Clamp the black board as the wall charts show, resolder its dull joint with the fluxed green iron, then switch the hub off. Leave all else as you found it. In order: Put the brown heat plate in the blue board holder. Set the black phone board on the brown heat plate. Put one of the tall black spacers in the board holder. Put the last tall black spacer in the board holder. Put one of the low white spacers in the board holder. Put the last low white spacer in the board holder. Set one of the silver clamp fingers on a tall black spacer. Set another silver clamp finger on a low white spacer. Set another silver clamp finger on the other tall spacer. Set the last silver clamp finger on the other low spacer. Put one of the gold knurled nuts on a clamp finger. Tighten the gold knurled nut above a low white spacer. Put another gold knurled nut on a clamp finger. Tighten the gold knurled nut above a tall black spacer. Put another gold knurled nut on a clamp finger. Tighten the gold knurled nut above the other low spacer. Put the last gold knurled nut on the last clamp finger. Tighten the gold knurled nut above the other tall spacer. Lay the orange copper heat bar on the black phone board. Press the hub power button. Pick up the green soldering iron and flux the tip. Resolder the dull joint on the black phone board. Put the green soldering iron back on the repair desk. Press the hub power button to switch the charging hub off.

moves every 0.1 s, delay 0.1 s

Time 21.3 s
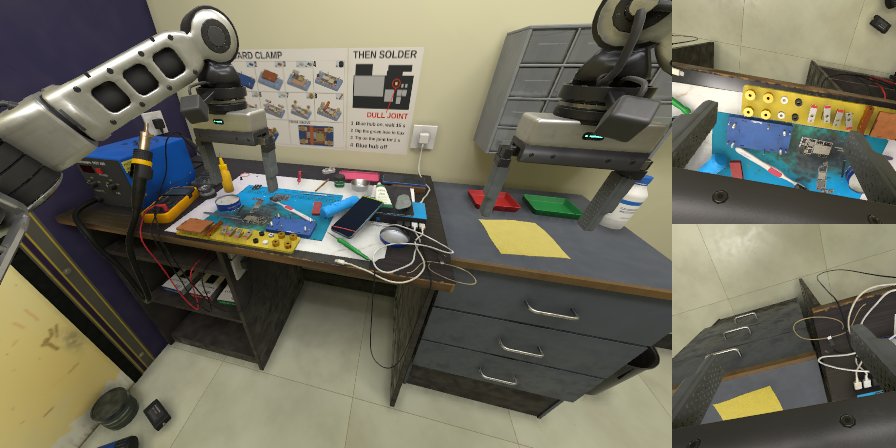C534 R568544319500600500404500529110e605520266 L457546353500600500404500529110e408522310

hold
R500498500 L500498500
R500492500e500492500 L500492500e500492500
R500485500e500484500 L500485500e500484500
R500478500e500479500 L500478500e500479500
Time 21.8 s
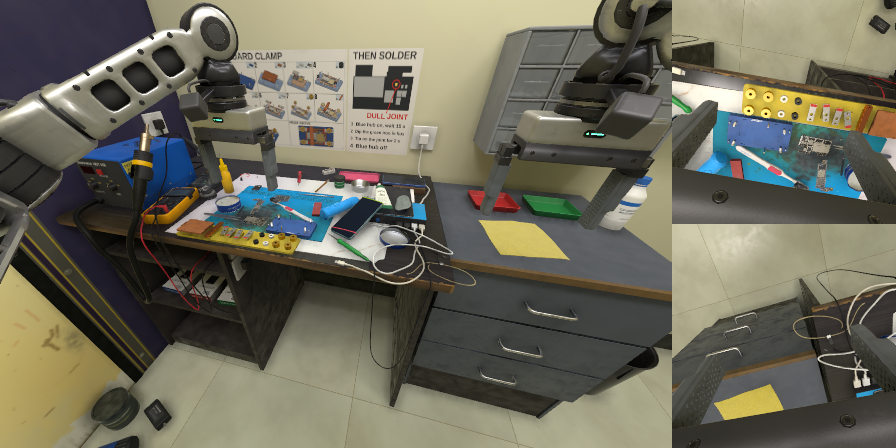C534 R568543319500600500404500529110e605520266 L457546353500600500404500529110e408522310

R500474500e499476500 L500474500e501477501
R500474500e499476500 L500474500e501476500
R500479500e500480500 L500479500e500479500
R500480500e500480500 L500480500e500480500
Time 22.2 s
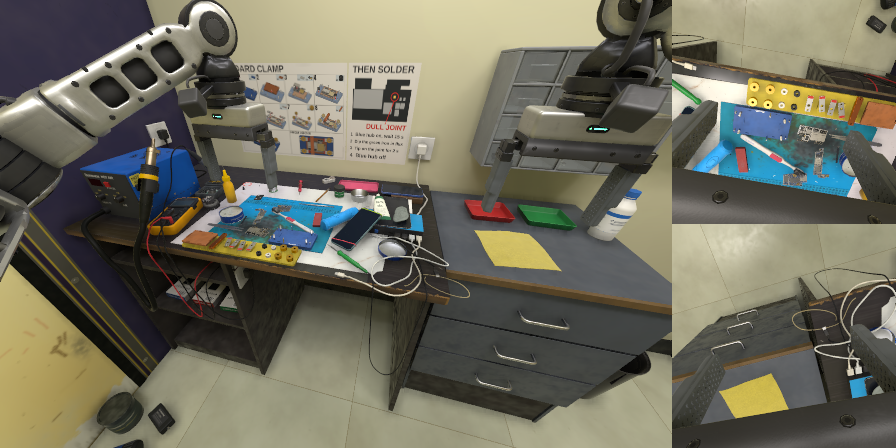C534 R568542319500600500404500529110e605519266 L457545353500600500404500529110e408522310

R500480500e500479500 L500480500e500480500
R500479500e500480500 L500479500e500480500
R500480500e500480500 L500480500e500479500
R500481500e500480500 L500481500e500480500
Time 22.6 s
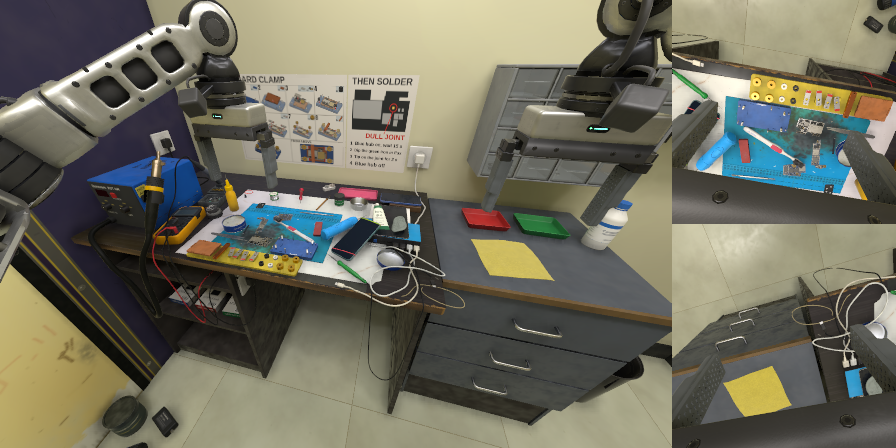C534 R568542319500600500404500529110e605519266 L457545353500600500404500529110e408522310

R500481500e500481500 L500481500e500481500
R500484500e501482500 L500484500e499482500
R500490500e502487499 L500490500e498486499
hold
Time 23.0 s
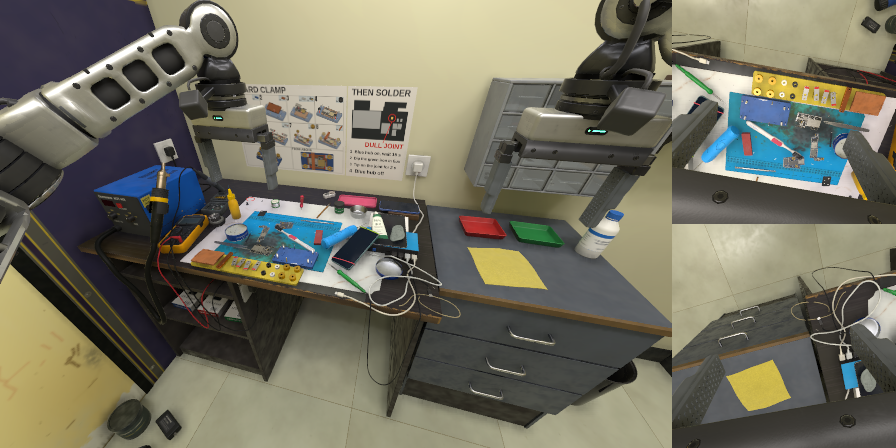C534 R568544319500600500404500529110e605520266 L457546353500600500404500529110e408522310

hold
hold
hold
hold
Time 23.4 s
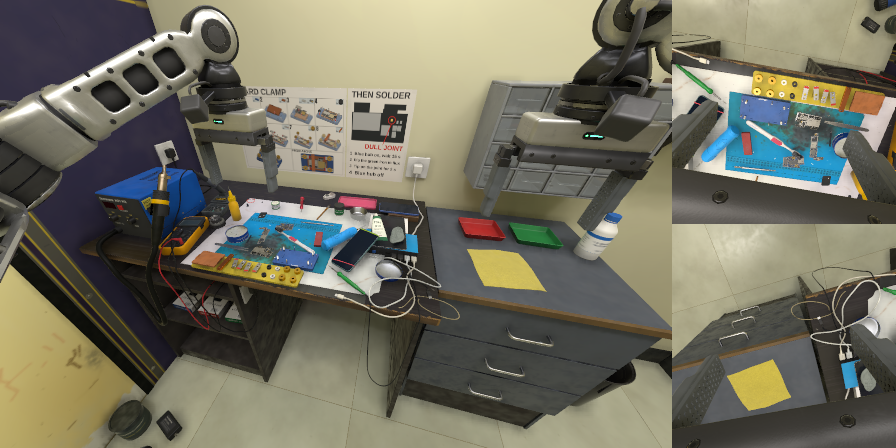C534 R568544319500600500404500529110e605520266 L457546353500600500404500529110e408522310

hold
L501500501
L503500502502501499500
L505502503503502499500
L507503504504502499500e499498499
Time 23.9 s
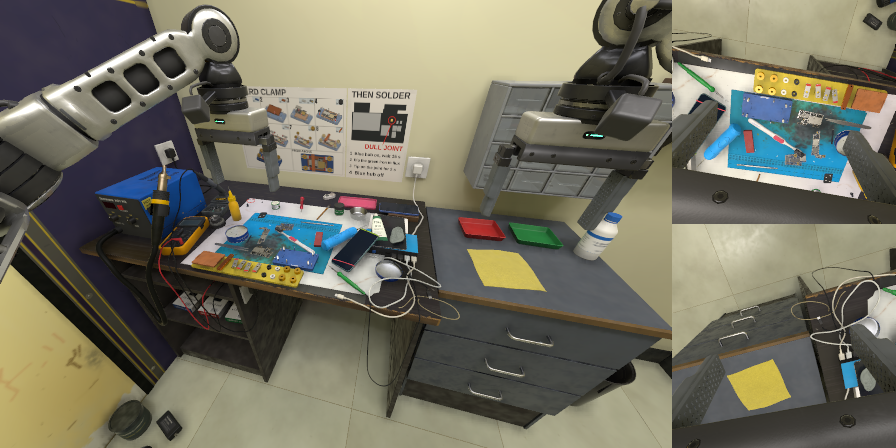C534 R568544319500600500404500529110e605520266 L458547354501600502405500531110e408522310

L510503506505503498500e499497499
L512503508506504497500e499497499
L513504509507504497500e499498499
L515505510509505497500e498497498
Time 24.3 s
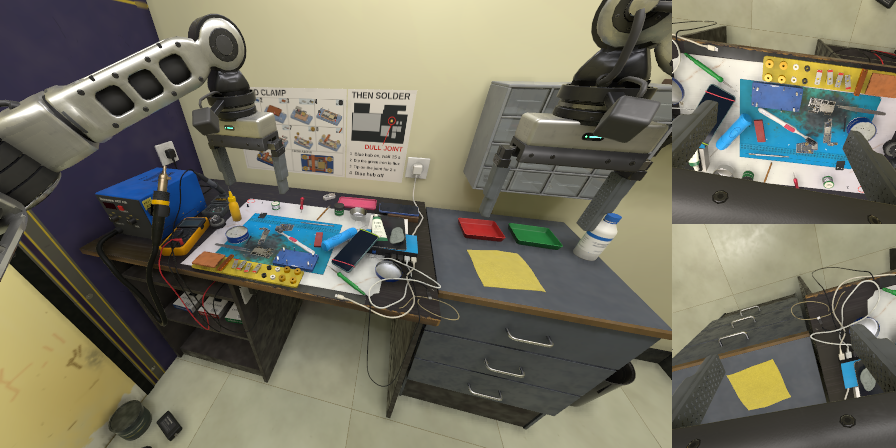C534 R568544319500600500404500529110e605520266 L463549357505599511407501535110e408522310

L518505510510506496500e498497498
L520504511511507495500e498496498
L521503512512508495500e498497498
L522503512513509494500e497496497
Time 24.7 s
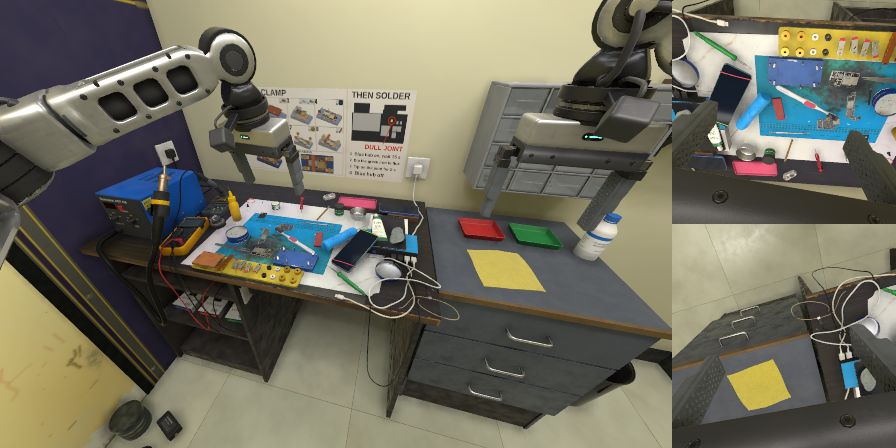C534 R568544319500600500404500529110e605520266 L471551361513596525411500545110e407520309

L523502512514509494500e497496497
L523499513516510493500e495497496
L522496514517510493500e494496495
L520492515519510492500e492495493
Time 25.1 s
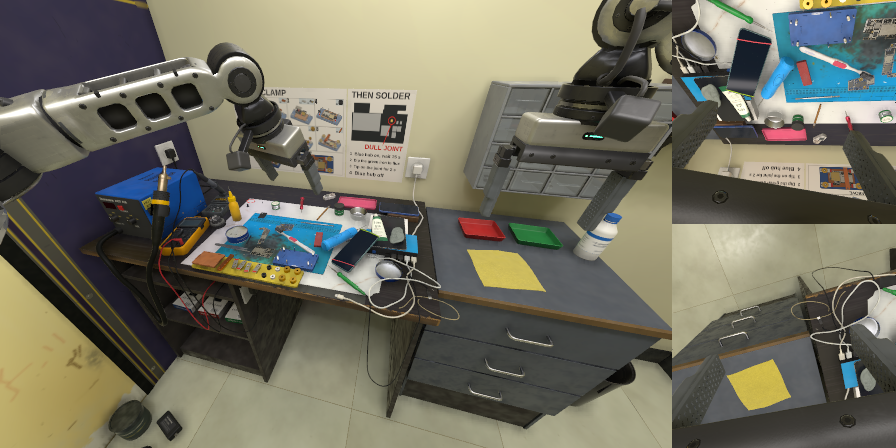C534 R568544319500600500404500529110e605520266 L481550367526586543418497557110e406518307

L518487515521510491500e490497492
L515480515524511491500e487500490
L512473514527511491500e485500488
L509465510529511490500e483502486
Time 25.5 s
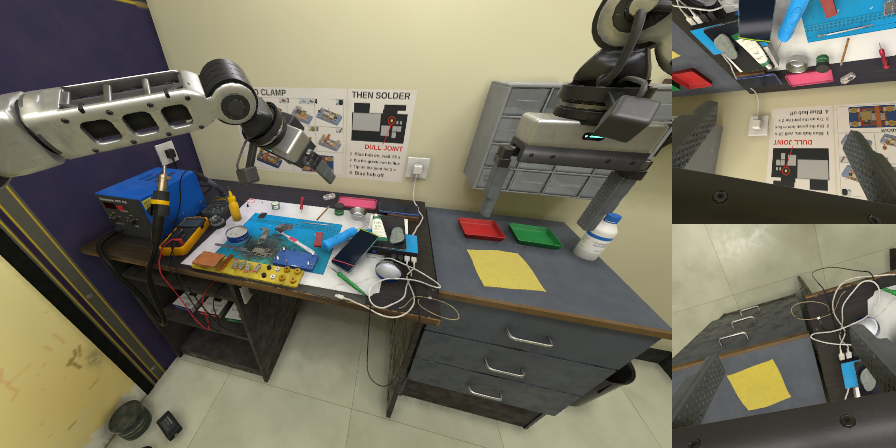C534 R568544319500600500404500529110e605520266 L488542373544563564427485566110e401517303

L506457504531512489500e481505484
L503451497533514490500e479505481
L502448487534516492500e478507479
L501449475536518494500e479509478
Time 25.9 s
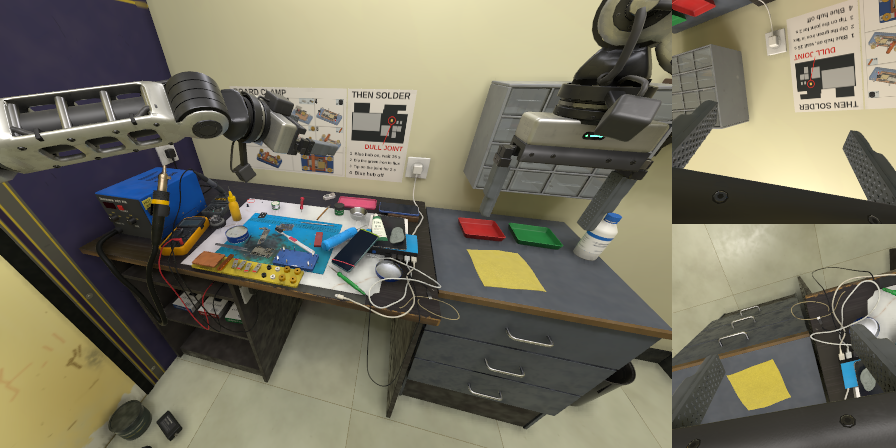C534 R568544319500600500404500529110e605520266 L489522372565522573437462568110e392519296

L502453462537520497500e479512477
L504461450539522502500e481511477
L508472441541523508500
L512487435545524515500
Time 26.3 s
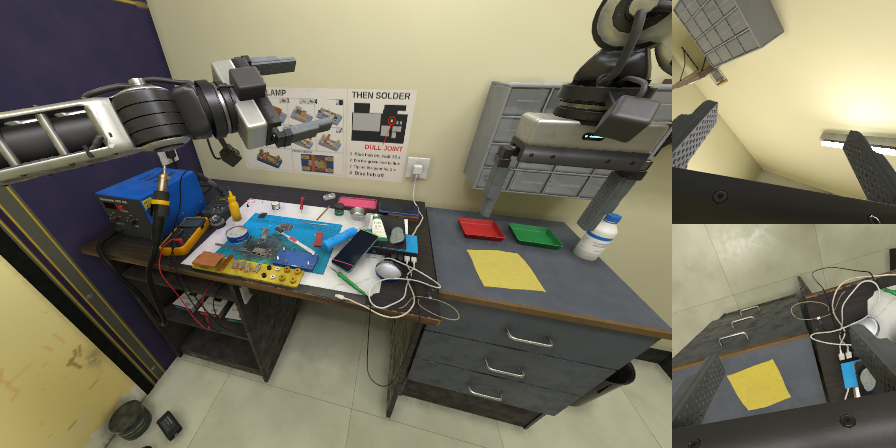C534 R568544319500600500404500529110e605520266 L491506352585487550458425552110e384524286

L515500431552524521500
L516514431559524525500
L515526439563523526500e500495498
L512533451562522524500e502491502
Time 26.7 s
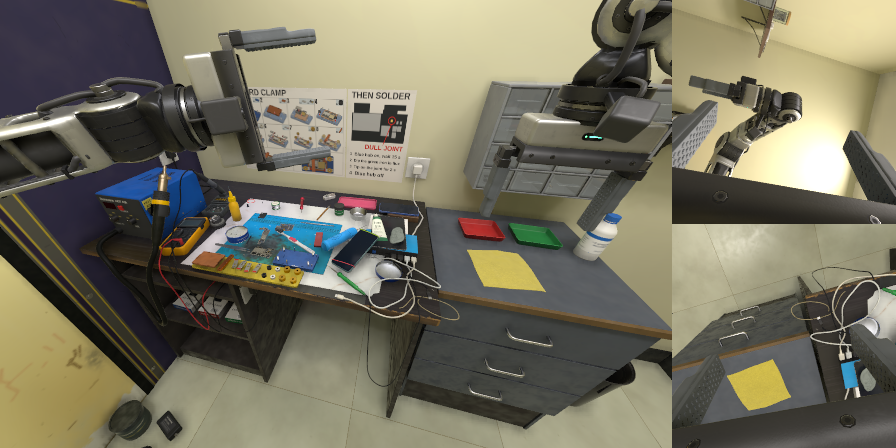C534 R568544319500600500404500529110e605520266 L497511324600496508497402482110e382525282

L508534461559522521500e505490506
L503535470555522518500e505490506
L499535477552523516500e506487506
L496534483549524515500e506486506
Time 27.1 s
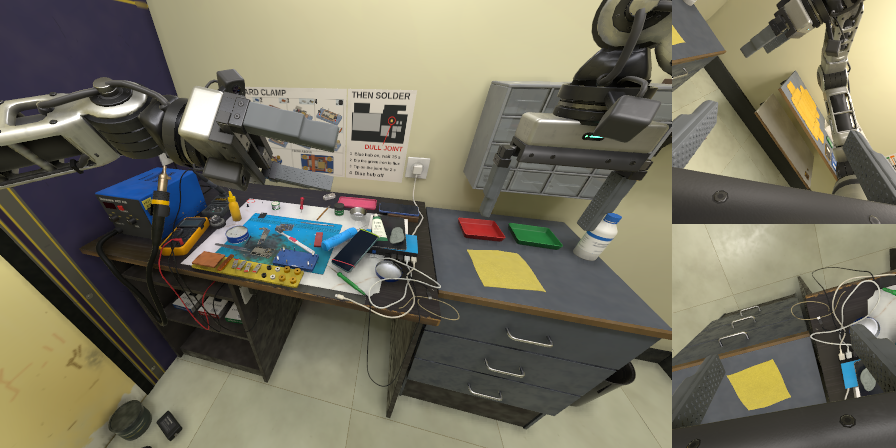C534 R568544319500600500404500529110e605520266 L499526310595527485501448414110e384521284

L492533488546525514500e507487506
L489533492543526513500e507487505
L486532496540527513500e506485503
L483529499538528514500e506486503
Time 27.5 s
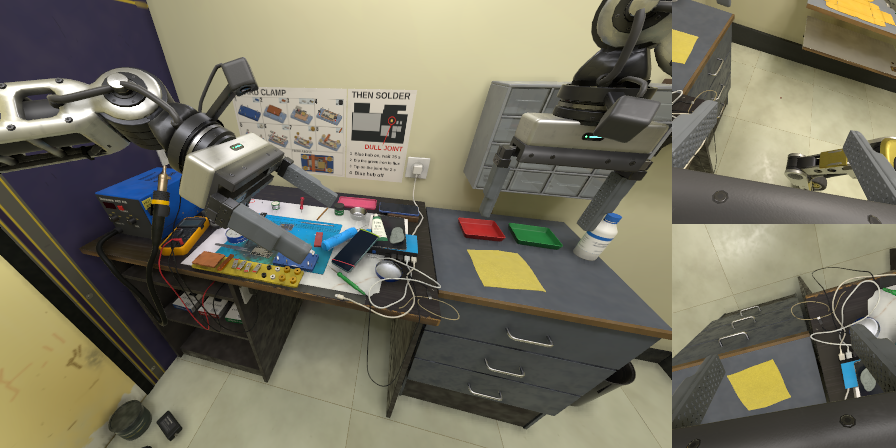C534 R568544319500600500404500529110e605520266 L494540306579557479469507405110e386515286

L480526502535528514500e506488503
L479523505531528514500e506488503
L477521507528528514500e507487502
L477518509525527514500e506488501
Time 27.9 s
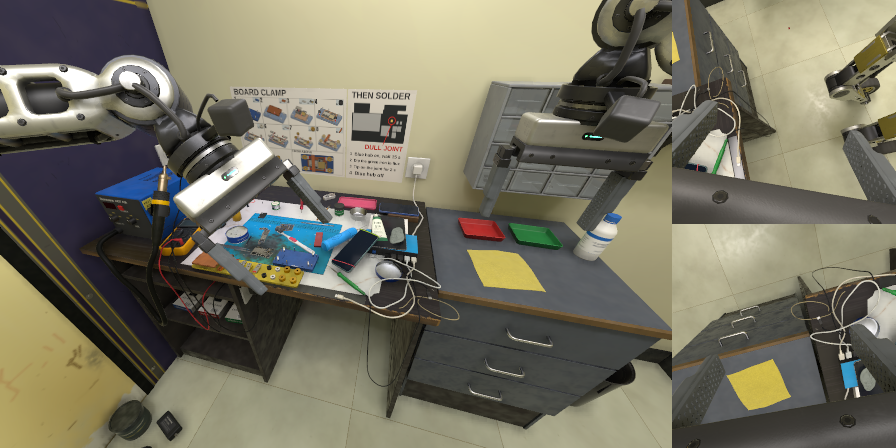C534 R568544319500600500404500529110e605520266 L485550308557580483430536438110e388510287

L477515510523526514500e506489501
L477512511520525514500e505489500
L477509511517523514500e505490500
L478506511515521514500e504491500
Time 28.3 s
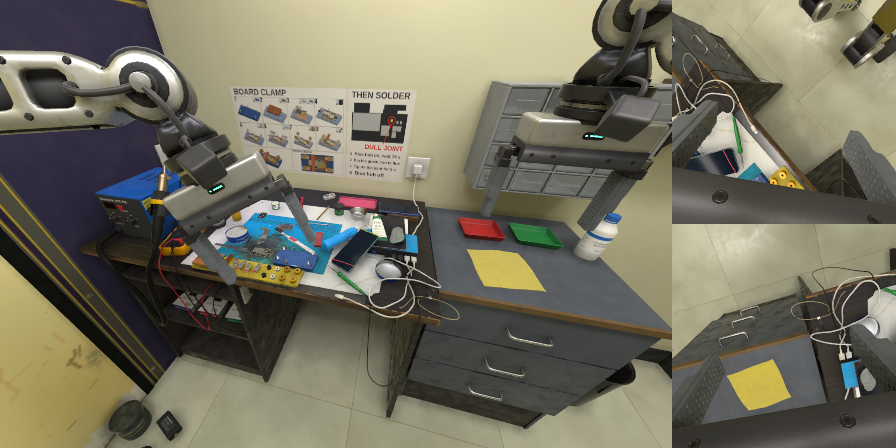C534 R568544319500600500404500529110e605520266 L475556313535594493408532480110e390506287

L479504511513520513500e505491500
L481503510511518512500e504492499
L482502510509516511500e504493499
L484500508507514511500
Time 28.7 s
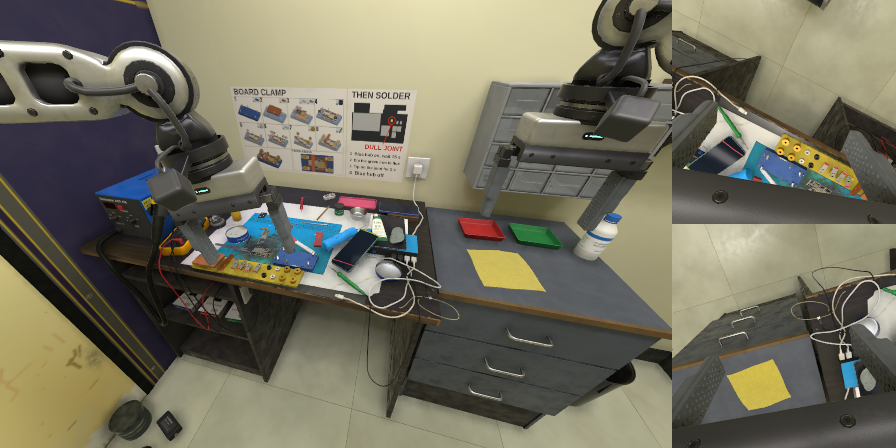C534 R568544319500600500404500529110e605520266 L467557317517599502402516510110e392503287

L487500507506511509500
L489499506505509508500
L491499505504508506500
L493499504503506505500
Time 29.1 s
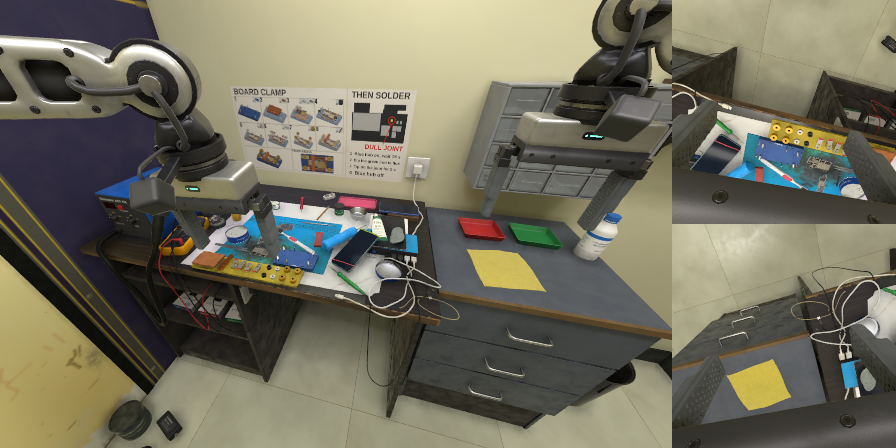C534 R568544319500600500404500529110e605520266 L462557320506599508403503526110e393501287

L495500503501504503500e502495499
Le502495499
hold
hold
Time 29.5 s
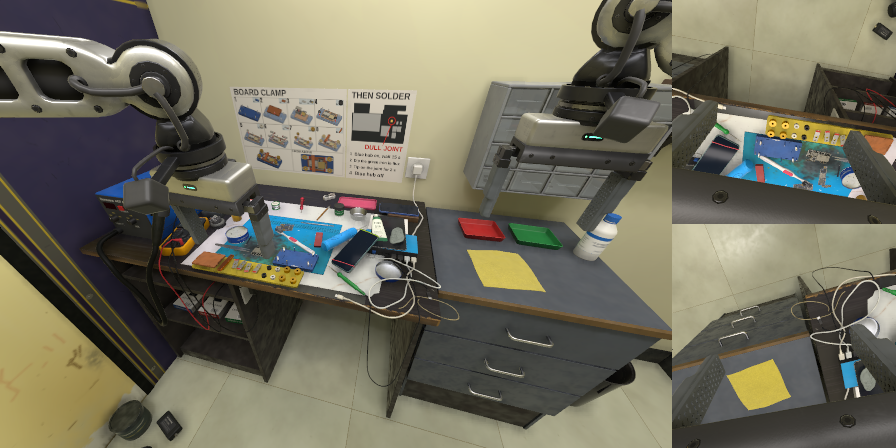C534 R568544319500600500404500529110e605520266 L461557321503600509404501529110e393500286

hold
B500500501
B501500507
L500500500501500500500 B502500515
B503500525
R499500501 L499500500500500500500 B504500533
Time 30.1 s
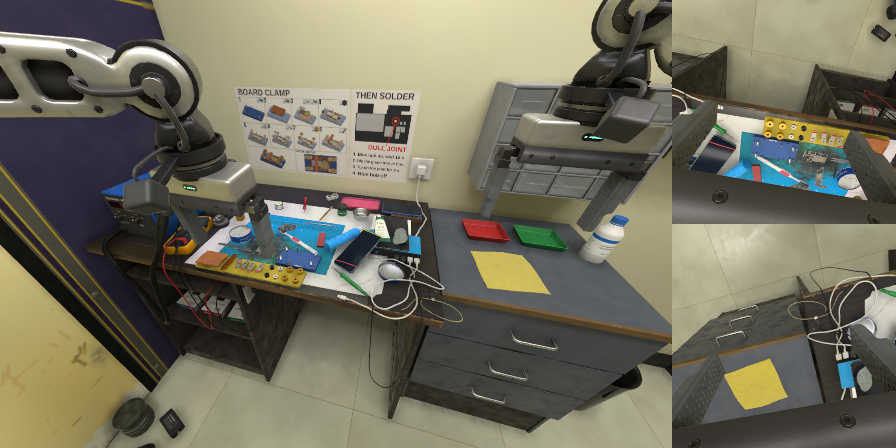C534 R568544319500600500404500529110e605520267 L461557321503599510404500529110e392500285

B504500542
B505500550
B506501557
L499500500 B507501563
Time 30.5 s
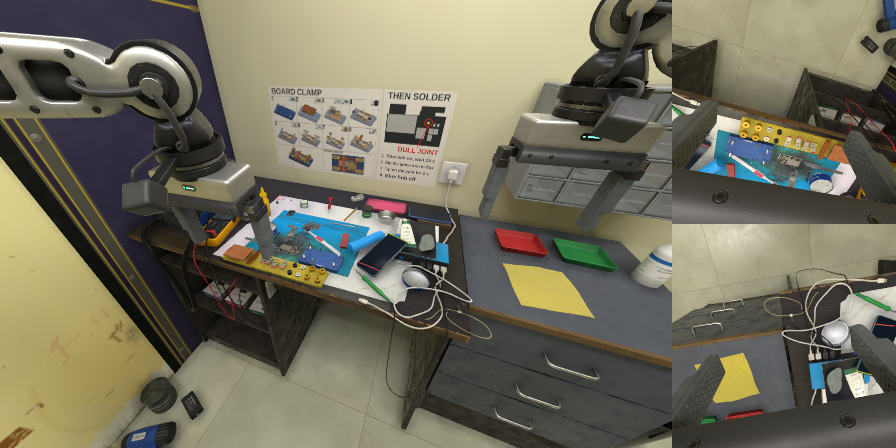C534 R568544319500600500404500529110e604520269 L460557321503599510404500529110e391501284

L499500500 B508500569
R499500500 B509500574
B509501578
B509501581
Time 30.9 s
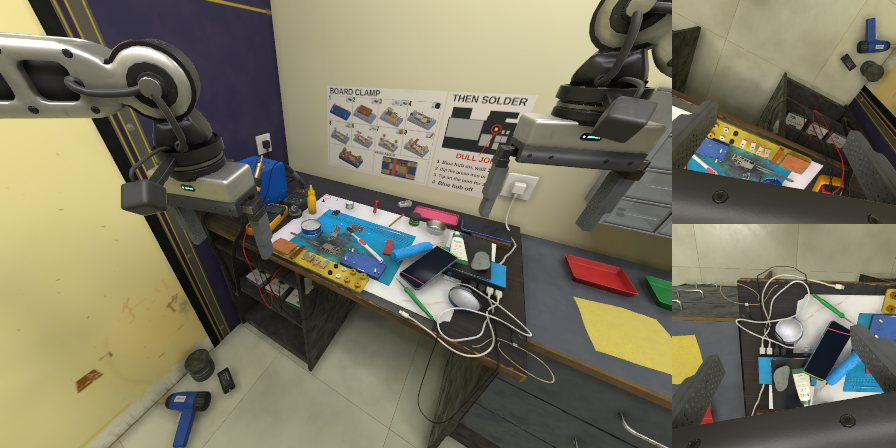C534 R568544319500600500404500529110e603520270 L460557321503599509404500529110e390501284

B509501582
B509500583
B509501583
B509501582
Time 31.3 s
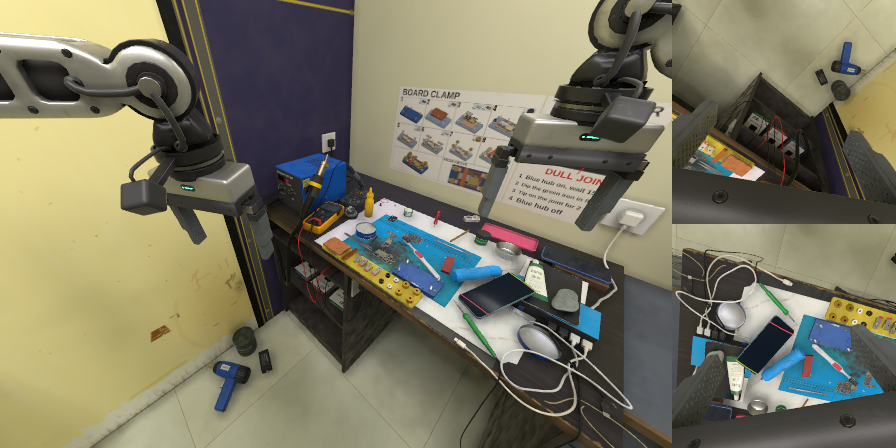C534 R568544319500600500404500529110e603520270 L460557320503599509404500529110e390501283

B509501579
B508500576
B508500572
B507500567
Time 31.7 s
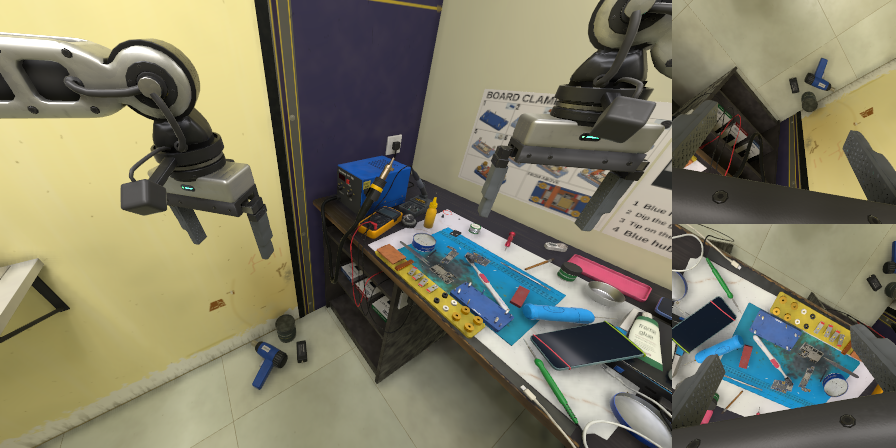C534 R568544319500600500404500529110e604520269 L460557320503599509404500529110e391501284

B507501560
B506501553
B505500546
B504500539
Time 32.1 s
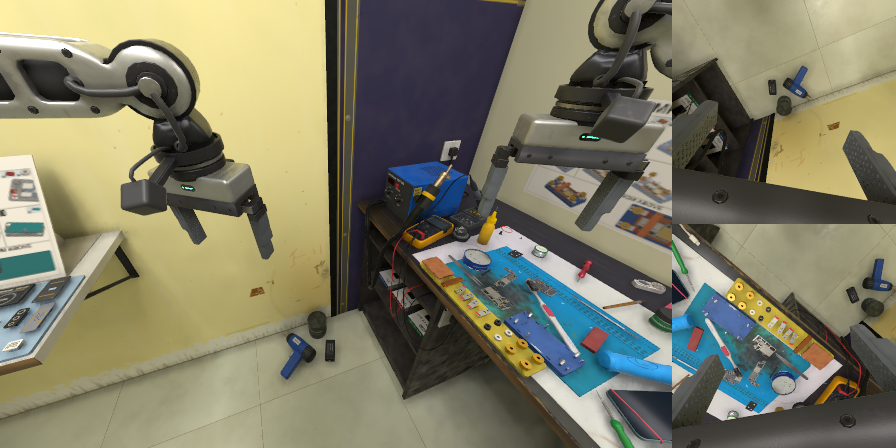C534 R568544319500600500404500529110e604520268 L460557320503599509404500529110e392501285

R501500499 L501500500 B504500530
B503500521
R501500500 B501500511
R501500499 L501499500 B503500503
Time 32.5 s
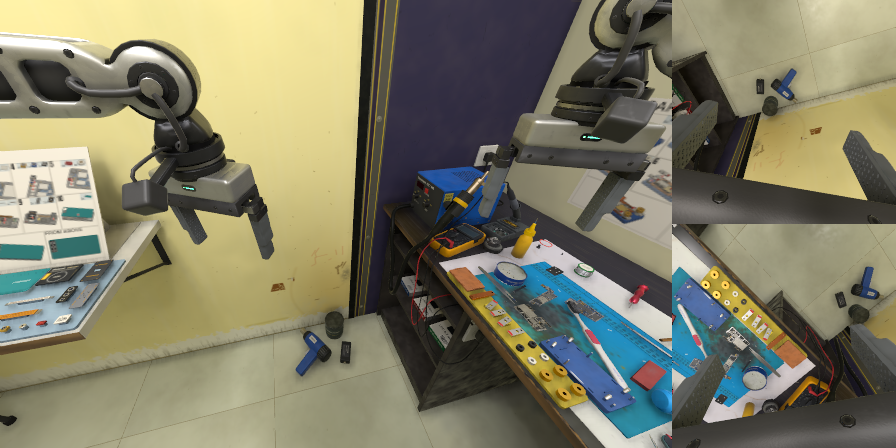C534 R568544319500600500404500529110e605520266 L460557321503599509404500529110e393501286

B512500500
B525500500
B539500500
B550500500
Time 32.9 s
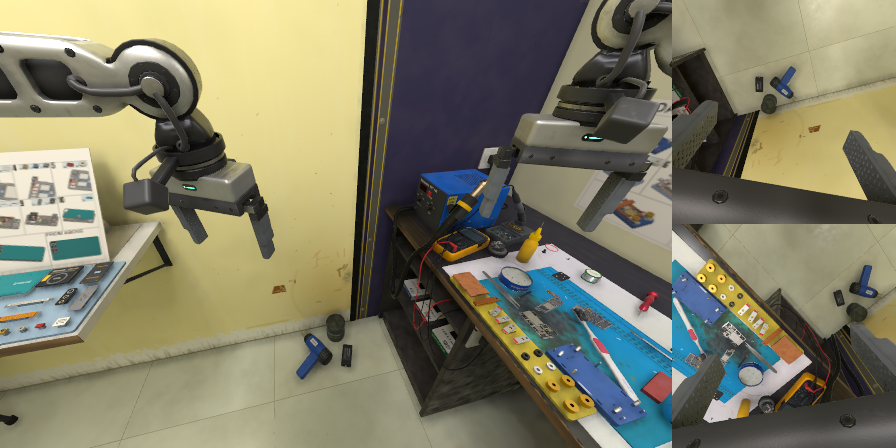C534 R568544319500600500404500529110e606520268 L461557321503599510404500529110e394500289

B558500501
B562500501
B562500501
B558500500
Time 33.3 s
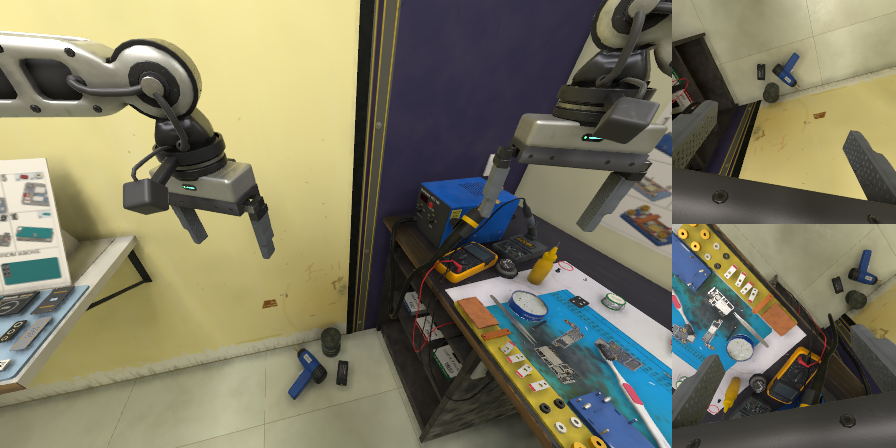C534 R568544319500600500404500529110e606520269 L461557321503599509404500529110e394500289

L500500499 B550500500
R500499499 B540500500
B527500500
B513500500
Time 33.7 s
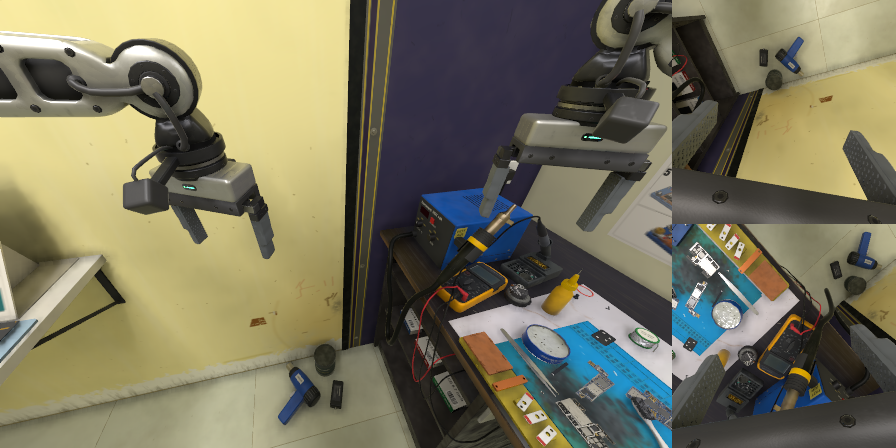C534 R568544319500600500404500529110e605520266 L461557321503600509404500529110e393500287

B503500497
B500500490
B500500481
B501500471
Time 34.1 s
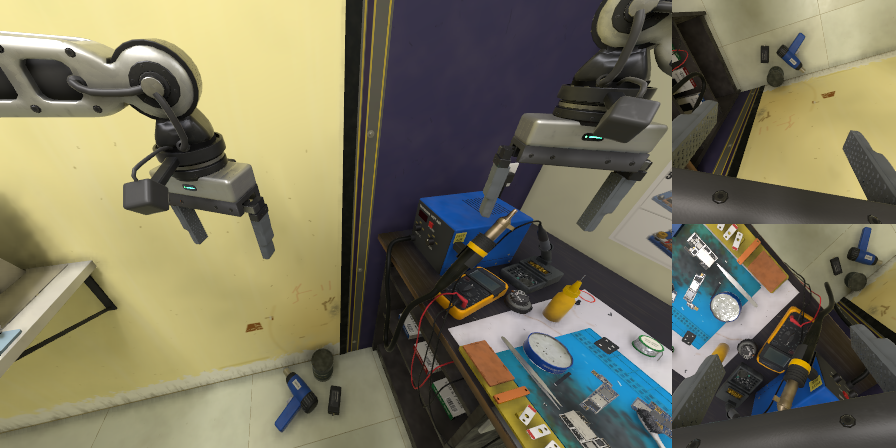C534 R568544319500600500404500529110e606520265 L461557321503599509404500529110e394500288

R501500500 L501500500 B502500462
R501500499 L501500500 B503500453
B504500445
B504500439
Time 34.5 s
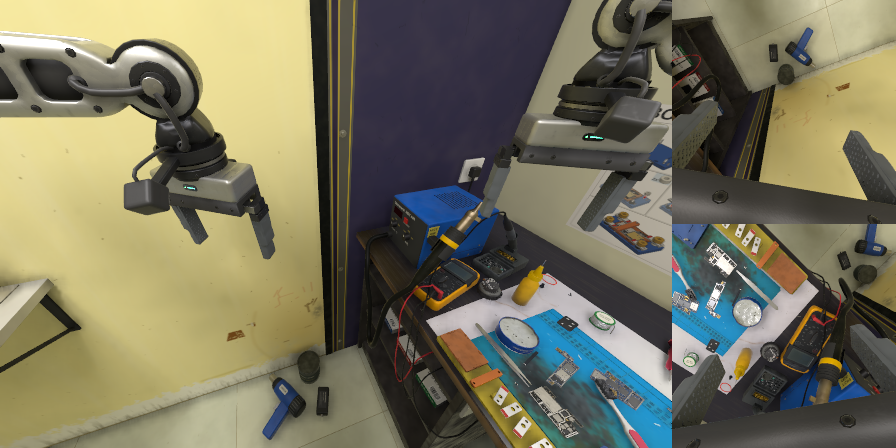C534 R568544319500600500404500529110e607520263 L461557321503600509404500529110e395500289

B504500433
B503500427
R501500500 L501500500 B503500423
B504499420
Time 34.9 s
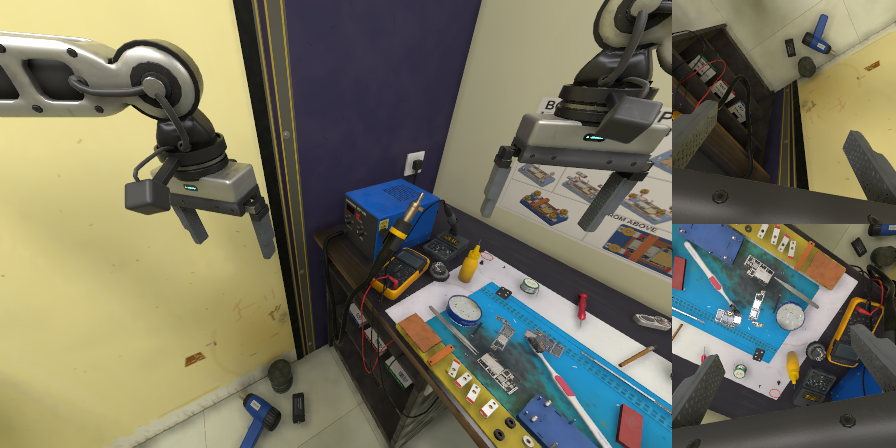C534 R568544319500600500404500529110e607520262 L461557321503600509404500529110e395500290

B505499418
B504500417
R500500499 B504500418
B504500419
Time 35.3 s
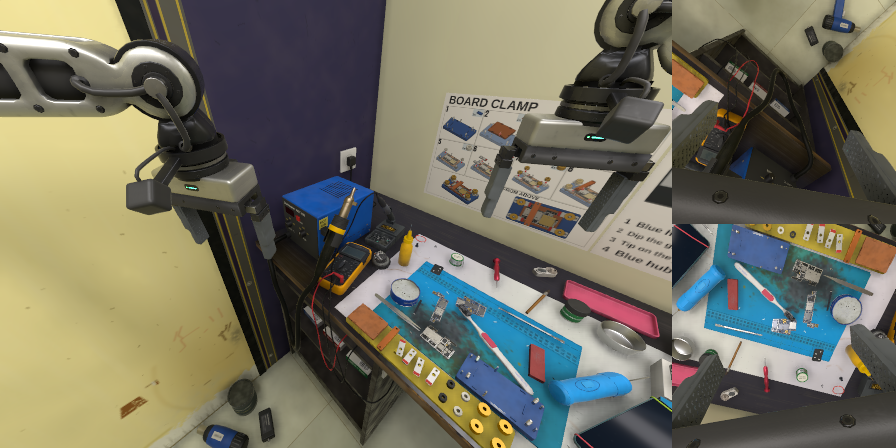C534 R569544319500600500404500529110e607520262 L461557321503600509404500529110e395500290

R500500500 B504500421
B503500424
B503499429
B503499435
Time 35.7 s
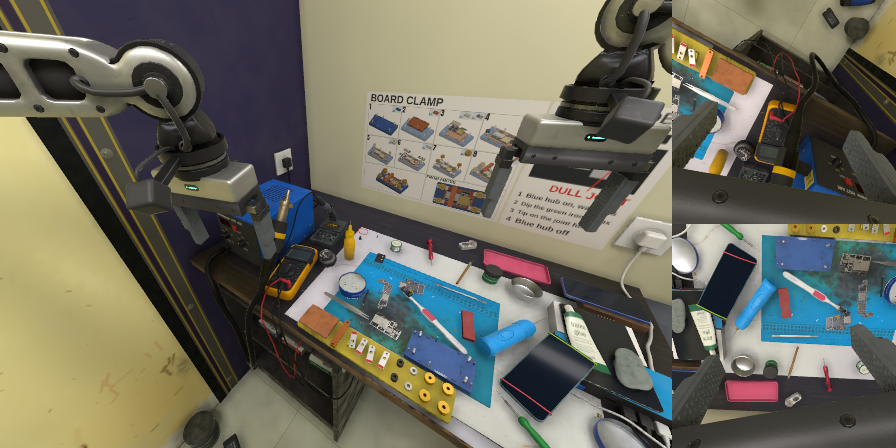C534 R568544319500600500404500529110e607520263 L461557321503600509404500529110e395500289

B503500442
L499500500 B503500449
B502500456
R499500501 B502500464
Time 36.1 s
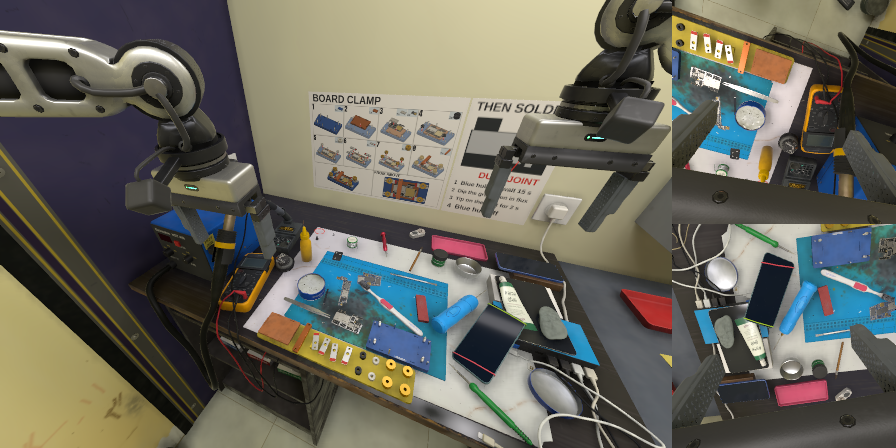C534 R568544319500600500404500529110e606520264 L461557321503600509404500529110e394500288

B501500474
L499500500 B501500484
R499500500 B500500493
L499500500
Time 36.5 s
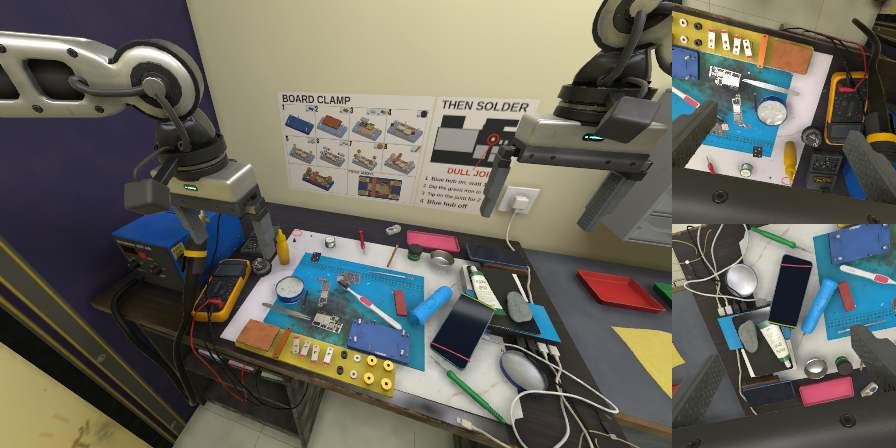C534 R568544319500600500404500529110e605520265 L461557321503600509404500529110e393500287

hold
hold
hold
R503503493e506498493 L500508500e498507503
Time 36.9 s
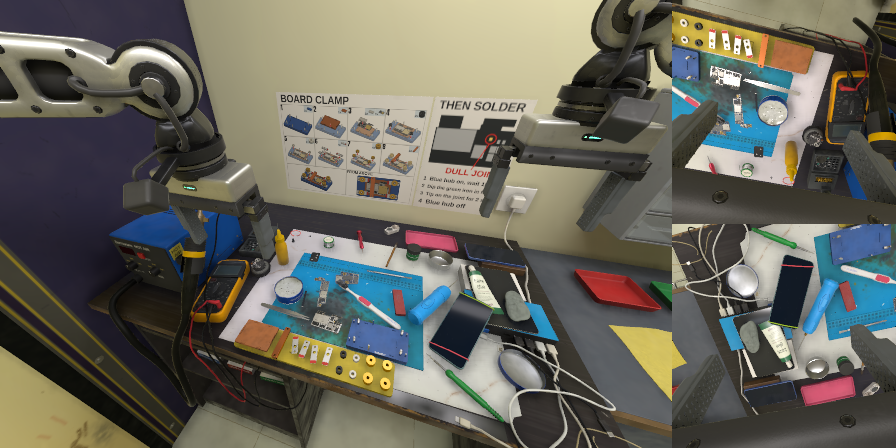C534 R568544319500600500404500529110e605520266 L461557321503600509404500529110e393500287

R507508485e514496484 L499517500e497515507
R512513474e523494471 L499530500e496524511
R516518465e527492460 L499541501500500500467e495530513
R519521458e528493454 L498548501e495533511
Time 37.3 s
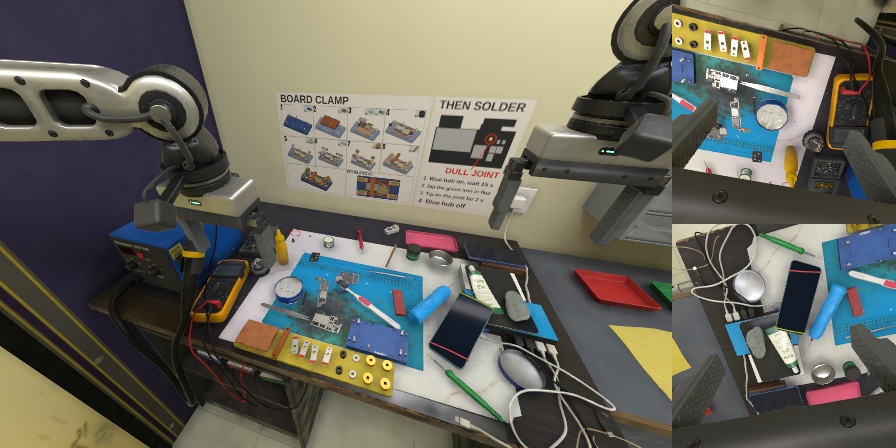C534 R572548311500600500404500529110e614518254 L460566321503600509404500529109e391510291

R520522457e525502454 L498550501e496531509
R519522456e522511455 L498550501e498526508
R519522457 L498550500500499500500e502520508
R519522458 L498550500e502521508
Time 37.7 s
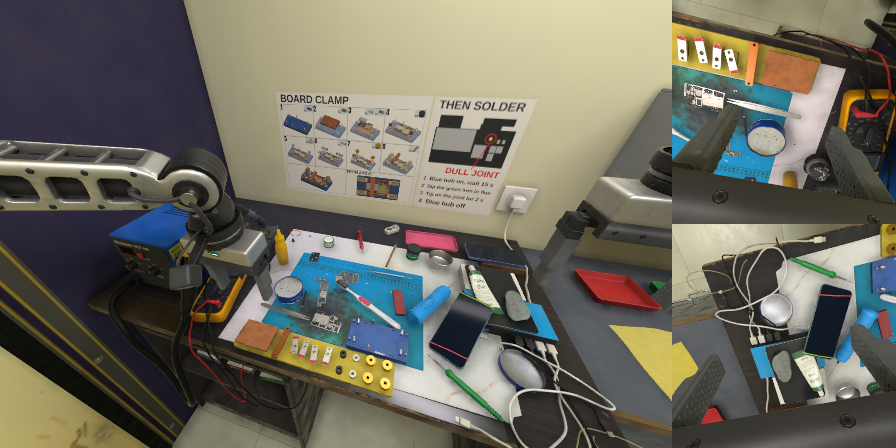C534 R580558292500600501404500529110e624521234 L459588321503600509404500529077e391521294

R518521460 L498549501e503521508
R514516469 L499544501e503522507
R509510480 L500536500501500500500
R504504491 L500525500
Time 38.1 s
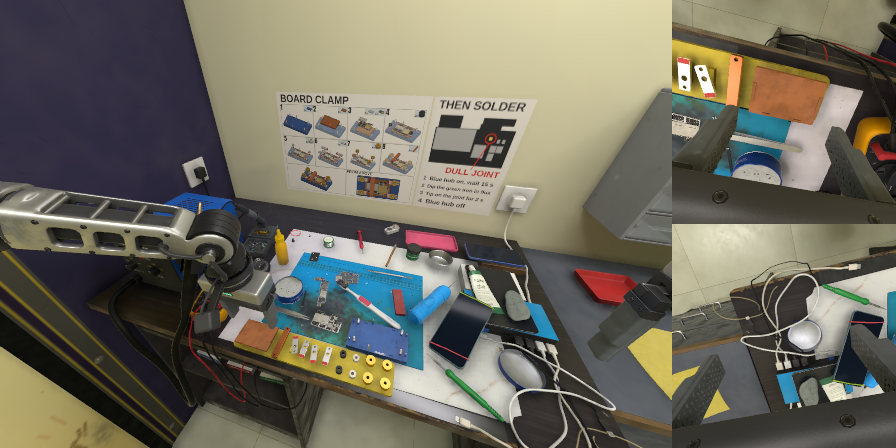C534 R586565277500600500404500529110e627526219 L459607322503600509404500528077e392529298

L499515500
R501500500 L500507500
L500502500
L500500500
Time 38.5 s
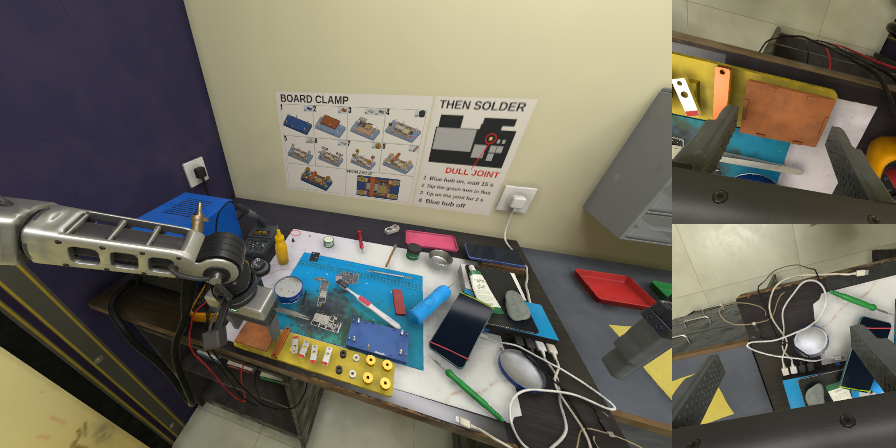C534 R587566276500600500404500529110e627526218 L459613321503599510404500528077e393531299

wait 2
L500501500
L499502500500501500500
L499505500
L500506500
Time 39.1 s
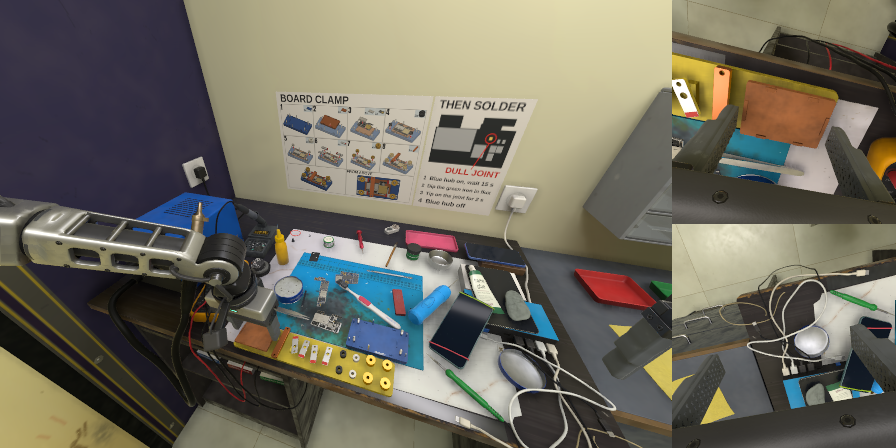C534 R587566276500600500404500529110e627526218 L459614322503599510404500529077e393531299

L500504500
hold
hold
L500500500500500500460
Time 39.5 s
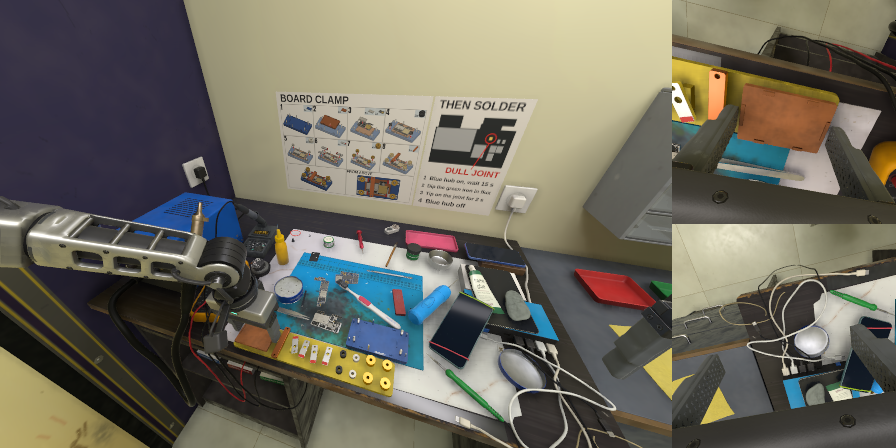C534 R587566276500600500404500529110e627526218 L459615322503599510404500529077e393531299

L500500500500500500460
L500500500500500500460
L500500500500500500490
L500500500500500500490
L500500500500500500490
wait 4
L500494500
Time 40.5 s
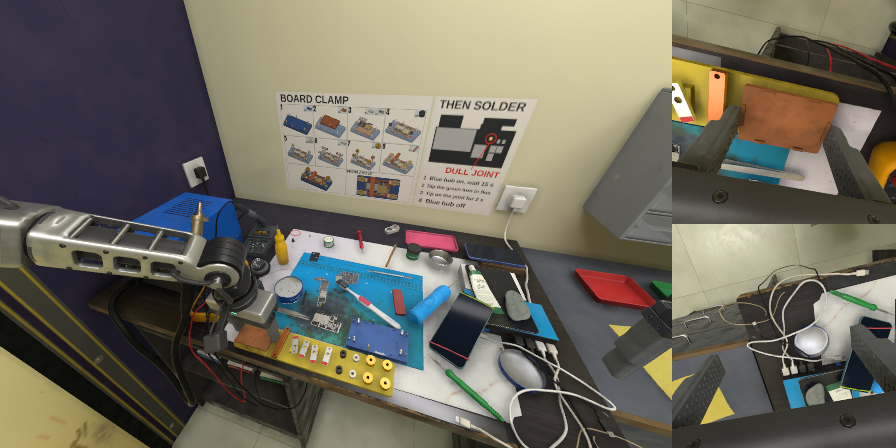C534 R587566276500600500404500529110e627526218 L459615322503599510404500529073e393531299

L500488500
L500482500
L503480500
L516483500
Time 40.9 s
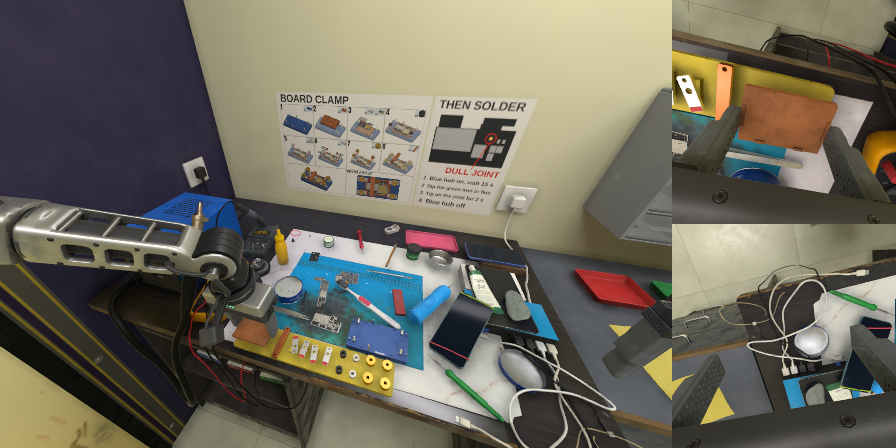C534 R587566276500600500404500529110e627526218 L459609322503599510404500529073e392530298

L532490499
L545496499e540491534
L550499499
L552500498
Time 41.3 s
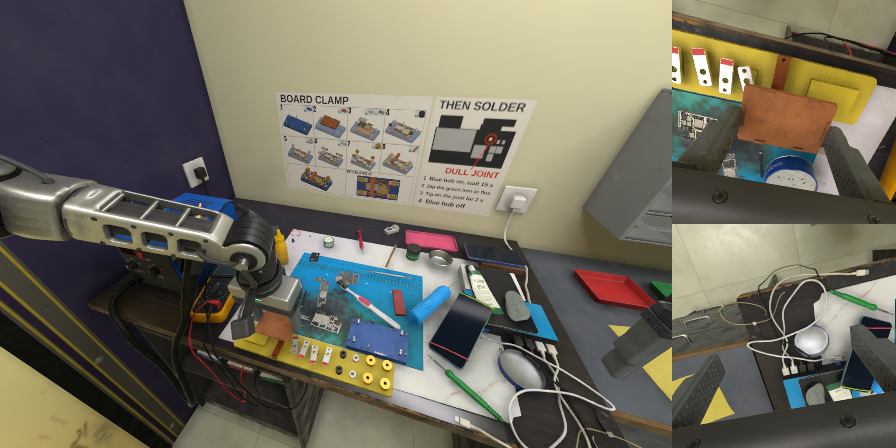C534 R587567276500600500404500529110e627527218 L476607321502600510404499529073e407527310

L553500498
L553499499
L553500499e553498516
L553500498e553500512
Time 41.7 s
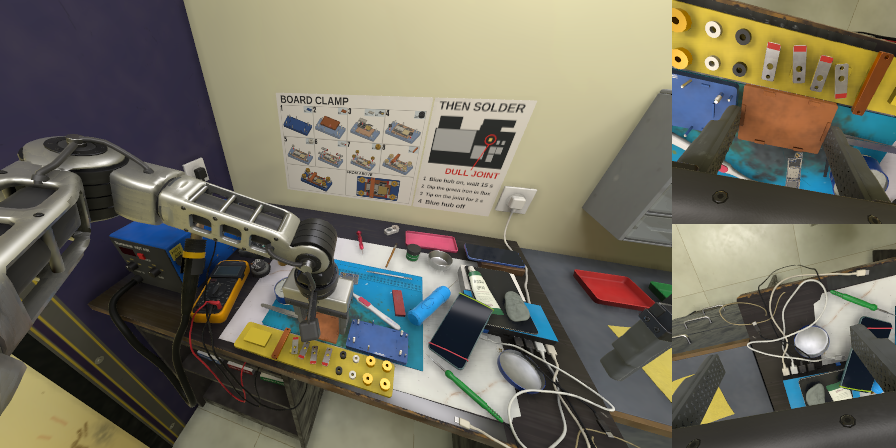C534 R587566276500600500404500529110e627527218 L499606320502600510404500529073e430527319

L552499498e551503508
L548500499
L542503499
L526507499
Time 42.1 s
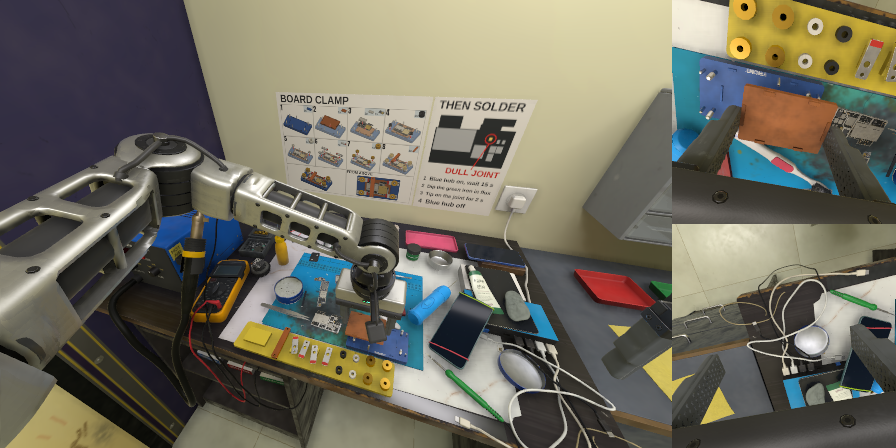C534 R587566276500600500404500529110e627526218 L519606319502600509404499529073e450529321

L509511500
L500508501
hold
L500500500
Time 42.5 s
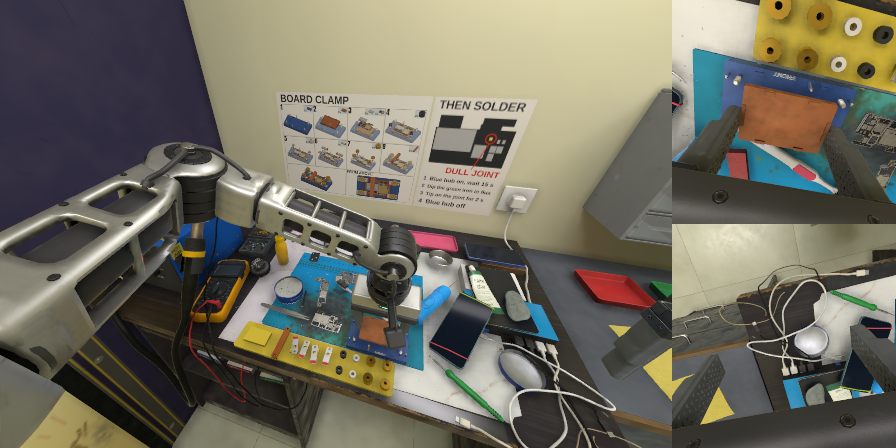C534 R587566276500600500404500529110e627527218 L522609319503599510404500529073e452531321

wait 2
L500501500
L500502500
L500504500
L500506500
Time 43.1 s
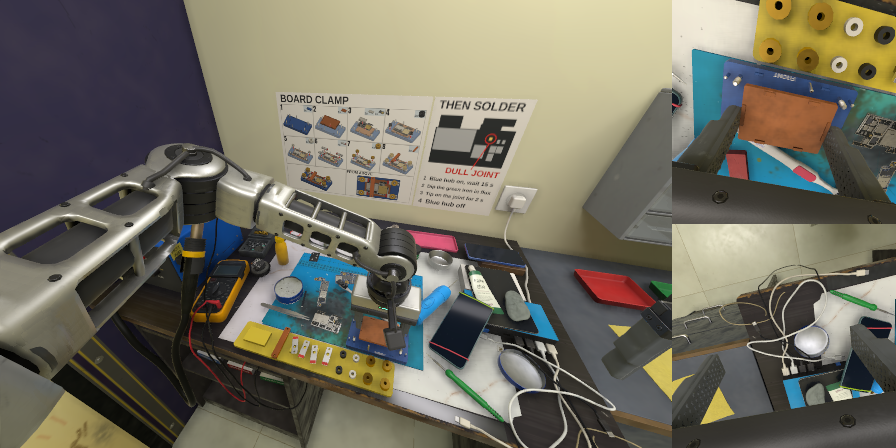C534 R587566276500600500404500529110e627526218 L522610319503599510404500529073e453531321

L500507500
L500506500
L500506500
L500506500
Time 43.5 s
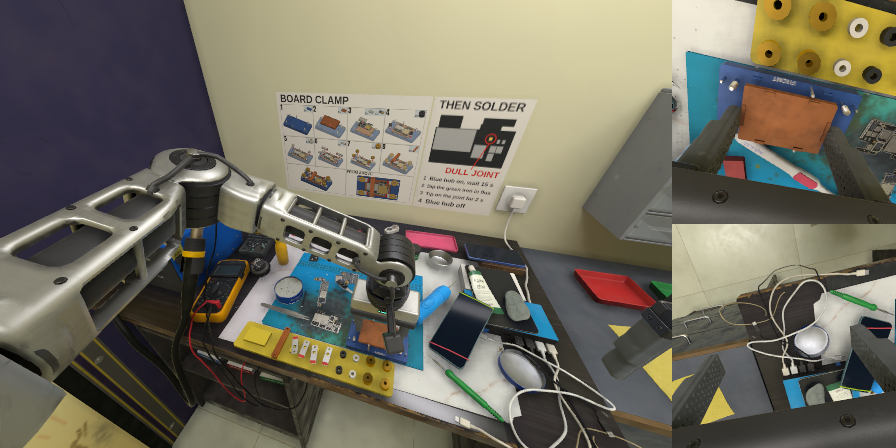C534 R587566276500600500404500529110e627526218 L522613319503599510404500529073e453532321

L500506500
L500506500
hold
hold
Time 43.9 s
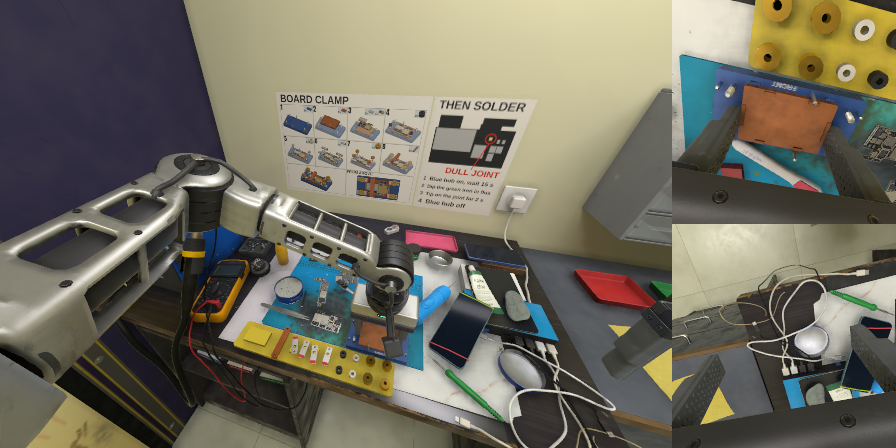C534 R587566276500600500404500529110e627527218 L522615319503599510404500529073e453534321

hold
L500500500500500500514
L500500500500500500506
hold
hold
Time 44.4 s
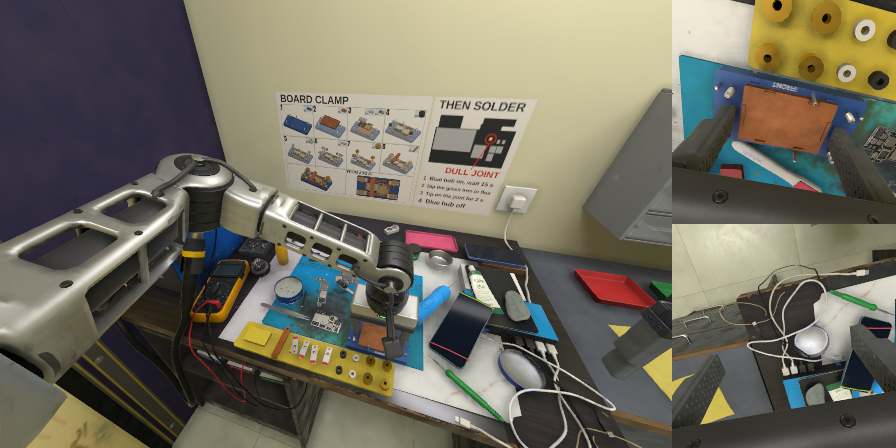C534 R587566276500600500404500529110e627526218 L522615319503599510404500529079e453534321

L500498500
L500493500
L500488501
L500484501
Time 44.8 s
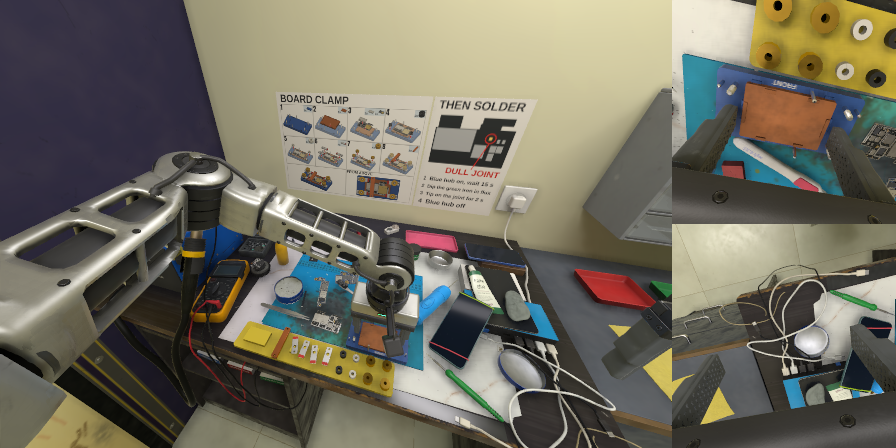C534 R587566276500600500404500529110e627527218 L522613320503599510404500529079e453533321

L498485500500497500500
L495489501499492500500
L492493503499487501468
L491495504499483500500
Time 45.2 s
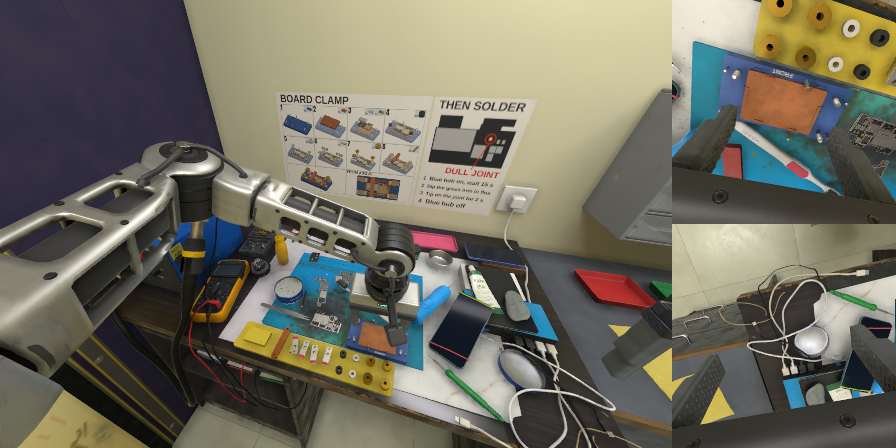C534 R587566276500600500404500529110e627527218 L520608320501600509402500519079e451530321

L490496504499482500500
L489497504499482500500
L489498504499482500500
L488500505498482500500
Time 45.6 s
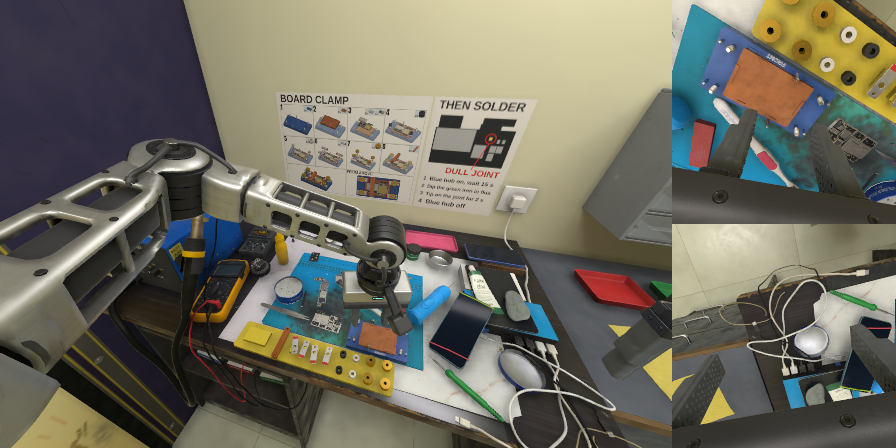C534 R587566276500600500404500529110e627526218 L515606322499600508400500492047e447529321

L486500505498482500500
L485500506499482500500e488497499
L485500506499483500500e487495499
L485500506499482500500
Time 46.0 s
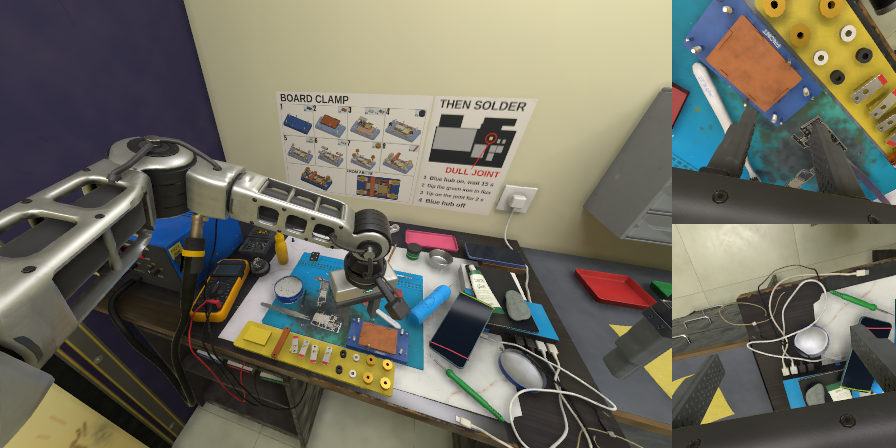C534 R587566276500600500404500529110e627526218 L509606324498600505406500466047e442528321

L484500506499482499500
L484501506499482499500
L484501507499482499500
L484502506499483500500
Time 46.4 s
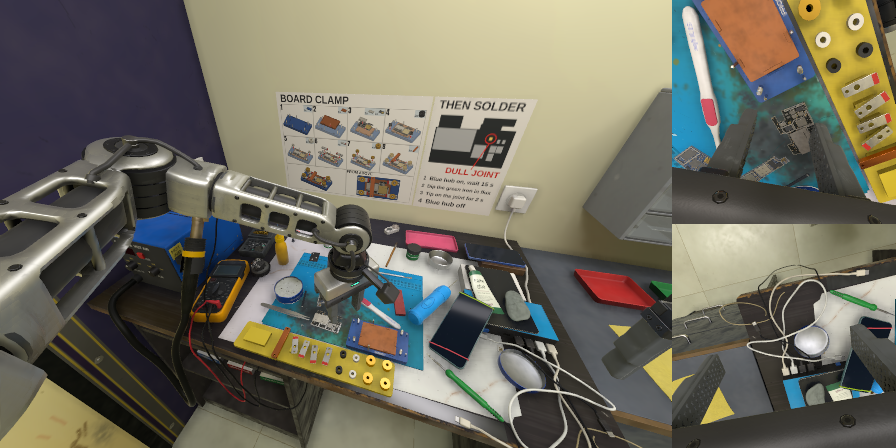C534 R587566276500600500404500529110e627527218 L502606327498600503419500442047e435529321

L485502506499483500500
L488502505499482499500
L491503504499482499500
L493505503500482499500
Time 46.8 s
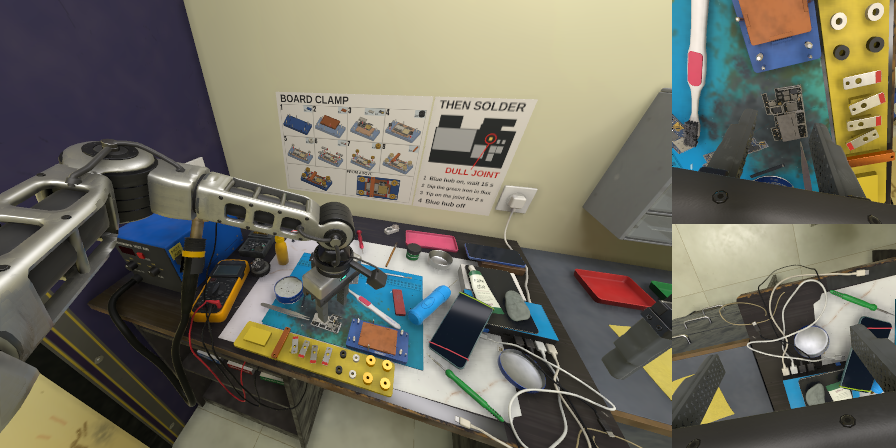C534 R587566276500600500404500529110e627527218 L497608329498600501436500423047e430530320

L495508502500482499500
L496510501499482499500
L497511501499483499500
L498511501500485499500
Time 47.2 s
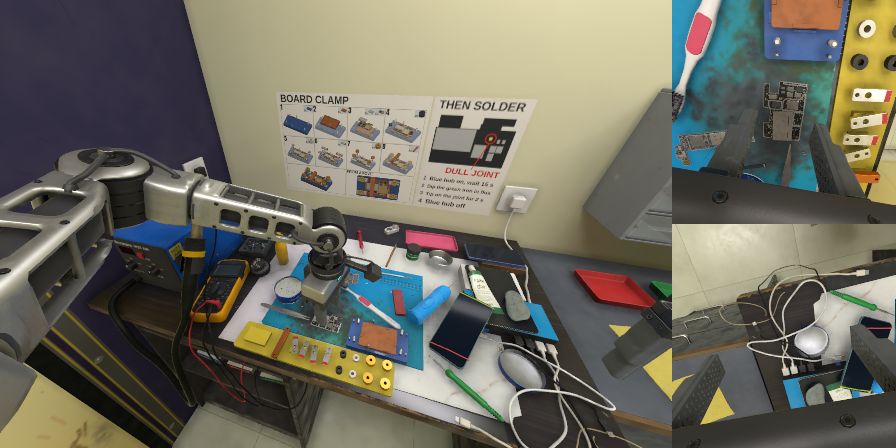C534 R587566276500600500404500529110e627526218 L495611330500600500459500409047e428532319

L499510501500490500500
L500511500500495500500
L500509500
L500504500
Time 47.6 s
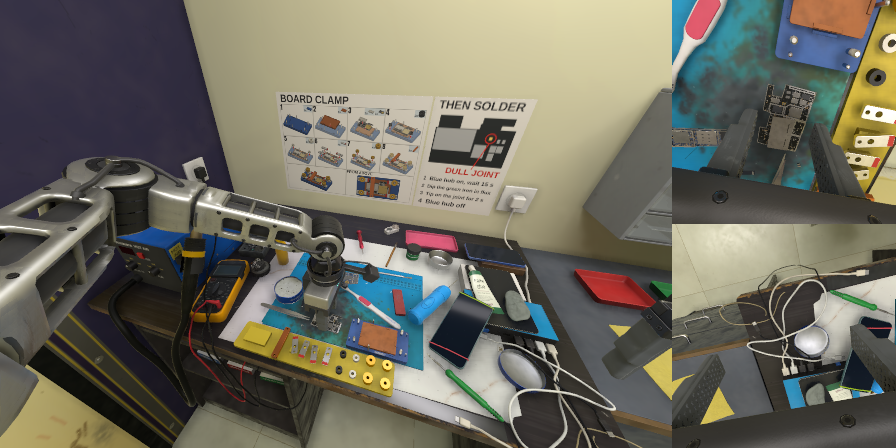C534 R587566276500600500404500529110e627526218 L495616330500600500468500405047e429535319

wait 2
L500501500
L500503500
L500506500
L500509500
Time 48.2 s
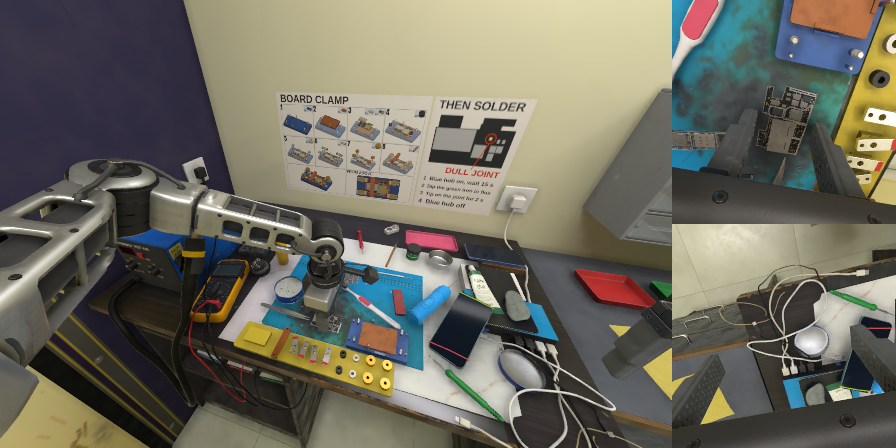C534 R587566276500600500404500529110e627526218 L495617330500600500468500405047e429535319

hold
hold
L501500500
L501500500500500500460
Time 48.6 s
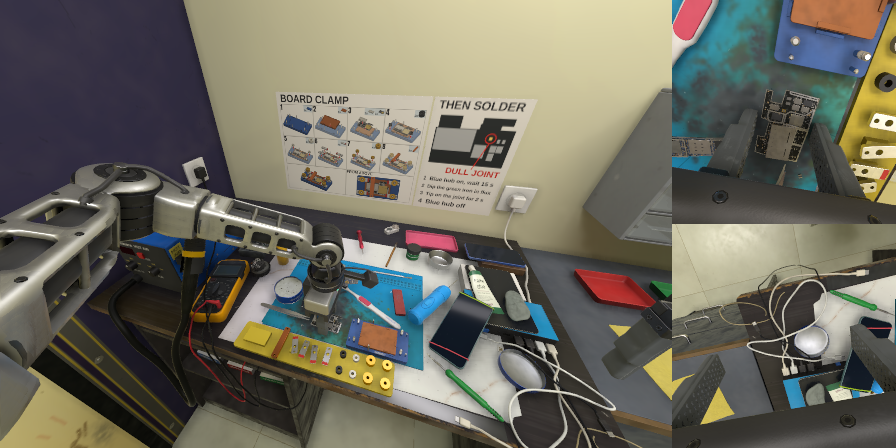C534 R587566276500600500404500529110e627526218 L495619330500600500468500405047e429536319

L500500500500500500460
L500500500500500500460
hold
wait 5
L500494500
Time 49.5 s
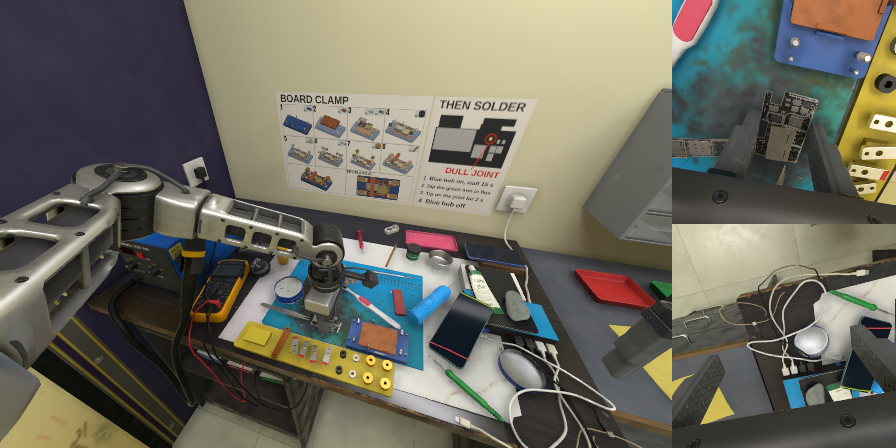C534 R587566276500600500404500529110e627526218 L495619330500600500468500405041e429536319

L500488500e498490500
L500482500
L501478499
L507473497
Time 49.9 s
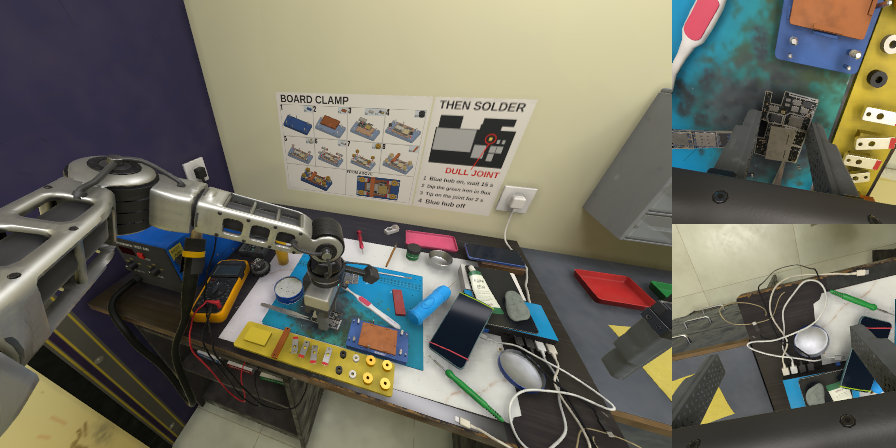C534 R587566276500600500404500529110e627527218 L495613330500600500468500405041e428532319

L516473493
L530482487
L541492483500499500500
L547498481
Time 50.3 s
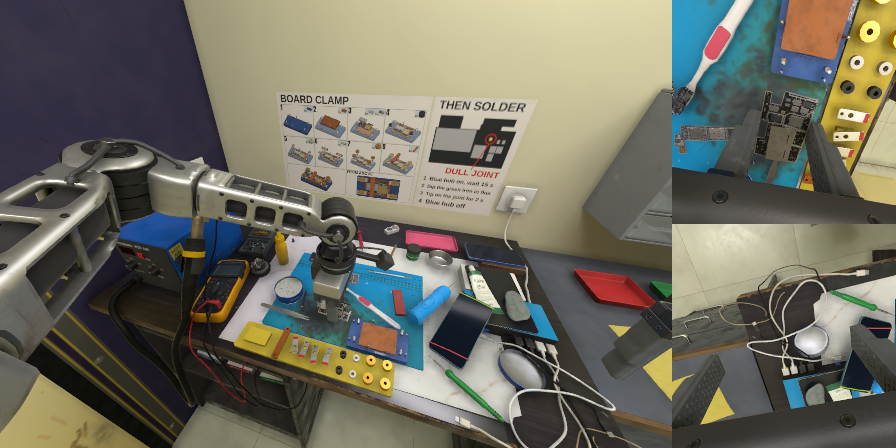C534 R587566276500600500404500529110e627527218 L504604326500600500468500405041e438529321

L545502481
L533513485
L519524492500499500500e522512500
L508524497e512510500
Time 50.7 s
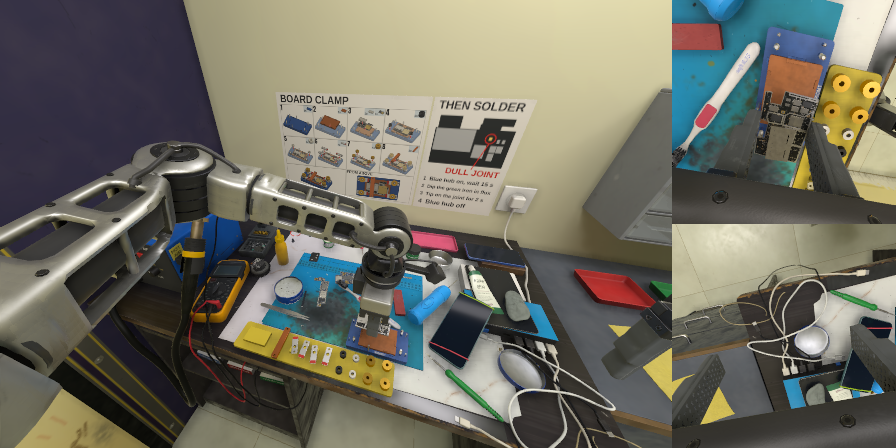C534 R587566276500600500404500529110e627526218 L520608319500600500469500405041e452533321

L502516499
L499508500
hold
hold
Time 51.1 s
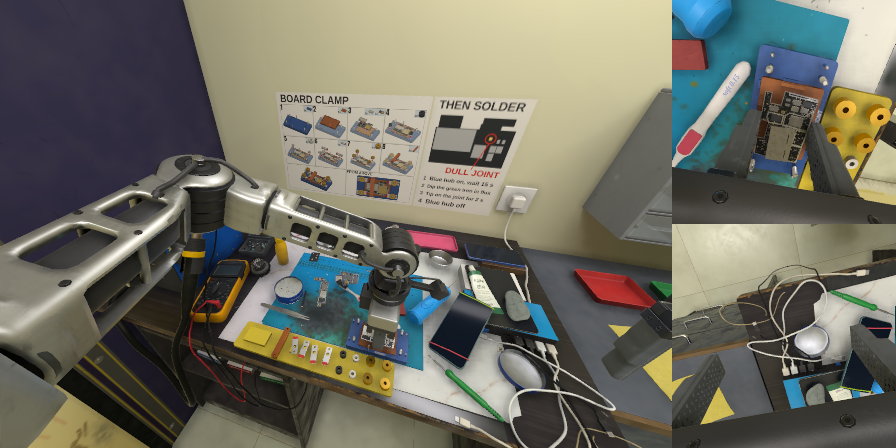C534 R587566276500600500404500529110e627527218 L522613318500600500470500405041e454535321

L500500500
hold
L501501500500501499500
L501502500
L501504500
L500505500
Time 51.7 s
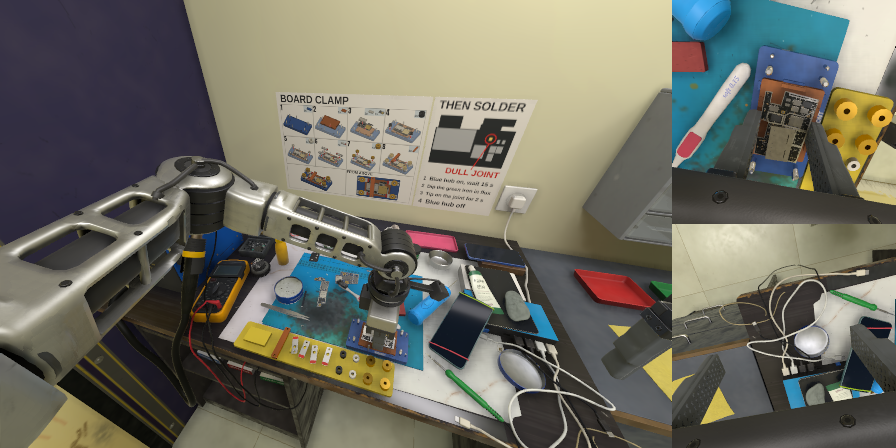C534 R587566276500600500404500529110e627527218 L522614319501600500469500405041e454535321

L500504500
hold
hold
L500500500500500500514
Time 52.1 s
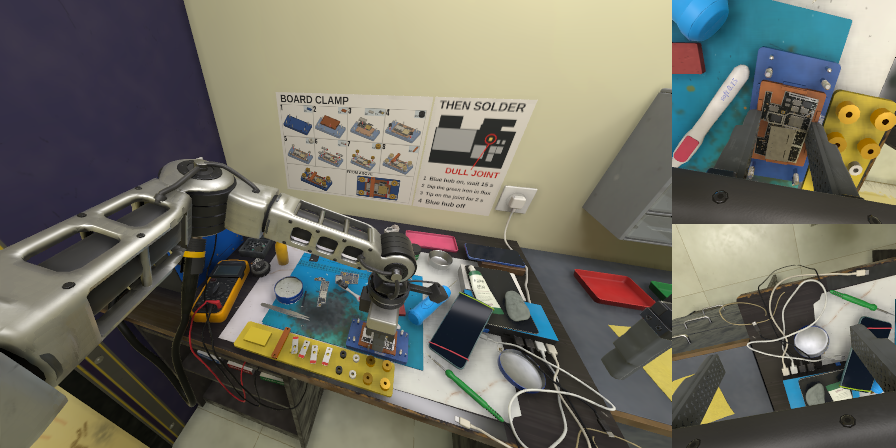C534 R587566276500600500404500529110e627527218 L522615319500600500469500405041e454536321

L500500500500500500505
hold
hold
hold
L500495500
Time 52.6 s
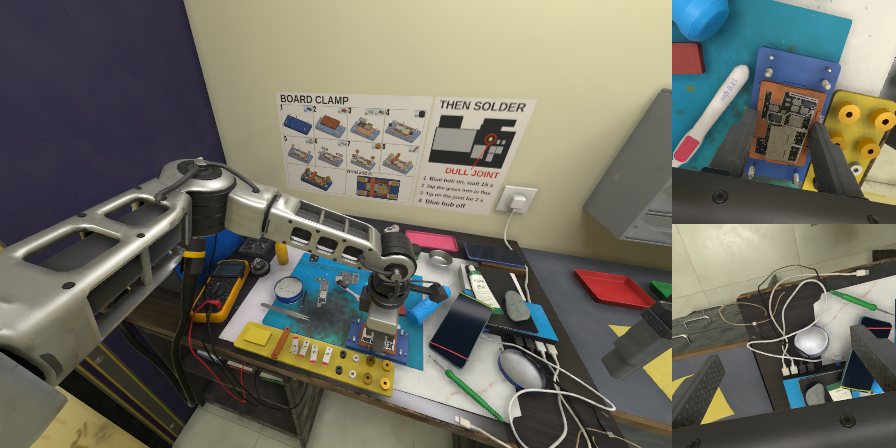C534 R587566276500600500404500529110e627527218 L522615319500600500469500405046e454536321

L500490500
L500485500
L498483498
L489480492
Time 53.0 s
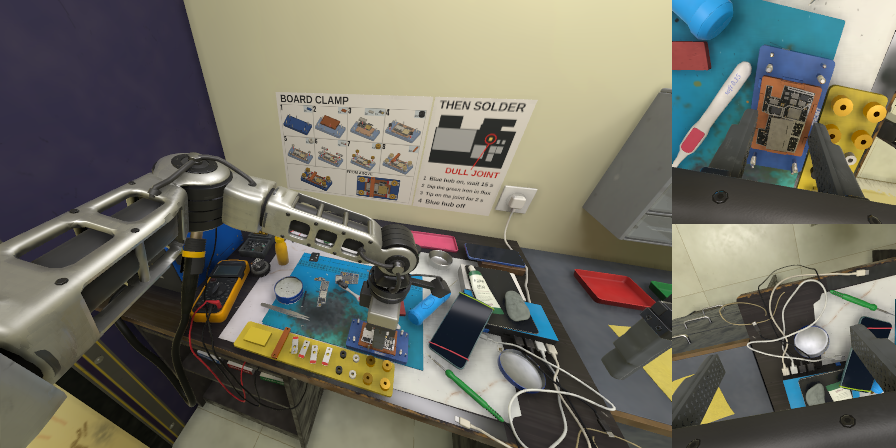C534 R587566276500600500404500529110e627527218 L522610318501600500469500405046e453533321

L478480483500499500474
L466487474
L460499469500499501500
L465515473
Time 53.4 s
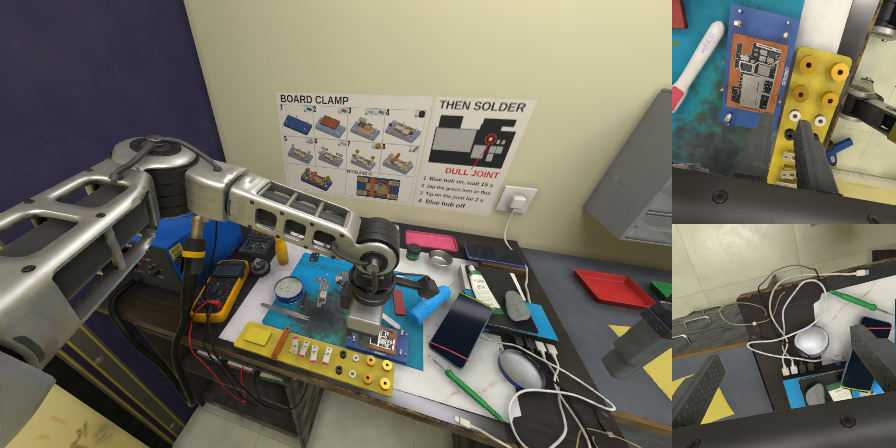C534 R587566276500600500404500529110e627527218 L509604308500600501470501405020e441528321

L476527481499499501500
L488527490
L496519497e501509501
L500510500e501502500
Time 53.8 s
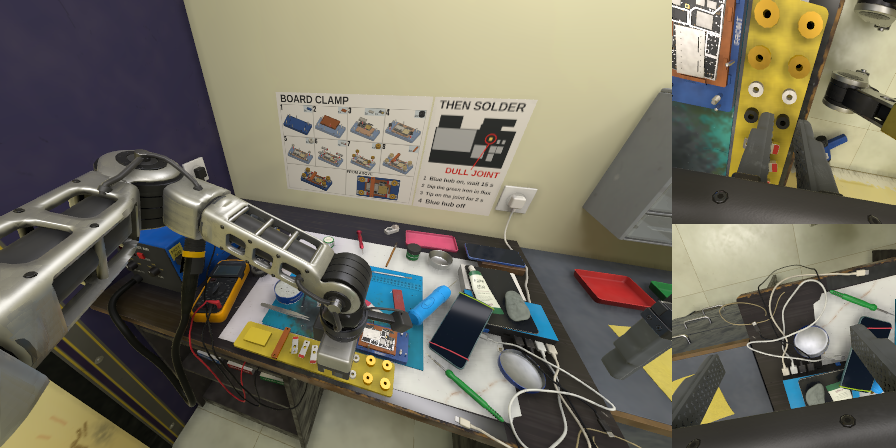C534 R587566276500600500404500529110e627527218 L502614303500600500471500404020e437534321

hold
hold
hold
L500501500
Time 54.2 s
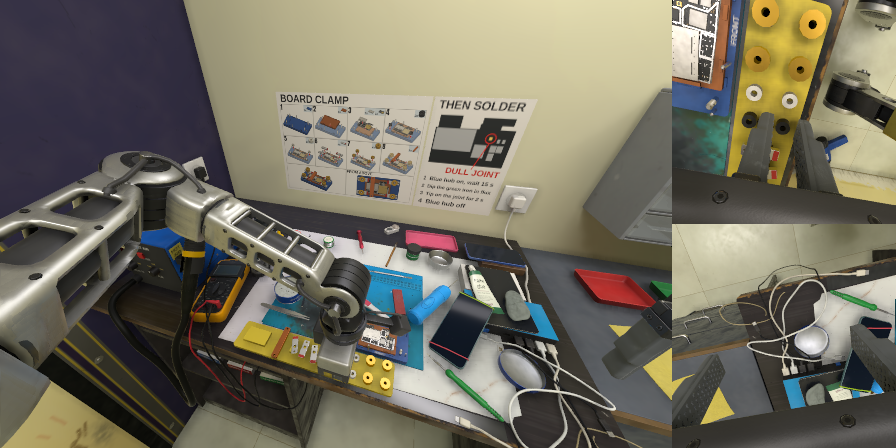C534 R587566276500600500404500529110e627526218 L502615303500600500471500404020e438533321

L500503500501500499500
L500506500
L500507500500500500500
L500505500
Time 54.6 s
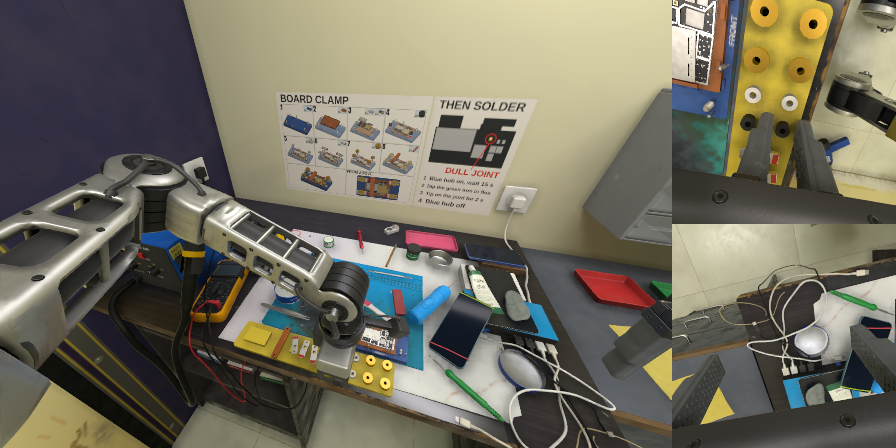C534 R587566276500600500404500529110e627526218 L502617303500600500471500404020e438534321

hold
hold
L500500500500500500481
hold
hold
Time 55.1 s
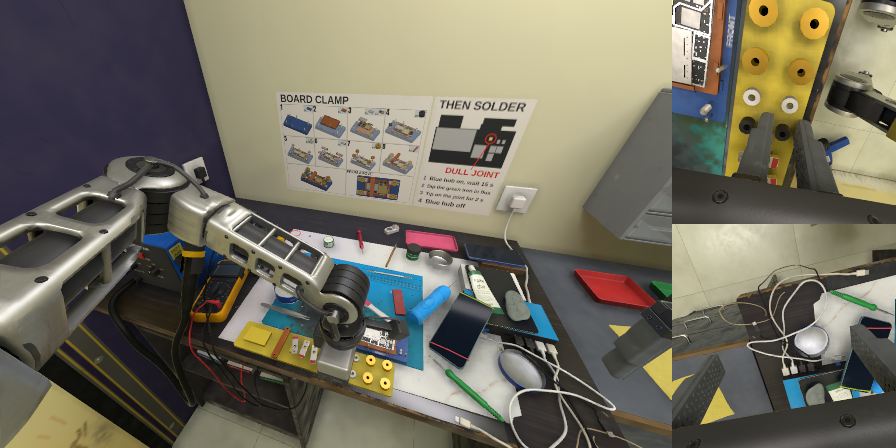C534 R587566276500600500404500529110e627526218 L502618303500600500471500404011e438535321

hold
hold
hold
L500494500
L500488500
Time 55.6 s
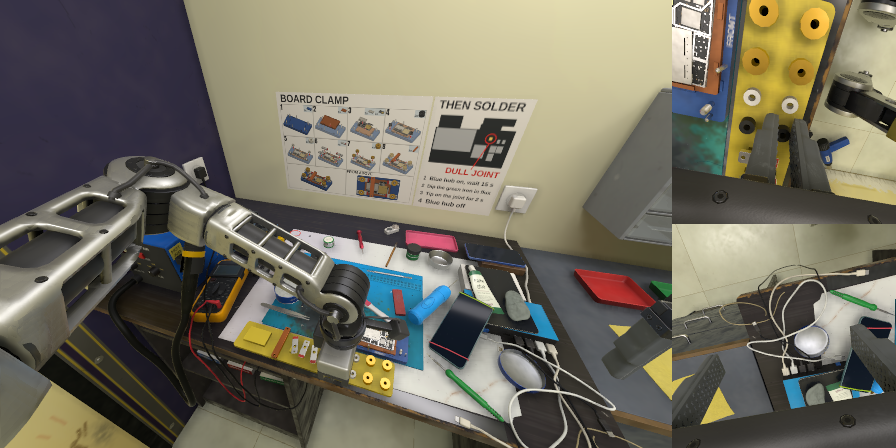C534 R587566276500600500404500529110e627526218 L502617303500600500471500404012e438535321

L500482500
L503479500
L515480503
L530484507
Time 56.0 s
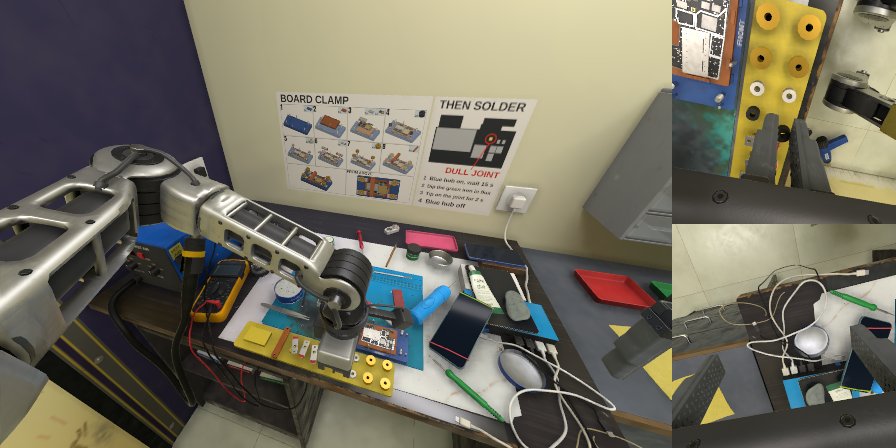C534 R587566276500600500404500529110e627526218 L505609304500600500471501404012e439530321

L544492510
L552498511
L552501511
L545503510e540506495
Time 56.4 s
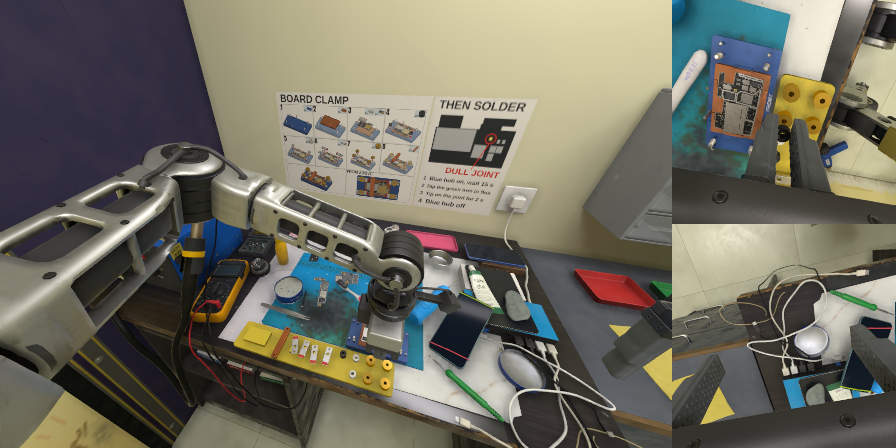C534 R587566276500600500404500529110e627526218 L525607308499600500471500404012e457532321

L528509507e525506496
L511513502e511506498
L501511501
hold
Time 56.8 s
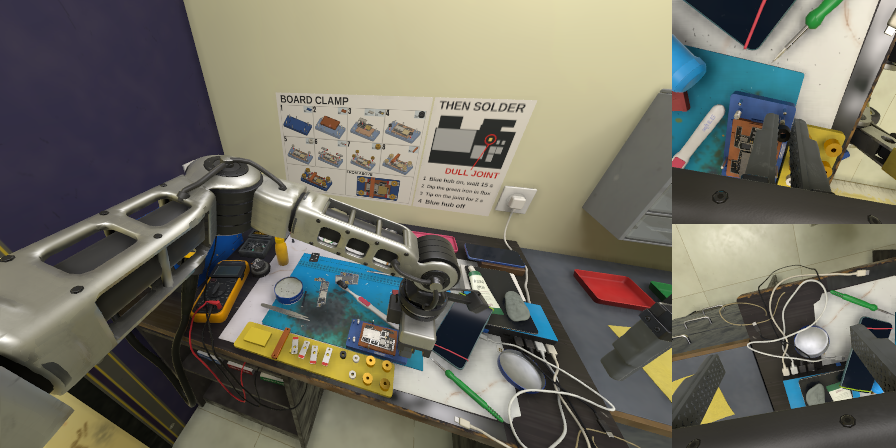C534 R587566276500600500404500529110e627527218 L532611310500600500471500404012e464534319

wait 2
L499501500
L499502499
L500504499
L500506500
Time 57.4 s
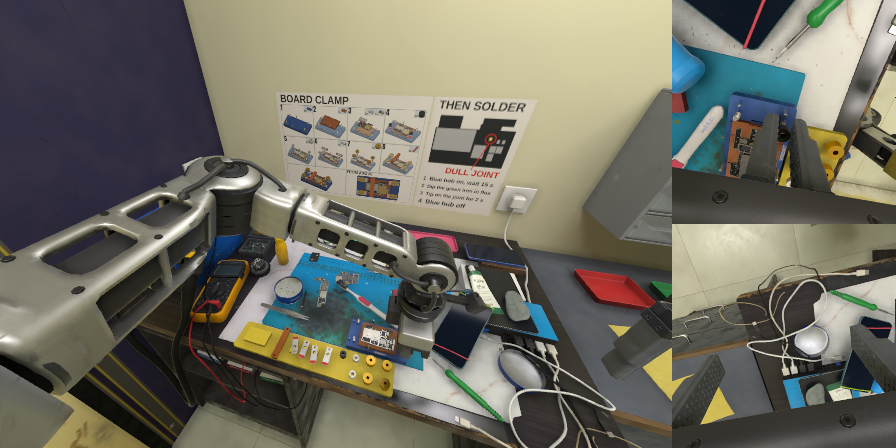C534 R587566276500600500404500529110e627527218 L532611310500600500471500404012e464535320

L500508500
L500508500
L500508500
L500507500
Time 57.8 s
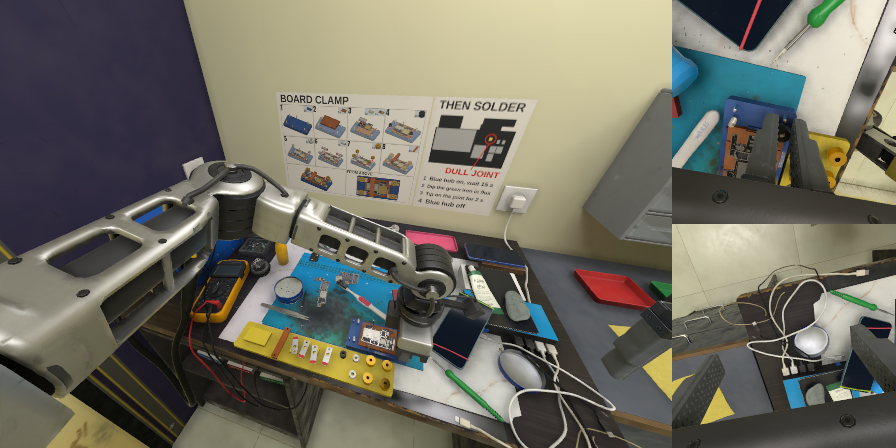C534 R587566276500600500404500529110e627527218 L532615310500600500471500404012e464536319

hold
hold
hold
L500500500500500500514
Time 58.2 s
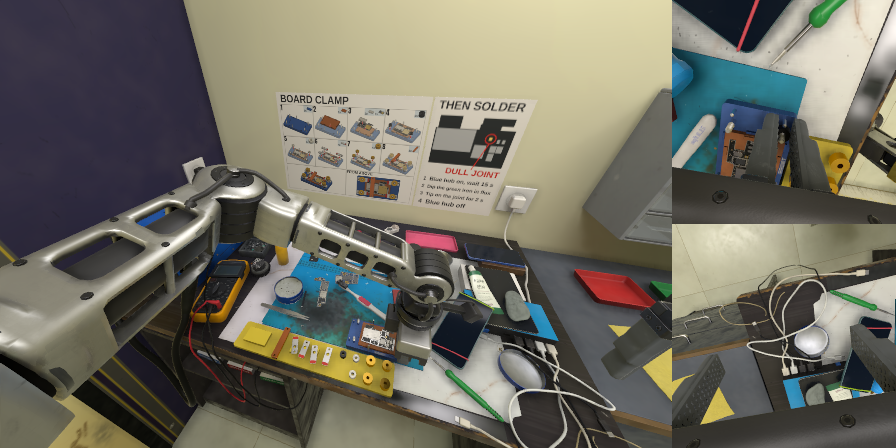C534 R587566276500600500404500529110e627527218 L532616310500600500471500404012e465537319

L500500500500500500505
hold
hold
L500497500
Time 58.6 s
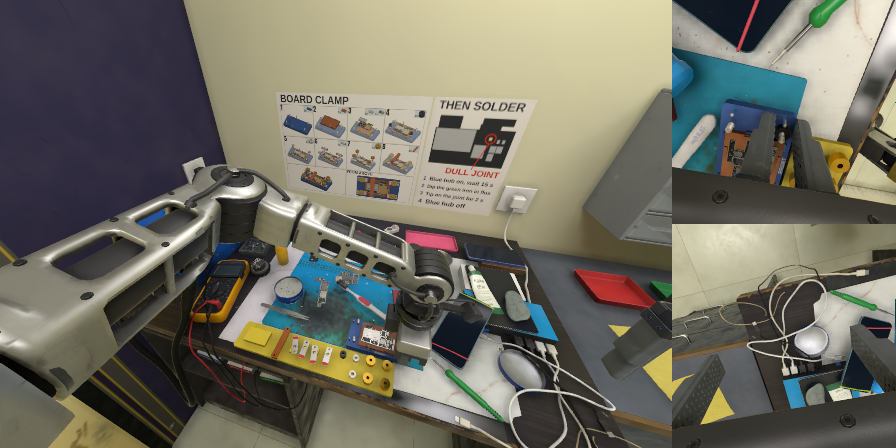C534 R587566276500600500404500529110e627527218 L532616310500600500471500404017e465537319

L500493500
L500488500
L500484500
L494480500500497500500
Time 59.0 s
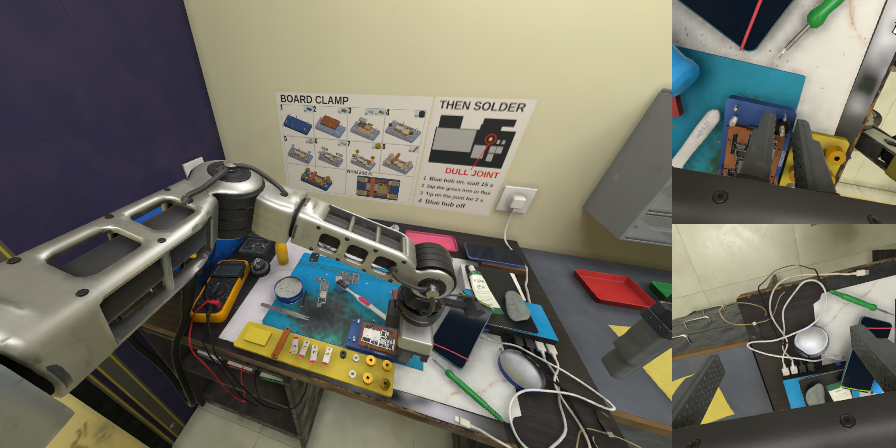C534 R587566276500600500404500529110e627527218 L532611310500600500471500404017e464535320

L484477501500492500500
L471481501500487500505
L458491501500485500500
L451499501500483500497
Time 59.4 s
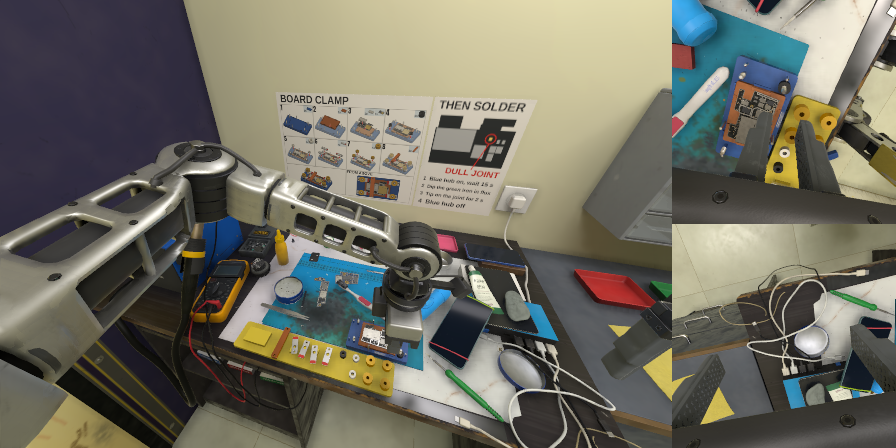C534 R587566276500600500404500529110e627527218 L521604310501600501487501401022e452529321

L449503501499483501500
L457511501499484501500
L472523501499486501500e477507498
L486527500500490500500
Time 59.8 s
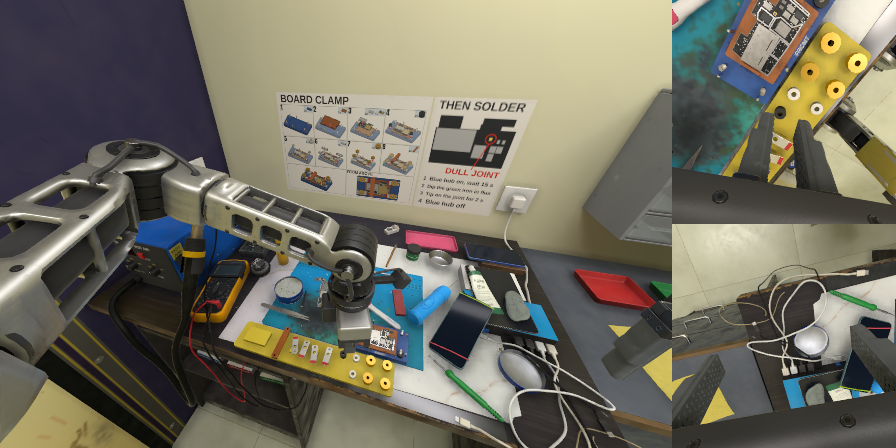C534 R587566276500600500404500529110e627527218 L503609310500600500511500401019e436531321

L495522500500495500500
L499513500
hold
hold
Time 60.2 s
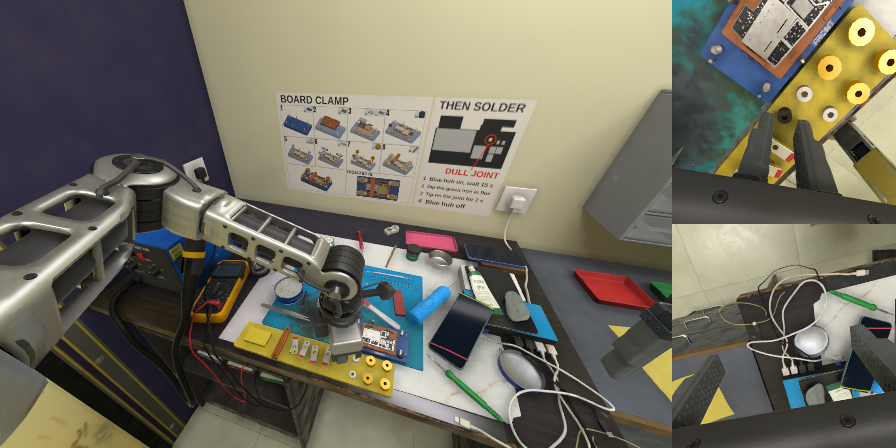C534 R587567276500600500404500529110e627527218 L502616311500600500515500401019e435534321

hold
L500501500
L501502500501500501500
L501505500
L500507500
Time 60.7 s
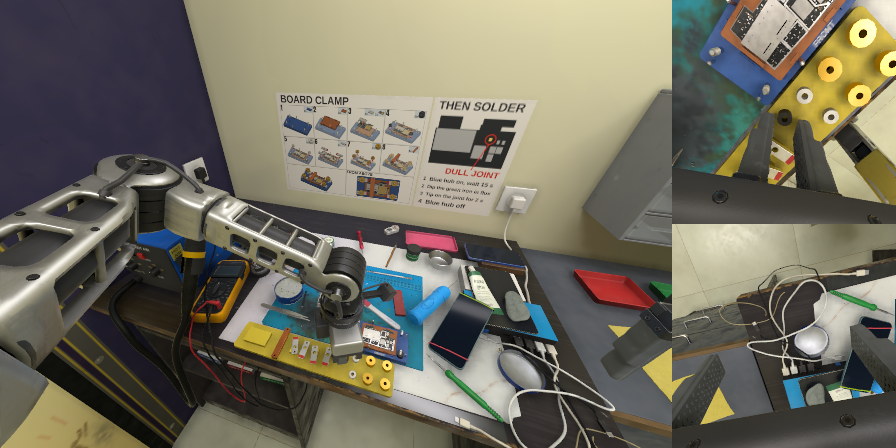C534 R587567276500600500404500529110e627527218 L502616311499600501515501401019e436534321

L499506500
hold
hold
L500500501500500500481
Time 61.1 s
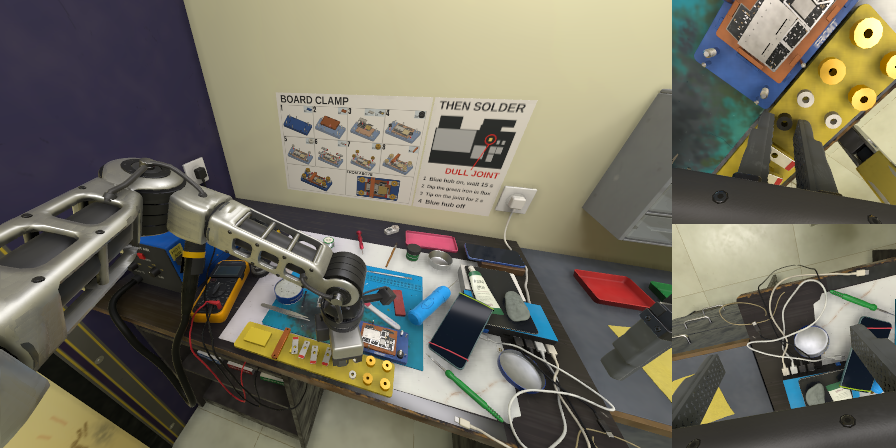C534 R587567276500600500404500529110e627527218 L502618311499600501515501401019e436535321

hold
hold
hold
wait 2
L500494500
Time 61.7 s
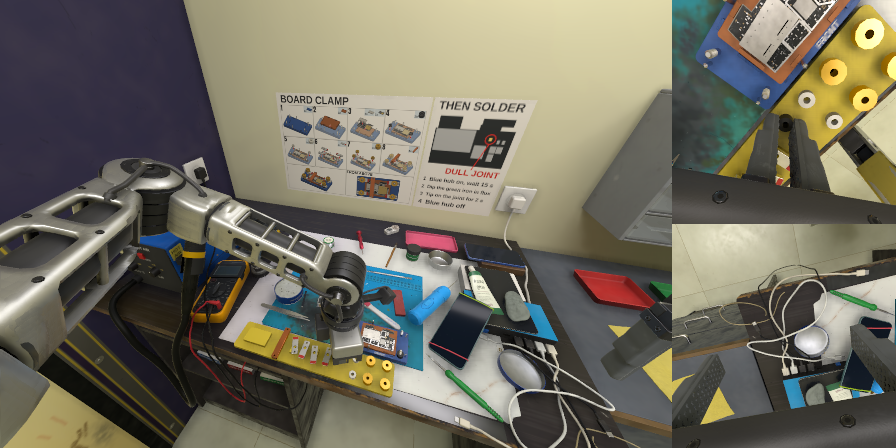C534 R587567276500600500404500529110e627527218 L502618311499600501515501401011e436535321

L500487499
L500482500
L501480500500501500500
L503482503500505500500
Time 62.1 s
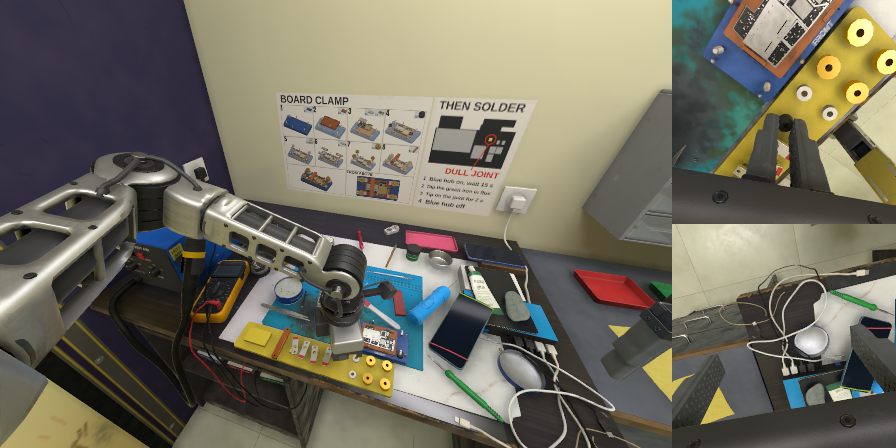C534 R587567276500600500404500529110e627527218 L502612311500600501515501401011e435532321

L506487507500510500500
L507492508500515500500
L507495508500517500500
L507499509500517500500
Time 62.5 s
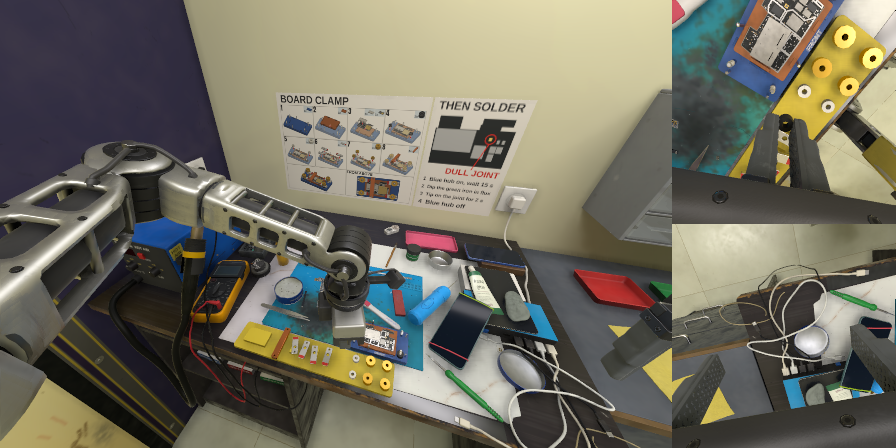C534 R587567276500600500404500529110e627527218 L504607313500600501498501400011e437530321

L507502509500517500500
L506505508500516500500
L505506506500513500500
L502508503500507500500
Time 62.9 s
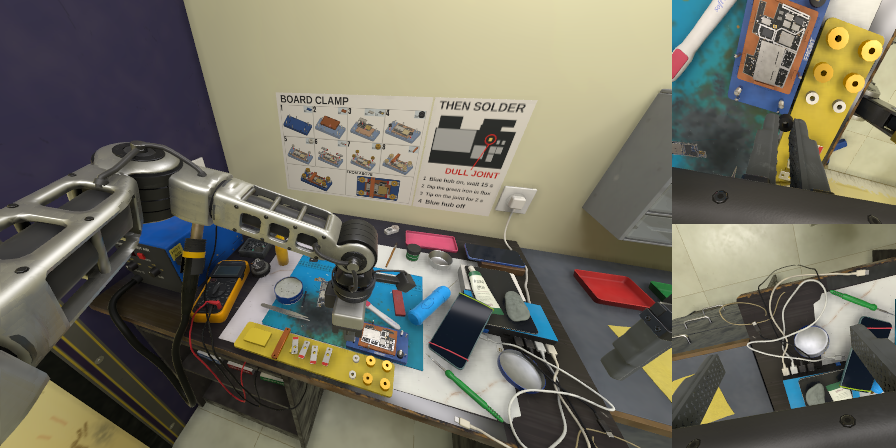C534 R587567276500600500404500529110e627527218 L507608317500600501474501403011e439531321

L500509501
L500506500
L500502500500500500500
hold
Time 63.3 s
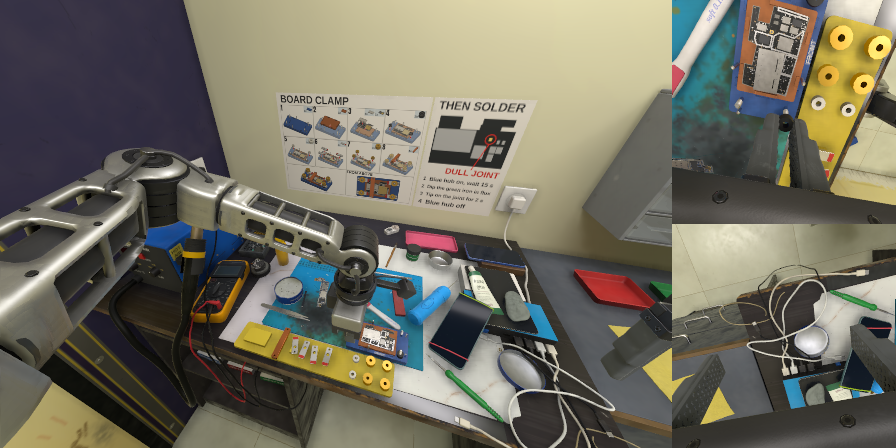C534 R587567276500600500404500529110e627527218 L507611317500600501470501404011e440532321

hold
L501501499
L502502499
L501504500
L500506500
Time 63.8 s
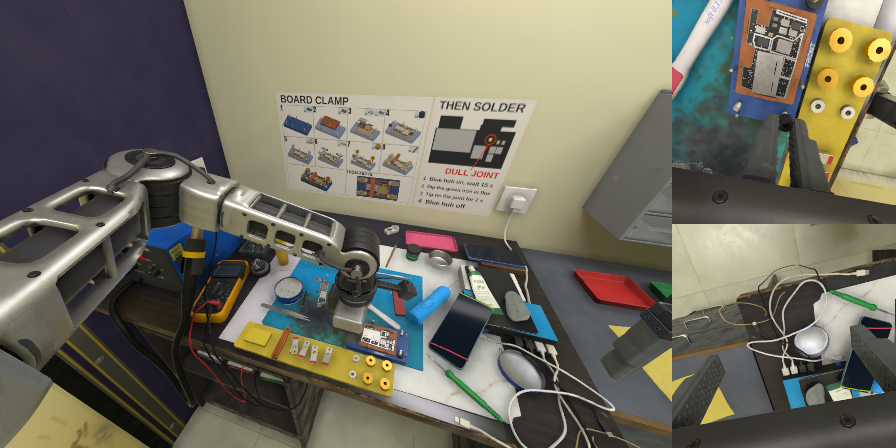C534 R587567276500600500404500529110e627527218 L508612317500600501471500404011e440533321

L500507500
L500507500
L500507500e503501501
L500507500
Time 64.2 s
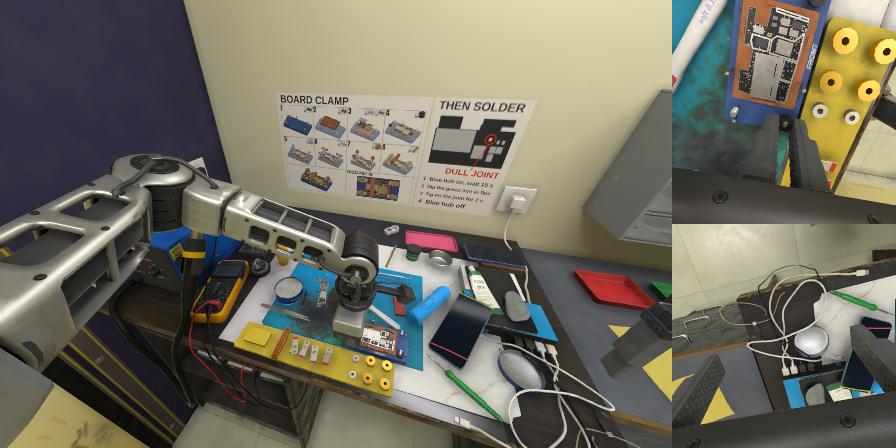C534 R587567276500600500404500529110e627527218 L508615317500600501470500404011e441534321

L500504500
L500502500
hold
hold
L500500500500500500515
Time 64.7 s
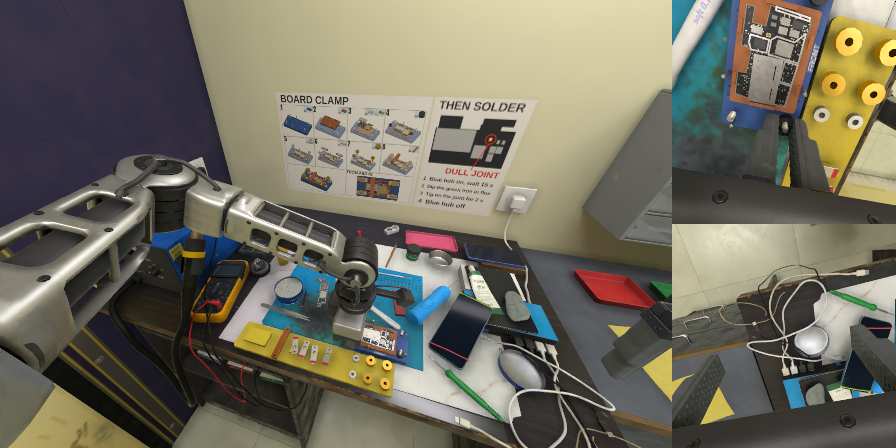C534 R587566276500600500404500529110e627527218 L508616317500600501470501404011e441534321

L500500500500500500505
hold
hold
L500499500
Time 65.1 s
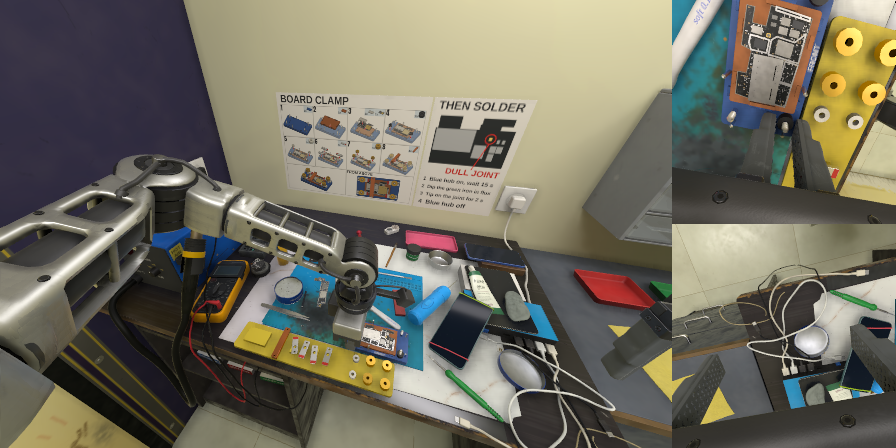C534 R587566276500600500404500529110e627527218 L508616317500600501471501404016e441534321

L500495500
L500490500
L500485500
L500483497500500500503
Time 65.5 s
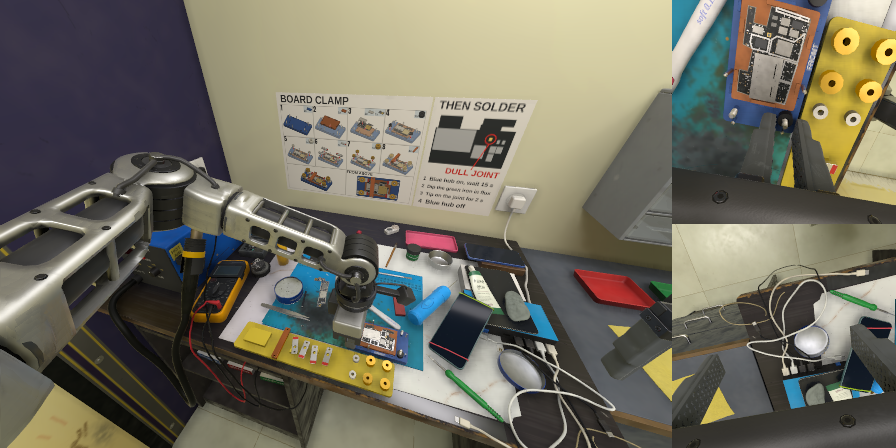C534 R587566276500600500404500529110e627527218 L508613317500600501471501404016e440532321

L501484483
L502488469
L502502464
L502517467499500500500
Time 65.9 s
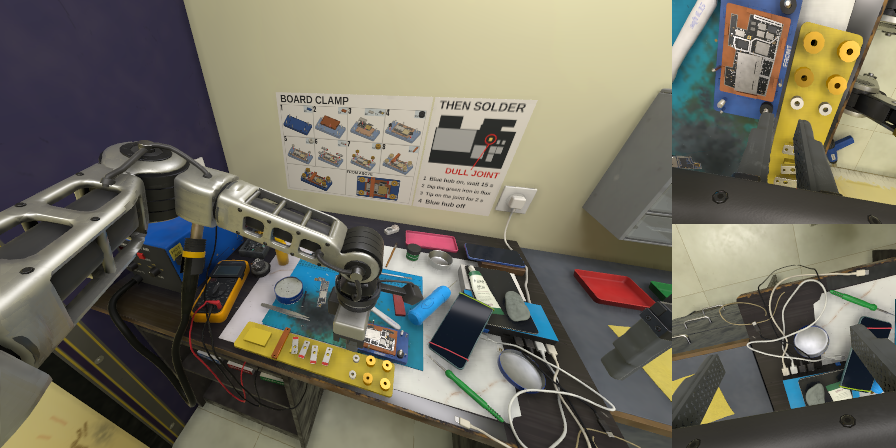C534 R587566276500600500404500529110e627527218 L508608308500600501470501404019e442530321

L501522480
L501517493
L500510499
Le502500500
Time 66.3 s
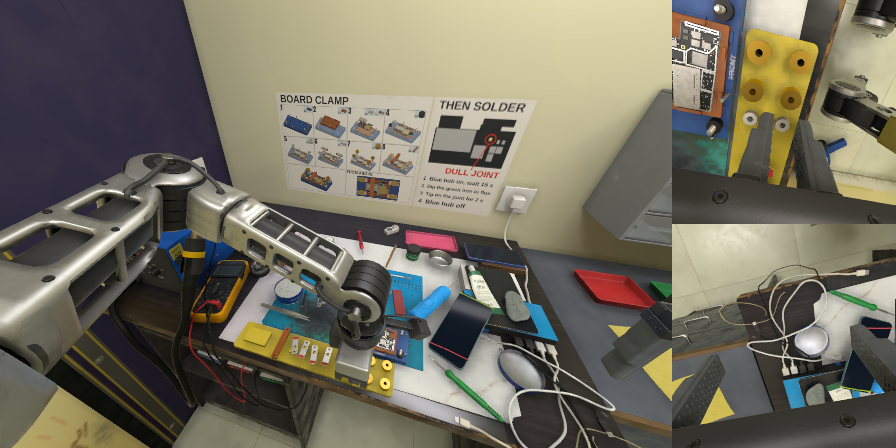C534 R587566276500600500404500529110e627527218 L509615301500600500470500404019e444535322

hold
hold
L500501501
L500502501
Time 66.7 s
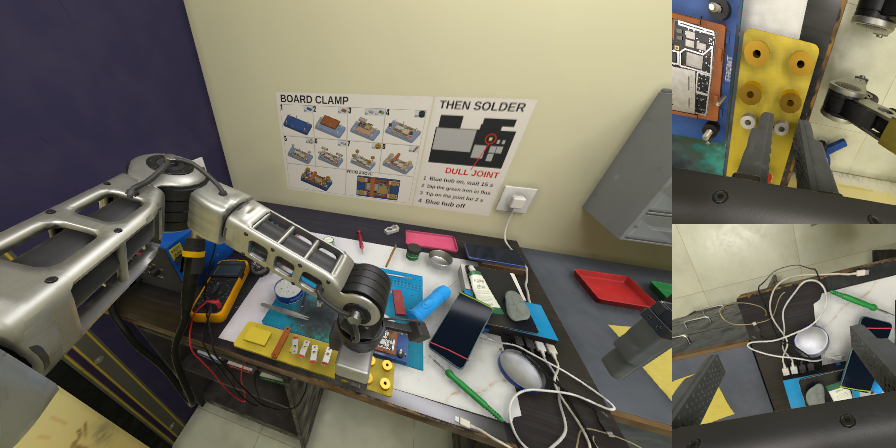C534 R587566276500600500404500529110e627527218 L508615301500600500470500404019e444534322

L500505501500499500500
L500506500
L500504500
hold
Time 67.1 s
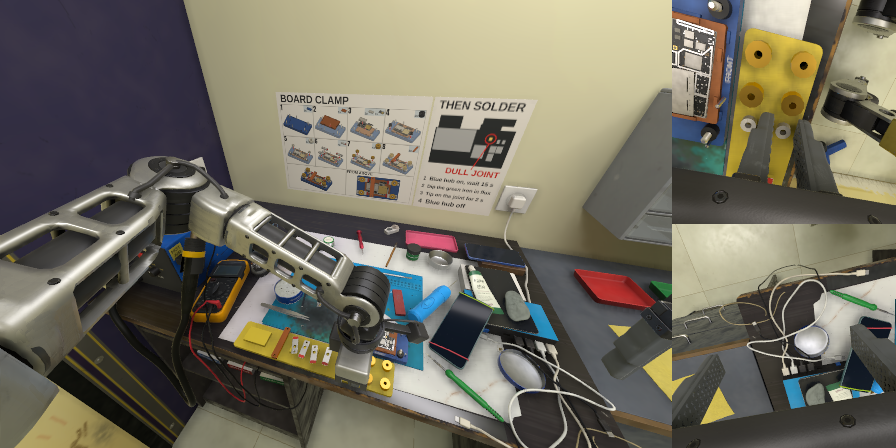C534 R587566276500600500404500529110e627527218 L508617301500600500471500404019e445535322

hold
L500500500500500500481
hold
hold
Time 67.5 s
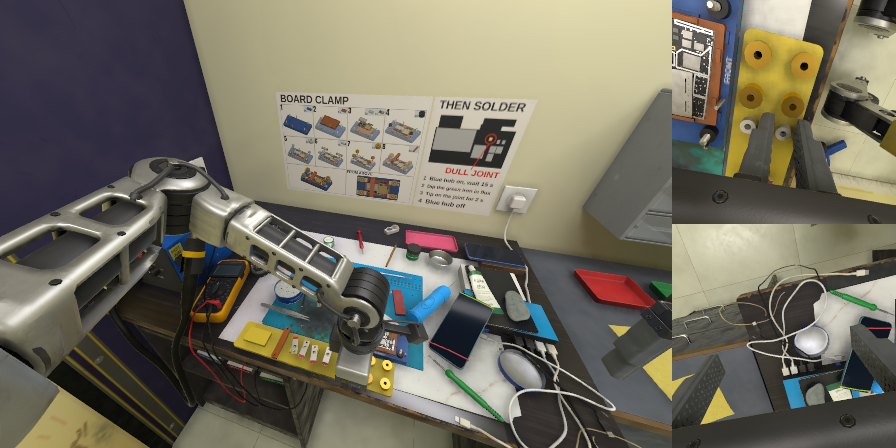C534 R587566276500600500404500529110e627527218 L509617302500600500471500404011e445535322

hold
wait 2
L500495500
L500488500
L500482500
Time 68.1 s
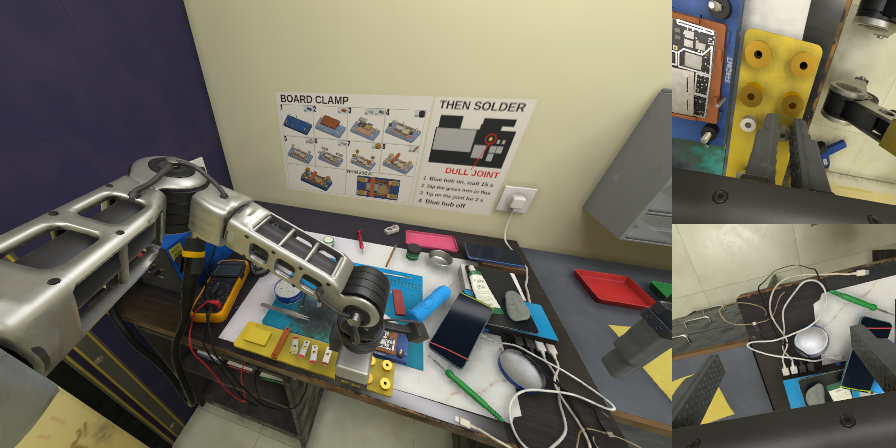C534 R587566276500600500404500529110e627527218 L508615302500600500471500404012e444534322

L502479501
L513480509
L527484519
L539492526
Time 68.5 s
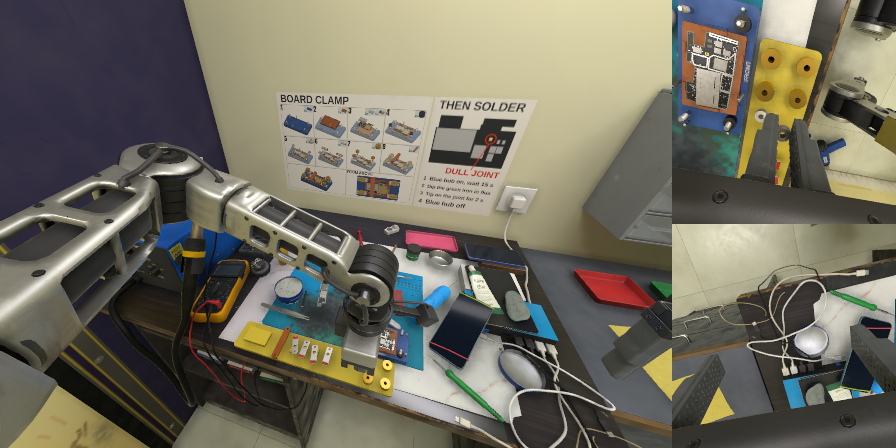C534 R587566276500600500404500529110e627527218 L514607306500600500471500404012e447530322

L545498530
L545501531
L541502528
L526508517
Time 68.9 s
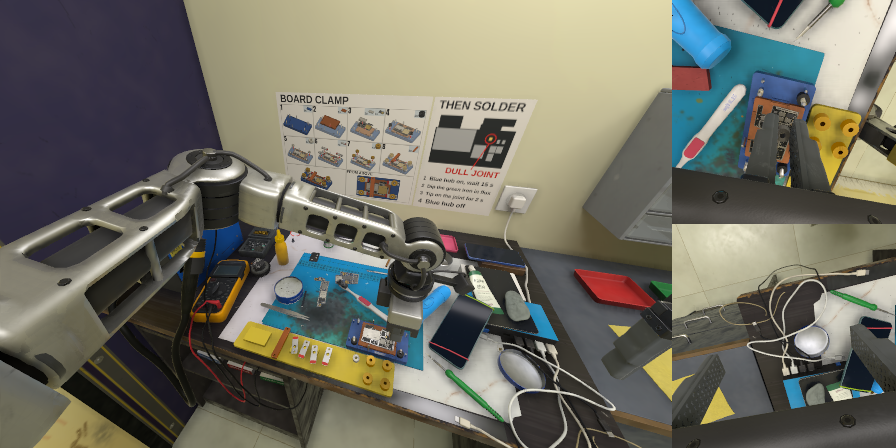C534 R587566276500600500404500529110e627527218 L532607318499600499471499404012e463533320

L510513507
L501510502
hold
hold
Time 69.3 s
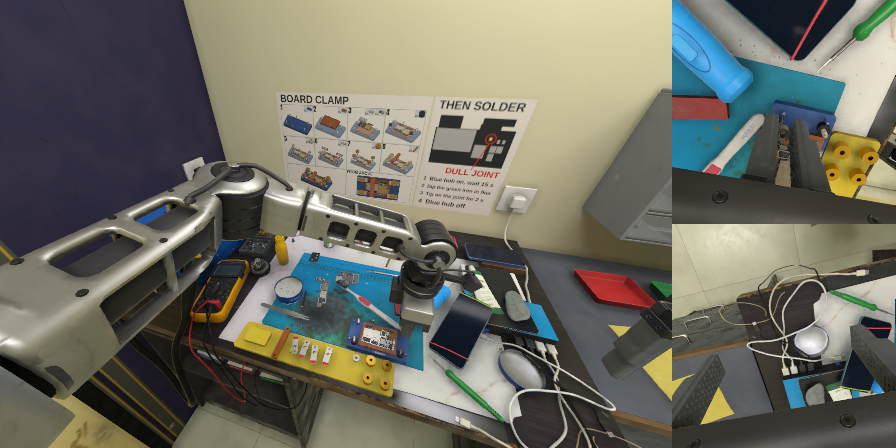C534 R587566276500600500404500529110e627527218 L535610319500600500471500404012e466536319

hold
L500501501
L501503502
L501505501
L500507500
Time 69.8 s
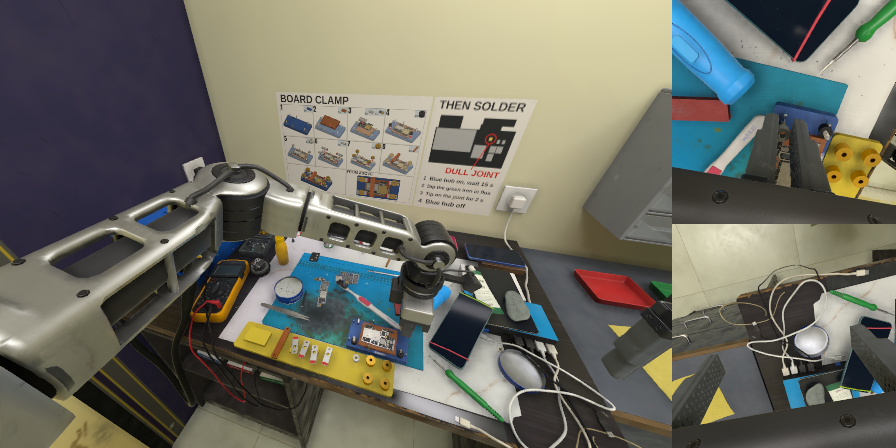C534 R587566276500600500404500529110e627527218 L535611320500600500471500404012e466536319

L500508500
L500508500
L500509500
L500507500
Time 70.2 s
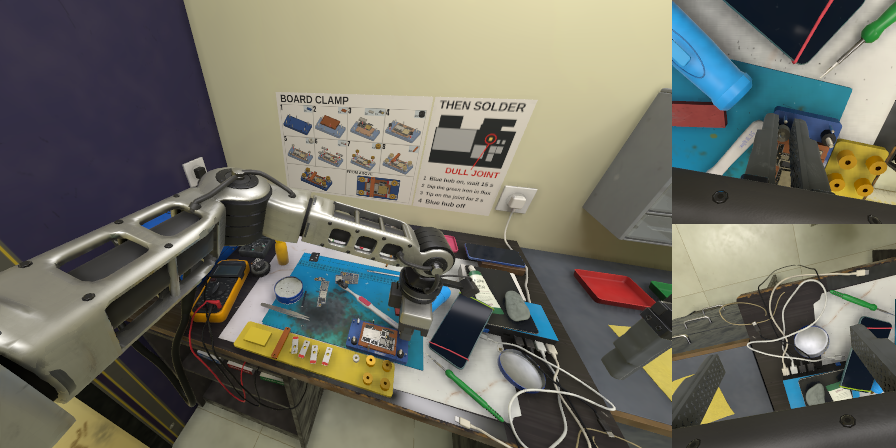C534 R587566276500600500404500529110e627527218 L535615320500600500471500404012e466538319

L500504500
hold
hold
L500500500500500500515
L500500500500500500505
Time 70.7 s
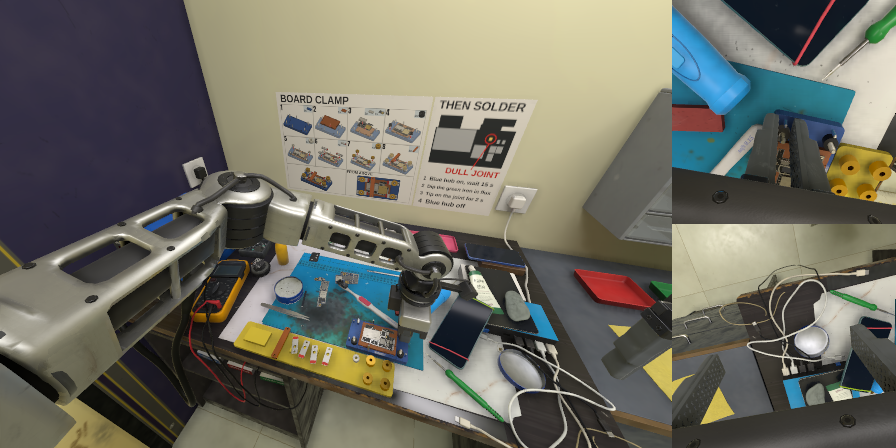C534 R587566276500600500404500529110e627527218 L535616320500600500471500404012e467539319

hold
hold
hold
L500495500
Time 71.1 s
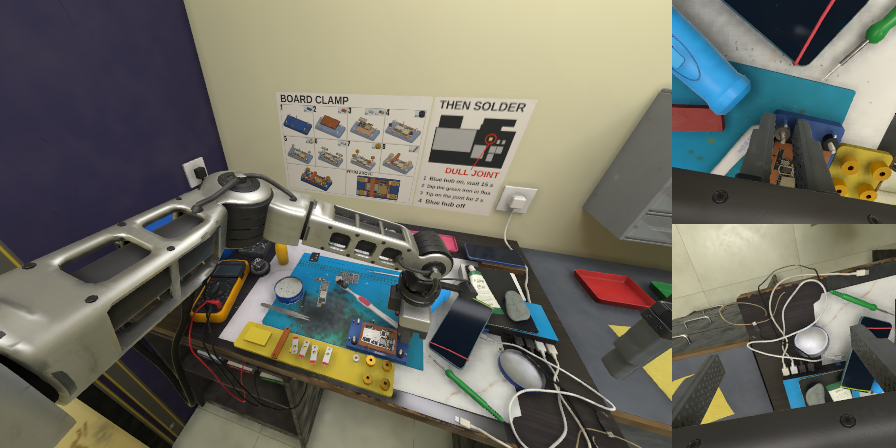C534 R587566276500600500404500529110e627527218 L535616320500600500471500404017e467539319

L500490500
L501485500e500487501
L500483500500499500500e500486501
L496482498500495500500e495490502
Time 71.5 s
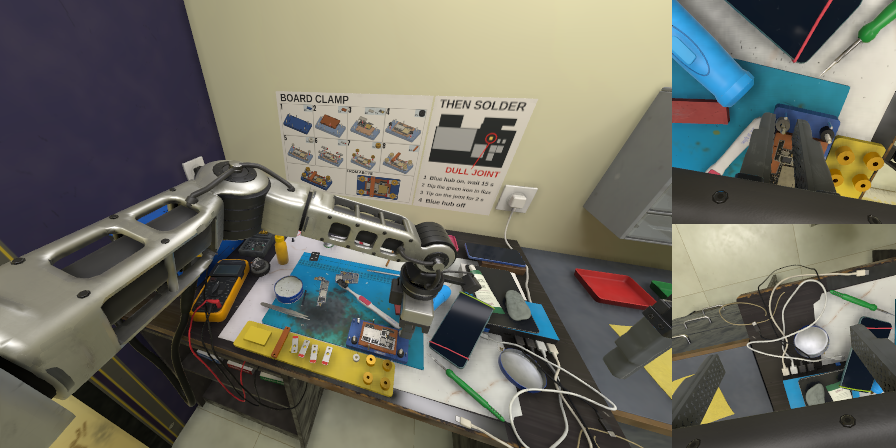C534 R587565276500600500404500529110e627526218 L535609320500600500472500404017e466534319

L492483497500489500504e491489502
L489488495500485500500e490490502
Re500500500 L487491494500483500497e487493503
L483495493500482500500e484495503
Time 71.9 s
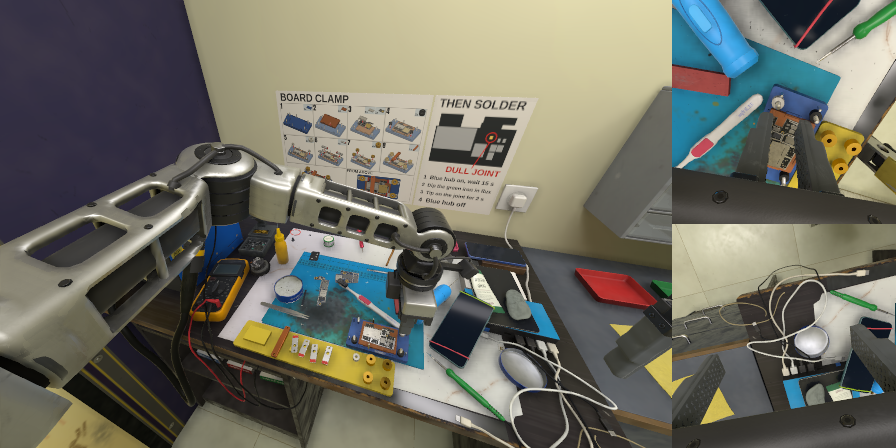C534 R587565276500600500404500529110e627526218 L531604318500600500491500400018e461530320

L480499491500482500500
L477501490499482500500
L475499490500482500500
L474500489500483501500
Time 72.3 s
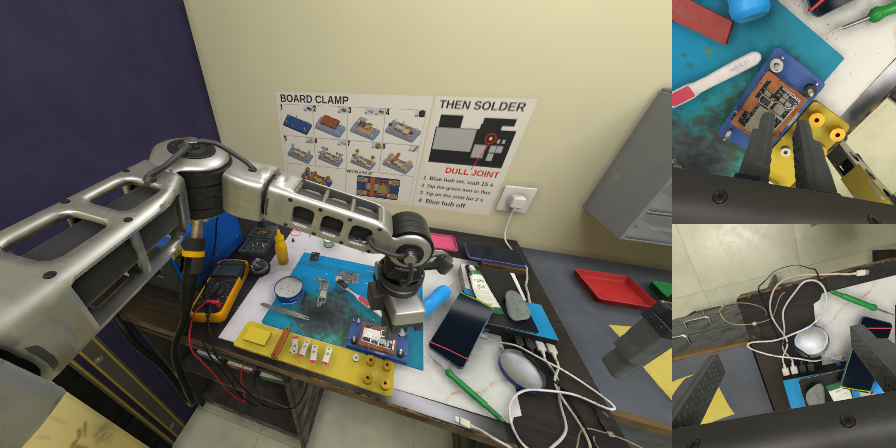C534 R587566276500600500404500529110e627527218 L522604314500600500518500402018e452529321

L474501489500483501500
L477503490500482500500
L480505491499482500500
L485509493499482500500
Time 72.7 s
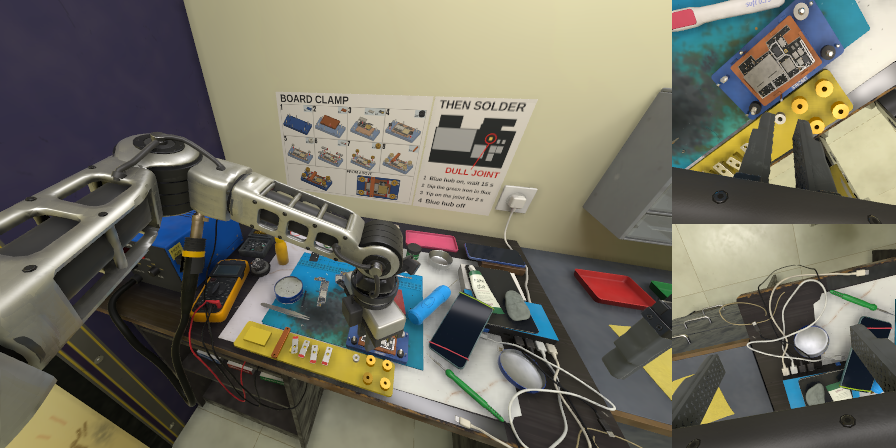C534 R587566276500600500404500529110e627527218 L512605310500600500543500410018e444528321

L490514496500483500500
L494517497500484500500
L496518498500487500500
L498516499500492500500
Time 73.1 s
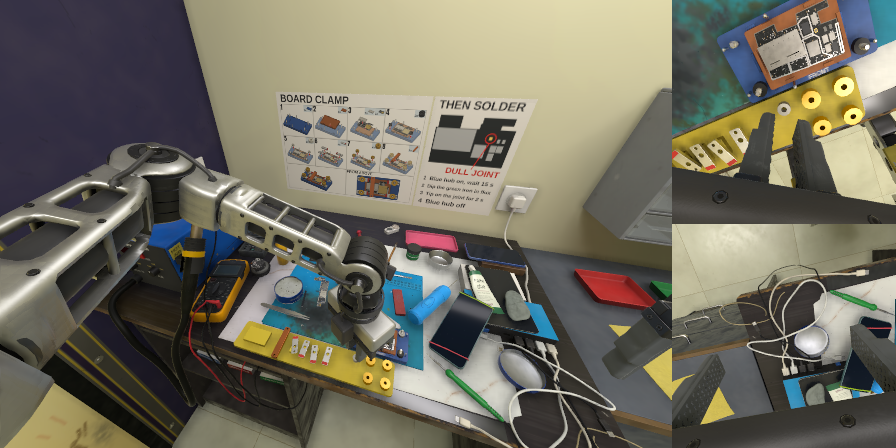C534 R587566276500600500404500529110e627527218 L508612308500600500563500422018e442532321

L500513500
L500508500
hold
hold
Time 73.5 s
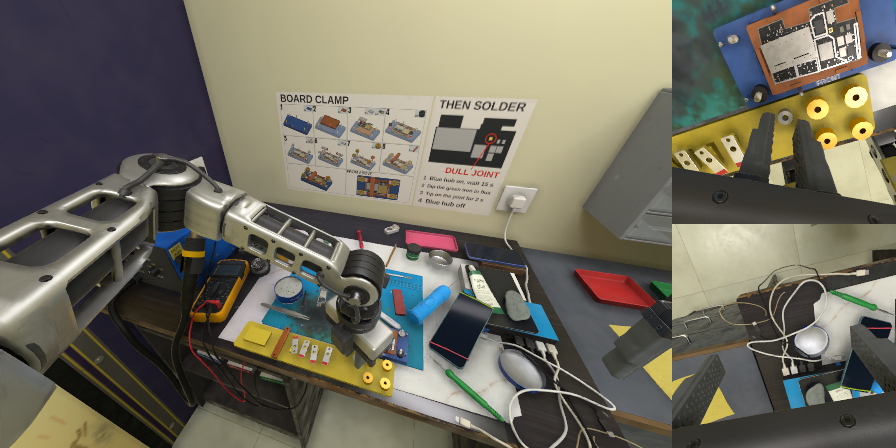C534 R587566276500600500404500529110e627527218 L508615308500600500565500424018e442534321

hold
L501500501
L501502501
L501505500
L500507500
hold
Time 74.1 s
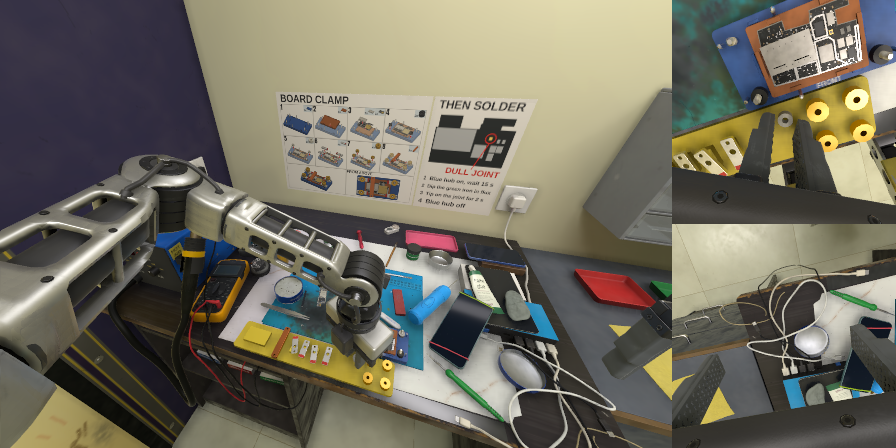C534 R587566276500600500404500529110e627527218 L509617308500600500565500424018e443535321

hold
hold
L500500500500500501482
hold
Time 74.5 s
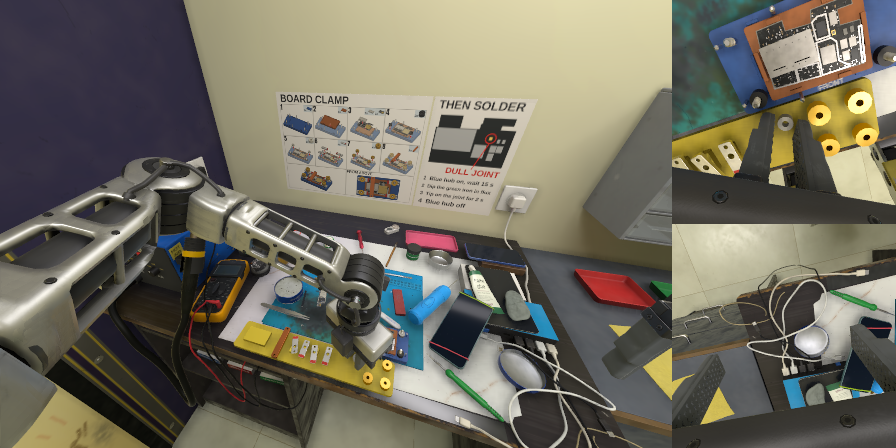C534 R587566276500600500404500529110e627527218 L508617308500600500565500424015e443535321

L500500500500500500500
hold
hold
hold
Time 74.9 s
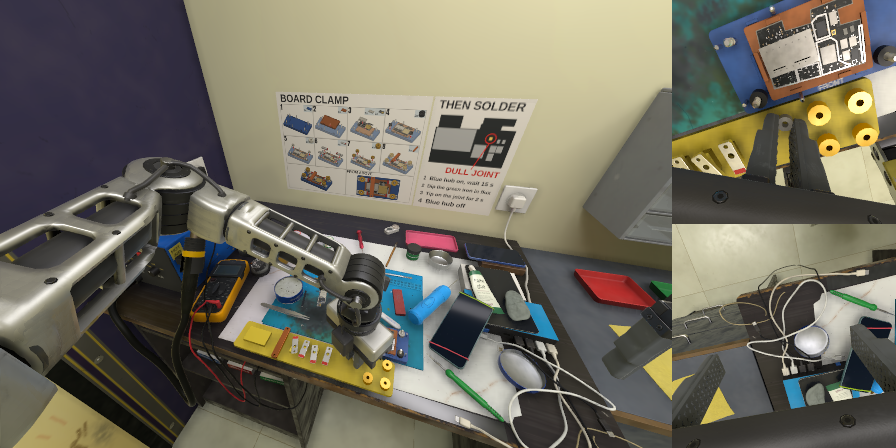C534 R587566276500600500404500529110e627527218 L508617308500600500565500424012e443535321

L500494500e501493501
L500488500
L500482500
L500480501500501500500
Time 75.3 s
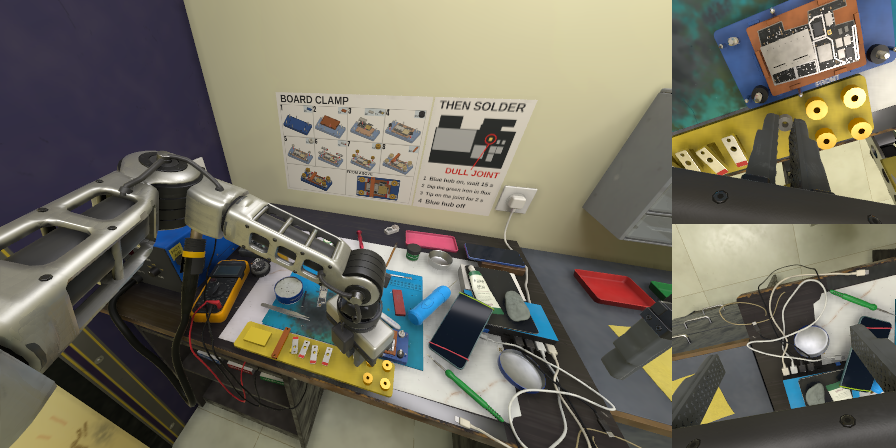C534 R587566276500600500404500529110e627527218 L508613308500600500565500424012e442532321

L501484504500506500500
L501491507500511500500
L501495509500515500500
L501495509500517500500
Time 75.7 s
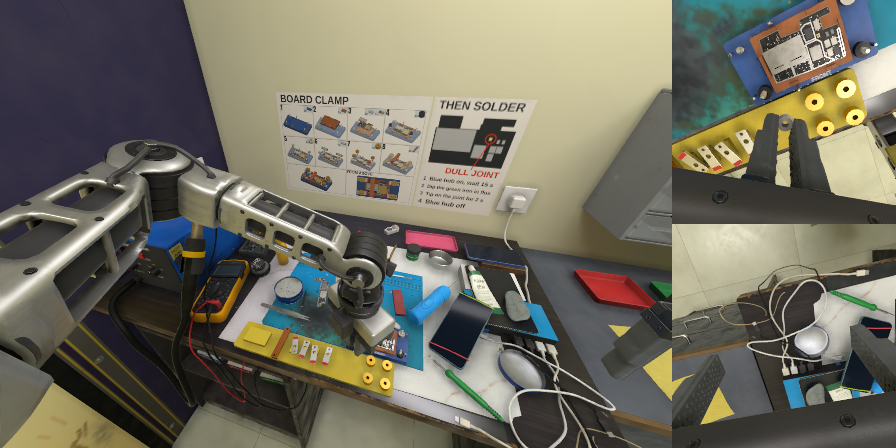C534 R587566276500600500404500529110e627527218 L509608311500600500553500415012e441530321

L501496510500517500500
L501497510500517500500
L501498510500518500500
L501498511500518500500
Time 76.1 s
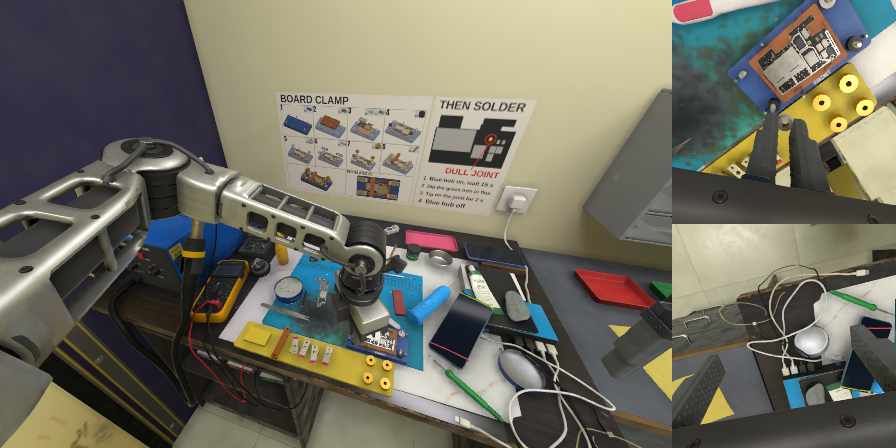C534 R587566276500600500404500529110e627527218 L509607315500600500529500404012e441529321

L501499512500518500500
L502500513500518500500
L502501514500518500500
L502501515500518500500
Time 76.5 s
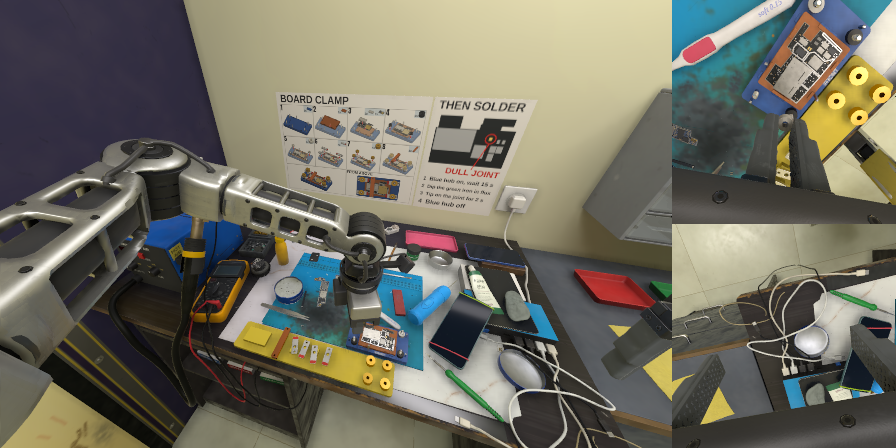C534 R587566276500600500404500529110e627527218 L510607321500600500503500400012e441530321

L502501515500517500500
L502501514501517500500
L501501511501516500500
L501502507500514500500
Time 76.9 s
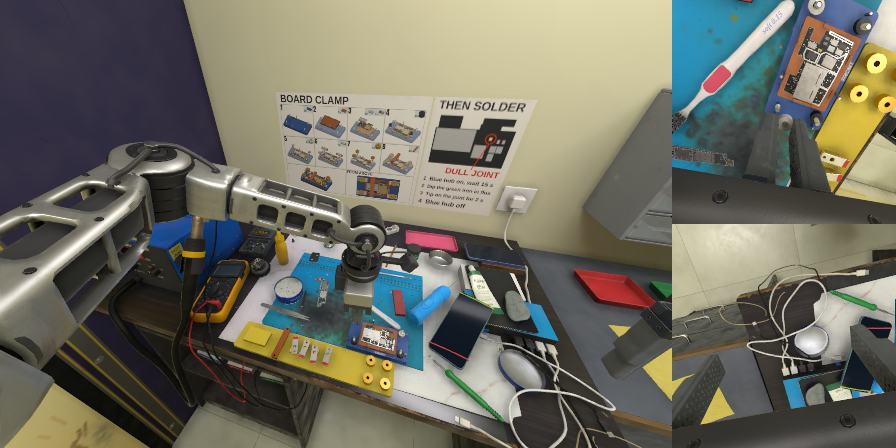C534 R587566276500600500404500529110e627527218 L511607326500600501478500403012e442531321

L501507504500508500500
L500512502
L500510501
Le502498500
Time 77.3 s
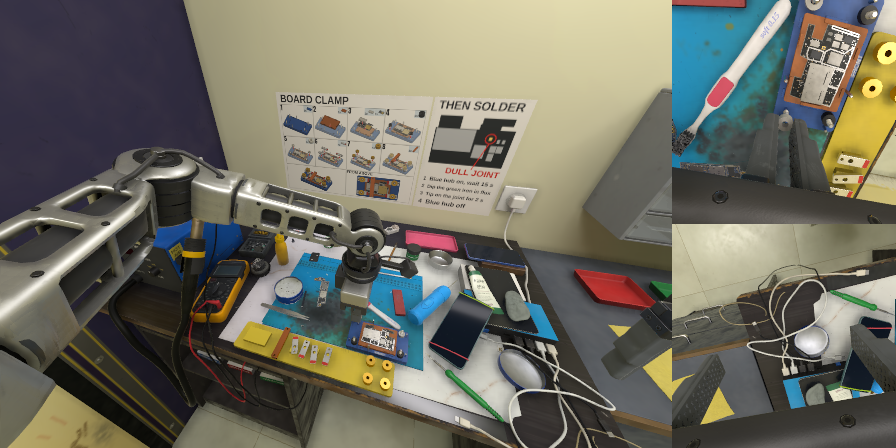C534 R587566276500600500404500529110e627527218 L511611327500600500471500404012e443533321

hold
hold
L499500499
L499502498
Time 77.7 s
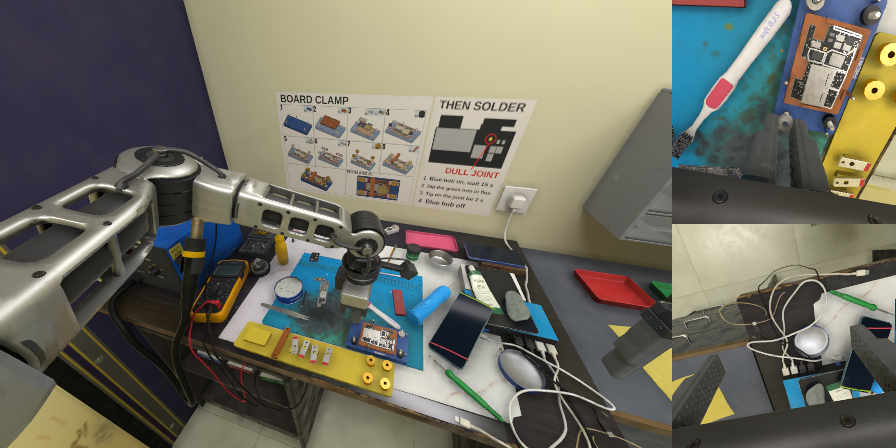C534 R587566276500600500404500529110e627527218 L511611327500600500471500404012e443532321

L500504499
L500506500
L500507500
L500508500
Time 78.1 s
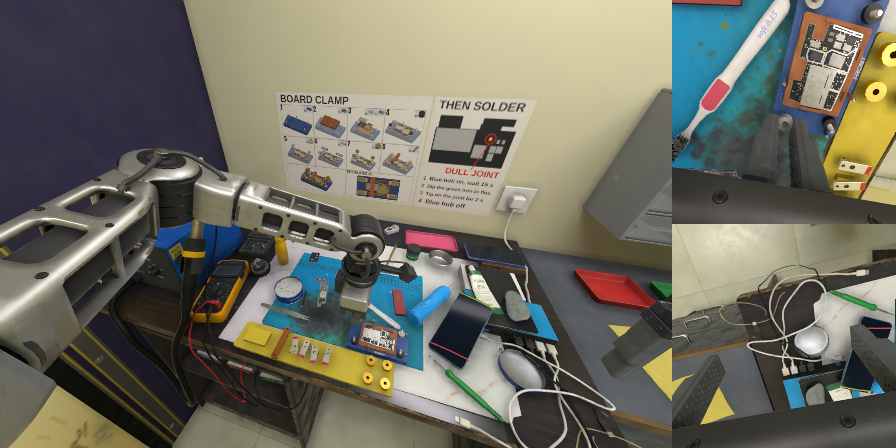C534 R587566276500600500404500529110e627527218 L511613327500600500471500404012e443533321

L500508500
L500507500
hold
hold
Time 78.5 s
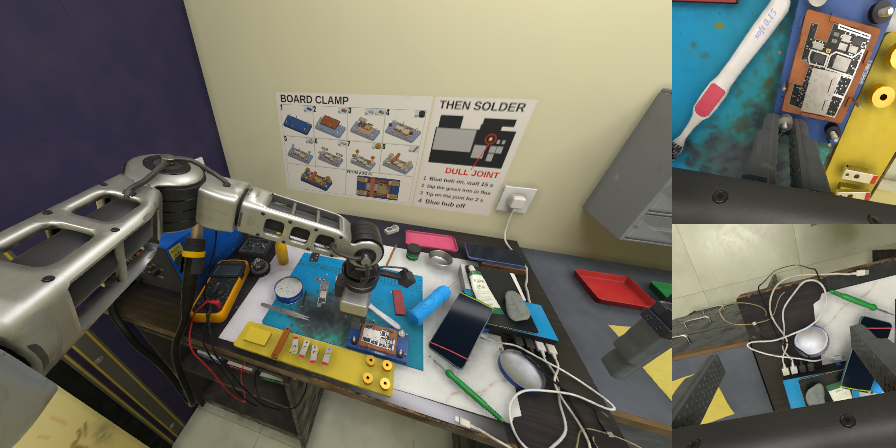C534 R587566276500600500404500529110e627527218 L511616327500600501471500404012e444534321

hold
L500500500499500500514
L500500500499500500506
hold
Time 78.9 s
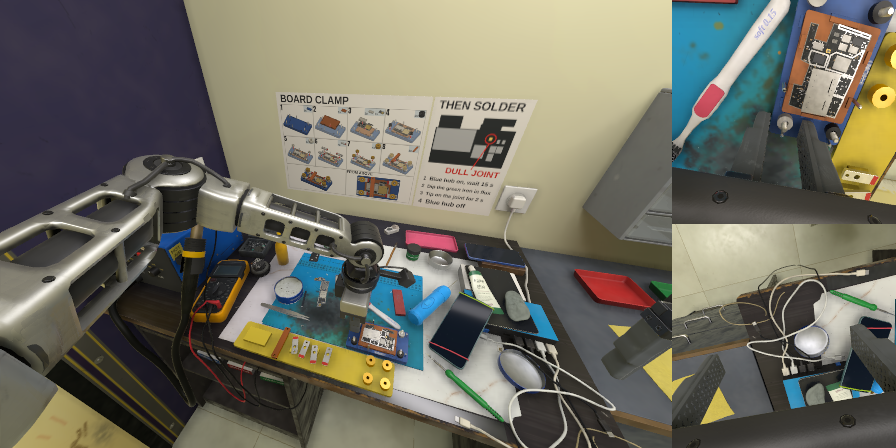C534 R587566276500600500404500529110e627527218 L511616327500600500471500404020e444535321

hold
L500498500
L500493500
L500487500
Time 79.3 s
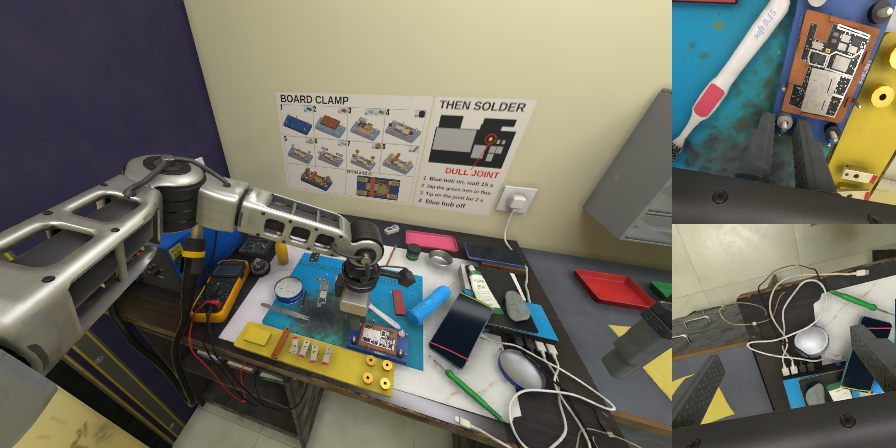C534 R587566276500600500404500529110e627527218 L511614327500600500471500404018e444534321

L500483500
L492483495
L478486487500501500500
L464490481500501500526
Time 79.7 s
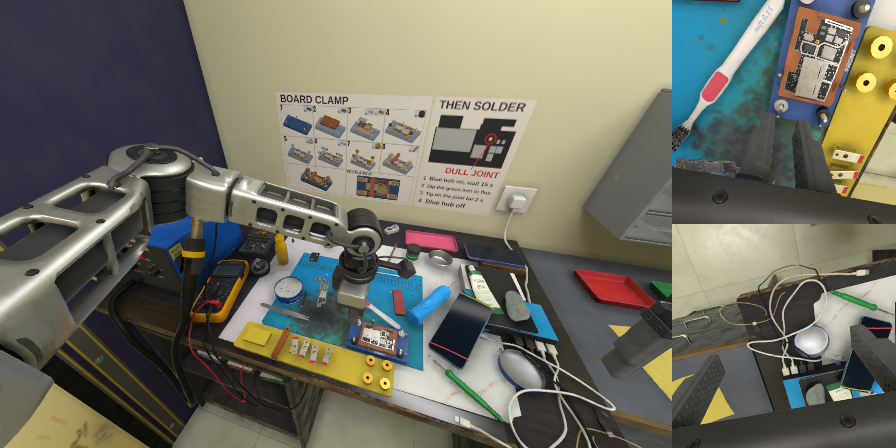C534 R587566276500600500404500529110e627527218 L507608325500600500470500404018e438530321

L454496475
L454503475500501500500
L460512477
L472517484
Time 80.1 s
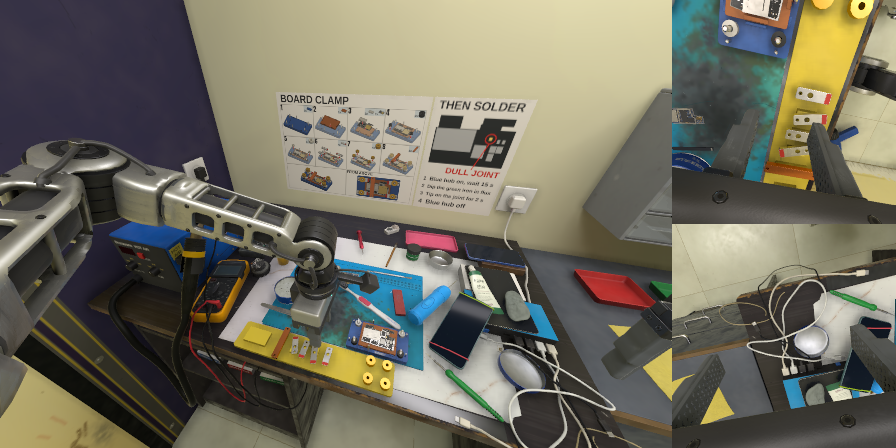C534 R587566276500600500404500529110e627527218 L490608316501600500469501405044e424529318

L487518492e492506497
L497514499e501502501
Le502501501
Re500498500 L500501500
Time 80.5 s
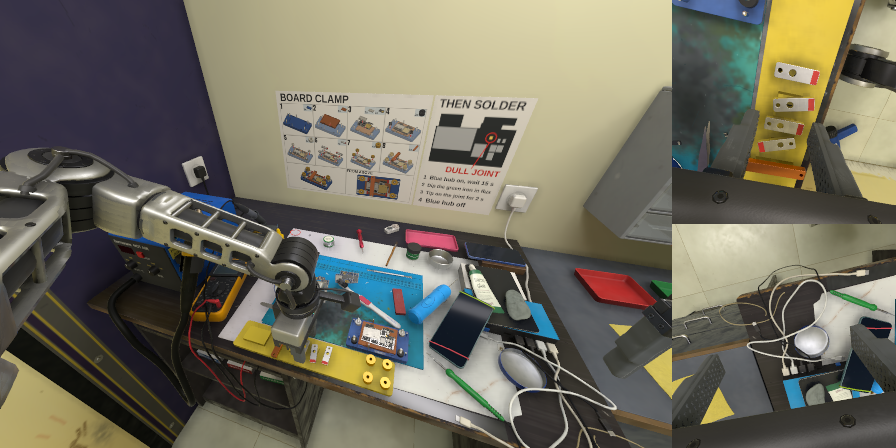C534 R587565276500600500404500529110e627527218 L485613313500600500469500405044e418530316

hold
hold
hold
hold
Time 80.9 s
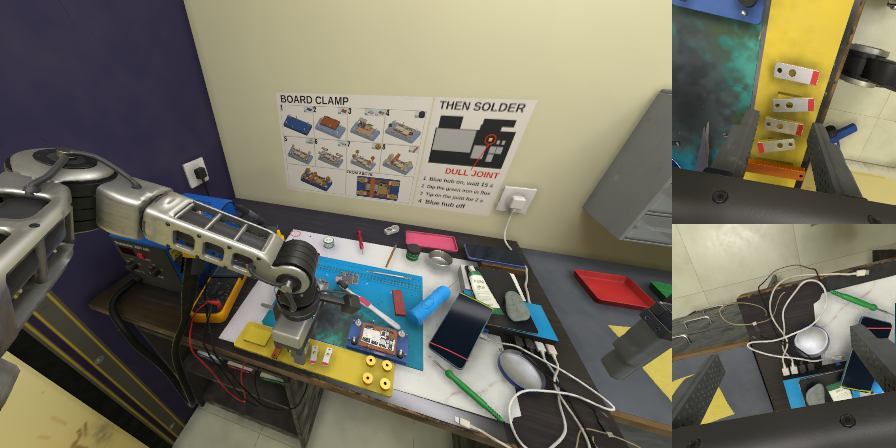C534 R587566276500600500404500529110e627527218 L485614313500600500469500405044e419531316

L500501500500499500500
L500502500500498500500
L500505500
L500506500
L500505499
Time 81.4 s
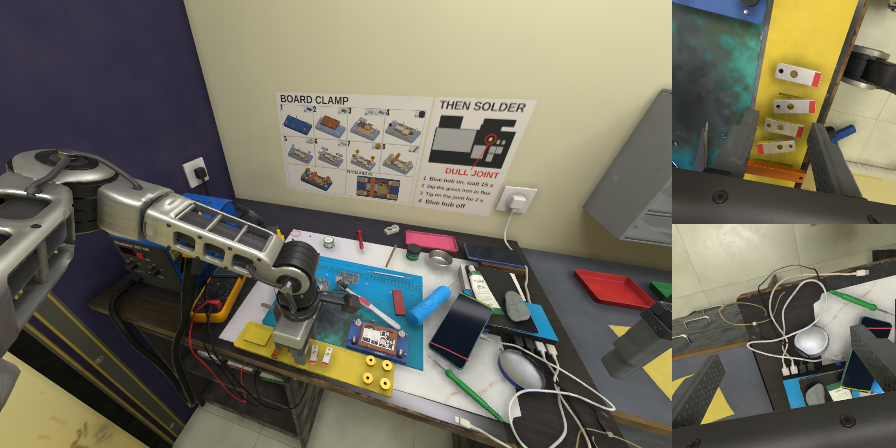C534 R587566276500600500404500529110e627527218 L485616313500600500471500404044e419532316

hold
L500500500
L500500500500500500460
L500500500500500500460
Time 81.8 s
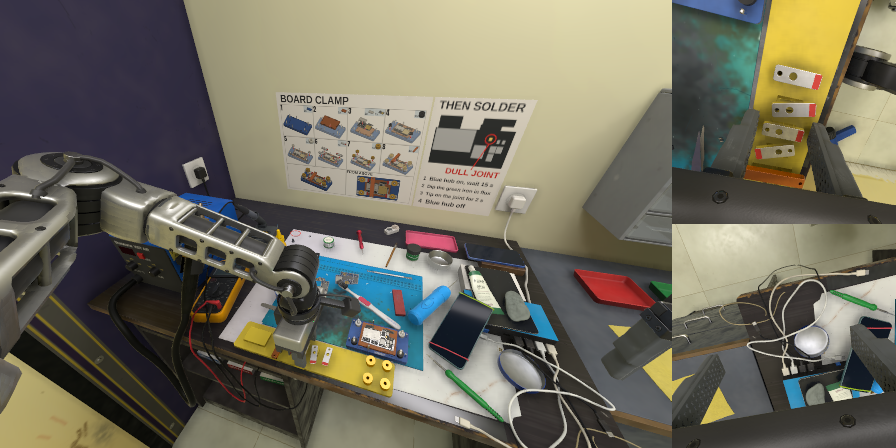C534 R587566276500600500404500529110e627527218 L485617313500600500471500404044e419532316

L500500500500500500466
hold
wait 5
L500494500
L500487500
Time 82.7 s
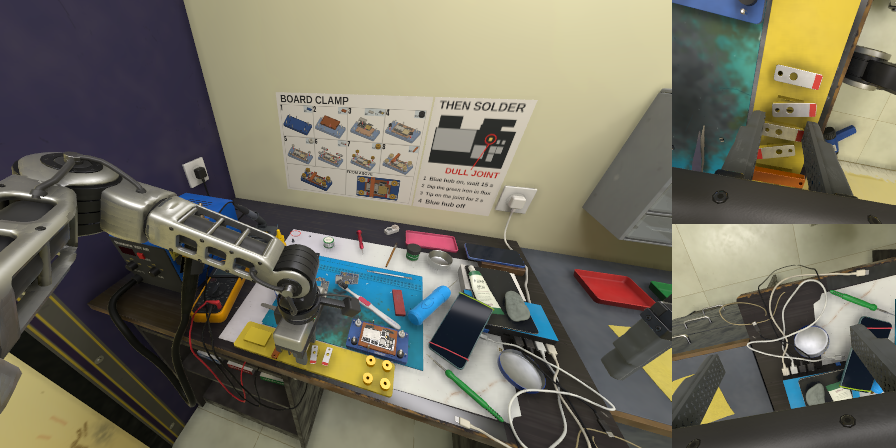C534 R587566276500600500404500529110e627527218 L485616313500600500471500404034e419532316

L500481500
L501480500500501501500
L505486499500506501500
L511492499500511500500
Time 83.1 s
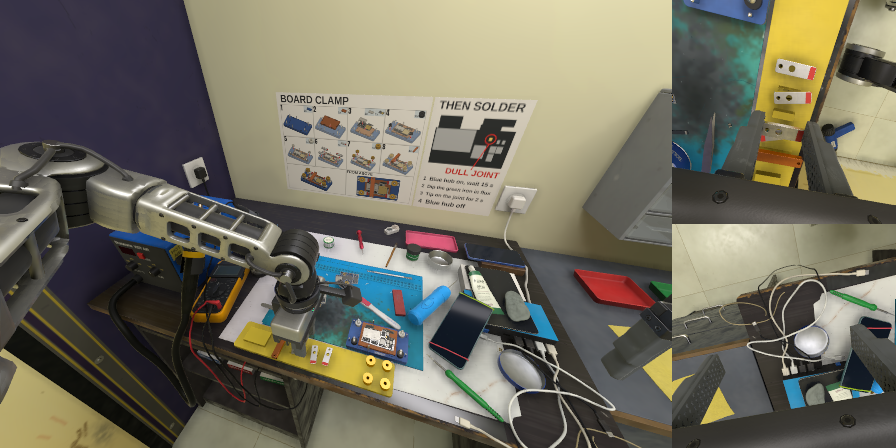C534 R587566276500600500404500529110e627527218 L486608313500600500468500405034e419528316

L513496499500515500500
L514497500500517500500
L515498499500518500500
L516498499500518500500
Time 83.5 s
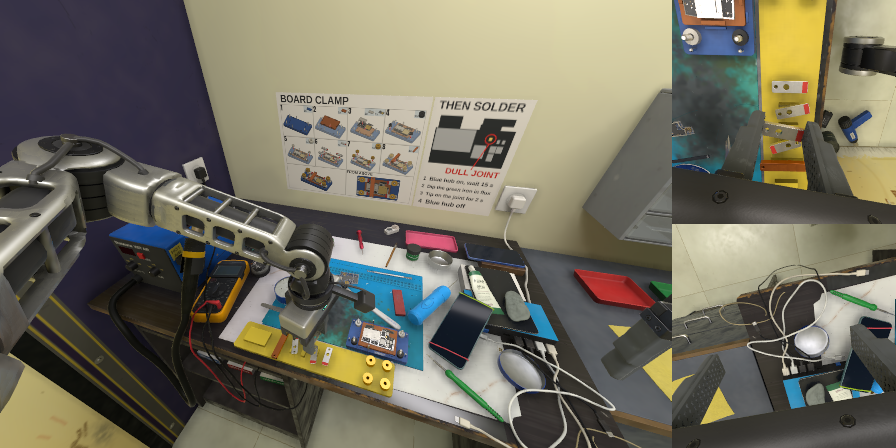C534 R587566276500600500404500529110e627527218 L492607312499600500446500416034e424527318

L517499499500519499500
L518500499500519499500
L519500498500518500500
L520500499500518500500
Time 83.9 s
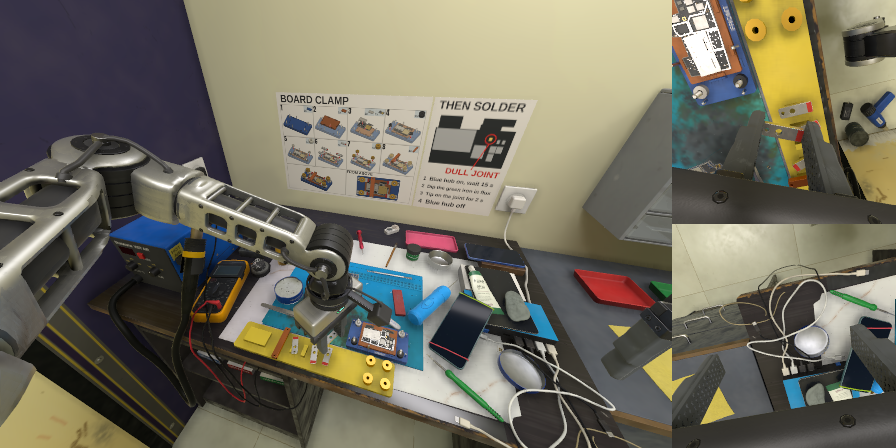C534 R587566276500600500404500529110e627527218 L499607312500600500425500434034e432528320

L520500499500518500500
L520500499500518500500
L520500499500518500500
L519500498500518500500
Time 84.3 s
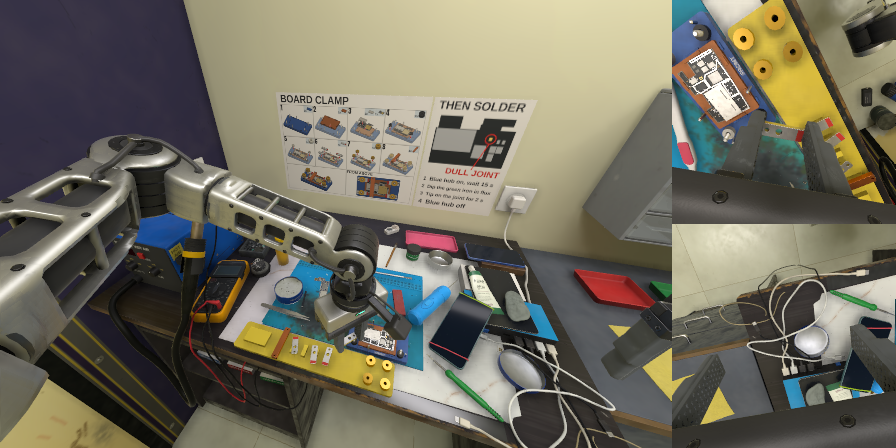C534 R587566276500600500404500529110e627527218 L508607311500600500410500456034e440528321

L519500498500518500500
L519500499500518499500
L519500499500518499500
L519500499500518500500
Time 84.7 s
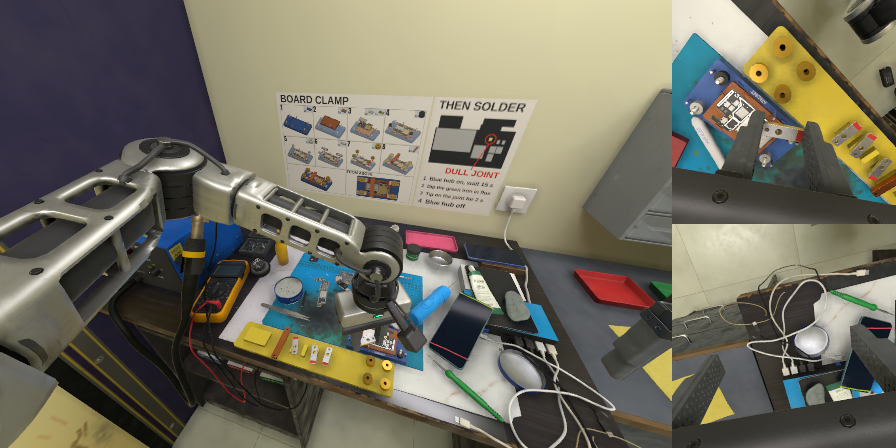C534 R587566276500600500404500529110e627527218 L516607310500600500402500482034e448529321

L520500499500518500500
L520500498500518500500
L520501498500519500500e520500498
L519501499500518500500e521499497
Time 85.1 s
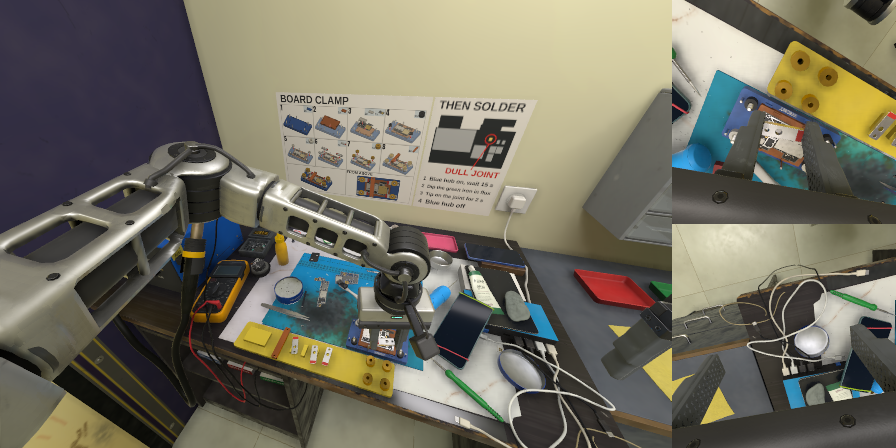C534 R587566276500600500404500529110e627527218 L525607310500600500400500510034e457530321

L515502500500516500500
L510503499500514500500
L506508499500508499500
L502513500
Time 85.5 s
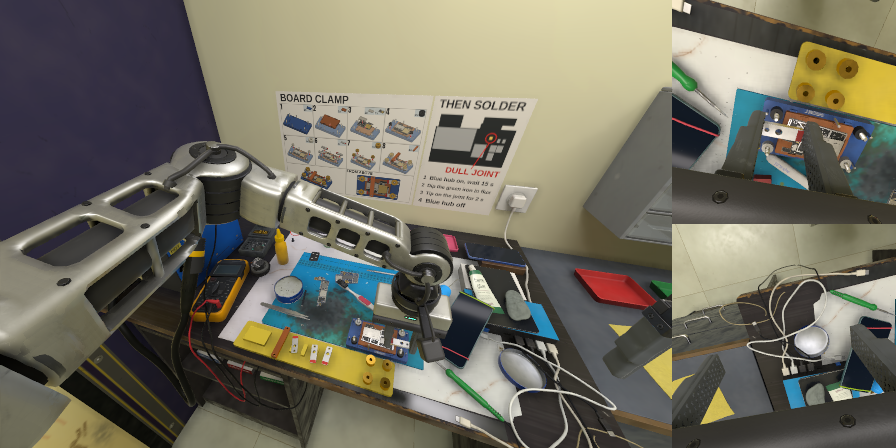C534 R587566276500600500404500529110e627527218 L530608309500600500404500529034e462531320

L500510500500500500500
hold
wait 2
L500501500
L500502500
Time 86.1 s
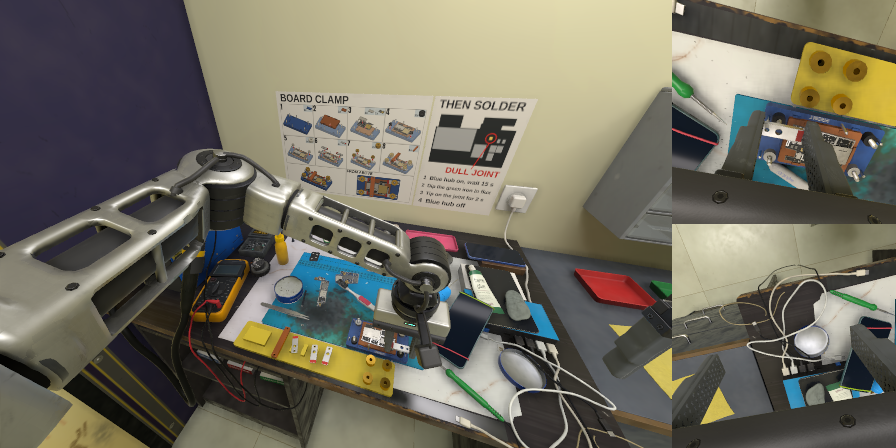C534 R587566276500600500404500529110e627527218 L530611309500600500404500529034e462532320

L500505500500501501500
L500506500
L500507500500500500500
L500507500
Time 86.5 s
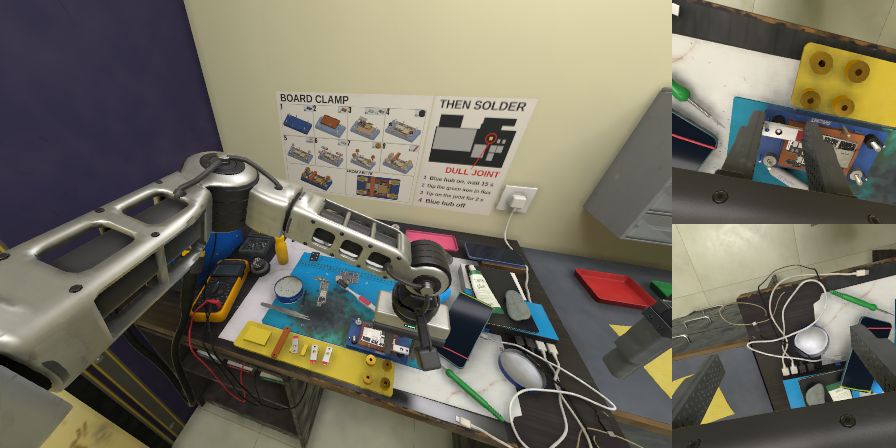C534 R587566276500600500404500529110e627527218 L530613309499600500405499530034e463534320

hold
hold
L500500500
hold
L500500500500500500515
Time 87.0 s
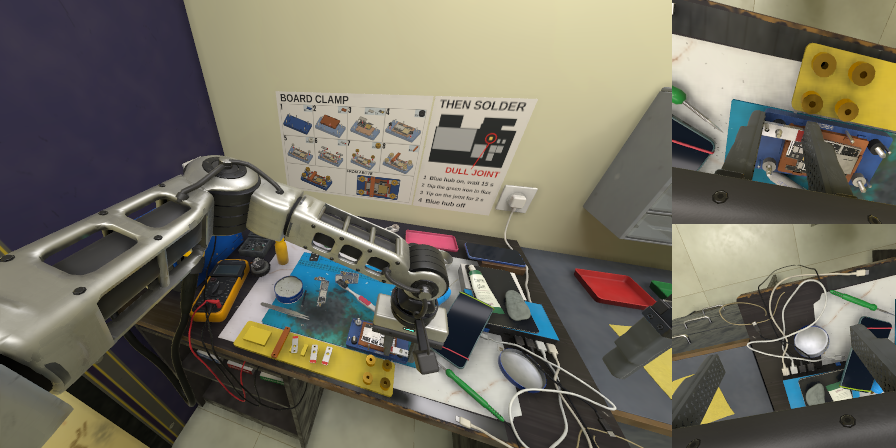C534 R587566276500600500404500529110e627527218 L530614309500600500404500529034e463534320

L500500500500500500506
hold
hold
L500499500
L500495500
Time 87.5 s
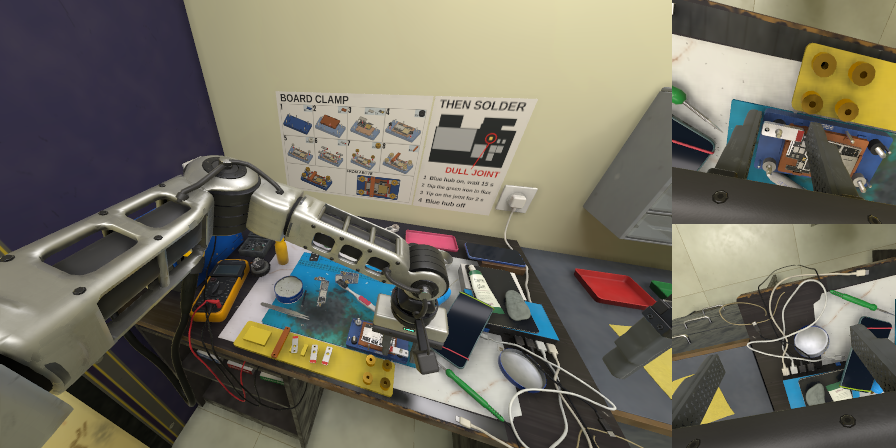C534 R587566276500600500404500529110e627527218 L530614309500600500404500529040e463534320

L500490500
L500486500
L498484501
L485486501
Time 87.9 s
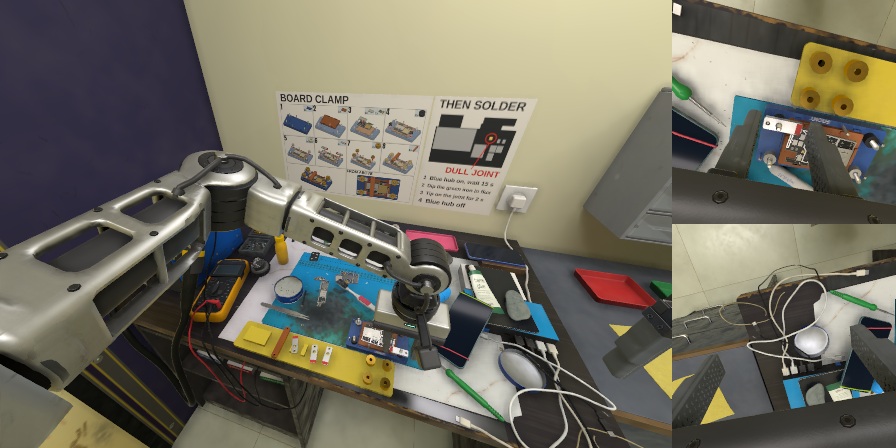C534 R587566276500600500404500529110e627527218 L530610309500600500404500529040e462531320

L471490502500500500477
L459495503
L453499503
L450500503
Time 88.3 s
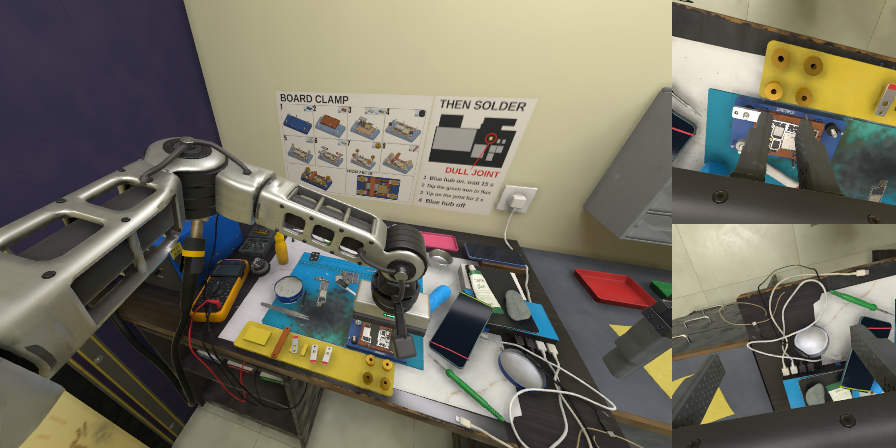C534 R587566276500600500404500529110e627527218 L516606310500600500404500529017e446528321

L452502503
L462510502e465500495
L474518502
L487519501
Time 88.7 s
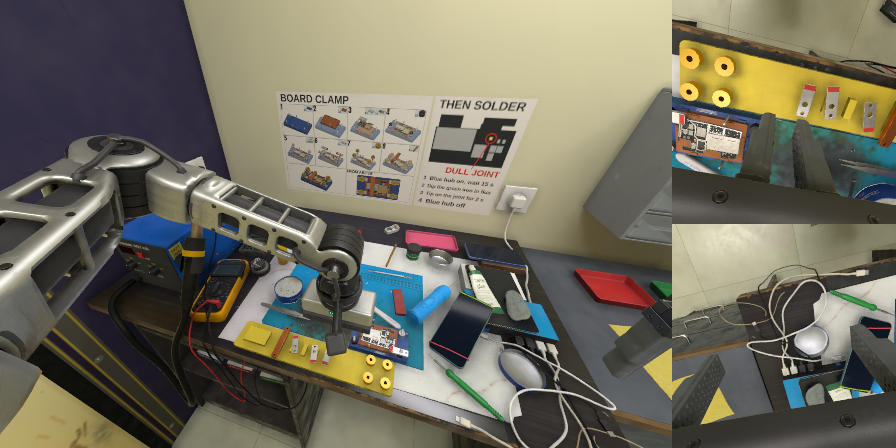C534 R587566276500600500404500529110e627527218 L498609311500600500404500529017e430529320

L496515500
L500507500
L500503500500499500500
hold
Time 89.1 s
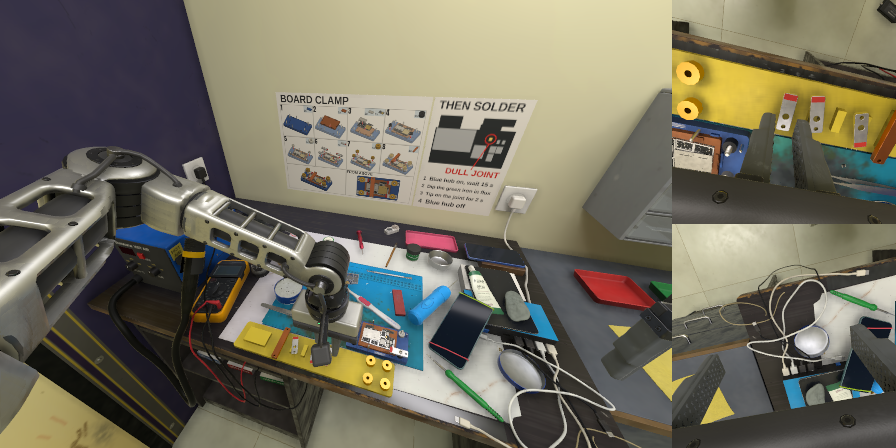C534 R587566276500600500404500529110e627527218 L496614312500600500404500529017e430531320

L500500500
hold
L500500500
L500502500
L500505500501501500500
L500507500
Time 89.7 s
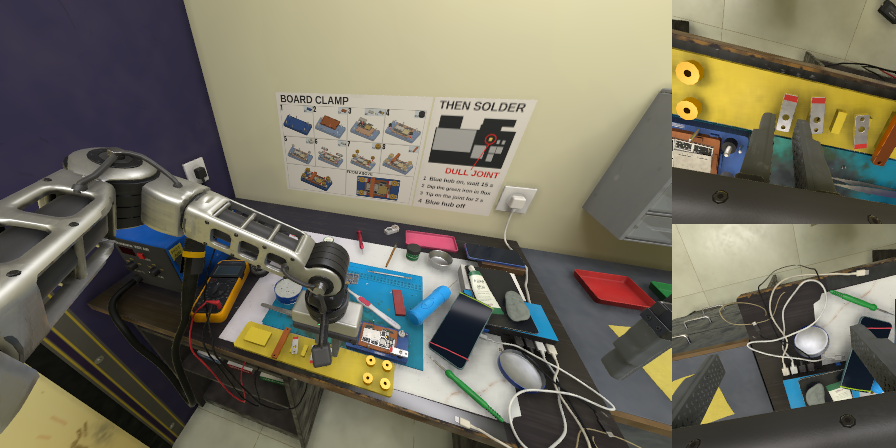C534 R587566276500600500404500529110e627527218 L496615312500600500404500529017e430532320

L500504499500500500500
L500501500
hold
L500500500500500500483
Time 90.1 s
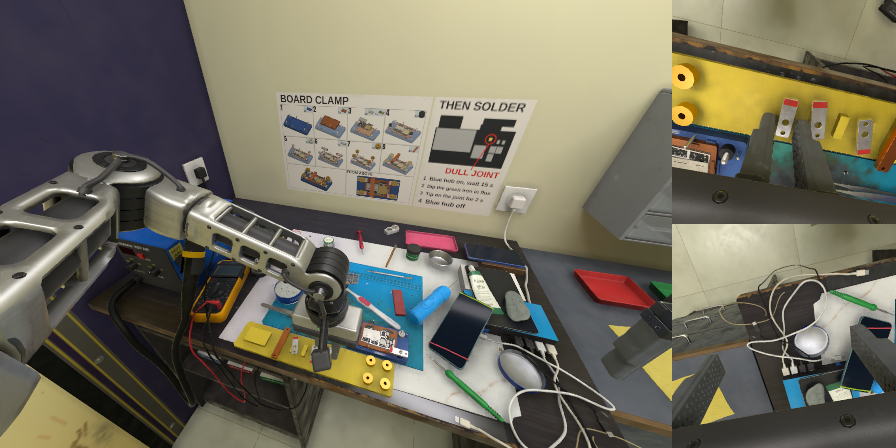C534 R587566276500600500404500529110e627527218 L496616312500600500404500529017e430533320

L500500500
hold
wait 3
L500494500
L500488500
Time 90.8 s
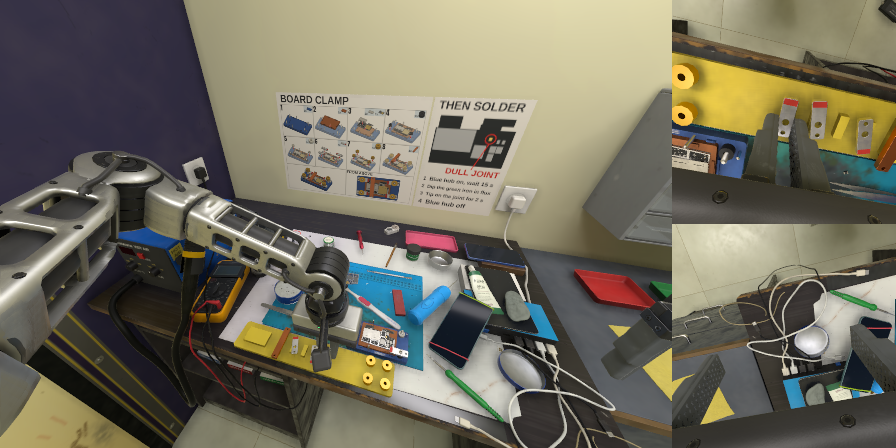C534 R587566276500600500404500529110e627527218 L496616312500600500404500529012e430532320

L500482500
L500480500500499500500
L502485502500494500500
L504492504500489500500
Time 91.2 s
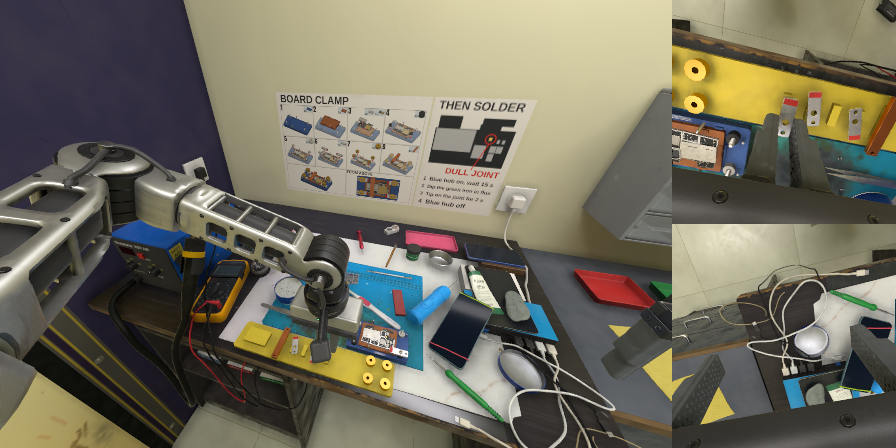C534 R587566276500600500404500529110e627527218 L496609312500600501404500528012e429529319

L504497505500485501500
L505497505500483500500
L505498505500482500500e505497501
L505498506500482500500
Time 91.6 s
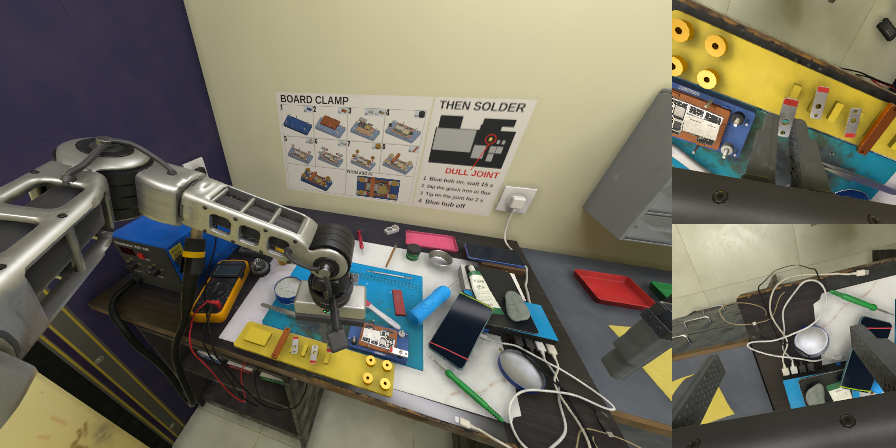C534 R587566276500600500404500529110e627527218 L498607314500600500400500505012e431528320

L506498506500482500500
L506499507500482500500
L506500507500482500500
L507500508500481500500
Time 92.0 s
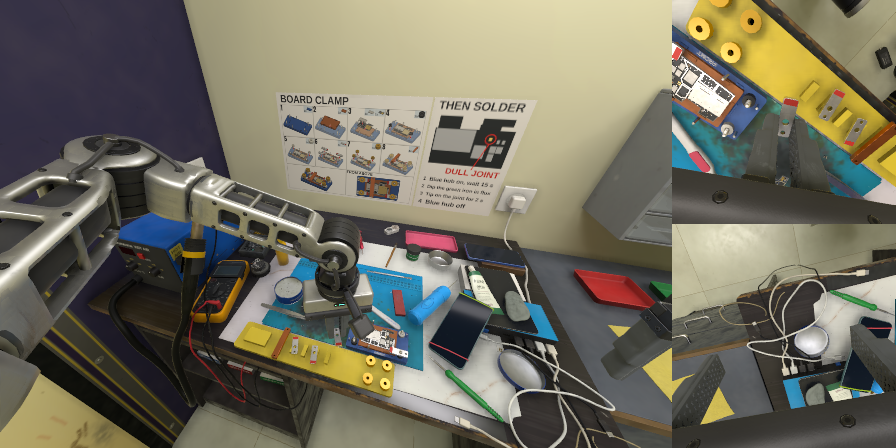C534 R587567276500600500404500529110e627527218 L500607316499600500402499478012e433528320

L508500508500482500500
L508500509500482499500
L508500509500482499500
L508500509500482500500
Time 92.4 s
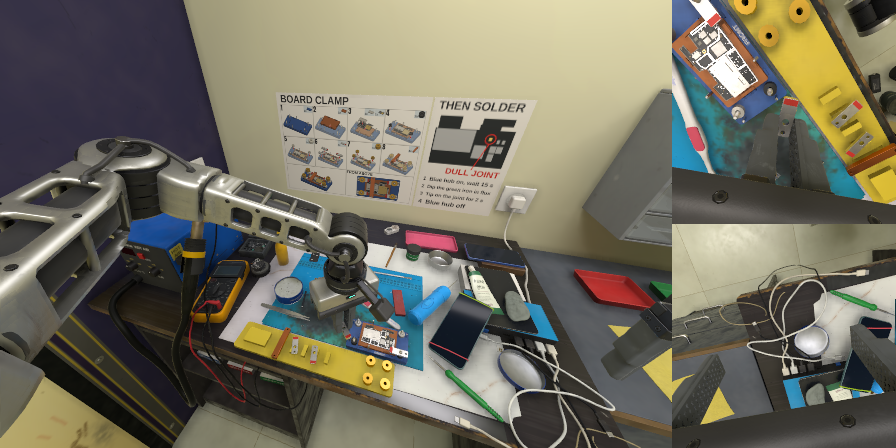C534 R587567276500600500404500529110e627527218 L504607320500600500412500452012e436529321

L508500509501482500500
L507500508501482500500
L506500507500482500500e507498501
L506501506500482500500
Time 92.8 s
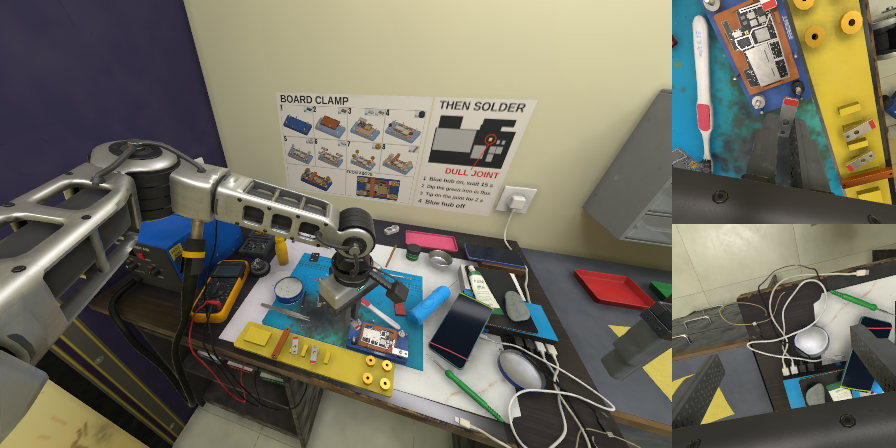C534 R587567276500600500404500529110e627527218 L507607324500600500428500431012e439529321

L505502506500482500500
L504503506500482500500
L505503505500482500500
L505503504500482500500
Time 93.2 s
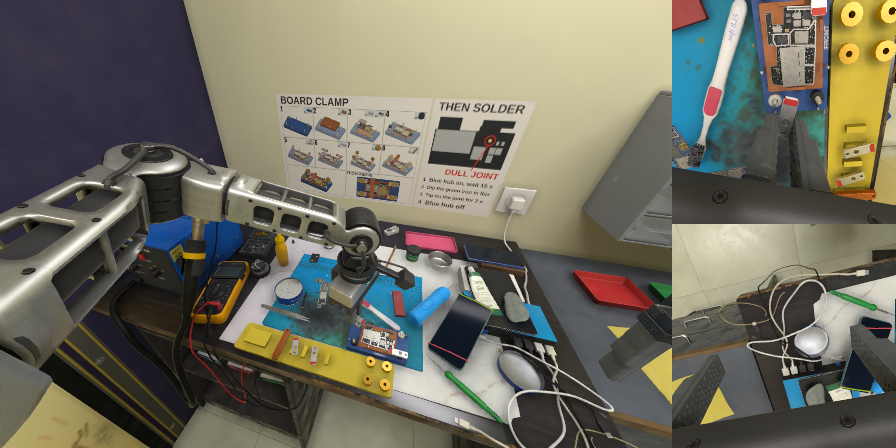C534 R587567276500600500404500529110e627527218 L509608326500600500449500414012e441531321

L503503503500483500500
L501504502500486500500
L501506501500492500500
L501508501
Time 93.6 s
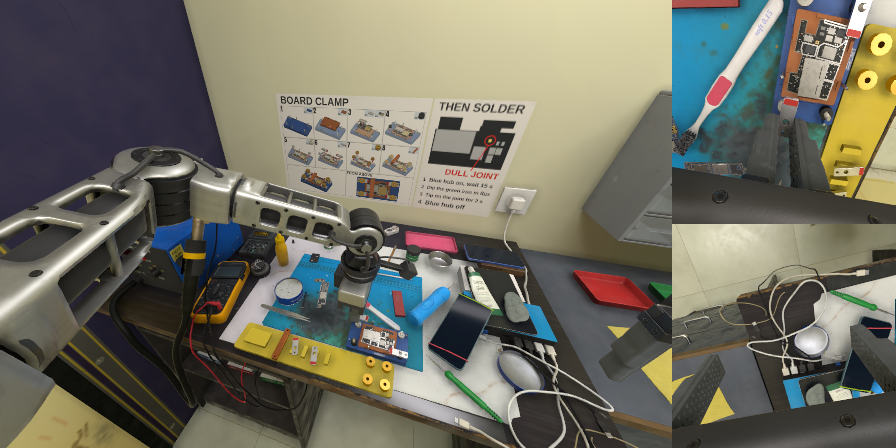C534 R587567276500600500404500529110e627527218 L510610327499600500470500405012e443532321

L500506500
hold
hold
L500500500
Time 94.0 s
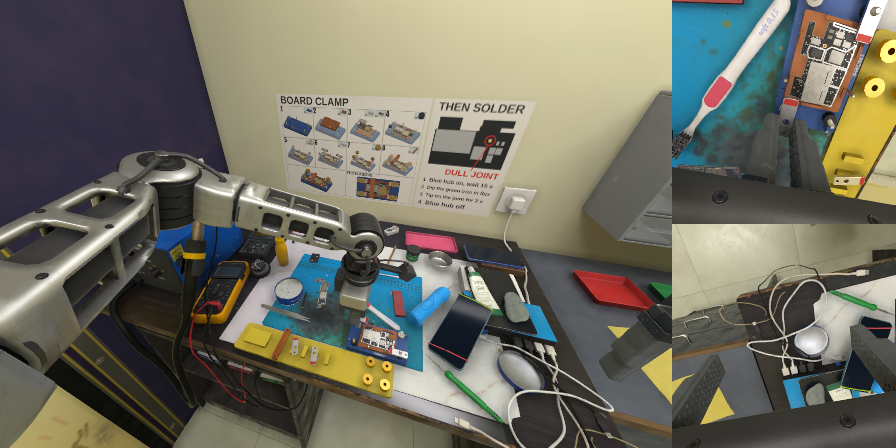C534 R587567276500600500404500529110e627527218 L510612327499600500470499404012e443533321

hold
L500501500
L500503500
L500505500501499500500
L500507500
L500508500
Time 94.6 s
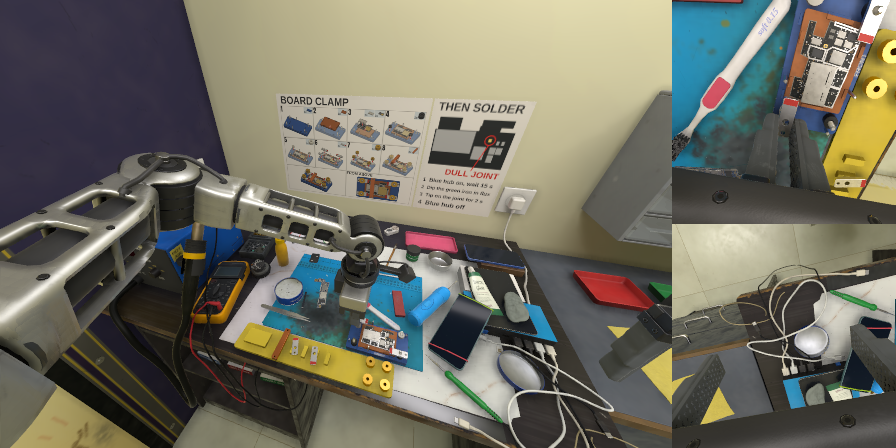C534 R587567276500600500404500529110e627527218 L510614327499600500471500404012e443534321

L500508500
hold
hold
hold
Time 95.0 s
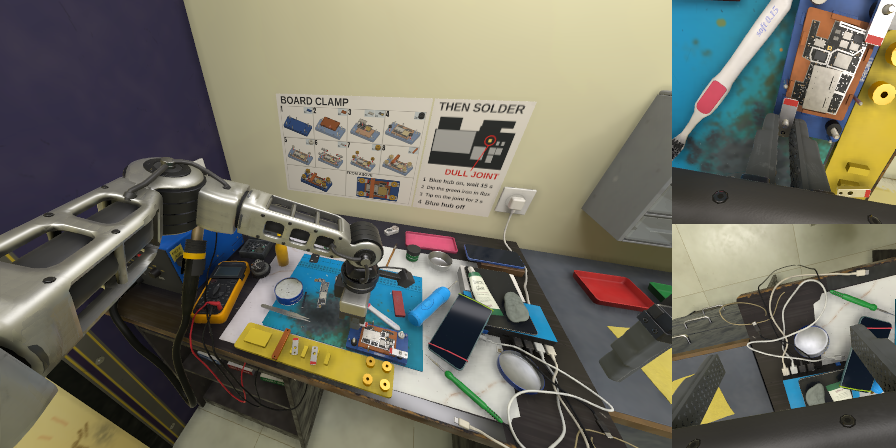C534 R587567276500600500404500529110e627527218 L510616327499600501471500404012e444535322

L500501500500500500514
L500501500500500500506
hold
hold
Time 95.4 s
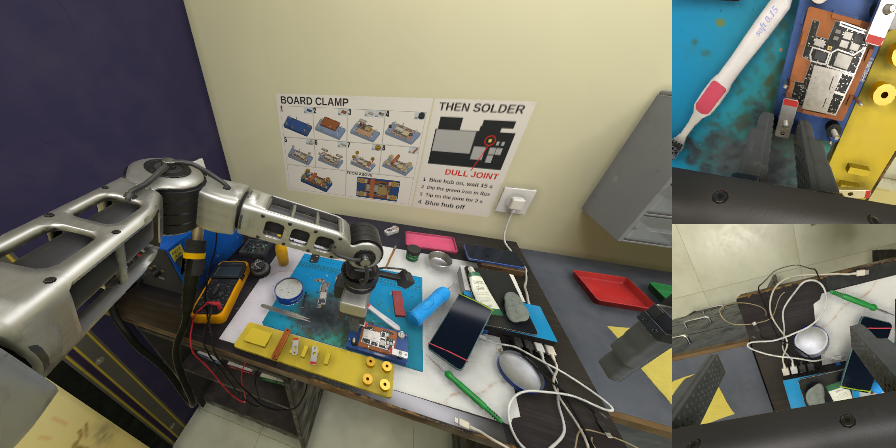C534 R587567276500600500404500529110e627527218 L510616327499600500471500404018e443535321

L500497500
L500492500
L500487500
L500484500
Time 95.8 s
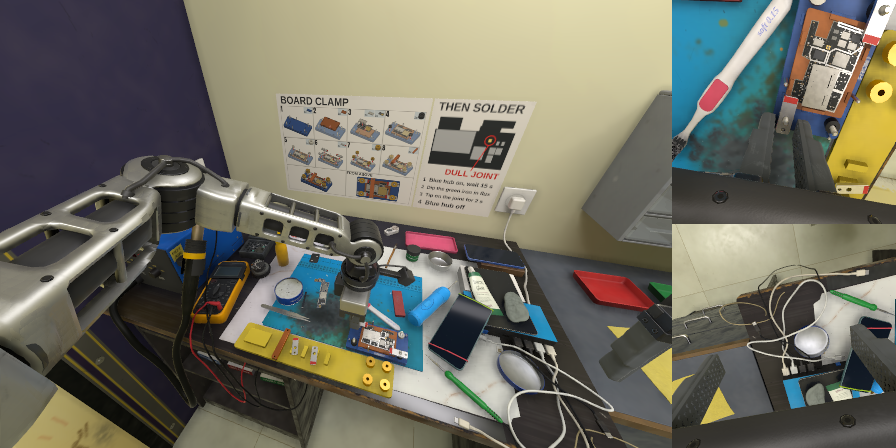C534 R587567276500600500404500529110e627527218 L510613327499600501471500404018e443534321

L499484499499503500500
L496486498500509500500
L494488496500514500500
L493490494500517500500
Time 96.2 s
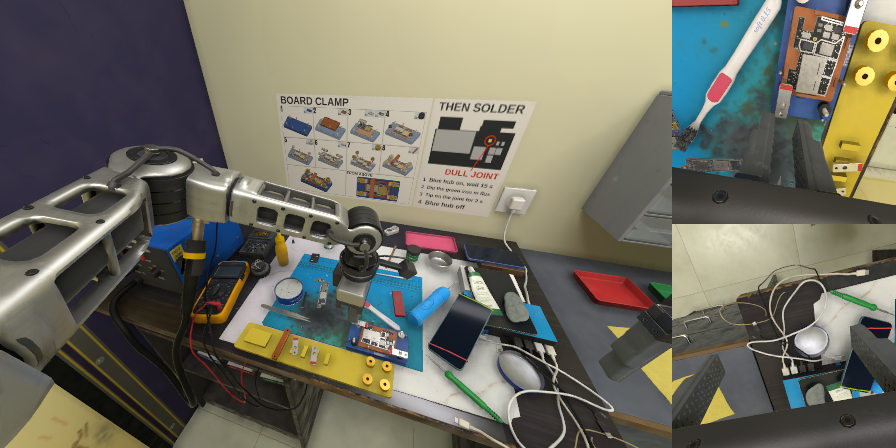C534 R587567276500600500404500529110e627527218 L509607326500600501460500408018e440531321

L492493493500519500500
L490497493500519500500
L488499492499519500500
L486499490499519500500
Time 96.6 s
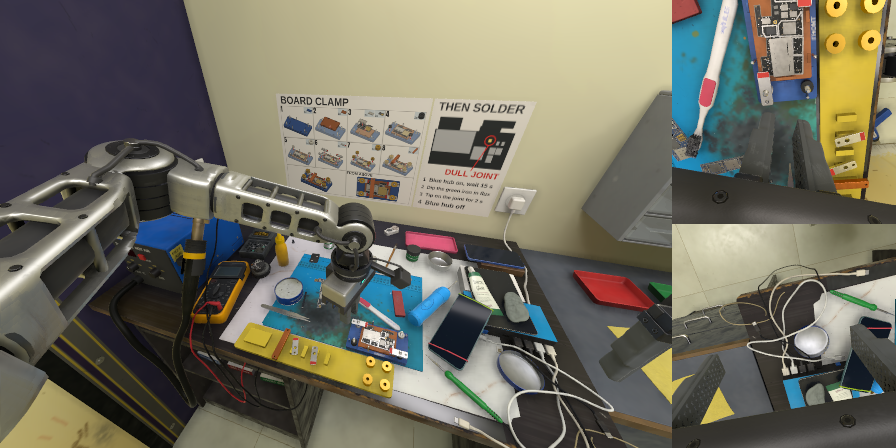C534 R587567276500600500404500529110e627527218 L505605323500600500436500423018e436530321

L484499489500519500500
L484500488500518500500
L484501488500518500500
L483501487500519500500e487496496
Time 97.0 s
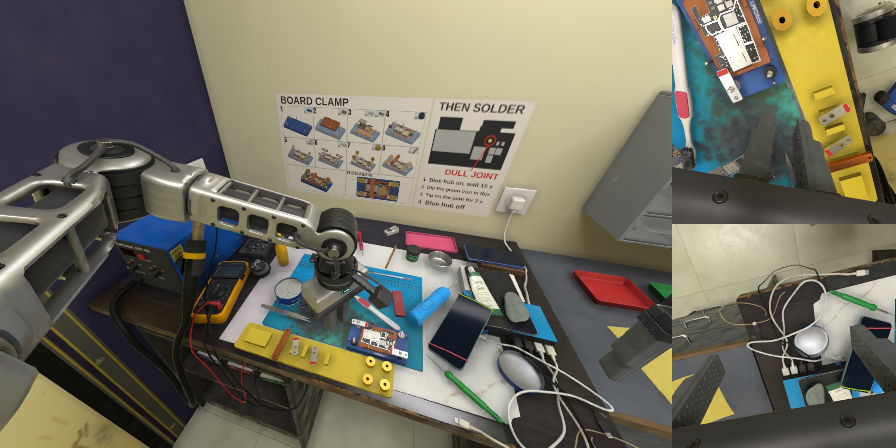C534 R587567276500600500404500529110e627527218 L498605318500600500418500443018e429529319

L483501488500519500500
L484502488500518500500
L486504490500518501500
L490505493500519501500
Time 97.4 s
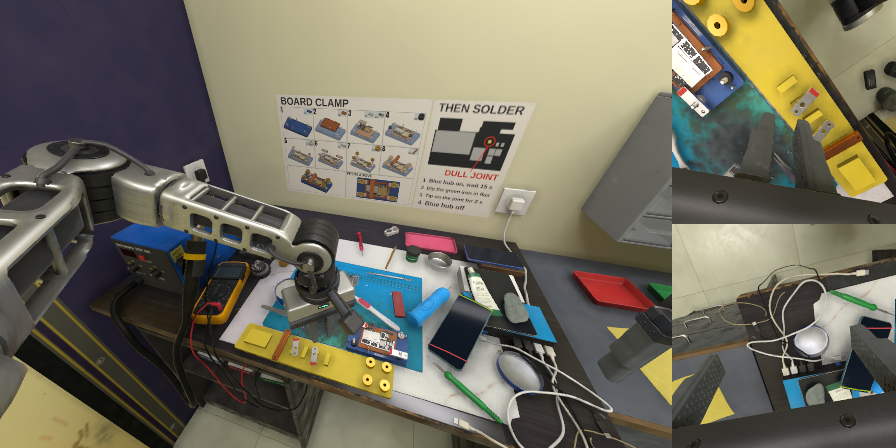C534 R587568276500600500404500529110e627527218 L491607313500600501405501468018e423529317

L494508495499519500500
L496511497499519500500
L497513498500517500500
L499513499500515500500
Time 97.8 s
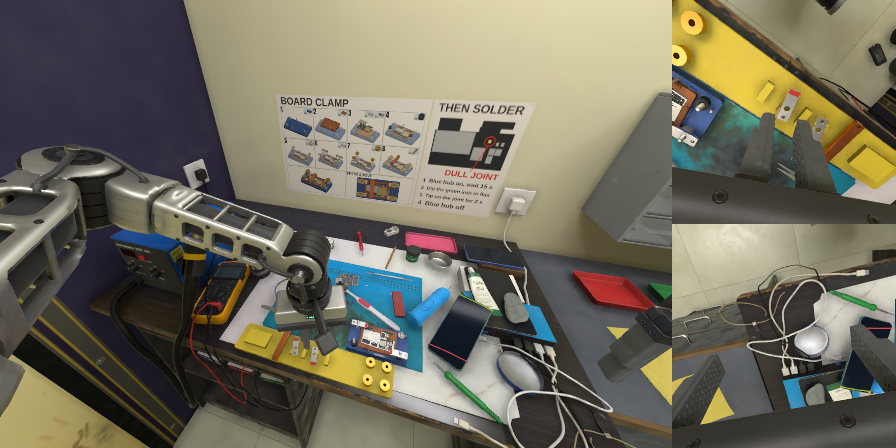C534 R587568276500600500404500529110e627527218 L489611312500600500400500495018e421531317

L499512499500511500500
L500512499500506500500
L500509500
hold
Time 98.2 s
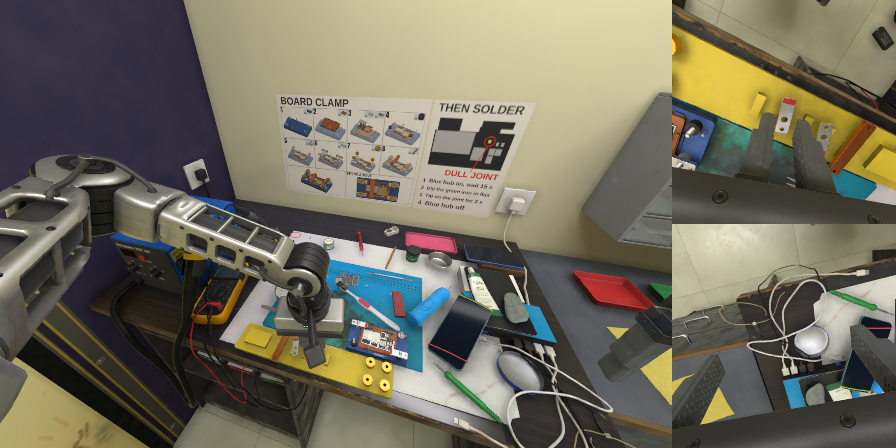C534 R587568276500600500404500529110e627527218 L489616312500600500400500506018e422533317

L500501500
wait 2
L500501500
L500502500
L500505500
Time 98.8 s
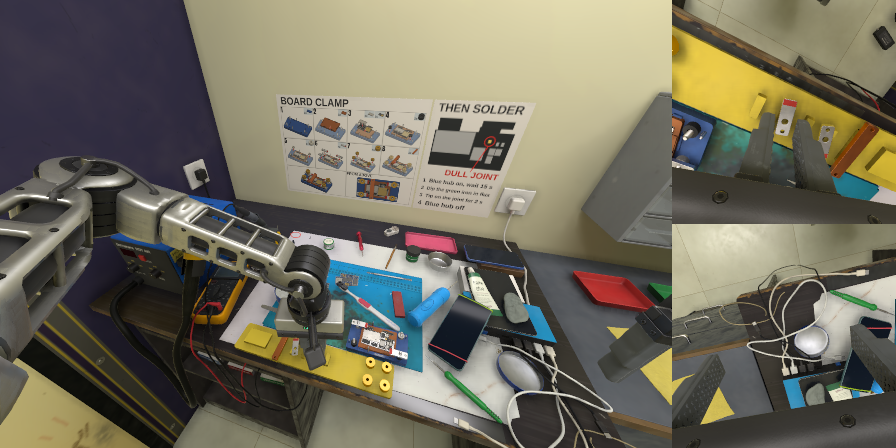C534 R587568276500600500404500529110e627527218 L489616312500600500400500506018e422534318

L500507500
hold
L500501500
hold
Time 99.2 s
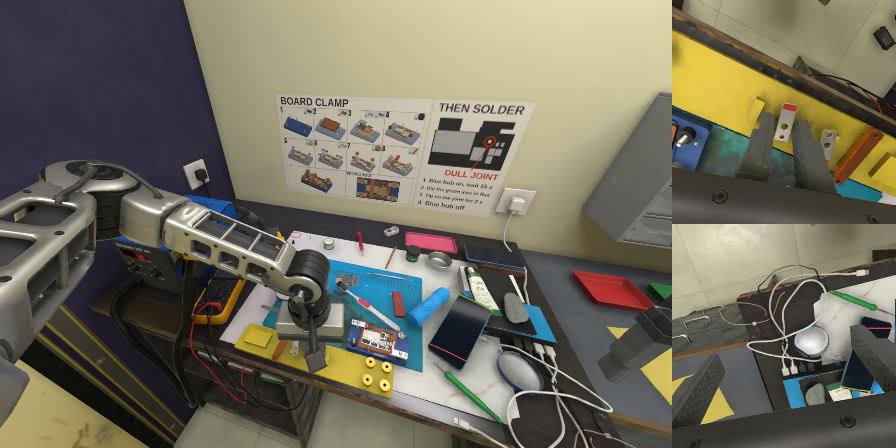C534 R587568276500600500404500529110e627527218 L489618312500600500400500506018e423535318

L500500500500500500483
hold
hold
hold
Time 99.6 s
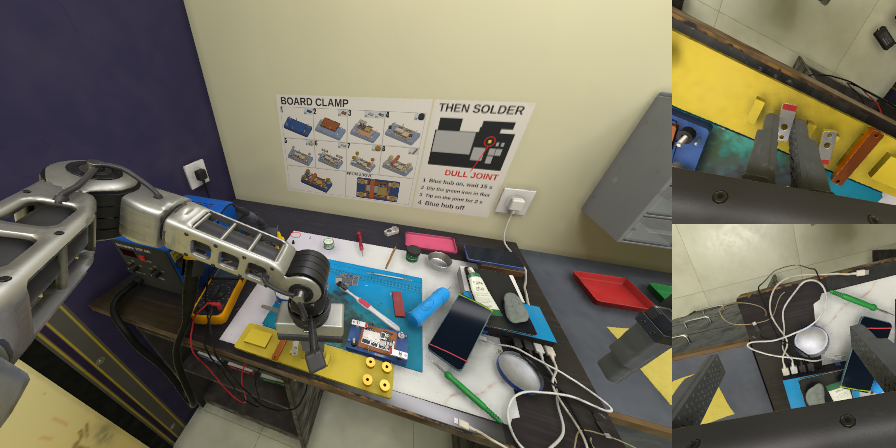C534 R587568276500600500404500529110e627527218 L489618312500600500400500506012e423535318

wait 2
Re500506501 L500494500
L500487500
L500481500
L501479500500499500500
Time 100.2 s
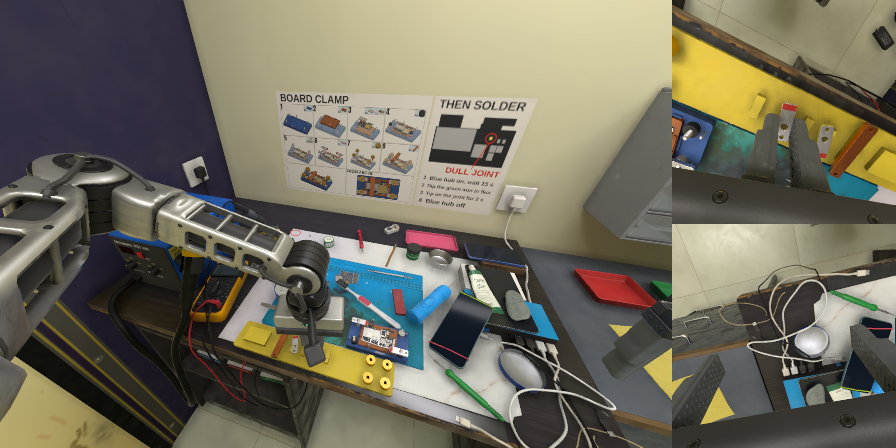C534 R587566276500600500404500529110e627527218 L489611312500600500400500506012e421531317

L502486500500494501500
L505493502500488501500
L508496503500484500500
L508497502500482500500
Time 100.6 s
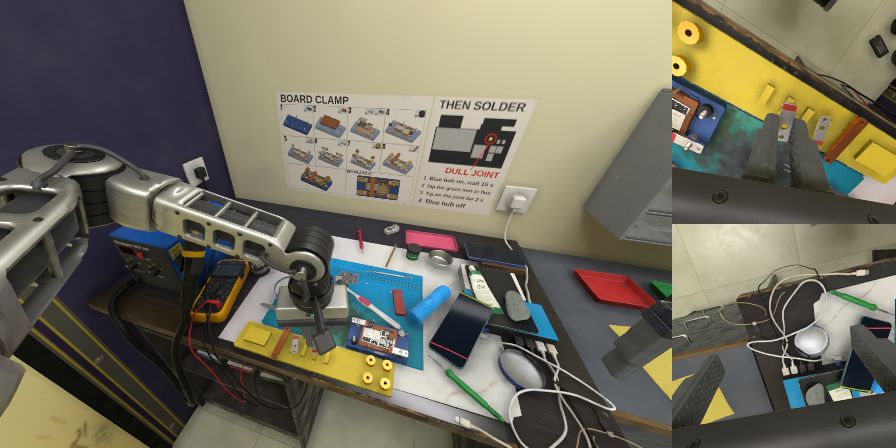C534 R587566276500600500404500529110e627527218 L491607312500600500400500491012e423530318

L508498502500482500500
L509498503500482499500
L511498503500481499500
L511499503500481500500
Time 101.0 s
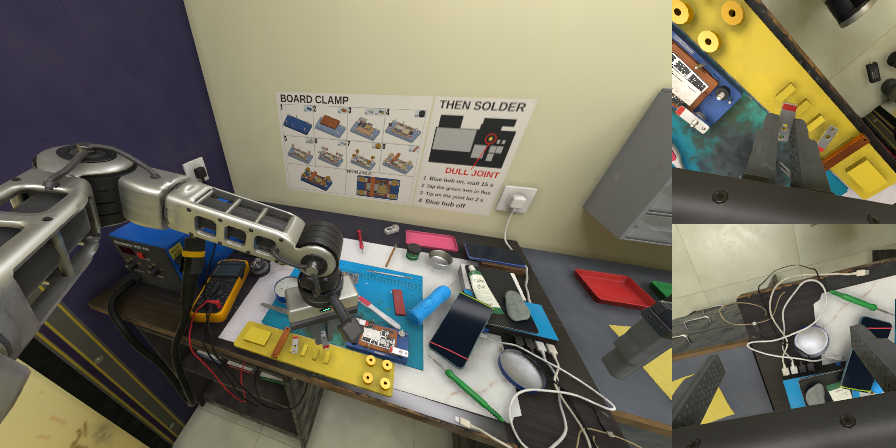C534 R587566276500600500404500529110e627527218 L495606313500600500407500464012e426530319

L512500504500481500500
L514500504500482500500e514499503
Re500500500 L514500504500481500500e515498503
L513500503500481500500
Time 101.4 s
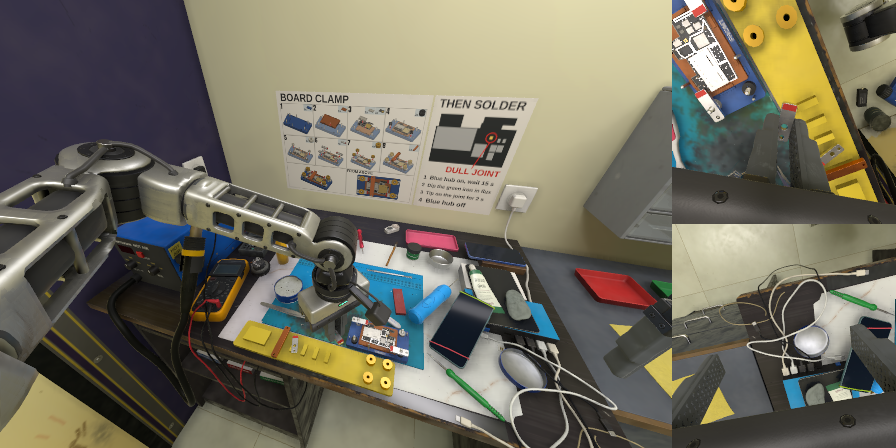C534 R587565276500600500404500529110e627527218 L500605315500600500420500439012e432529320

L512500503500482500500
L510501503500482500500
L509501503500481500500
L508503502501481499500
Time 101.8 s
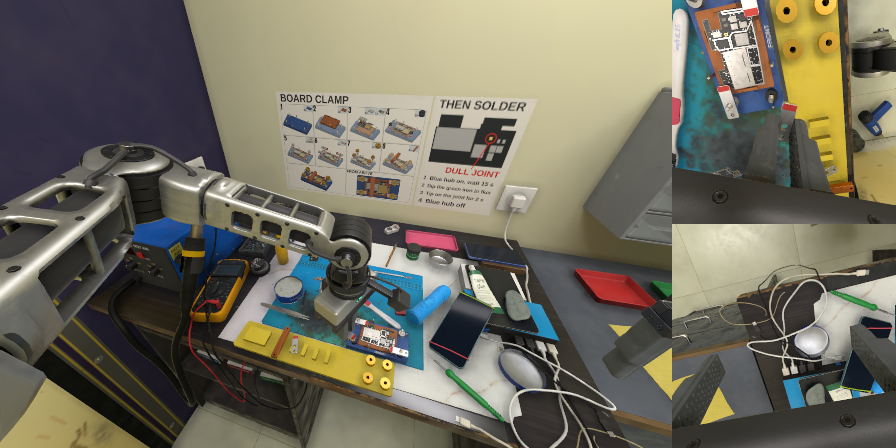C534 R587566276500600500404500529110e627527218 L505606316500600499440499420012e436531321

L508504502501482499500
L507504502500482500500
L505504502500483500500
L503505501500486500500
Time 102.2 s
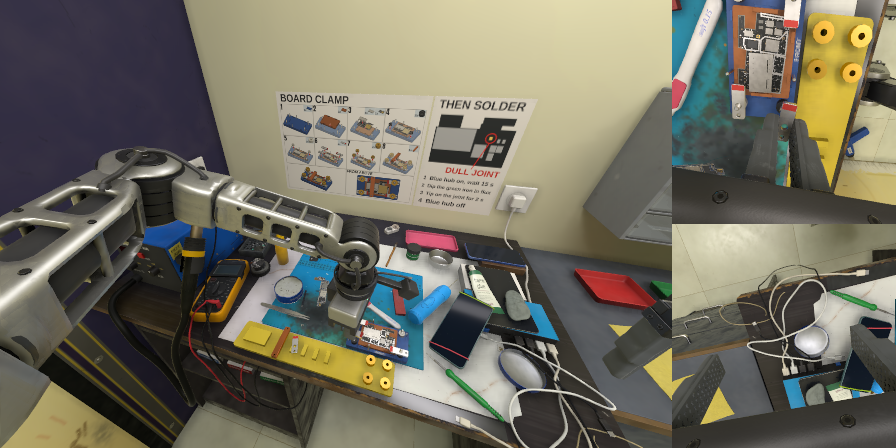C534 R587566276500600500404500529110e627527218 L508608317500600500464500407012e439532321

L501507500500492500500
L500509499
L500506500
hold
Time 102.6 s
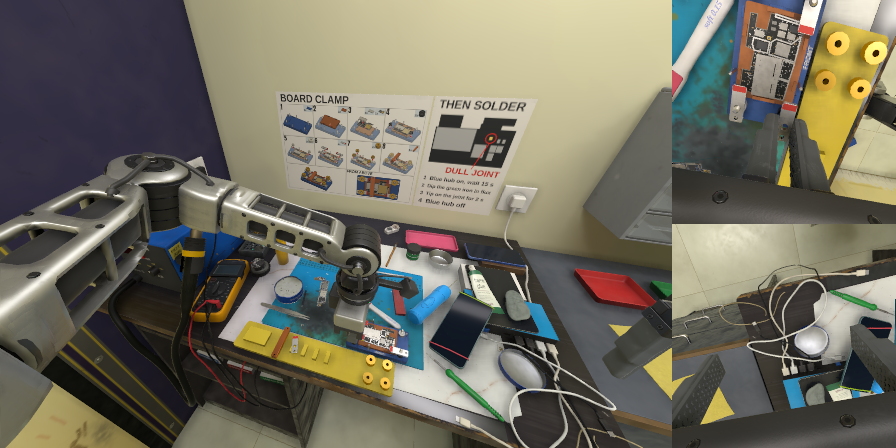C534 R587566276500600500404500529110e627527218 L508611317500600500470500404012e439534321

L500500500
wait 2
L500501500500499500500
L500502500
L500504500
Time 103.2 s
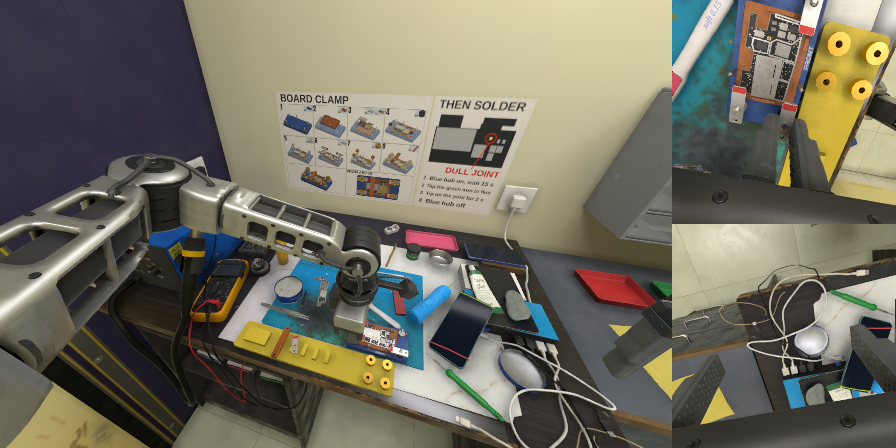C534 R587566276500600500404500529110e627527218 L508611317500600500471500404012e440534321

L500506500
L500507500
L500507500
hold
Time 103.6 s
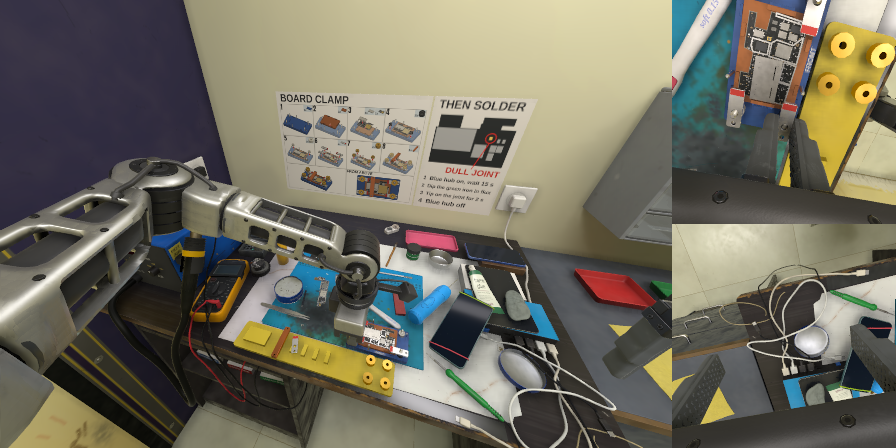C534 R587566276500600500404500529110e627527218 L508614317500600500471500404012e440536321

hold
hold
L500500500499500500514
L500500500500500500506
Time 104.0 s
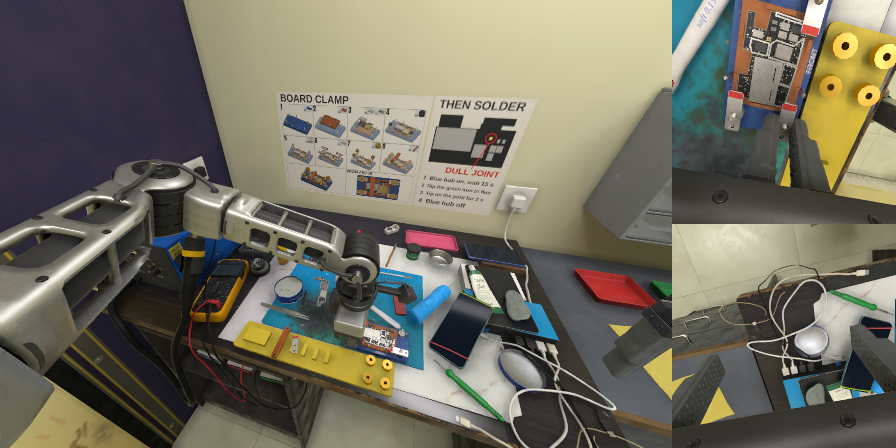C534 R587566276500600500404500529110e627527218 L508614317500600500471500404012e440536321

L500500500500500500500
hold
L500498500
L500493500
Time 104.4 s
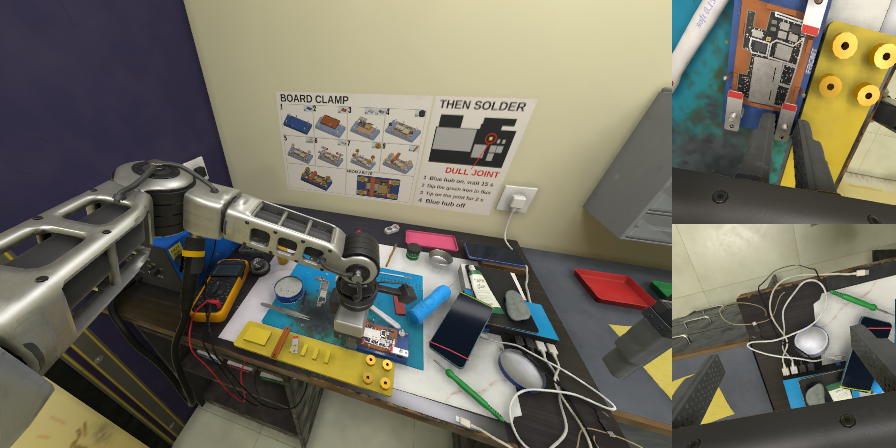C534 R587566276500600500404500529110e627527218 L508614317500600500471500404018e440536321

L500487500
L500484500
L498486500500503500500
L493490500500508500500
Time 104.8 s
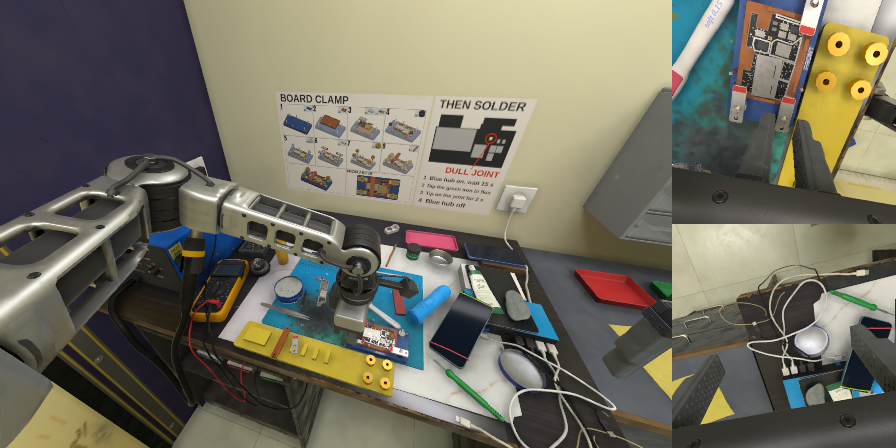C534 R587566276500600500404500529110e627527218 L508609317500600500471500404018e439533321

L489495499499513499500e488492498
L488497498499516499500e487495498
L488497499500517499500e486498498
Re500499500 L487498498499517499500e485498497
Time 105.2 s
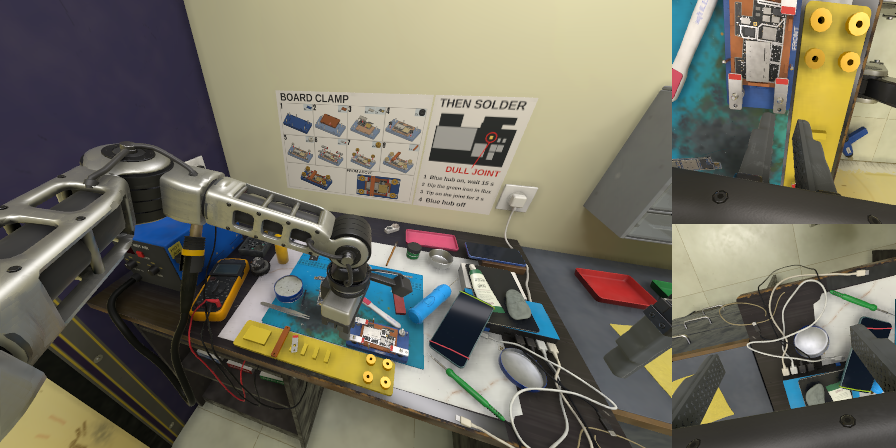C534 R587566276500600500404500529110e627526218 L504607316501600499452500412018e433531320

L486500498499517499500
L485500498499518499500
L484498499499518499500
L483500498499517499500
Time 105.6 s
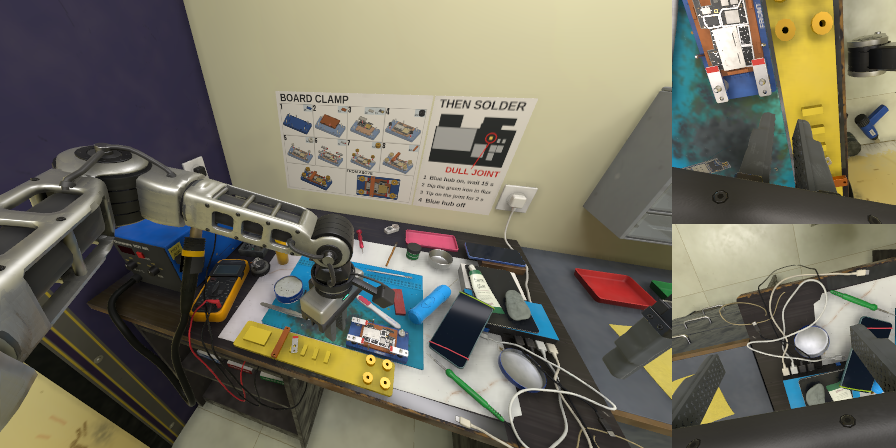C534 R587566276500600500404500529110e627527218 L498606316503600497431500427018e426531319

L483500498499517499500
L482500497499517499500
L482500498499517499500
L484500498499518500500
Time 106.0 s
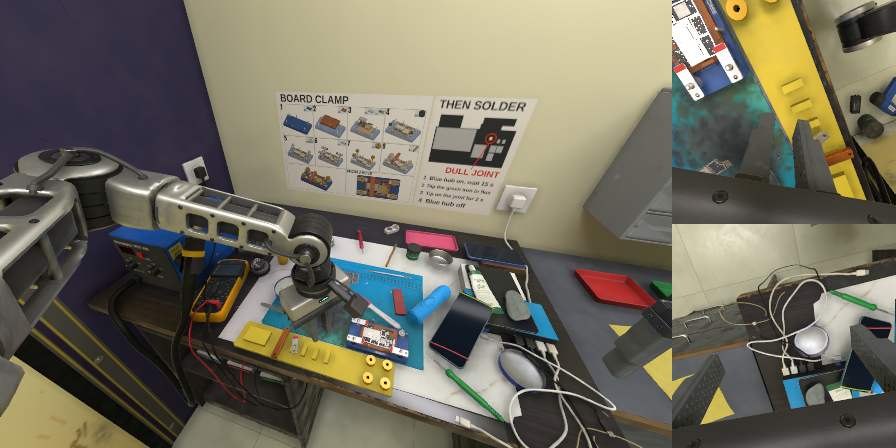C534 R587566276500600500404500529110e627527218 L490606315504600495415500447018e418531316

L485502498498518500500
L485504498498517500500
L485505498498517500500
L486506498499517500500
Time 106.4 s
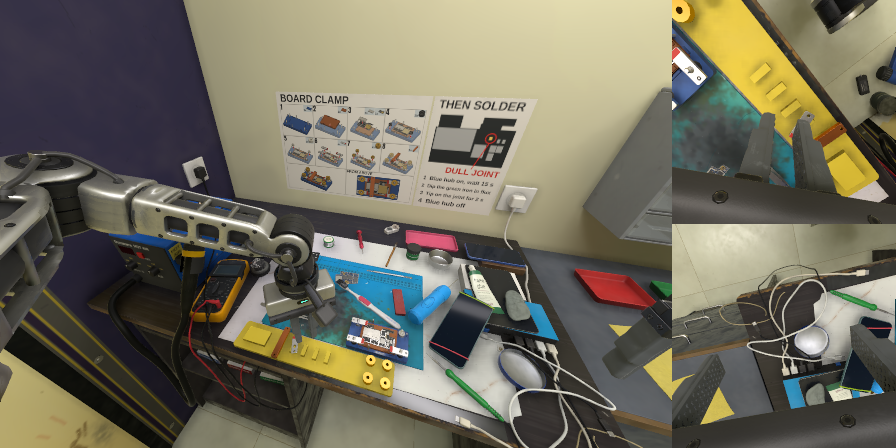C534 R587566276500600500404500529110e627527218 L484607314502600492404500471018e413532313

L489507498499516500500
L492508499499515500500e498499499
L496509500499511500500
L498513500
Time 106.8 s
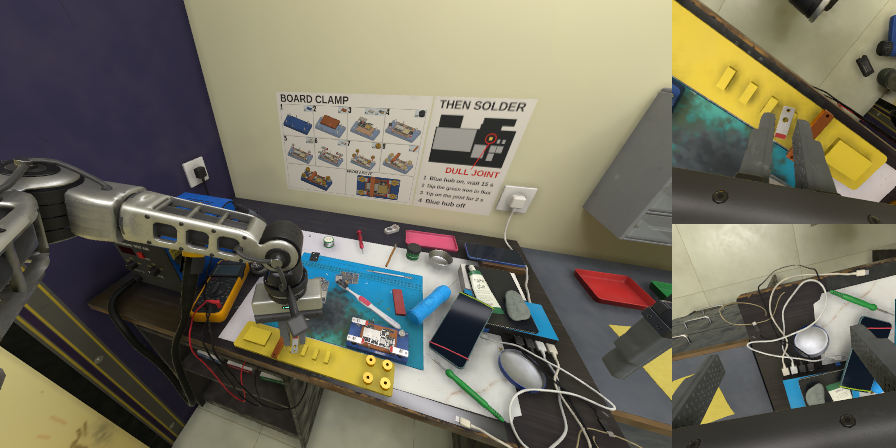C534 R587567276500600500404500529110e627527218 L479611313501600490400500494018e411533313

L500512500500501500500
L500506500
hold
hold
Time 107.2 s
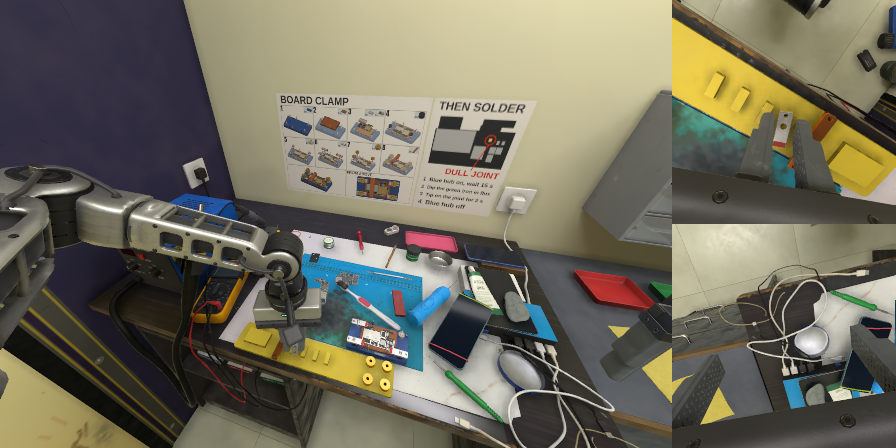C534 R587567276500600500404500529110e627527218 L479615313500599490400500496018e412535313

hold
L500501500500499500500
L500502500500497500500
L500504500
L500506500
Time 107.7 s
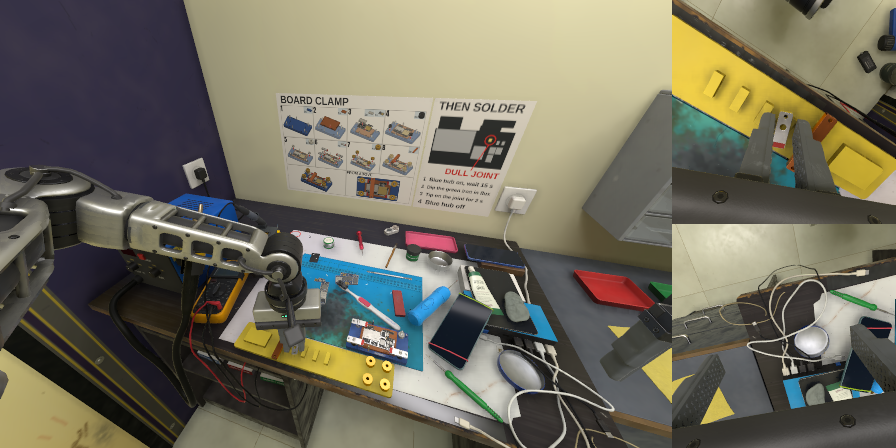C534 R587567276500600500404500529110e627527218 L479616314501600490400500493018e412535313

hold
hold
hold
L500500500500500500483
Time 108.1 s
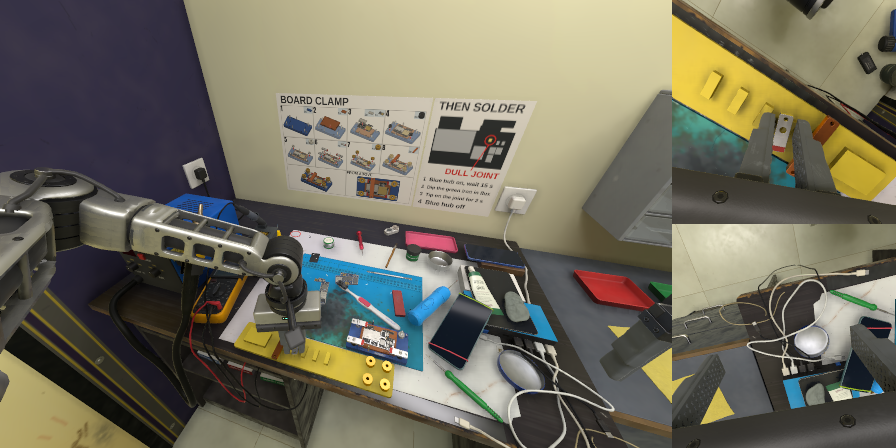C534 R587567276500600500404500529110e627527218 L479617313501599490400500493018e412536313

hold
hold
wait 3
L500494500
L500488500
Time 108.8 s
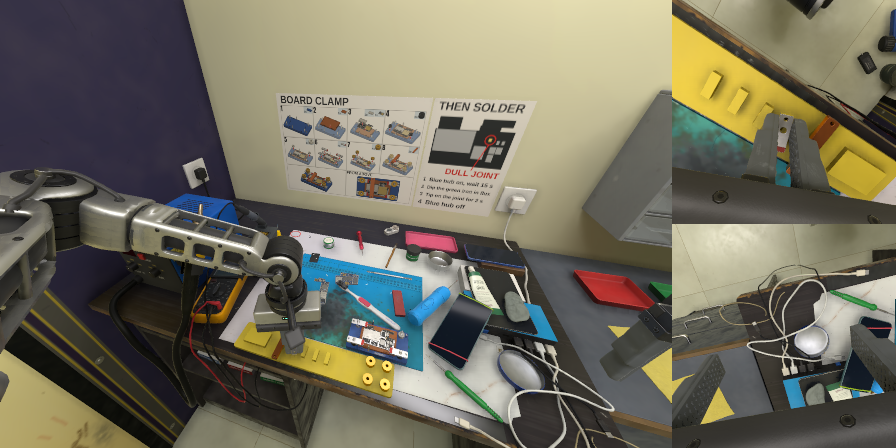C534 R587567276500600500404500529110e627527218 L479617313500599490400500493012e412535313

L500482500
L502480500500499500500
L510484501500494500500
L517490502500489500500
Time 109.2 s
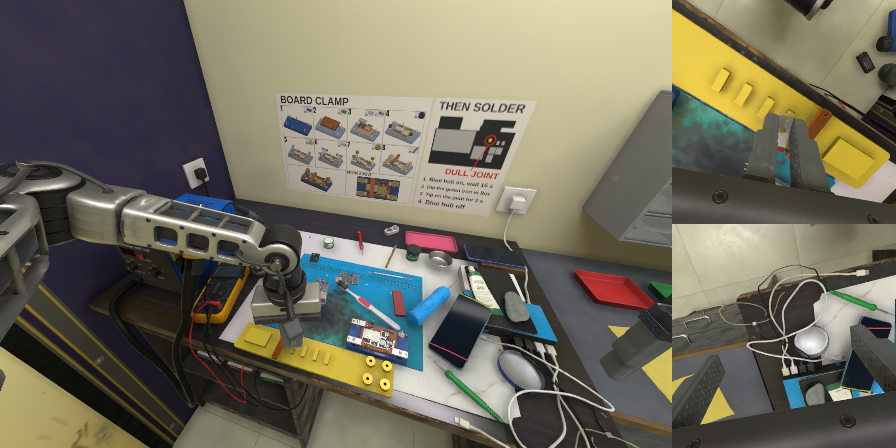C534 R587567276500600500404500529110e627527218 L480609313501600490400500492012e412532313

L523495503500485500500
L526497503500482500500
L529499503500481500500
L531500504500481499500e526498509
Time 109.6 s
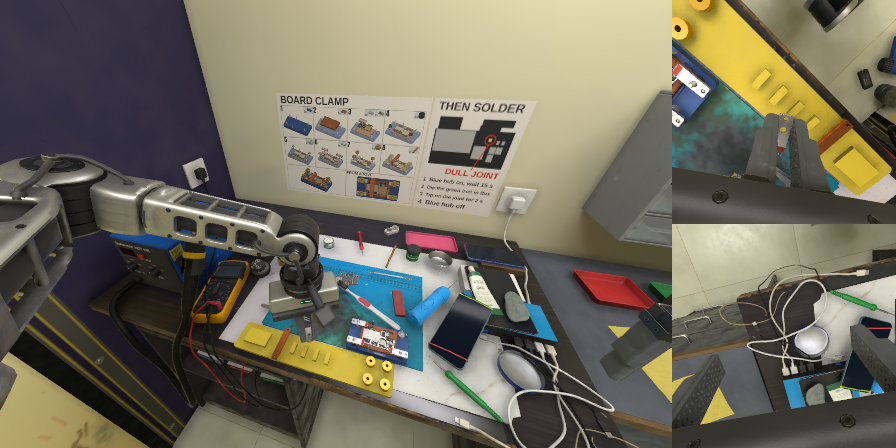C534 R587567276500600500404500529110e627527218 L490607315503600490405500469012e420533317

Re500502500 L531500504500481499500
L531499504500481500500e528501508
L532499504500481500500
L531502503500481500500
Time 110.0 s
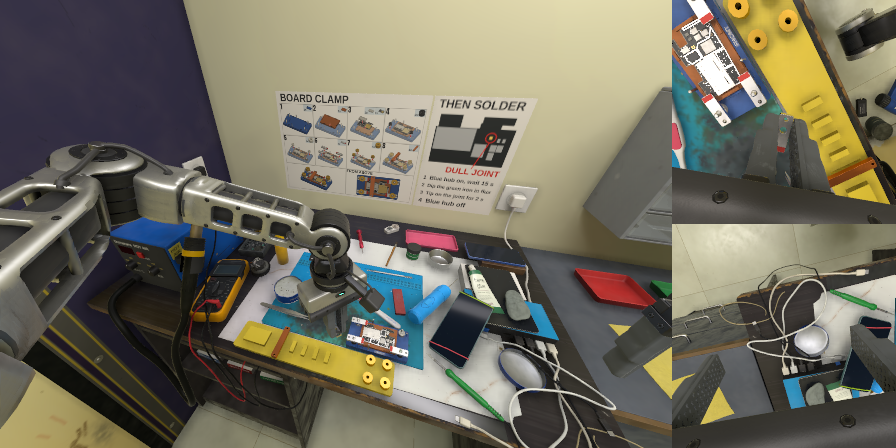C534 R587567276500600500404500529110e627527218 L503607316505599491418499443012e433533320

R500501500 L532500504500481499500
L532500504501481499500
L531500504501481500500
L531500504500481500500
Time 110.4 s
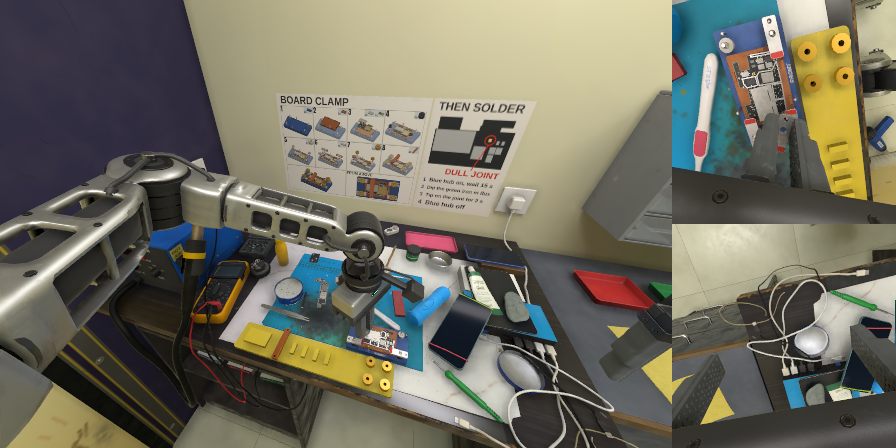C534 R587567276500600500404500529110e627527218 L515607318508599493434500425012e441534321

L532500504500481500500
L531501504500481500500
L527502503500483499500
L521504502500486499500
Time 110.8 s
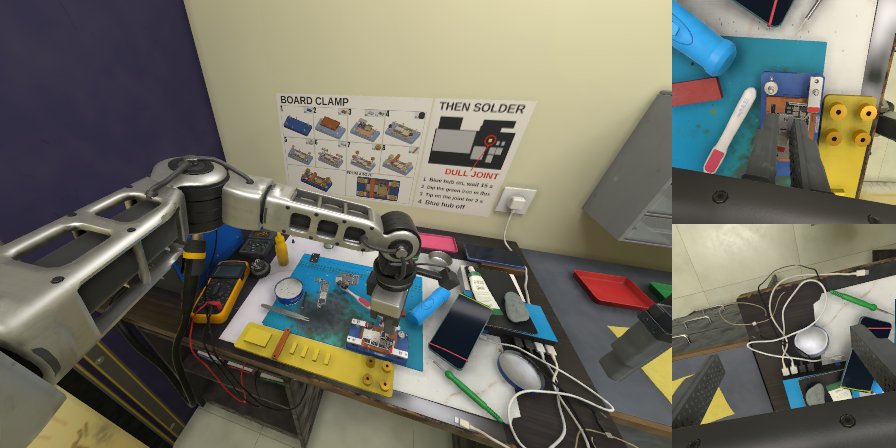C534 R587567276500600500404500529110e627527218 L530608319509600495461499408012e456536321

L512508502501492500500
L504512501
L500509500
L500504500
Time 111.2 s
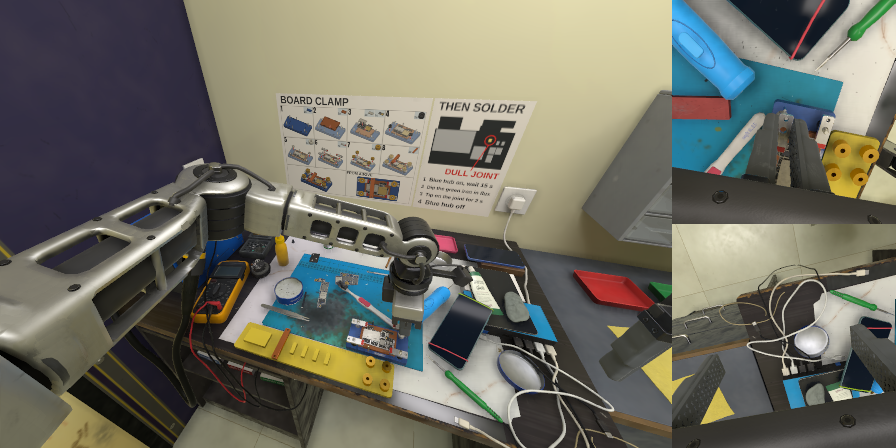C534 R587567276500600500404500529110e627527218 L534611320509600497470500404012e460538320

hold
L500500500
hold
L500501500499499500500
L500502500
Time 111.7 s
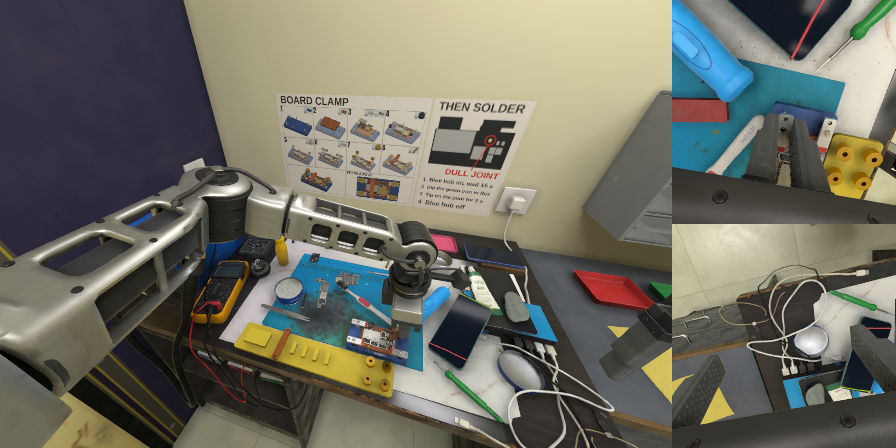C534 R587567276500600500404500529110e627527218 L534612320509600497471500404012e460538320

L500504500
L500506500
L500508500
L500508500
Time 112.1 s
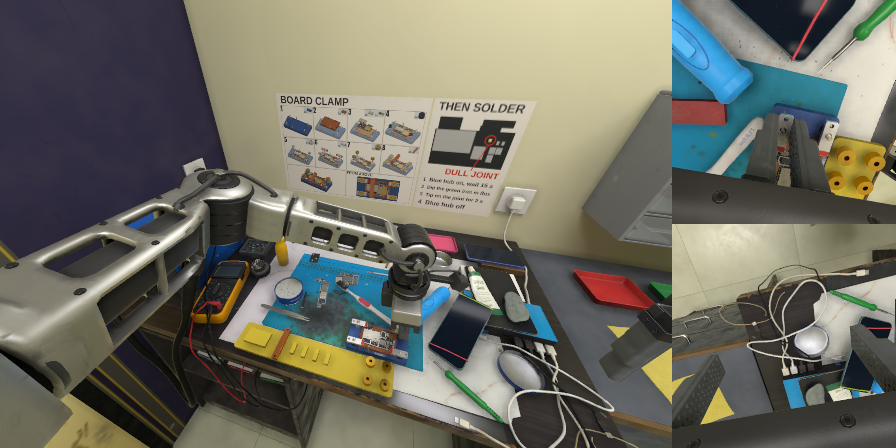C534 R587567276500600500404500529110e627527218 L535614320509599496471499404012e460539320

hold
hold
hold
L499500500500500499514
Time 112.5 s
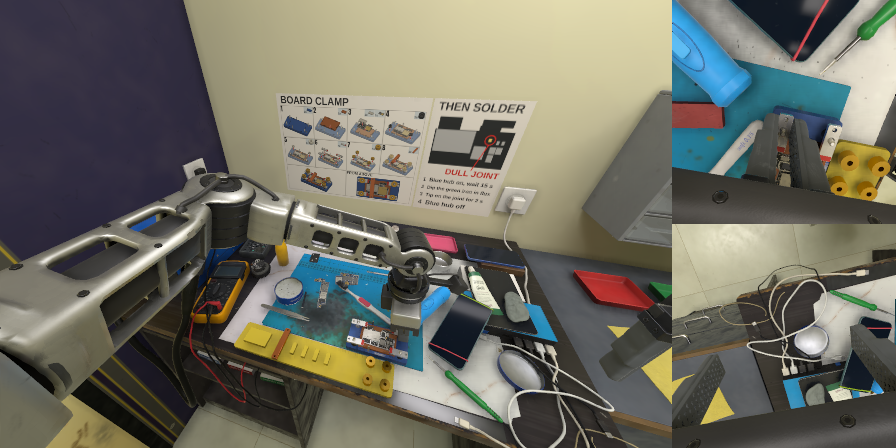C534 R587567276500600500404500529110e627527218 L535615320509599496471499404012e460540320

L499500500500500499505
L500500500
hold
L501498500
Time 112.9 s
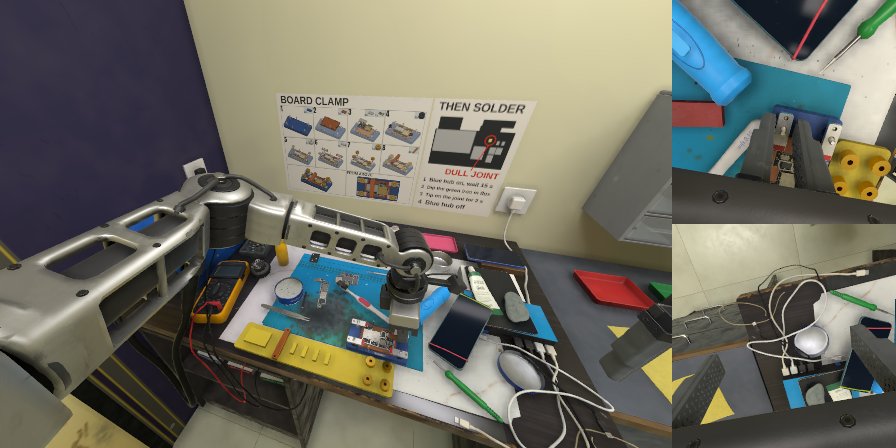C534 R587567276500600500404500529110e627527218 L534615320510599496471500404017e460540320

L500494500
L500488500
L500484500
L498484497500497501500
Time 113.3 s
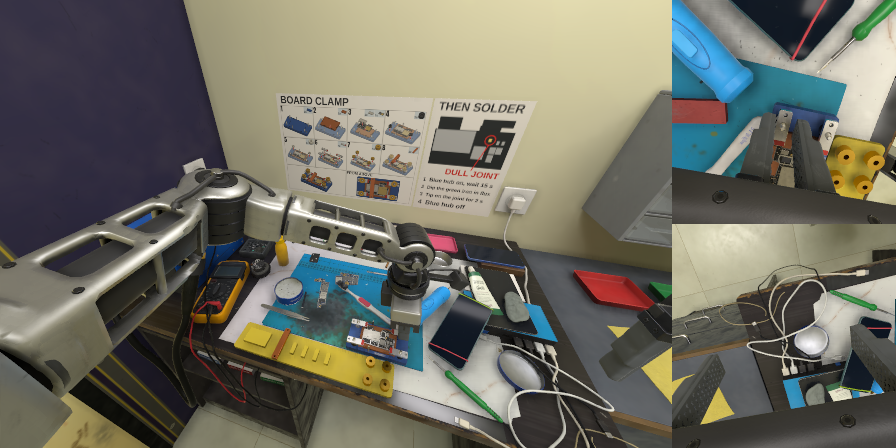C534 R587567276500600500404500529110e627527218 L534611320510599496471500404017e459538320

L495489492500492502500
L492494487501486502507
L490497484501483502500
L489498481500481502500
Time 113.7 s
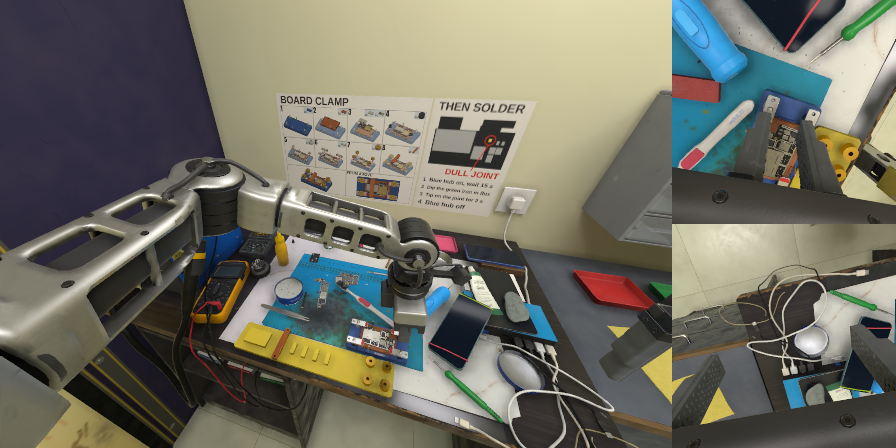C534 R587567276500600500404500529110e627527218 L531607315508600499489500401024e457534321

L487499478500481503500
L487500477500481503500
L487500477500481503500
L487501479499481503500
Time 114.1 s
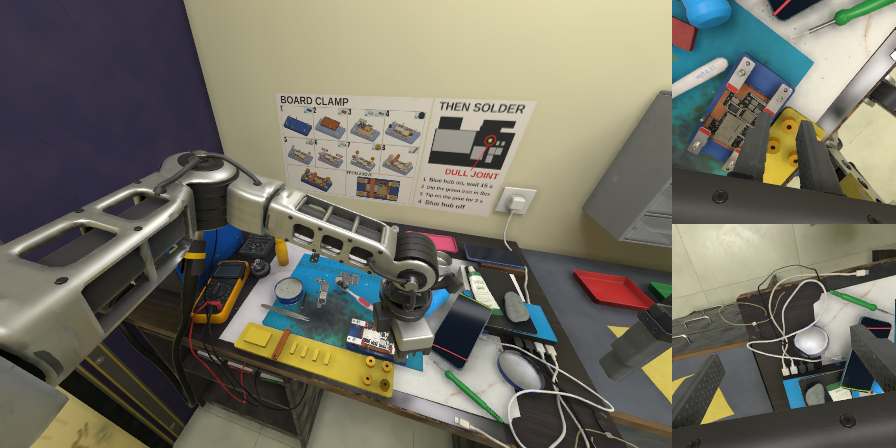C534 R587567276500600500404500529110e627527218 L526607305504600501517500401024e456533321

L488504480499481502500
L491507483499481502500
L493510487499483502500
L495511491499488502500
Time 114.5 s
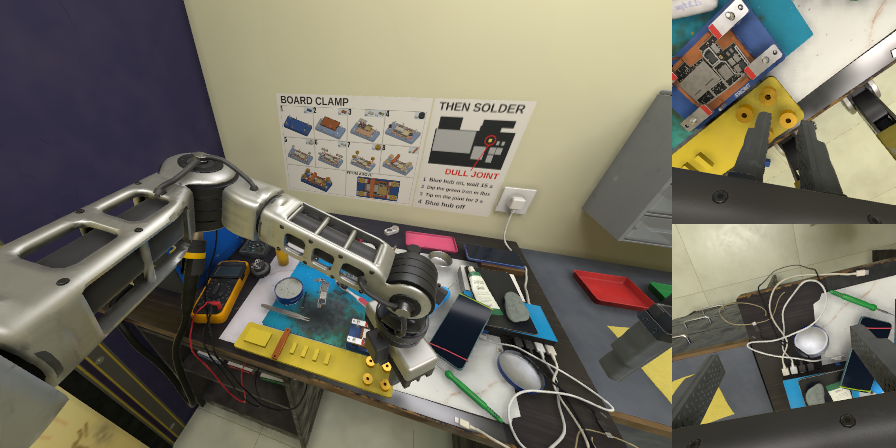C534 R587567276500600500404500529110e627527218 L522610298501600501543500409024e456534321

L498513496
L500511499e502502500
L500506500500500500500
hold
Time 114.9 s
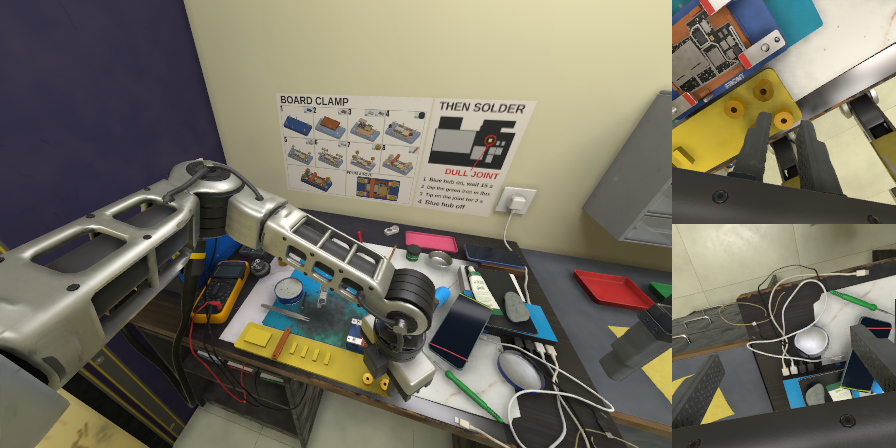C534 R587567276500600500404500529110e627527218 L521614297500600500547500412024e457536321

hold
L500501500
L500503500
L500505500499499500500
L500507500
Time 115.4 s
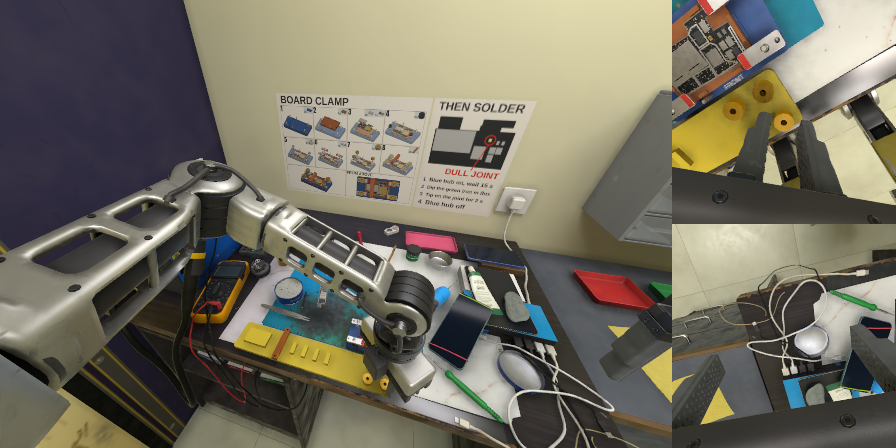C534 R587567276500600500404500529110e627527218 L521615297500600500547500412024e457536321

L500508500500500500500
L500508500
hold
hold
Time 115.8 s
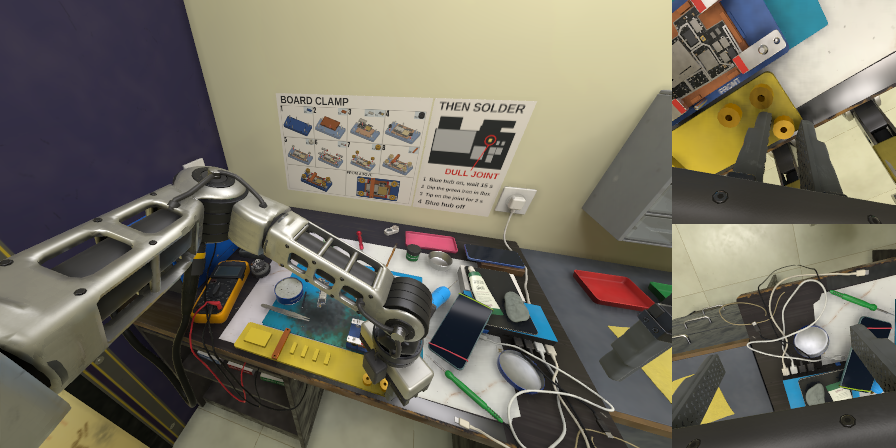C534 R587567276500600500404500529110e627527218 L521618297500600500547500412024e457538321

L501500500
L500500500500500500477
hold
L500500500
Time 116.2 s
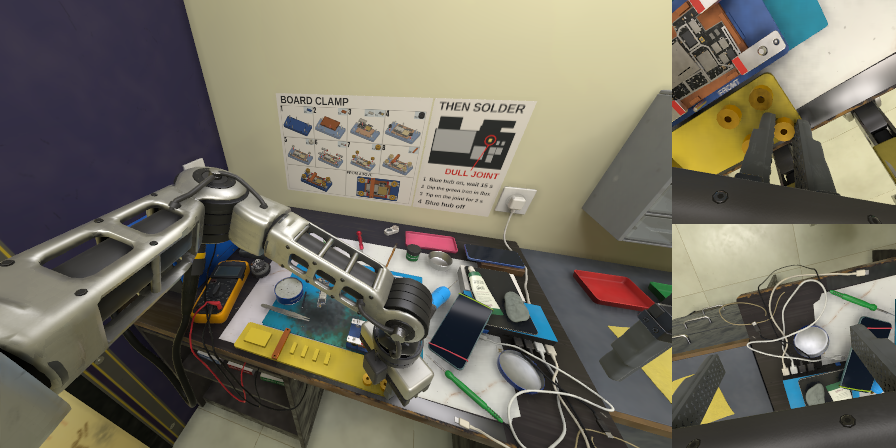C534 R587567276500600500404500529110e627527218 L521618297500600500547500412017e457538321

hold
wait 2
L500494500
L500488500
L500482501
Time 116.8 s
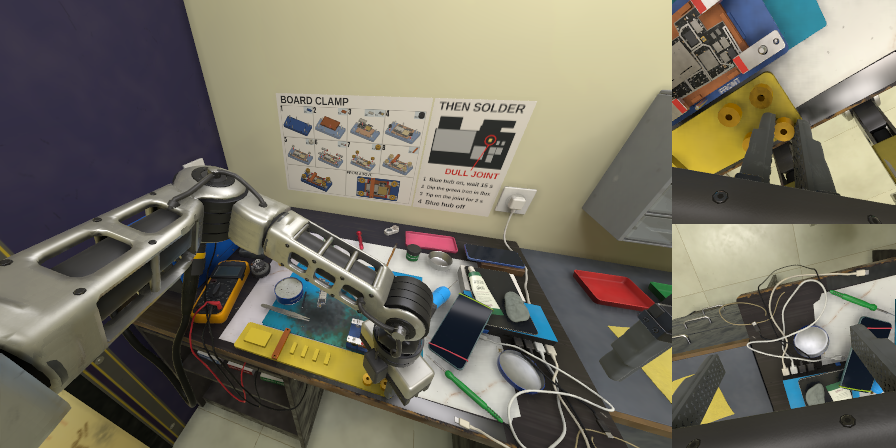C534 R587567276500600500404500529110e627527218 L521616297500600500547500412017e457537321

L499480501500499500500
L498483505500495500500
L497489509500489500500
L496493513500485500500
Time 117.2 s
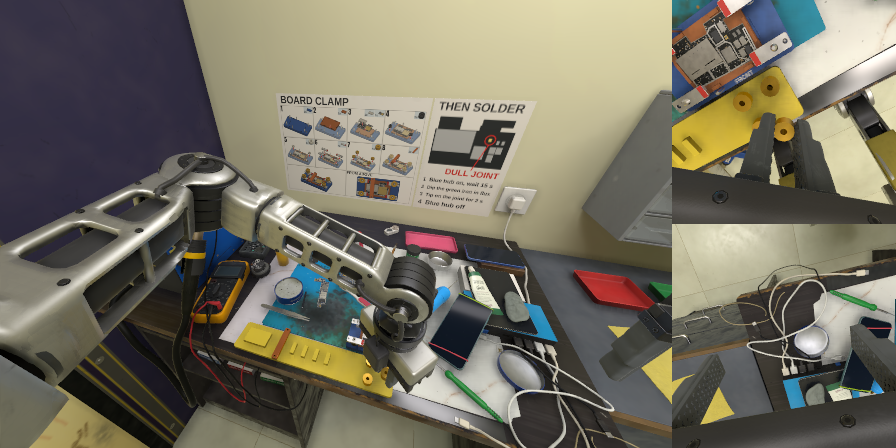C534 R587567276500600500404500529110e627527218 L520609299500600500554500416017e455533321

L496495514500483500500
L495497515500482500500
L494498516500482500500
L494499518500482500500
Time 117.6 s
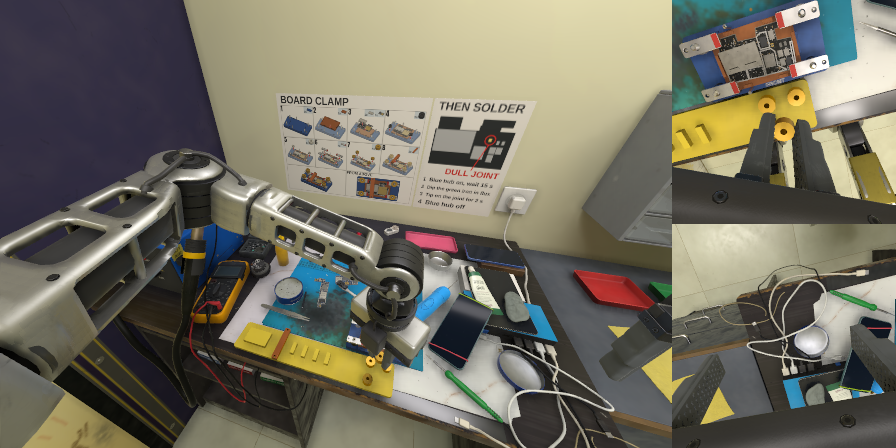C534 R587567276500600500404500529110e627527218 L518607306500600500574500433017e451533321

L494500520500482500500
L494501520500482500500
L493501521500483500500
L493500521500483500500
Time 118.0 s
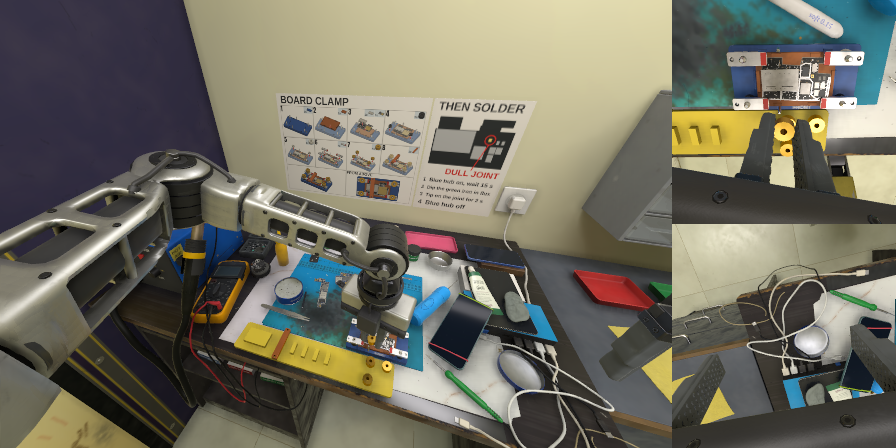C534 R587567276500600500404500529110e627527218 L516607314500600500589499454017e446533322

L493500521500482500500
L493500521500482500500
L493500520500483500500e495498500
L495501517500484500500e497498500
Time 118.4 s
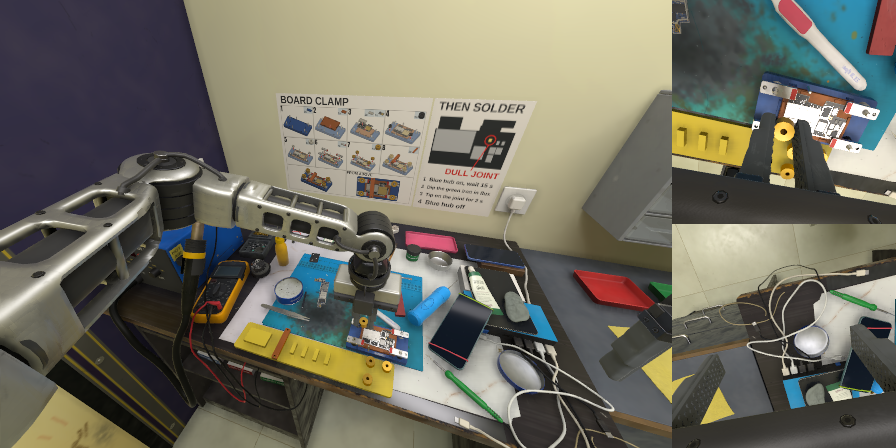C534 R587567276500600500404500529110e627527218 L513608323500600499598499479017e443534321

L497502512501487500500
L498508507501492501500
L499512503
L499510501500500500500
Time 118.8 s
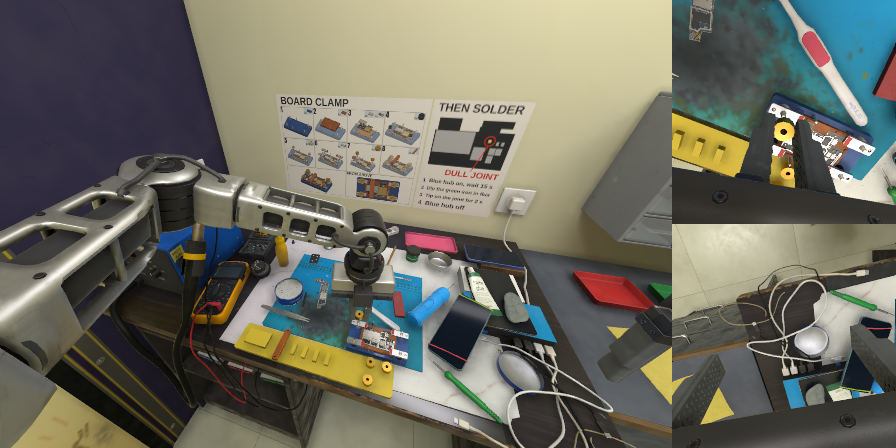C534 R587568276500600500404500529110e627527218 L512611327500600500600500492017e443535321

hold
hold
hold
L501500499500500500505
L501502499
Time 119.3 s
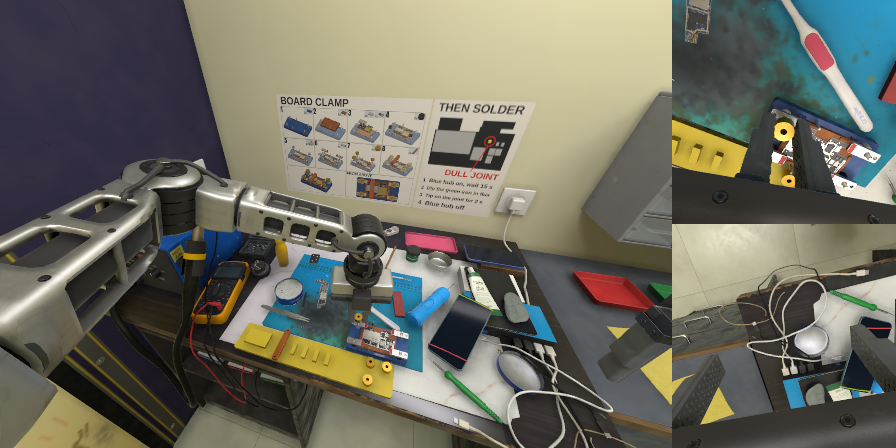C534 R587568276500600500404500529110e627527218 L512612327500600500600500492017e443536321

L501504500499500500500
L500506500
L500504500
hold
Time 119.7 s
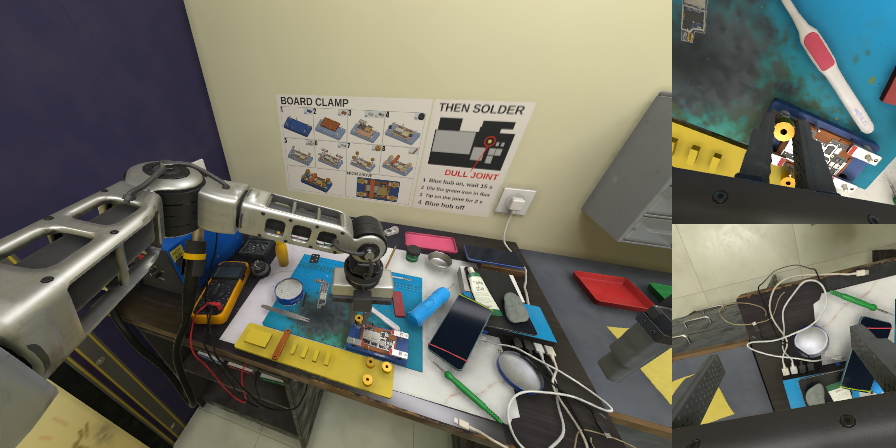C534 R587568276500600500404500529110e627527218 L512614327500600500600500492018e443537321

hold
L501500500500522499490
L501500500500544499500
L501500500500553499500
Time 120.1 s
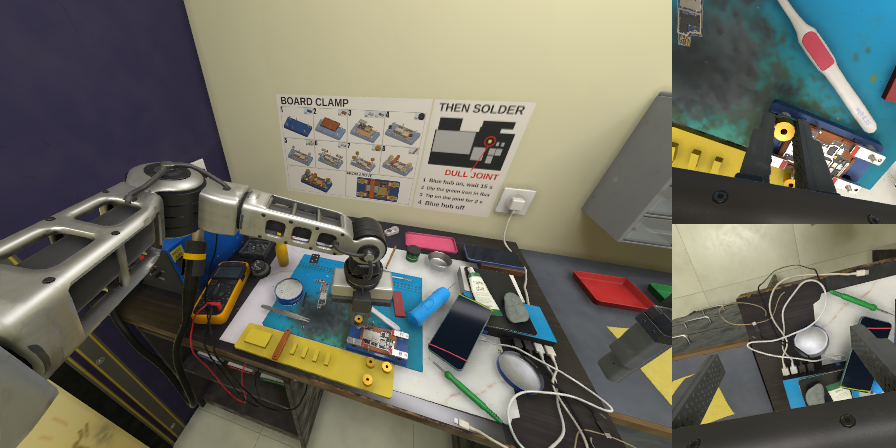C534 R587568276500600500404500529110e627527218 L512614327500600500596500471017e443537321

L501500500500553499500
L501500500500554499500
L501500500500554499500e499498500
L500500500500554499500
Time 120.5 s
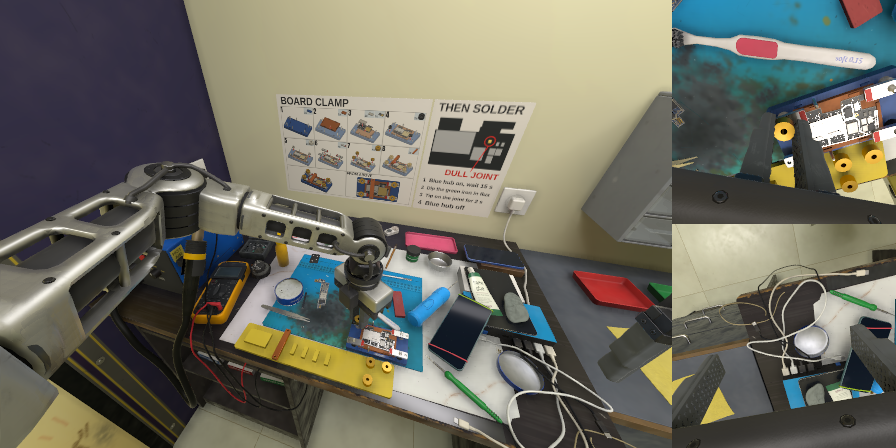C534 R587568276500600500404500529110e627527218 L512614327500600500547500412017e444537321

L500500500500554499500
L500500500500553499500
L500500500500553500500
L501500500500554500500
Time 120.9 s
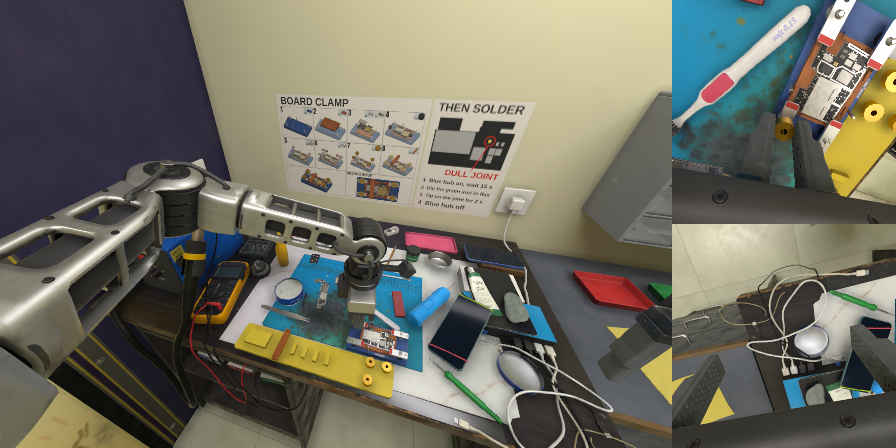C534 R587568276500600500404500529110e627527218 L512614327500600500471500404017e443536321

L500500500500554499500e501496501
L500501500500554499500
L500501500500554500500
L501501500500553500500
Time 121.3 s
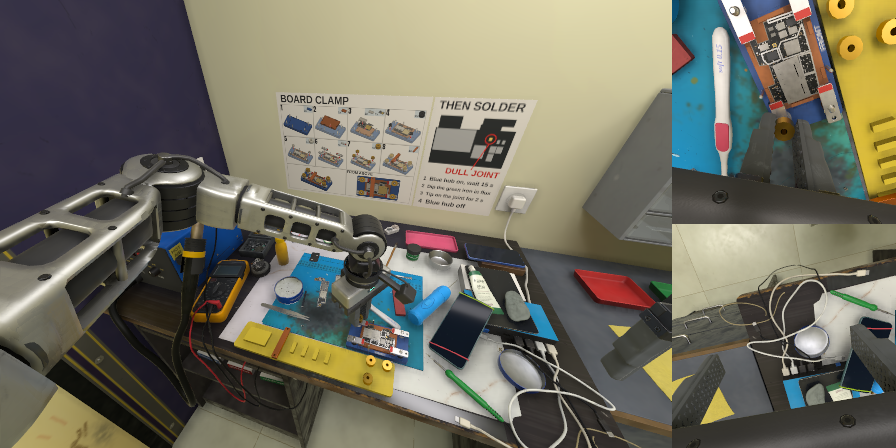C534 R587566276500600500404500529110e627527218 L512612327500600500411500454017e444534322

L501501500500553500500
L501501500500554499500
L501501500500554499500
L501501500501554499500e501497500
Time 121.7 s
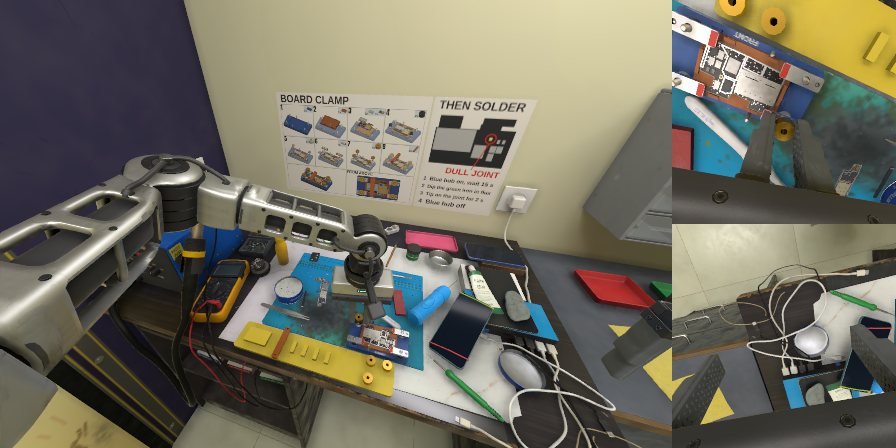C534 R587566276500600500404500529110e627527218 L512612327500600499405500531017e444535322

L501501500501554499500
L501501500500554499500
L501501500500550500500
L501500500500532500500
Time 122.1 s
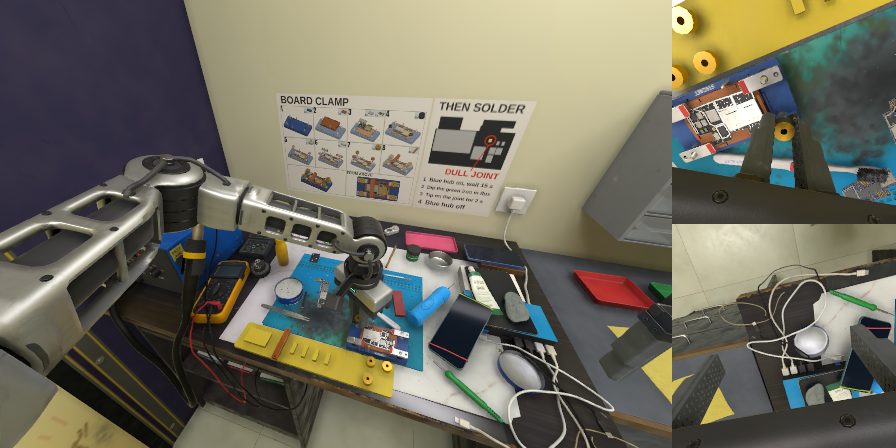C534 R587567276500600500404500529110e627527218 L512613327500600500454500589017e444535322

hold
hold
L501499500500500499500
hold
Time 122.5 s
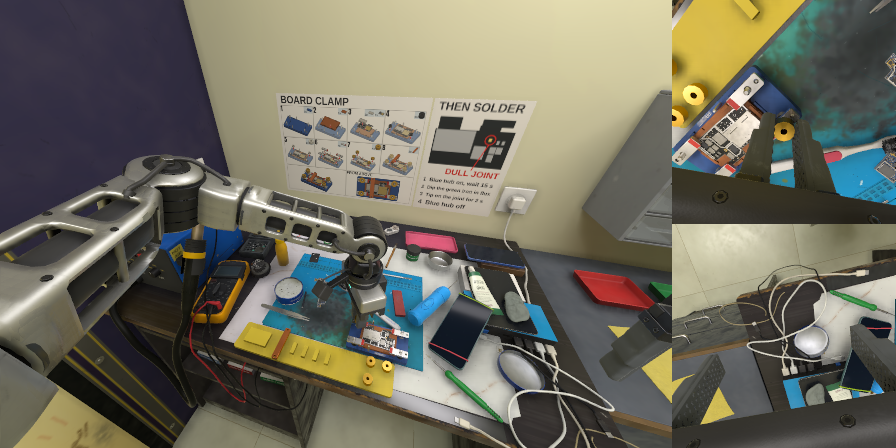C534 R587567276500600500404500529110e627527218 L512613327500600500472500596017e444535322

hold
L501500500500500500515
L501500500500500500507
hold
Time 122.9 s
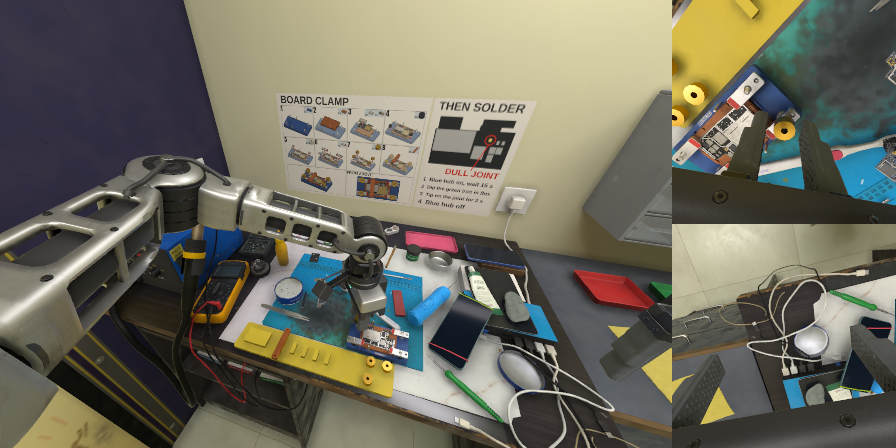C534 R587567276500600500404500529110e627527218 L512613327500600500473500596024e444535322

L499500500
L499500500500487500500
L500500500500465500500
L500500500500450500500
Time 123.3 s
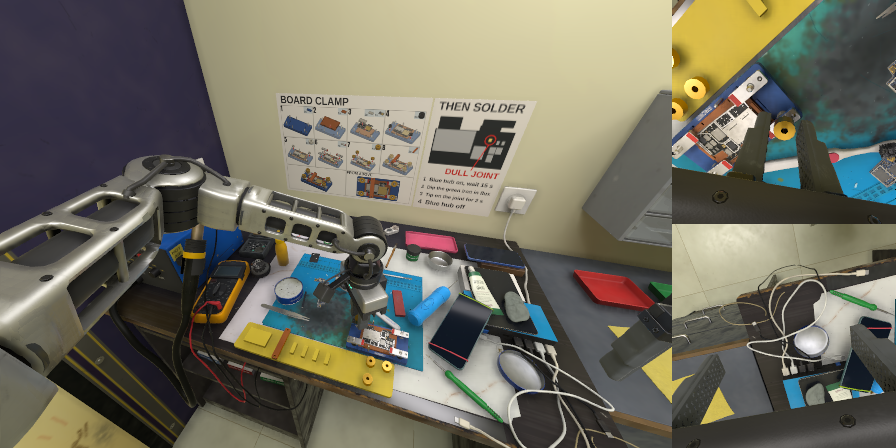C534 R587567276500600500404500529110e627527218 L512613327500600500451500587024e444535322

L500500500500445500500e499498500
L500500500500445500500
L500500500500445500500
L500500500499444500500
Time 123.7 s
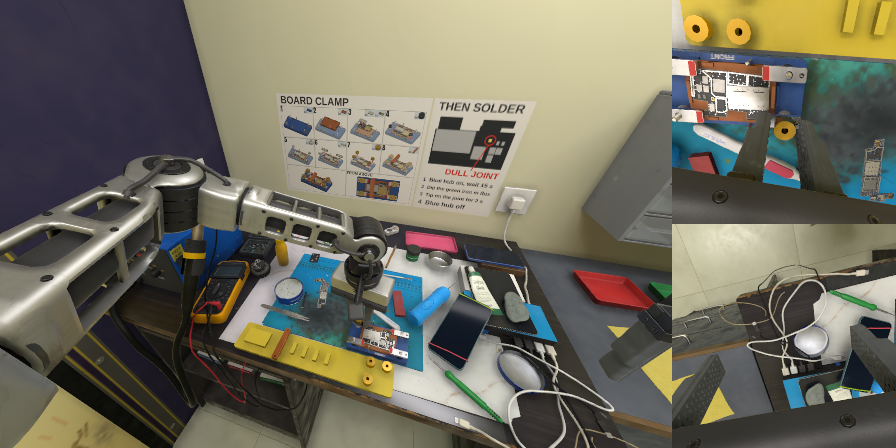C534 R587567276500600500404500529110e627527218 L512613327500600500403500525024e444535322

L500500500499444500500
L500500500500444500500e499499500
L500500500500445500500
L500500500500445500500
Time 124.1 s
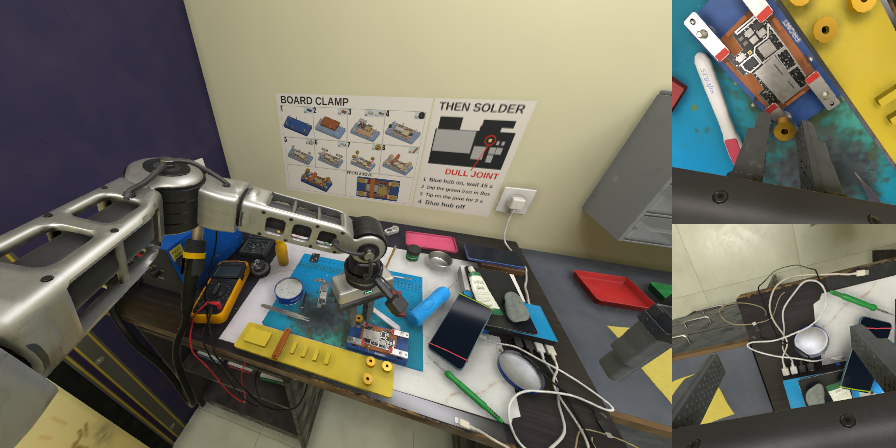C534 R587567276500600500404500529110e627527218 L512613327500600500416500446024e444535322

L500500500500444500500
L500500500500444500500e499498500
L500500500500445500500
L500500500500445500500
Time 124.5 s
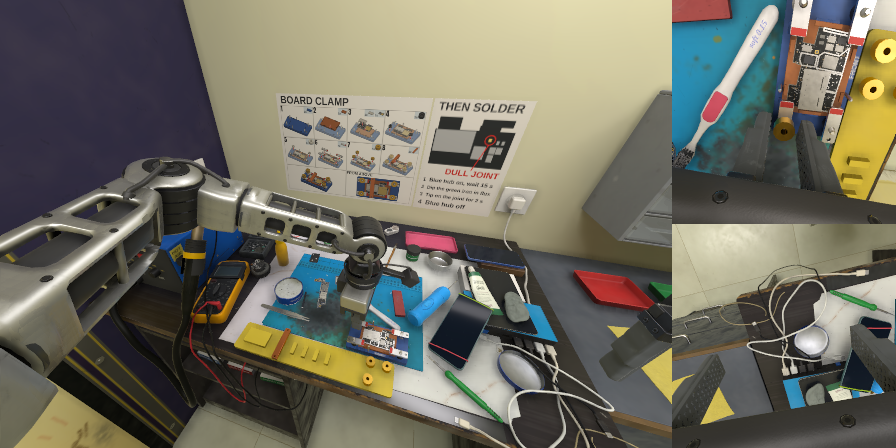C534 R587567276500600500404500529110e627527218 L512613327500600500481500402024e444535322

L500500500499444500500
L500500500499444500500
L500500500500444501500
L500500500500445501500e500499500
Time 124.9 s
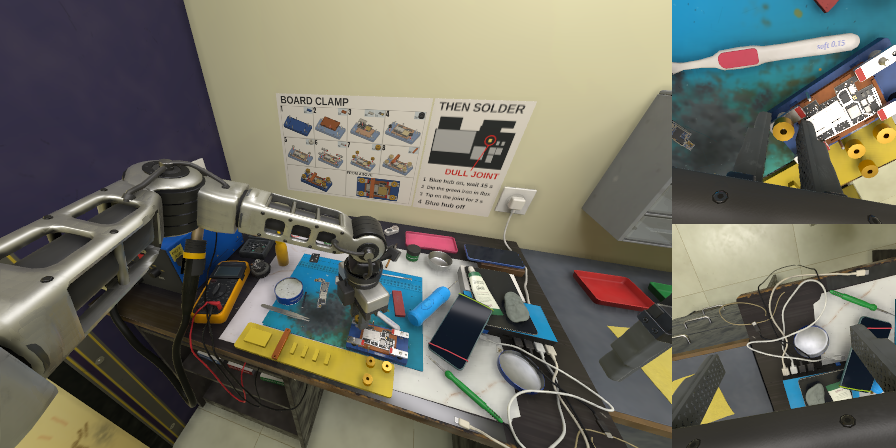C534 R587567276500600500404500529110e627527218 L512613327500600499559499420024e443536321

L500500500500445500500
L500500500500444500500
L500500500500444500500
L500500500500445500500e500498500
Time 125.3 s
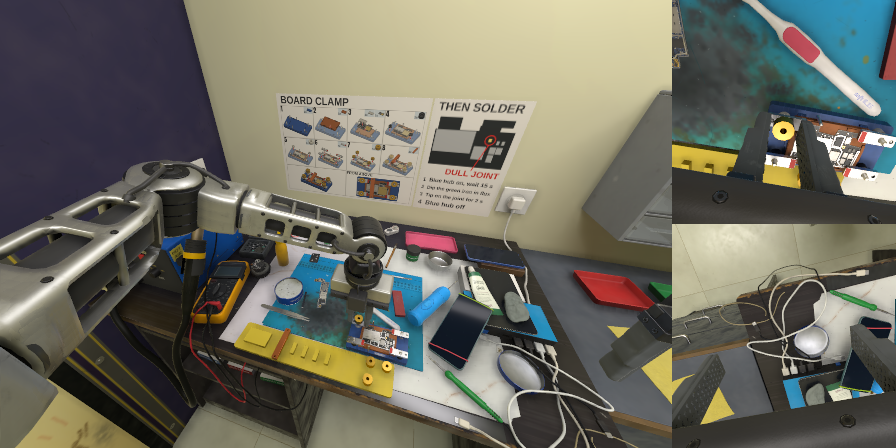C534 R587567276500600500404500529110e627527218 L512613327500600500599499488024e443537321

L500500500500445500500
L500500500500444500500
L500500500499444501500
L500500500499444500500
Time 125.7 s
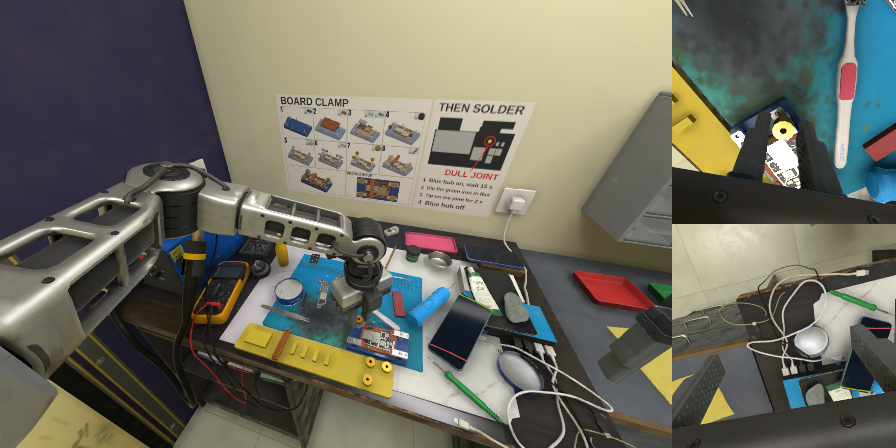C534 R587568276500600500404500529110e627527218 L512614327500600500576500564024e443537321

L500500499500445500500e499500500
L500500500500457500500
L500500500500478500500
hold
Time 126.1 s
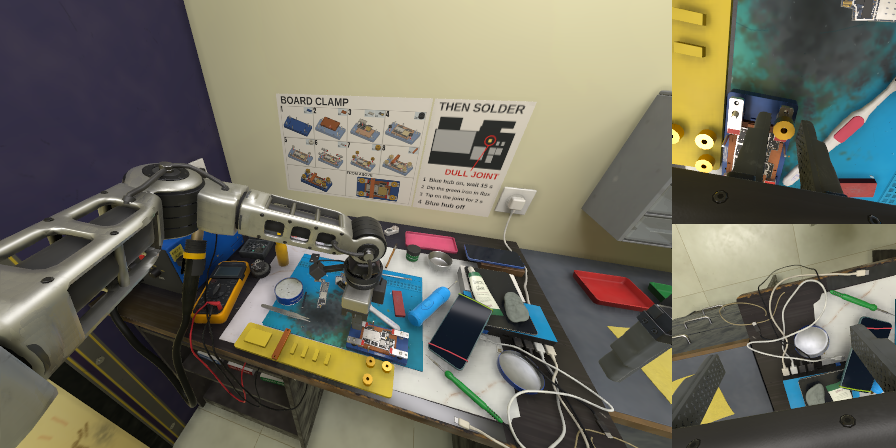C534 R587567276500600500404500529110e627527218 L512613327501600500527500596024e443537321

hold
hold
L500500500500500500476
hold
hold
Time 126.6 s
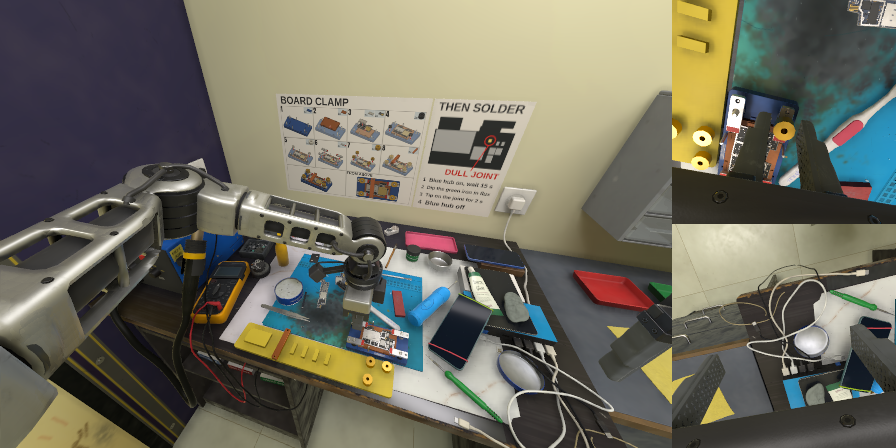C534 R587567276500600500404500529110e627527218 L512614327501600500526500596017e443537321

hold
L500500500500513500500
L500500500500535500500
L500500500500550500500
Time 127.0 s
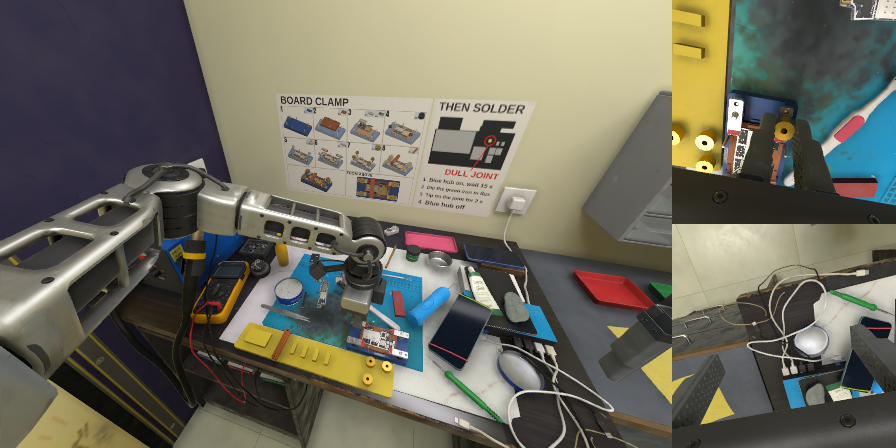C534 R587567276500600500404500529110e627527218 L512614327501600500548500588017e443537321

L500500500500554500500
L500500500500555500500e501497500
L500500500500556500500
L500500500501556500500
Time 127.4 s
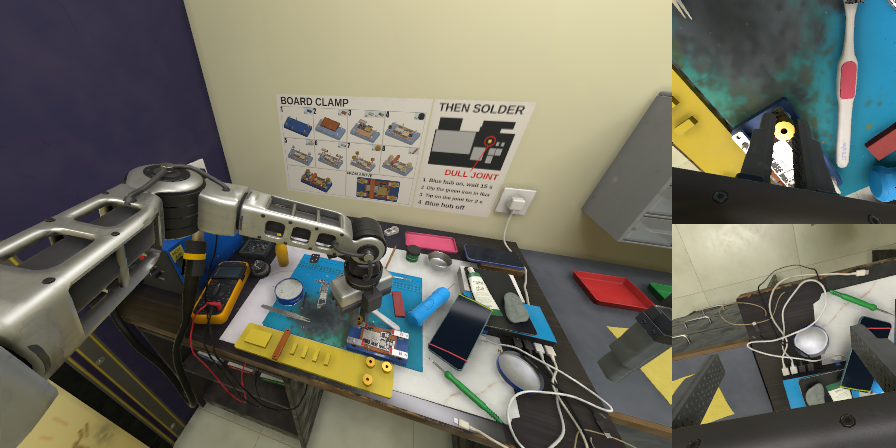C534 R587568276500600500404500529110e627527218 L512615327500600499597500526017e443537321

L500500500501556500500
L500500500500556500500
L500500500500556500500
L500500500500556500500
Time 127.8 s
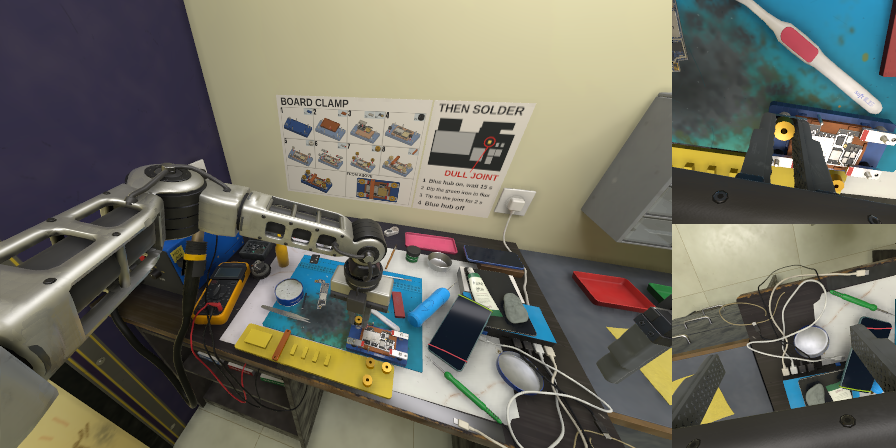C534 R587568276500600500404500529110e627527218 L512614327500600500585500447016e443537321

L501500500500555500500
L501500500500555500500e501495501
L501500500500556499500
L500500500500556499500
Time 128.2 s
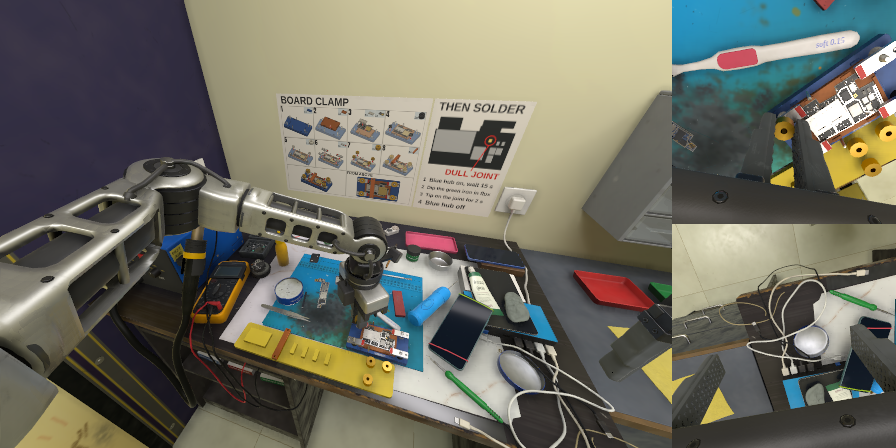C534 R587566276500600500404500529110e627527218 L512612327500600500519500402016e444534322

L500500500500556499500
L501500500500556500500
L501500500500556500500
L501500500500556500500e502496500
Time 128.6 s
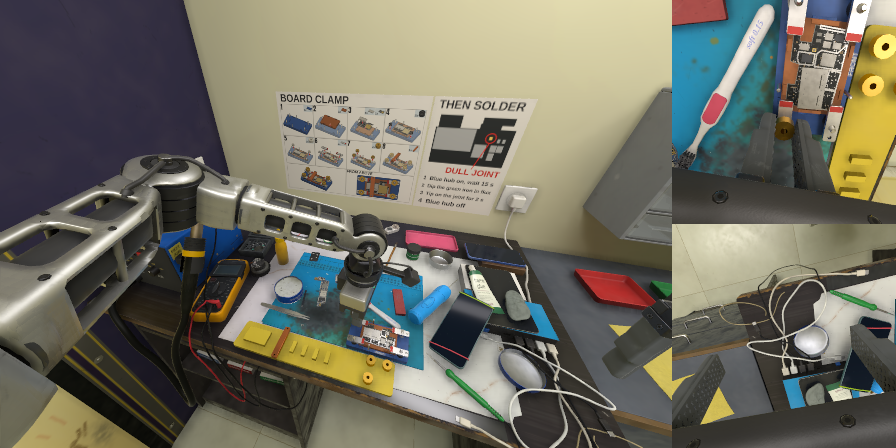C534 R587566276500600500404500529110e627527218 L512612327500600500441500419016e444534322

L500500500500556500500
L500500500500555499500
L500500500500555499500
L500500500500556500500
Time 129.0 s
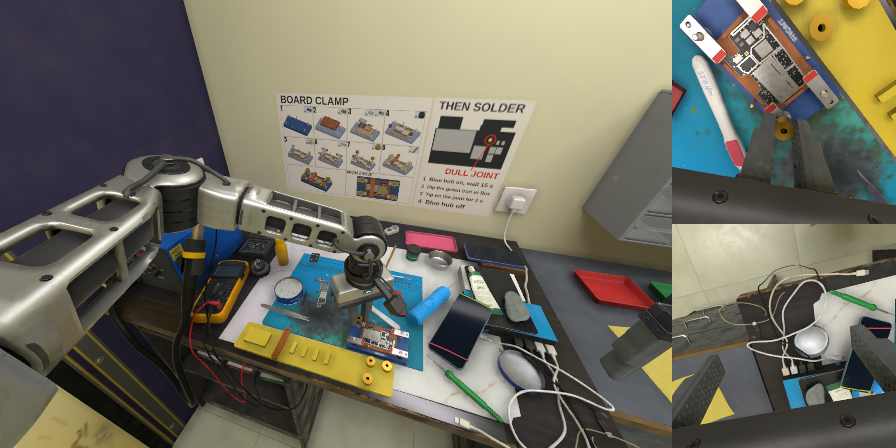C534 R587567276500600500404500529110e627527218 L512613327500600500401500487016e444535321

L500500500500556500500
L500500500500556500500
L500500500500556500500e500497500
L500501500500556499500
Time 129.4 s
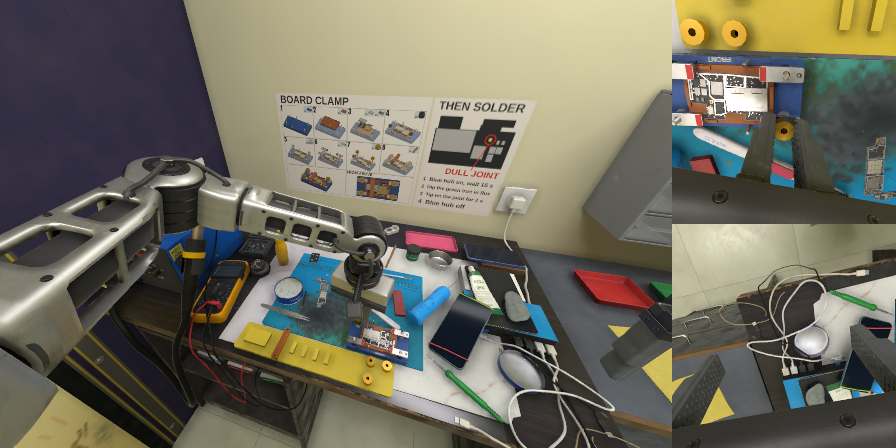C534 R587567276500600500404500529110e627527218 L512613327500600500417500556016e444535321

L500501500500555499500
L500501500500543500500
L500500500500522500500
L500500500500506500515
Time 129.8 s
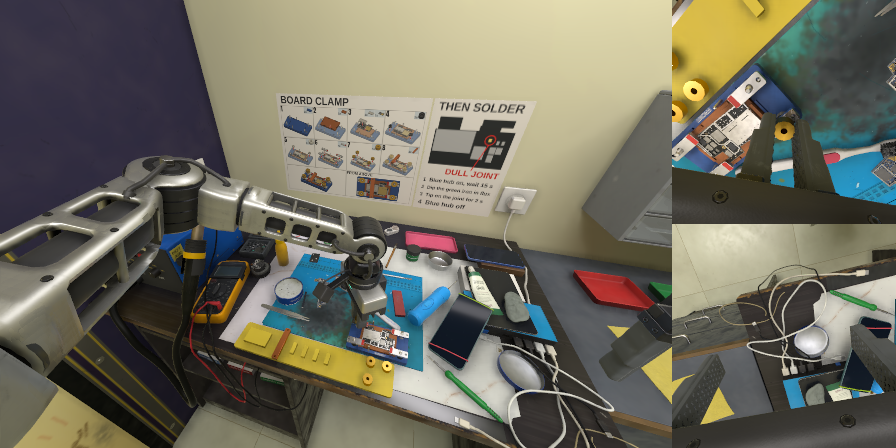C534 R587567276500600500404500529110e627527218 L512613327500600500473500596016e444535322

L500500500500500500508
hold
L500500500500500500500
L500500500500488500500
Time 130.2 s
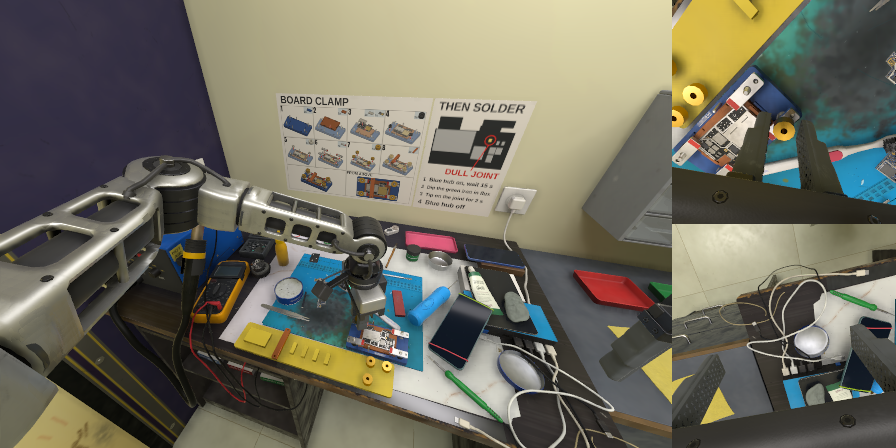C534 R587567276500600500404500529110e627527218 L512613327500600500473500596024e444535322

L500500500500468500500
L500500500500452500500e500499500
L500500500500447500500
L500500500500447500500
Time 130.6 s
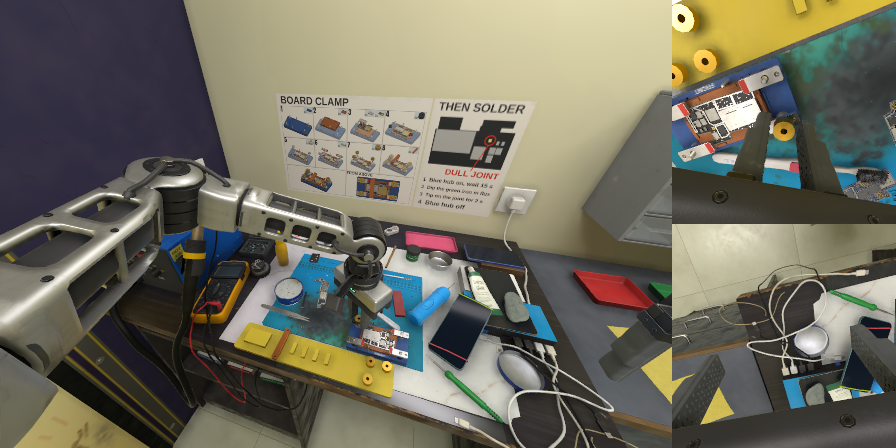C534 R587567276500600500404500529110e627527218 L512614327500600500430500571024e444535321

L500500500500447500500
L500500500500447500500e501497501
L500500500499447500500
L501499499499446500500
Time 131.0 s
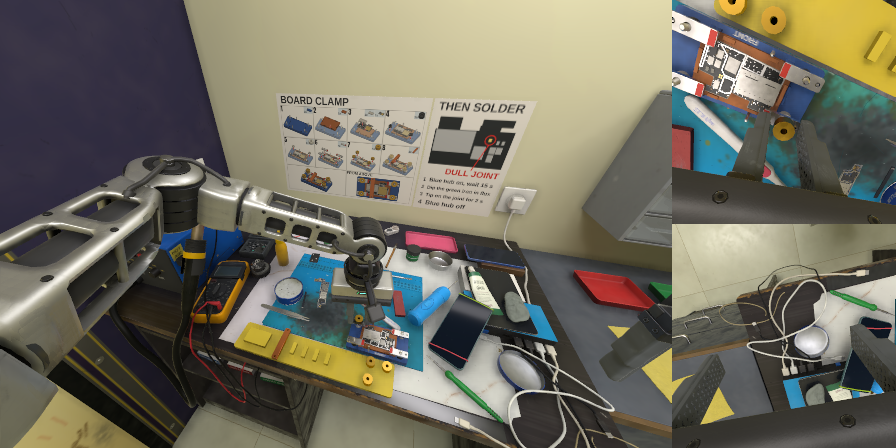C534 R587567276500600500404500529110e627527218 L512613327500600500400500492024e444534322

L500499500500446500500
L500500500500447500500
L500500500500447500500
L500500500500447500500
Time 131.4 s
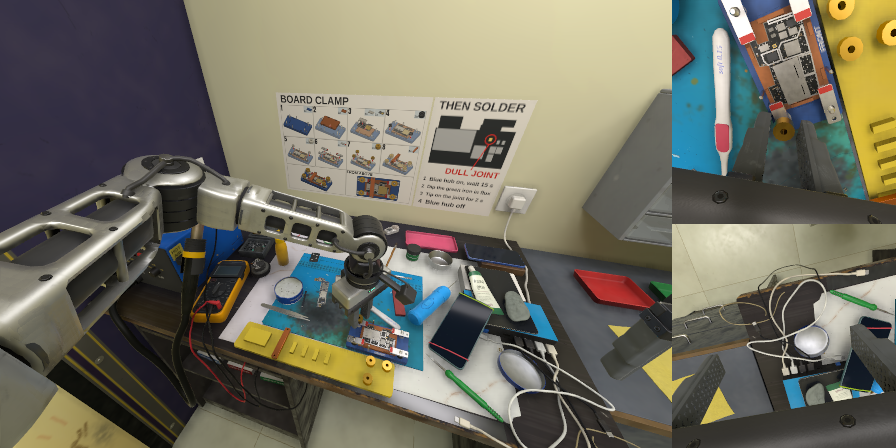C534 R587567276500600500404500529110e627527218 L512613327500600500436500423024e444535321

L500500500500447500500
L500500500500446500500
L500500500500446500500e500498500
L500500500499447500500
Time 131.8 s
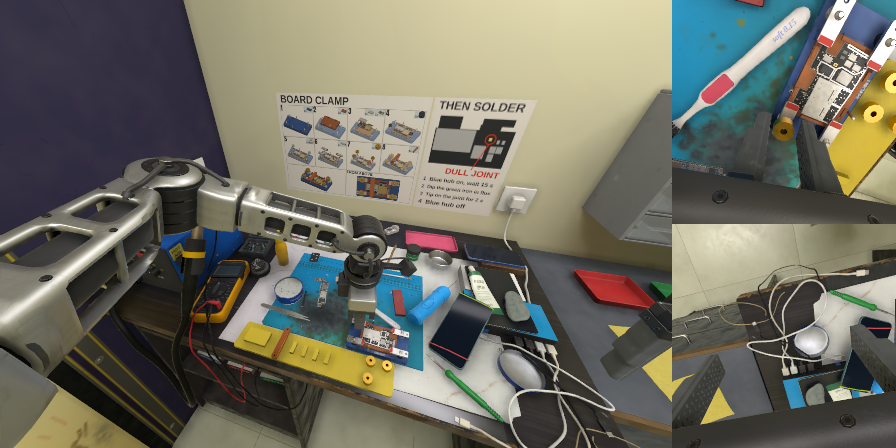C534 R587567276500600500404500529110e627527218 L512613327501600500499500400024e443535321

L500500500499447500500
L500501500500447500500
L500500500500447501500
L500500500500447501500
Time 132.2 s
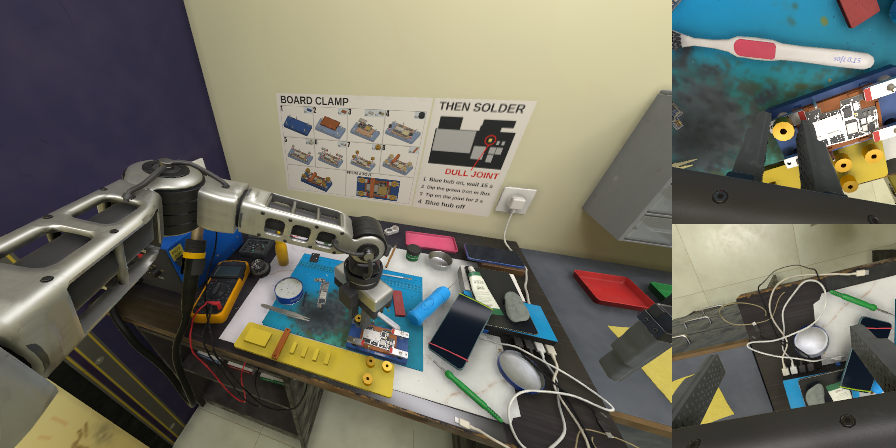C534 R587567276500600500404500529110e627527218 L512613327500600500577499436024e443536321

L500500500500447500500e499498500
L500500500500446500500
L500499500500446500500
L500500500500447500500
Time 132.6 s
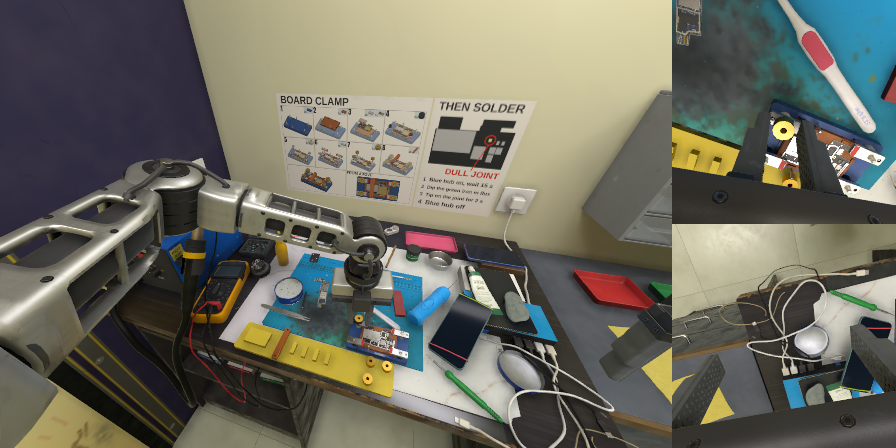C534 R587567276500600500404500529110e627527218 L512613327500600500600500509024e443536321

L500500500500447500500
L500500500499447500500e500499500
L500500500499447500500
L500500500500458500500
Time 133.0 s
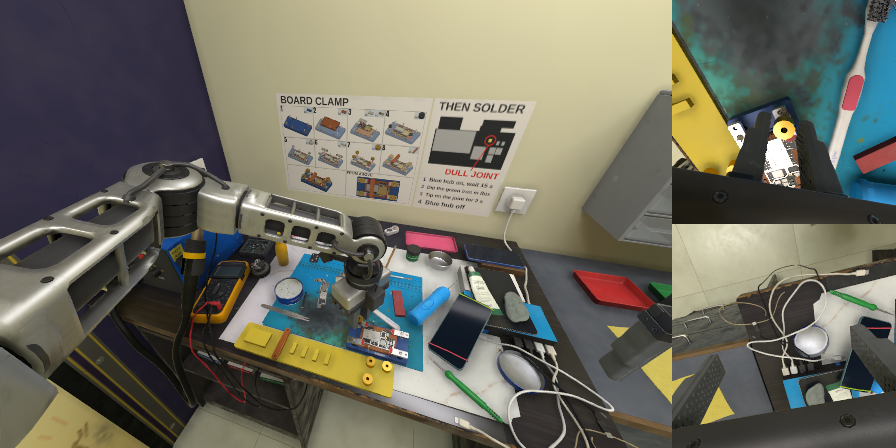C534 R587567276500600500404500529110e627527218 L512614327501600499564500577024e443536321

L500500500500479501500
hold
L500500500500500500500
L500500500
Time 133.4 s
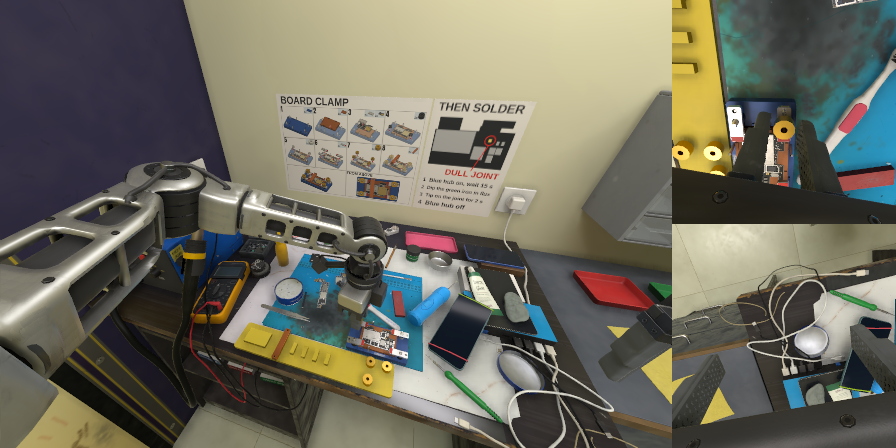C534 R587567276500600500404500529110e627527218 L512613327500600500549500587024e443537321

hold
L500500500500500500476
hold
hold
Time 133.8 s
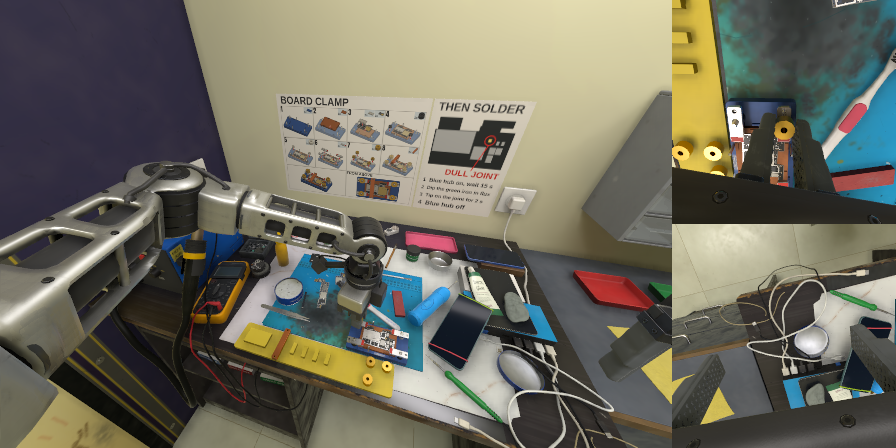C534 R587567276500600500404500529110e627527218 L512613327500600500549500587016e443537321

hold
L500500500500512500500
L500500500500533500500
L500500500500548500500
L500500500500552500500
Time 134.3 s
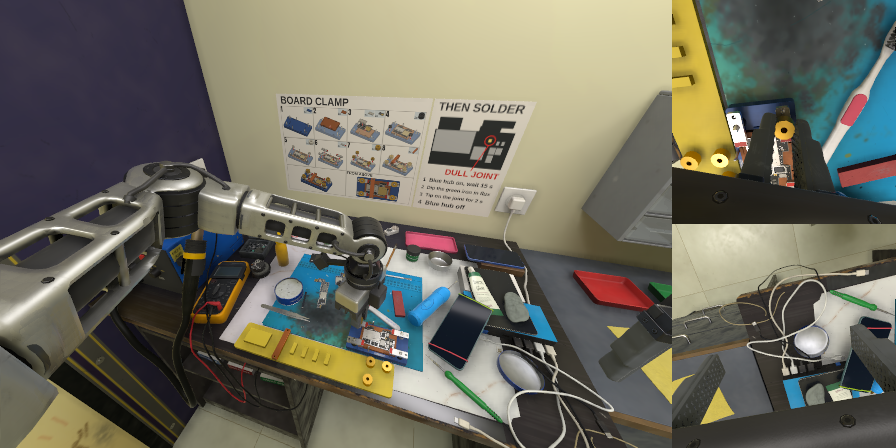C534 R587567276500600500404500529110e627527218 L512613327500600500573500568016e443537321

L500500500500553500500
L500500500500553499500
L500500500500553499500e499497500
L500500500500553500500
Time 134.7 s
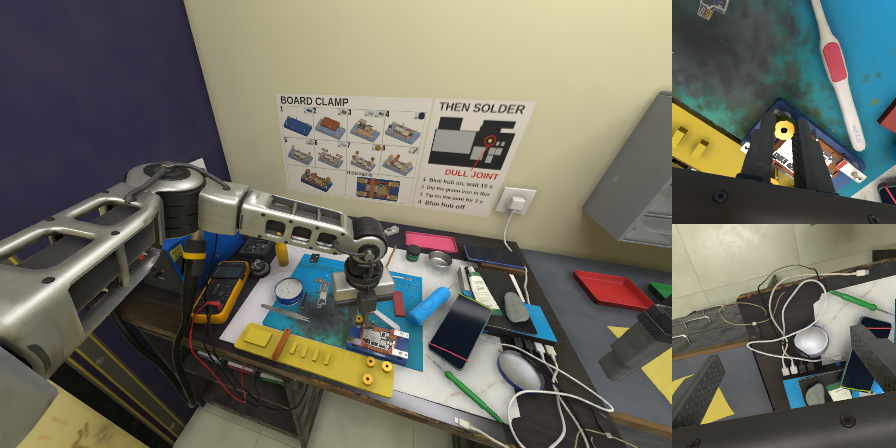C534 R587567276500600500404500529110e627527218 L512614327500600499600500497016e443536321

L500500500500554500500
L500500500500554499500
L500500500500553499500
L501500500500553499500
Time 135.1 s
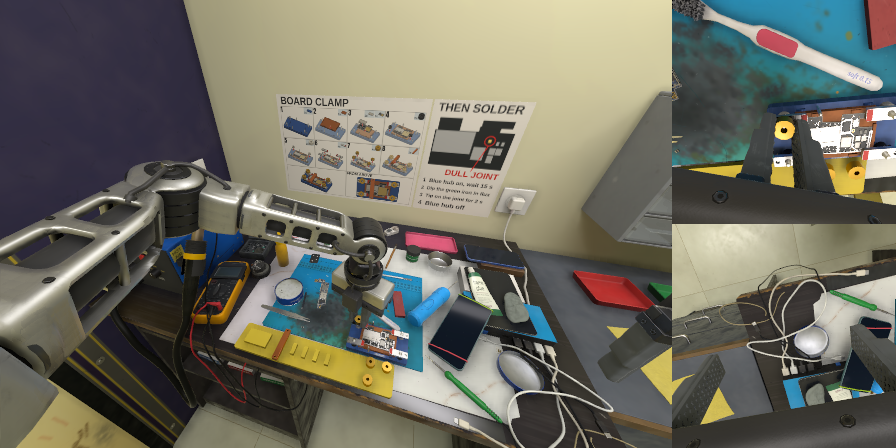C534 R587568276500600500404500529110e627527218 L512614327500600500568500427016e443537321

L501500500500553500500
L501500500500553500500e500497500
L501500500500553499500
L500500500500554499500
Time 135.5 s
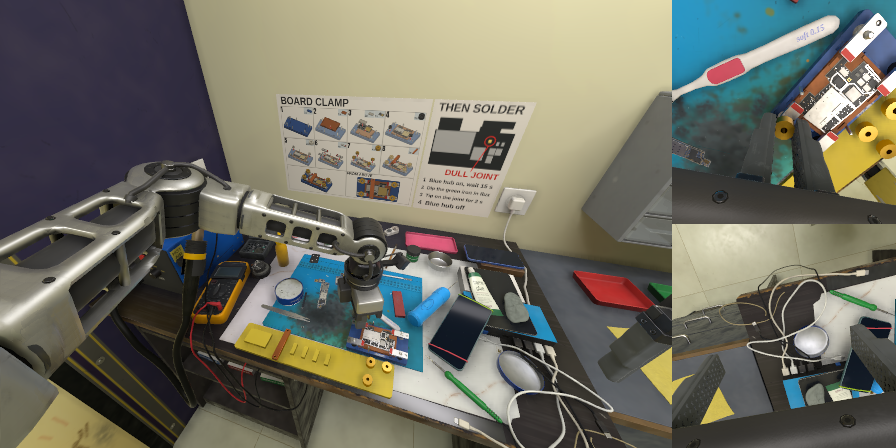C534 R587568276500600500404500529110e627527218 L512614327500600500497500400016e444536321

L500500500500554500500
L500500500500553500500
L501500500500553500500
L501499500500553500500
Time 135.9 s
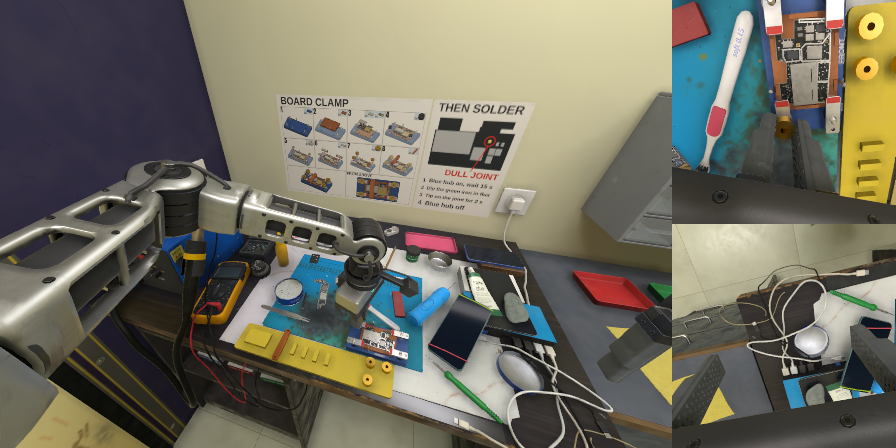C534 R587568276500600500404500529110e627527218 L512614327500600500427500431016e444536321

L500499500500553499500e501496501
L500499499500553499500
L500499499500554500500
L500499500500554500500
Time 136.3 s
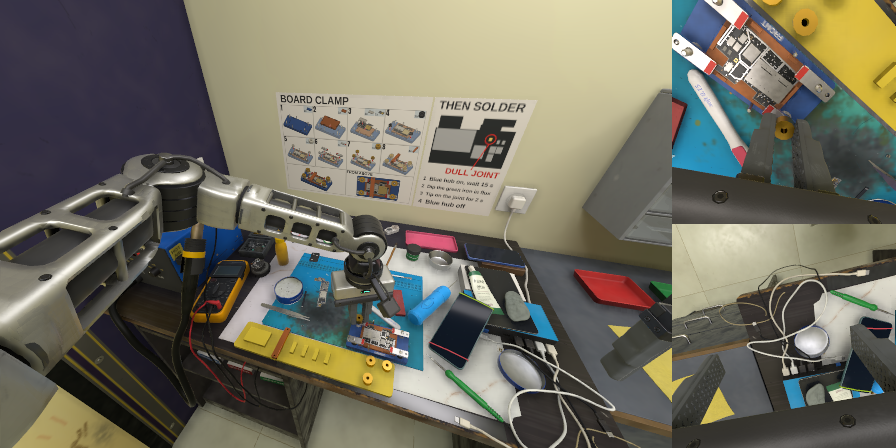C534 R587566276500600500404500529110e627527218 L512612327500600500400500502016e444534321

L501499500500553500500
L501499500500553500500
L500499500500553499500e500497500
L500499500500553499500
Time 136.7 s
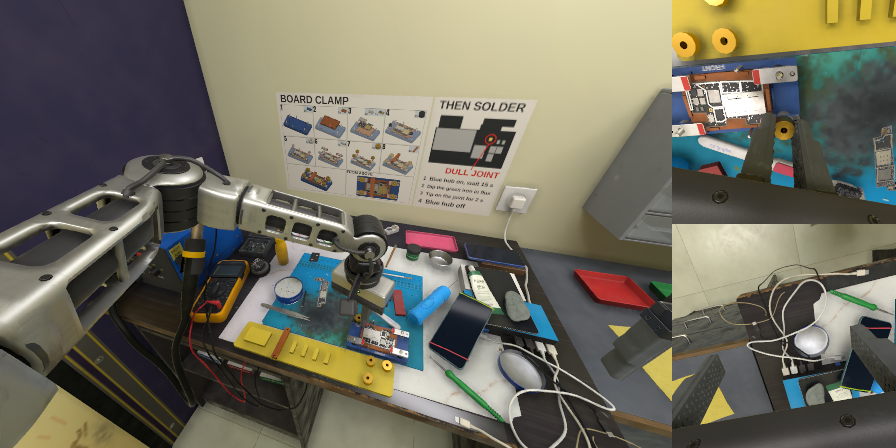C534 R587566276500600500404500529110e627527218 L512613327500600499424500565016e444534321

L500499500500542500500
L500499500500521500500
L500499500500506500515
L500499500500500500508
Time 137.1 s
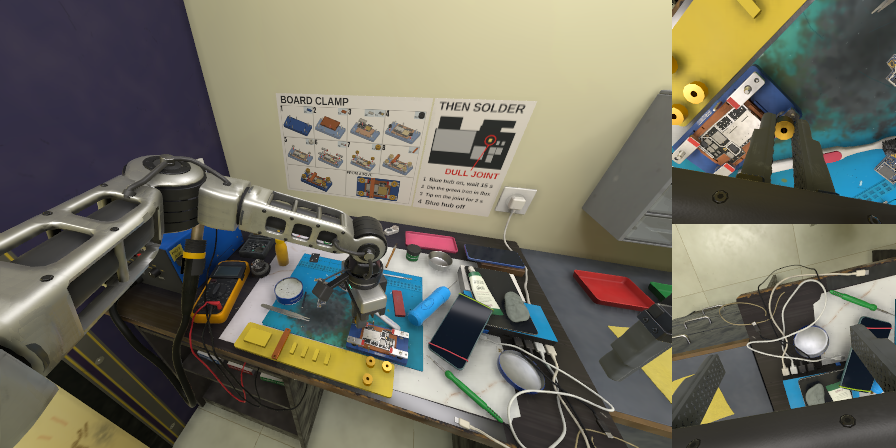C534 R587567276500600500404500529110e627527218 L512613327500600499472501596019e444534321

hold
hold
L500501500500488500500
L500500500500468500500
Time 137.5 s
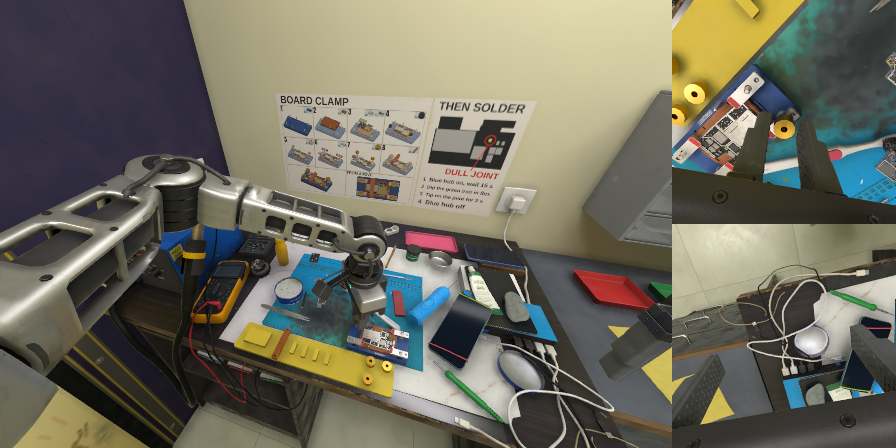C534 R587567276500600500404500529110e627527218 L512613327500600499471501596024e444534322

L500500500500453500500
L500500500500447500500
L500500500500446500500
L500500500500447500500e499498500
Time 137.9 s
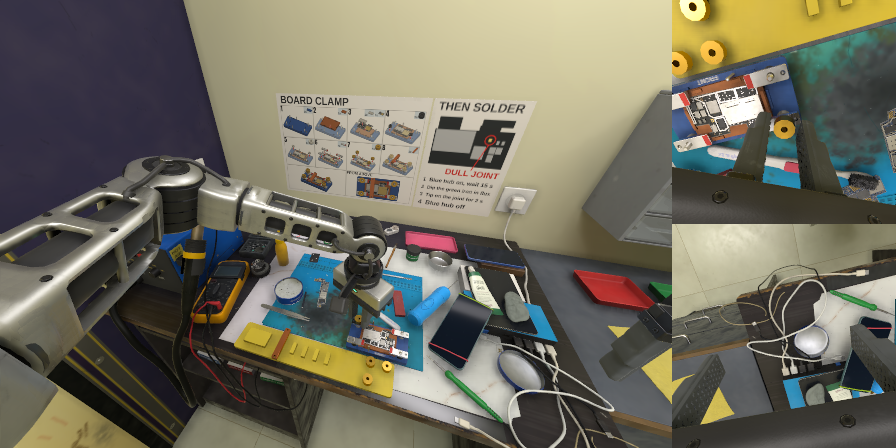C534 R587567276500600500404500529110e627527218 L512613327500600500417500556024e444535321

L499500499500447500500
L500500499499447500500
L500500500499446500500
L500500500500446500500
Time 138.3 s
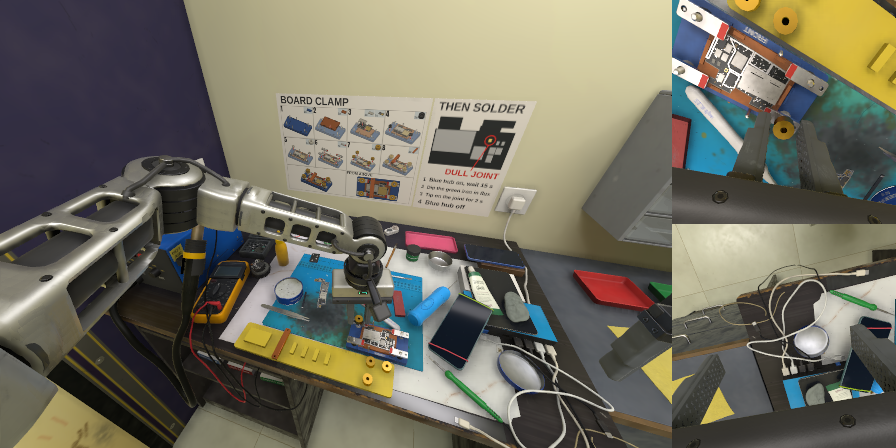C534 R587567276500600500404500529110e627527218 L512613327500600499402500481024e443535322

L500500500500447500500e501496501
L500500500500447500500
L500499500500447500500
L500499500500447500500
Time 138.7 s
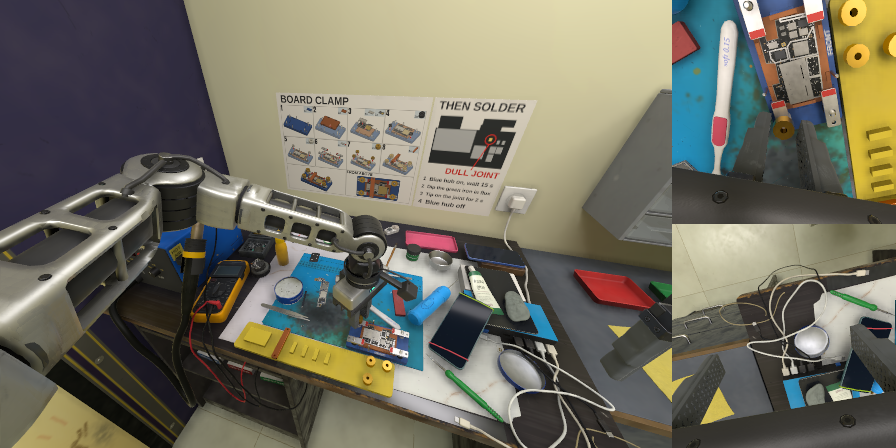C534 R587567276500600500404500529110e627527218 L512612327500600500444500417024e444534322

L500500500500447500500
L500500500500446500500
L500500500499446500500
L500500500499447500500
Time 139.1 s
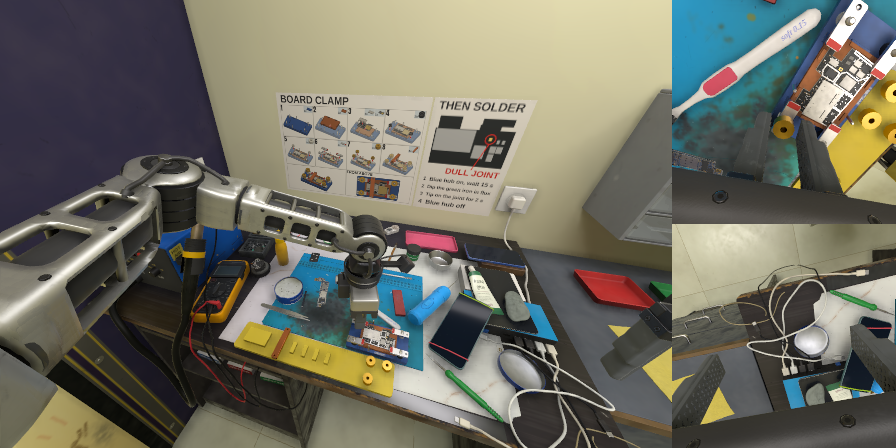C534 R587567276500600500404500529110e627527218 L512612327500600500520500402024e443535321

L499500500500447500500
L499500500500447501500e501498500
L500500500500447501500
L501500500500447500500
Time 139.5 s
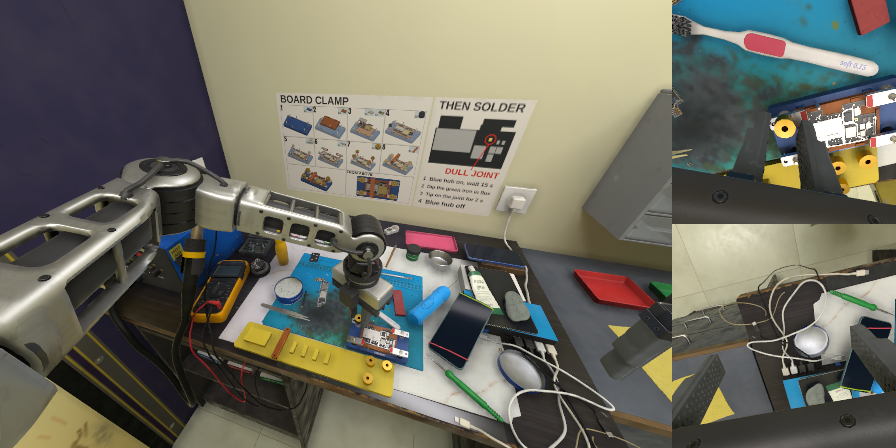C534 R587567276500600500404500529110e627527218 L512613327500600500583500444024e444535321

L500501500500446500500
L499500501500446500500
L500499500500447500500
L500499500500447500500e499499500
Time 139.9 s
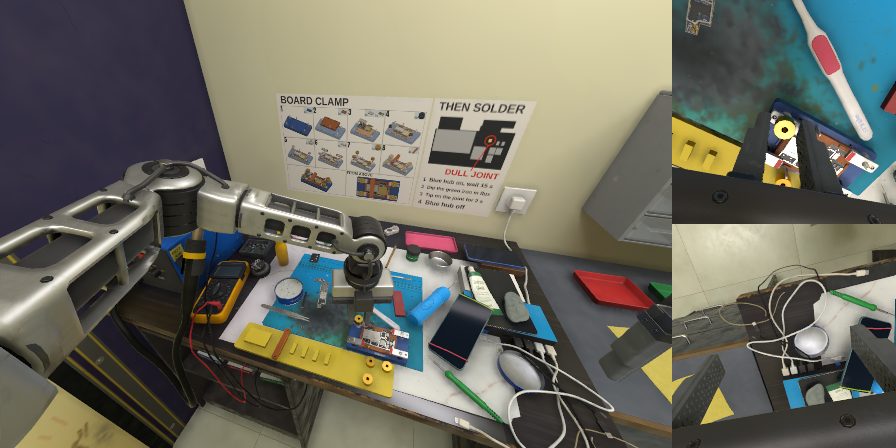C534 R587567276500600500404500529110e627527218 L512613327500600500598500520024e443536321

L500500500500447500500
L500500500500447500500
L500500500499458500500
L500500500499479500500
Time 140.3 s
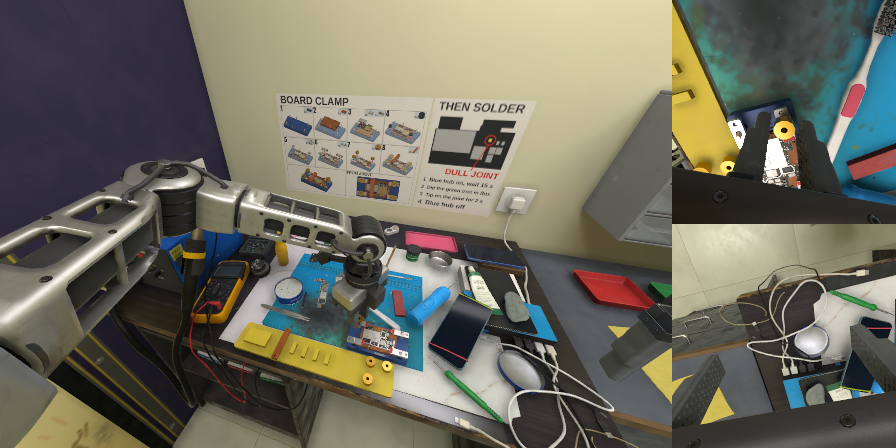C534 R587567276500600500404500529110e627527218 L512613327500600500557500582024e443537321

hold
hold
L500500500500500500476
hold
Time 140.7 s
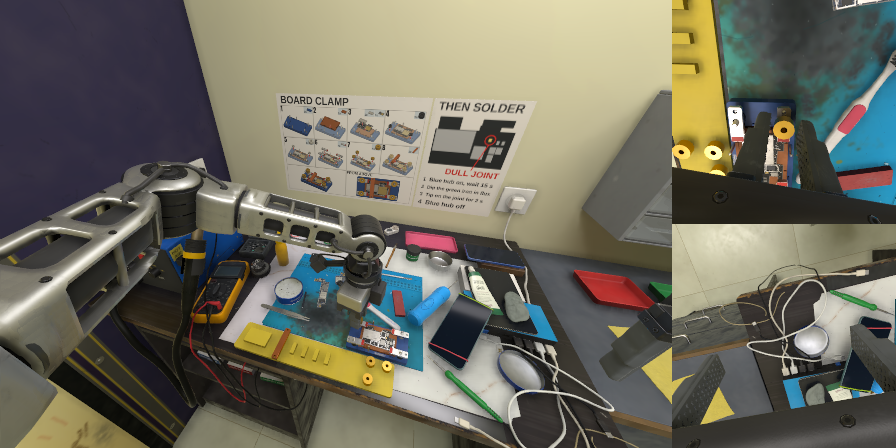C534 R587567276500600500404500529110e627527218 L512613327500600499548500588024e443537321

hold
hold
L500500500500504500500
L500500500500522500500e501497500
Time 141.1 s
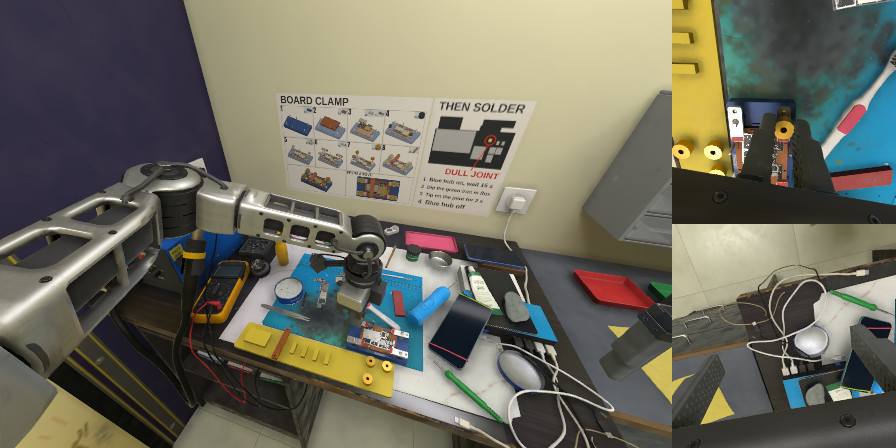C534 R587567276500600500404500529110e627527218 L512613327501600499550500587016e443537321

L500500500501542500500
L500500500501551500500
L500500499500553500500
L500500499500553500500
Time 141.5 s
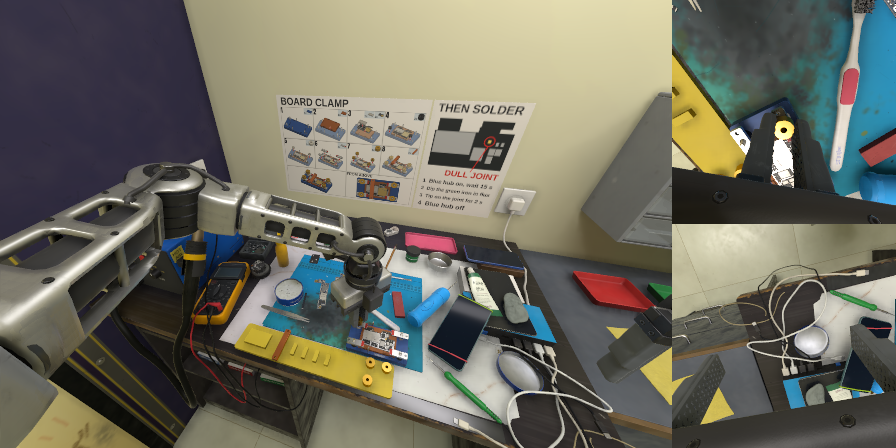C534 R587568276500600500404500529110e627527218 L512614327500600500593500536016e443537321

L500500499500554500500
L499500499500554500500
L499501499500553500500e499498500
L499501499500553500500
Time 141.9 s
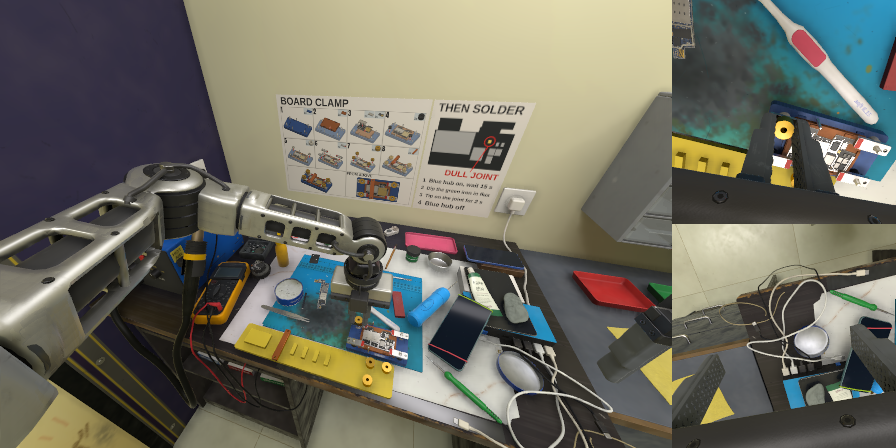C534 R587568276500600500404500529110e627527218 L512614327500600500591500459016e443537321

L499501499500553500500
L499501499500553500500
L499501500500554500500
L499501500500554500500
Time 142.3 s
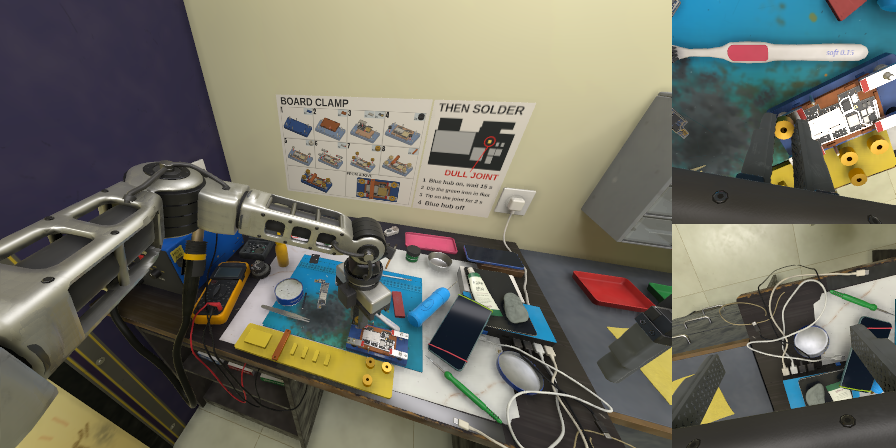C534 R587568276500600500404500529110e627527218 L512614327501600500536500407016e443537321

Re500500499 L498501500500553500500e501497500
L498501500500553500500
L498501500500553500500
L498501500501553500500
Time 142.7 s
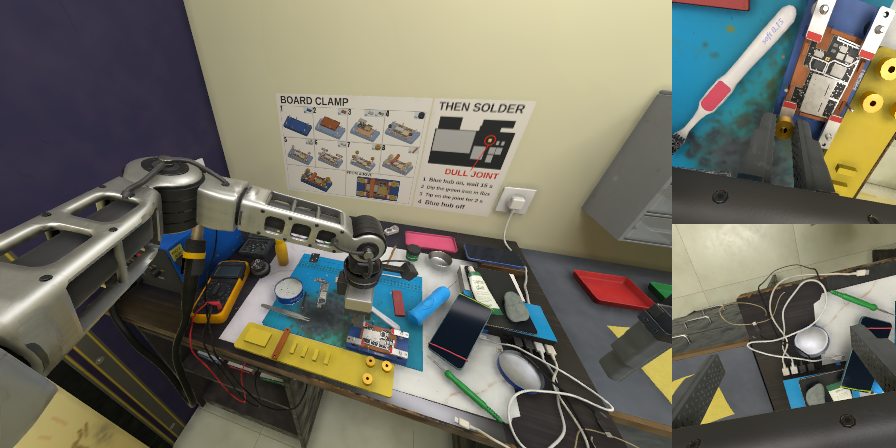C534 R587567276500600500404500529110e627526218 L512613327501600499459500409016e443535321

L499501501501553500500
L499501501500553500500
L499501501500553500500
L499501501501554500500
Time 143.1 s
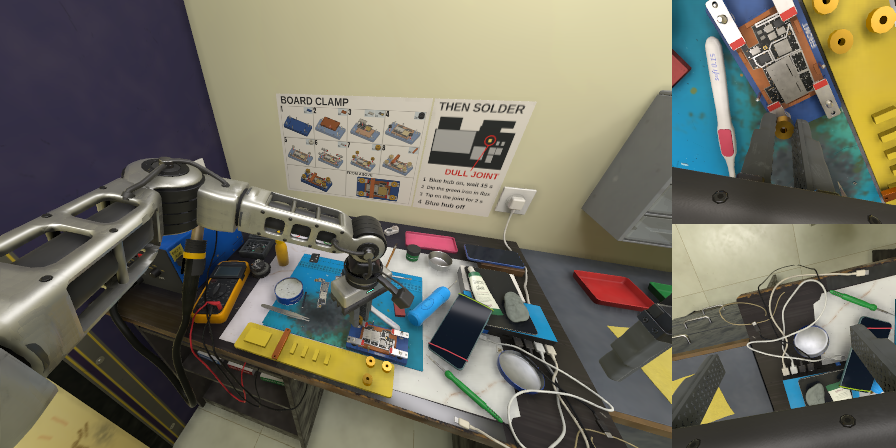C534 R587567276500600500404500529110e627526218 L512613327501600499407500464016e443535322

L499501501501554500500e501495501
L499501501501553500500
L499501501500553500500
L500501501500553500500
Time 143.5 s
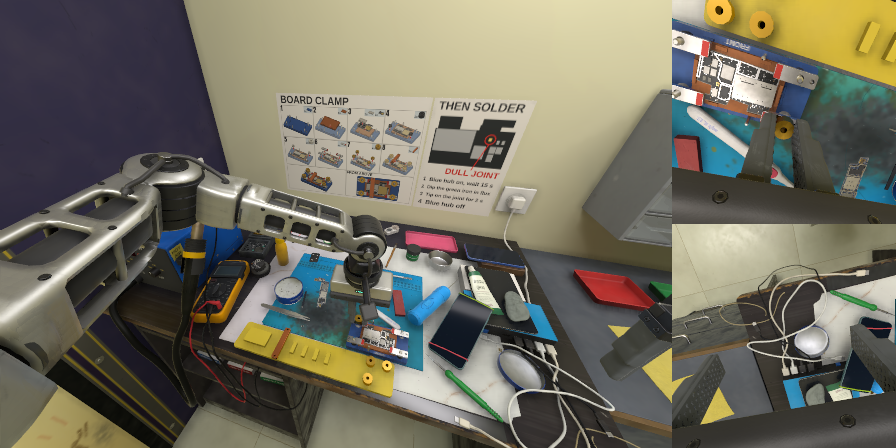C534 R587567276500600500404500529110e627526218 L512613327500600499409501541016e444534322

L500501501500553500500
L500501501500553500500
L500501501500550499500
L500501501500532499500
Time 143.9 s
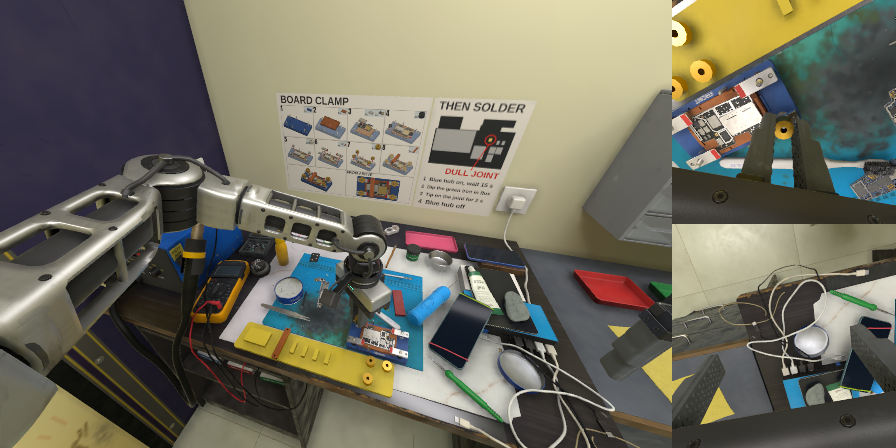C534 R587567276500600500404500529110e627526218 L512613327500600499454501589016e444534322

L500501501500512500514
L500501501500502500508
hold
hold
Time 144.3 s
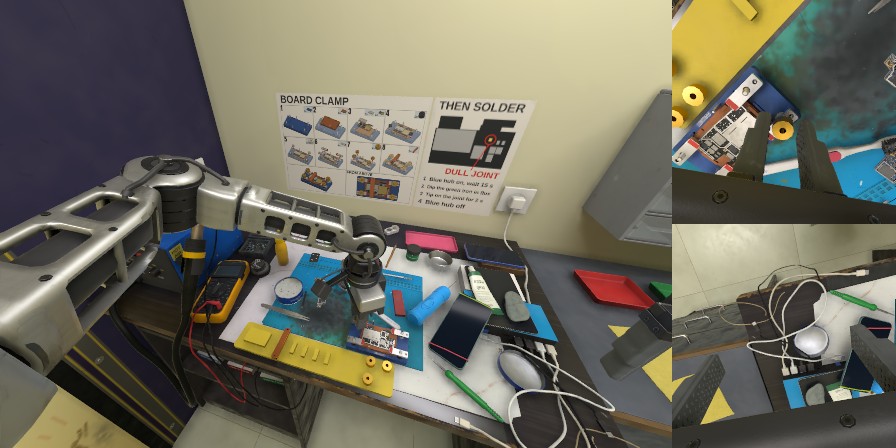C534 R587567276500600500404500529110e627526218 L512613327500600499473501596024e443535321

L501500499500496500500
L501500500500478500500
L500500500500458500500e500498500
L500500500500448500500
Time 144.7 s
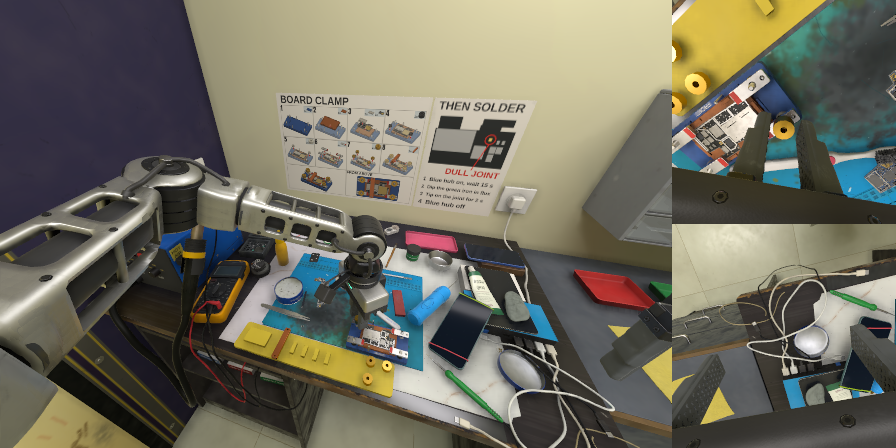C534 R587567276500600500404500529110e627526218 L512613327500600499444501583024e443535321

L500500500500447500500
L500500500500447500500
L500500500500447500500
L500500499500447500500e500499500
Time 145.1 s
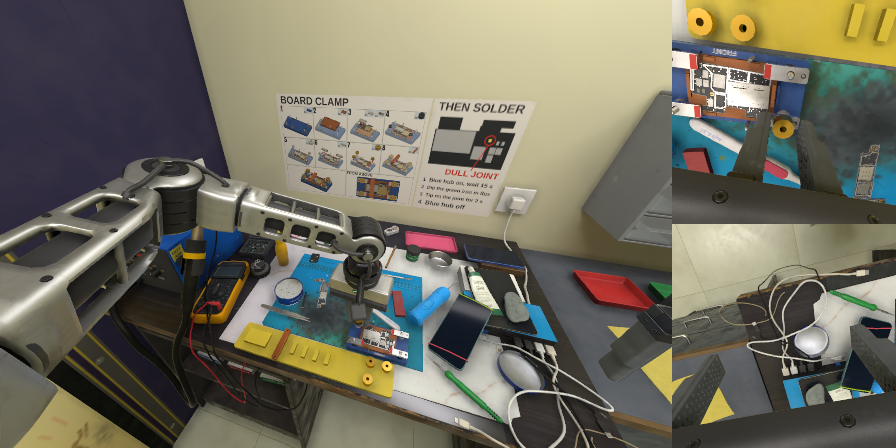C534 R587567276500600500404500529110e627526218 L512613327501600500402501520024e443535321

Re500502501 L500500500500447500500
L500500500500447500500
L500500500499446500500
L500500500499446500500e500499500
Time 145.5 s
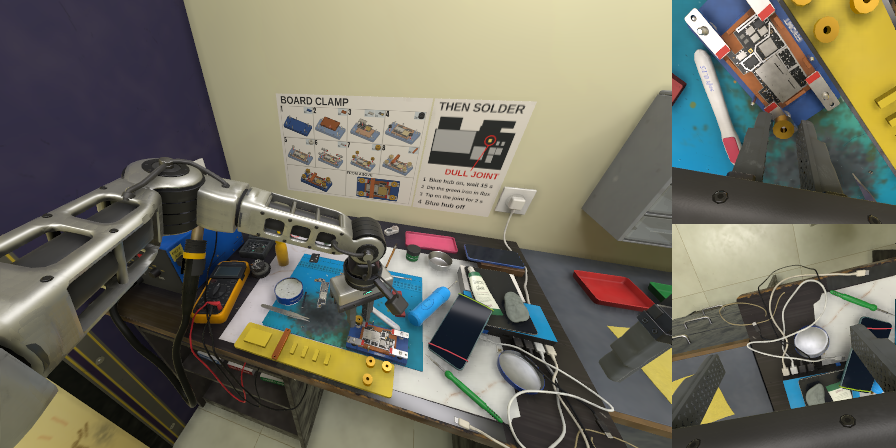C534 R587567276500600500404500529110e627527218 L512613327500600500417500444024e443536321

L500500500500447500500
L500500500500447500500
L500500500500447500500
L500500500500447500500
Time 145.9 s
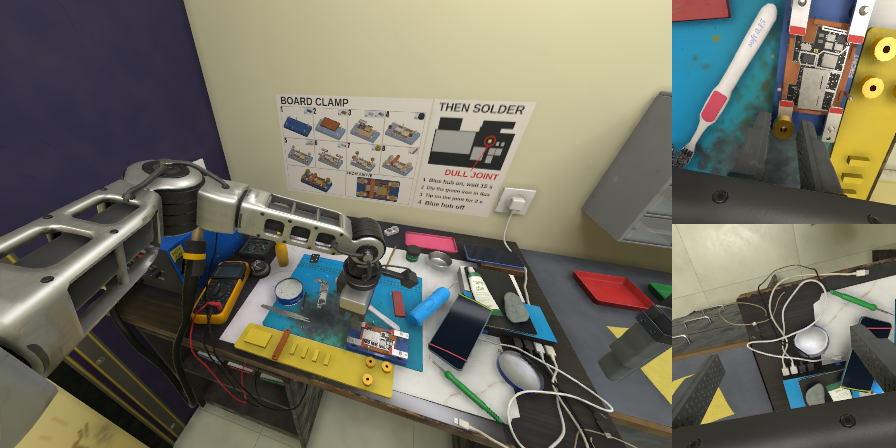C534 R587568276500600500404500529110e627527218 L512614327501600500480500402024e443536321

L500500500500447500500e502497501
L500501500500446500500
L501500500499446500500
L500499500499447500500
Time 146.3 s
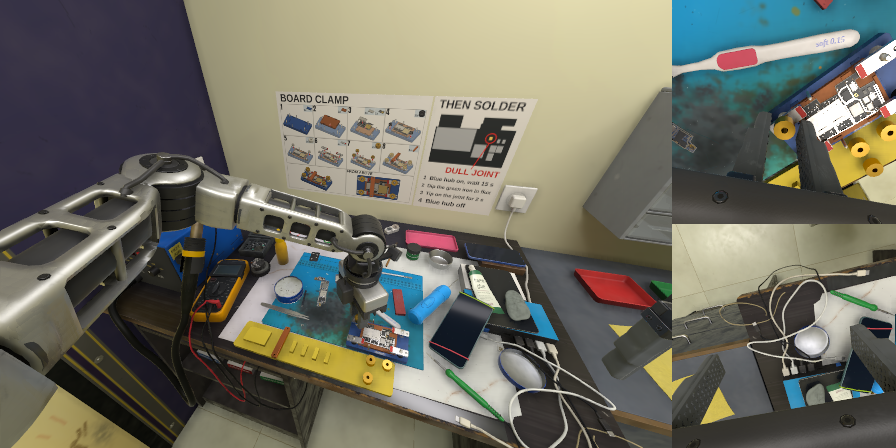C534 R587566276500600500404500529110e627527218 L512612327501600500556499417024e443534321

L500500500500447501500
L500501500500447501500
L500501500500447500500
L499500500500446500500
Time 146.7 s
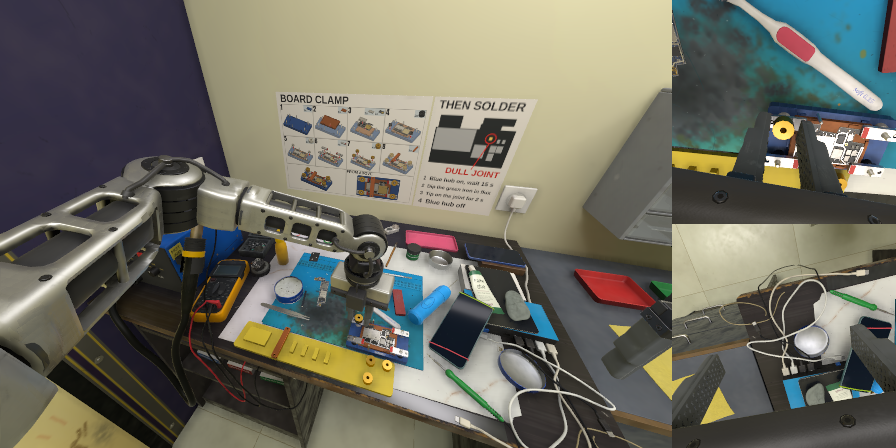C534 R587566276500600500404500529110e627527218 L512613327500600500598500480024e443535321

L500500500500446500500
L501500500500447500500
L500500500500447500500e501498500
L500500500500447500500
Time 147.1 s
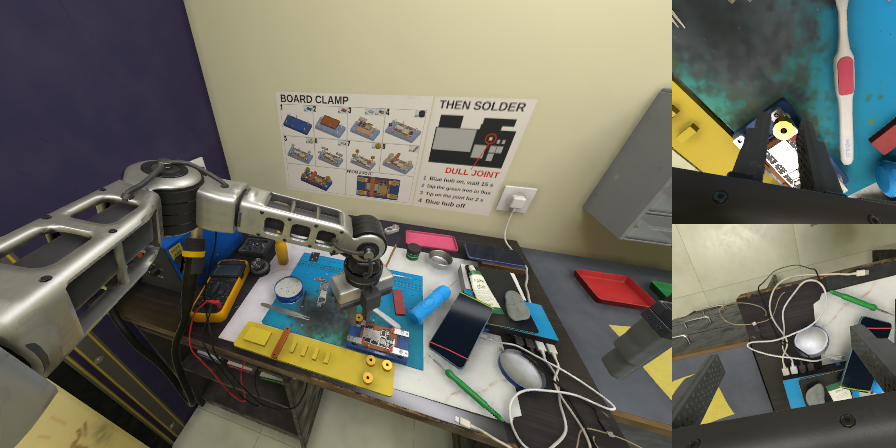C534 R587567276500600500404500529110e627527218 L512613327500600500583500556024e443536321

L500500500500450500500
L500501500499468500500
L500500500
hold
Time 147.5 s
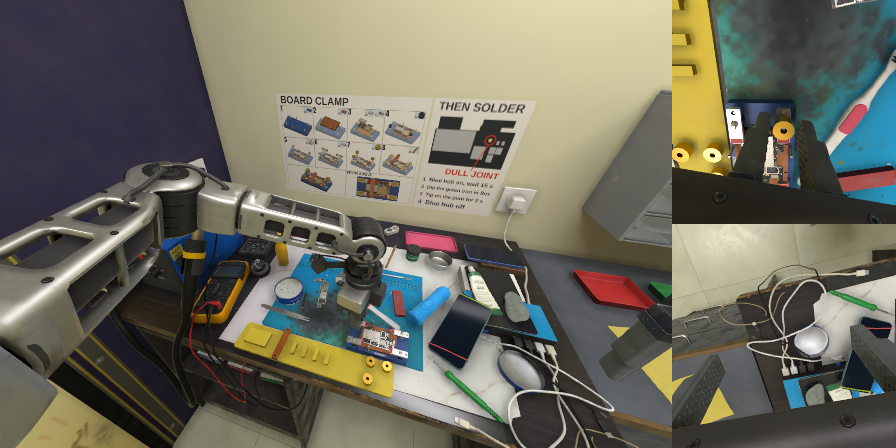C534 R587567276500600500404500529110e627527218 L512614327501600499548500588024e443537321

hold
L500500500500500500495
hold
L500500500500500500495
hold
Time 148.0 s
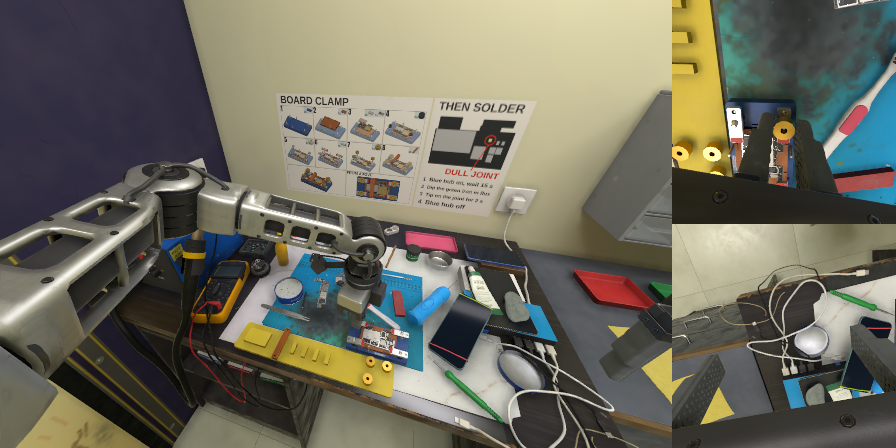C534 R587567276500600500404500529110e627527218 L512614327501600499548500588017e443537321

L500500500500500500495
hold
L500500500500512500500
L500500500500533500500
L500500500501548500500
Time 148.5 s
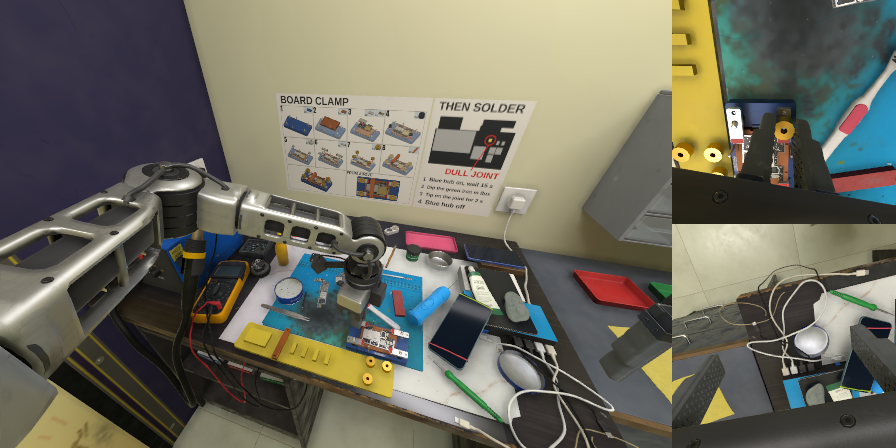C534 R587567276500600500404500529110e627527218 L512614327500600499559500581016e443537321

L500500500501553500500
L500500500500553500500e500497500
L500500500500553500500
L500500500500554500500
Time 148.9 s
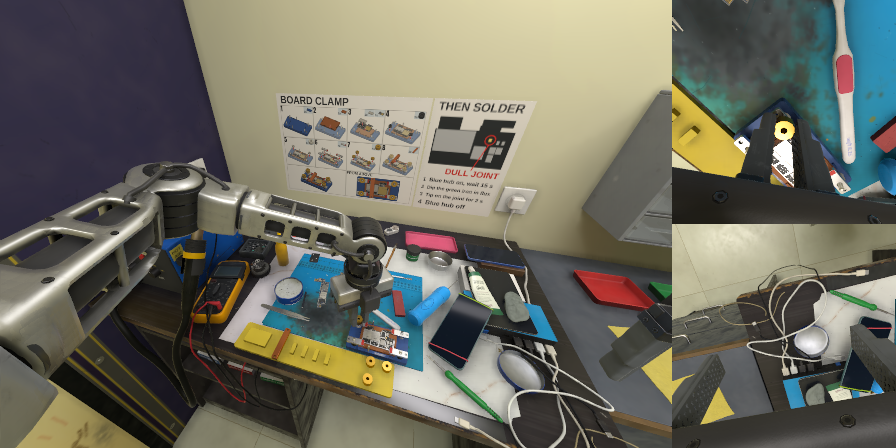C534 R587567276500600500404500529110e627527218 L512614327500600500599500517016e443537321

L500500500500554500500
L500500500500553500500
L500500500500553499500
L500500500500554499500e499497500
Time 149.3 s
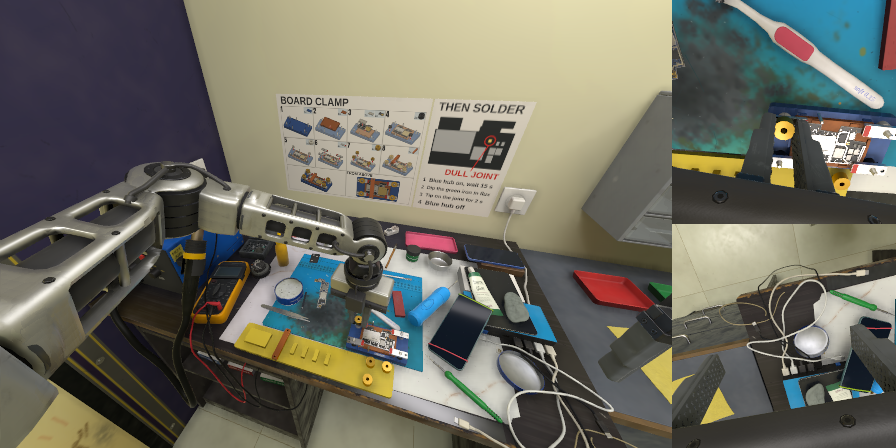C534 R587568276500600500404500529110e627527218 L512614327500600500582500442016e443537321

L500500500500554499500
L500500500500553500500
L500500500500553500500
L500500500500554500500
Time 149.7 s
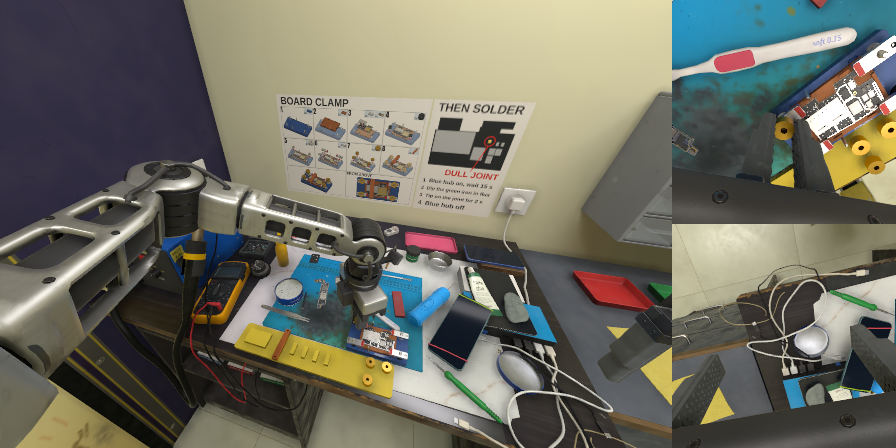C534 R587568276500600500404500529110e627527218 L512614327500600499517499401016e444536321

L500500500500554500500
L500500500500553499500
L500500500500553499500e499498500
L500500500500554500500
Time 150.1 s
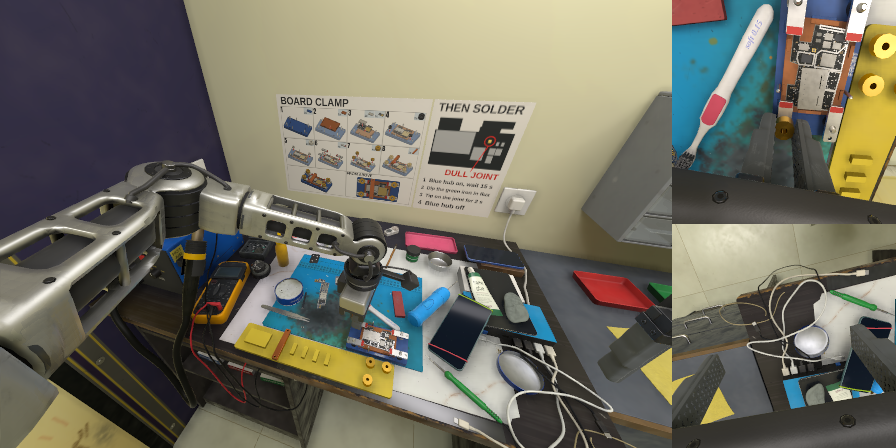C534 R587568276500600500404500529110e627527218 L512614327500600499442500419016e443536321

L500500500501554500500
L500500500501553500500
L500501500500553500500
L500501500500554500500
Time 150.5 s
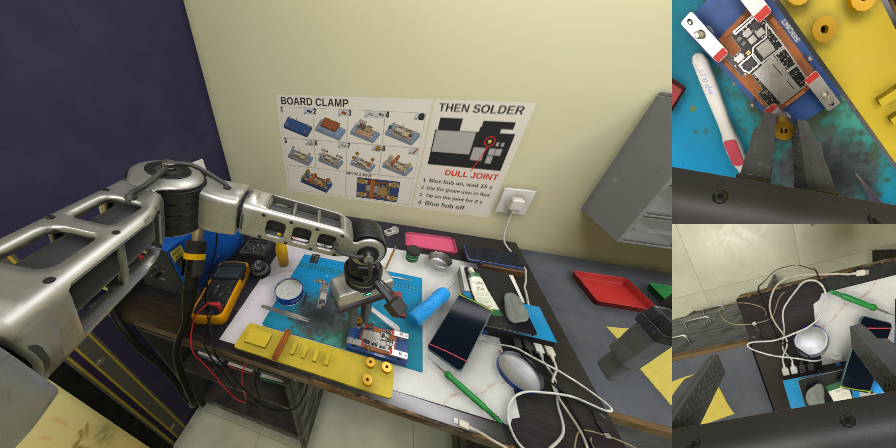C534 R587568276500600500404500529110e627527218 L512614327500600500401500484016e444536321

L500501500500554500500e501496501
L500501500500543500500
L500500500500522500500
hold
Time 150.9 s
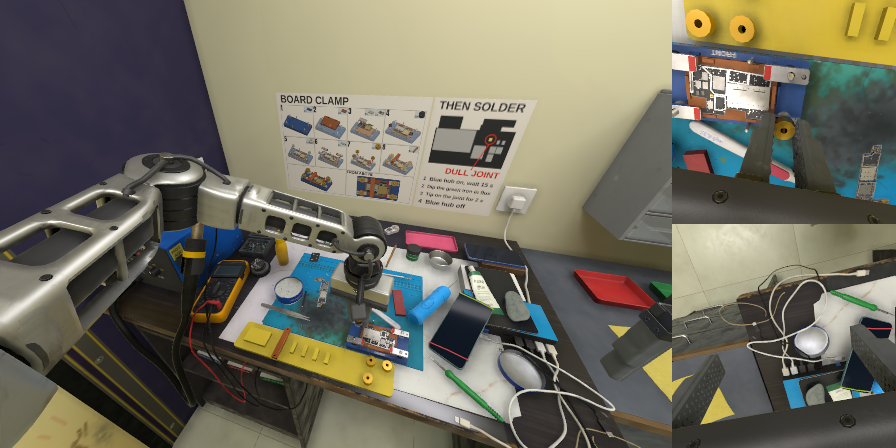C534 R587566276500600500404500529110e627527218 L512613327500600500412500548018e444534322

hold
L500500500500523500500
L500500500500542500500
L500500500500533500505
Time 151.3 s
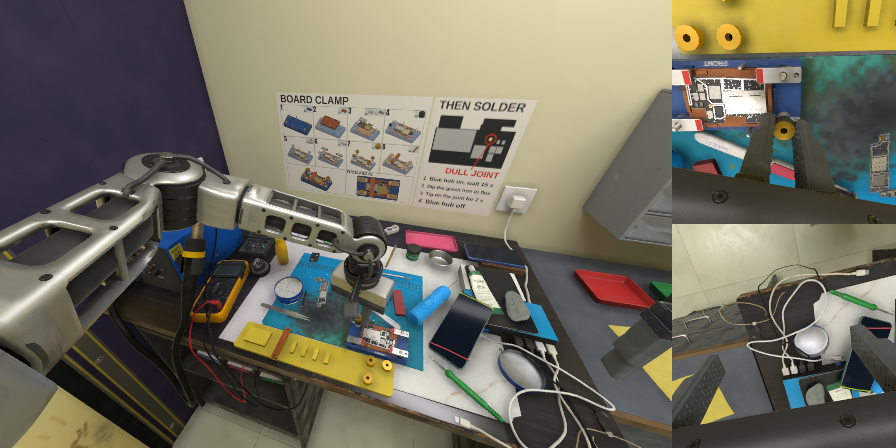C534 R587566276500600500404500529110e627527218 L512613327500600500425500567018e444534322

hold
L500500500500502500505
hold
hold
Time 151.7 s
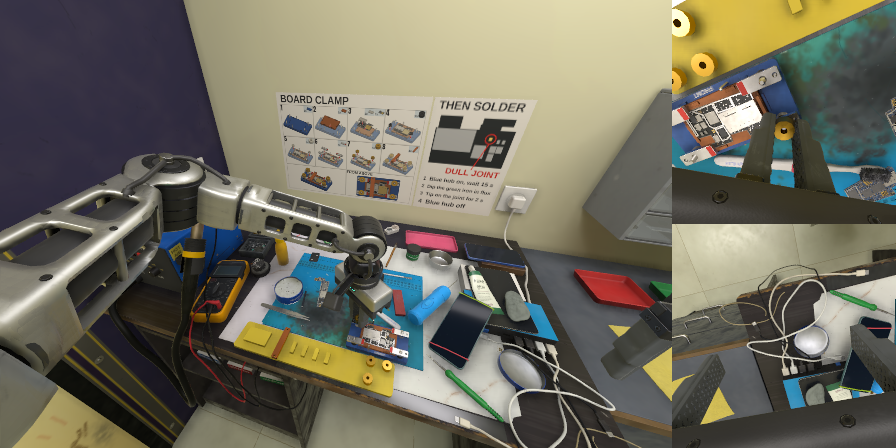C534 R587566276500600500404500529110e627527218 L512613327500600500440500580017e444534322

hold
L500500500500500500514
L500500500500500500507
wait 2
L500498500
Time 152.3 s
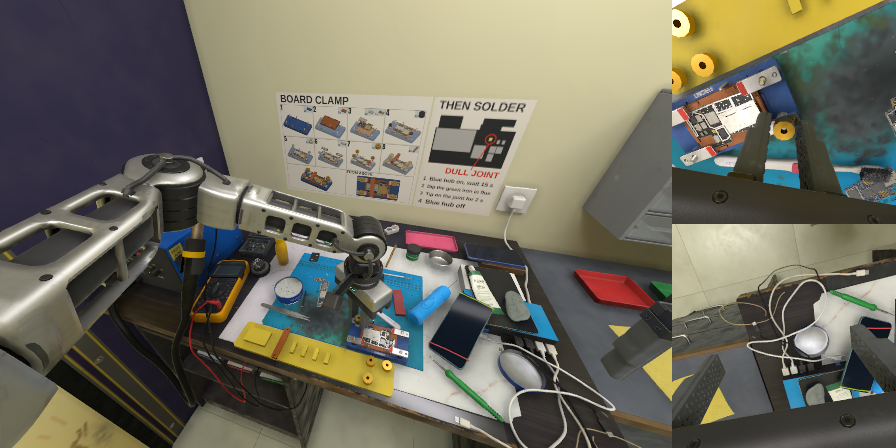C534 R587566276500600500404500529110e627527218 L512613327500600500440500580024e444534322

L500493500
L500487500
L500484500
L500486497500493500500
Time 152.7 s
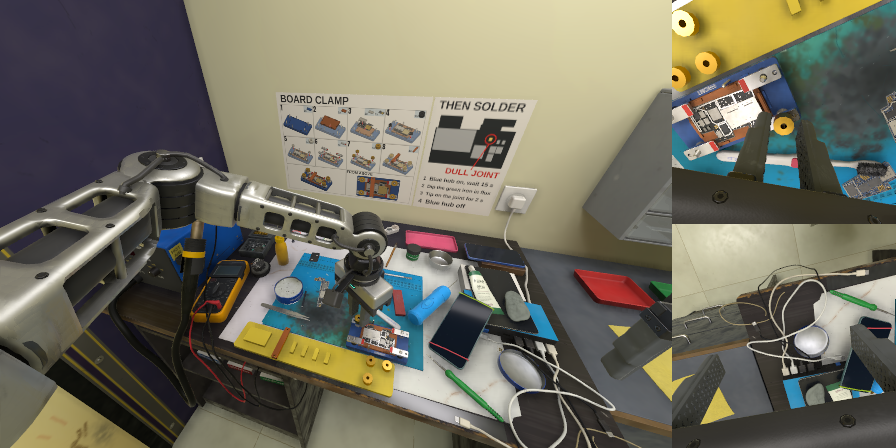C534 R587566276500600500404500529110e627527218 L512609327500600500440500580024e443532321

L501491494500482500500
L501496491500472500500
L501498489500466500500
L501498489500463500500e501495500
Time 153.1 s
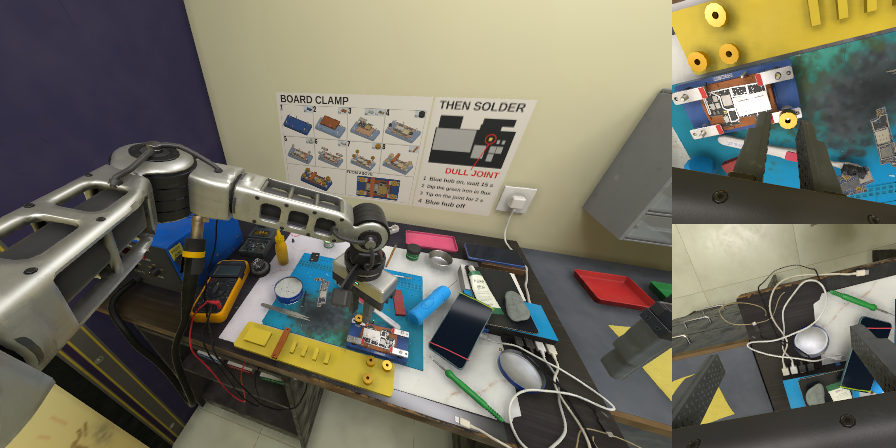C534 R587566276500600500404500529110e627527218 L512606324500600500419500559024e443530321

L501498488500462500500
L501499488500461500500
L501500487500461500500
L501500486500461500500
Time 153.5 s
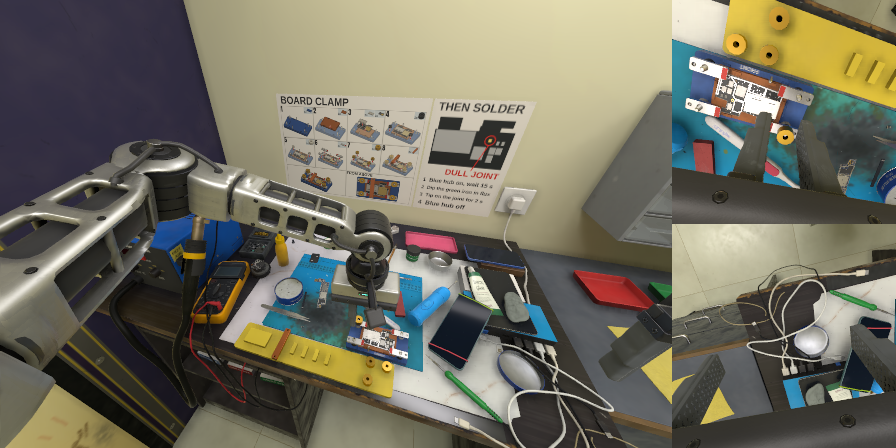C534 R587567276500600500404500529110e627527218 L512606319500600501400500506024e444530321

L501500485500461500500
L501500485500461500500
L501500484500462500500e504497500
L501500483500462500500e505497500
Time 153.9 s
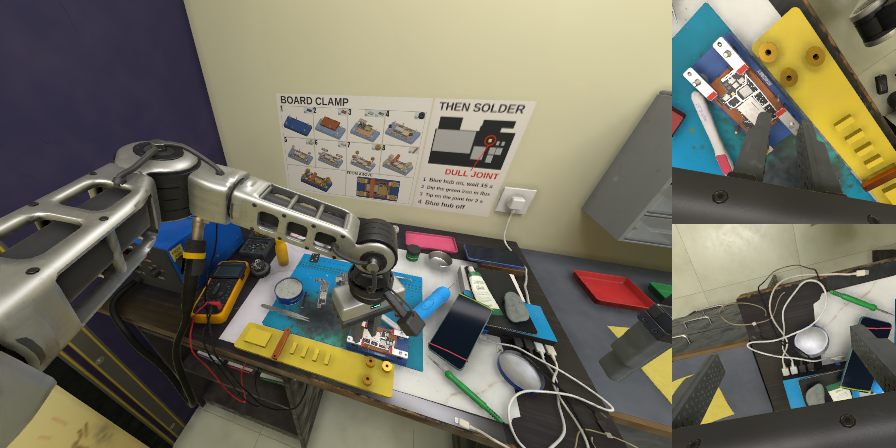C534 R587567276500600500404500529110e627527218 L513606313500600501413500451024e445530321

L501500484500461499500e503499500
L501500486500461499500e503500500
L501501488500461500500
L501503489500462500500
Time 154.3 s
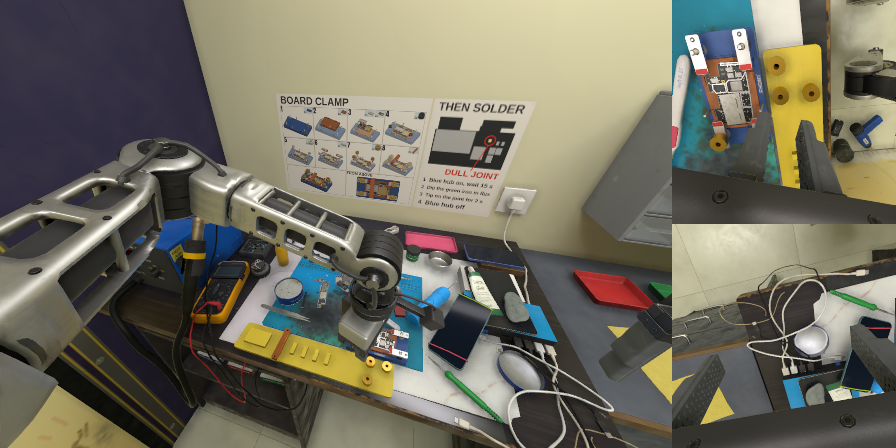C534 R587567276500600500404500529110e627527218 L513606306500600501452501412024e447530321

L501505489500462500500
L501507489499461500500
L501508491500461500500
L500508493500464500500
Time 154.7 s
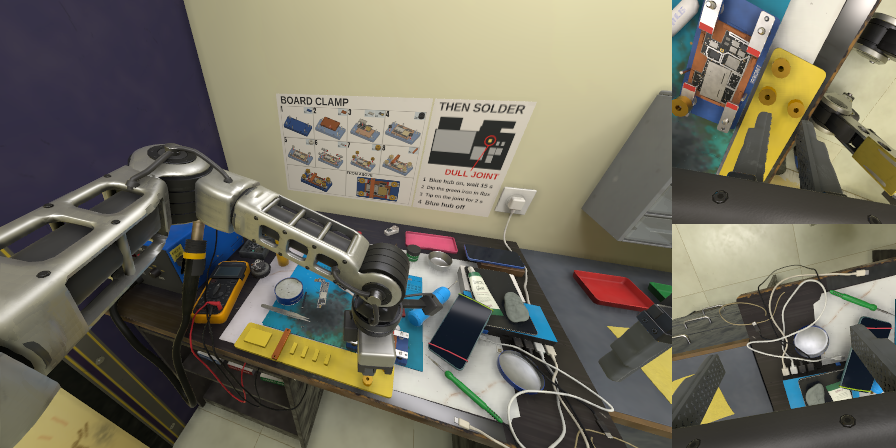C534 R587567276500600500404500529110e627527218 L514609302500600500508500400024e448532322

L500508494500467500500
L500510497500476499500e501505500
L500513499500489500500
L500511500
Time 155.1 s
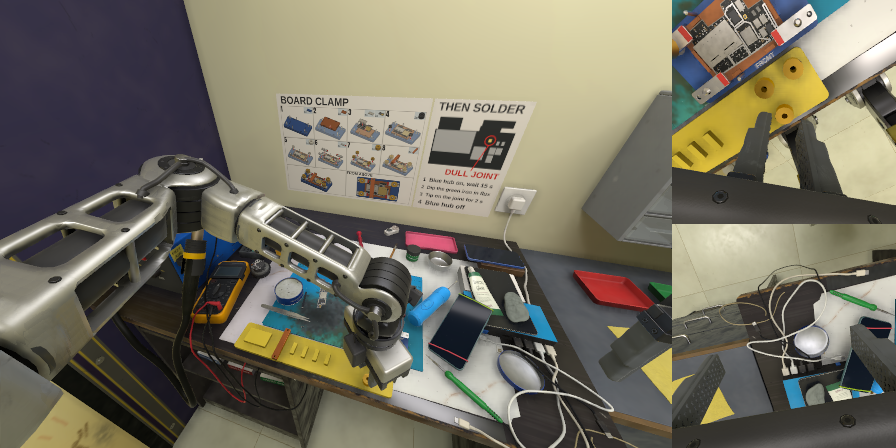C534 R587567276500600500404500529110e627527218 L514613300500600500547500412024e449535322

L500506500500500500500
hold
hold
hold
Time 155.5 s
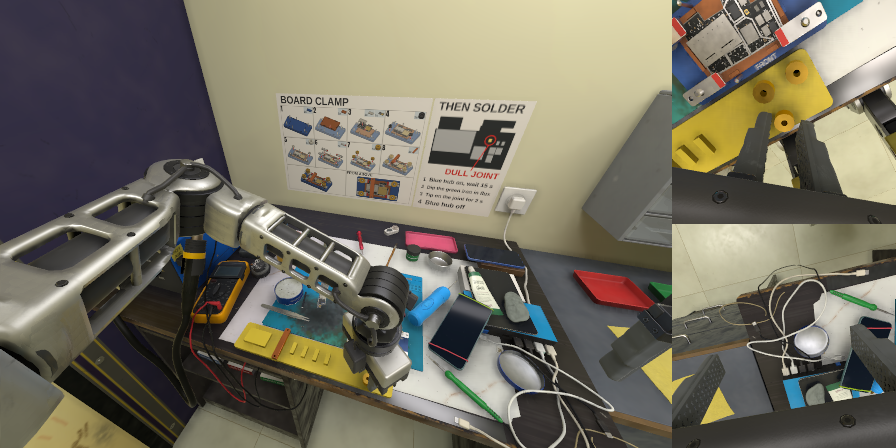C534 R587567276500600500404500529110e627527218 L514615300500600500547500412024e449536321

L500500500
L500502500
L500504500
L501506500
L501507500
L500507500
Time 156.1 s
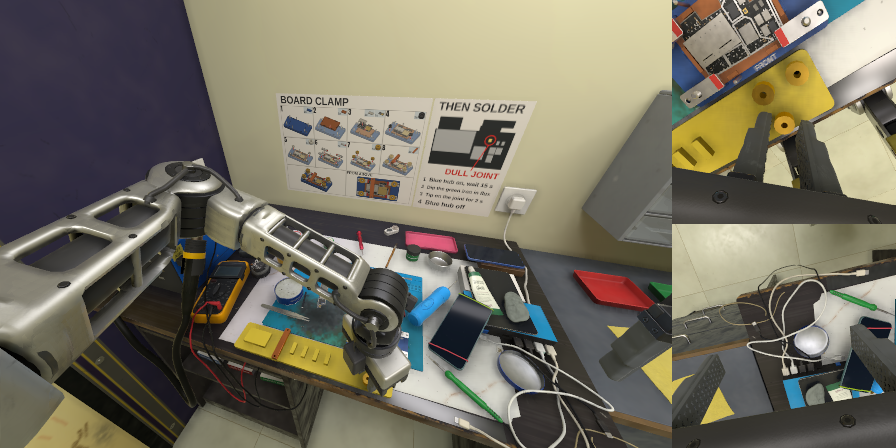C534 R587567276500600500404500529110e627527218 L514617300500600500547500412024e450537321

hold
hold
hold
L500500500500500500477
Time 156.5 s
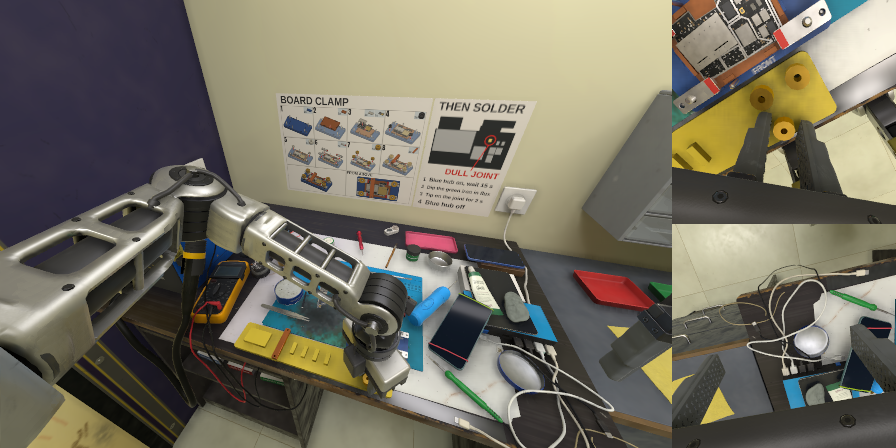C534 R587567276500600500404500529110e627527218 L514618300500600500547500412024e450538321

hold
hold
hold
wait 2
L500494500
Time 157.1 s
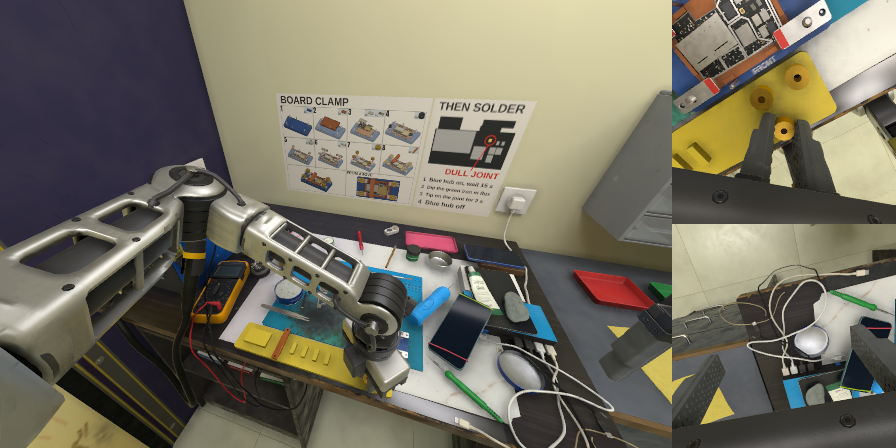C534 R587567276500600500404500529110e627527218 L514618300500600500547500412017e450538321

L500488500
L500482500
L500479501
L499484504500495500500
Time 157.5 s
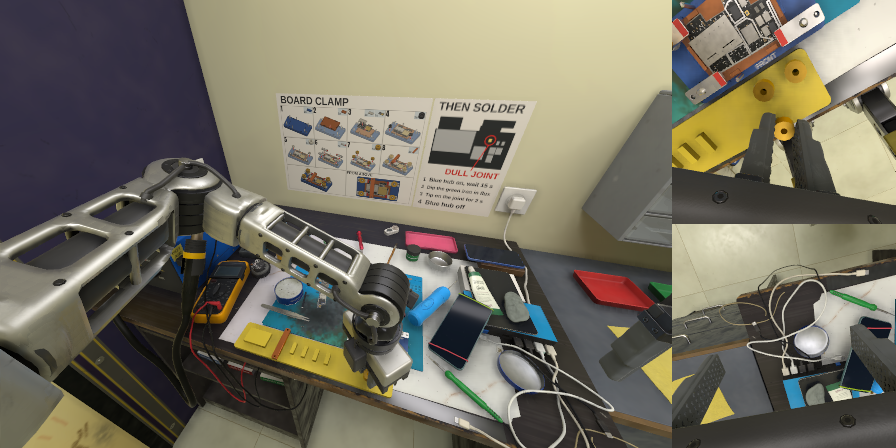C534 R587567276500600500404500529110e627527218 L514611300500600500547500412017e449534322

L498491507500489500500
L497495509500485500500
L497495510500483500500
L497496510500482500500
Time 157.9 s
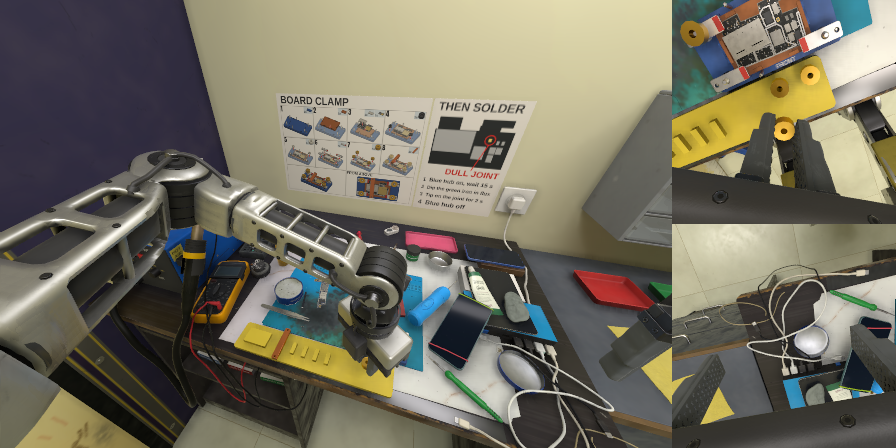C534 R587567276500600500404500529110e627527218 L513608303500600500564500423017e446533322

L497497511500482500500
L497498511500482500500
L497499512500482500500e494497500
L496500514500482500500e494498500
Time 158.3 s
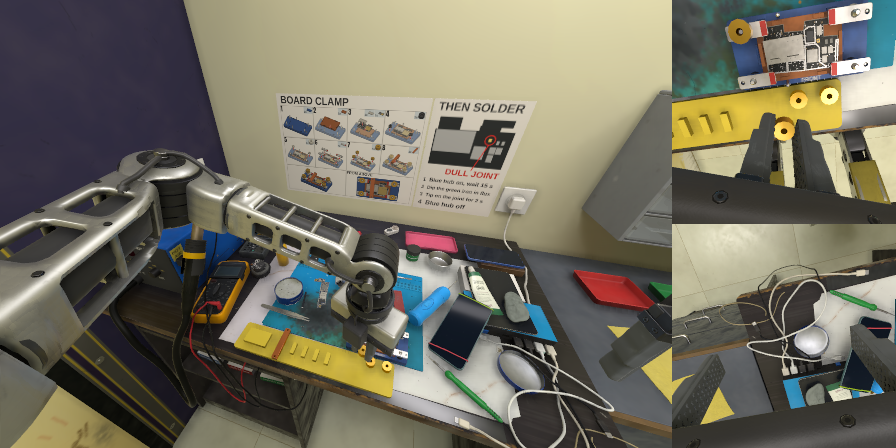C534 R587568276500600500404500529110e627527218 L511607308500600500582500443017e443533321

Re500502500 L495501515500482500500e494499500
L495501515500482500500
L496500515501482500500
L497499512501484500500
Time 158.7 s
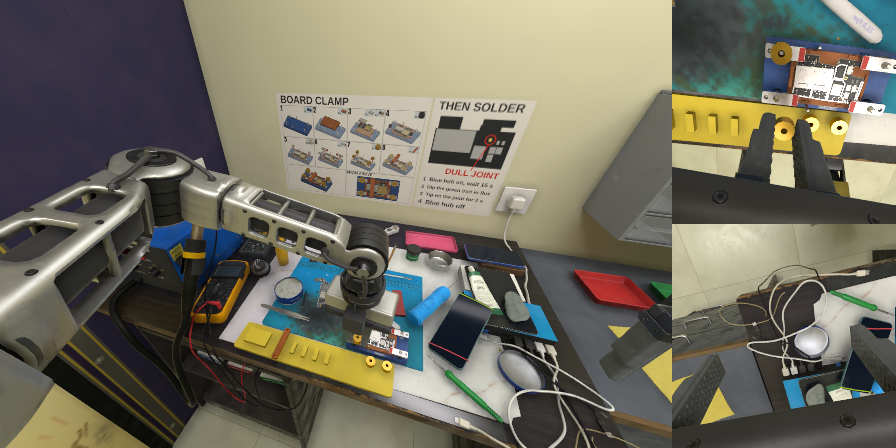C534 R587567276500600500404500529110e627527218 L509607314500600500594500467017e440532321

L498502507500487501500
L499507504500492500500
L499511502
L499508501500500500500
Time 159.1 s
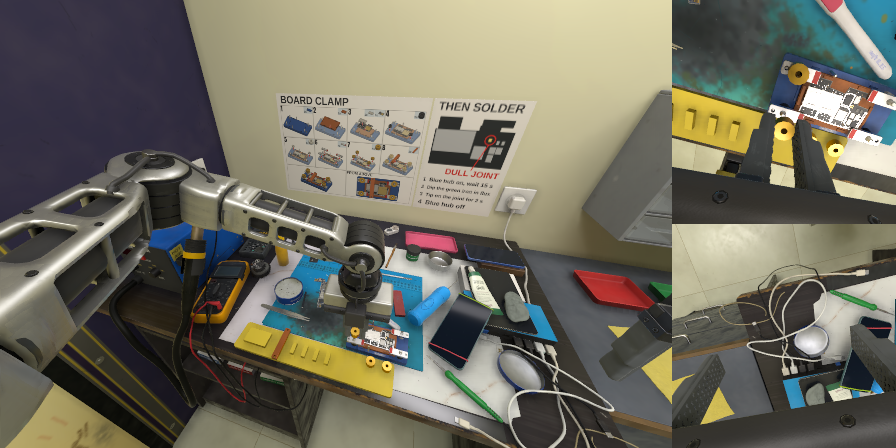C534 R587567276500600500404500529110e627527218 L509610317500600500598500479017e440534321

L500503501
hold
hold
L500501500500500500505
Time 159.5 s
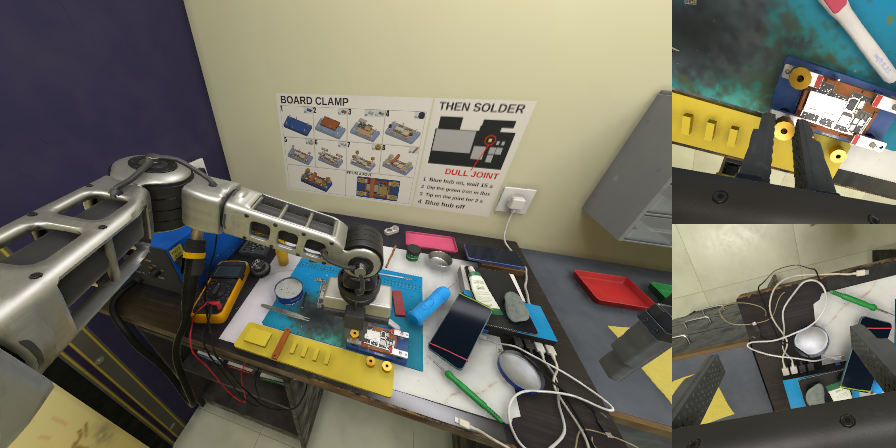C534 R587567276500600500404500529110e627527218 L509611317500600500598500479017e440534321

L500502500
L500503500499499500500
L500504500
L500504500
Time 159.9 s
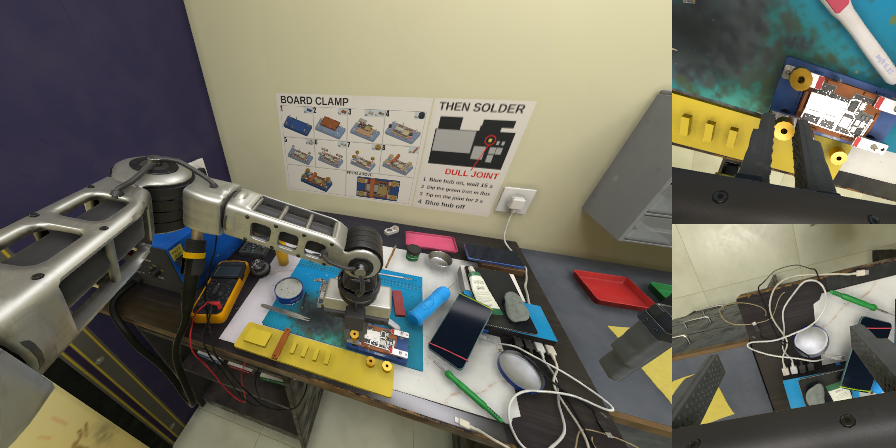C534 R587567276500600500404500529110e627527218 L509612317500600499598500480017e440535321

L500504500
hold
L500501500
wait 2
L500501500500522500490
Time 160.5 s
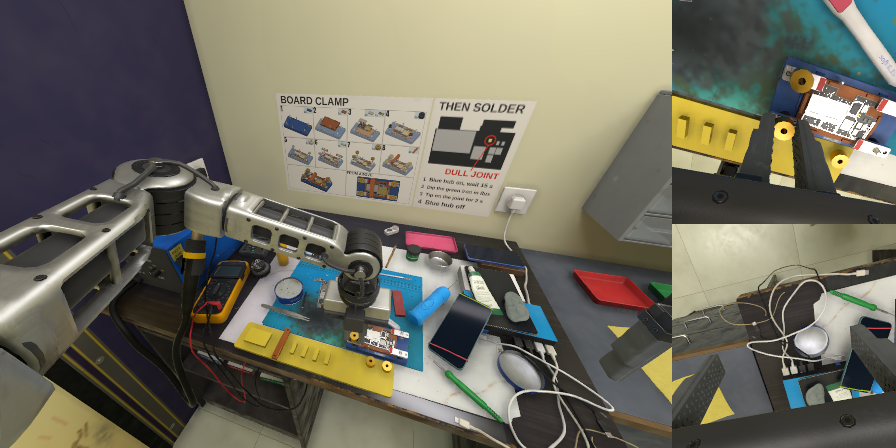C534 R587567276500600500404500529110e627527218 L509613317500600500598500480017e440536321

L500501500500544500500
L500501500500554500500
L500501500500555500500e501494501
L500501500500555500500
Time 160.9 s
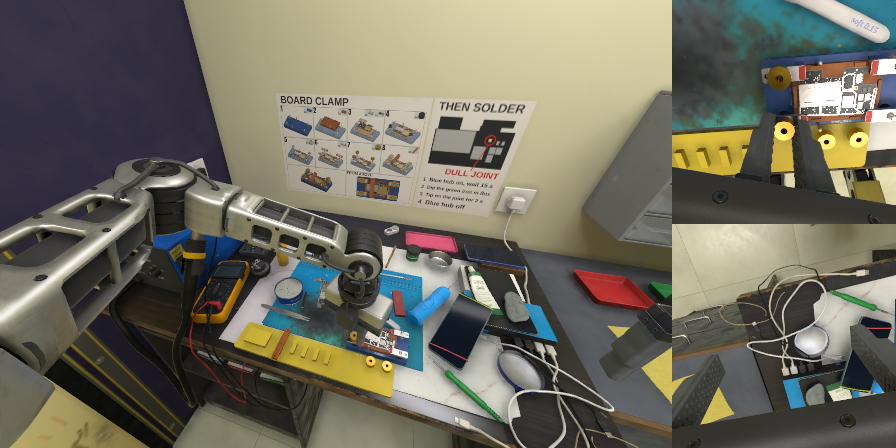C534 R587567276500600500404500529110e627527218 L509613317499600500569500428017e441534321

L500501500500555500500
L500501500500554499500
L500501500500554500500
L500501500500554500500
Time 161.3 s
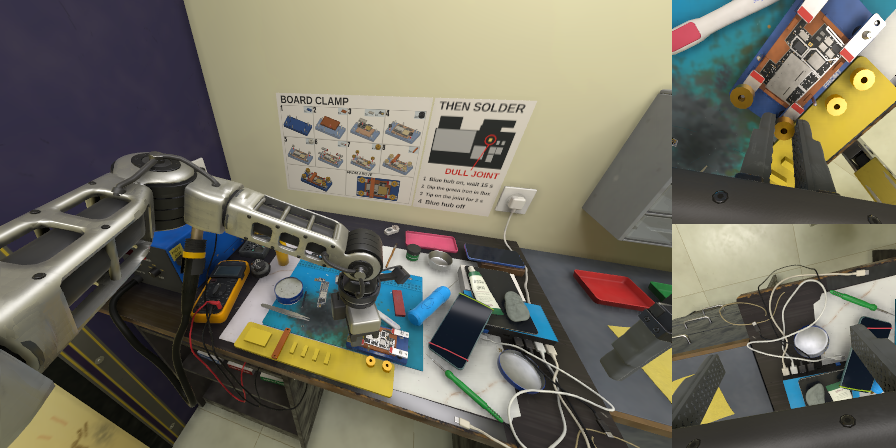C534 R587567276500600500404500529110e627527218 L509612317500600500497500400017e441533321

L500501500499554500500e501497500
L500501500499555500500
L500501500500555500500
L500501500500554500500
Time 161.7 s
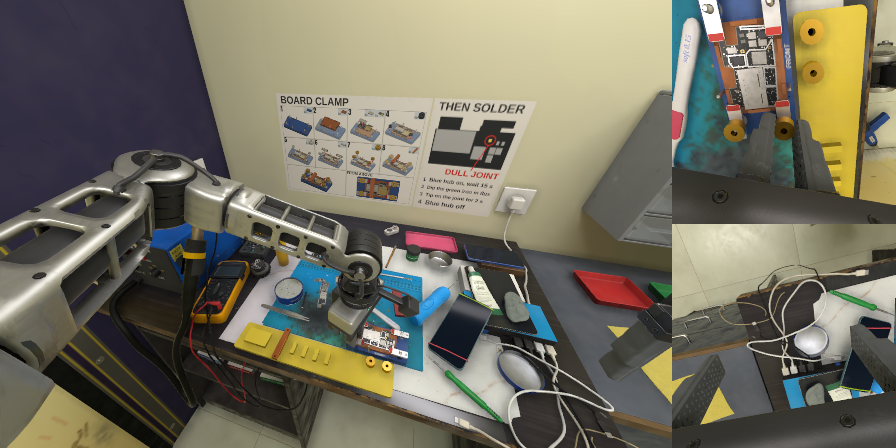C534 R587567276500600500404500529110e627527218 L509613317500600500426500433017e441533321

L500501500499553500500
L500501500499554500500e501496500
L500501500500554500500
L500501500500554500500
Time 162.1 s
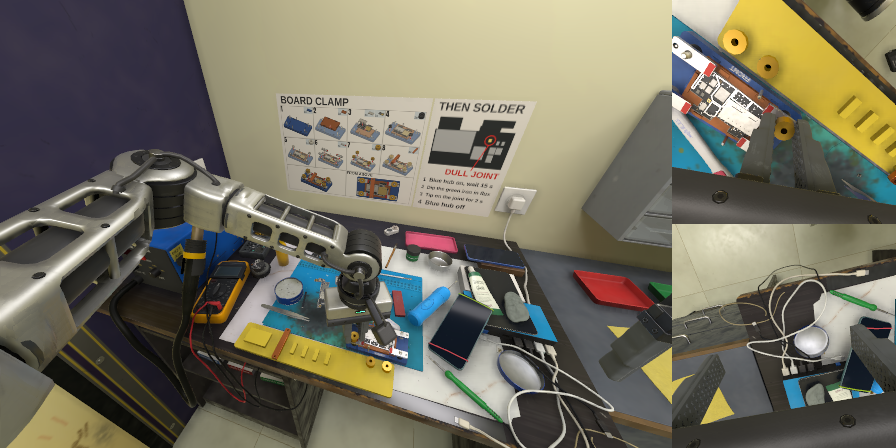C534 R587567276500600500404500529110e627527218 L509613317500600500400500506017e442532321

L500501500500554500500
L500501500500554500500
L500501500500554500500
L500501500500554500500
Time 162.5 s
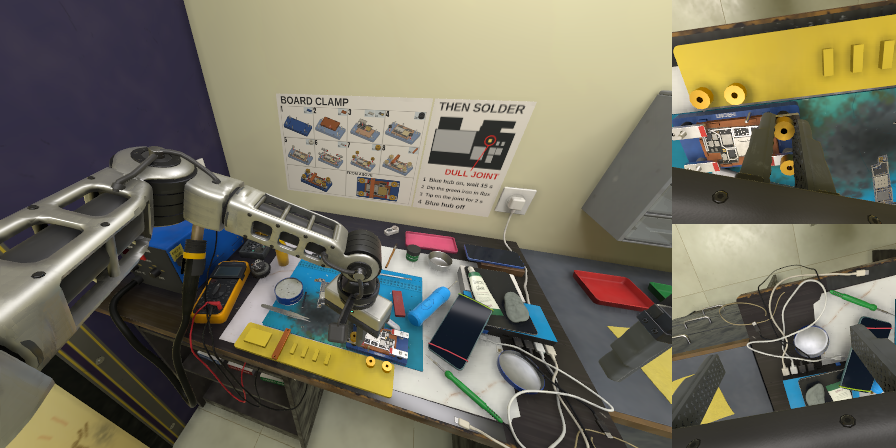C534 R587567276500600500404500529110e627527218 L509613317500600500434500575017e442532321

L500501500500550500500
L500501500500532500500
L500500500e501496500
hold
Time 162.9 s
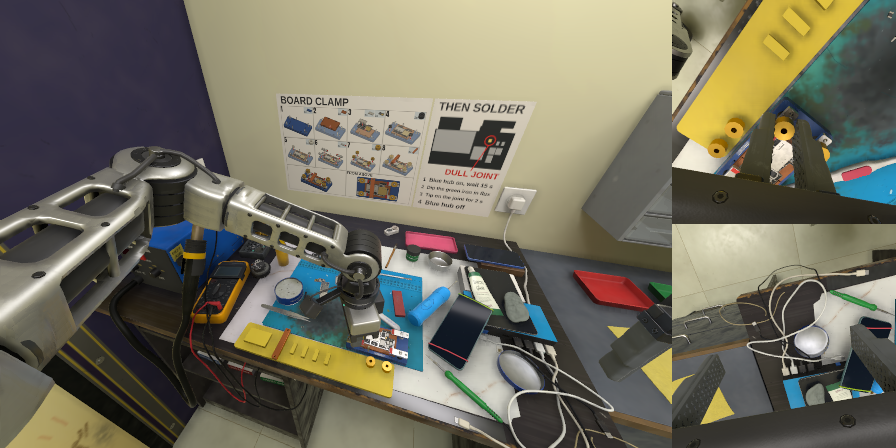C534 R587567276500600500404500529110e627527218 L509613317500600500486500599017e442531321

hold
hold
L500500500500500500514
L500500500500500500507
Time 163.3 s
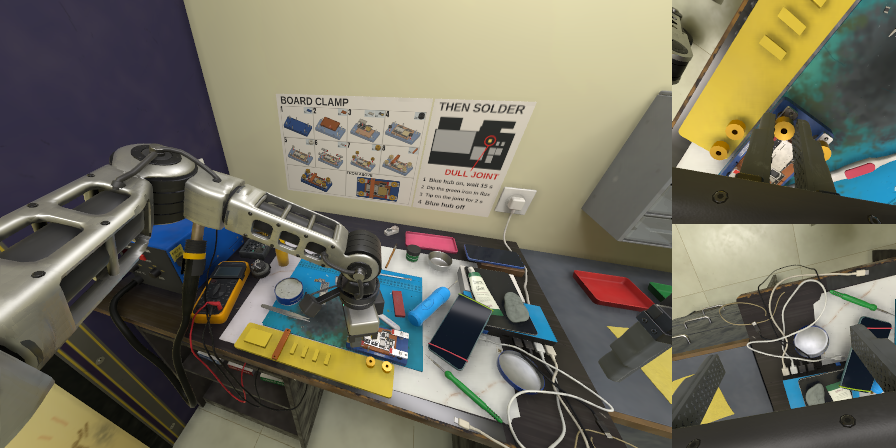C534 R587567276500600500404500529110e627527218 L509613317500600500486500599023e442531321

hold
hold
L500500500500490500500
L500500500500468500500
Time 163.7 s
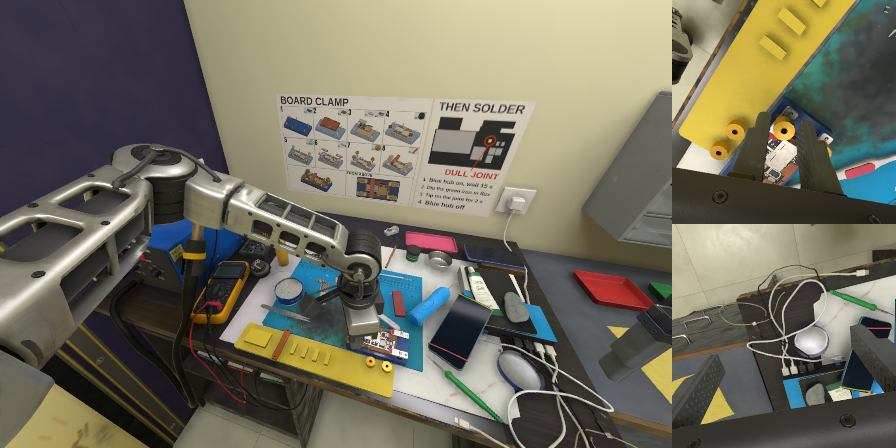C534 R587567276500600500404500529110e627527218 L509613317500600500481500598024e442531321

L500500500500451500500
L500500500500445500500
L500500500500445500500
L500500500500445500500e500499500
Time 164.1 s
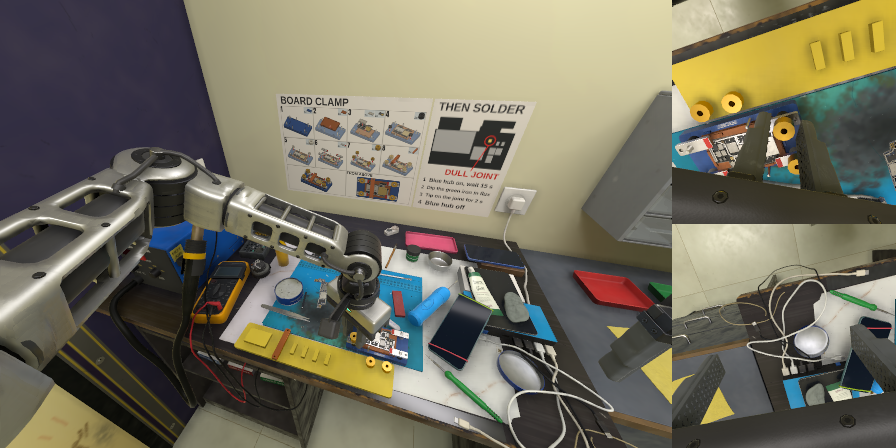C534 R587567276500600500404500529110e627527218 L509613317500600500419500558024e441532321

L500500500500444500500
L500500500500444500500
L500500500500444500500
L500500500500445500500e499500500
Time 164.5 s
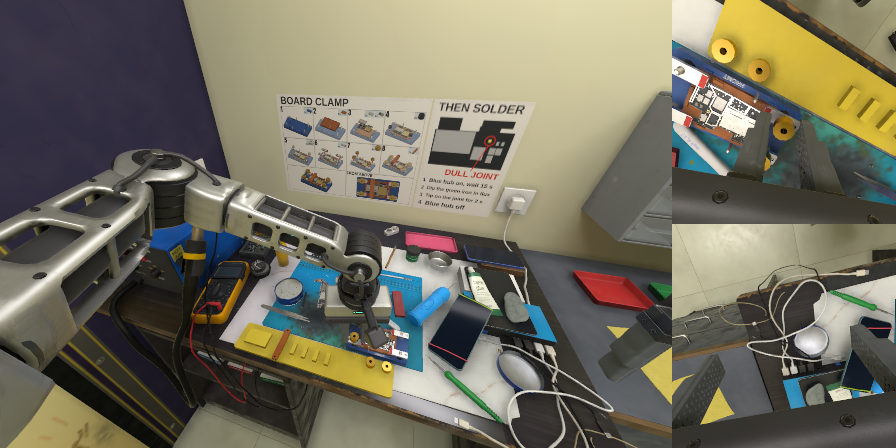C534 R587568276500600500404500529110e627527218 L509613317500600500402500480024e441533321

L500500500500445500500
L500500500500444500500
L500501500500444500500
L500500500500445500500e500501501
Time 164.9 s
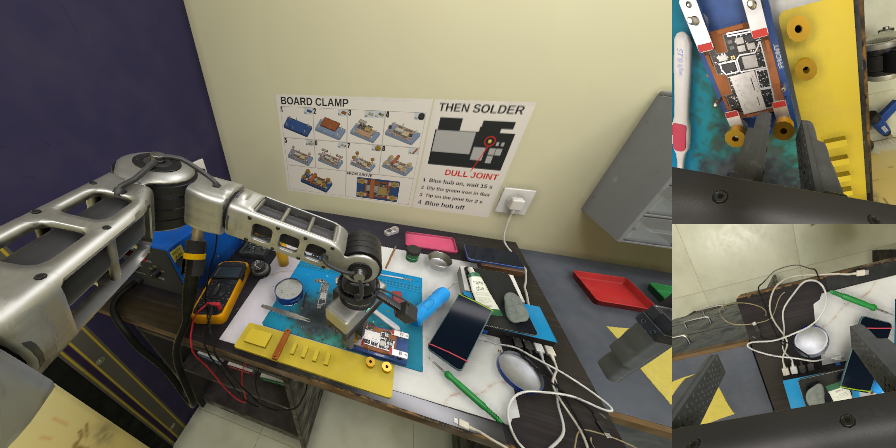C534 R587568276500600500404500529110e627527218 L509614317500600500447500415024e441534321

L500500500500445500500
L500500500500445500500
L500500500500444500500
L500500500500444500500e500499501
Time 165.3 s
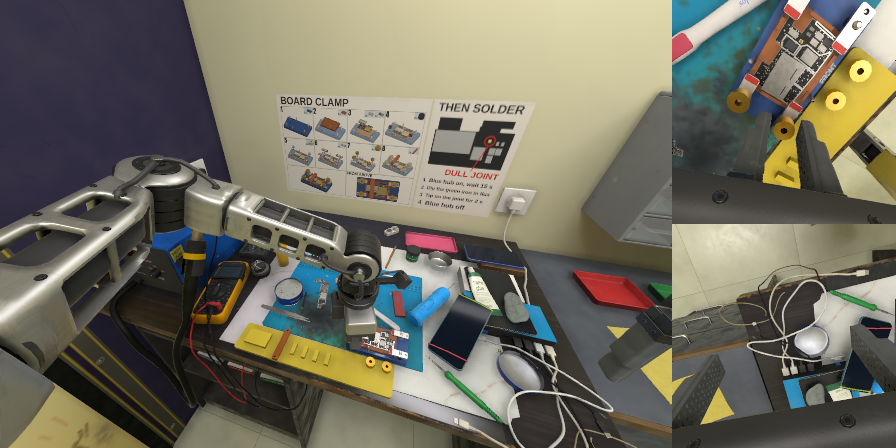C534 R587568276500600500404500529110e627527218 L509613317500600500526500403024e441535321

L500500500500445500500
L501500500500445500500
L500500500500444501500
L500500500500444501500
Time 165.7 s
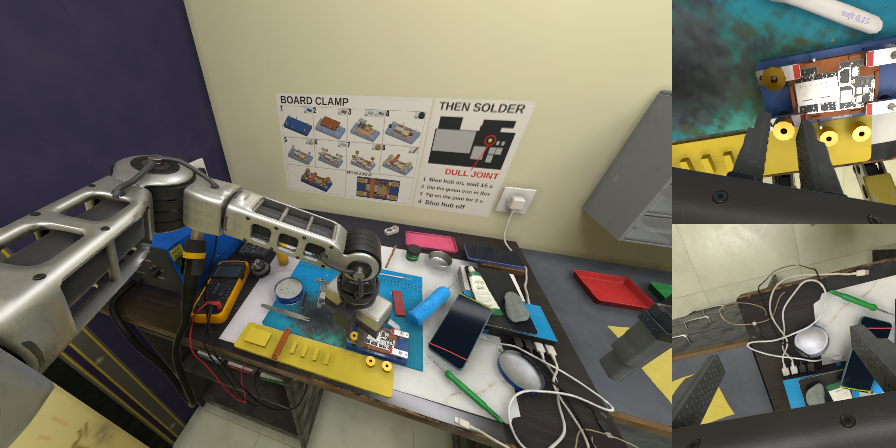C534 R587567276500600500404500529110e627527218 L509613317500600499588500453024e441535321

L500500500500445500500
L500500500501445500500
L500500500500444500500e500500500
L500500500500444500500
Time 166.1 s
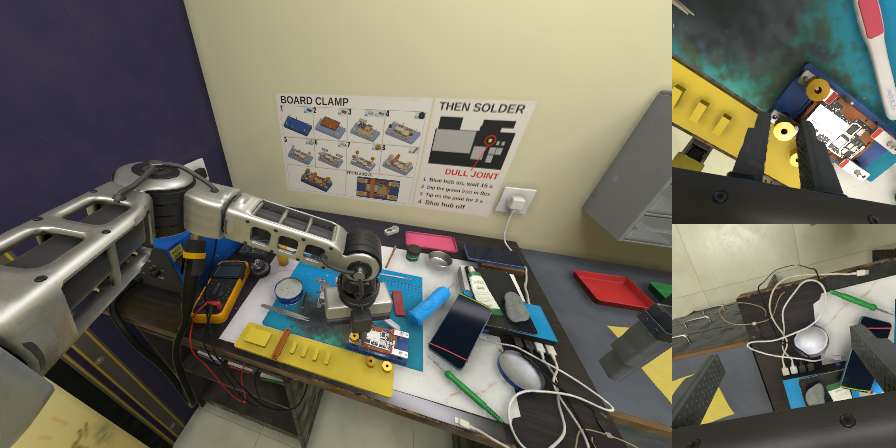C534 R587567276500600500404500529110e627527218 L509613317500600500595500532024e440536321

L500500500500444500500
L500500499500445500500
L500500500500455500500
L500500500500476501500
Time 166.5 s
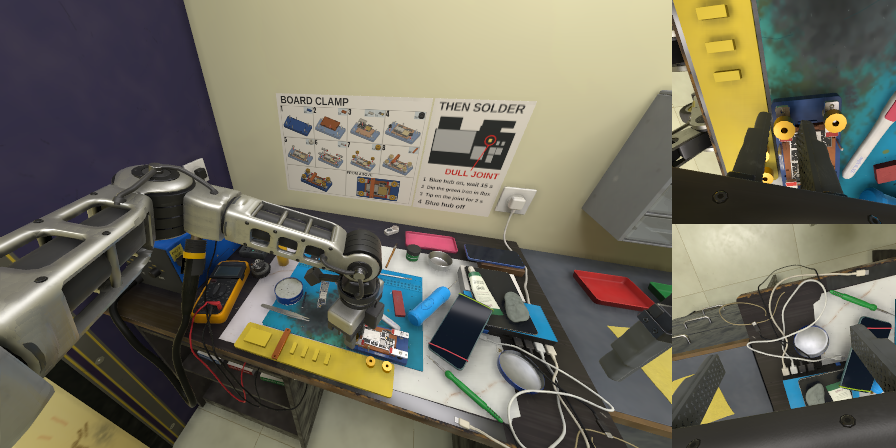C534 R587567276500600500404500529110e627527218 L509613317500600500547500589024e440538321

hold
L500500500
hold
L500500500500500499476
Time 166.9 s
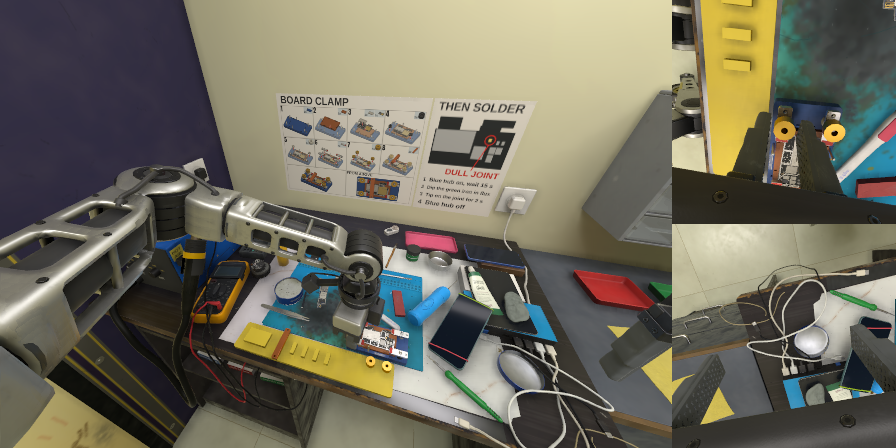C534 R587567276500600500404500529110e627527218 L509613317499600500541500591024e440538321

hold
L500500500500500500500
hold
L500500500500510500500
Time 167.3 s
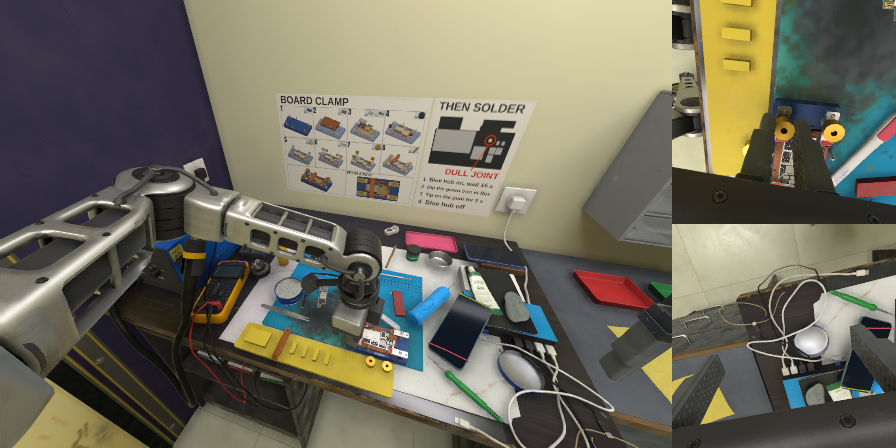C534 R587567276500600500404500529110e627527218 L509613317500600500541500591017e440538321

L500500500500532500500
L500500500500549500500e502495500
Re500500500 L500500500500555500500
L500500500500555500500e502494501
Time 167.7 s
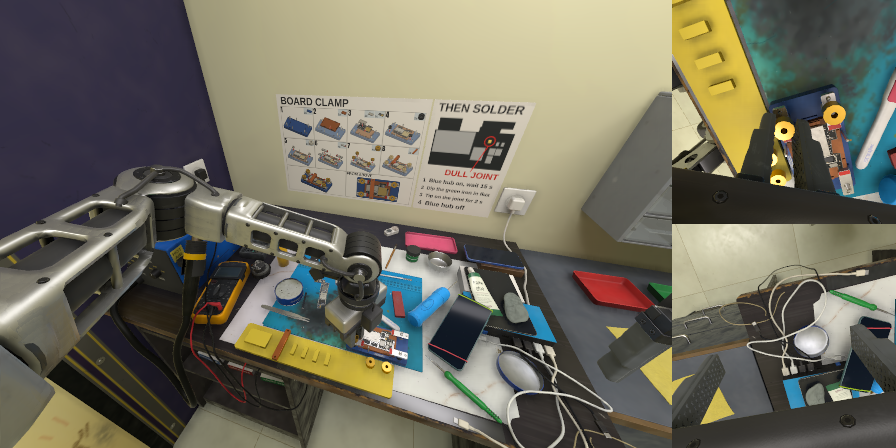C534 R587568276500600500404500529110e627527218 L509614317500600500586500552017e440538321

Re500503500 L500500500500555500500
L500500500500556500500
L500500500500556500500
L500500500500556500500
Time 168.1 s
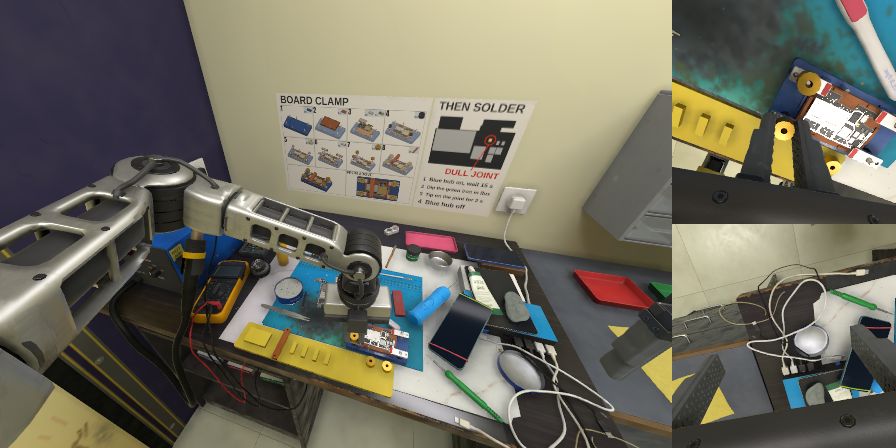C534 R587567276500600500404500529110e627527218 L509613317500600500596500473017e441535321

L500500500500556500500
L500500500500555500500
L500500500500555500500
L500500500500556500500
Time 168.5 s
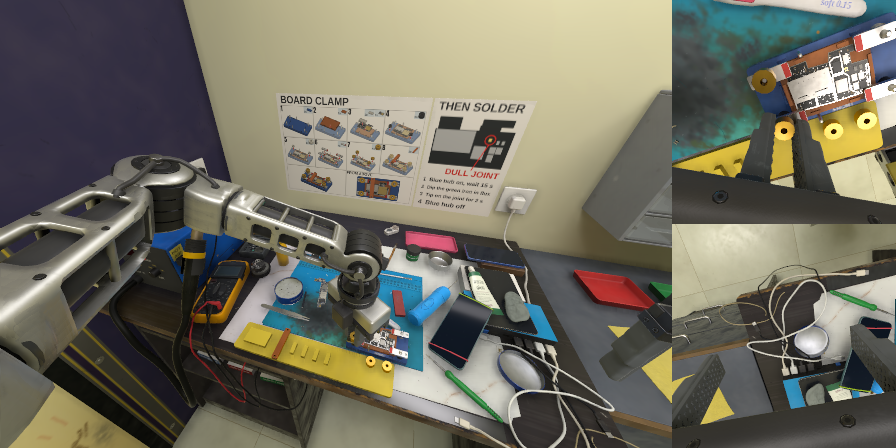C534 R587567276500600500404500529110e627527218 L509613317500600500546500411017e441534321

L500500500500556500500
L500500500500555500500e502496500
L500500500500555500500
L500500500500556500500
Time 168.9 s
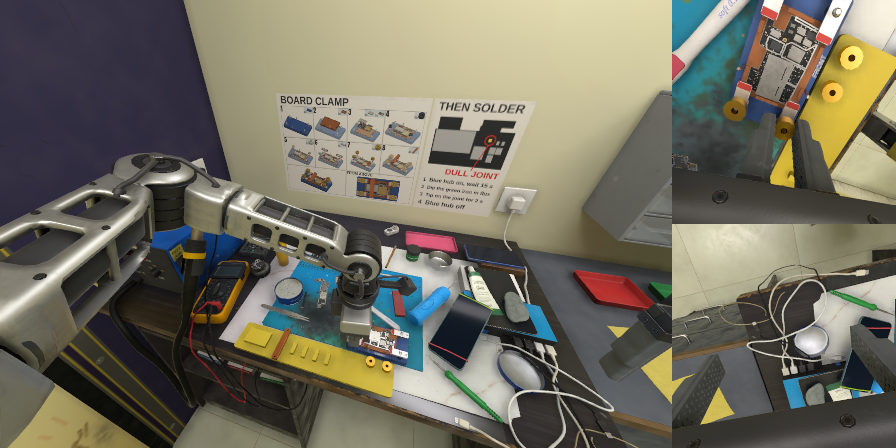C534 R587568276500600500404500529110e627527218 L509613317500600500467500406017e441534321

L500501500500556500500
L500501500500556500500
L500501500500556500500e501496500
L500501500500555500500
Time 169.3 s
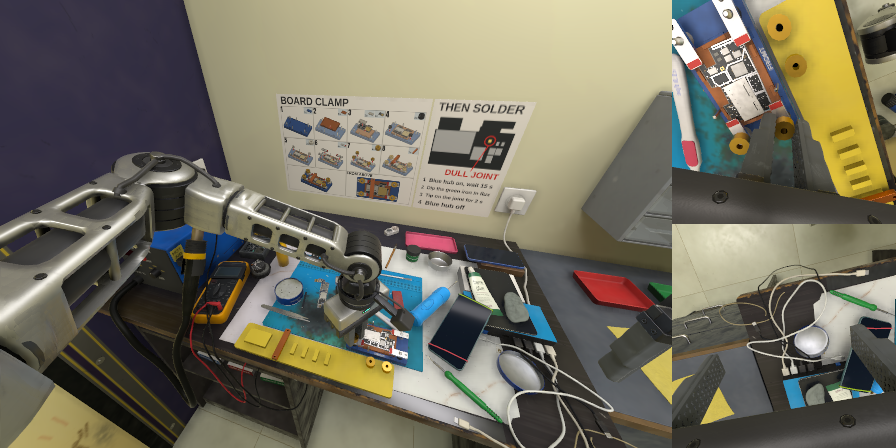C534 R587568276500600500404500529110e627527218 L509614317500600500408500460017e442533321

L500501500500555500500
L500501500500556500500
L500501500500556500500
L500501500500555500500
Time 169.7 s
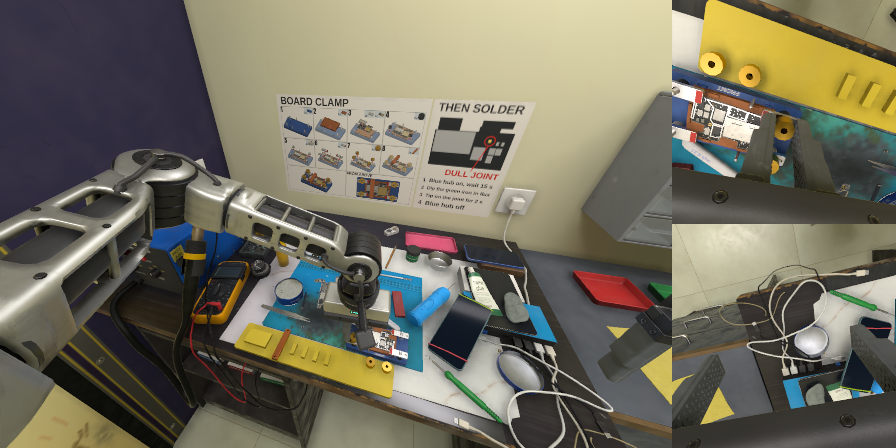C534 R587568276500600500404500529110e627527218 L509614317500600500408500540017e442533321

L500501500500555500500
L500501500500556500500
L500501500500556500500e501496500
L500501500500545500500
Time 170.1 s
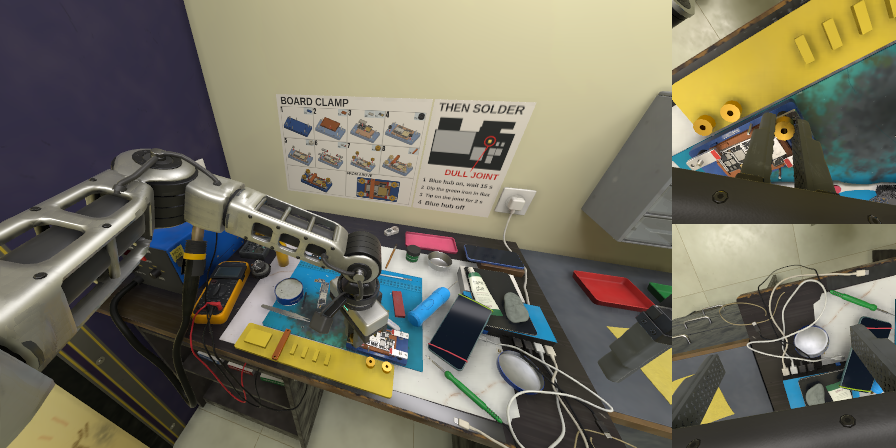C534 R587568276500600500404500529110e627527218 L509614317500600500466500594017e442532321

L500501500500524500500
L500501500500507500514
L500501500500501500507
hold
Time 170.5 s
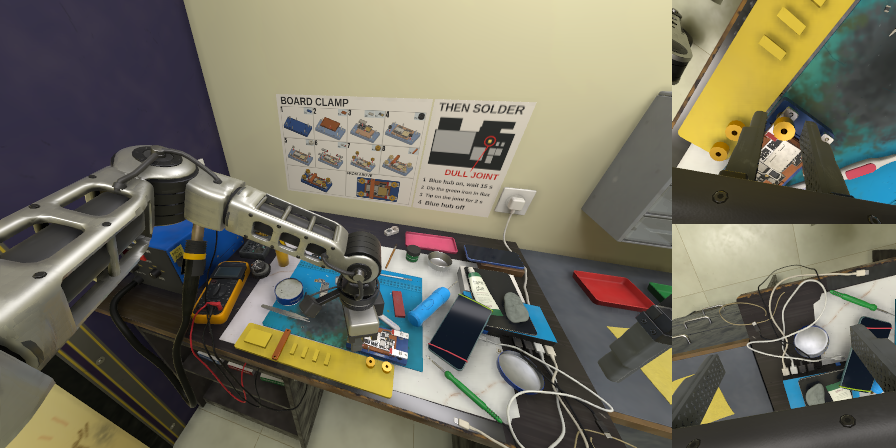C534 R587568276500600500404500529110e627527218 L509614317500600500487500599025e442532321

hold
L500499500500489500500
L500500500500469500500
L500500500500454500500
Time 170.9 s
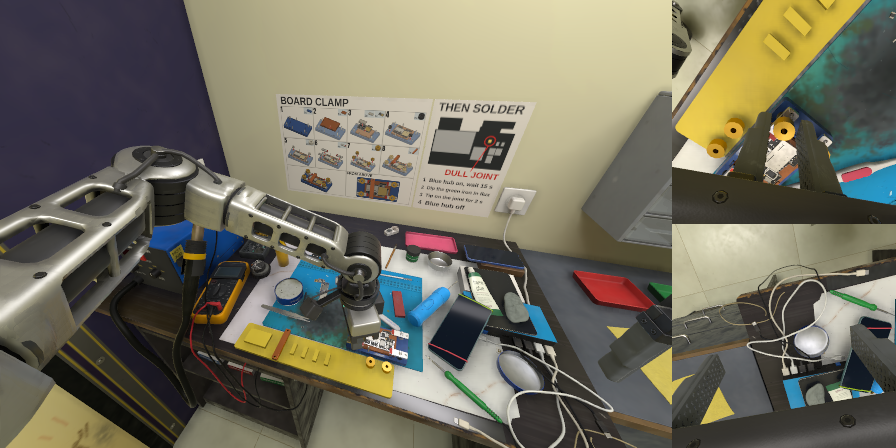C534 R587568276500600500404500529110e627527218 L509614317500600500467500595024e442532321

L500500500500448500500
L500500500500446500500e500499500
L500500500500446500500
L500500500500447500500
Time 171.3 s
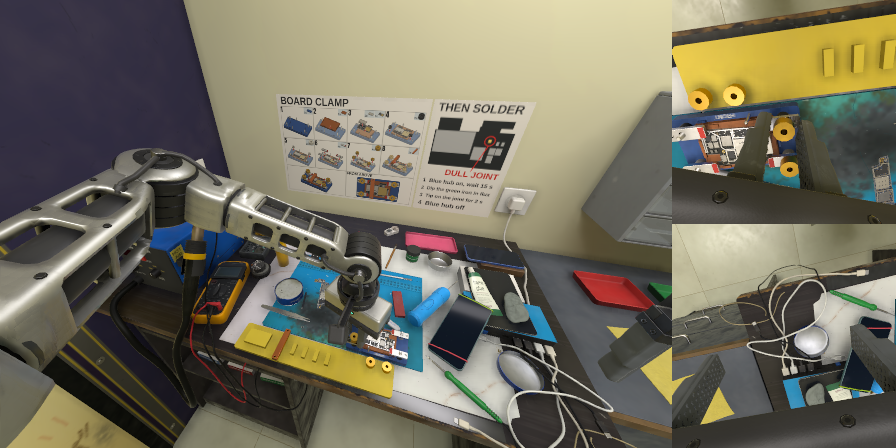C534 R587568276500600500404500529110e627527218 L509614317500600500410500544024e442532321

L500500500500447500500
L500500500500447500500e499500500
L500500500500447500500
L500500500500446500500
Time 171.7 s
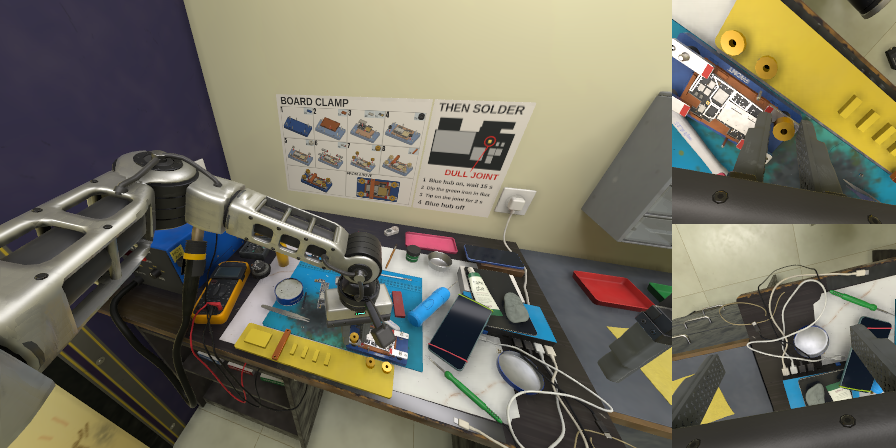C534 R587568276500600500404500529110e627527218 L509614317500600500405500468024e442533321

L500500500500446500500
Re500500499 L500500500500447500500e499500500
L500500500500447500500
L500500500500447500500
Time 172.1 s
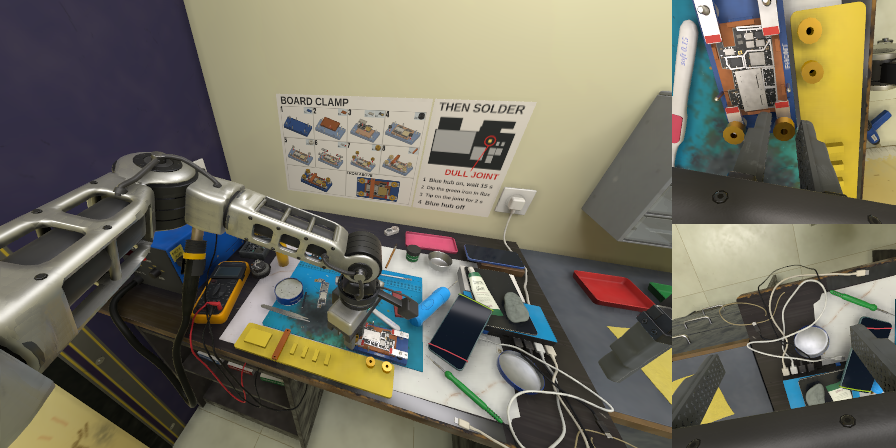C534 R587567276500600500404500529110e627526218 L509613317500600500455500410024e441533321

L499500500500447500500
L500500500500447500500
L500500500500447500500e500500500
Re500502501 L500500500500446500500
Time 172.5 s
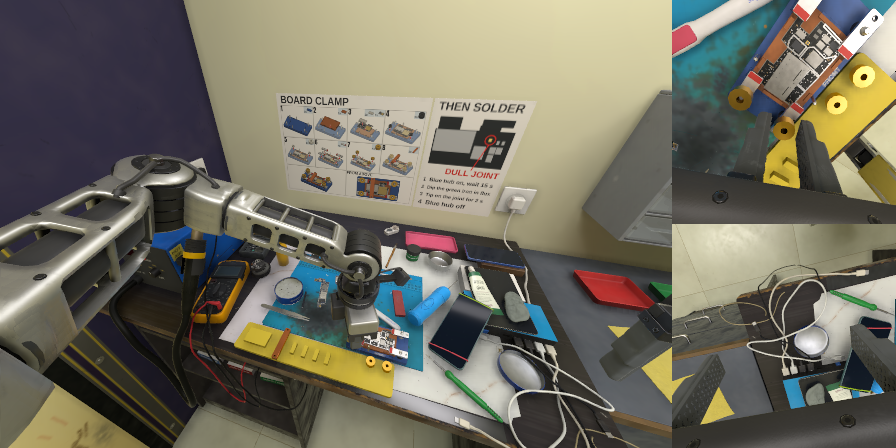C534 R587567276500600500404500529110e627526218 L509613317500600499532499405024e441534321

L500500500501446500500
L500500500500447500500
L500500500500447500500
L500500500500447501500
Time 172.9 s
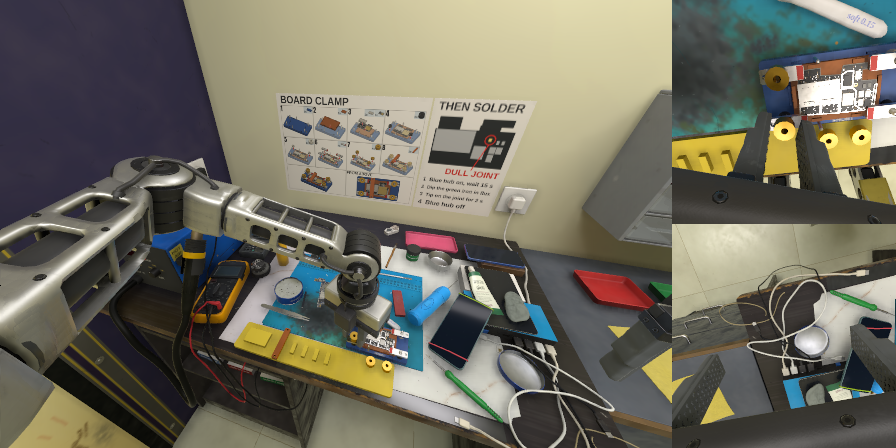C534 R587567276500600500404500529110e627527218 L509613317500600500590500455024e440535321

L500500500500447501500e501501500
L500500500500446500500
L500500500500446500500
L500501500500447500500e500502500
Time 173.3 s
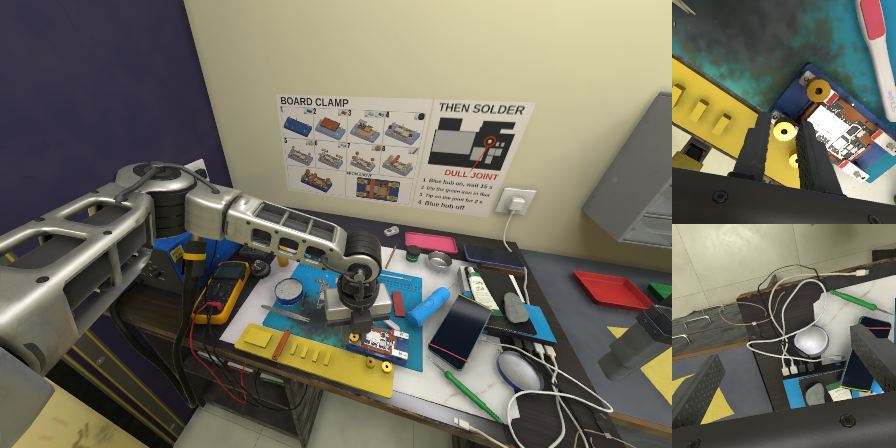C534 R587568276500600500404500529110e627527218 L509614317500600500595500532024e440537321

L500500500500447500500
L500499500500457500500
L500500500500477500500
hold
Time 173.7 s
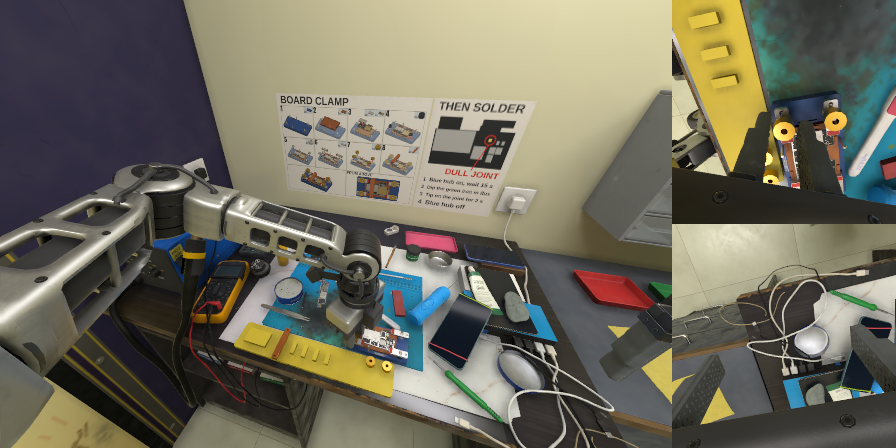C534 R587567276500600500404500529110e627527218 L509613317500600500561500579024e440537321

hold
hold
L500500500500500500477
hold
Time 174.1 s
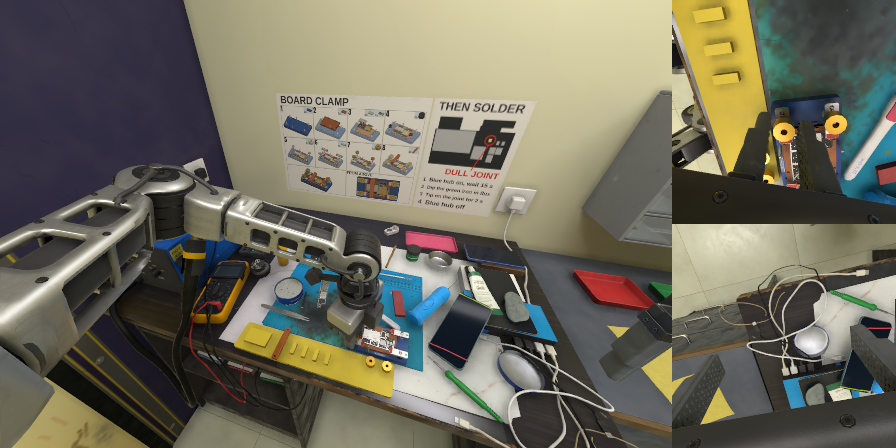C534 R587567276500600500404500529110e627527218 L509613317500600500560500580017e440537321

hold
hold
L500500500500510500500
L500500500500531500500
L500500500500547500500
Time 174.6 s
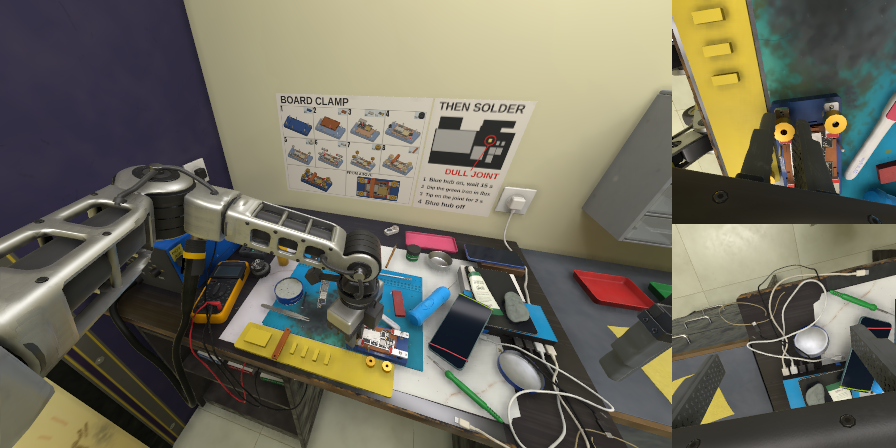C534 R587567276500600500404500529110e627527218 L509613317500600500569500572017e440537321

L500500500500552500500e502495500
Re500502501 L500500500500553500500
L500500500500553500500
L500500500500553500500e501495501
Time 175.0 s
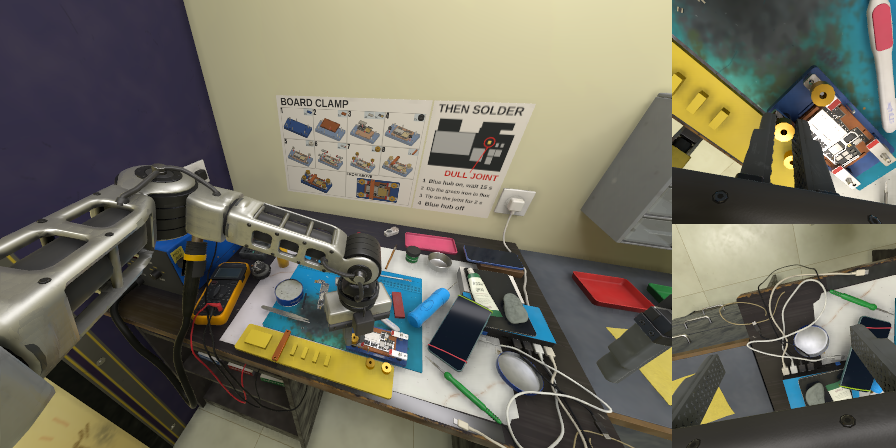C534 R587568276500600500404500529110e627527218 L509614317500600500599500514017e440537321

Re500499500 L500500500500553500500
L499500500500554500500
L499500500500554500500
L499500500500553500500
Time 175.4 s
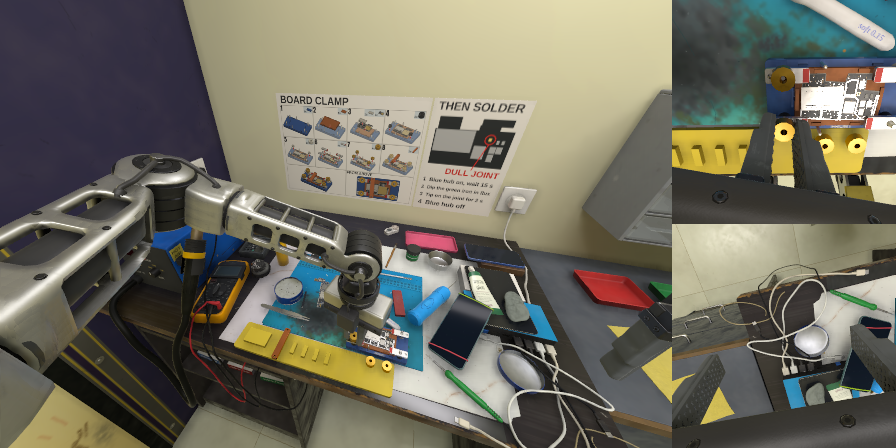C534 R587567276500600500404500529110e627527218 L509614317500600500574500432017e441534321

L499500500500553500500
L499500500500553500500
L499500500500553500500
L499500500500553500500
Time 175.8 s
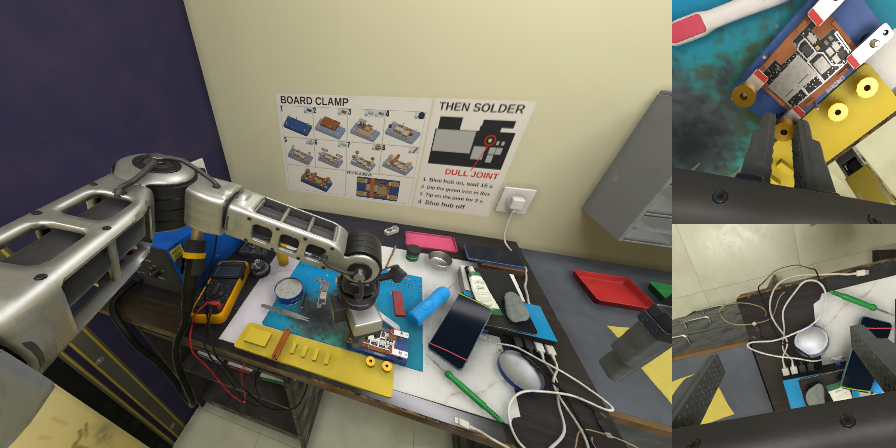C534 R587567276500600500404500529110e627527218 L509614317500600500505500400017e441534321

L499500500500554500500
L499500500500554500500e501497500
L499500500500553500500
L499500501500553500500
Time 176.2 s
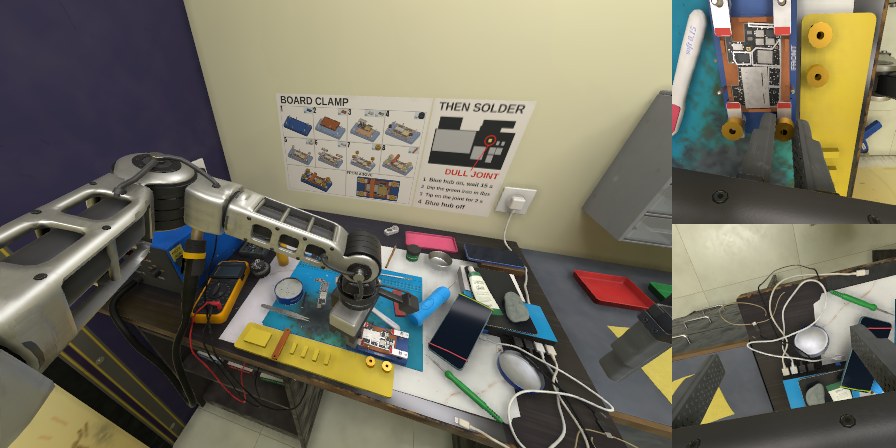C534 R587568276500600500404500529110e627527218 L509614317500600500432500426017e441533321

L499500501500553500500
L499500501500553500500
L500500501500553500500e502495500
L500500501500553500500
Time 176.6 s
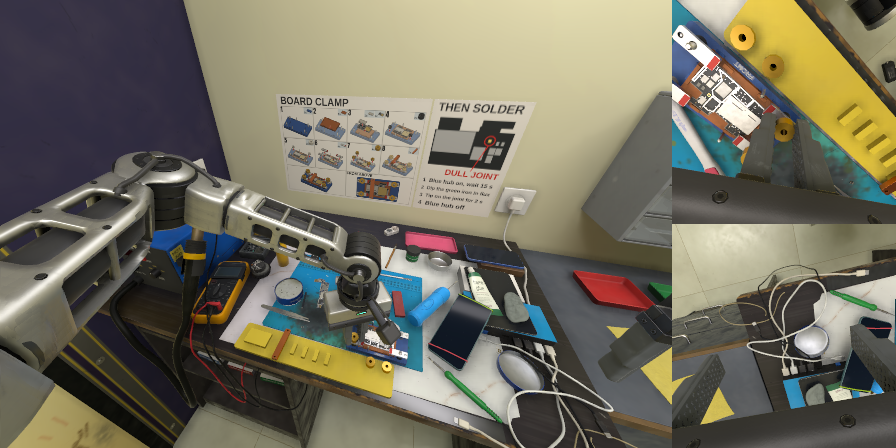C534 R587568276500600500404500529110e627527218 L509614317500600500400500495017e442533321

L500500501500553500500
L500500501500553500500
L500500501500554500500
L500500501500554500500
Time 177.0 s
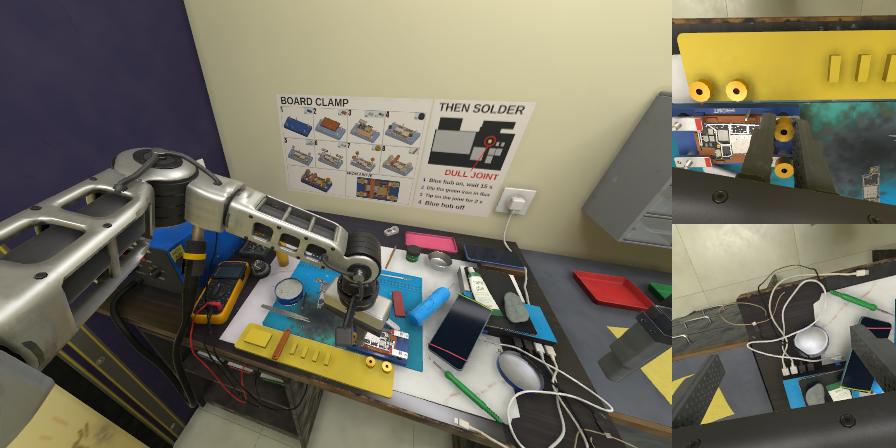C534 R587568276500600500404500529110e627527218 L509614317500600500426500567016e442532321

L500500501500553500500
L500500500500543500500
L500500500500523500500
L500500500500507500515
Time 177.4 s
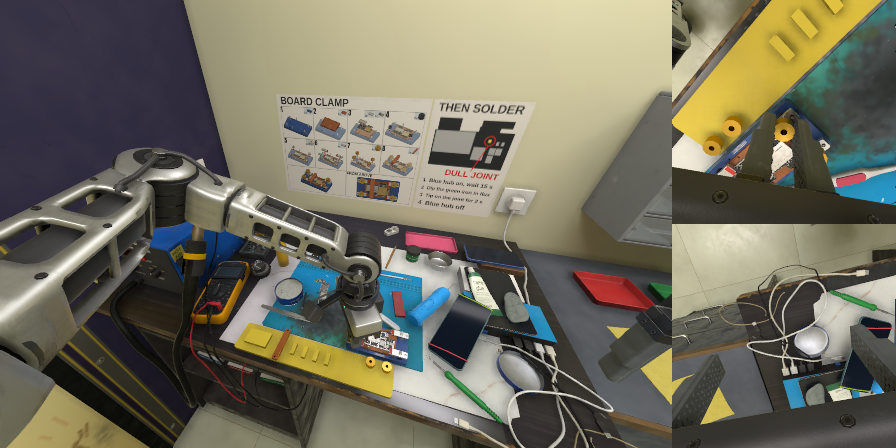C534 R587568276500600500404500529110e627527218 L509614317500600500484500599017e442532321

L500500500500501500507
hold
hold
L500500500500490500500e500497500
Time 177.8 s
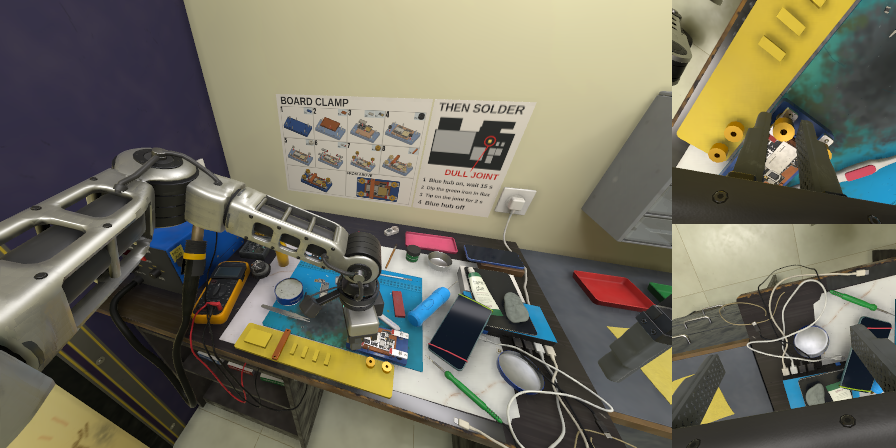C534 R587568276500600500404500529110e627527218 L509614317500600500487500599024e442532321

L500500500500469500500
L500500500500453500500
L500500500500447500500
L500500500500447500500e499500500
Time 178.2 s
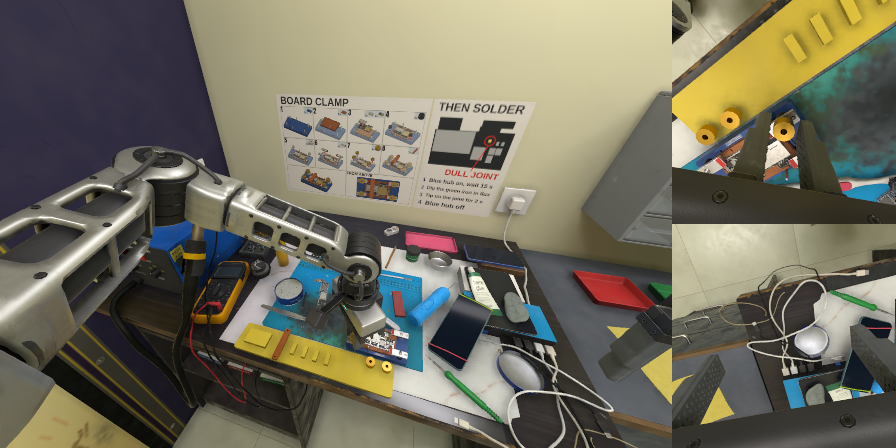C534 R587568276500600500404500529110e627527218 L509614317500600500442500581024e442532321

L500500500500447500500
L500500500500447500500
L500500500500447500500
L500500500500446500500e499500500
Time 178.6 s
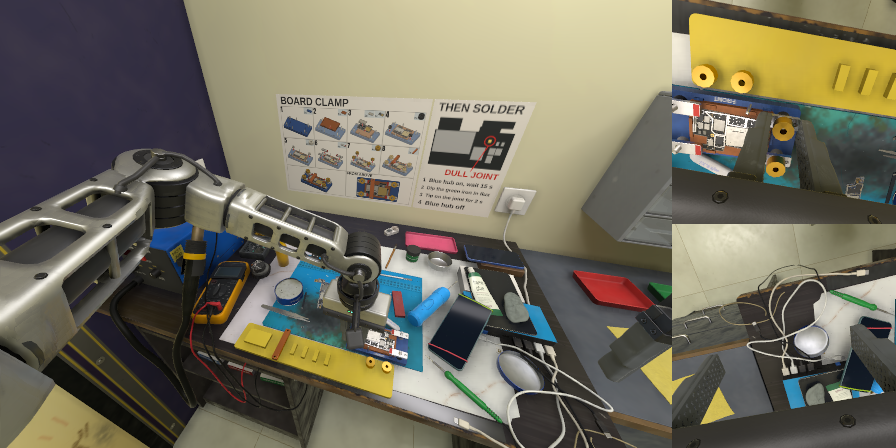C534 R587568276500600500404500529110e627527218 L509614317500600500401500516024e441533321

L500500500500446500500
L500500500500447500500
L500500500500447500500
Re500500499 L500499500500447500500e500500500
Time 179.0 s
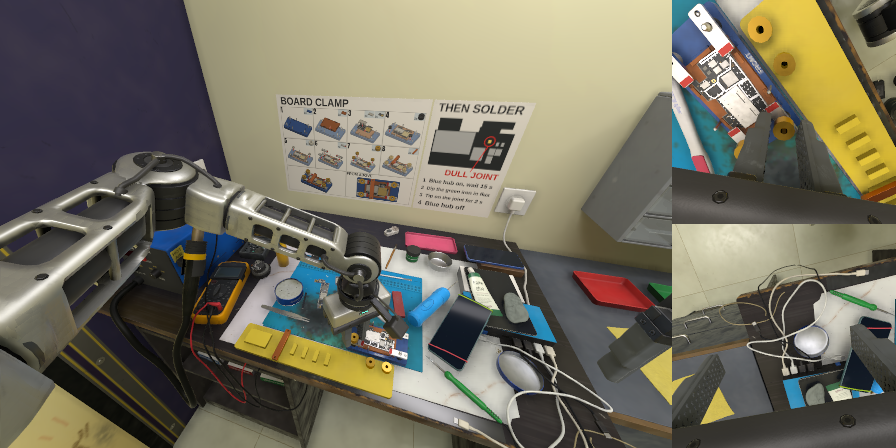C534 R587568276500600500404500529110e627527218 L509614317500600500419500442024e441534321

L500499500500447500500
L500499500500447500500
L500500500500446500500
L500500500500446500500
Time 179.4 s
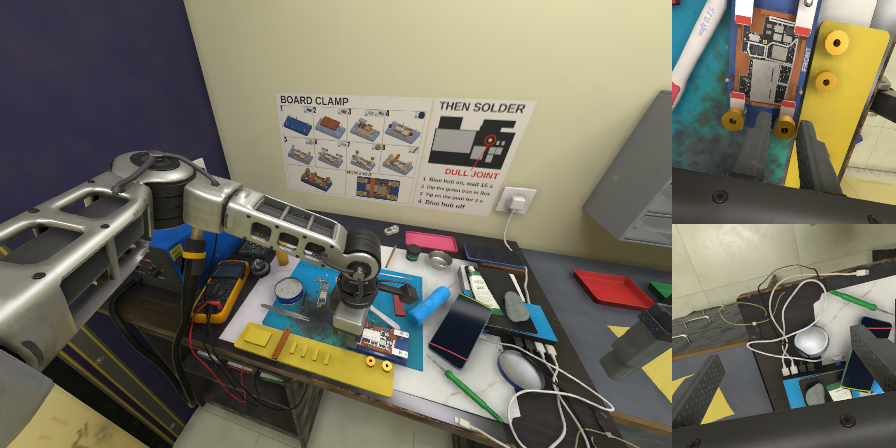C534 R587567276500600500404500529110e627526218 L509613317500600500484500401024e441534321

L500500500500447501500e501499501
L500500500500447501500
L501500500501447500500
L500500500501447500500
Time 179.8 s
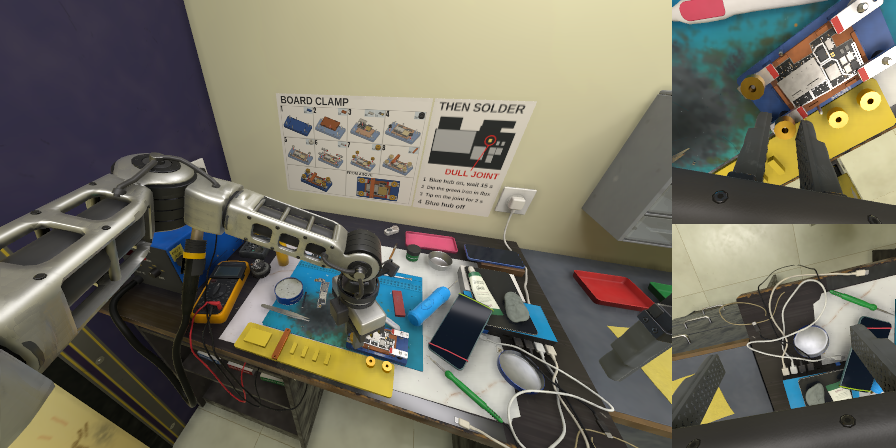C534 R587567276500600500404500529110e627526218 L509613317500600500558500419024e441534321

L500500500500447500500
L500500500500446500500
L500500500500446500500e500501500
L500500500500447500500
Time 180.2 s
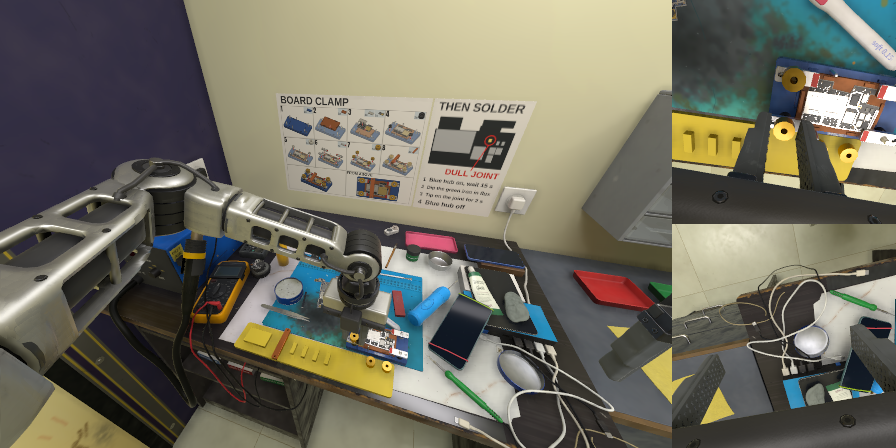C534 R587567276500600500404500529110e627527218 L509613317500600500599500484024e440536321

L500499500500447500500
L500499500500447500500
L500500500500447500500e499500500
L500500500500456500500
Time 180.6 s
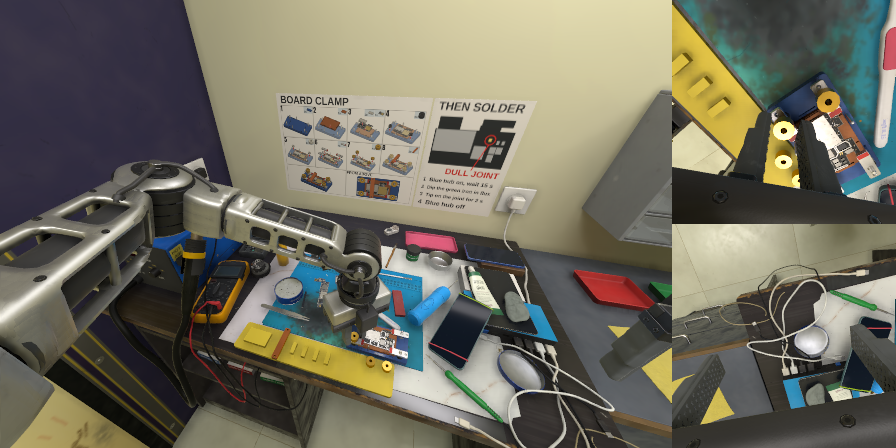C534 R587567276500600500404500529110e627526218 L509613317500600500581500558024e440536321

L500500500500477500500
hold
hold
L500500500500500500477
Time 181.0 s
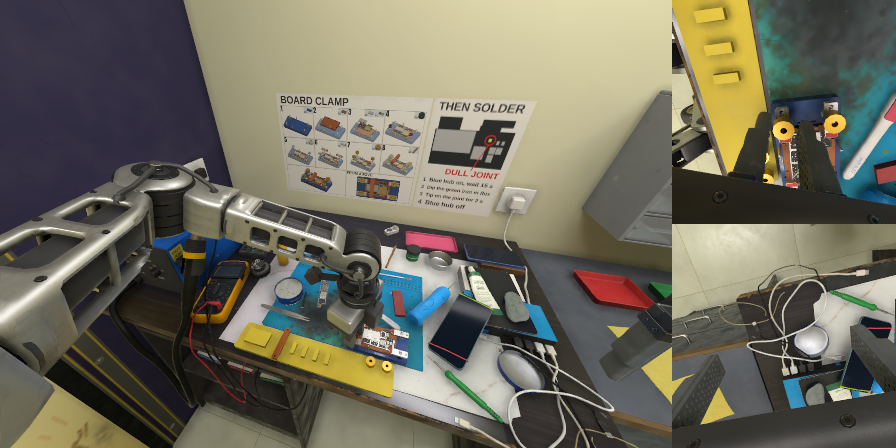C534 R587567276500600500404500529110e627526218 L509613317500600500560500580024e440537321

hold
hold
hold
L500500500500503500500
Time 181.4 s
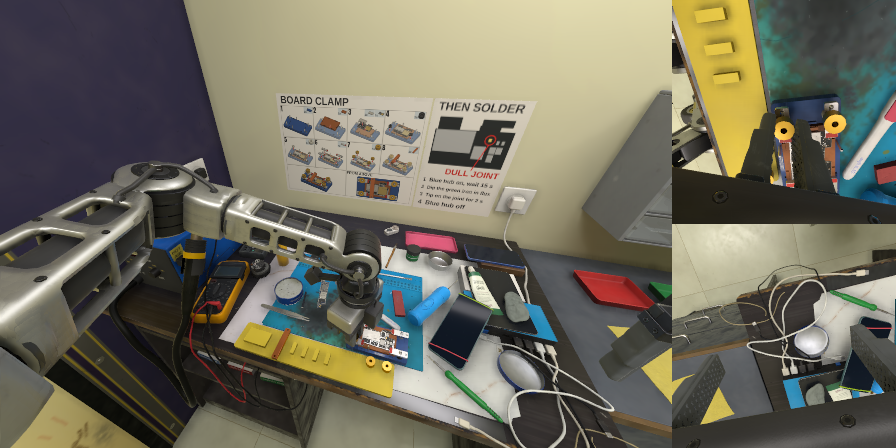C534 R587567276500600500404500529110e627526218 L509613317500600500560500580016e440537321

L500500500500520500500
L500500500500540500500
L500500500500550500500
L500500500500553500500
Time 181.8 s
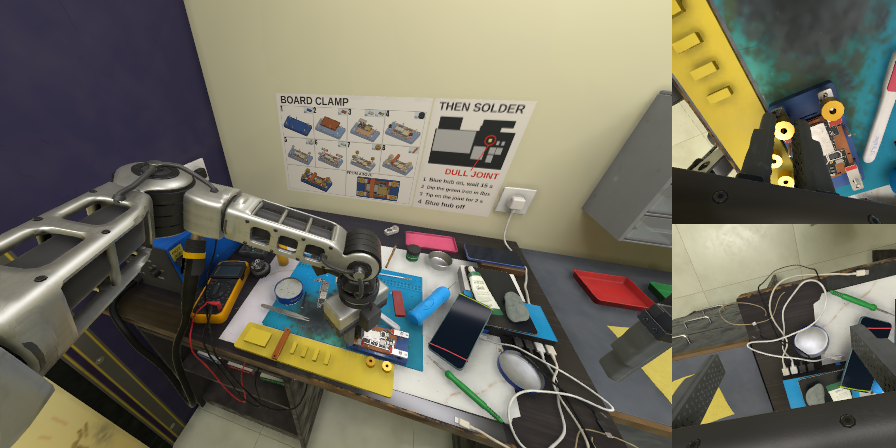C534 R587567276500600500404500529110e627526218 L509613317500600500590500543016e440536321

L500500500500554500500
L500500500500553500500e502494501
L500500500500553500500
L500500500500553500500
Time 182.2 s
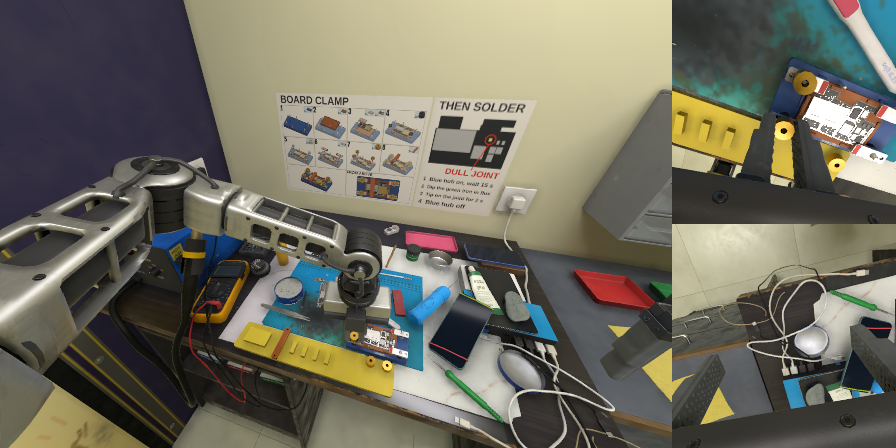C534 R587566276500600500404500529110e627526218 L509612317500600500594500466016e441534321

L500500500500554500500
L499500500500554500500
L499500500500553500500e500496501
L499500500500553500500
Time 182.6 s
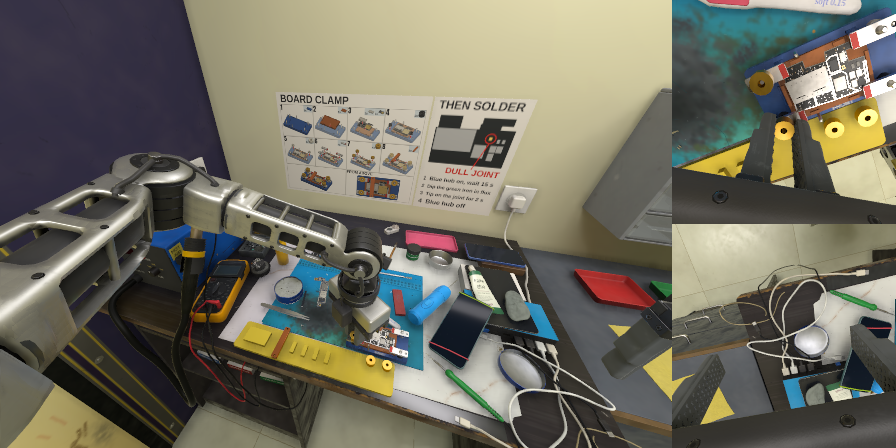C534 R587567276500600500404500529110e627526218 L509613317500600500543500410016e441534321

L499500500500553500500
L499500500500553500500
L499500500500553500500
L499500500500554500500
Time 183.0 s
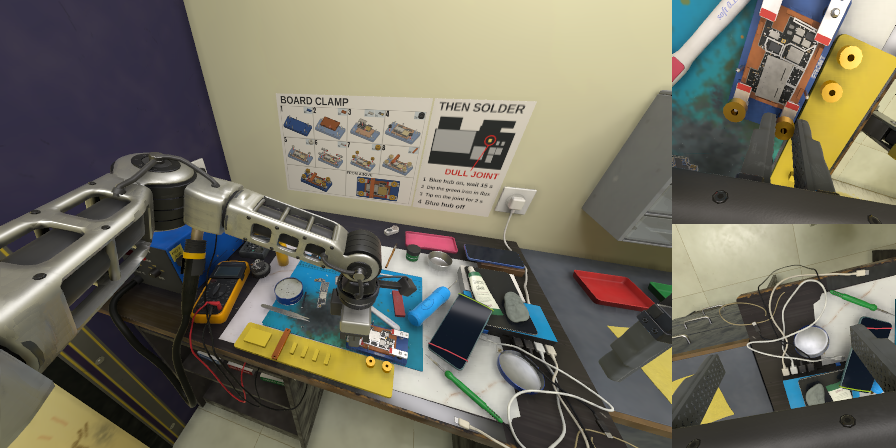C534 R587567276500600500404500529110e627526218 L509613317500600500467500406016e441534321

L499500500500554500500e501496500
L499500500500553500500
L499500501500553500500
L499500501500553500500
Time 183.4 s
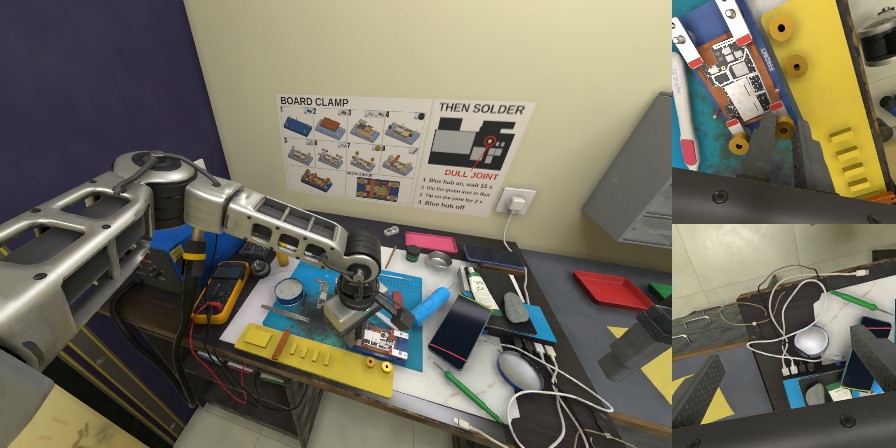C534 R587568276500600500404500529110e627527218 L509614317500600500410500457016e441533321

L500501501500553500500
L500501501500553500500
L500501501500554500500e502495500
L500501501500554500500
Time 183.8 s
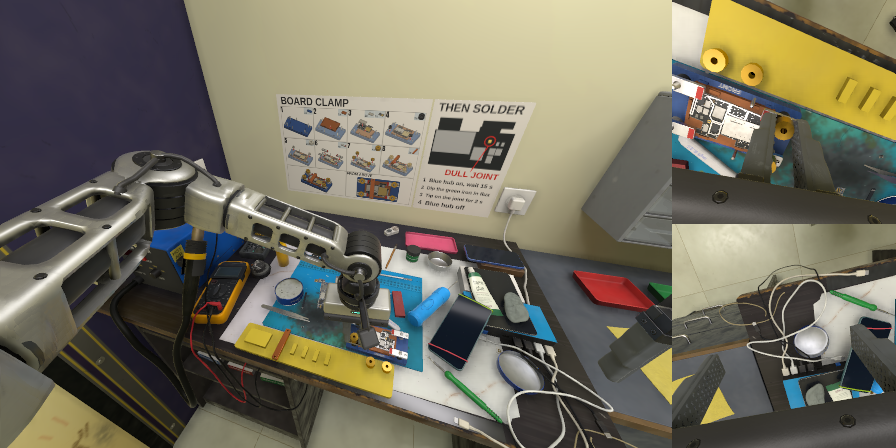C534 R587568276500600500404500529110e627527218 L509614317500600499406500534016e442532321

L500501501500553500500
L500501501500553500500
L500501501500553500500
L500501500500551499500
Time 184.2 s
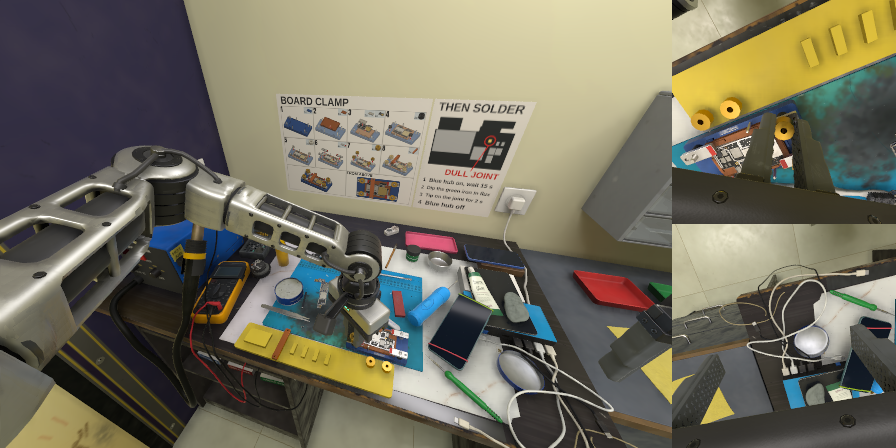C534 R587567276500600500404500529110e627527218 L509613317499600500457500590016e442532321

L500501500500534499500
L500501500500514500514
L500501500500502500508
L501500500500497500500
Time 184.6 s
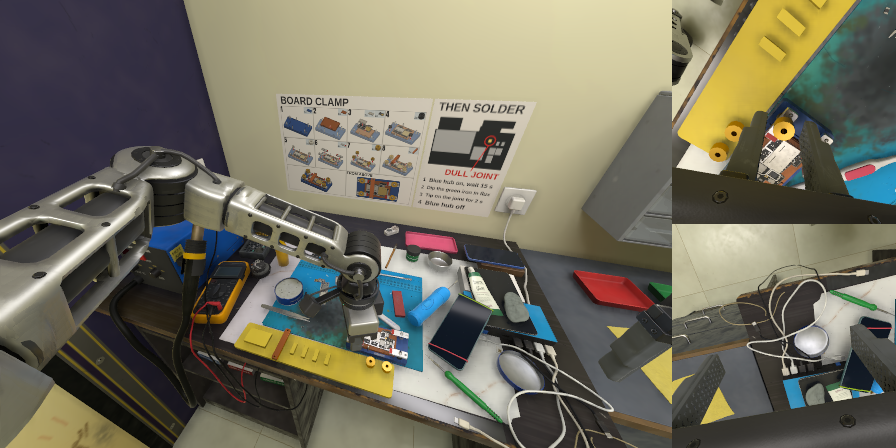C534 R587567276500600500404500529110e627527218 L509614317500600500486500599026e442532321

L500499500500480500500
L500499500500460500500e500498500
Re500503501 L500500500500449500500
L501500500500447500500
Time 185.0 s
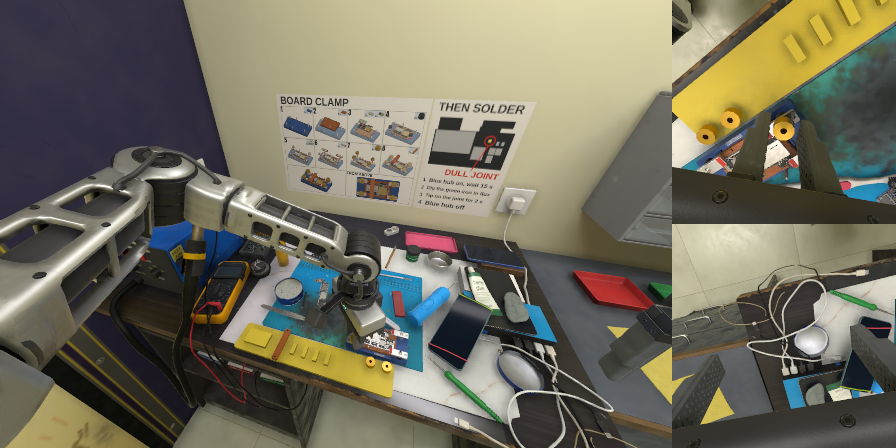C534 R587567276500600500404500529110e627527218 L509613317500600500442500581024e442532321

L500500500500447500500
L500500500500447500500e500499500
L500500500500446500500
L500500500500446500500
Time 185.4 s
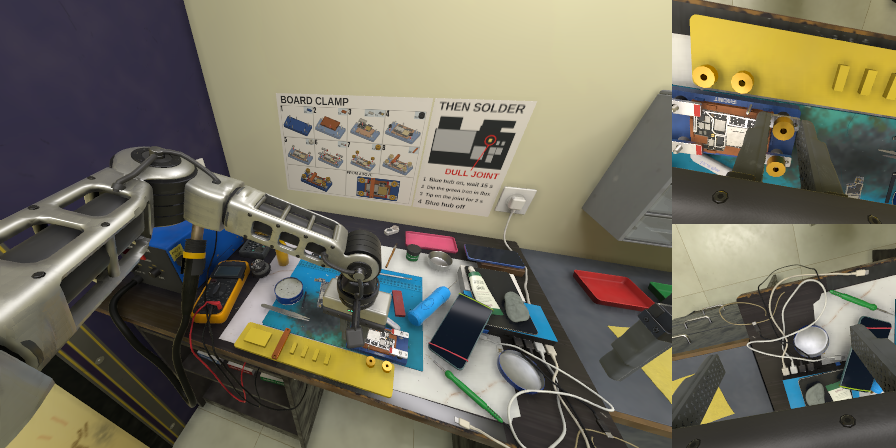C534 R587567276500600500404500529110e627527218 L509613317500600500401500516024e442532321

L500500500500447500500
L500500500500447500500
L500500500500447500500e500498500
L500500500500447500500
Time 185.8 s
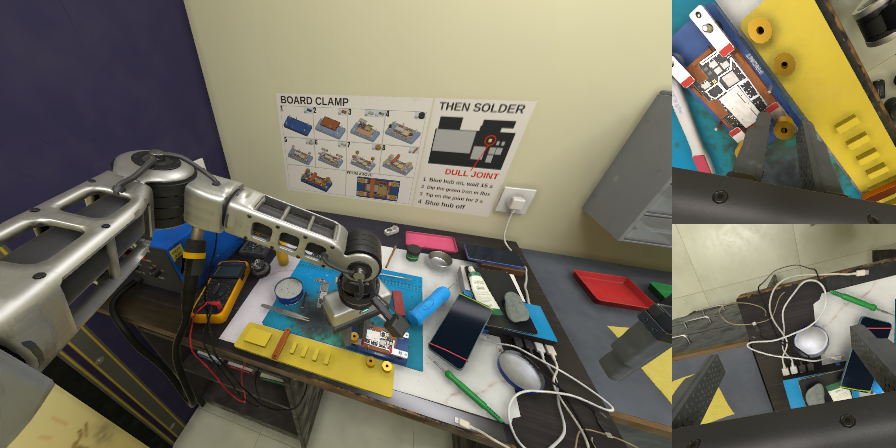C534 R587567276500600500404500529110e627527218 L509613317500600500419500442024e441533321

L500500500500447500500
L500500500500446500500
L500500500500446500500
L500500500500447500500
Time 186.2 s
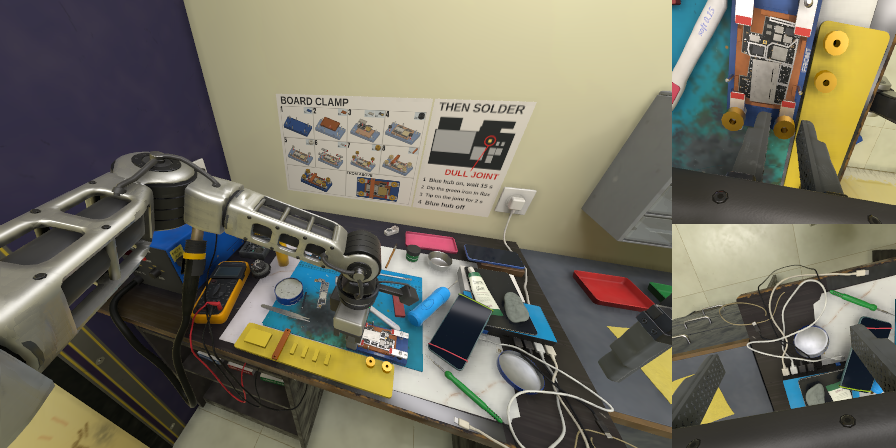C534 R587568276500600500404500529110e627527218 L509613317500600500484500401024e441534321

L500500500500447500500
L500500500500447500500e500499501
L500500499500447501500
L501499500500447501500
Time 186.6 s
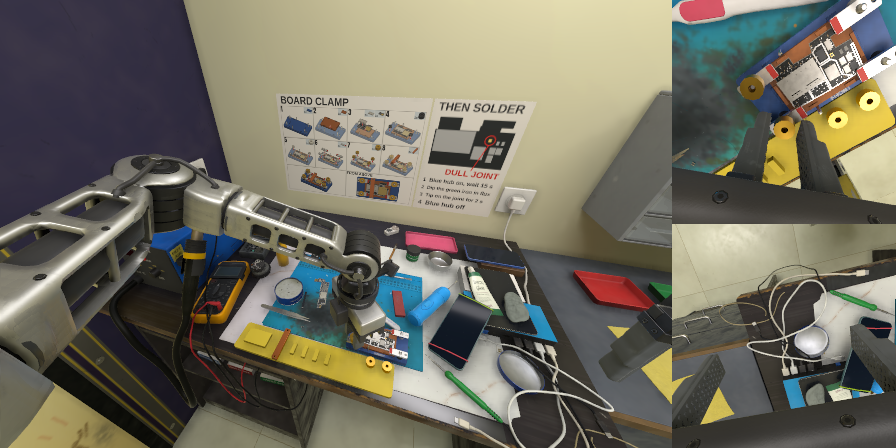C534 R587567276500600500404500529110e627527218 L509613317500600500558500419024e441534321

L501499500500446500500
L500500500501446500500
L500500500500447500500
L500500500500447500500e500501500
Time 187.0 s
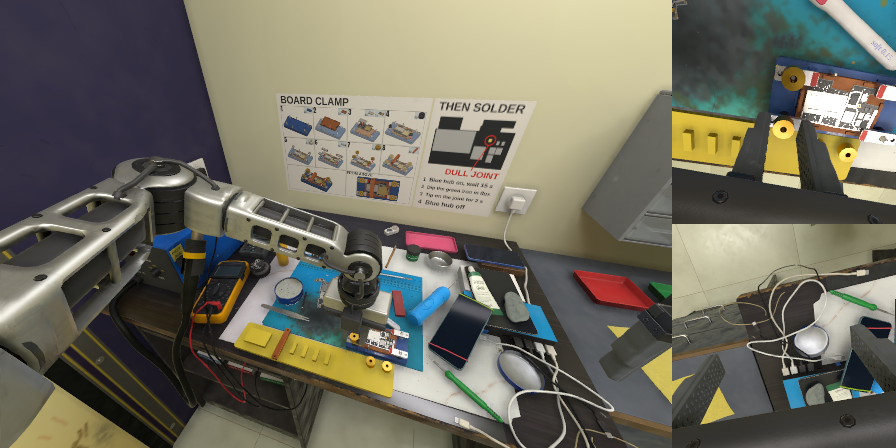C534 R587567276500600500404500529110e627527218 L509613317500600500599500484024e440536321

L500500500500447500500
L500500499500447500500
L500500500500447500500
L500500500500449500500
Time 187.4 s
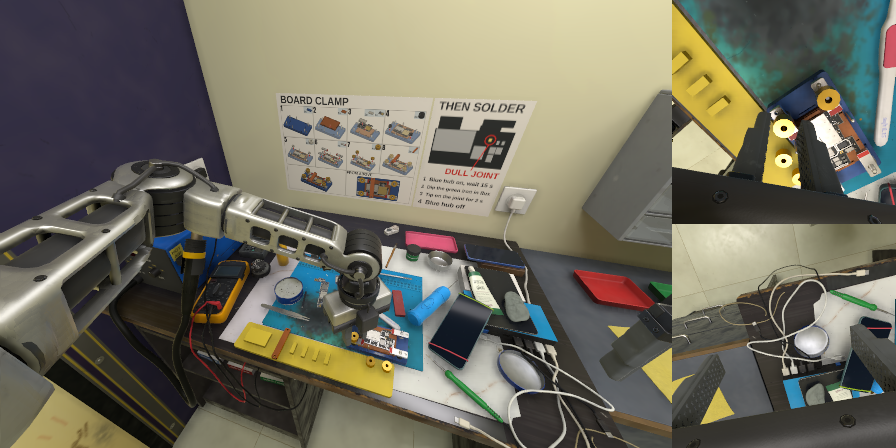C534 R587567276500600500404500529110e627527218 L509613317500600500581500558024e440537321

L500500500500466500500e501499500
L500500500500486501500
hold
hold
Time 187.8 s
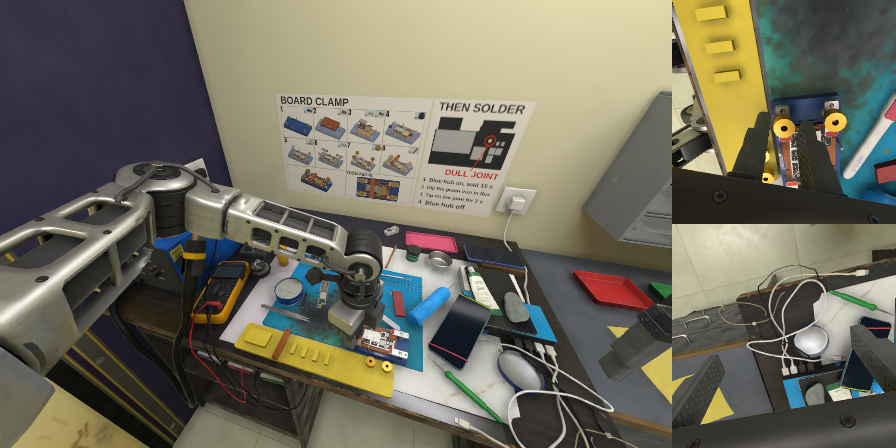C534 R587567276500600500404500529110e627527218 L509613317499600500560500580024e441537321

L500500500500501499495
hold
L500500500500500500495
hold
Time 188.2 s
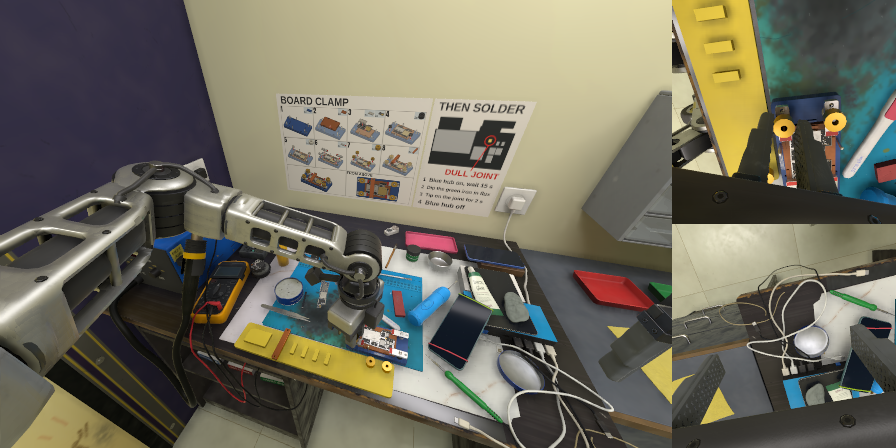C534 R587567276500600500404500529110e627527218 L509613317500600500560500580017e440537321

L500500500500500500495
hold
L500500500500503500500
L500500500500520500500
L500500500500540500500
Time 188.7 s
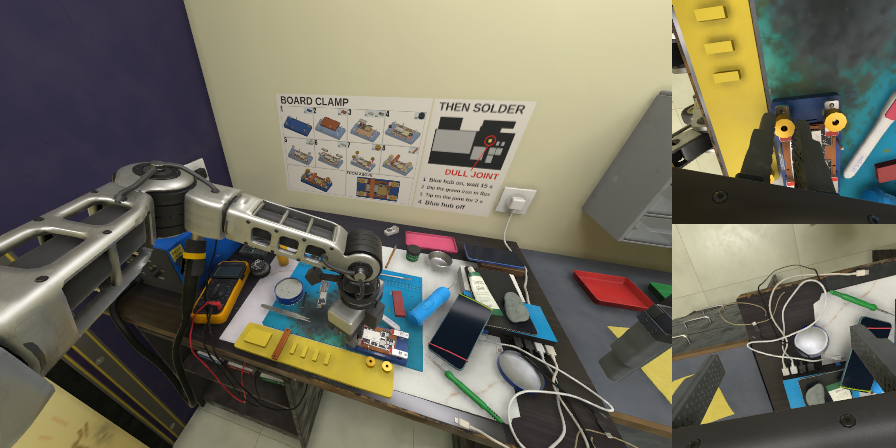C534 R587567276500600500404500529110e627527218 L509613317500600500564500577017e440537321

L500500500500550500500
L500501500500553500500
L500501500500553500500
L500501500500553500500e502494501
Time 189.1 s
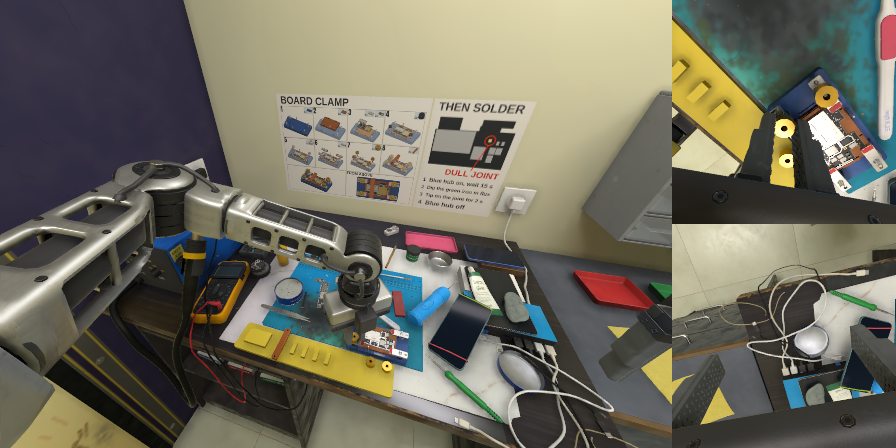C534 R587567276500600500404500529110e627527218 L509613317500600500599500515017e440536321

L500501500500554500500
L501501500500554500500
L501501500500553500500
L501501500500553500500
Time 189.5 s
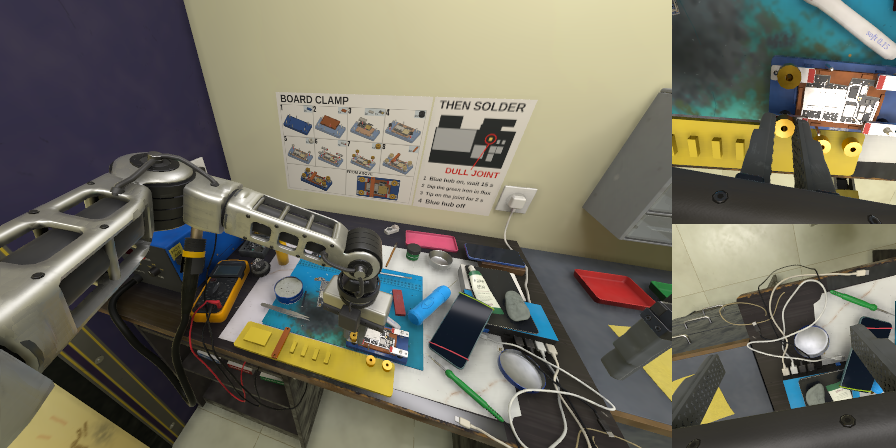C534 R587566276500600500404500529110e627527218 L509612317500600500586500449017e441534321

L501501500499553500500
L501501500499554499500e501497500
L501501500499554499500
L501501500500553499500
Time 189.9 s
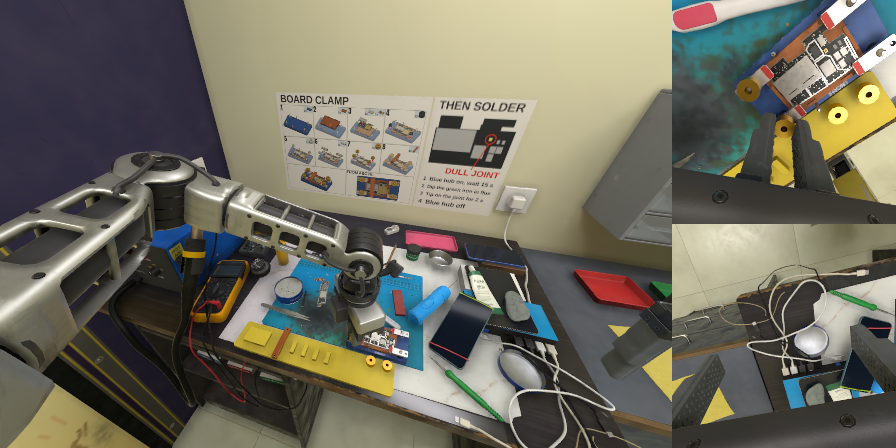C534 R587567276500600500404500529110e627527218 L509613317500600500515500401016e441533321

L501501500500553500505
L501501499500553500500
L501501499500553500500
L501501499499554500500e502498500
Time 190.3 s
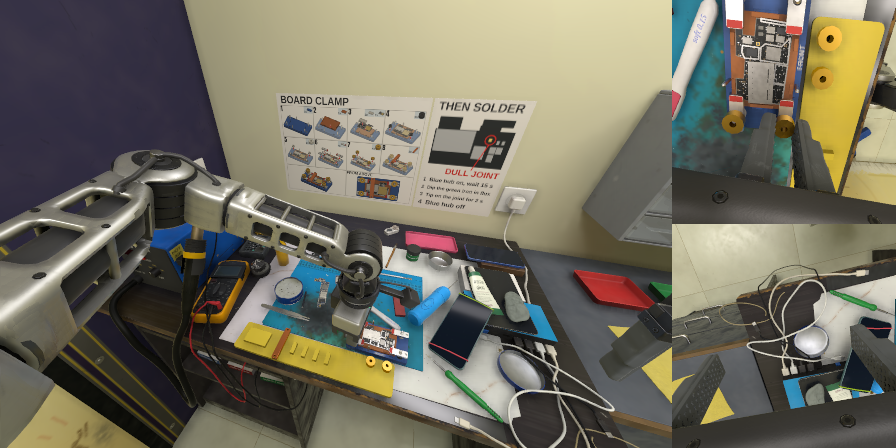C534 R587567276500600500404500529110e627527218 L509613317499600500441500419016e442533321

L501501499499554500500
L501501499499553500500
L500501499499553500500
L500501499499553500500e501497500
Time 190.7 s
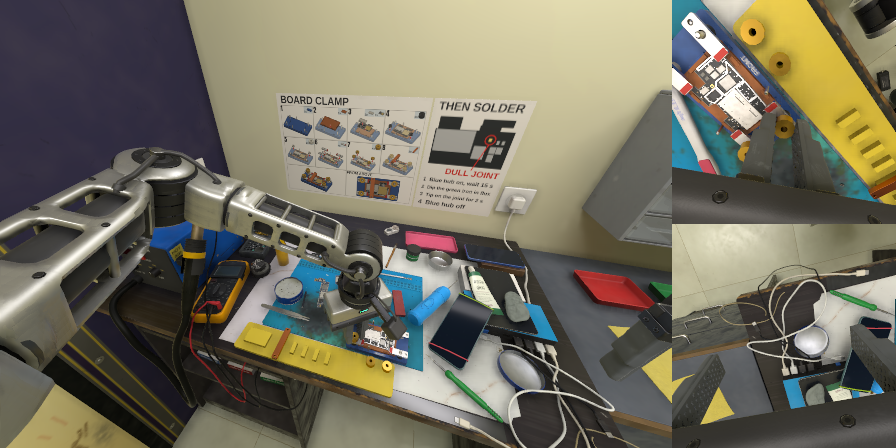C534 R587567276500600500404500529110e627527218 L509613317499600500401500485016e442532321

L500501499499554500500
L500501499500552500500
L500501499500534500500
L501501500500514500500
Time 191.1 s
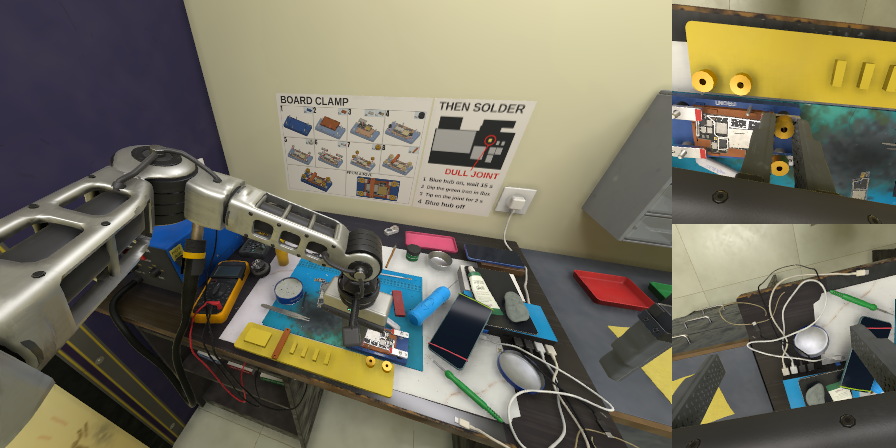C534 R587567276500600500404500529110e627527218 L509613317500600500417499555018e442531321

L501501500500503500505
hold
hold
hold
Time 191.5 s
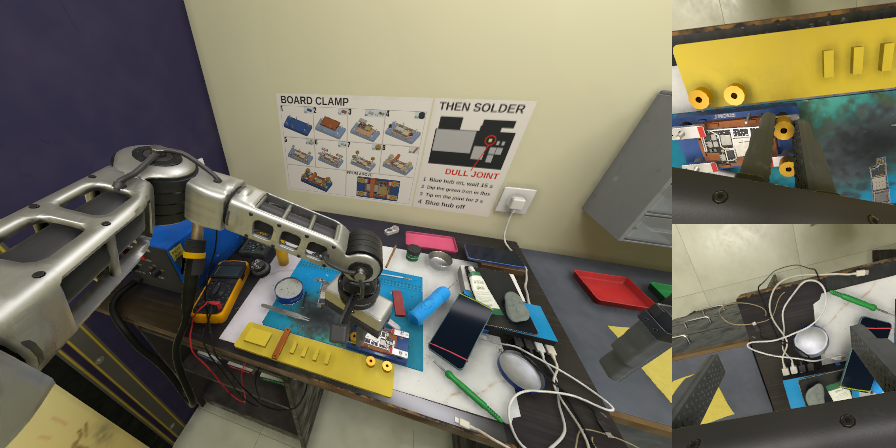C534 R587567276500600500404500529110e627527218 L509613317499600500420499560017e442531321

L501501500500500499515
L501501500500500499506
L500498501500500500500
L500493501
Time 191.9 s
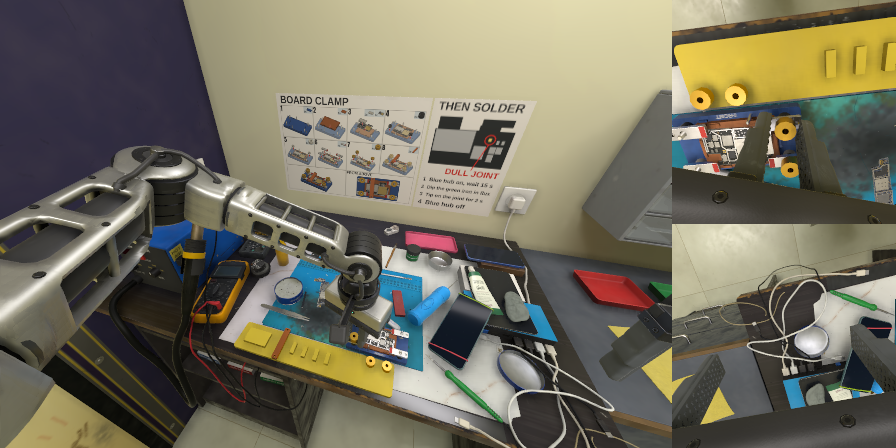C534 R587567276500600500404500529110e627527218 L509613317500600500420500560023e442532321

L500488501
L500484500
L500485499500495500500
L502490498500484500500
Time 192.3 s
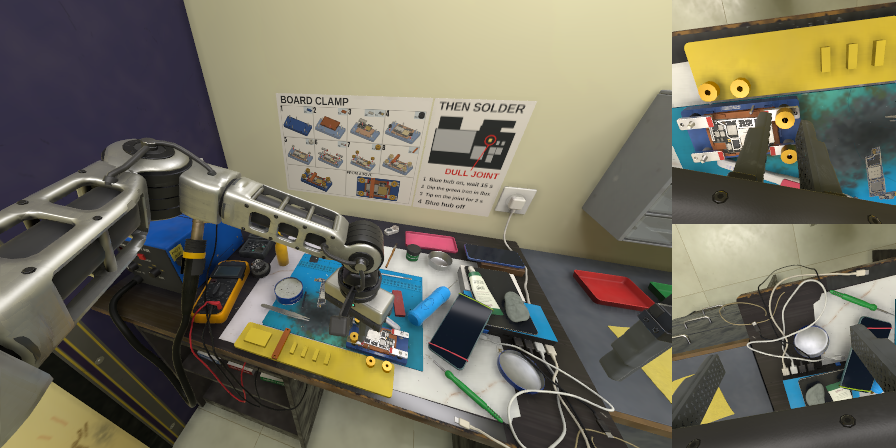C534 R587567276500600500404500529110e627527218 L509607317500600500418500558023e441529321

L505496496500473500497e506495500
L506498495499466500507
L506498496499464500500
L506498496500463500500
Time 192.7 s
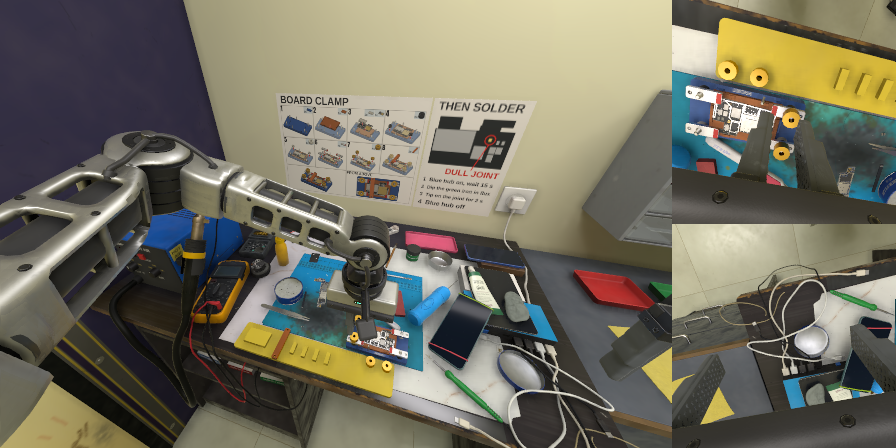C534 R587567276500600500404500529110e627527218 L511606315500600499401500516020e443527321

L506499495500462500500
L506499495500462500500
L506499495500462500500
L507500494500463500500e508497500
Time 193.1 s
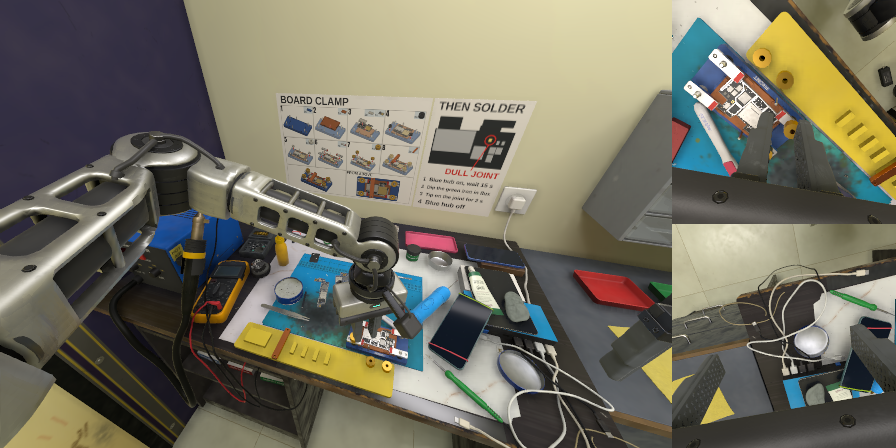C534 R587567276500600500404500529110e627527218 L513605313500600499405500467020e445527321

L508500493500463500500
L509500493500462500500
L509501493500462500500
L509501493500462500500
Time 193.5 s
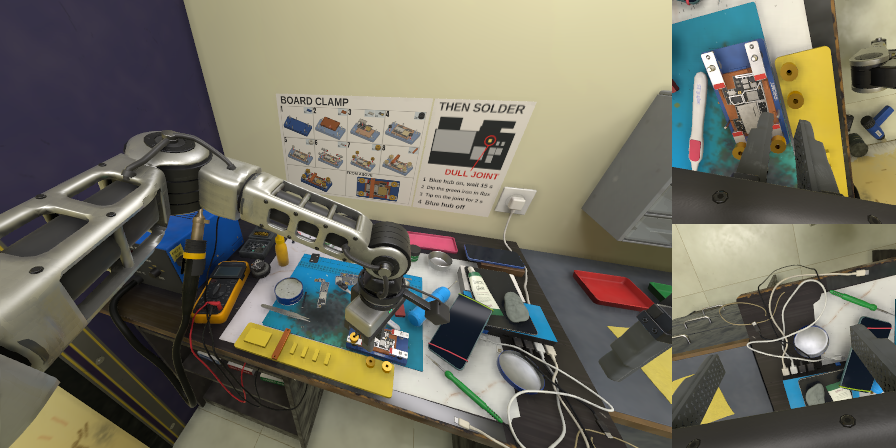C534 R587567276500600500404500529110e627527218 L517606310500600499442500418020e450527321

L510501492500462500500
L509501493500462500500
L507501494500463500500e509498499
L505501495500463500500
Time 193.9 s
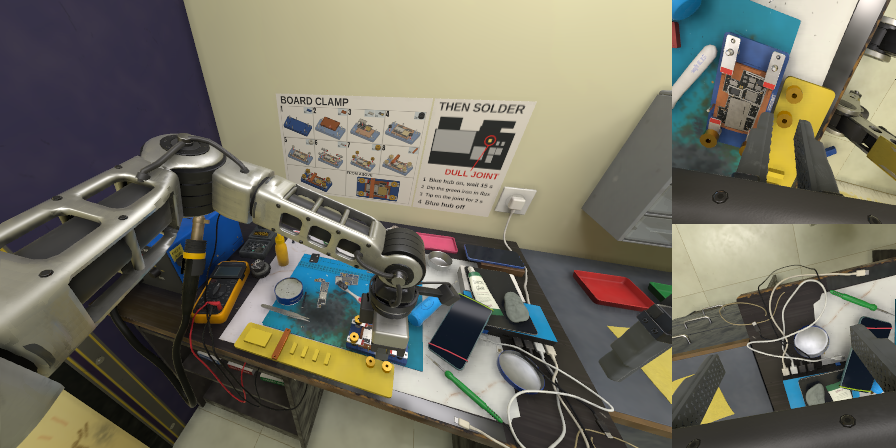C534 R587567276500600500404500529110e627527218 L521606307500600500494500400020e454527321

L504502497500462500500
L504504498500462500500
L503506498500462500500
L502507498500462500500
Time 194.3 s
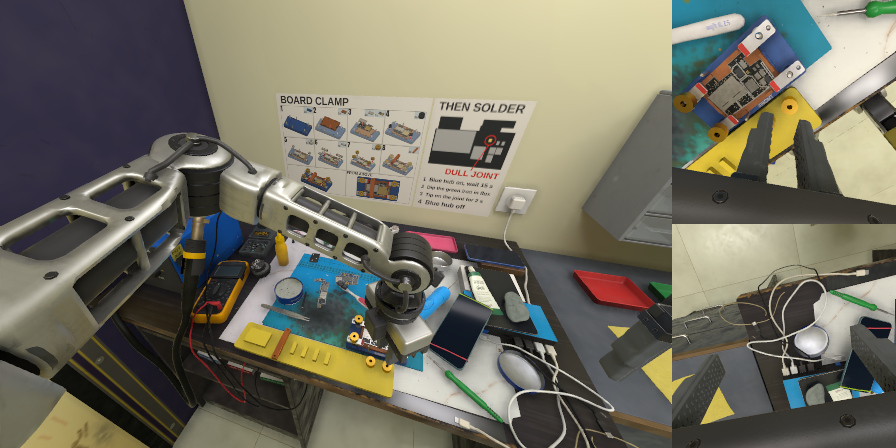C534 R587567276500600500404500529110e627527218 L523607306500600500548500412020e456528321

L502508498500463500500
L502508498500463500500
L501507499500464500500e505501499
L501506500500467500500
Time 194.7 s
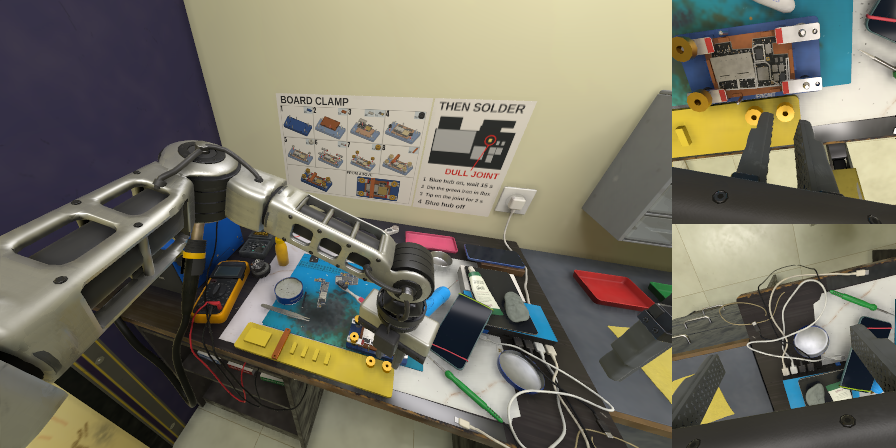C534 R587567276500600500404500529110e627527218 L523610305500600500587500450020e458529321

L501507500500476500500
L500509500500488500500
L499508500
L500504500
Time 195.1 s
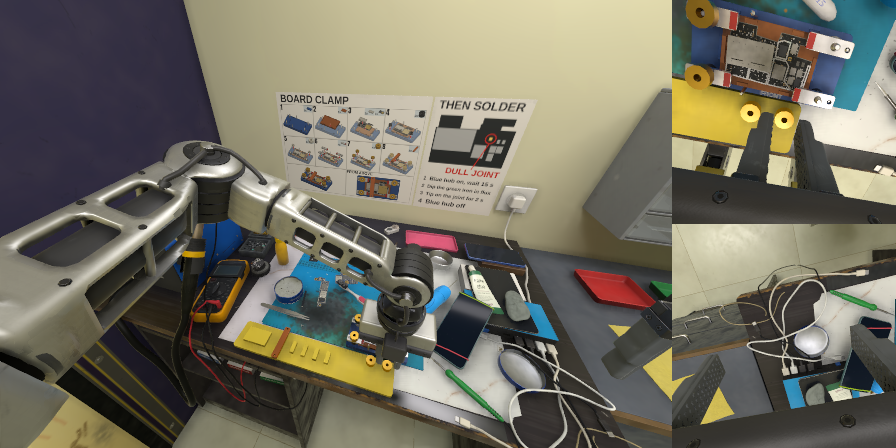C534 R587566276500600500404500529110e627527218 L523613305500600500596500471020e458530321

hold
hold
L500501499
L500503499
L500505500
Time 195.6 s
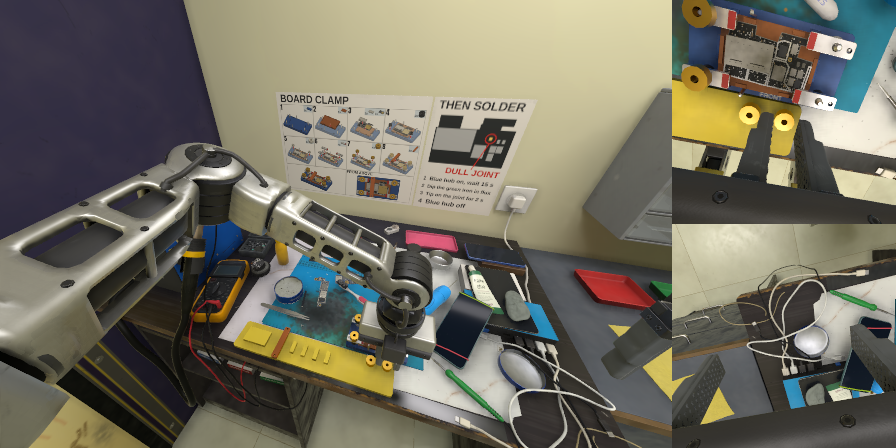C534 R587566276500600500404500529110e627527218 L523614305500600500595500470020e459531321

L500507500
L500508500
L500508500
hold
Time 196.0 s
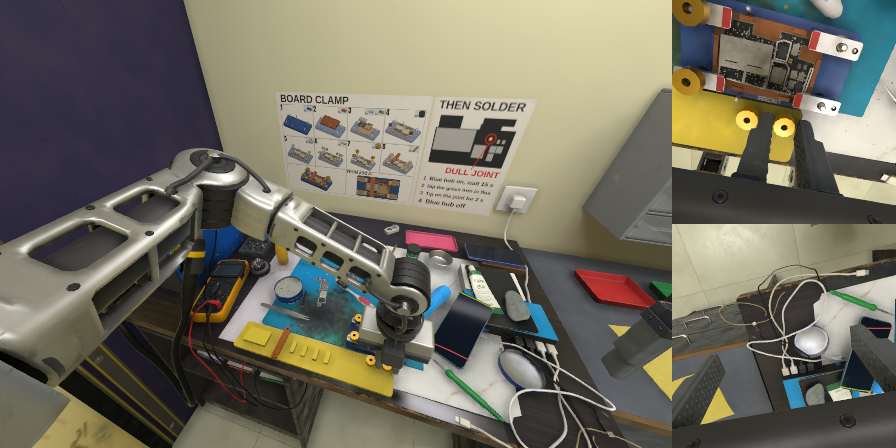C534 R587566276500600500404500529110e627527218 L523617305500600500595500470020e459533321

hold
hold
L500500500500500500480
hold
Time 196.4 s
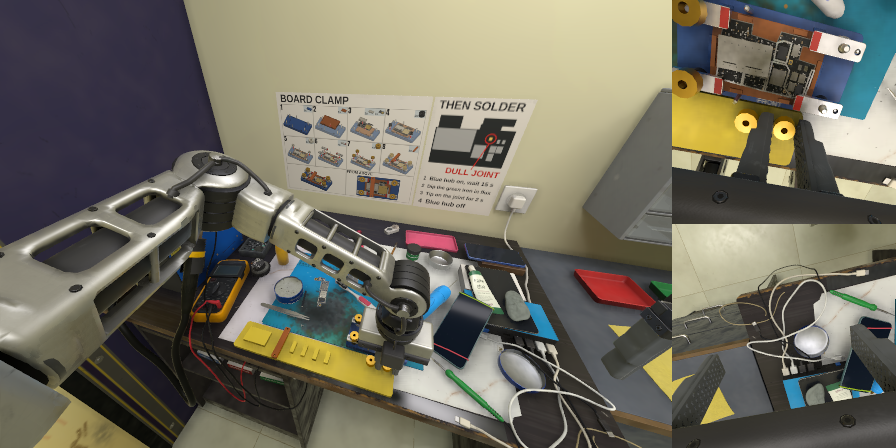C534 R587566276500600500404500529110e627527218 L523617305500600500595500470017e459533321

hold
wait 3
L500494500
L500488500
L500482500
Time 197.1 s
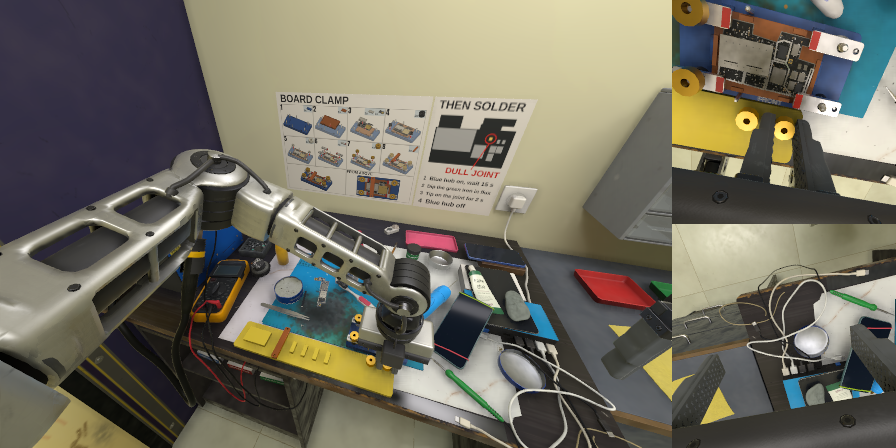C534 R587566276500600500404500529110e627527218 L523616305500600500595500470017e459533320

L501479502500499500500
L509481513500496500500
L517487525500493500500
L524494533500491500500
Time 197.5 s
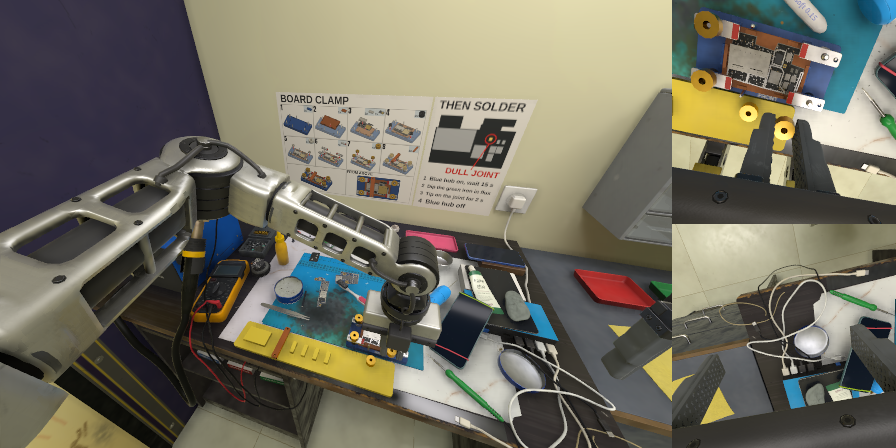C534 R587566276500600500404500529110e627527218 L527607310500600500597500476017e460529320

L524501534500492500500
L516507523500495500500
L506511509
L500509501
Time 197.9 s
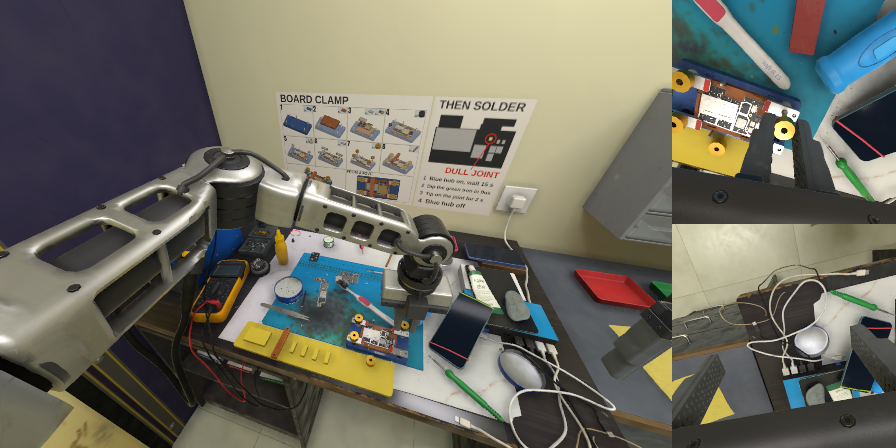C534 R587566276500600500404500529110e627527218 L534610320500600499599500483017e465532319

hold
hold
hold
L500501501500500499505
L501502501
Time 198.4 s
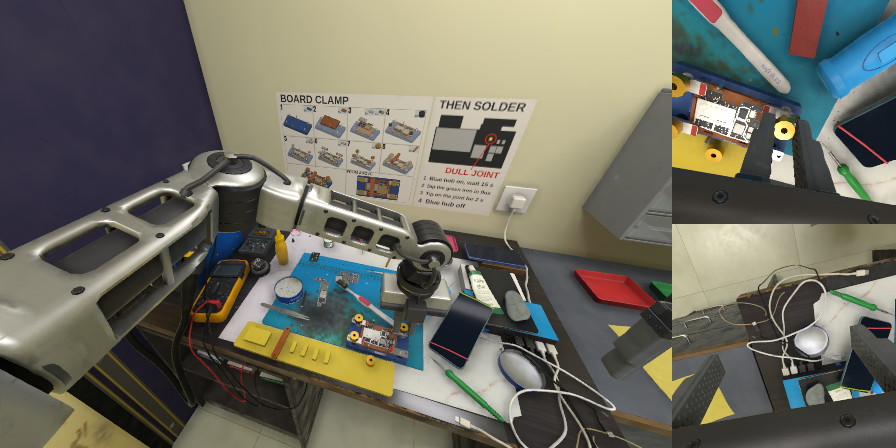C534 R587566276500600500404500529110e627527218 L534611320501600500599499483017e465533319

L500504501
L500506500
hold
hold
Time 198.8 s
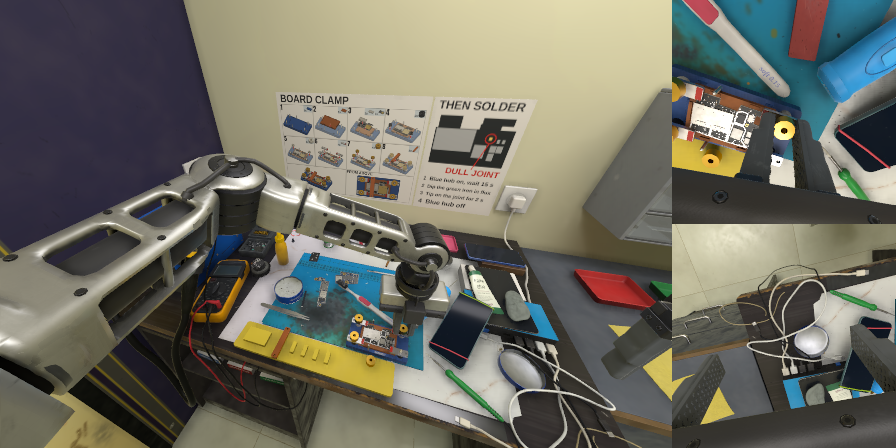C534 R587566276500600500404500529110e627527218 L534612320501600500599499483017e465534319

L500501500500521500490
L500501500501543500500
L500501500501553500500
L500501500501554500500e501498500
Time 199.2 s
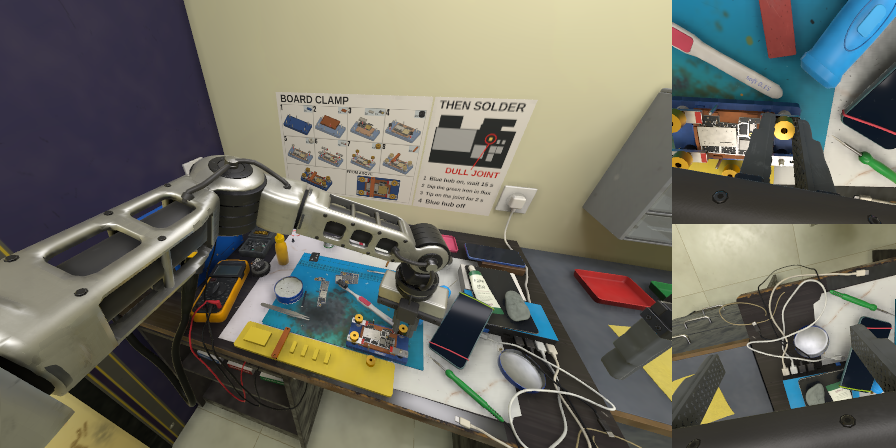C534 R587566276500600500404500529110e627527218 L534612320501600500579499438017e465534319

L501501500500554500500
L501501500501554500500
L501501500501554500500
L501501500501554500500
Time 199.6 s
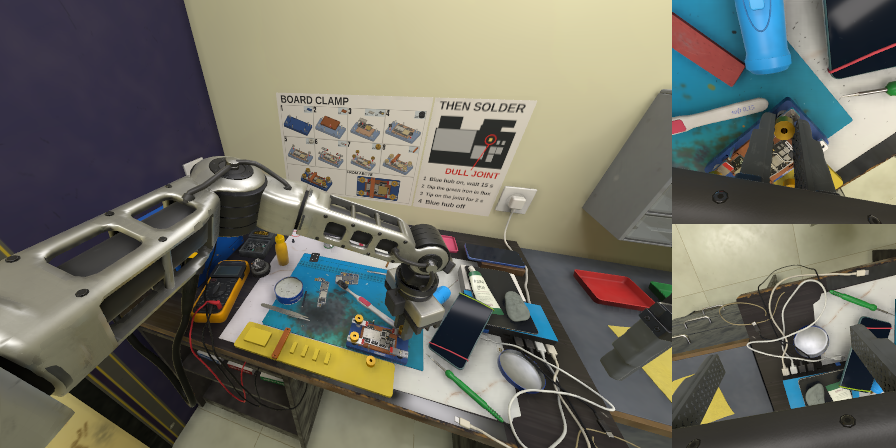C534 R587567276500600500404500529110e627527218 L534613320501600500511500401017e465535319

L501501500501554500500
L501501500500554500500
L501501499500553500500
L501501499501553499500
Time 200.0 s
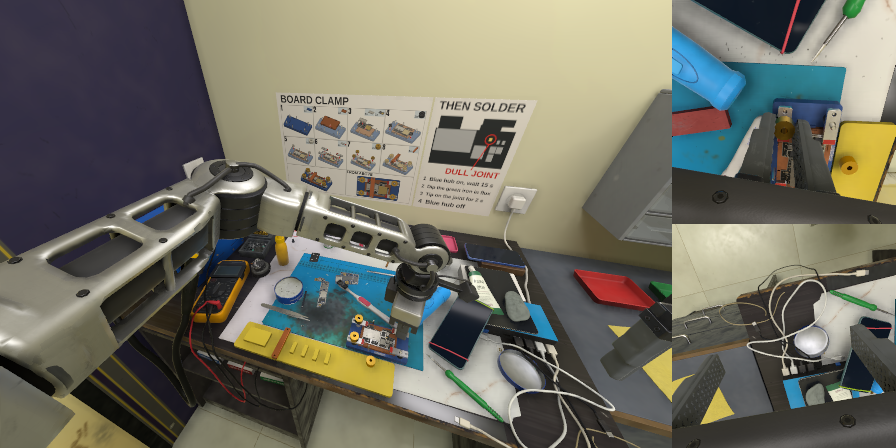C534 R587567276500600500404500529110e627527218 L534613320500600500438500422017e465535319

L501501499501554499500
L501501499500554500500
L500501499500554500500e500500500
L500501499501554500500
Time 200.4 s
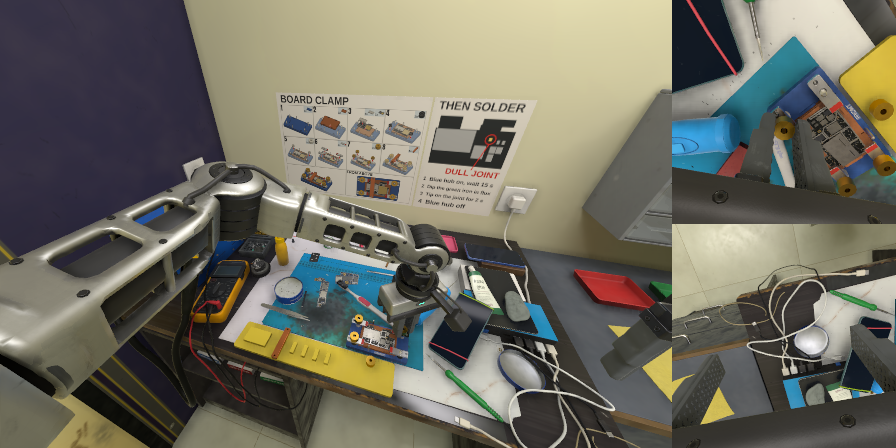C534 R587567276500600500404500529110e627527218 L534613320501600500401501489017e465536319

L500501499501554500500
L500501499500553500500
L500501499500553500500
L500502499500554500500
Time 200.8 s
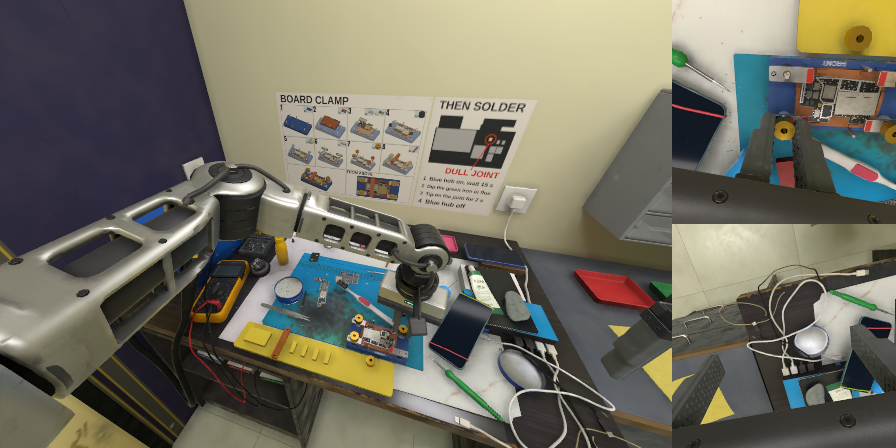C534 R587566276500600500404500529110e627527218 L534613320501600500422501563017e465536319

L500502499500554500500e500500500
L500501499501550500500
L500501499501532500500
L500500500500512500500
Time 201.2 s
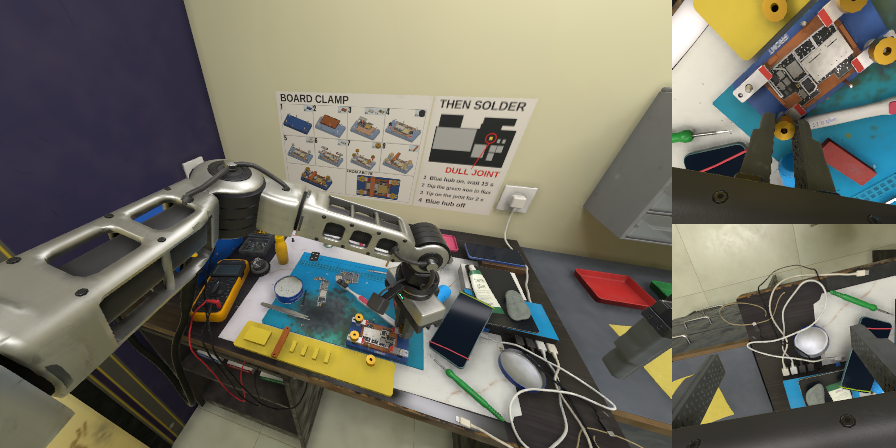C534 R587566276500600500404500529110e627526218 L534612320501600500477500597017e464535319

hold
hold
L500500500500500500515
L500500500500500500507
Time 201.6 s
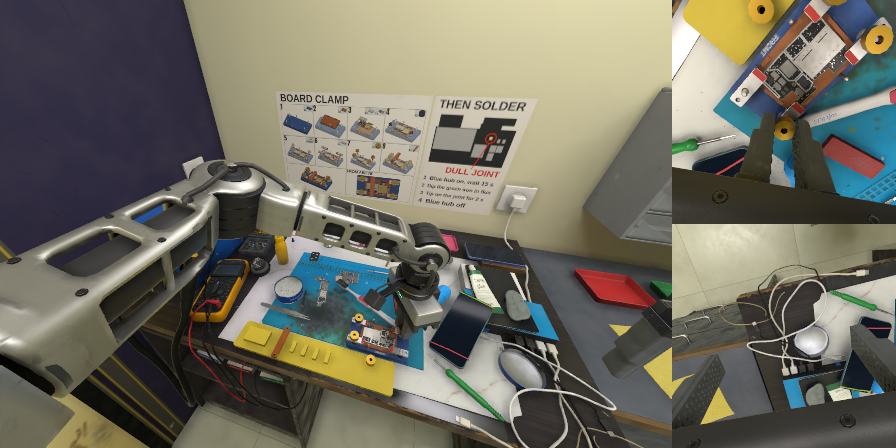C534 R587566276500600500404500529110e627527218 L534612320501600500479500598032e465535319

L500500500500496500500
L500500500500477500500
L500500500500457500500
L500500500499447500500
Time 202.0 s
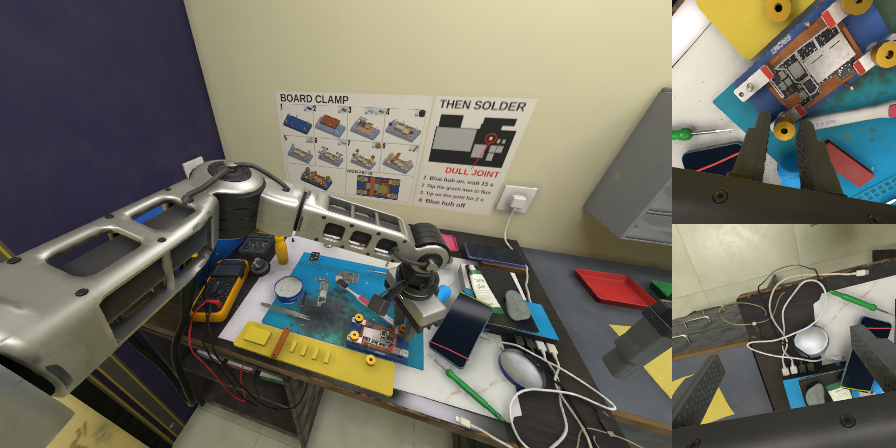C534 R587566276500600500404500529110e627527218 L534612320501600500449500586024e465535319

L500500500499444500500
L500500500499444500500
L500500500500444500500
L500500500500444500500
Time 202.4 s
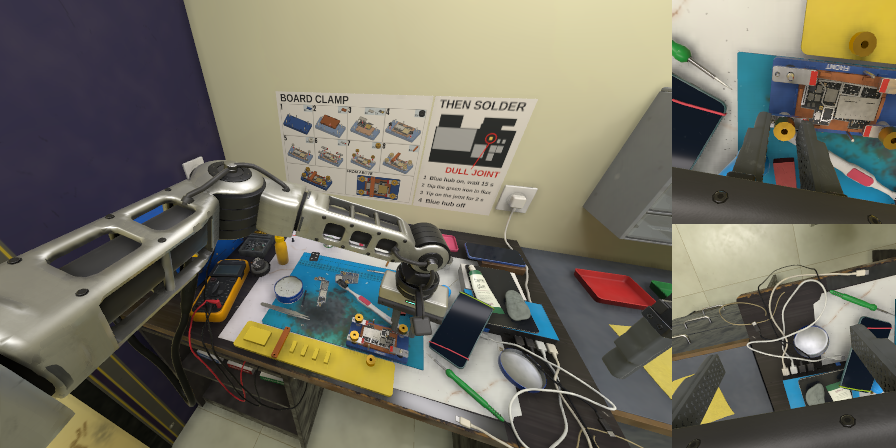C534 R587566276500600500404500529110e627527218 L534612320501600500402501521024e465536319

L500500500500445500500e500495500
L500500500499445500500
L500500500499444500500
L500500500500444500500
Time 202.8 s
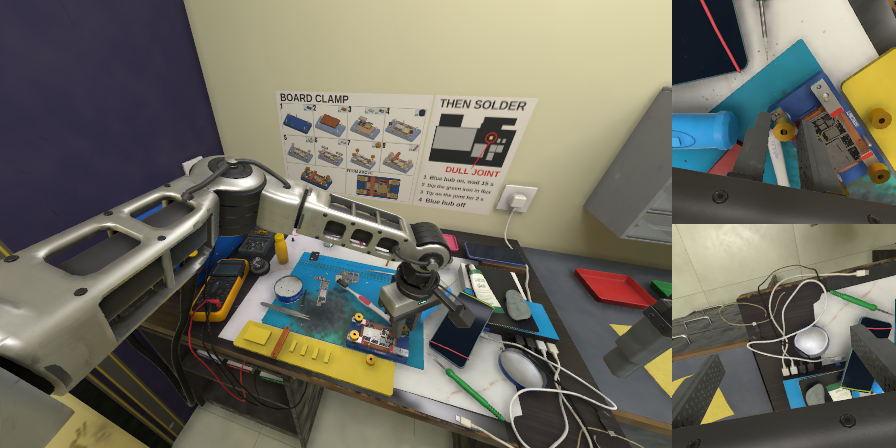C534 R587565276500600500404500529110e627526218 L534612320501600500418500443024e465534319

L500500500500445500500
L500500500500445500500
L500500500499444499500
L500500500500444499500
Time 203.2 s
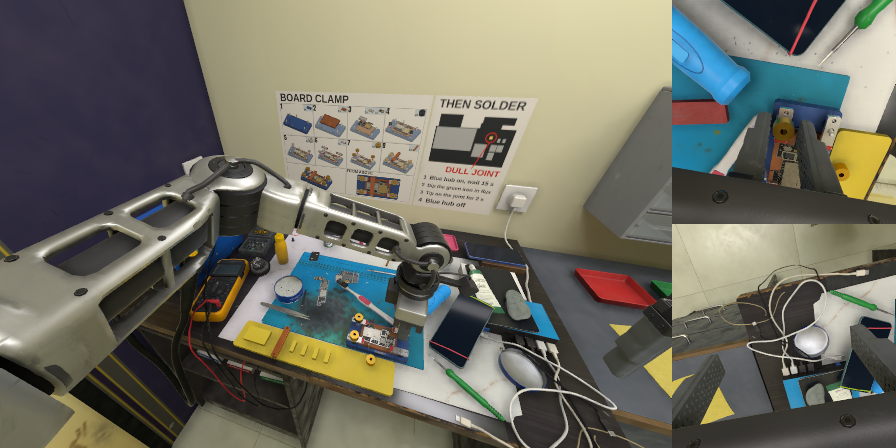C534 R587565276500600500404500529110e627526218 L534612320501600500485500401024e465534319

L500500500500444500500e501497500
L500500500499445500500
L500500500499445500500
L500501500499444500500
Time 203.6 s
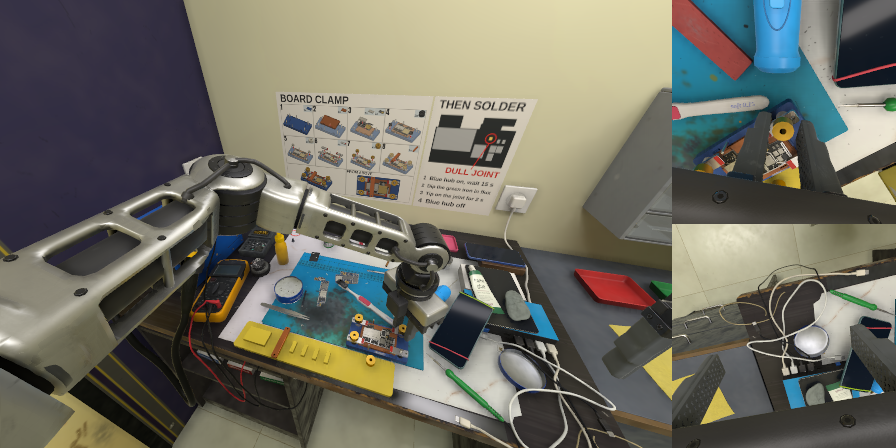C534 R587566276500600500404500529110e627527218 L534612320501600500562499421024e465534319

L500500500500444500500e503494499
L500500500500444500500
L500499500499445500500
L500500500499445500500
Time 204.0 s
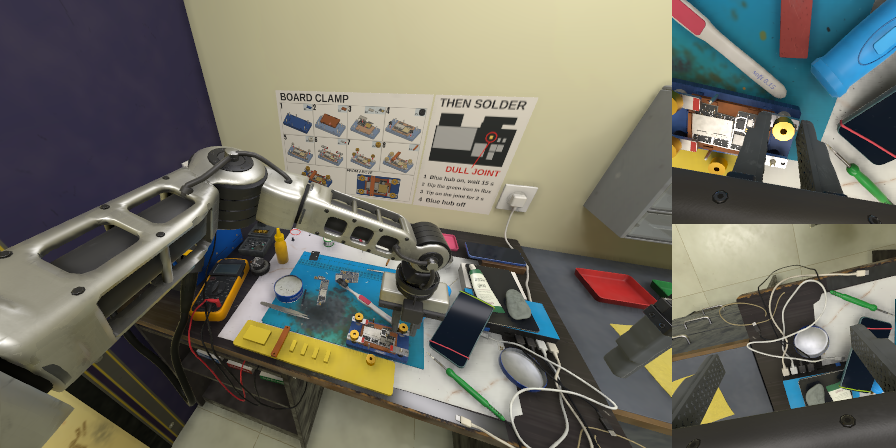C534 R587565276500600500404500529110e627526218 L534611320501600500600499491024e466531319

L500500500500444500500
L500500500500444500500
L500500500499445500500
L500500500499445500500
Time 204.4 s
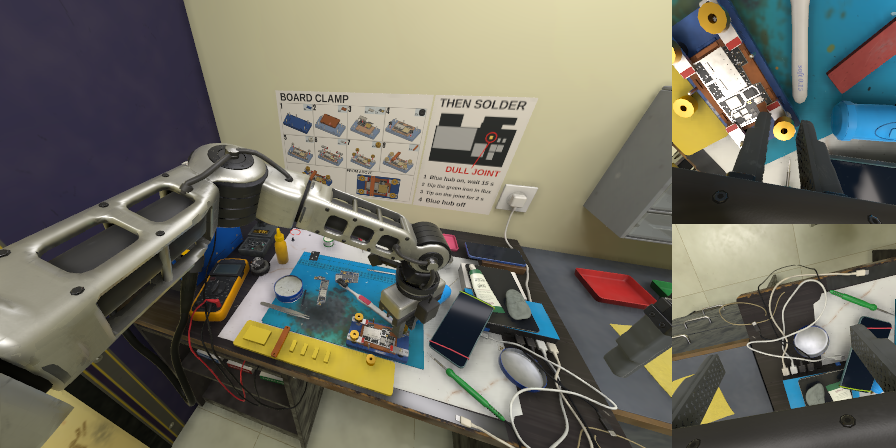C534 R587565276500600500404500529110e627526218 L534611320501600500574499567024e466530319

L500500500499448500500
L500500500500467500500
L500500500500487500500
hold
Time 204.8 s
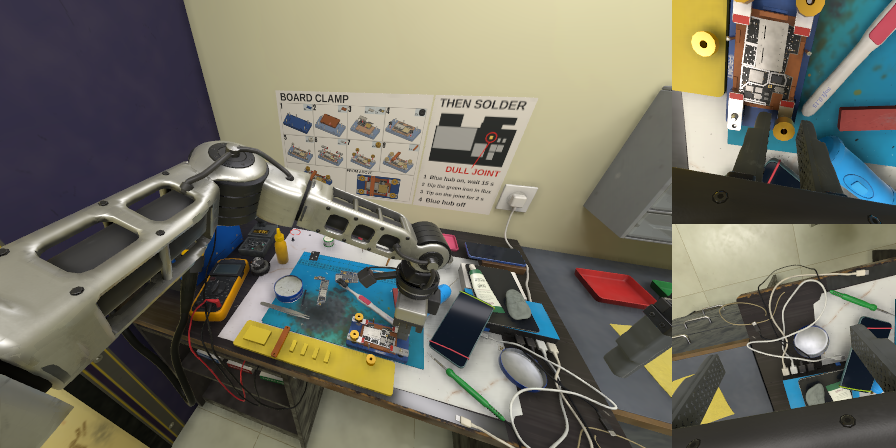C534 R587565276500600500404500529110e627526218 L534611320501600500533499594024e466530319

hold
L500500500500501500476
hold
hold
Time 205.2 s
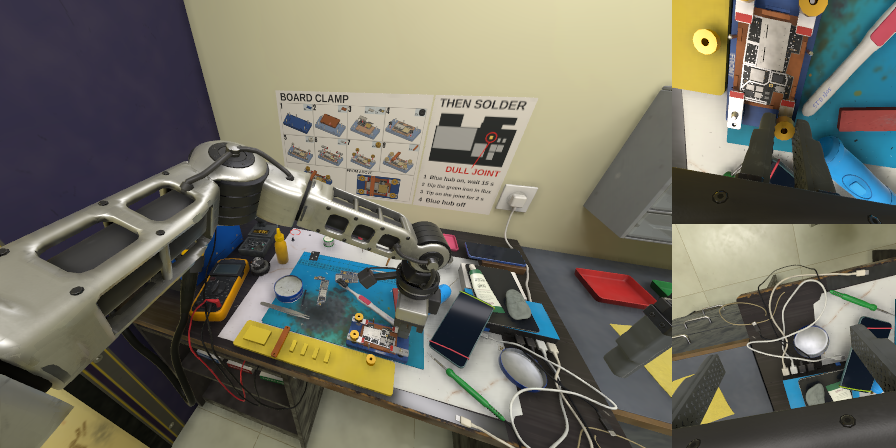C534 R587565276500600500404500529110e627526218 L534611320501600500533499594017e466530319

hold
L500500500500504500500
L500500500500523500500
L500500500500543500500
L500500500500553500500
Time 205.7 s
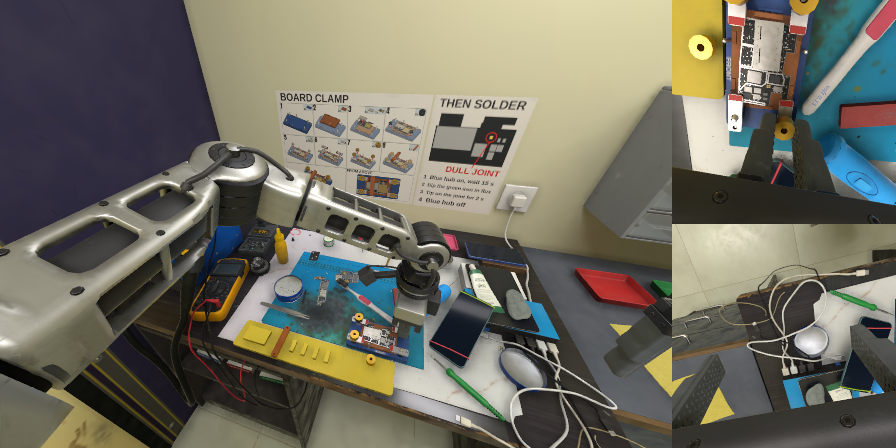C534 R587565276500600500404500529110e627526218 L534611320501600500554500584017e466530319

L500500500501555500500e500499500
L500500500501556500500
L500500500501556500500
L500500500501556500500
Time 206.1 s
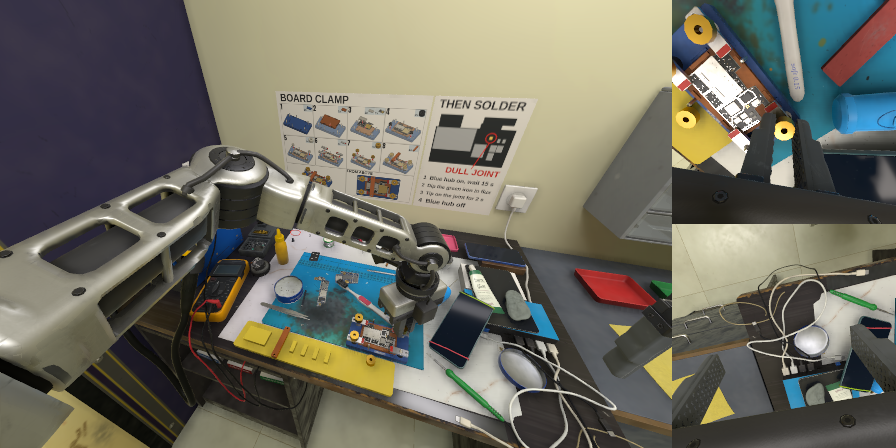C534 R587566276500600500404500529110e627527218 L534612320501600500598499519017e466532319

L500501500501556500500
L500501500500556500500
L500501500500556500500
L500501500501555500500
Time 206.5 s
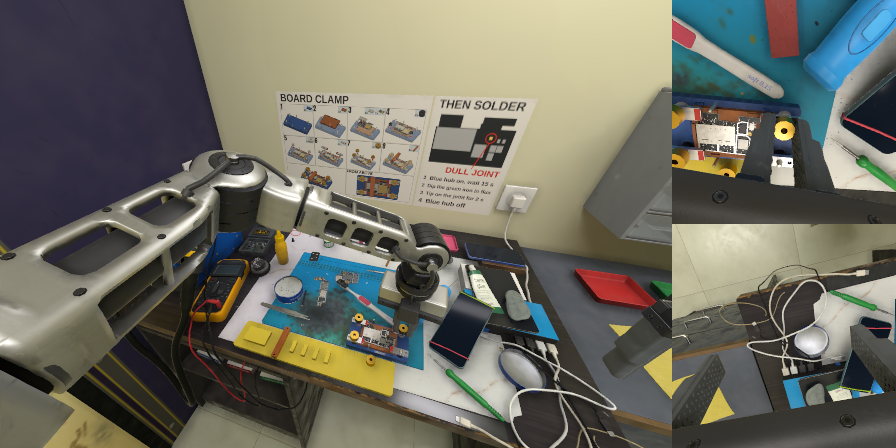C534 R587566276500600500404500529110e627527218 L534612320501600500581499441017e465533319

L500501500501555500500
L500501500500556500500
L501501500500556500500
L501501500501556500500
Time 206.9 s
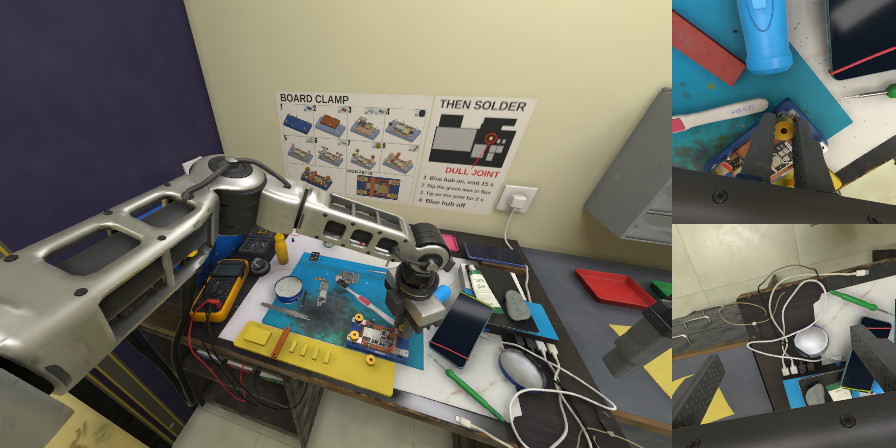C534 R587566276500600500404500529110e627526218 L534612320501600500523500403016e465534319

L501501500501556500500
L500501500500556500500e500499500
L500501500500555500500
L500501499500555500500
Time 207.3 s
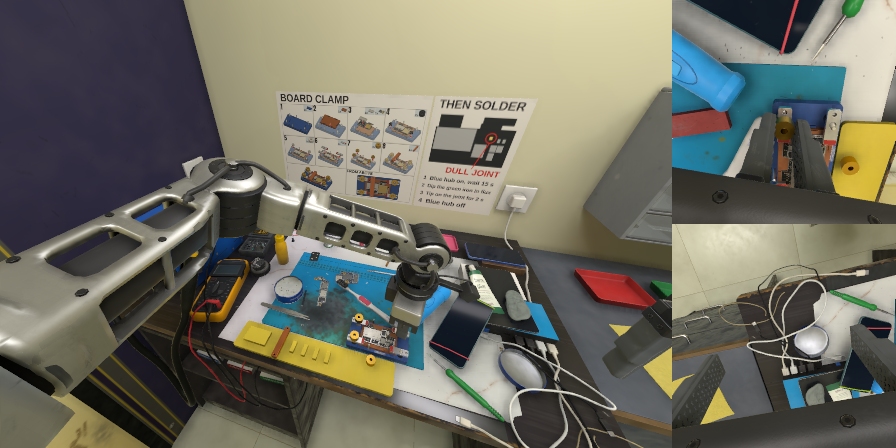C534 R587566276500600500404500529110e627526218 L534612320501600500436500423016e465534319

L500501499500556500500
L500501499500556500500
L500501499500556500500
L500501499500556500500
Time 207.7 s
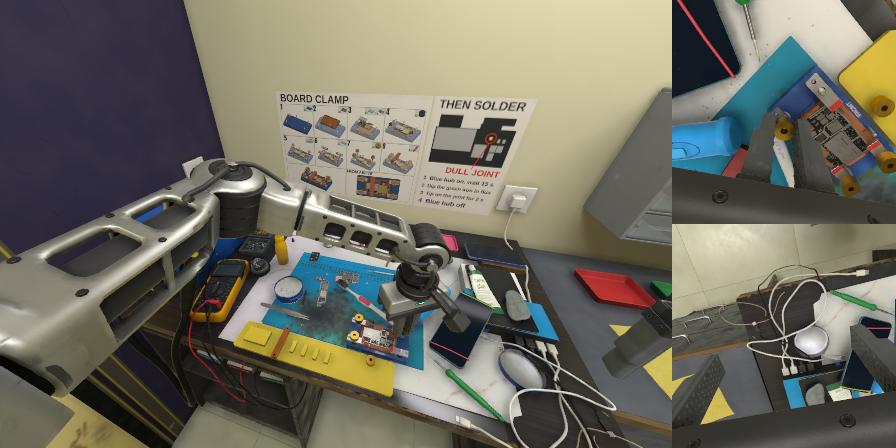C534 R587566276500600500404500529110e627527218 L534612320501600500400501494016e465535319

L500501499500556500500
L500501499500556500500
L500501499500556500500
L500501499501555500500e500499500
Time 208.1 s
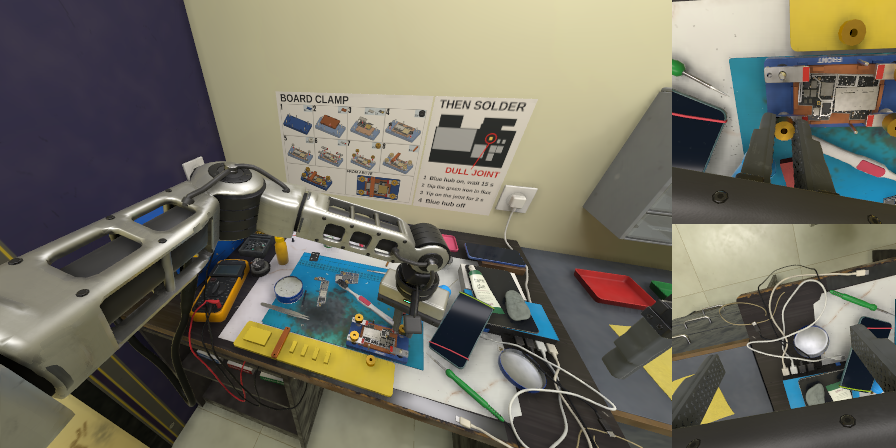C534 R587566276500600500404500529110e627527218 L534612320501600500428501569016e464536319

L500501500501552500500
L500501500500533500500
L500501500500512500515
L500501500500502500508
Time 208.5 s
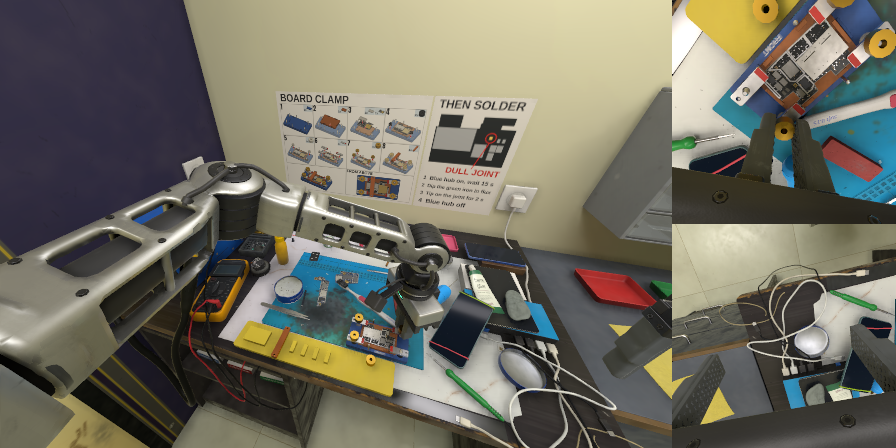C534 R587566276500600500404500529110e627526218 L534612320501600500479500598016e464536319

hold
hold
L500499500500496500500
L500499500500478500500
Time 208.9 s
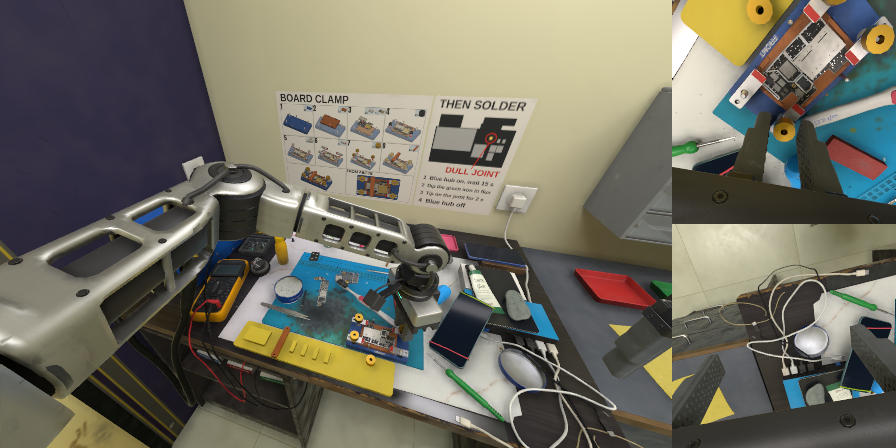C534 R587566276500600500404500529110e627526218 L534612320501600500479500598024e464536319

L500500500500458500500
L500500500499449500500
L500500500499447500500
L500500500500447500500e500496500
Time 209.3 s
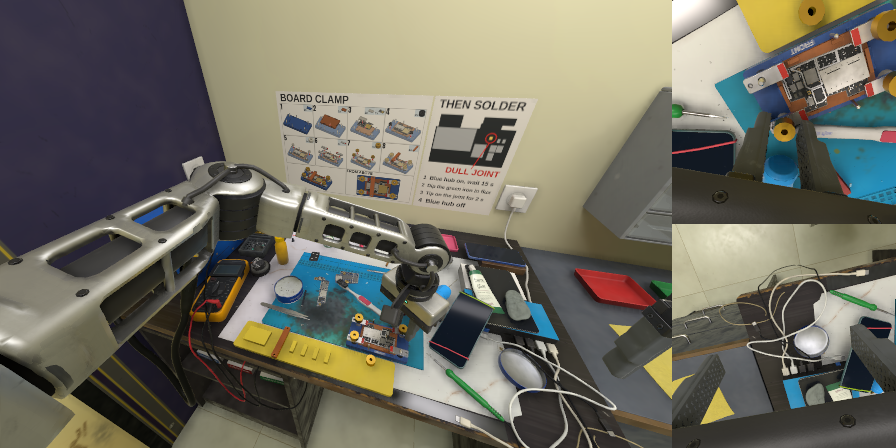C534 R587566276500600500404500529110e627526218 L534612320501600500428501569024e464536319

L500500500500447500500
L500499500499447500500
L500500500499446500500
L500500500500446500500
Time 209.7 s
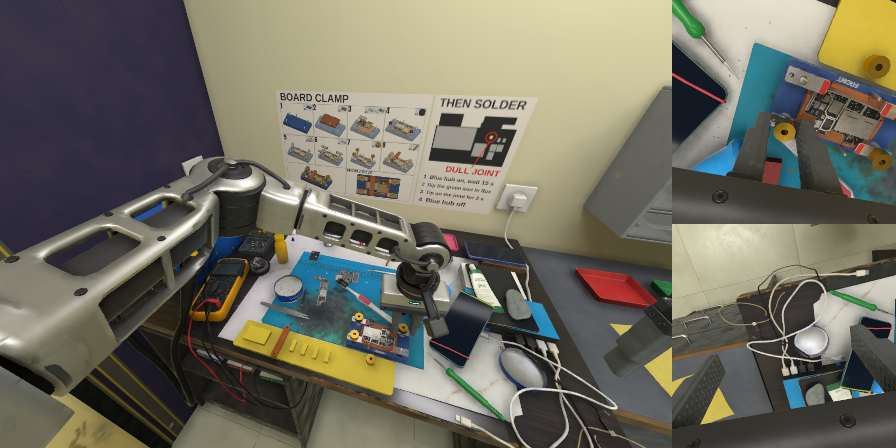C534 R587565276500600500404500529110e627526218 L534611320501600500400501498024e465535319

L500500500500447500500
L500500500499447500500
L499500500499447500500e500496500
L499500500500447500500
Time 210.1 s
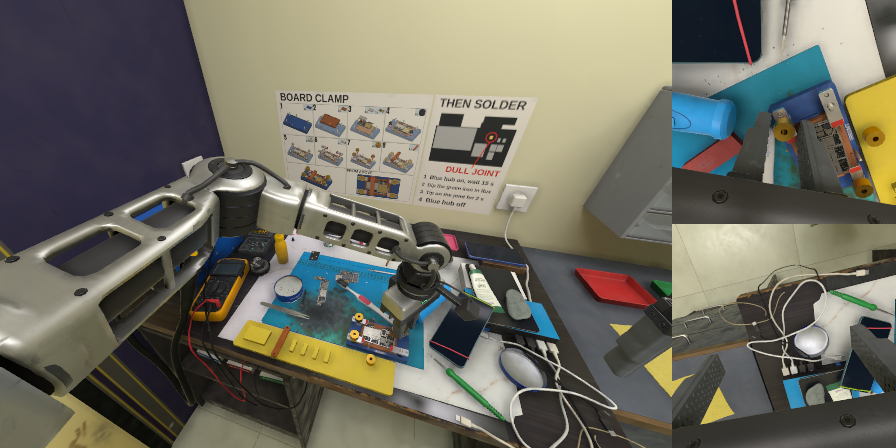C534 R587565276500600500404500529110e627526218 L534612320501600500431500428024e465534319

L500500500500447500500
L501500500500446500500
L501500500500446500500
L500500500500447500500
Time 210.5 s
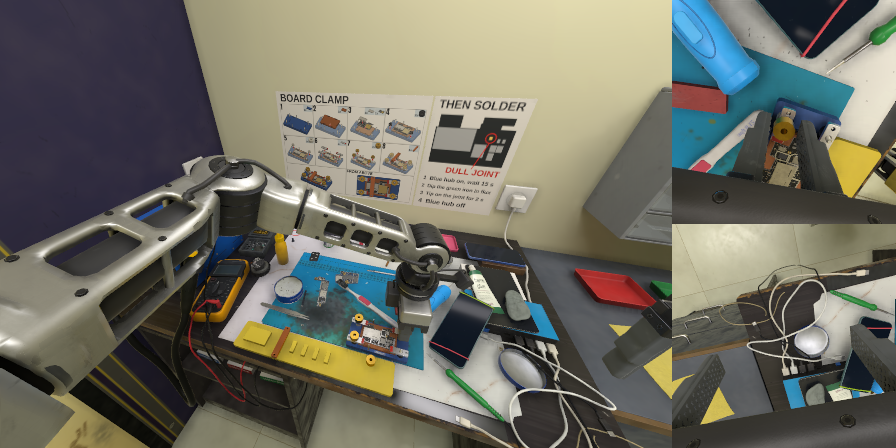C534 R587566276500600500404500529110e627527218 L534612320500600500502500400024e465534319

L500500500500447499500
L500500500500447499500
L500500500499447500500e500497500
L500500500499446500500
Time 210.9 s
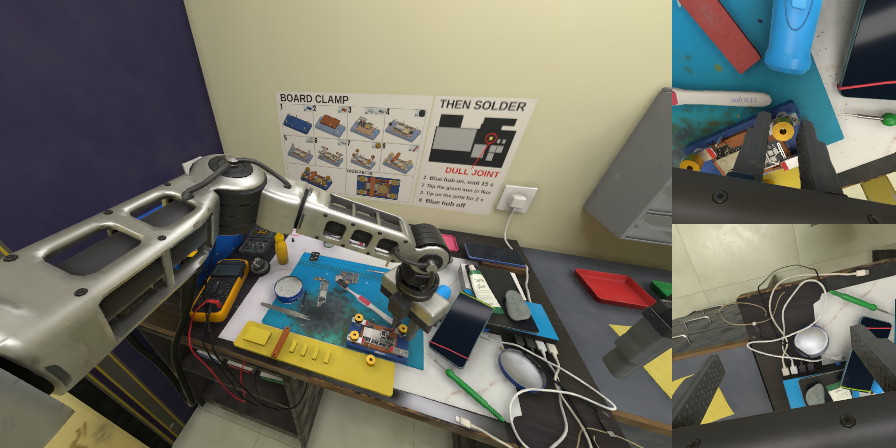C534 R587566276500600500404500529110e627526218 L534612320501600500572499431024e465533319

L500499500500446500500
L500500500500447500500
L500500500499447500500
L500500500499447500500e503494499
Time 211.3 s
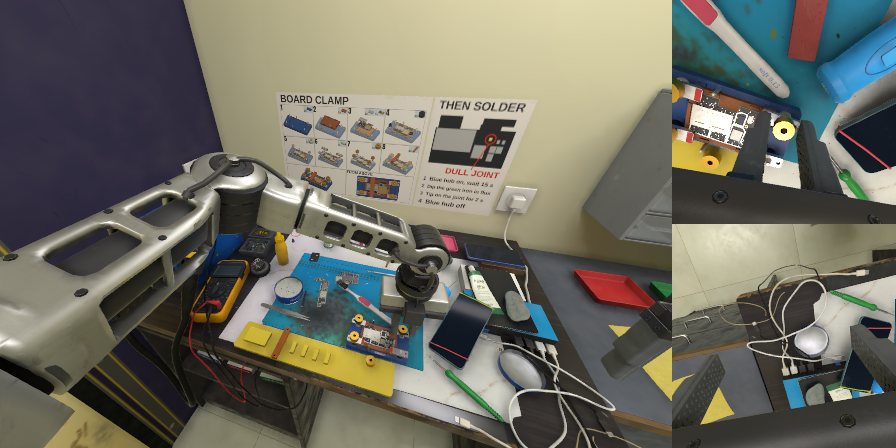C534 R587566276500600500404500529110e627527218 L534613320501600500600499502024e466533319

L500500500499447500500
L500499500500447500500
L500499500500450500500
L500500500500468500500
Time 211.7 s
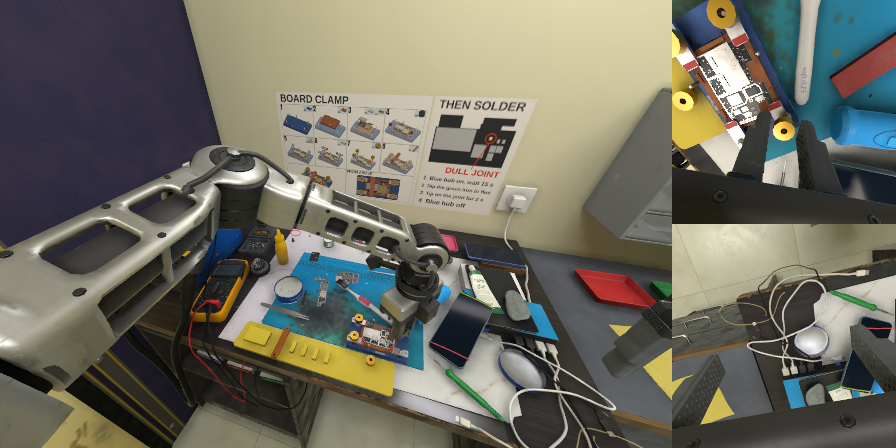C534 R587566276500600500404500529110e627527218 L534612320501600500570499572024e466530319

hold
hold
hold
L500500500500500500476
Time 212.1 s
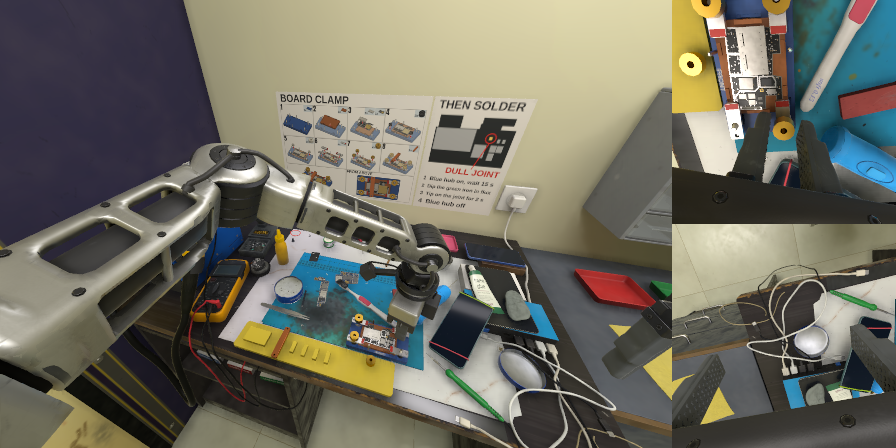C534 R587566276500600500404500529110e627527218 L534612320501600500555499584024e466530319

hold
hold
hold
L500500500500512500500
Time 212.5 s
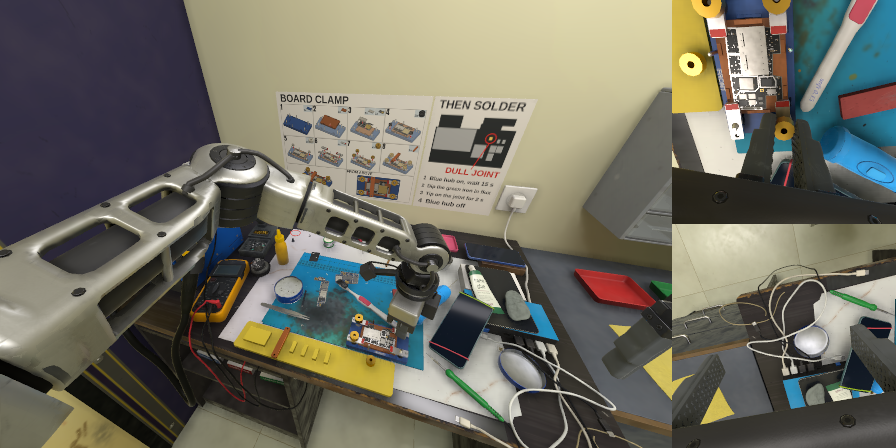C534 R587566276500600500404500529110e627527218 L534612320501600500555499584016e466530319

L500500500500533500500
L500500500500547500500
L500500500500552500500
L500500500500553500500
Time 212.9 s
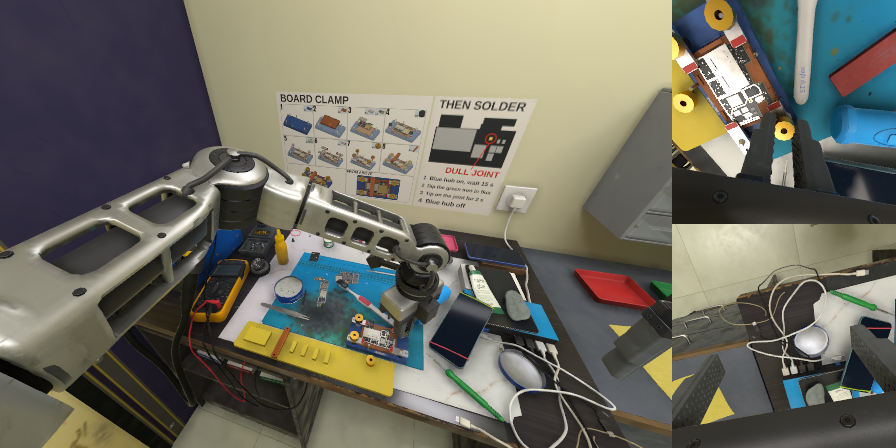C534 R587566276500600500404500529110e627527218 L534612320501600500592499538016e466532319

L500500500501554500500
L500500500501554500500
L500500500501553500500
L500500500500553500500
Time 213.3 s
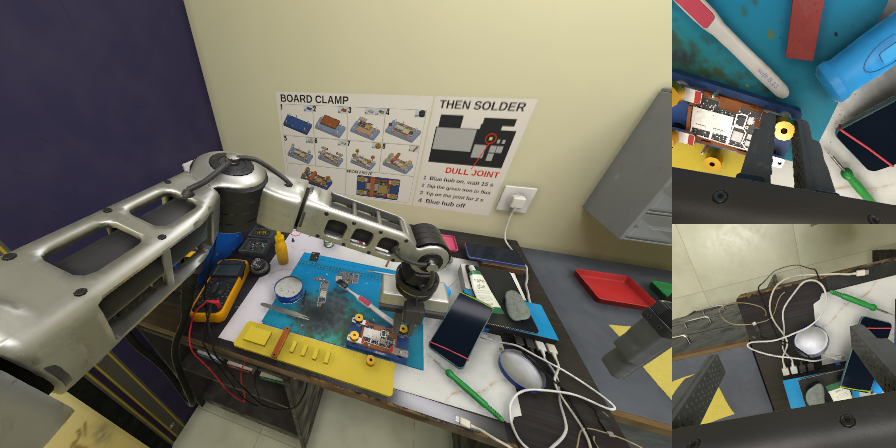C534 R587566276500600500404500529110e627527218 L534612320501600500592499461016e465533319

L500500500500553500500
L500500500500553500500
L500500500501553500500
L500501500501554500500
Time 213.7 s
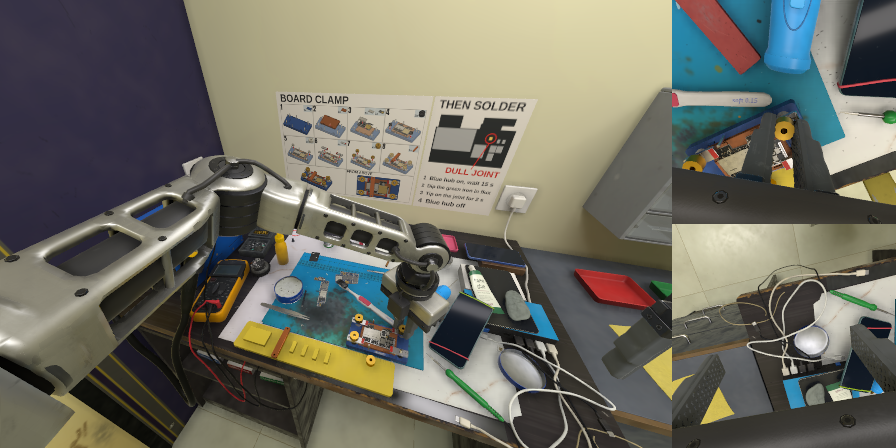C534 R587566276500600500404500529110e627527218 L534612320501600500538500408016e465534319

L500501500500554500500e500499500
L500501500500553500500
L500501500500553500500
L500501500500553500500
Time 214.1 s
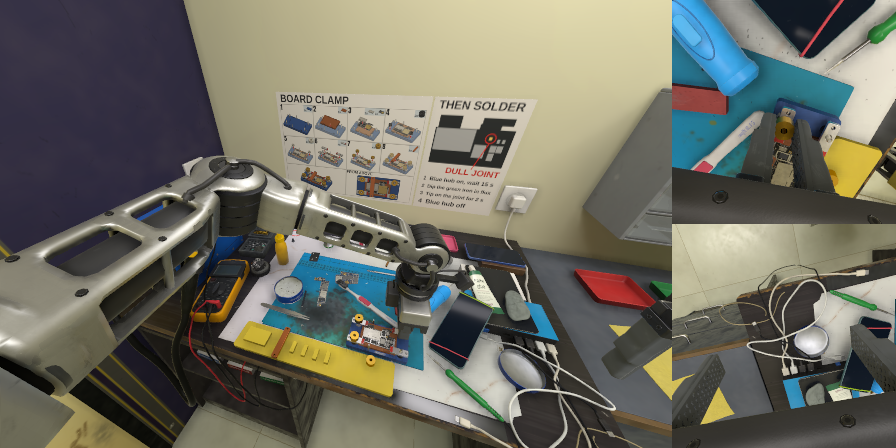C534 R587566276500600500404500529110e627527218 L534612320501600500462500408016e465534319

L500501500501553500500
L500501500501553500500
L500501500500554500500
L500501500500554500500
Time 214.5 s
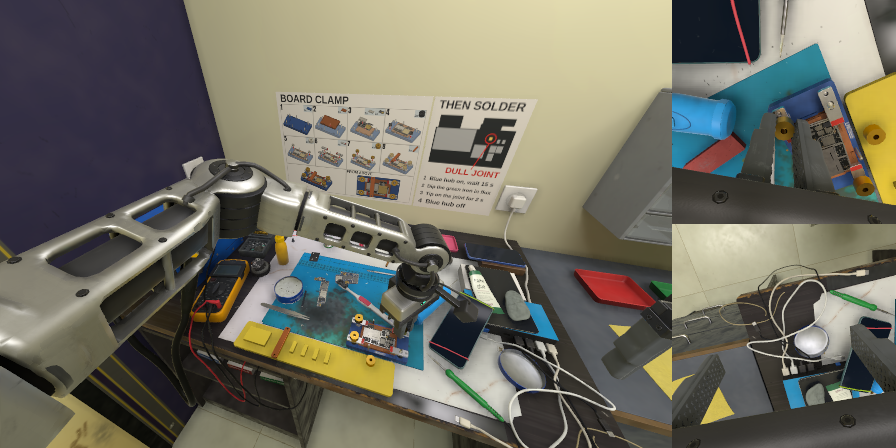C534 R587566276500600500404500529110e627527218 L534612320501600500408501462016e465535319

L500501500500553500500
L500501500500553500500
L500501500501553500500
L500501500501553500500
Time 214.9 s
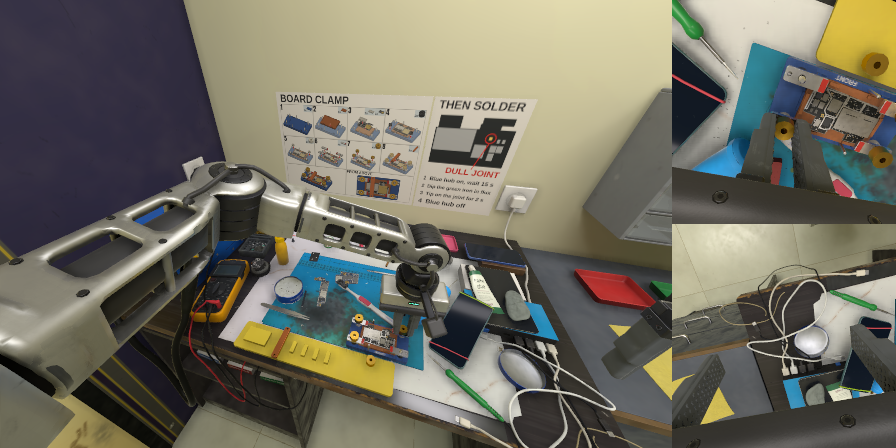C534 R587566276500600500404500529110e627527218 L534612320501600500408501538016e465536319

L500501500500554500500
L500501500500554500500e500499500
L500501500501553500500
L500501500501541500500
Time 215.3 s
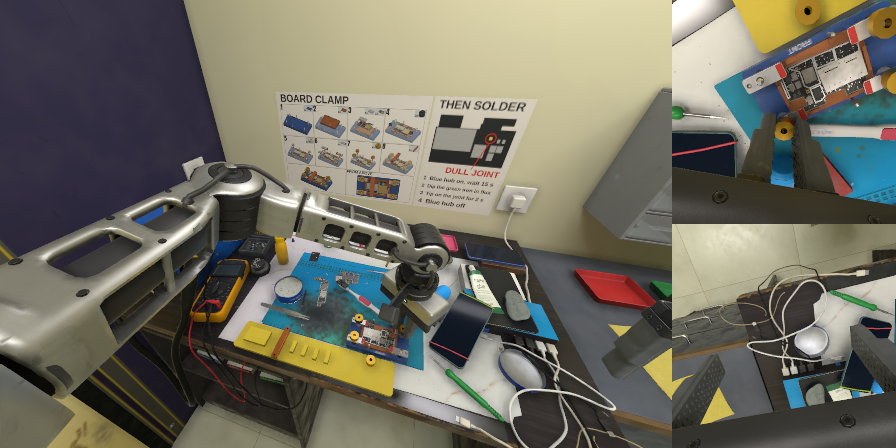C534 R587566276500600500404500529110e627527218 L534612320501600500462500592016e464536319

L500501500500521500500
L500501500500506500515
L500501500500500500508
hold
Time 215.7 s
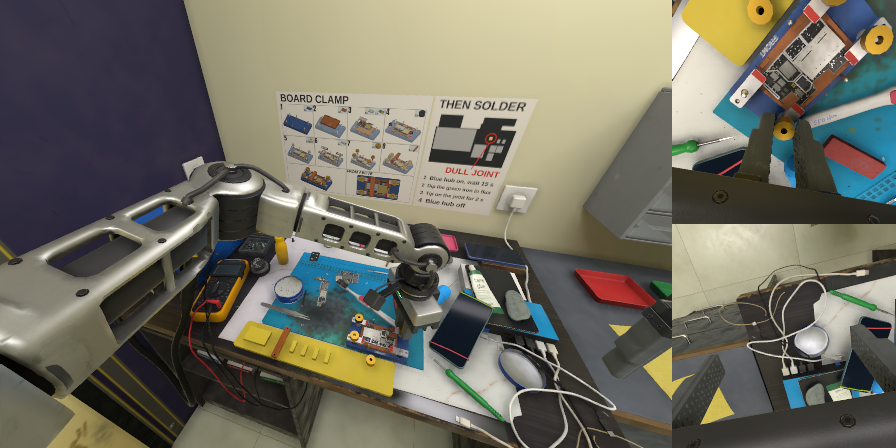C534 R587566276500600500404500529110e627527218 L534612320501600500479500598024e464536319

hold
L500499500500488500500
L500499500500468500500
L500500500500453500500
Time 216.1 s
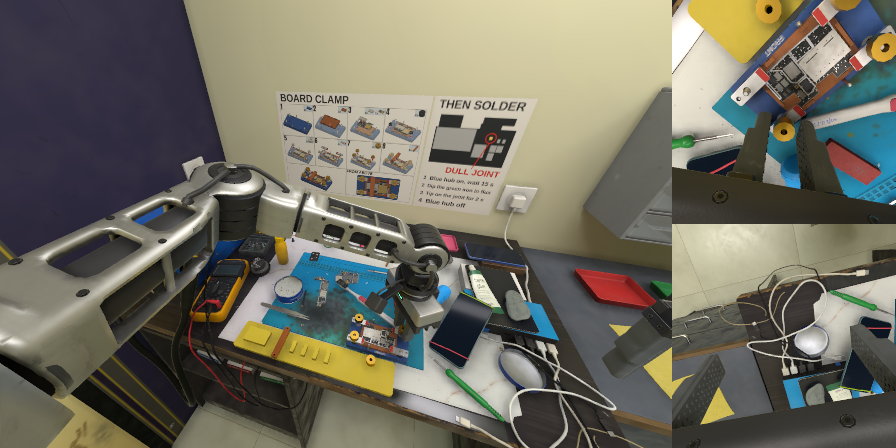C534 R587566276500600500404500529110e627527218 L534612320501600500467500594024e464536319

L500500500500447500500
L500500500499446500500
L500500500499447500500e500496500
L500500500499447500500
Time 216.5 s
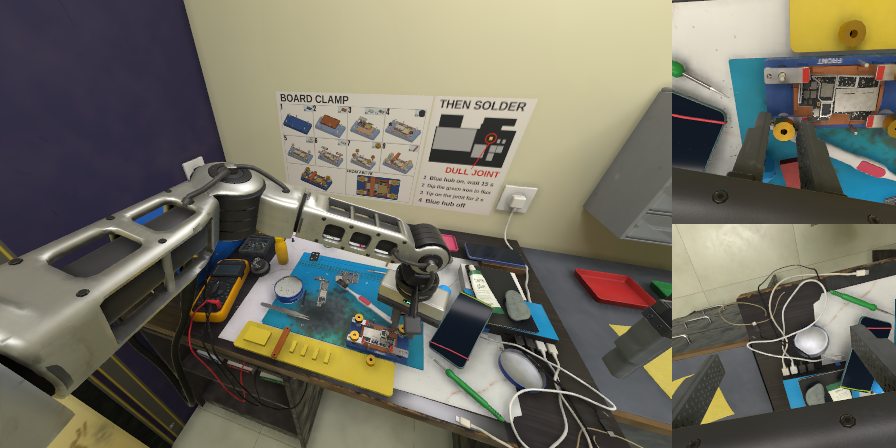C534 R587566276500600500404500529110e627526218 L534612320501600500411501545024e464536319

L501499500500447500500
L500500500500446500500
L500500500500446500500
L500500500499447500500
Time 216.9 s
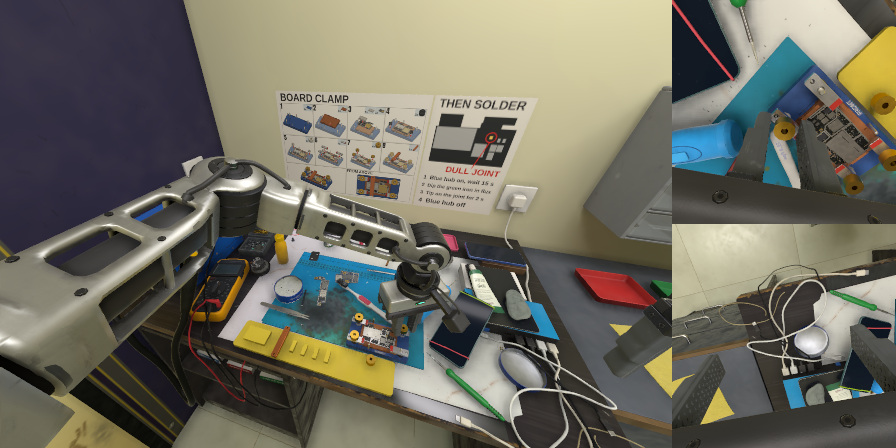C534 R587565276500600500404500529110e627526218 L534612320501600500409501459024e465534319

L500500500499447500500
L500500500500447500500
L500500500500447500500
L500500500500447500500
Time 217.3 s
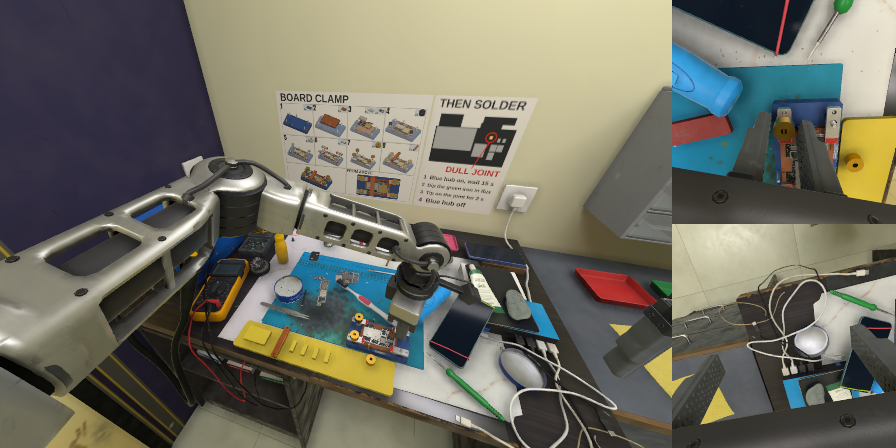C534 R587565276500600500404500529110e627526218 L534612320501600500464500407024e465534319

L500500500500446500500e500495500
L500500500500446500500
L500500500500447499500
L500500500499447500500
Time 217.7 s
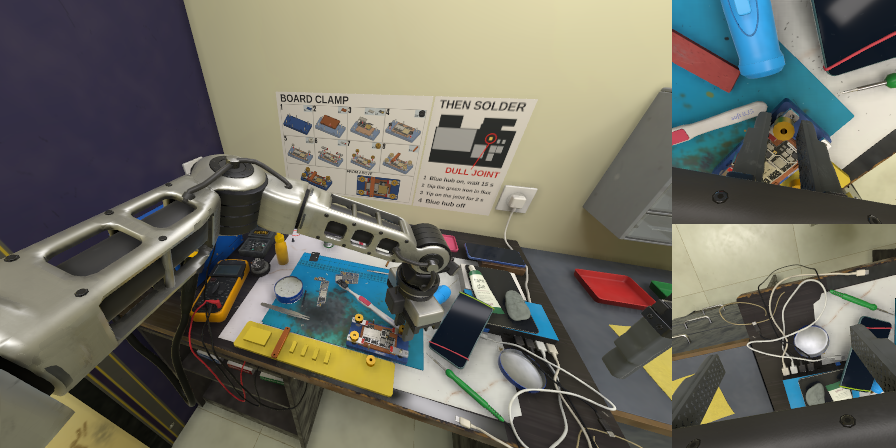C534 R587566276500600500404500529110e627527218 L534612320501600500541500409024e465534319

L500499500499447500500
L500500500500447500500
L499500500500447500500
L500500500500446500500e502494499
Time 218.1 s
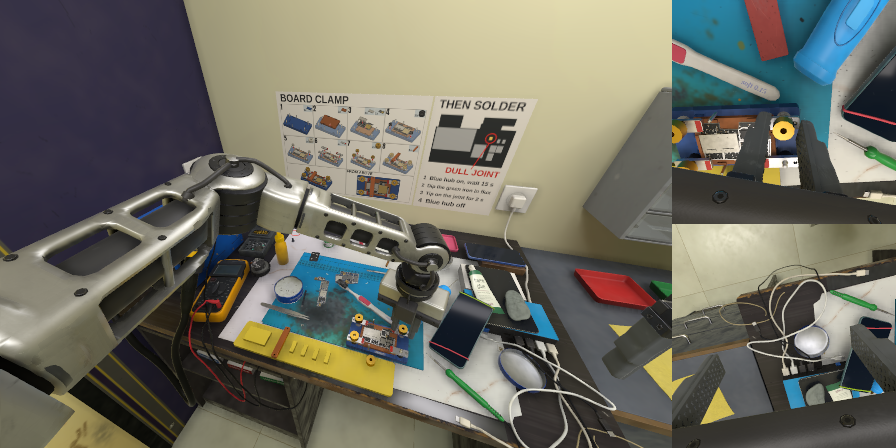C534 R587566276500600500404500529110e627527218 L534612320501600500593499464024e465533319

L500500500499446500500
L501500499499447500500
L500499500500447500500
L500500500500447500500
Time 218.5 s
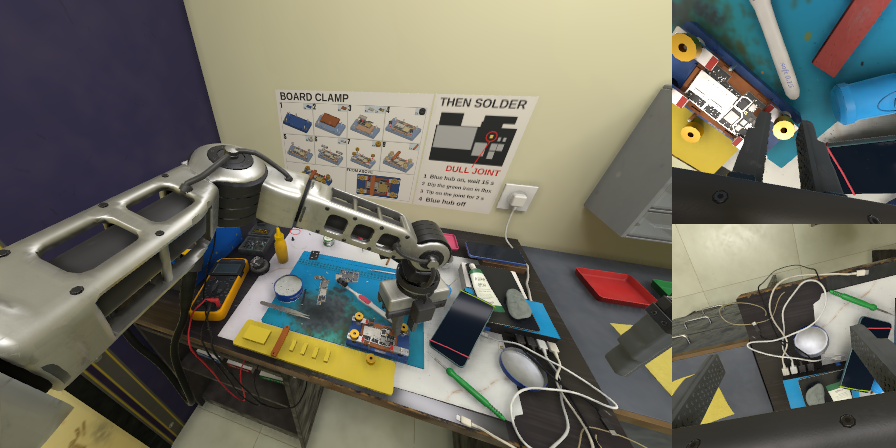C534 R587565276500600500404500529110e627526218 L534611320501600500591499541024e466530319

L500500500499447500500
L500500500499458500500
L500500500500479500500
hold
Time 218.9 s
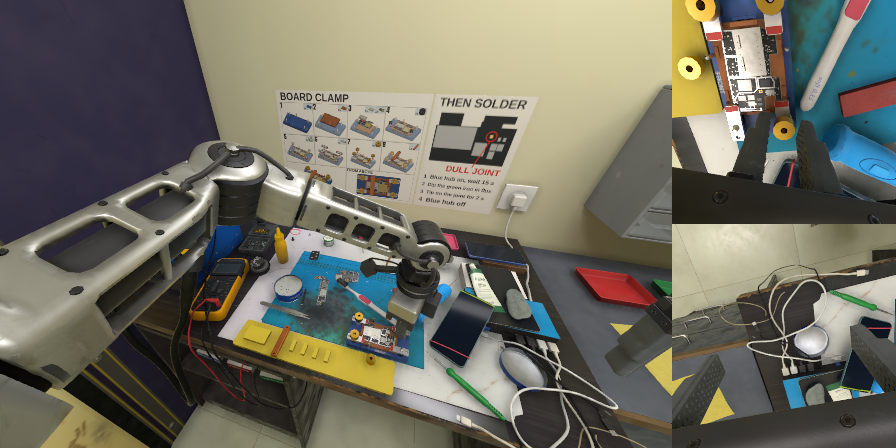C534 R587565276500600500404500529110e627526218 L534611320501600500554500584024e466530319

hold
hold
L500500500500500500476
hold
hold
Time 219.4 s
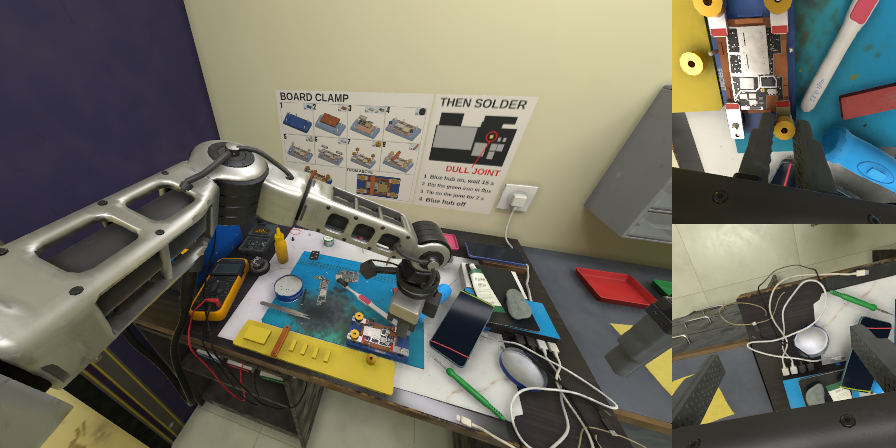C534 R587565276500600500404500529110e627526218 L534611320501600500554499584016e466530319

hold
L500500500500512500500
L500500500500533500500
L500500500500548500500
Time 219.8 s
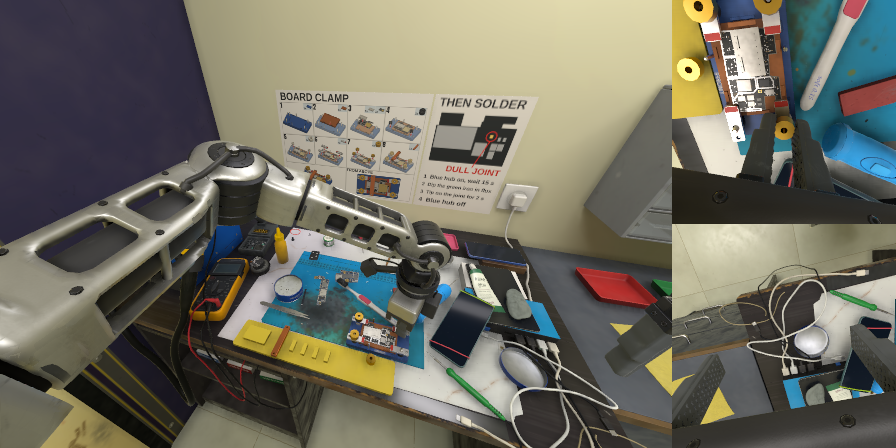C534 R587565276500600500404500529110e627526218 L534611320501600500571499570016e466530319

L500500500501552500500
L500500500501553500500
L500500500501553500500
L500500500500553500500
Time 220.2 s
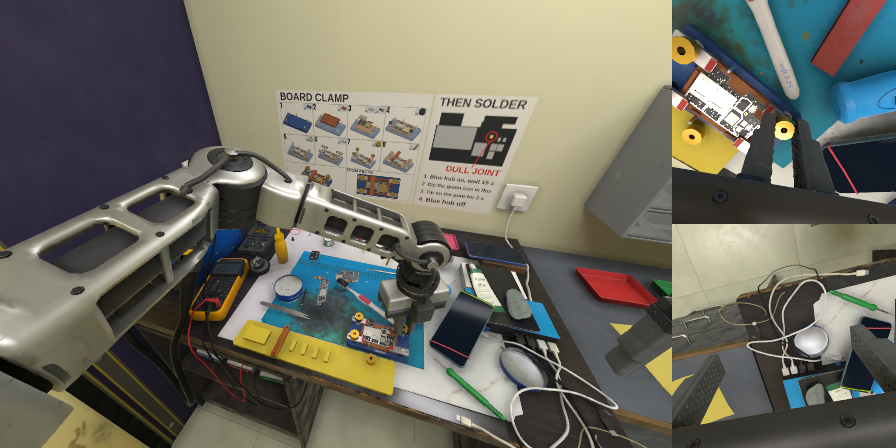C534 R587565276500600500404500529110e627526218 L534611320501600500600499500016e466532319

L500500500501554500500
L500500500501554500500
L500500500501553500500
L500500500500553500500
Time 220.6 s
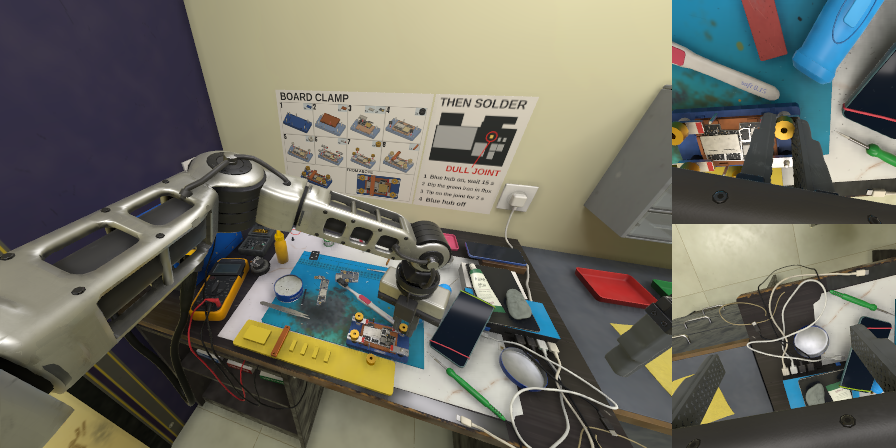C534 R587565276500600500404500529110e627526218 L534611320501600500571499429016e465533319

L500500500500553500500
L500500500501554500500e500500500
L500500500501554500500
L500500500501553500500
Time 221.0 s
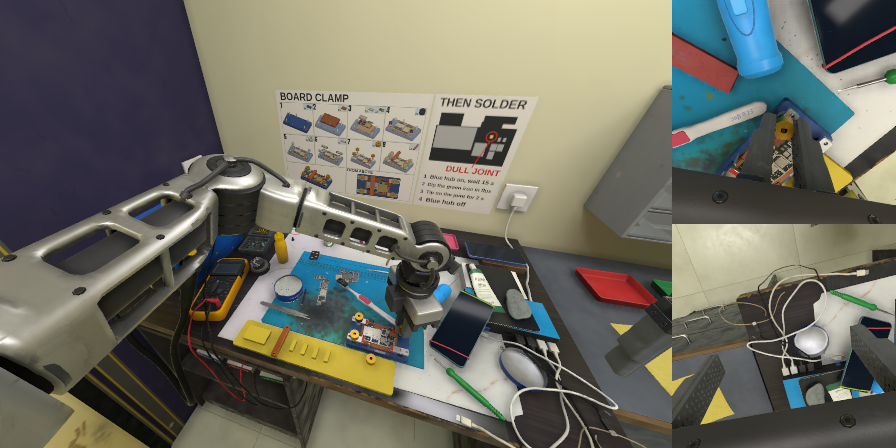C534 R587565276500600500404500529110e627526218 L534611320501600500500500400016e465534319

L500500500501553500500
L500500500501553500500
L500500500501554500500
L500501500500554500500
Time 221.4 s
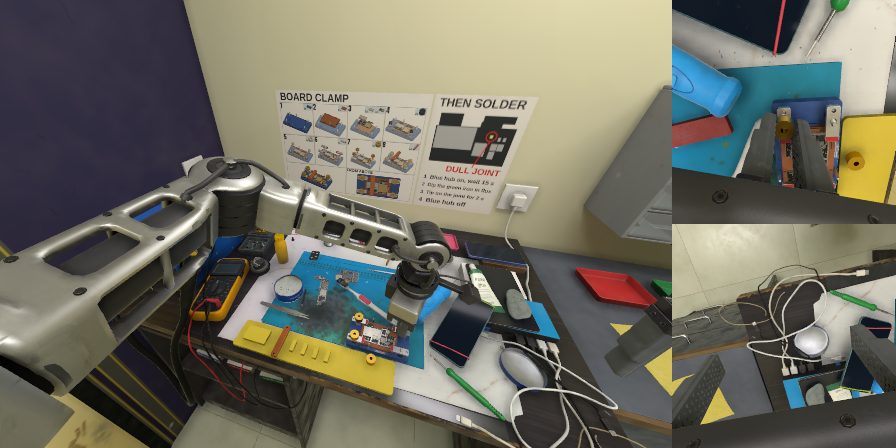C534 R587565276500600500404500529110e627526218 L534611320501600500429501429016e465535319

L500501500500553500500
L500500500501553500500
L500500500501553500500e500498500
L500500500500553500500
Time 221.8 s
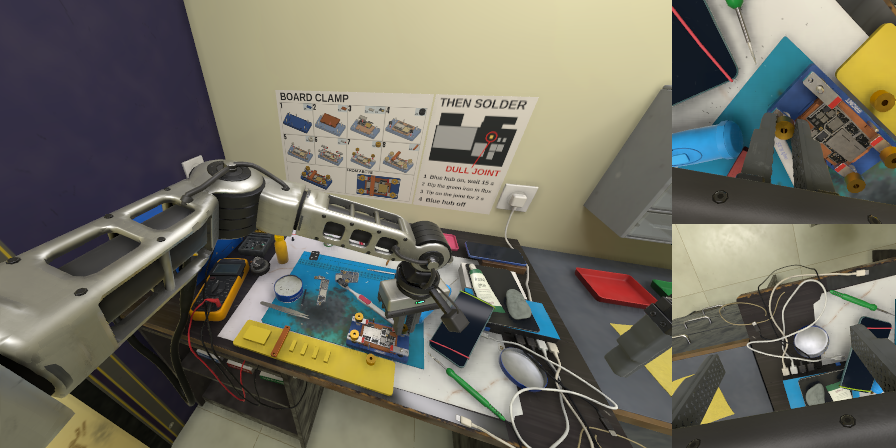C534 R587565276500600500404500529110e627526218 L534611320501600500400501500016e465535319

L500500500500554500500
L500500500501554500500
L500501500501553500500
L500501500501553500500
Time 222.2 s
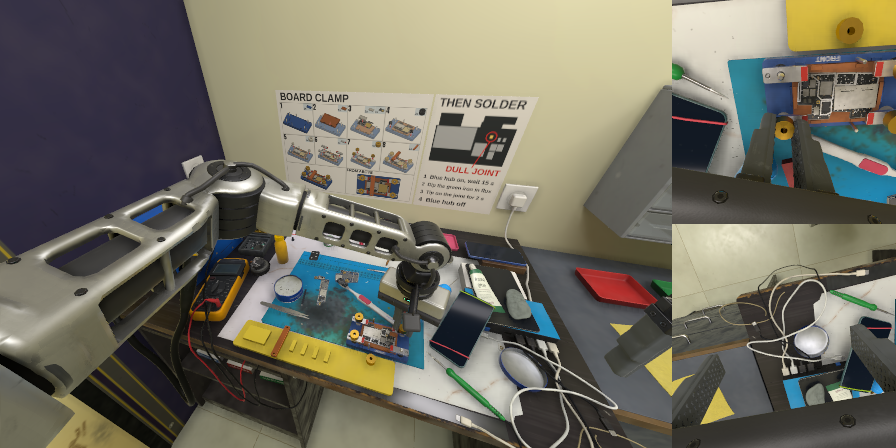C534 R587565276500600500404500529110e627526218 L534611320501600500429501571016e464536319

L500501500500553500500
L500501500500542500500
L500501500501521500500
L500501500500506500515
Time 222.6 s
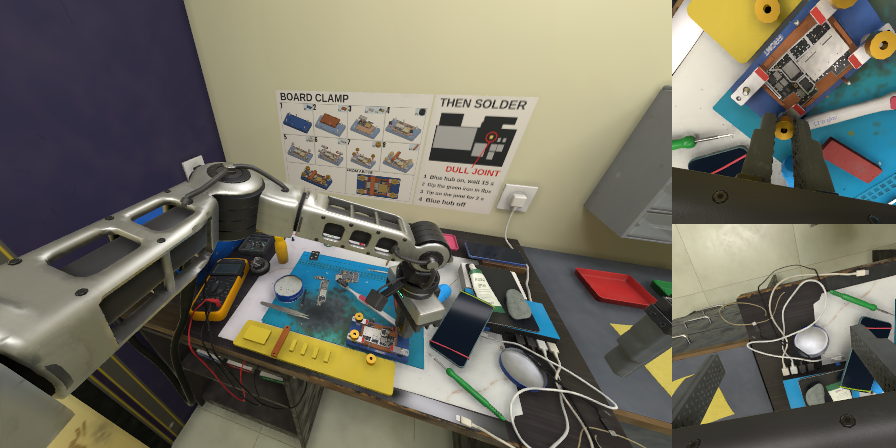C534 R587565276500600500404500529110e627526218 L534611320501600500479500598016e464536319

L500501500500500500508
hold
hold
L500499500500489500500
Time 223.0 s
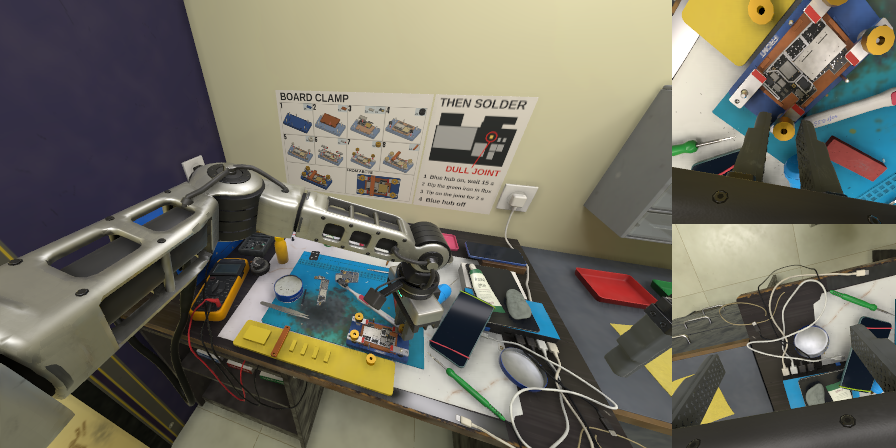C534 R587565276500600500404500529110e627526218 L534612320501600500479500598024e464536319

L500499500500468500500
L500499500500452500500e501496500
L500500500500447500500
L500500500500447500500
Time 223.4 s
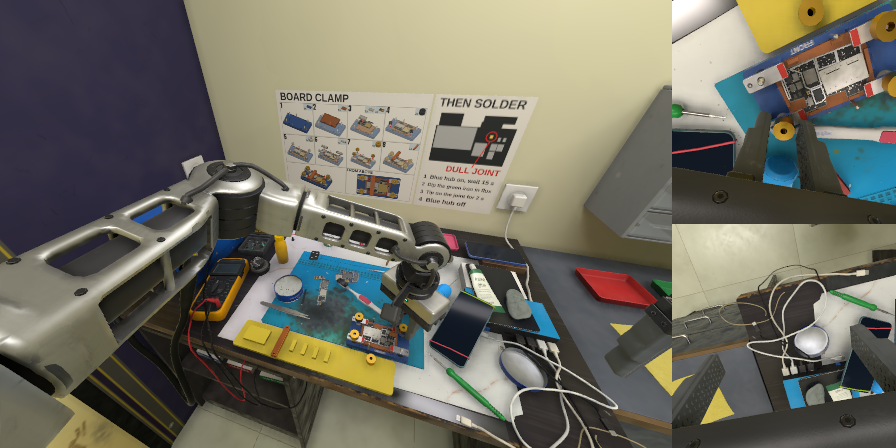C534 R587565276500600500404500529110e627526218 L534611320501600500428500569024e465535319

L500500500499447500500
L500500500499446500500
L500500500500446500500
L500500500500447500500
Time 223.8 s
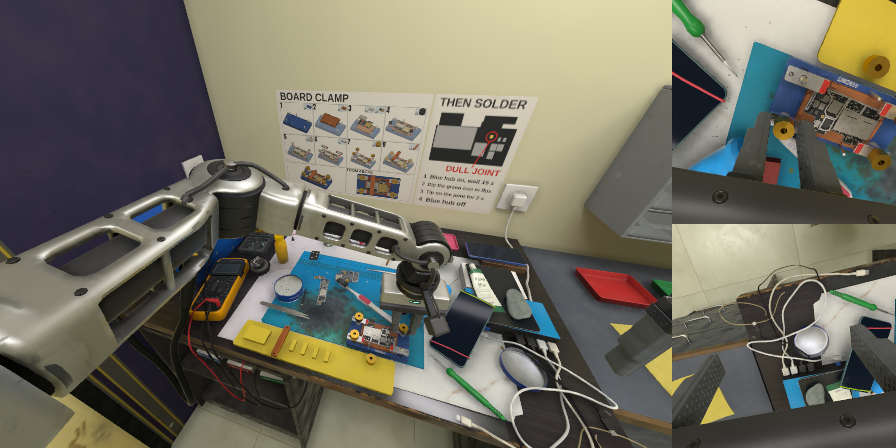C534 R587565276500600500404500529110e627526218 L534611320500600500400500497024e465535319

L500500500500447499500e500495501
L500500500499447499500
L500499500499447500500
L500499500500446500500
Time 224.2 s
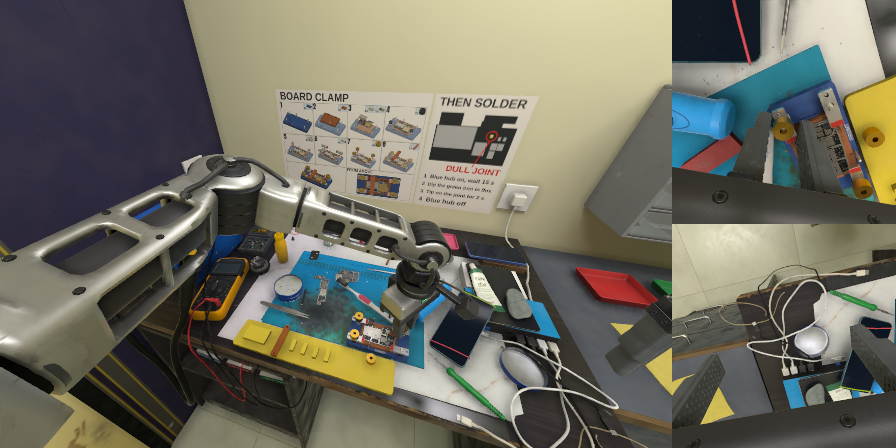C534 R587564276500600500404500529110e627526218 L534611320501600500431500428024e465534319

L500500500500446500500
L500500500500447500500
L500500500499447500500
L500500500499447500500
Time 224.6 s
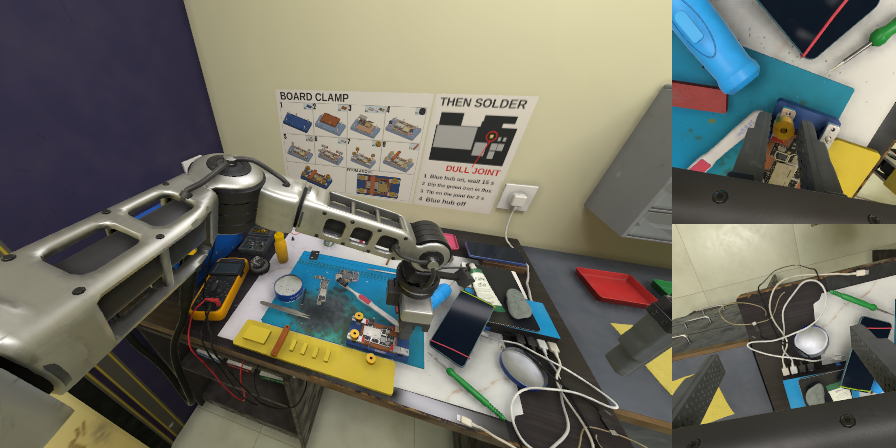C534 R587564276500600500404500529110e627526218 L534611320501600500502500400024e465533319

L500500500500446500500
L500500500500446500500e501496500
L500500500500447500500
L500500500499447500500
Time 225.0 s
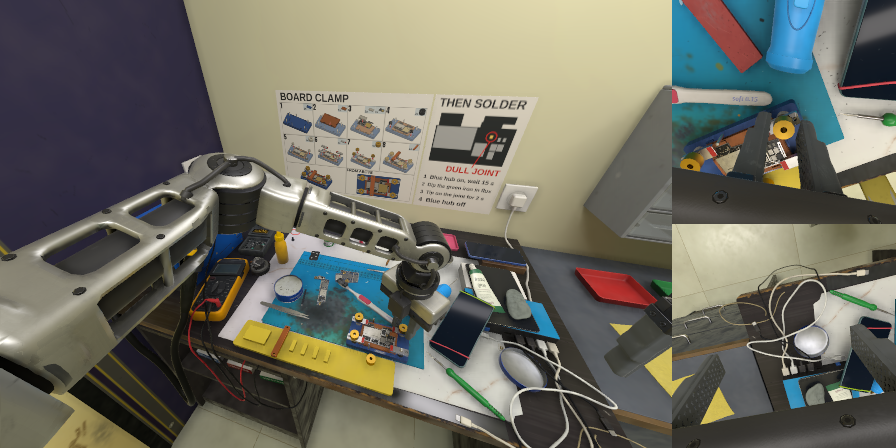C534 R587566276500600500404500529110e627526218 L534612320501600500573500431024e465534319

L500501500499447500500
L500500500500447500500
L500499500500447500500e503493499
L500499500500447500500
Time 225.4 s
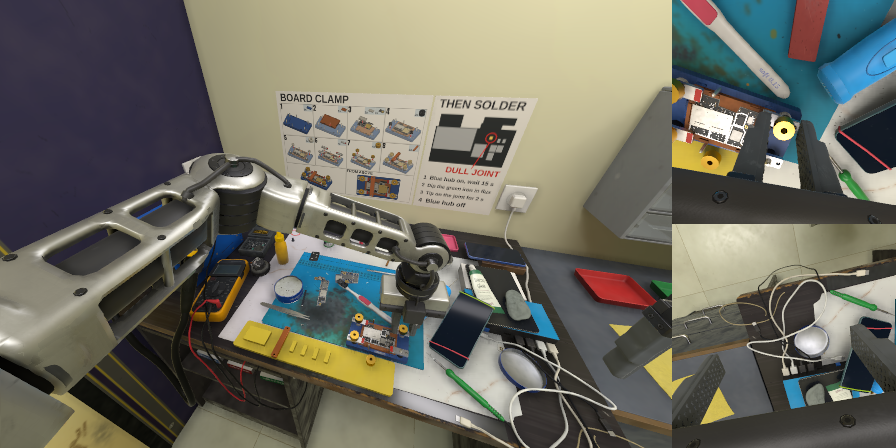C534 R587565276500600500404500529110e627526218 L534611320501600500600499502024e466532319

L500500500499447500500
L500500500499446500500
L500500500500446500500
L500500500500459500500
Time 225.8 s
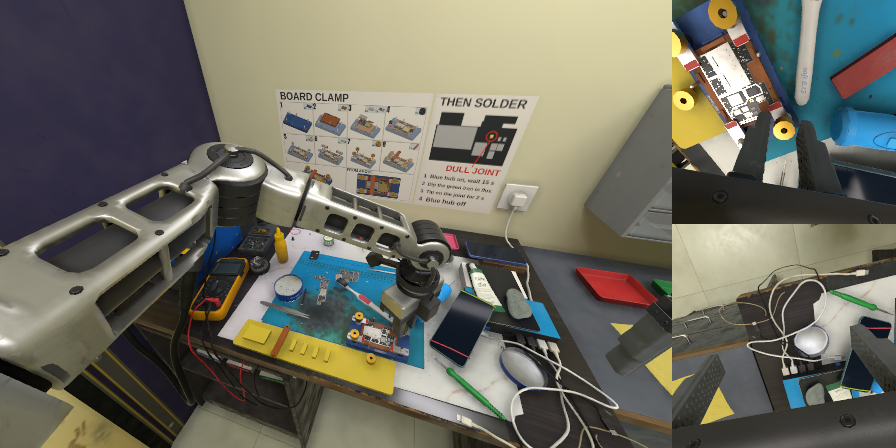C534 R587564276500600500404500529110e627526218 L534611320501600500569499573024e466530319

L500500500500480500500
L500500500500494500500
hold
hold
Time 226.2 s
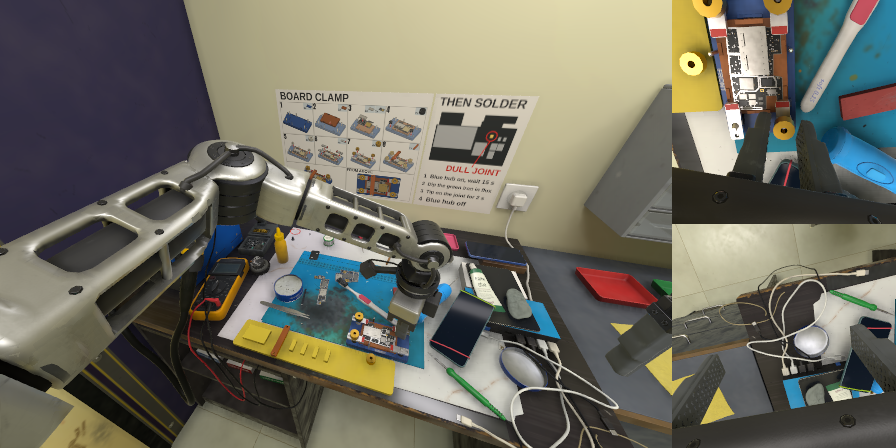C534 R587564276500600500404500529110e627526218 L534611320501600500554499584024e466529319

L500500500500501500495
hold
L500500500500500500495
hold
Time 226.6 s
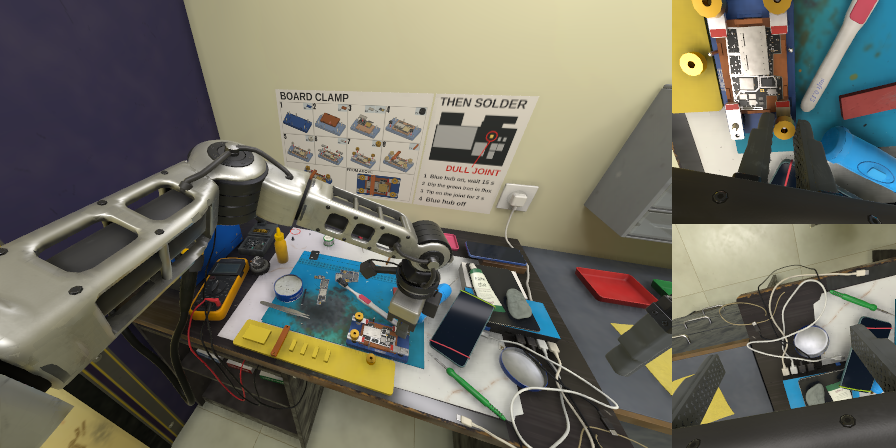C534 R587564276500600500404500529110e627526218 L534611320501600501555499584016e466529319

L500500500499500500495
hold
L500500500500512500500
L500500500501533500500
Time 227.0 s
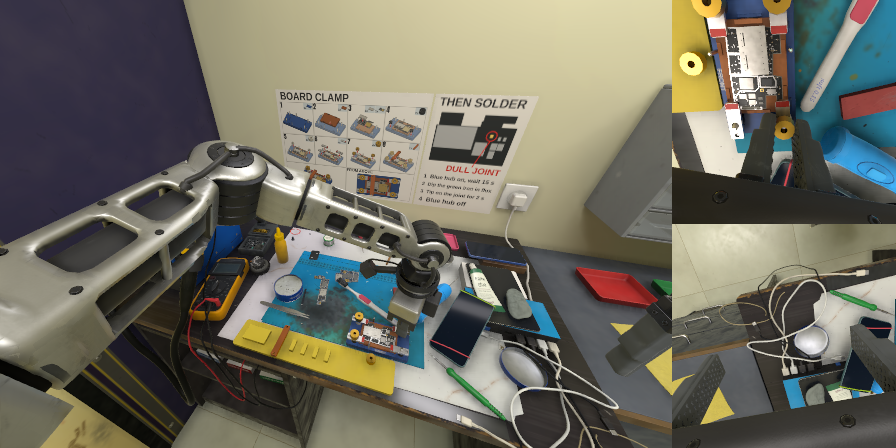C534 R587564276500600500404500529110e627526218 L534611320501600500560500580016e466530319

L500500500501548500500
L500500500501552500500
L500500500500553500500
L500500500500554500500
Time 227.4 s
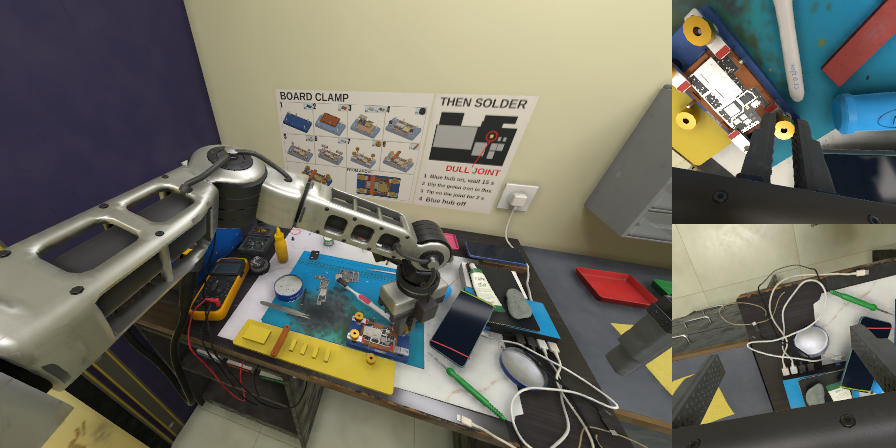C534 R587564276500600500404500529110e627526218 L534611320501600500598499519016e466531319

L500500500501554500500
L500500500501554500500
L500500500501554500500
L500500500500553500500
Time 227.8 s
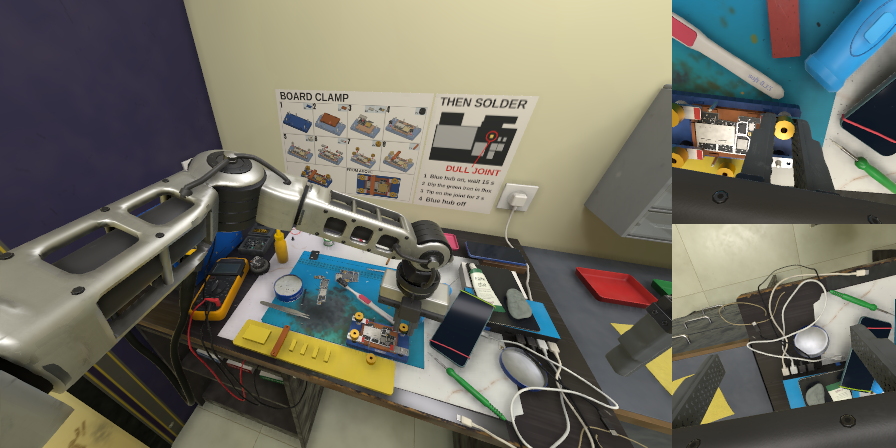C534 R587564276500600500404500529110e627526218 L534611320501600500583500444016e465533319

L500500500500553500500e500500500
L500500500500554500500
L500500500501554500500
L500500500501553500500
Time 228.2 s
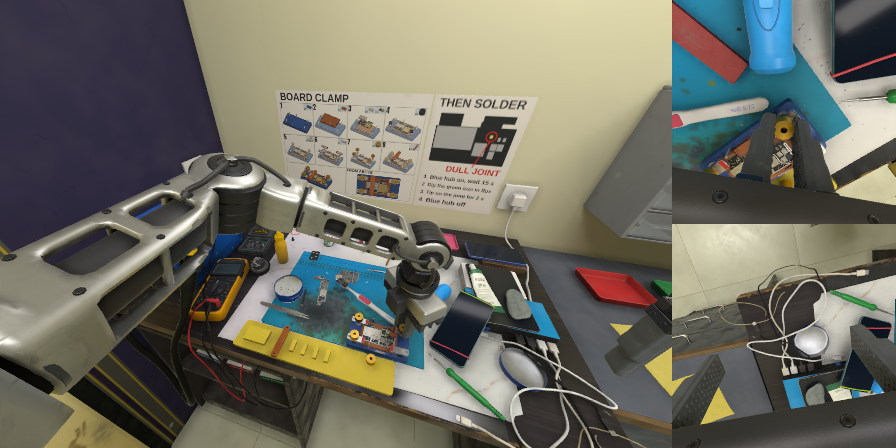C534 R587565276500600500404500529110e627526218 L534611320501600500518500402016e465534319

L500500500500553500500
L500500500500554500500
L500500500501554500500
L500500500501554500500
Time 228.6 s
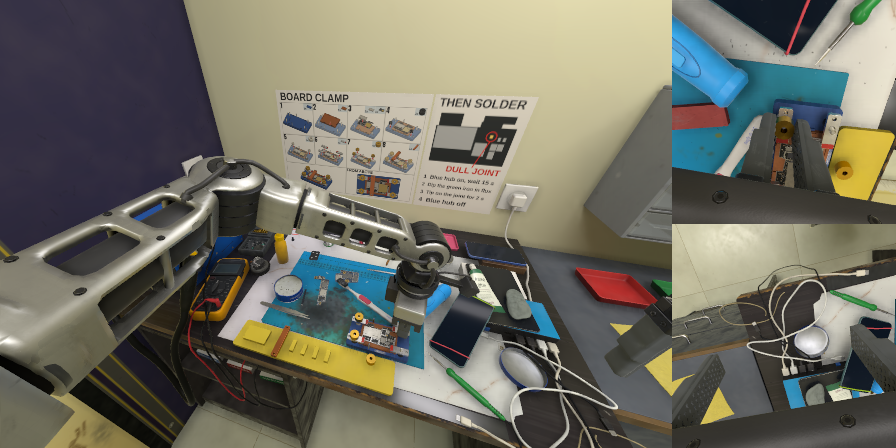C534 R587565276500600500404500529110e627526218 L534611320501600500443500418016e465535319

L500500500500554500500
L500500500500553500500
L500500500500553500500e501498500
L500500500501554500500
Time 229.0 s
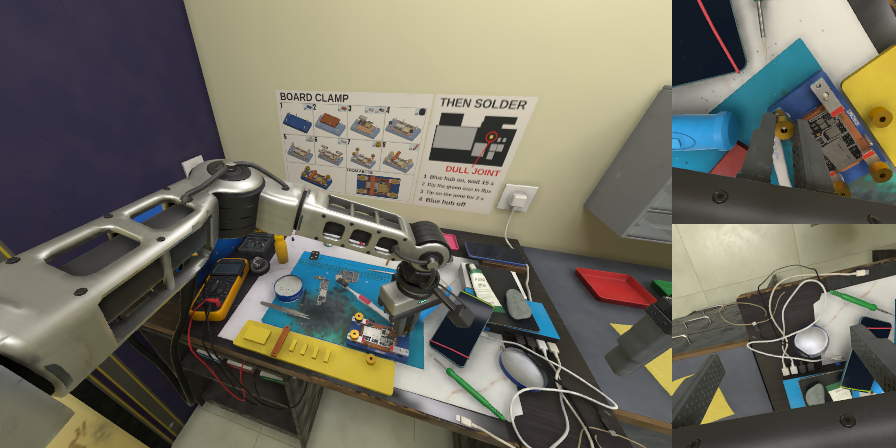C534 R587565276500600500404500529110e627526218 L534611320501600500402501482016e465535319

L500500500501554500500
L500500500500554500500
L500500500500543500500
L500500500500522500500
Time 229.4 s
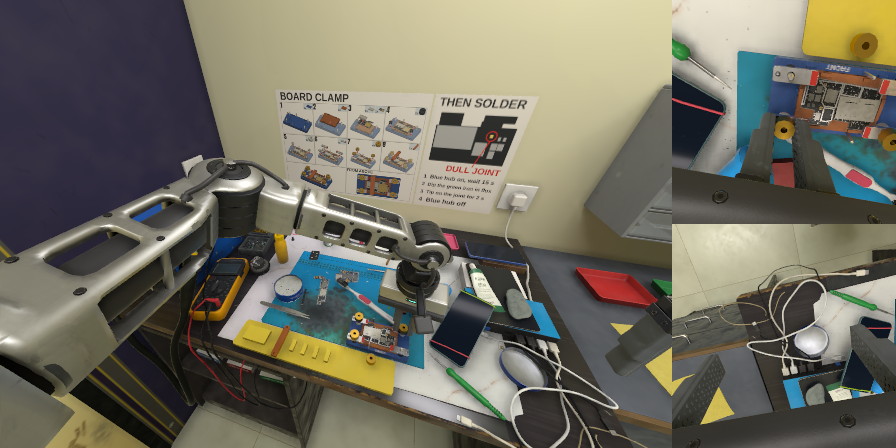C534 R587565276500600500404500529110e627526218 L534611320501600500414501552017e464535319

hold
hold
L500500500500500500514
L500500500500500500506
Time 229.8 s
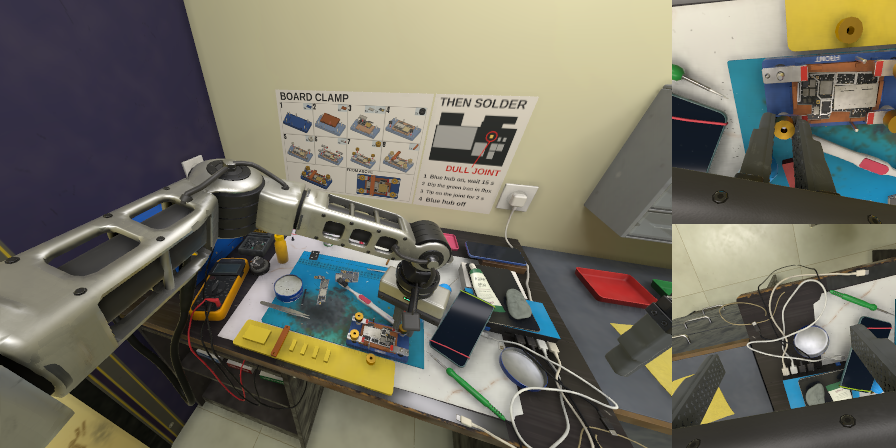C534 R587565276500600500404500529110e627526218 L534611320501600500417501556026e464535319

hold
hold
hold
L500496500
L500490500
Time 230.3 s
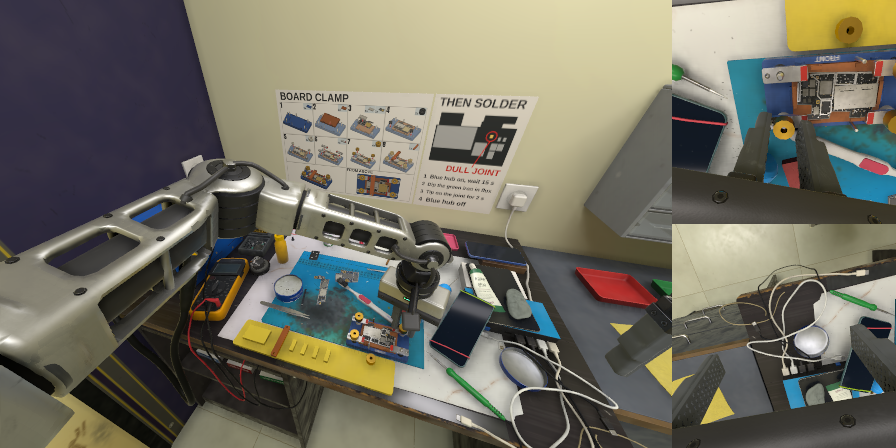C534 R587565276500600500404500529110e627526218 L534611320501600500417501556023e464535319

L500485500
L500484500500498500500
L498488498500489500500
L495494496500478500500
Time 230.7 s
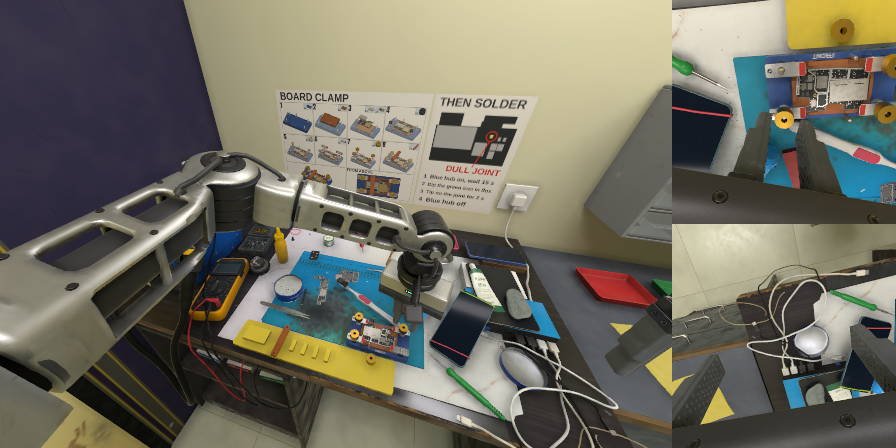C534 R587565276500600500404500529110e627526218 L534605320501600500416501554023e463532320

L494497496500469500500
L494498496500465500500
L494498496500463500500
L493499495500463501500e497492500
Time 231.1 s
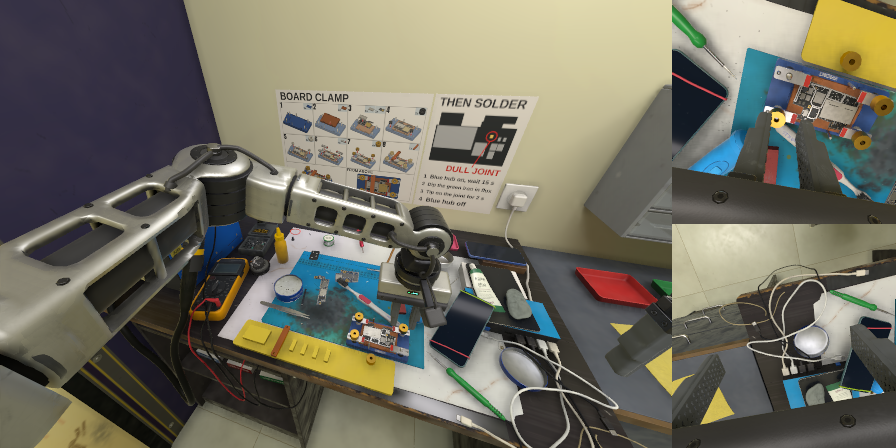C534 R587565276500600500404500529110e627526218 L531604318501600500401501511023e461530320

L492499495500463501500
L492499494500463500500
L492499495500463500500
L492500494499463500500
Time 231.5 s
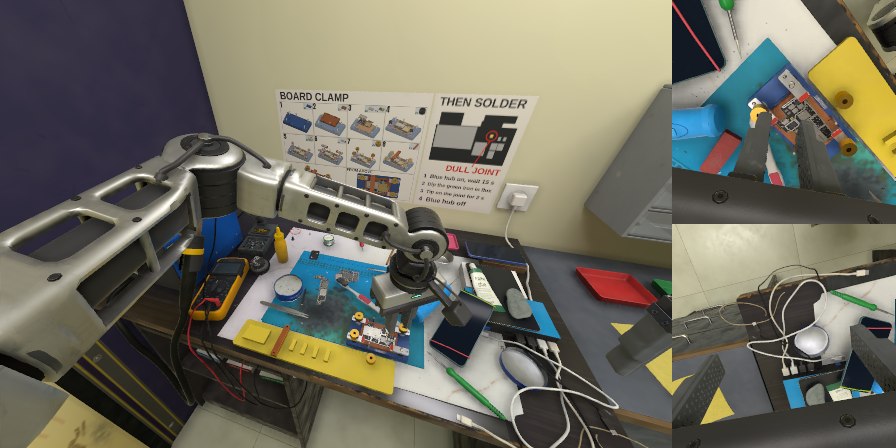C534 R587564276500600500404500529110e627526218 L528603316500600501410500457023e459527320

L491500493499463500500
L490500493500462500500
L490501493500462500500
L490501492500463500500
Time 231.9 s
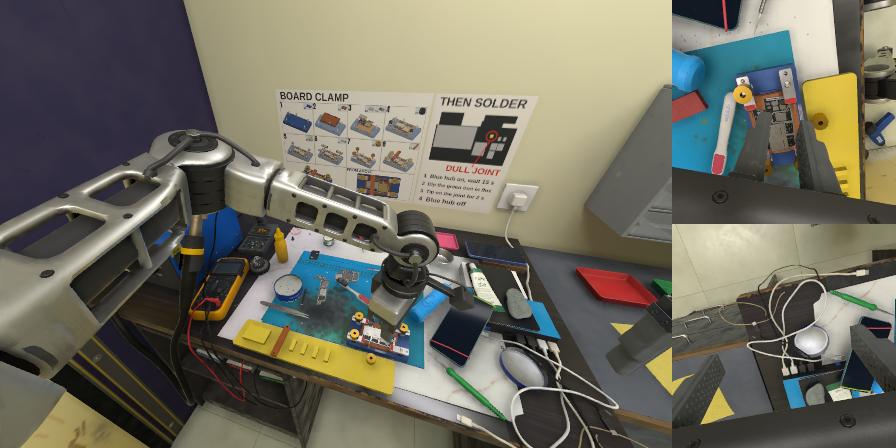C534 R587564276500600500404500529110e627526218 L524603313500600500445500416023e455526321

L490500493500463500500
L491500493500463500500
L492501494500463500500e495495500
L493501495500463500500e496496500
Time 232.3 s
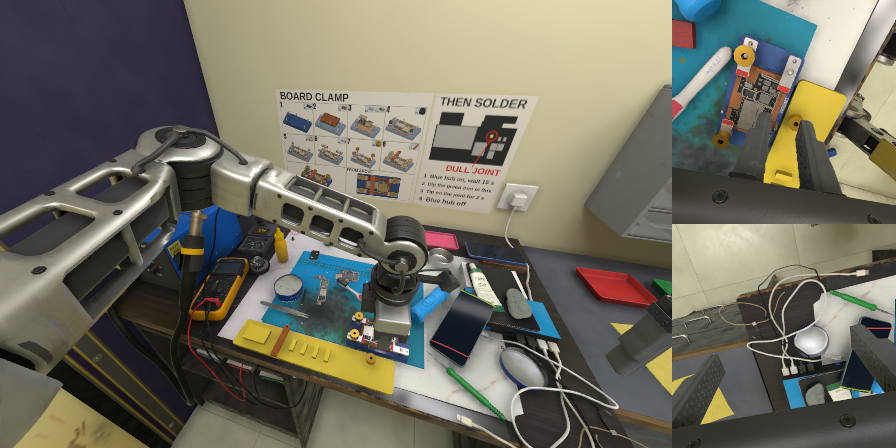C534 R587564276500600500404500529110e627526218 L520603310500600500497500400023e452525321

L495502496500462500500e497498500
L496504497499462500500e498500500
L496506497499463500500
L496507497500463500500
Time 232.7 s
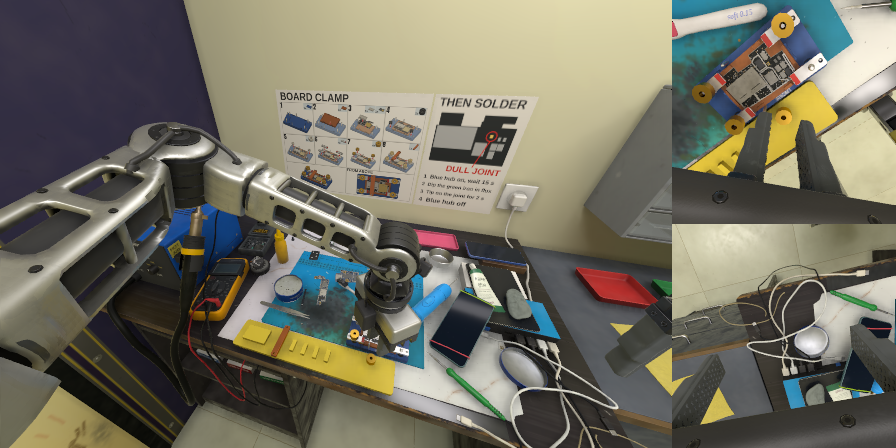C534 R587565276500600500404500529110e627526218 L518605309500600500550500413023e451525321

L496508497500463500500
L497508498500463500500
L498507499500467500500
L499507499500472500500
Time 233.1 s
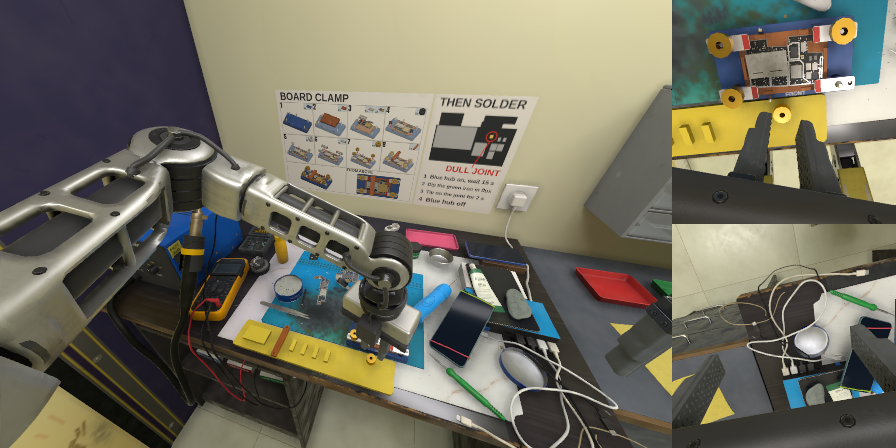C534 R587565276500600500404500529110e627526218 L516608307500600500587500452023e450527321

L499509499500483500500
L499510500
L500507500
hold
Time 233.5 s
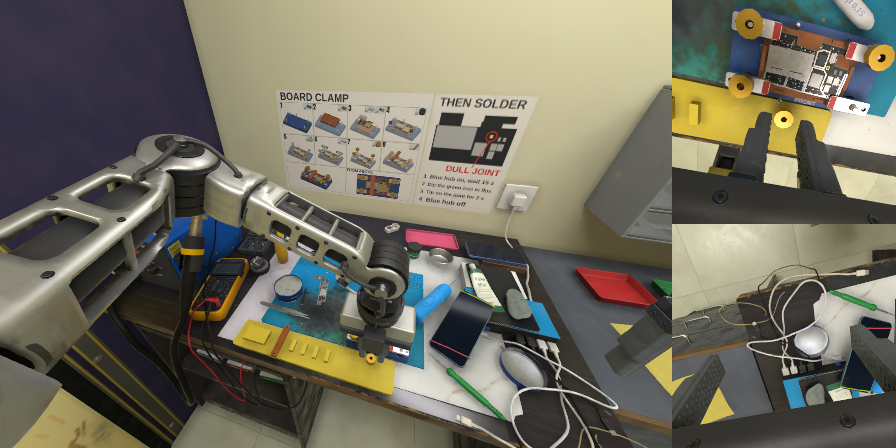C534 R587565276500600500404500529110e627526218 L516612307500600500596500470023e451529321

hold
hold
L500501500500500501500
L500502501500499501500
L500505500
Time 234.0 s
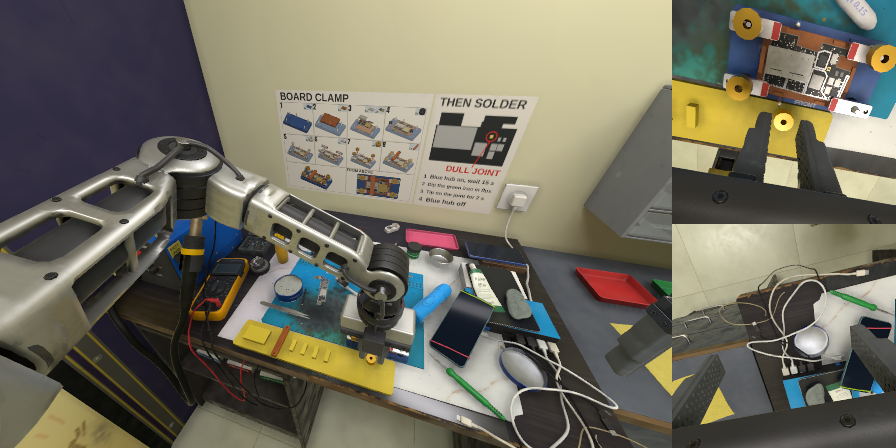C534 R587565276500600500404500529110e627526218 L516612307500600500595500470023e451529321

L500507500
L500507500
L500507500
hold
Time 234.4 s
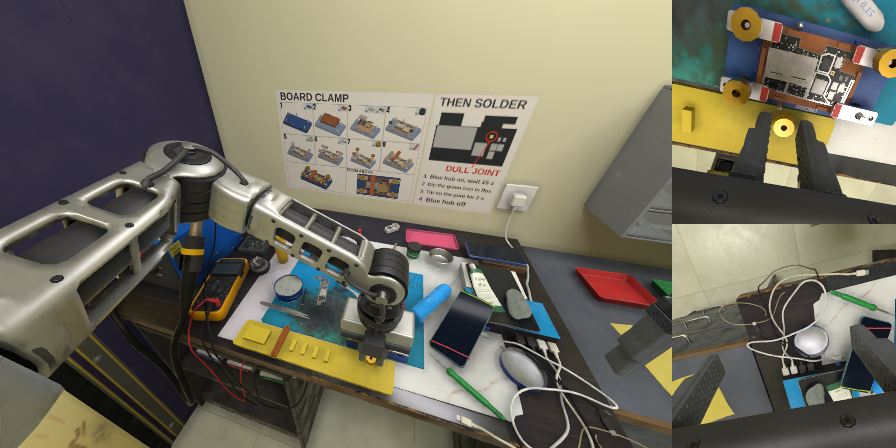C534 R587565276500600500404500529110e627526218 L516615307499600500596500471023e452531321

hold
hold
L500500500500500500477
hold
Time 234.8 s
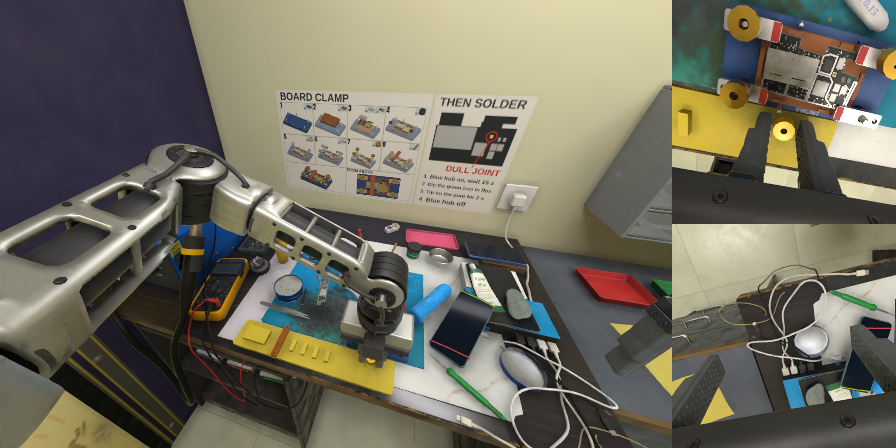C534 R587565276500600500404500529110e627526218 L516616307500600500596500471022e452531321

hold
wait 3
L500494500
L500488500e498489500
L500482500
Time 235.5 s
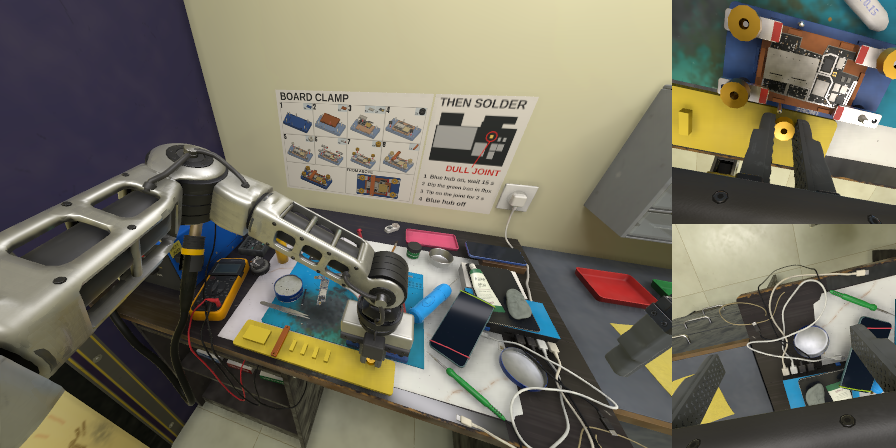C534 R587565276500600500404500529110e627526218 L516614307500600500596500471017e452529321

L502479501
L513481503
L525486506500501500500
L534494507
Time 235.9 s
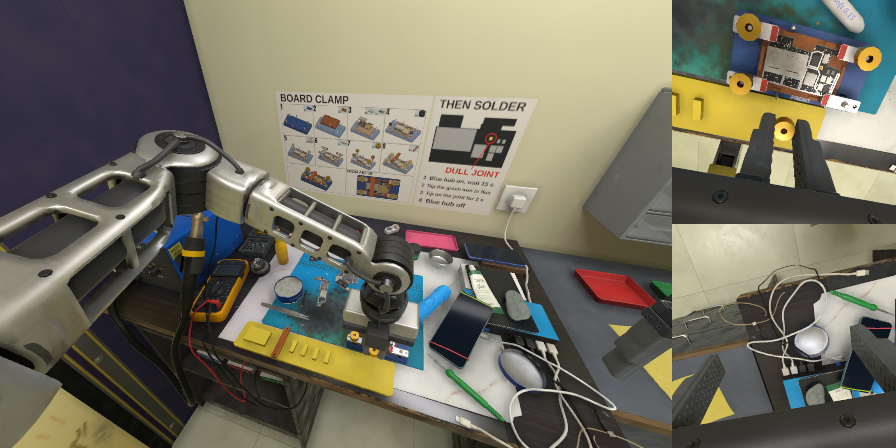C534 R587566276500600500404500529110e627527218 L520607308500600500596500471017e455527321

L534501506500501500500
L522507504
L507510502
L500508501
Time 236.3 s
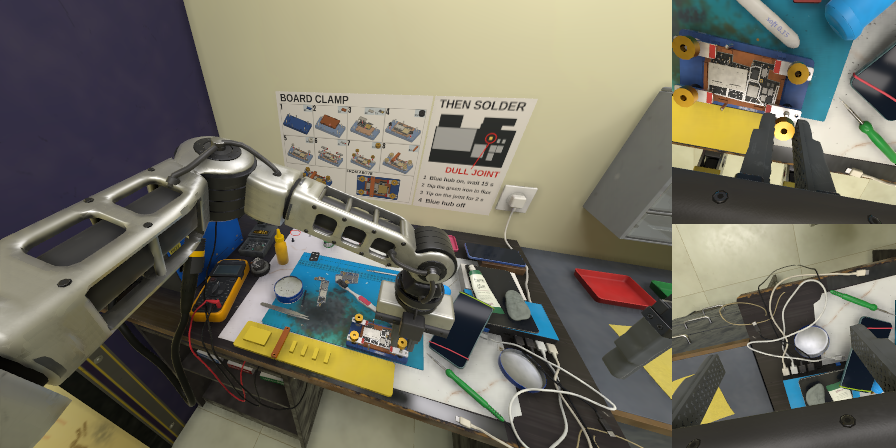C534 R587566276500600500404500529110e627526218 L531608310499600500595501470017e464530319

hold
hold
hold
L500501499500500500505
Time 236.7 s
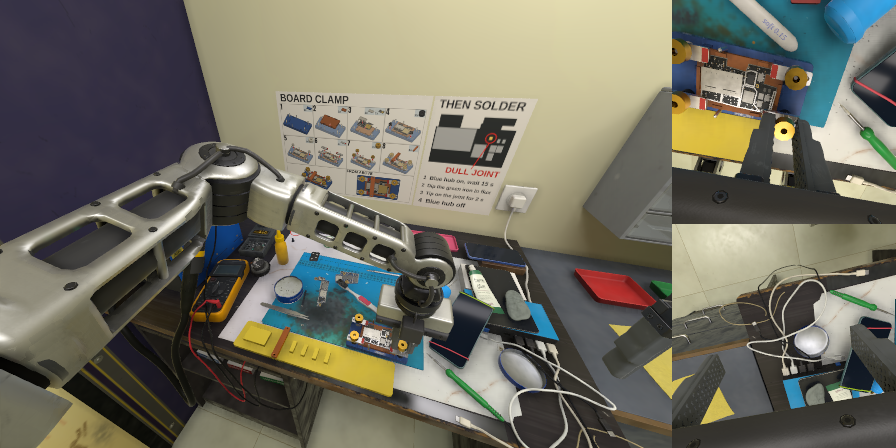C534 R587566276500600500404500529110e627527218 L531610310500600500595500470017e464530320

L500502498500499500500
L500504499
L500506500
hold
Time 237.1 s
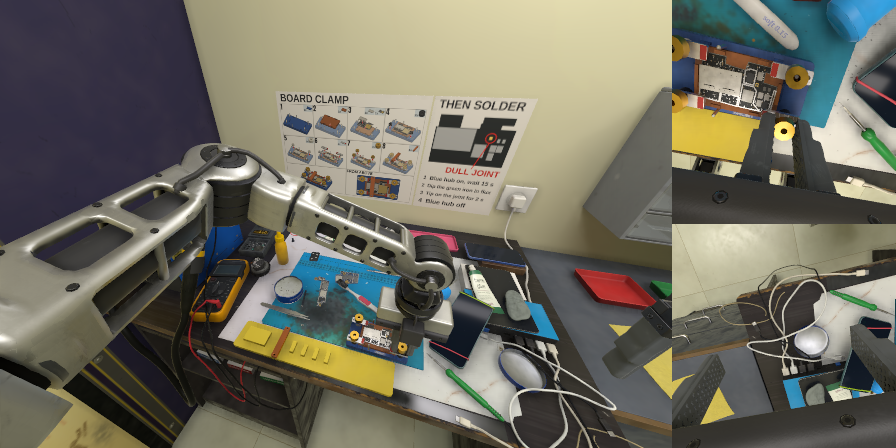C534 R587566276500600500404500529110e627527218 L531611310499600500596500470017e464531319

hold
L500501500
hold
L500501500500504500490
L500501500500522500500
L500501500499542500500
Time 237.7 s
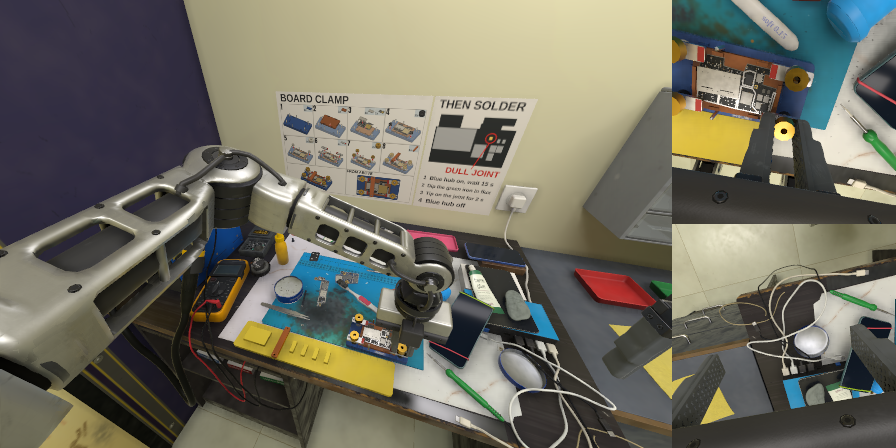C534 R587566276500600500404500529110e627527218 L531611310500600500594500465017e464531319

L500501500499552500500
L500501500500554500500
L500501500500554499500
L500501500499554499500
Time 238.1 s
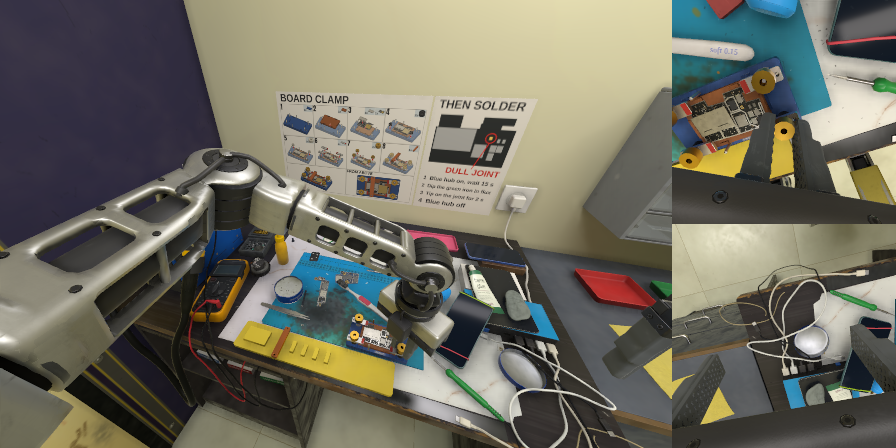C534 R587566276500600500404500529110e627527218 L531611310499600500545500411017e464532320

L500501500499554500500
L500501500499554500500
L500501500499554500500e499499500
L500501500499554500500
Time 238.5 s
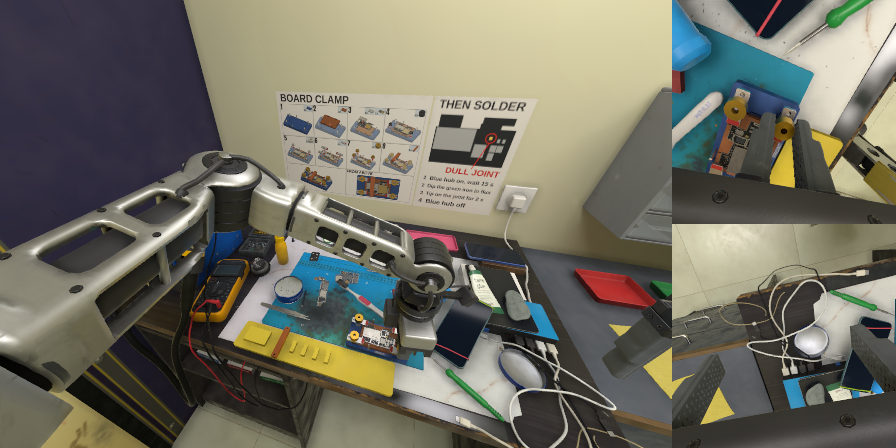C534 R587566276500600500404500529110e627527218 L531611310500600500468500405017e464533320

L500501500499553500500
L500501500499553500500
L500501500499554500500
L500501500499554500500
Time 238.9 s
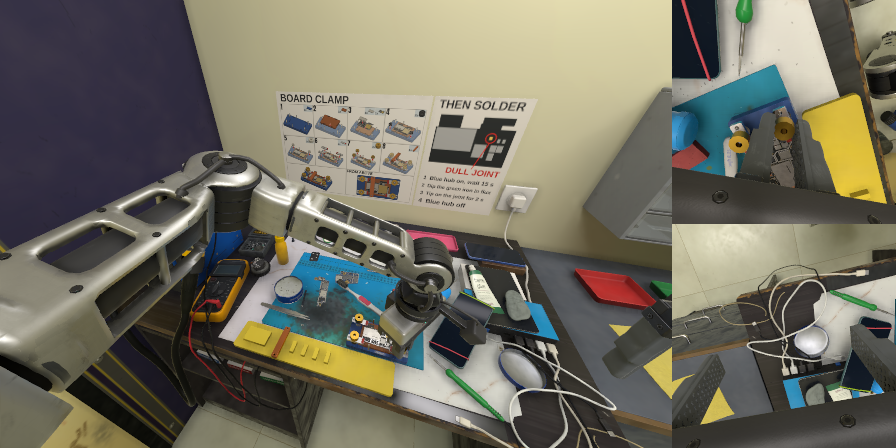C534 R587566276500600500404500529110e627527218 L531611310500600500410500456017e463533320

L500501500499554500500
L500501500500554500500e500500500
L500501500500554500500
L500501500499553500500
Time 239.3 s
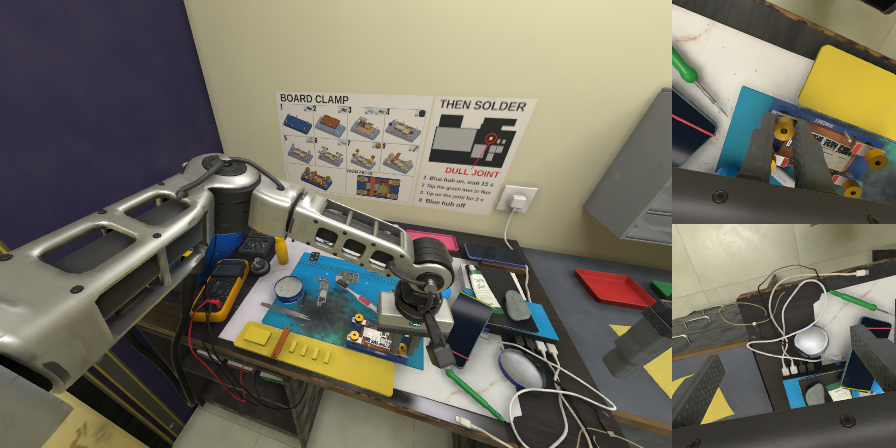C534 R587566276500600500404500529110e627527218 L531612310500600500406500533017e463533320

L500501500499553500500
L500501500500554500500
L500501500500554499500
L500501500499550500500
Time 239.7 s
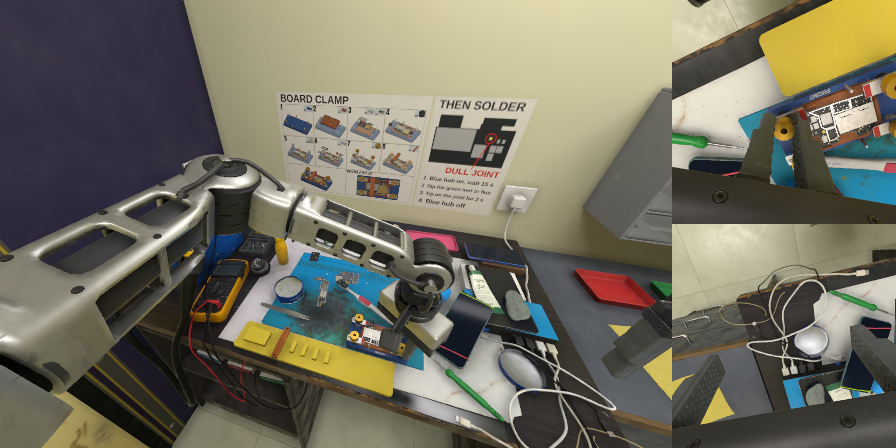C534 R587566276500600500404500529110e627527218 L531612310499600500449500586017e463534320

L500501500499532500500e501499501
hold
L500500500500502500500
hold
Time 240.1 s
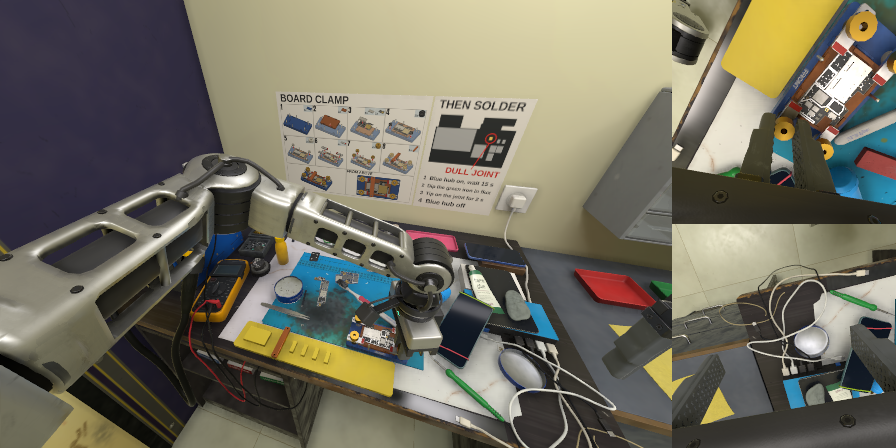C534 R587566276500600500404500529110e627527218 L531612310499600500494500600017e463533320

hold
L500500500500500500515
L500500500500500500507
hold
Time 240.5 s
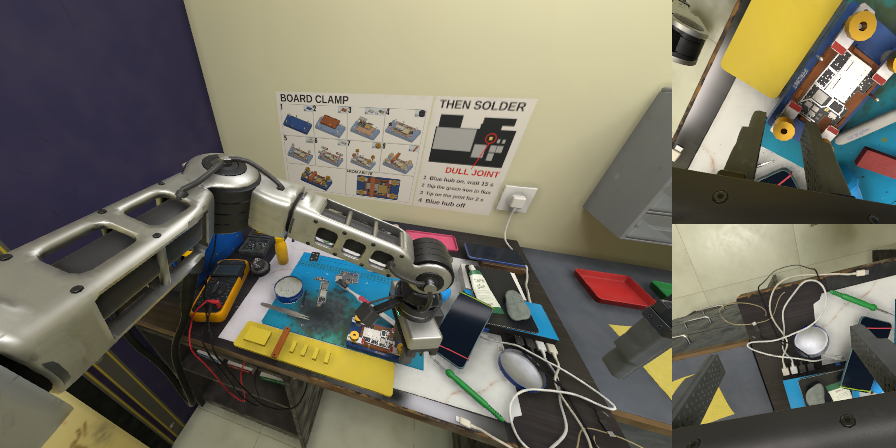C534 R587566276500600500404500529110e627527218 L531612310499600500495500600026e463533320

hold
L501500500500487500500
L500500500500466500500
L500500500500450500500
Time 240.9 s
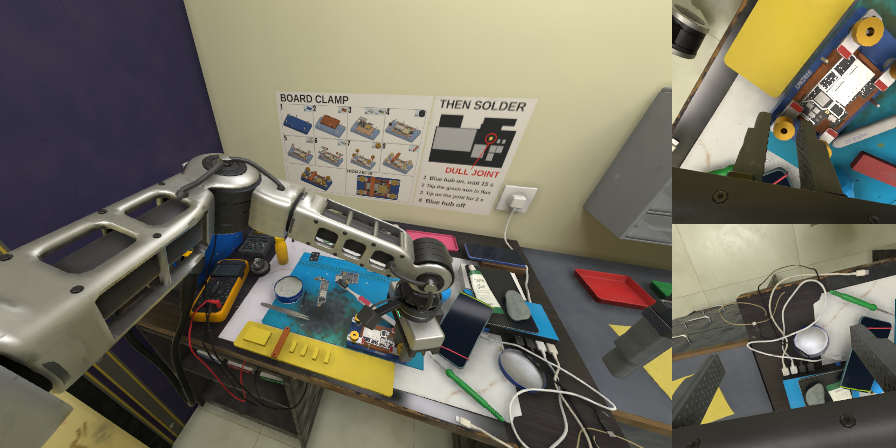C534 R587566276500600500404500529110e627527218 L531612310499600500472500596024e463534320

L500500500500445500500
L500500500500444500500e500498500
L500500500500444500500
L500500500500445500500
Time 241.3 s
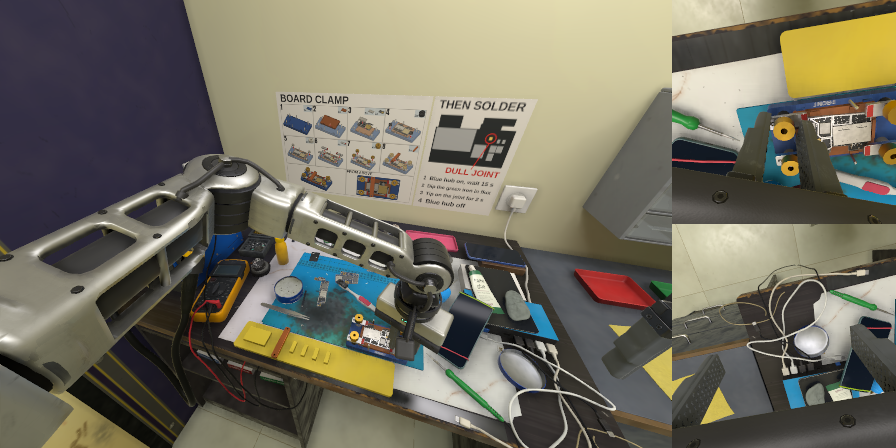C534 R587566276500600500404500529110e627527218 L531612310500600499411500546024e463534320

L500500500500445500500
L500500500500444500500
L500500500500444500500e501496499
L500500500500444501500
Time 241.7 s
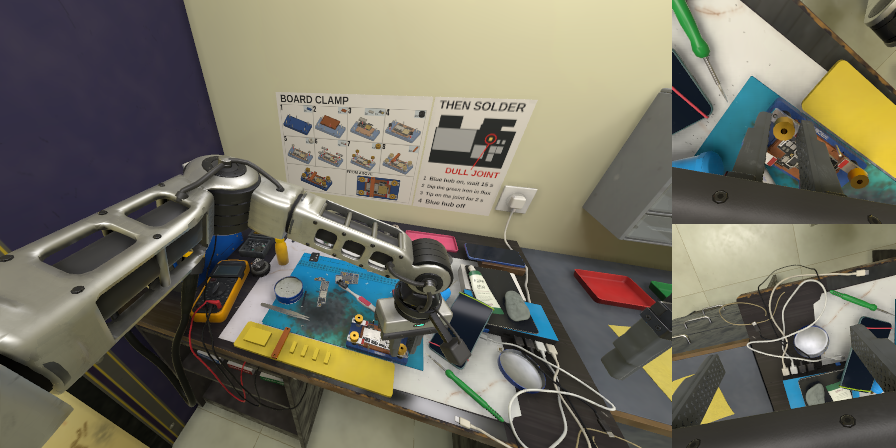C534 R587566276500600500404500529110e627527218 L531612310500600499406500466024e463533320

L500500500500445501500
L500501500500445500500
L500500500501444500500
L500500500501444500500
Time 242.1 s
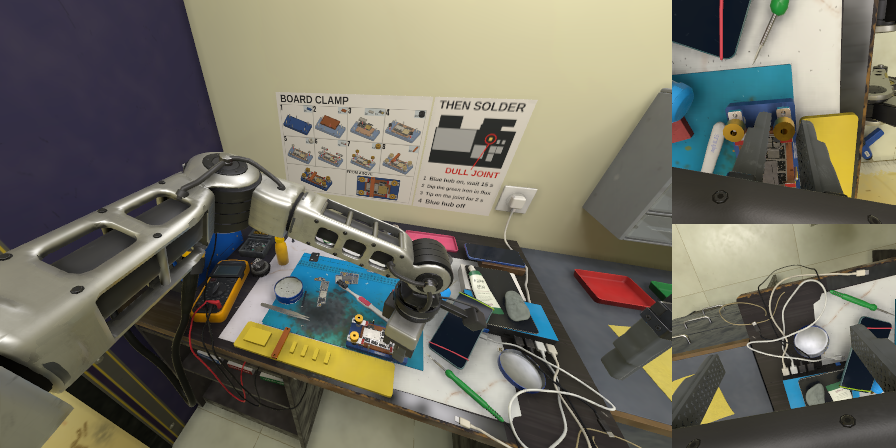C534 R587566276500600500404500529110e627527218 L531612310500600499460499408024e464533320

L500500500500445500500
Re500500499 L500500500500445500500e501497500
L500500500500444501500
L500500500500444501500
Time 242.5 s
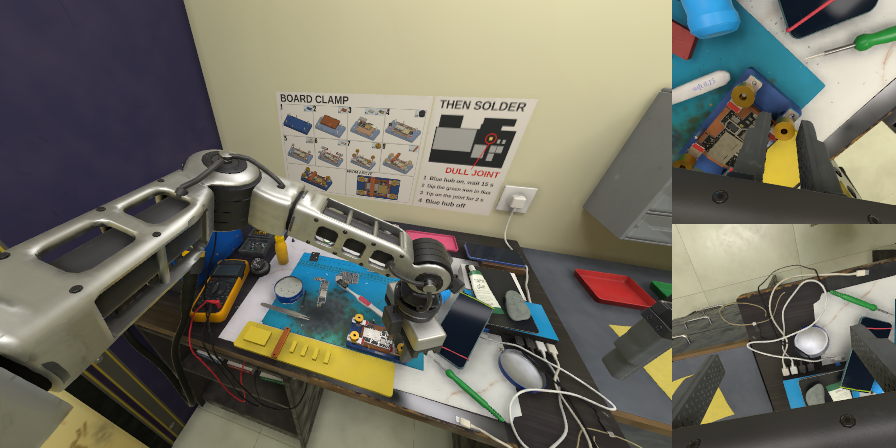C534 R587566276500600500404500529110e627526218 L531611310500600500540500408024e464532320

L500500500500444500500
L500500500500445500500
L500500500500445500500
L500500500500444501500
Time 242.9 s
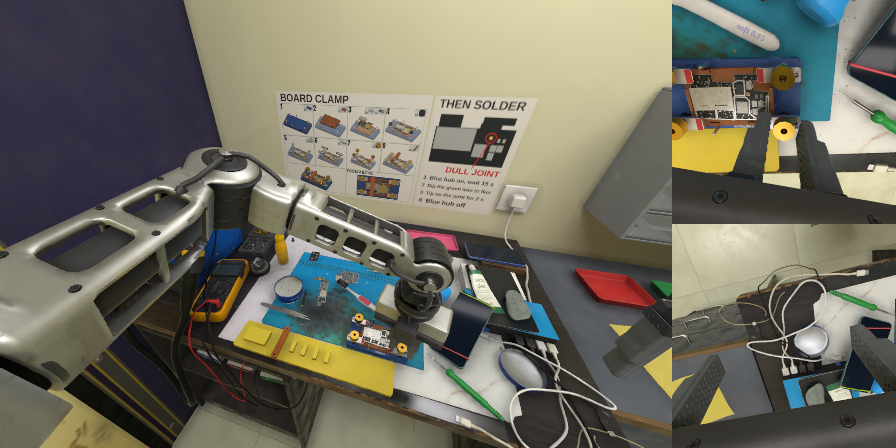C534 R587566276500600500404500529110e627526218 L531611310500600499594500466024e464532320

L500500500501444501500e503494499
L500500500501444500500
L500499500500445500500
L499500500500445500500
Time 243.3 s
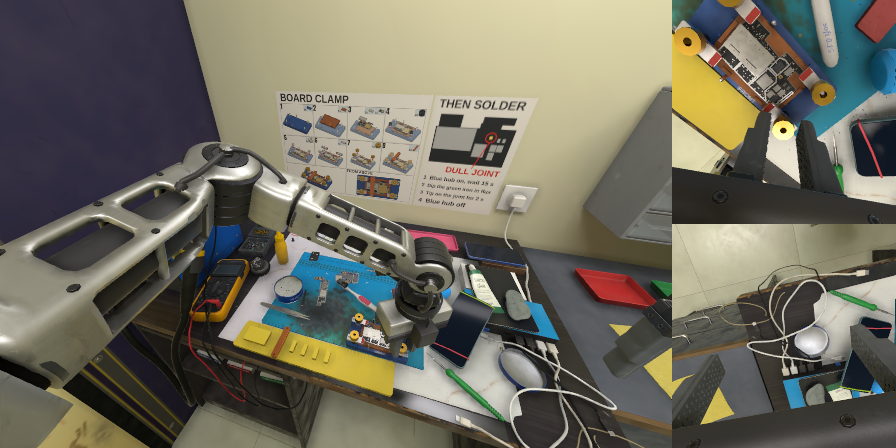C534 R587566276500600500404500529110e627526218 L531611310500600500589500546024e464530319

L500500500500444500500
L500500500500456500500
L500500500500478501500
hold
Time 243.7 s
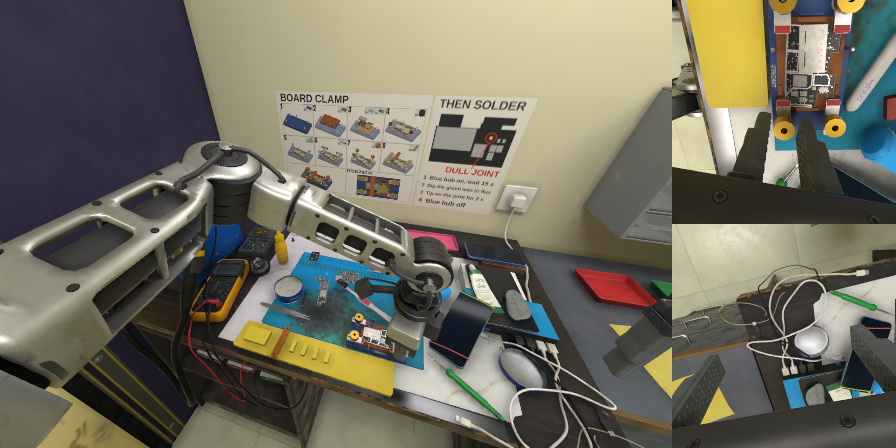C534 R587566276500600500404500529110e627526218 L531611310500600500547500588024e464530319

L500500500500500500500
hold
L500500500500500500476
hold
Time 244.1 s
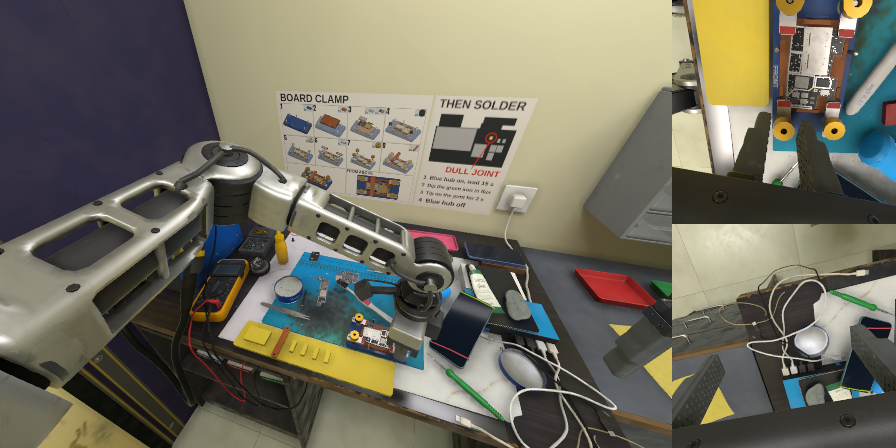C534 R587566276500600500404500529110e627526218 L531611310500600500547500588017e464530319

hold
hold
L500500500500513500500
L500500500500534500500
L500500500499550500500
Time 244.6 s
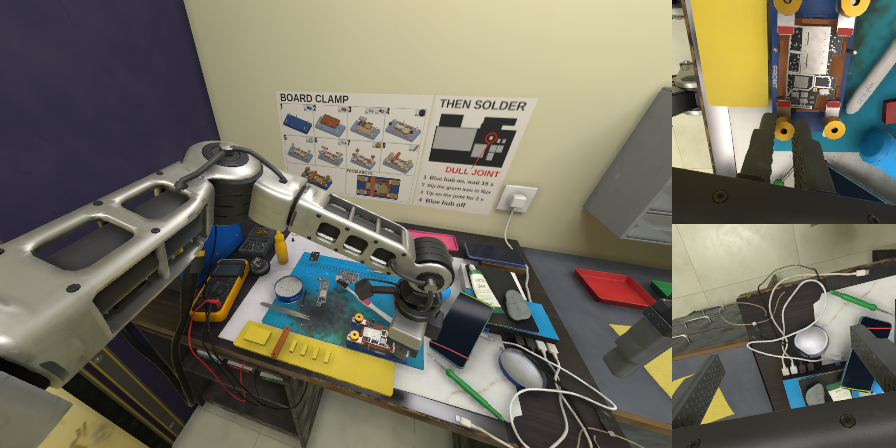C534 R587566276500600500404500529110e627526218 L531611310499600500559500581017e464530319

L500500500499555500500
L500500500500555500500
L500500500500556499500
L500500500499556499500e500498500
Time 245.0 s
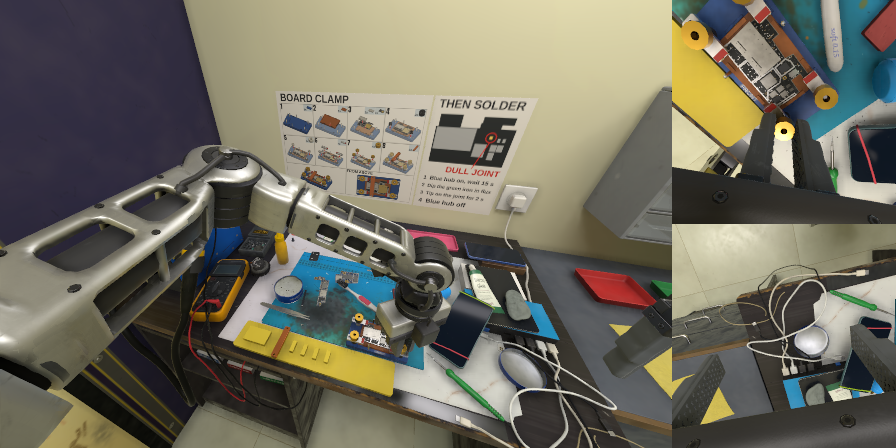C534 R587566276500600500404500529110e627526218 L531611310499600500599501515017e464531320

L500500500500556500500
L500500500500556500500
L500500500500556500500
L500501500500555500500
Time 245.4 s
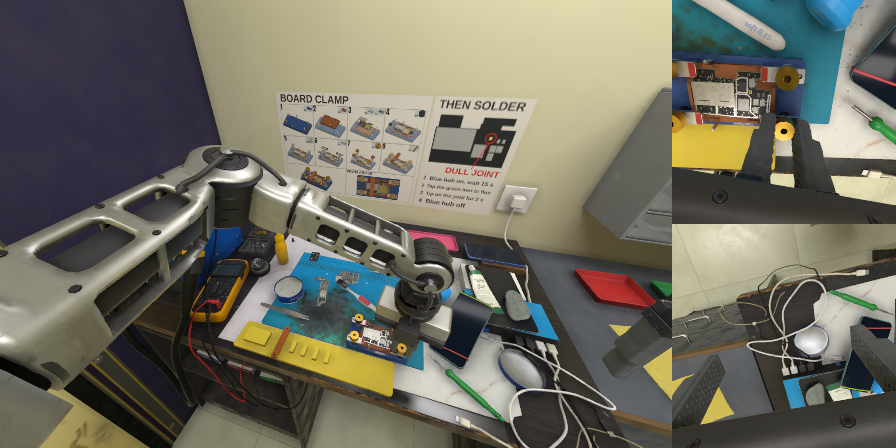C534 R587566276500600500404500529110e627526218 L531612310499600500578500437016e464532319

L500501500499555499500
L500501500499556499500
L500501500500556500500
L500501500500555500500
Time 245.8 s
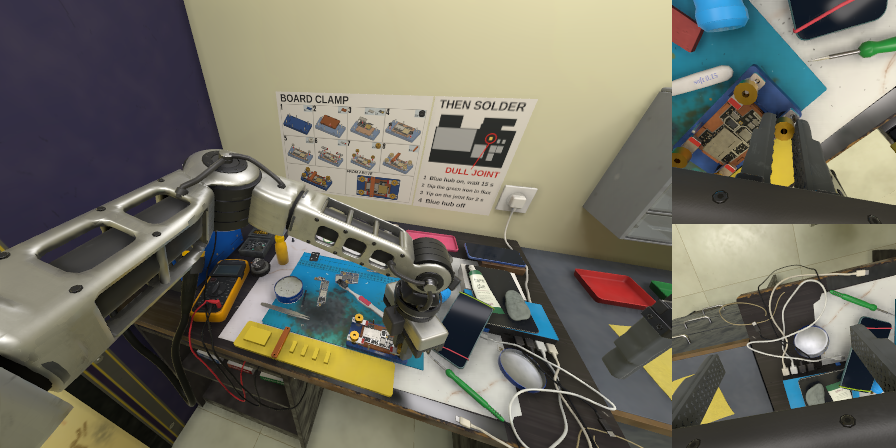C534 R587566276500600500404500529110e627526218 L531612310500600500507500400016e464533320

L500501500500555500500
L500501500499556500500
L500501500499556500500
L500501500499556500500e499499500
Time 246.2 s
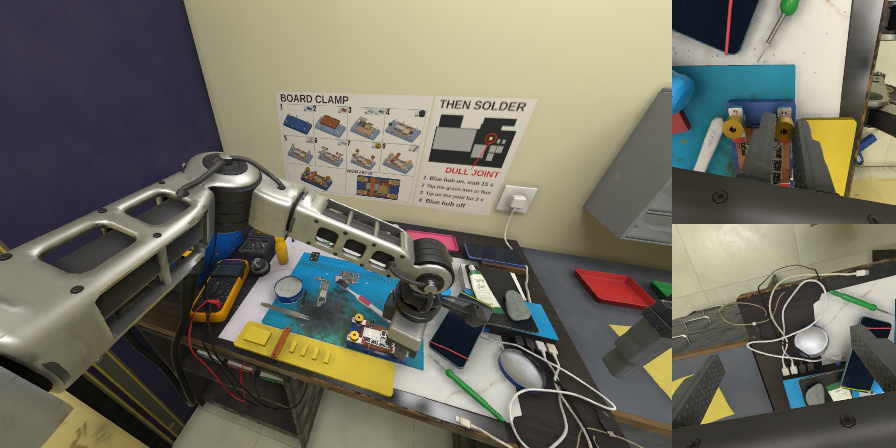C534 R587566276500600500404500529110e627526218 L531612310500600500432499426016e463533320

L500501500500556500500
L500501500500556500500
L500501500500556500500
L500501500499555500500
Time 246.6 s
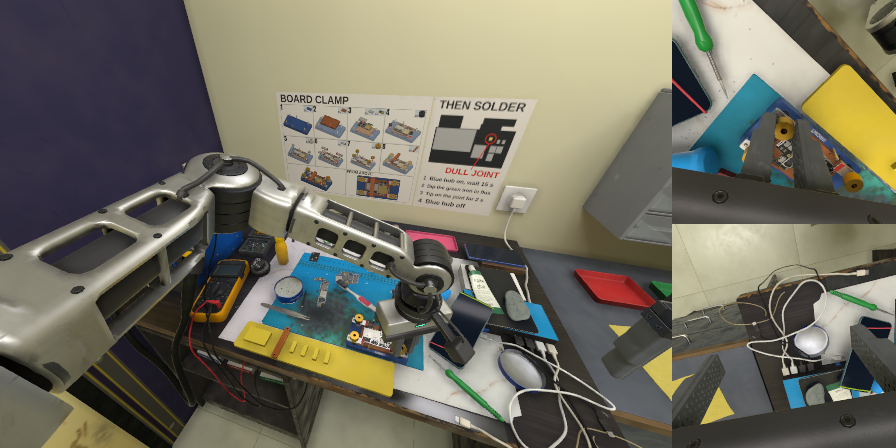C534 R587566276500600500404500529110e627526218 L531612310500600500400500499016e463534320

L500501500499555500500
L500501500500556500500
L500501500500556499500
L500501500499556500500
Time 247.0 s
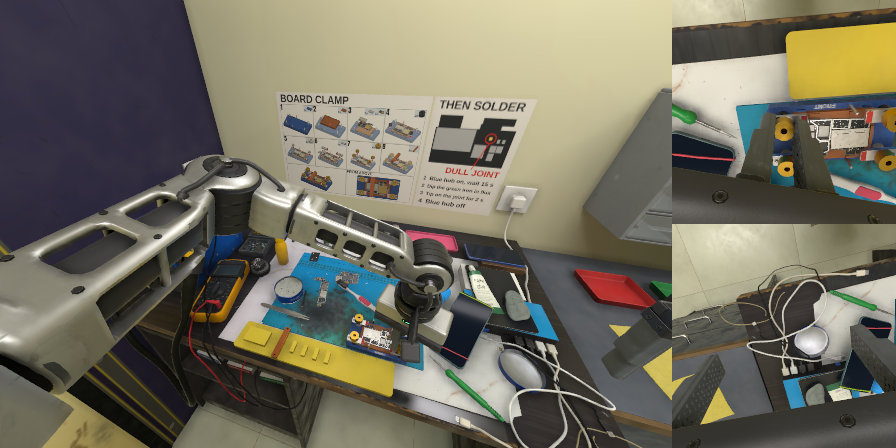C534 R587566276500600500404500529110e627526218 L531612310500600500431500573016e463534320

L500501500500555500500e501499501
L500501500500543500500
L500501500500522500500
L500501500500506500514
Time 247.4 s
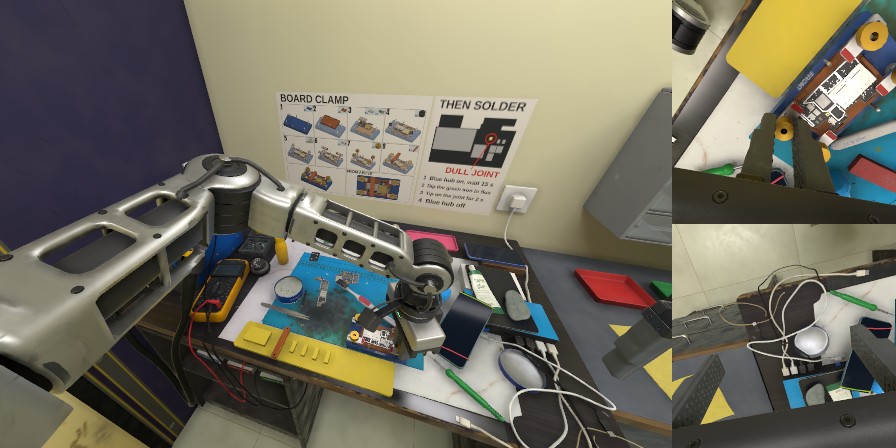C534 R587566276500600500404500529110e627526218 L531612310500600500493500600016e463534320

L500501500499500500508
hold
hold
L500499500501488500500
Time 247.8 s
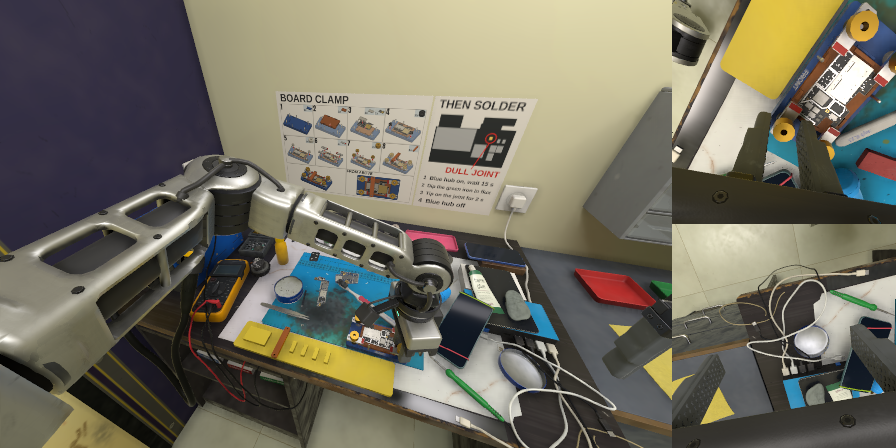C534 R587566276500600500404500529110e627526218 L531612310499600499494501600024e463534320

L500499500501468500500
L500500500500453500500
L501500500500447500500
L500500500500446500500e502498500
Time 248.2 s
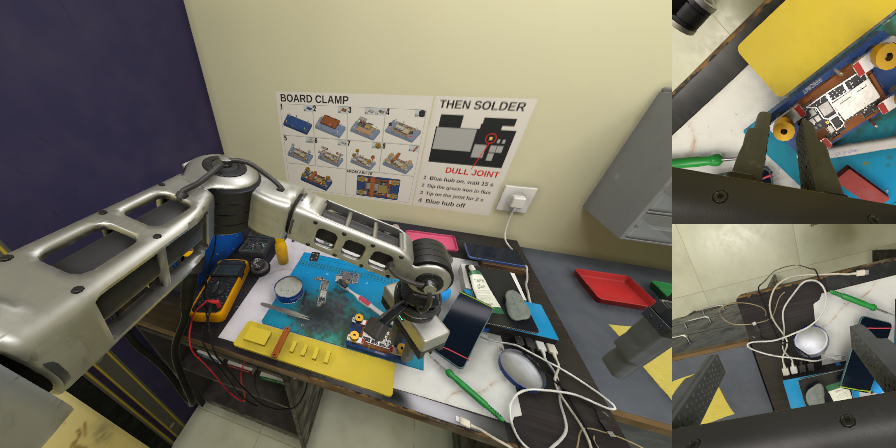C534 R587566276500600500404500529110e627526218 L531612310500600499447500585024e463534320

L500500500500447500500
L500500500500447500500
L500500500500446500500
L500500500500446500500
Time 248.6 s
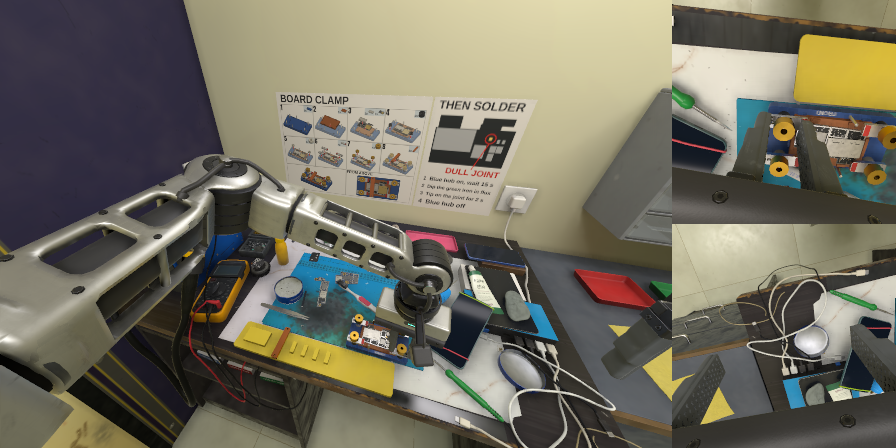C534 R587566276500600500404500529110e627526218 L531612310500600500403500523024e463534320

L500500500500447500500e502497500
Re500503501 L500500500500447500500
L500500500500447500500
L500500500500447501500
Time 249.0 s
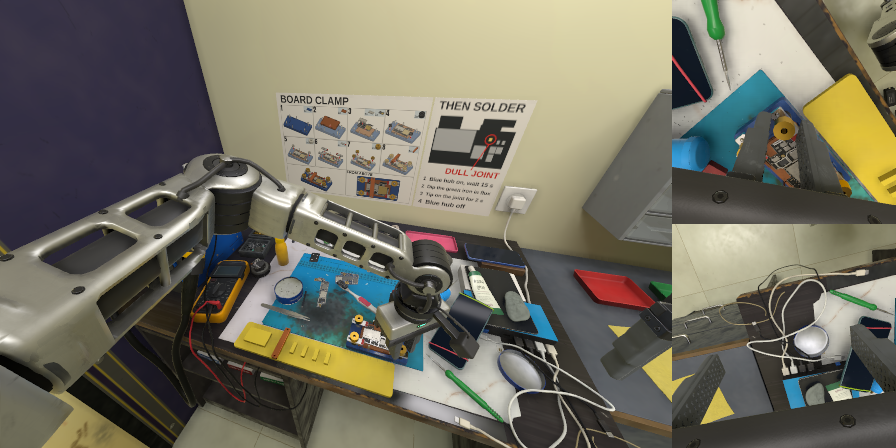C534 R587566276500600500404500529110e627527218 L531612310500600499415500447024e463533320

L500499500500447501500
L500500500500447500500e501497500
L500501500501446500500
L500500500501446500500
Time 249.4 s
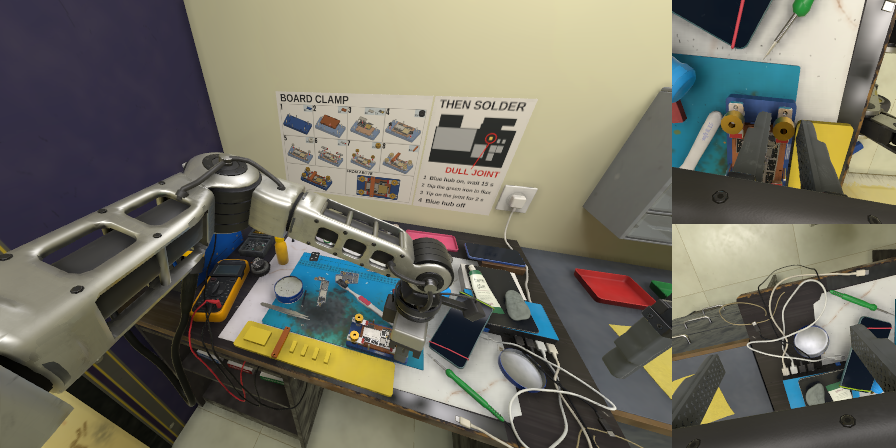C534 R587566276500600500404500529110e627526218 L531613310500600499477499403024e464533320

L500501500500447500500
L500500500500447500500
L500500500500447501500e502496499
L500500500500447501500
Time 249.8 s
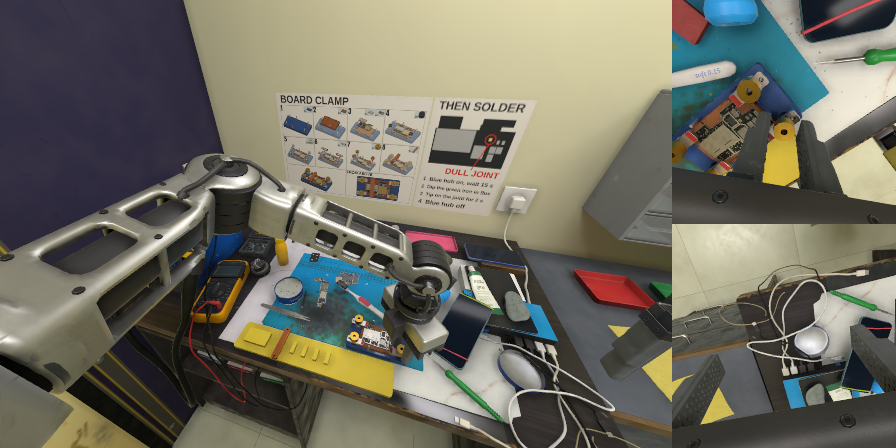C534 R587567276500600500404500529110e627527218 L531613310500600499553500415024e464533320

L500500500500447500500
L500499500500446500500
L500500500500446500500
L501500500501447500500
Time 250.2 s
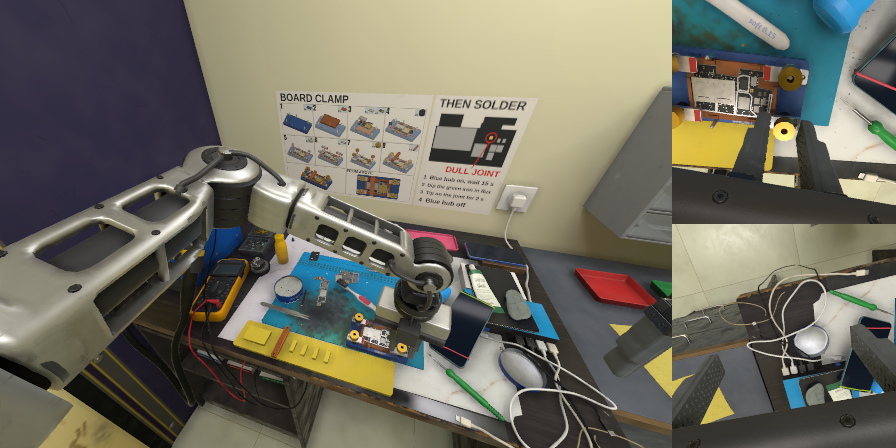C534 R587565276500600500404500529110e627526218 L531612310500600499598500478024e464531320

L500500500501447501500
L500500500500447501500
L500500500500447500500
L500500500500458500500
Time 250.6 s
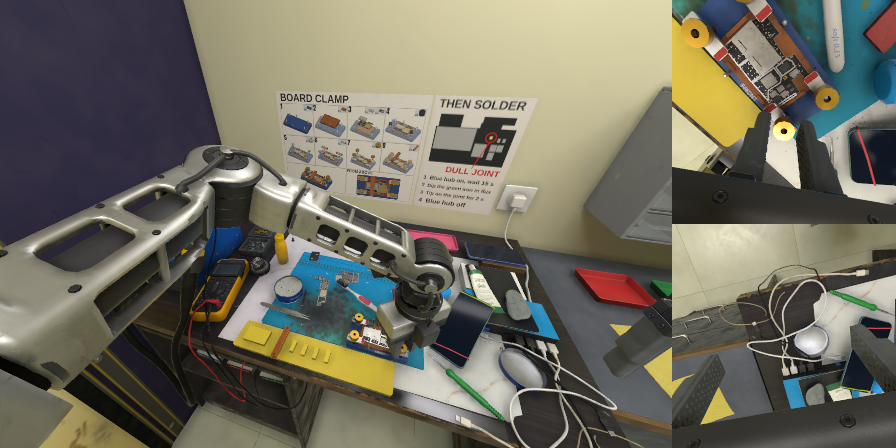C534 R587565276500600500404500529110e627526218 L531612310499600500585501553024e464531319

L500500500500479500500
hold
hold
L500500500500500500476
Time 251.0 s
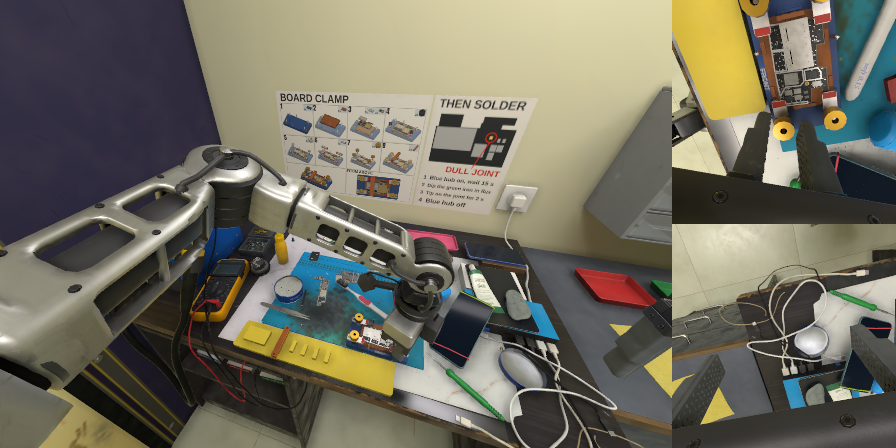C534 R587565276500600500404500529110e627526218 L531612310500600500567501575024e464531319

hold
hold
hold
L500500500500504500500
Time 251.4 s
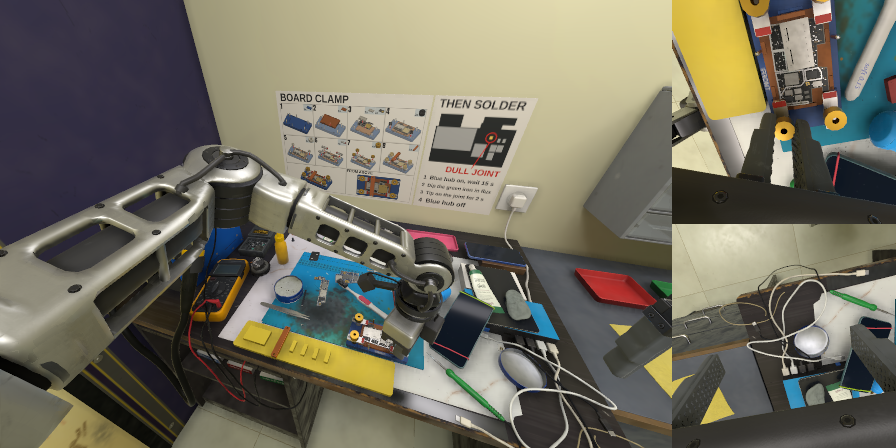C534 R587565276500600500404500529110e627526218 L531612310500600500566501575016e464531319

L500500500500522500500
L500500500500542500500e500499500
L500500500500551500500
L500500500500553500500
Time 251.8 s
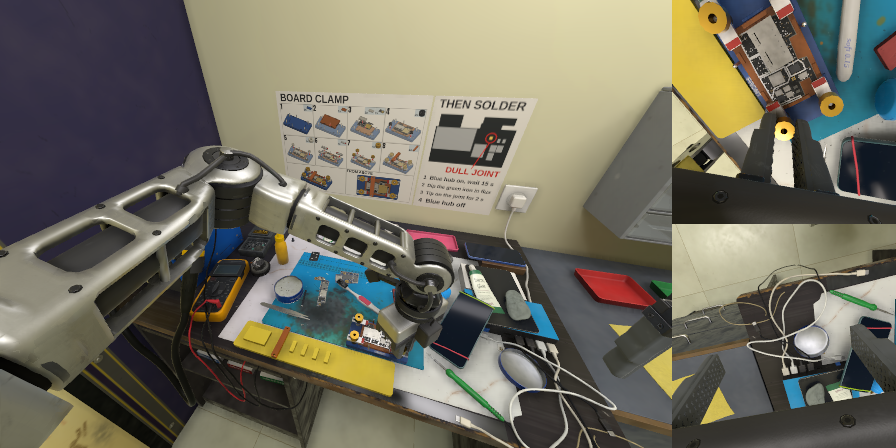C534 R587566276500600500404500529110e627526218 L531612310499600500594501533016e464531319

L500500500499553500500
L500500500499553500500
L500500500500553499500
L500500500500554499500
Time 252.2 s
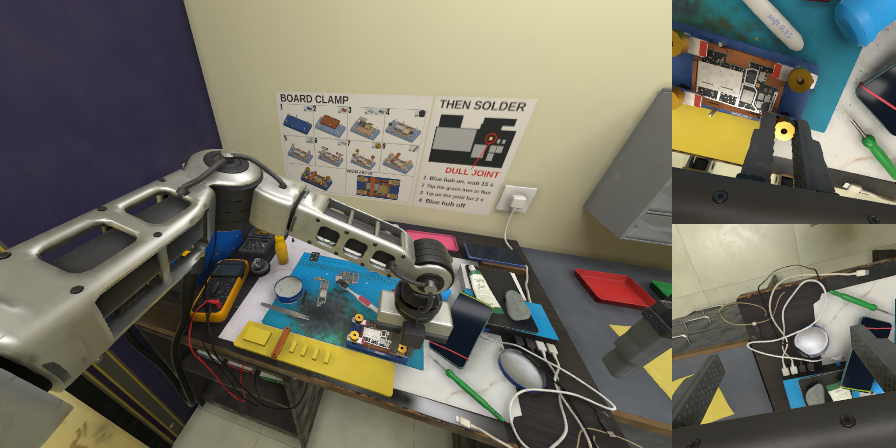C534 R587566276500600500404500529110e627526218 L531612310499600500590500457016e464532320

L500500500500554500500e499498500
L500500500499553500500
L500500500499553500500
L500500500499553500500
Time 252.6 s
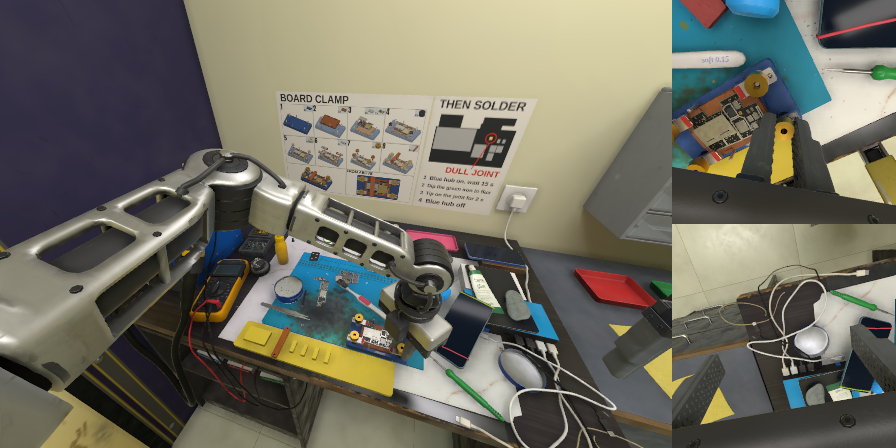C534 R587566276500600500404500529110e627526218 L531612310499600500533500406016e464532320

L500500500500553499500
L500500500499553499500
L500500500499554500500
L500500500500554500500
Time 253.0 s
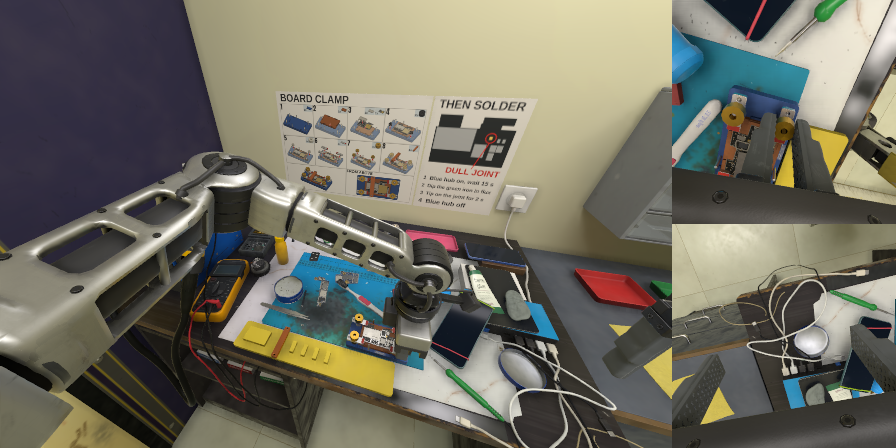C534 R587566276500600500404500529110e627526218 L531612310500600500457500410016e463533320

L500501500500553500500e500499500
L500501500500553500500
L500501500499553500500
L500501500499553500500
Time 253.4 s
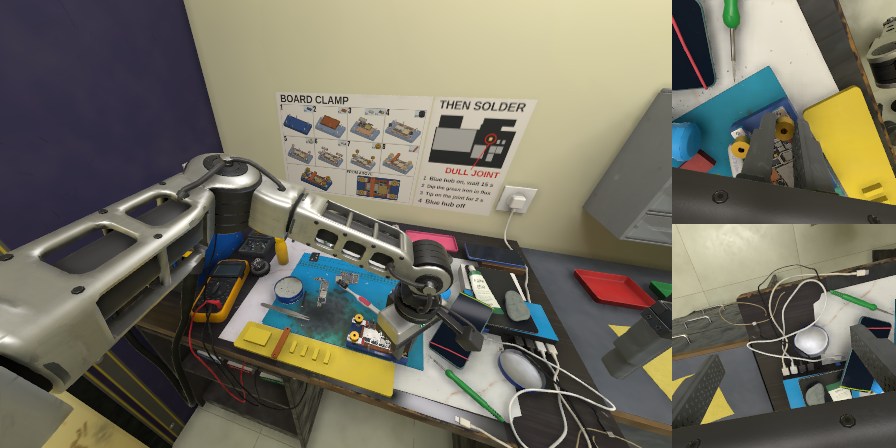C534 R587566276500600500404500529110e627527218 L531612310500600500406500466016e464534320

L500501500500554500500
L500501500500554500500
L500501500500553500500
L500501500499553500500
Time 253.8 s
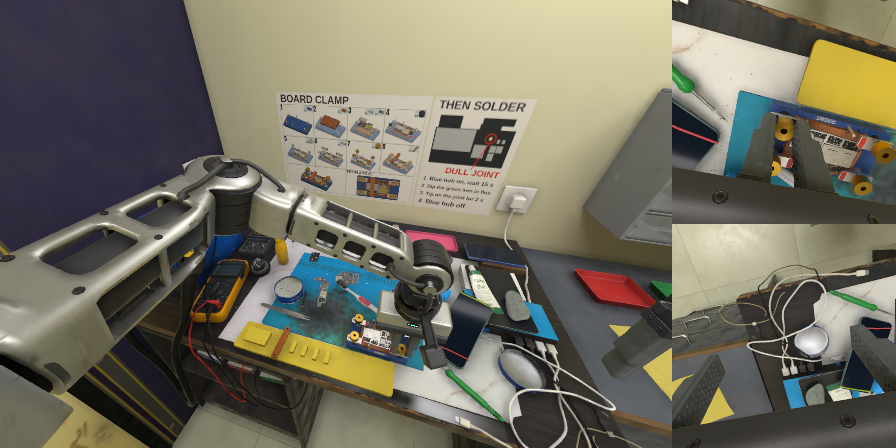C534 R587566276500600500404500529110e627527218 L531612310499600500410500543016e463534320

L500501500499553500500
L500501500500553499500e500499501
L500501500500554499500
L500501500499550500500
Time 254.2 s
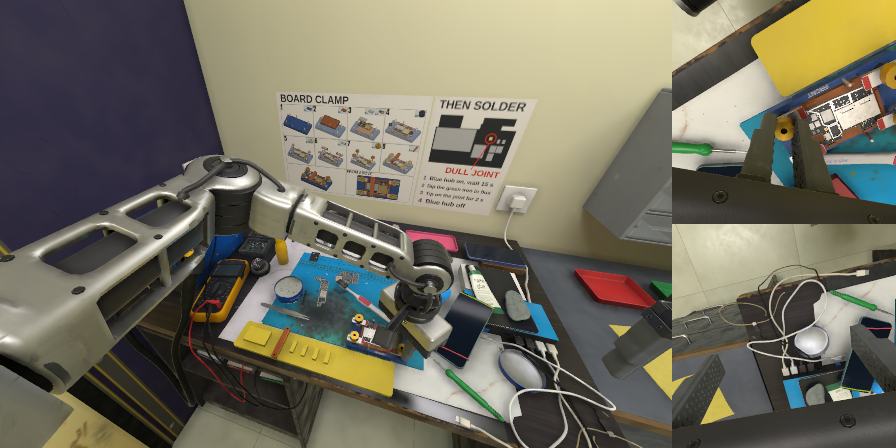C534 R587566276500600500404500529110e627526218 L531612310500600500466500594016e463534320

L500501500500531500500
L500501500500512500515
L500501500500502500508
hold
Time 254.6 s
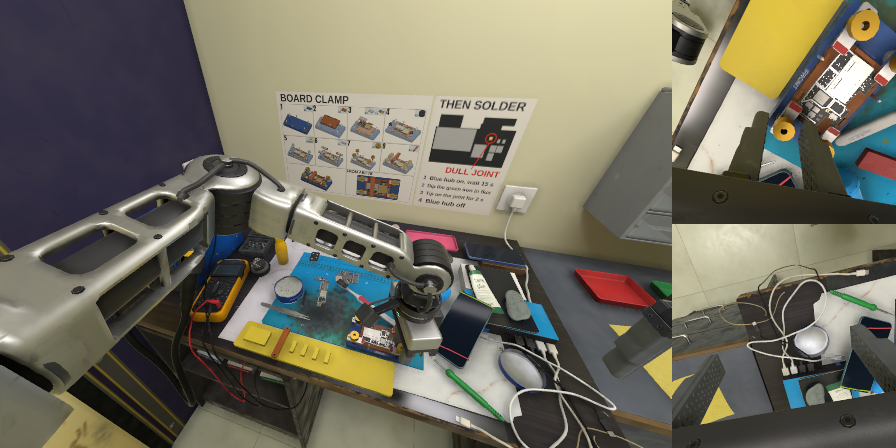C534 R587566276500600500404500529110e627526218 L531612310500600500494500600031e463534320

hold
L500499500500496500500
L500499500500478500500
L500500500500459500500
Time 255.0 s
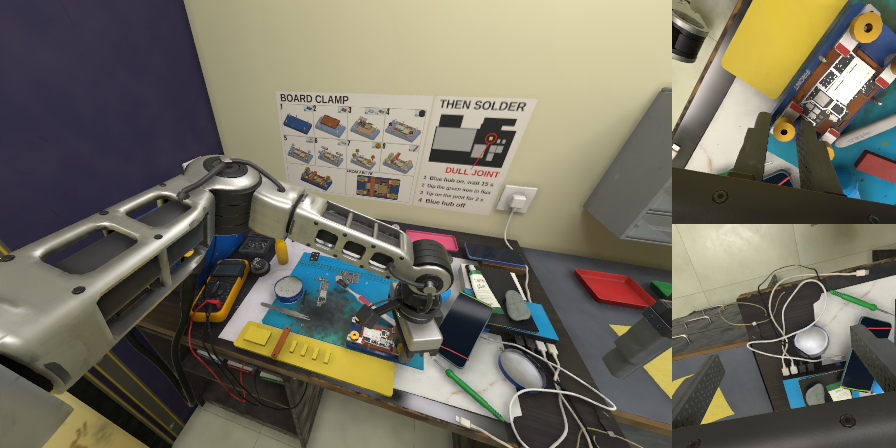C534 R587566276500600500404500529110e627526218 L531612310500600500481500598024e463534320

L500500500500449500500
L500500500500447500500e501498501
L500500500500446500500
L500500500500446500500
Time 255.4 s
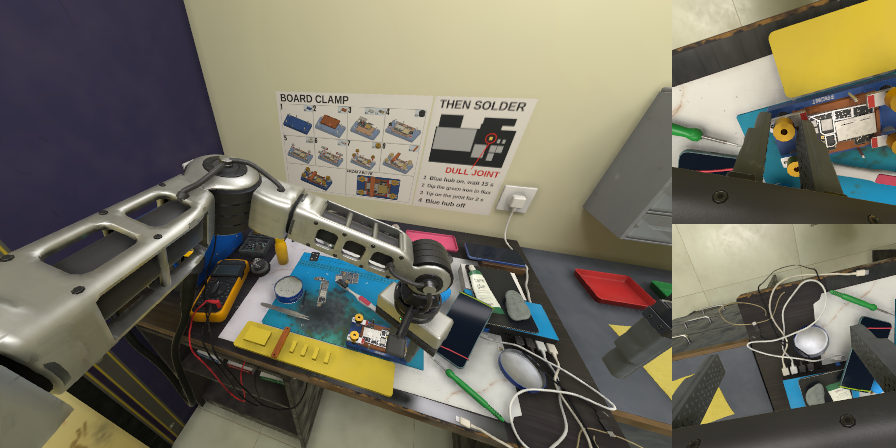C534 R587566276500600500404500529110e627526218 L531612310500600500418500558024e463534320

L500500500500447500500
L500500500500447500500
L500500500500447500500e501498501
L500500500500447501500
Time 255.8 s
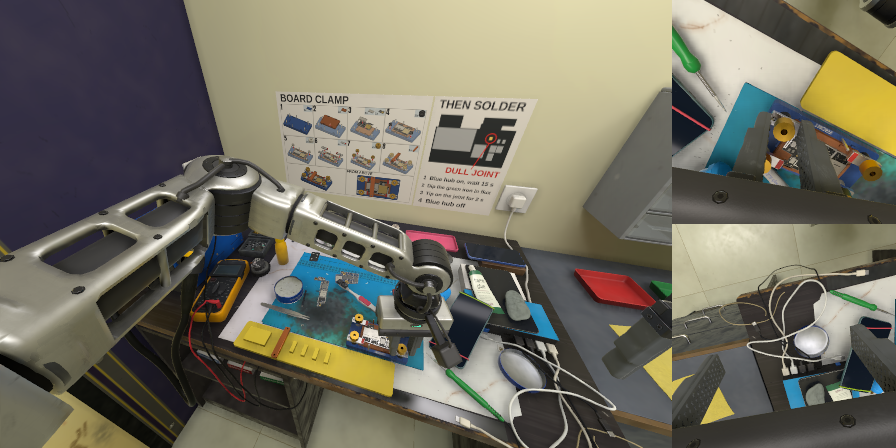C534 R587566276500600500404500529110e627526218 L531613310500600499401500483024e463534320

L500499500500447501500
L500500500500446500500
L500500500501446500500
L500500500501447500500e502497499
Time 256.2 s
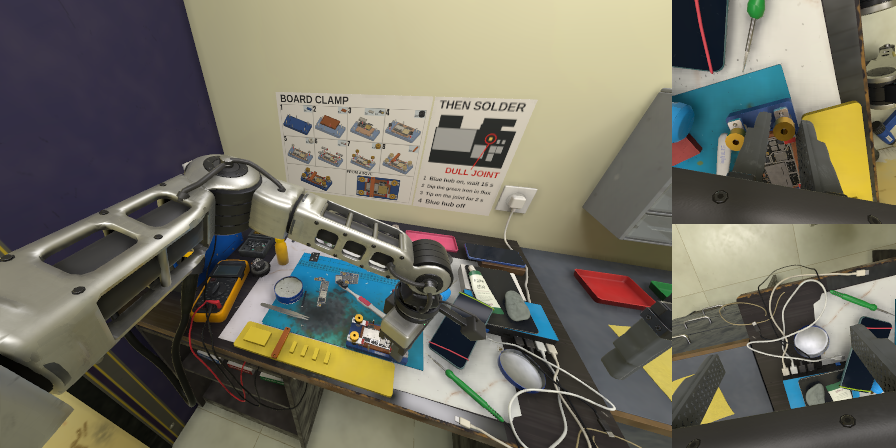C534 R587566276500600500404500529110e627527218 L531613310500600500443499418024e464534320

L500500500500447500500
L500500500500447500500
L500500500500447500500
L500500500500447500500
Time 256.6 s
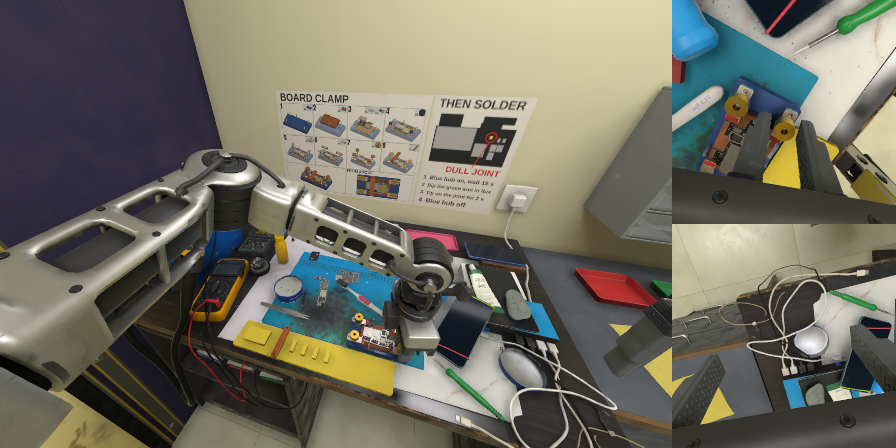C534 R587565276500600500404500529110e627526218 L531612310500600500517500401024e464532320

L500500500500446500500
L500500500500446501500e501497500
L500500500500447501500
L500500500500447500500
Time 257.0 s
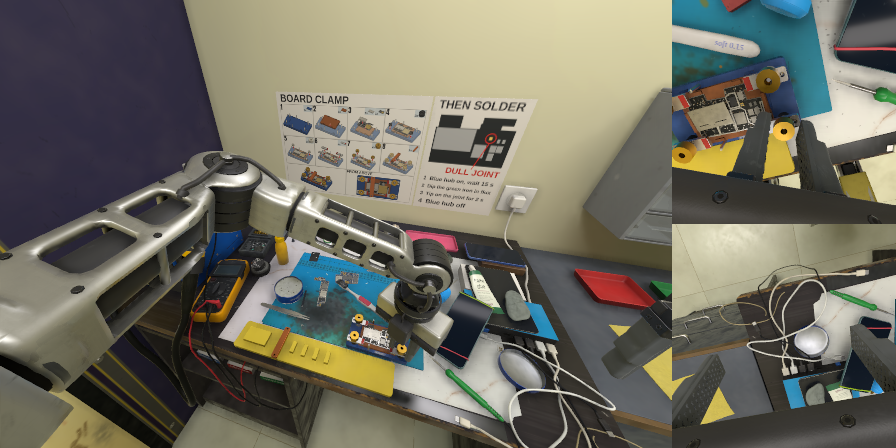C534 R587567276500600500404500529110e627527218 L531613310500600499582500443024e464533320

L500501500500447500500
Re500500499 L500499500501447500500e502496499
Re500504501 L500499500501447501500
L500499500500447501500
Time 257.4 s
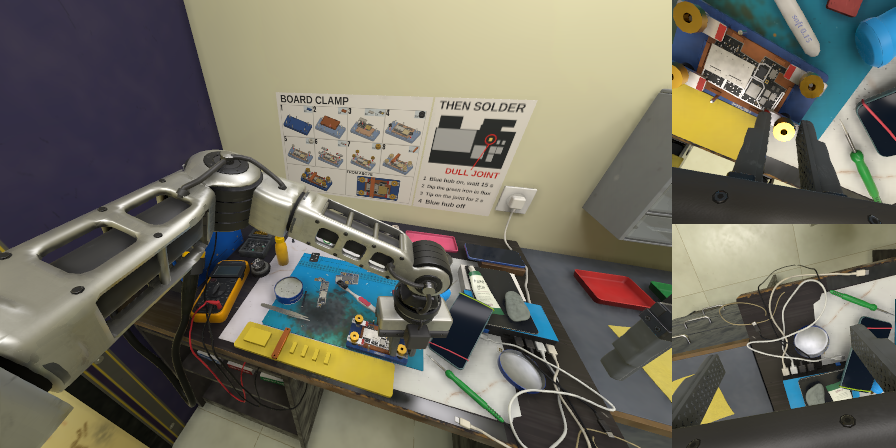C534 R587566276500600500404500529110e627526218 L531612310500600500599500517024e464531319

L500500500500446500500
L500500500500450500500
L500500500500468500500
hold
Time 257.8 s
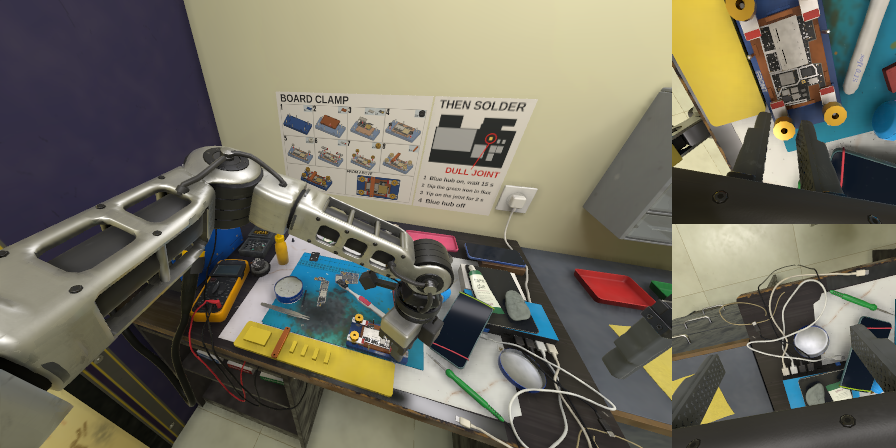C534 R587566276500600500404500529110e627527218 L531612310500600500567501574024e464531319

hold
hold
L500500500500500500476
hold
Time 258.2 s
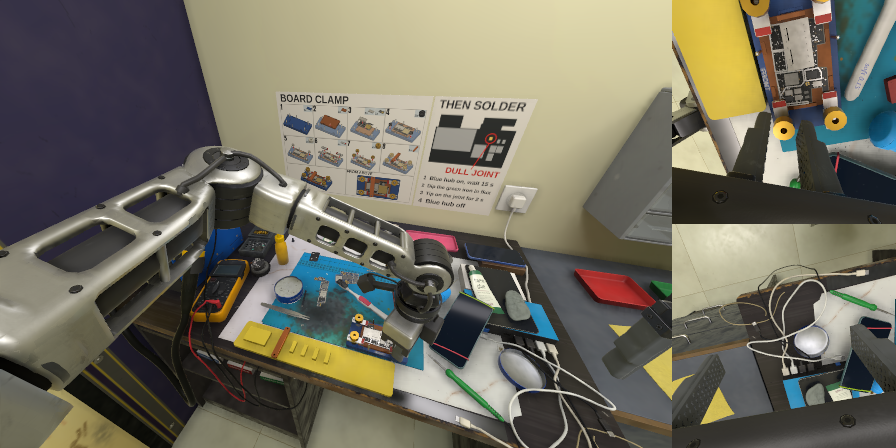C534 R587566276500600500404500529110e627527218 L531612310500600500566501575016e464531319

hold
hold
L500500500500512500500
L500500500500533500500
L500500500500548500500
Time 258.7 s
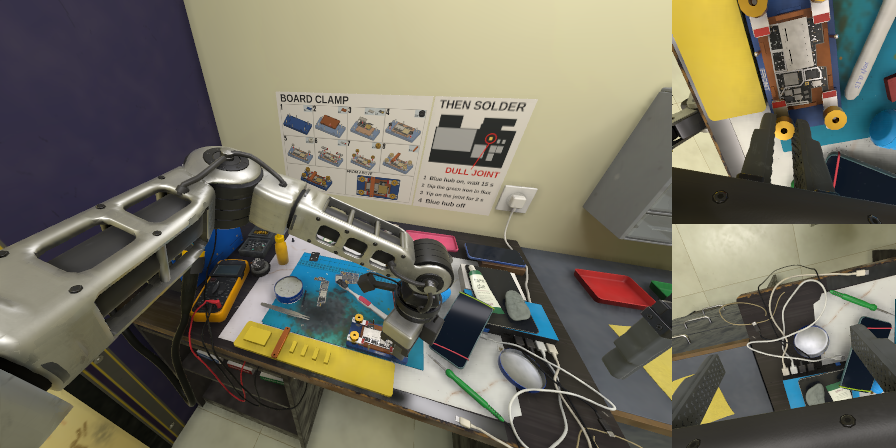C534 R587566276500600500404500529110e627527218 L531612310500600500575501566016e464532319

L500500500500552500500
L500500500499553500500
L500500500499554500500e499498500
L500500500500554500500
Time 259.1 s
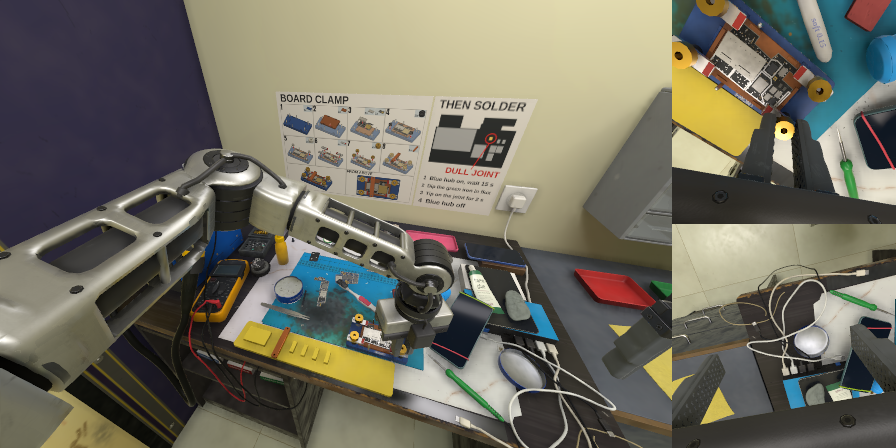C534 R587566276500600500404500529110e627527218 L531612310499600499600501495016e464532319

L500500500500553499500
L500500500500553499500
L500500500500553500500
L500500500499553500500
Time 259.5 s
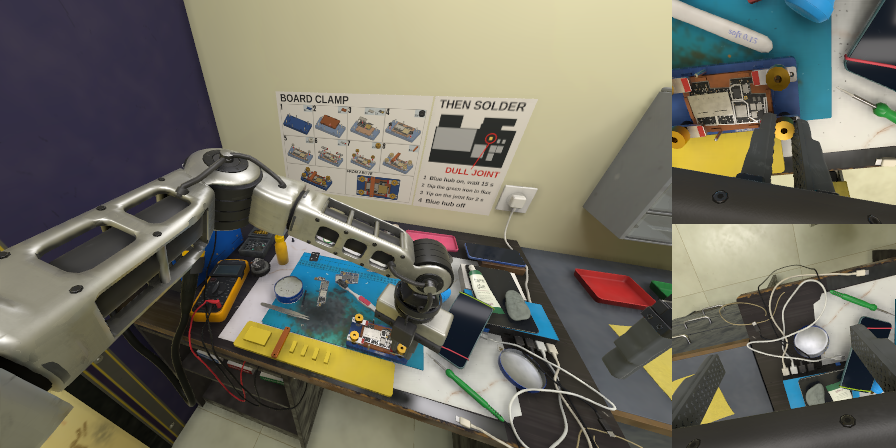C534 R587566276500600500404500529110e627527218 L531612310500600500567500426016e464532319

L500500500499554500500
L500500500499554500500
L500500500499553499500
L500500500499553499500
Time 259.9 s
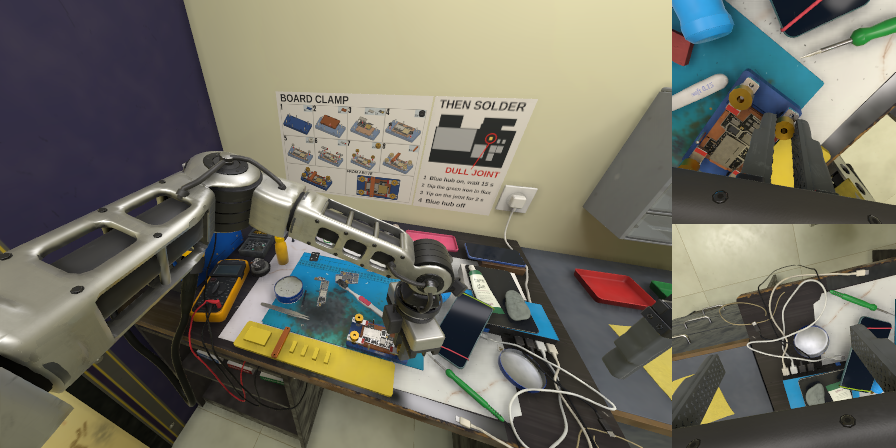C534 R587566276500600500404500529110e627527218 L531612310499600500495500400016e464533320

L500500500499553500500e500499500
L500501500500554500500
L500501500500554500500
L500501500499553500500
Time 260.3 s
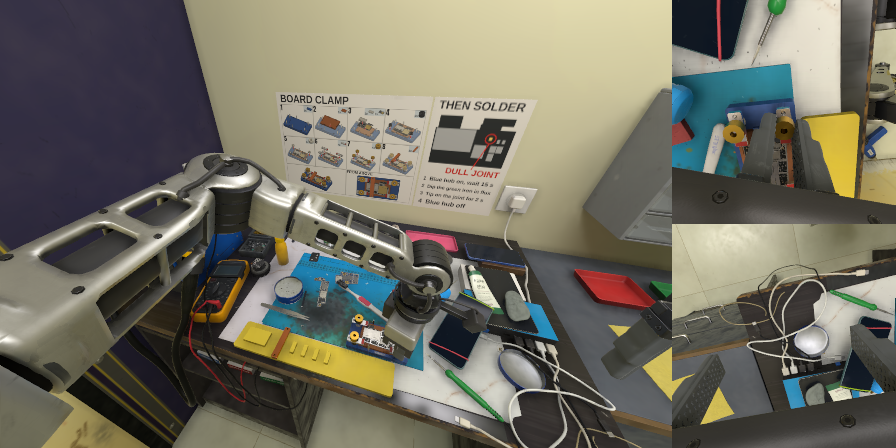C534 R587566276500600500404500529110e627527218 L531613310500600500426500433016e464534320

L500501500499553500500
L500501500500553500500
L500501500500554500500
L500501500499554500500
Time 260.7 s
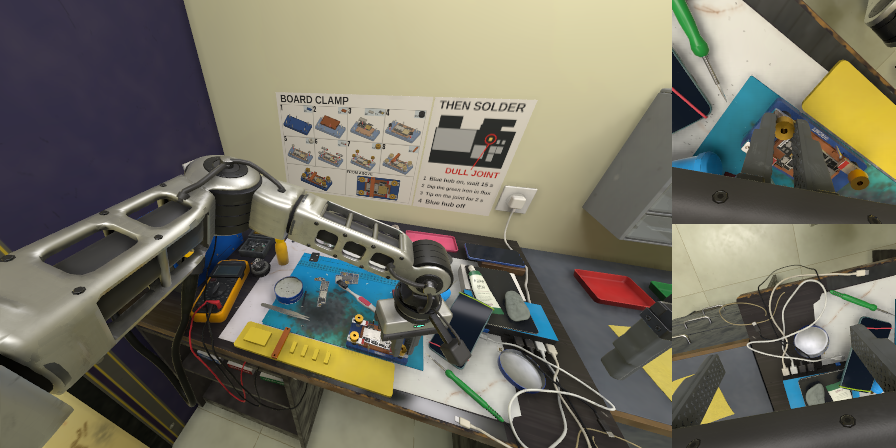C534 R587566276500600500404500529110e627527218 L531613310500600500400500505016e463534320

L500501500499553500500
L500501500499553500500
L500501500500553500500e499498501
L500501500500553499500
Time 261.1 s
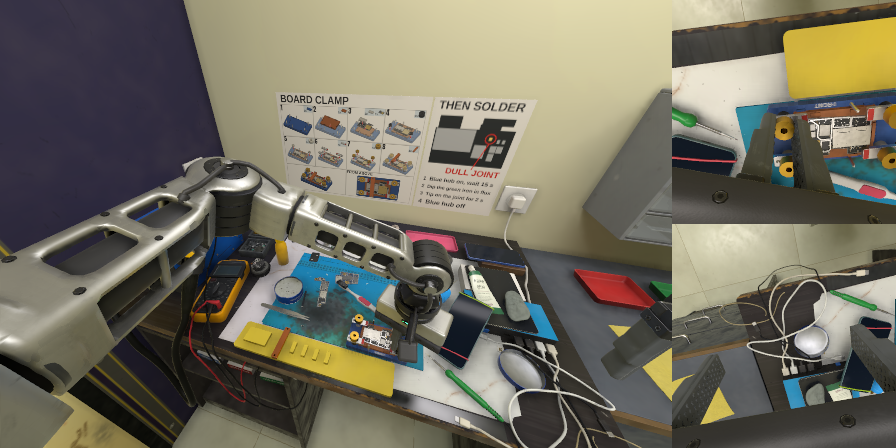C534 R587566276500600500404500529110e627527218 L531613310499600500433500574016e464534320

L500501500499554500500
L500501500499542500500
L500501500500521500500
L500501500500506500515
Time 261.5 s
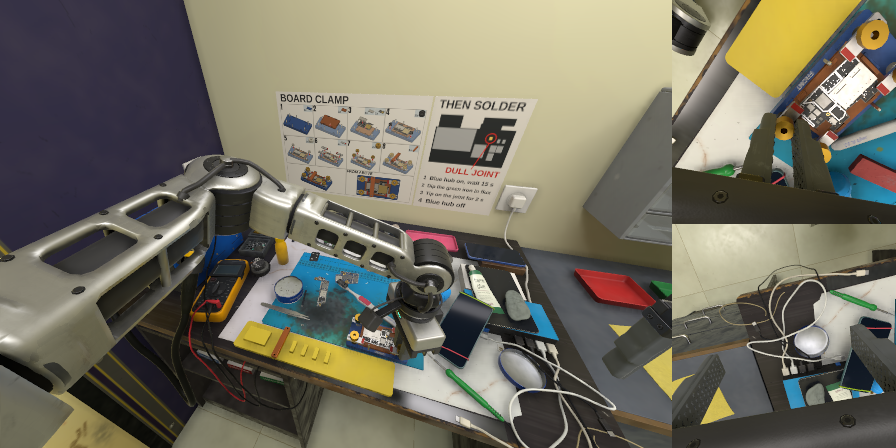C534 R587566276500600500404500529110e627527218 L531612310499600500493500600016e464534320

L500501500500500500508
hold
hold
L500499500500488500500
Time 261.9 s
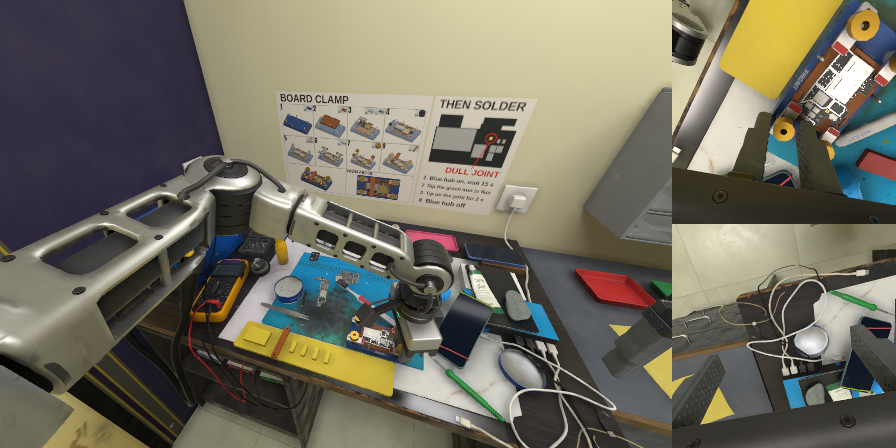C534 R587566276500600500404500529110e627527218 L531612310499600500494500600024e464534320

L500499500500468500500
L500500500500452500500
L500500500500447500500e500498501
L500500500500447500500
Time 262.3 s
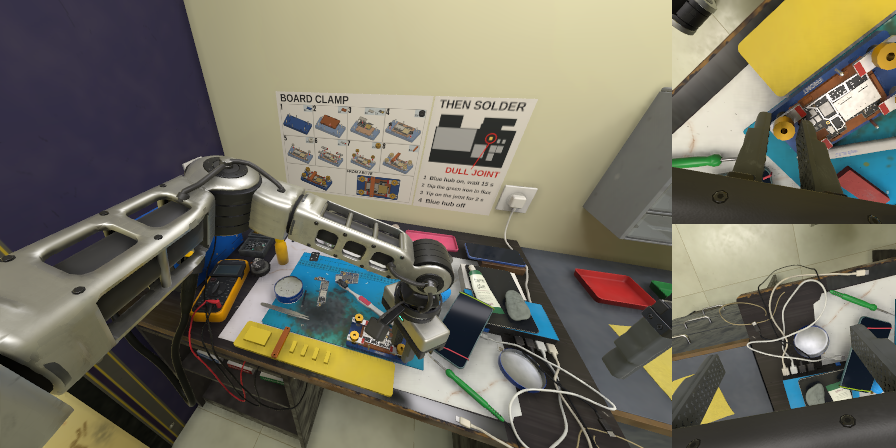C534 R587566276500600500404500529110e627527218 L531612310499600499447500585024e463534320

L500500500500447500500
L500500500500447500500
L500500500500447500500
L500500500500446500500e501498501
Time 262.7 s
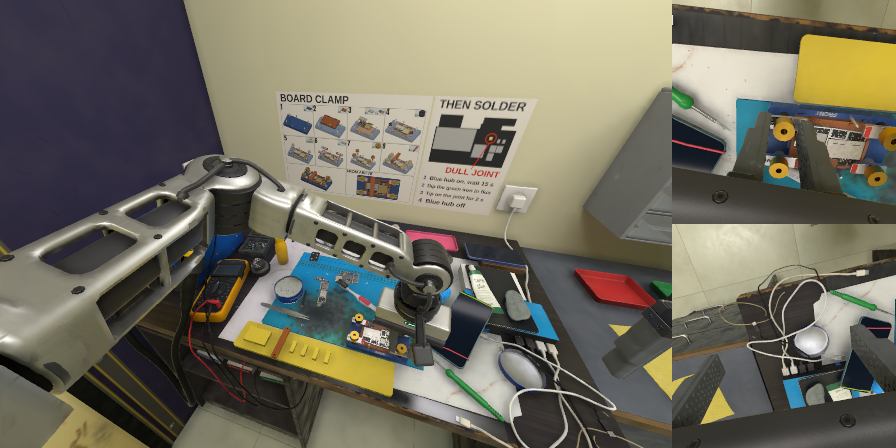C534 R587566276500600500404500529110e627527218 L531612310500600499403500523024e463534320

L500500500500446501500
L500499500501447501500
L500500500501447500500
L500500500500447500500
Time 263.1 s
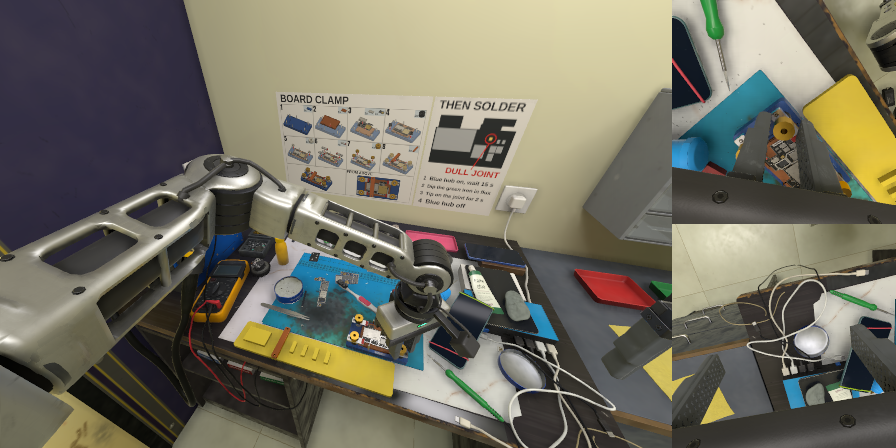C534 R587566276500600500404500529110e627527218 L531612310499600500415499447024e464534320

L500500500500447500500e500498500
L500500500500446500500
L500500500500446500500
L500500500500447500500
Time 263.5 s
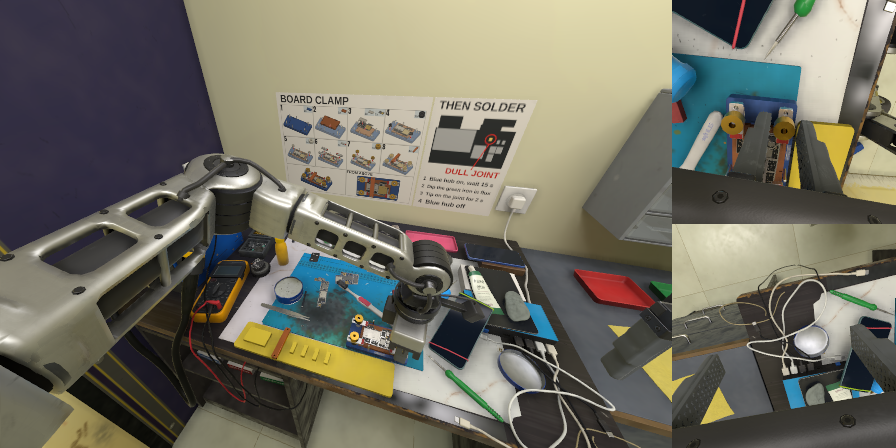C534 R587567276500600500404500529110e627527218 L531613310500600499478499402024e463534320

L500499500501447501500e502497499
L500500500500447501500
L500500500500447500500
L500500500500447500500
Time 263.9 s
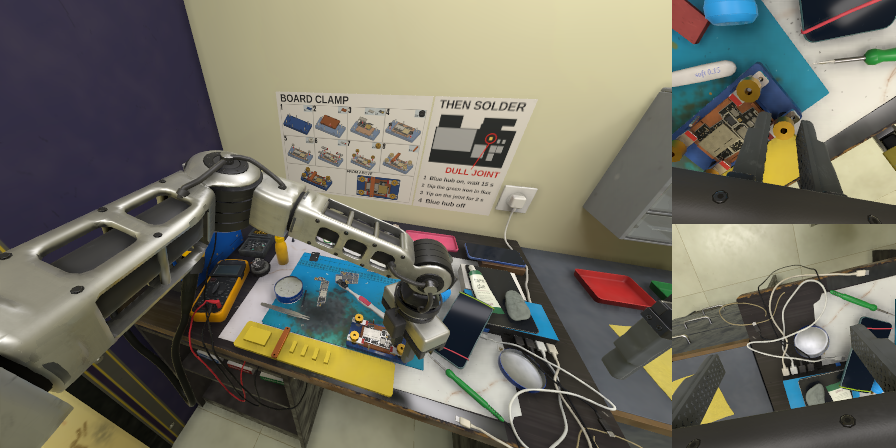C534 R587566276500600500404500529110e627527218 L531612310500600499553500415024e464533320

L500500500500447500500
L500500500500446501500e503495499
L500500500500446501500
L500499500501447500500
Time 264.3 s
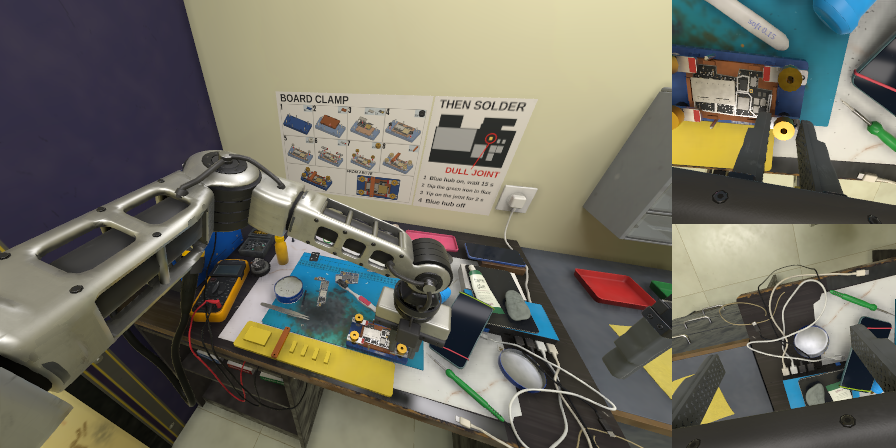C534 R587565276500600500404500529110e627527218 L531611310499600499598500478024e464531319

L500499500501447500500
L500500500500447500500
L500501500500447500500
L500501500500458501500
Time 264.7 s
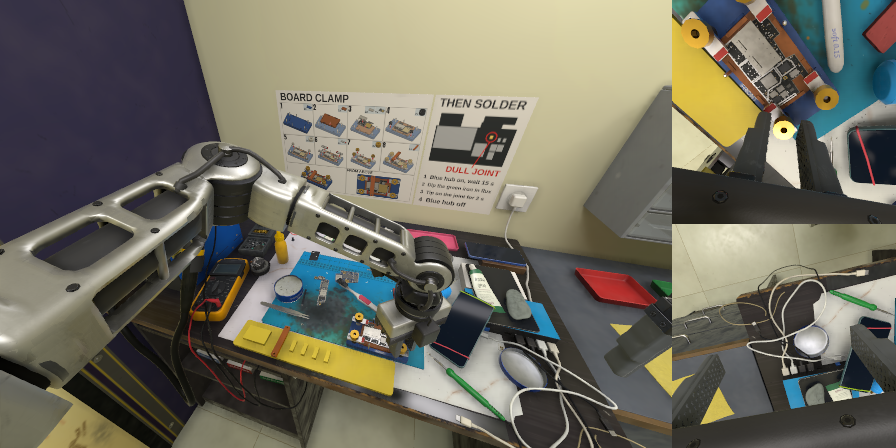C534 R587565276500600500404500529110e627526218 L531611310500600500585500553024e464530319

L500500500500479501500
hold
hold
L500500500500500499495
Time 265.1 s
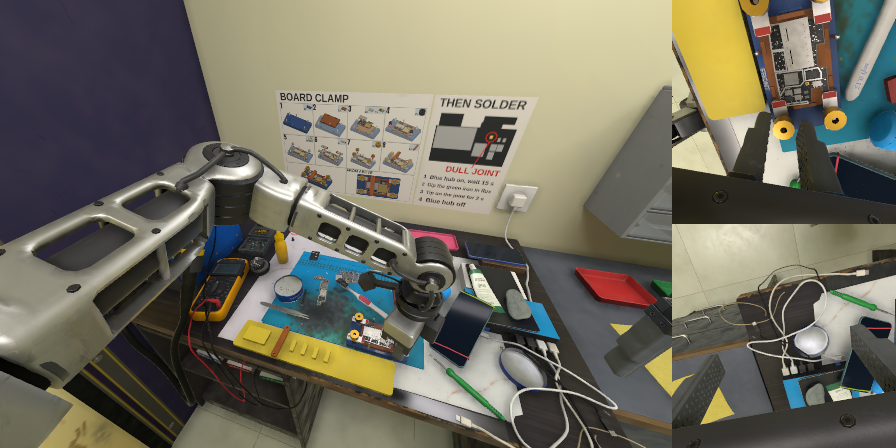C534 R587565276500600500404500529110e627526218 L531611310499600500566501575024e465530319

hold
L500500500500500500495
L500500500500500501495
L500500500500500500495
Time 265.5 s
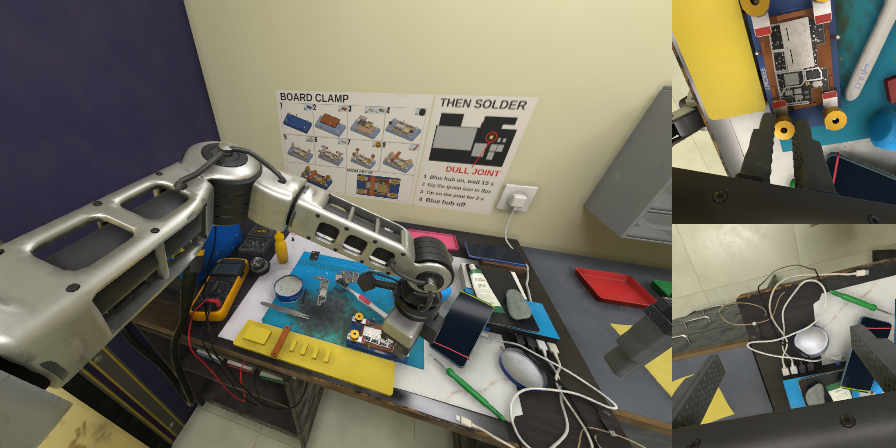C534 R587565276500600500404500529110e627526218 L531611310500600500566500575017e465530319

hold
L500500500500504500500
L500500500500522500500
L500500500500542500505
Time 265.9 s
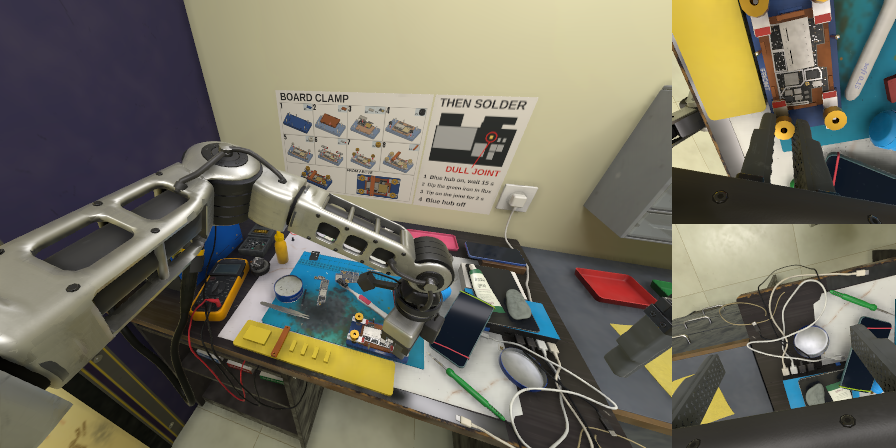C534 R587565276500600500404500529110e627526218 L531611310500600500571500571016e464530319

L500500500500551500500
L500500500500553500500
L500500500500554500500
L500500500499554500500
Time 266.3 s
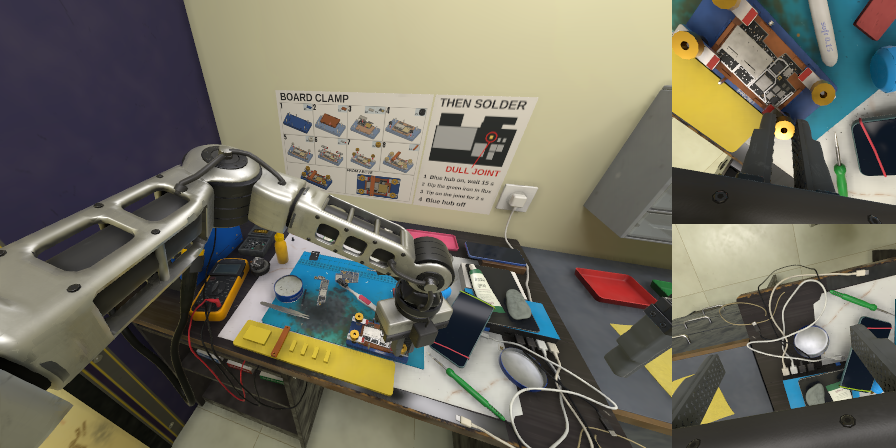C534 R587565276500600500404500529110e627526218 L531611310500600500600500504016e464531320

L500500500499553500500e500498500
L500500500500553500500
L500500500500554499500
L500500500500554499500
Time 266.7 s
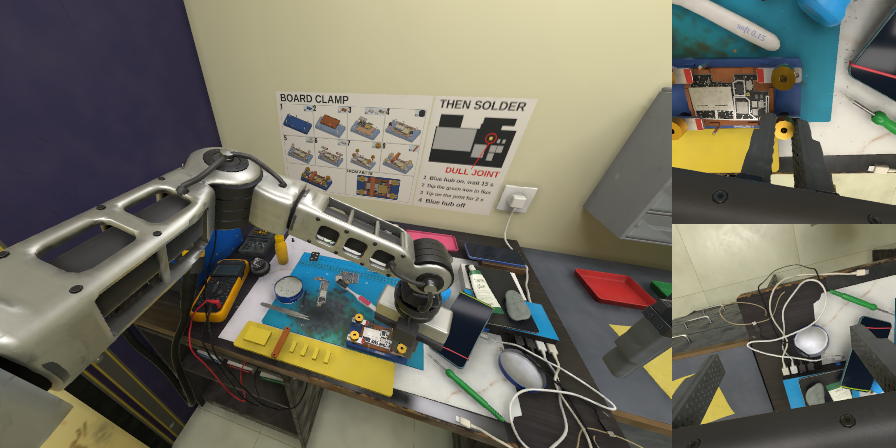C534 R587566276500600500404500529110e627527218 L531612310499600500574500432016e464532320

L500500500500553500500
L500500500500553500500
L500500500500554500500
L500500500499554500500
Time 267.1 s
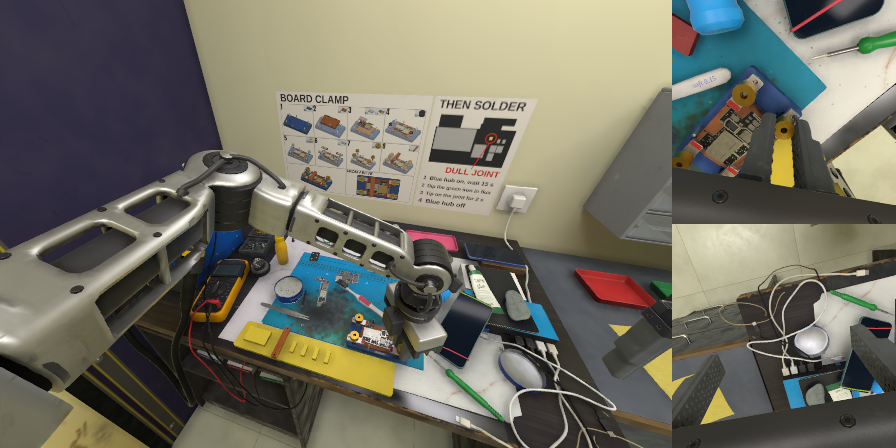C534 R587566276500600500404500529110e627527218 L531612310500600500504500400016e464533320

L500500500499553500500
L500500500499553500500
L500500500499554500500
L500501500499554499500e499498500
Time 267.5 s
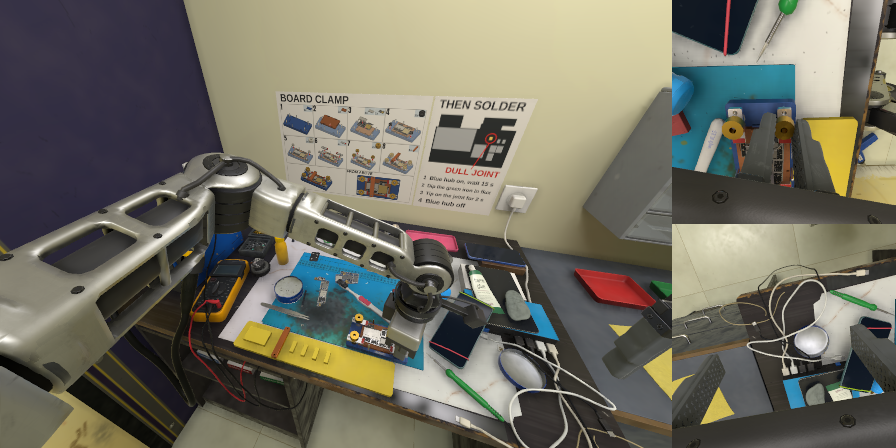C534 R587566276500600500404500529110e627527218 L531612310499600500440499420016e464533320

L500501500500553499500
L500501500500553500500
L500501500500554500500
L500501500500554500500
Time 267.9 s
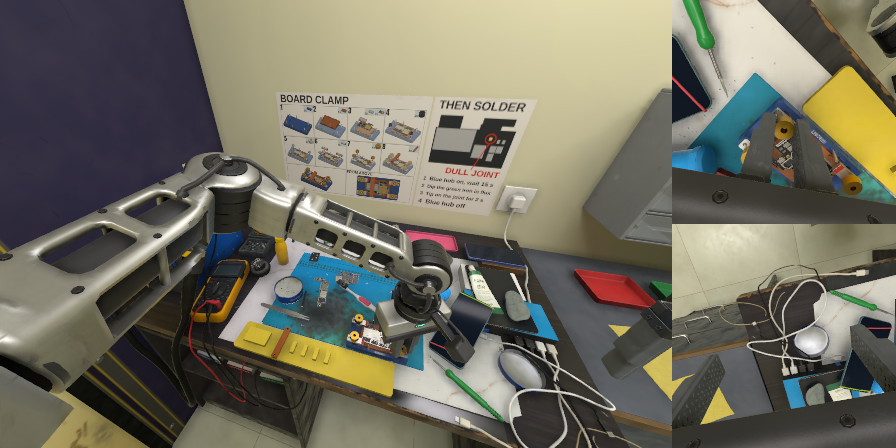C534 R587566276500600500404500529110e627527218 L531612310500600500400500496016e463534320

L500501500500554500500
L500501500500550500500
L500501500500532500500
L500500500500513500500
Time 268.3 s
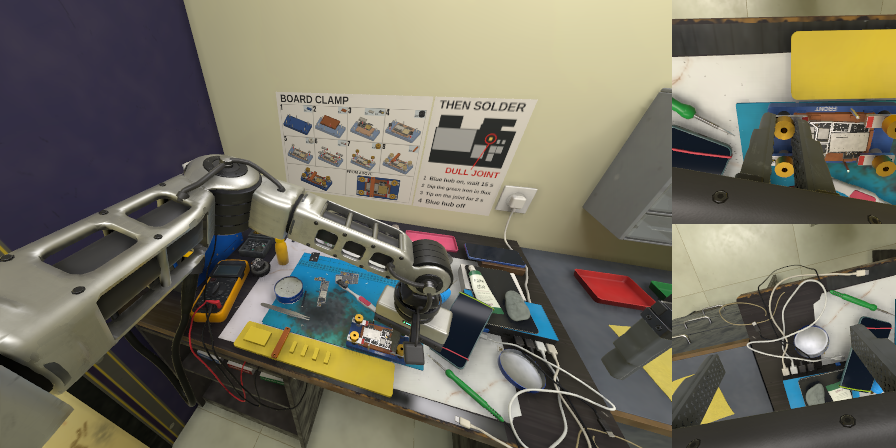C534 R587566276500600500404500529110e627527218 L531613310500600500423500563017e463534320

hold
hold
L500500500500500500515
L500500500500500500506
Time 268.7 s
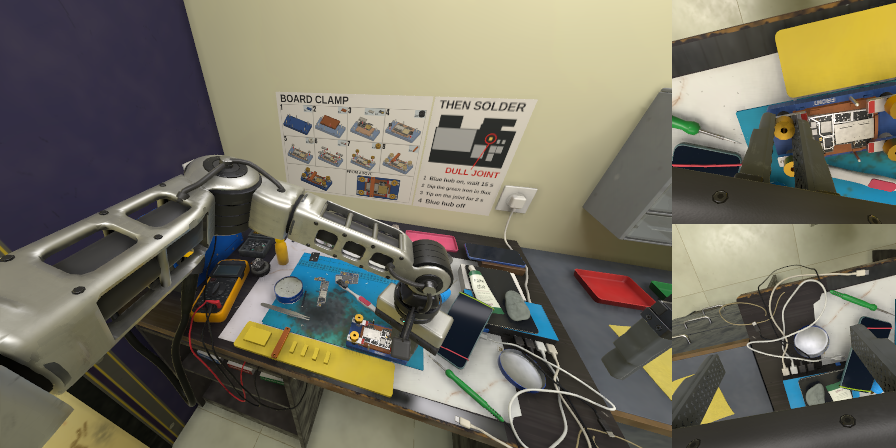C534 R587566276500600500404500529110e627527218 L531613310500600500426500567017e463534320

hold
hold
hold
L500495500
L500490499
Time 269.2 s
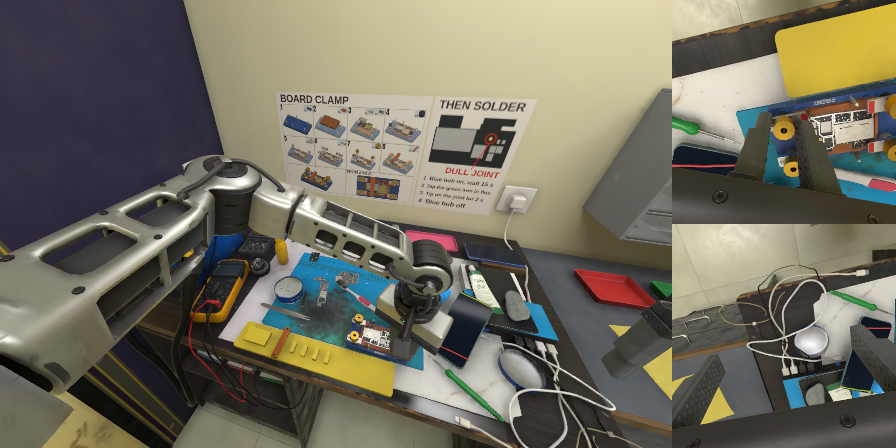C534 R587566276500600500404500529110e627527218 L531612310500600500426500567023e463534320

L500485500
L497484501
L484487502500497500500
L469491503501493499500
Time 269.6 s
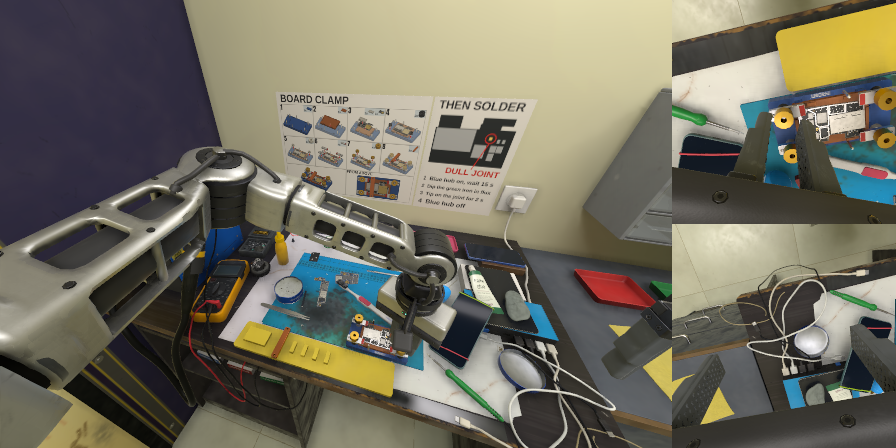C534 R587566276500600500404500529110e627527218 L530606310500600500426500567023e460530320

L456496504502491499500
L450499505502490499500e449491501
L447500506501489499500e447492497
L447500506502489499500e446494493
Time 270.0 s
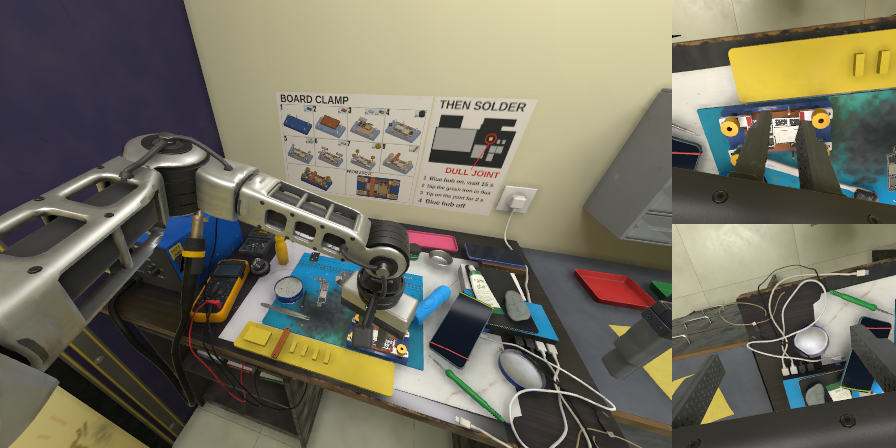C534 R587566276500600500404500529110e627527218 L511604312502600503417500556023e439526321

L448500505502490499500e446497489
L448501505502490499500e445499484
L447501506502489499500e447500479
L449502506502489499500
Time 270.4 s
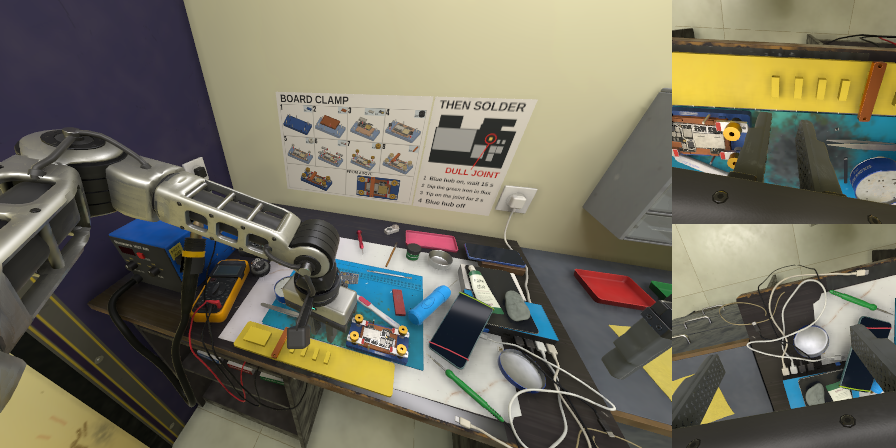C534 R587566276500600500404500529110e627527218 L488604315504600506409501543023e415525314

L458509505502491500500
L470519503502492500500
L485520501
L495516500
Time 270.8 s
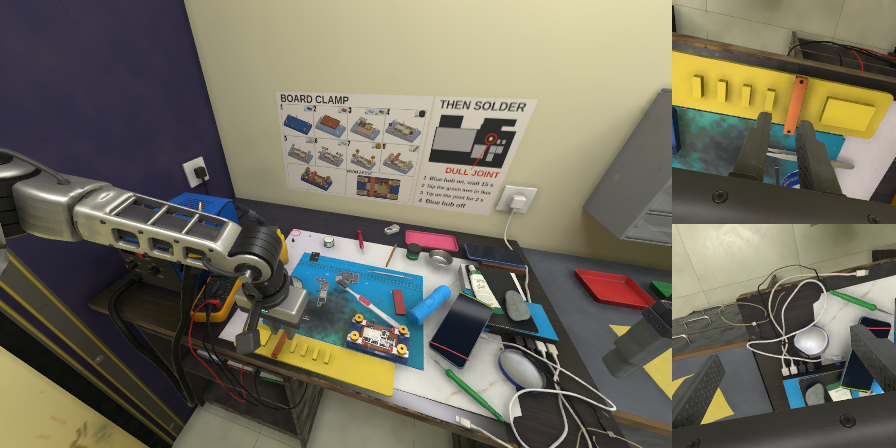C534 R587566276500600500404500529110e627527218 L472610317504599509405501530023e403529307

L499509501
hold
L500500500
hold
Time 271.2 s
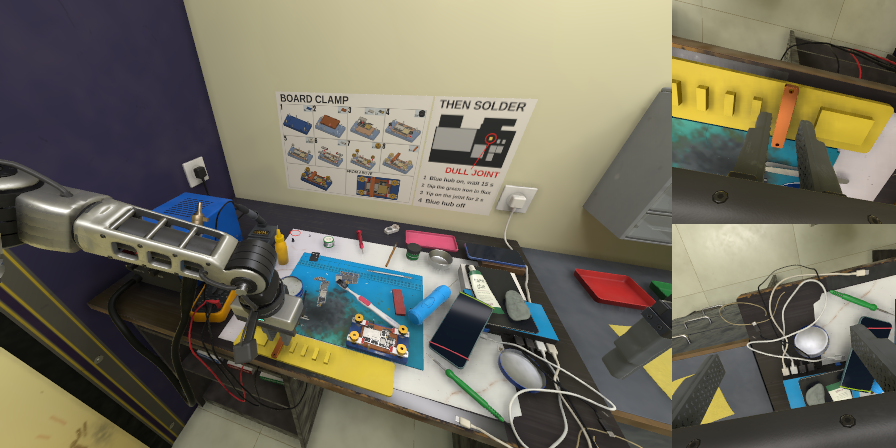C534 R587566276500600500404500529110e627527218 L472613317504599510405501530023e403530308

hold
L501501499500499501500
L501502499
L500506499
L500509500
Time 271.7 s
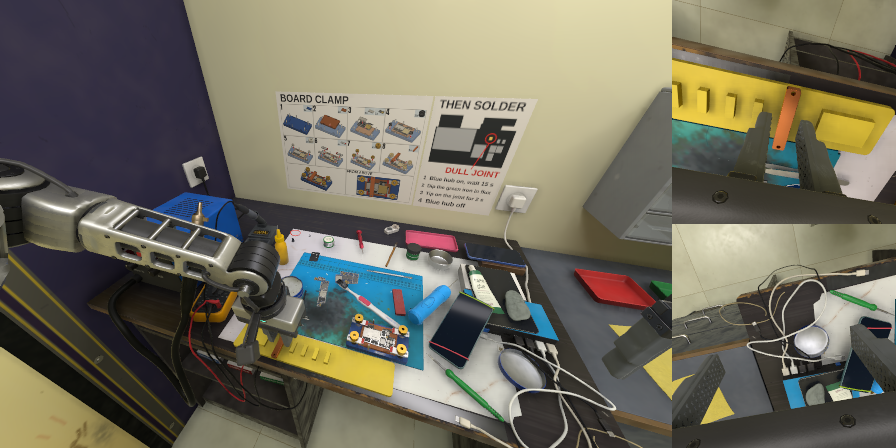C534 R587566276500600500404500529110e627527218 L472614316503599510404500529023e404531308

L500507500
hold
hold
L500500500500500500477
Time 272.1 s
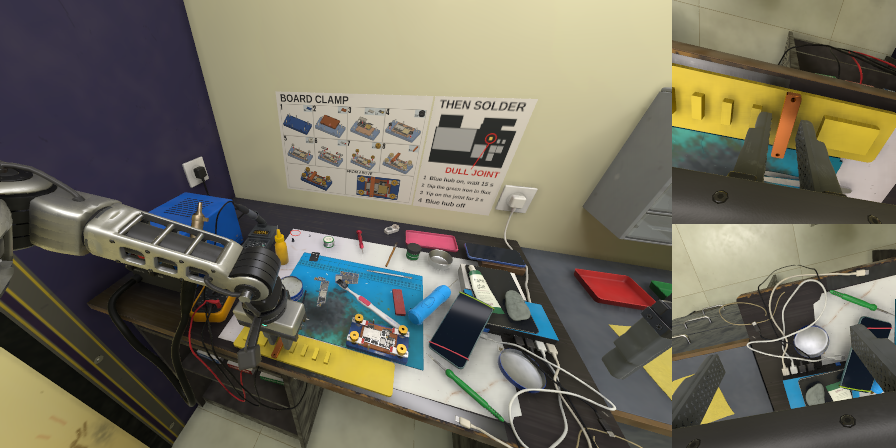C534 R587566276500600500404500529110e627527218 L472616316503600510404500529023e405532309

hold
hold
hold
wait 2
L500493500
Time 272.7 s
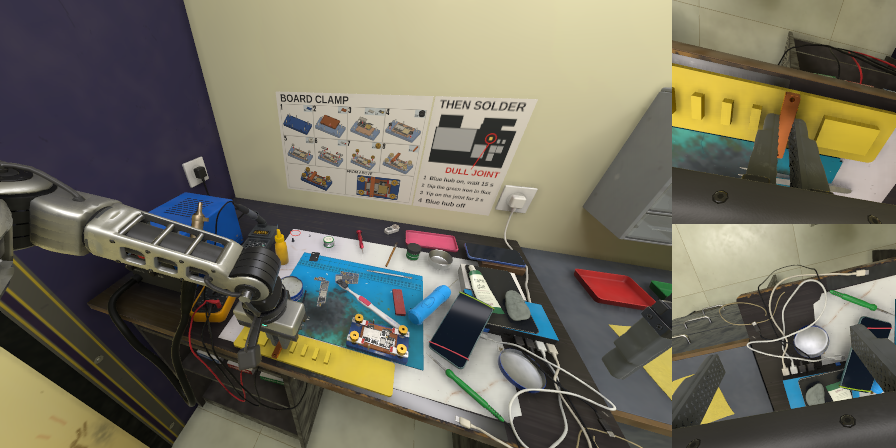C534 R587566276500600500404500529110e627527218 L472616316503600510404500529011e405532309

L500487500
L500482500
L502480500
L514483501e512489507
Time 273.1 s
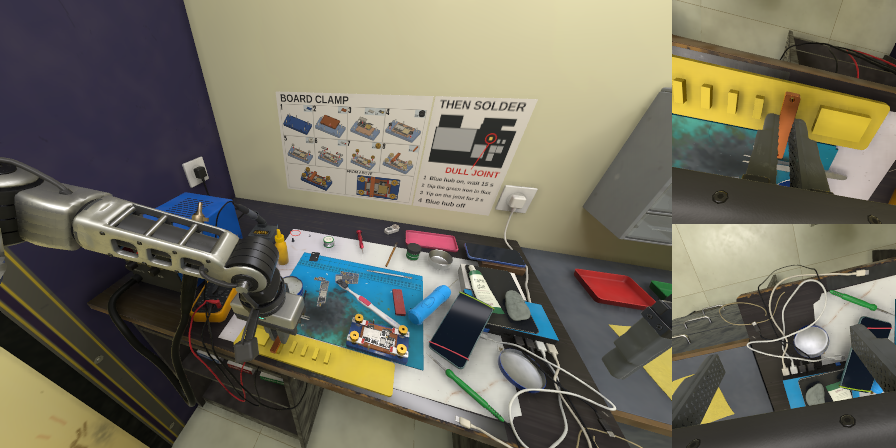C534 R587566276500600500404500529110e627527218 L472609316503599510404500529011e403529308

L529489502
L541495503
L546499503
L548500504
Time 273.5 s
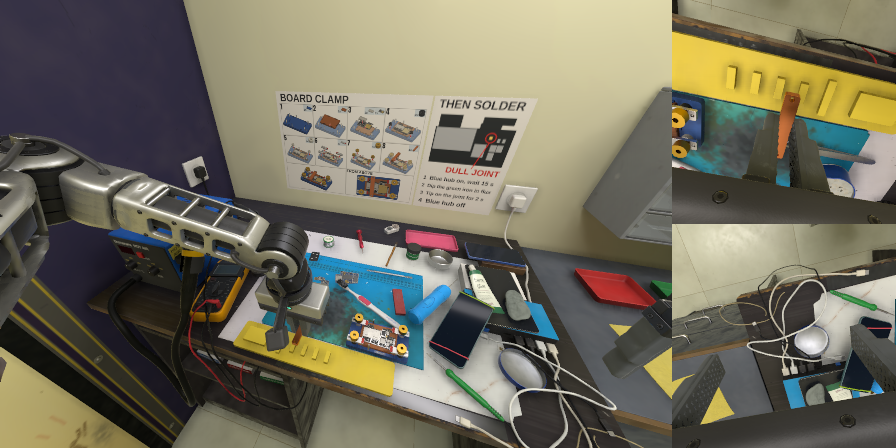C534 R587566276500600500404500529110e627527218 L488606317502600510404499529011e419527316

L549500504
L550499504e549500511
Re500498500 L548500503500501499500e547501507
L542503503
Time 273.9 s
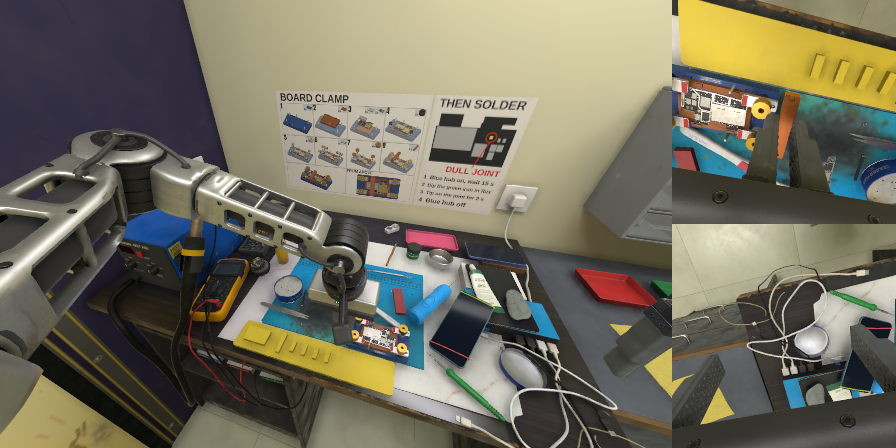C534 R587565276500600500404500529110e627526218 L509605319502600509404499530011e440527321

L534507502
L519510501
L506510501
L500507501
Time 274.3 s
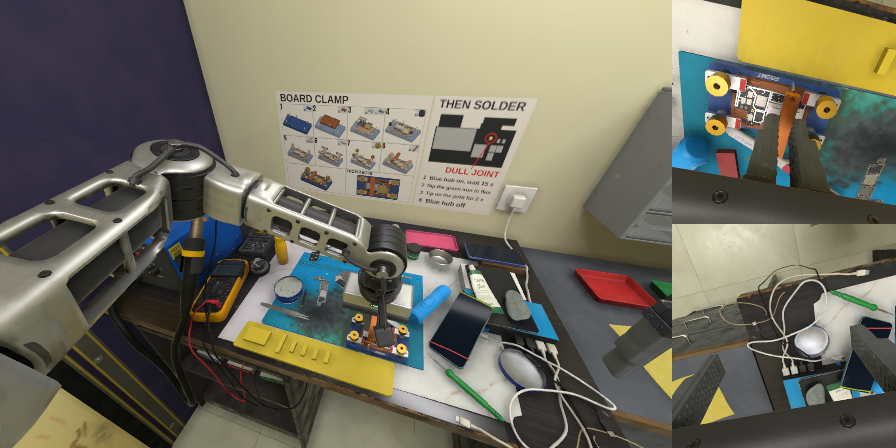C534 R587566276500600500404500529110e627526218 L518609319503600509405500530011e449530321

hold
hold
hold
L499501500
L498502500
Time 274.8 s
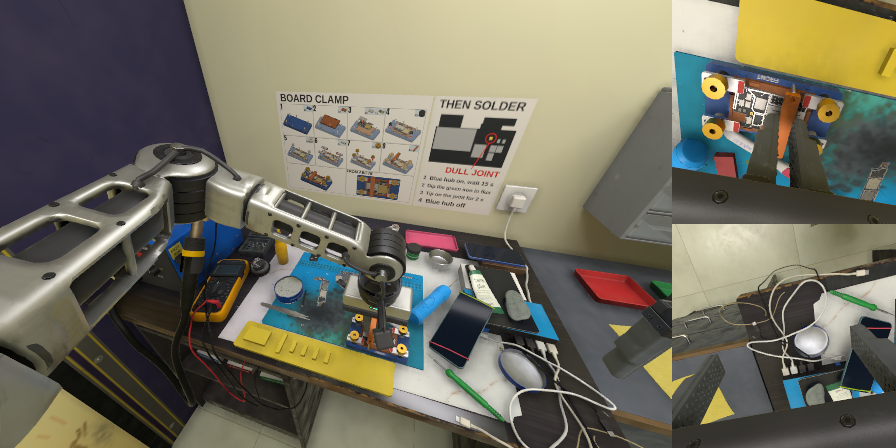C534 R587566276500600500404500529110e627526218 L518610319503600509405500530011e449531321

L498504500
L499506500
L500507500
L500507500
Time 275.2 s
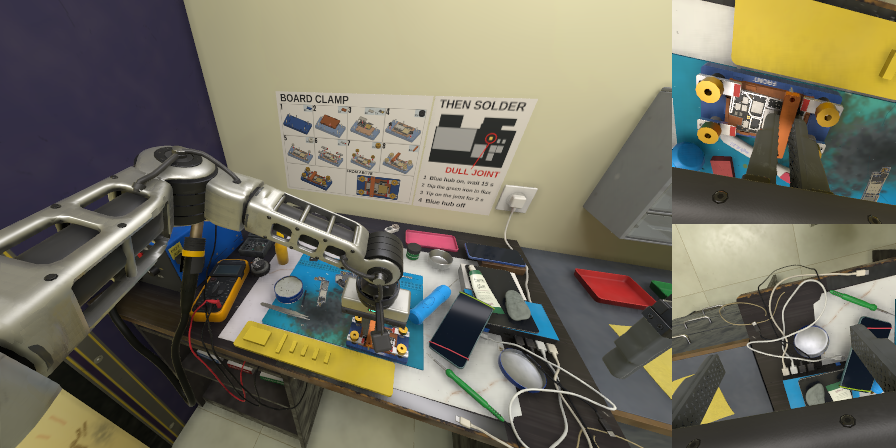C534 R587566276500600500404500529110e627526218 L518613319503600509405500530011e449532322

L500504500
hold
hold
L500501500500500500514
L500501500500500500505
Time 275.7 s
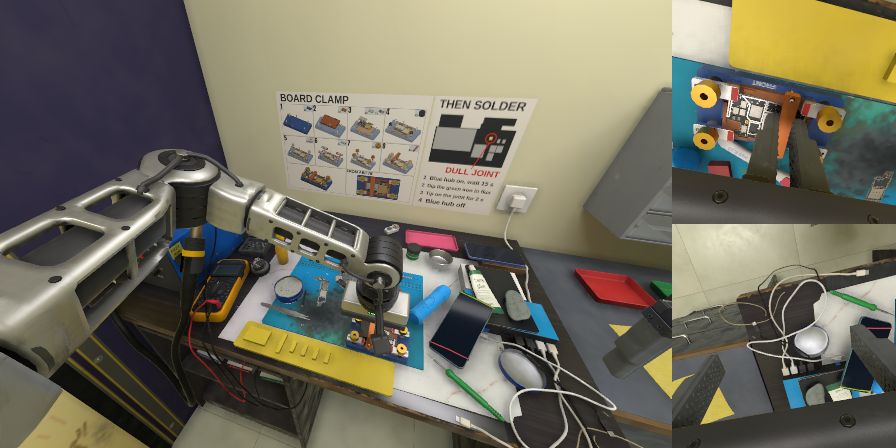C534 R587566276500600500404500529110e627526218 L518614319503600509405500530011e449533322

hold
L500500500
L500497500
L500491500
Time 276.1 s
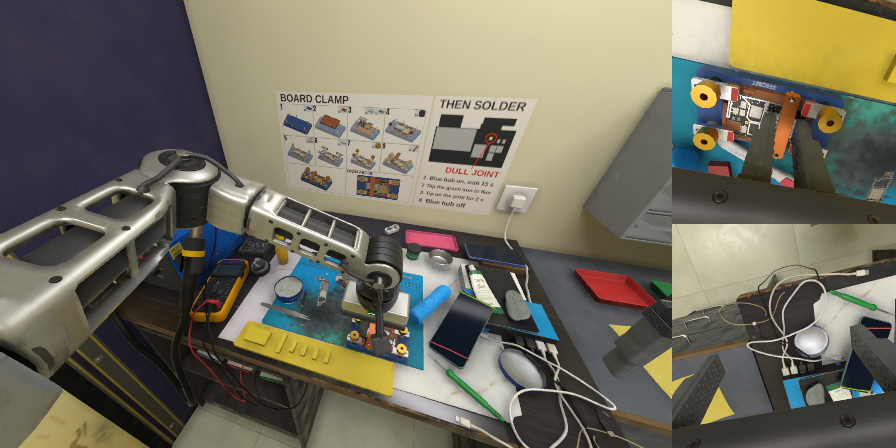C534 R587566276500600500404500529110e627526218 L518614319503600509405500530016e449533322

R499503503501500500500 L500485500
R498509510502500499500 L500480500
R497518520504500499500 L496473500
R495528531507500498500 L488465499
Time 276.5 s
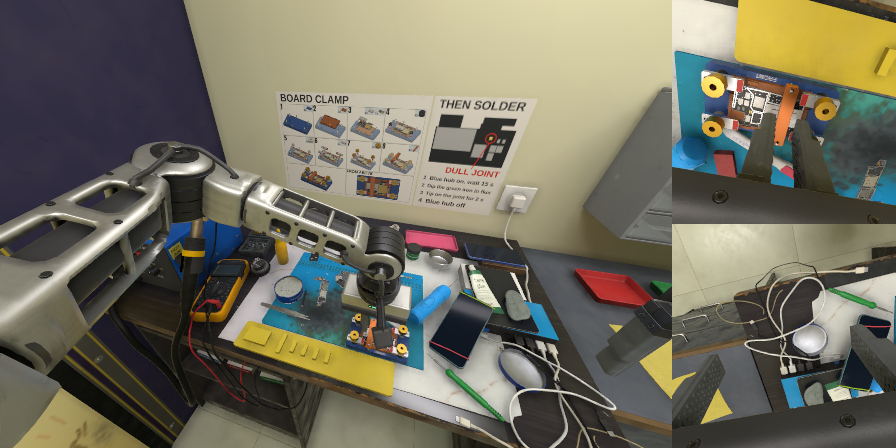C534 R586568279501600502404500529110e627527221 L517607319503600509405500530016e447528321

R494535536508500497460 L474466498
R493538538509500497460 L458477497
R493540538510500497460 L447488496500499500534e447490489
R494542536510500497500 L443493495e444494484
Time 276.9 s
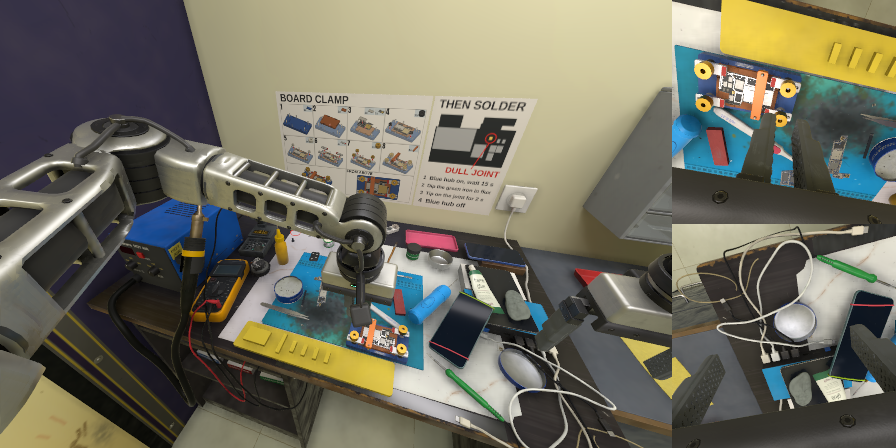C534 R584583294504599513404500529110e625531231 L504595318503599510405500530016e429522319

R495543534510500498500 L443495495499500501500e442497479
R495544532510500498460 L443496495
R496538526509500498460 L443496495
R497527518506500498460 L442496495
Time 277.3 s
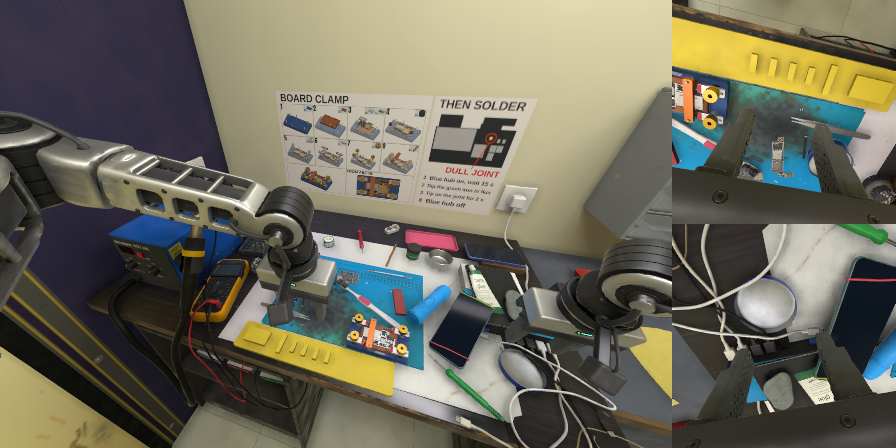C534 R582602308508596526404500530031e623538240 L480592316503600509405500530050e405522307

R498516510504500499470 L442496495
L442495495
L443495495
R500500500 L444496495
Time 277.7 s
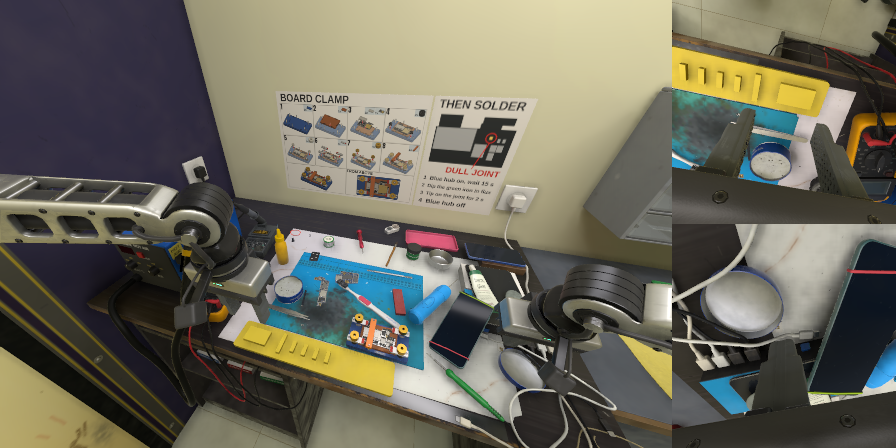C534 R581607312509595531404500530000e622540241 L455590314503600509404500530050e383529285

L451497496
L464497497
L478498499
hold
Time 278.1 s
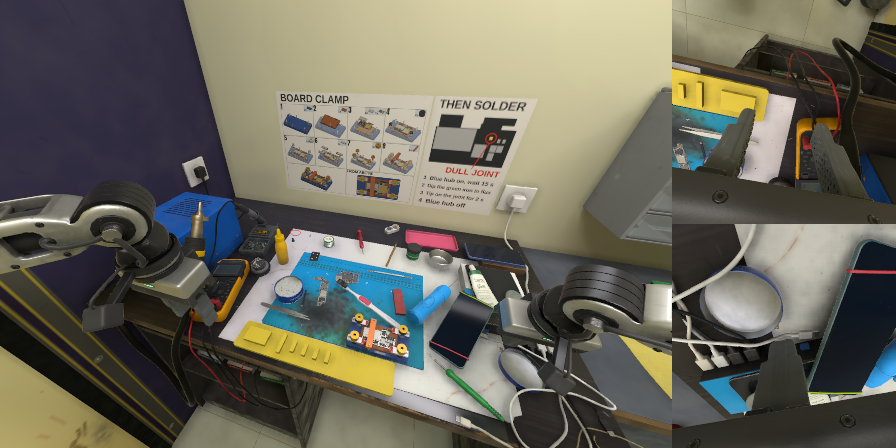C534 R581607312509595531404500530000e622540241 L438588313503600509405500530050e375536268

hold
hold
R499505503
R499511507
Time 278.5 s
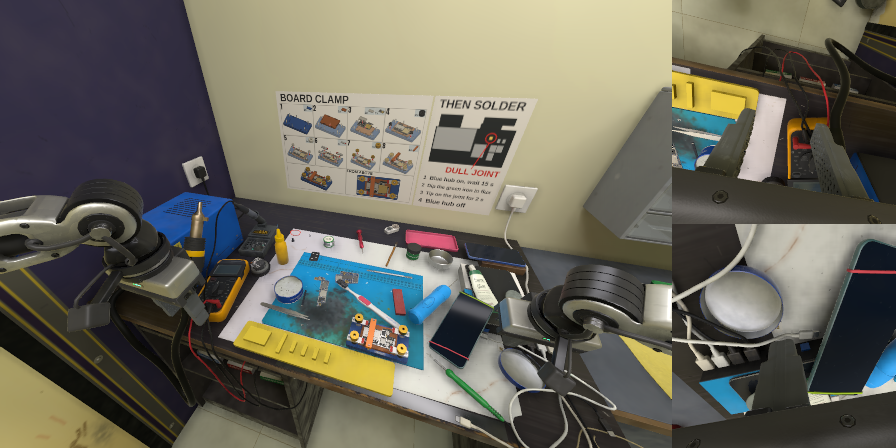C534 R581608312509595531404500530000e622541242 L436588313503600509405500530050e375536268

R498517511
R497519513
R498516512
R500509511
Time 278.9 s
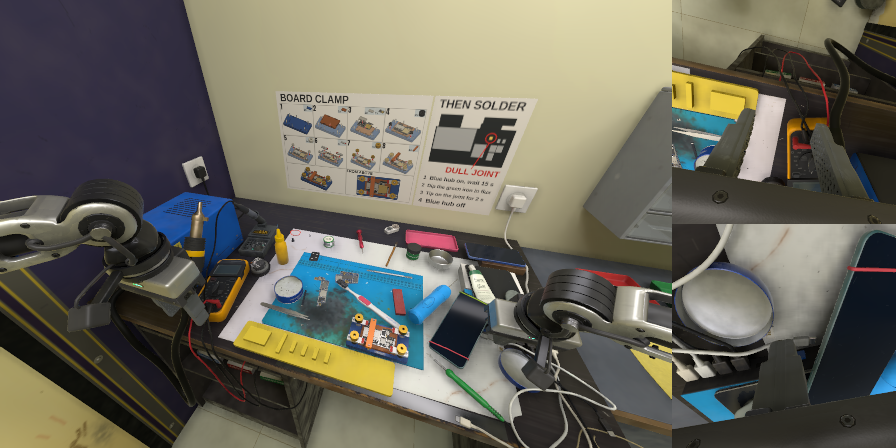C534 R580615317509595530405500530000e619544247 L436588313502600509404500530050e375536268

R501504509
R502501507
R501500505
R501499502
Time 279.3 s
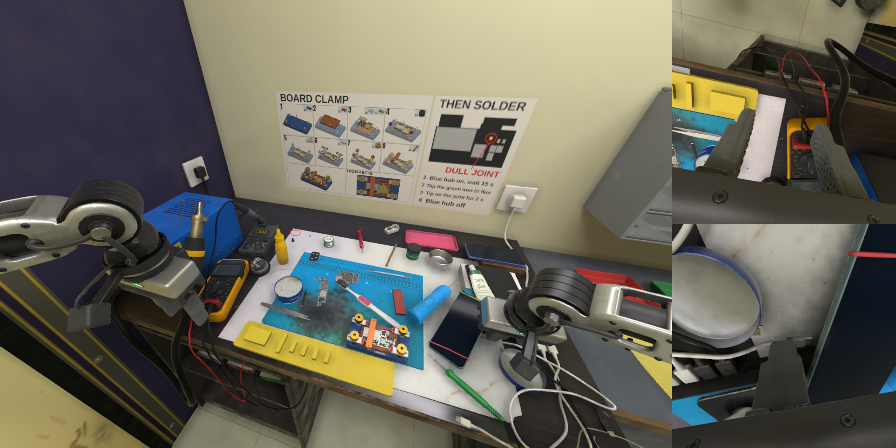C534 R581617320509595530405500530000e618545249 L436588313502600509404500530050e375536268

R499499496
R498497490
R500489486 L499500500
R503481486
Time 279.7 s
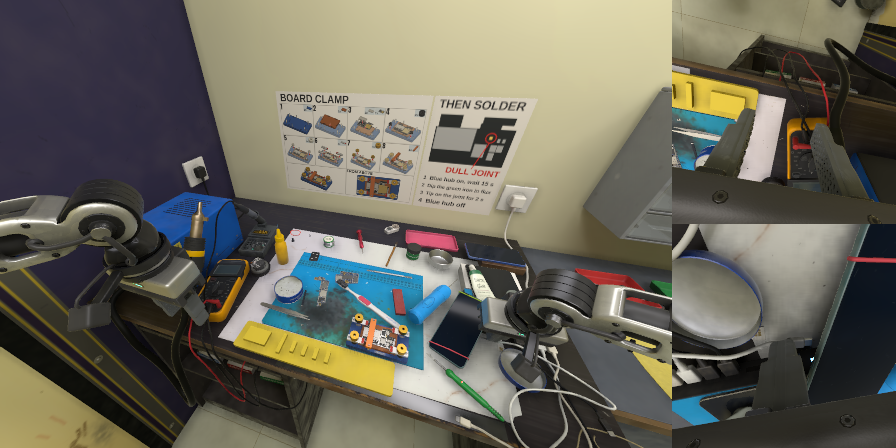C534 R580615317509595531404500530000e620544246 L436588313503600509404500530050e375536268

R503480488
R503484491e505490491
R502491495e503492495
hold
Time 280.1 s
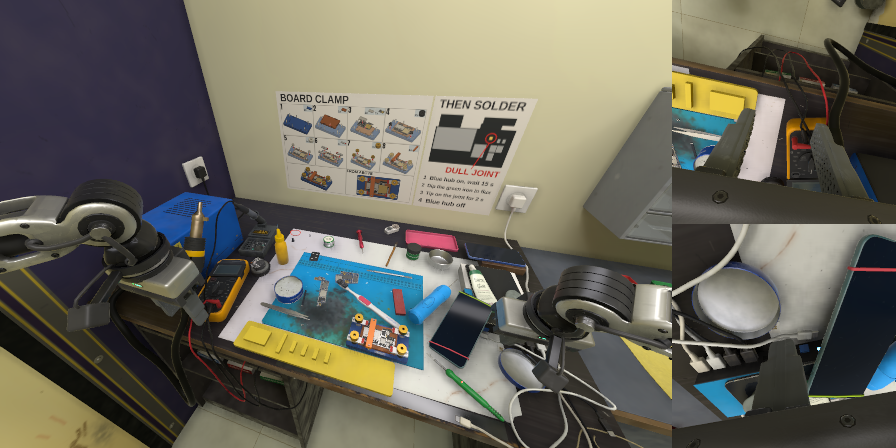C534 R582608313509595531404500530000e622540242 L436588313503600509404500530050e375536268

hold
hold
R499499499499502501500
R498498498497506502500
R496497497496511503500
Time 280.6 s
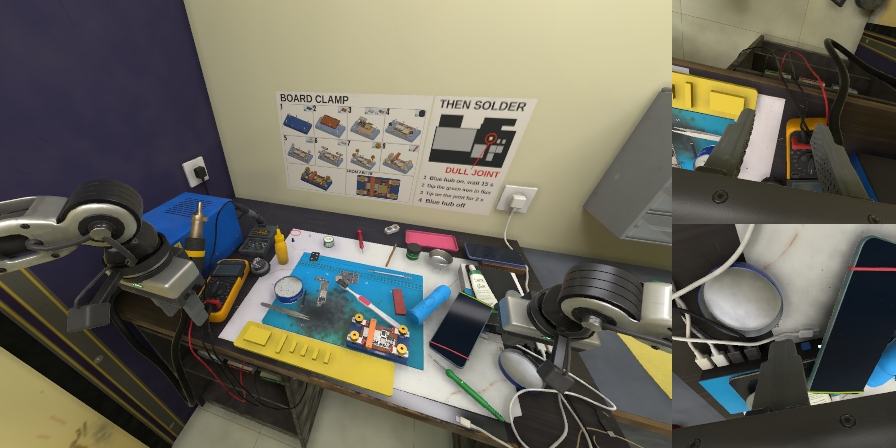C534 R581607312509595530405499532000e622540242 L436588313503600509404500530050e375536268

R495496495494514505522
R494495494493516506500
R493495494493517507500
R493496494493517507500
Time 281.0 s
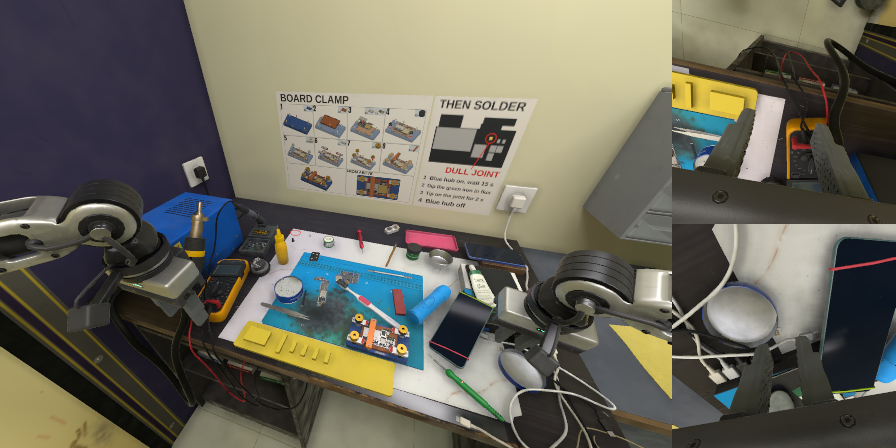C534 R579606310507598519414496551022e621539245 L436588313502600509404500530050e375536268

R493496494493517506500
R493496494493517506500
R493496494494517506500
R494497494494516507500
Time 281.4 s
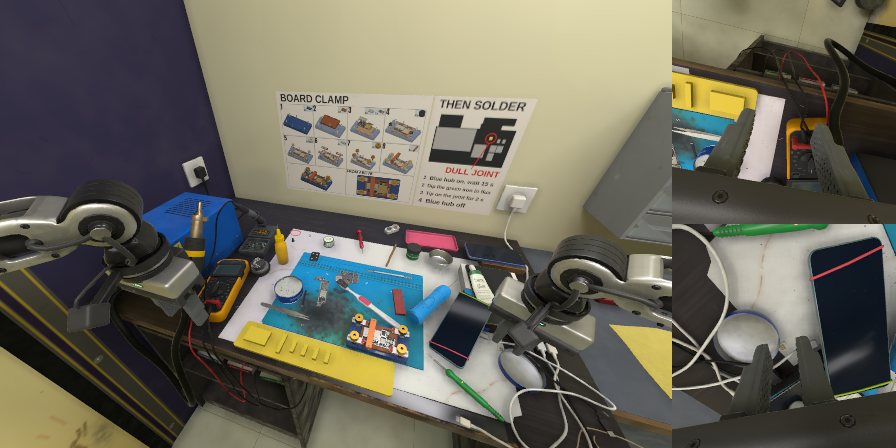C534 R576604308501600508431495572022e620540247 L436588313503600509404500530050e375536268

R493497495493516507500
R493498495493517506500
R493498495493517506500
R493498494493517507500
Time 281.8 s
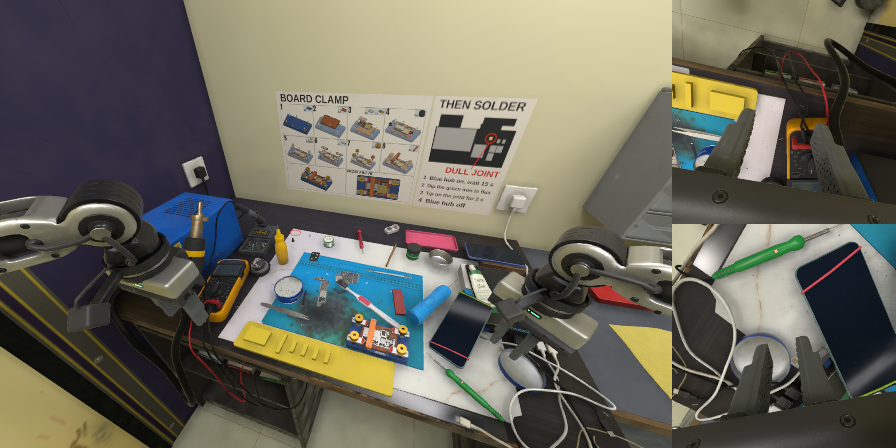C534 R573603305493600500451497587022e619540247 L436588313503600509404500530050e375536268

R492498495495517507500
R492499496498517508500
R491499496501516509500
R491499496502516510500
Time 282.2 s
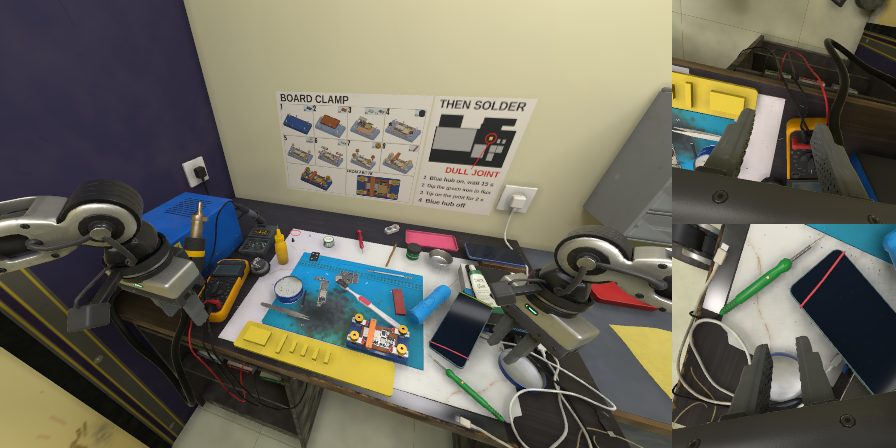C534 R570602303481598497475498597022e621542244 L436588313503600509404500530050e375536268

R490499497503516510500e507500483
R491500497503517509500
R491501497502517509500
R492502497502516510500
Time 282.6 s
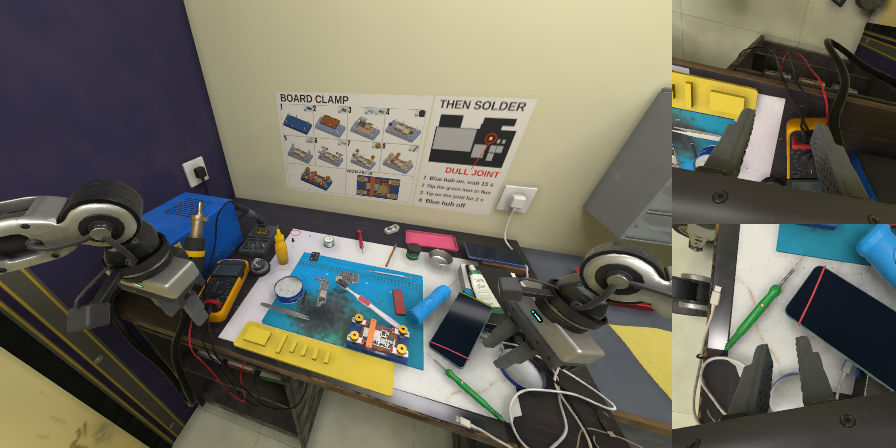C534 R566602302468594508500492600022e623542237 L436588313503600509404500530050e375536268

R492502497503516510500
R492503497503517509500
R492503498503517509500
R492503498502516510500
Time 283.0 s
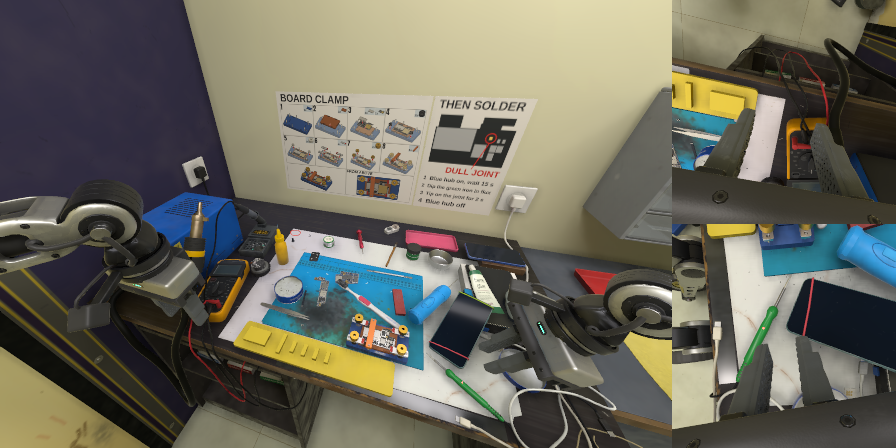C534 R562603301459589521526490596022e625544229 L436588313503600509404500530050e375536268

R492503497502516510500
R493503497503517509500
R493503498503517509500
R493503498502516510500
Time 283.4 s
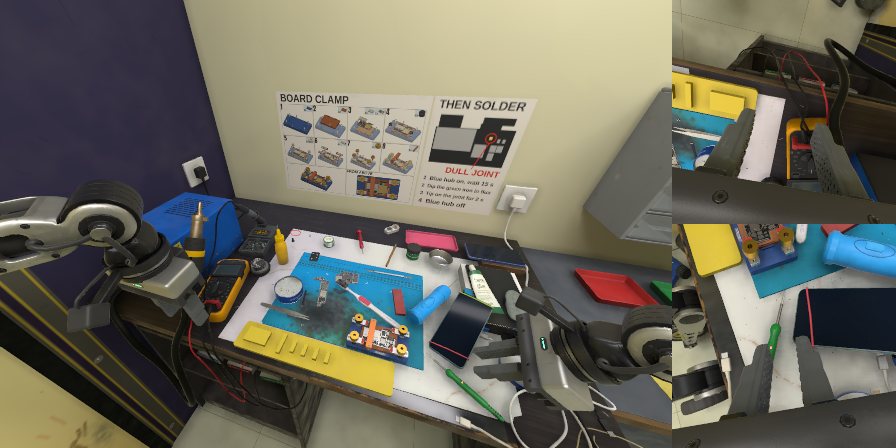C534 R559604300454581535550491586022e626545223 L436588313503600509404500530050e375536268

R494504498502516510500
R496504499503517509500
R495505499503516509500
R496507499502512507500
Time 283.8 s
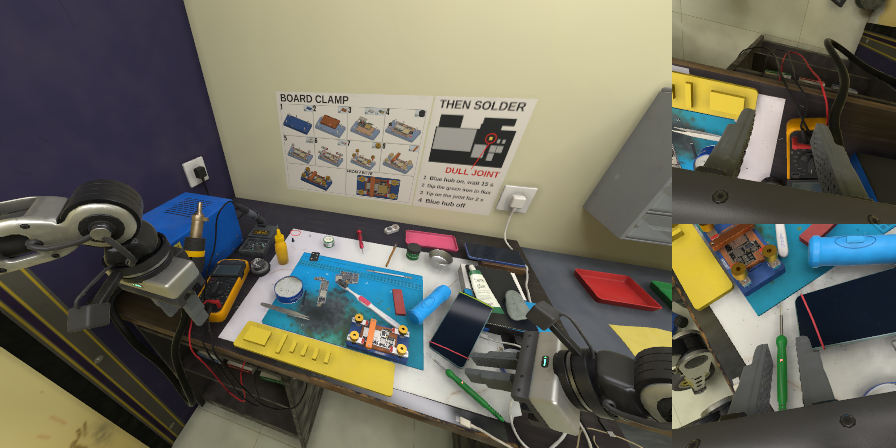C534 R557606299453573550570497571022e626547217 L436588313503600509404500530050e375536268

R496510498501508504500
R497513498500504502500
R498515499
R500511500
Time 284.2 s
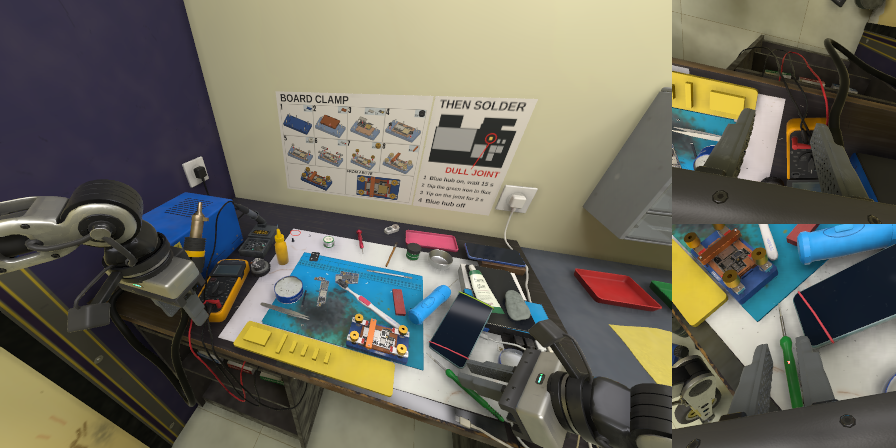C534 R555611299454570555577500564022e626550217 L436588313503600509404500530050e375536268

R500504500
hold
hold
R500501500
R500502501500499500500
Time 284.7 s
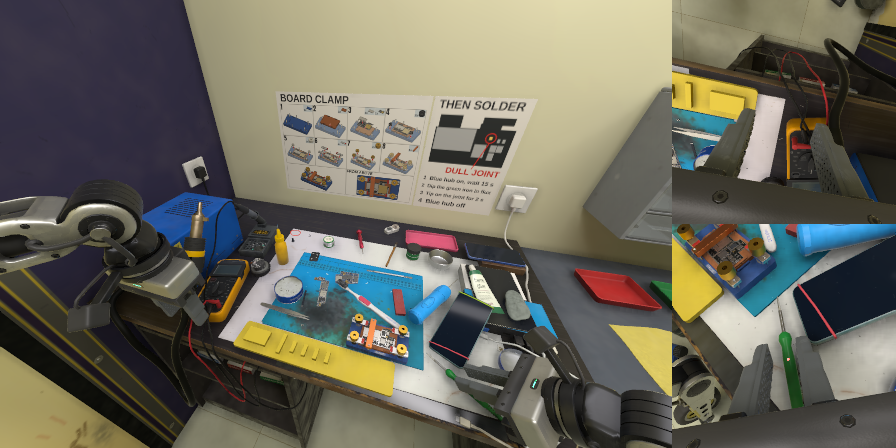C534 R555612299454570555577500564022e625551217 L436588313503600509404500530050e375536268

R500506501
R500508500
R500510499e500501503
R500510500
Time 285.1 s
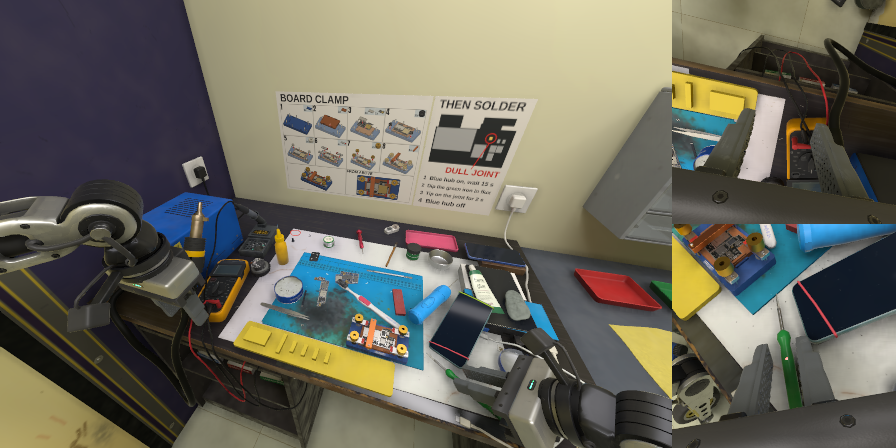C534 R555615299454570555576500565022e625552218 L436588313503600509404500530050e375536268

R500506501
hold
hold
R500500500500500500478
hold
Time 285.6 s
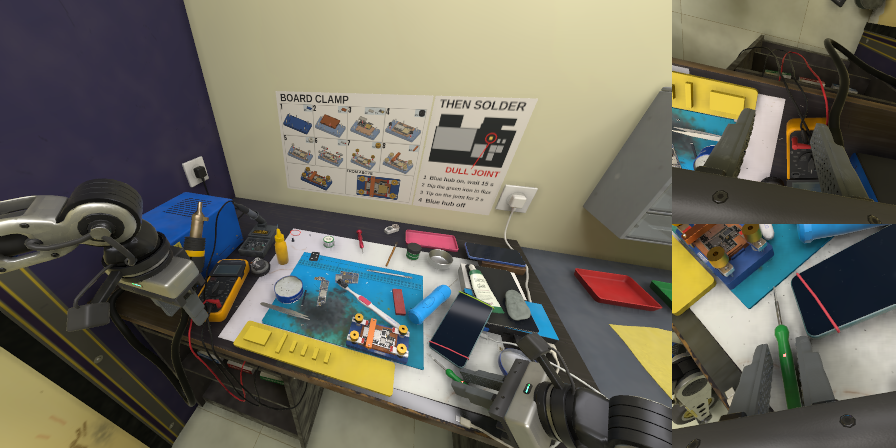C534 R555617299454570555576500565022e625552219 L436588313503600509404500530050e375536268

hold
hold
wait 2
R500491500
R500482500
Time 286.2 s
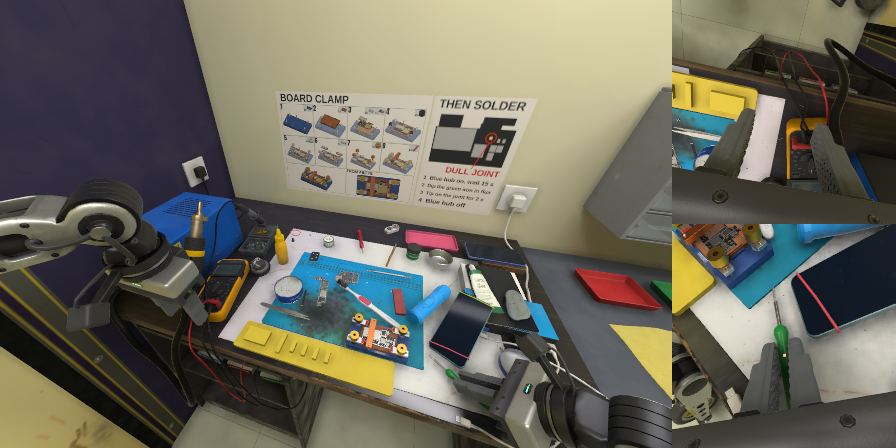C534 R555617299453570554576500565010e625552218 L436588313503600509404500530050e375536268

R498476501
R493474504500500499500
R484476508496499496500
R474481511492499493500
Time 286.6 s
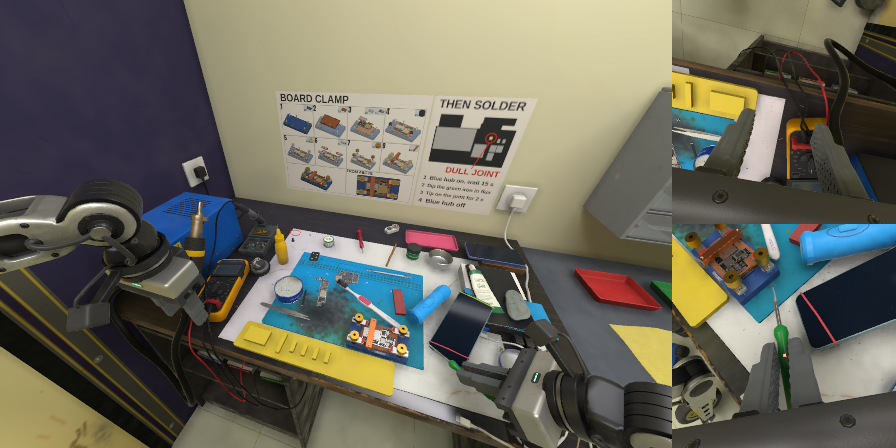C534 R553607300455571554576500565010e625549221 L436588313502600509404500530050e375536268

R467486515490499491500
R463490517490499491500e479505565
R462491518490498491500e472498568
R462491518489498490500e467496565
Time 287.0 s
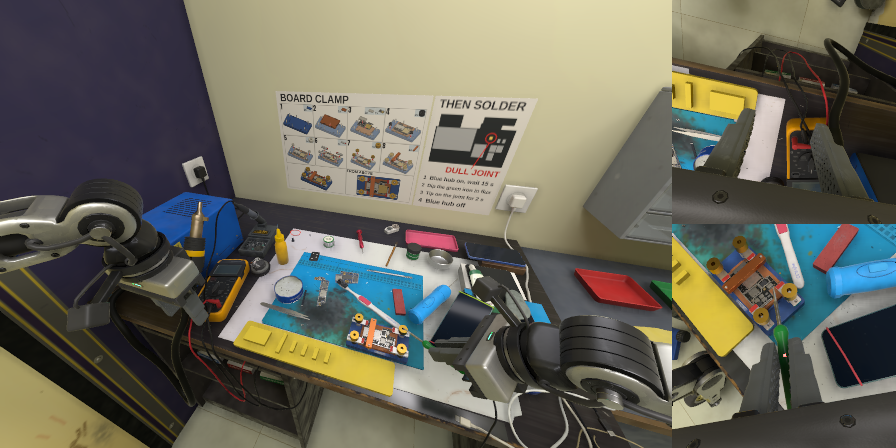C534 R539601306463583542575500566010e617552247 L436588313502600509404500530050e375536268

R462492517489499490500e460494561
R462492518489499490500
R462493519490499491500
R461494520492498493500
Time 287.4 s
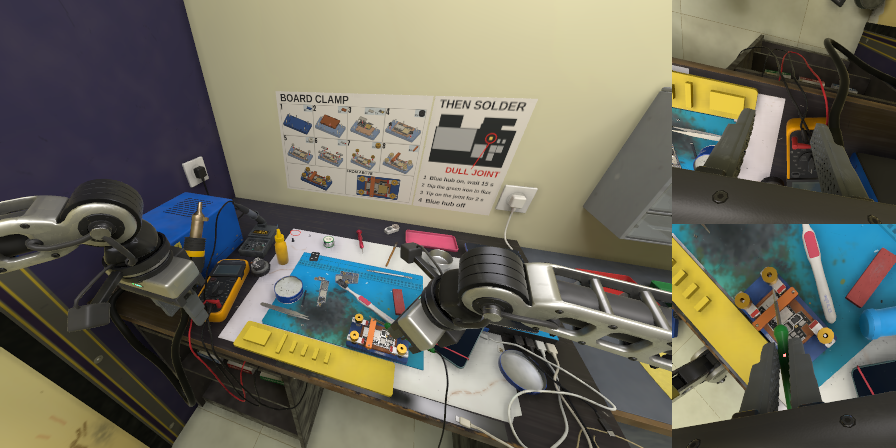C534 R523598314475593527574500568010e599548271 L436588313502600509404500530050e375536268

R460495521496498496500
R460496523
R460497524501499500500
R460499524501498501500
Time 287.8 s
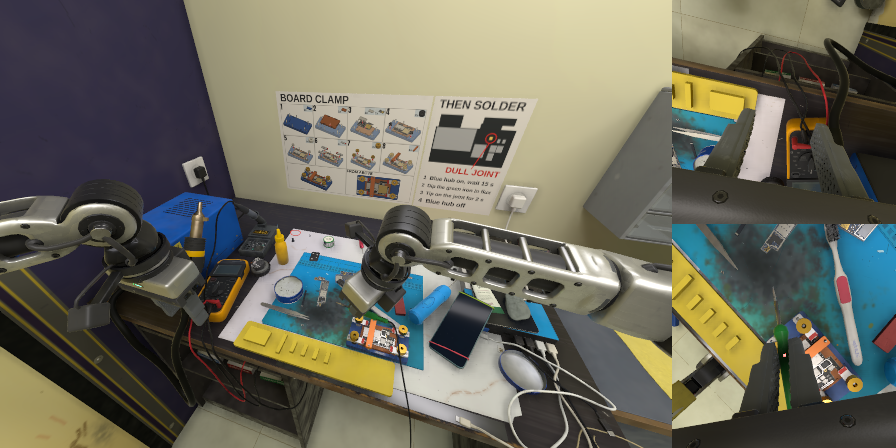C534 R506596324480596520572500569010e580546283 L436588313502600509404500530050e375536268

R461499525501498501500
R462500525501498501500
R465503522
R471507519501499500500
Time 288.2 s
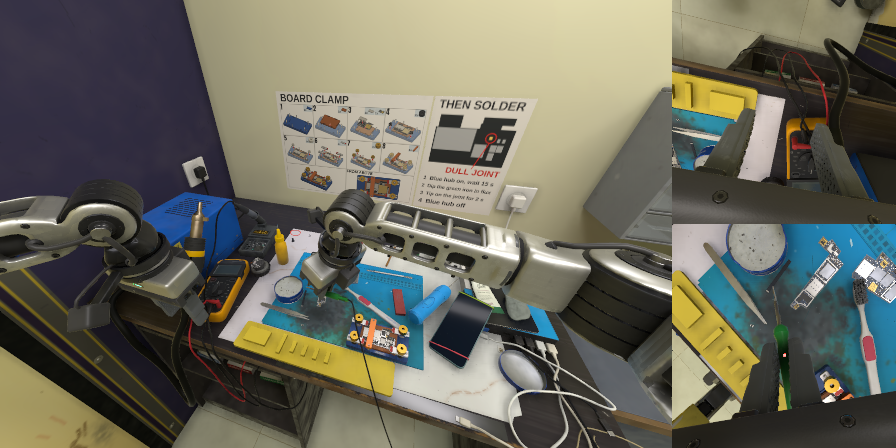C534 R489596334479596520570501571010e561546287 L436588313502600509404500530050e375536268

R482512512
R492515506
R499511502
hold
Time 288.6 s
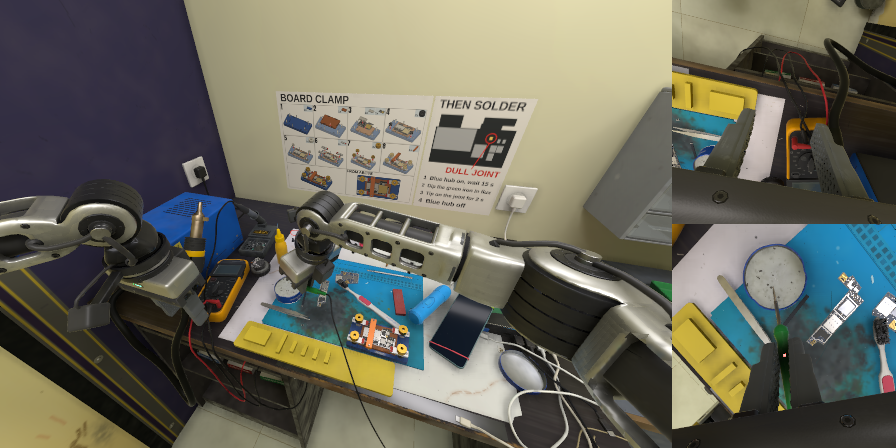C534 R482601338479596520570500572010e554548288 L436588313502600509404500530050e375536268

hold
hold
hold
hold
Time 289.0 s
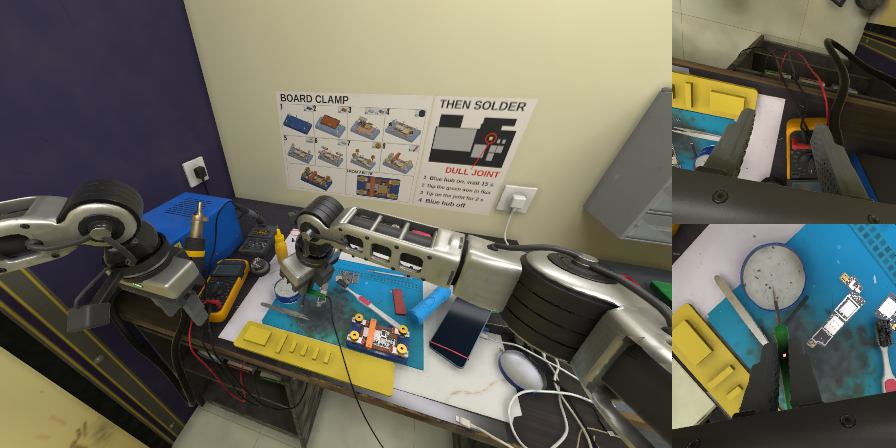C534 R483601338479596521570500572010e555548288 L436588313503600509404500530050e375536268

hold
hold
hold
hold
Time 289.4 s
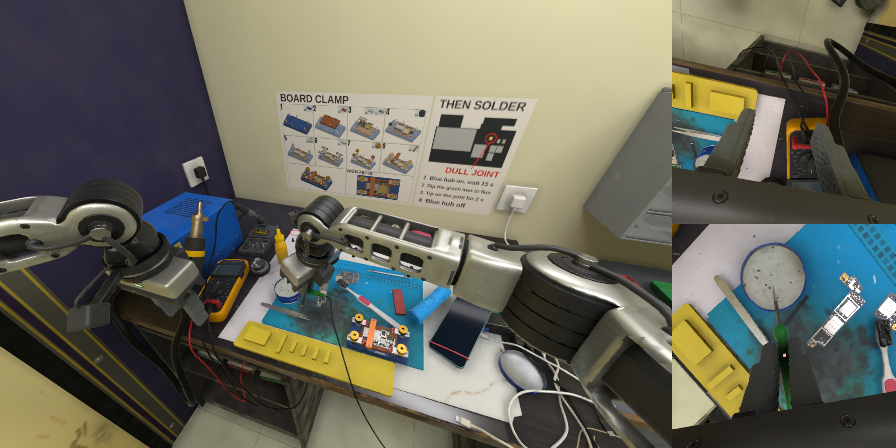C534 R483601338479596521570500572010e555548288 L436588313503600509404500530050e375536268

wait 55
R499506501
R499512502
R500512502
R500509501
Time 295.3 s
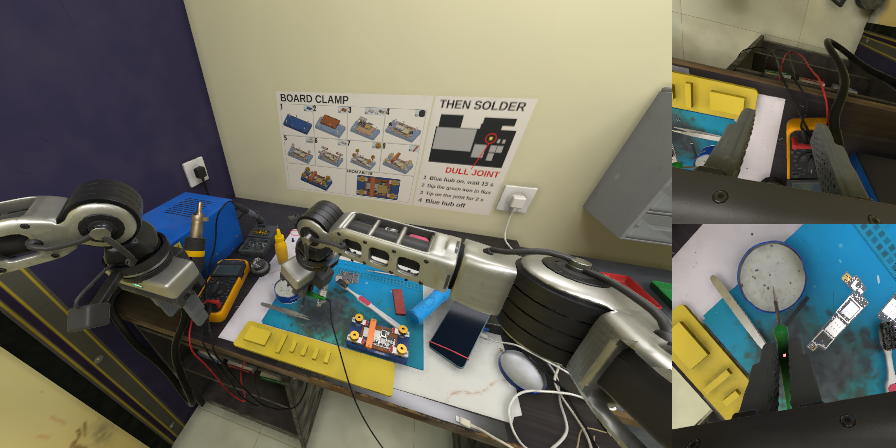C534 R483605339479596520570500572010e554549287 L436588313503600509404500530050e375536268

hold
R500502499
hold
hold
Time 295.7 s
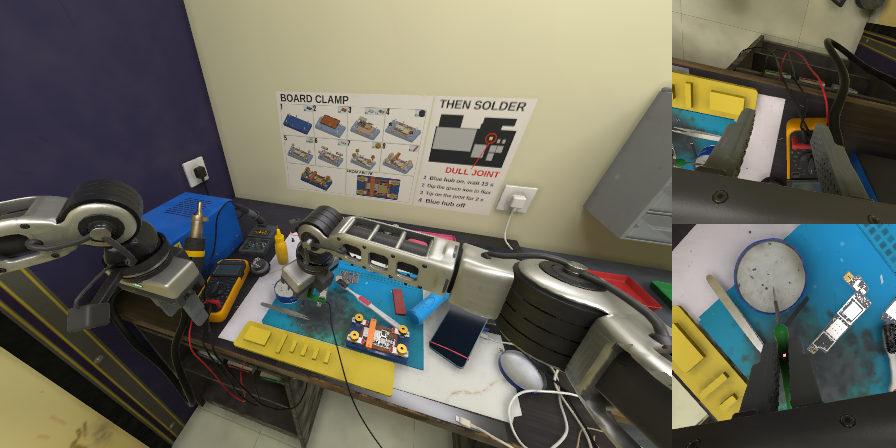C534 R482606339479595521570500572010e554550287 L436588313503600509404500530050e375536268

hold
R500499500
R500493500
R501485500
R506480497499500500500
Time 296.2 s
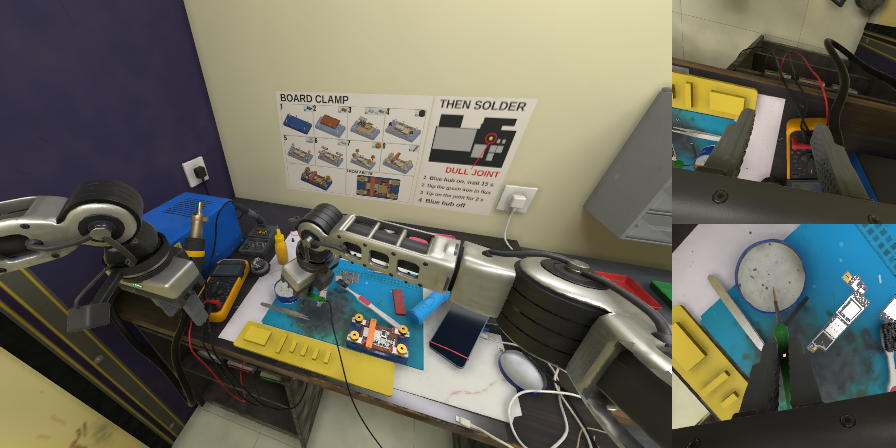C534 R483603339479596520570500572010e554548287 L436588313503600509404500530050e375536268

R513480493498500499500
R523486487497501497500
R531493482496502496500
R536497480495502496500
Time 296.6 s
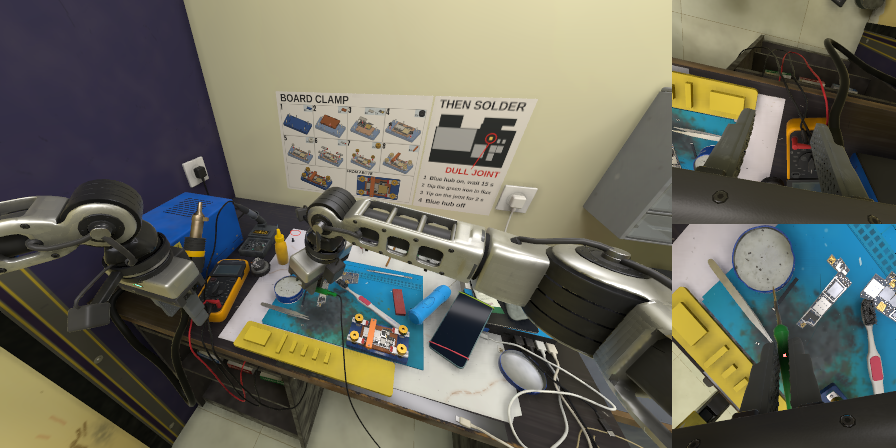C534 R492597333483597517571500571010e563545287 L436588313503600509404500530050e375536268

R536498480495502496500
R535498480495502495500
R535498479495502495500
R536498479495502496500
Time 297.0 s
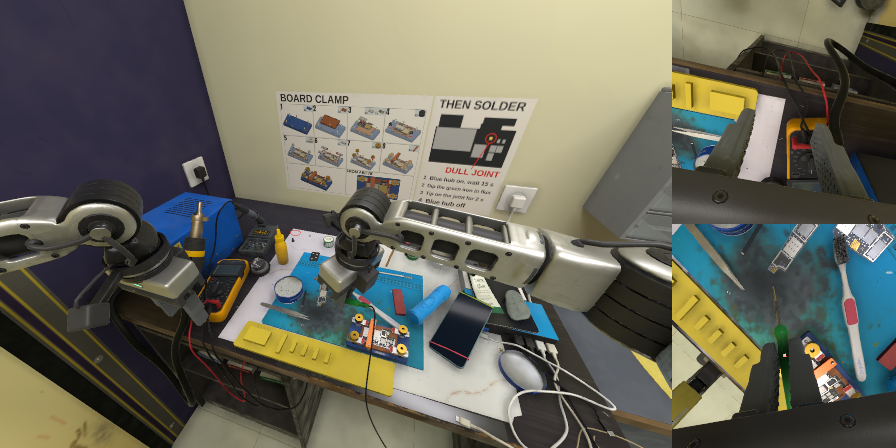C534 R507596325489599511573500569010e576544284 L436588313503600509404500530050e375536268

R536498480495502496500
R535498480495502496500
R535498480495502495500
R535498480495502495500
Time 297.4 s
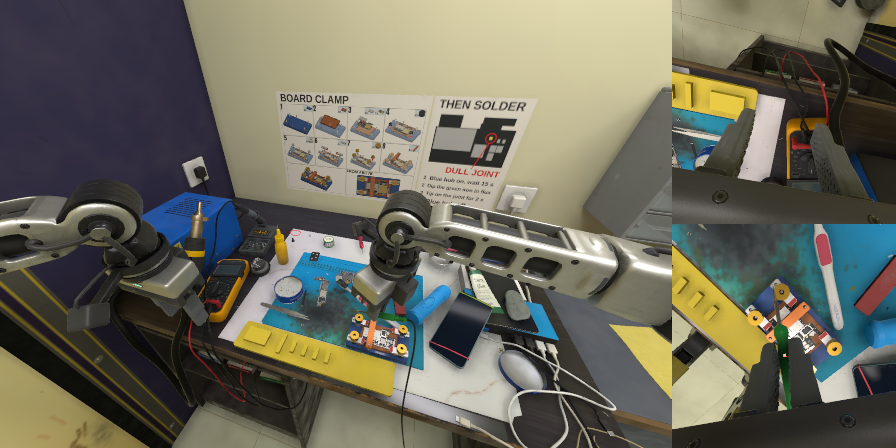C534 R522595316495600505575500566010e588543279 L436588313503600509404500530050e375536268

R533500481495502496500
R525506486497501497500
R515511491498501498500
R507514496
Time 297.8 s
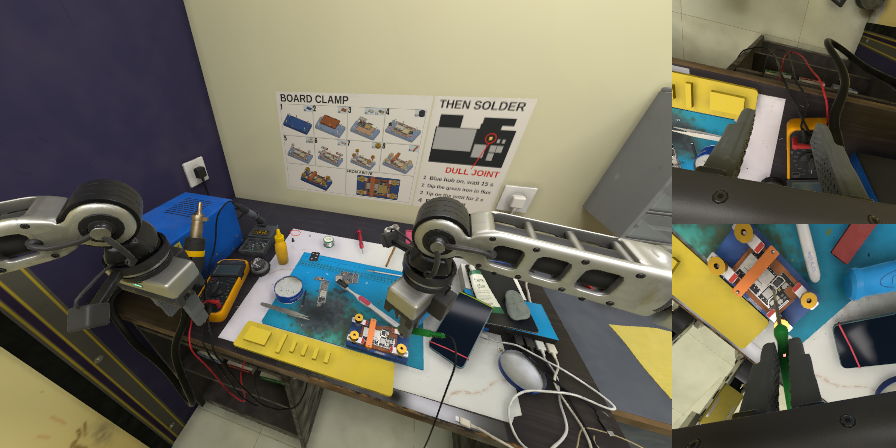C534 R532597310500600500576500565010e596543275 L436588313503600509404500530050e375536268

R502513499
R501508500
hold
hold
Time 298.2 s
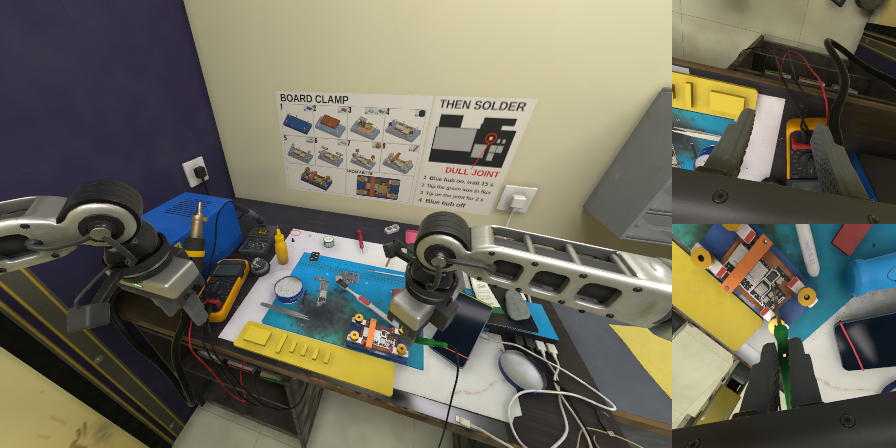C534 R533601309500600500576500564010e596545274 L436588313503600509404500530050e375536268

hold
hold
hold
hold
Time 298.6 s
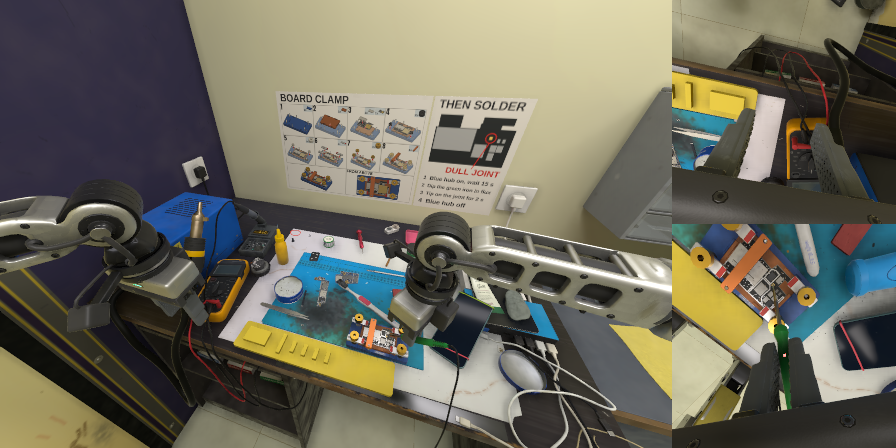C534 R533601309500600500576500564010e596545274 L436588313503600509404500530050e375536268

hold
hold
hold
hold
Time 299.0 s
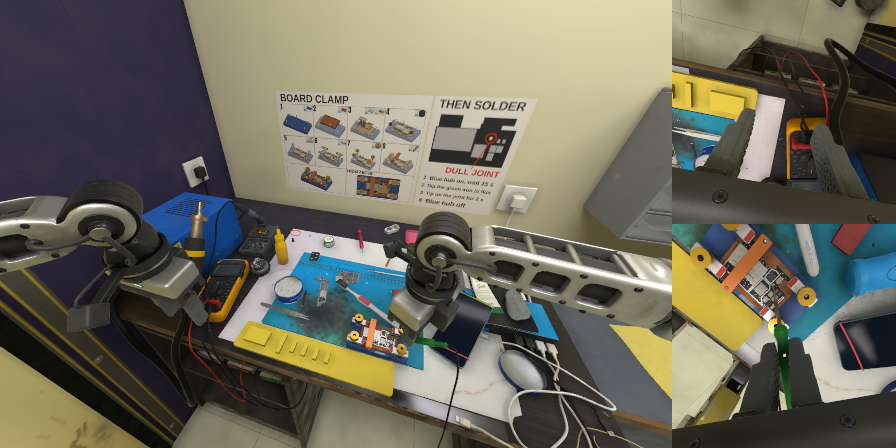C534 R533601309500600500576500564010e596545274 L436588313503600509404500530050e375536268

hold
hold
hold
R500501499
R500502499
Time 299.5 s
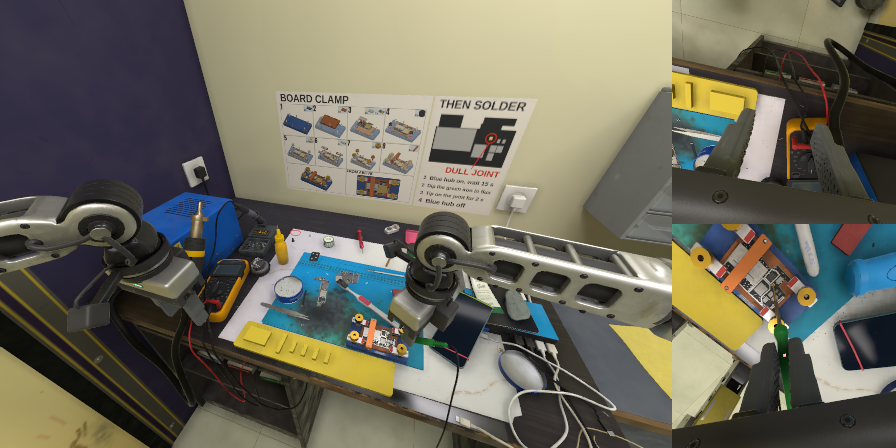C534 R533601309500600500576500564010e596545274 L436588313503600509404500530050e375536268

R500503500
R500504500
R500504500
R500503500
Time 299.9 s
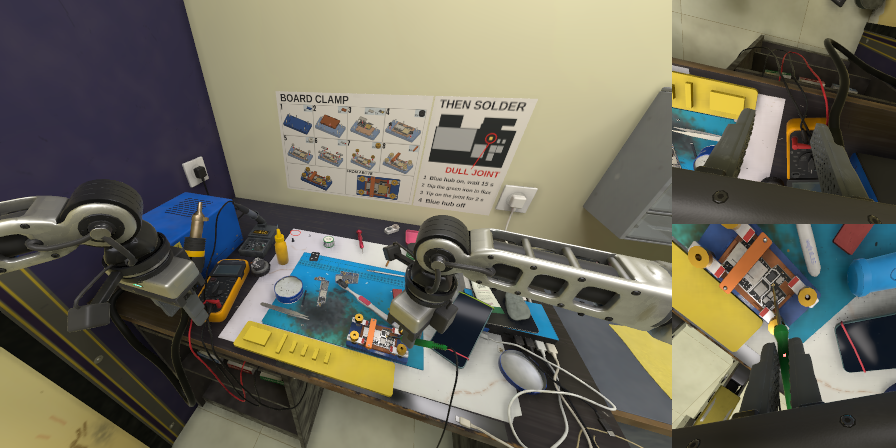C534 R533602309500600500576500565010e596546274 L436588313503600509404500530050e375536268

R500502500
hold
hold
hold
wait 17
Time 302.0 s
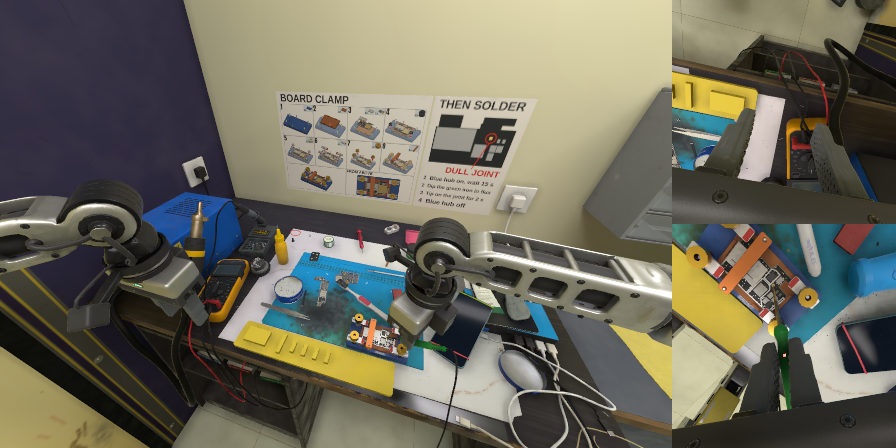C534 R533603309500600500576500564010e596546274 L436588313503600509404500530050e375536268

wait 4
R500500500
R500498500
R500494500
R500490500
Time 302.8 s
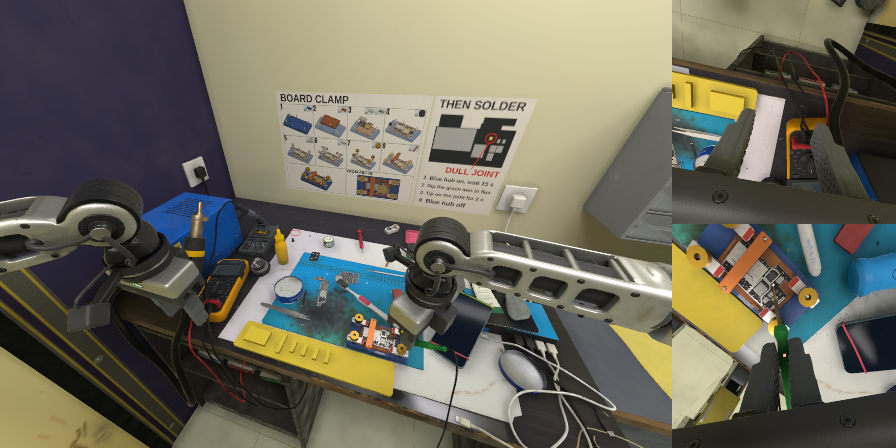C534 R533602309500600500576500564010e596545274 L436588313503600509404500530050e375536268

R500490500
R500494500
hold
R500499500
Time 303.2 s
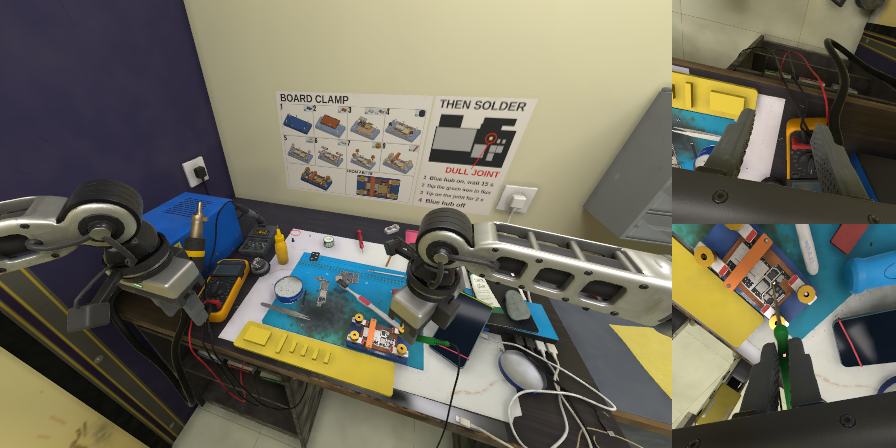C534 R533599309500600500576500564010e596544274 L436588313503600509404500530050e375536268

hold
R501499500
R502494499
R504489498502500501500
R508490496507500506500
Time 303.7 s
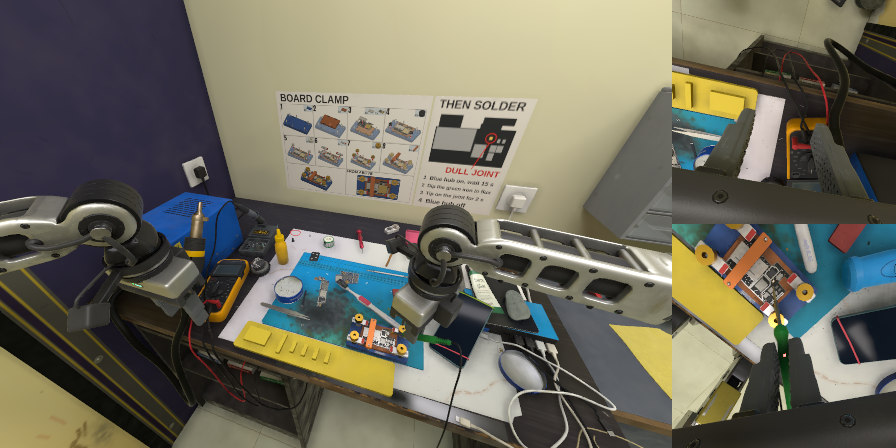C534 R534596309499600501576500564010e598543273 L436588313503600509404500530050e375536268

R512496495511500510500
R516502493513500512500
R517505493514500512500
R517507492514500512500
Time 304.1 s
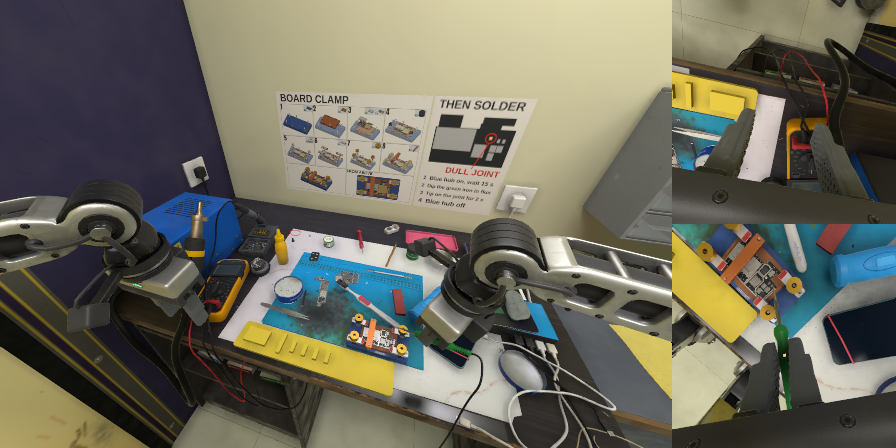C534 R540596306483597520577500564010e611546259 L436588313503600509404500530050e375536268

R517509492514500512500
R518513492514500512500
R518516492514500512500
R518518491514500512500
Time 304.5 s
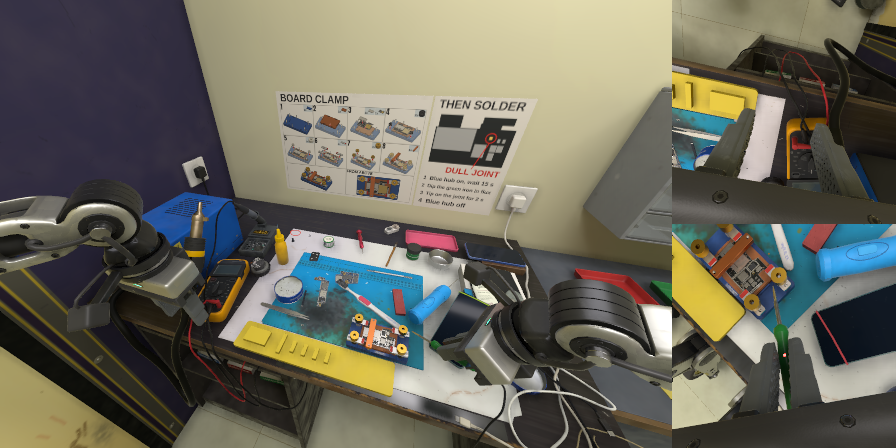C534 R548601303467586539577500564010e622550236 L436588313503600509404500530050e375536268

R517519491514500512500
R514519493513500511500
R511518495511500509500
R507519496506500505500
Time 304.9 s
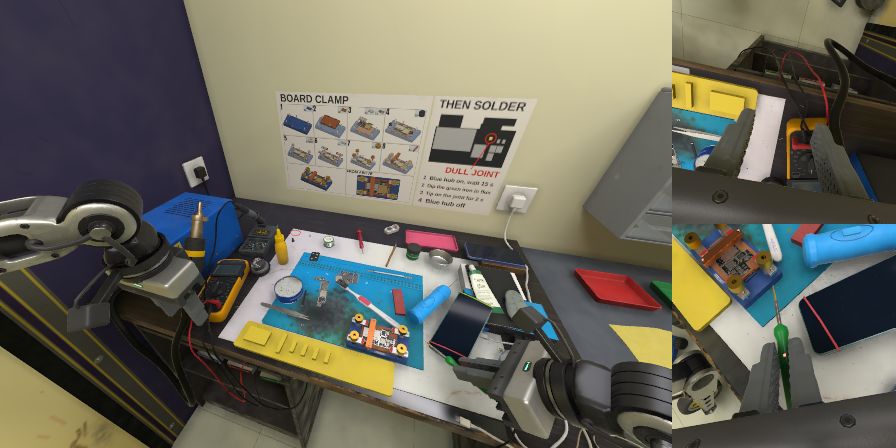C534 R554609299455571554577500564010e625551219 L436588313503600509404500530050e375536268

R504521497
R502518499
R500512500
R500506500
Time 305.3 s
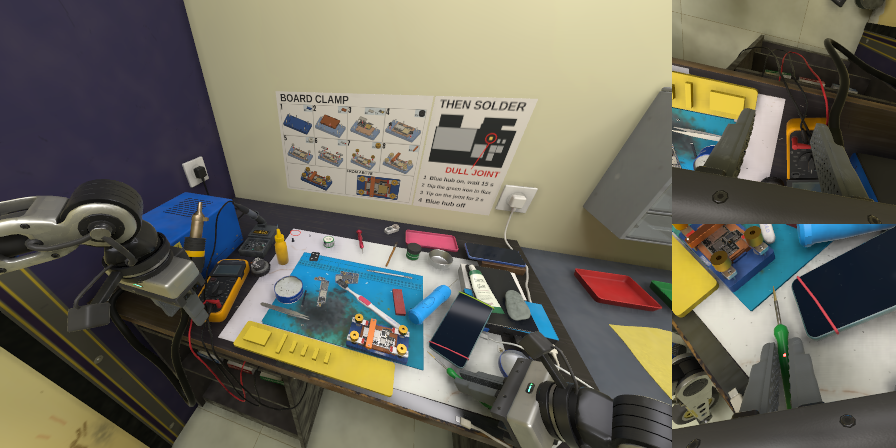C534 R555617299454570555576500564010e625553217 L436588313503600509404500530050e375536268

hold
hold
R500500500500500500514
R500500500500500500509
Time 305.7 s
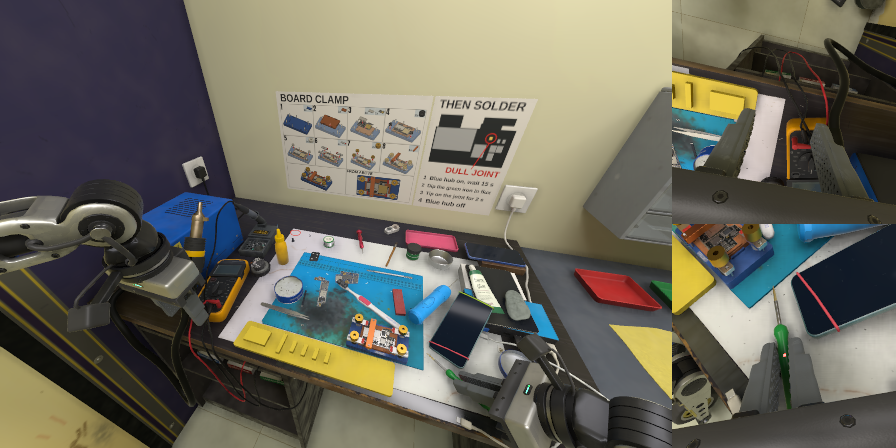C534 R555617299454570555576500564019e625554218 L436588313503600509404500530050e375536268

hold
hold
hold
hold
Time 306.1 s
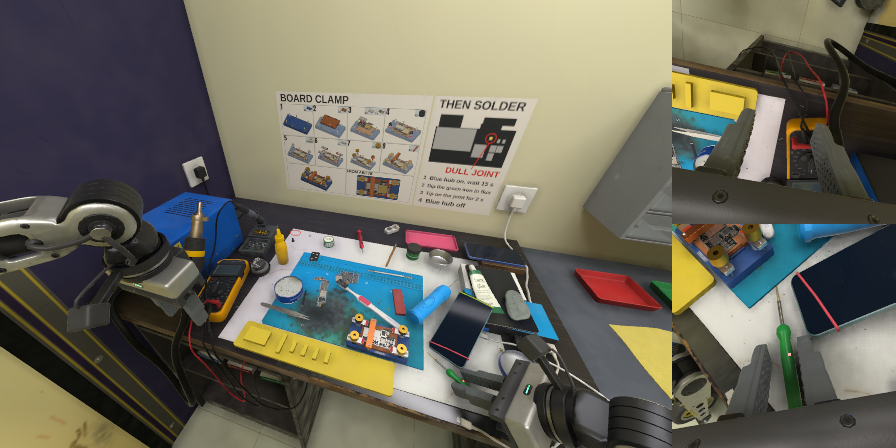C534 R555617299454570555576500564019e625553218 L436588313503600509404500530050e375536268

R500499500
R500492500
R501482501
R503473502500498499500
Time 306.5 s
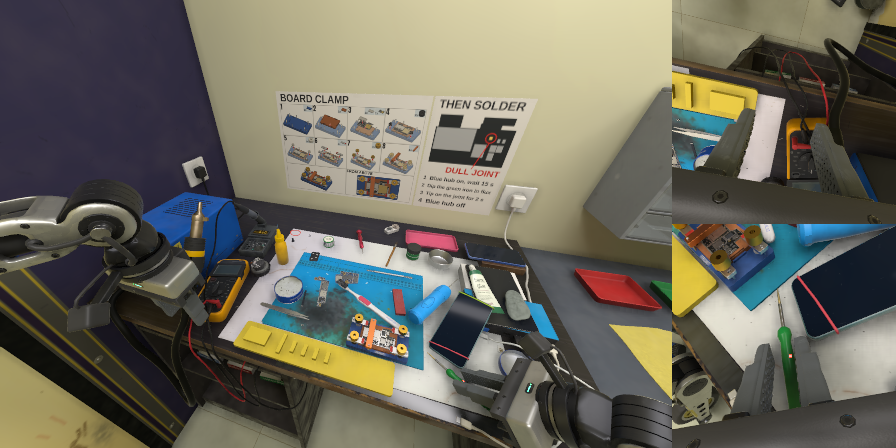C534 R555614299454570555577500564019e625552217 L436588313503600509404500530050e375536268

R505469504500495497500
R505477503499490495500
R504489501497485493481
R504495501497483491500e500492515
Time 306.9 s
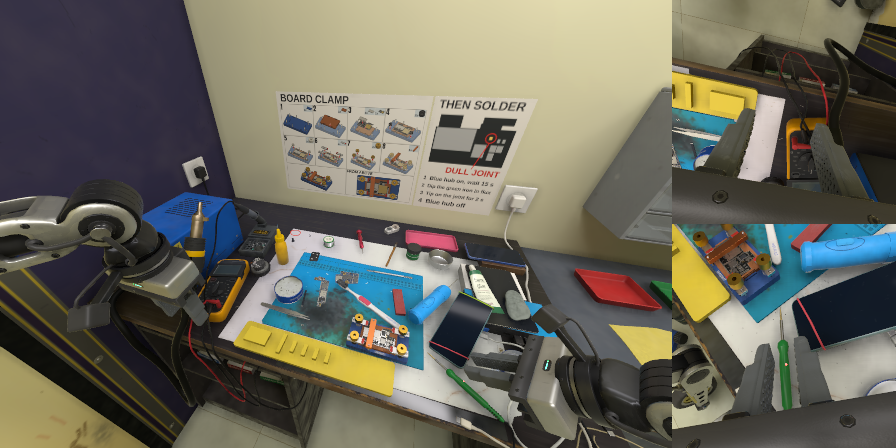C534 R557604300452574547567496574010e626547218 L436588313503600509404500530050e375536268

R504496501498483490500
R506497501498484490500
R506498501497483491500
R507498503497483491500
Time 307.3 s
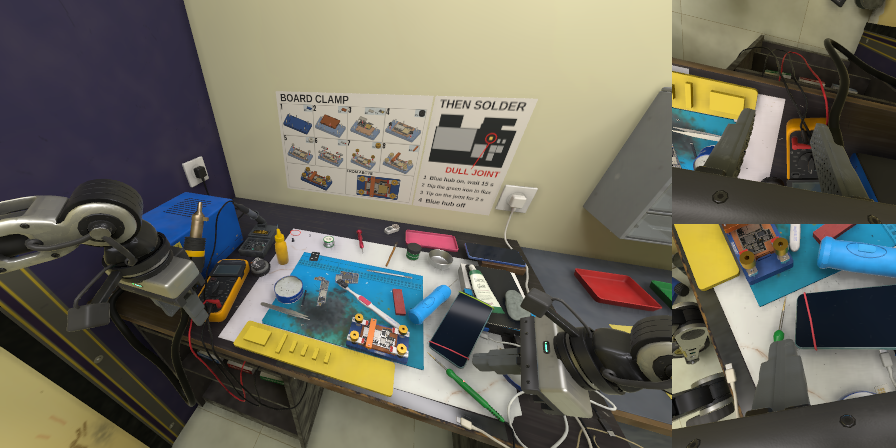C534 R559603300453582532545491589000e626545224 L436588313502600509404500530050e375536268

R507498503498483491500
R508498502498484490500
R509498502497484490500
R508498503497484491500
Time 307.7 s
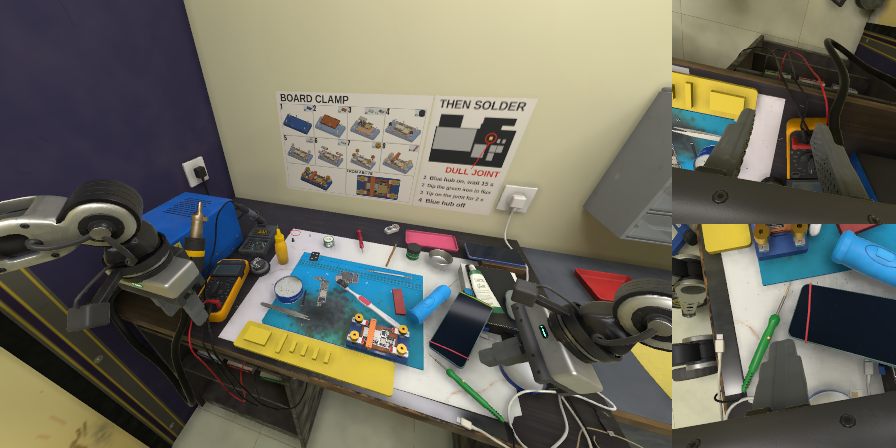C534 R563602301459589518521490597000e625544231 L436588313502600509404500530050e375536268

R508499503497483491500
R508500503498483490500
R509500503498484490500
R509500503497484491500
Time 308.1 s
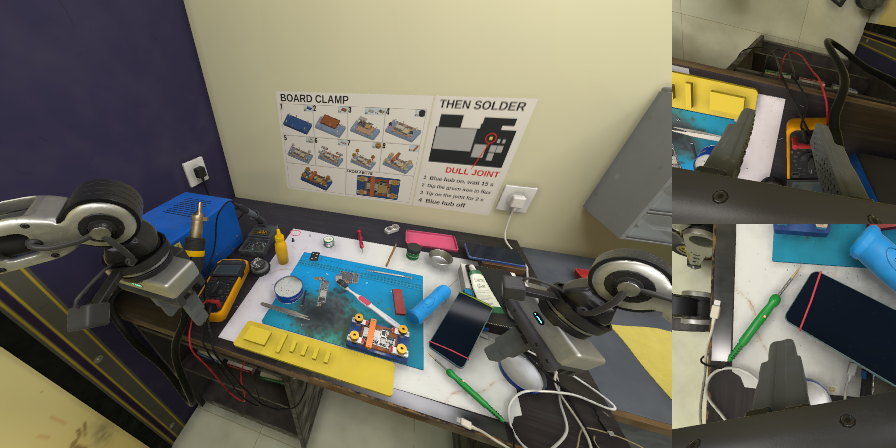C534 R566601302469595506495492600000e623543239 L436588313502600509404500530050e375536268

R509501503497483491500
R509501503498483490500
R510501503498484490500
R509502504501484491500
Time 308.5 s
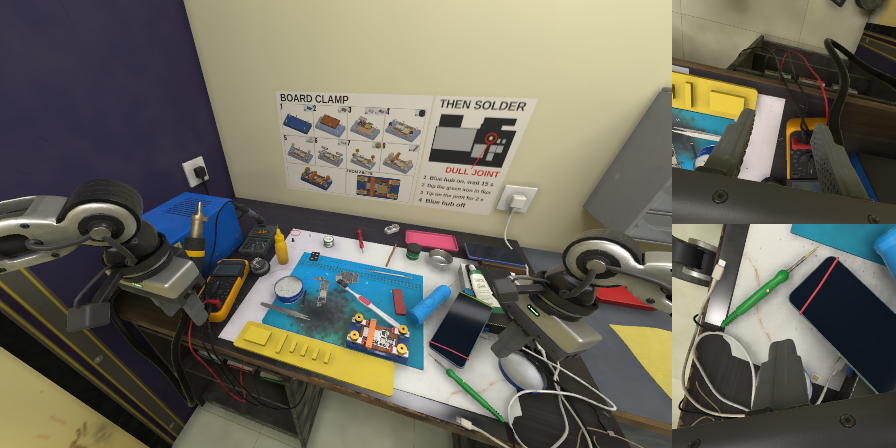C534 R570602303482598496470499595000e620542246 L436588313502600509404500530050e375536268

R508502505505483493500e498494505
R507502505506483494500
R507502505507484494500
R507503506507484493500
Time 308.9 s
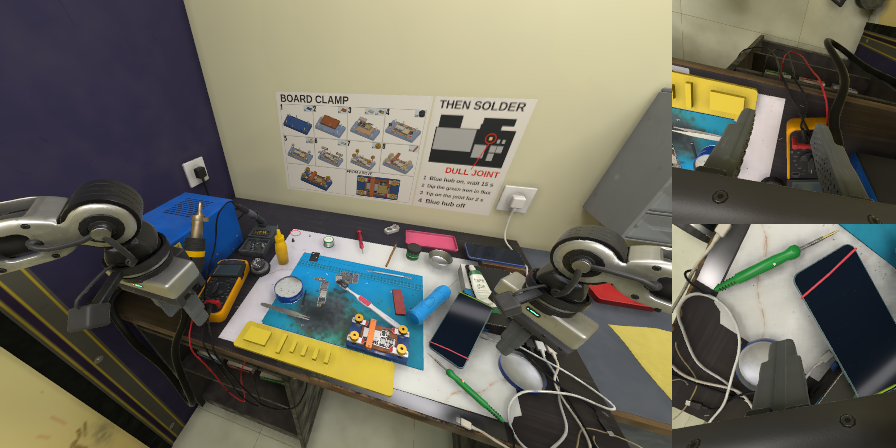C534 R574603306493600501447496585000e620540247 L436589313503600509404500530050e375536268

R507503505507483493500
R506504505507483494500
R507504505507484494500
R507504506507484493500
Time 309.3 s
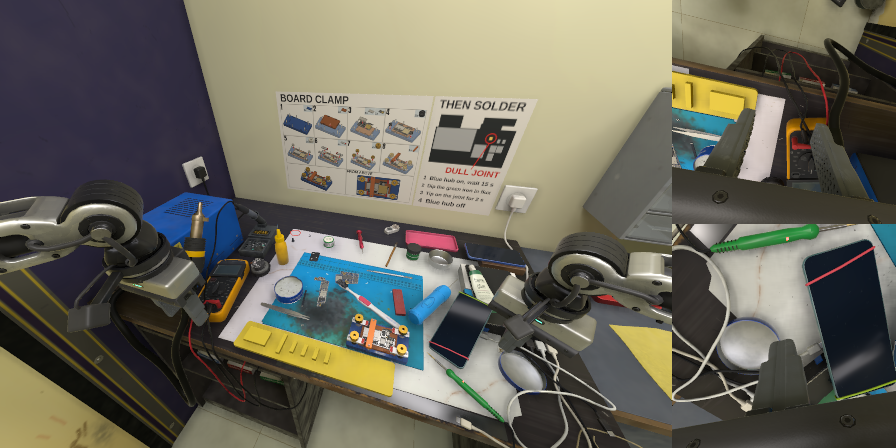C534 R576604308501599510428494569000e620540246 L436589313503600509404500530050e375536268

R507504506507483493500
R507504506507483494500
R507504506507484494500
R506505506506484493500
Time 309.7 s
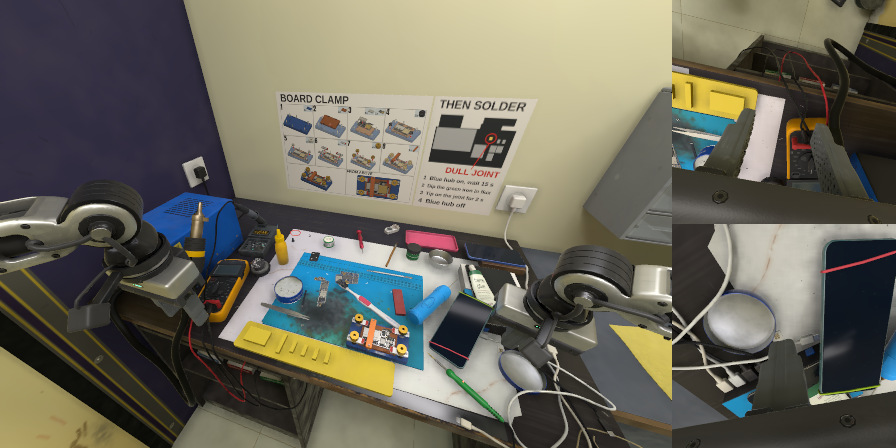C534 R579606311507597522412495548000e621541244 L436589313503600509404500530050e375536268

R505505505506484493500
R504504504505487495500
R503502503504491497500
R502501502
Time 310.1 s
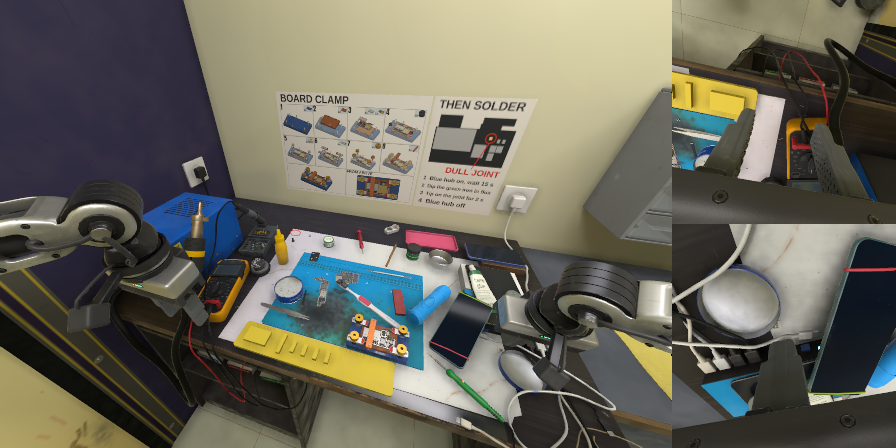C534 R581608312509595530405500530000e622541242 L436589313503600509404500530050e375536268

hold
hold
R499505503
R498511507
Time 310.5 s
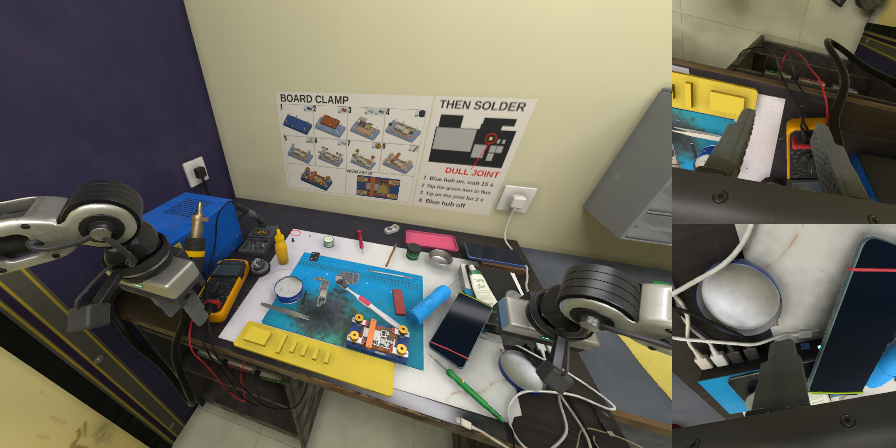C534 R581609313509595531404500530000e622542242 L436589313503600509404500530050e375536268

R497517511
R497519512
R498515511
R500509510
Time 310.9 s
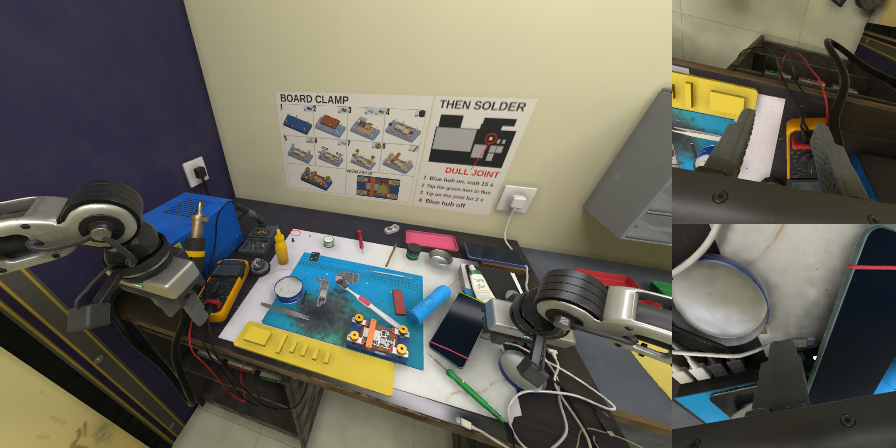C534 R580616318510595530405500530000e619545247 L436589313502600509404500530050e375536268

R501503509
R501501507
R501500504
hold
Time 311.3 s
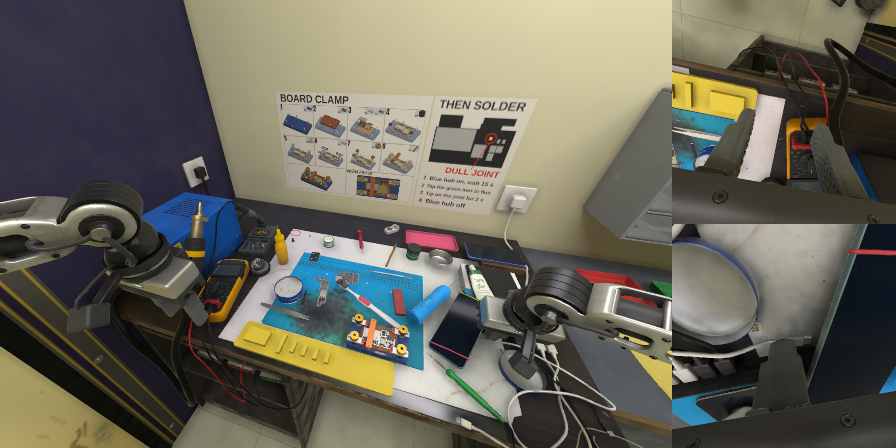C534 R581617320509595530404500530000e618546249 L436589313503600509404500530050e375536268

R499498497
R498496491
R500489486
R503482485
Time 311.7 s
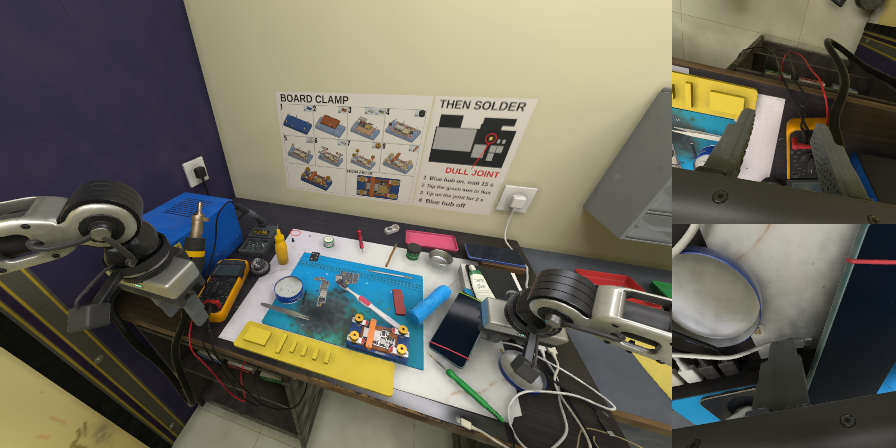C534 R580615317509595531404500530000e619545246 L436589313503600509404500530050e375536268

R504480488
R503484491
R502491495
hold
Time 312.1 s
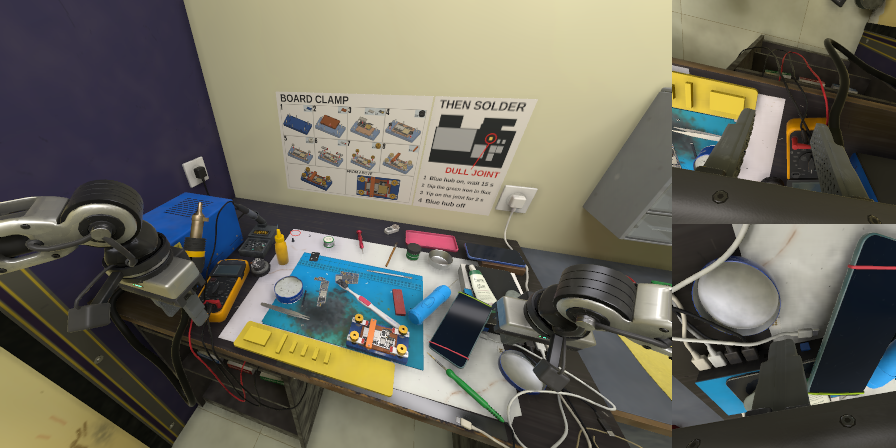C534 R582608313509595531405500530000e622542242 L436589313503600509404500530050e375536268

hold
hold
R498493495498500501500
R496483489495500501500e503489497
R492472479492500502500e503484496
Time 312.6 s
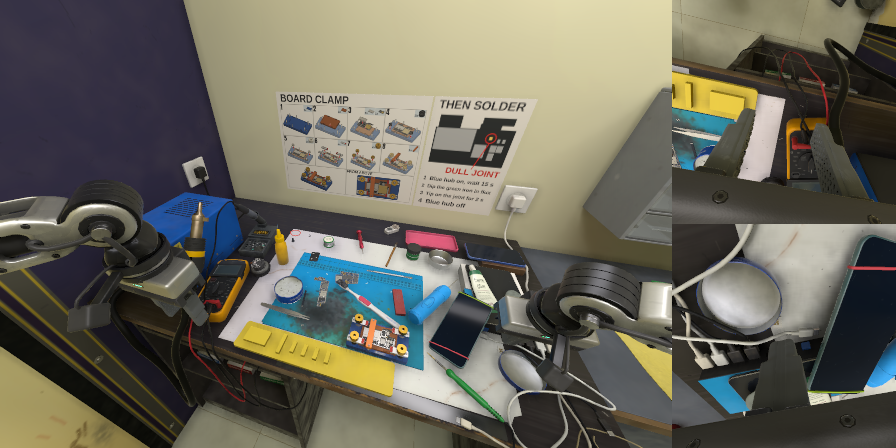C534 R581606312508595529405500530000e622540241 L436589313502600509404500530050e375536268

R489464469489500503500e504482493
R487462461487500504500
R485465457486500504500
R484469454486500504500
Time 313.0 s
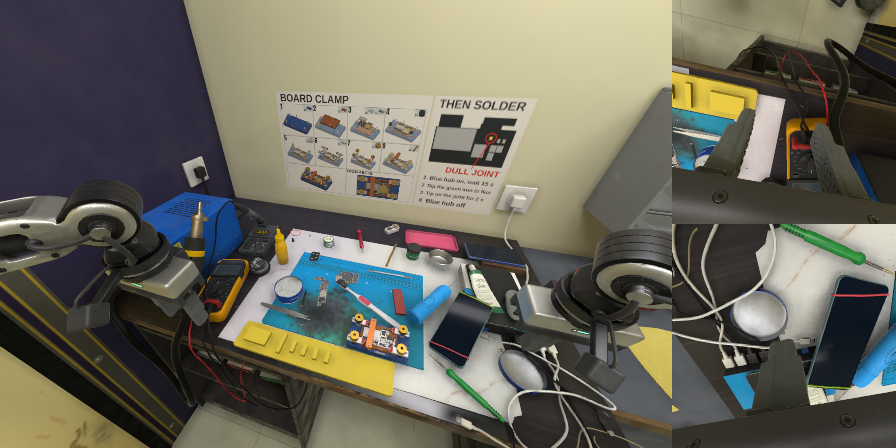C534 R576591298504599514405500530000e624532238 L436588313503600509404500530050e375536268

R484473455487500504540
R488479464489500503540
R492486476492500502540
R496493488496500501530
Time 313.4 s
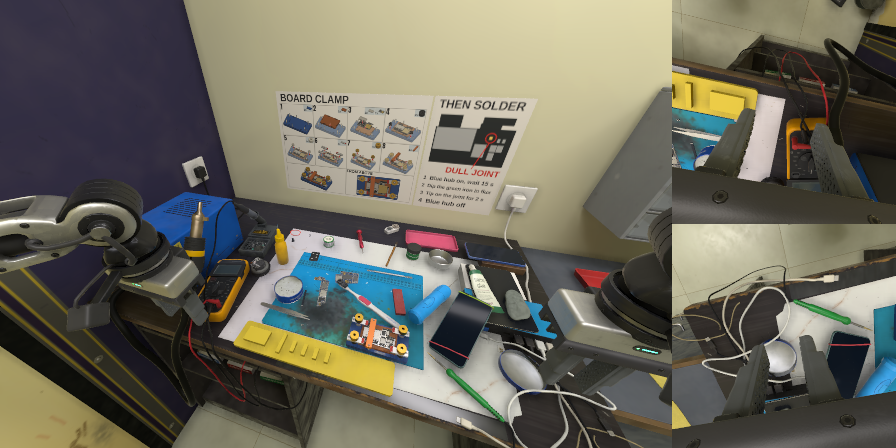C534 R571580281499600497404500530052e625529235 L436588313503600509404500530050e375536268

R498499495
hold
hold
R500500501
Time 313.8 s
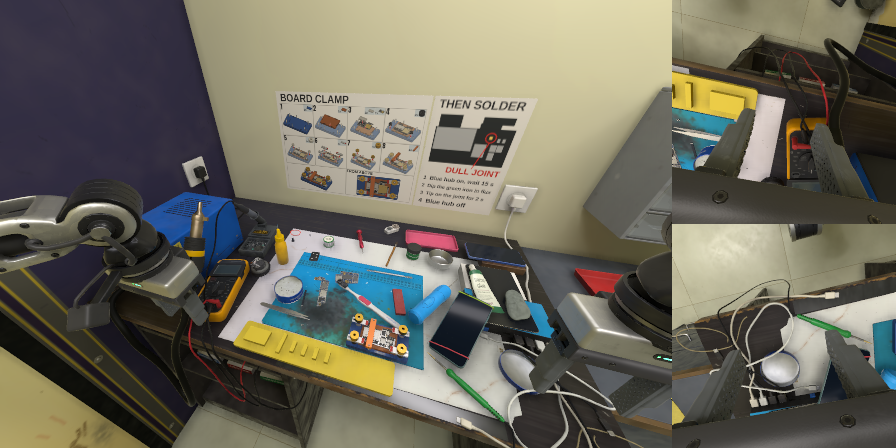C534 R570579279499600495404500530070e625529234 L436588313503600509404500530050e375536268

hold
hold
hold
hold
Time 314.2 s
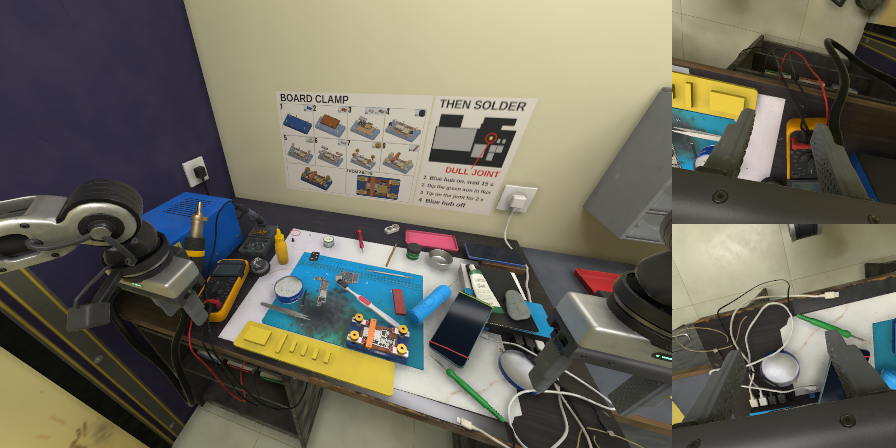C534 R570579279499600495404500530070e624529235 L436588313503600509404500530050e375536268

hold
hold
hold
hold
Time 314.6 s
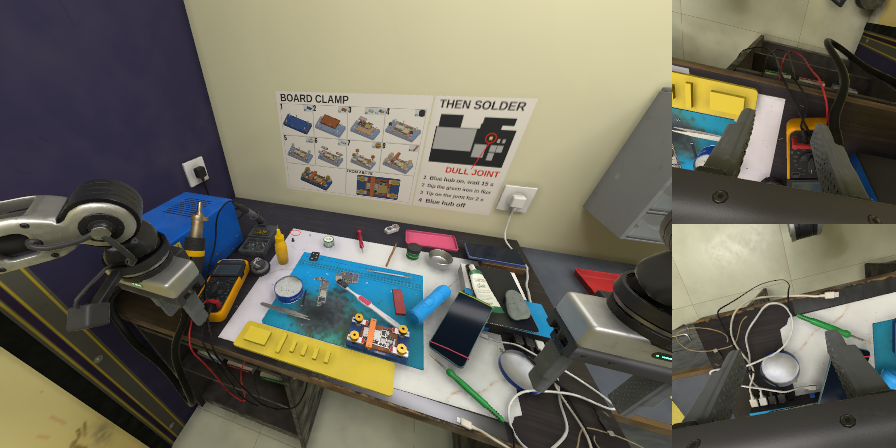C534 R570579279499600495404500530070e624529235 L436588313503600509404500530050e375536268

hold
hold
hold
hold
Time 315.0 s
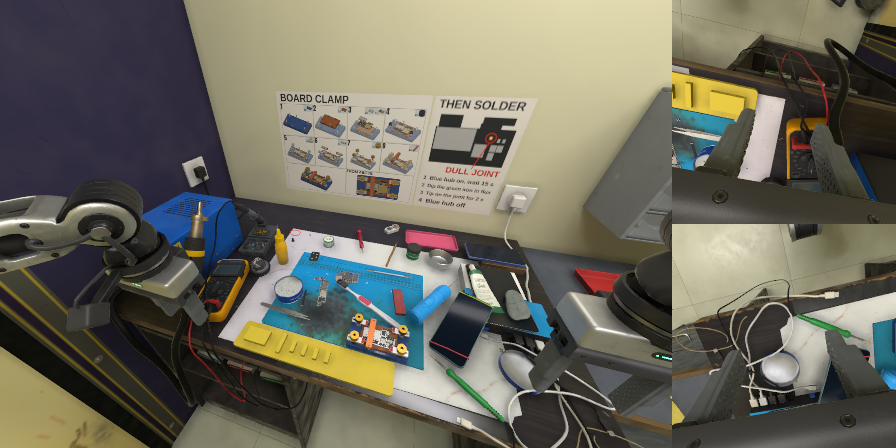C534 R570579279499600495404500530070e624529235 L436588313503600509404500530050e375536268

done
